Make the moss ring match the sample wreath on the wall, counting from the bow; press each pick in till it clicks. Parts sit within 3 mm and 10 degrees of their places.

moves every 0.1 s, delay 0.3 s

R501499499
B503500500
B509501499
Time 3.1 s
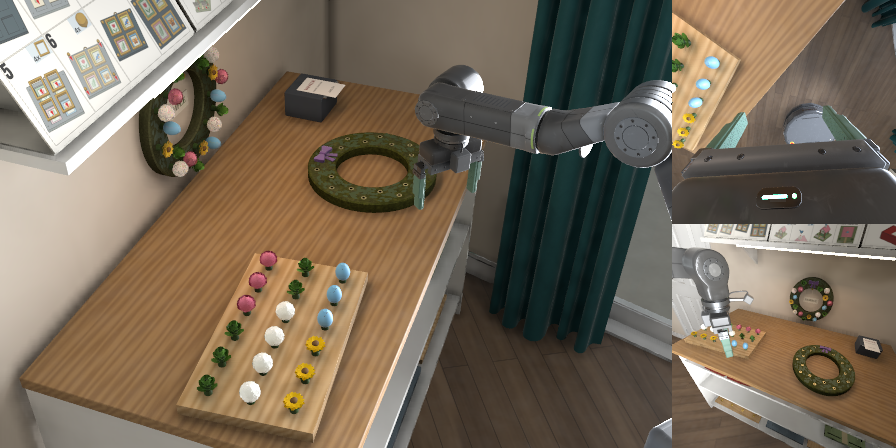C538 R555736574500600500589500546110e615654507

B518501498
B528502497
R501500501 B537502496
B545503495
B552503495
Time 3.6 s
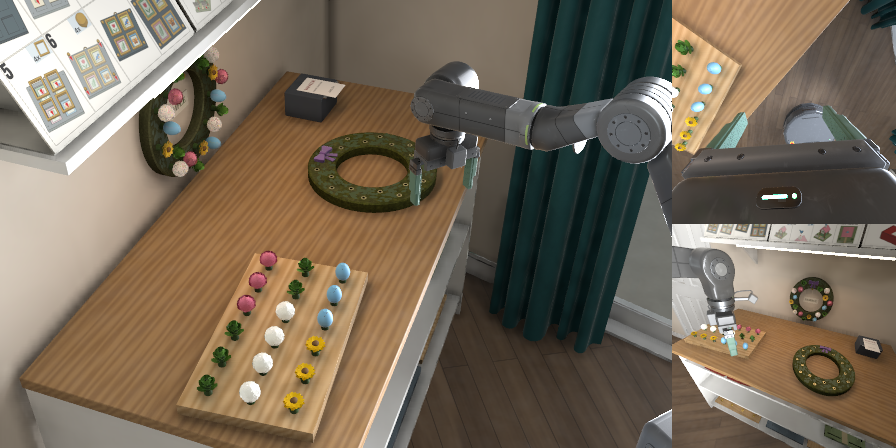C538 R552736578500600500589500546110e613654511

B558504495
B563504494
B567504493
B570504493
B571504493
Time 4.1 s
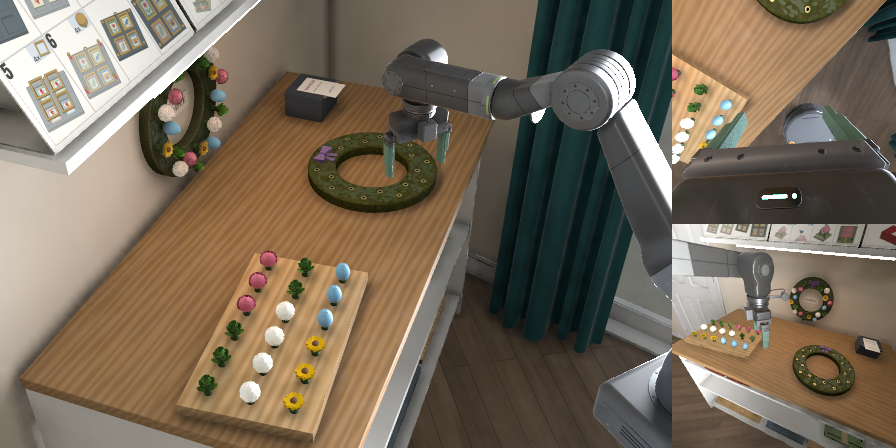C538 R540736603500600500590500544110e601654533

B571504492
B570504493
B567505493
B563504494
B558504494
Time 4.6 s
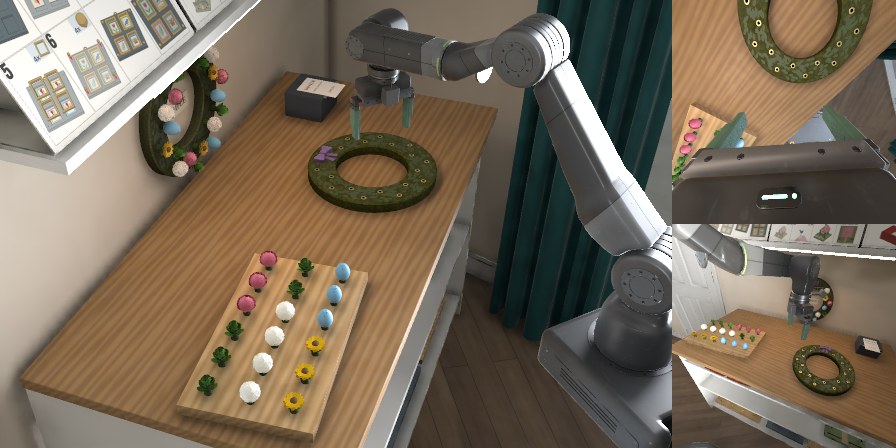C538 R524736639500600500591500542110e583654566

B552503495
B545503495
B537502496
B529502497
B520501498
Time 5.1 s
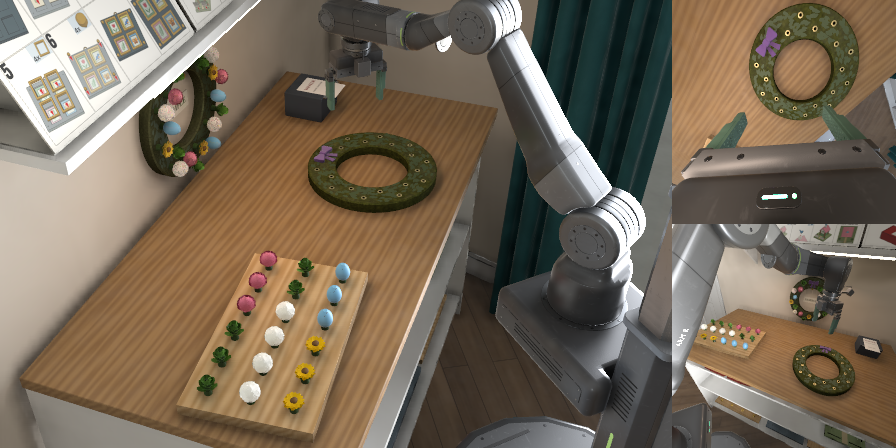C538 R511736668500600500592500540110e568654595

B510501499
hold
hold
hold
hold
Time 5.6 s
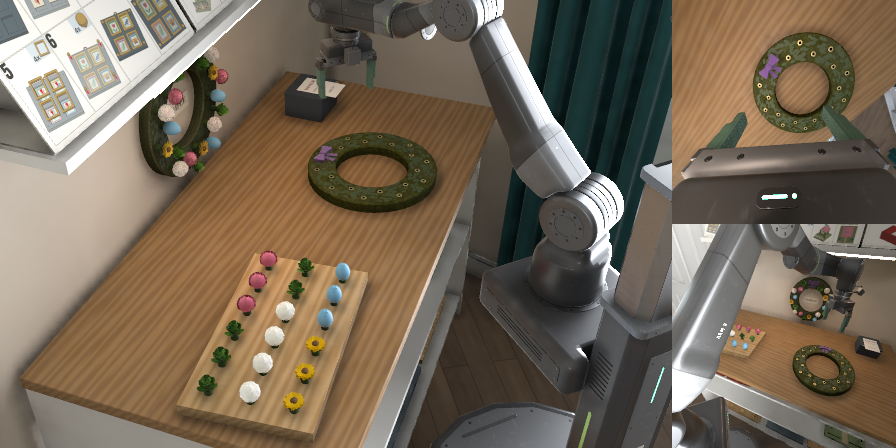C538 R507736679500600500592500539110e562654608

R499502492500499500460
R498503482500497500460
R495506469500495500460
R493510461500493501460
R491512453500490501473
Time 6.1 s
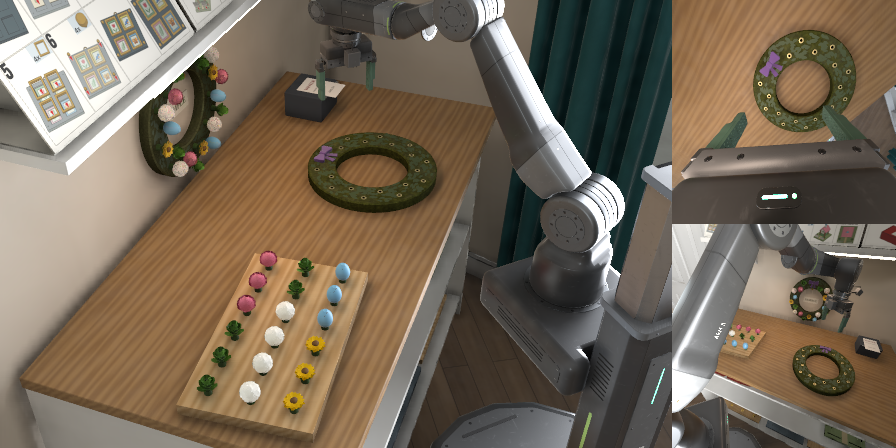C538 R506737676500600500592500540106e562653607

R491513449500487500500
R490514447500485500500
R490514447500484500500
R490514447500484500500
R490514447500483500500
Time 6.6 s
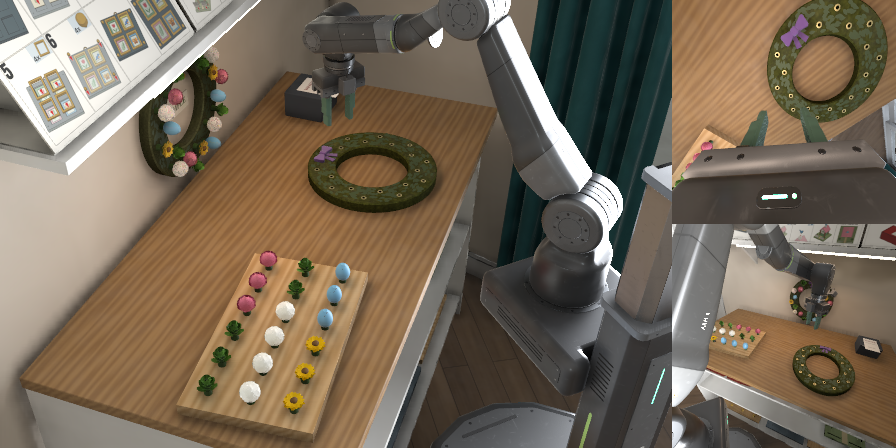C538 R502743654500600500583500556047e562647596

R490515447499483500500
R491514447499483500500
R491514447500483500500
R491514447500483501500
R490515448499483501500
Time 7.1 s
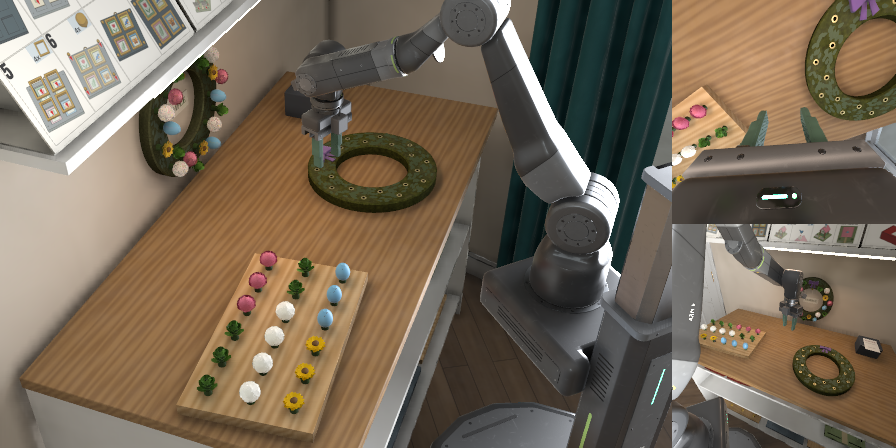C538 R496752625501600500562500579047e561643583

R490515448499484500500
R490516447500486500500
R491515448500487500500
R491514452499489500500
R492512459499492500500
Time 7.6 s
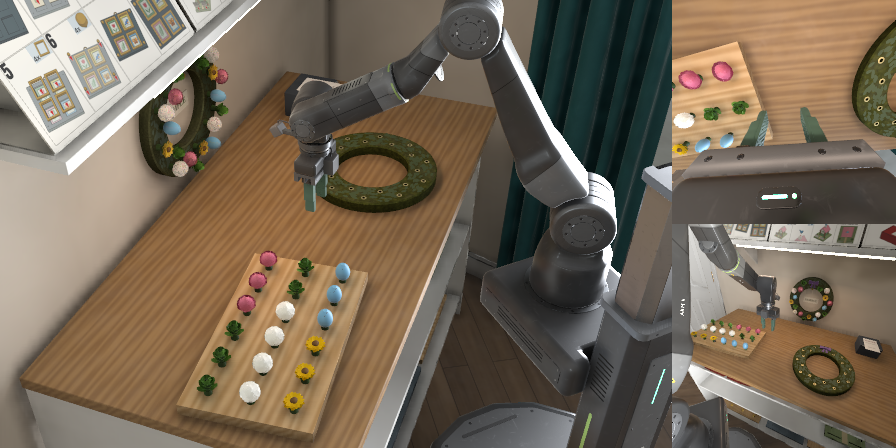C538 R491760598500600500535500594047e558643570

R494510469500495501500
R497506480
R499502490
R500500497499500500500
hold
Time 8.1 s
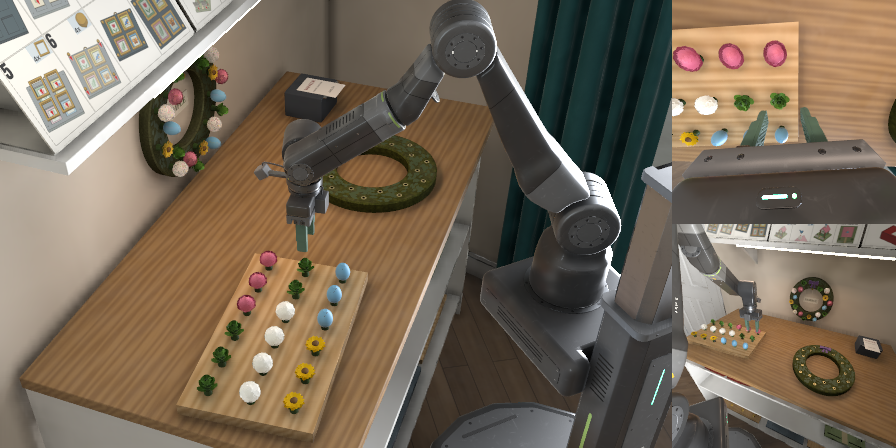C538 R486767576500600501520499598047e553645559

hold
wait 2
R502499500
hold
hold
R501499500
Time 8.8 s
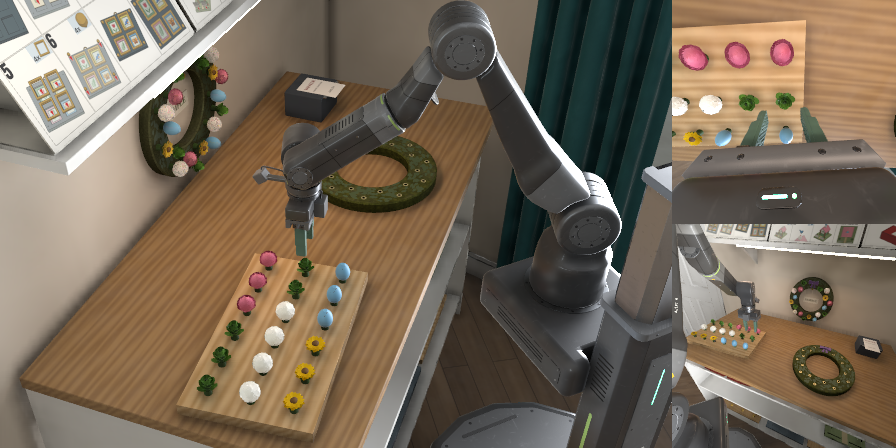C538 R486767574500600500520500598047e552646558

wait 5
R501506501
R500514501
R500522501
R500527501
R501526501
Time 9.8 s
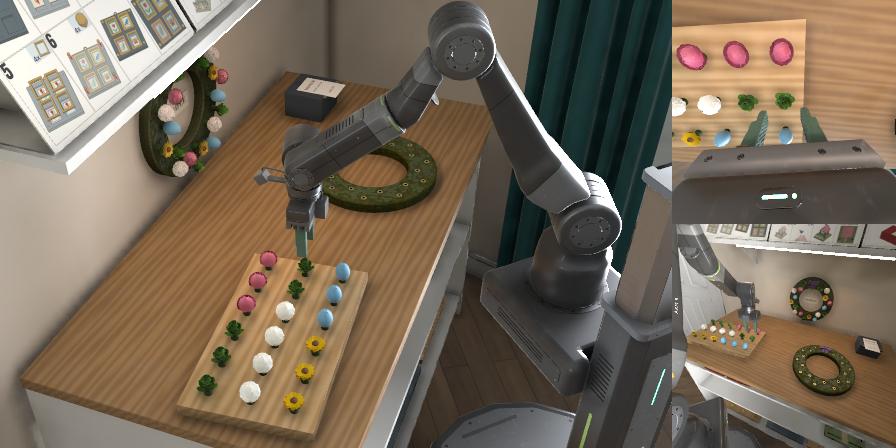C538 R486769575500600500520500598047e552646558

R501522500
R502515500
R501509500
R501504500
hold
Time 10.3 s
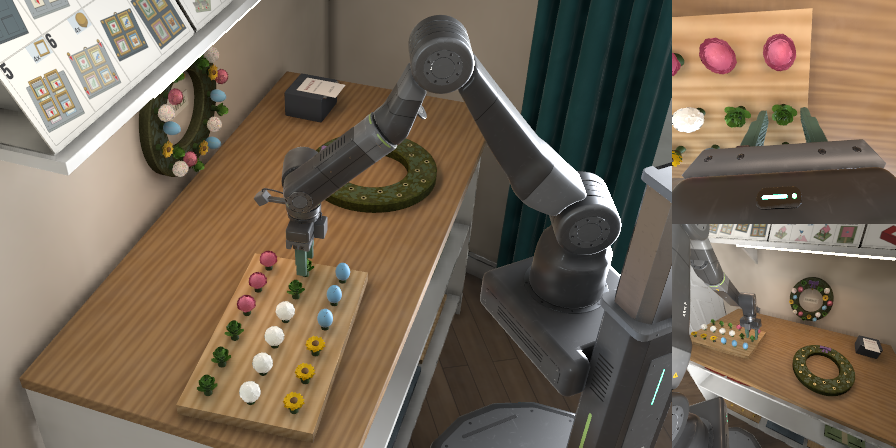C538 R486782575500600500520500598047e545652559

hold
R501499500500500500493
hold
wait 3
R501499500500500500493
hold
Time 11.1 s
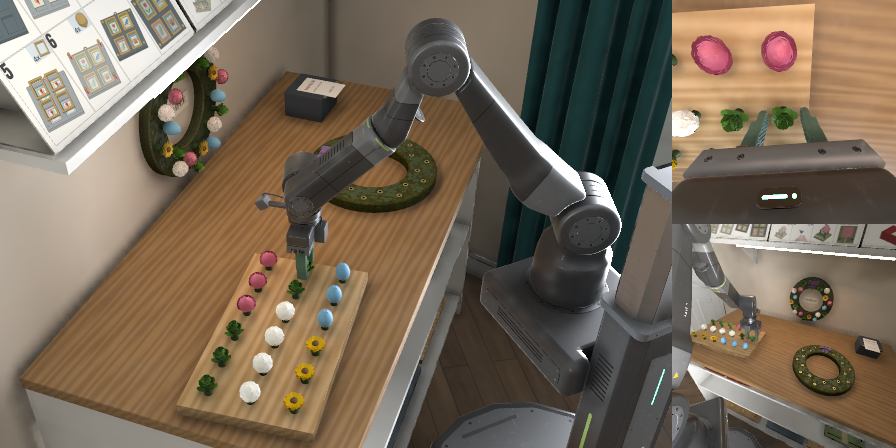C538 R486783575500600500520500598047e543654559

hold
hold
R501500500500500501493
R501500500500500500504
hold
hold
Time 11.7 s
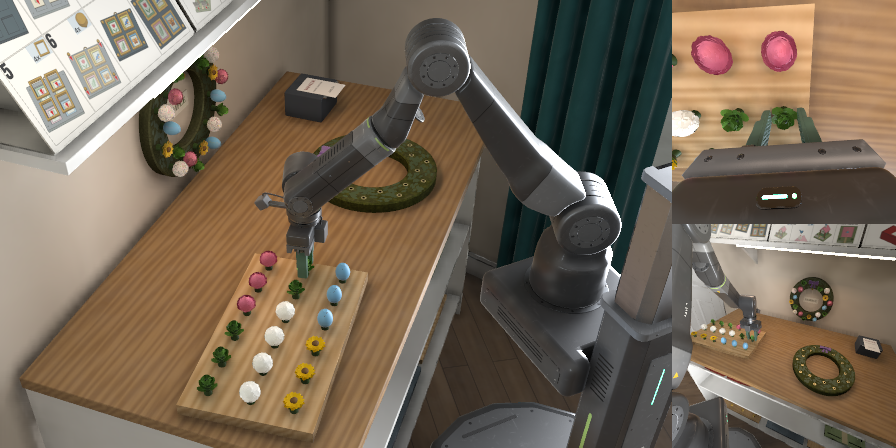C538 R486783575500600500520500598037e543654559

hold
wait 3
R501491500
R501482500
R501470501
R502462505
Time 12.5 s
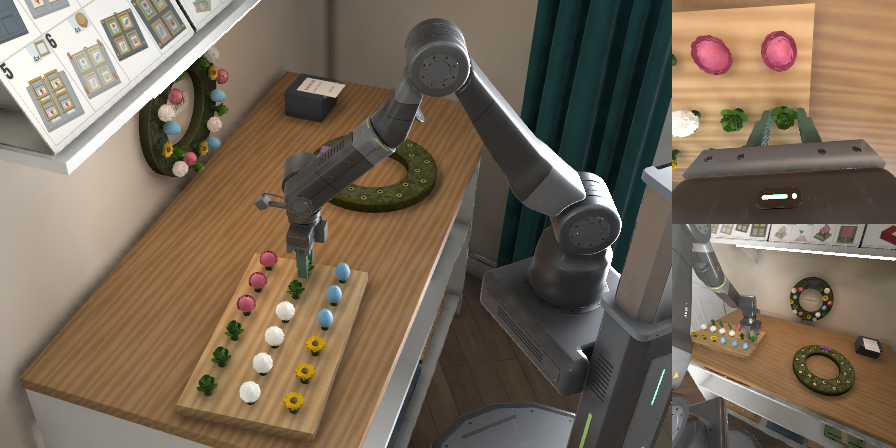C538 R486783575501600500520500598037e543654559

R503461516
R505466529
R507477542500501500500
R509487550
R510495553
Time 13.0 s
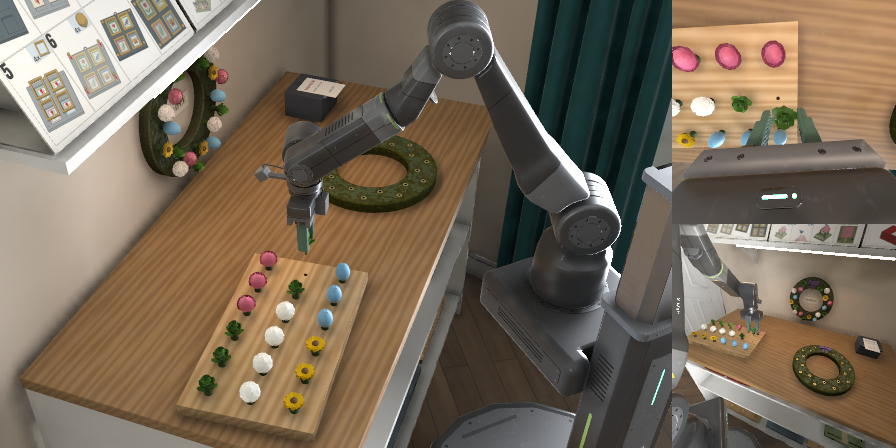C538 R487766579500600500520500598037e552646560

R510498554501501500500
R510500554501502500500
R510500554
R509499553500501500500
R510499553500501500500
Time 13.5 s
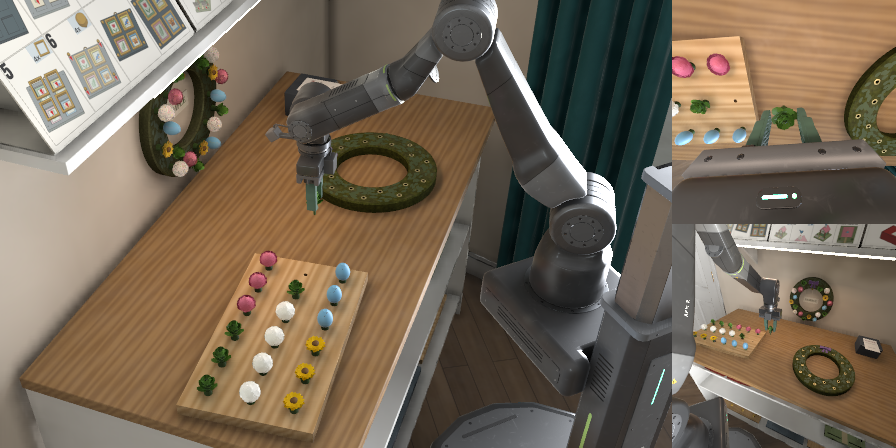C538 R491762606500600500522500598037e556645572

R510500554501502500500
R510499554
R510499553501501500500
R510499553500501500500
R510499553500502500500
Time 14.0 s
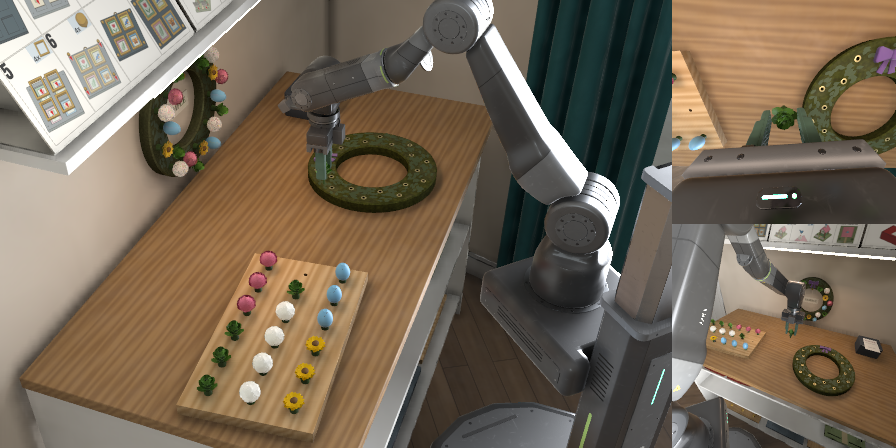C538 R495762635500600500525500597037e555649587

R510499553
R510499553501501501500
R510500553501501501500
R510500553
R509501552500501500500
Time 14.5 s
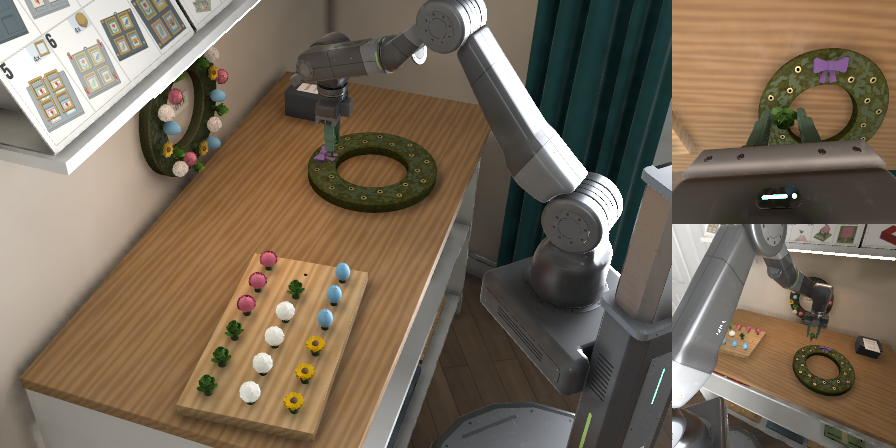C538 R500762664500600499527501596037e554657603

R509504548
R508507541501501500500
R506509527
R504510514
R501506505
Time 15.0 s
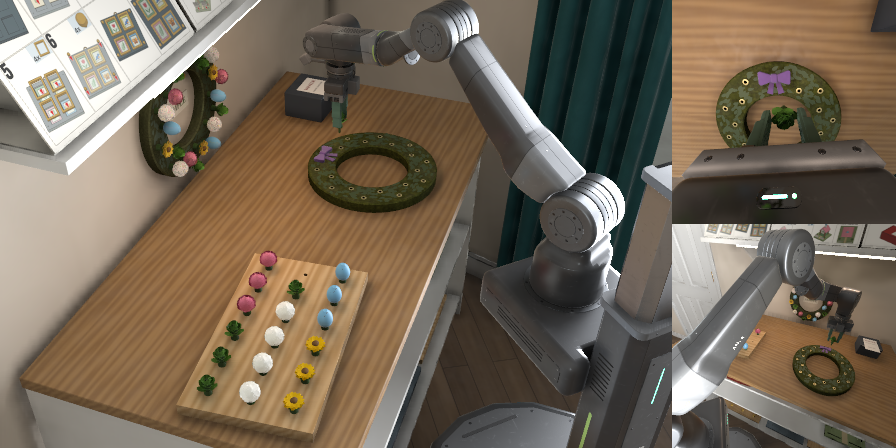C538 R504763691500600499528501596037e553670619

hold
hold
hold
hold
hold
hold
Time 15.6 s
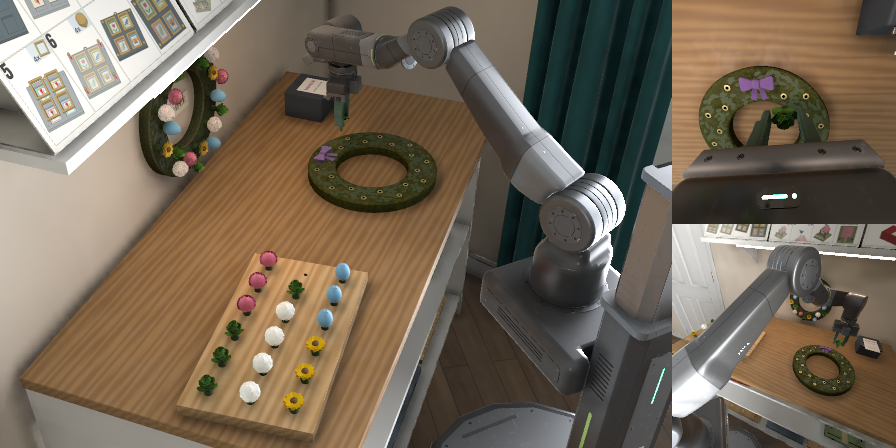C538 R505767697500600500529500596037e553676624

hold
R501505500
R501512500
R501518499
R501521499
R501519499
R501515499
R501511499
R501510500
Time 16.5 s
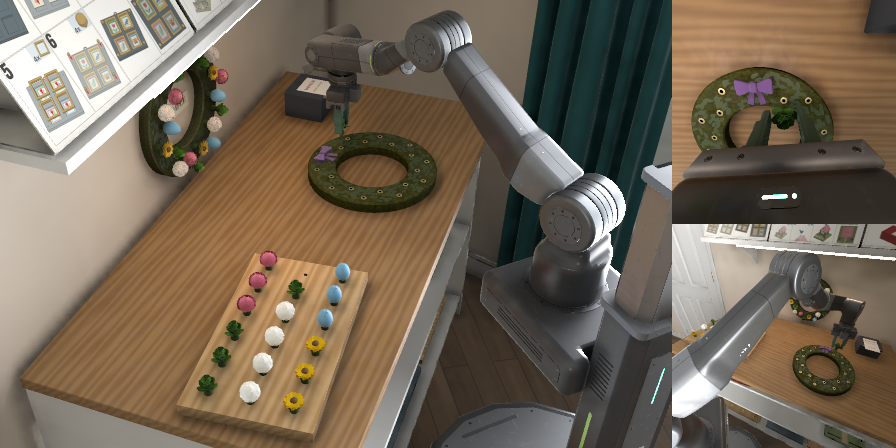C538 R504774697500600500529500596037e551679625

R501506500
hold
hold
hold
R501504499
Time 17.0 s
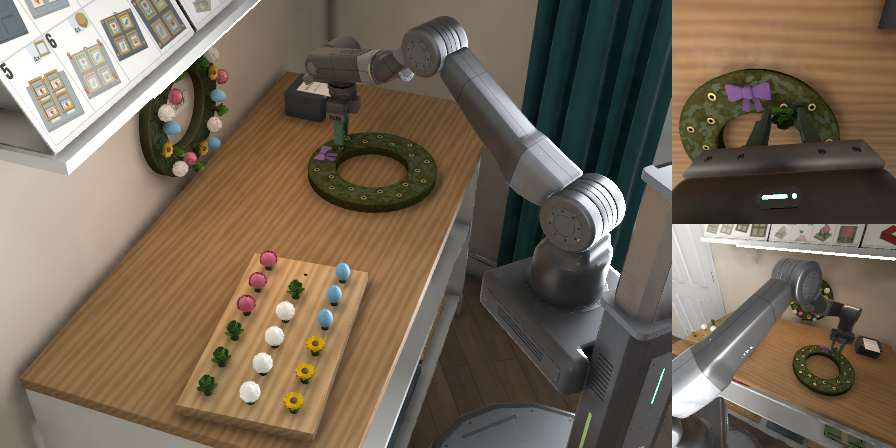C538 R504780697500600500529500596037e550682627

R501509500
R501511500
R501510499
R501510499
R501510499
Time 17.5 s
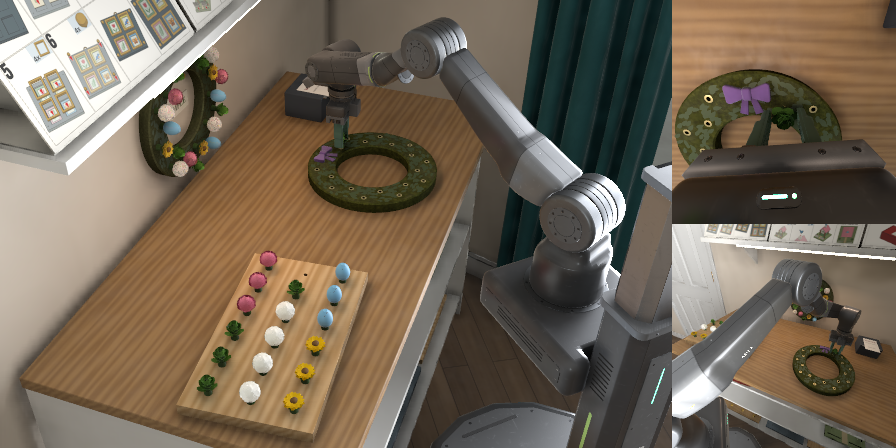C538 R504783697500600500529500596037e550683627

R501503499
R502497499
R502495499
hold
R501495499
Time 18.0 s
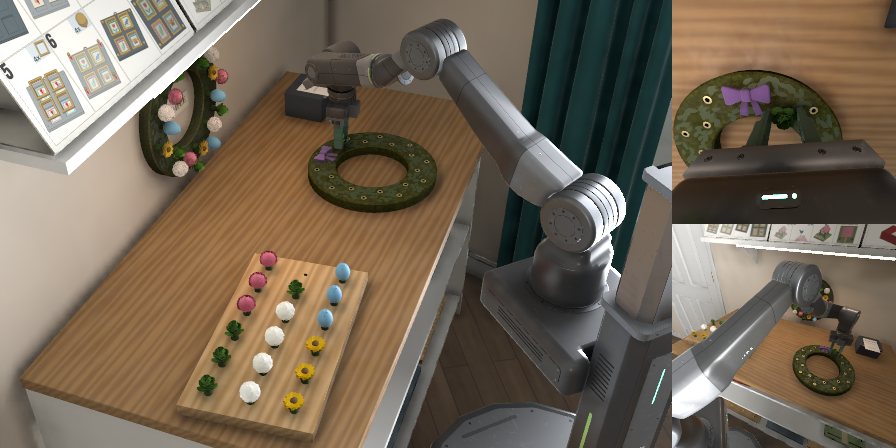C538 R504783697500600500529500596037e550684627

hold
R501496499499500500510
hold
hold
hold
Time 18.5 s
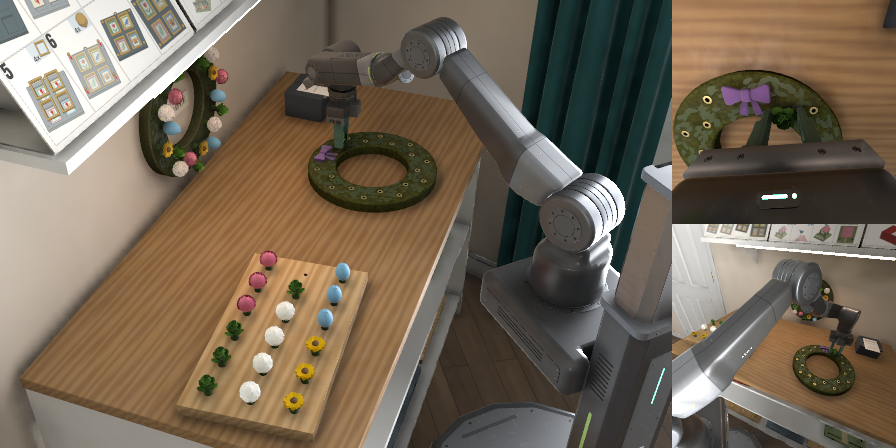C538 R504783697500600501529500596037e550683627

hold
hold
R501499500
R501492500
R501482499
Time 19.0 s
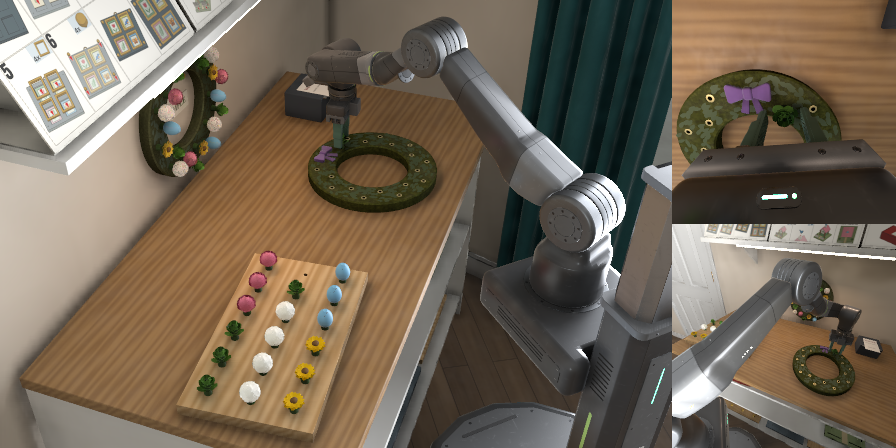C538 R504782697500600500529500596047e550682627

R501472496
R500466491
R497471477500498500500
R494479462500496500500
R492488450500494500500
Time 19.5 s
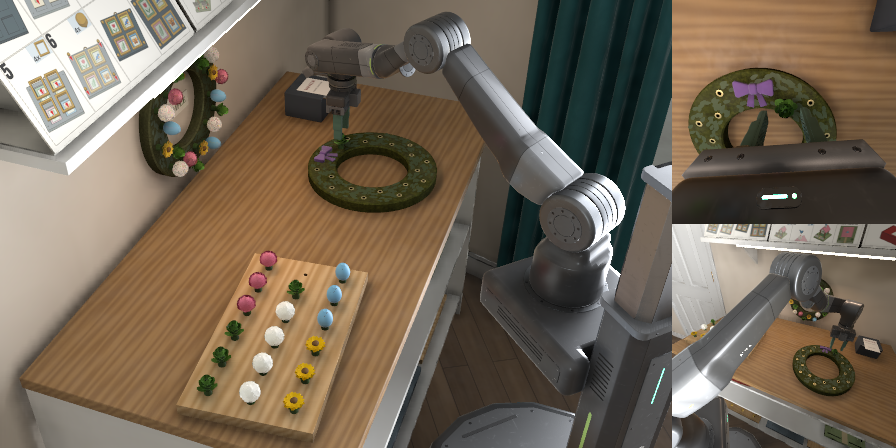C538 R504774696500600500529500596047e551679625

R491494445500493500500
R491498443500492500500
R491499444500491500500
R491499444499490500500
R491499444499490500500
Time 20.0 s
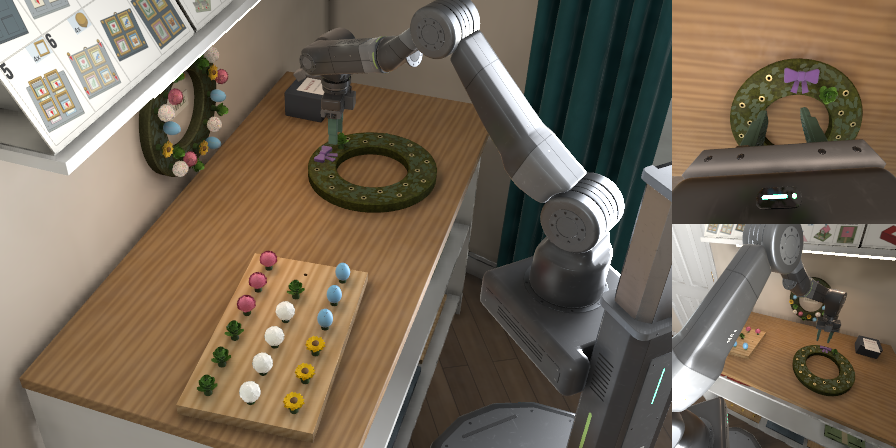C538 R500766673500600500520500598047e553664612

R491499443500490500500
R491498443500489500500
R491499443499489500500
R492499444499489500500
R491499444500489500500
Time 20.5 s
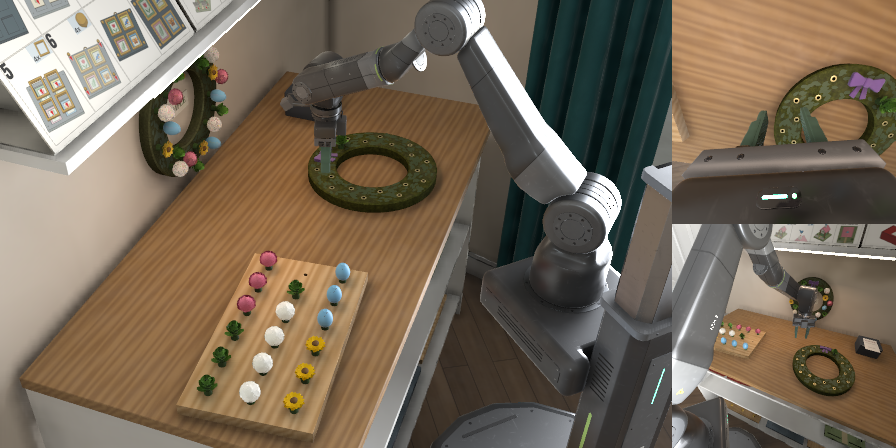C538 R495766643500600500501500600047e552654595

R491499444500488500500
R491499444500488500500
R491499444499489500500
R491499444499489500500
R491499444499489500500
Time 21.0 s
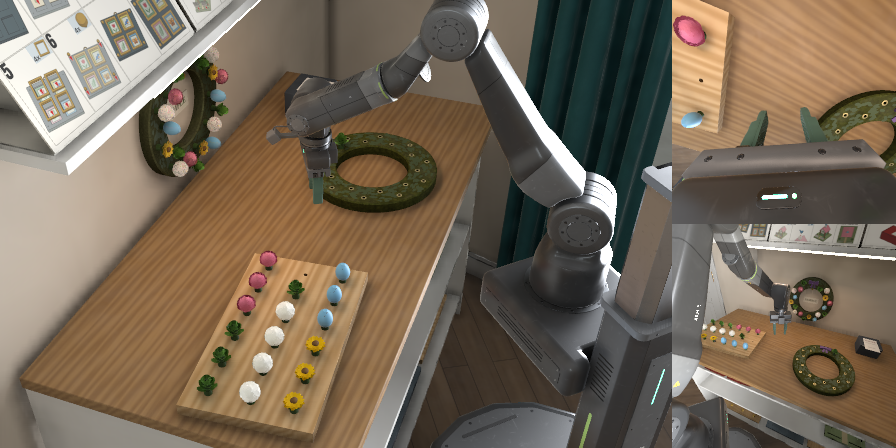C538 R490766614500600500480500598047e552649579

R491499443500489500500
R491499444500490501500
R491499444499490501500
R491499444499491500500
R491499444500492500500
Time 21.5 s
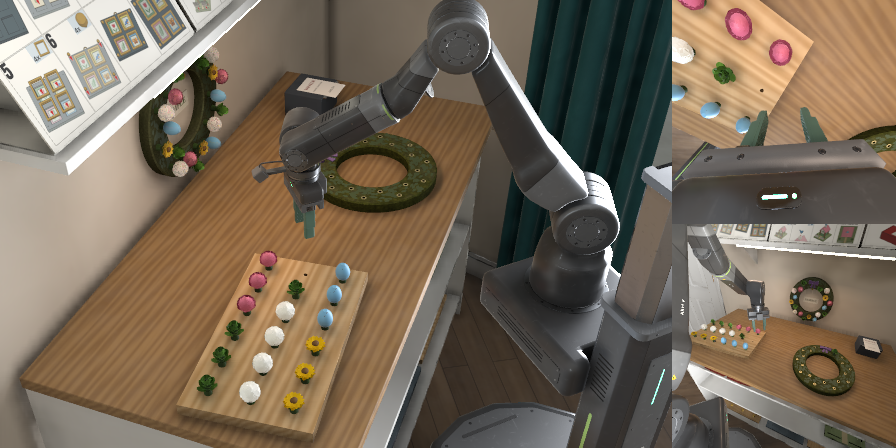C538 R485766583500600501461500592047e552646564

R491500445500492500500
R492500449499493500500
R493501455499495500500
R495502467499497500500
R497503479
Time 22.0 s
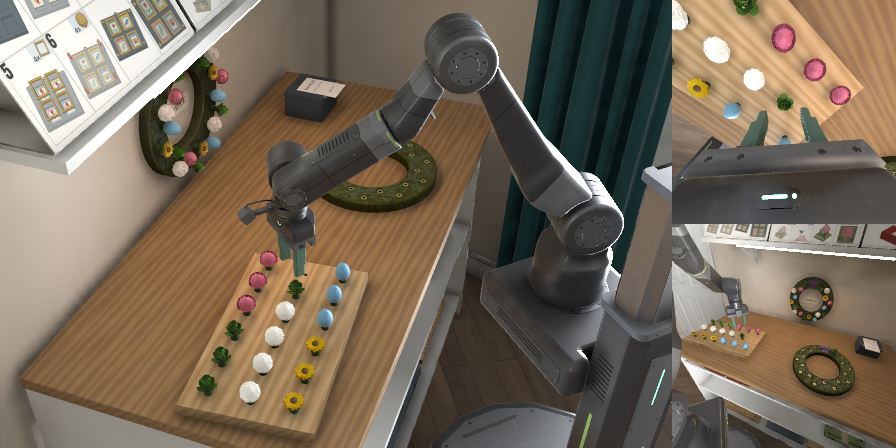C538 R480766554500600501447500585047e551647549

R499503491
R500501498500499501500
hold
R501499500500500500500
hold
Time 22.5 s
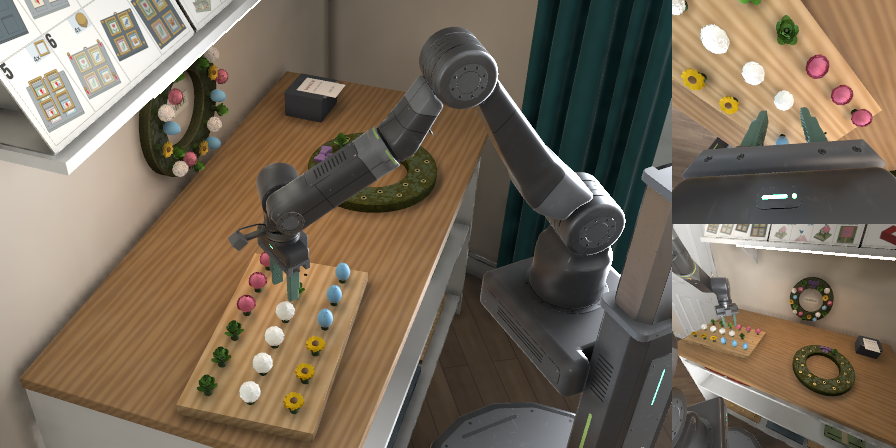C538 R478767541500600500444500583047e550650542

hold
R501506501
R500513500
R500522500
R500526500
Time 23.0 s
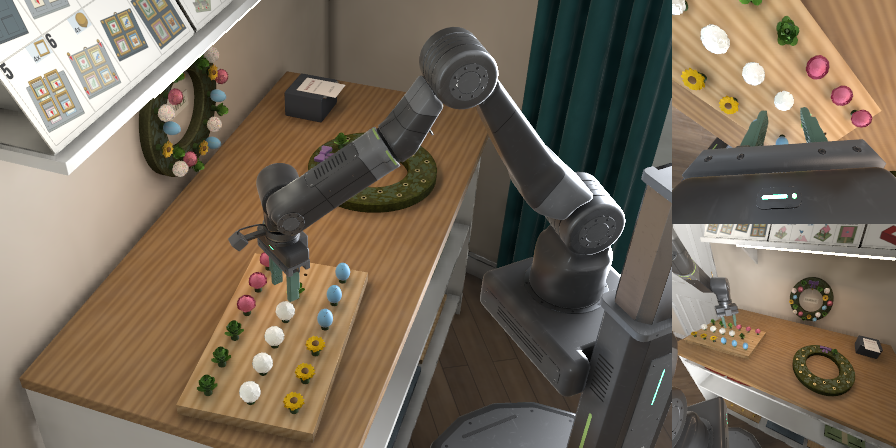C538 R478767541500600500443500582047e550650542

R501526500
R501521500
R501514500
R501509501
hold
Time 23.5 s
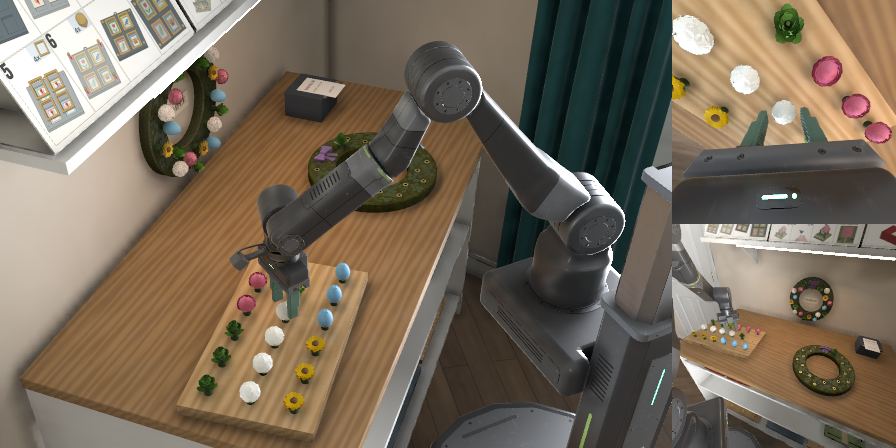C538 R478780541500600500443500582047e544655540

hold
R501499500500500500493
hold
R500500500
R500500500500500500493
hold
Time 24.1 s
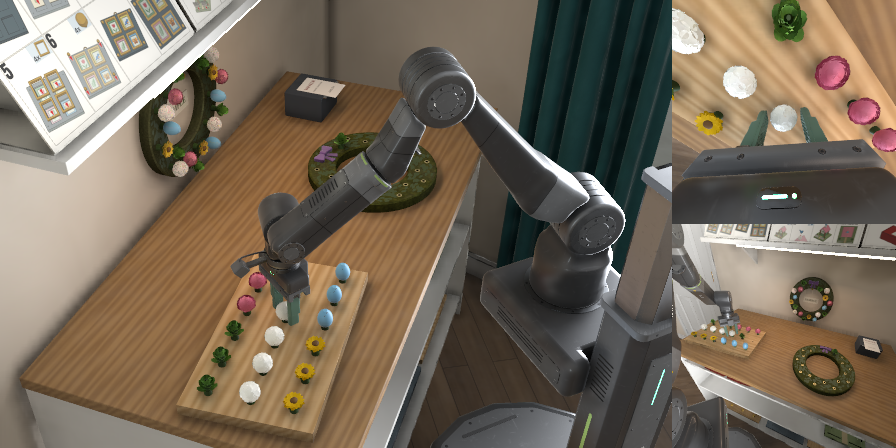C538 R478783541500600500443500582047e542657540

R501499501500500501493
hold
R501499500500500500493
hold
R501500500500500500493
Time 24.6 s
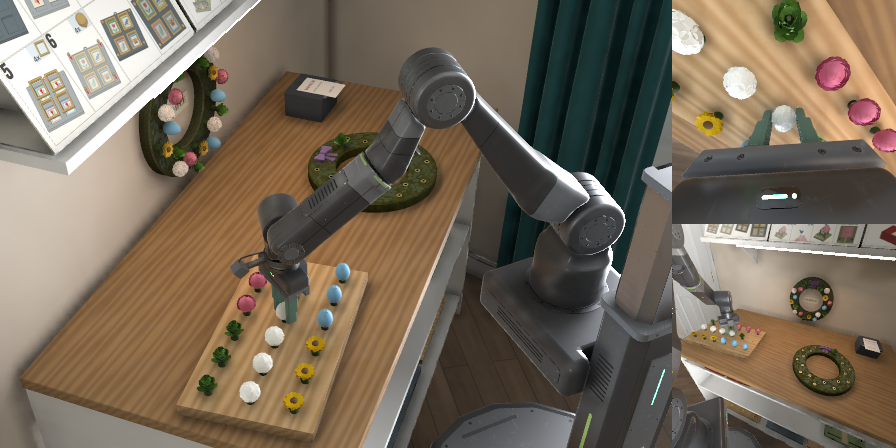C538 R477783541500600500443500582033e542657540

hold
hold
R501499501500500500493
hold
hold
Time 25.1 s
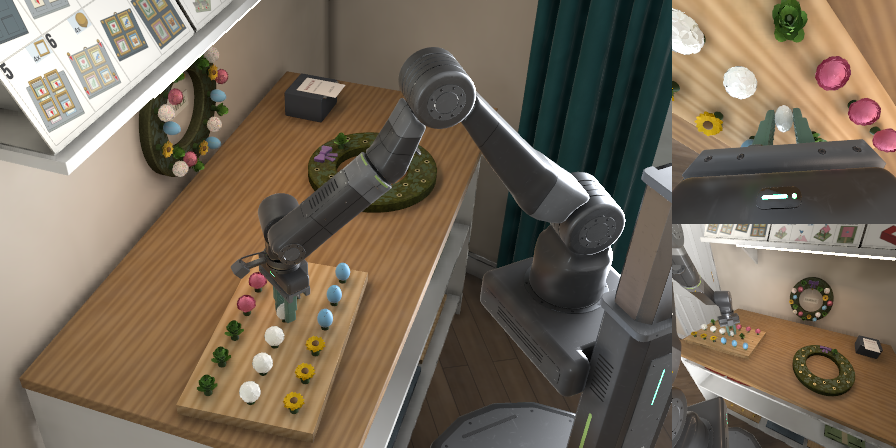C538 R478783541500600500443500582025e542657540

R500499500500500500493
hold
R501500500499500500493
hold
R501499501500500500500
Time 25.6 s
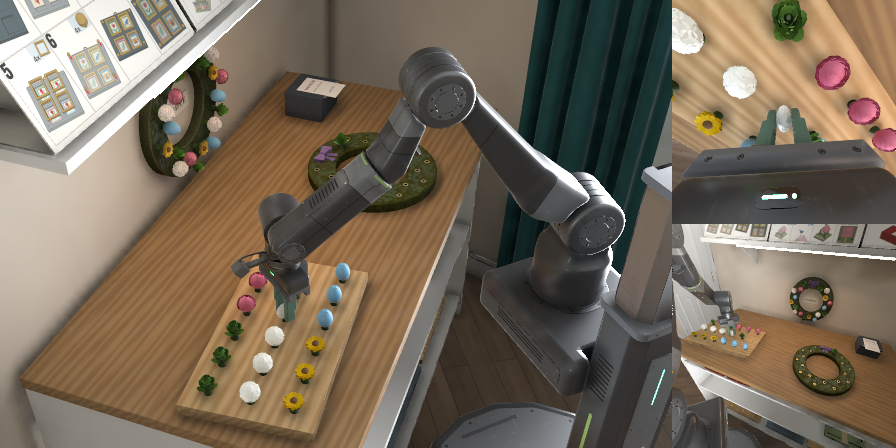C538 R478783541500600500443500582020e542657540

hold
R500498500
R501491500
R501481500
R501468503
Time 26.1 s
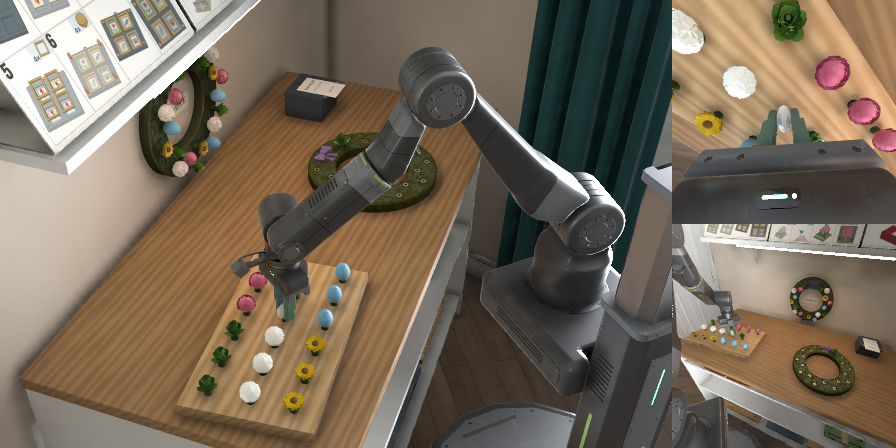C538 R478783541500600500443500582019e542657540

R502460507
R505461521
R508469535
R510480548500501500500
R511490554
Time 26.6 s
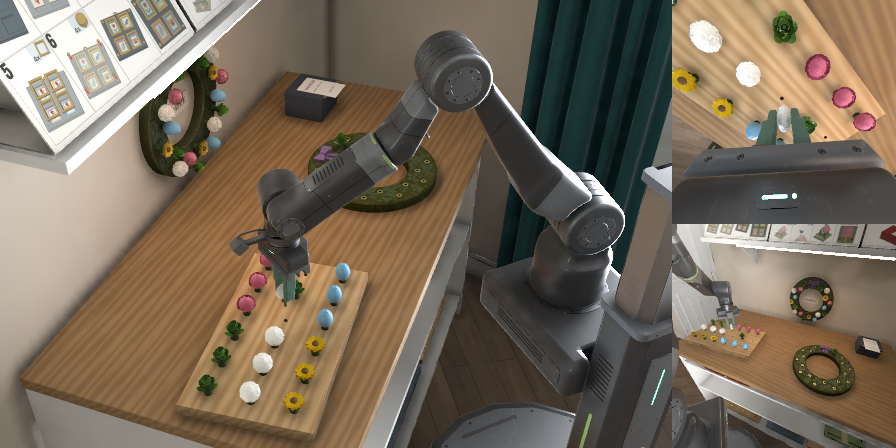C538 R478769543500600500443500582019e548651542

R512497557
R512499557
R512499557501501500500
R512500556
R512500556500501500500
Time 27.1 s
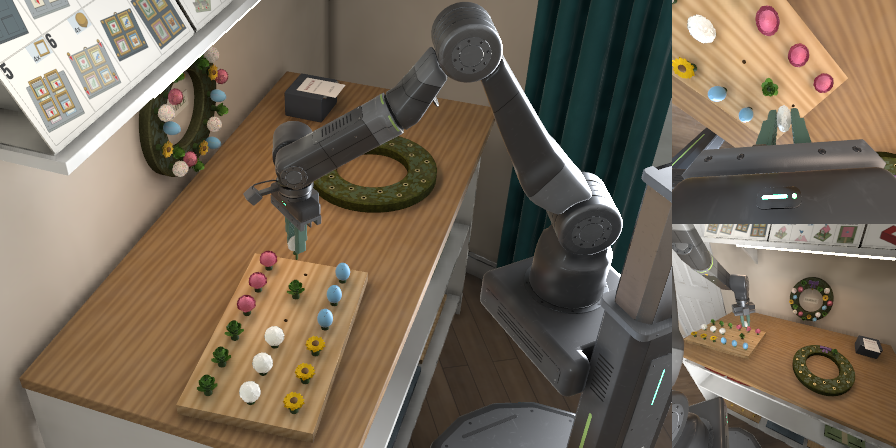C538 R483762570500600499444500583019e554645555

R512500557500501500500
R513499557
R513499556501501500500
R512499556501502500500
R512499556
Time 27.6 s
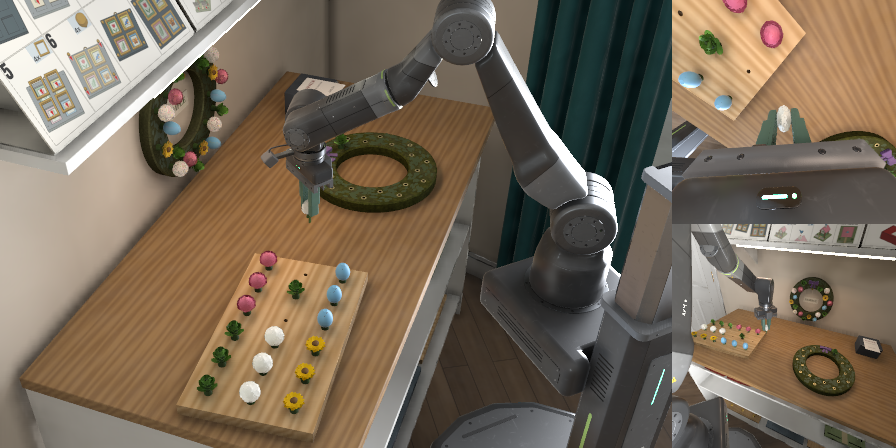C538 R489762600500600499445501584019e555645569

R512499556
R512500556500501500500
R512499556
R512499557501501500500
R513499556501501500500
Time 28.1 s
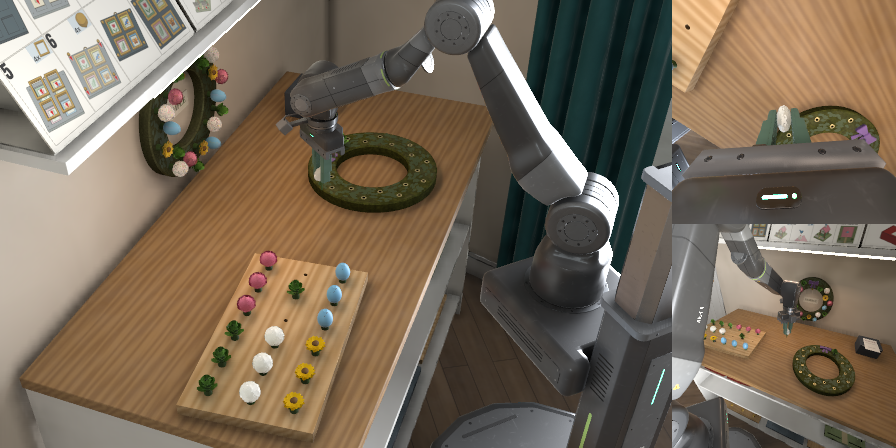C538 R494762630500600499447501585019e555648584

R513500556
R512499556501501500500
R512499556501502500500
R512499556
R513499556
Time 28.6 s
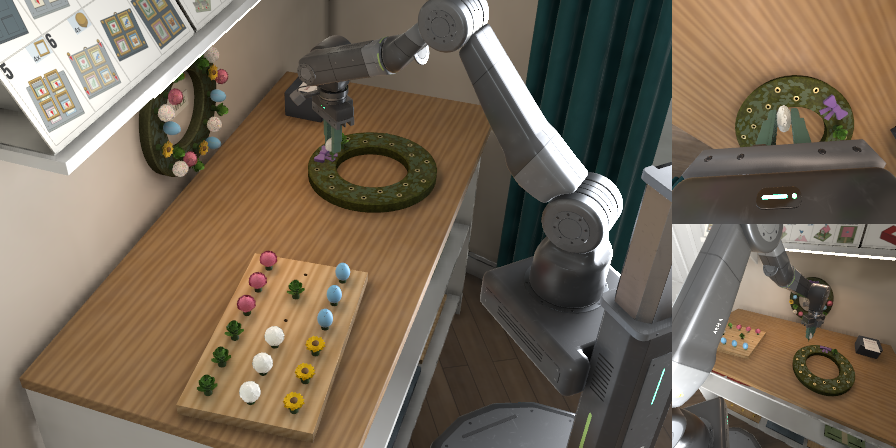C538 R500762660500600499448501586019e555655601

R513500556
R512501555500501500500
R511503551
R510506544
R507509531
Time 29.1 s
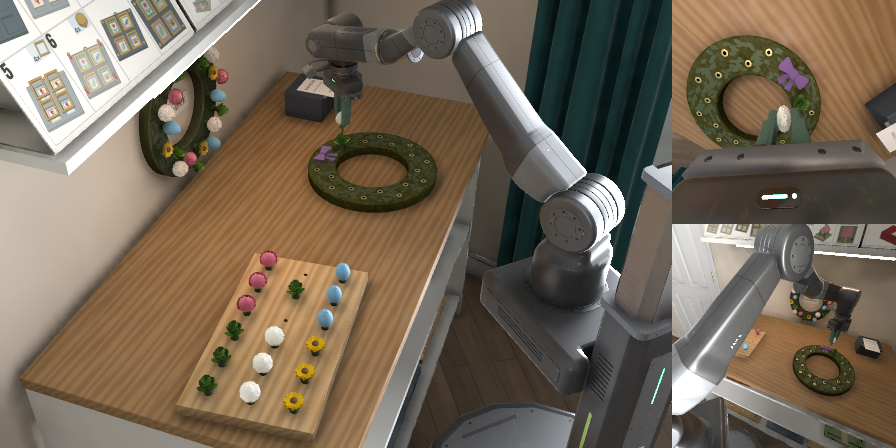C538 R506762691500600500450501586019e555667618

R505510517
R502506507
hold
R501499499
hold
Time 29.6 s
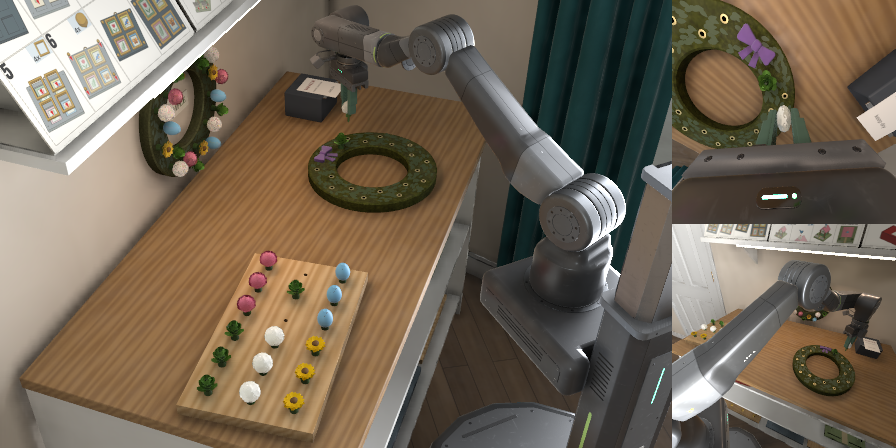C538 R509766708501600499450501587019e554683631

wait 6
R501499499
hold
hold
R501505498
R500512498
R500518498
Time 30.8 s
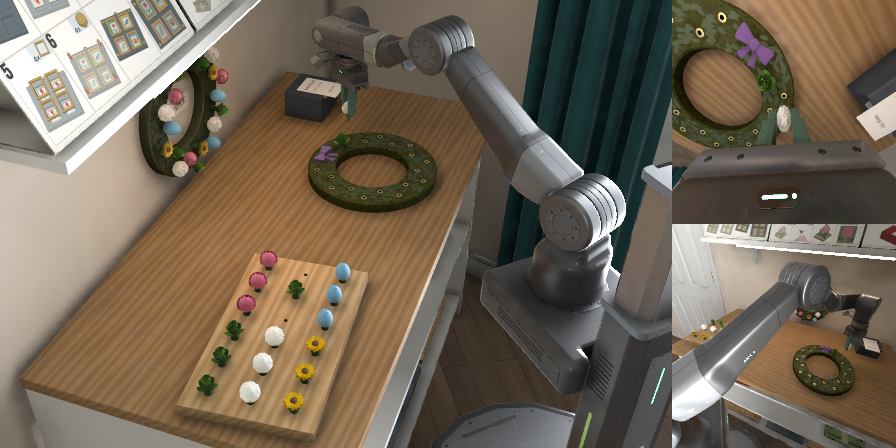C538 R509766708500600500450501587019e554683631

R500520499
R500518499
R500515499
R501512499
R501510499
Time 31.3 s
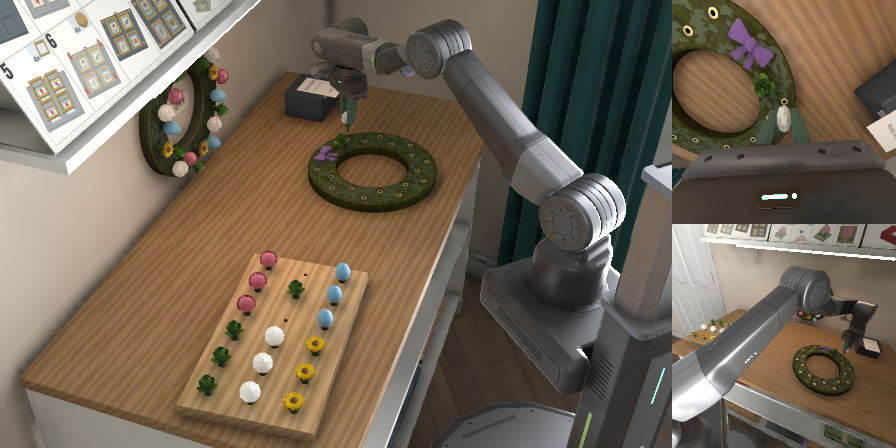C538 R509774708501600499450501587019e553686632

R501510500
R501511500
R501512499
R501510499
R501510499
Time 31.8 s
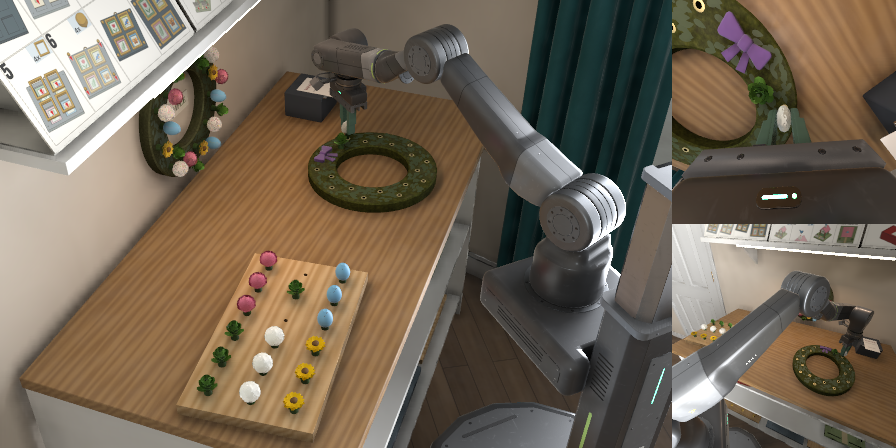C538 R509781708500600500450501587019e552689633

hold
R501503499
R501496499500500500500
R501495499
hold
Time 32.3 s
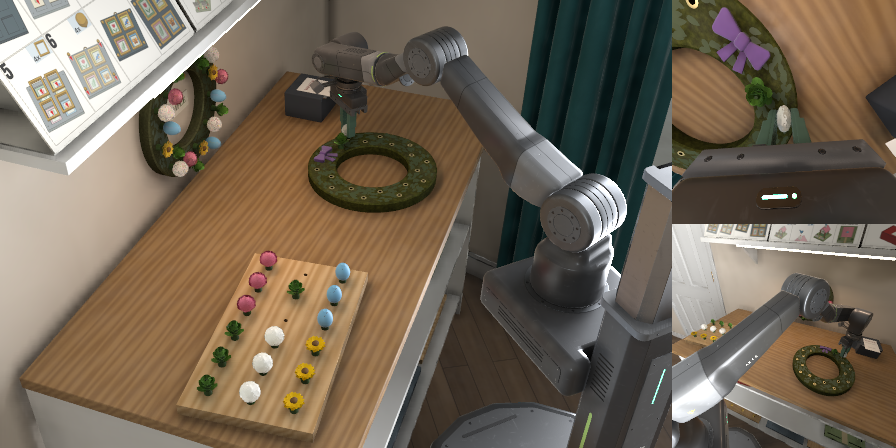C538 R509783708500600500450500587019e552690633

hold
R501495499500500500528
hold
hold
hold
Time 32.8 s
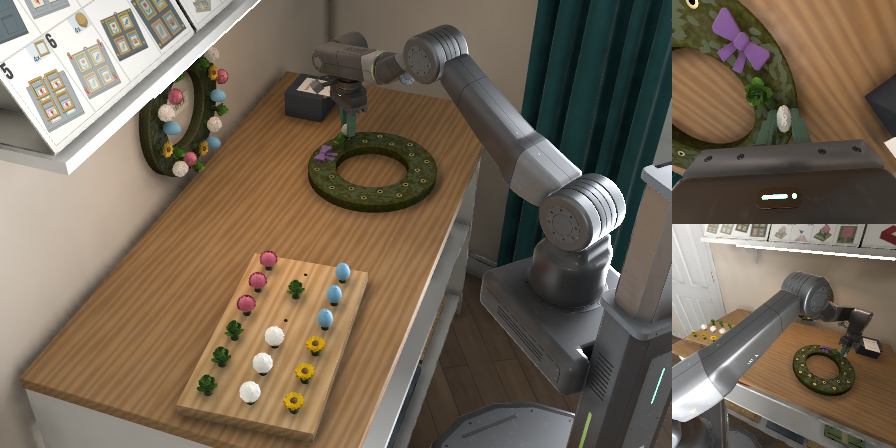C538 R509782708500600500450500587019e552689633

hold
hold
R501496499
R501488499
R501478498
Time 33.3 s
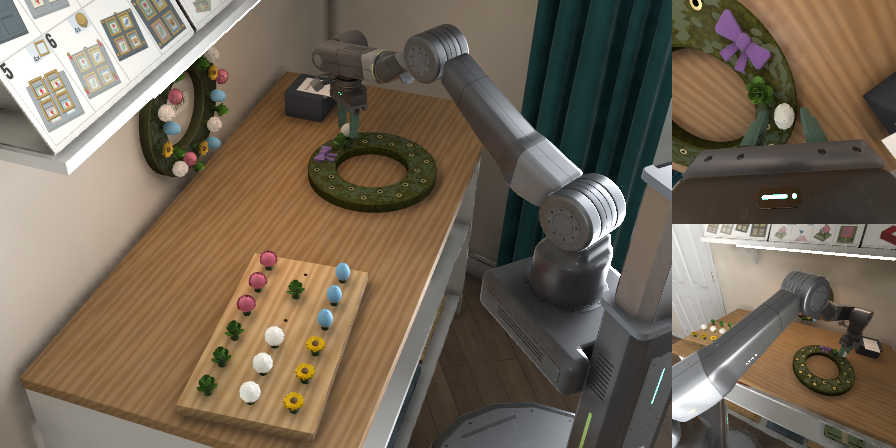C538 R509781708500600500450500587047e552689633

R500469495
R499468484500501500500
R498476469500502500500
R497484456500503500500
R496491448500504500500
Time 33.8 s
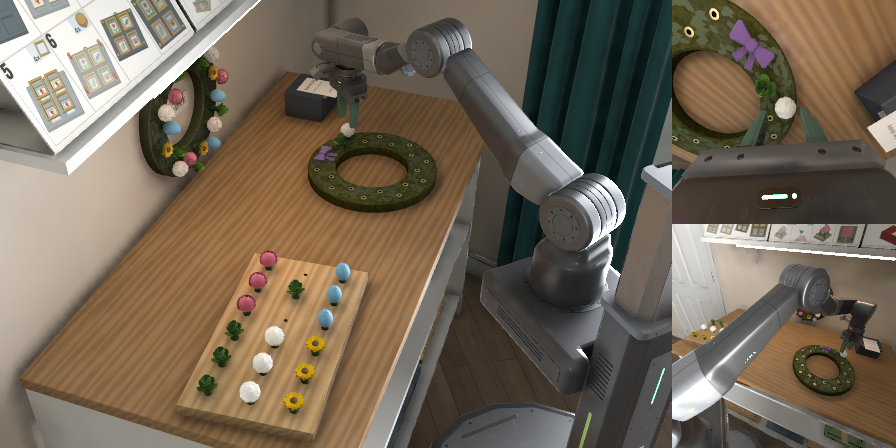C538 R508771707500600500450500587047e553685631

R496496445500505500500
R496498444499505500500
R496499444499505500500
R496499444500506500500
R496499445500506500500
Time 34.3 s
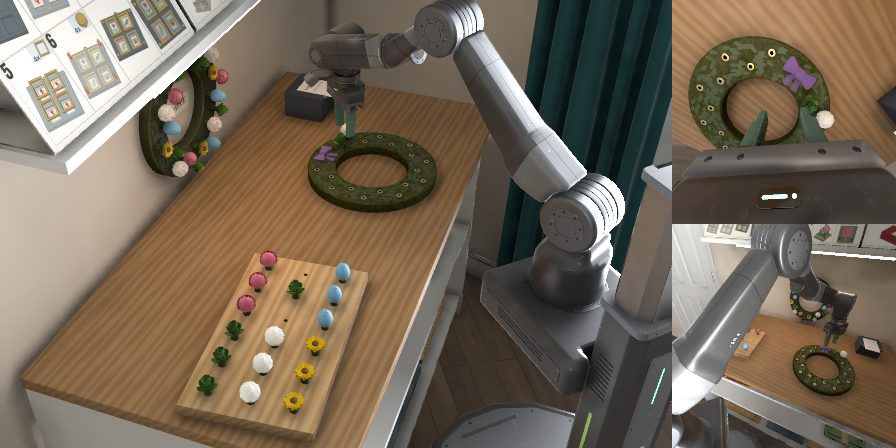C538 R506766682500600500457500590047e555666616

R496499445500506500500
R496499445499507500500
R496499444499507500500
R496499444499507500500
R496499444500507500500
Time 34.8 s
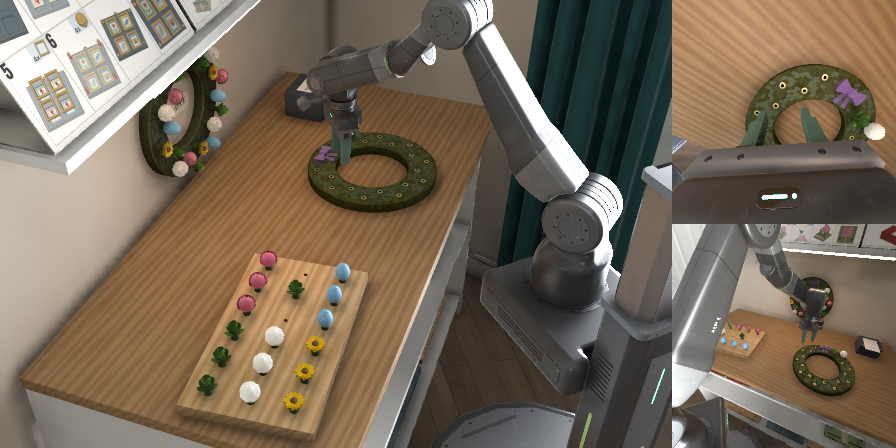C538 R504766652500600501467500594047e556653600

R496499445500507500500
R496499445500508500500
R496499445499508500500
R496498444499507501500
R496499444499507501500
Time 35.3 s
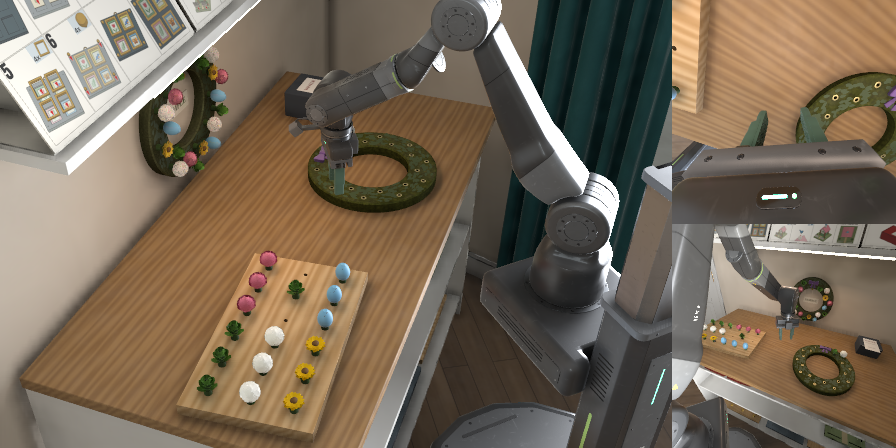C538 R501766623500600501480500598047e557646584

R496499444500508500500
R496499445500508500500
R496499445499507500500
R496499445499507500500
R496499445499507500500
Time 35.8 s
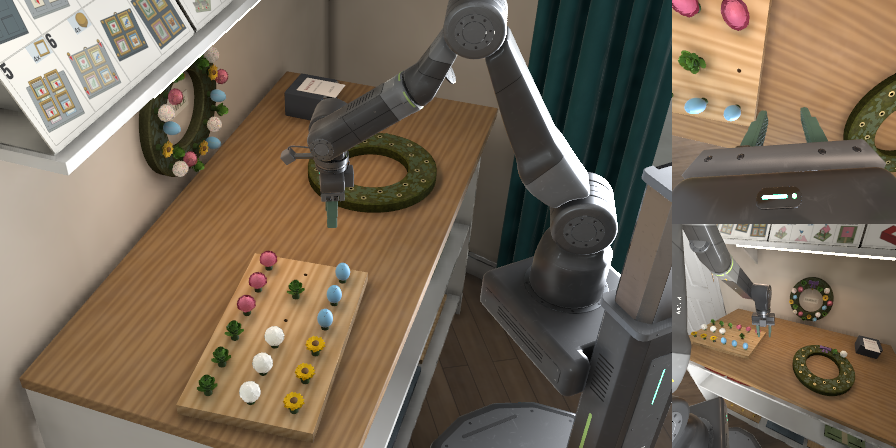C538 R499766593500600501494499600047e559642568

R496499445499506500500
R496500445499506500500
R496500445500506500500
R496500445500506500500
R496499445499505501500
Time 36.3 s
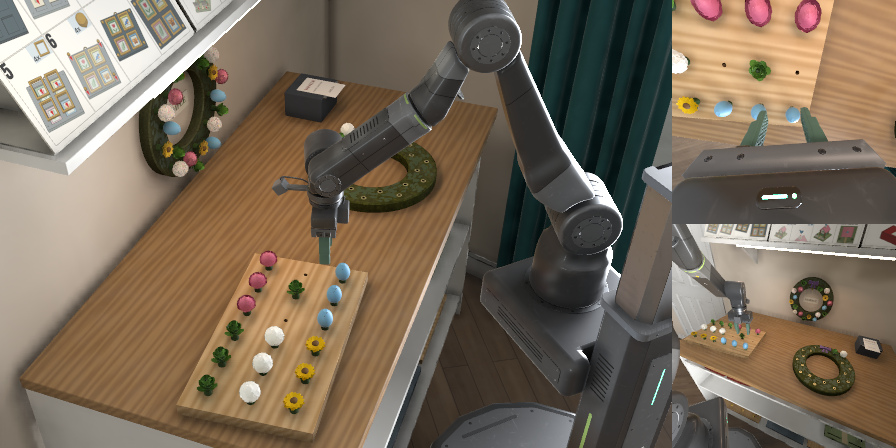C538 R497766564500600500507500600047e560640554

R495499445499505501500
R496500448499504500500
R496501453499503500500
R497502463499503500500
R498503474
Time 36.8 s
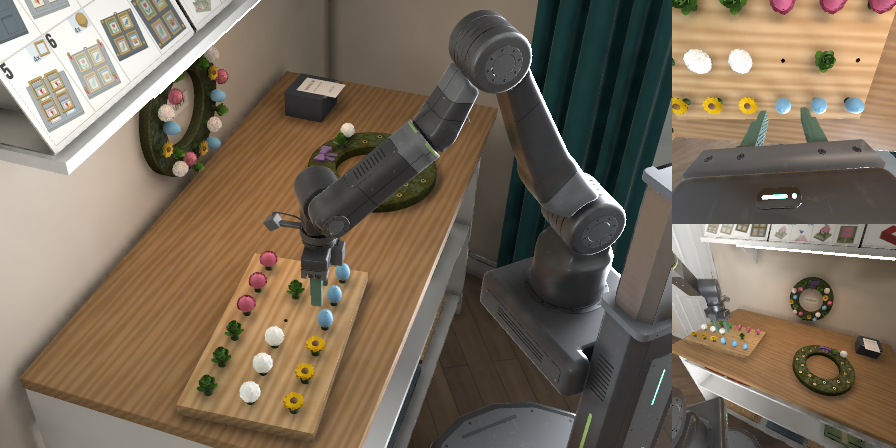C538 R494766534500600500517500599047e561642540

R500503486
R500501495
hold
hold
hold
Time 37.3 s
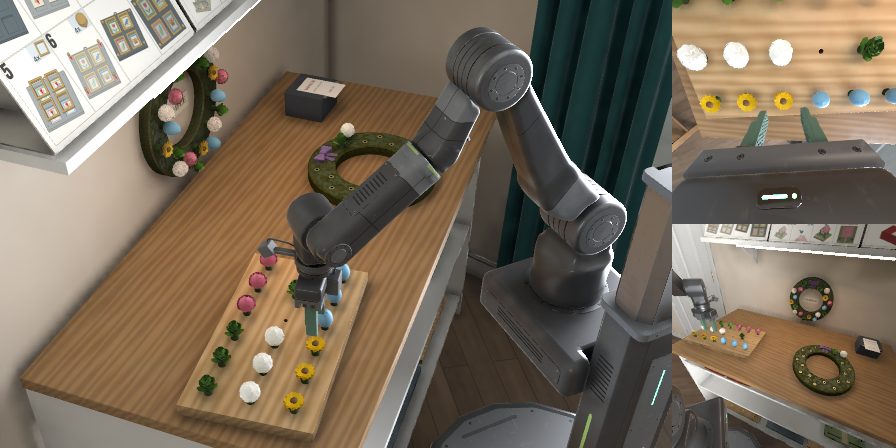C538 R493767519500600500520500598047e560645532

hold
hold
R500500502
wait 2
R501499501
hold
R501501501
R501507501
R501514500
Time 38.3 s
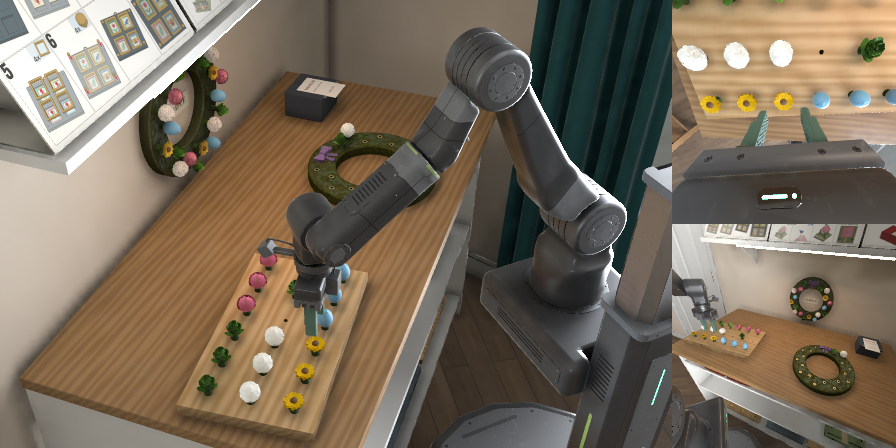C538 R493767519500600500520500598047e559645532

R500522500
R500527500
R501527501
R501522501
R501515501
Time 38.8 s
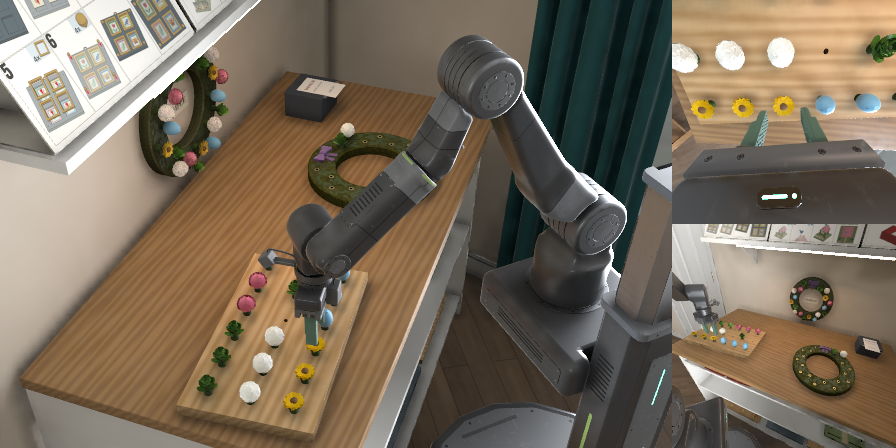C538 R493775519500600500520500598047e556647530

R501509500
R501504500
hold
hold
R500499501500500500493
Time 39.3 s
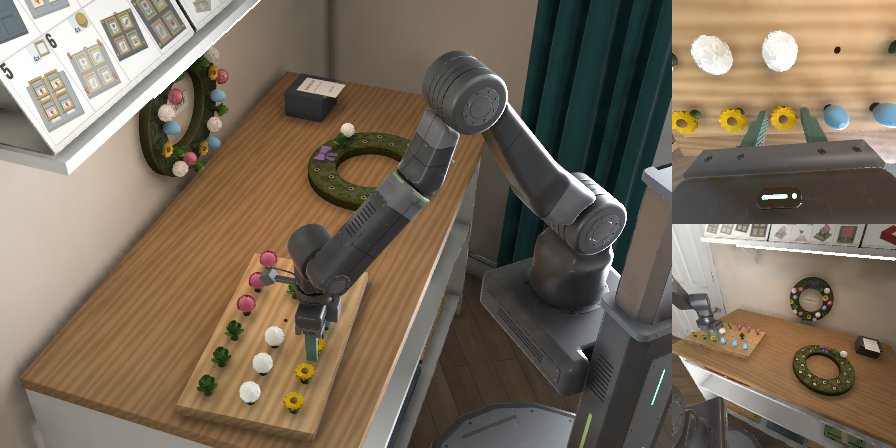C538 R493784519500600500520500598047e551653528

hold
hold
R501500501
R501500501500500500493
hold
R501500500500500500493
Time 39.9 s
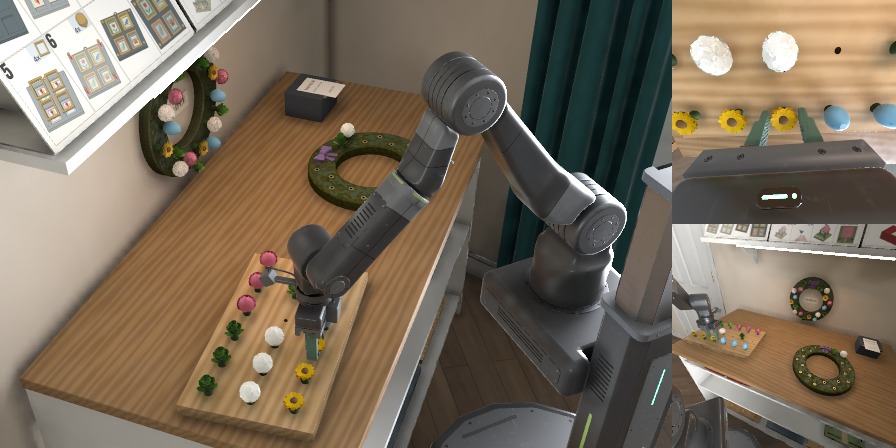C538 R493784519500600500520500598040e550653528

hold
R501500500500500500493
hold
R500500501500500500493
hold
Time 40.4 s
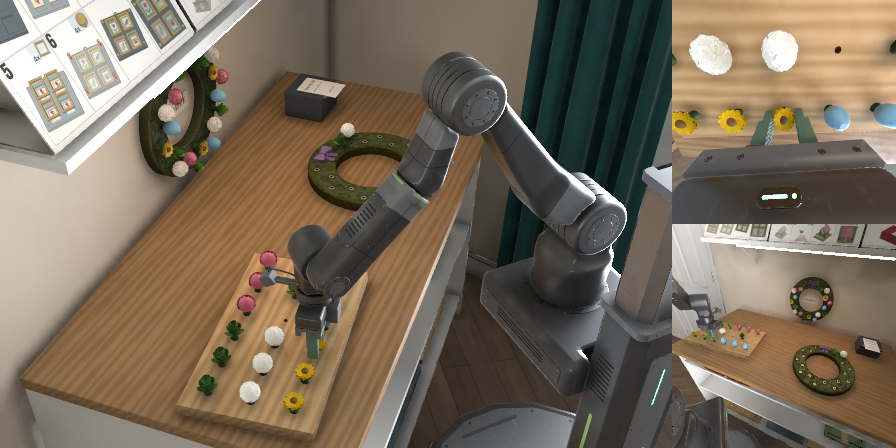C538 R493784519500600500520500598029e550653528

R500500501500500500493
hold
hold
R501500501500500501493
hold
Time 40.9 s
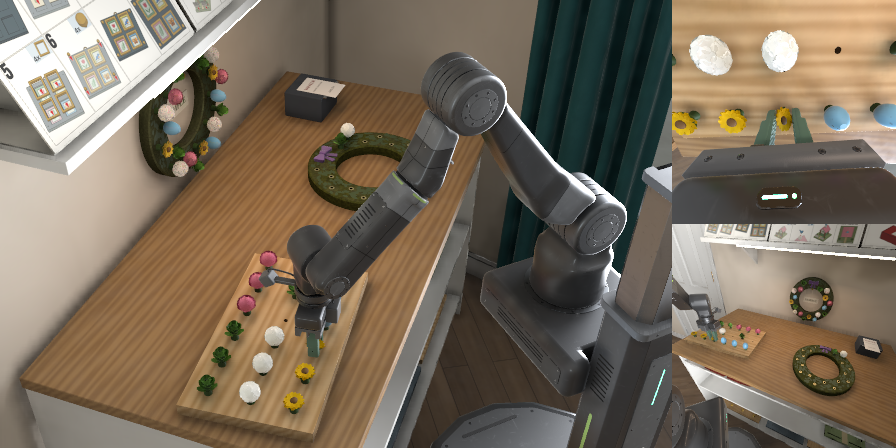C538 R493784519500600500520500598022e550653528

R501500501500500500493
hold
hold
R501491500
R501481501
R501468502
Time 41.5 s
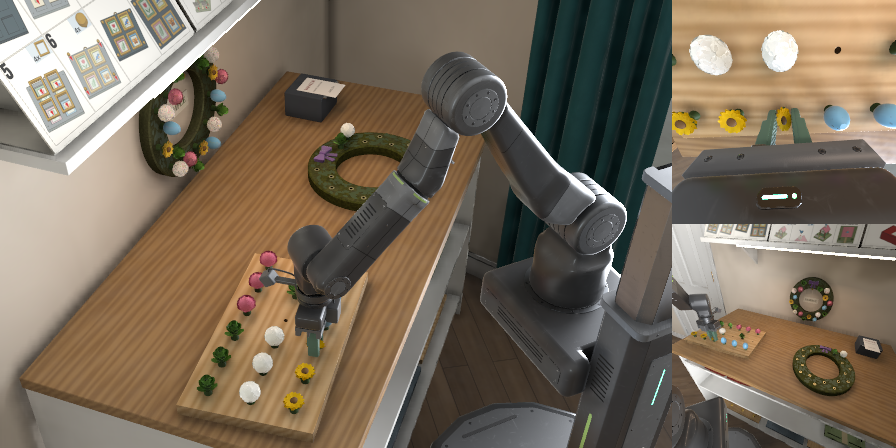C538 R493784519500600500520500598020e550653528

R501461506
R503460518
R505466532
R507477545500501500500
R509488553
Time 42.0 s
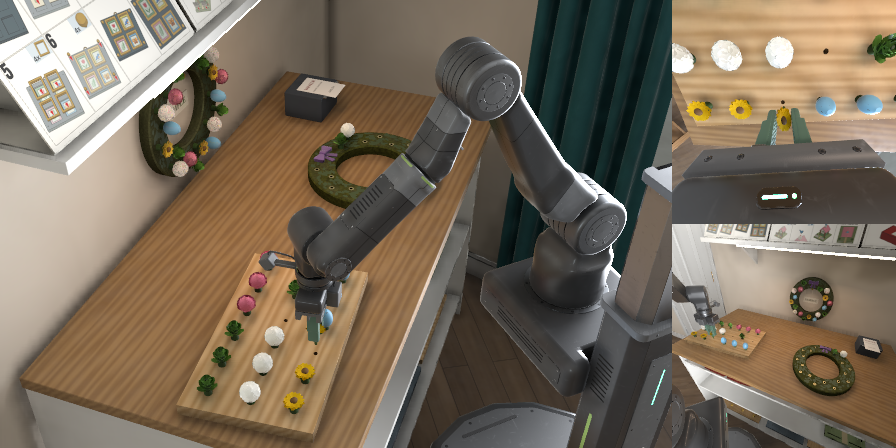C538 R493772520500600500520500598020e557647531

R509495556
R509499556
R509500556500501500500
R510500556
R510499556501501500500
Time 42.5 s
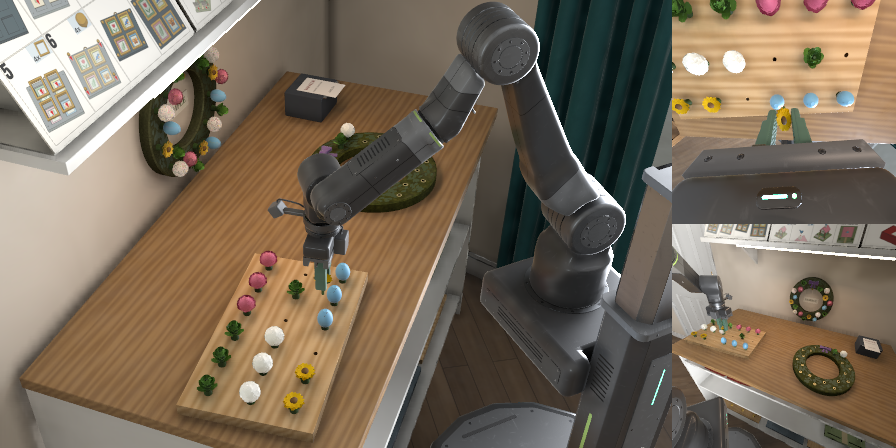C538 R496762543500600499521501598020e564639544

R509499556
R509500556501501500500
R510500556
R510500556501501500500
R509499555
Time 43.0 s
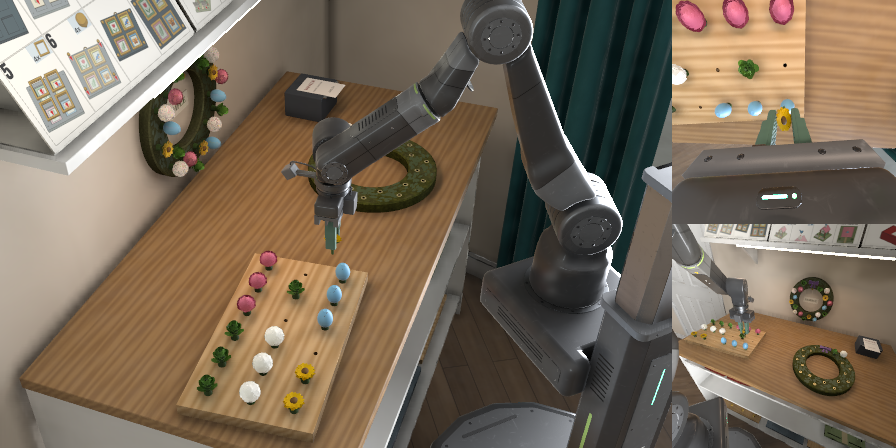C538 R501762573500600499522501598020e565638558

R509499555500501500500
R509500556
R510500556501501500500
R510499555501501500500
R509499555501501500500
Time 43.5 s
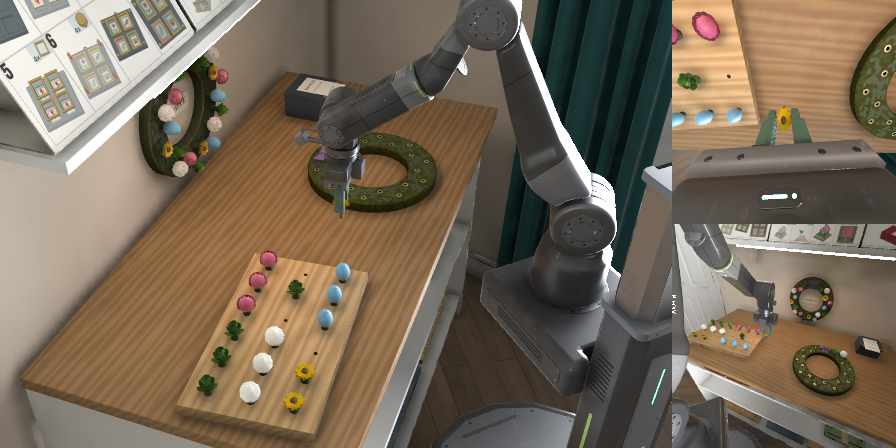C538 R505762602500600499524501597020e564639571

R509500555
R510500555501501500500
R510499555501502500500
R510499555
R510499555500501500500
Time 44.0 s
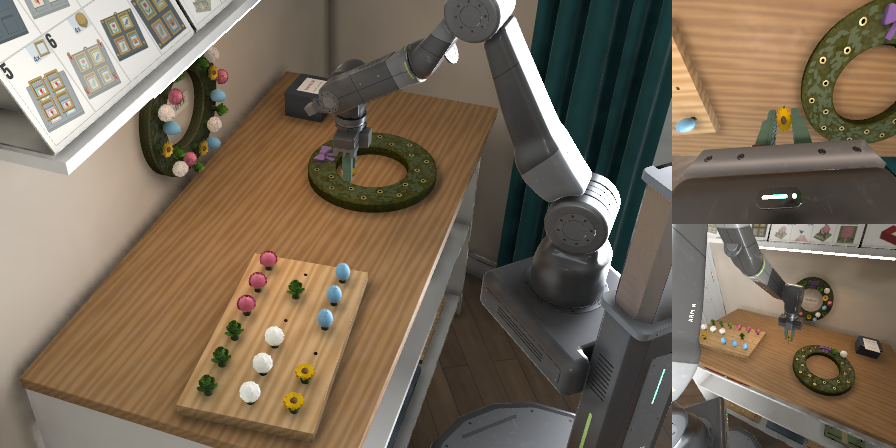C538 R509762632500600499525501597020e563643586

R510499555
R510499555
R510499555501501500500
R509500555
R509500554
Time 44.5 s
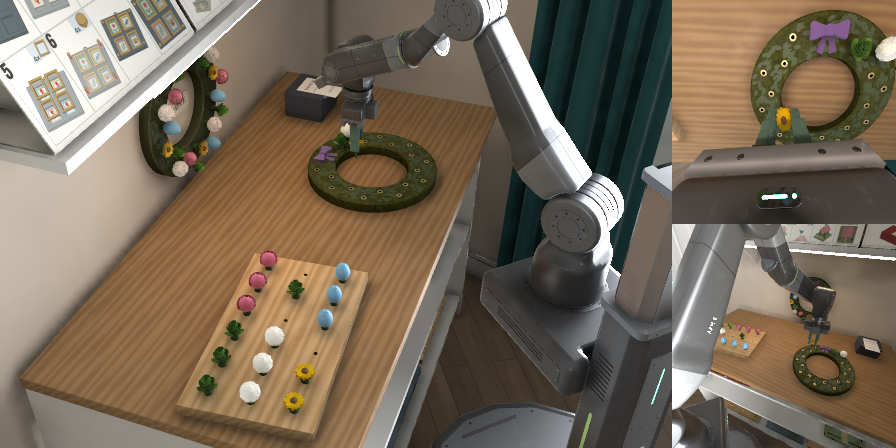C538 R514762662500600499527501596020e562651603

R510501553
R509504549
R507507543
R505510529501501500500
R504511515
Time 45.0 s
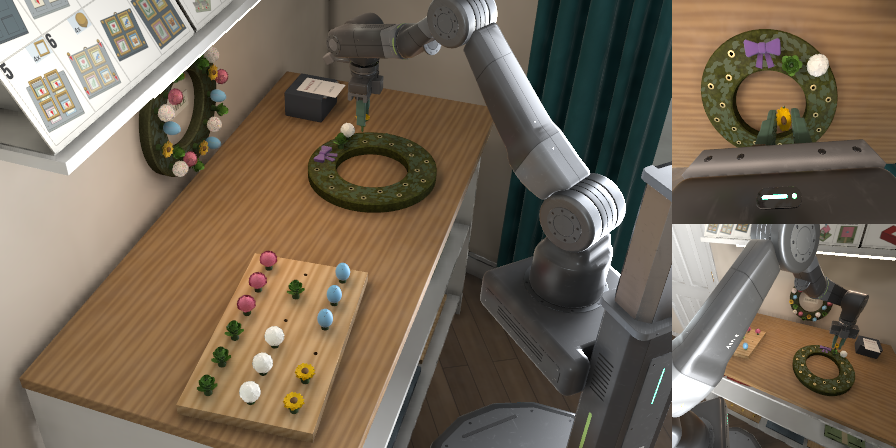C538 R518762691500600499528500596020e561664620

R502507505
hold
hold
hold
hold
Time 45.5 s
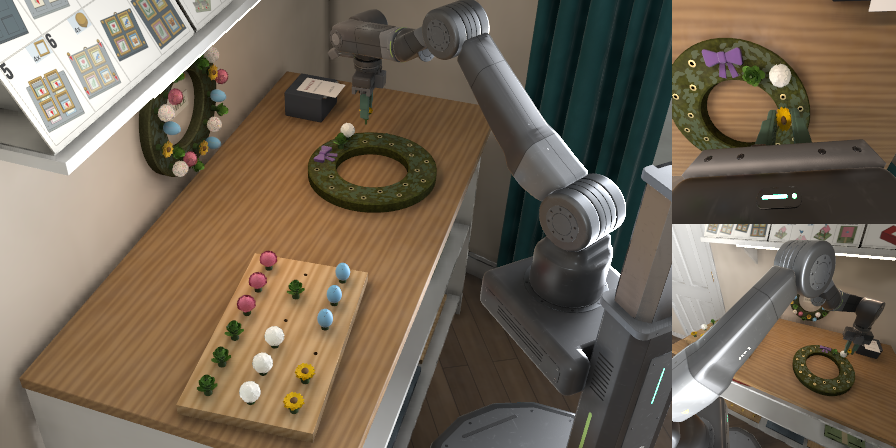C538 R520767705500600500529500596020e560674629

hold
R501499498
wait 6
R500505499
R500512498
R499518498
R499520499
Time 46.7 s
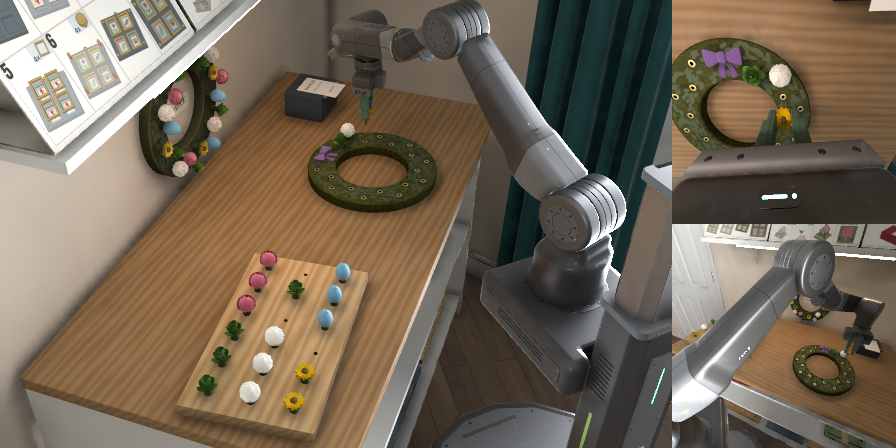C538 R520767705500600500529500596020e560673629

R500518499
R501515499
R501512499
R501511499
R501510500
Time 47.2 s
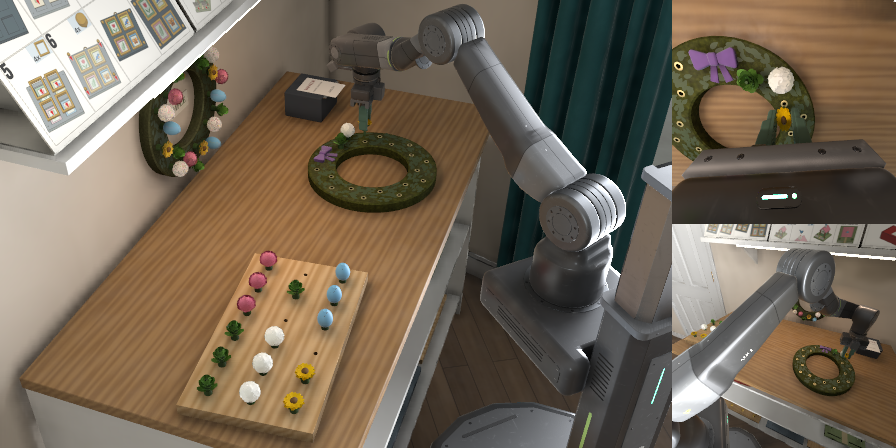C538 R519776705500600500529500596020e558677630

R501512500
R501512500
R501510499
R500509499
hold
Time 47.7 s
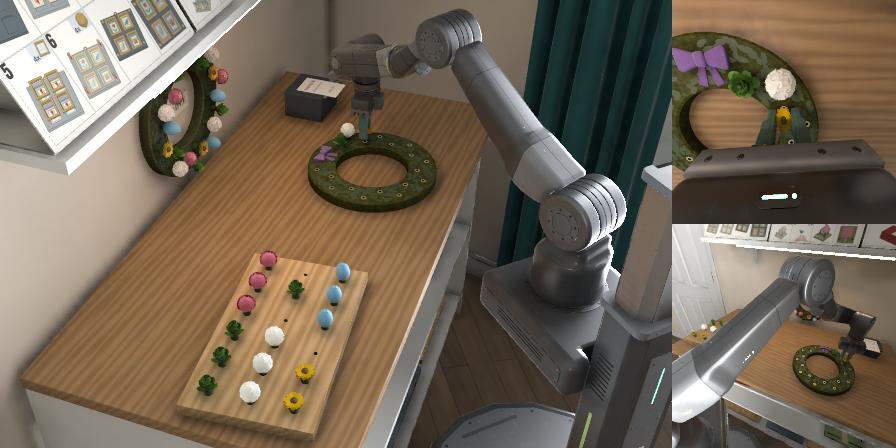C538 R520783705500600500529500596020e557680632

R500503499
R500497499
R500495499
hold
hold
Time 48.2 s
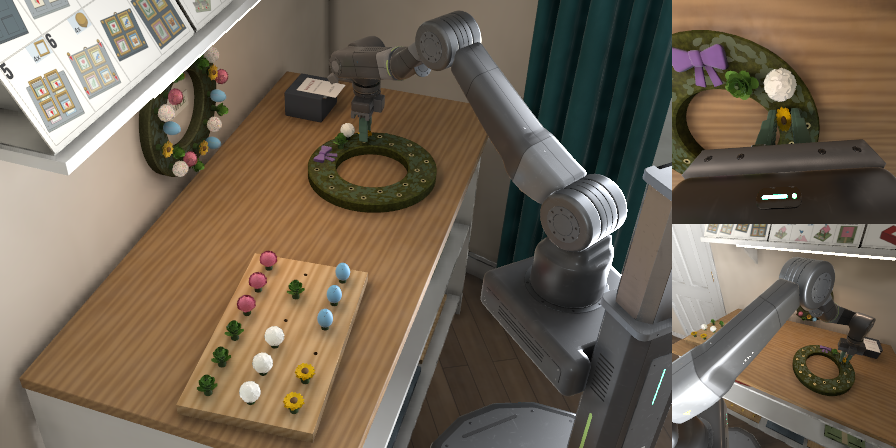C538 R520784705500600500529500596020e557681632

hold
hold
hold
R501497499499500500527
hold
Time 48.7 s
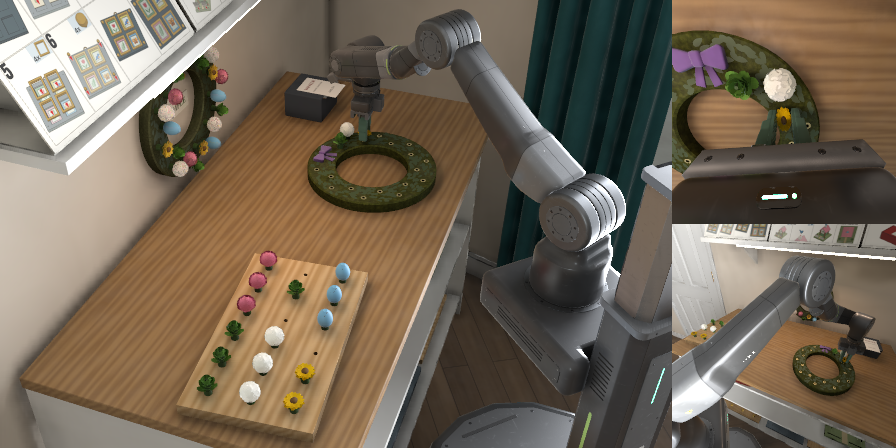C538 R519783705500600500529500596020e557680632

hold
hold
hold
hold
R501499500
R501490500
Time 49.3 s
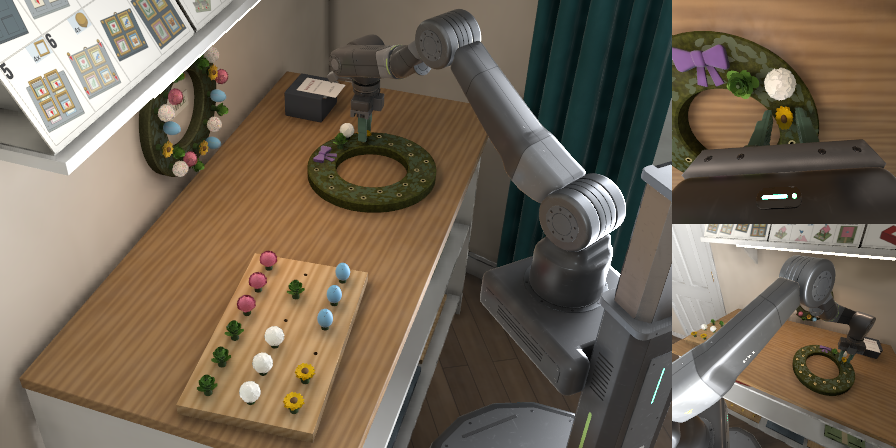C538 R519782705500600500529500596044e557680632

R501480499
R500470496
R497467490
R491471477500499500500
R485480463500498500500
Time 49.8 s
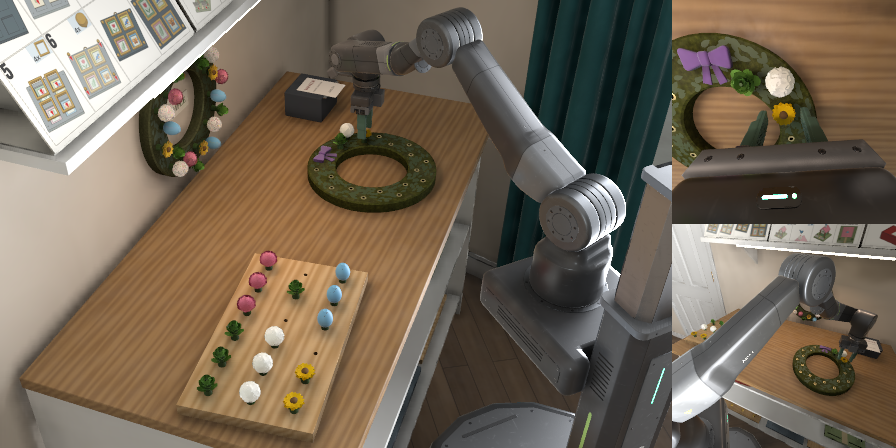C538 R519778705500600500529500596047e558679631

R481489452500498500500
R478494448500498500500
R478497447500497500500
R478499447500497500500
R478499447500496500500
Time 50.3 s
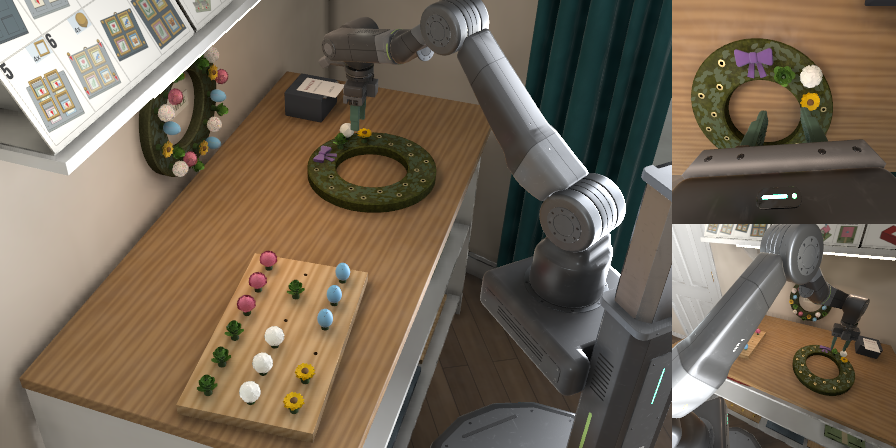C538 R513766690500600500527500596047e558666620

R478499446500496500500
R479499446499496500500
R479499447499496501500
R478499448500496501500
R478499447500496500500
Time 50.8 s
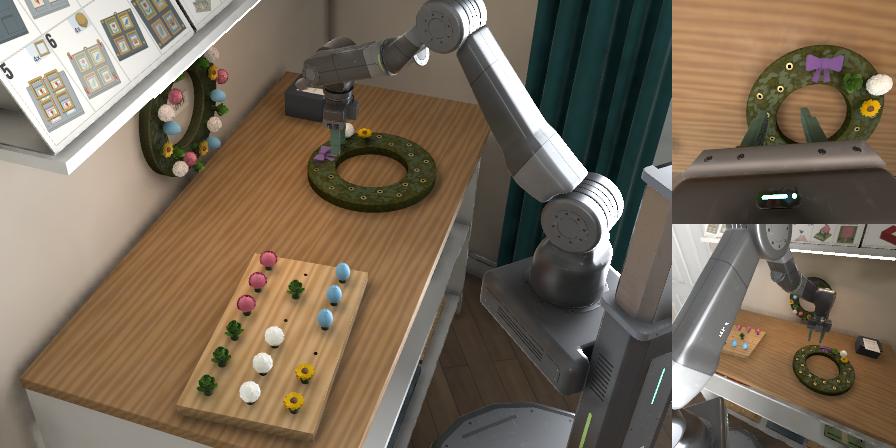C538 R501766662500600501521499598047e554657604

R478499446499496500500
R479499447499496500500
R479499447500496500500
R478499447500496500500
R478499447499496501500
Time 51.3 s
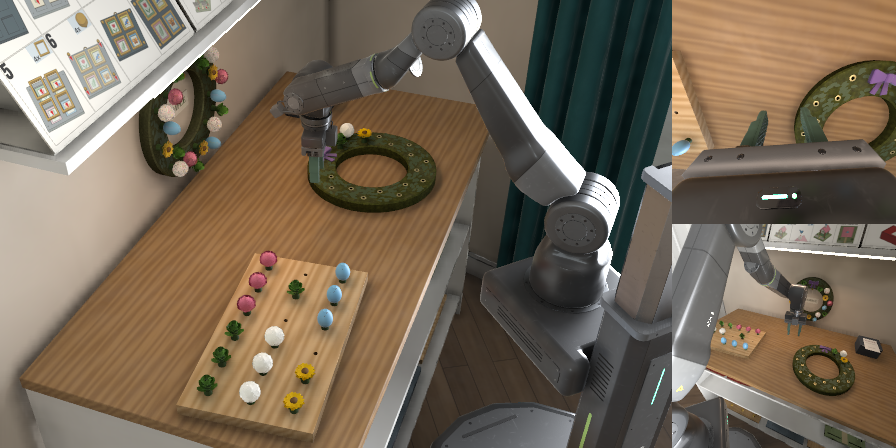C538 R489766634500600500513500599047e550653588

R479499447499497501500
R479499447500497500500
R479499447500497500500
R480500451
R483501458499498500500
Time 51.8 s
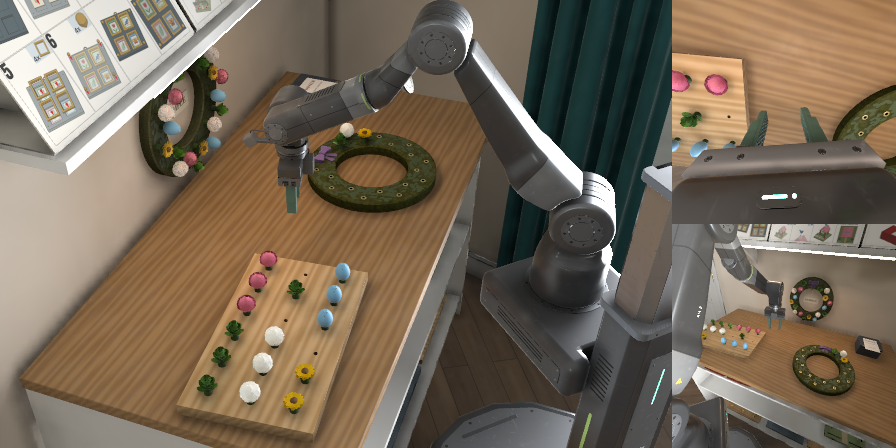C538 R478766605500600500507500600047e546653574

R488502470
R493503481
R497502491500500501500
hold
hold
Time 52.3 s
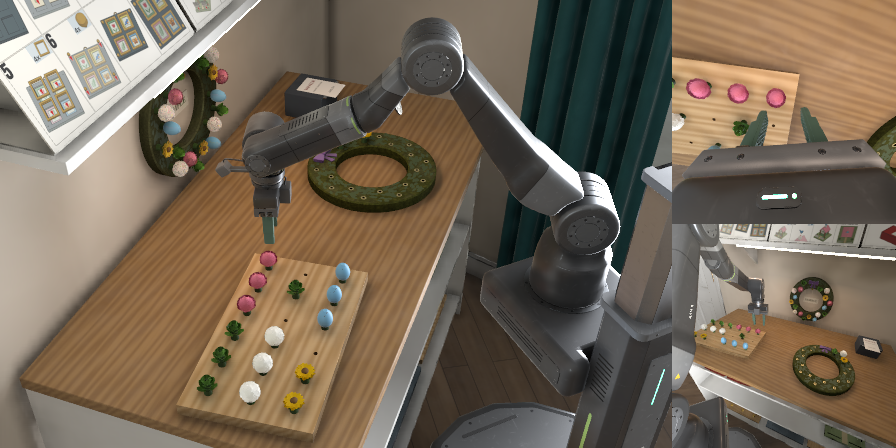C538 R468767582501600500503500600047e541655562

hold
hold
hold
R501499501
hold
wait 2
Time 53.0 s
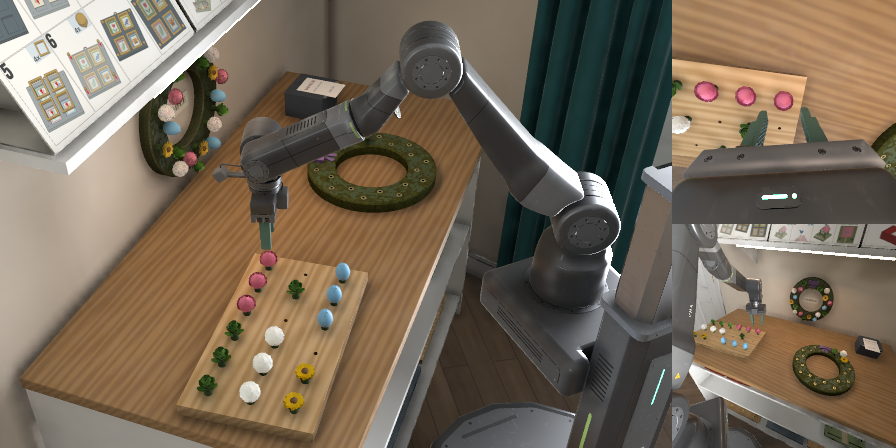C538 R467767580500600500503500600047e541656561

R501506499
R501514499
R501522499
R500525499
R501525499
R501522500
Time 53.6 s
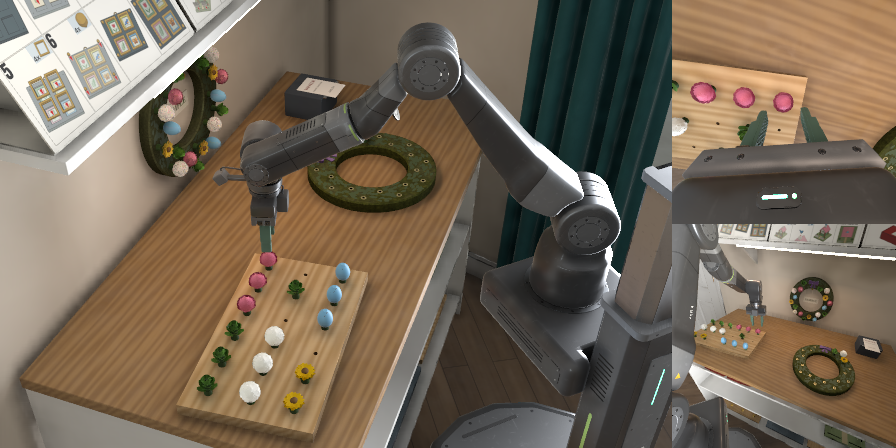C538 R467770580500600500503500600047e540657561

R501515500
R501508500
R501503500
hold
hold
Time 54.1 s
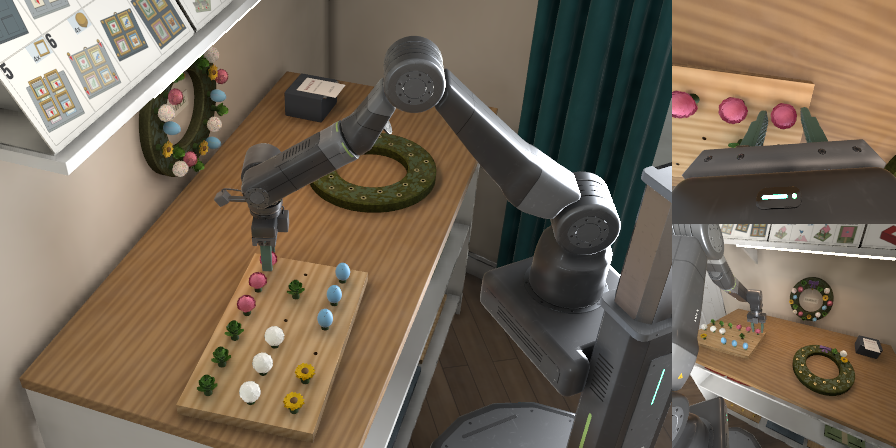C538 R467782580500600500503500600047e534663561

R501499500500500500493
hold
hold
R501499500500500500493
hold
R501500500500500500493
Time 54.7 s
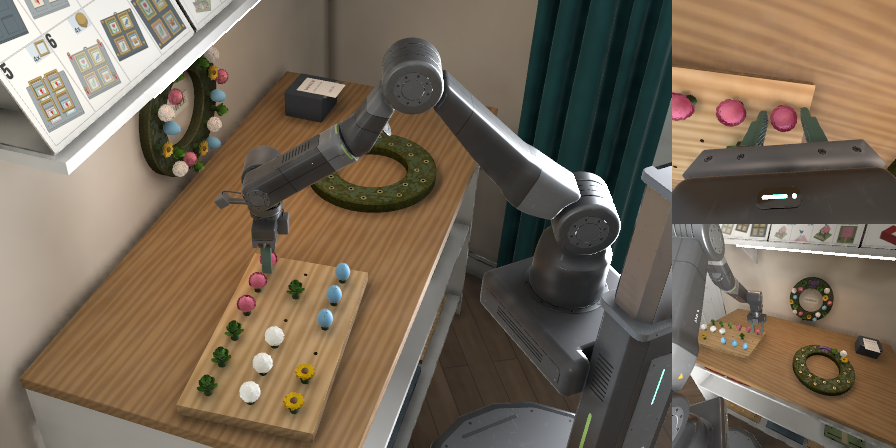C538 R467783580500600500503500600041e534663561

hold
R501499500500500500493
hold
R501499499500500500493
hold
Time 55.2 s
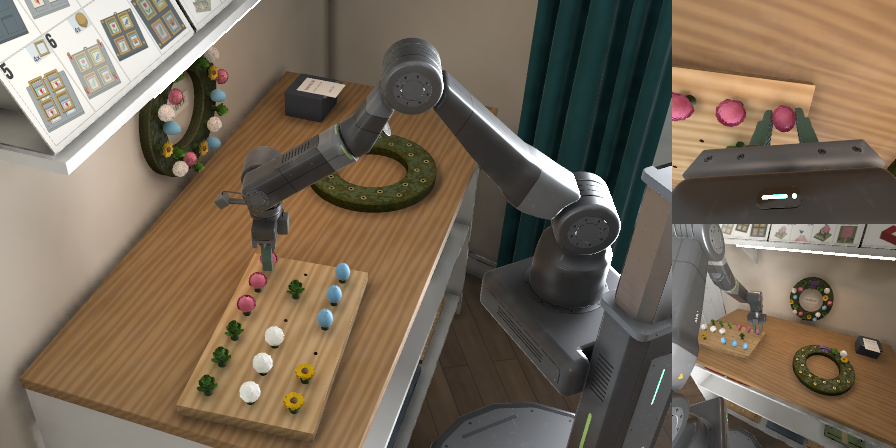C538 R467783580500600500503500600030e534663561

R501499500500500501493
hold
R501499500500500500500
R501499500500500500493
hold
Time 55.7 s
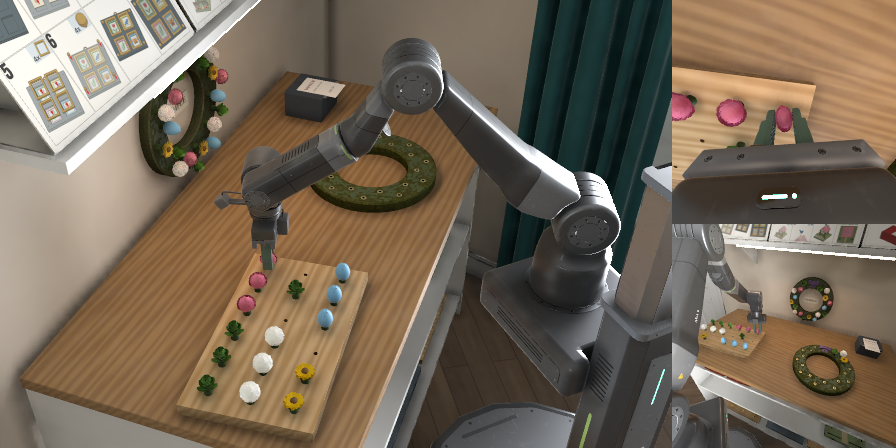C538 R467783579500600500503500600022e534663561

hold
hold
R501491499500500500493
R501480500500500500504
R502467502
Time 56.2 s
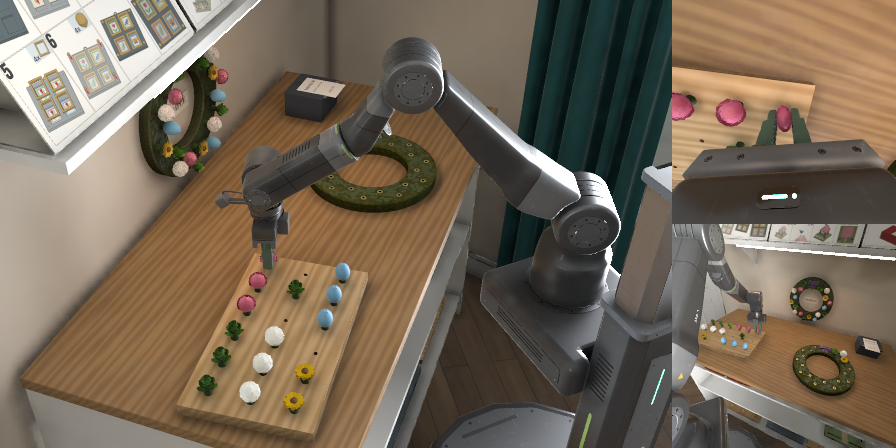C538 R467783580500600500503500600019e534663561

R505459506
R510461518500500500504
R517468532
R522480544500501499500
R525490549
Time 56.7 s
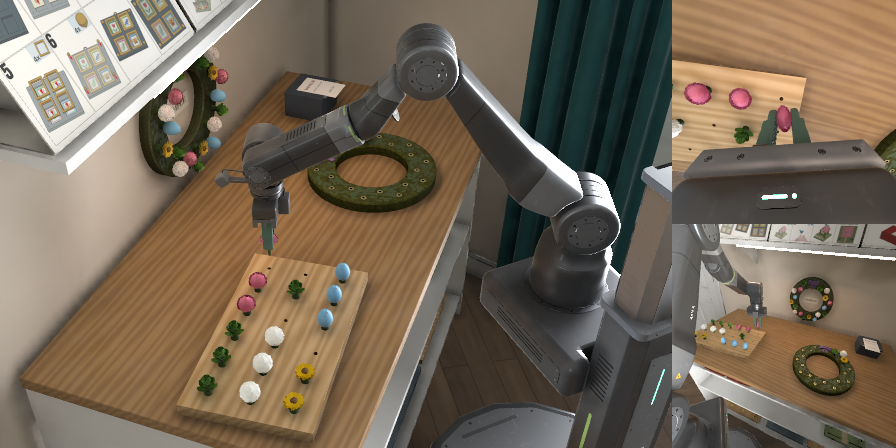C538 R468769581499600500503500600019e540657561

R526497551500501500500
R526499552
R526499552501501500500
R527499552
R527499551500501500500
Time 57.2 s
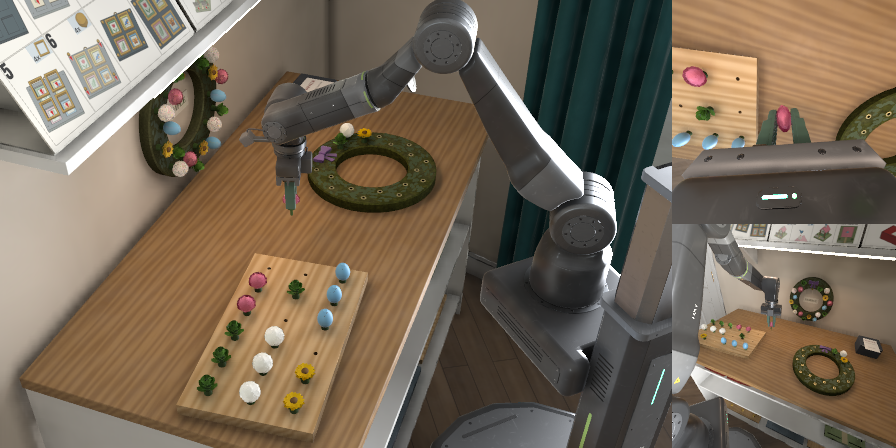C538 R479762606500600499504501600019e548651572

R526499551500502500500
R526499552
R527499552501501500500
R527499551501501500500
R526499551
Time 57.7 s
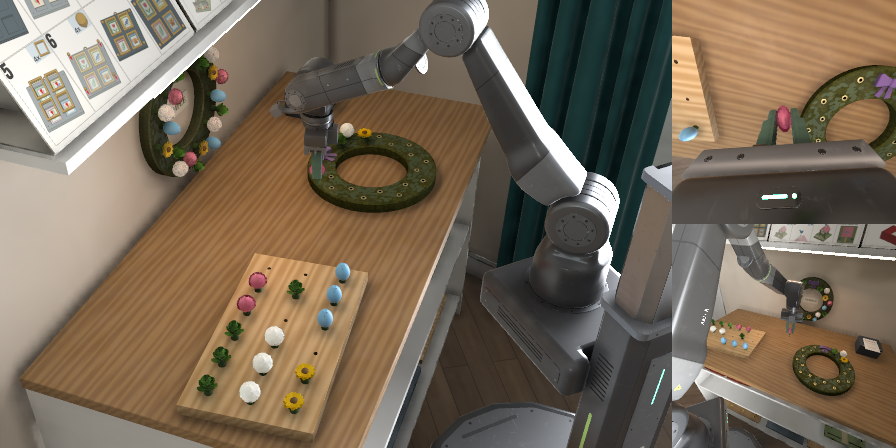C538 R492762634500600499506501600019e553650586

R526500551500501500500
R526499551500502500500
R527499551
R526499552501501500500
R526499552501501500500
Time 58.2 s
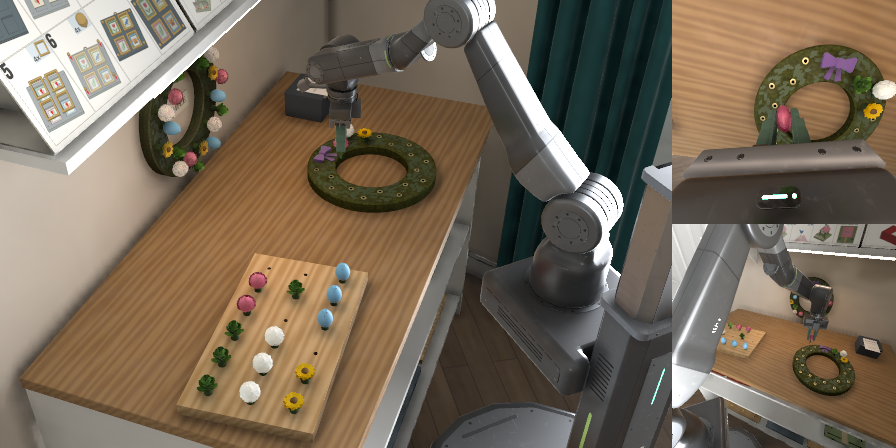C538 R506762662500600499508501600019e557653601

R526499551
R527500551500501500500
R526501550
R524503547501501500500
R521506541501501500500
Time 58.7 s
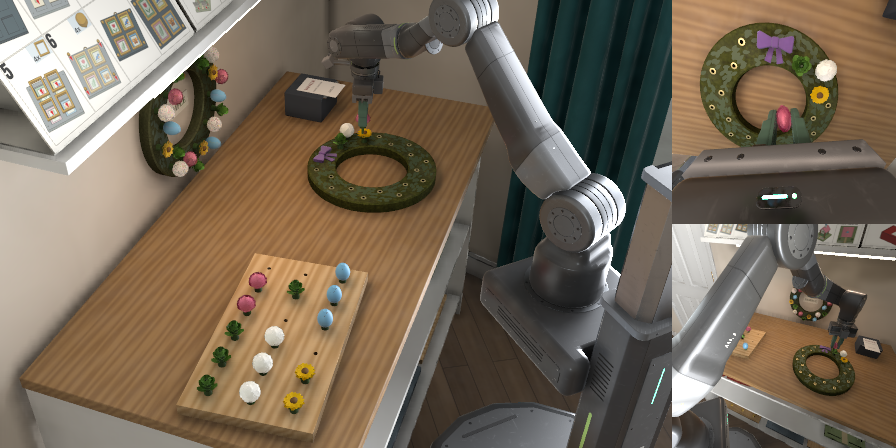C538 R519762689500600499510501600019e562661617

R515509528
R509510515
R504506506
hold
hold
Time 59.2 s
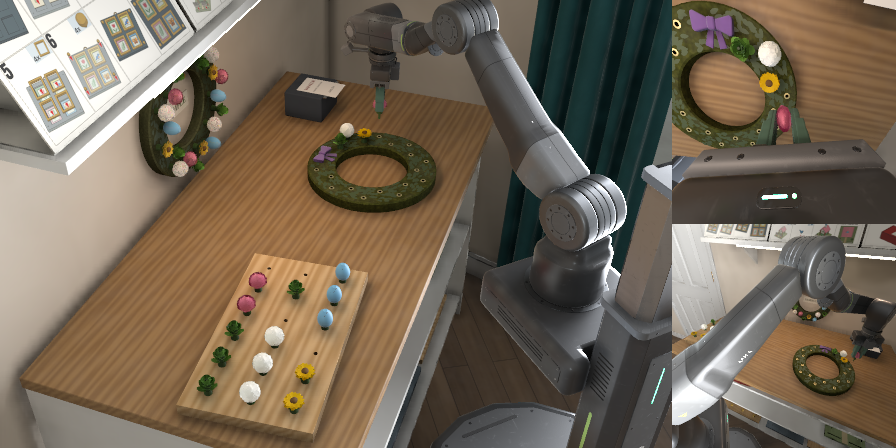C538 R529766710500600499511501599019e565672631

hold
hold
hold
R500499498
hold
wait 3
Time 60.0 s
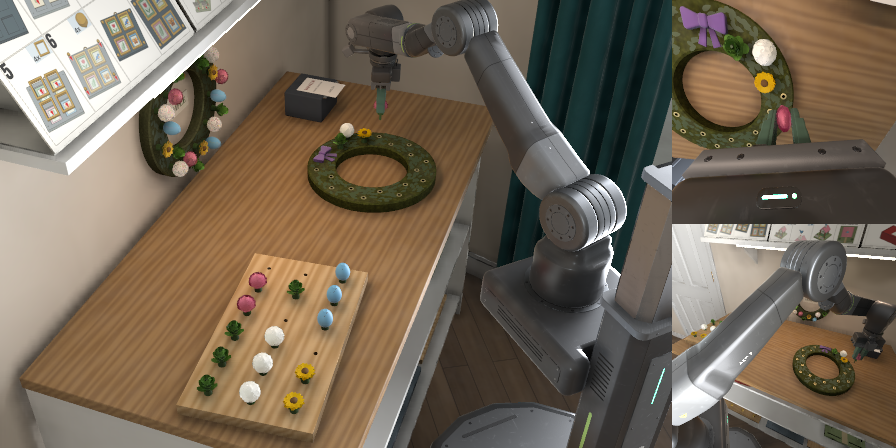C538 R529767711500600500511500599019e565674632

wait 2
R500505499
R500512499
R500519499
R500521499
R500518499
R501514499
R501512499
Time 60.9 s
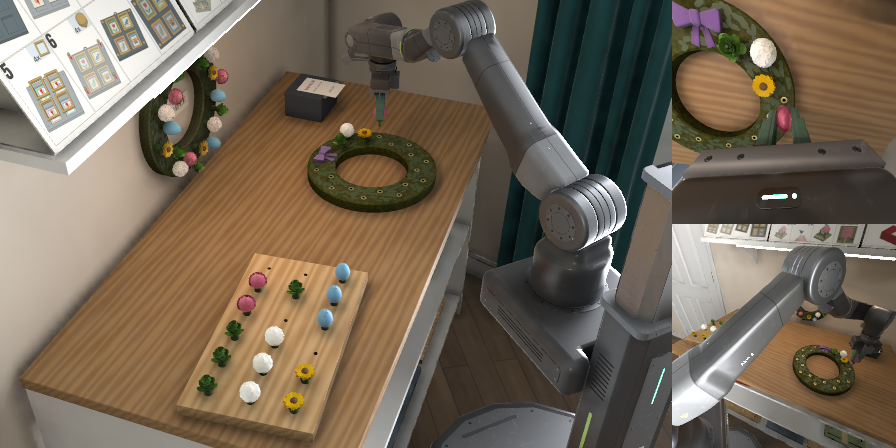C538 R529773711500600500511500599019e564676633

R501511499
R501511500
R501511500
R501511499
R500510499
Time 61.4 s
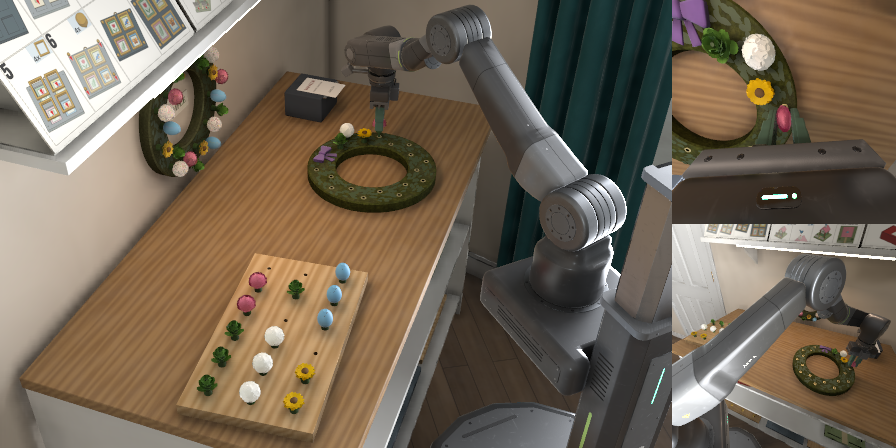C538 R529780711500600500511500599019e563679635

R500510499
hold
R500503499
R500497499
R500495499
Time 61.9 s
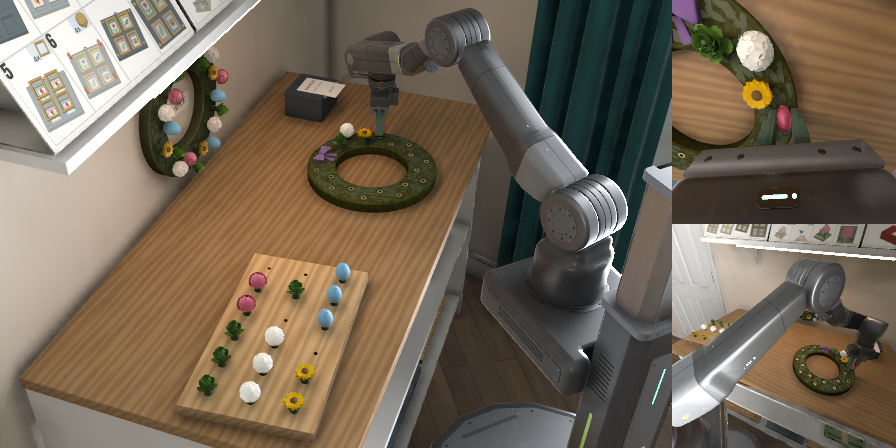C538 R529783711500600500511500599019e562681636

hold
hold
hold
hold
hold
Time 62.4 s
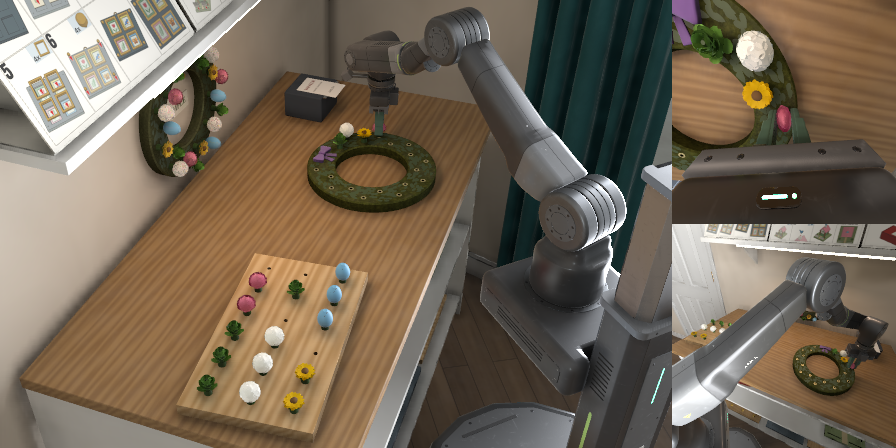C538 R529783711500600500511500599019e562681636

R501497499499500500528
hold
hold
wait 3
R501499499
R501492499
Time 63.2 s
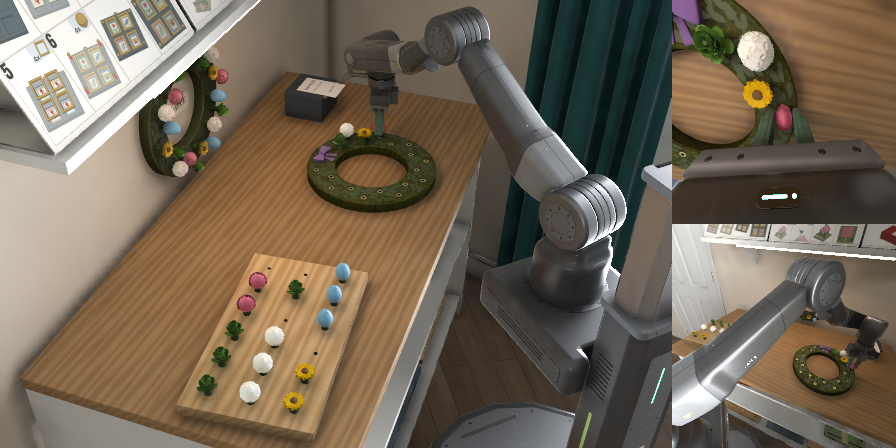C538 R529782711500600500511500599036e562680635

R501482499
R500473497
R499468492
R496471477
R494479462
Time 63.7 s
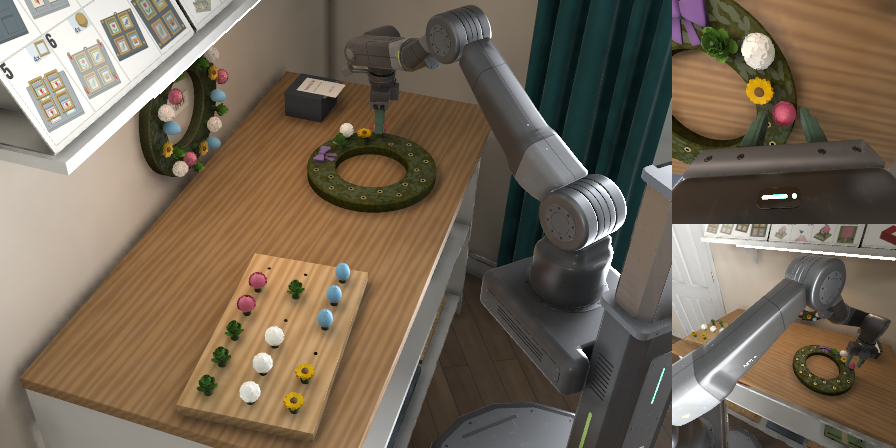C538 R529778711500600500511500599047e563679635

R492488451500501500500
R492494447
R491497445500501500500
R491498444
R491499444500501500500
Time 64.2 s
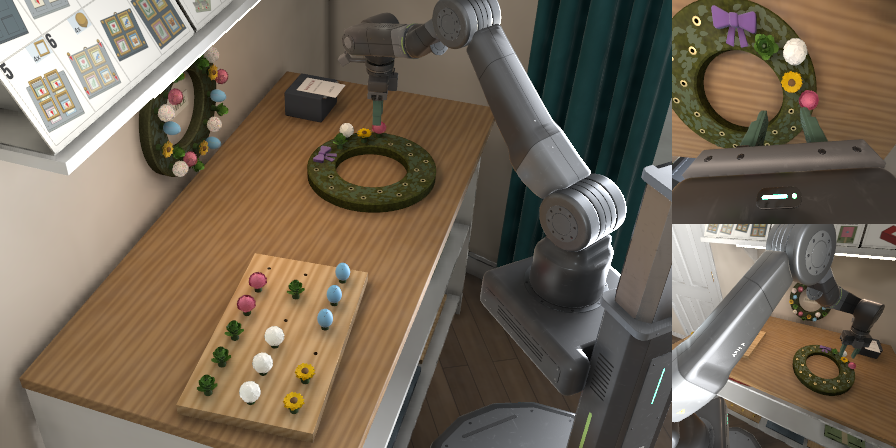C538 R527766697500600500512500599047e564664624

R491499444
R491499445499501500500
R491499445499502500500
R492499445
R492499444500501501500
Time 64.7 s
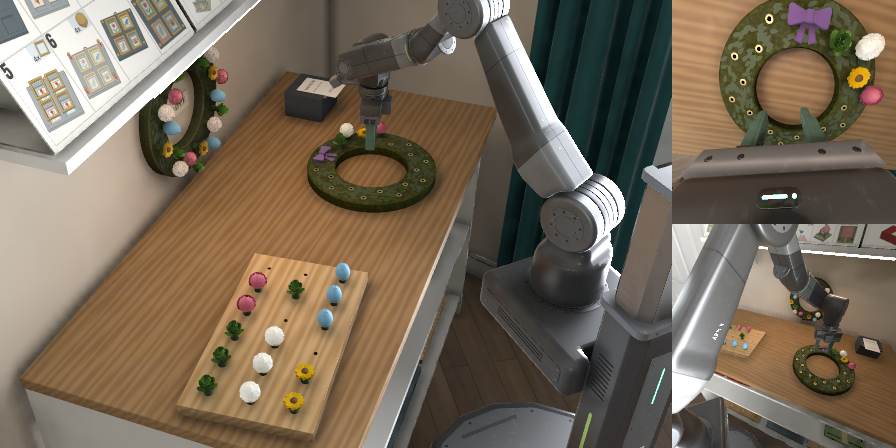C538 R522766667500600501513499599047e564651606

R491499445500501501500
R491499445499501500500
R491499445499502500500
R492500444
R492499444
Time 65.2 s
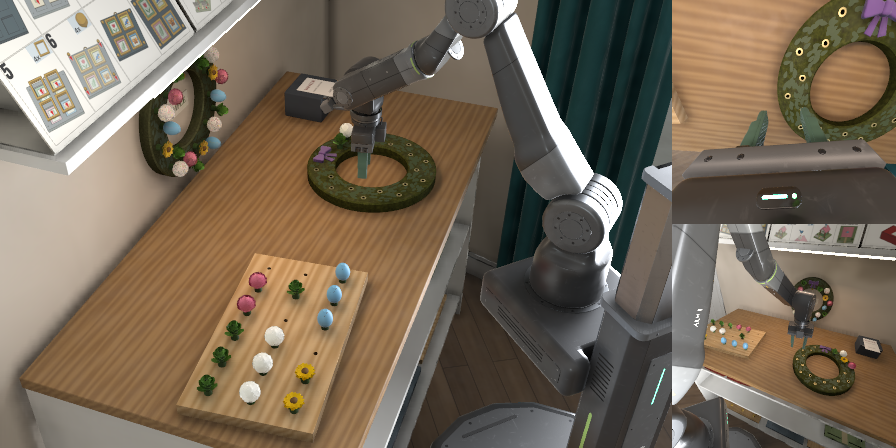C538 R517766638500600501516499599047e565643590

R492499445499501500500
R491499445
R491499445500501500500
R491499445500501500500
R492499446
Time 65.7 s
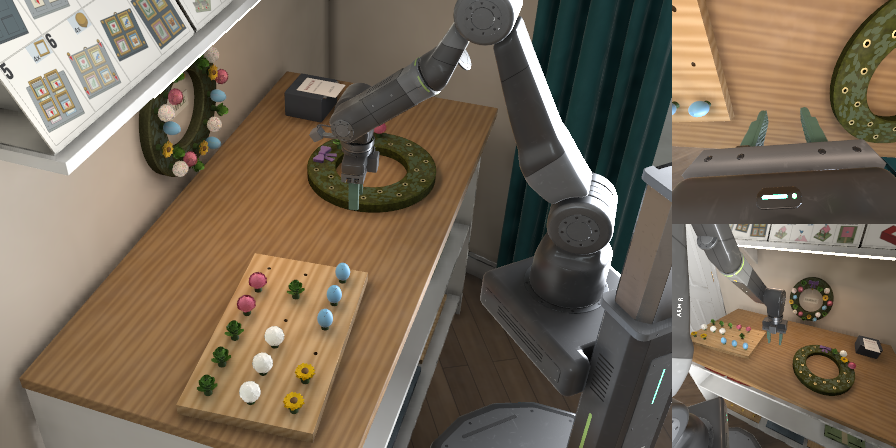C538 R512766609500600500518500598047e565639575

R493501450499501500500
R493501456
R495503468
R497503480
R499502491
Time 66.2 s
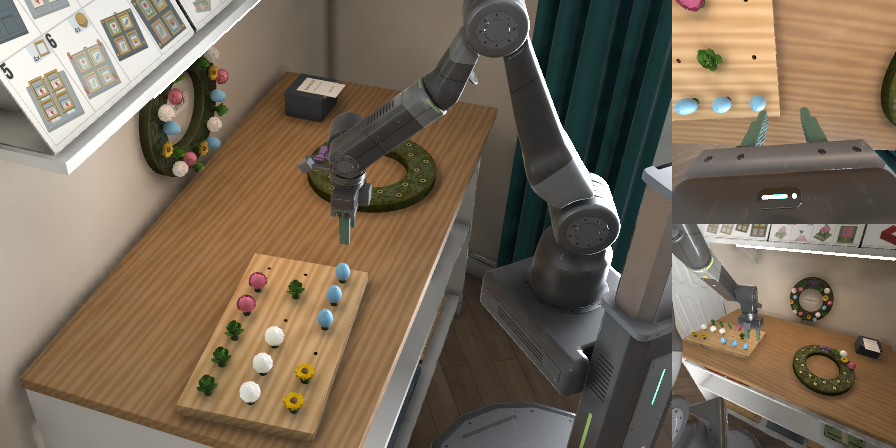C538 R507766580500600501520499598047e565638561

hold
hold
hold
hold
hold
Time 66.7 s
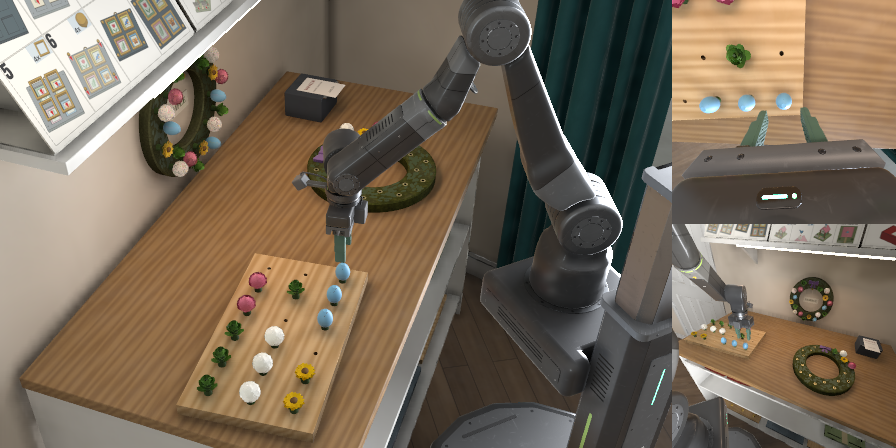C538 R506767570501600500520500598047e564638556

R501500501
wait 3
R501506500
R501513500
R501521500
R501526500
R501526500
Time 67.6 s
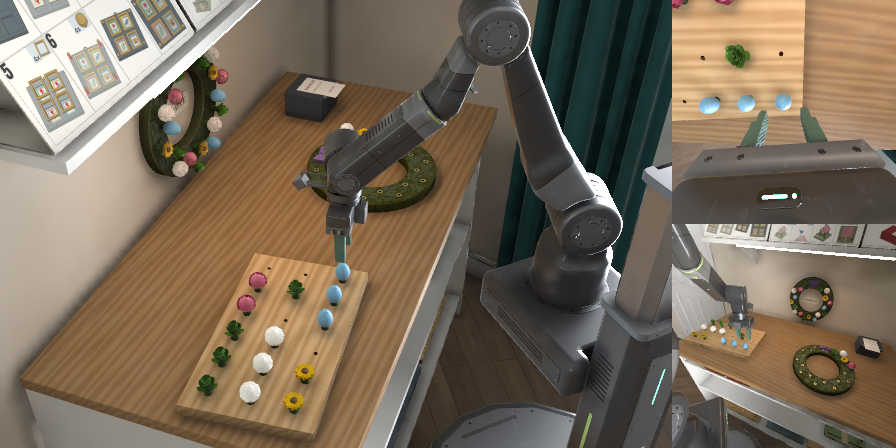C538 R506768570500600500520500598047e563639556

R501522500
R501515500
R501508500
R501503500
hold
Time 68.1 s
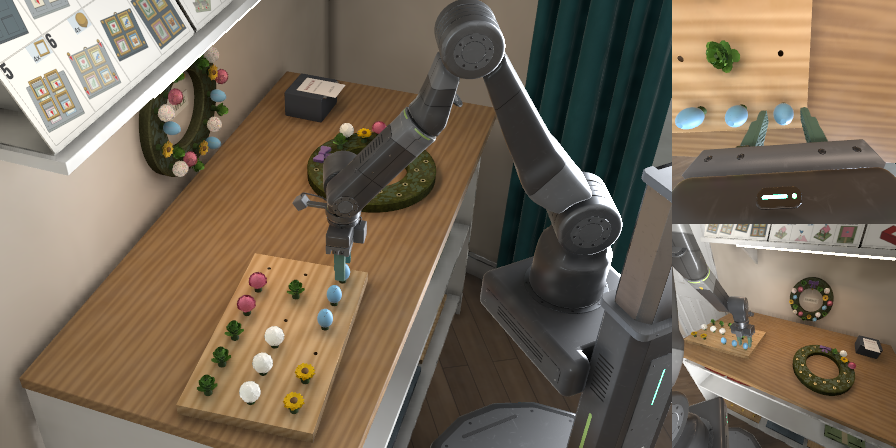C538 R505781570501600500520500598047e554645556

hold
R501499501500500501493
R501500501
hold
hold
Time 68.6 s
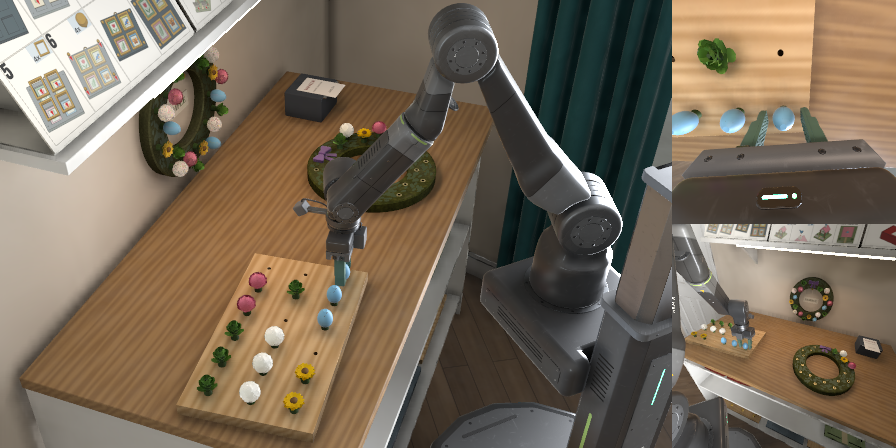C538 R505783570500600500520500598047e552646556

R501499500500500500493
hold
R501499500500500500493
hold
R501500500500500500493
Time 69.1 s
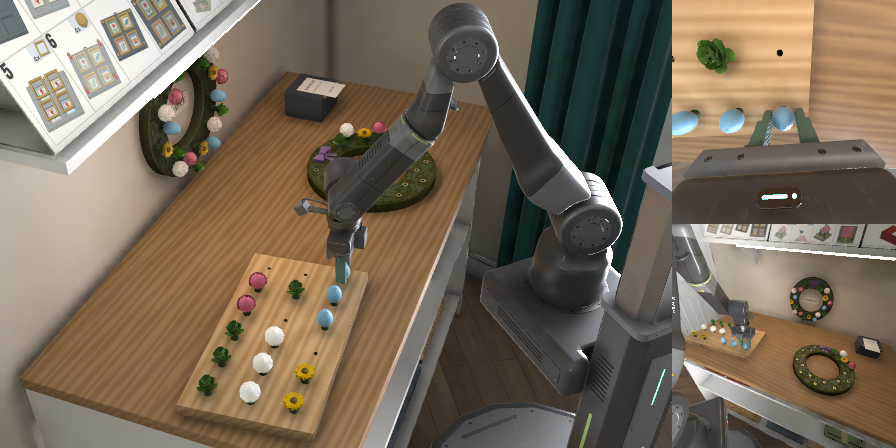C538 R506783570500600500520500598033e553646556

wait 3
R500491500
R500482500
R501470502
R503463505
R505462516
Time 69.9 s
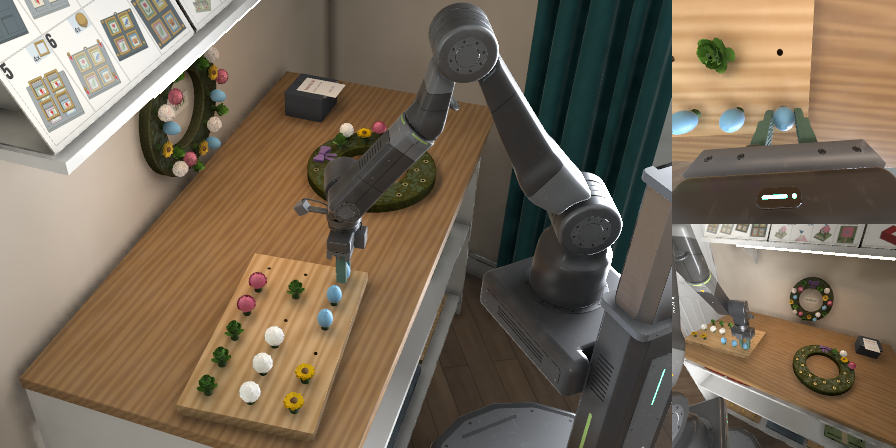C538 R506782570500600500520500598029e553645556

R508468529500501500500
R511478542
R513488549
R513495553
R513499553501501499500
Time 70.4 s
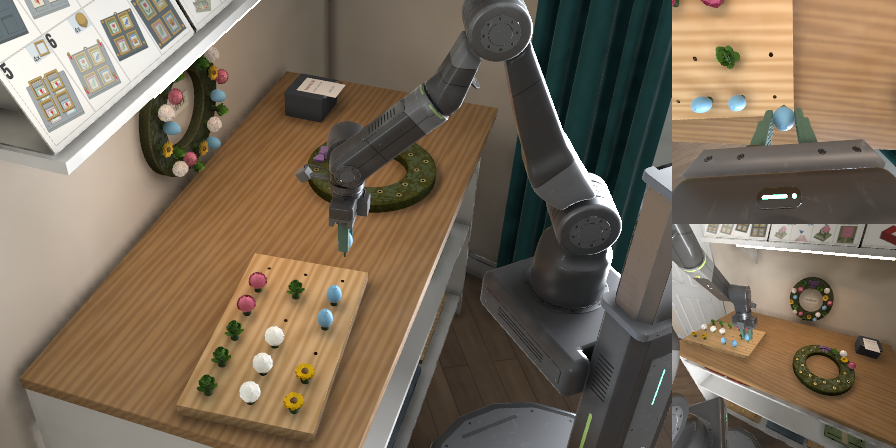C538 R507765577500600500521500598029e567637559

R514500553
R514500553501501500500
R514500553
R514500553500502500500
R514500553
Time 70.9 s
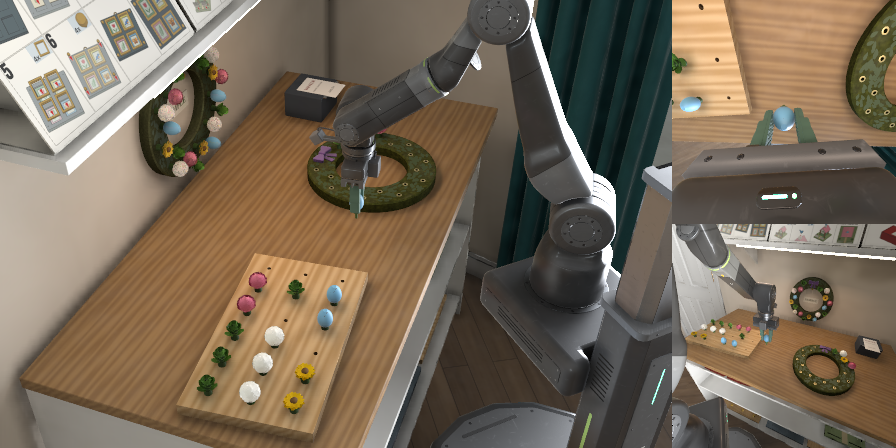C538 R513762604500600500522500598029e569637572

R514500553
R514499553501501500500
R514499553
R514499553501501500500
R514500552501501500500
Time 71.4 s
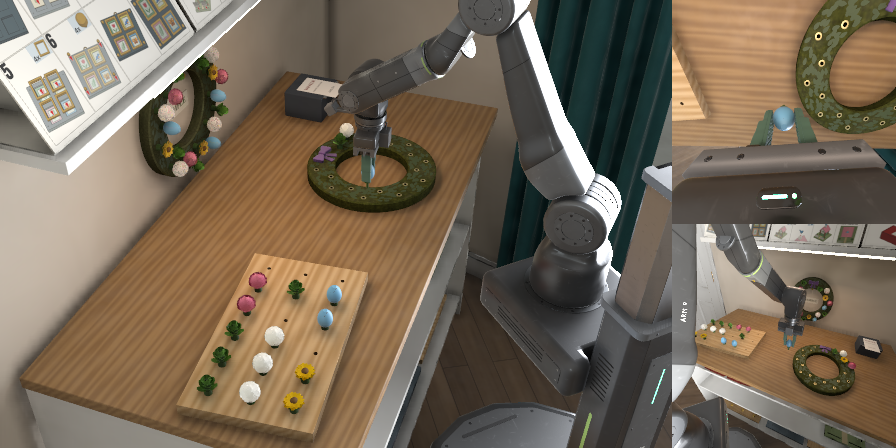C538 R520762632500600499524501597029e569640586

R514500552501502500500
R514499552
R514499552
R514499552500501500500
R514500552
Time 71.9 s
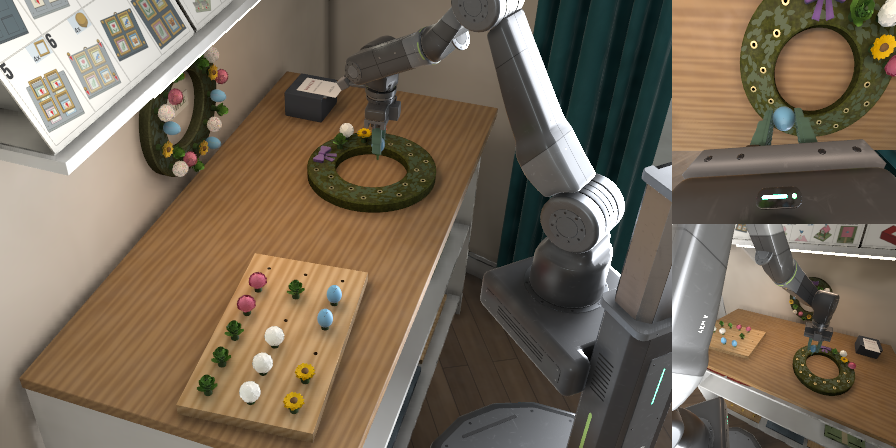C538 R527762661500600500526500596029e569646601

R514501551
R512504547
R511506540501501500500
R508508527
R505509515
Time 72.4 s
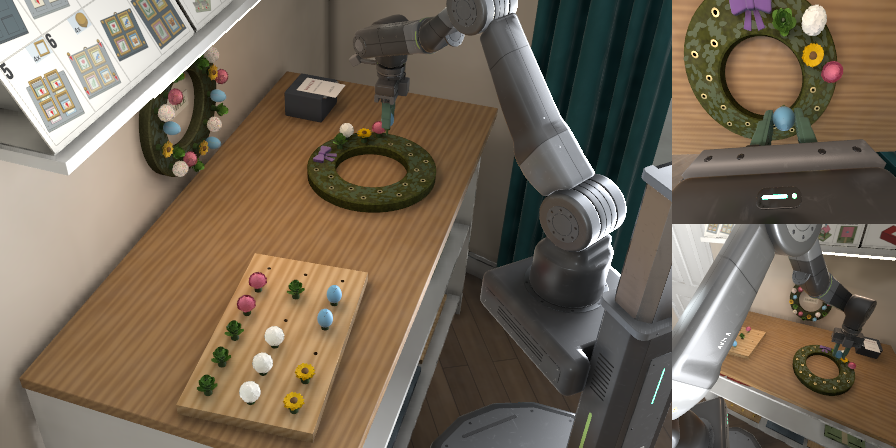C538 R533762689500600499528501596029e569656618

R501506506
hold
R501499499
hold
hold
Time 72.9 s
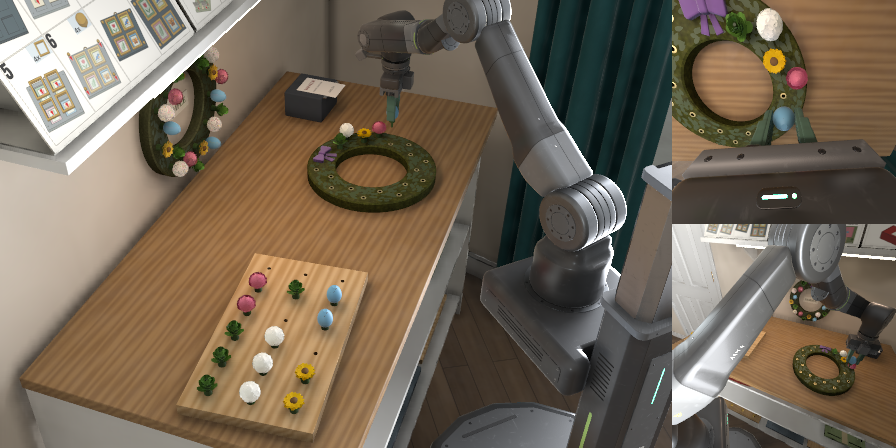C538 R537766702500600500528500596029e569664627

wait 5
R500499498
hold
hold
hold
R501505499
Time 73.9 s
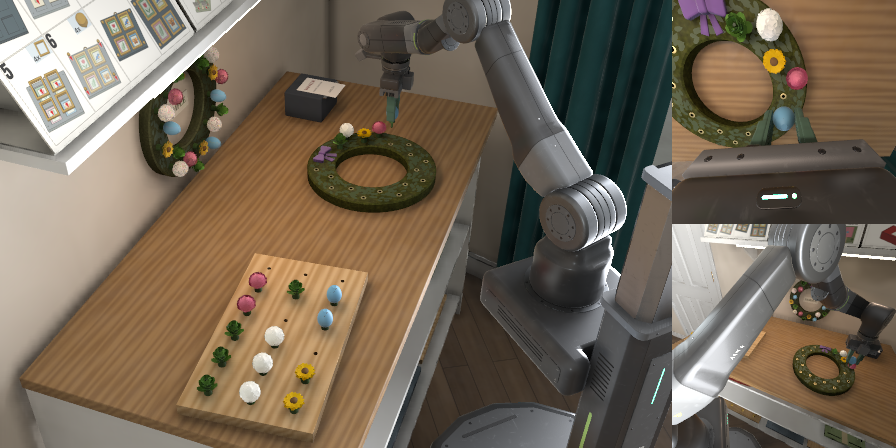C538 R536766702500600500528500596029e569664627

R500512499
R500518499
R500520498
R501519498
R501515499
R501512499
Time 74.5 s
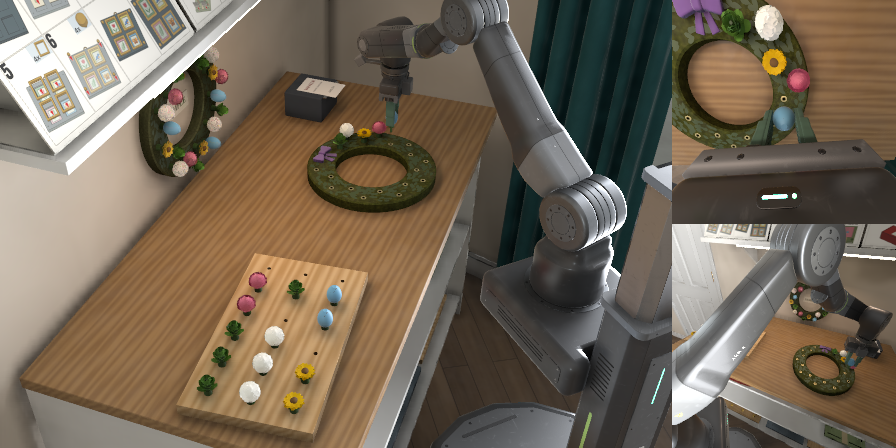C538 R536771702500600500528500596029e568666628

R500511499
R500511499
R500512499
R500512499
R501510499
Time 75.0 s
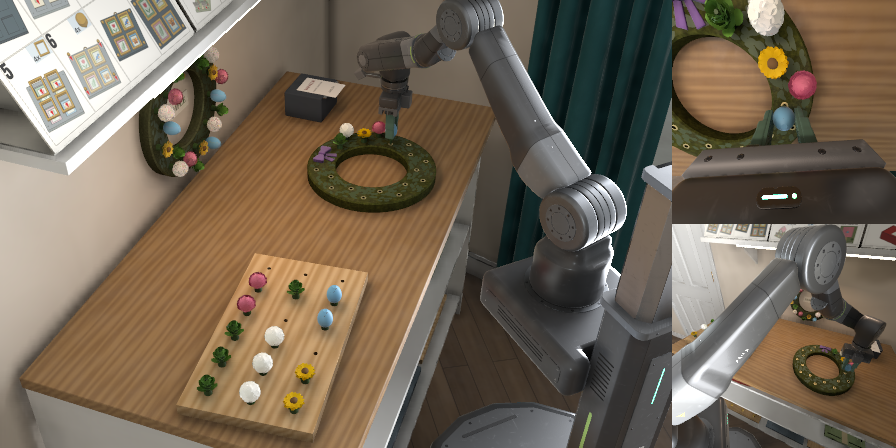C538 R536779702500600500529500596029e567669630

R501510499
hold
R500503499
R500496499
R500495499
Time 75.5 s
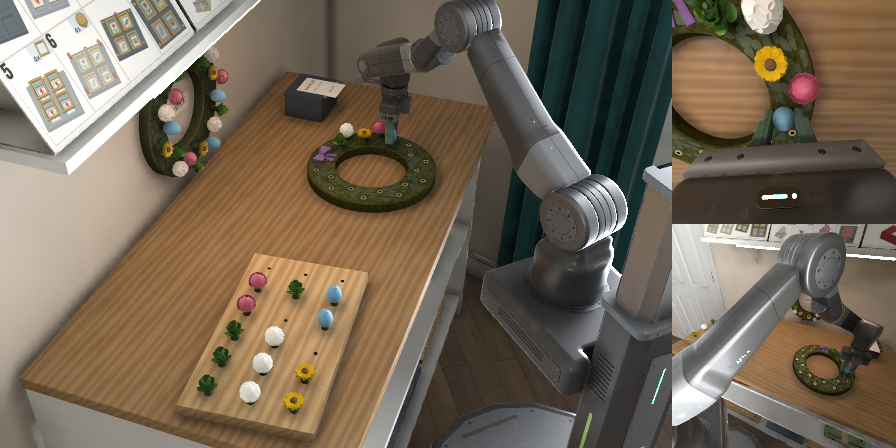C538 R536783702500600500528500596029e566672631

hold
R501495498
hold
hold
hold
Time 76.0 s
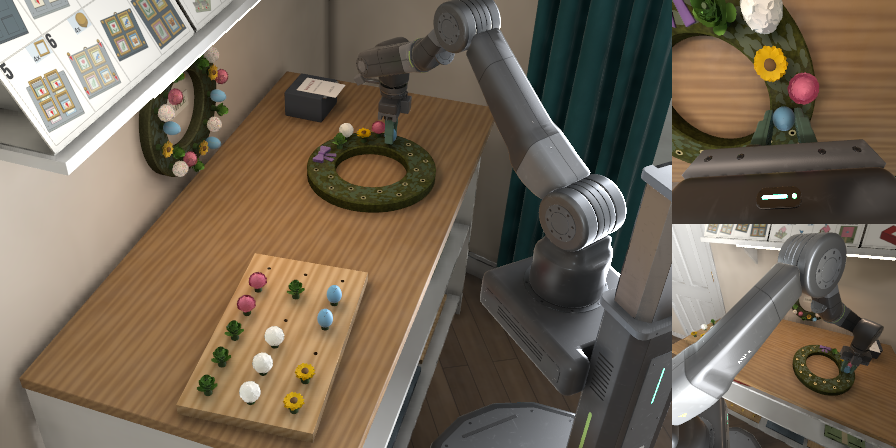C538 R536783702500600500528500596029e566671631

R500497499499500501518
hold
R501497499
hold
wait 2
R501498499
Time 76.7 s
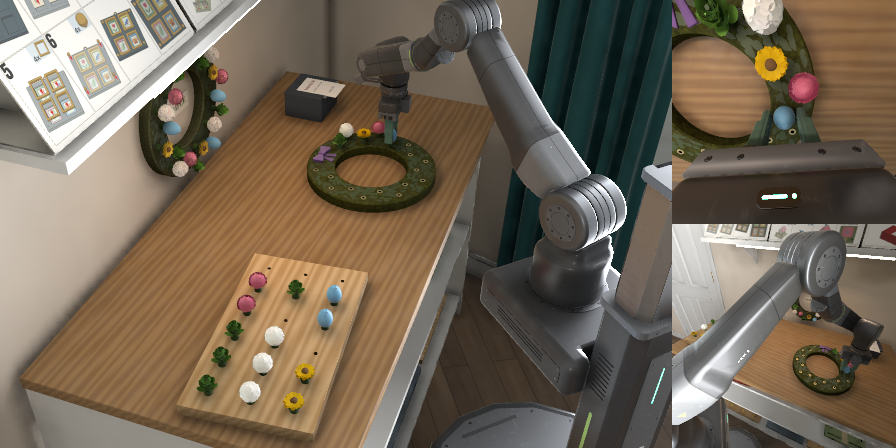C538 R536782702500600500528500596046e566671631

R501491499
R500482499
R499472497
R497468491
R492472477
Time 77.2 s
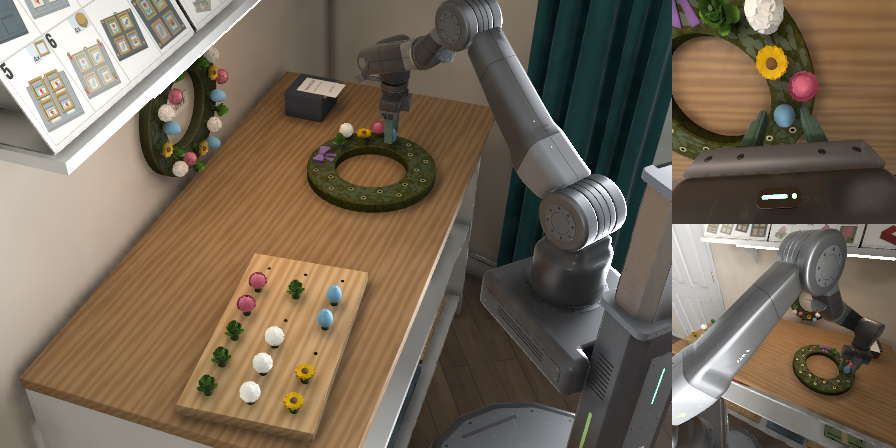C538 R536780701500600500529500596047e566670630

R487481463500499500500
R483489453
R481495449
R481498448
R481499448500499500500
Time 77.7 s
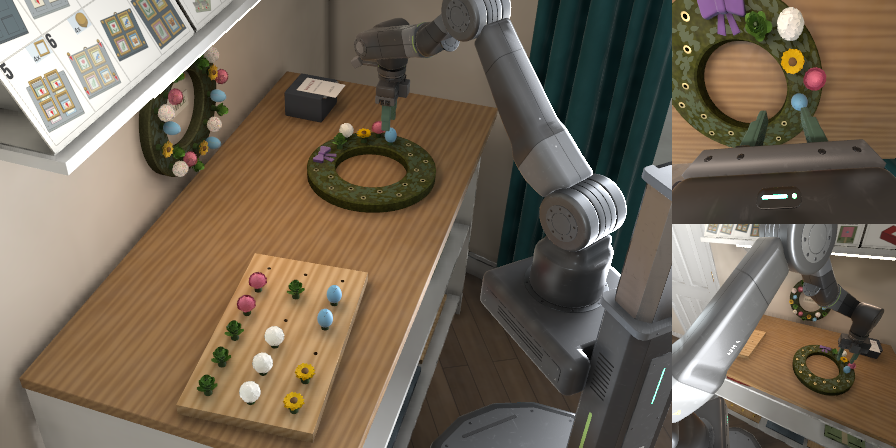C538 R533767693500600500528500596047e568660621

R481499448
R480499447499499500500
R481499448499499500500
R481499448
R481499448500499500500
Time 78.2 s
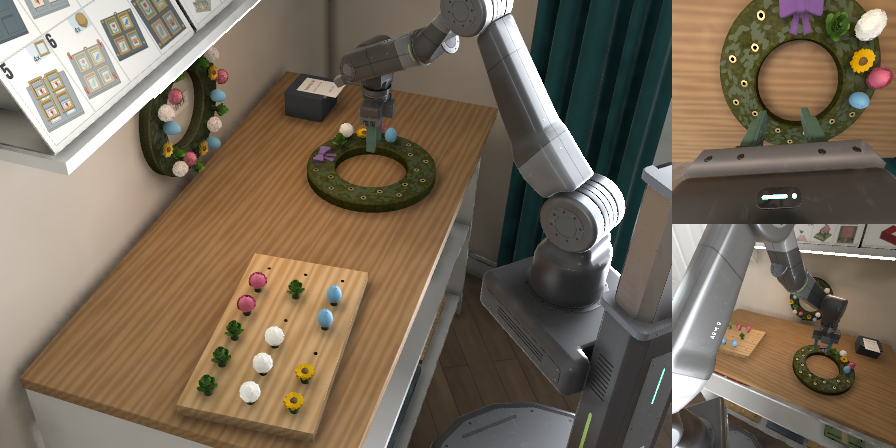C538 R523766665500600501527499596047e565650605

R481499448
R481499448499499500500
R481499448499499500500
R481499448
R481499448500498501500
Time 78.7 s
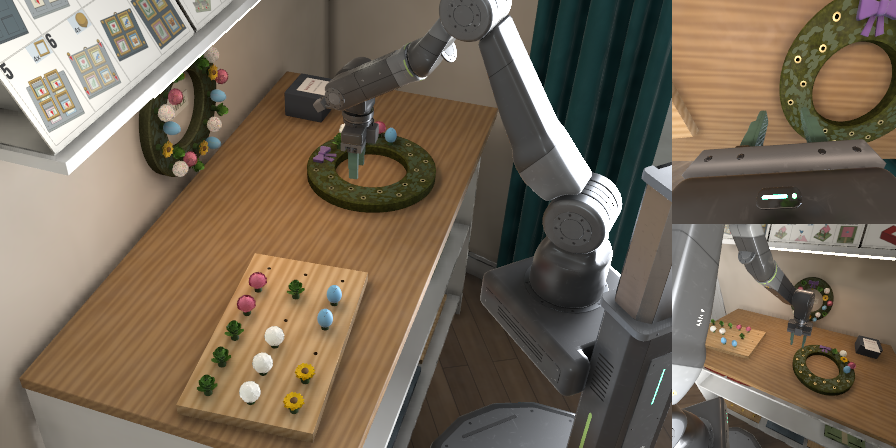C538 R512766638500600501526499597047e562645590

R482499448
R482499448
R481499449499499500500
R481499448
R481499448
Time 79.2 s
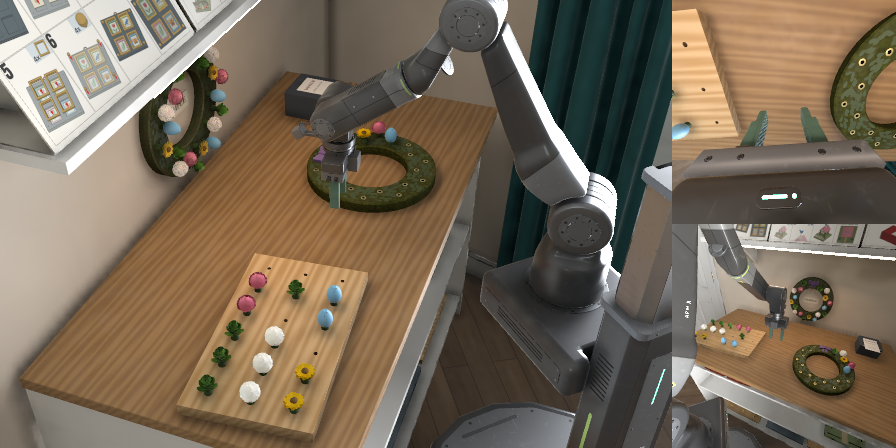C538 R502766610500600501523499597047e559643576

R481499448500499501500
R481499449
R482500450499499500500
R483501454
R485501460
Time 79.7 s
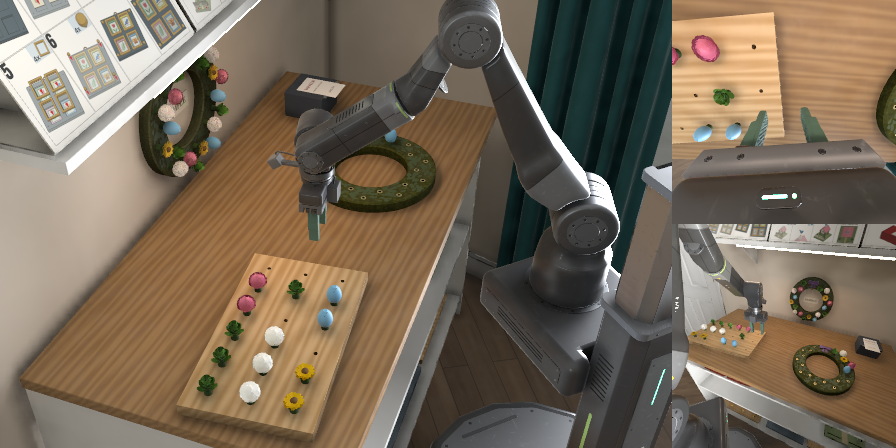C538 R491766582500600500522500598047e556643562

R490502471
R494503482
R497502492
hold
hold
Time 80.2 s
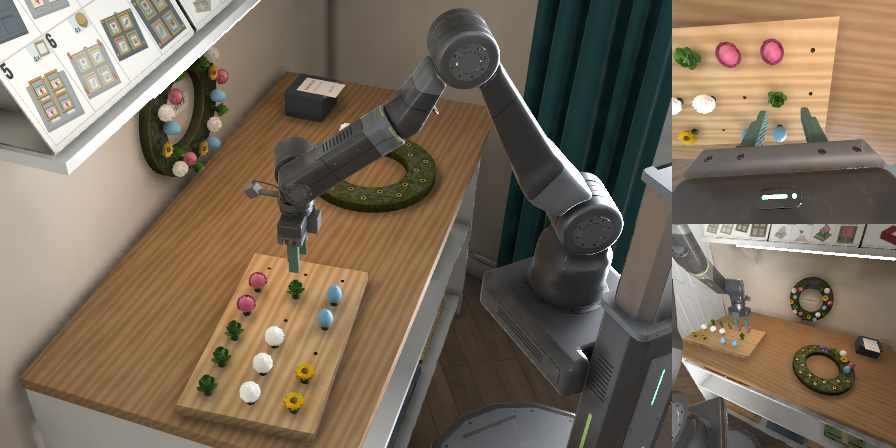C538 R483766560500600500521500598047e552646551

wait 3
R502500501
hold
R501499501
hold
hold
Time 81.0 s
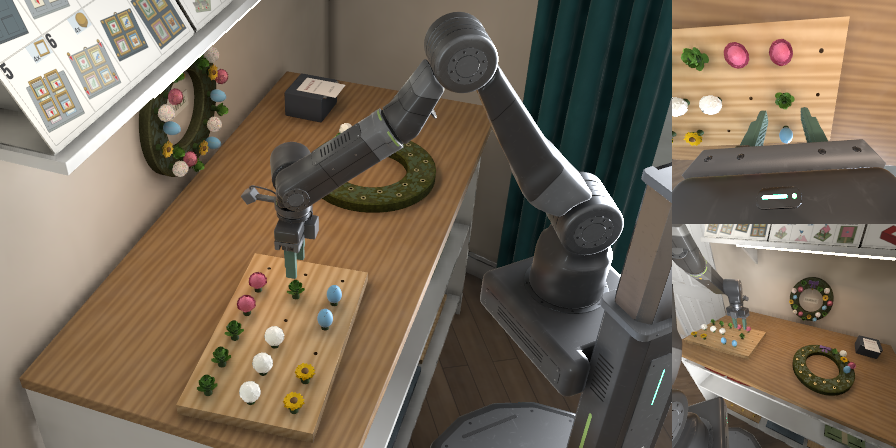C538 R482767558500600500521500598047e551647550

R501507500
R500515500
R500523500
R499526500
R500526500
R501522500
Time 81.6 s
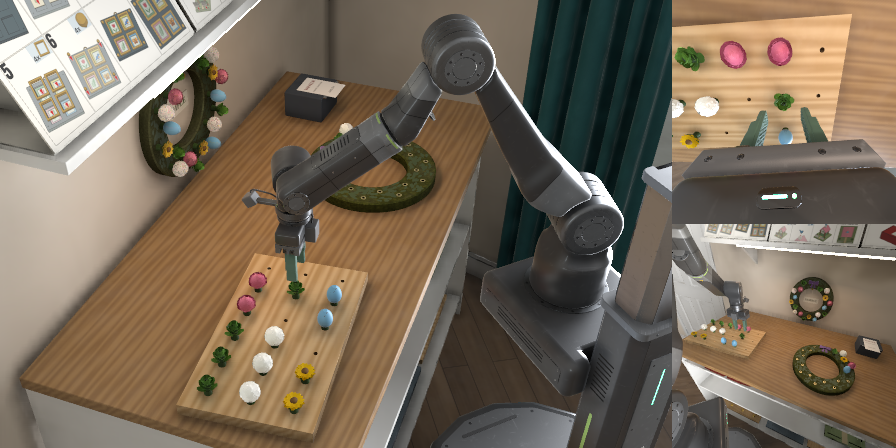C538 R482770558500600500521500598047e549649550

R501515500
R501509500
hold
hold
R501500500500500500493
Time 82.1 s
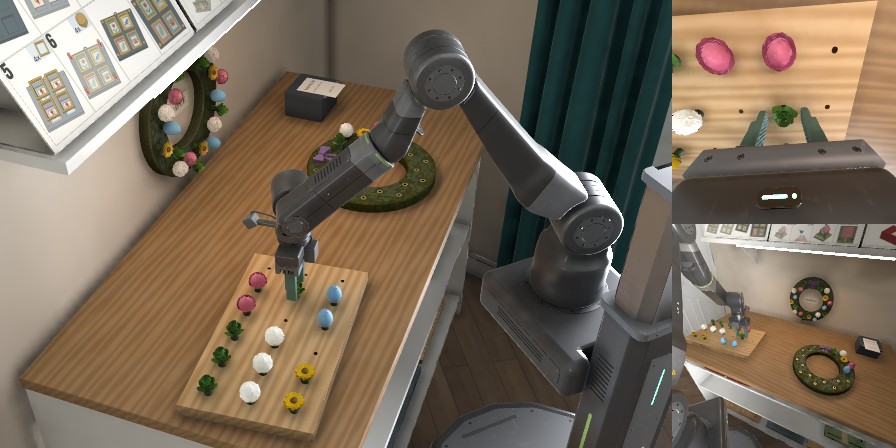C538 R482783558500600500521500598047e543655549

hold
hold
hold
hold
R501499500500500500493
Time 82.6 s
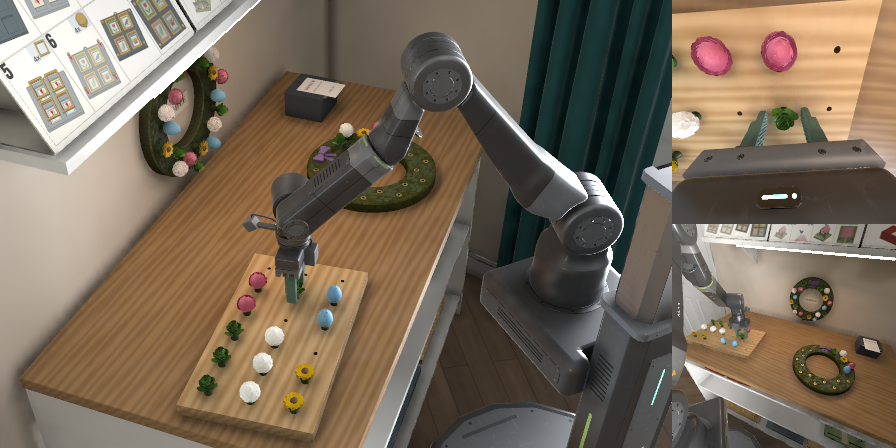C538 R482784558500600500521500598047e542655549

hold
R501500500500500500493
hold
hold
hold
hold
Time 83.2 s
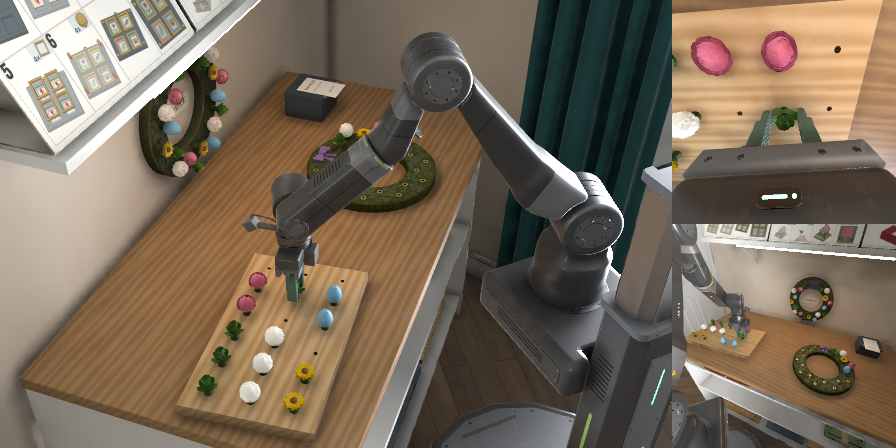C538 R482784558500600500521500598037e542655549

R501491501
R501480501
R502466502
R504459506
R509460519
R515467532
R521479544
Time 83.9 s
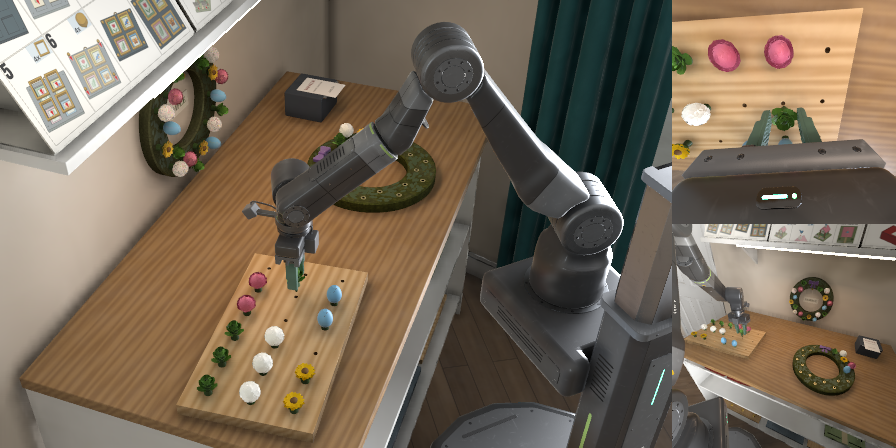C538 R482774558500600500521500598037e546651550

R524490550500501500500
R525497552
R526499552501501500500
R526499553
R526499553501501500500
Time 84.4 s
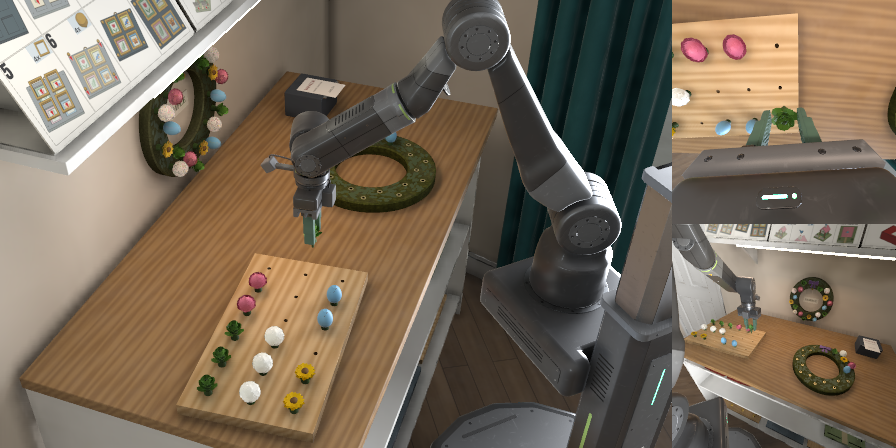C538 R491762579500600499522501598037e558642559

R526500552
R525499552
R525499552501501500500
R526499552
R526500552500501500500
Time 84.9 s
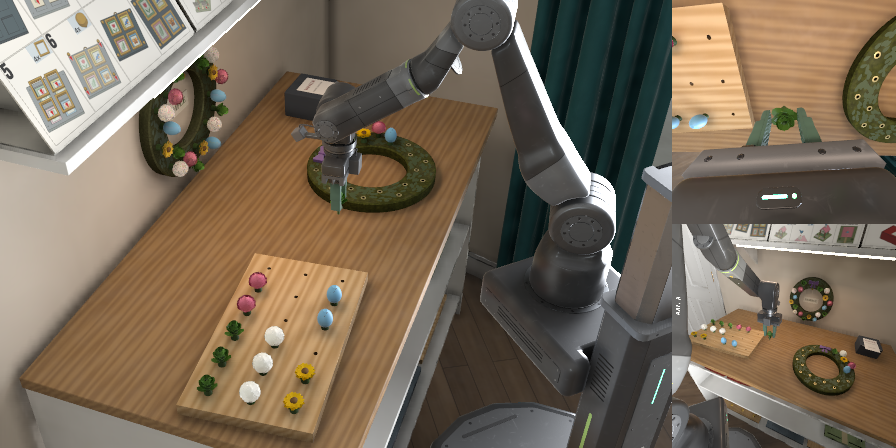C538 R504762607500600499523501597037e563640572

R526500552500501500500
R526499552501502499500
R526499552
R525499552
R526500552500501500500
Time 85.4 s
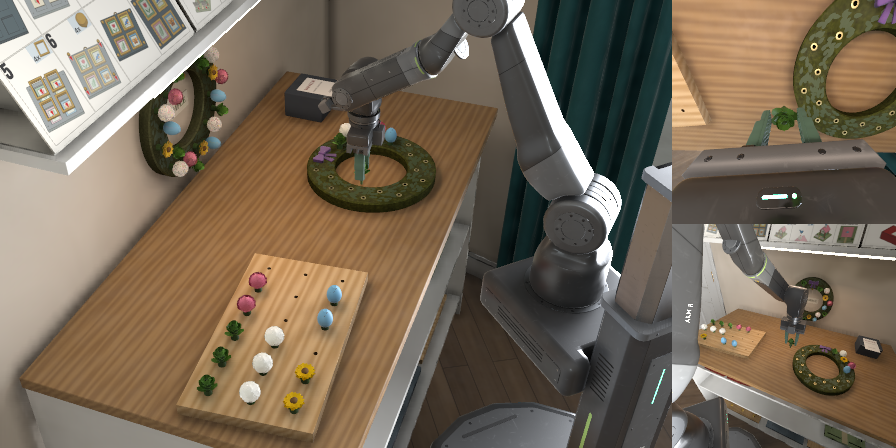C538 R517762635500600499525501597037e567641586

R526500551
R526499552501501500500
R526499552501501500500
R526499551
R525500551
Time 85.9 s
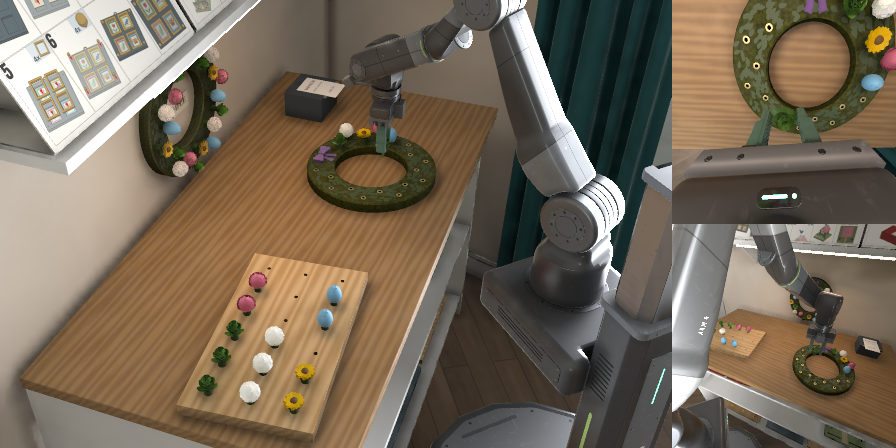C538 R530762663500600499527501596037e570645601

R525501551501501500500
R524504547
R521507541
R514510528
R508511515
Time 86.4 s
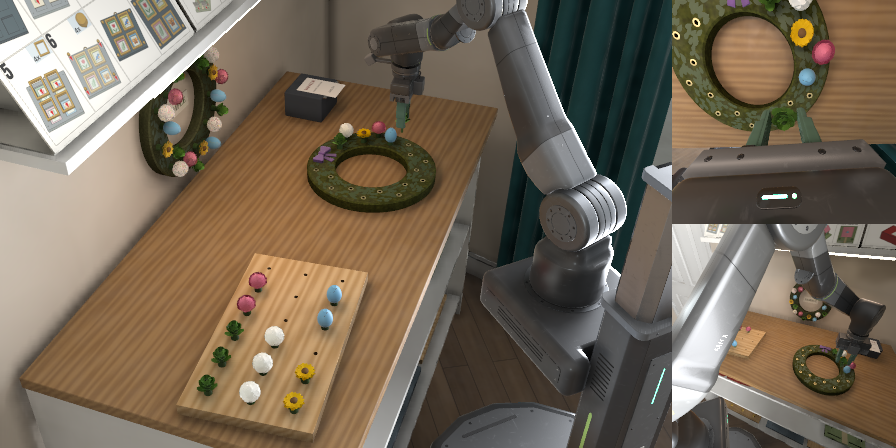C538 R543762691500600500528500596037e574653617

R503507505
hold
hold
hold
hold
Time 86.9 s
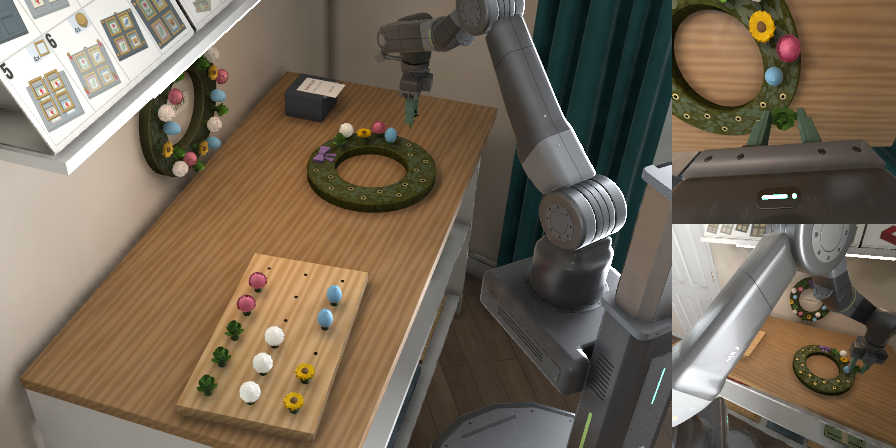C538 R548767702500600500528500596037e575660627

hold
R500499498
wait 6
R500505499
R500512499
R500519500
R500521500
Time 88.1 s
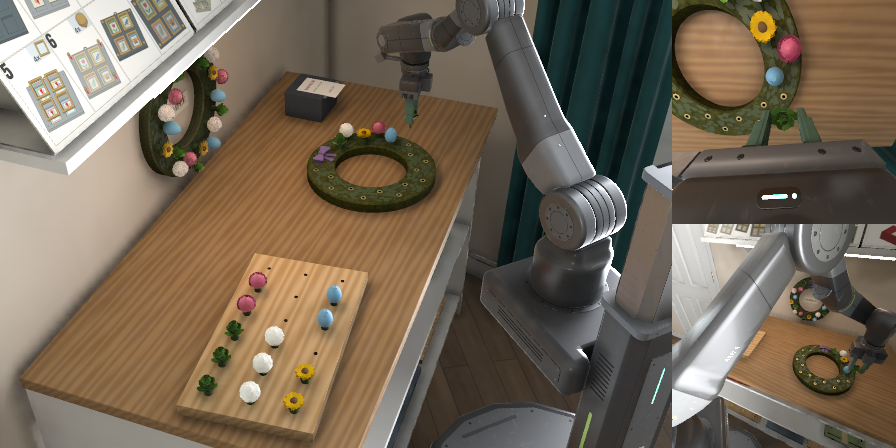C538 R548767701500600500528500596037e575660626

R500518499
R500514499
R500512499
R500511499
R501511499
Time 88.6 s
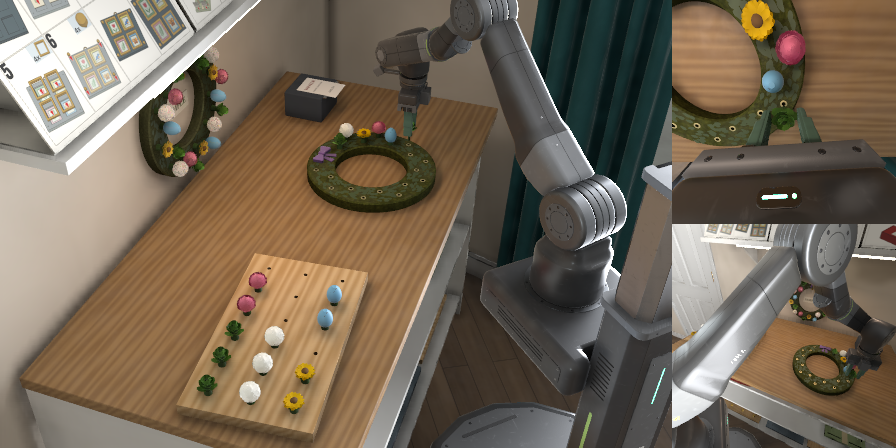C538 R548777701500600500528500596037e573664629

R501511499
R500511500
R500510500
R500511499
hold
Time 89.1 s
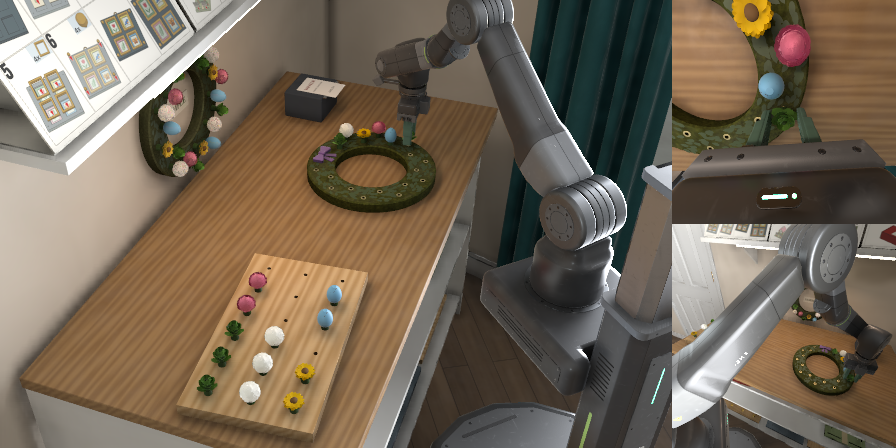C538 R548783701500600500528500596037e572667632

R501503499
R501497499
R501495499
hold
hold
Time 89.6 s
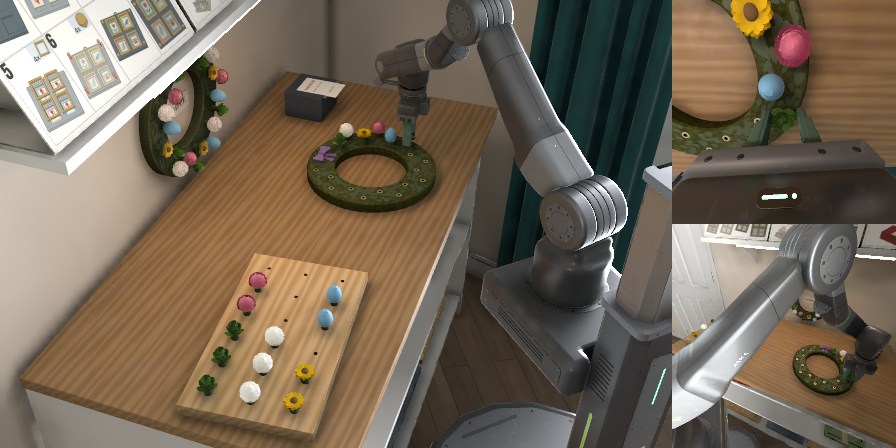C538 R548783701500600500528500596037e571668632

hold
hold
R500497500499500501510
hold
hold
hold
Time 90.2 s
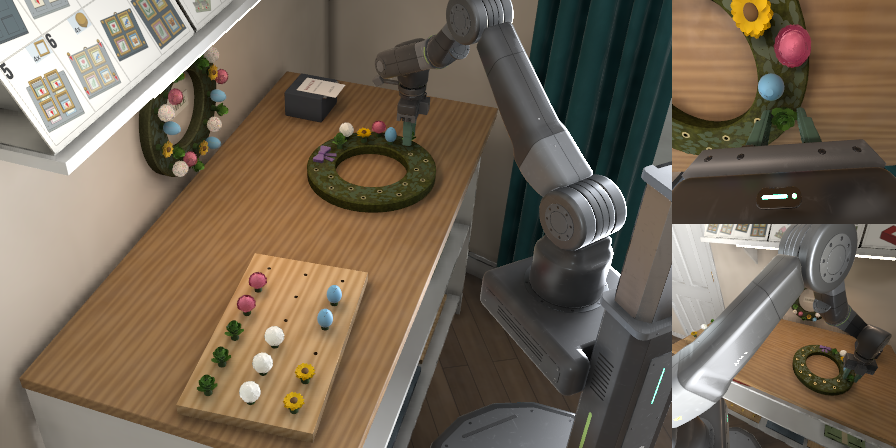C538 R548783701501600500528499596037e571667631

hold
hold
R501498499500500500500
R501491499
R500481498
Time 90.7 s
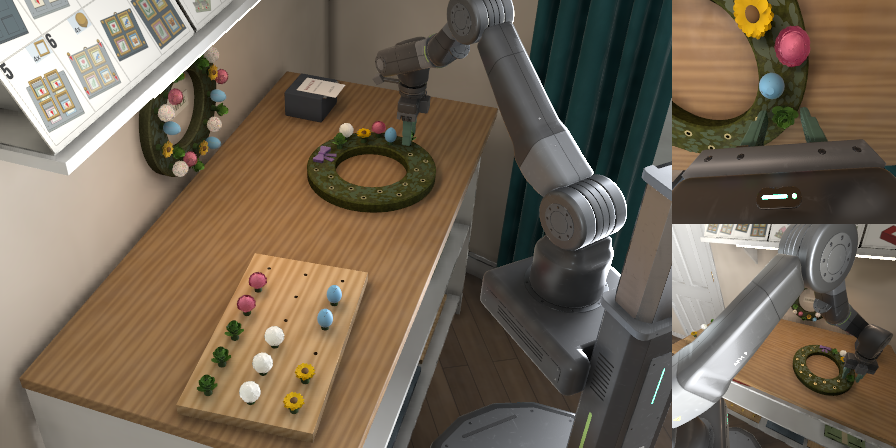C538 R548782701500600500528500596047e572667631

R499471497
R497467491
R491471478500501500500
R485480464500502500500
R481489454500503500500
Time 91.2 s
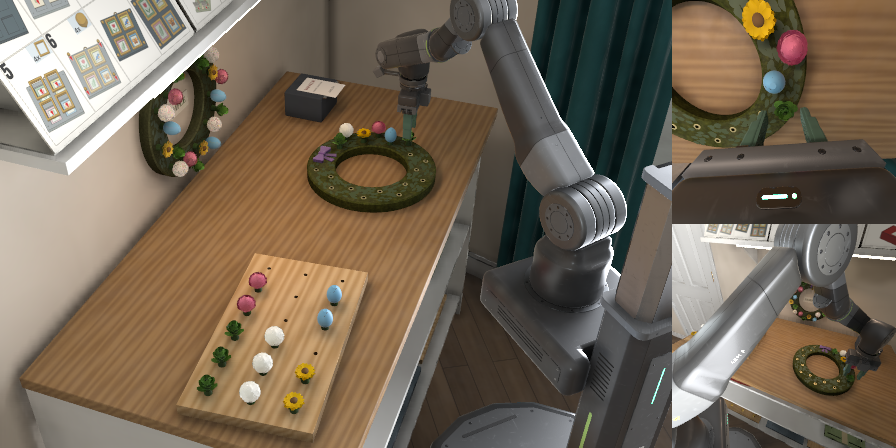C538 R547775701500600500528500596047e573663629

R480495449500503500500
R479498448500503500500
R478499448499503500500
R478499447499504500500
R479499447500504500500
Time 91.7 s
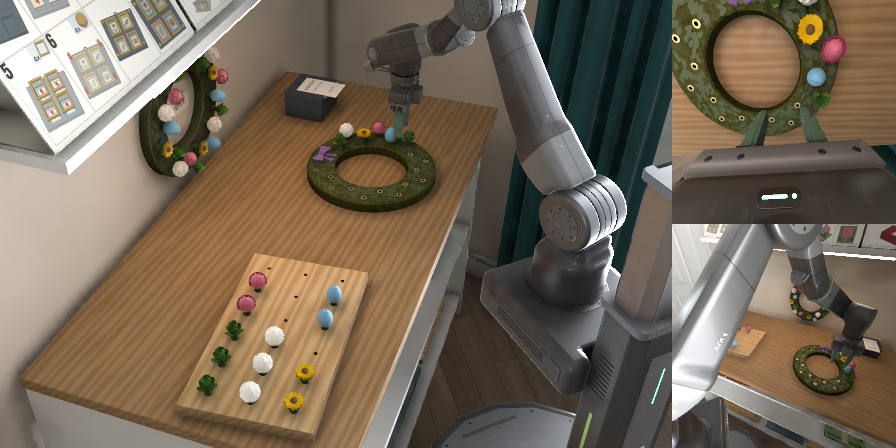C538 R540766682500600500532500595047e572652615

R479499447500504500500
R479499448499504500500
R478499448499505500500
R479499448500505501500
R479499448500505501500
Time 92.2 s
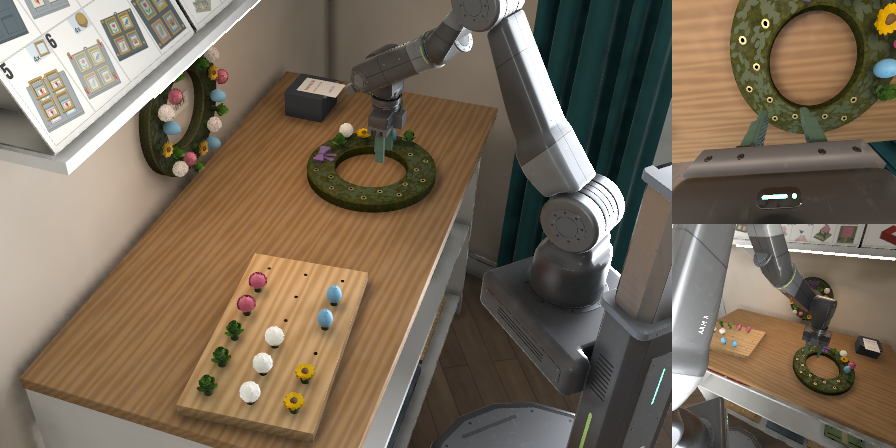C538 R528766654500600501538499592047e569645599

R479499448499505500500
R479499448499505500500
R479499448499505500500
R479499448500505501500
R479499448500505501500
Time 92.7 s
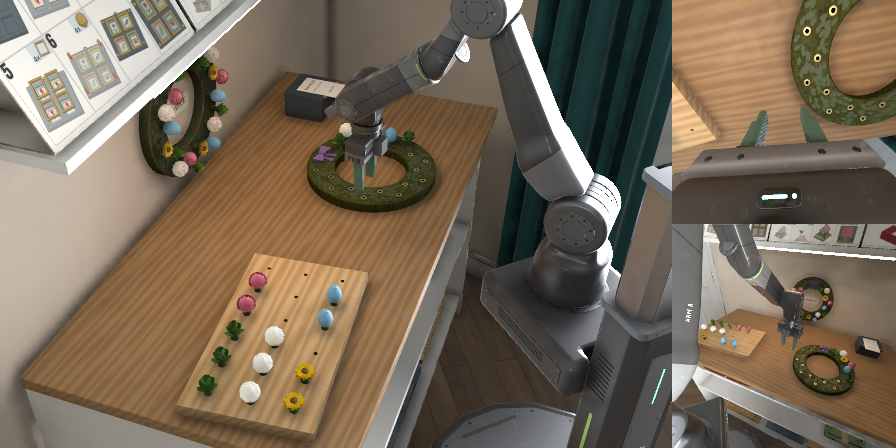C538 R516766626500600500547500588047e565641584

R479499448499505500500
R479499448499505500500
R478500448499504501500
R479499448499504501500
R479499449500505500500
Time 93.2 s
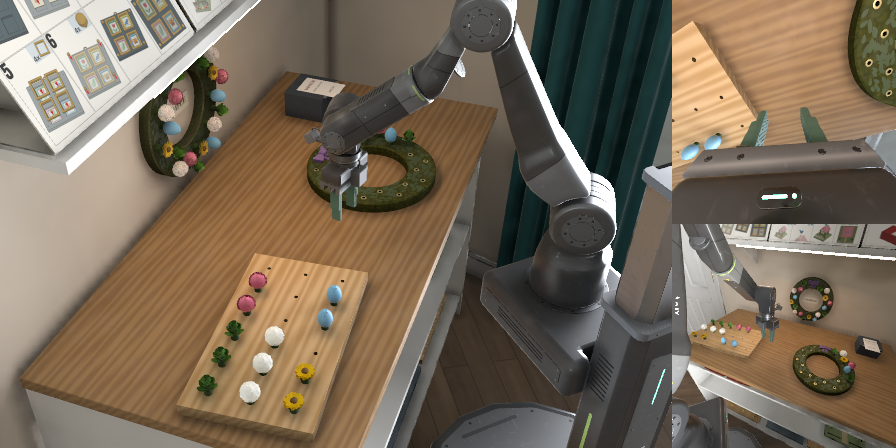C538 R505766599500600500555499584047e562640570

R479500449500505500500
R478500448499504500500
R478499448499504501500
R479499448499504501500
R479499449499504500500
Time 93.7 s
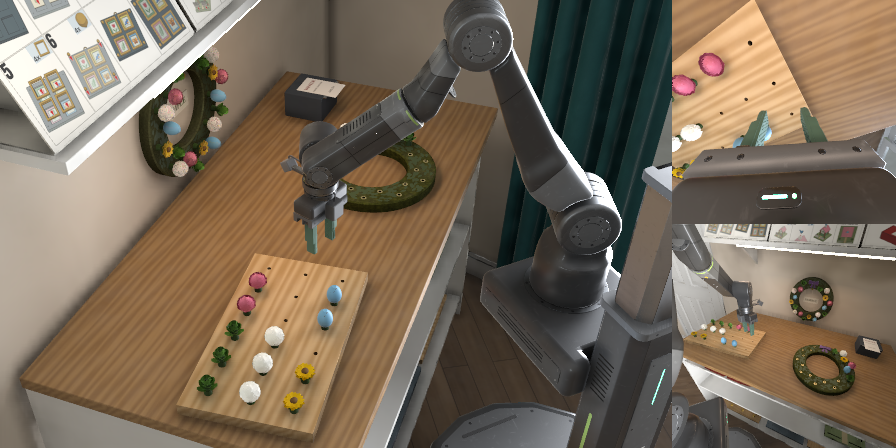C538 R493766571500600501562499578047e558642556

R479500449500503500500
R479500450500503500500
R481500453
R483501460499502501500
R489503471
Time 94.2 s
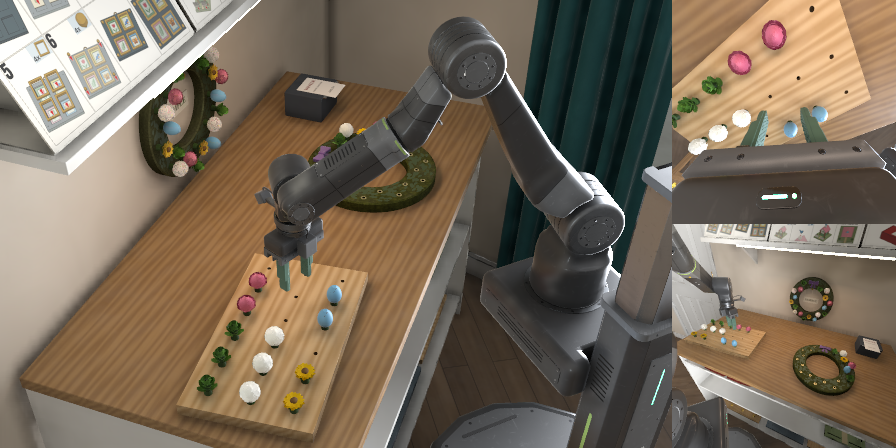C538 R481766543500600500567499574047e552647543

R493503482
R497501492
hold
R501500501
hold
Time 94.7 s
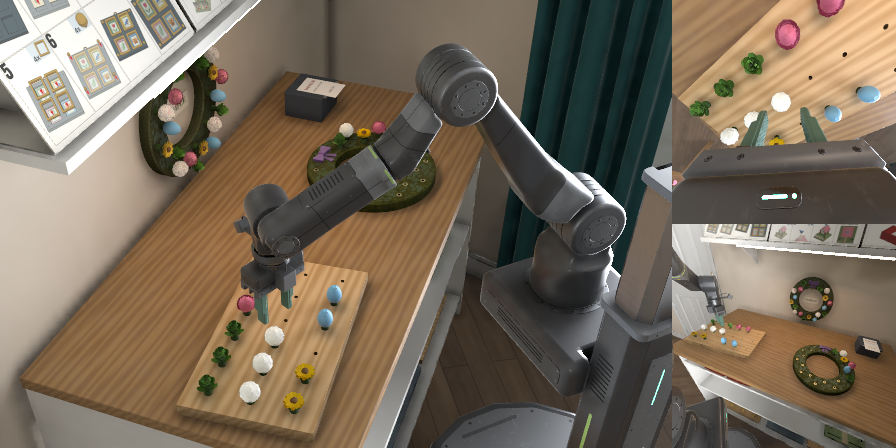C538 R474767524500600500570500572047e548653533

hold
hold
hold
R501499502
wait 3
R500507500
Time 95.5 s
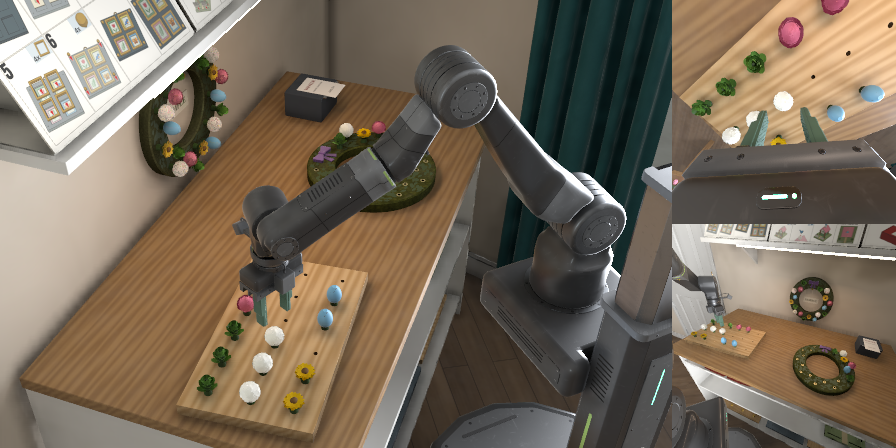C538 R474767524500600500570500572047e548653533

R500514500
R500522500
R500526500
R500526500
R500522501
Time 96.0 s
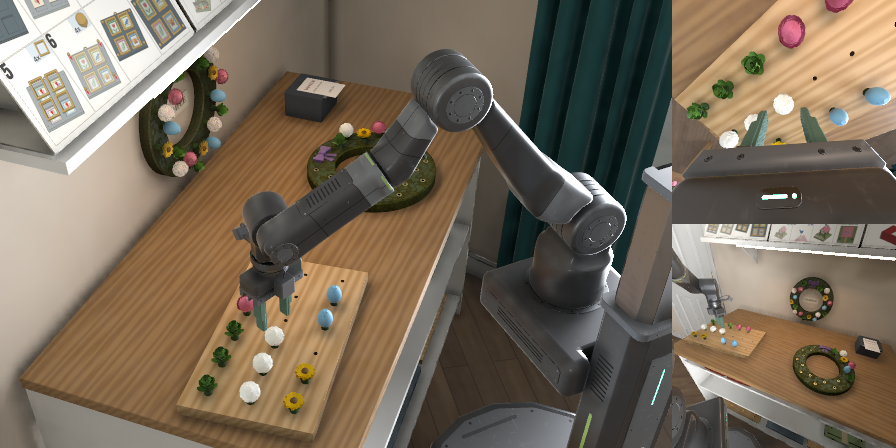C538 R473771524500600500570500572047e546655533

R501515501
R501508501
R501503500
hold
hold
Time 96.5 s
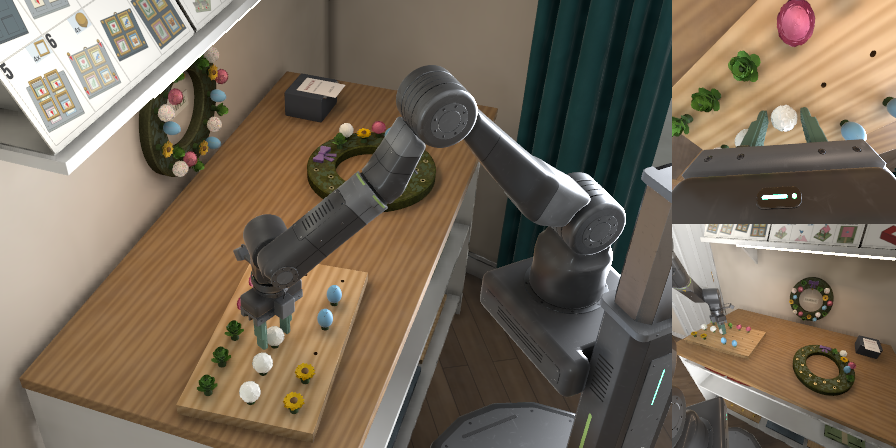C538 R473783524500600500570500572047e541660531

R501499501500500500493
hold
R501500501
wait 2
R500499500500500500493
hold
R501500500500500500493
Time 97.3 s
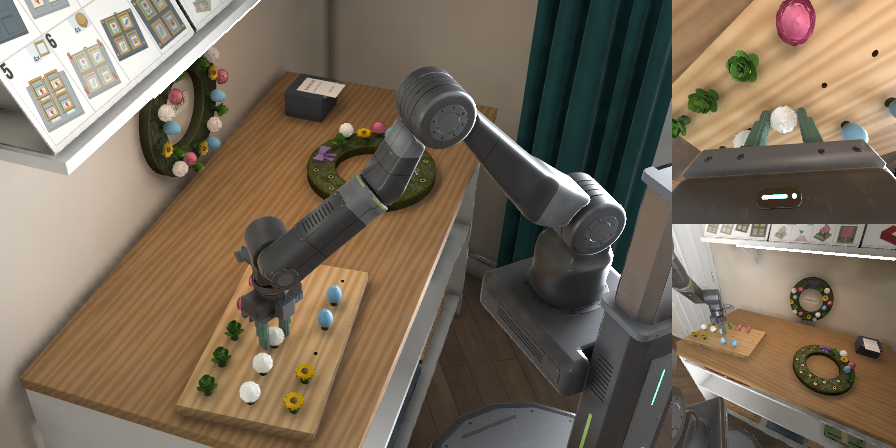C538 R473783524500600500570500572040e541661531

hold
R501499501500500500493
hold
R500499501500500500493
hold
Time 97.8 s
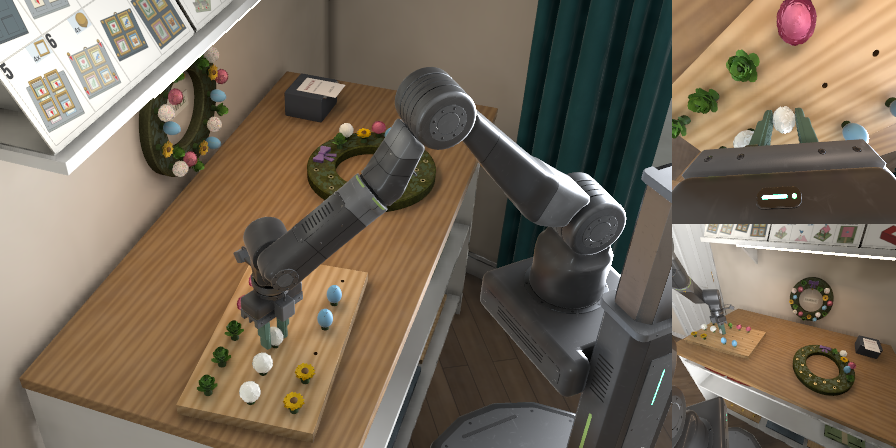C538 R473783524500600500570500572031e541661531

R501500500500500500493
hold
hold
R501499501500500500493
hold
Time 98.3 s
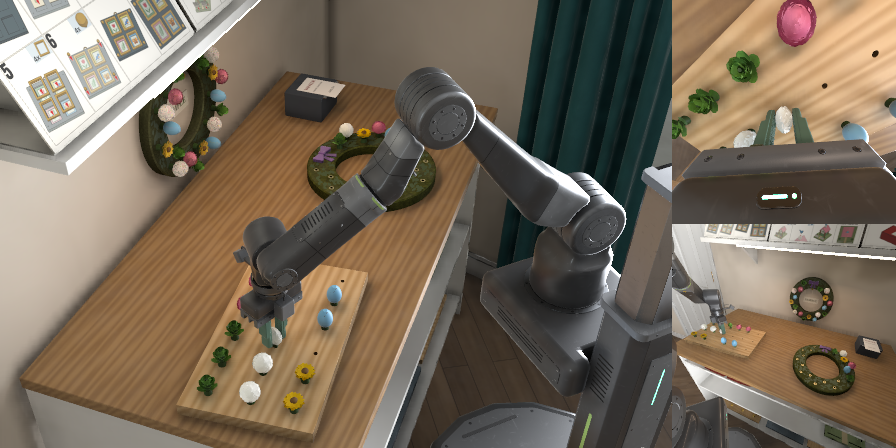C538 R473783524500600500570500572023e541661531

hold
hold
R501491500500500500493
R501480501500500500504
R501467502
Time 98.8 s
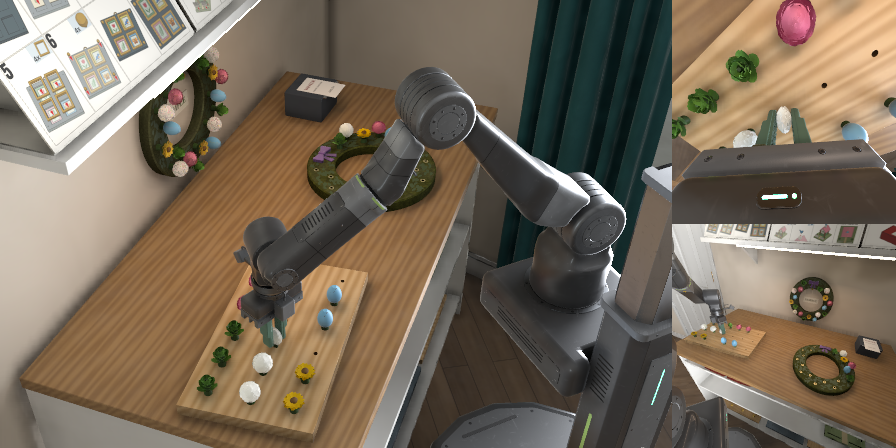C538 R473783524500600500570500572020e541661531

R503460507500500500504
R509461519
R516468533
R521480544499501500500
R523490549
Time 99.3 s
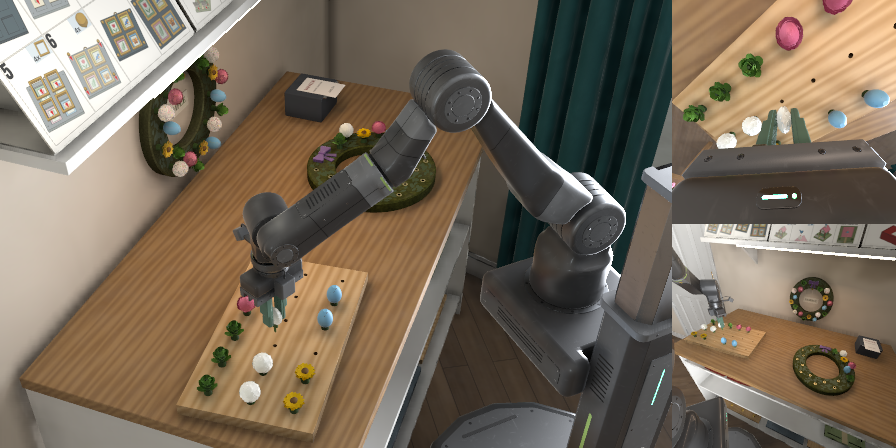C538 R474769526500600500569500572019e546655533

R524496552
R525498553501501500500
R526500553
R525500553
R525499552
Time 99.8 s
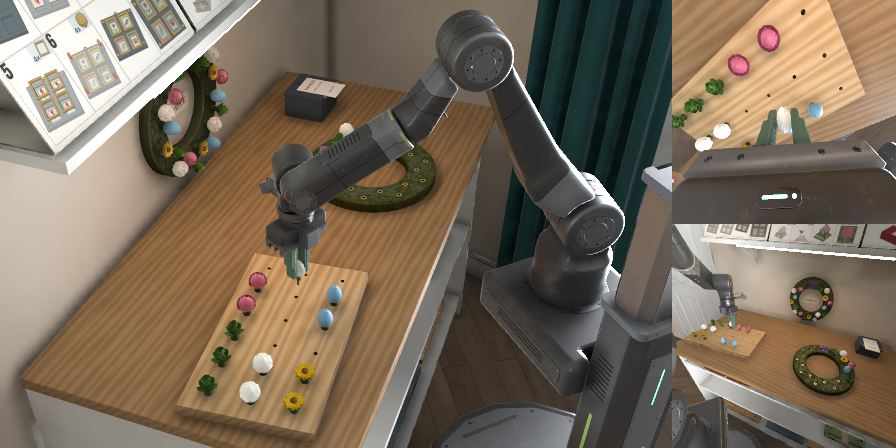C538 R485762550500600499570501571019e556644546

R525499552501501500500
R525500552
R525500553500501499500
R525499553
R525499552501501500500
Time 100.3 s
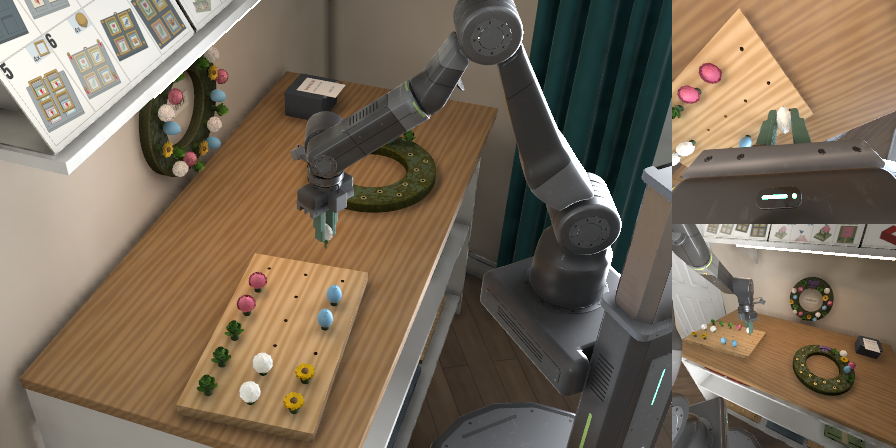C538 R498762578499600500571501570019e562639559

R525499552501501500500
R526500552
R526500552501501500500
R525500552501501500500
R525499552
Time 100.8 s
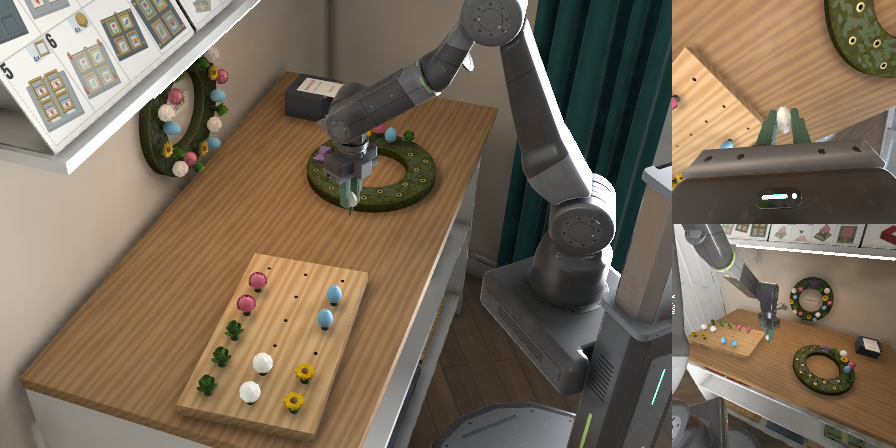C538 R510762606500600499572501569019e567638572

R525499552500501500500
R525499552
R525500552501501500500
R525500552501501499500
R525499552
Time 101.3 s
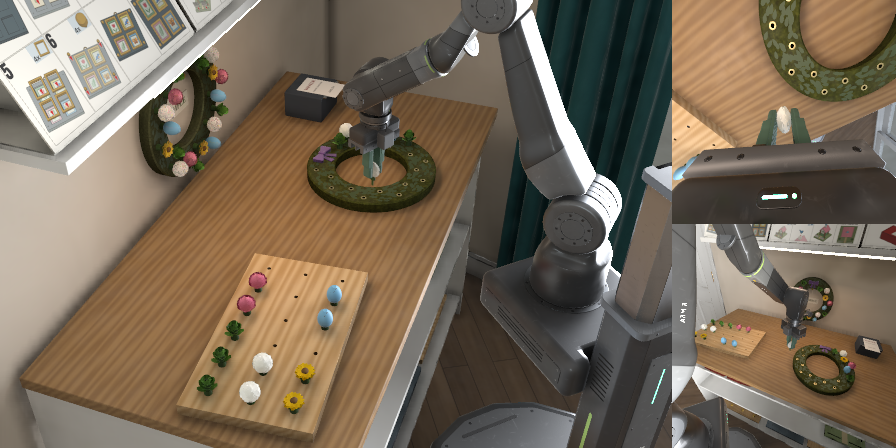C538 R523762634500600499573501568019e570639585

R526499552
R526499552501501500500
R525500551
R524501551
R523503547500501500500
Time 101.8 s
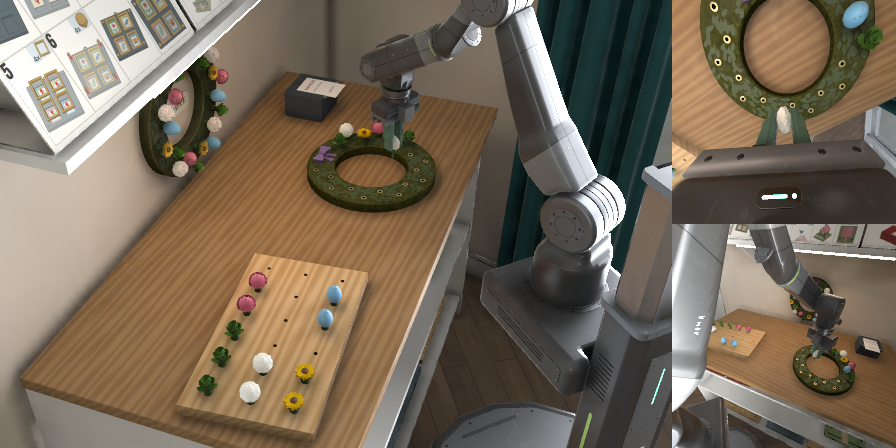C538 R536762663500600499574500567019e573643601

R520506541
R514509528
R508510515501500500500
R504506506
hold
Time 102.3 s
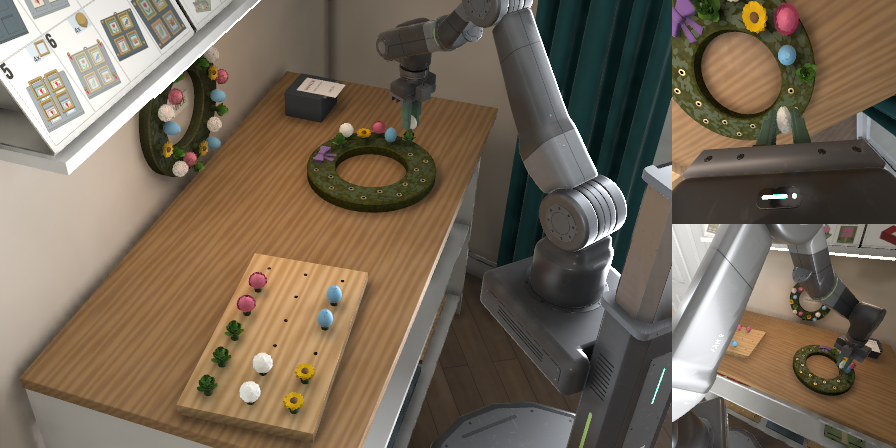C538 R547764687500600499575501566019e576651616

R500500499
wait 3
R501499498
hold
hold
R500499499
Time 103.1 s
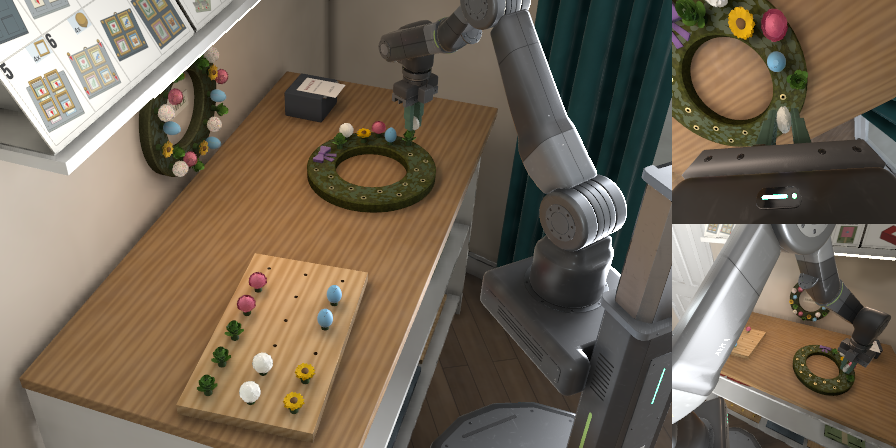C538 R548767690500600500575500566019e576654620

hold
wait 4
R500505499
R500512499
R500519499
R500521500
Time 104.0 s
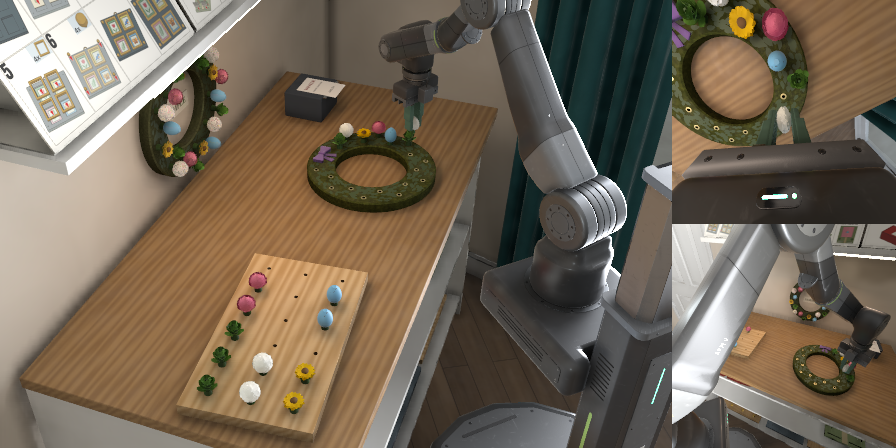C538 R548767690500600500575500566019e576654620

R500519500
R501514499
R501512499
R501511499
R500511500
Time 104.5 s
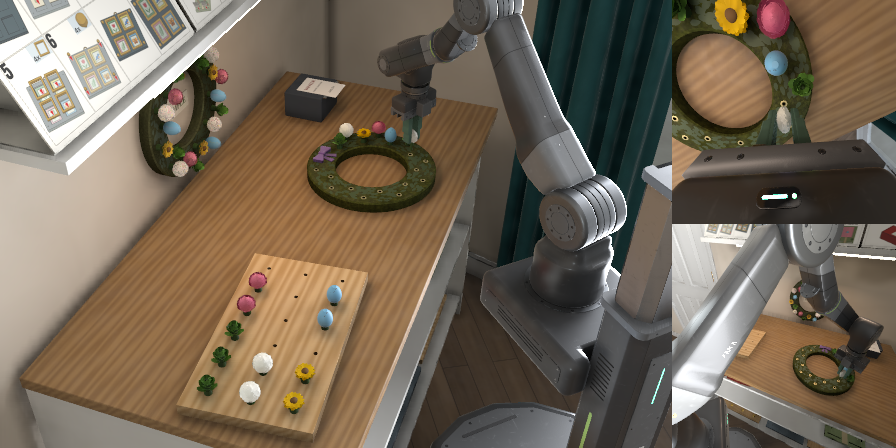C538 R548777690500600500575500566019e573658623

R500511499
R500511499
R501511499
R501510499
hold
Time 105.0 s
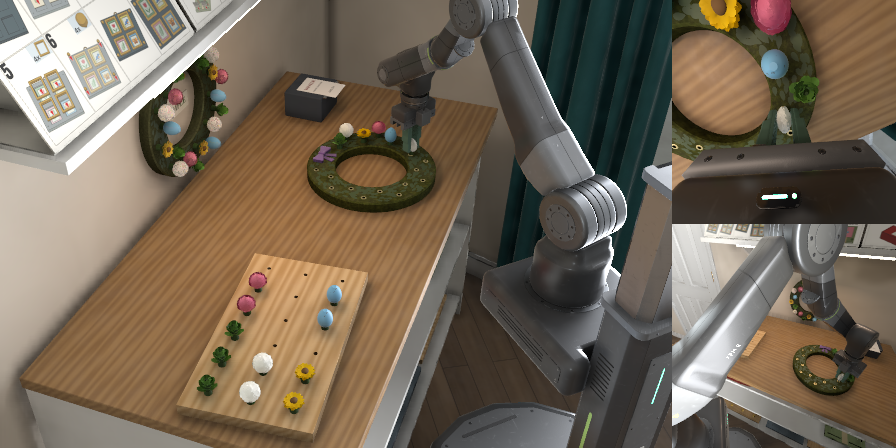C538 R548783690500600500575500566019e572661625

R501503499
R501497499
R501495499
hold
hold
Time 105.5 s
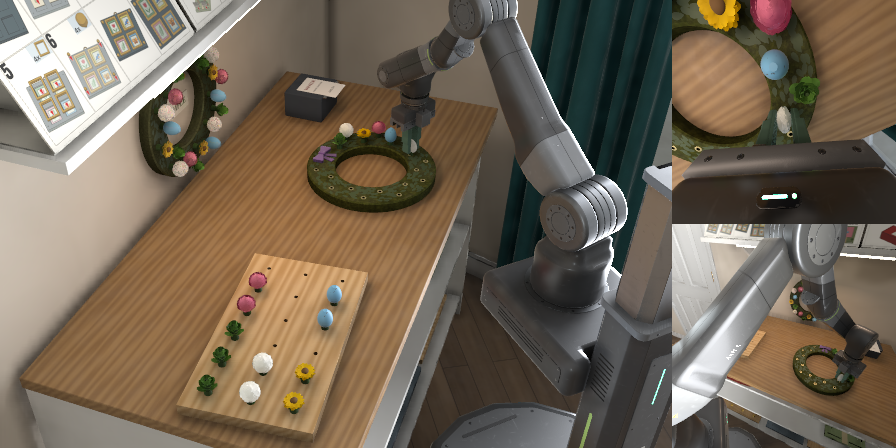C538 R548783690500600500575500566019e571662626

hold
hold
R501497499500500501528
hold
hold
hold
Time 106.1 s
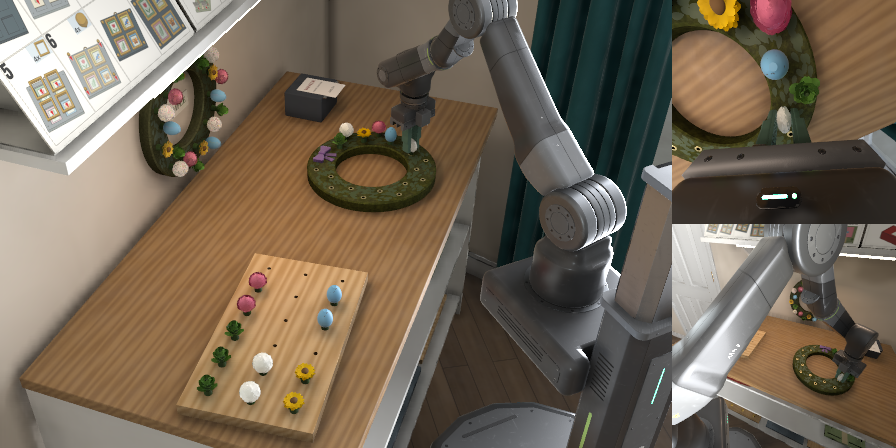C538 R548783690501600500575500566019e572661625

hold
hold
R500498500
R500491499
R500481499
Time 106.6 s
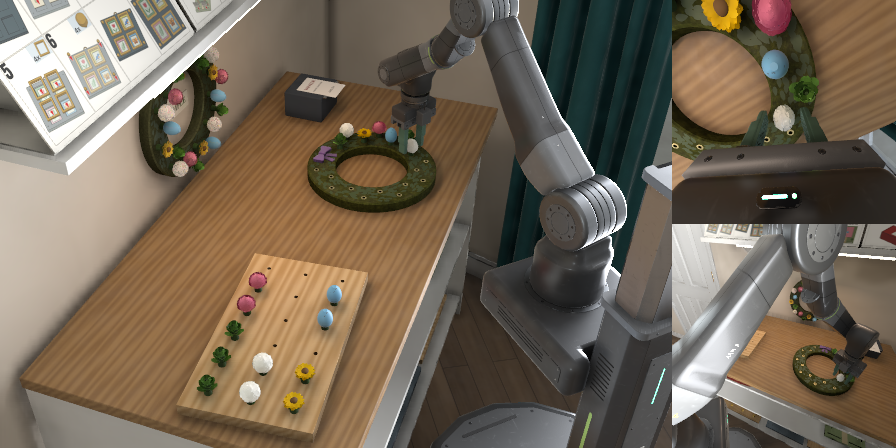C538 R548782690500600500575500566047e572661625

R500472496
R498467491
R493472476500498500500
R487480462500496500500
R484489452500495500500
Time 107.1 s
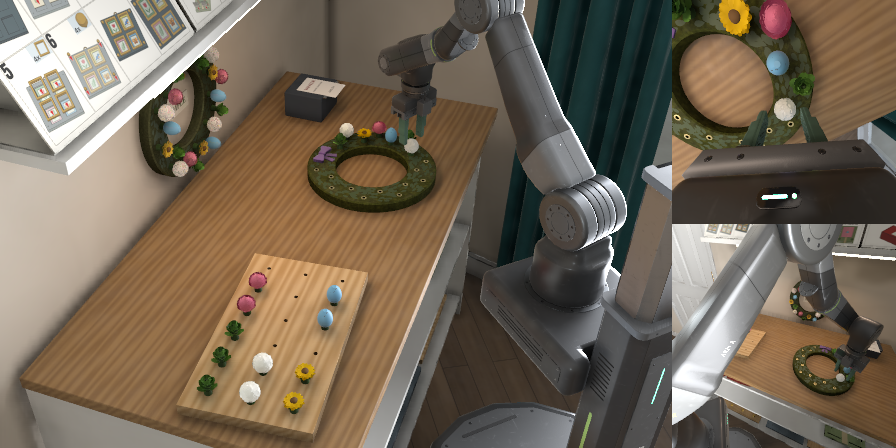C538 R548773689500600500575500566047e574657622

R482495448500495500500
R482498446499494500500
R482499446499493500500
R482499447500492500500
R482499447500492500500
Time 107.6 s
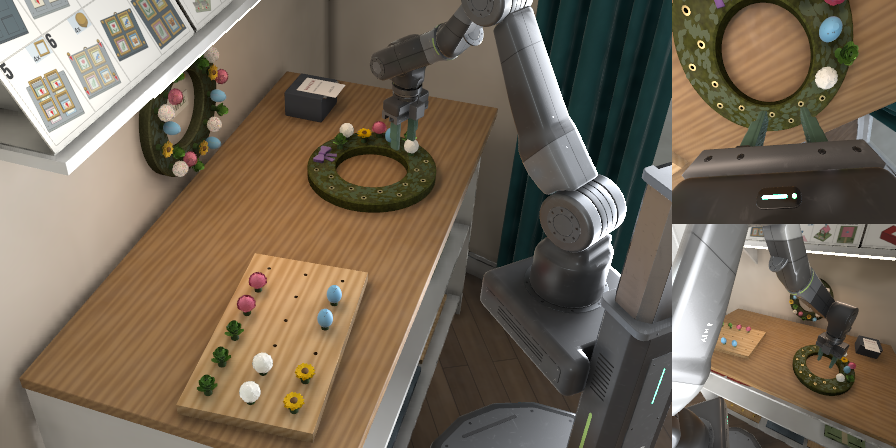C538 R540766667500600500570500572047e574646607

R482499446499492500500
R482499446499492500500
R483499446500492500500
R483499446500491500500
R482500447499491501500
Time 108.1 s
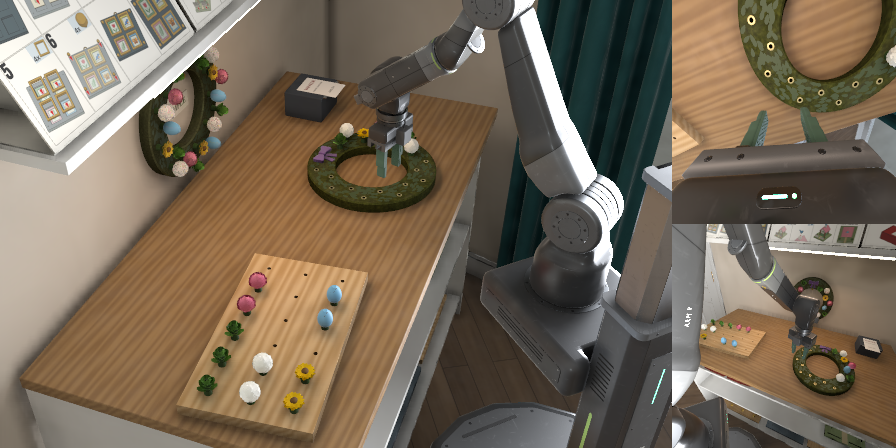C538 R530766638500600500559500581047e572640591

R482500447499491501500
R483499447499491500500
R482499446500491500500
R482499447500492500500
R482499447499492500500
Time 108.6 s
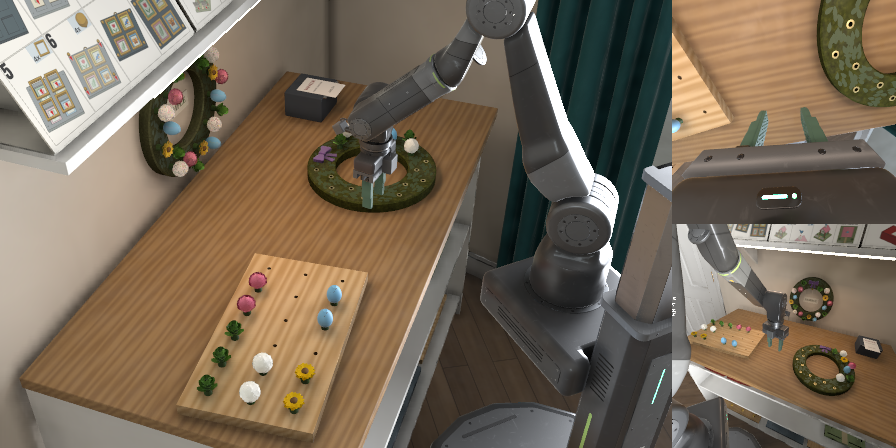C538 R521766610500600500545500589047e570637576

R483499447499492501500
R482500447499493501500
R482499447499494500500
R482500448499494500500
R483500452499495500500
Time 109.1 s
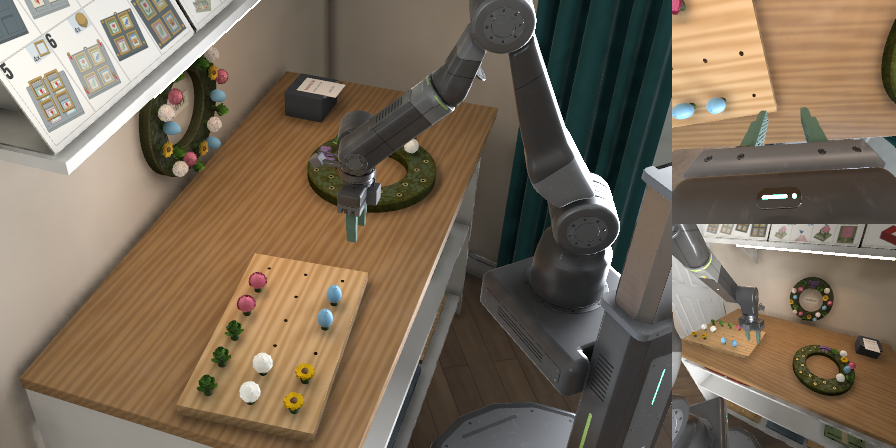C538 R511766581500600501531499595047e568636562

R486502458499496500500
R490503470
R494503482
R497502492
hold
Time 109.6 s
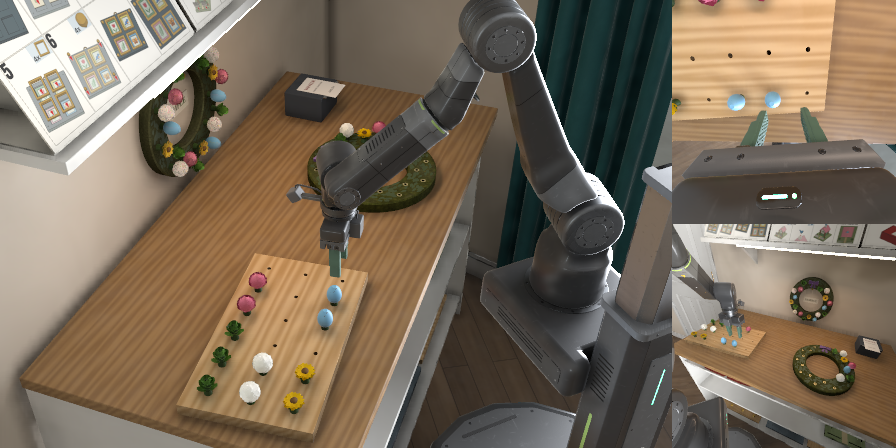C538 R503766556501600500522500598047e564638550

hold
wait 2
R501499501
R502499502
hold
hold
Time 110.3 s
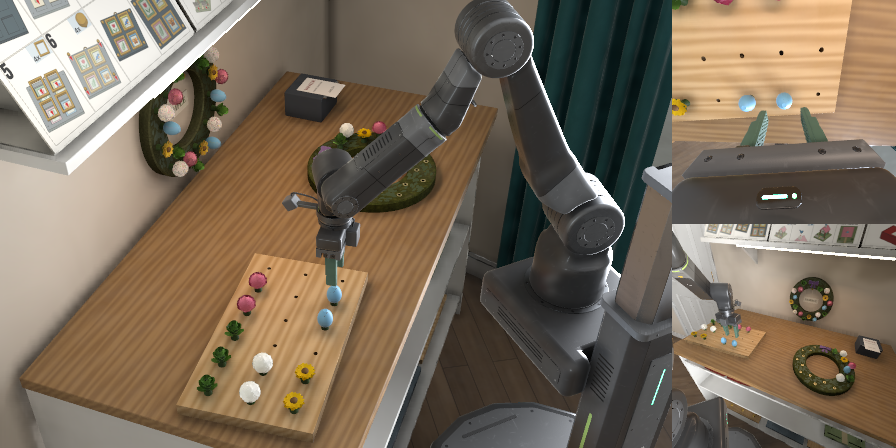C538 R502767553500600500522500598047e563639548

R500501500
R500506500
R500513500
R500521500
R499526500
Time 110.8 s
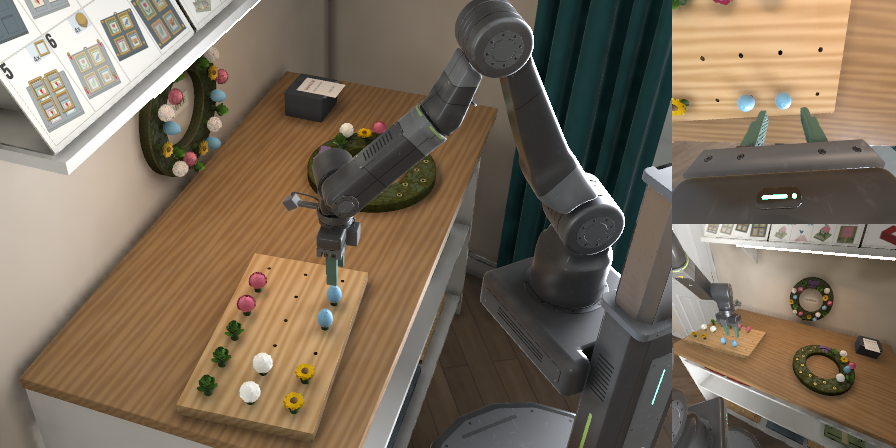C538 R502768553500600500522500598047e563639548

R500526500
R501522500
R501515500
R501508501
R501503501
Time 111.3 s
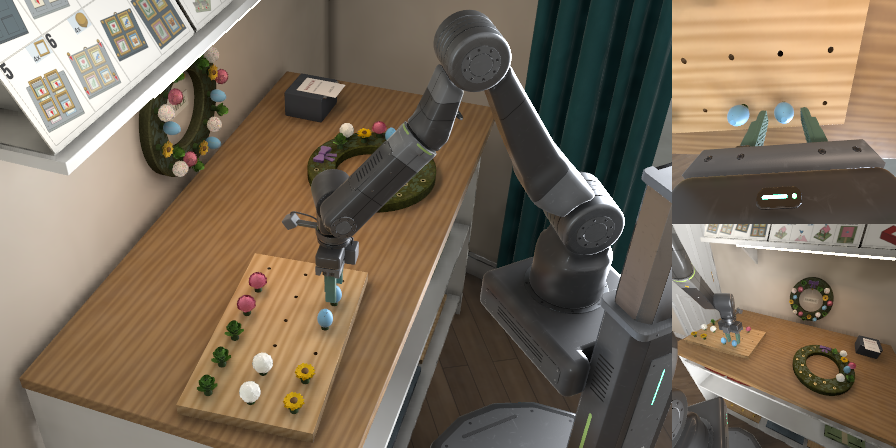C538 R501780553501600500522500598047e555645547

hold
R501500500
R501500500500499500493
hold
hold
R501500500500500501493
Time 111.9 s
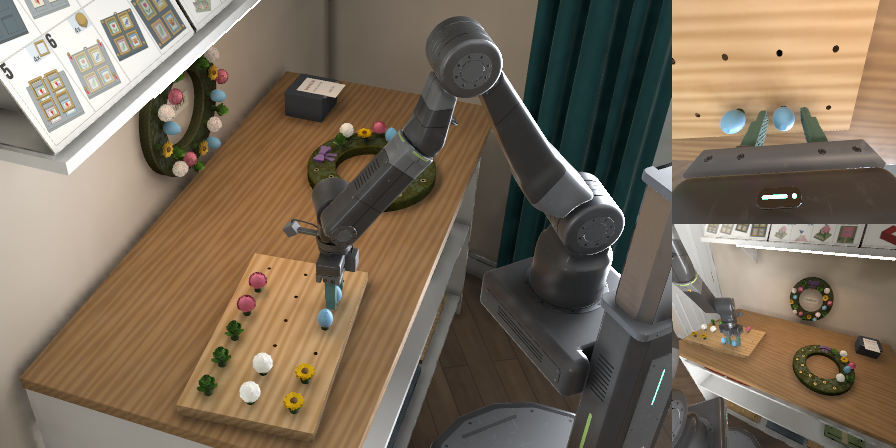C538 R501783553500600500522500598047e552647546

hold
R501499501500500500493
hold
R500499500500500500493
hold
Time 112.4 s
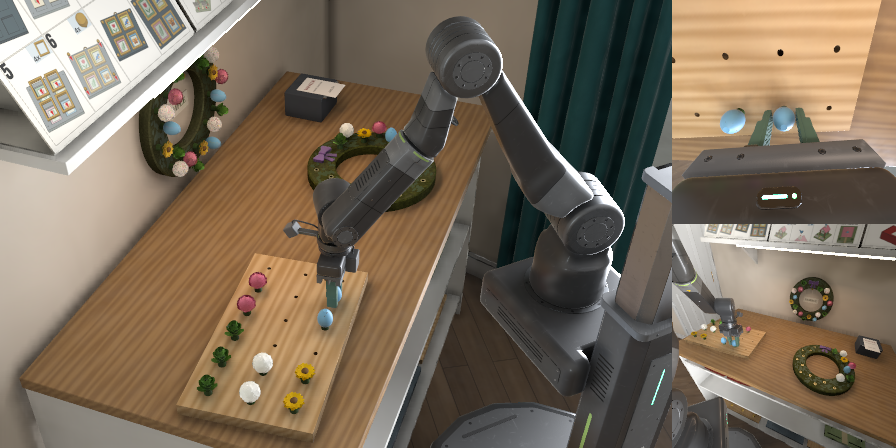C538 R501783553500600500521500598030e552647546

R501500500
hold
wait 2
R501491501
R501481501
R501468502
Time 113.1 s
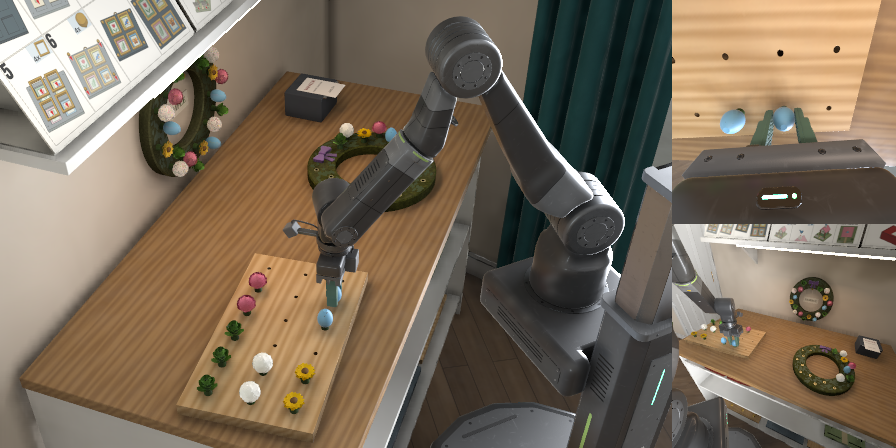C538 R501783553500600500521500598029e552647546

R503461505
R509462517
R514468531500501500500
R519479543
R522489549
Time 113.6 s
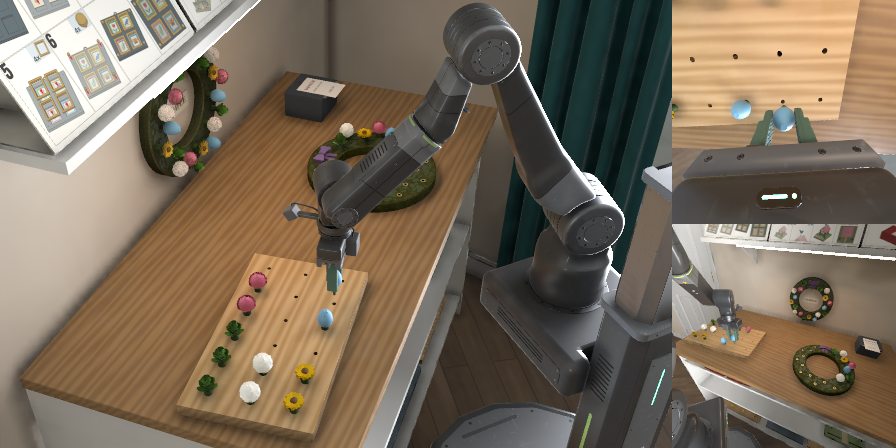C538 R502772554500600500521500598029e560641548

R523496551
R524499552501501500500
R524500552
R524500552501501499500
R524500552501501499500
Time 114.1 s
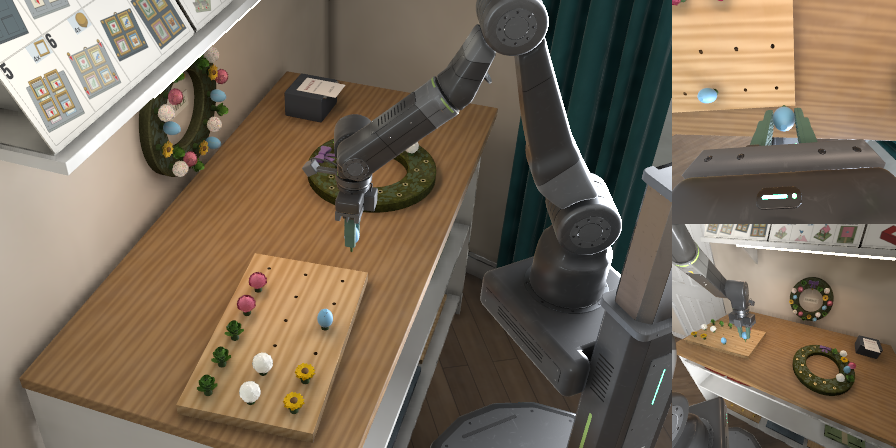C538 R511762576500600499522501598029e571635559

R524500552501501500500
R524500552501501500500
R524500552
R524500552500501500500
R524500552500502500500
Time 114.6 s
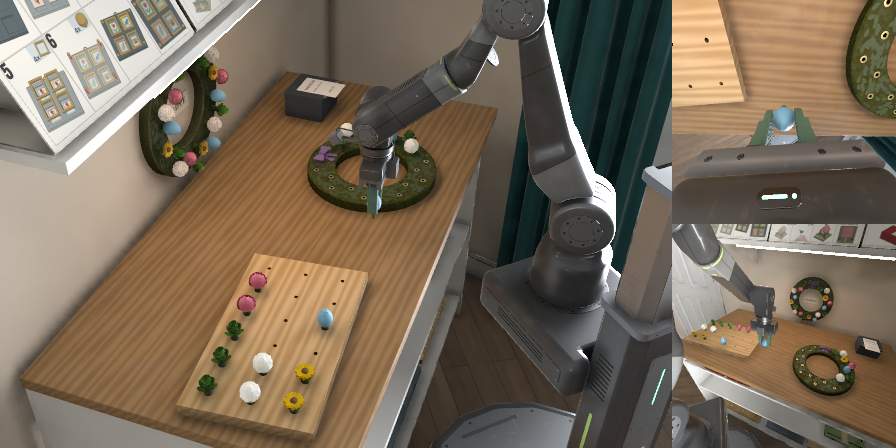C538 R523762603500600499524501597029e575634571

R524500552
R524500552
R524500552501501500500
R523500552
R523499552
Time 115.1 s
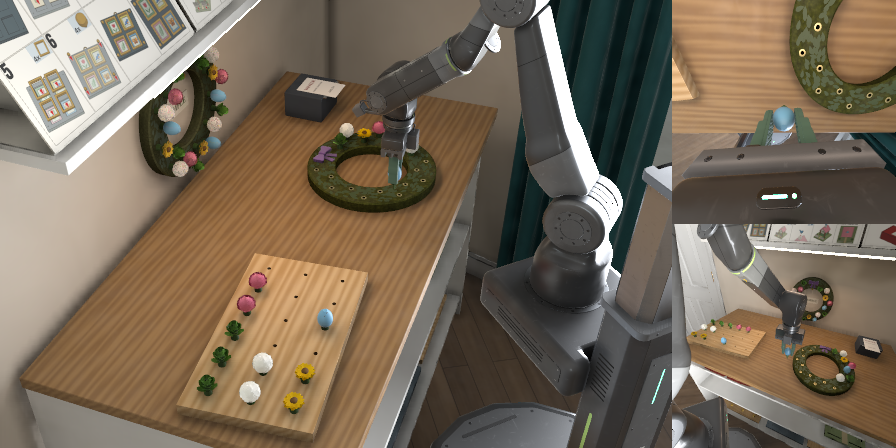C538 R535762631500600499526501596029e577635584

R524500551501501499500
R524500551
R523501550
R521504546
R519506540
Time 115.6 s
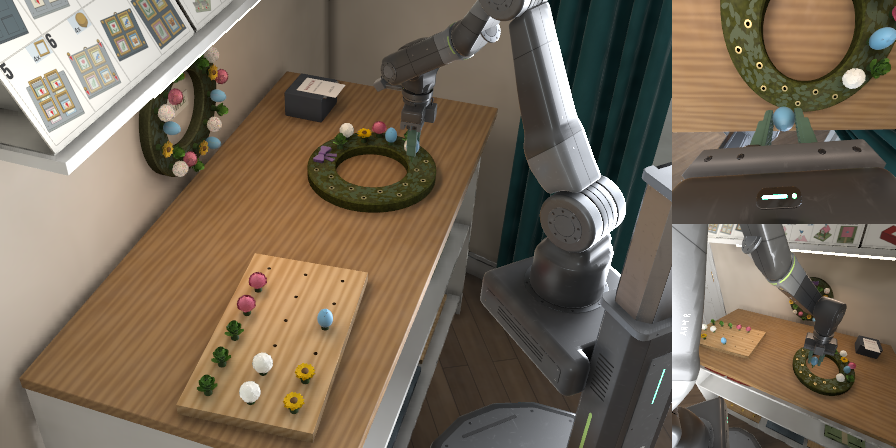C538 R547762658500600499528501596029e580640599

R513509527501501500500
R508510515
R503507506
hold
hold
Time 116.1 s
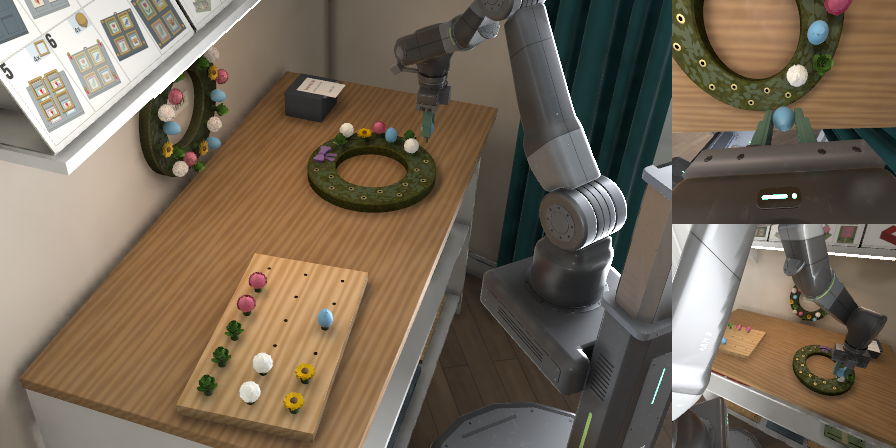C538 R557765681500600499528501596029e581647614

hold
hold
hold
R500499498
hold
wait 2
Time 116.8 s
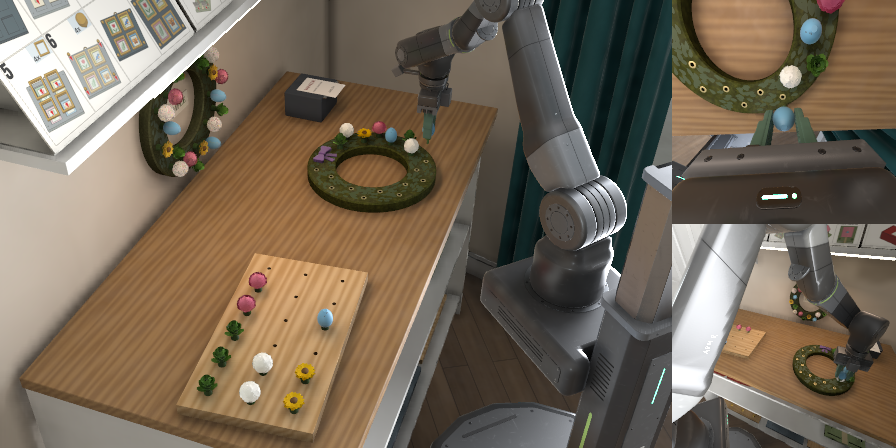C538 R558767683500600500529500596029e581648615

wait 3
R500505498
R500512498
R500518499
R500520499
R500518499
R501515499
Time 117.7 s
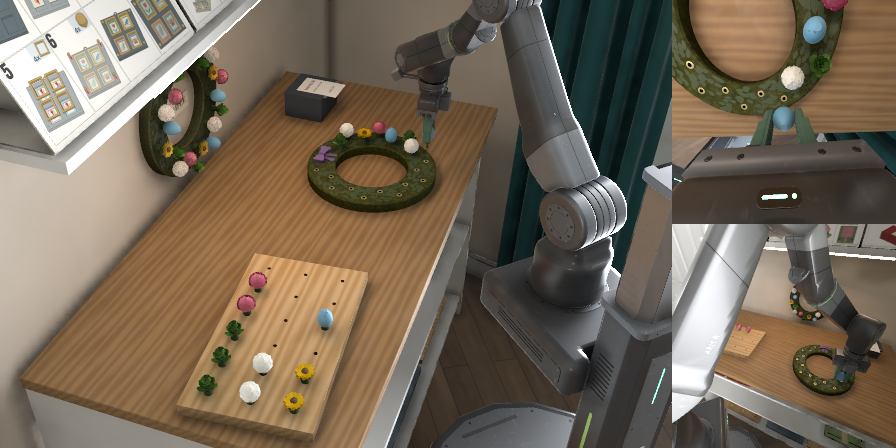C538 R557770682500600500529500596029e580649616

R501512500
R501511499
R500511499
R500511499
R500511499
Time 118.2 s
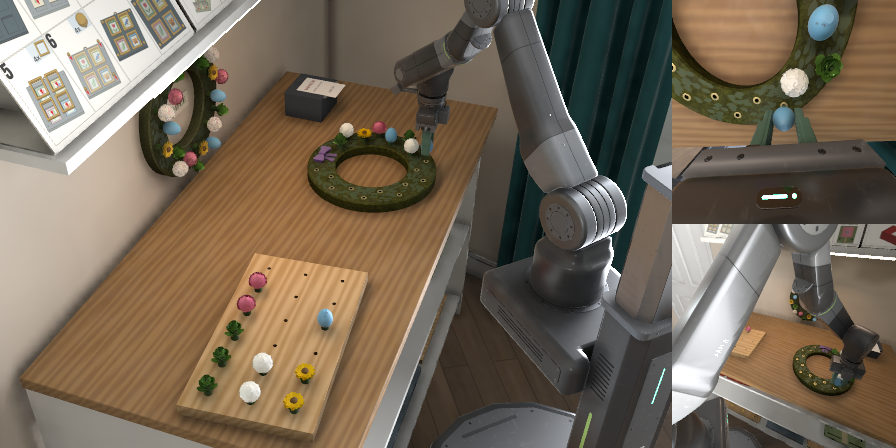C538 R557779682500600500529500596029e577653620

R500511499
R500510499
hold
R500503499
R500496499
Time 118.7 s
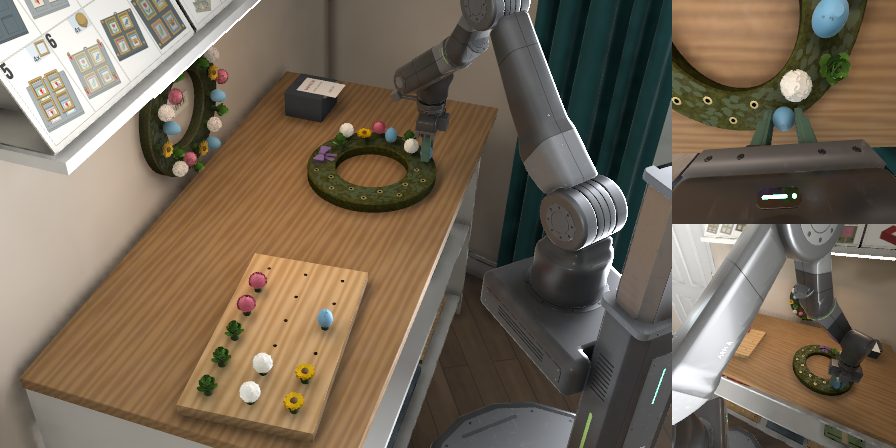C538 R558783682500600500529500596029e576656623

R500495499
hold
R500496499
hold
hold
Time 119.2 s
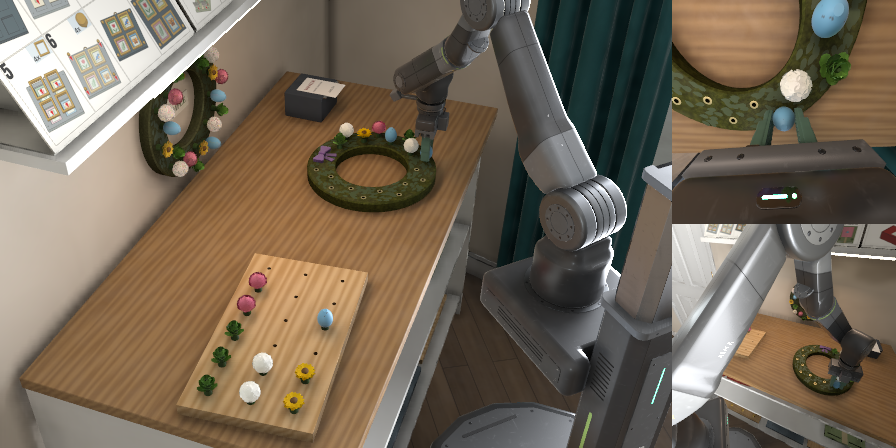C538 R557783682500600500529500596029e576656622

R500497499500500500518
hold
hold
hold
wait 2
R501499500
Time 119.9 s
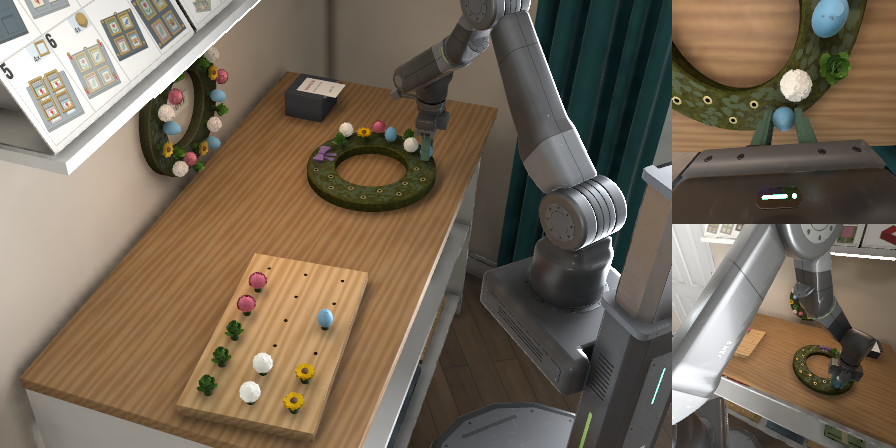C538 R557782682500600500529500596038e576655622

R501492500
R501483499
R500472496
R497467491
R492472477500499500500
R486480463500497500500
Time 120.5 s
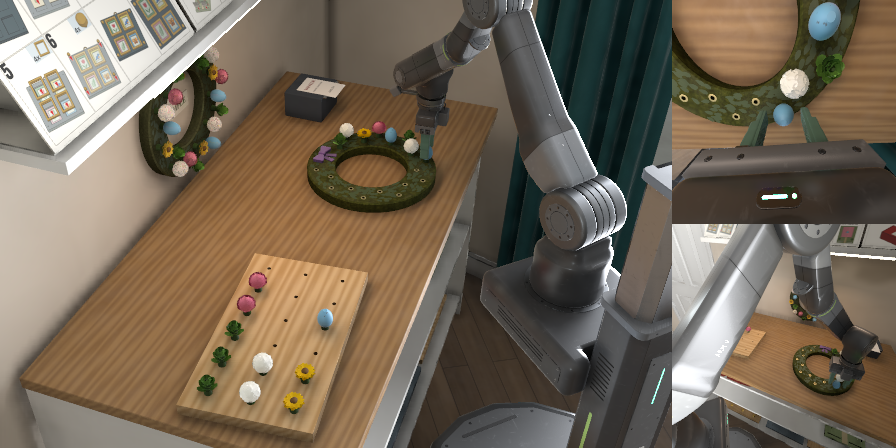C538 R557778682500600500529500596047e577653620

R482489454500496500500
R481494449499496500500
R480498447499496500500
R480499447500495500500
R480500447500494501500
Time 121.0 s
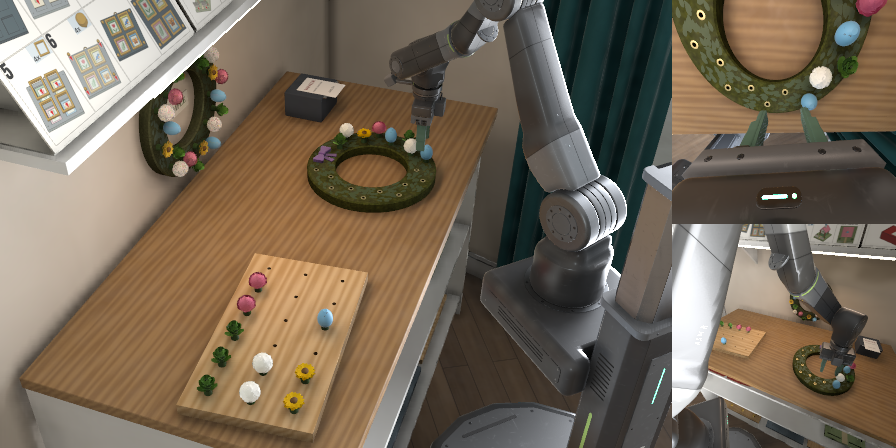C538 R552766668500600501526499597047e579644607

R480499447499494501500
R480499447499494500500
R480499447500494500500
R480499447500494500500
R481499447499494500500
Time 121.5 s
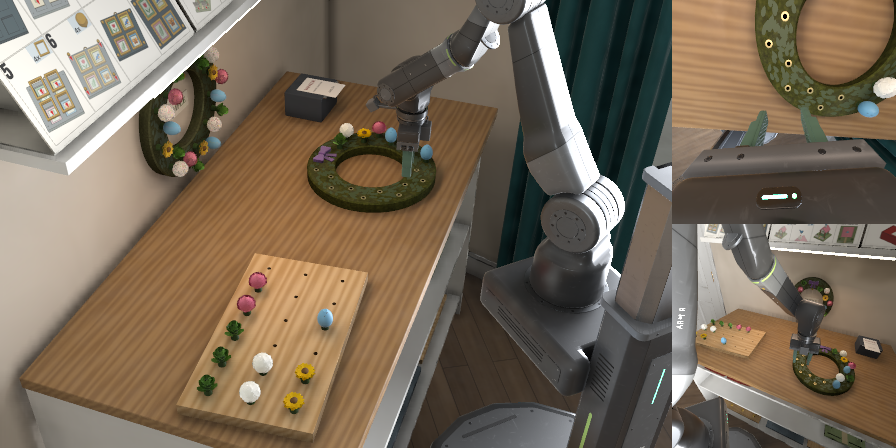C538 R541766640500600500516500599047e577637590

R481500447499493501500
R480500447499493501500
R480499447499493500500
R480499448499493500500
R480499448499493501500
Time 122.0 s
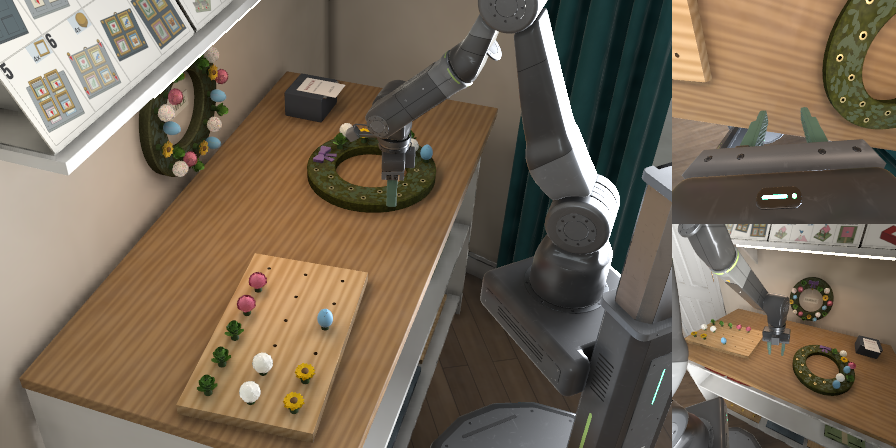C538 R531766612500600500505500600047e575634576

R480500447500493501500
R480499447500493500500
R480499448499493500500
R480500448499493500500
R479500448499493500500
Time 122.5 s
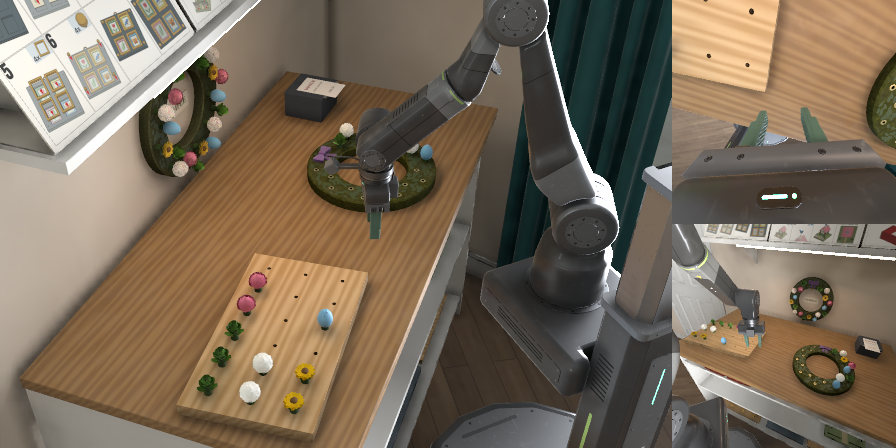C538 R520766584500600501492499600047e573634562

R479499447499493501500
R479499448499493501500
R480500448499494500500
R479500448499494500500
R479499448499494500500
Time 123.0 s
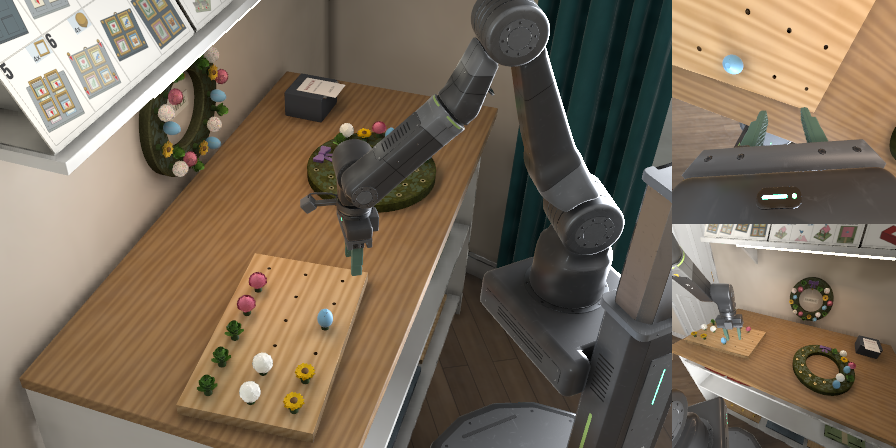C538 R509766556500600501479499598047e569636550

R479499448499495500500
R480500448499496500500
R481500449500496501500
R482500453500496501500
R484501458499497500500
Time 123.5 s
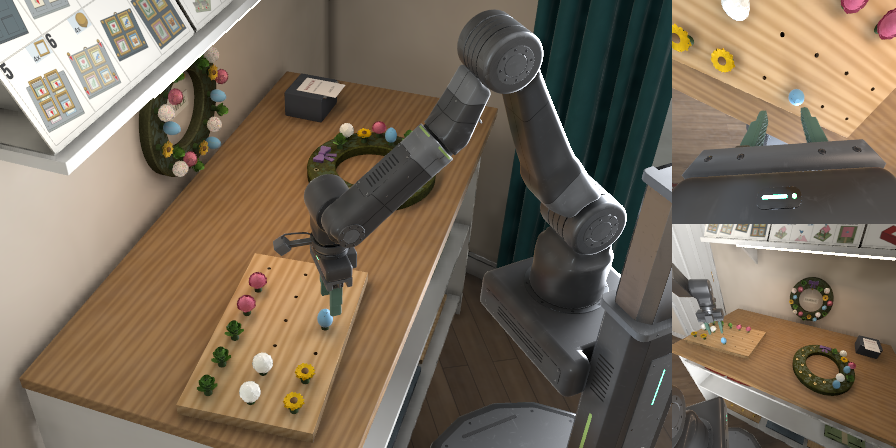C538 R499766528500600500469500595047e563641536

R488503470499498500500
R493503481
R497502492
hold
hold
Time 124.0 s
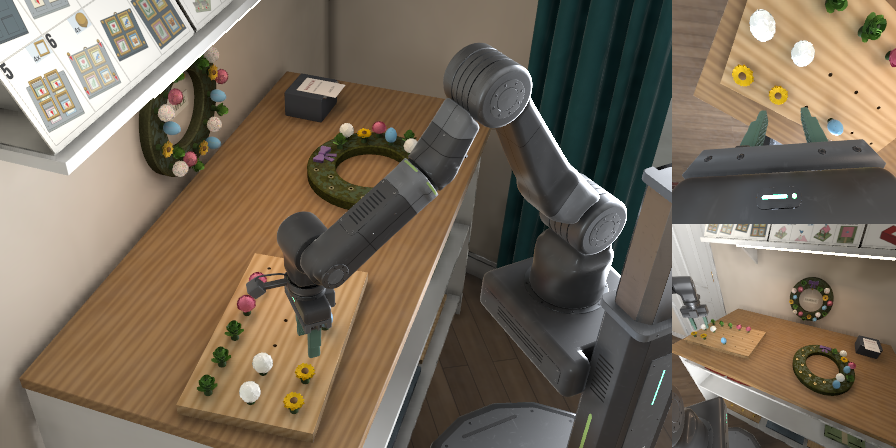C538 R490767504500600500463500593047e558648524

R501499501
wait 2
R501499502
hold
R501499502
hold
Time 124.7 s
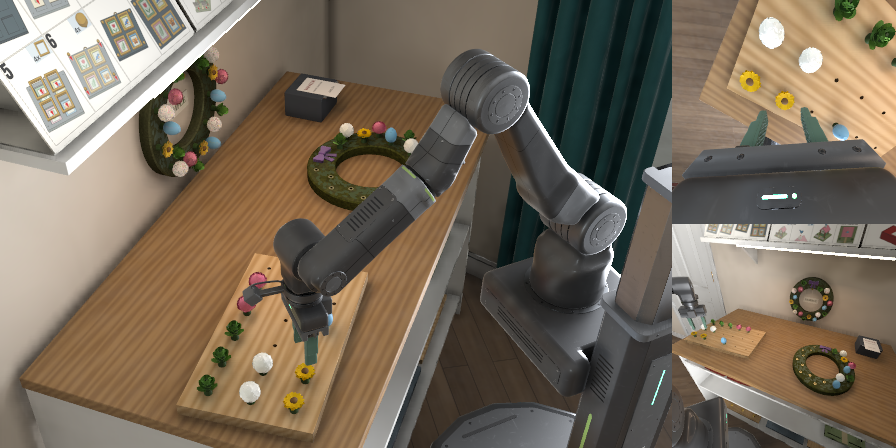C538 R489767502500600500463500593047e557649523

hold
R500507501
R500515501
R500523501
R499527501
R500527501
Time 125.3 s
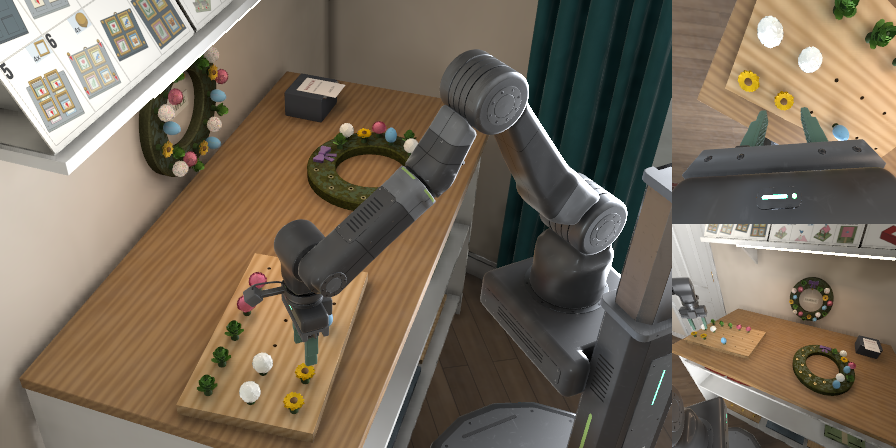C538 R489769502500600500463500593047e557650523

R500523501
R501515500
R501509501
R501504501
R500501501
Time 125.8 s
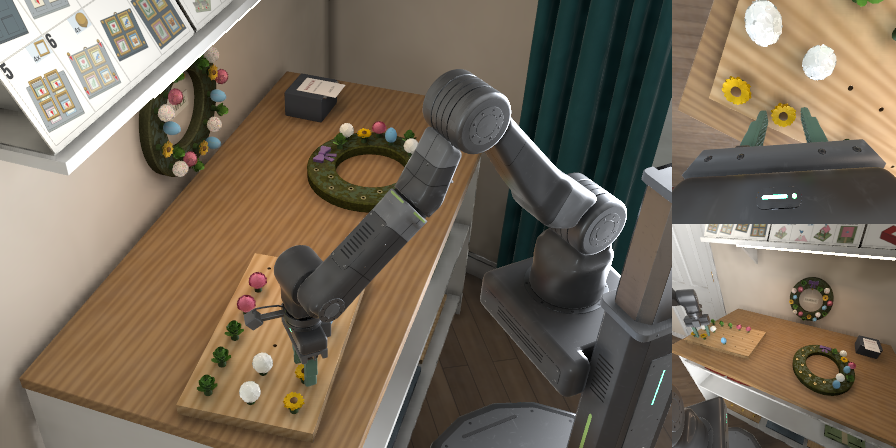C538 R488782502500600500463500593047e551656520

hold
R501499501500500500493
R501500501
hold
hold
R501499501500500500493
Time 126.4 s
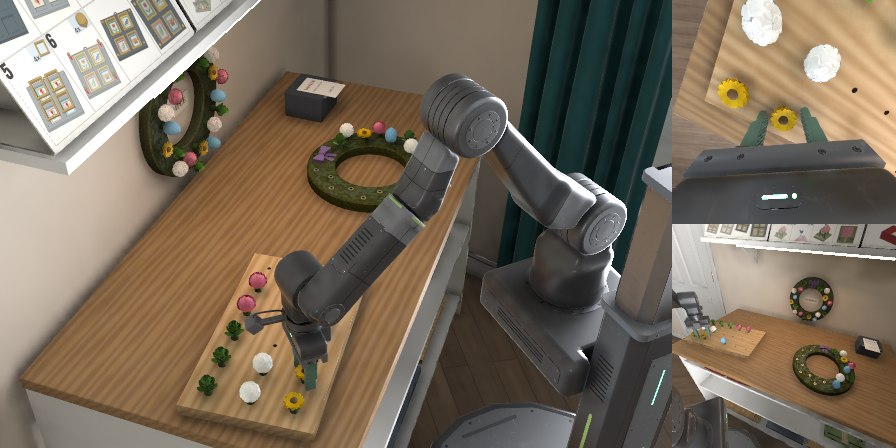C538 R489784502500600500463500593047e550657519

hold
R500499500500500500493
hold
R501500501500500500493
hold
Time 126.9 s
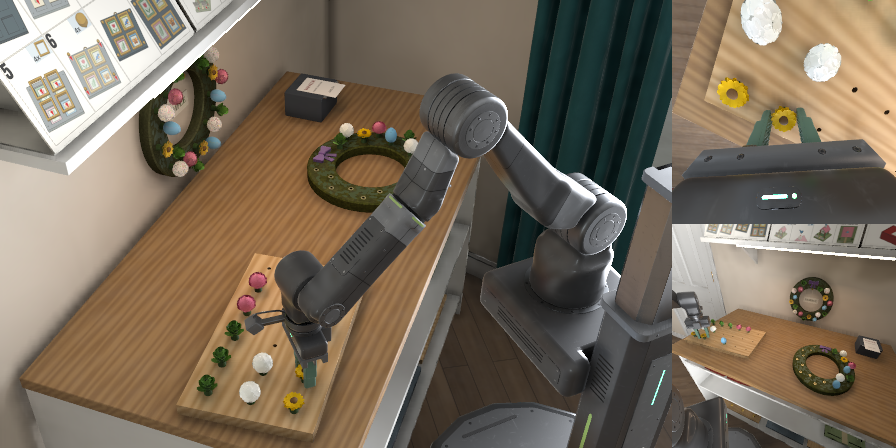C538 R489784502500600500463500593035e550657519

R501499501500500500493
hold
R500499501499500500493
hold
hold
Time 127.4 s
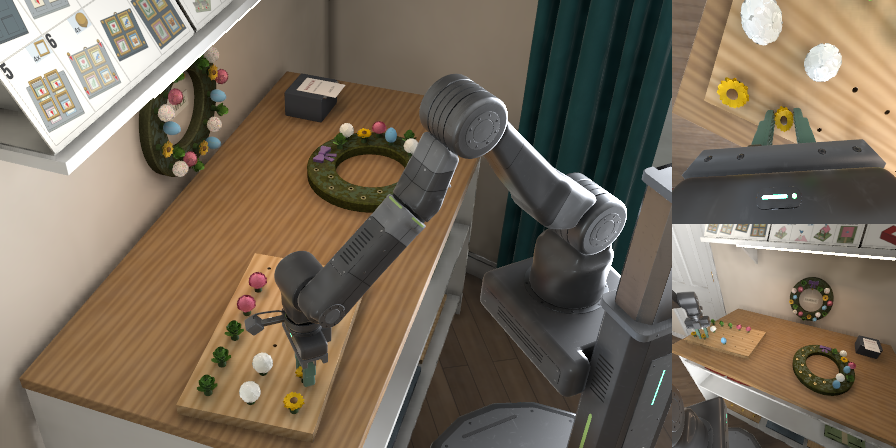C538 R489784502500600500463500593026e550658519

R501500500500500500493
hold
R500499501500499500493
R500499501
hold
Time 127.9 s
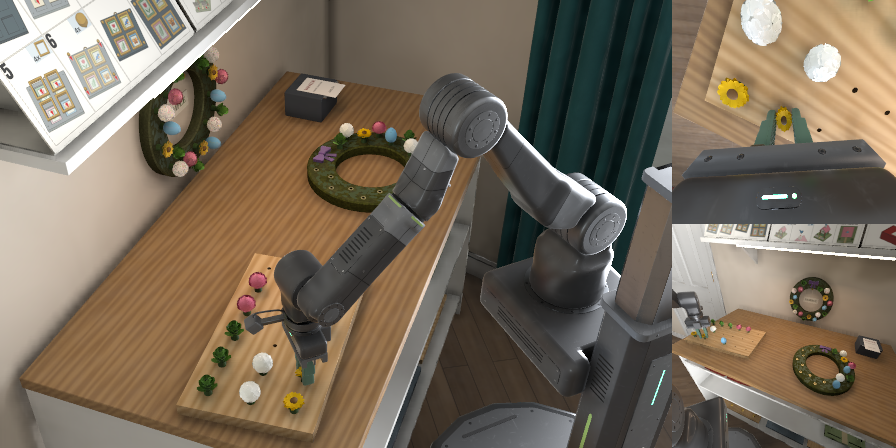C538 R489784502500600500463501593021e550658519

hold
R501491501
R501480501
R502467503
R503459507
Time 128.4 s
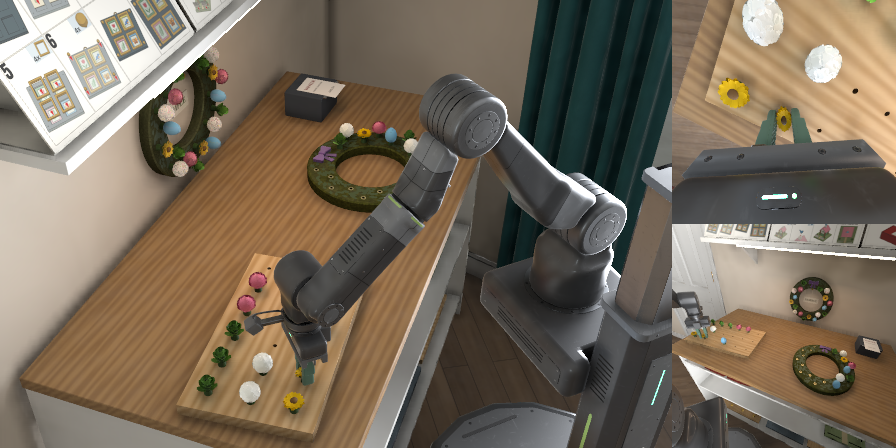C538 R488784502500600500462500593020e550658519

R507459520500501500500
R512466533
R517479545
R520489551
R521496554501501500500
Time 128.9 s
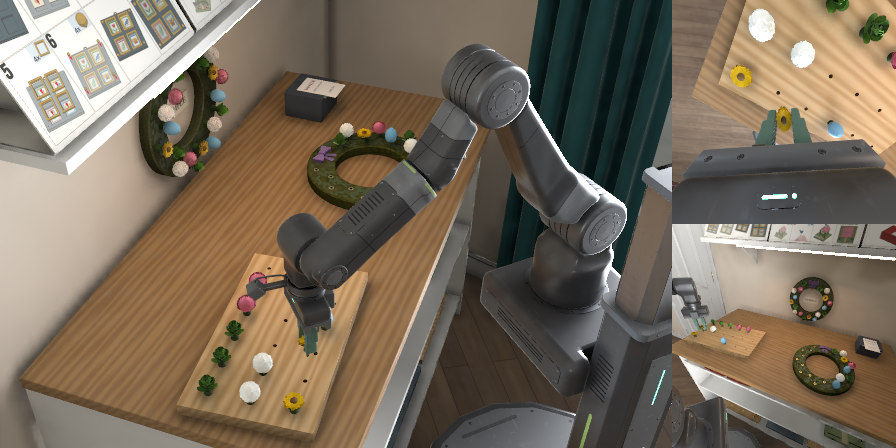C538 R491766508500600500463500593020e558648525

R521499555
R521500555
R521500555500501500500
R521499554
R521499554
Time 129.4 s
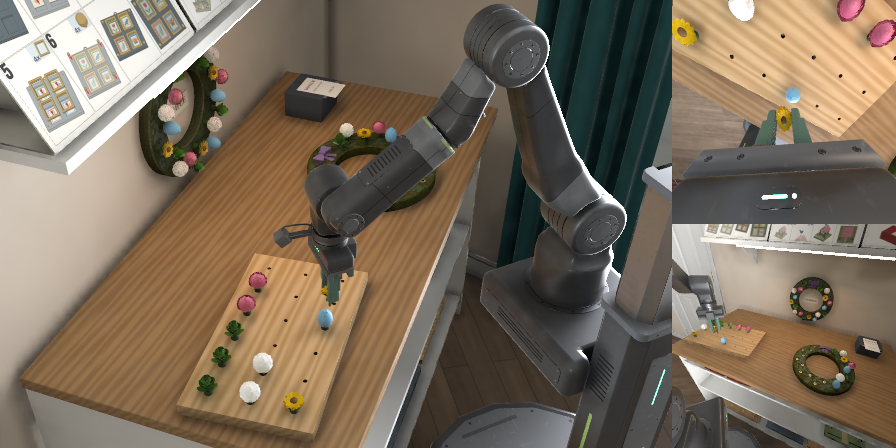C538 R501762535500600500464500593020e566639539

R522500555501501500500
R522500555
R521500554
R520499554501501500500
R521499555
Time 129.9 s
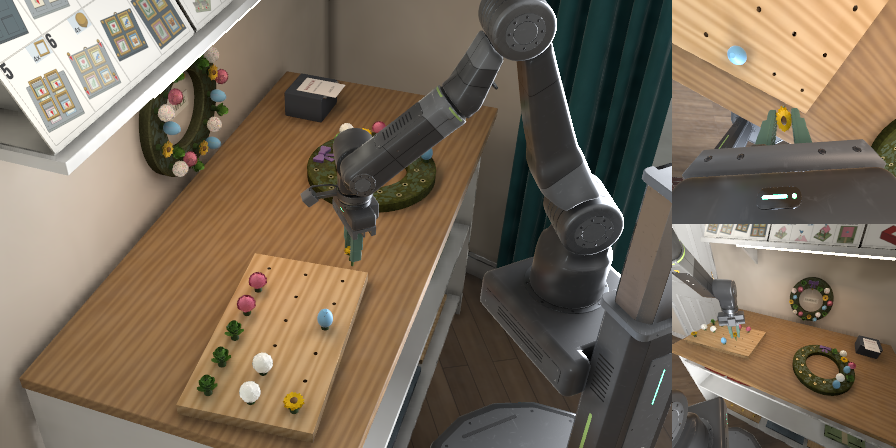C538 R511762564500600499465501594020e572634553

R521500555
R521500554500501499500
R521500554
R521500555501501500500
R521500555
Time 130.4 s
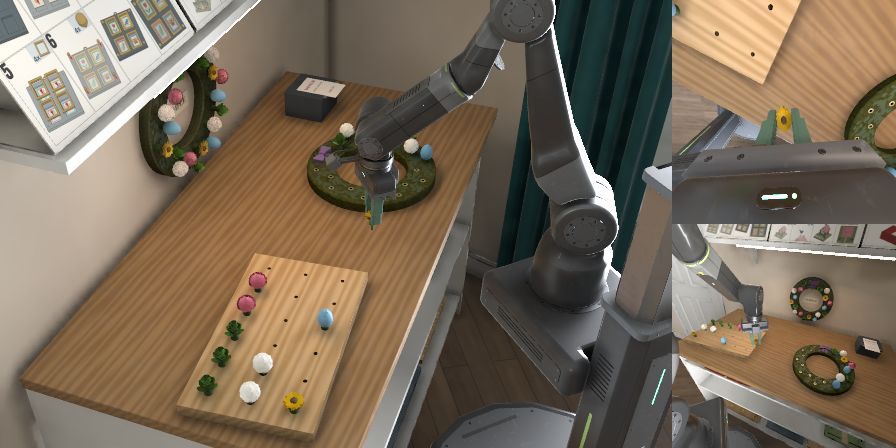C538 R522762593500600499466501594020e576633565

R521499555501501500500
R521499555
R521499554501501500500
R520500554
R520500555
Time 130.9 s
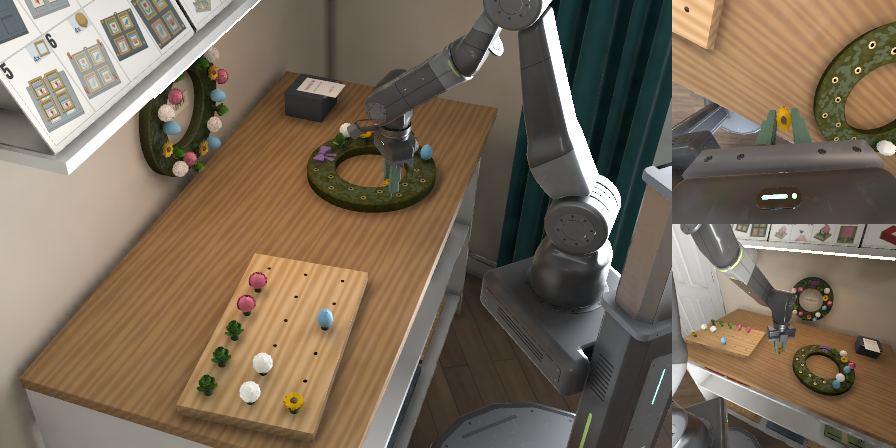C538 R533762621500600499468501595020e578634578

R521500555501501499500
R521500555
R521501553
R519504549
R517507542
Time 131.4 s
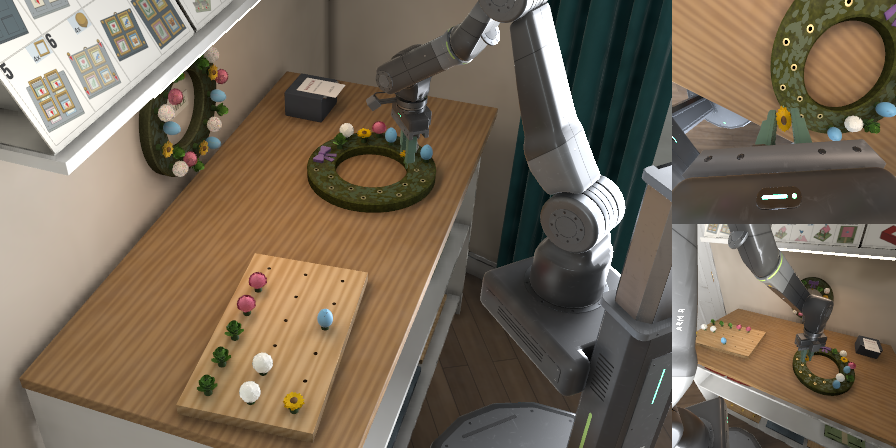C538 R543762650500600499469501595020e578638593

R512511529
R507512516500501500500
R502507505
hold
R500499499
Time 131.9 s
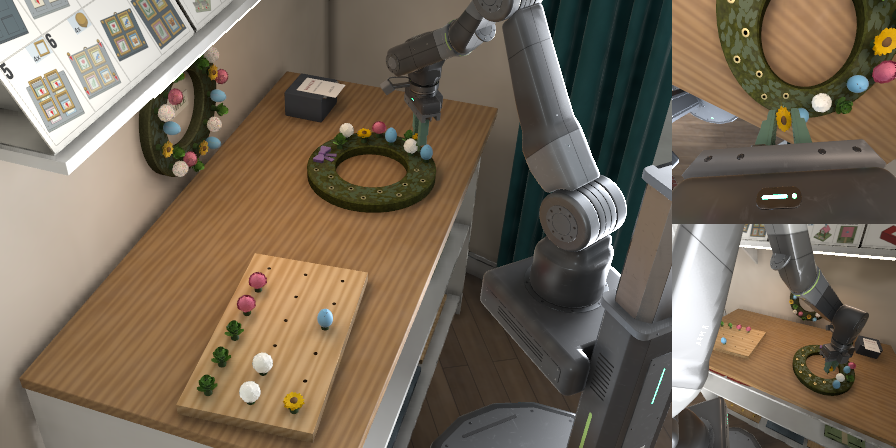C538 R551766672500600500470501595020e579645608

hold
hold
hold
R501499498
hold
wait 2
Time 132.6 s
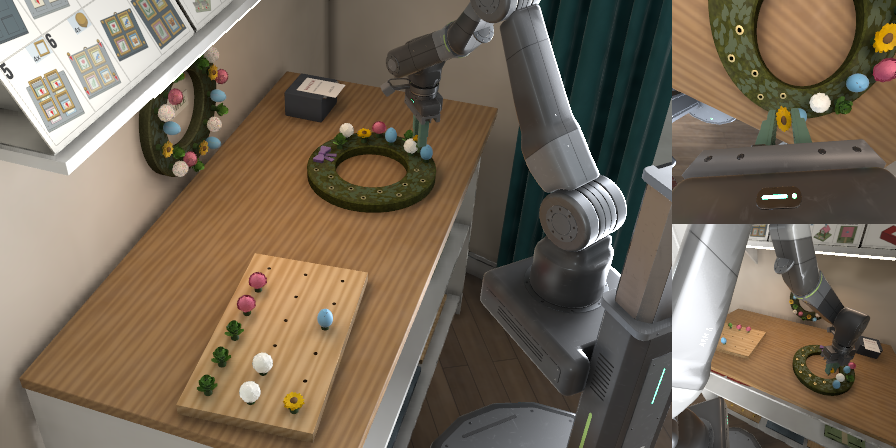C538 R551767673500600499470501595020e578646610

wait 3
R500506499
R500512498
R499518499
R499520499
R500519499
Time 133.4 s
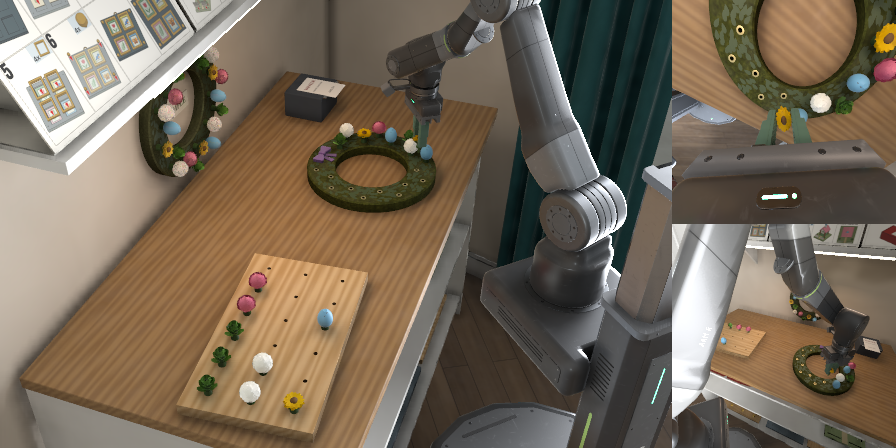C538 R551768673500600499470501595020e578646610

R501515499
R501512499
R501511499
R500511499
R500511499
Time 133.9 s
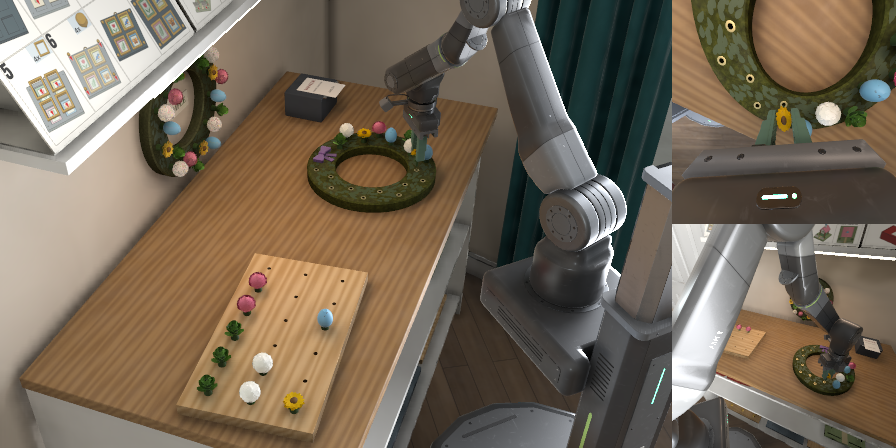C538 R551778672500600499470501595020e574651615

R501512499
R501511499
R501509499
R500509500500500500500
R500503499
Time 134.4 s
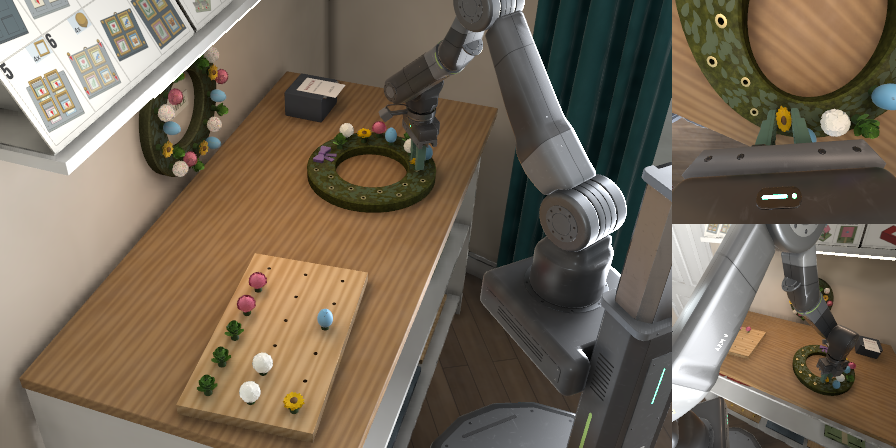C538 R551784672500600499470501595020e572654617

R500496499
R501495499
hold
hold
R501496500500500501527
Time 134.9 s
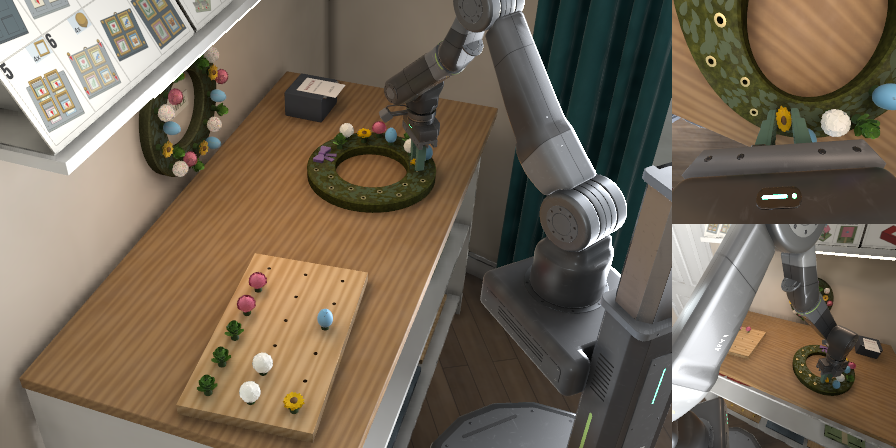C538 R551784672500600500470500595020e572654617

hold
hold
R500497499500500500500
hold
hold
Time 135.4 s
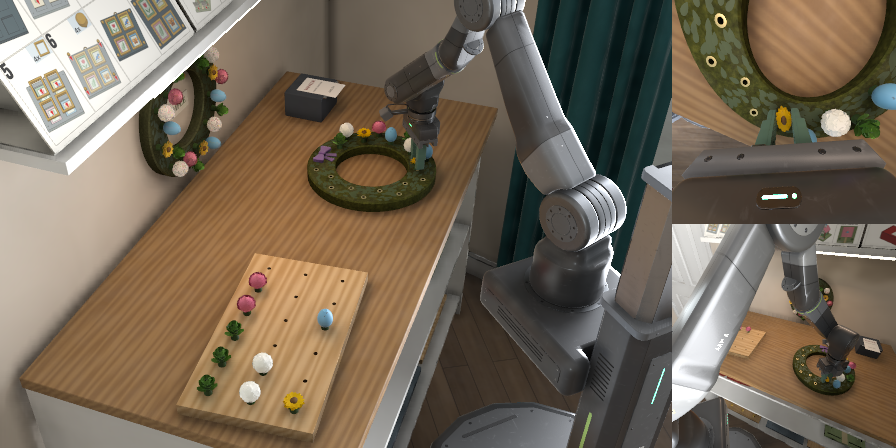C538 R551783672500600500470500595021e573653617

R501496499
R501487499
R500476498
R498467496
R492467487500501500500
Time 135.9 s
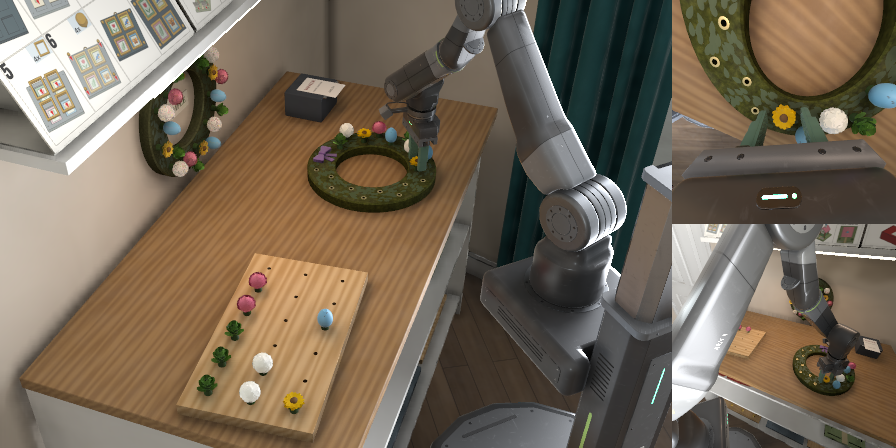C538 R551781672500600500470500595047e573653616

R483474474500503500500
R475484462500504500500
R470492455500505500500
R468497453500507500500
R468499452500508500500
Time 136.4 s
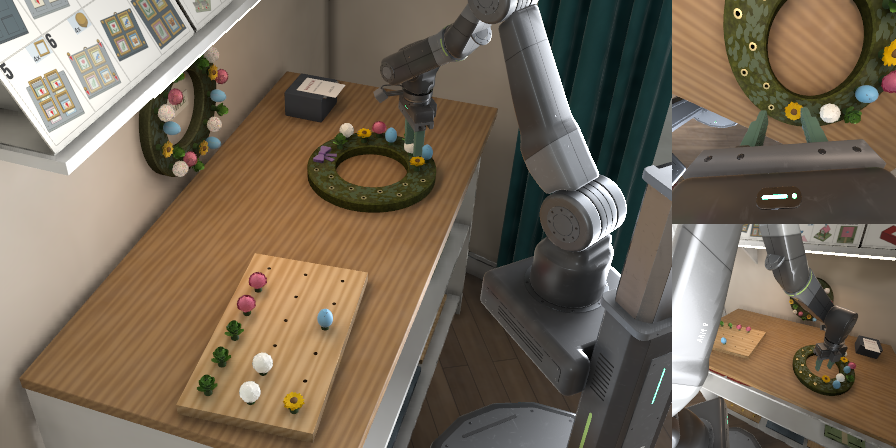C538 R546767665500600500473500596047e576645607

R468499452499508500500
R468499451499508501500
R468500451500508501500
R468499452500509500500
R468499452499510500500
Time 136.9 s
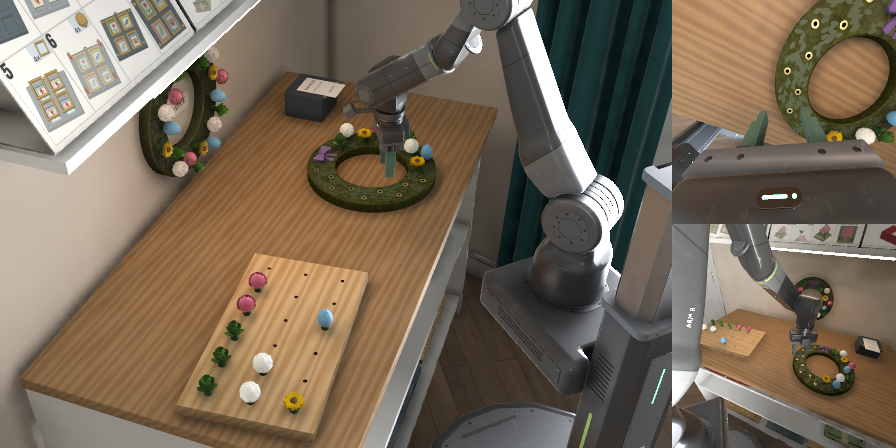C538 R529766640501600500486500599047e571641592

R468499452499510501500
R468499452500510501500
R468499452500510500500
R468499452499510500500
R468500453499510501500
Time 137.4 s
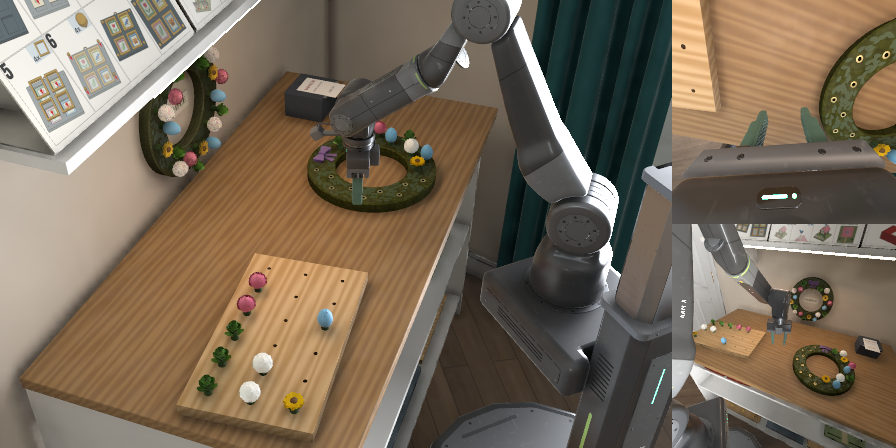C538 R511766614500600500503500600047e565640579

R468499453499510501500
R468499452500510501500
R468499452500510500500
R469500452499510500500
R468499453499509501500
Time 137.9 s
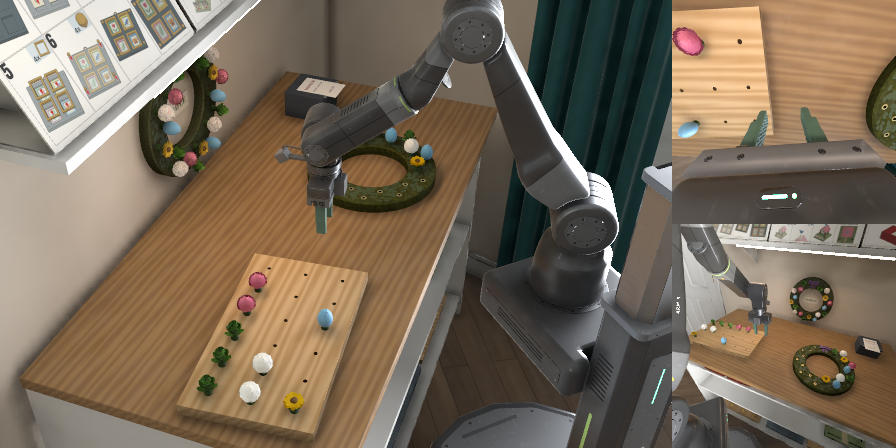C538 R494766588500600500522500598047e558643566

R468499453499509501500
R468499452500509500500
R468500452500508500500
R468500453499507501500
R469499453499507501500
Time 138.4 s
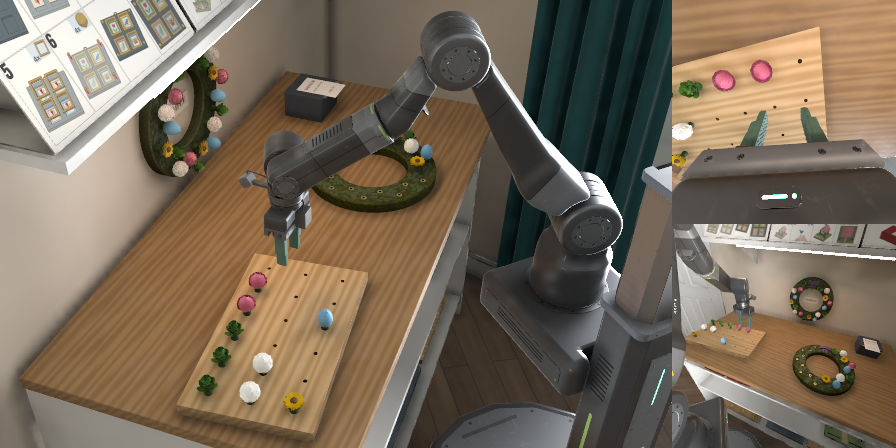C538 R477766563500600500539500592047e549648554

R470500455500506500500
R472501458500505500500
R477502466499503501500
R485503477499502501500
R492502488
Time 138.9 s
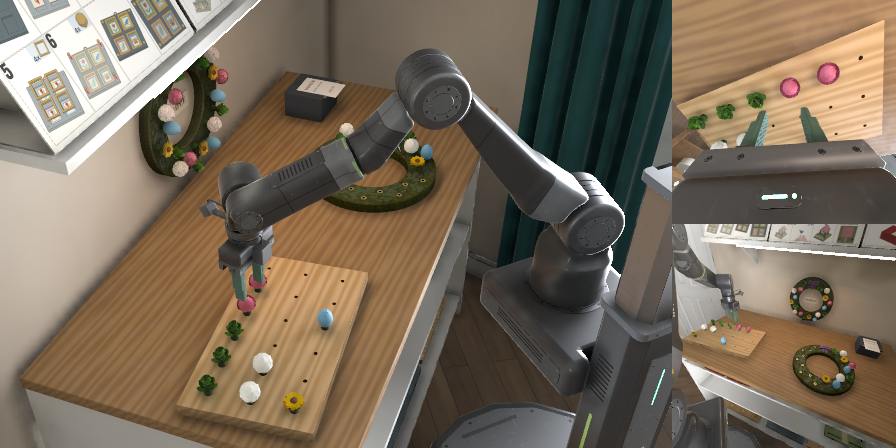C538 R460766537501600501550499586047e540658541

R497501495
hold
hold
hold
hold
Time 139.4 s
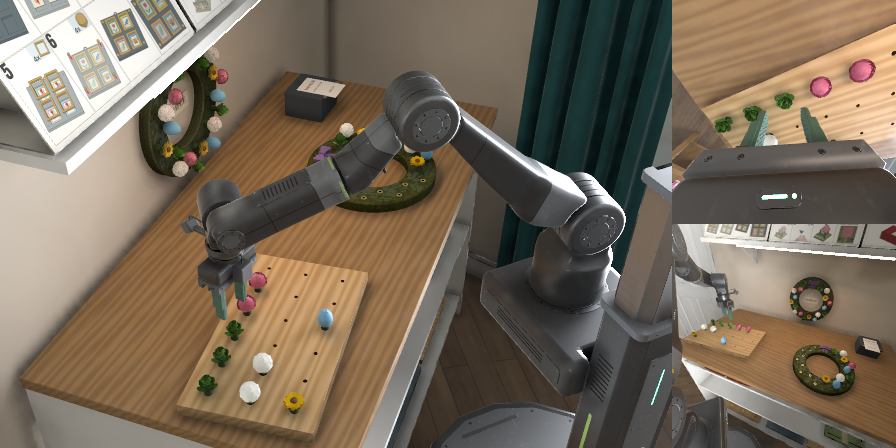C538 R454767528500600500553500585047e536665535

hold
R501499502
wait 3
R501507500
R501514500
R501523500
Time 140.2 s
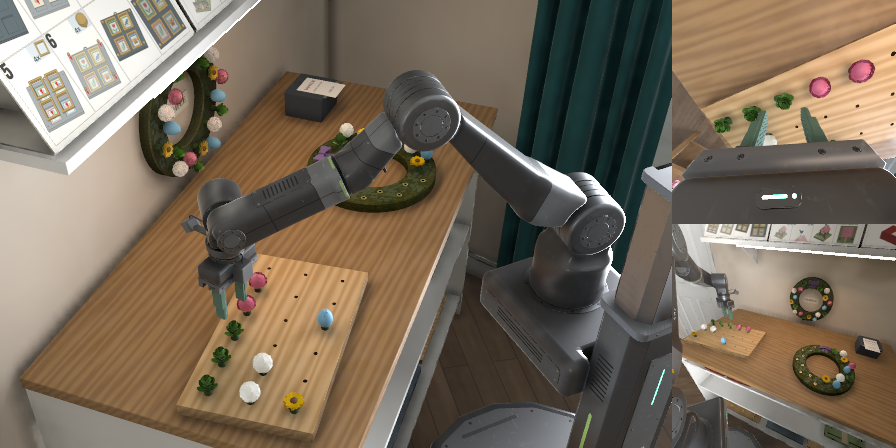C538 R454767529500600500552500585047e536665535

R501527500
R500526501
R500522501
R501515501
R501509500
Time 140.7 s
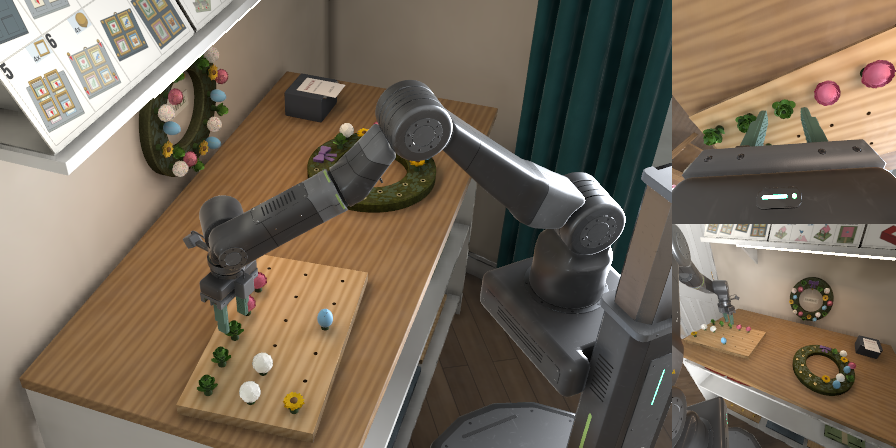C538 R454778529500600500552500585047e533669534

R501503500
hold
hold
R501499500500500500493
hold
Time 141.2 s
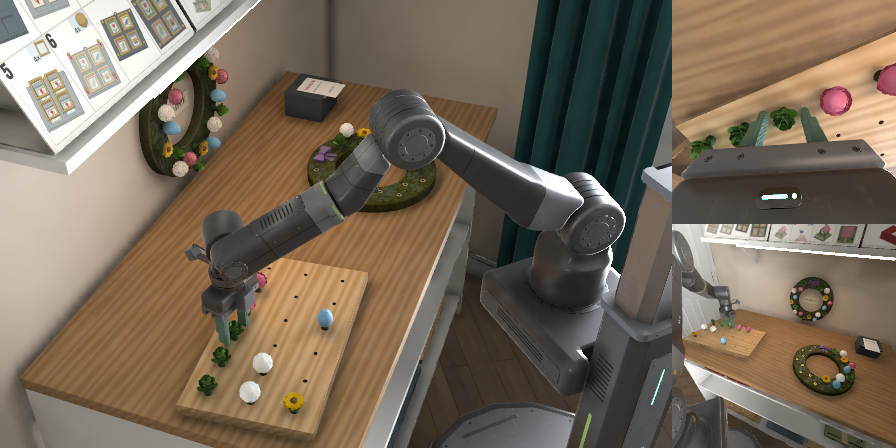C538 R454784529500600500552500585047e530673534

hold
hold
R501500501500500500493
hold
R501500501500500500493
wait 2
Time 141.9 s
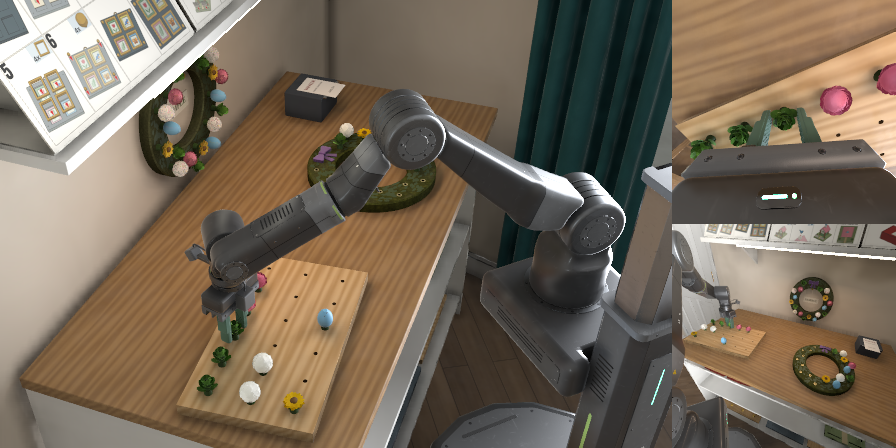C538 R454784529500600500552500585036e531672534

hold
R501491500
R501481500
R502467502
R504460505
R512460515
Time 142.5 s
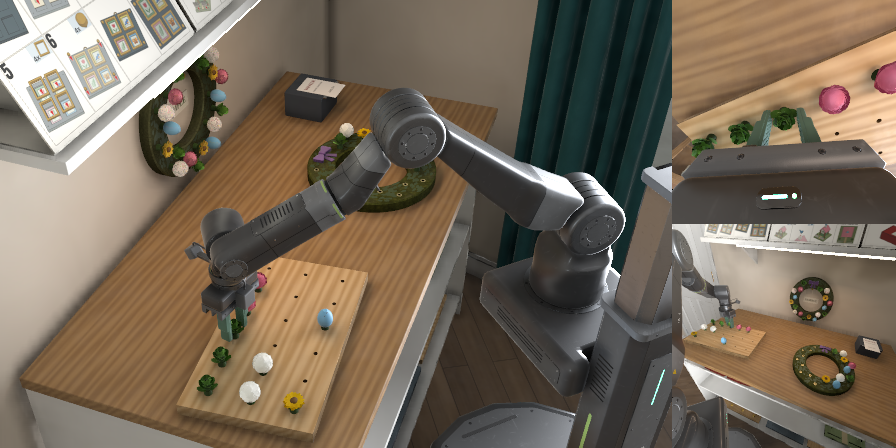C538 R454781529500600500552500585036e531672534

R521467527500501500500
R529478537
R533488542
R535496545
R535498545
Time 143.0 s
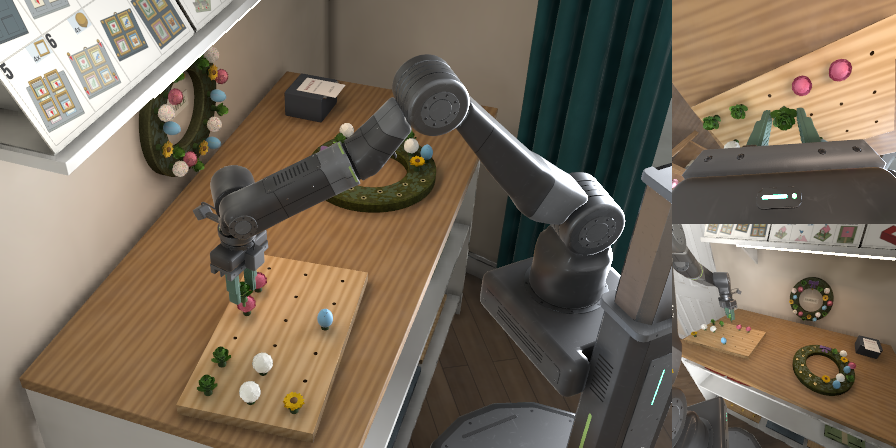C538 R460763537500600500553500585036e539660539

R535499545500501500500
R535499545
R536500545501501499500
R536500545501501499500
R535499545
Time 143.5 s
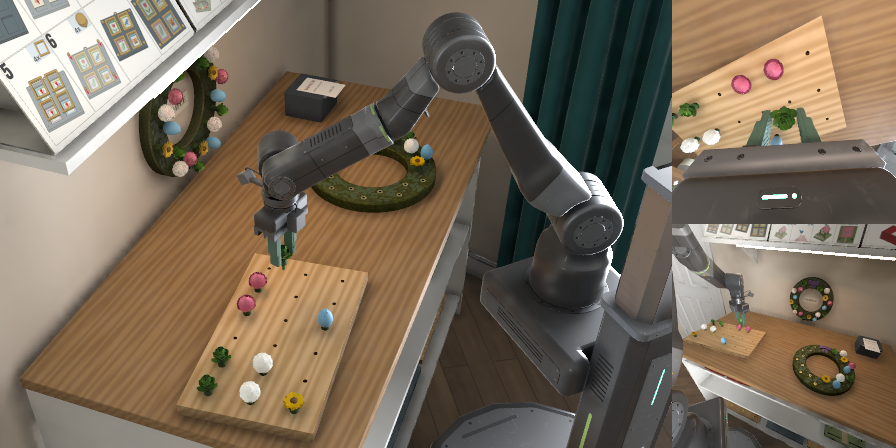C538 R478762561499600499554501584036e551648551

R535499545500501500500
R536500545
R536500545501501500500
R535499545501501500500
R535499545
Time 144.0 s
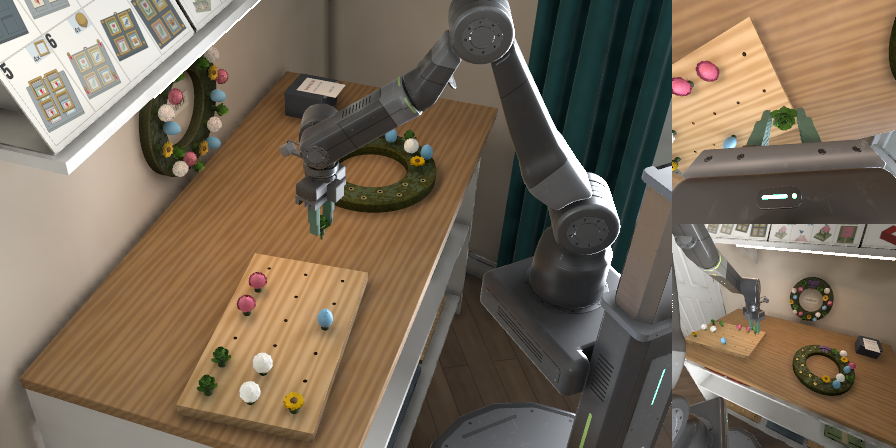C538 R496762585500600499555501583036e560641562

R535499545500501500500
R536499544500502499500
R536499544
R536500545501501500500
R535500545
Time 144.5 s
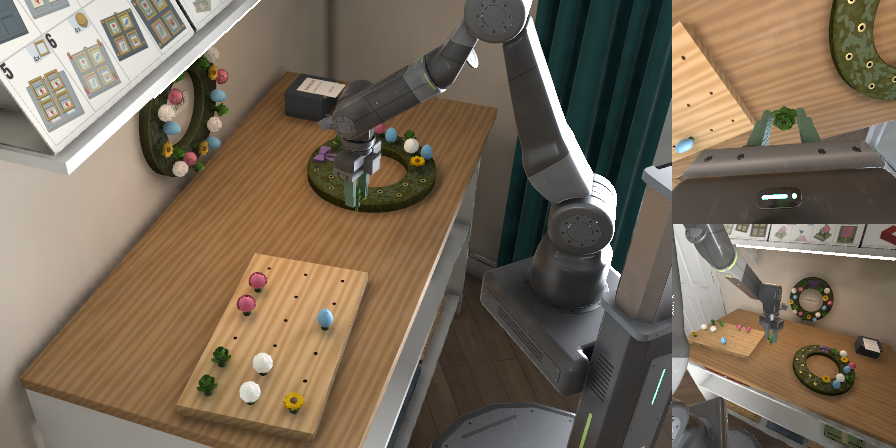C538 R514762609499600499557501582036e568637573

R535499545
R536499545501501499500
R536499545
R535500545
R534501544500501500500
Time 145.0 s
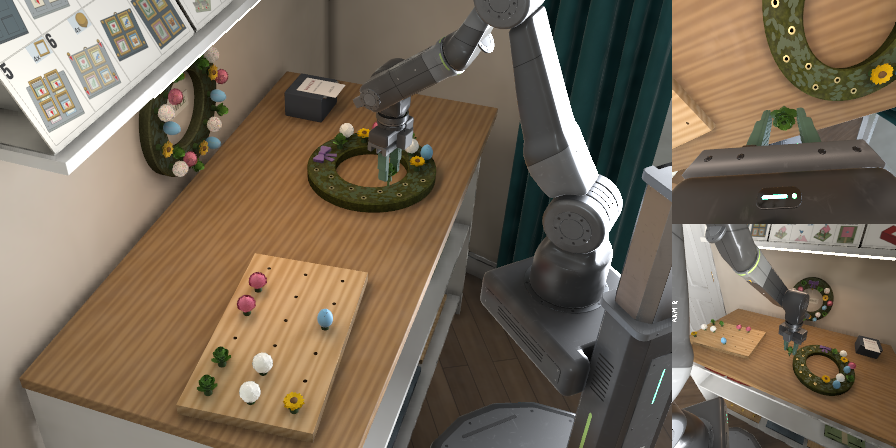C538 R533762633499600499558501582036e575636584

R532504540
R528507535
R520510524
R511511513
R504507504
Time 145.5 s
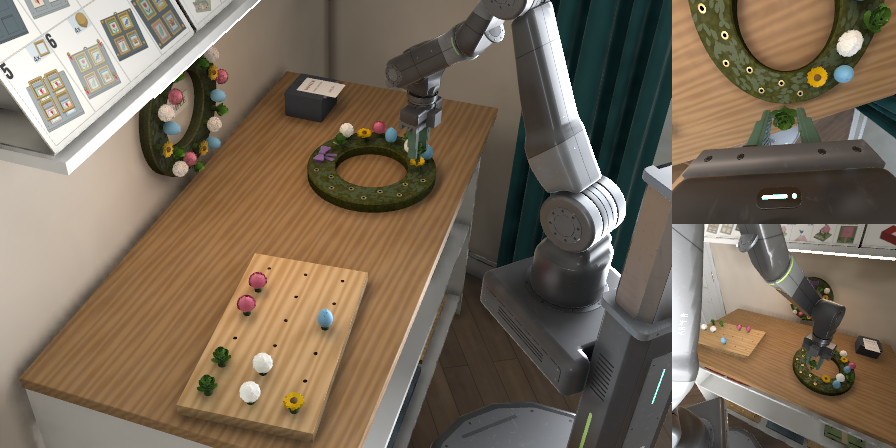C538 R550763656500600499559501581036e580639597

R501502501
hold
hold
hold
hold
R500499498
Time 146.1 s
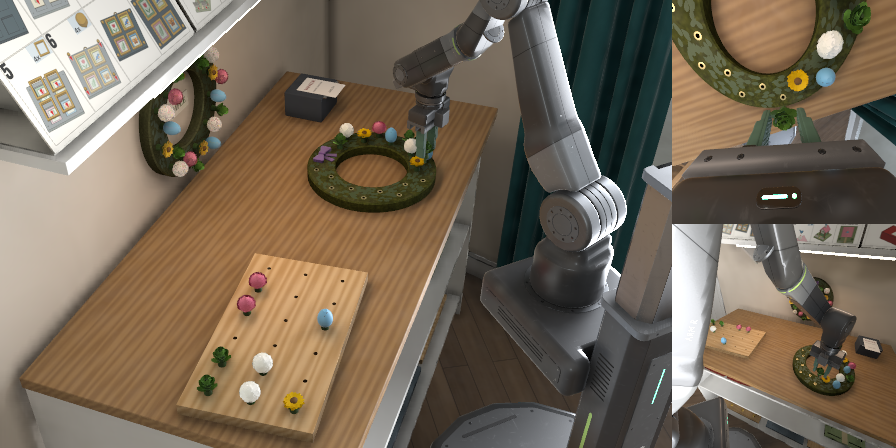C538 R554767662500600499559500581036e581641603

R500499497
hold
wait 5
R501506500
R501512500
R501518499
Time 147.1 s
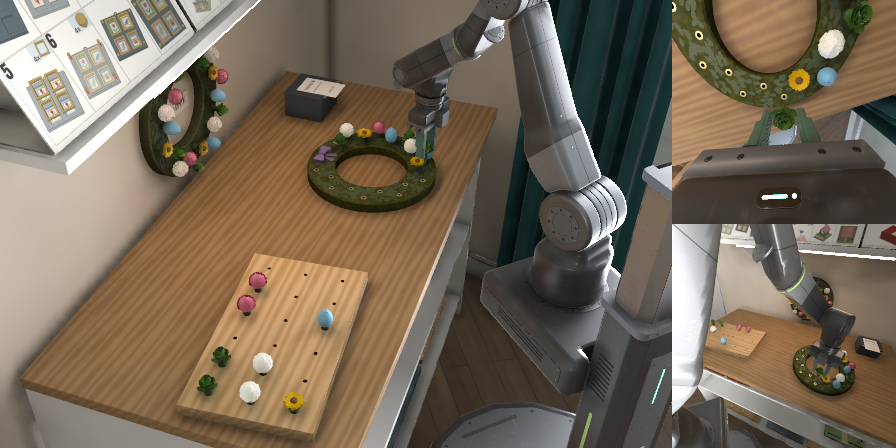C538 R554767661500600499559500581036e581641603

R501520499
R501519499
R500515500
R500512499
R500511499
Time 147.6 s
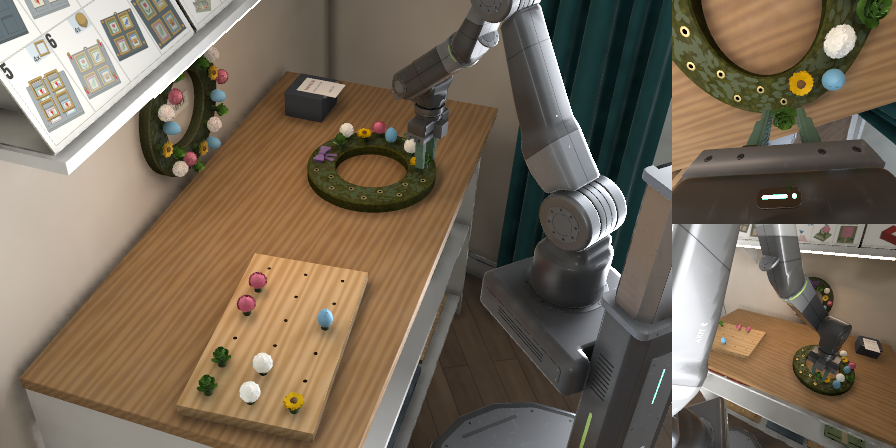C538 R554775661500600499559500581036e578644607

R501511499
R501512500
R501511500
R501511499
R501510499
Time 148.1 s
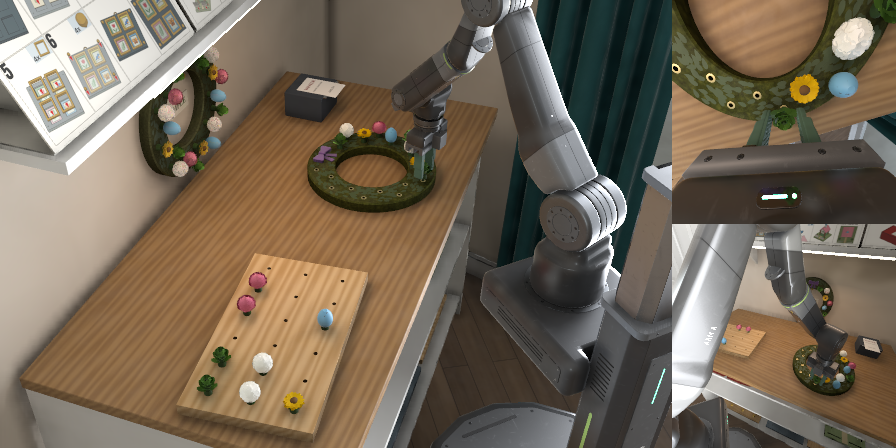C538 R554782661500600499559500581036e575648610

hold
R501504499
R501497499
R501496499
hold
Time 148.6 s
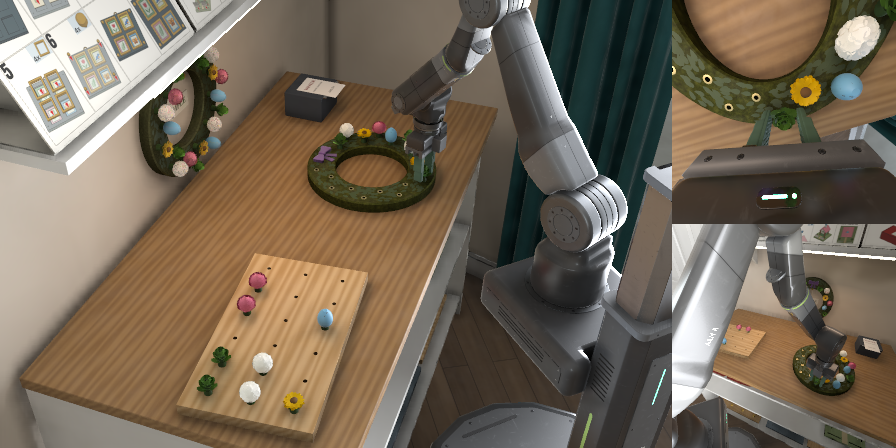C538 R554783661500600500559500581036e573649612

R501496499
hold
hold
R501498499500500500511
hold
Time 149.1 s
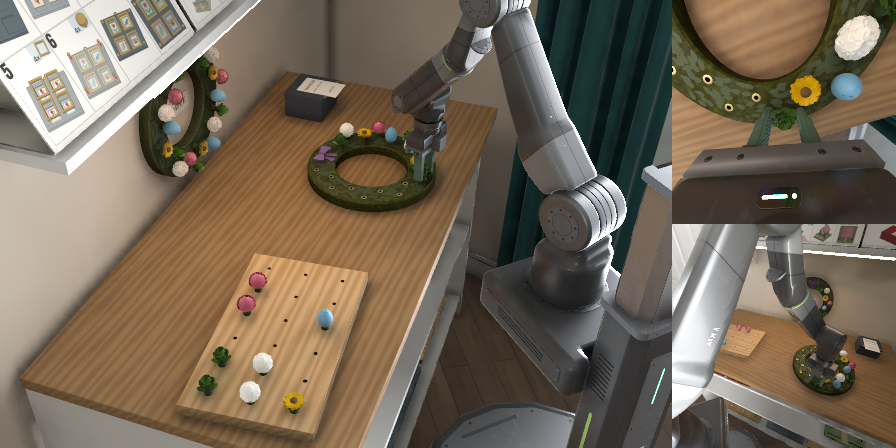C538 R554783661500600500559500581036e574649611

hold
hold
R501498500
R501491500
R500482499
R498472497
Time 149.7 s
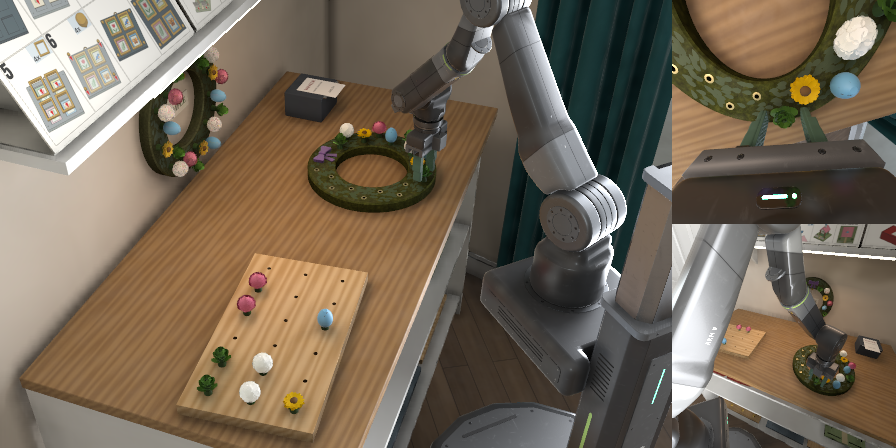C538 R554782661500600500559500581047e574648611

R495467493
R485470483501499500500
R474479472500498500500
R466489463500496500500
R463495460500496500500
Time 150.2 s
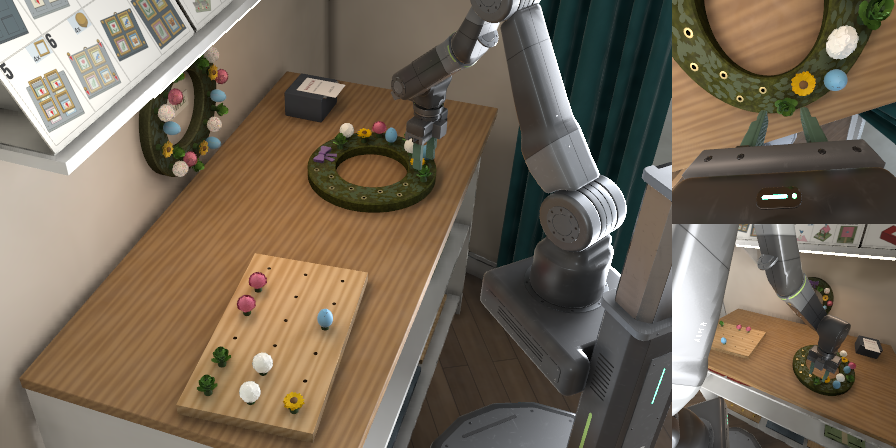C538 R553772660500600500559500581047e578643605

R462498458500495501500
R462499458499495501500
R462499457499495500500
R461499458500494500500
R461500458500494501500
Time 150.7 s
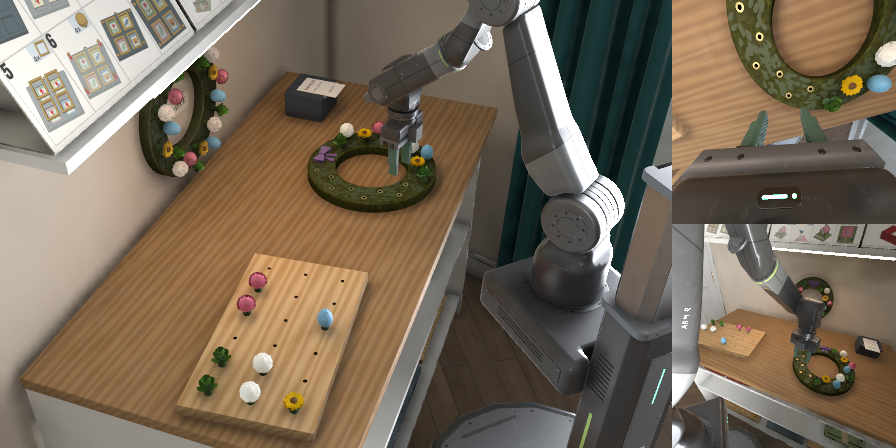C538 R536766642500600500554499584047e574639591

R462500458499494501500
R462499458499493500500
R462499458500493500500
R462499458500494501500
R462499459499494501500
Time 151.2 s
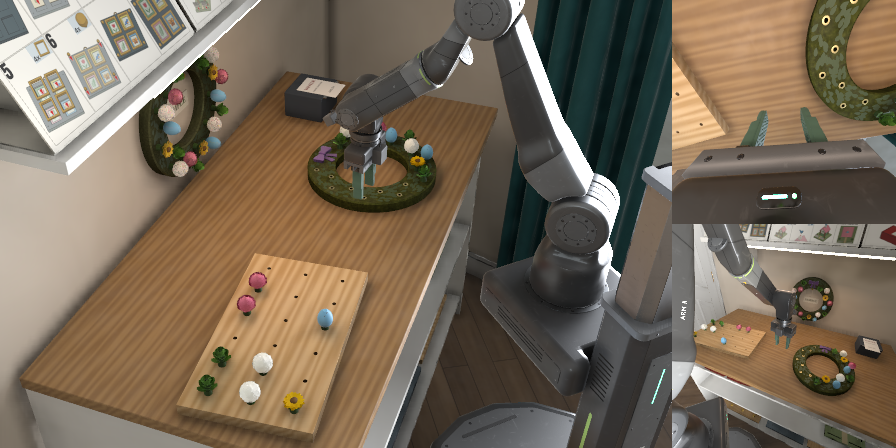C538 R515766619500600500545500589047e565640580

R462499459499494501500
R462500458500494500500
R462499458500494500500
R462499459499495501500
R462499459499495501500
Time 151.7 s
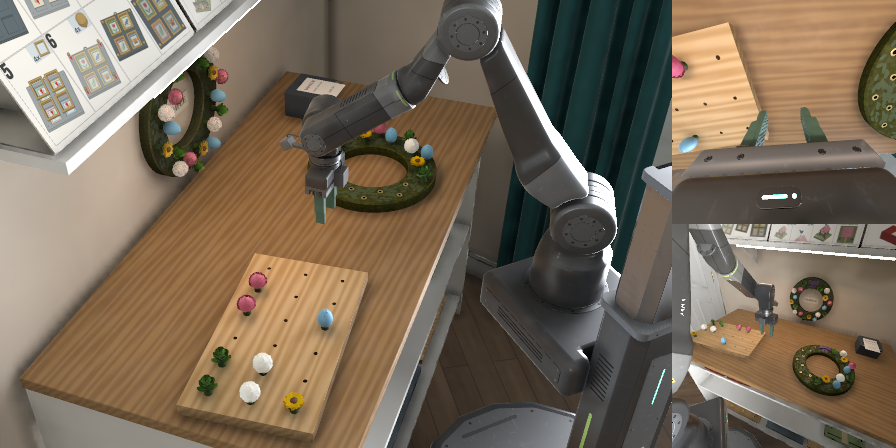C538 R494766597500600500534500594047e556644569

R463500459500495501500
R465501461500496500500
R469501466500497500500
R477502476
R486503485499499501500
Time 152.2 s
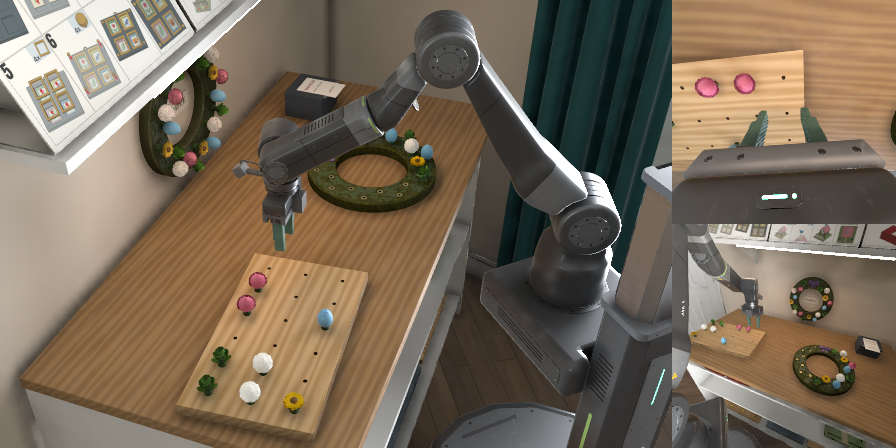C538 R474766574500600500524500597047e546651558

R494502493
R499500498
hold
hold
R501499500
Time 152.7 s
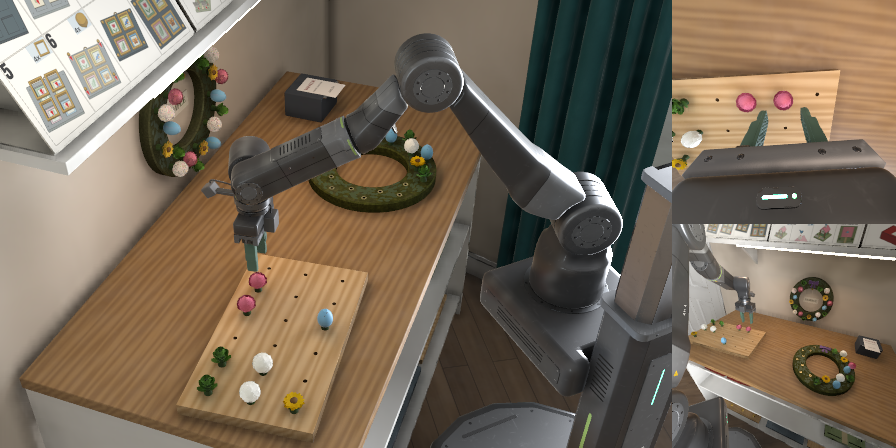C538 R463767563500600500521500598047e540657552

hold
hold
R502499501
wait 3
R500506500
R500514500
R500522500
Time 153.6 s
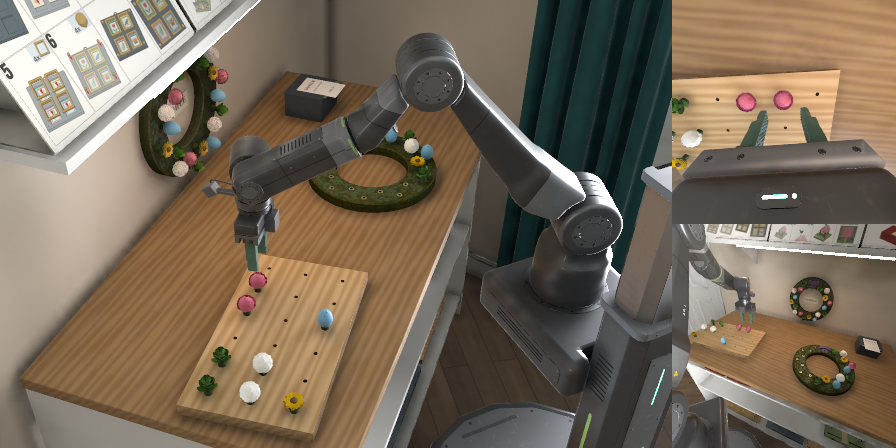C538 R463767563500600500521500598047e540657552

R500526500
R500525500
R501521500
R501514500
R501509500
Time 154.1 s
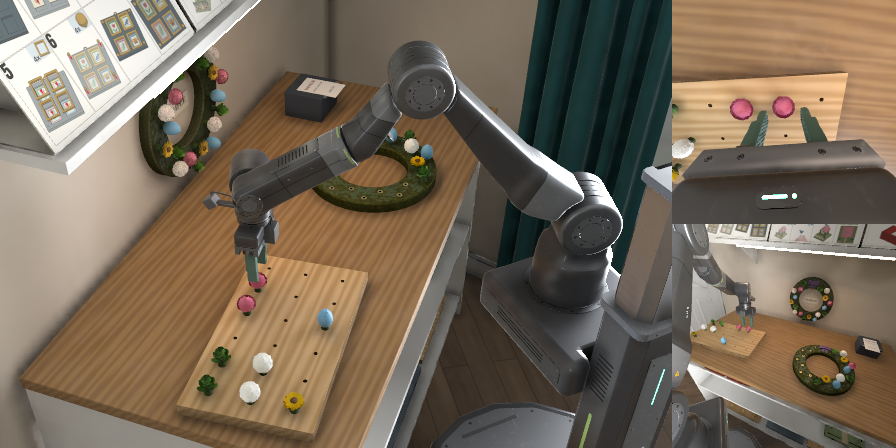C538 R462776563500600500521500598047e536661552

hold
R501500500
R501499500500500500493
hold
hold
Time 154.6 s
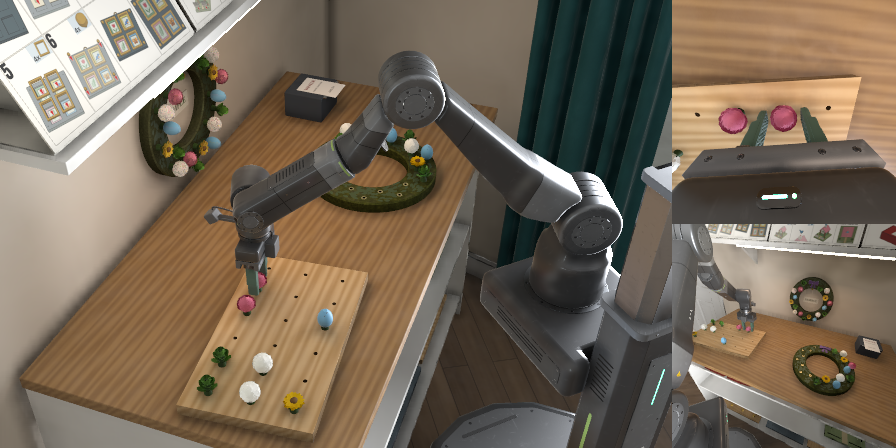C538 R462783563500600500521500598047e533665552

R501500500500500500493
hold
R501499500500500500493
hold
R501499500500500500493
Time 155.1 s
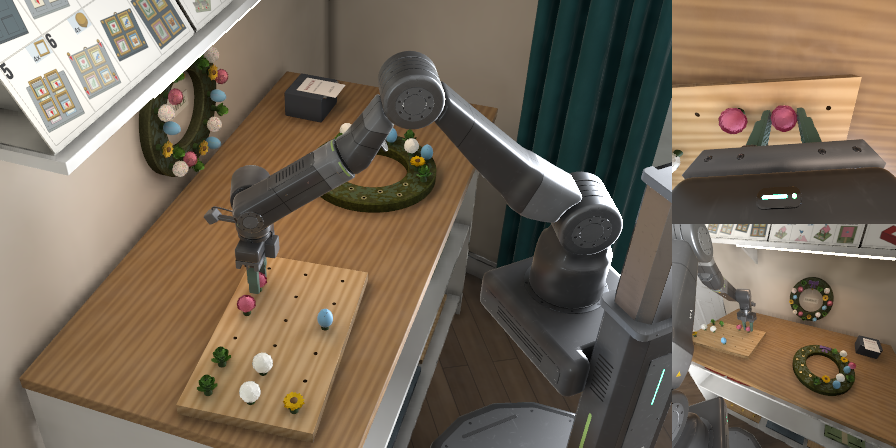C538 R462783563500600500521500598035e533665552

hold
R501499500500500501493
hold
R501499500500500500493
hold
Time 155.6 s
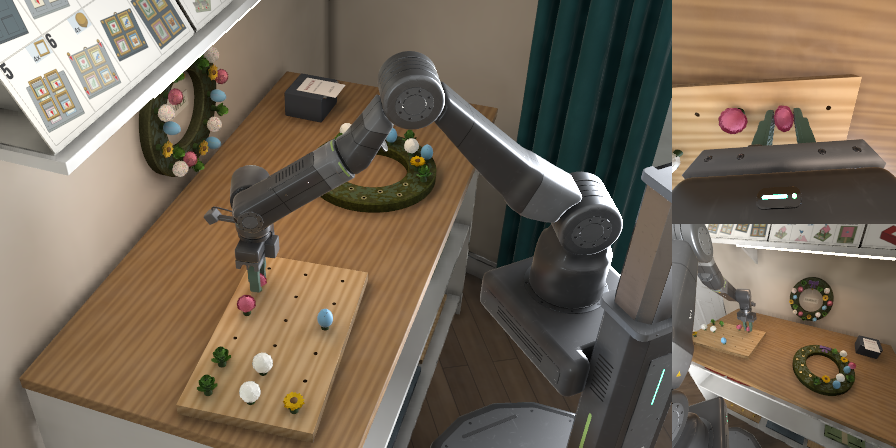C538 R462783563500600500521500598025e533665552

hold
R501499500500500500493
hold
hold
hold
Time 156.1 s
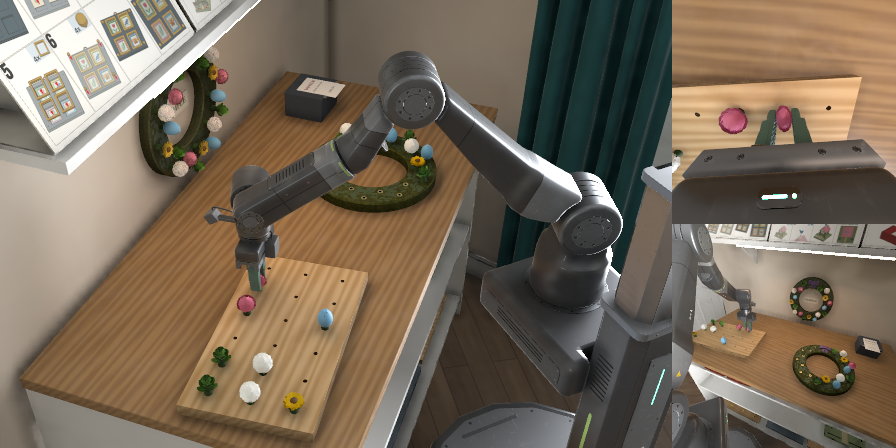C538 R462783563500600500521500598020e533665552

R501492500500500500493
R501482501500500500504
R502469502
R504462504
R512461512
R521467523500501500500
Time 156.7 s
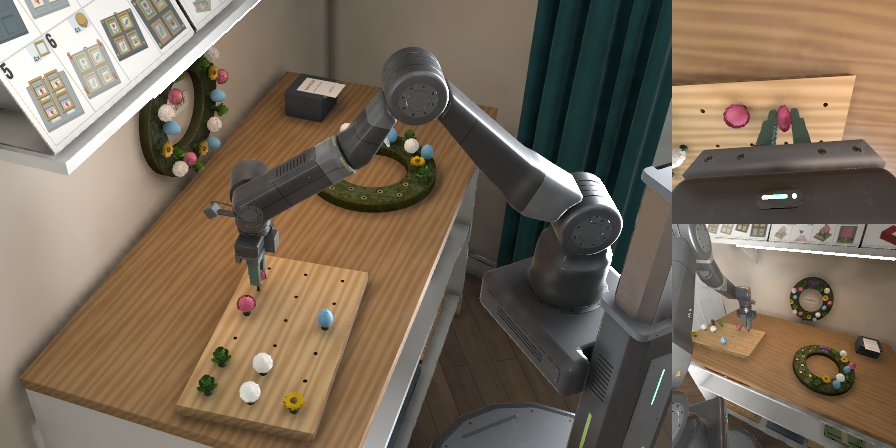C538 R462778563500600500521500598019e534663552

R529478532
R534488538
R536495541
R537498541501501500500
R537499541501502500500
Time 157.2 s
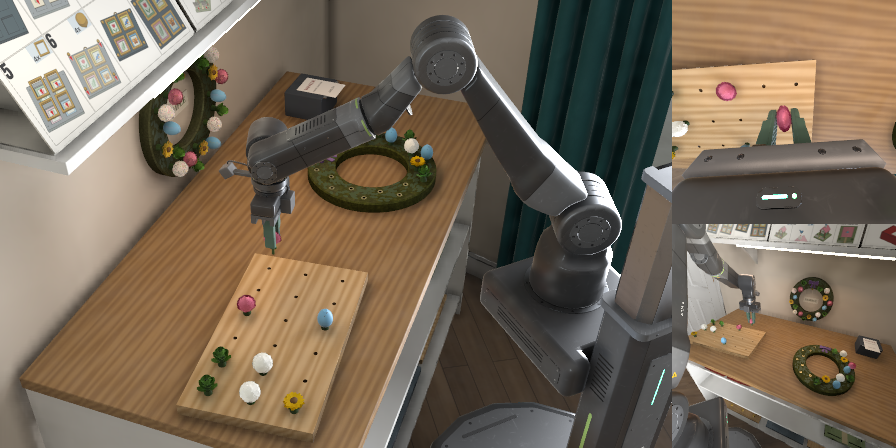C538 R472762574500600499522501598019e545652557

R537499541
R537500541500501499500
R537500541500501499500
R537499541
R537499541501501500500
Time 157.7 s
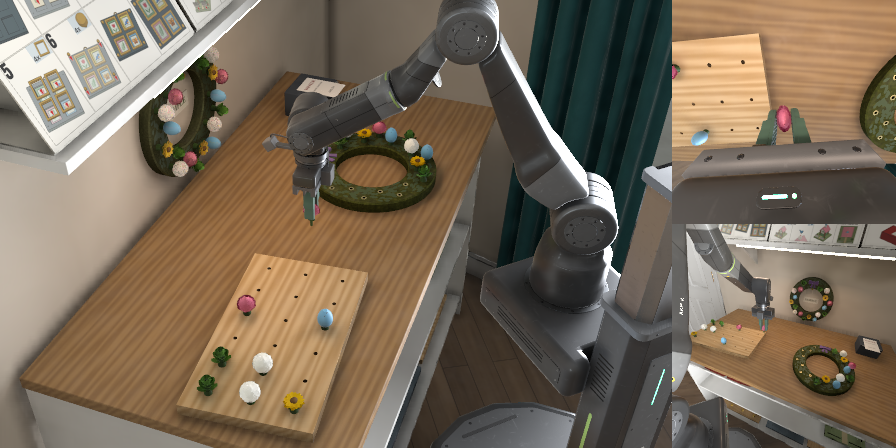C538 R491762596500600500524500597019e556644567

R537499541501502500500
R537500541
R537499541500501500500
R538499541500501500500
R537499541
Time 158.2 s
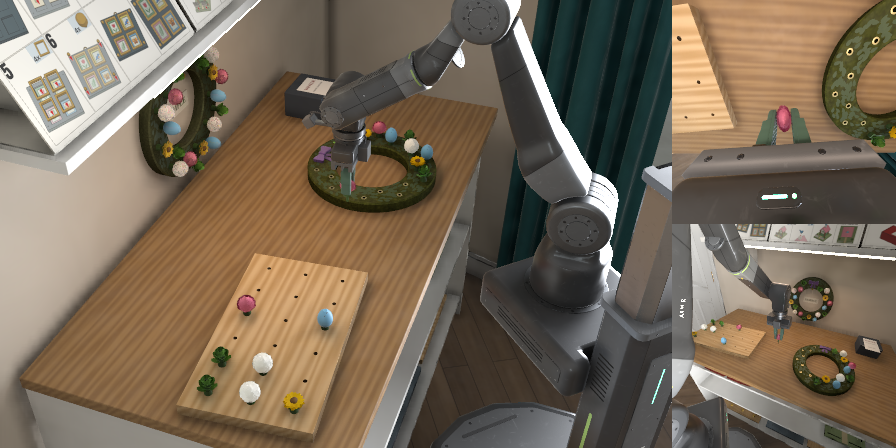C538 R510762618500600500526500597019e564640578

R537500541501501499500
R537500541501501499500
R537501540
R534503536500501500500
R529506531
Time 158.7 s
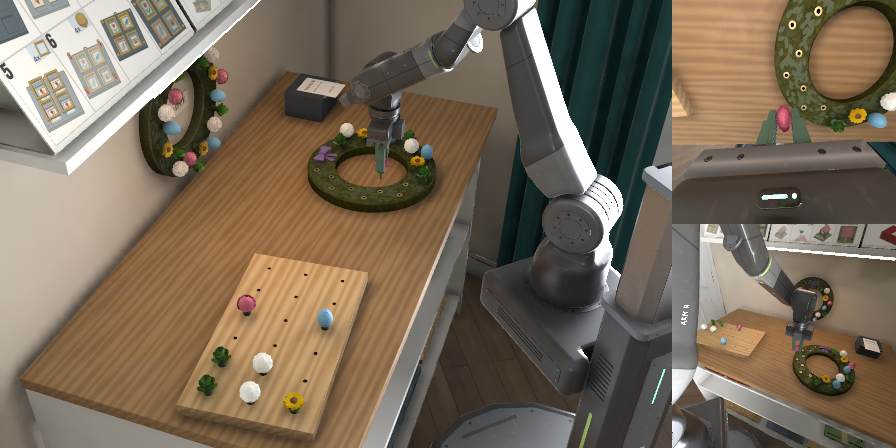C538 R529762640500600500528500596019e572639589

R520508521
R511509512
R505506504
hold
hold
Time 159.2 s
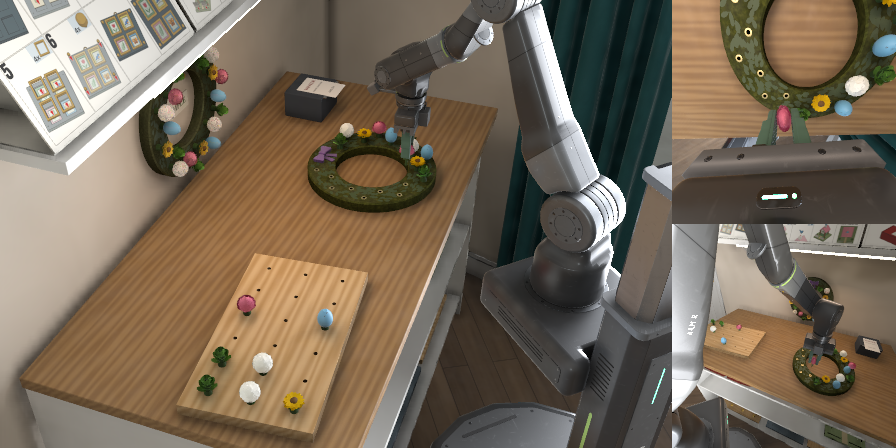C538 R543765657500600499528501596019e576641599

hold
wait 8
R500506499
R499512499
R499518499
R500521499
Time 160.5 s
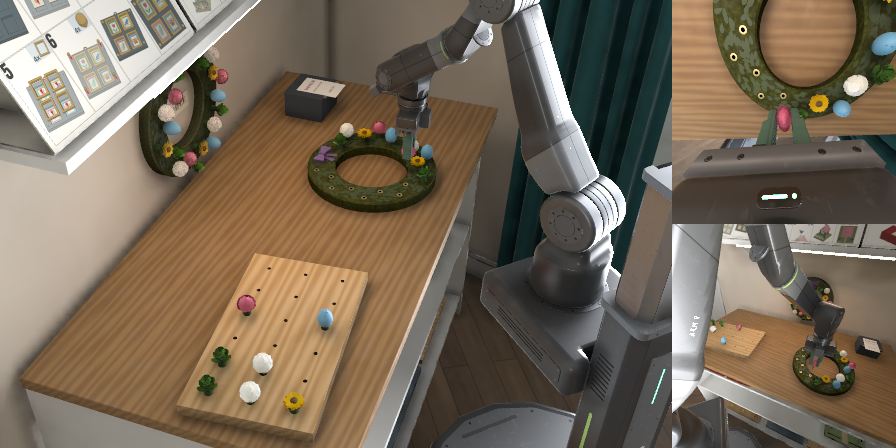C538 R544766657500600500528500596019e576642601

R500519499
R501515499
R501512499
R501511499
R500511499
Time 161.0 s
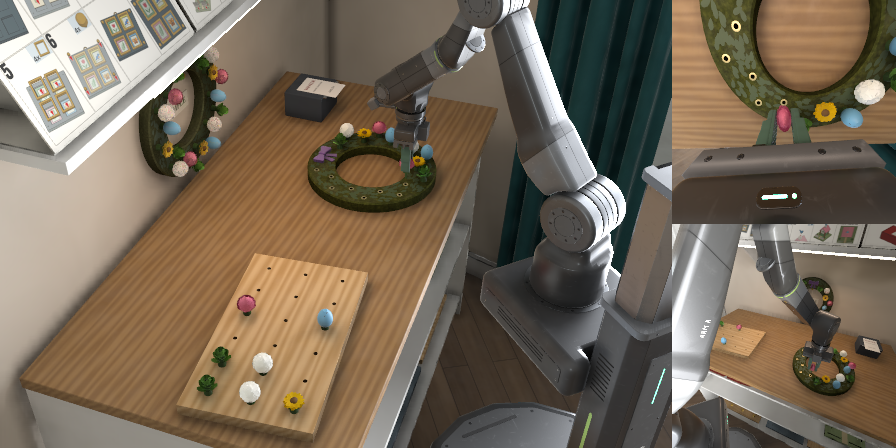C538 R543775657500600499528501596019e572646605

R500511499
R501512500
R501511500
R501510500
hold
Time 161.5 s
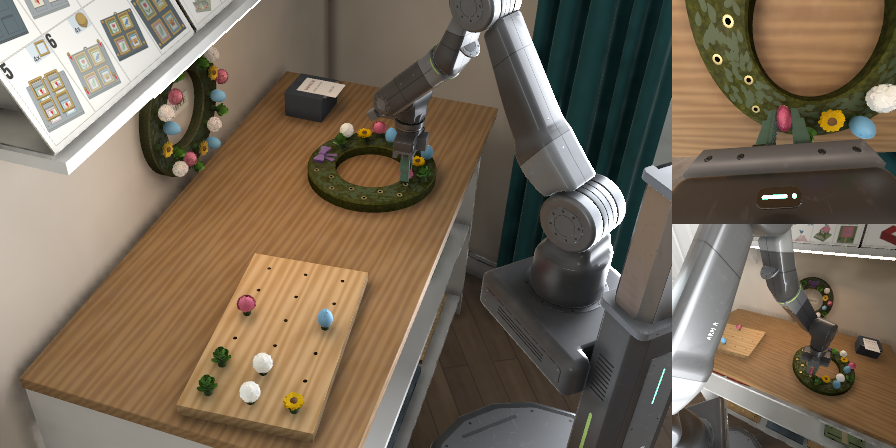C538 R543782657500600500528500596019e569649608

R501503500
R501497500
R501495500
hold
hold
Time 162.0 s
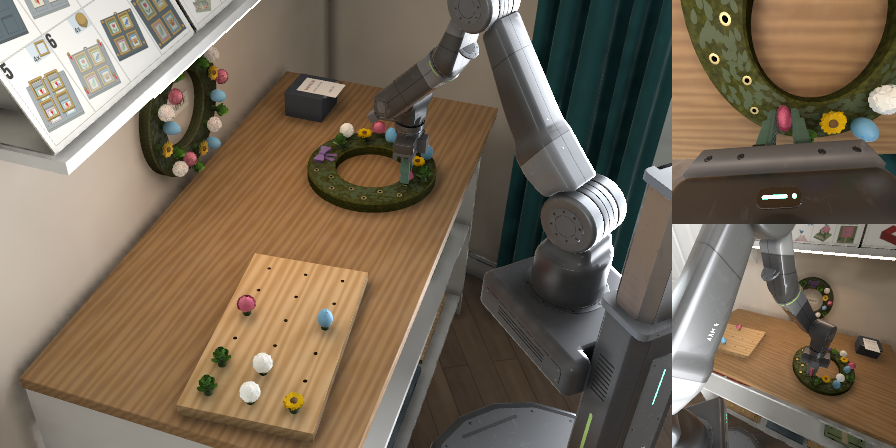C538 R543783657500600500528500596019e568650608

hold
R500497499501500501528
hold
hold
hold
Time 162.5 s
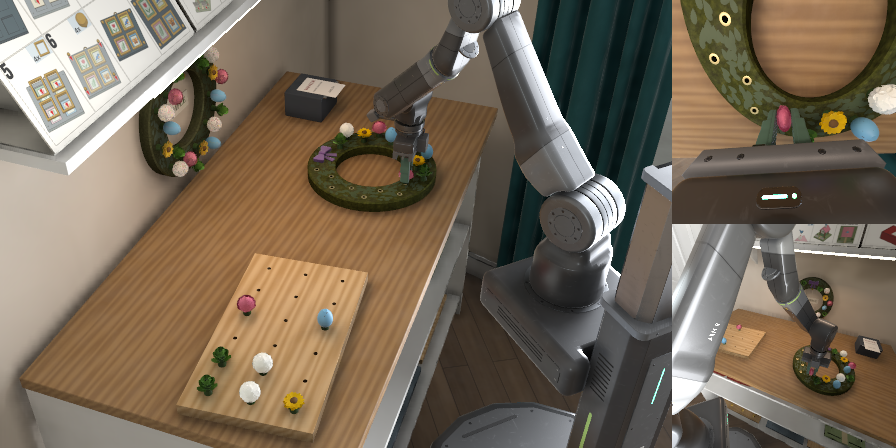C538 R543782657500600499528501596019e569650608

hold
R501499499500501500500
R501499499
R501492500500500500500
R501483499
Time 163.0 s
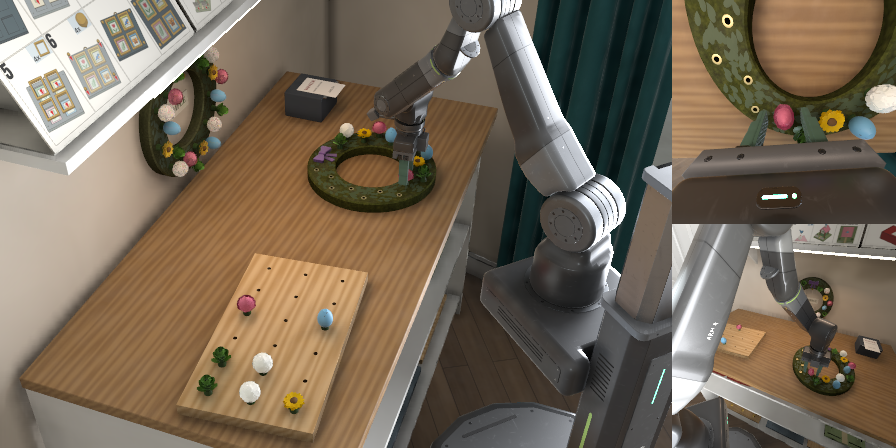C538 R543782657500600500528500596047e569649607

R500473497
R497468492
R490472479500498500500
R484480465500496500500
R479488456500495500500
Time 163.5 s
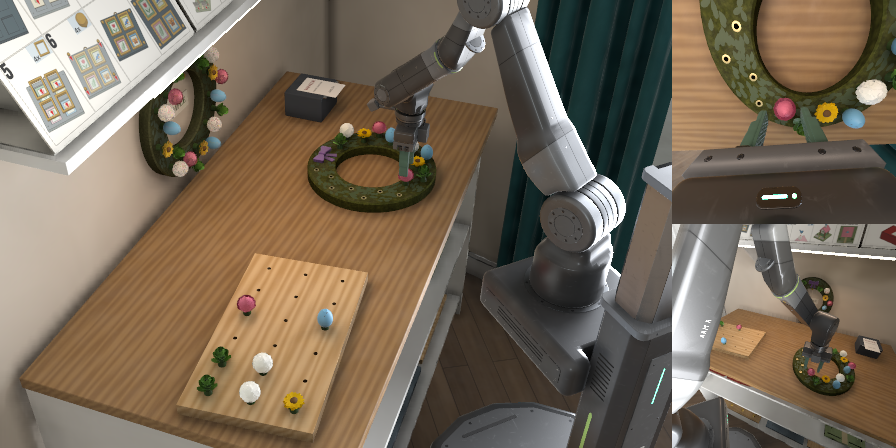C538 R543773656500600500529500596047e572646604

R477494452500494500500
R476498450499493500500
R476499449499492500500
R475499449500492500500
R476500449500491500500
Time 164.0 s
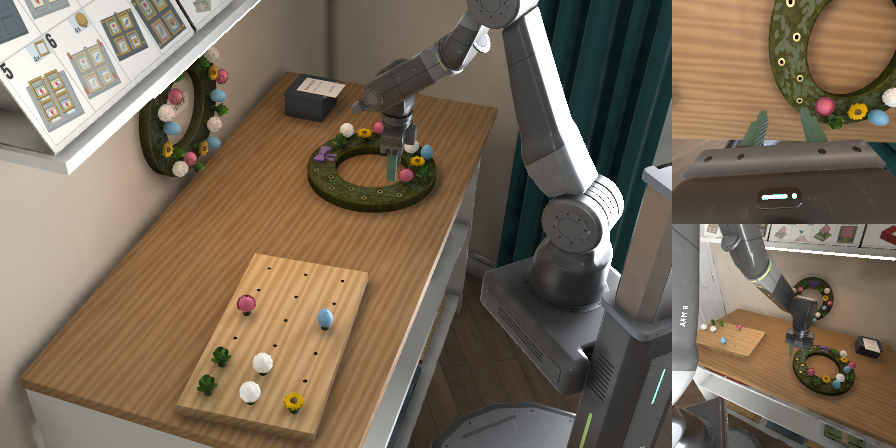C538 R533766636500600500521499598047e573639590

R476500450499490501500
R476499450499490501500
R476499450499490500500
R475499450499490500500
R475500450499490501500
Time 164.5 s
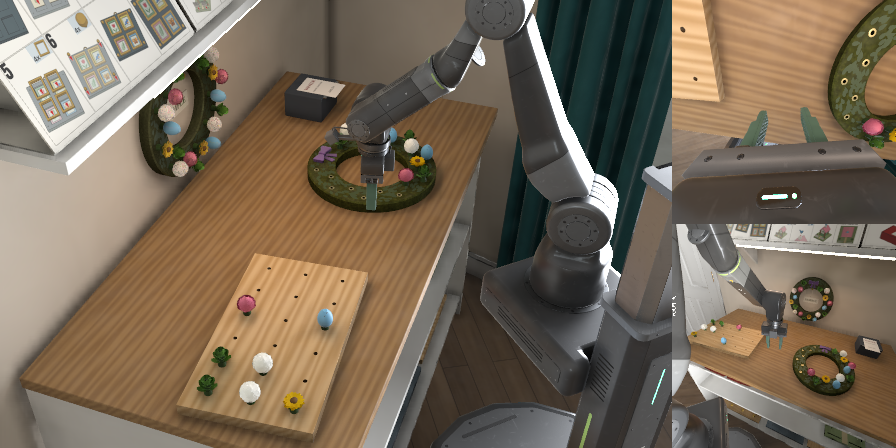C538 R520766609500600500504500600047e570637576

R476500450500489501500
R476499450500489500500
R476499450499489500500
R476500450499490500500
R476500450499490500500
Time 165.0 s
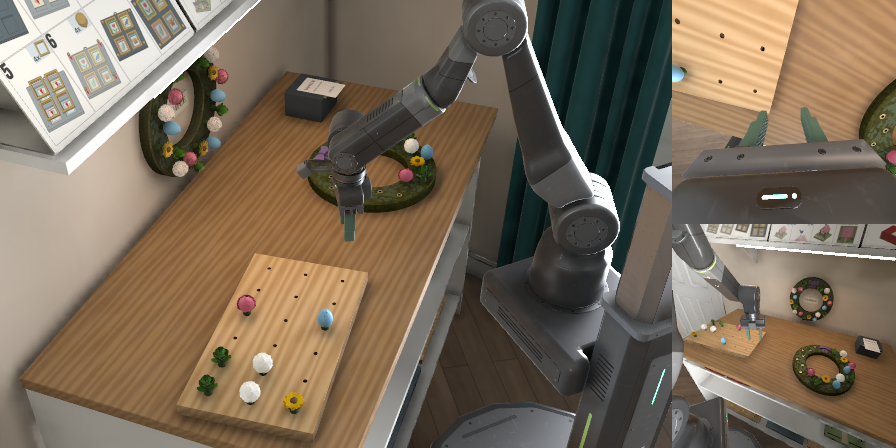C538 R506766582500600501485499599047e565638563

R475499450499490501500
R475499451499490501500
R476499451500490500500
R476499450500491500500
R476500450499491501500
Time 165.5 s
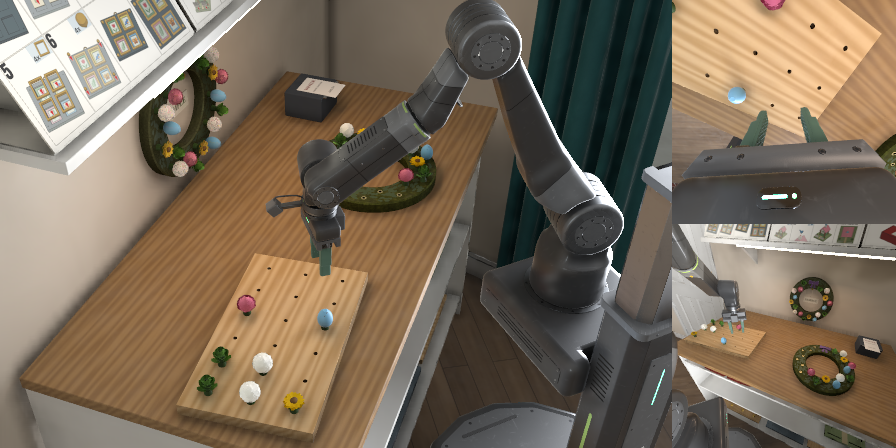C538 R493766555500600500467500594047e559641550

R476500451499492501500
R475499451499492500500
R476499451500493500500
R478501455500494500500
R481502461499496500500
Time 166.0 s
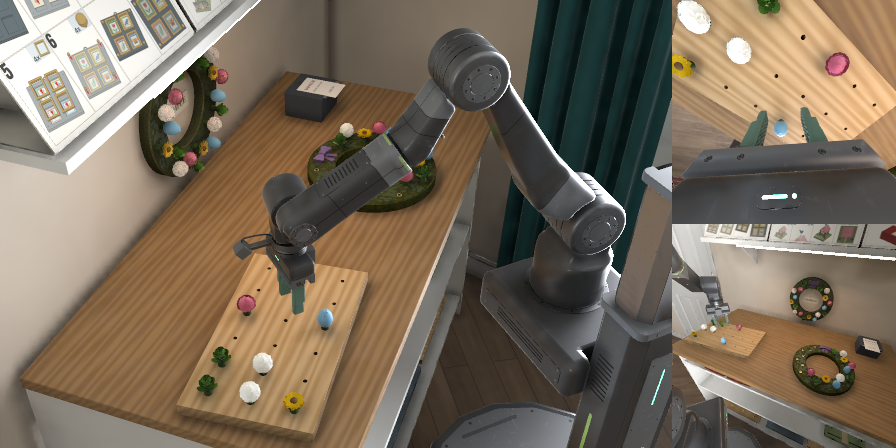C538 R480766529500600500452500588047e553648537

R486503472499497501500
R491503482
R497501492
hold
hold
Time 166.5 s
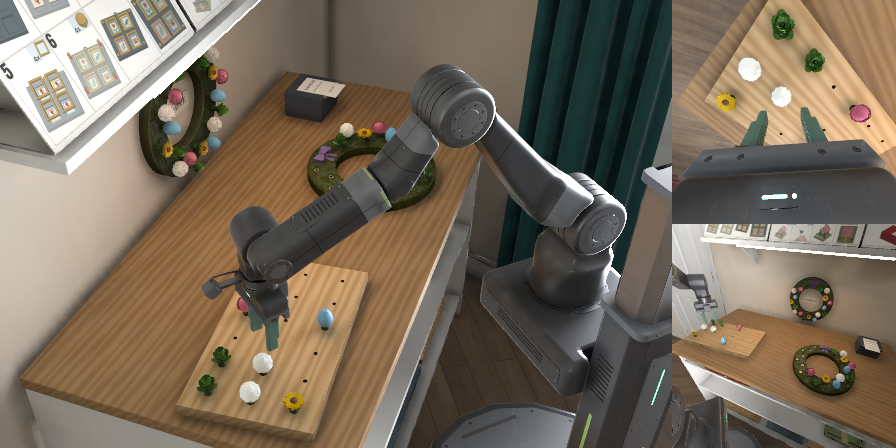C538 R470767508500600500444500583047e547657526

R500500501
R500501501
R500506501
R500513501
R499521501
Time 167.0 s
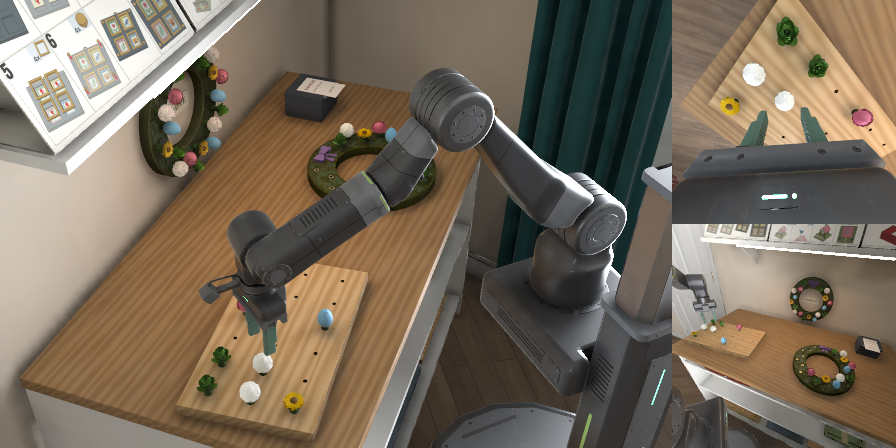C538 R469767507500600500444500583047e546658525

R499526501
R500526501
R501522501500500500500
R501515501
R501508500
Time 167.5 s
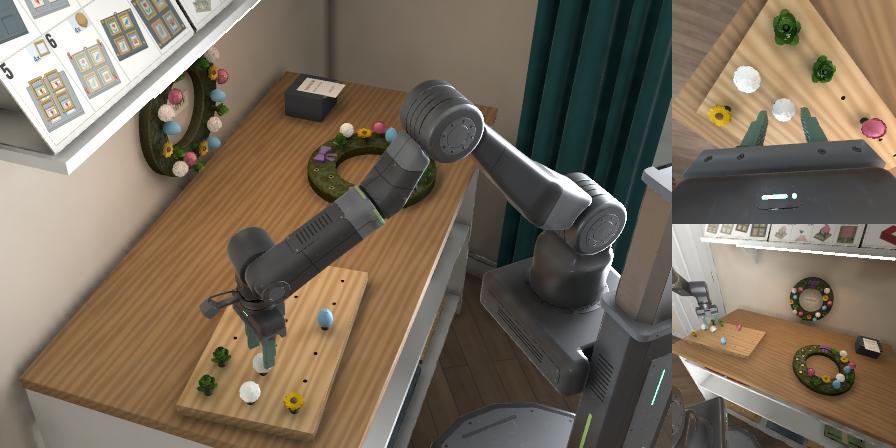C538 R469777507500600500444500583047e542662523

R501503500
hold
hold
R500500501500500500493
hold
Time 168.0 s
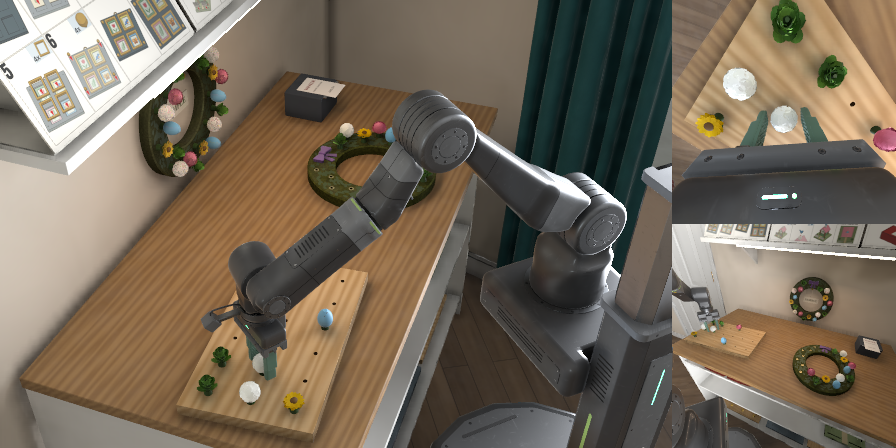C538 R469783507500600500444500583047e540666522

hold
hold
R501499501500500500493
hold
R501499500500500500493
hold
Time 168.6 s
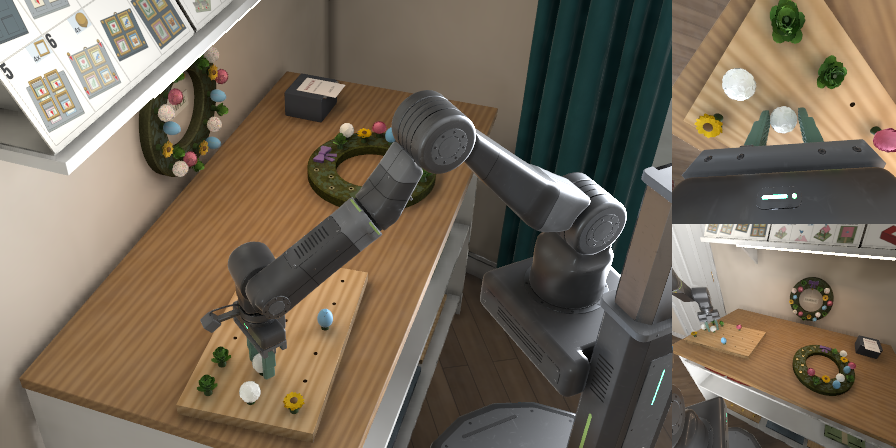C538 R469783507500600500444500583036e540666522

R501499501500500500493
hold
R500500501499500500493
hold
R501500501500500500493
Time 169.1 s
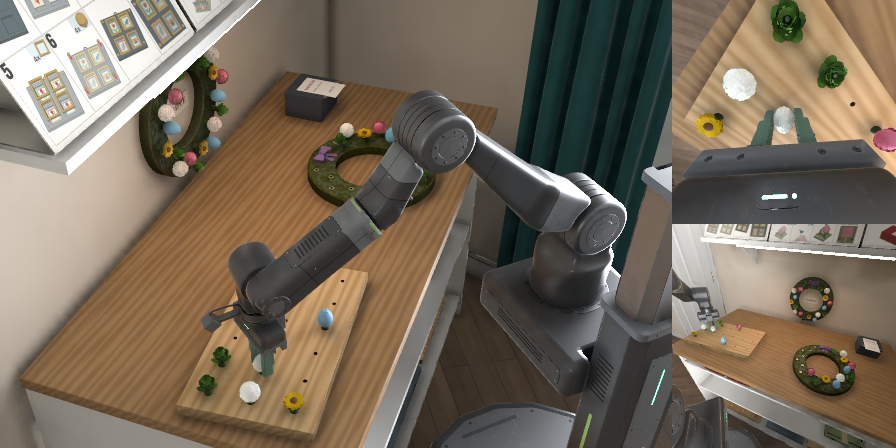C538 R469783507500600500444500583028e540666522

R501499500
hold
R500499501500500500493
hold
R501499501
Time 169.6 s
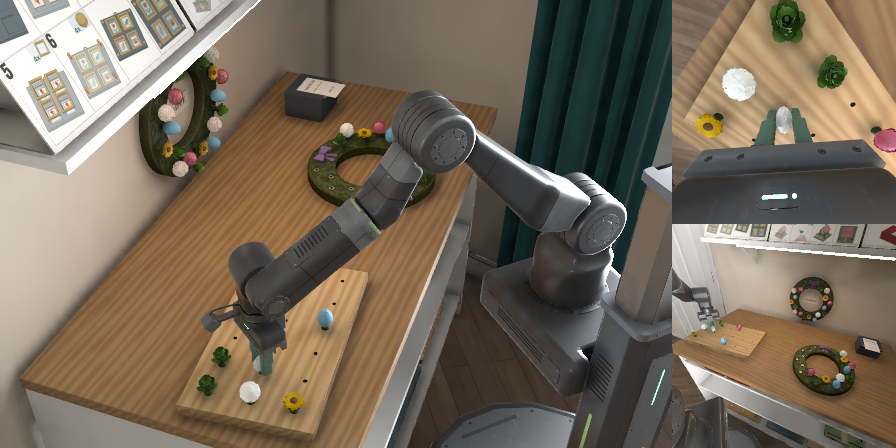C538 R469783507500600500444500583022e540666522

hold
R501499500500500501493
R501500500500500501504
R501500501500500500500
R501498501
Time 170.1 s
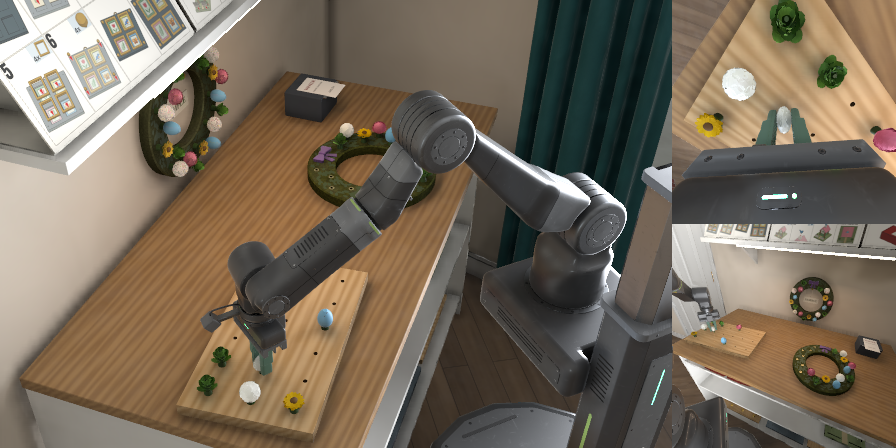C538 R469783507500600500444500583019e540666522

R500490501500500500504
R500481501
R502469503
R504460507
R510460518
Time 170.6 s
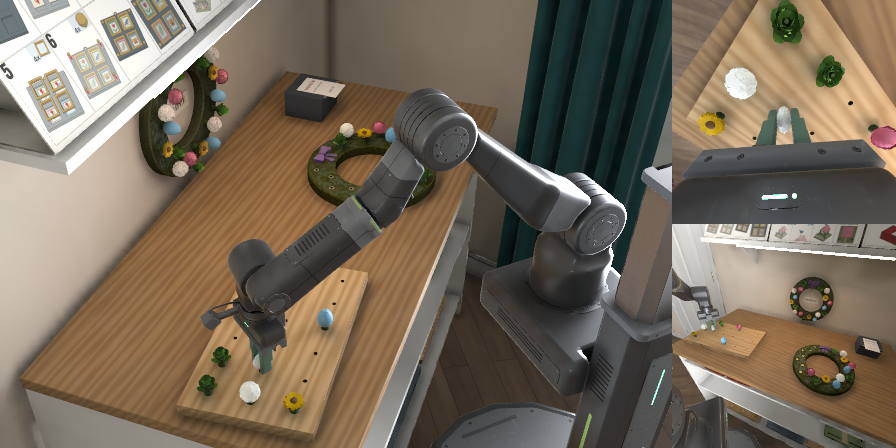C538 R469781507500600500444500583019e540665522

R516468531
R522480542
R525490549500501499500
R527496551
R527498551500501500500
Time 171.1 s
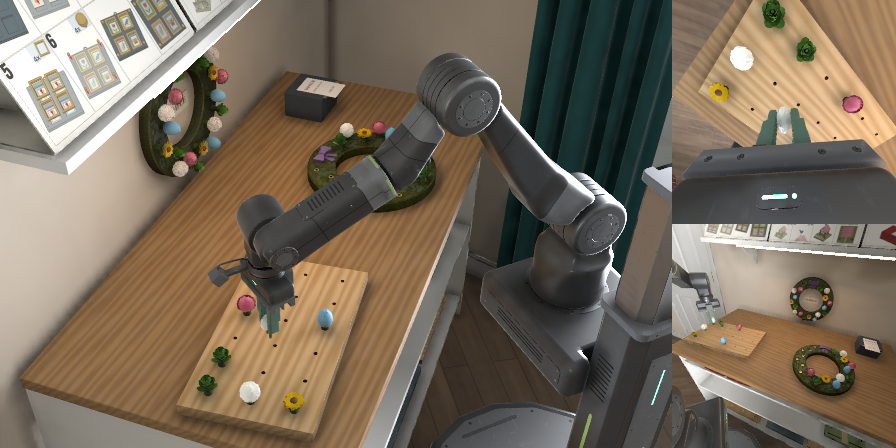C538 R473763516499600500444500583019e549654529

R527499551
R527500552500501500500
R527500552
R527499551501501500500
R527499551501501500500
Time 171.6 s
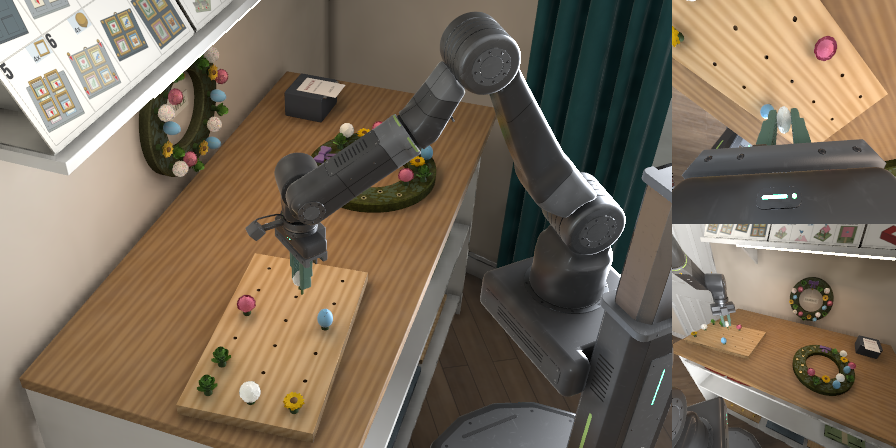C538 R487762543500600499446500584019e557644543

R527499551
R527500551501501500500
R527499551501502500500
R527500551
R527499551
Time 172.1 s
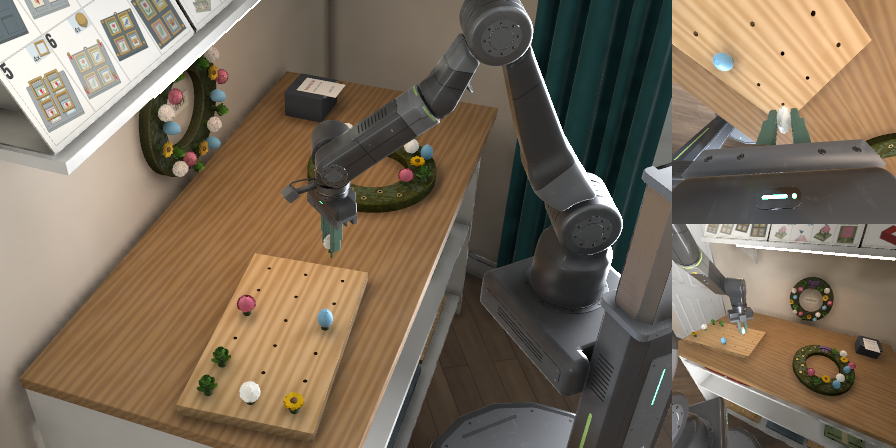C538 R501762570499600499447500585019e565638555

R527500551500501499500
R527500551
R527500551501501500500
R527499551501501500500
R527499550
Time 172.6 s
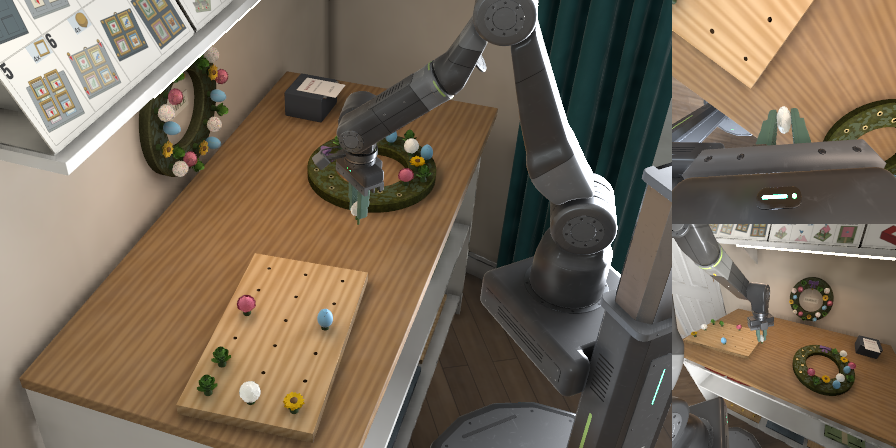C538 R515762598500600499449501586019e570635568

R527499551
R527500551501501500500
R526501550
R524503546
R522506541
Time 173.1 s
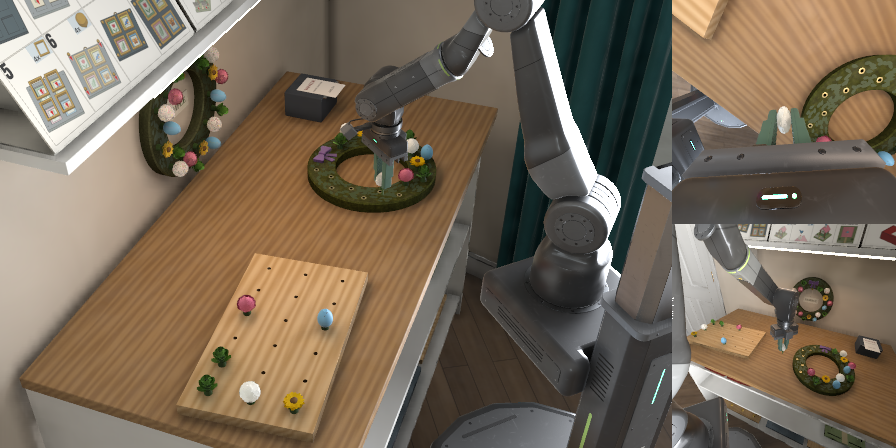C538 R529762625500600499450501586019e574636580

R515509529
R509510516
R503506506
hold
R501500499
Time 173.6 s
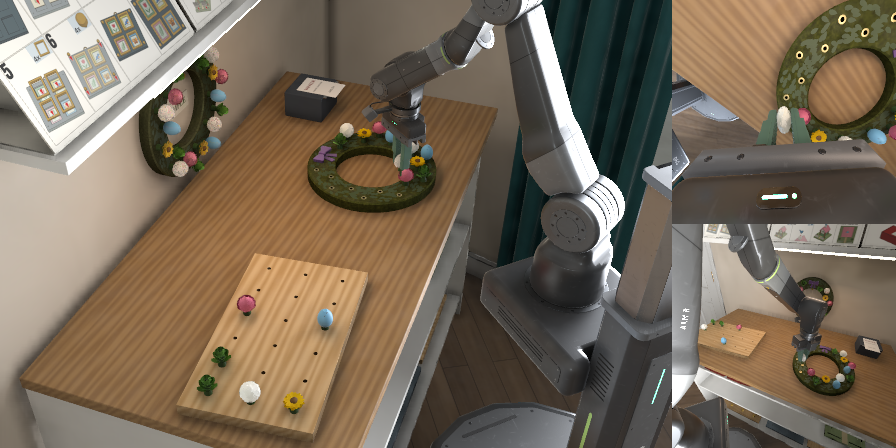C538 R539765645500600499451500587019e576639593

hold
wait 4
R500505499
R499511499
R499517499
R500520499
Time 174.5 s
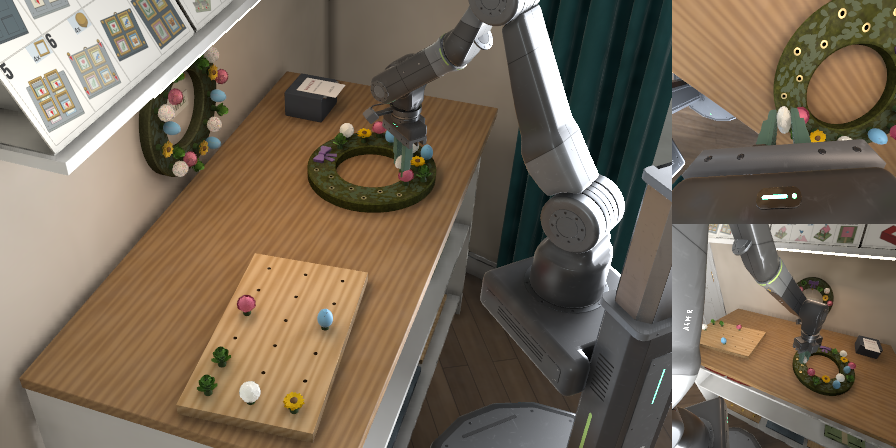C538 R539767646500600500450500587019e575640594

R500519499
R501515499
R501512499
R501511499
R501511499
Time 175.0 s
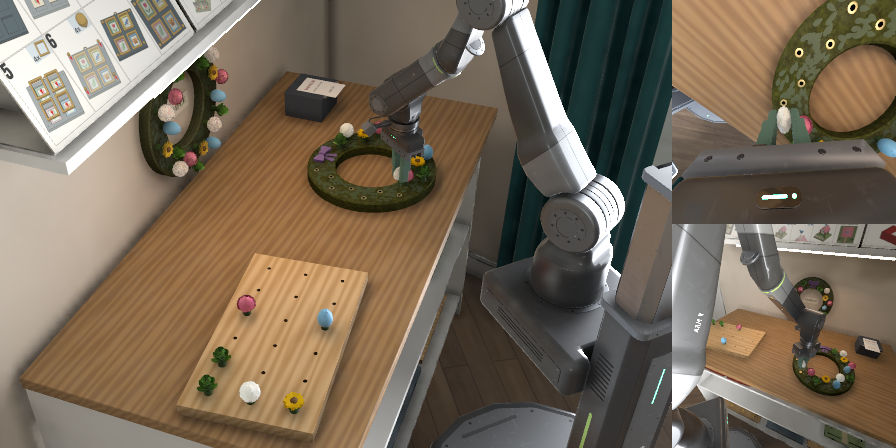C538 R539775646500600500450500587019e570644598

R501511499
R501511499
R501510499
R501508500
R500508500
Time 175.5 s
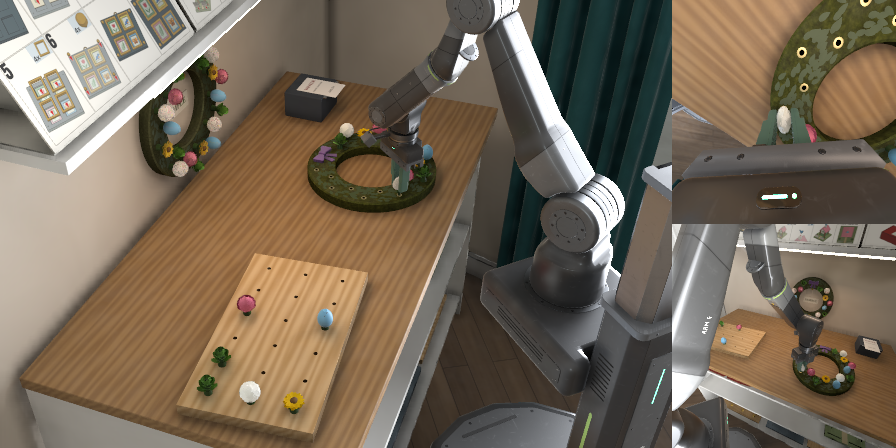C538 R539782646500600500450500587019e566647601

R501502500
R501495500
R501494500
hold
hold
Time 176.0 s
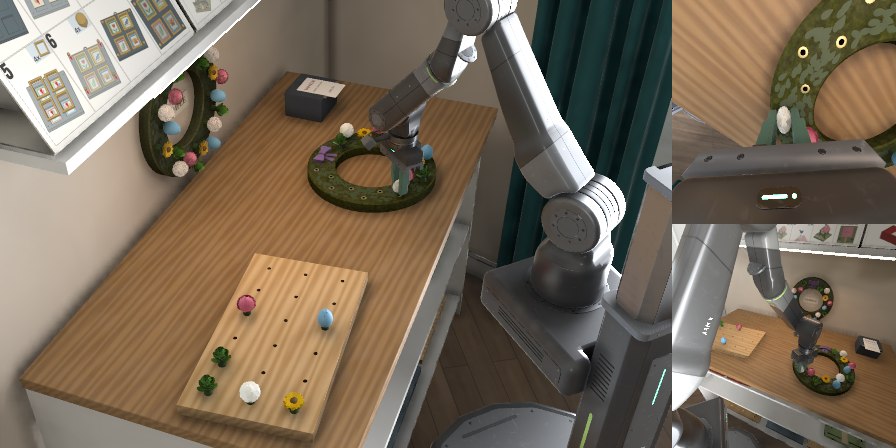C538 R539783646500600500450500587019e566648602

R500496499501500500528
hold
hold
hold
hold
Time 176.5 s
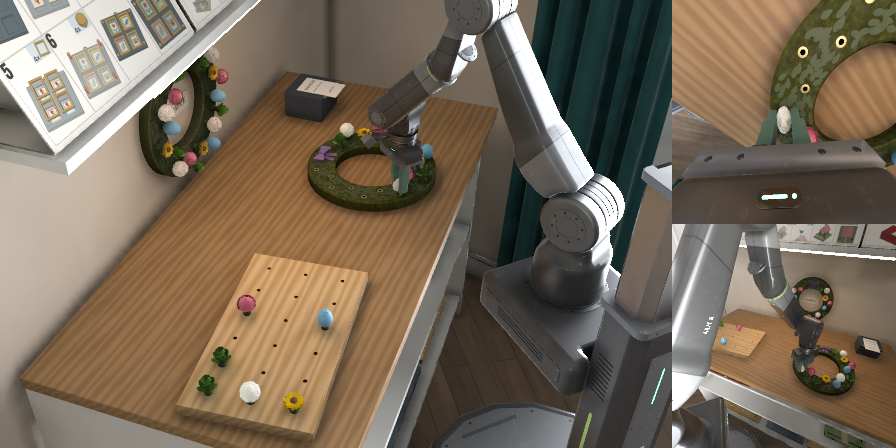C538 R539782646500600499451501587019e566647601

hold
R501499500
R501491500
R501482499
R499472496
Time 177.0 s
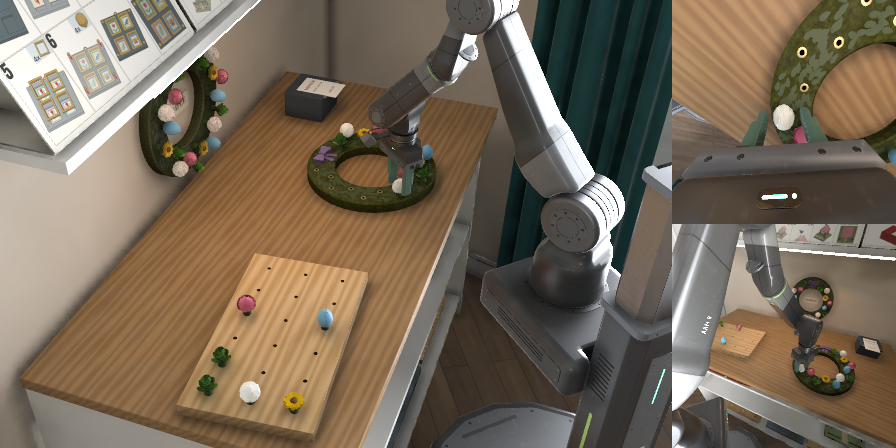C538 R538781646500600500451500587047e567647601

R496468491500501500500
R487472479500502500500
R478481466499503500500
R472490456499505500500
R470495453500506500500
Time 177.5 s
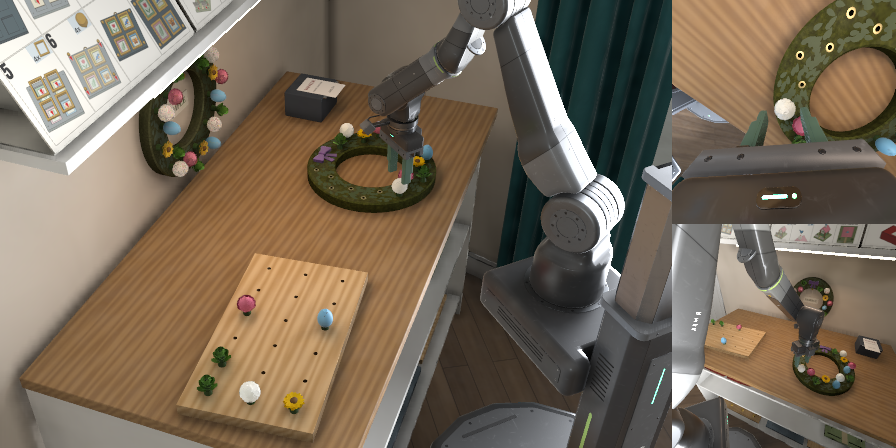C538 R537771644500600500451500587047e572642595

R468498452500506500500
R468499452500507501500
R469500452499508501500
R469499452499508500500
R468499452500508500500
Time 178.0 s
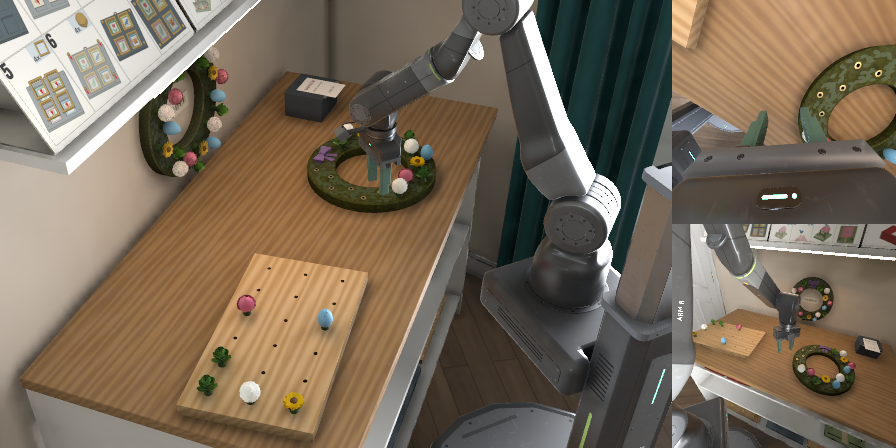C538 R523766623501600500459500591047e569638581

R468500452500509501500
R469500452499509501500
R469499452499509501500
R469499452499509500500
R469500452499509500500
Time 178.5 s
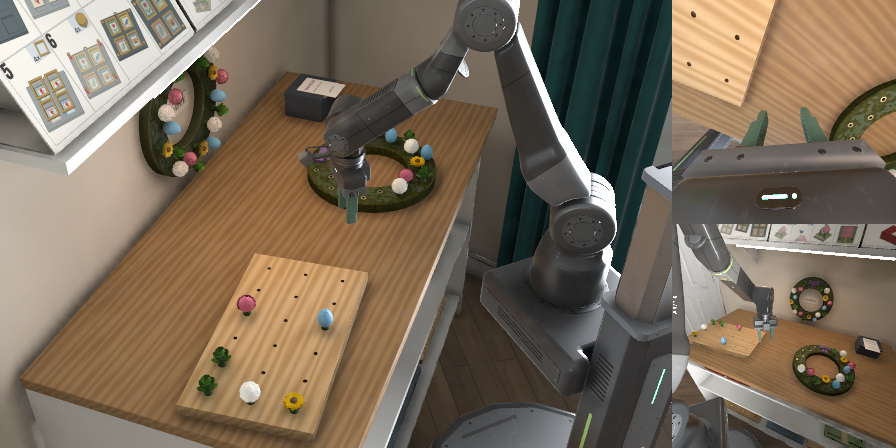C538 R506766597500600501473499596047e563640569

R469500453500509500500
R469499453500510501500
R469499453499509501500
R469499452499509500500
R469499452499509500500
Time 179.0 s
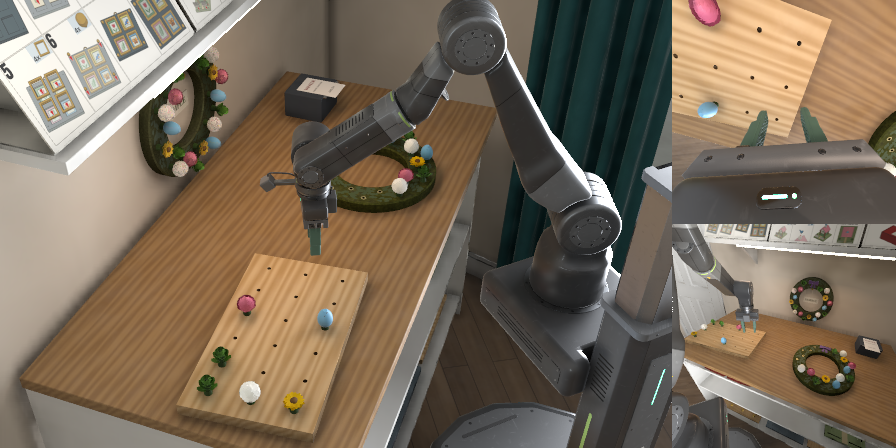C538 R489766571501600500490500599047e555644556

R469500453500508501500
R469500453500507501500
R469499453499507500500
R469499453499507500500
R469500453500506501500
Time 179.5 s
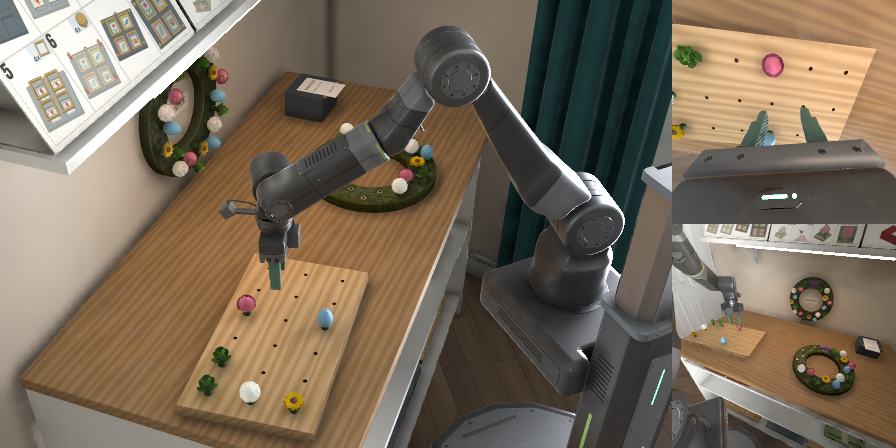C538 R472766546500600500507500600047e547652544

R471501456500505501500
R475501462499504500500
R482502473499503500500
R489503482
R495502492
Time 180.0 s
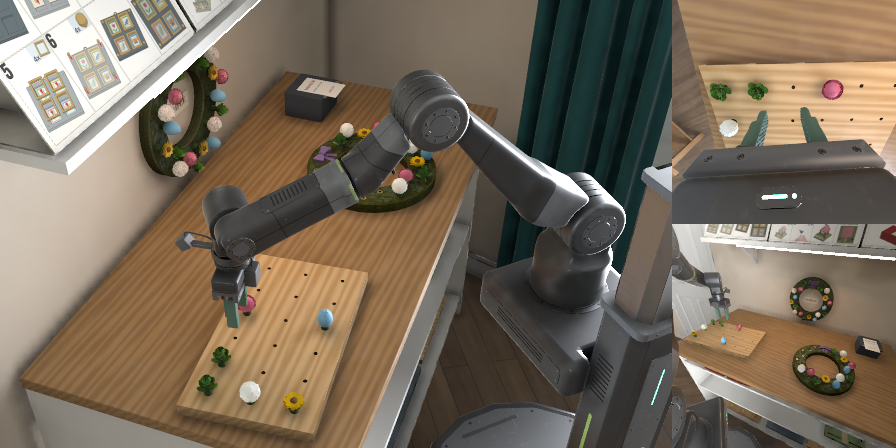C538 R456766520500600501518499598047e538664531

hold
hold
hold
hold
hold
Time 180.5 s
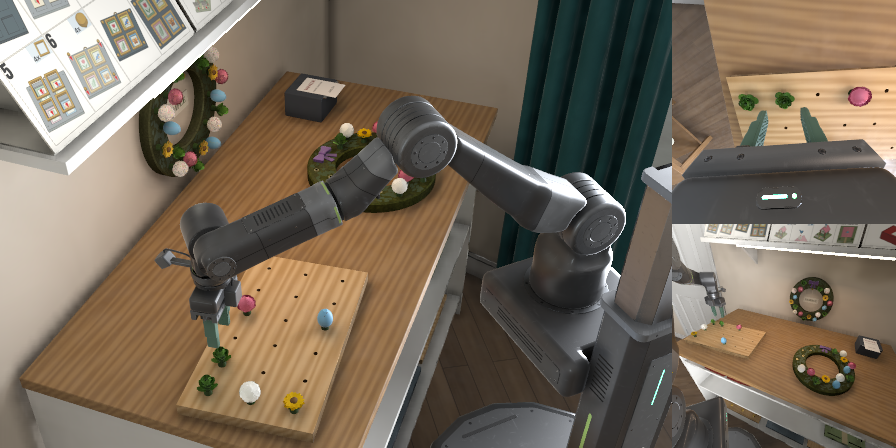C538 R450767511500600500521500598047e534671526

R501500502
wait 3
R500506500
R500514500
R500522500
R500526500
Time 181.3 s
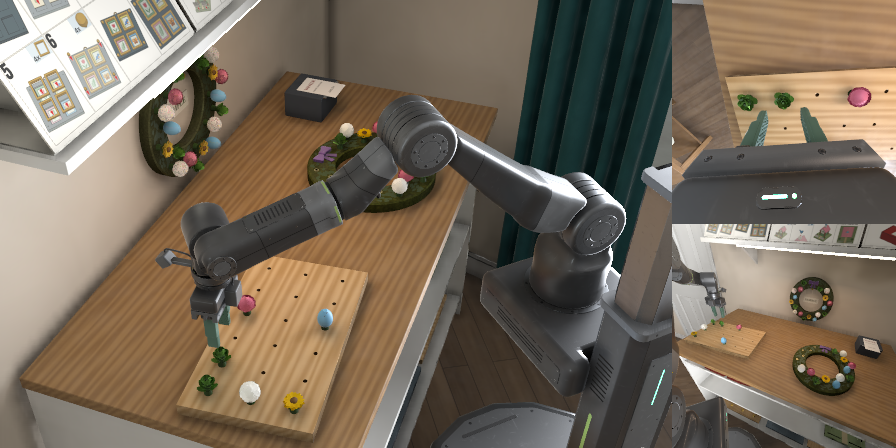C538 R450767512500600500521500598047e534671527

R500526500
R500522501
R501514501
R501509501
hold
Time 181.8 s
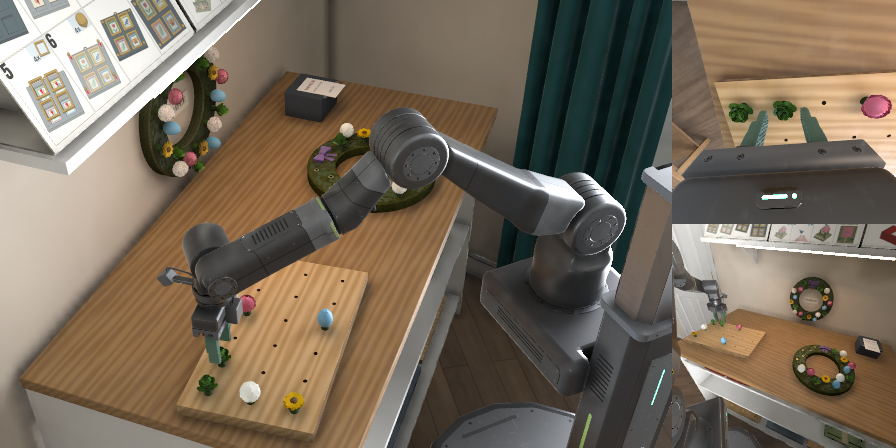C538 R449779512500600500521500598047e531677525

hold
R501499500500500500493
hold
R501500501
R501500501500500500493
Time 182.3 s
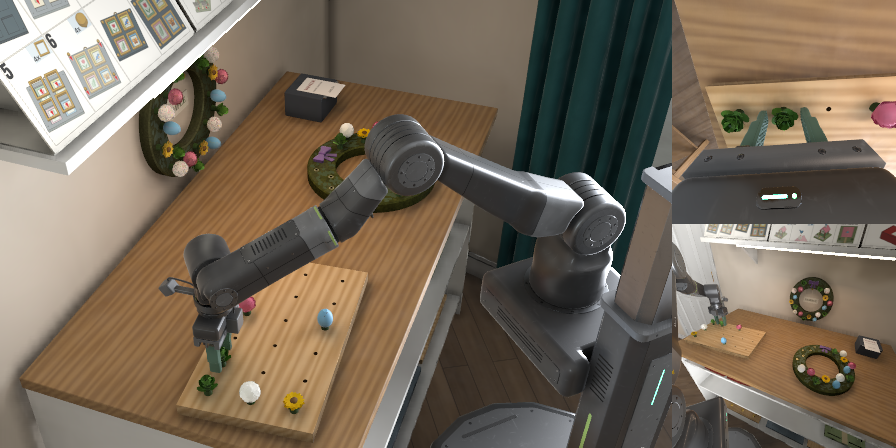C538 R449783512500600500521500598047e529679525

hold
hold
hold
R501499500500500501493
R501499500500500501504
R501499501500500500500
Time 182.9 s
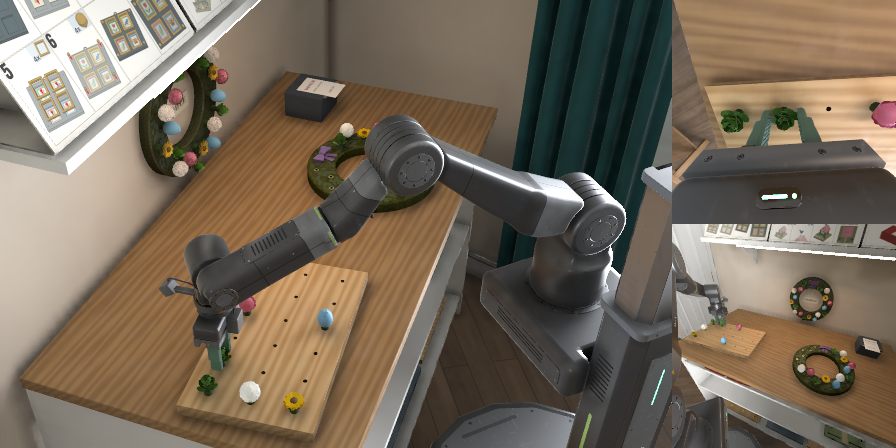C538 R450784512500600500521500598037e529679525

R500499501
hold
hold
hold
hold
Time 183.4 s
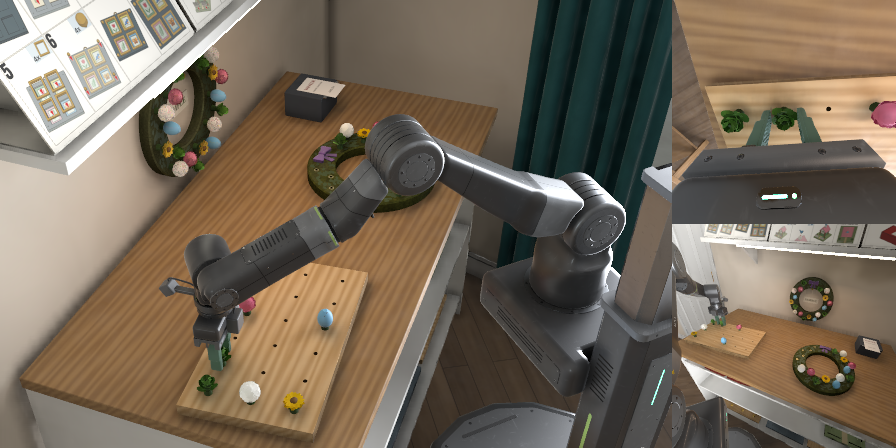C538 R449784512500600500521500598037e529679525

R501491500
R501480501
R502467503
R505459507
R511460518
R519468531
R525480543500501500500
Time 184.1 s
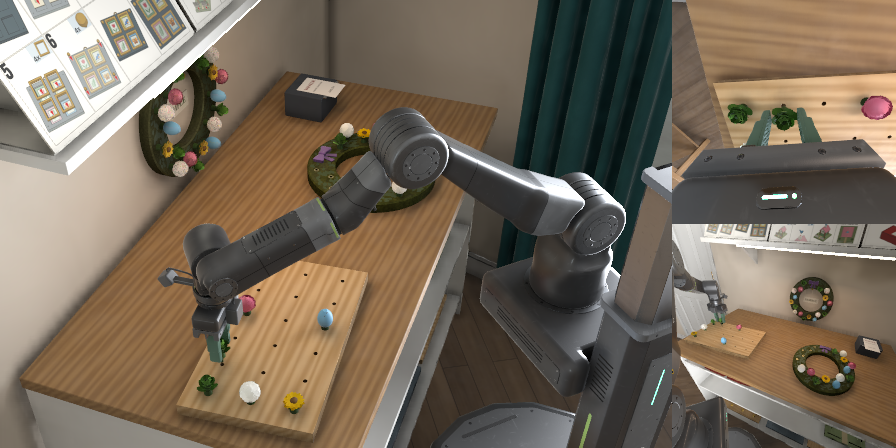C538 R450776512500600500521500598037e532675526

R528489548
R529496550
R530499551500501499500
R530500551
R530499551500501500500
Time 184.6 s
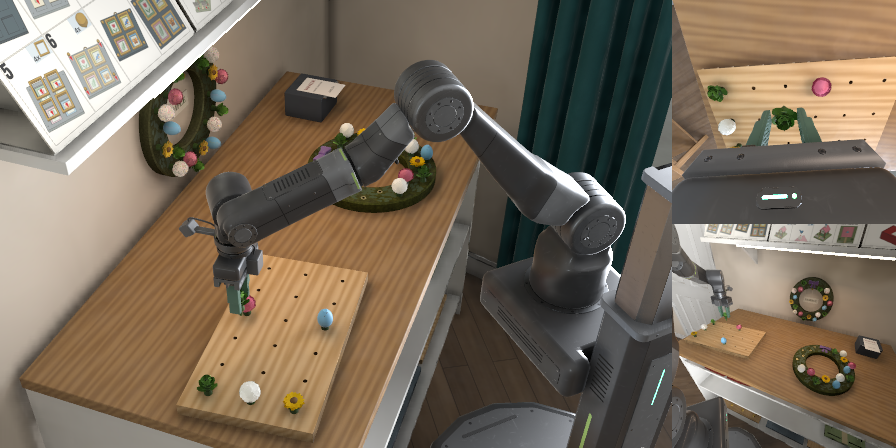C538 R459762529499600500522500598037e541659536

R530499550501501500500
R530499550
R530499550501501500500
R529499551500501500500
R530500551500501500500
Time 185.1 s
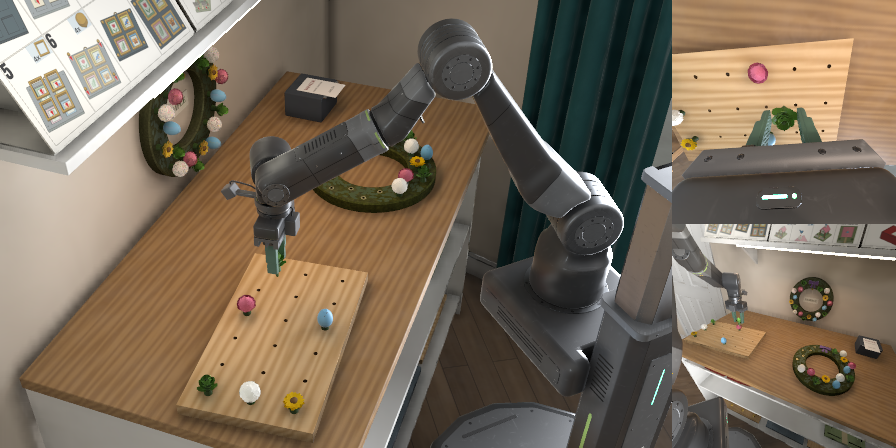C538 R475762556500600499523501597037e550648550

R530500550
R530499550501501499500
R530499550
R530499550500501500500
R530499550500502500500
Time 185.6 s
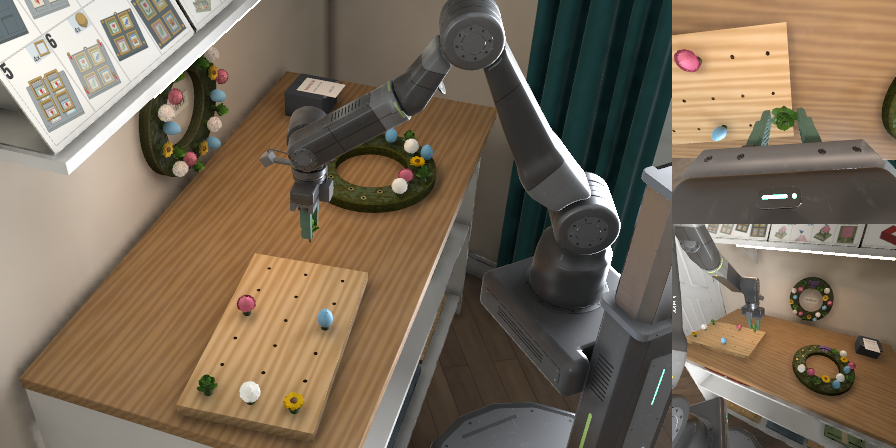C538 R490762583499600499524501597037e557643562

R530500550
R530500550
R530499550
R530499550501501500500
R530500550
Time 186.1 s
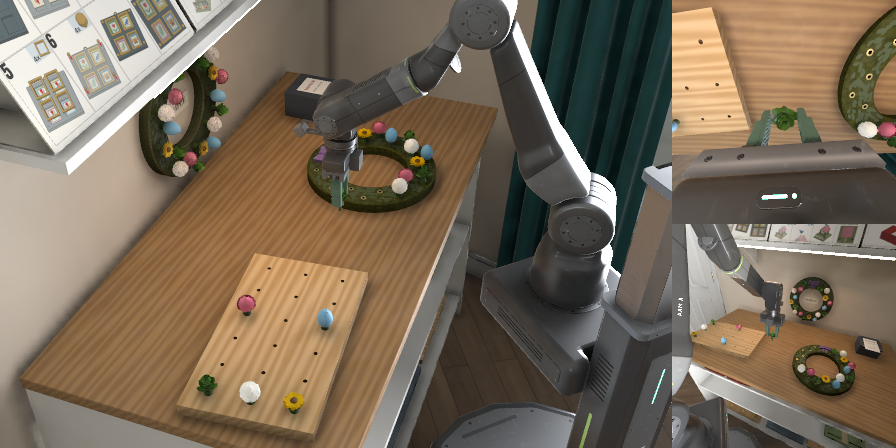C538 R505762610500600499527501596037e563640575

R529501549
R528503546
R525506540
R517509527501501500500
R509511515
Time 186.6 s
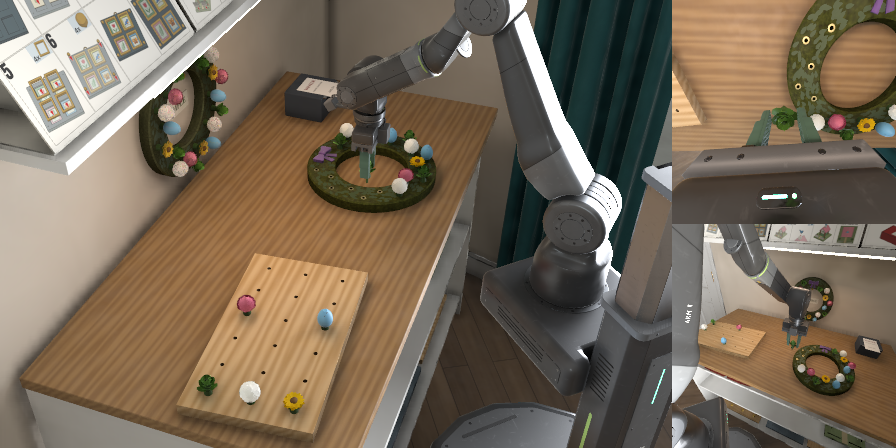C538 R520762637500600499528501596037e568641588

R504507505
R502502501
hold
hold
hold
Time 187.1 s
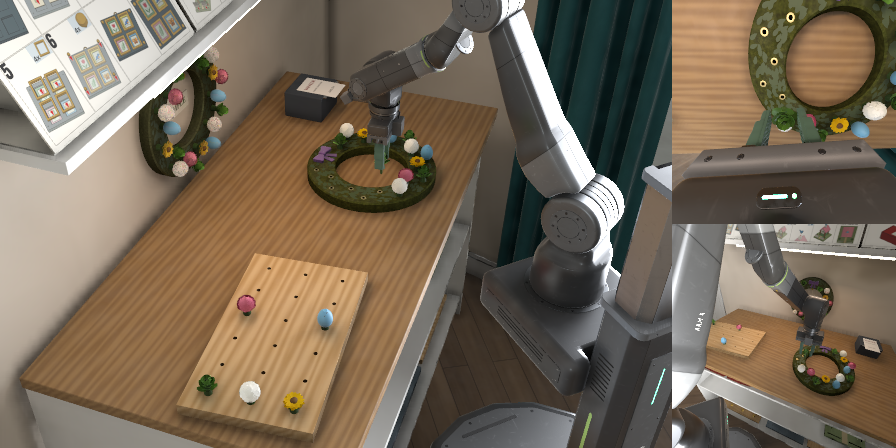C538 R528767650500600500528500596037e569644597

hold
R501499498
hold
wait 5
R500505499
R500511498
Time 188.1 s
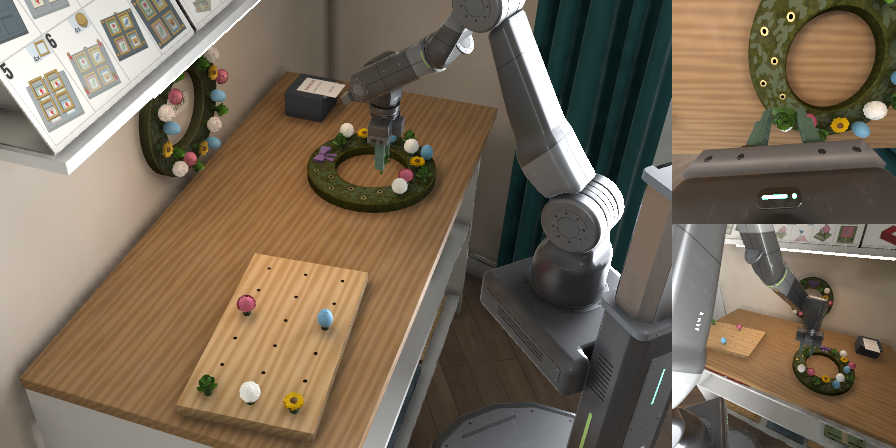C538 R528767650500600500528500596037e569644597

R500518498
R500520498
R500518499
R501515499
R501512499
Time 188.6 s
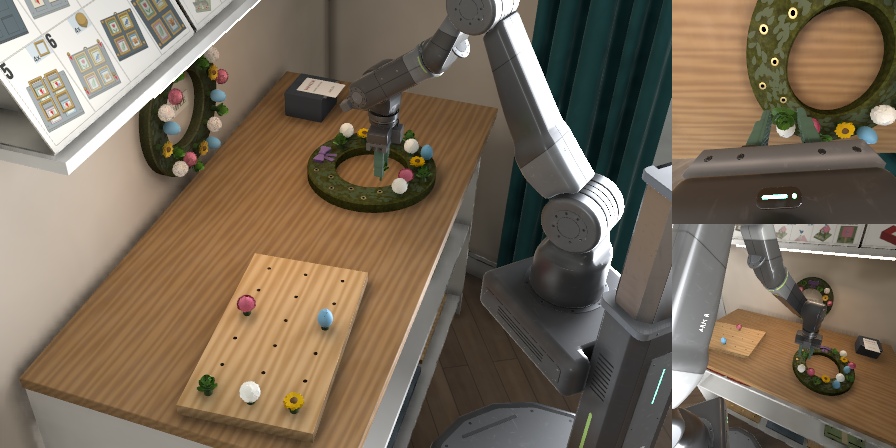C538 R527773649500600500528500596037e566646598

R501511499
R501511499
R501511499
R501511500
R501511500
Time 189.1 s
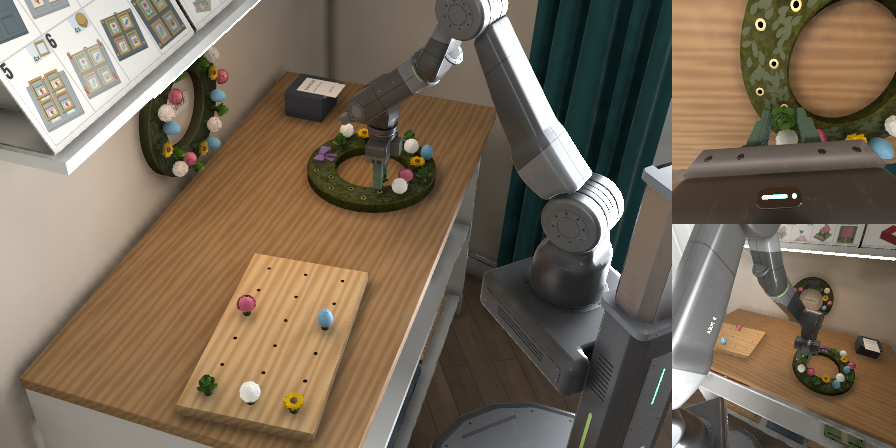C538 R527780649500600500528500596037e562650601

R501509500
R501509499
R501503499
R501496499
R501495499
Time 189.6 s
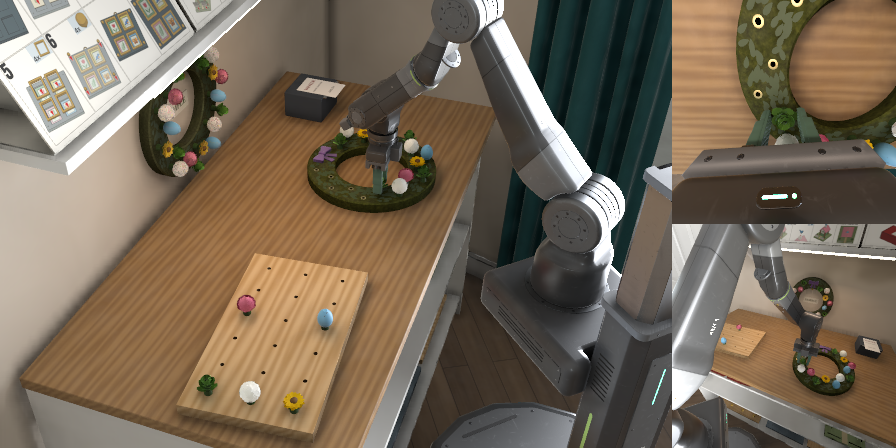C538 R527783649500600500528500596037e560652603

hold
hold
R501496500500500500510
R501496500
hold
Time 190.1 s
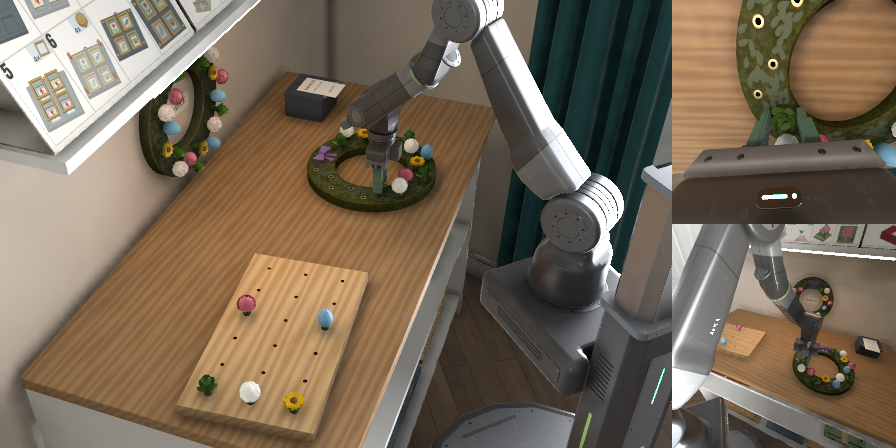C538 R527783649500600500528500596037e561651602

hold
hold
hold
R501495499
R501487499
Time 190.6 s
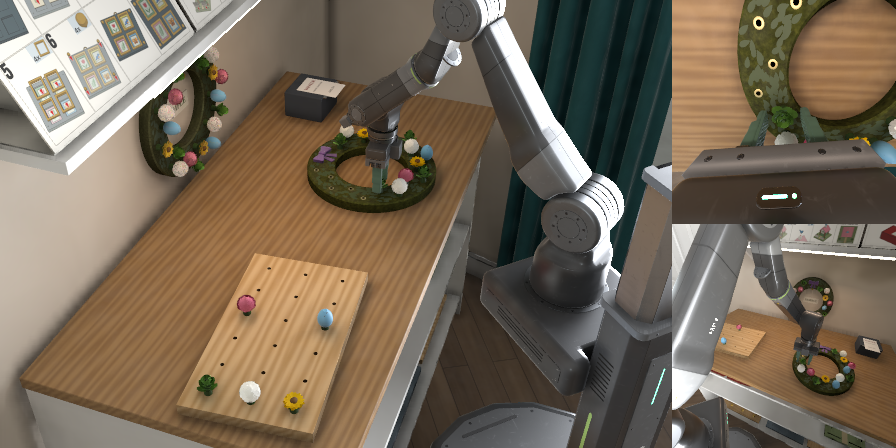C538 R527782649500600500528500596047e561651602

R501477498
R500469495
R497469485
R493475470500499500500
R489484456
R487491449500498500500
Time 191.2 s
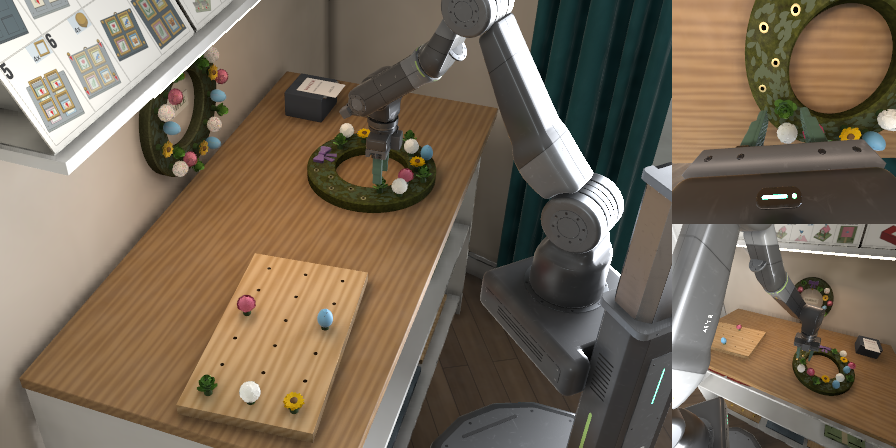C538 R527773648500600500528500596047e565646598

R486497446
R486499445499498500500
R486499445499497500500
R487499445
R486499445500498501500
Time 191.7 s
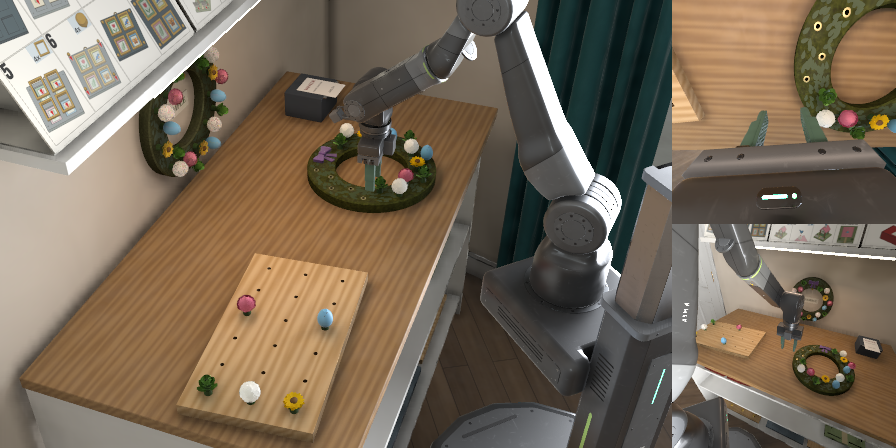C538 R521766626500600500526499596047e568639583

R486499445500497501500
R486500445499497500500
R487500445499497500500
R486499445499497500500
R486499445499497501500
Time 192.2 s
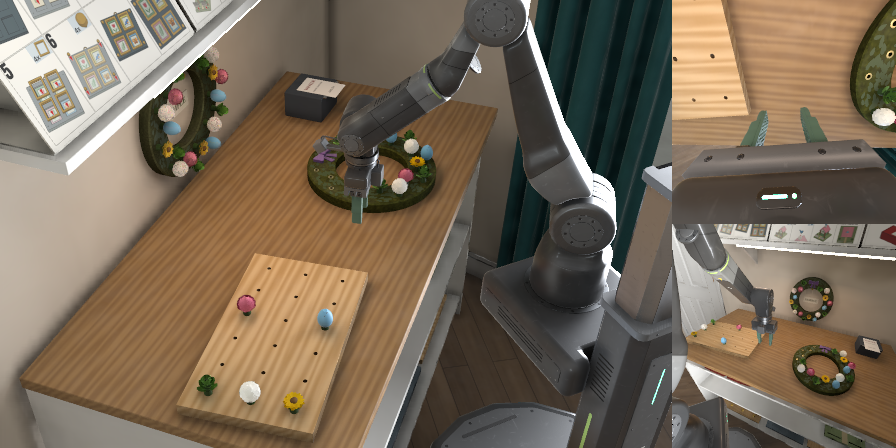C538 R513766597500600501522499598047e567637568

R485499446499497501500
R486499446499497500500
R486500445499497500500
R486500445500497500500
R486499445500497500500
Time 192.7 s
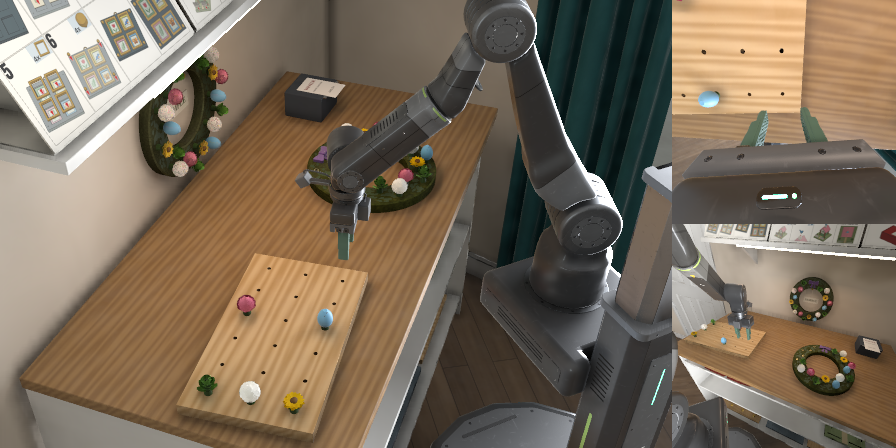C538 R506766567500600500516500599047e566637555

R485499446499497500500
R485500446499497500500
R485500446499497501500
R486499446499497501500
R486499446499498500500
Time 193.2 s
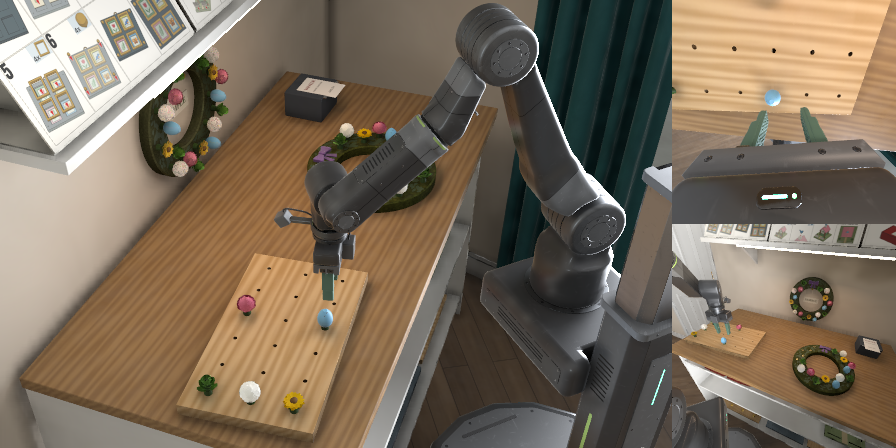C538 R499766538500600501511499599047e563640541

R486500446499498500500
R486500446500498500500
R487500449500498500500
R488501453
R490502463499499500500
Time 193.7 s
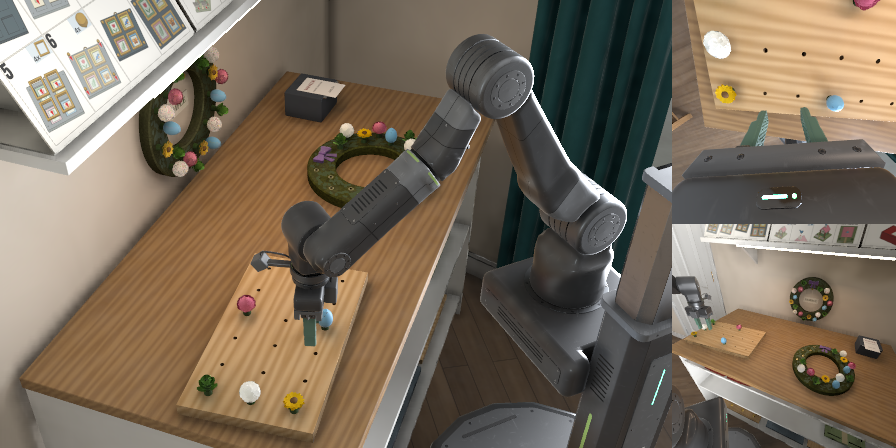C538 R491766509500600500506500600047e559647527

R493503475
R496502486
R499501495
hold
hold
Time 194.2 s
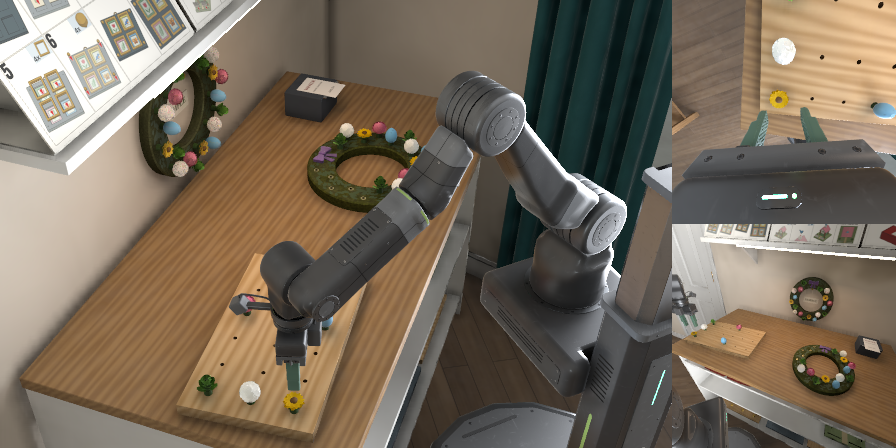C538 R485767486501600501504499600047e555655515

hold
hold
hold
R500499503
hold
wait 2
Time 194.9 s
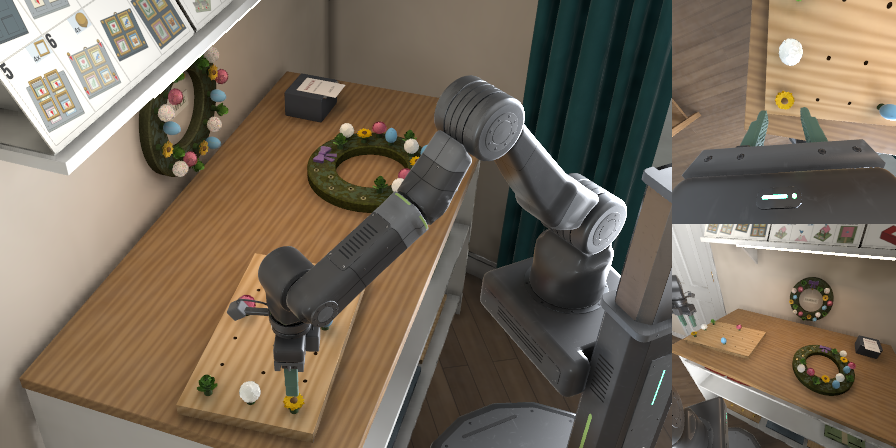C538 R485767485500600500504500600047e555656514

R500506501
R500514501
R500523501
R500527501
R500527501
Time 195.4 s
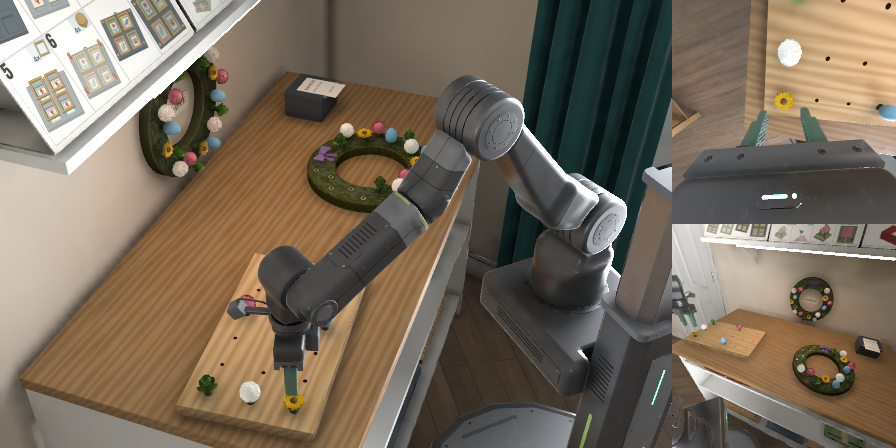C538 R484768485500600500504500600047e554656514

R500523501
R501516501
R501509501
hold
hold
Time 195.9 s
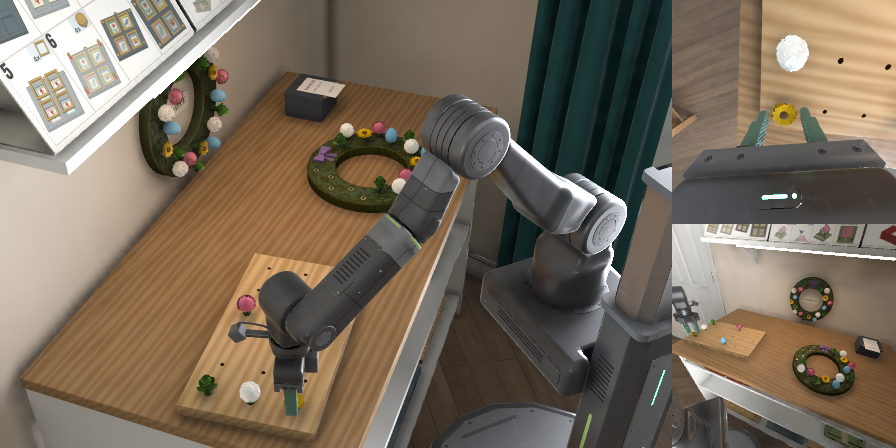C538 R484781485501600500504500600047e550662511

R500499501500500501493
hold
R501500501
hold
R500499501500500500493
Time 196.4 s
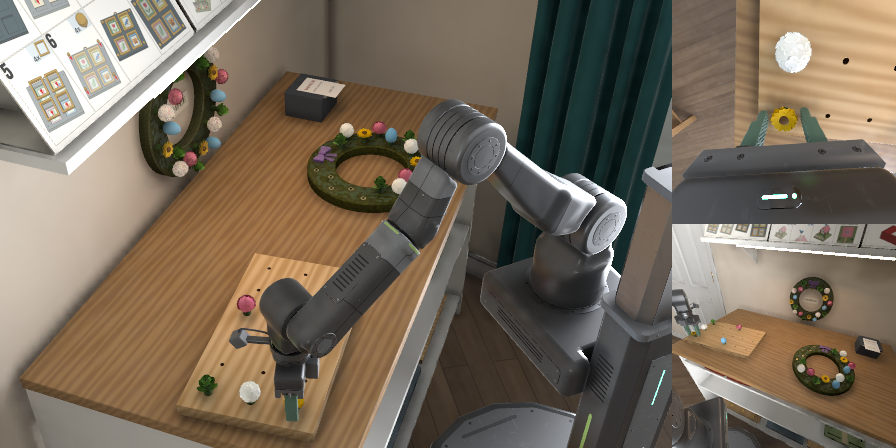C538 R484784485500600500504500600047e549663510

R500499501500500500493
R501499501499500500493
R501500501
R500499501500500500493
hold
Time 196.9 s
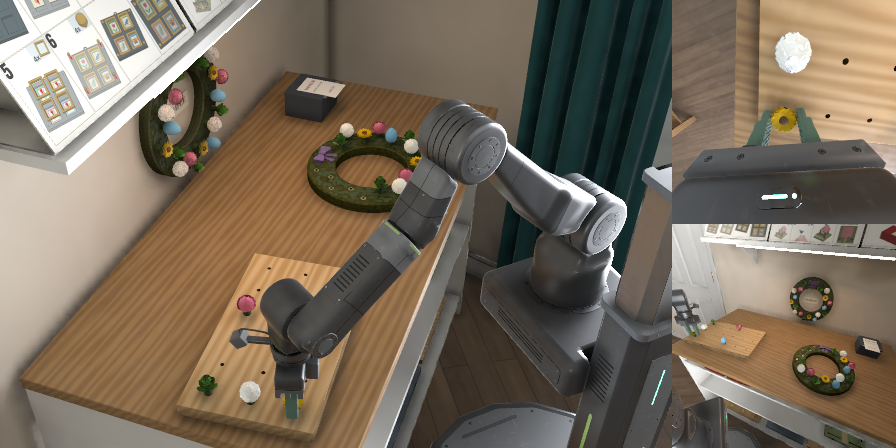C538 R484784485500600500504500600035e549663510

R501499501500500500493
hold
R501499501500500500493
R500500501
hold
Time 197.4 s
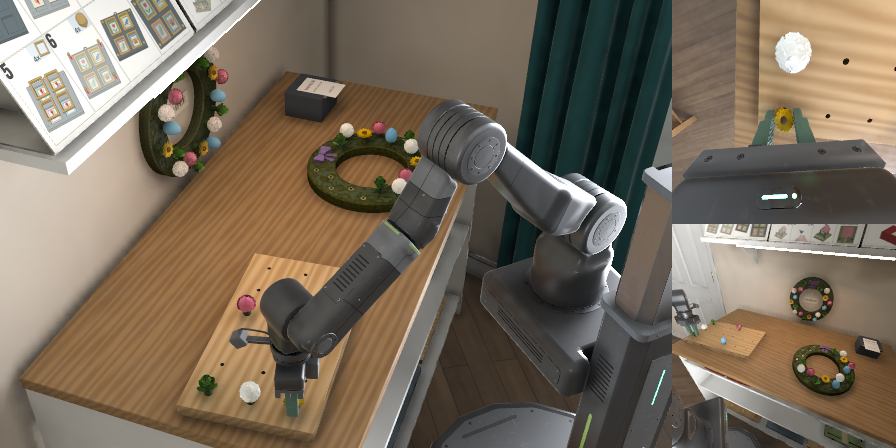C538 R484784485500600500504500600026e549663510

R500499501500500500493
hold
R501495501500500500493
R501487501
R501476502
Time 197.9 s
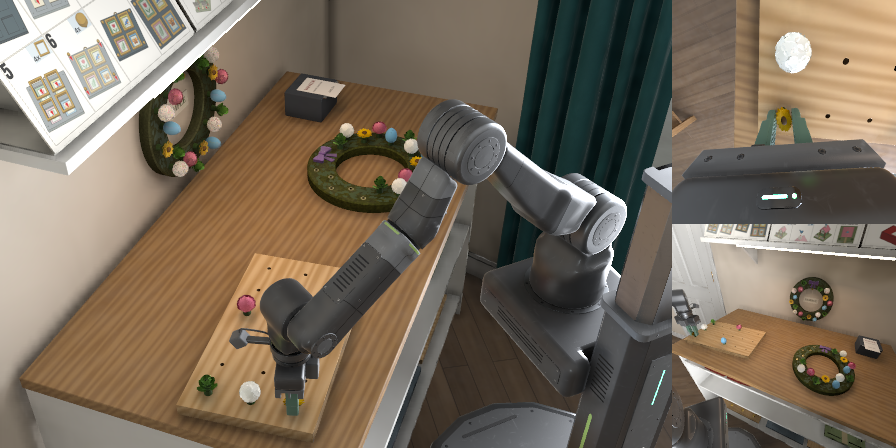C538 R484784485500600500504500600021e549664510

R501464503
R503459512
R506462525
R508472538
R511483547
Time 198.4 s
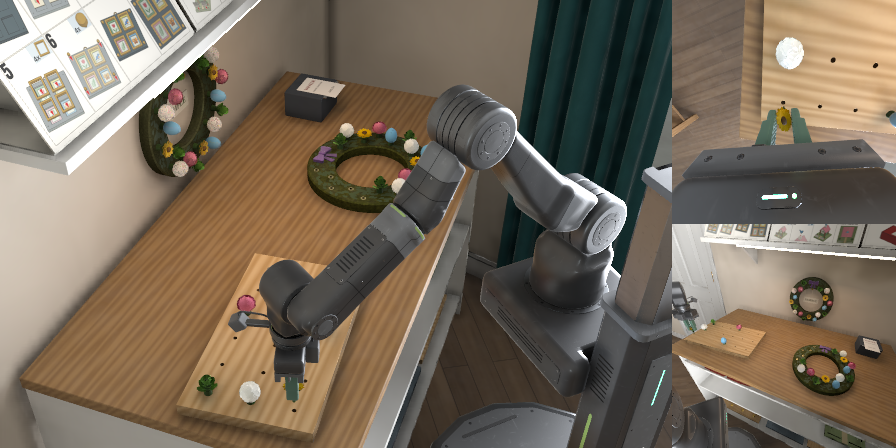C538 R484772486500600500504500600020e552659513

R512492553500501500500
R513496555
R512498555
R512500555500501500500
R513500555
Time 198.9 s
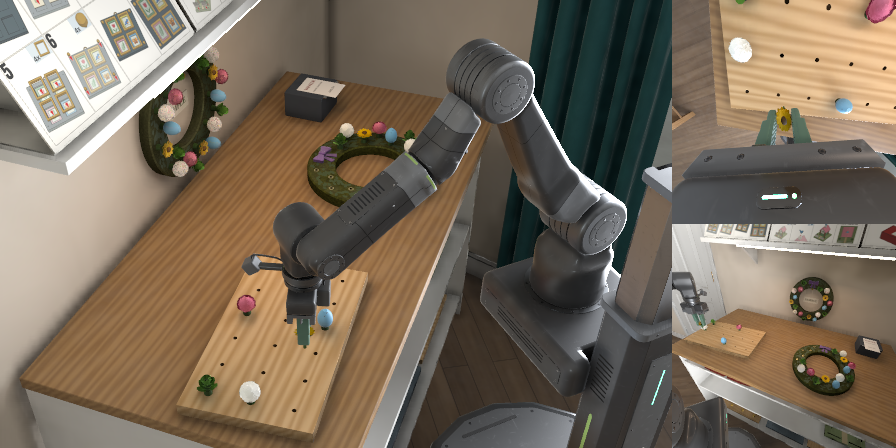C538 R489762508500600500505500600020e559647526

R513499555501501500500
R513499555
R513500555501501499500
R513500555
R512500554500501500500
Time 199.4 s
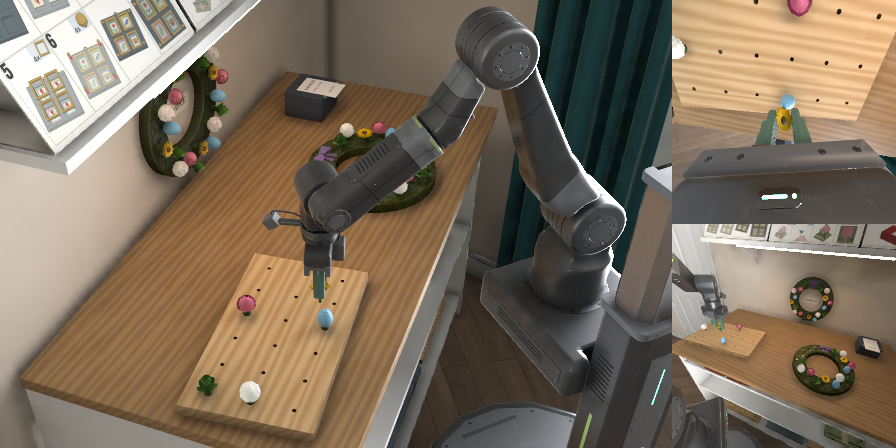C538 R495762537500600500506500600020e563640540

R513499554
R513499555501501500500
R513500555501501500500
R512500554
R513499554501501500500
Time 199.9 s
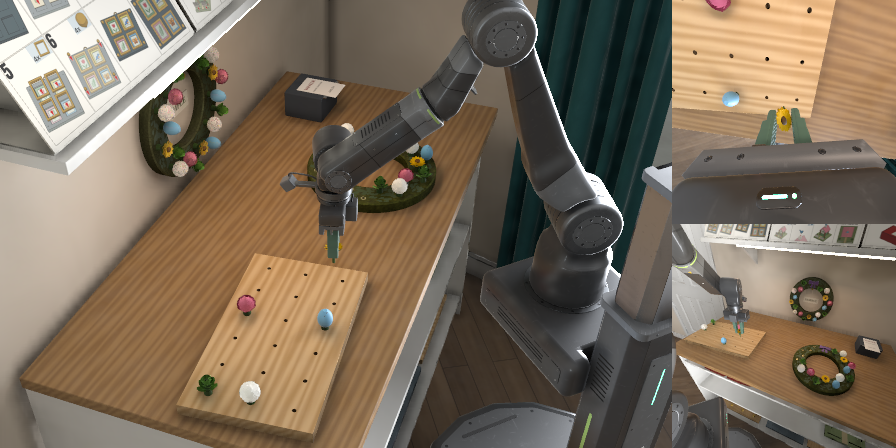C538 R501762566500600499508501600020e566638553

R513499554501502500500
R513500554
R513500555
R513500555
R513499554500501500500
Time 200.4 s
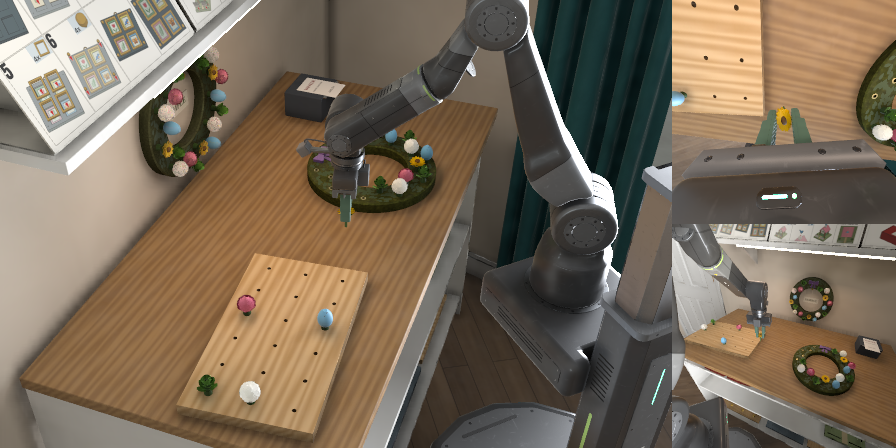C538 R508762595500600500510500600020e567637566

R513500554
R513500554501501500500
R512503551
R511506546
R509510535
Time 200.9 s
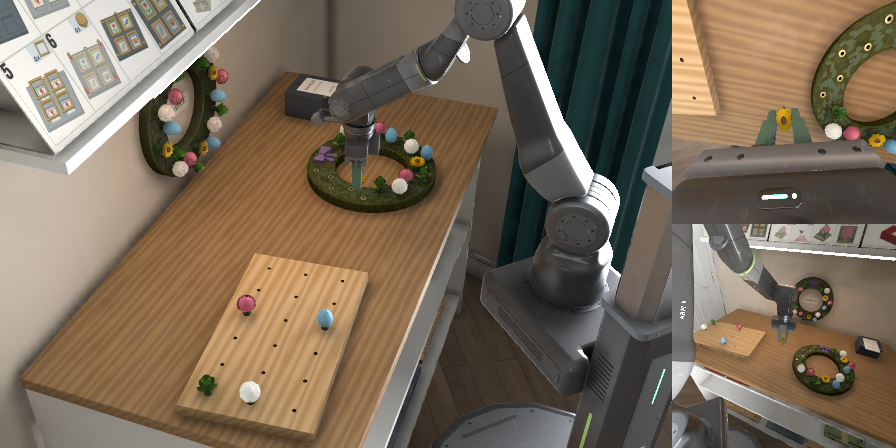C538 R514762624500600499511501599020e567640581

R506511521
R503509509
hold
hold
hold
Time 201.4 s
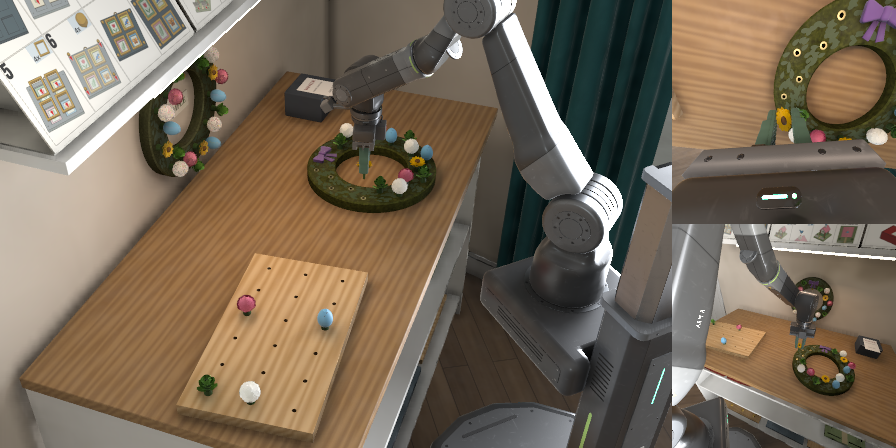C538 R518767643500600500511500599020e564645593

hold
hold
R501499498
hold
R502499498
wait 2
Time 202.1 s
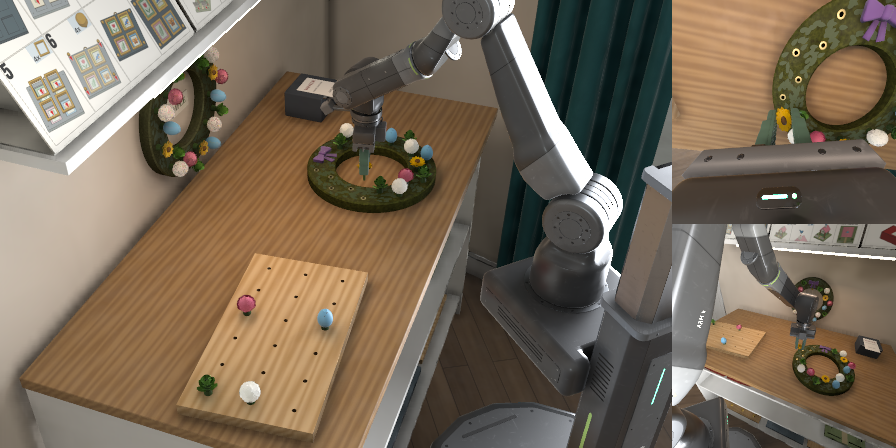C538 R518767643500600500511500599020e564645593

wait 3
R500505499
R500511499
R500518499
R500520499
R501519499
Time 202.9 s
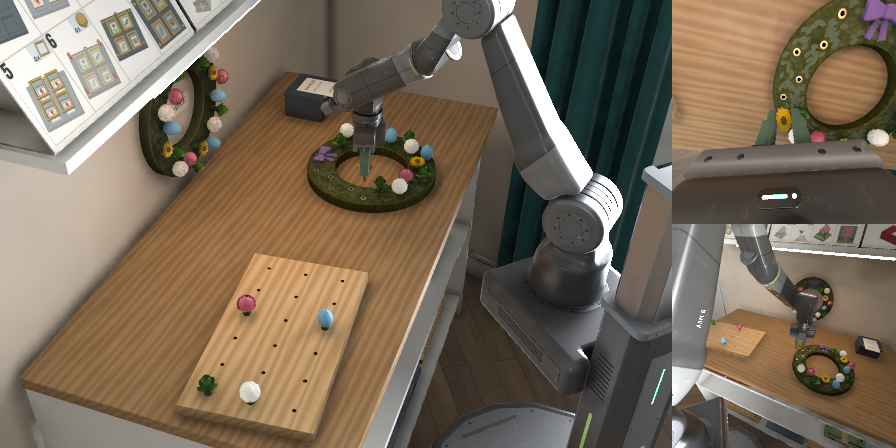C538 R518768643500600500511500599020e563646593

R501514500
R501512500
R501511500
R501511499
R501511499
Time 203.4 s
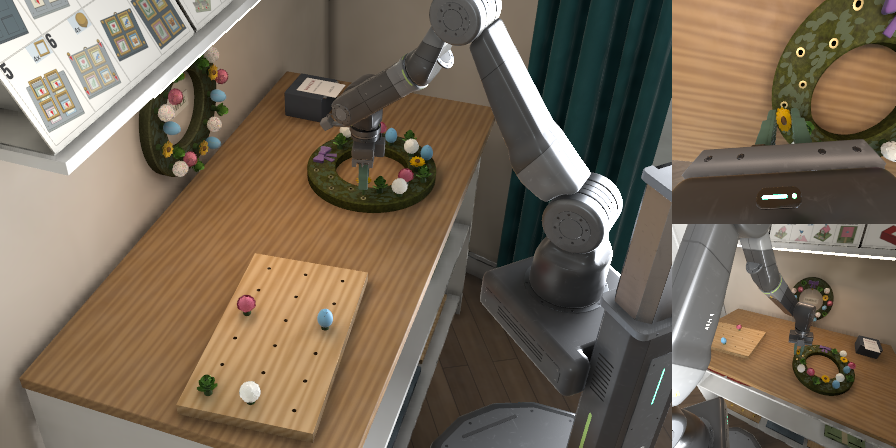C538 R517778643500600500511500599020e559650596

R501511499
R501510500
R501509500
R501509500
R501503500
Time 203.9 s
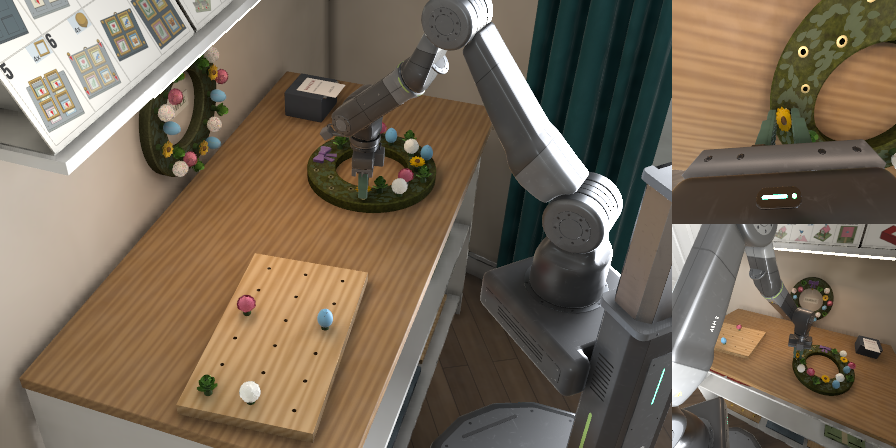C538 R517784643500600500511500599020e556653598

R501496500
R501495500
hold
hold
R501496499500500500527
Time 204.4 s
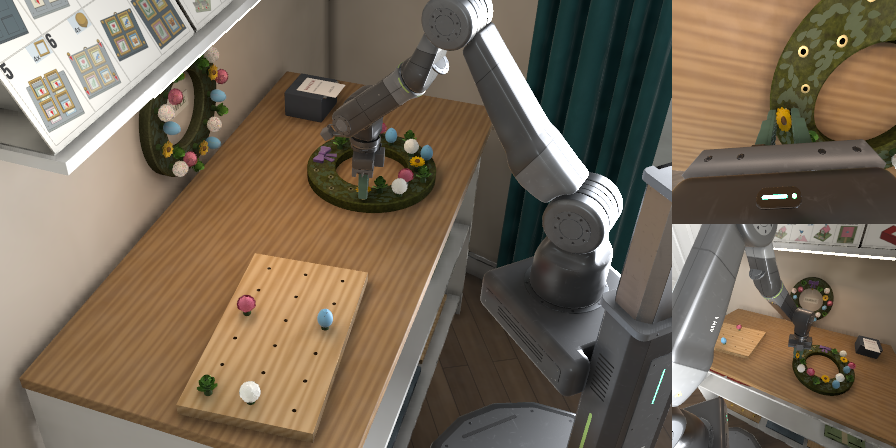C538 R517784643500600500511500599020e556653598

hold
hold
hold
hold
hold
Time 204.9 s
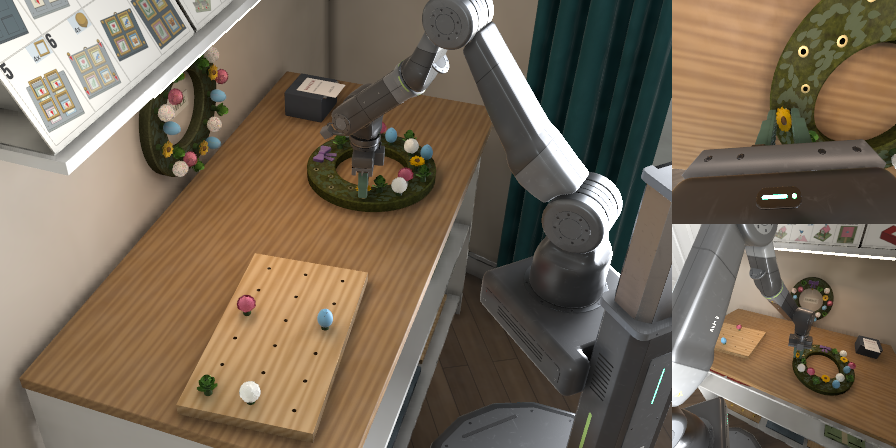C538 R517783643500600499511501599026e556653598

R501498500
R502491500
R502482499
R501472497
R499467493
R496470479500501500500
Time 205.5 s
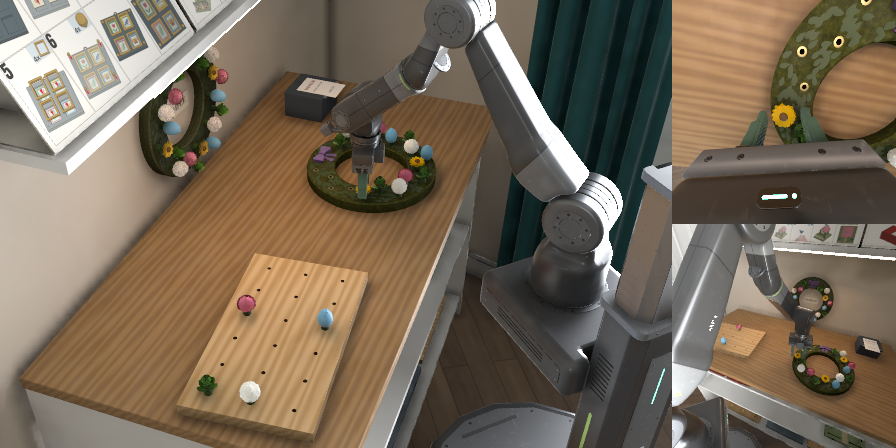C538 R517780643500600500511500599047e557652598

R494479463
R492488451
R490494446500501500500
R490497444500502500500
R490499444
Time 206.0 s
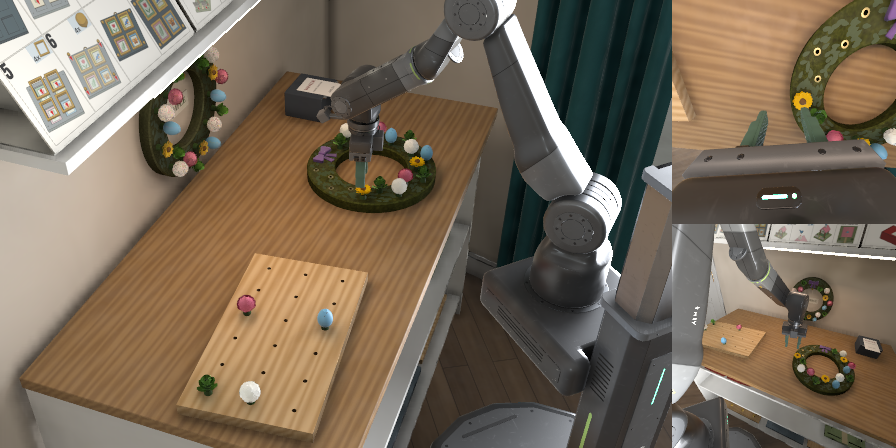C538 R515767631500600500512500599047e564643588

R491499444499501500500
R491499444499502500500
R490499445
R490500445500502500500
R490499444499502501500
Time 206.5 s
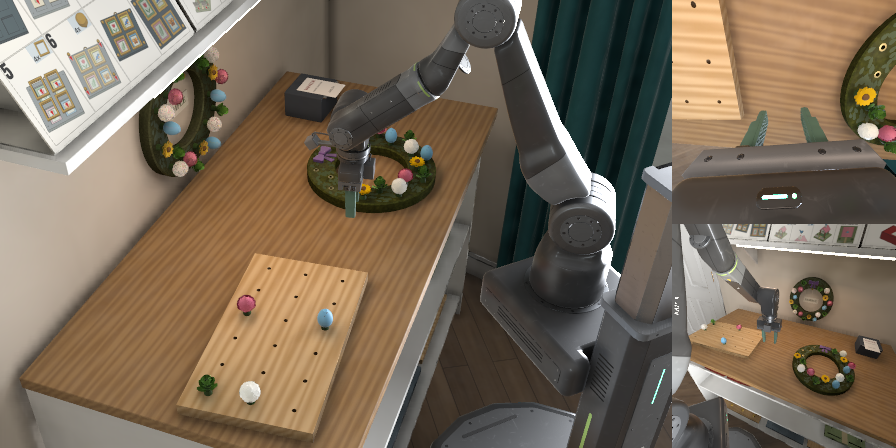C538 R510766602500600500515500599047e565639573

R490499444499502501500
R490499445
R490500445499501500500
R490500444499502500500
R490500445
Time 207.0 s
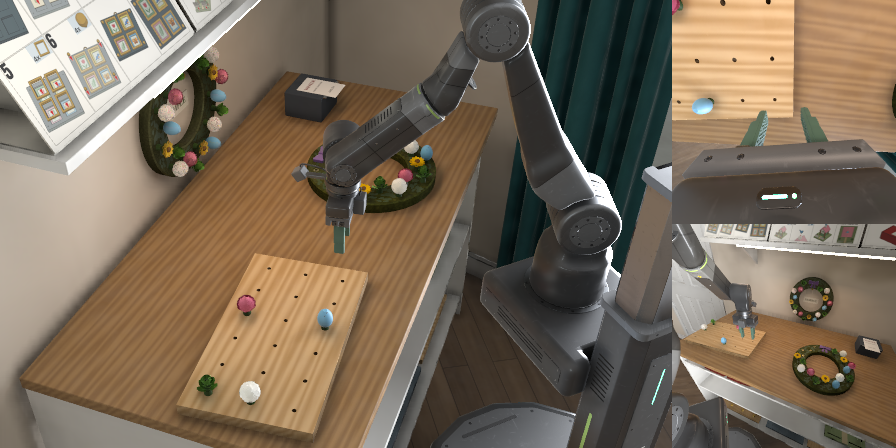C538 R504766572500600500518500598047e565638558

R490500449
R492501456
R494503467499501500500
R496503479
R498502491
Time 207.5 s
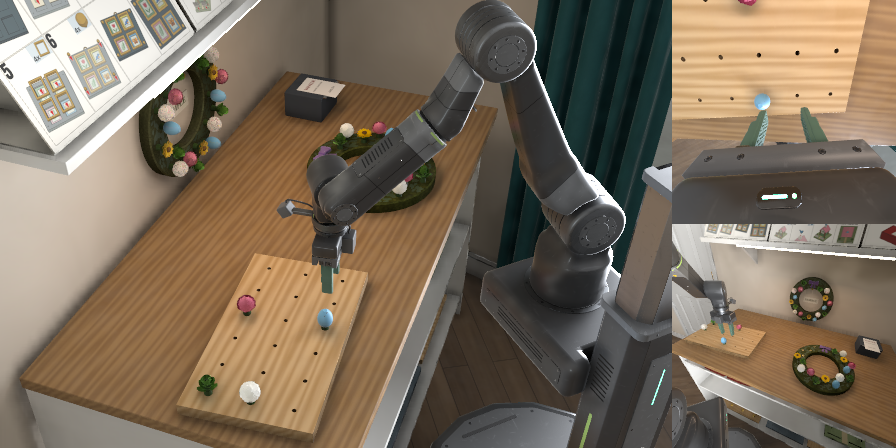C538 R499766544500600500520500598047e563640545

hold
hold
hold
R501500500
hold
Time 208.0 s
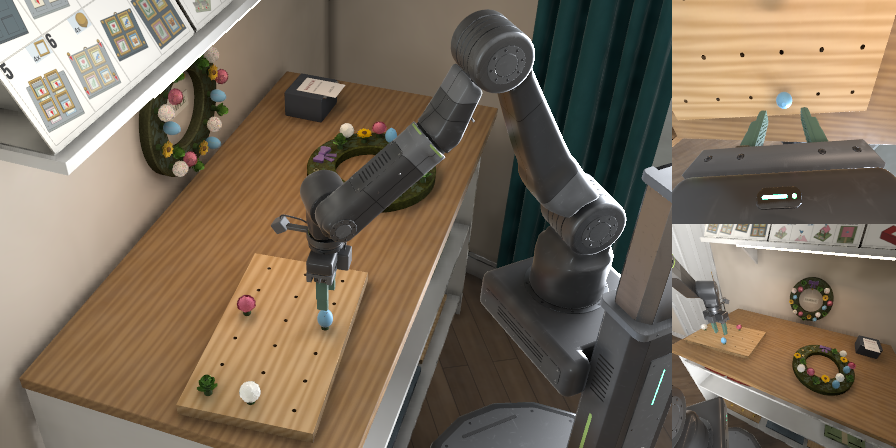C538 R498767536500600500521500598047e562642540

R501500501
hold
hold
hold
R500506501
R500514501
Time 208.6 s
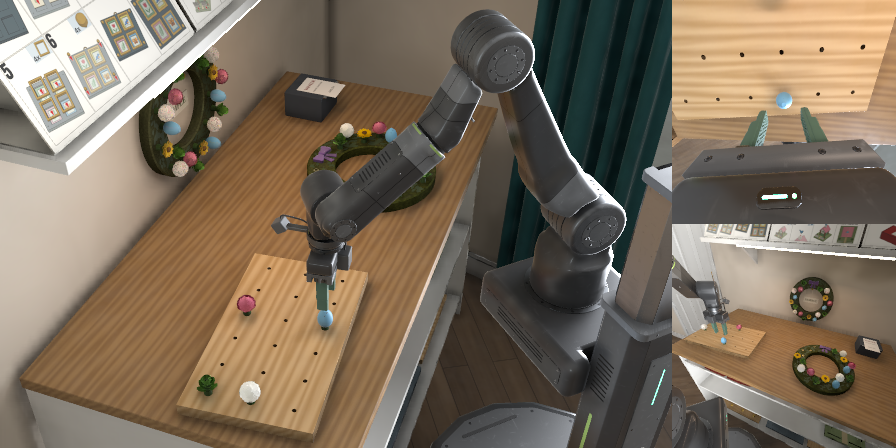C538 R498767536500600500521500598047e562642540

R499522501
R499526500
R500525500
R501521501
R501515501
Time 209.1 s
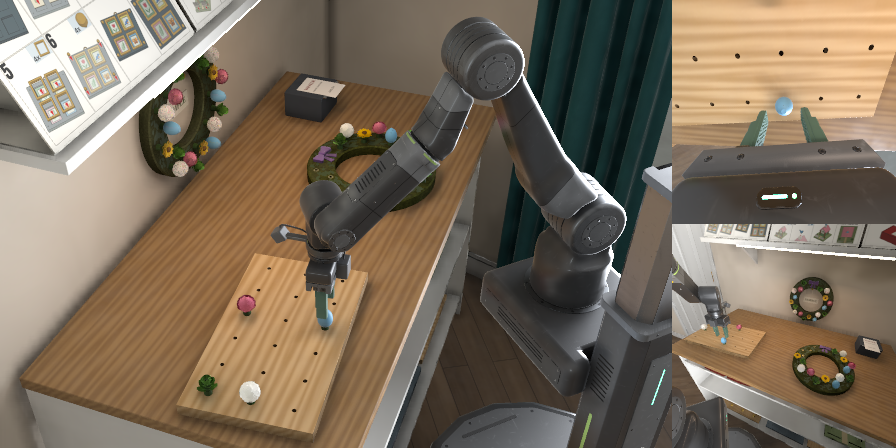C538 R497774536500600500521500598047e558644539

R500509501
hold
R501500500
R501499500500500500493
hold
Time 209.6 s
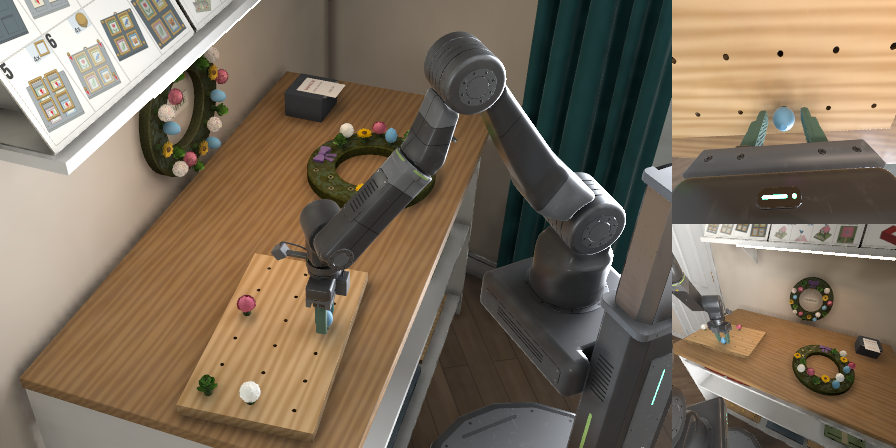C538 R497783536500600500521500598047e551649537

hold
R501500501500500500493
hold
R501500500500500500493
hold
R500499500500500501493
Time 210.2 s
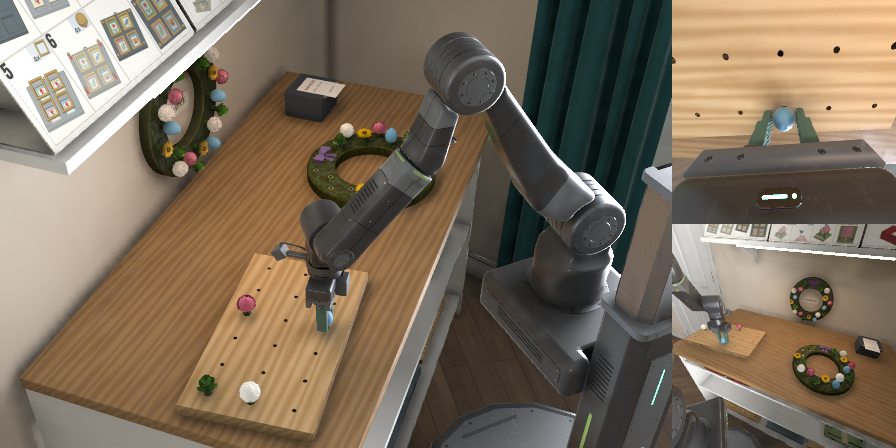C538 R497783536500600500521500598033e551649537

hold
R501499501500500500500
hold
hold
hold
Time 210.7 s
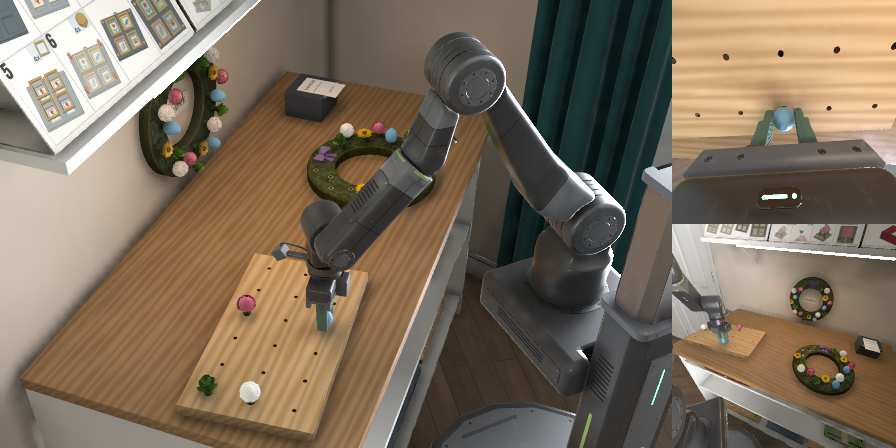C538 R497783536500600500521500598029e551649537

hold
hold
hold
R500499501
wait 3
R501491500
R501481501
R501469502
R501462506
R503462519
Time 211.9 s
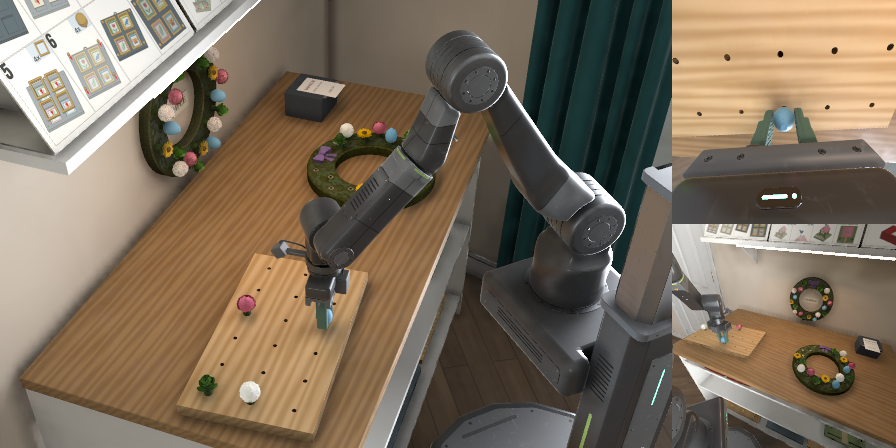C538 R497781536500600500521500598029e552649537

R505468534
R507480546500501500500
R507490553
R508496556501501500500
R508498556501501500500
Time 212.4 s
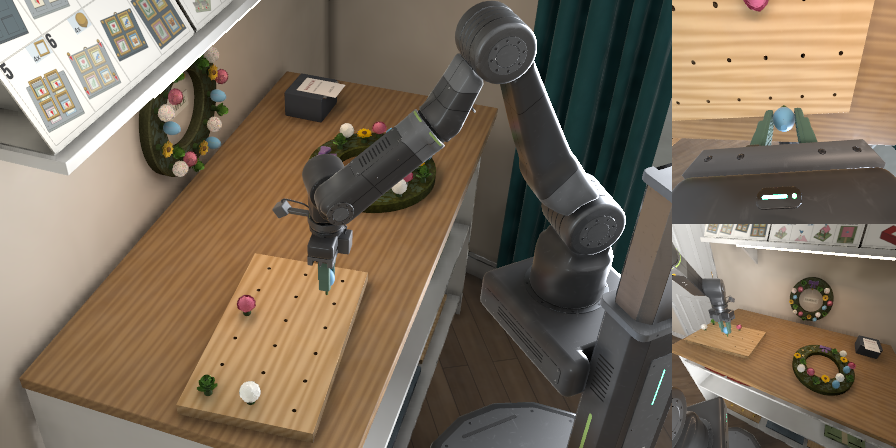C538 R498763546500600499521501598029e563640544

R508500556
R508500556500502500500
R508500556
R508500556501501500500
R508500556501501500500
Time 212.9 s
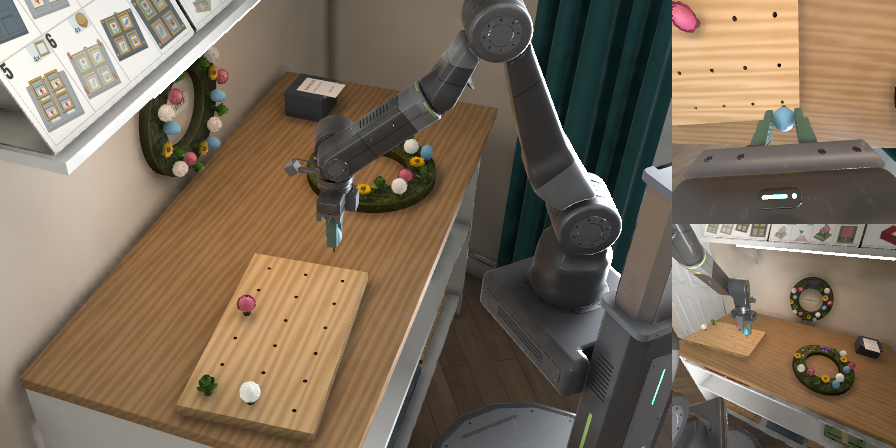C538 R501762575500600499523501597029e565638557

R508499556501502500500
R508499556
R508500555
R508500555501501500500
R508499556
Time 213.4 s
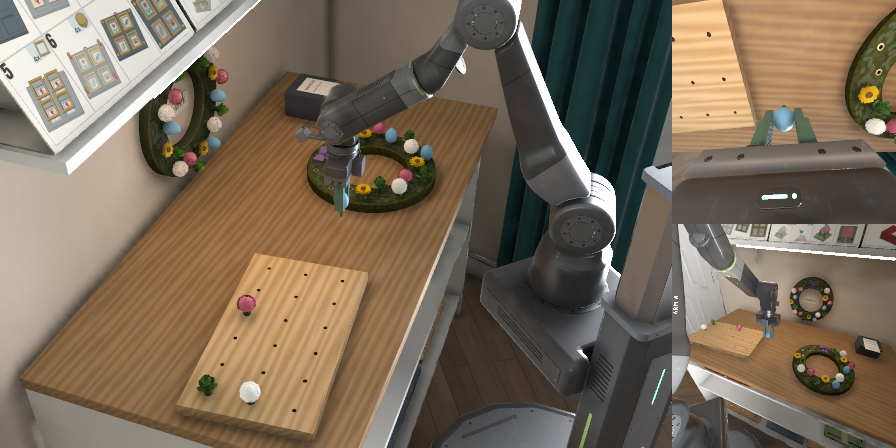C538 R505762605500600499526501597029e564639571

R508500556500501500500
R508501554500501500500
R507503550
R507505543501501500500
R506508530
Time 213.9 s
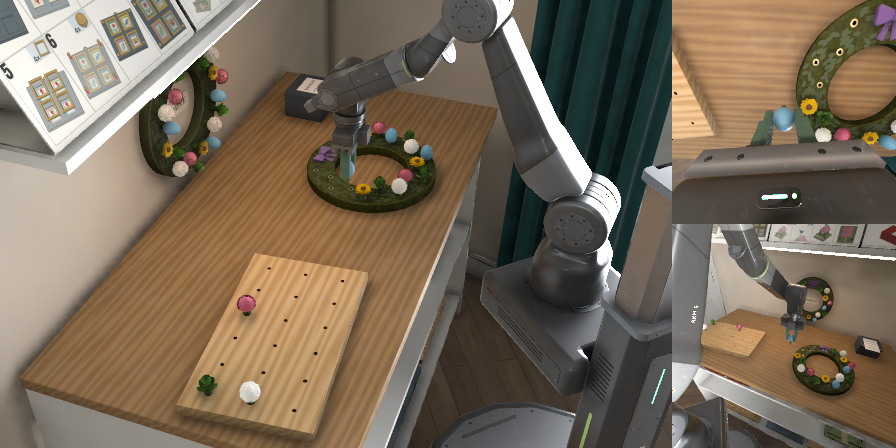C538 R508762635500600499528501596029e562644586

R504509517
R502506507
hold
R501499499
hold
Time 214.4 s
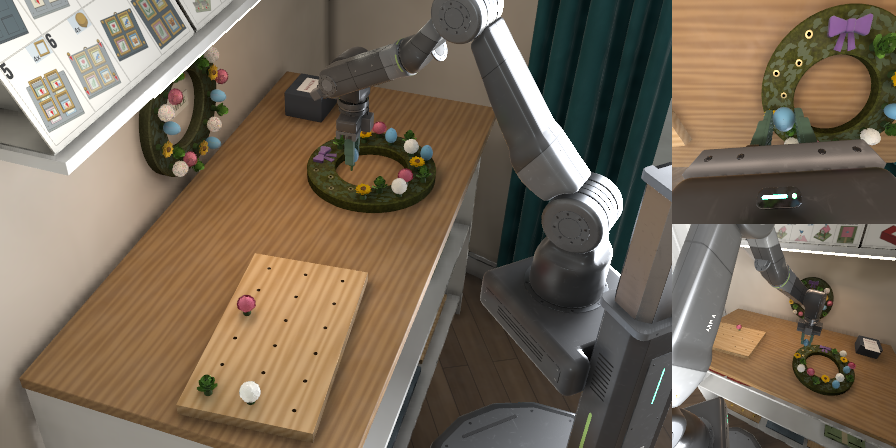C538 R511766652500600500528500596029e560650598

hold
hold
R501499499
R501499498
hold
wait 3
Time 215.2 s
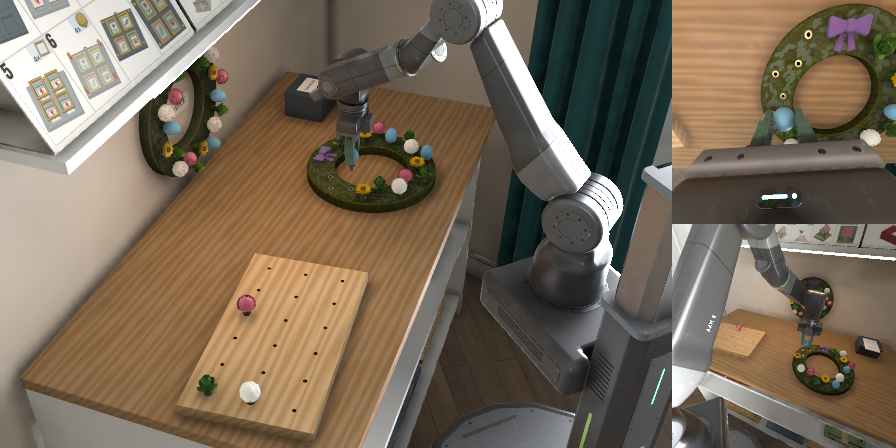C538 R511766652500600500529500596029e560650598

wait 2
R501505500
R501511500
R500518500
R500520499
R501518499
R501514499
R501512500
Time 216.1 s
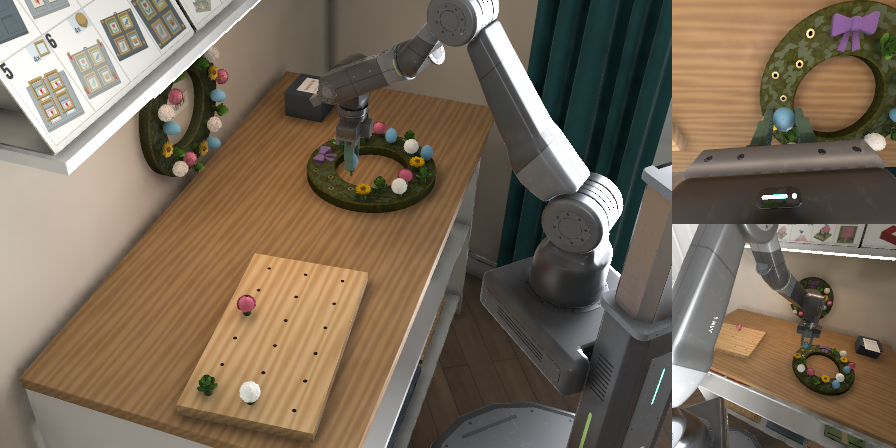C538 R510771652500600500529500596029e558652600

R501511500
R501511500
R501511499
R501511499
R501510499
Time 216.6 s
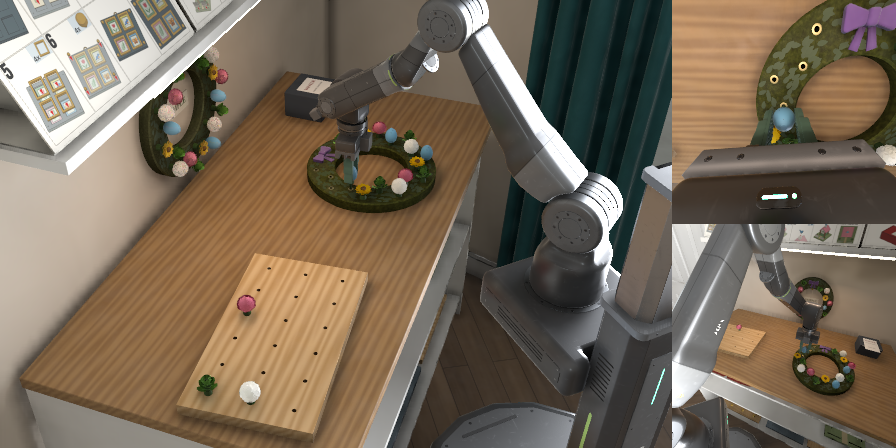C538 R510779652500600500529500596029e554656602

R501509500
hold
R501502500
R501495500
R501494500
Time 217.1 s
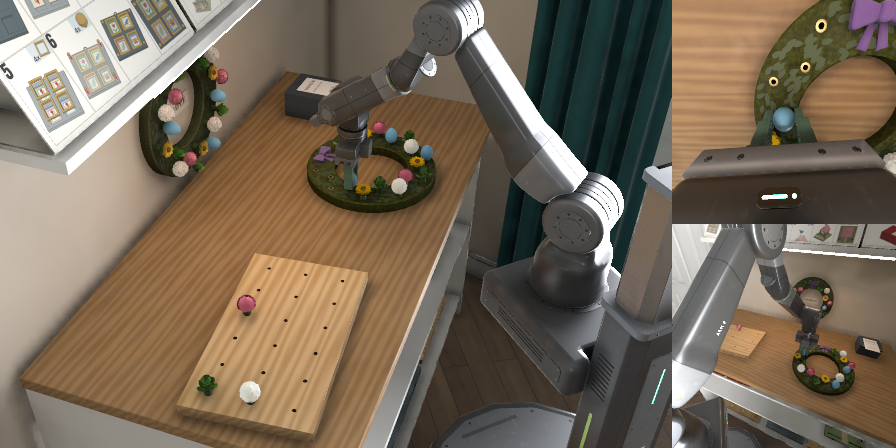C538 R510783652500600500528500596029e552658603

R502494500
hold
hold
R501496500
R501496500501500500518
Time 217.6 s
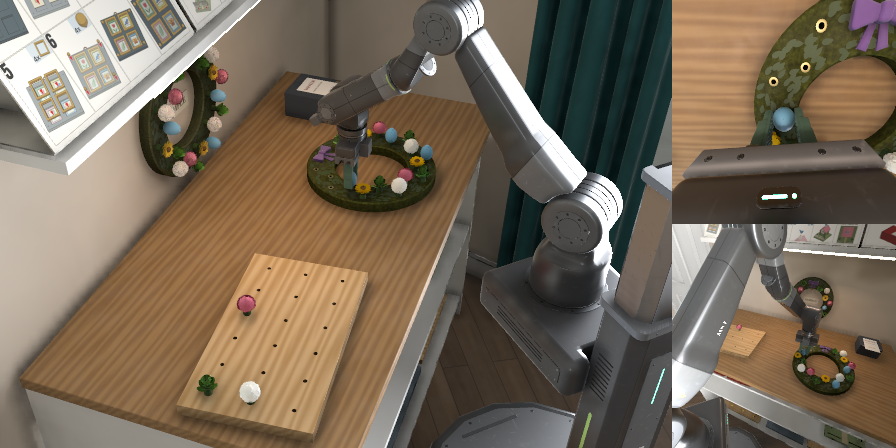C538 R510782652500600499529501596029e553658603

hold
hold
hold
hold
hold
R501499499
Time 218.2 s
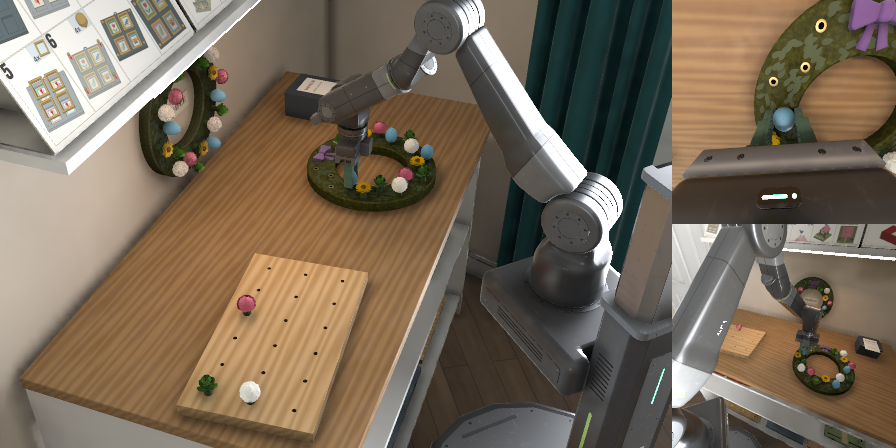C538 R510782652499600499528501596040e553657603

R501492499
R501482499
R500473497
R499469491
R495472477
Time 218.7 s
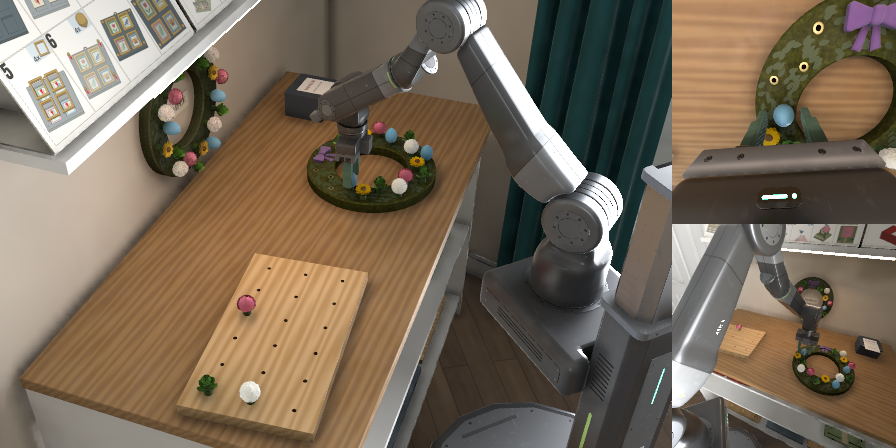C538 R510779652500600500528500596047e554656602

R490480462
R487489452
R486494448500499500500
R486497446
R486499445
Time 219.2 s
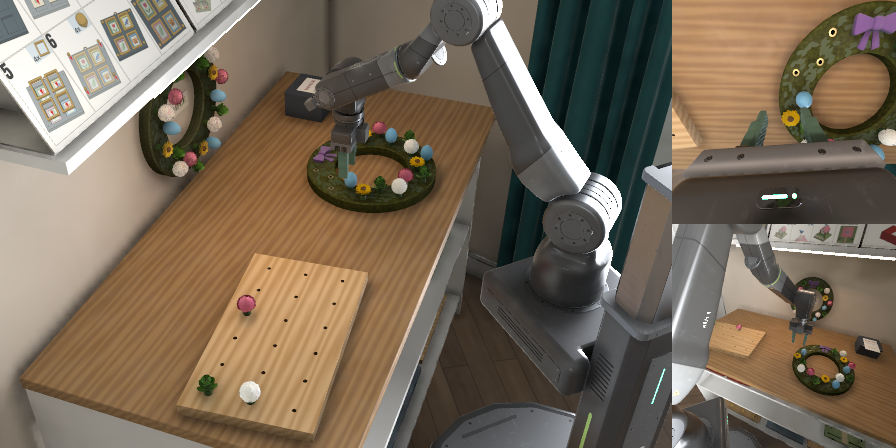C538 R507766640500600500528500596047e559648593

R486499445499499500500
R486499446
R486499446
R485499446500499500500
R485499446
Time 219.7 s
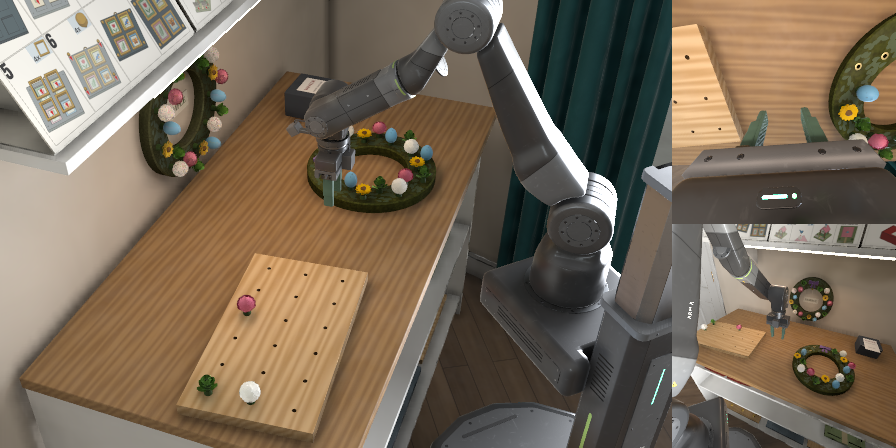C538 R499766611500600500527500596047e558644578

R486500446
R486499446499499500500
R486499446
R485499446499499501500
R485499446
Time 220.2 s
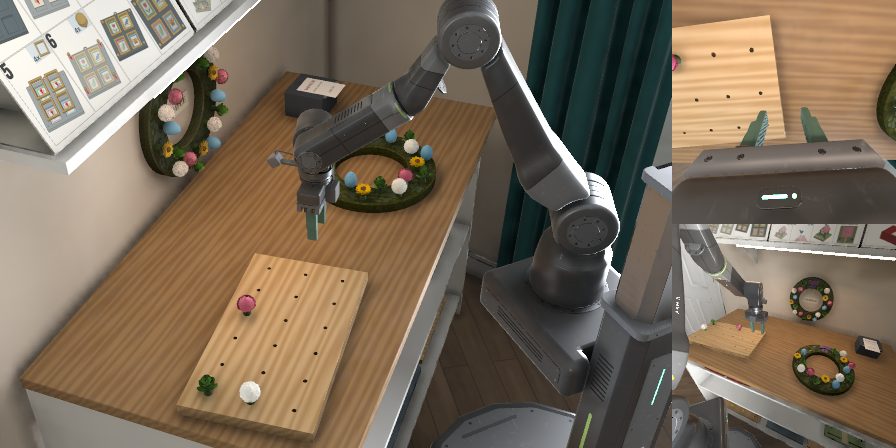C538 R491766583500600501526499597047e556644563

R486500447500499500500
R485500447500499500500
R485499446499499500500
R485499446499499500500
R486499447
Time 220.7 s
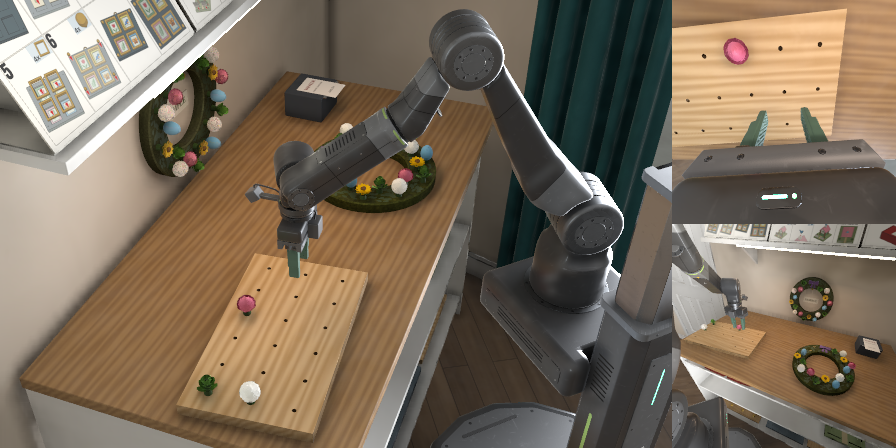C538 R483766554500600501524499597047e553646549

R486499447499499501500
R486499447
R485500447500499500500
R485500447500499500500
R485500447
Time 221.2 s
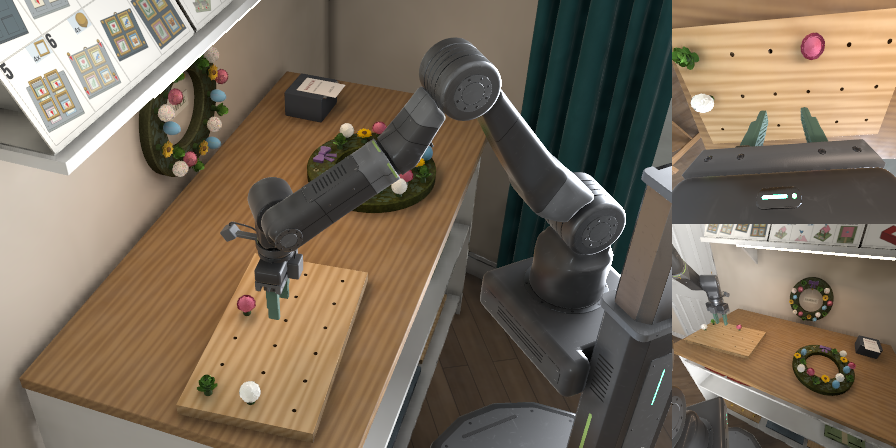C538 R475765525500600500523500597047e550651535

R487500451
R488501458499499500500
R491502469
R495503481
R498502491
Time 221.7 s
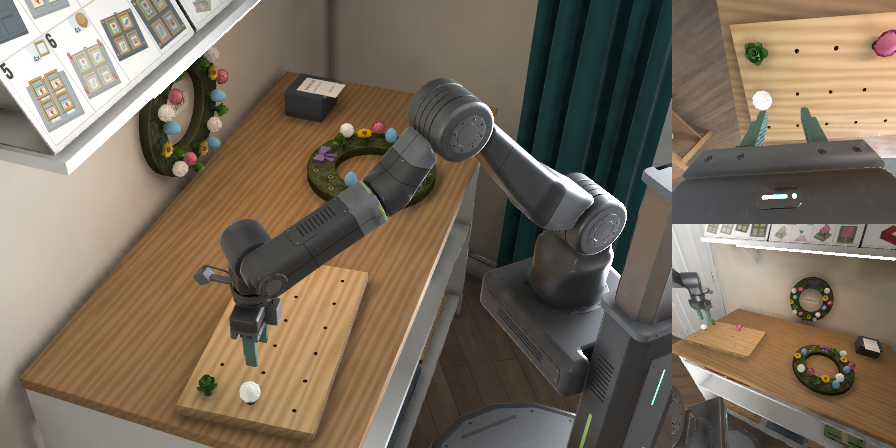C538 R467766497500600500522500598047e545660521

hold
hold
hold
hold
hold
R501500503
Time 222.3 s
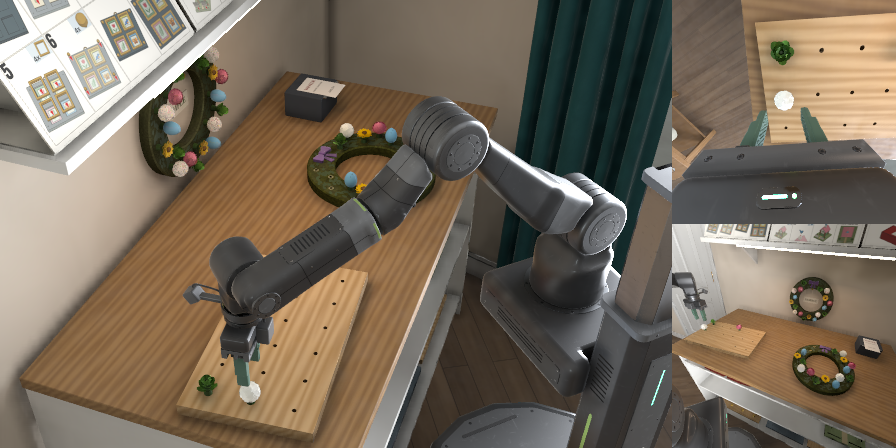C538 R465767490500600500521500598047e543665516

hold
R500499502
R500499501
hold
R501501501
R500506501
R500513500
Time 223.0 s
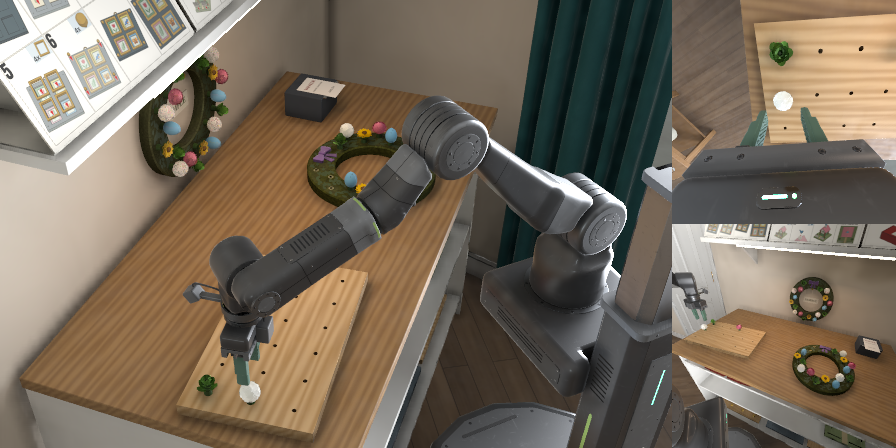C538 R465767490500600500521500598047e543665516

R500521500
R500526500
R500526500
R500522501
R501515501
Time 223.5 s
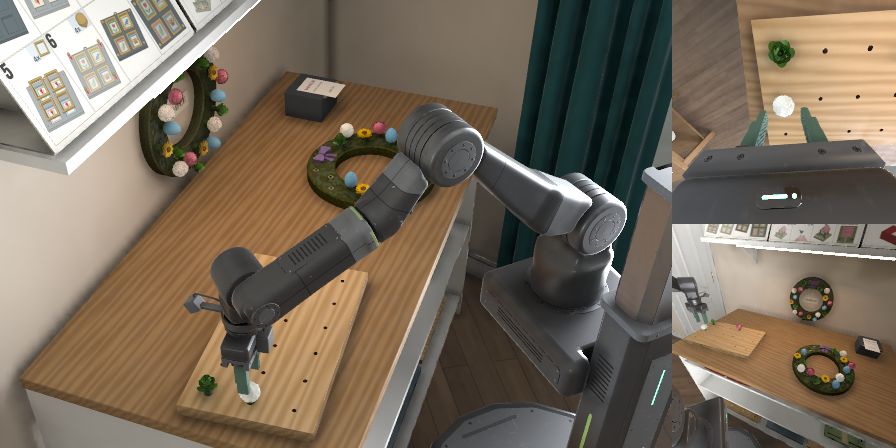C538 R465774490500600500521500598047e542668515

R501509501
hold
hold
R500499501500500500493
hold
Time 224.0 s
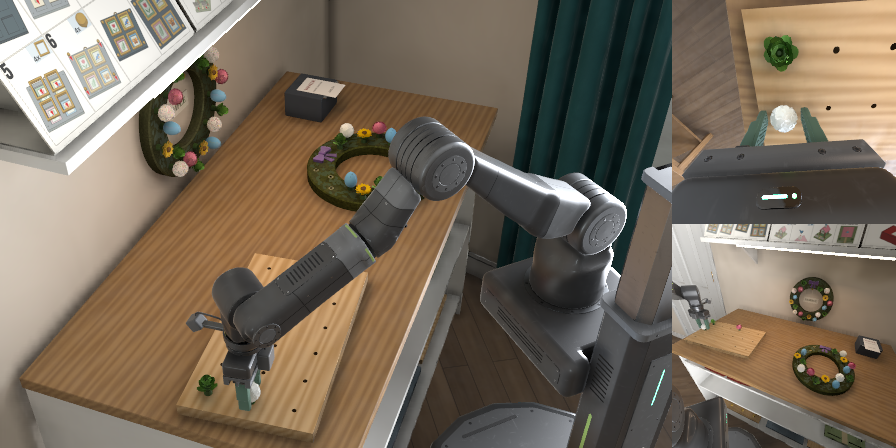C538 R465783490500600500521500598047e539673513

R501500501
R501500501
R501500501500500501493
hold
R500499500500500500493
R500499500
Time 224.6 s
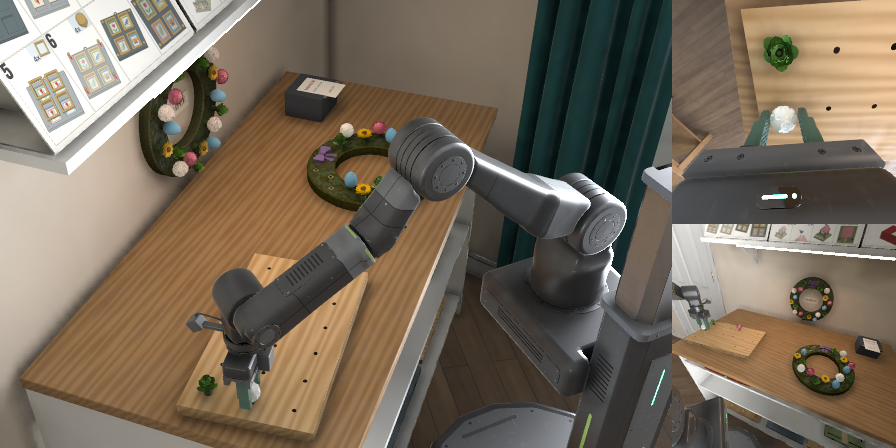C538 R465783490500600500521500598040e538673513

R500499501500500500493
R501499501
R501499501500500500493
hold
R501499501500500500493
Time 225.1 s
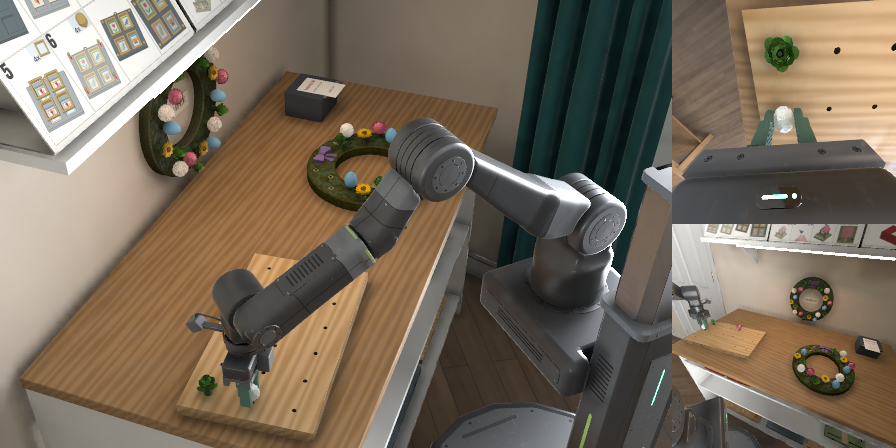C538 R465783490500600500521500598028e539673513

hold
hold
R500500501499500500493
hold
hold
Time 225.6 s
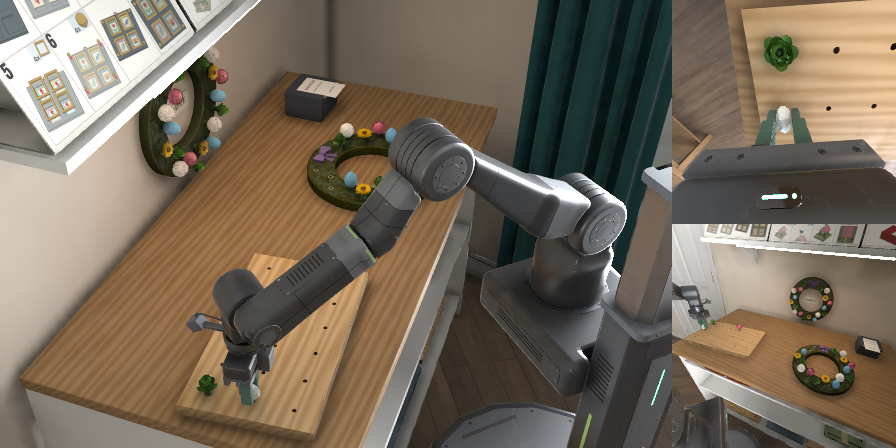C538 R465783490500600500521500598021e539673513

hold
R501491501500500500493
R501481501500500500504
R501467503
R502460507
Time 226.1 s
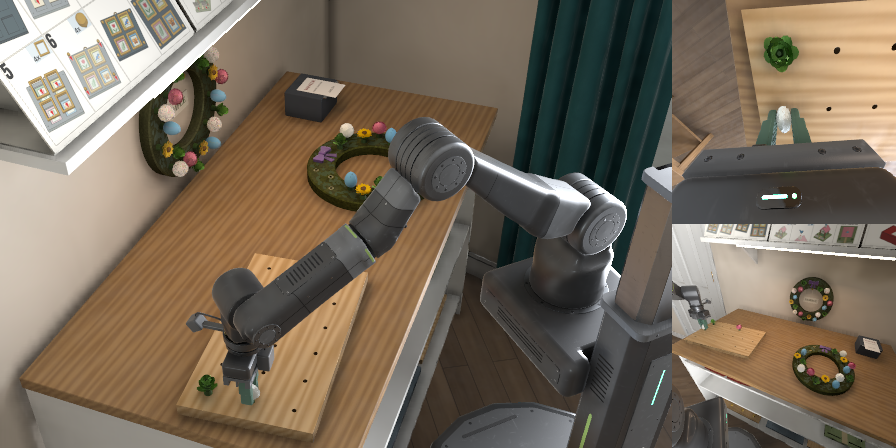C538 R465783490500600500521500598019e538673513

R505460520
R508468534
R510479546500501500500
R512489552
R513496555
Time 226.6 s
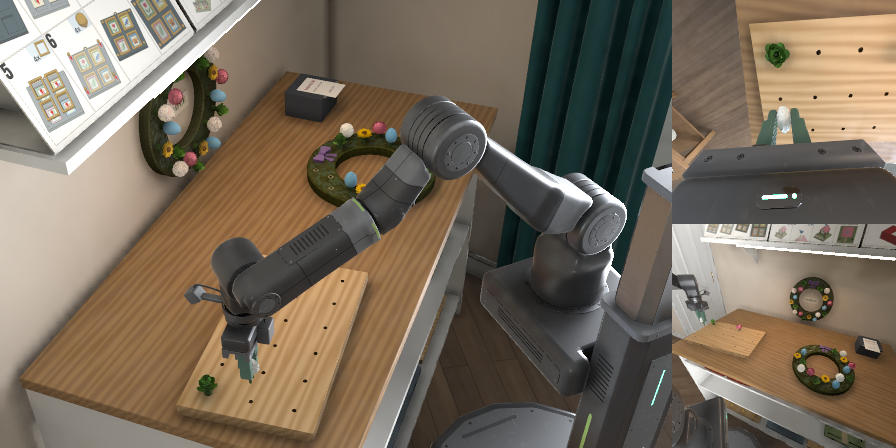C538 R465767493500600500521500598019e544664518

R513498556
R513499556501501500500
R513500556
R512500556500501500500
R513499556500501500500
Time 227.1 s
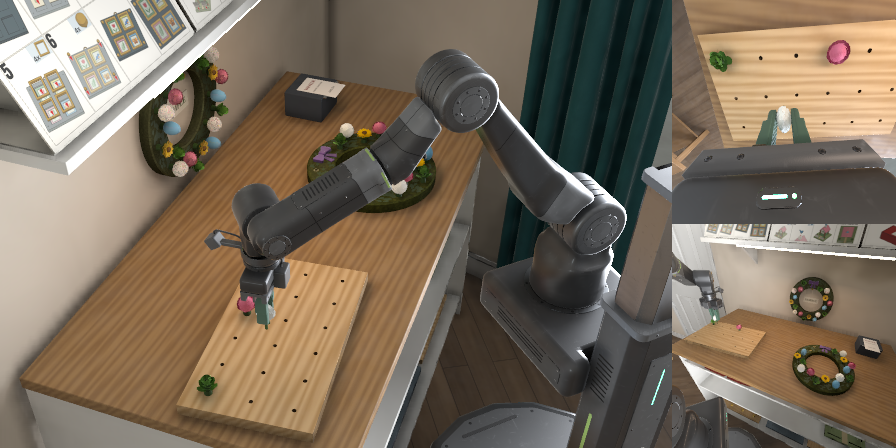C538 R471762520500600499522501598019e549653532

R513499556
R513499556501501500500
R512499556
R513500555
R513500555500501500500
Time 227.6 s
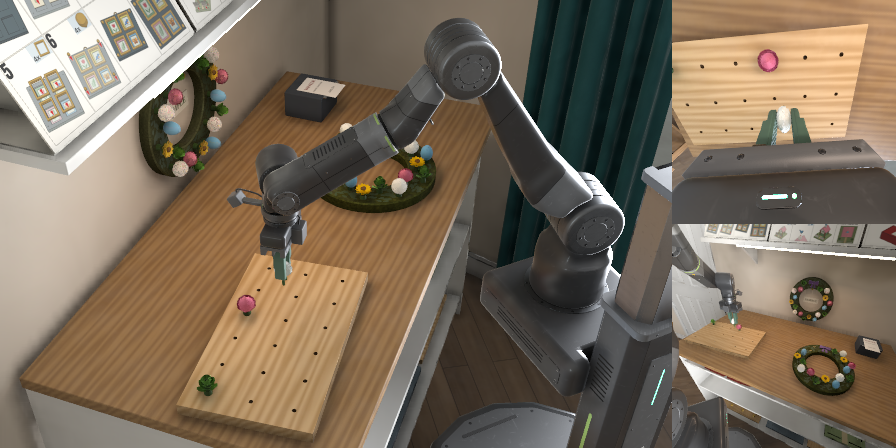C538 R477762550500600499523501597019e552647547

R513499556
R513499556501501500500
R513499555501502500500
R513500555
R513500555
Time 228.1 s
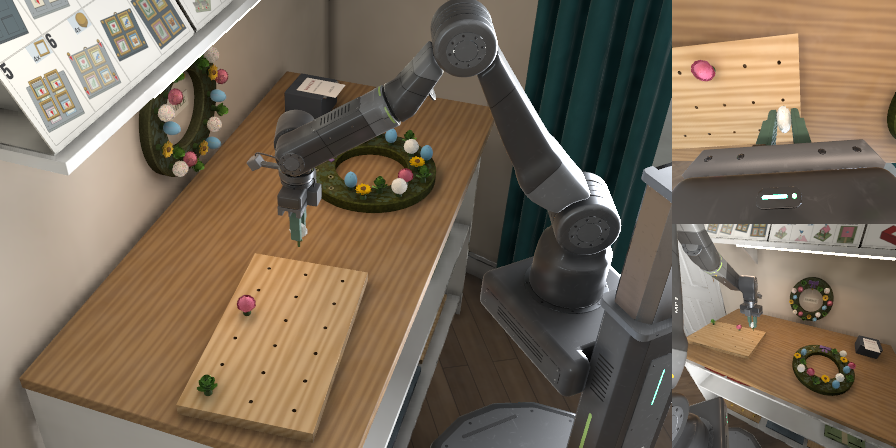C538 R483762580500600499525501597019e553645561

R513499555
R513499555501501500500
R513499555
R514500555
R514500555500501500500
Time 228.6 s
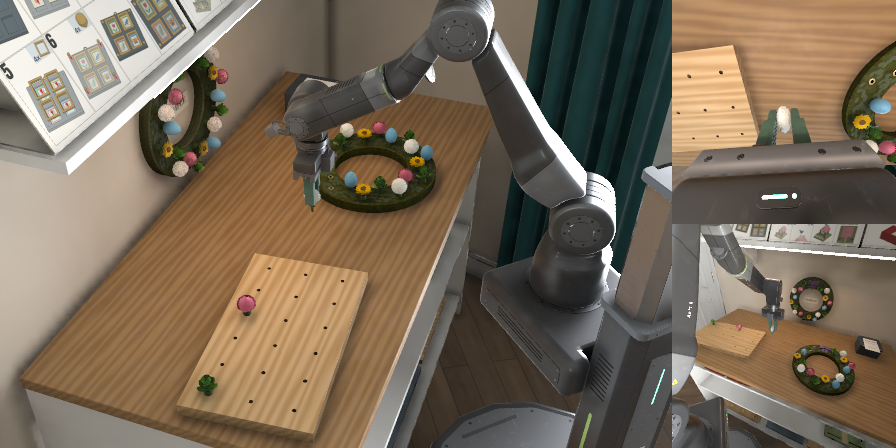C538 R489762609500600499526501596019e554646575

R513500554
R512503550
R511506543
R508510530
R505510517
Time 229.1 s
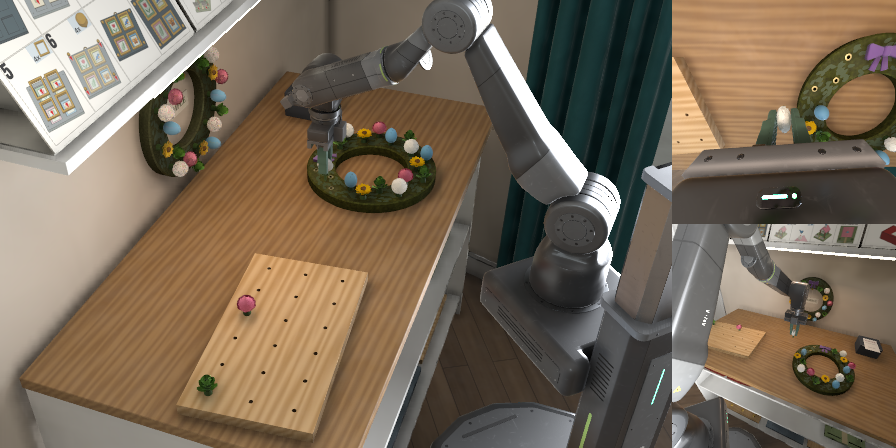C538 R496762639500600499528501596019e555651591

R502506506
R501501501
hold
hold
hold
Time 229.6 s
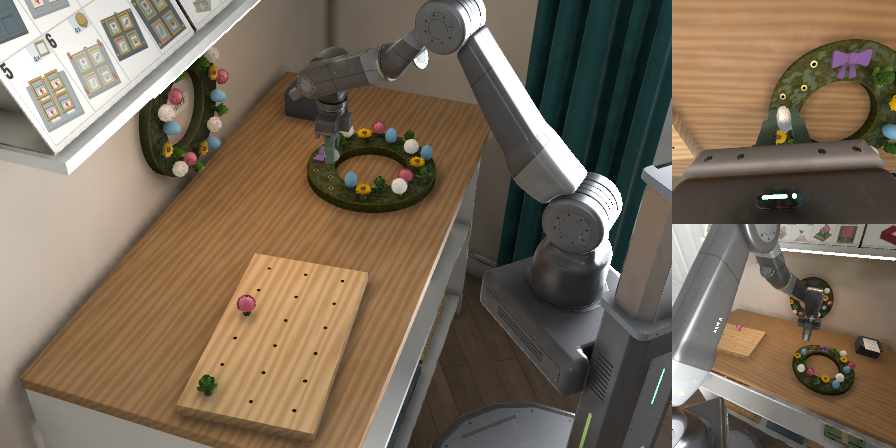C538 R499767653500600499528501596019e553656599

hold
R502499498
hold
R501499498
hold
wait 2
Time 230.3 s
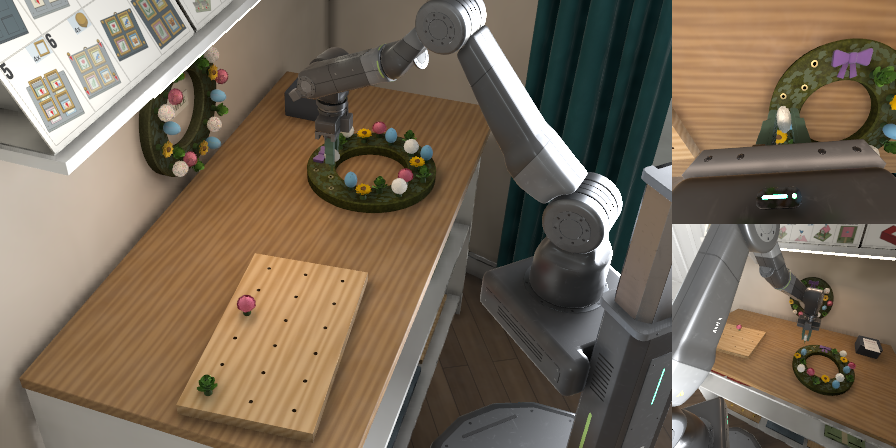C538 R499767653500600500528500596019e553655599

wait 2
R501505500
R501511500
R501518500
R500520499
R501518499
R501514499
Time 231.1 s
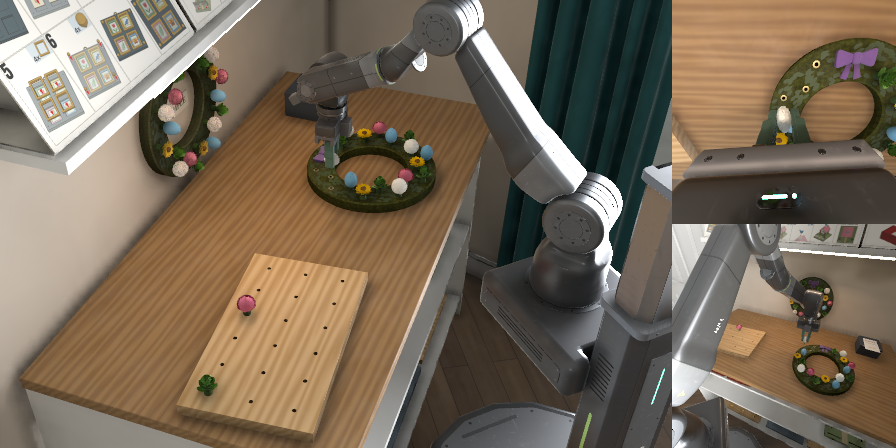C538 R499770653500600500528500596019e552657600

R501511500
R501511500
R501511500
R502511499
R501511499
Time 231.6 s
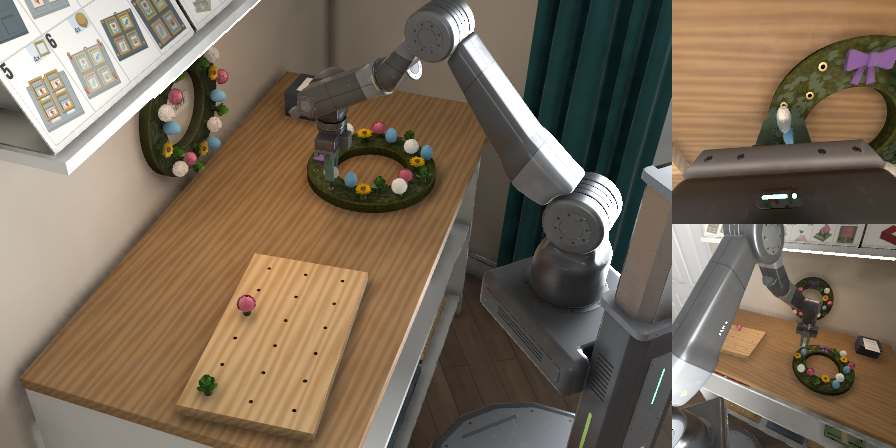C538 R498779653500600500528500596019e549661602

R501510499
R501510500
hold
R501503500
R501496500
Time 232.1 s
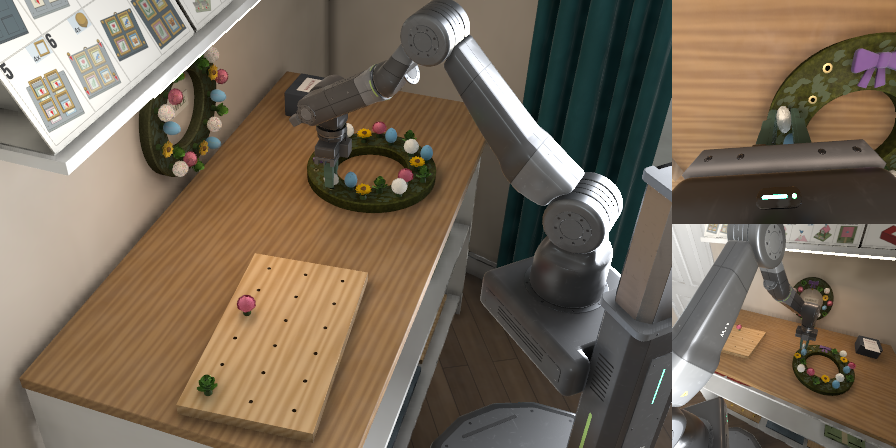C538 R498783653500600500528500596019e547663603

R502495500
hold
hold
hold
R501496500
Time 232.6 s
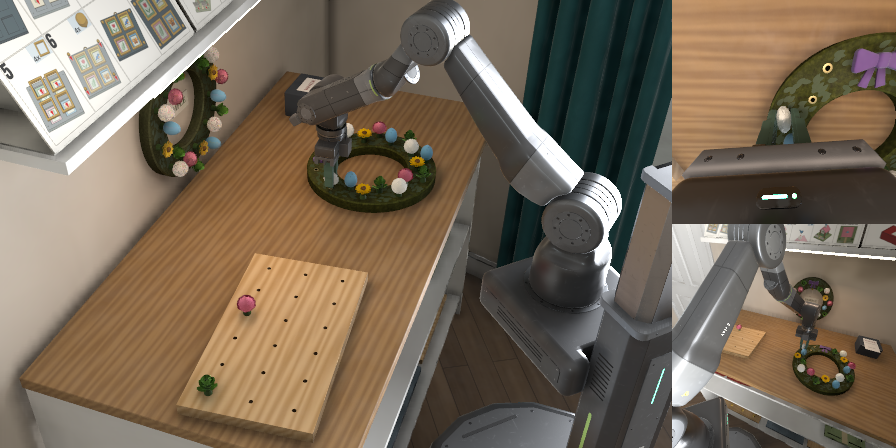C538 R498783653500600499528501596019e547663603

R501496500501501499528
hold
hold
hold
R501500499500500500500
hold
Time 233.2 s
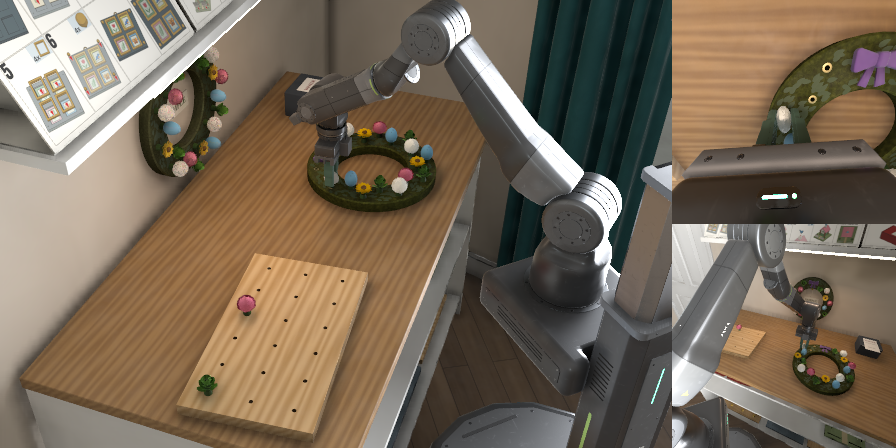C538 R498782653500600500529500596023e548663602

R501499500
R501491500
R501483499
R501473497
R499468493
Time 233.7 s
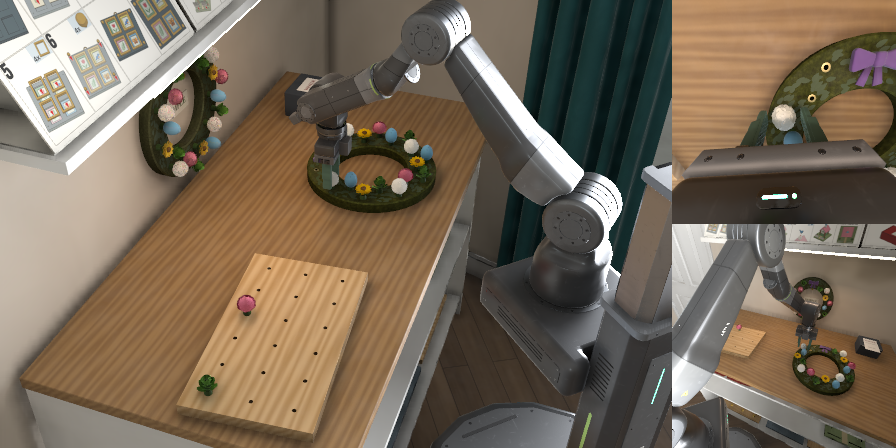C538 R498782653500600500529500596047e548662602

R494471481500501500500
R489479468500502500500
R485488457500504500500
R483493452500505500500
R482497449500506500500
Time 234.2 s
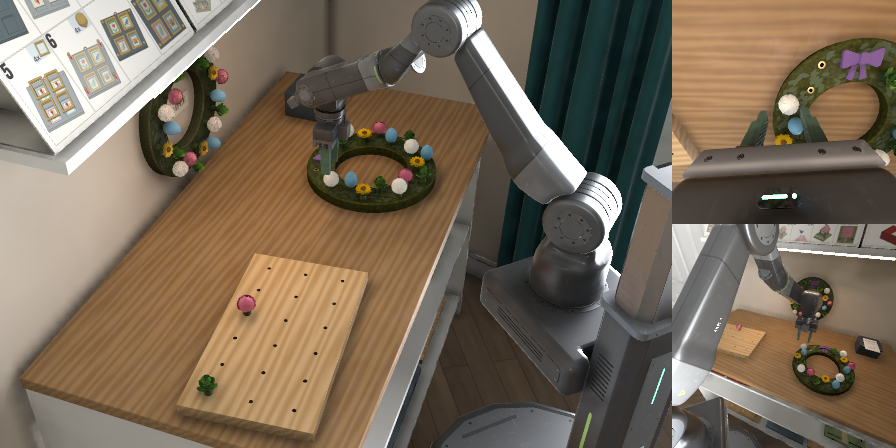C538 R497769649500600500529500596047e552656597

R482498449500507500500
R482499449499507500500
R482499449499508500500
R482500449500508500500
R482499449500508501500
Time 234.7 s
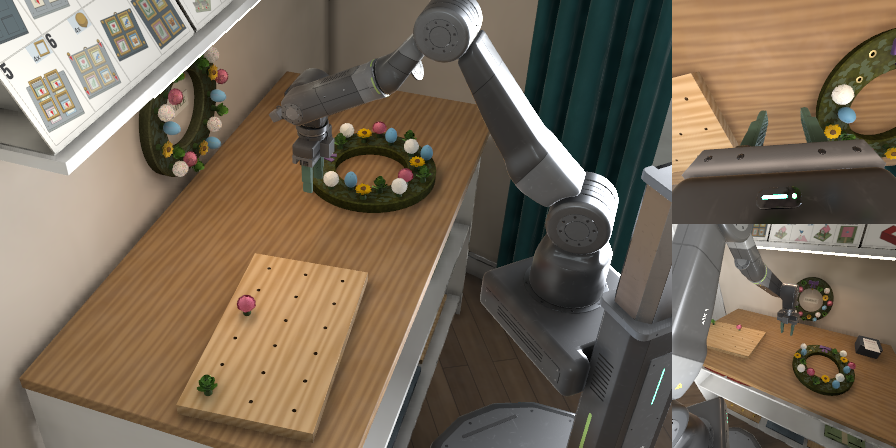C538 R488766624500600501538499592047e550651583

R482499449499508501500
R482499449499508500500
R482500449500508500500
R482499449500508500500
R482498450499507501500
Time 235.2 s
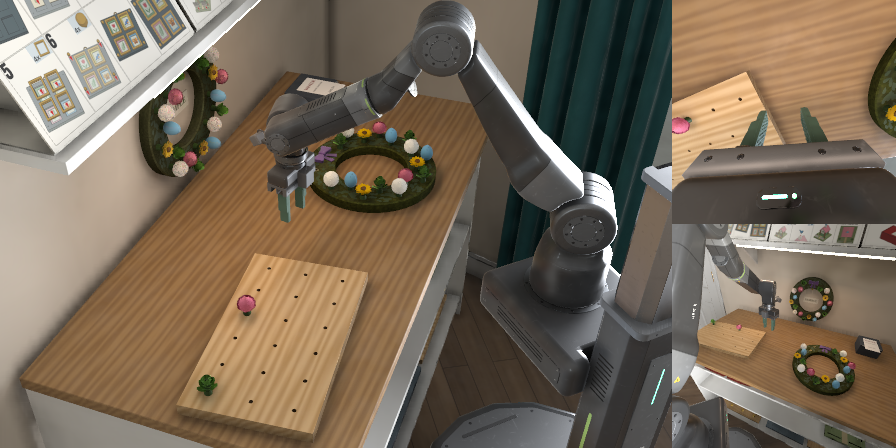C538 R478766597500600500551500586047e547651569

R482499450499507501500
R482500449500506500500
R482500450500506500500
R483500454500505500500
R486501461499503500500
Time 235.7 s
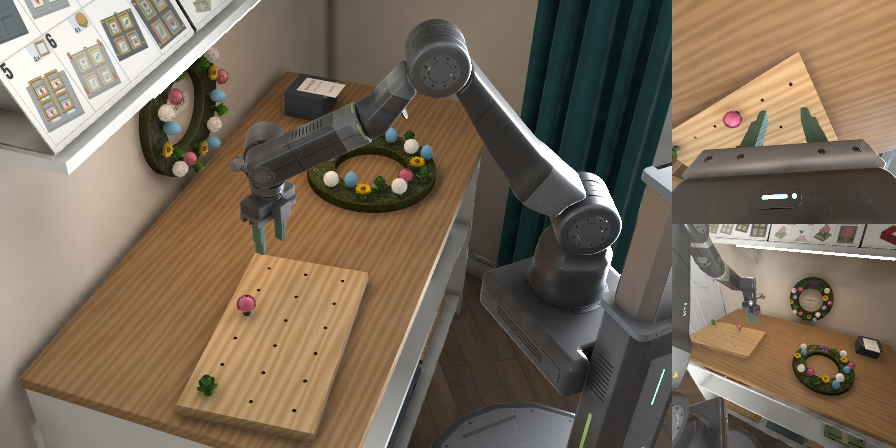C538 R468766570500600500563500578047e543654556

R490502472499502501500
R494503482
R498502491
R500500497500500500500
hold
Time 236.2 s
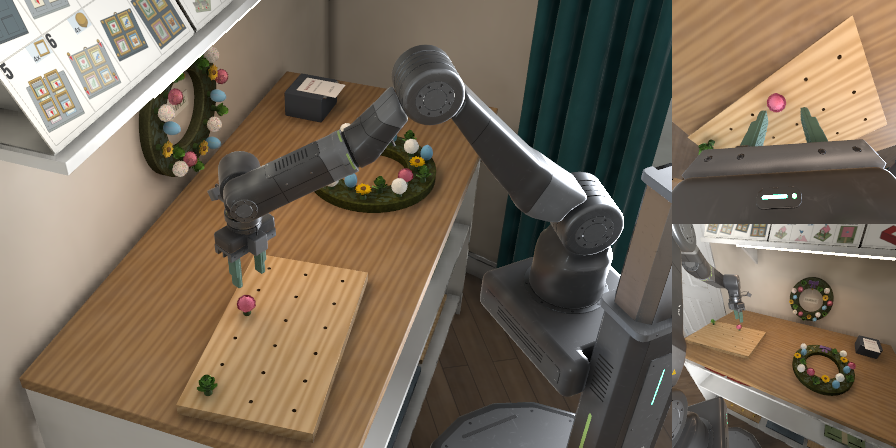C538 R460767548500600500569500572047e539659545

hold
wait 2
R501500501
R501500502
hold
hold
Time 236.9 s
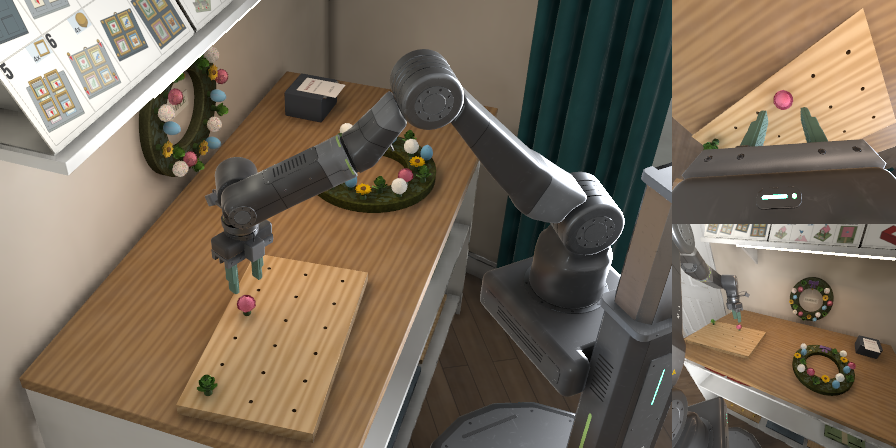C538 R459767545500600500569500572047e538660543

hold
R500506500
R500513500
R499521500
R499525500
R500526500
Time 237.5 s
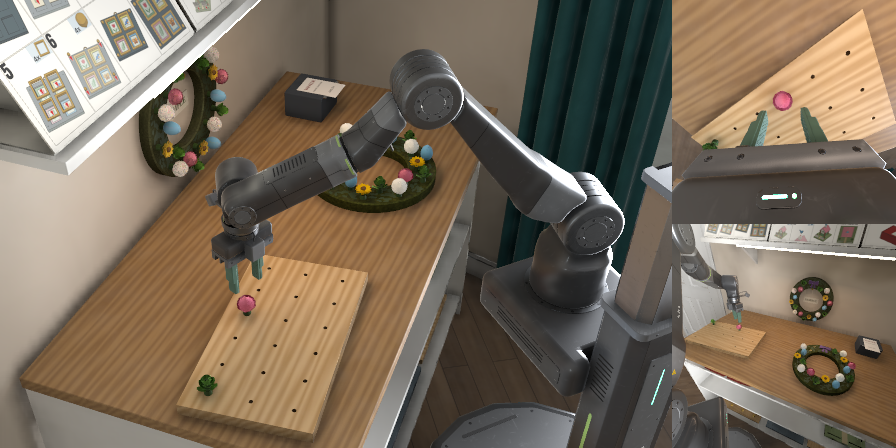C538 R459768546500600500569500572047e538660544

R501522500
R501514500
R501508500
hold
hold
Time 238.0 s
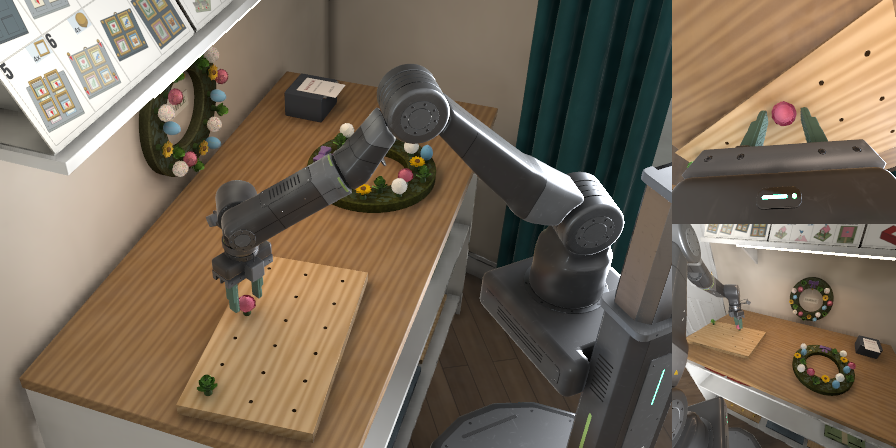C538 R458781546500600500569500572047e533667543

R500499500500500500493
R501500501
hold
R501500500
R500499500500500500493
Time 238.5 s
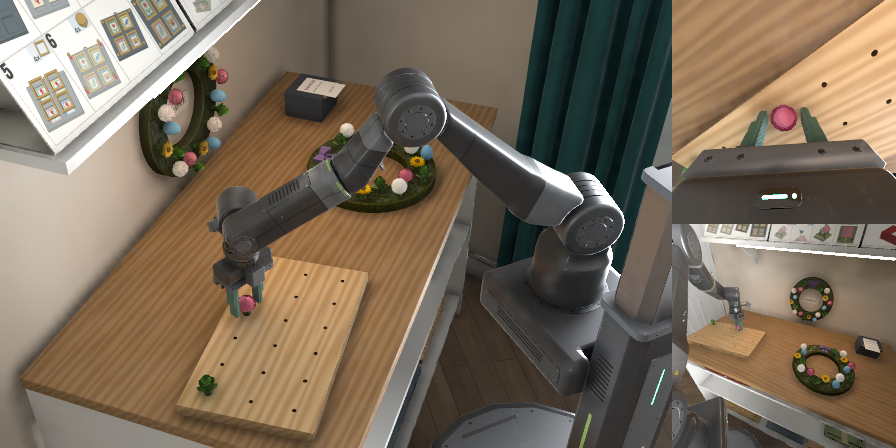C538 R458783545500600500569500572047e532668543

hold
R501499500500500500493
hold
R501499500500500500493
hold
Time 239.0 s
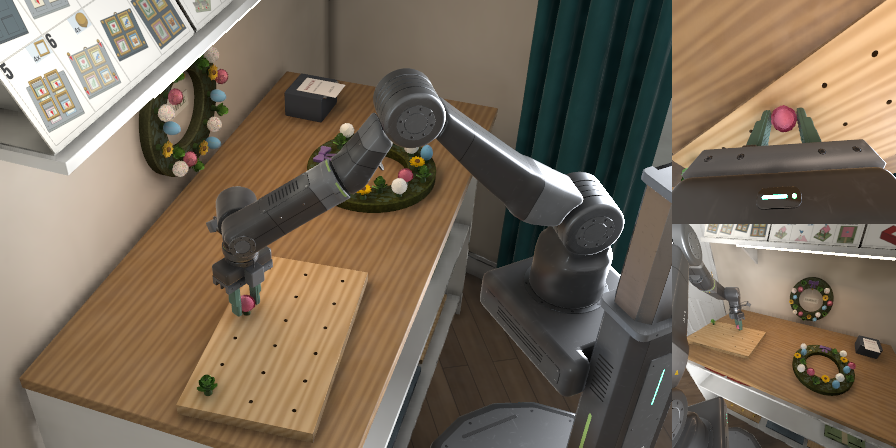C538 R458783546500600500569500572035e532668543

R501500500500500501493
hold
R501499500500500500493
hold
hold
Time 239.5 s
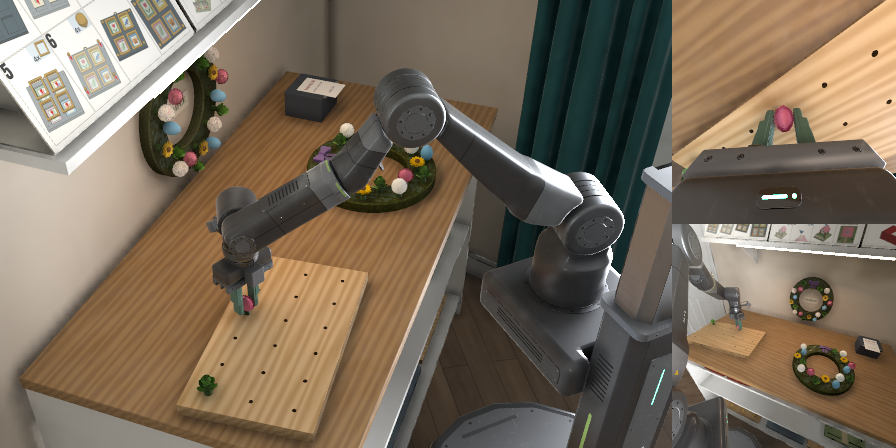C538 R458783546500600500569500572025e532668542

R501499501500500500493
hold
hold
hold
R501491500500500500493
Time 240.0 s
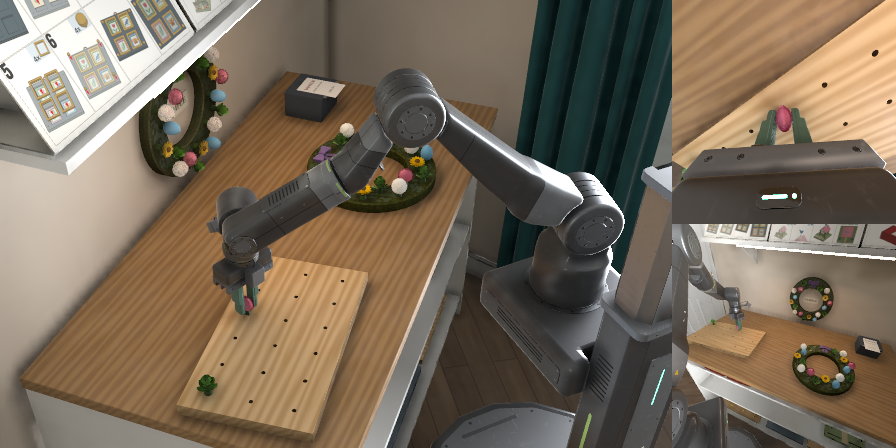C538 R458783546500600500569500572020e532668542

R501482500500500500504
R501469501
R503462505500500500504
R507462517
R512468530
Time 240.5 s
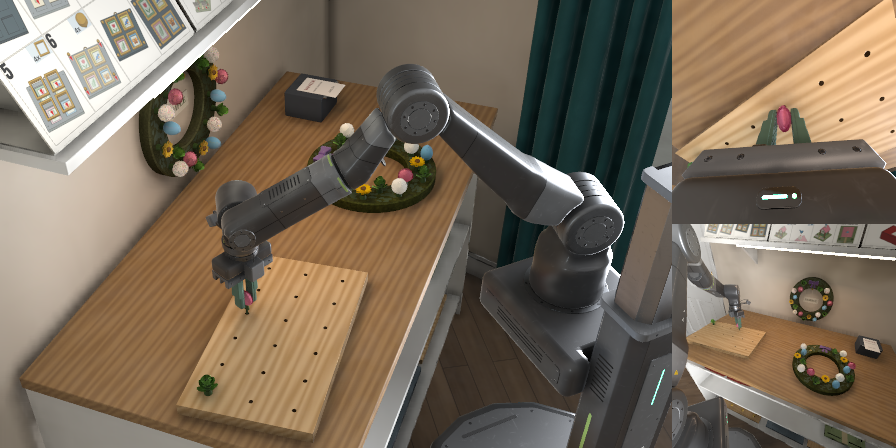C538 R458778546500600500569500572019e533666543

R515478542500501500500
R517488548
R519495551500501500500
R519498552500501500500
R519499553500501500500
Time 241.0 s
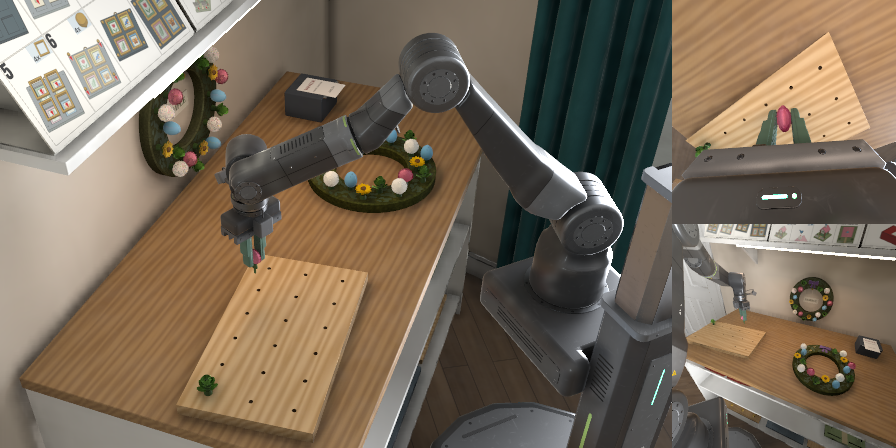C538 R463762560500600500570500572019e541656550

R519500552500502500500
R520499552
R520499552501501500500
R520500552501501499500
R519500552
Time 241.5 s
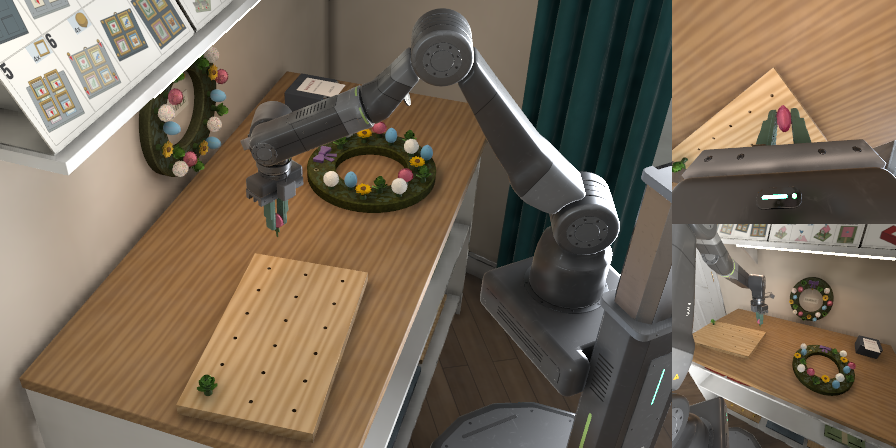C538 R472762587500600499572501570019e546651563

R519499552500502500500
R519499551
R519499551
R520499552501501500500
R520499552501502500500
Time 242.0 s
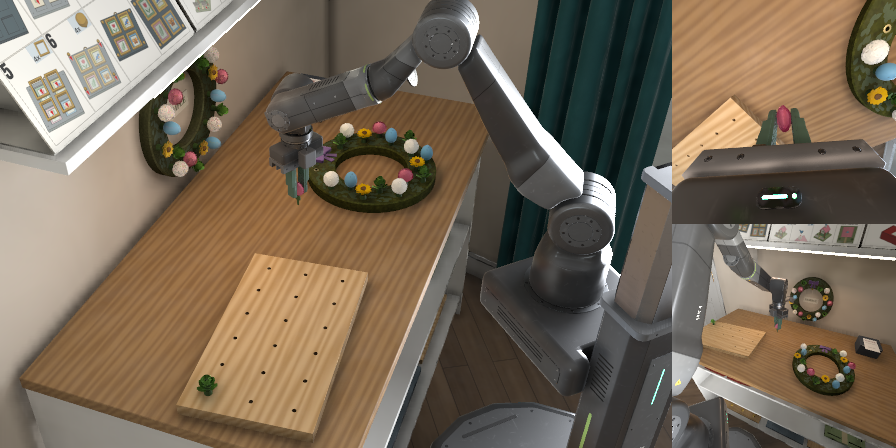C538 R482762616500600499573501568019e549651577

R519499551
R519500551
R519501551500501500500
R518503547
R516505539
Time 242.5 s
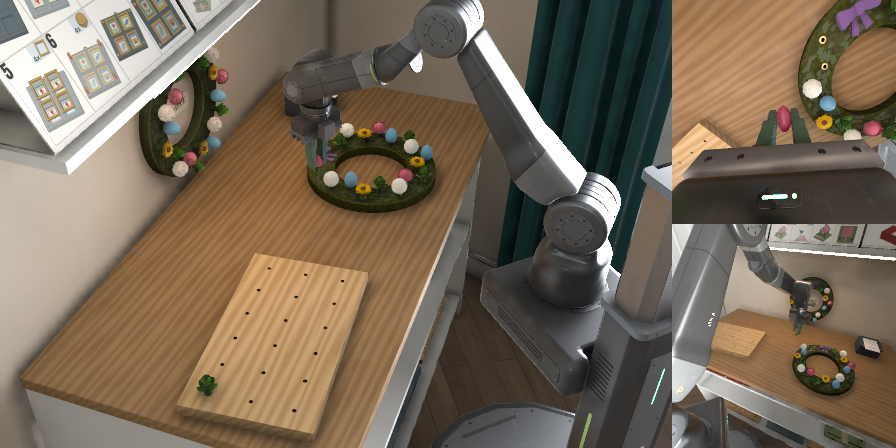C538 R491762643500600500574500567019e551653592

R511508527
R507509515
R503506506
hold
hold
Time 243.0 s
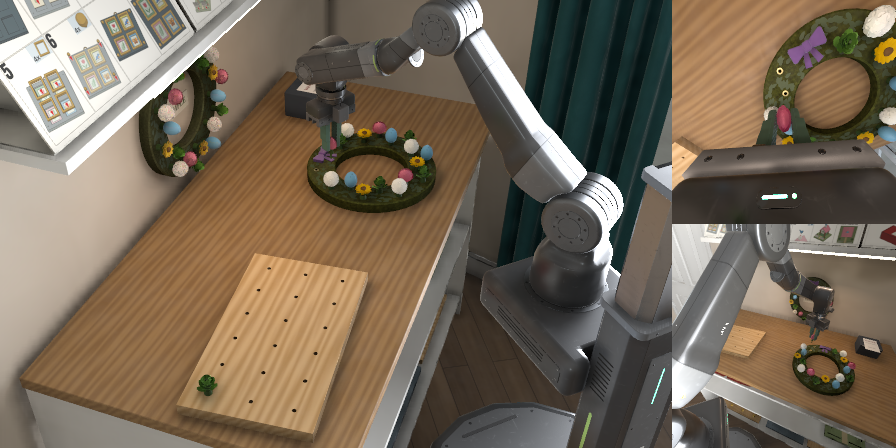C538 R498765664500600499575501566019e553659604

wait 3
R501499498
hold
hold
R502499500
hold
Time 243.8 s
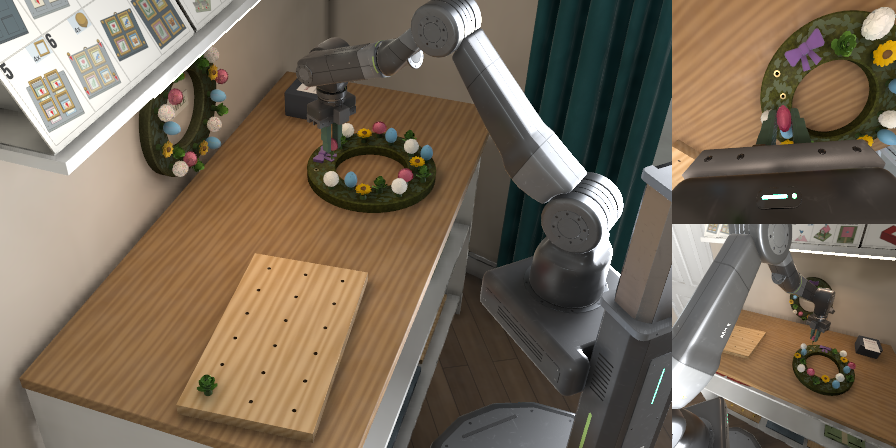C538 R499766664500600500575500566019e552660606

hold
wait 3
R500505499
R500511499
R499518500
R500520500
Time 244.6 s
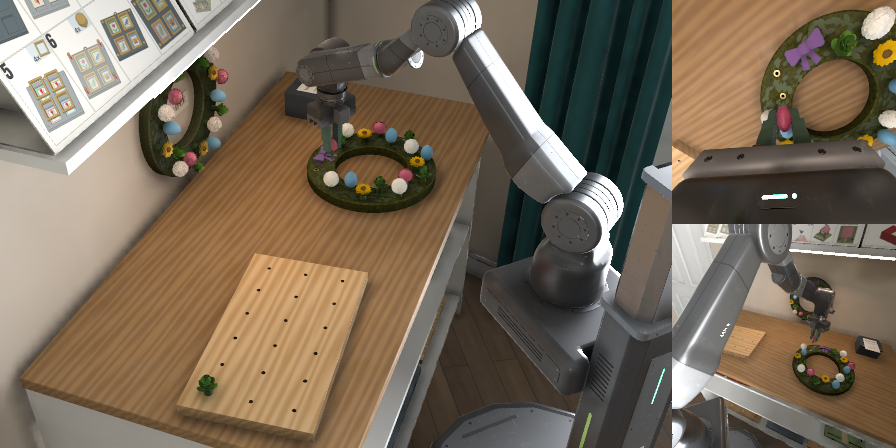C538 R499766664500600500575500566019e552660606

R500518500
R501514499
R501512499
R502511499
R501511500
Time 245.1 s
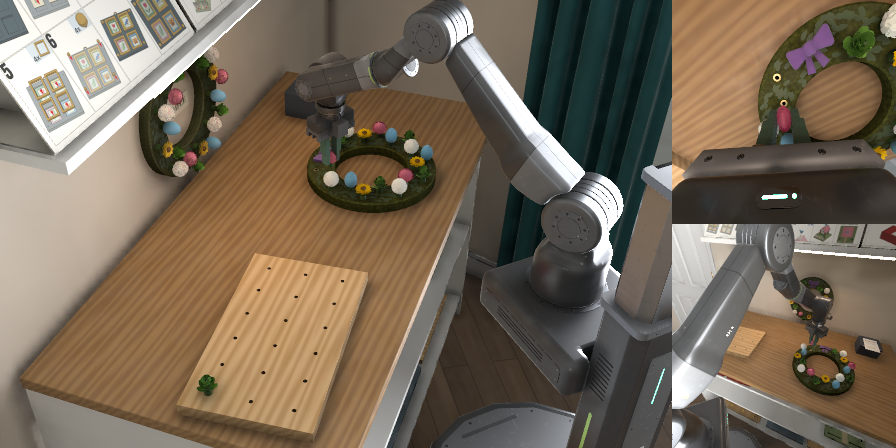C538 R498776665500600499575500566019e549664607

R501511500
R501511500
R502510499
R501510499
hold
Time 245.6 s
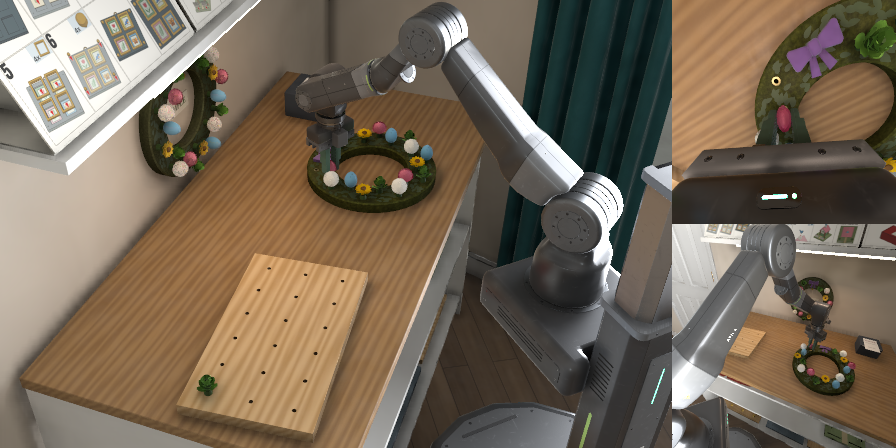C538 R498783664500600499575500566019e547668609

R501502500
R501496500
R501494500
hold
hold
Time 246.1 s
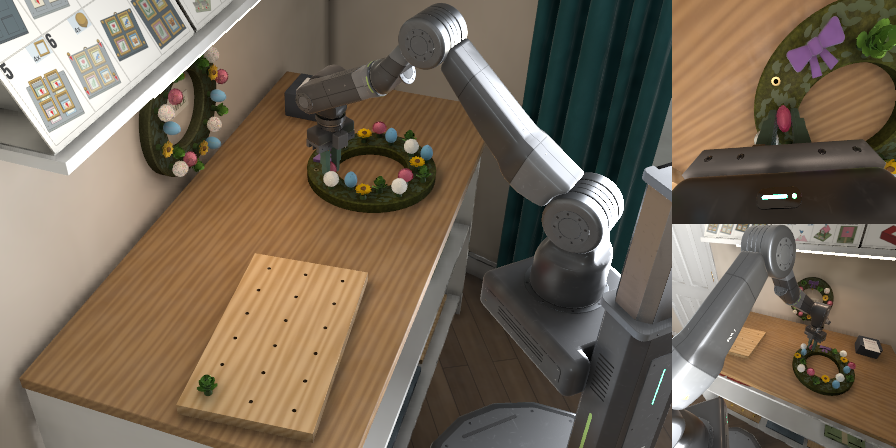C538 R498783664500600500575500566019e547668609

hold
R501496499
R501496499501500499528
hold
R501497499500500500500
hold
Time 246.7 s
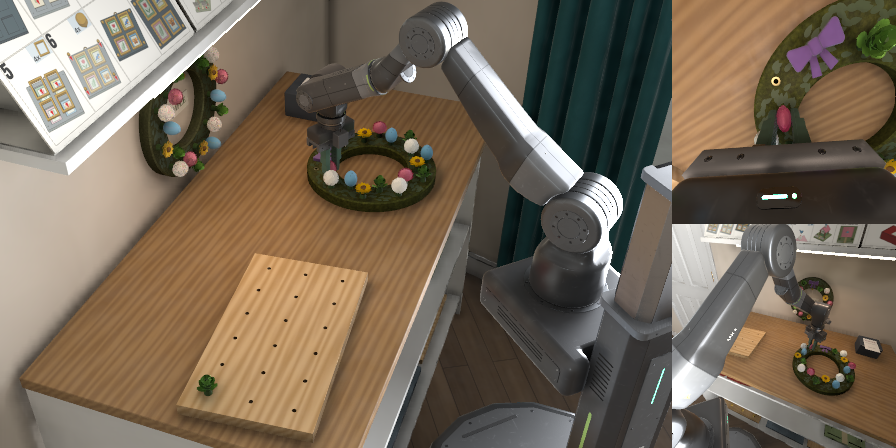C538 R498782665499600499575501566019e547667609

R502499500
hold
R501498500
R501490499
R501481498
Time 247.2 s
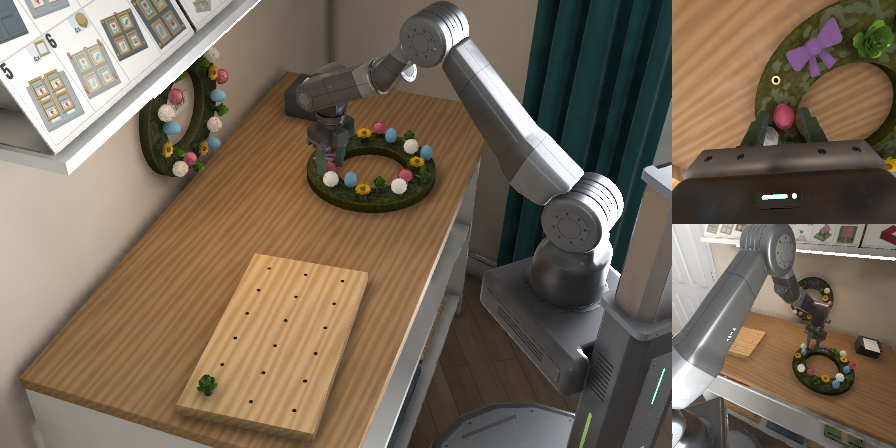C538 R498781664499600500575501566047e547667609

R501472496
R499469491
R494473477500499500500
R489481463500498500500
R486489453500497500500
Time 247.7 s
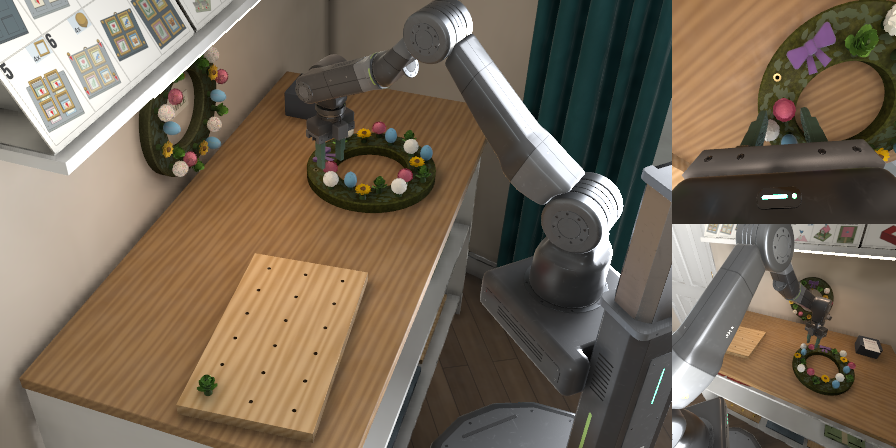C538 R498775664500600500575500566047e549664607

R485494448500496500500
R485498447500495500500
R485499447500494500500
R485499447499494500500
R484499447499494500500
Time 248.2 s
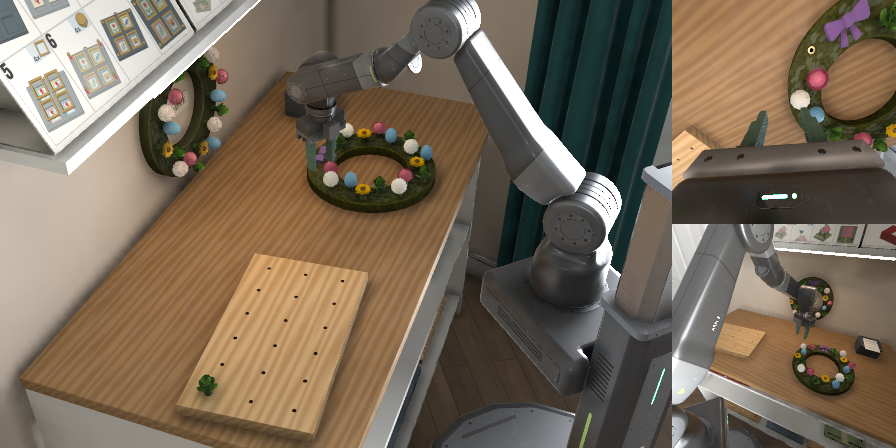C538 R492766644500600500572500569047e551655594

R484499447500494500500
R484499446500494500500
R485499446499493500500
R485499447499493500500
R484499447500493501500
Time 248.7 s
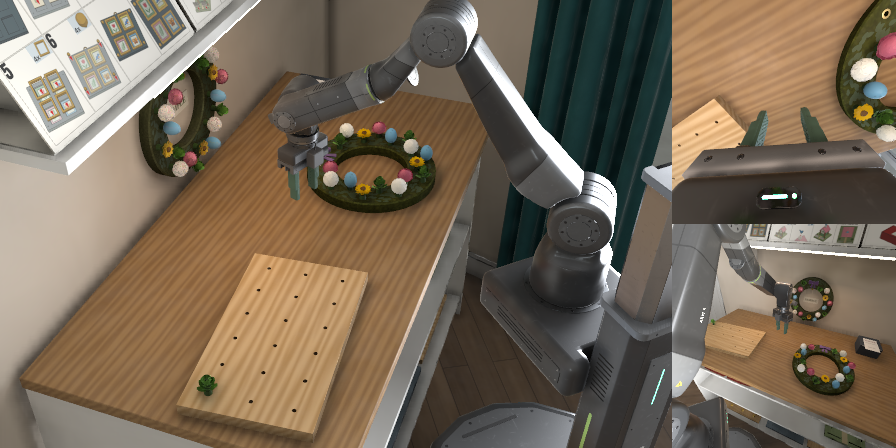C538 R483766616500600500564500577047e548652579

R484499447500493501500
R485499447500493500500
R484499447499493500500
R484499447499493500500
R485499448500492500500
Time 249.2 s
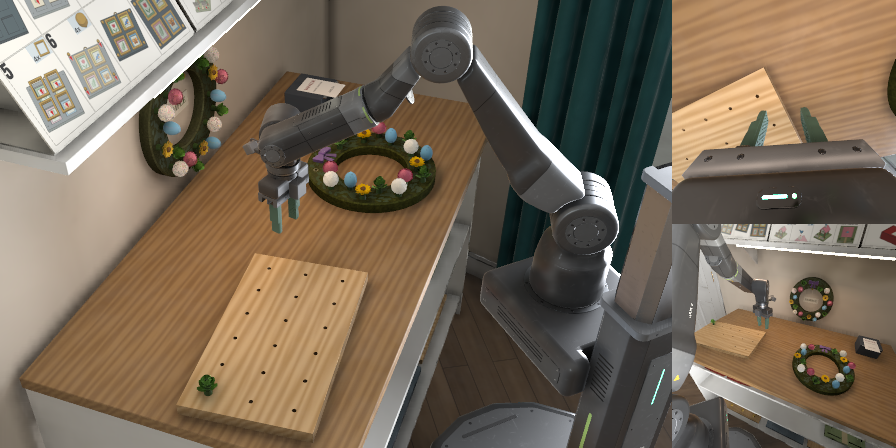C538 R475766588500600500554500584047e546652565

R485499448500492500500
R484499447499493501500
R484499447499494501500
R485500447500494500500
R484499448500493500500
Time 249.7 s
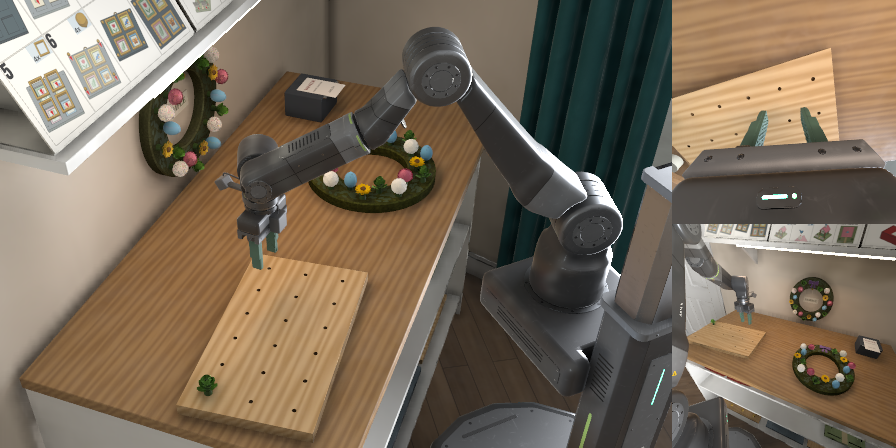C538 R466766560501600501542499591047e542655551

R484499448499493500500
R484499448499494500500
R485500448500495500500
R484500447500495501500
R485500448499496501500
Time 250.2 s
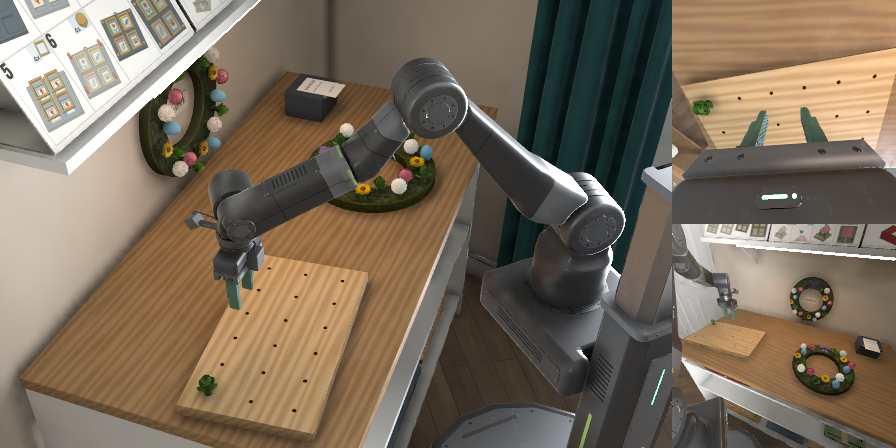C538 R457765531500600500530500595047e538662537

R486500453499496500500
R488501460500497500500
R491503471
R495503482499499501500
R498501493
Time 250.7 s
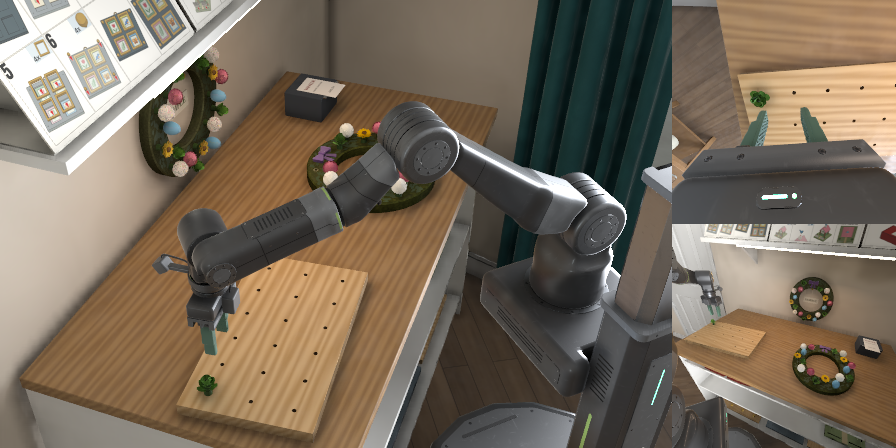C538 R449766504500600500522500598047e534674522

hold
R501500501
hold
hold
hold
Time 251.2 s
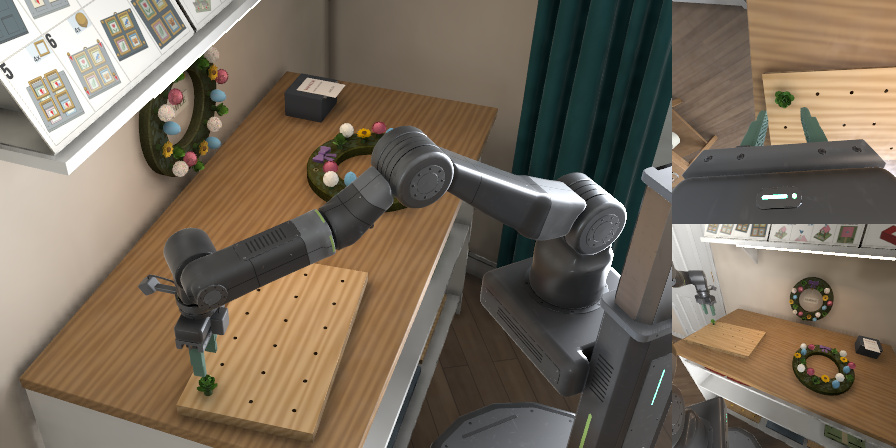C538 R446767495500600500520500598047e532680518

R500499502
R500499503
hold
hold
R501501500
R500507500
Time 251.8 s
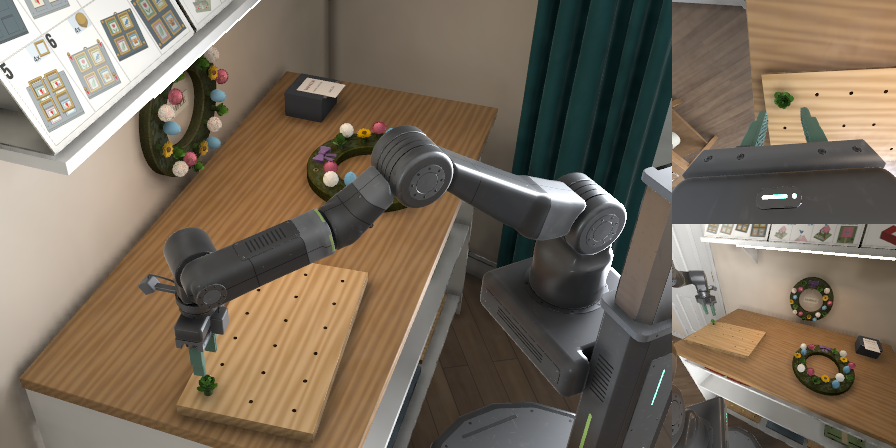C538 R446767495500600500520500598047e532679518

R500514500
R499522500
R499526500
R499526500500500500500
R500522501
R501515501
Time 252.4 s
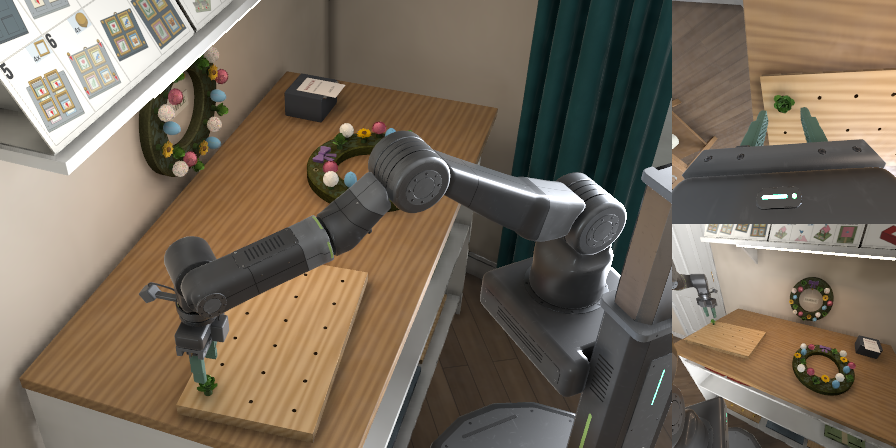C538 R446773495500600500520500598047e530682517

R501509501
R501503500
hold
hold
R500499501500500500493
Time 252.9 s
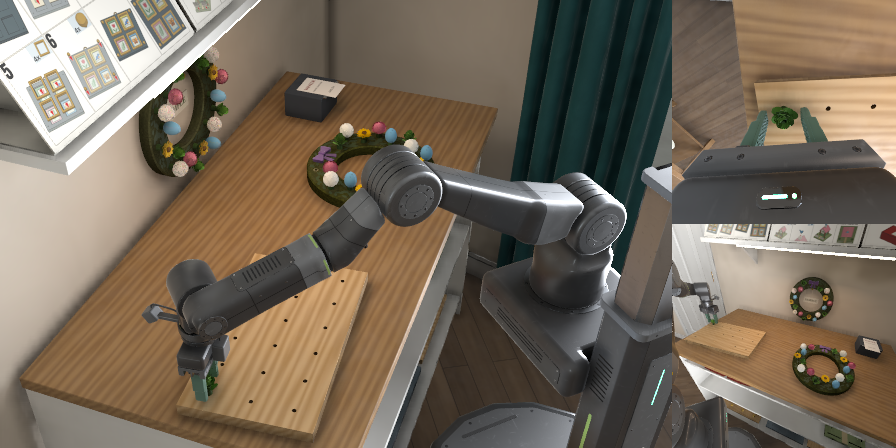C538 R445783495500600500520500598047e528688516

hold
R501500501
hold
hold
R501499501500500500493
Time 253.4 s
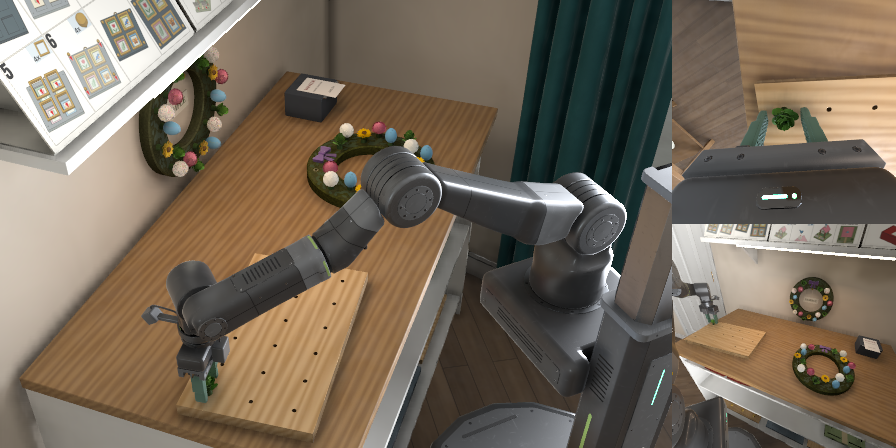C538 R445784495500600500520500598047e528688516

hold
R500499501500500500493
hold
hold
hold
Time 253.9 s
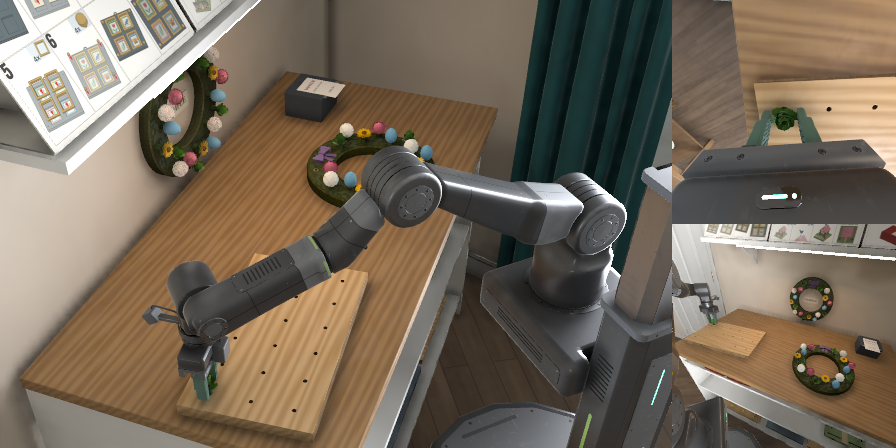C538 R445784495500600500520500598037e528688516

R501491500
R501480501
R502466503
R503459508
R506460520
R510467534
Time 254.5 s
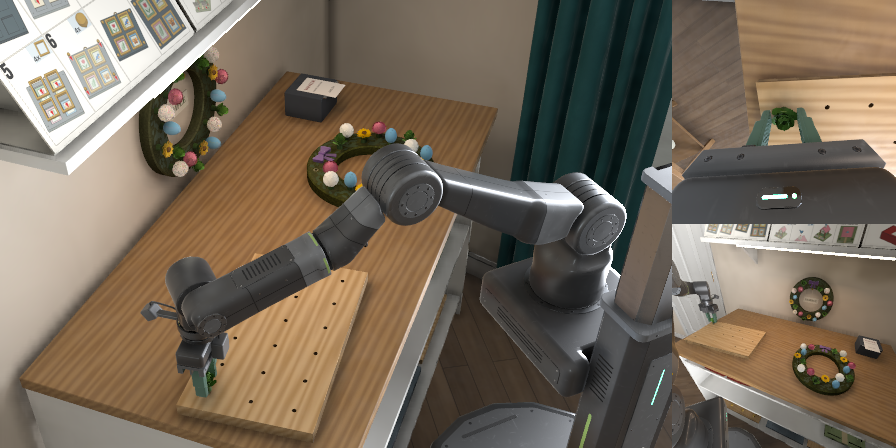C538 R445780495500600500520500598037e529686516

R513479547500501500500
R514489554
R515496557
R515498557
R515499556500501500500
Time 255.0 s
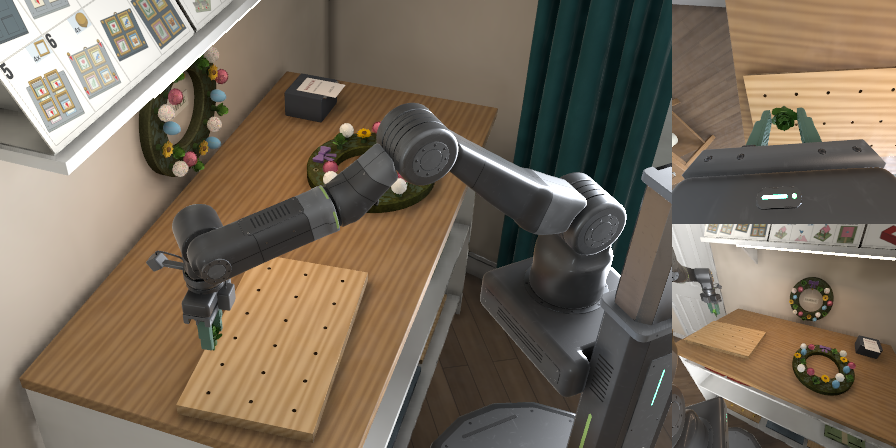C538 R449762508500600500521500598037e534671525

R515499556
R516500557
R516500557501501499500
R515499556
R515499556500501500500
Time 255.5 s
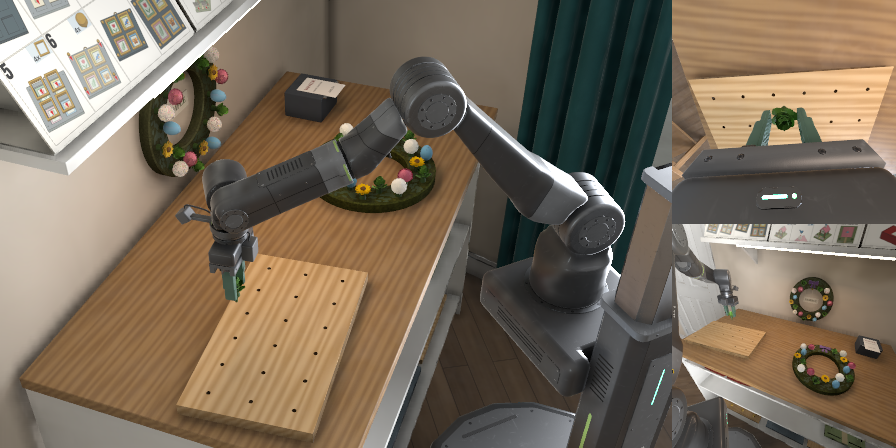C538 R456762538499600499522501598037e539660540

R515499556500501500500
R516499556
R516499556501501500500
R516499557
R515499556500501500500
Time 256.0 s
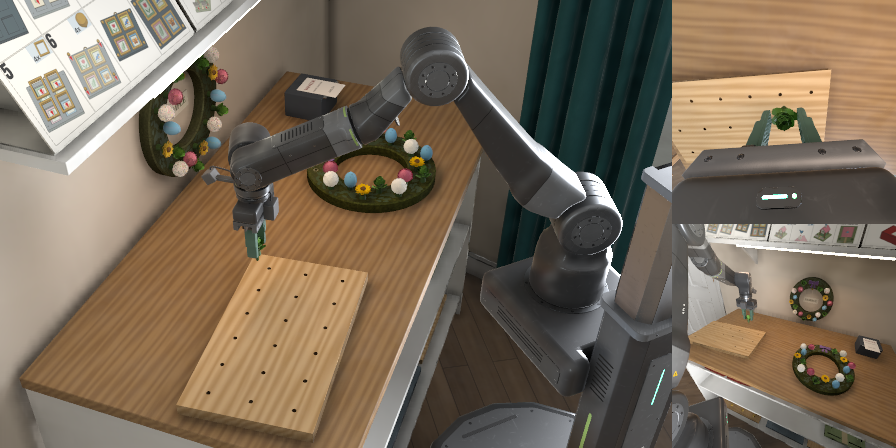C538 R463762568500600499523501597037e542655555

R515500556500501500500
R516500556501501500500
R516499556501501500500
R515499555
R515499556500501500500
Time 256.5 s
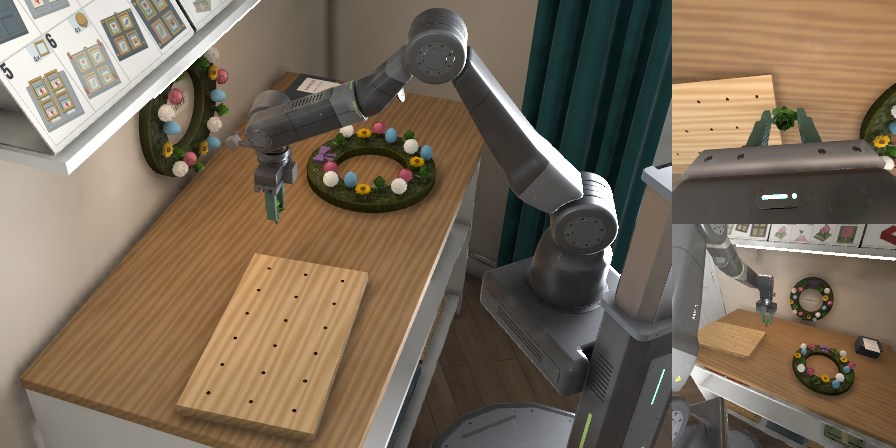C538 R471762598500600499525501597037e544653570

R516499556
R516499555501501500500
R516499555501501500500
R515499555
R516500556500501500500
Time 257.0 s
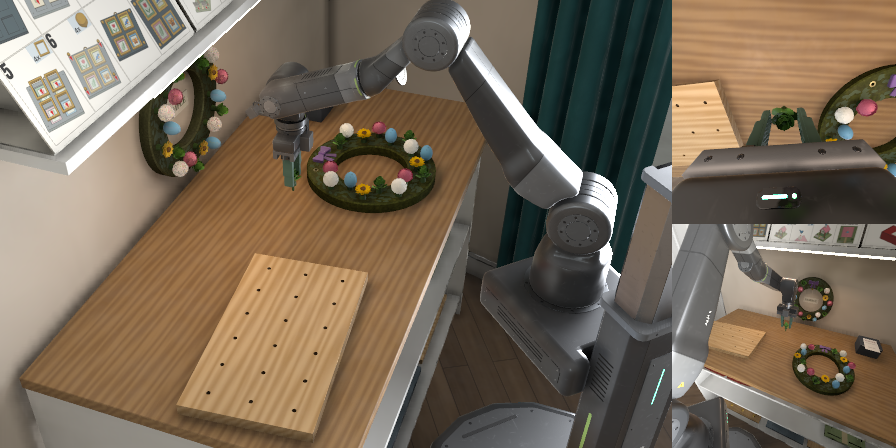C538 R478762628500600499526501596037e546656585

R515501555
R515503551
R513506544
R509509530
R505511516
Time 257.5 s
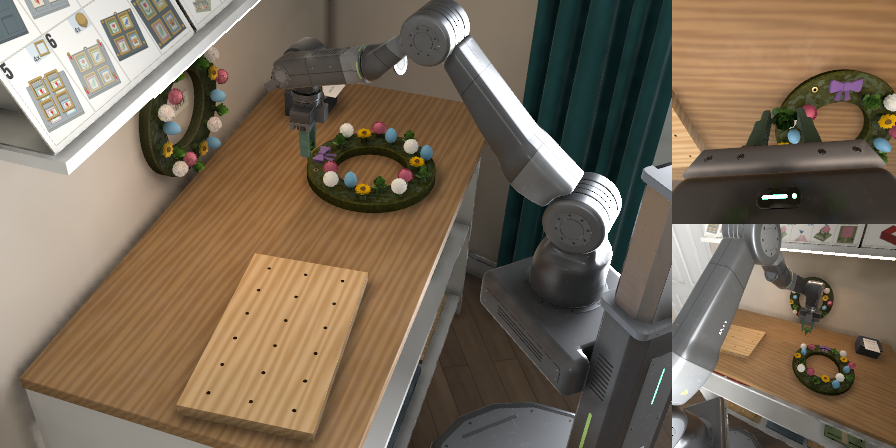C538 R486762658500600499528501596037e547663602

R503507506
hold
hold
hold
hold
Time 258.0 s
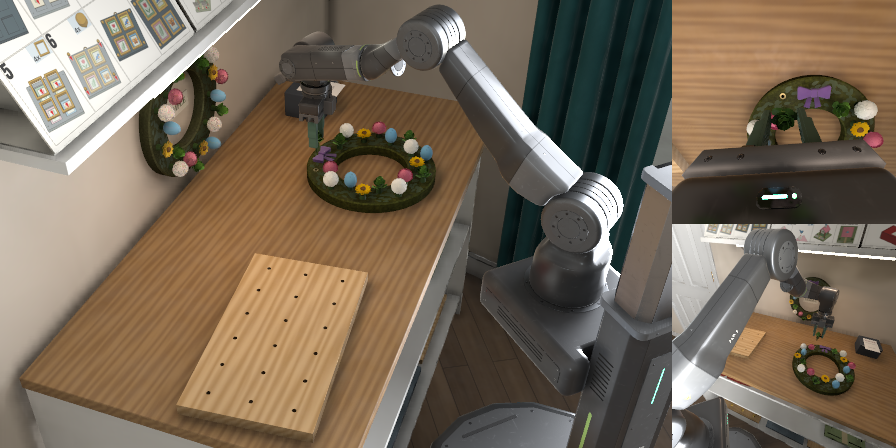C538 R489767672500600499528500596037e546669610

hold
R501499498
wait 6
R501504499
R500511499
R500518499
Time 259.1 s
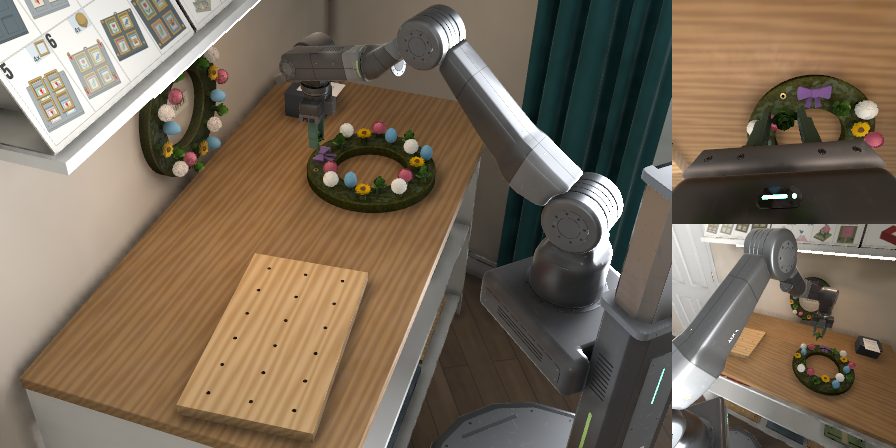C538 R489767672500600500528500596037e546669610

R500520499
R501518499
R501515499
R501512499
R501511500
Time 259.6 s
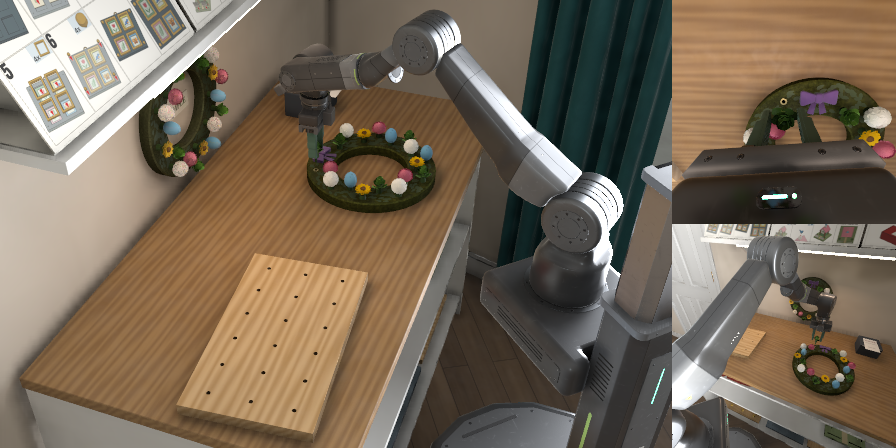C538 R489775672500600500528500596037e545672611

R501511500
R501511500
R501510499
R501510499
R501509499
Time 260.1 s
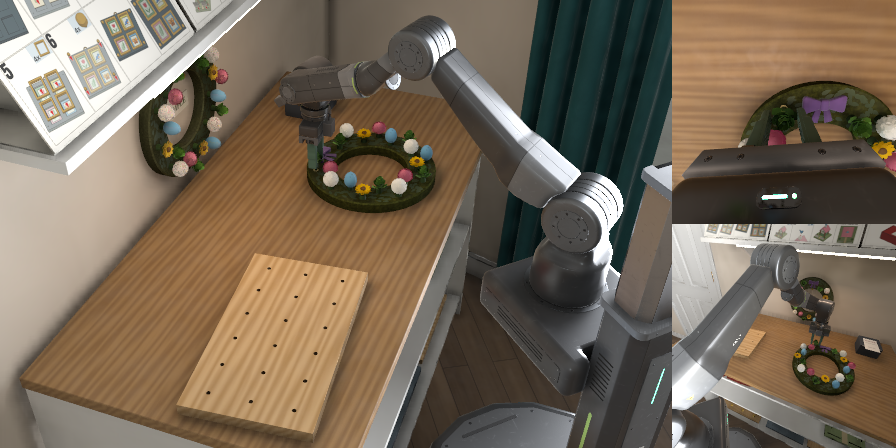C538 R489782672500600500528500596037e543676612

hold
R501502500
R501496500
R502494500
hold
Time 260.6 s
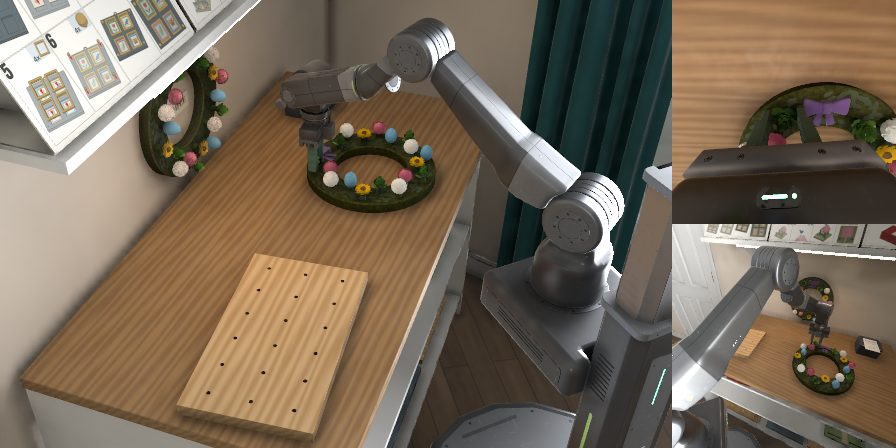C538 R489783672500600500528500596037e542677613

hold
hold
R501496499
R501496499500500500510
hold
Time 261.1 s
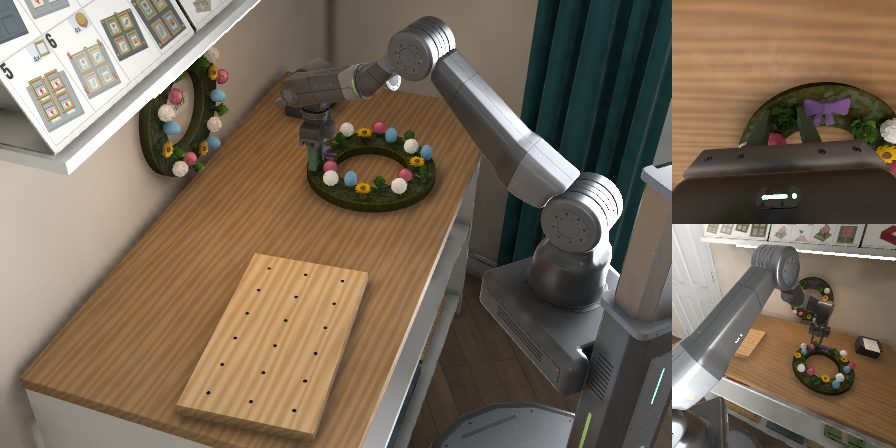C538 R489783672500600500528500596037e543676613

hold
hold
hold
hold
R501499500
R501492500
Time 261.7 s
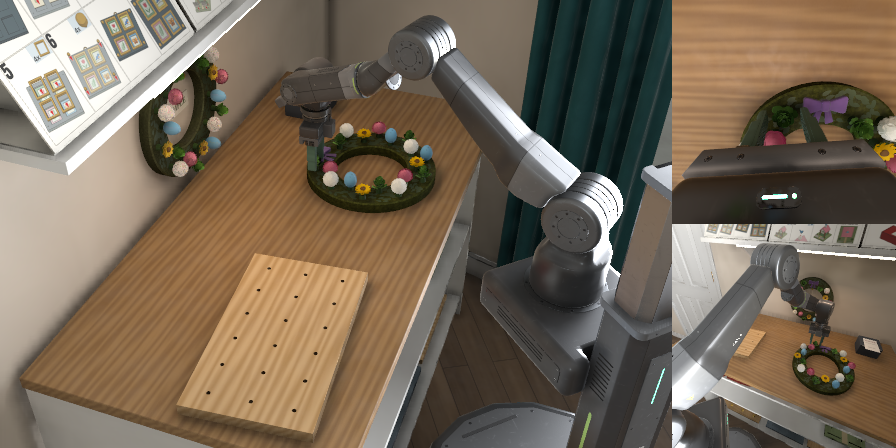C538 R489782672499600500528500596047e543676613

R502482500
R502469499
R502460498500500500540
R504453496500500500540
R509450492500500500540
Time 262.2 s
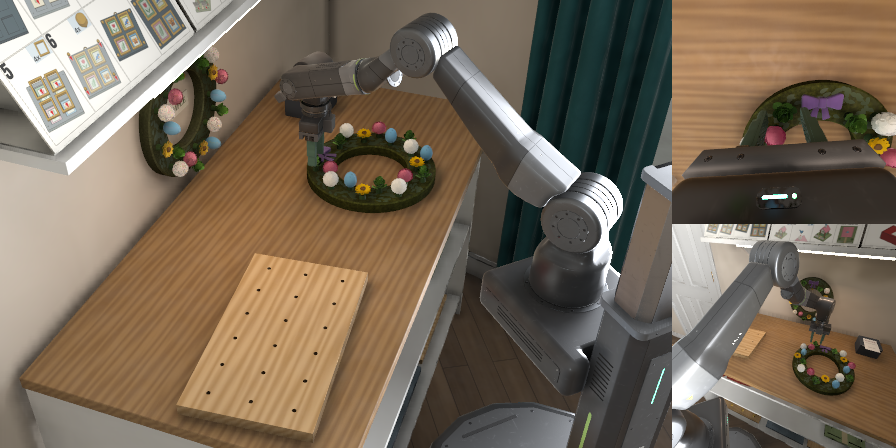C538 R489777672500600500528500596047e544674612

R516452485500500500540
R524460478500500500540
R531472471500500499540
R536483467500500499525
R538493464
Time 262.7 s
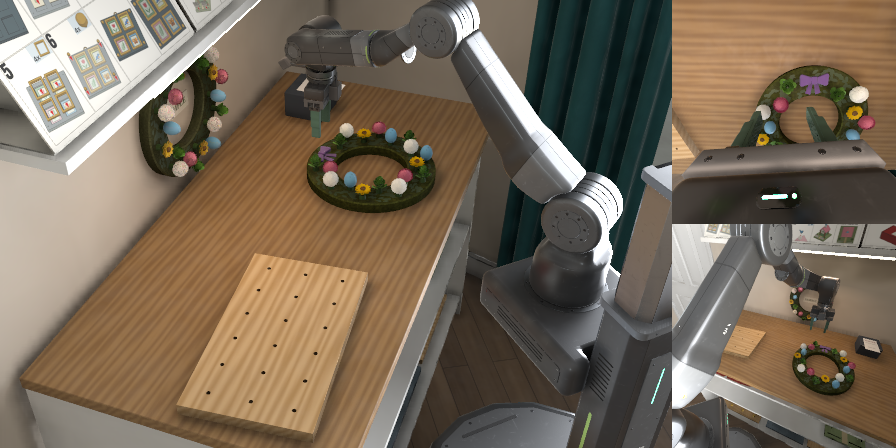C538 R494753667499600500528500596074e552661606

R540497463
R540499463
R539499463
R535499466
R530499472
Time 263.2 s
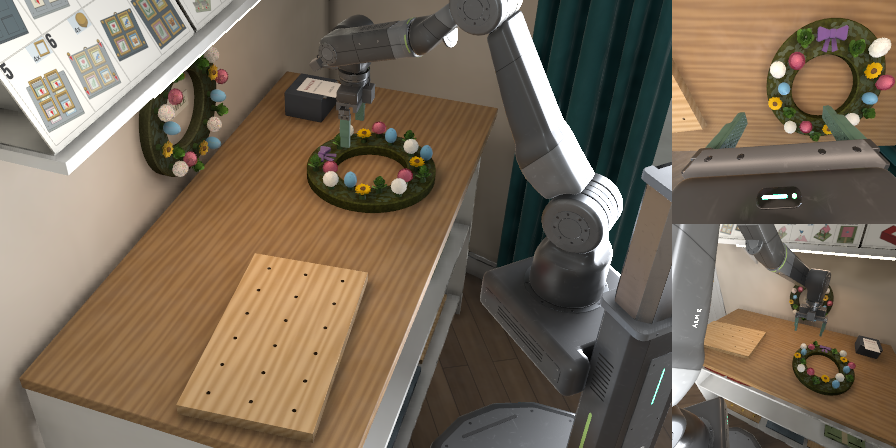C538 R513747649500600500528500596110e567643593

R522499480
R514499487
R507500493
hold
hold
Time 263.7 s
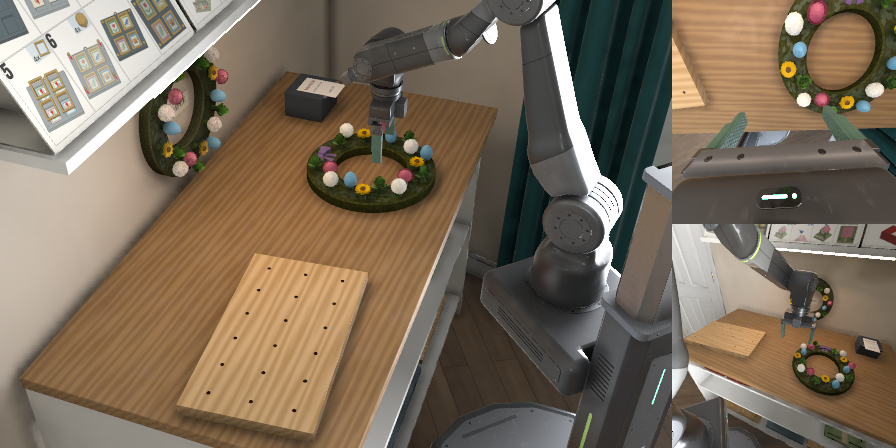C538 R528747635500600500528500596110e580634582

R501499500
hold
hold
hold
hold
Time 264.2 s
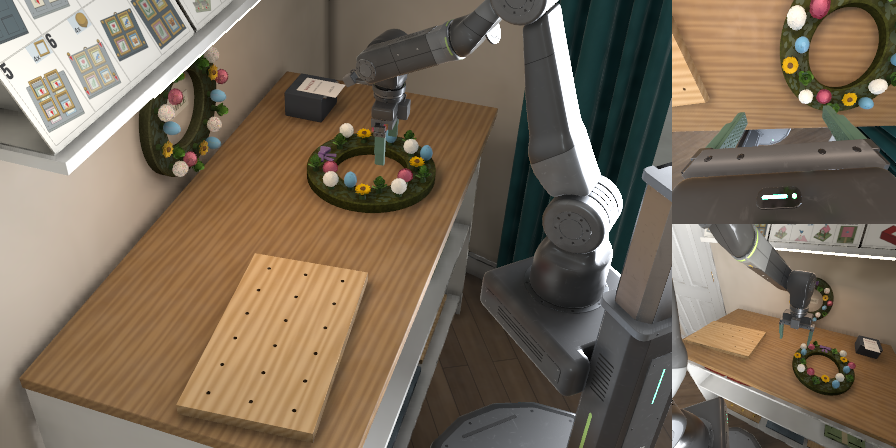C538 R529747634500600500528500596110e581633581

hold
hold
hold
hold
hold
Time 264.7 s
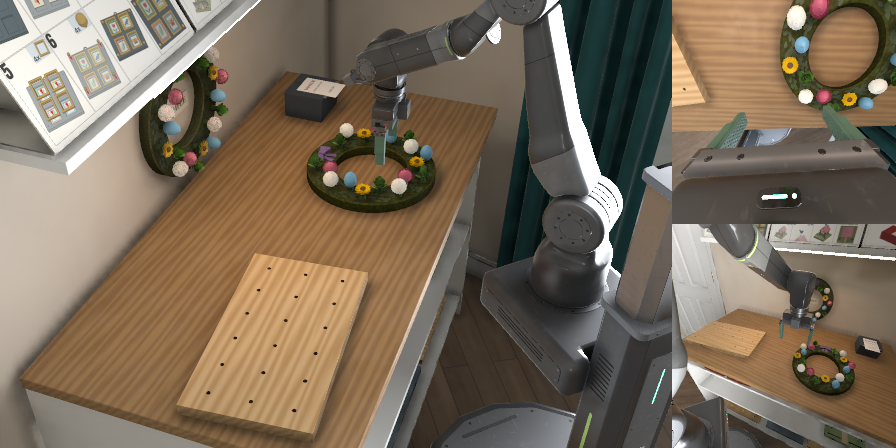C538 R529747634500600500528500596110e581633581

done
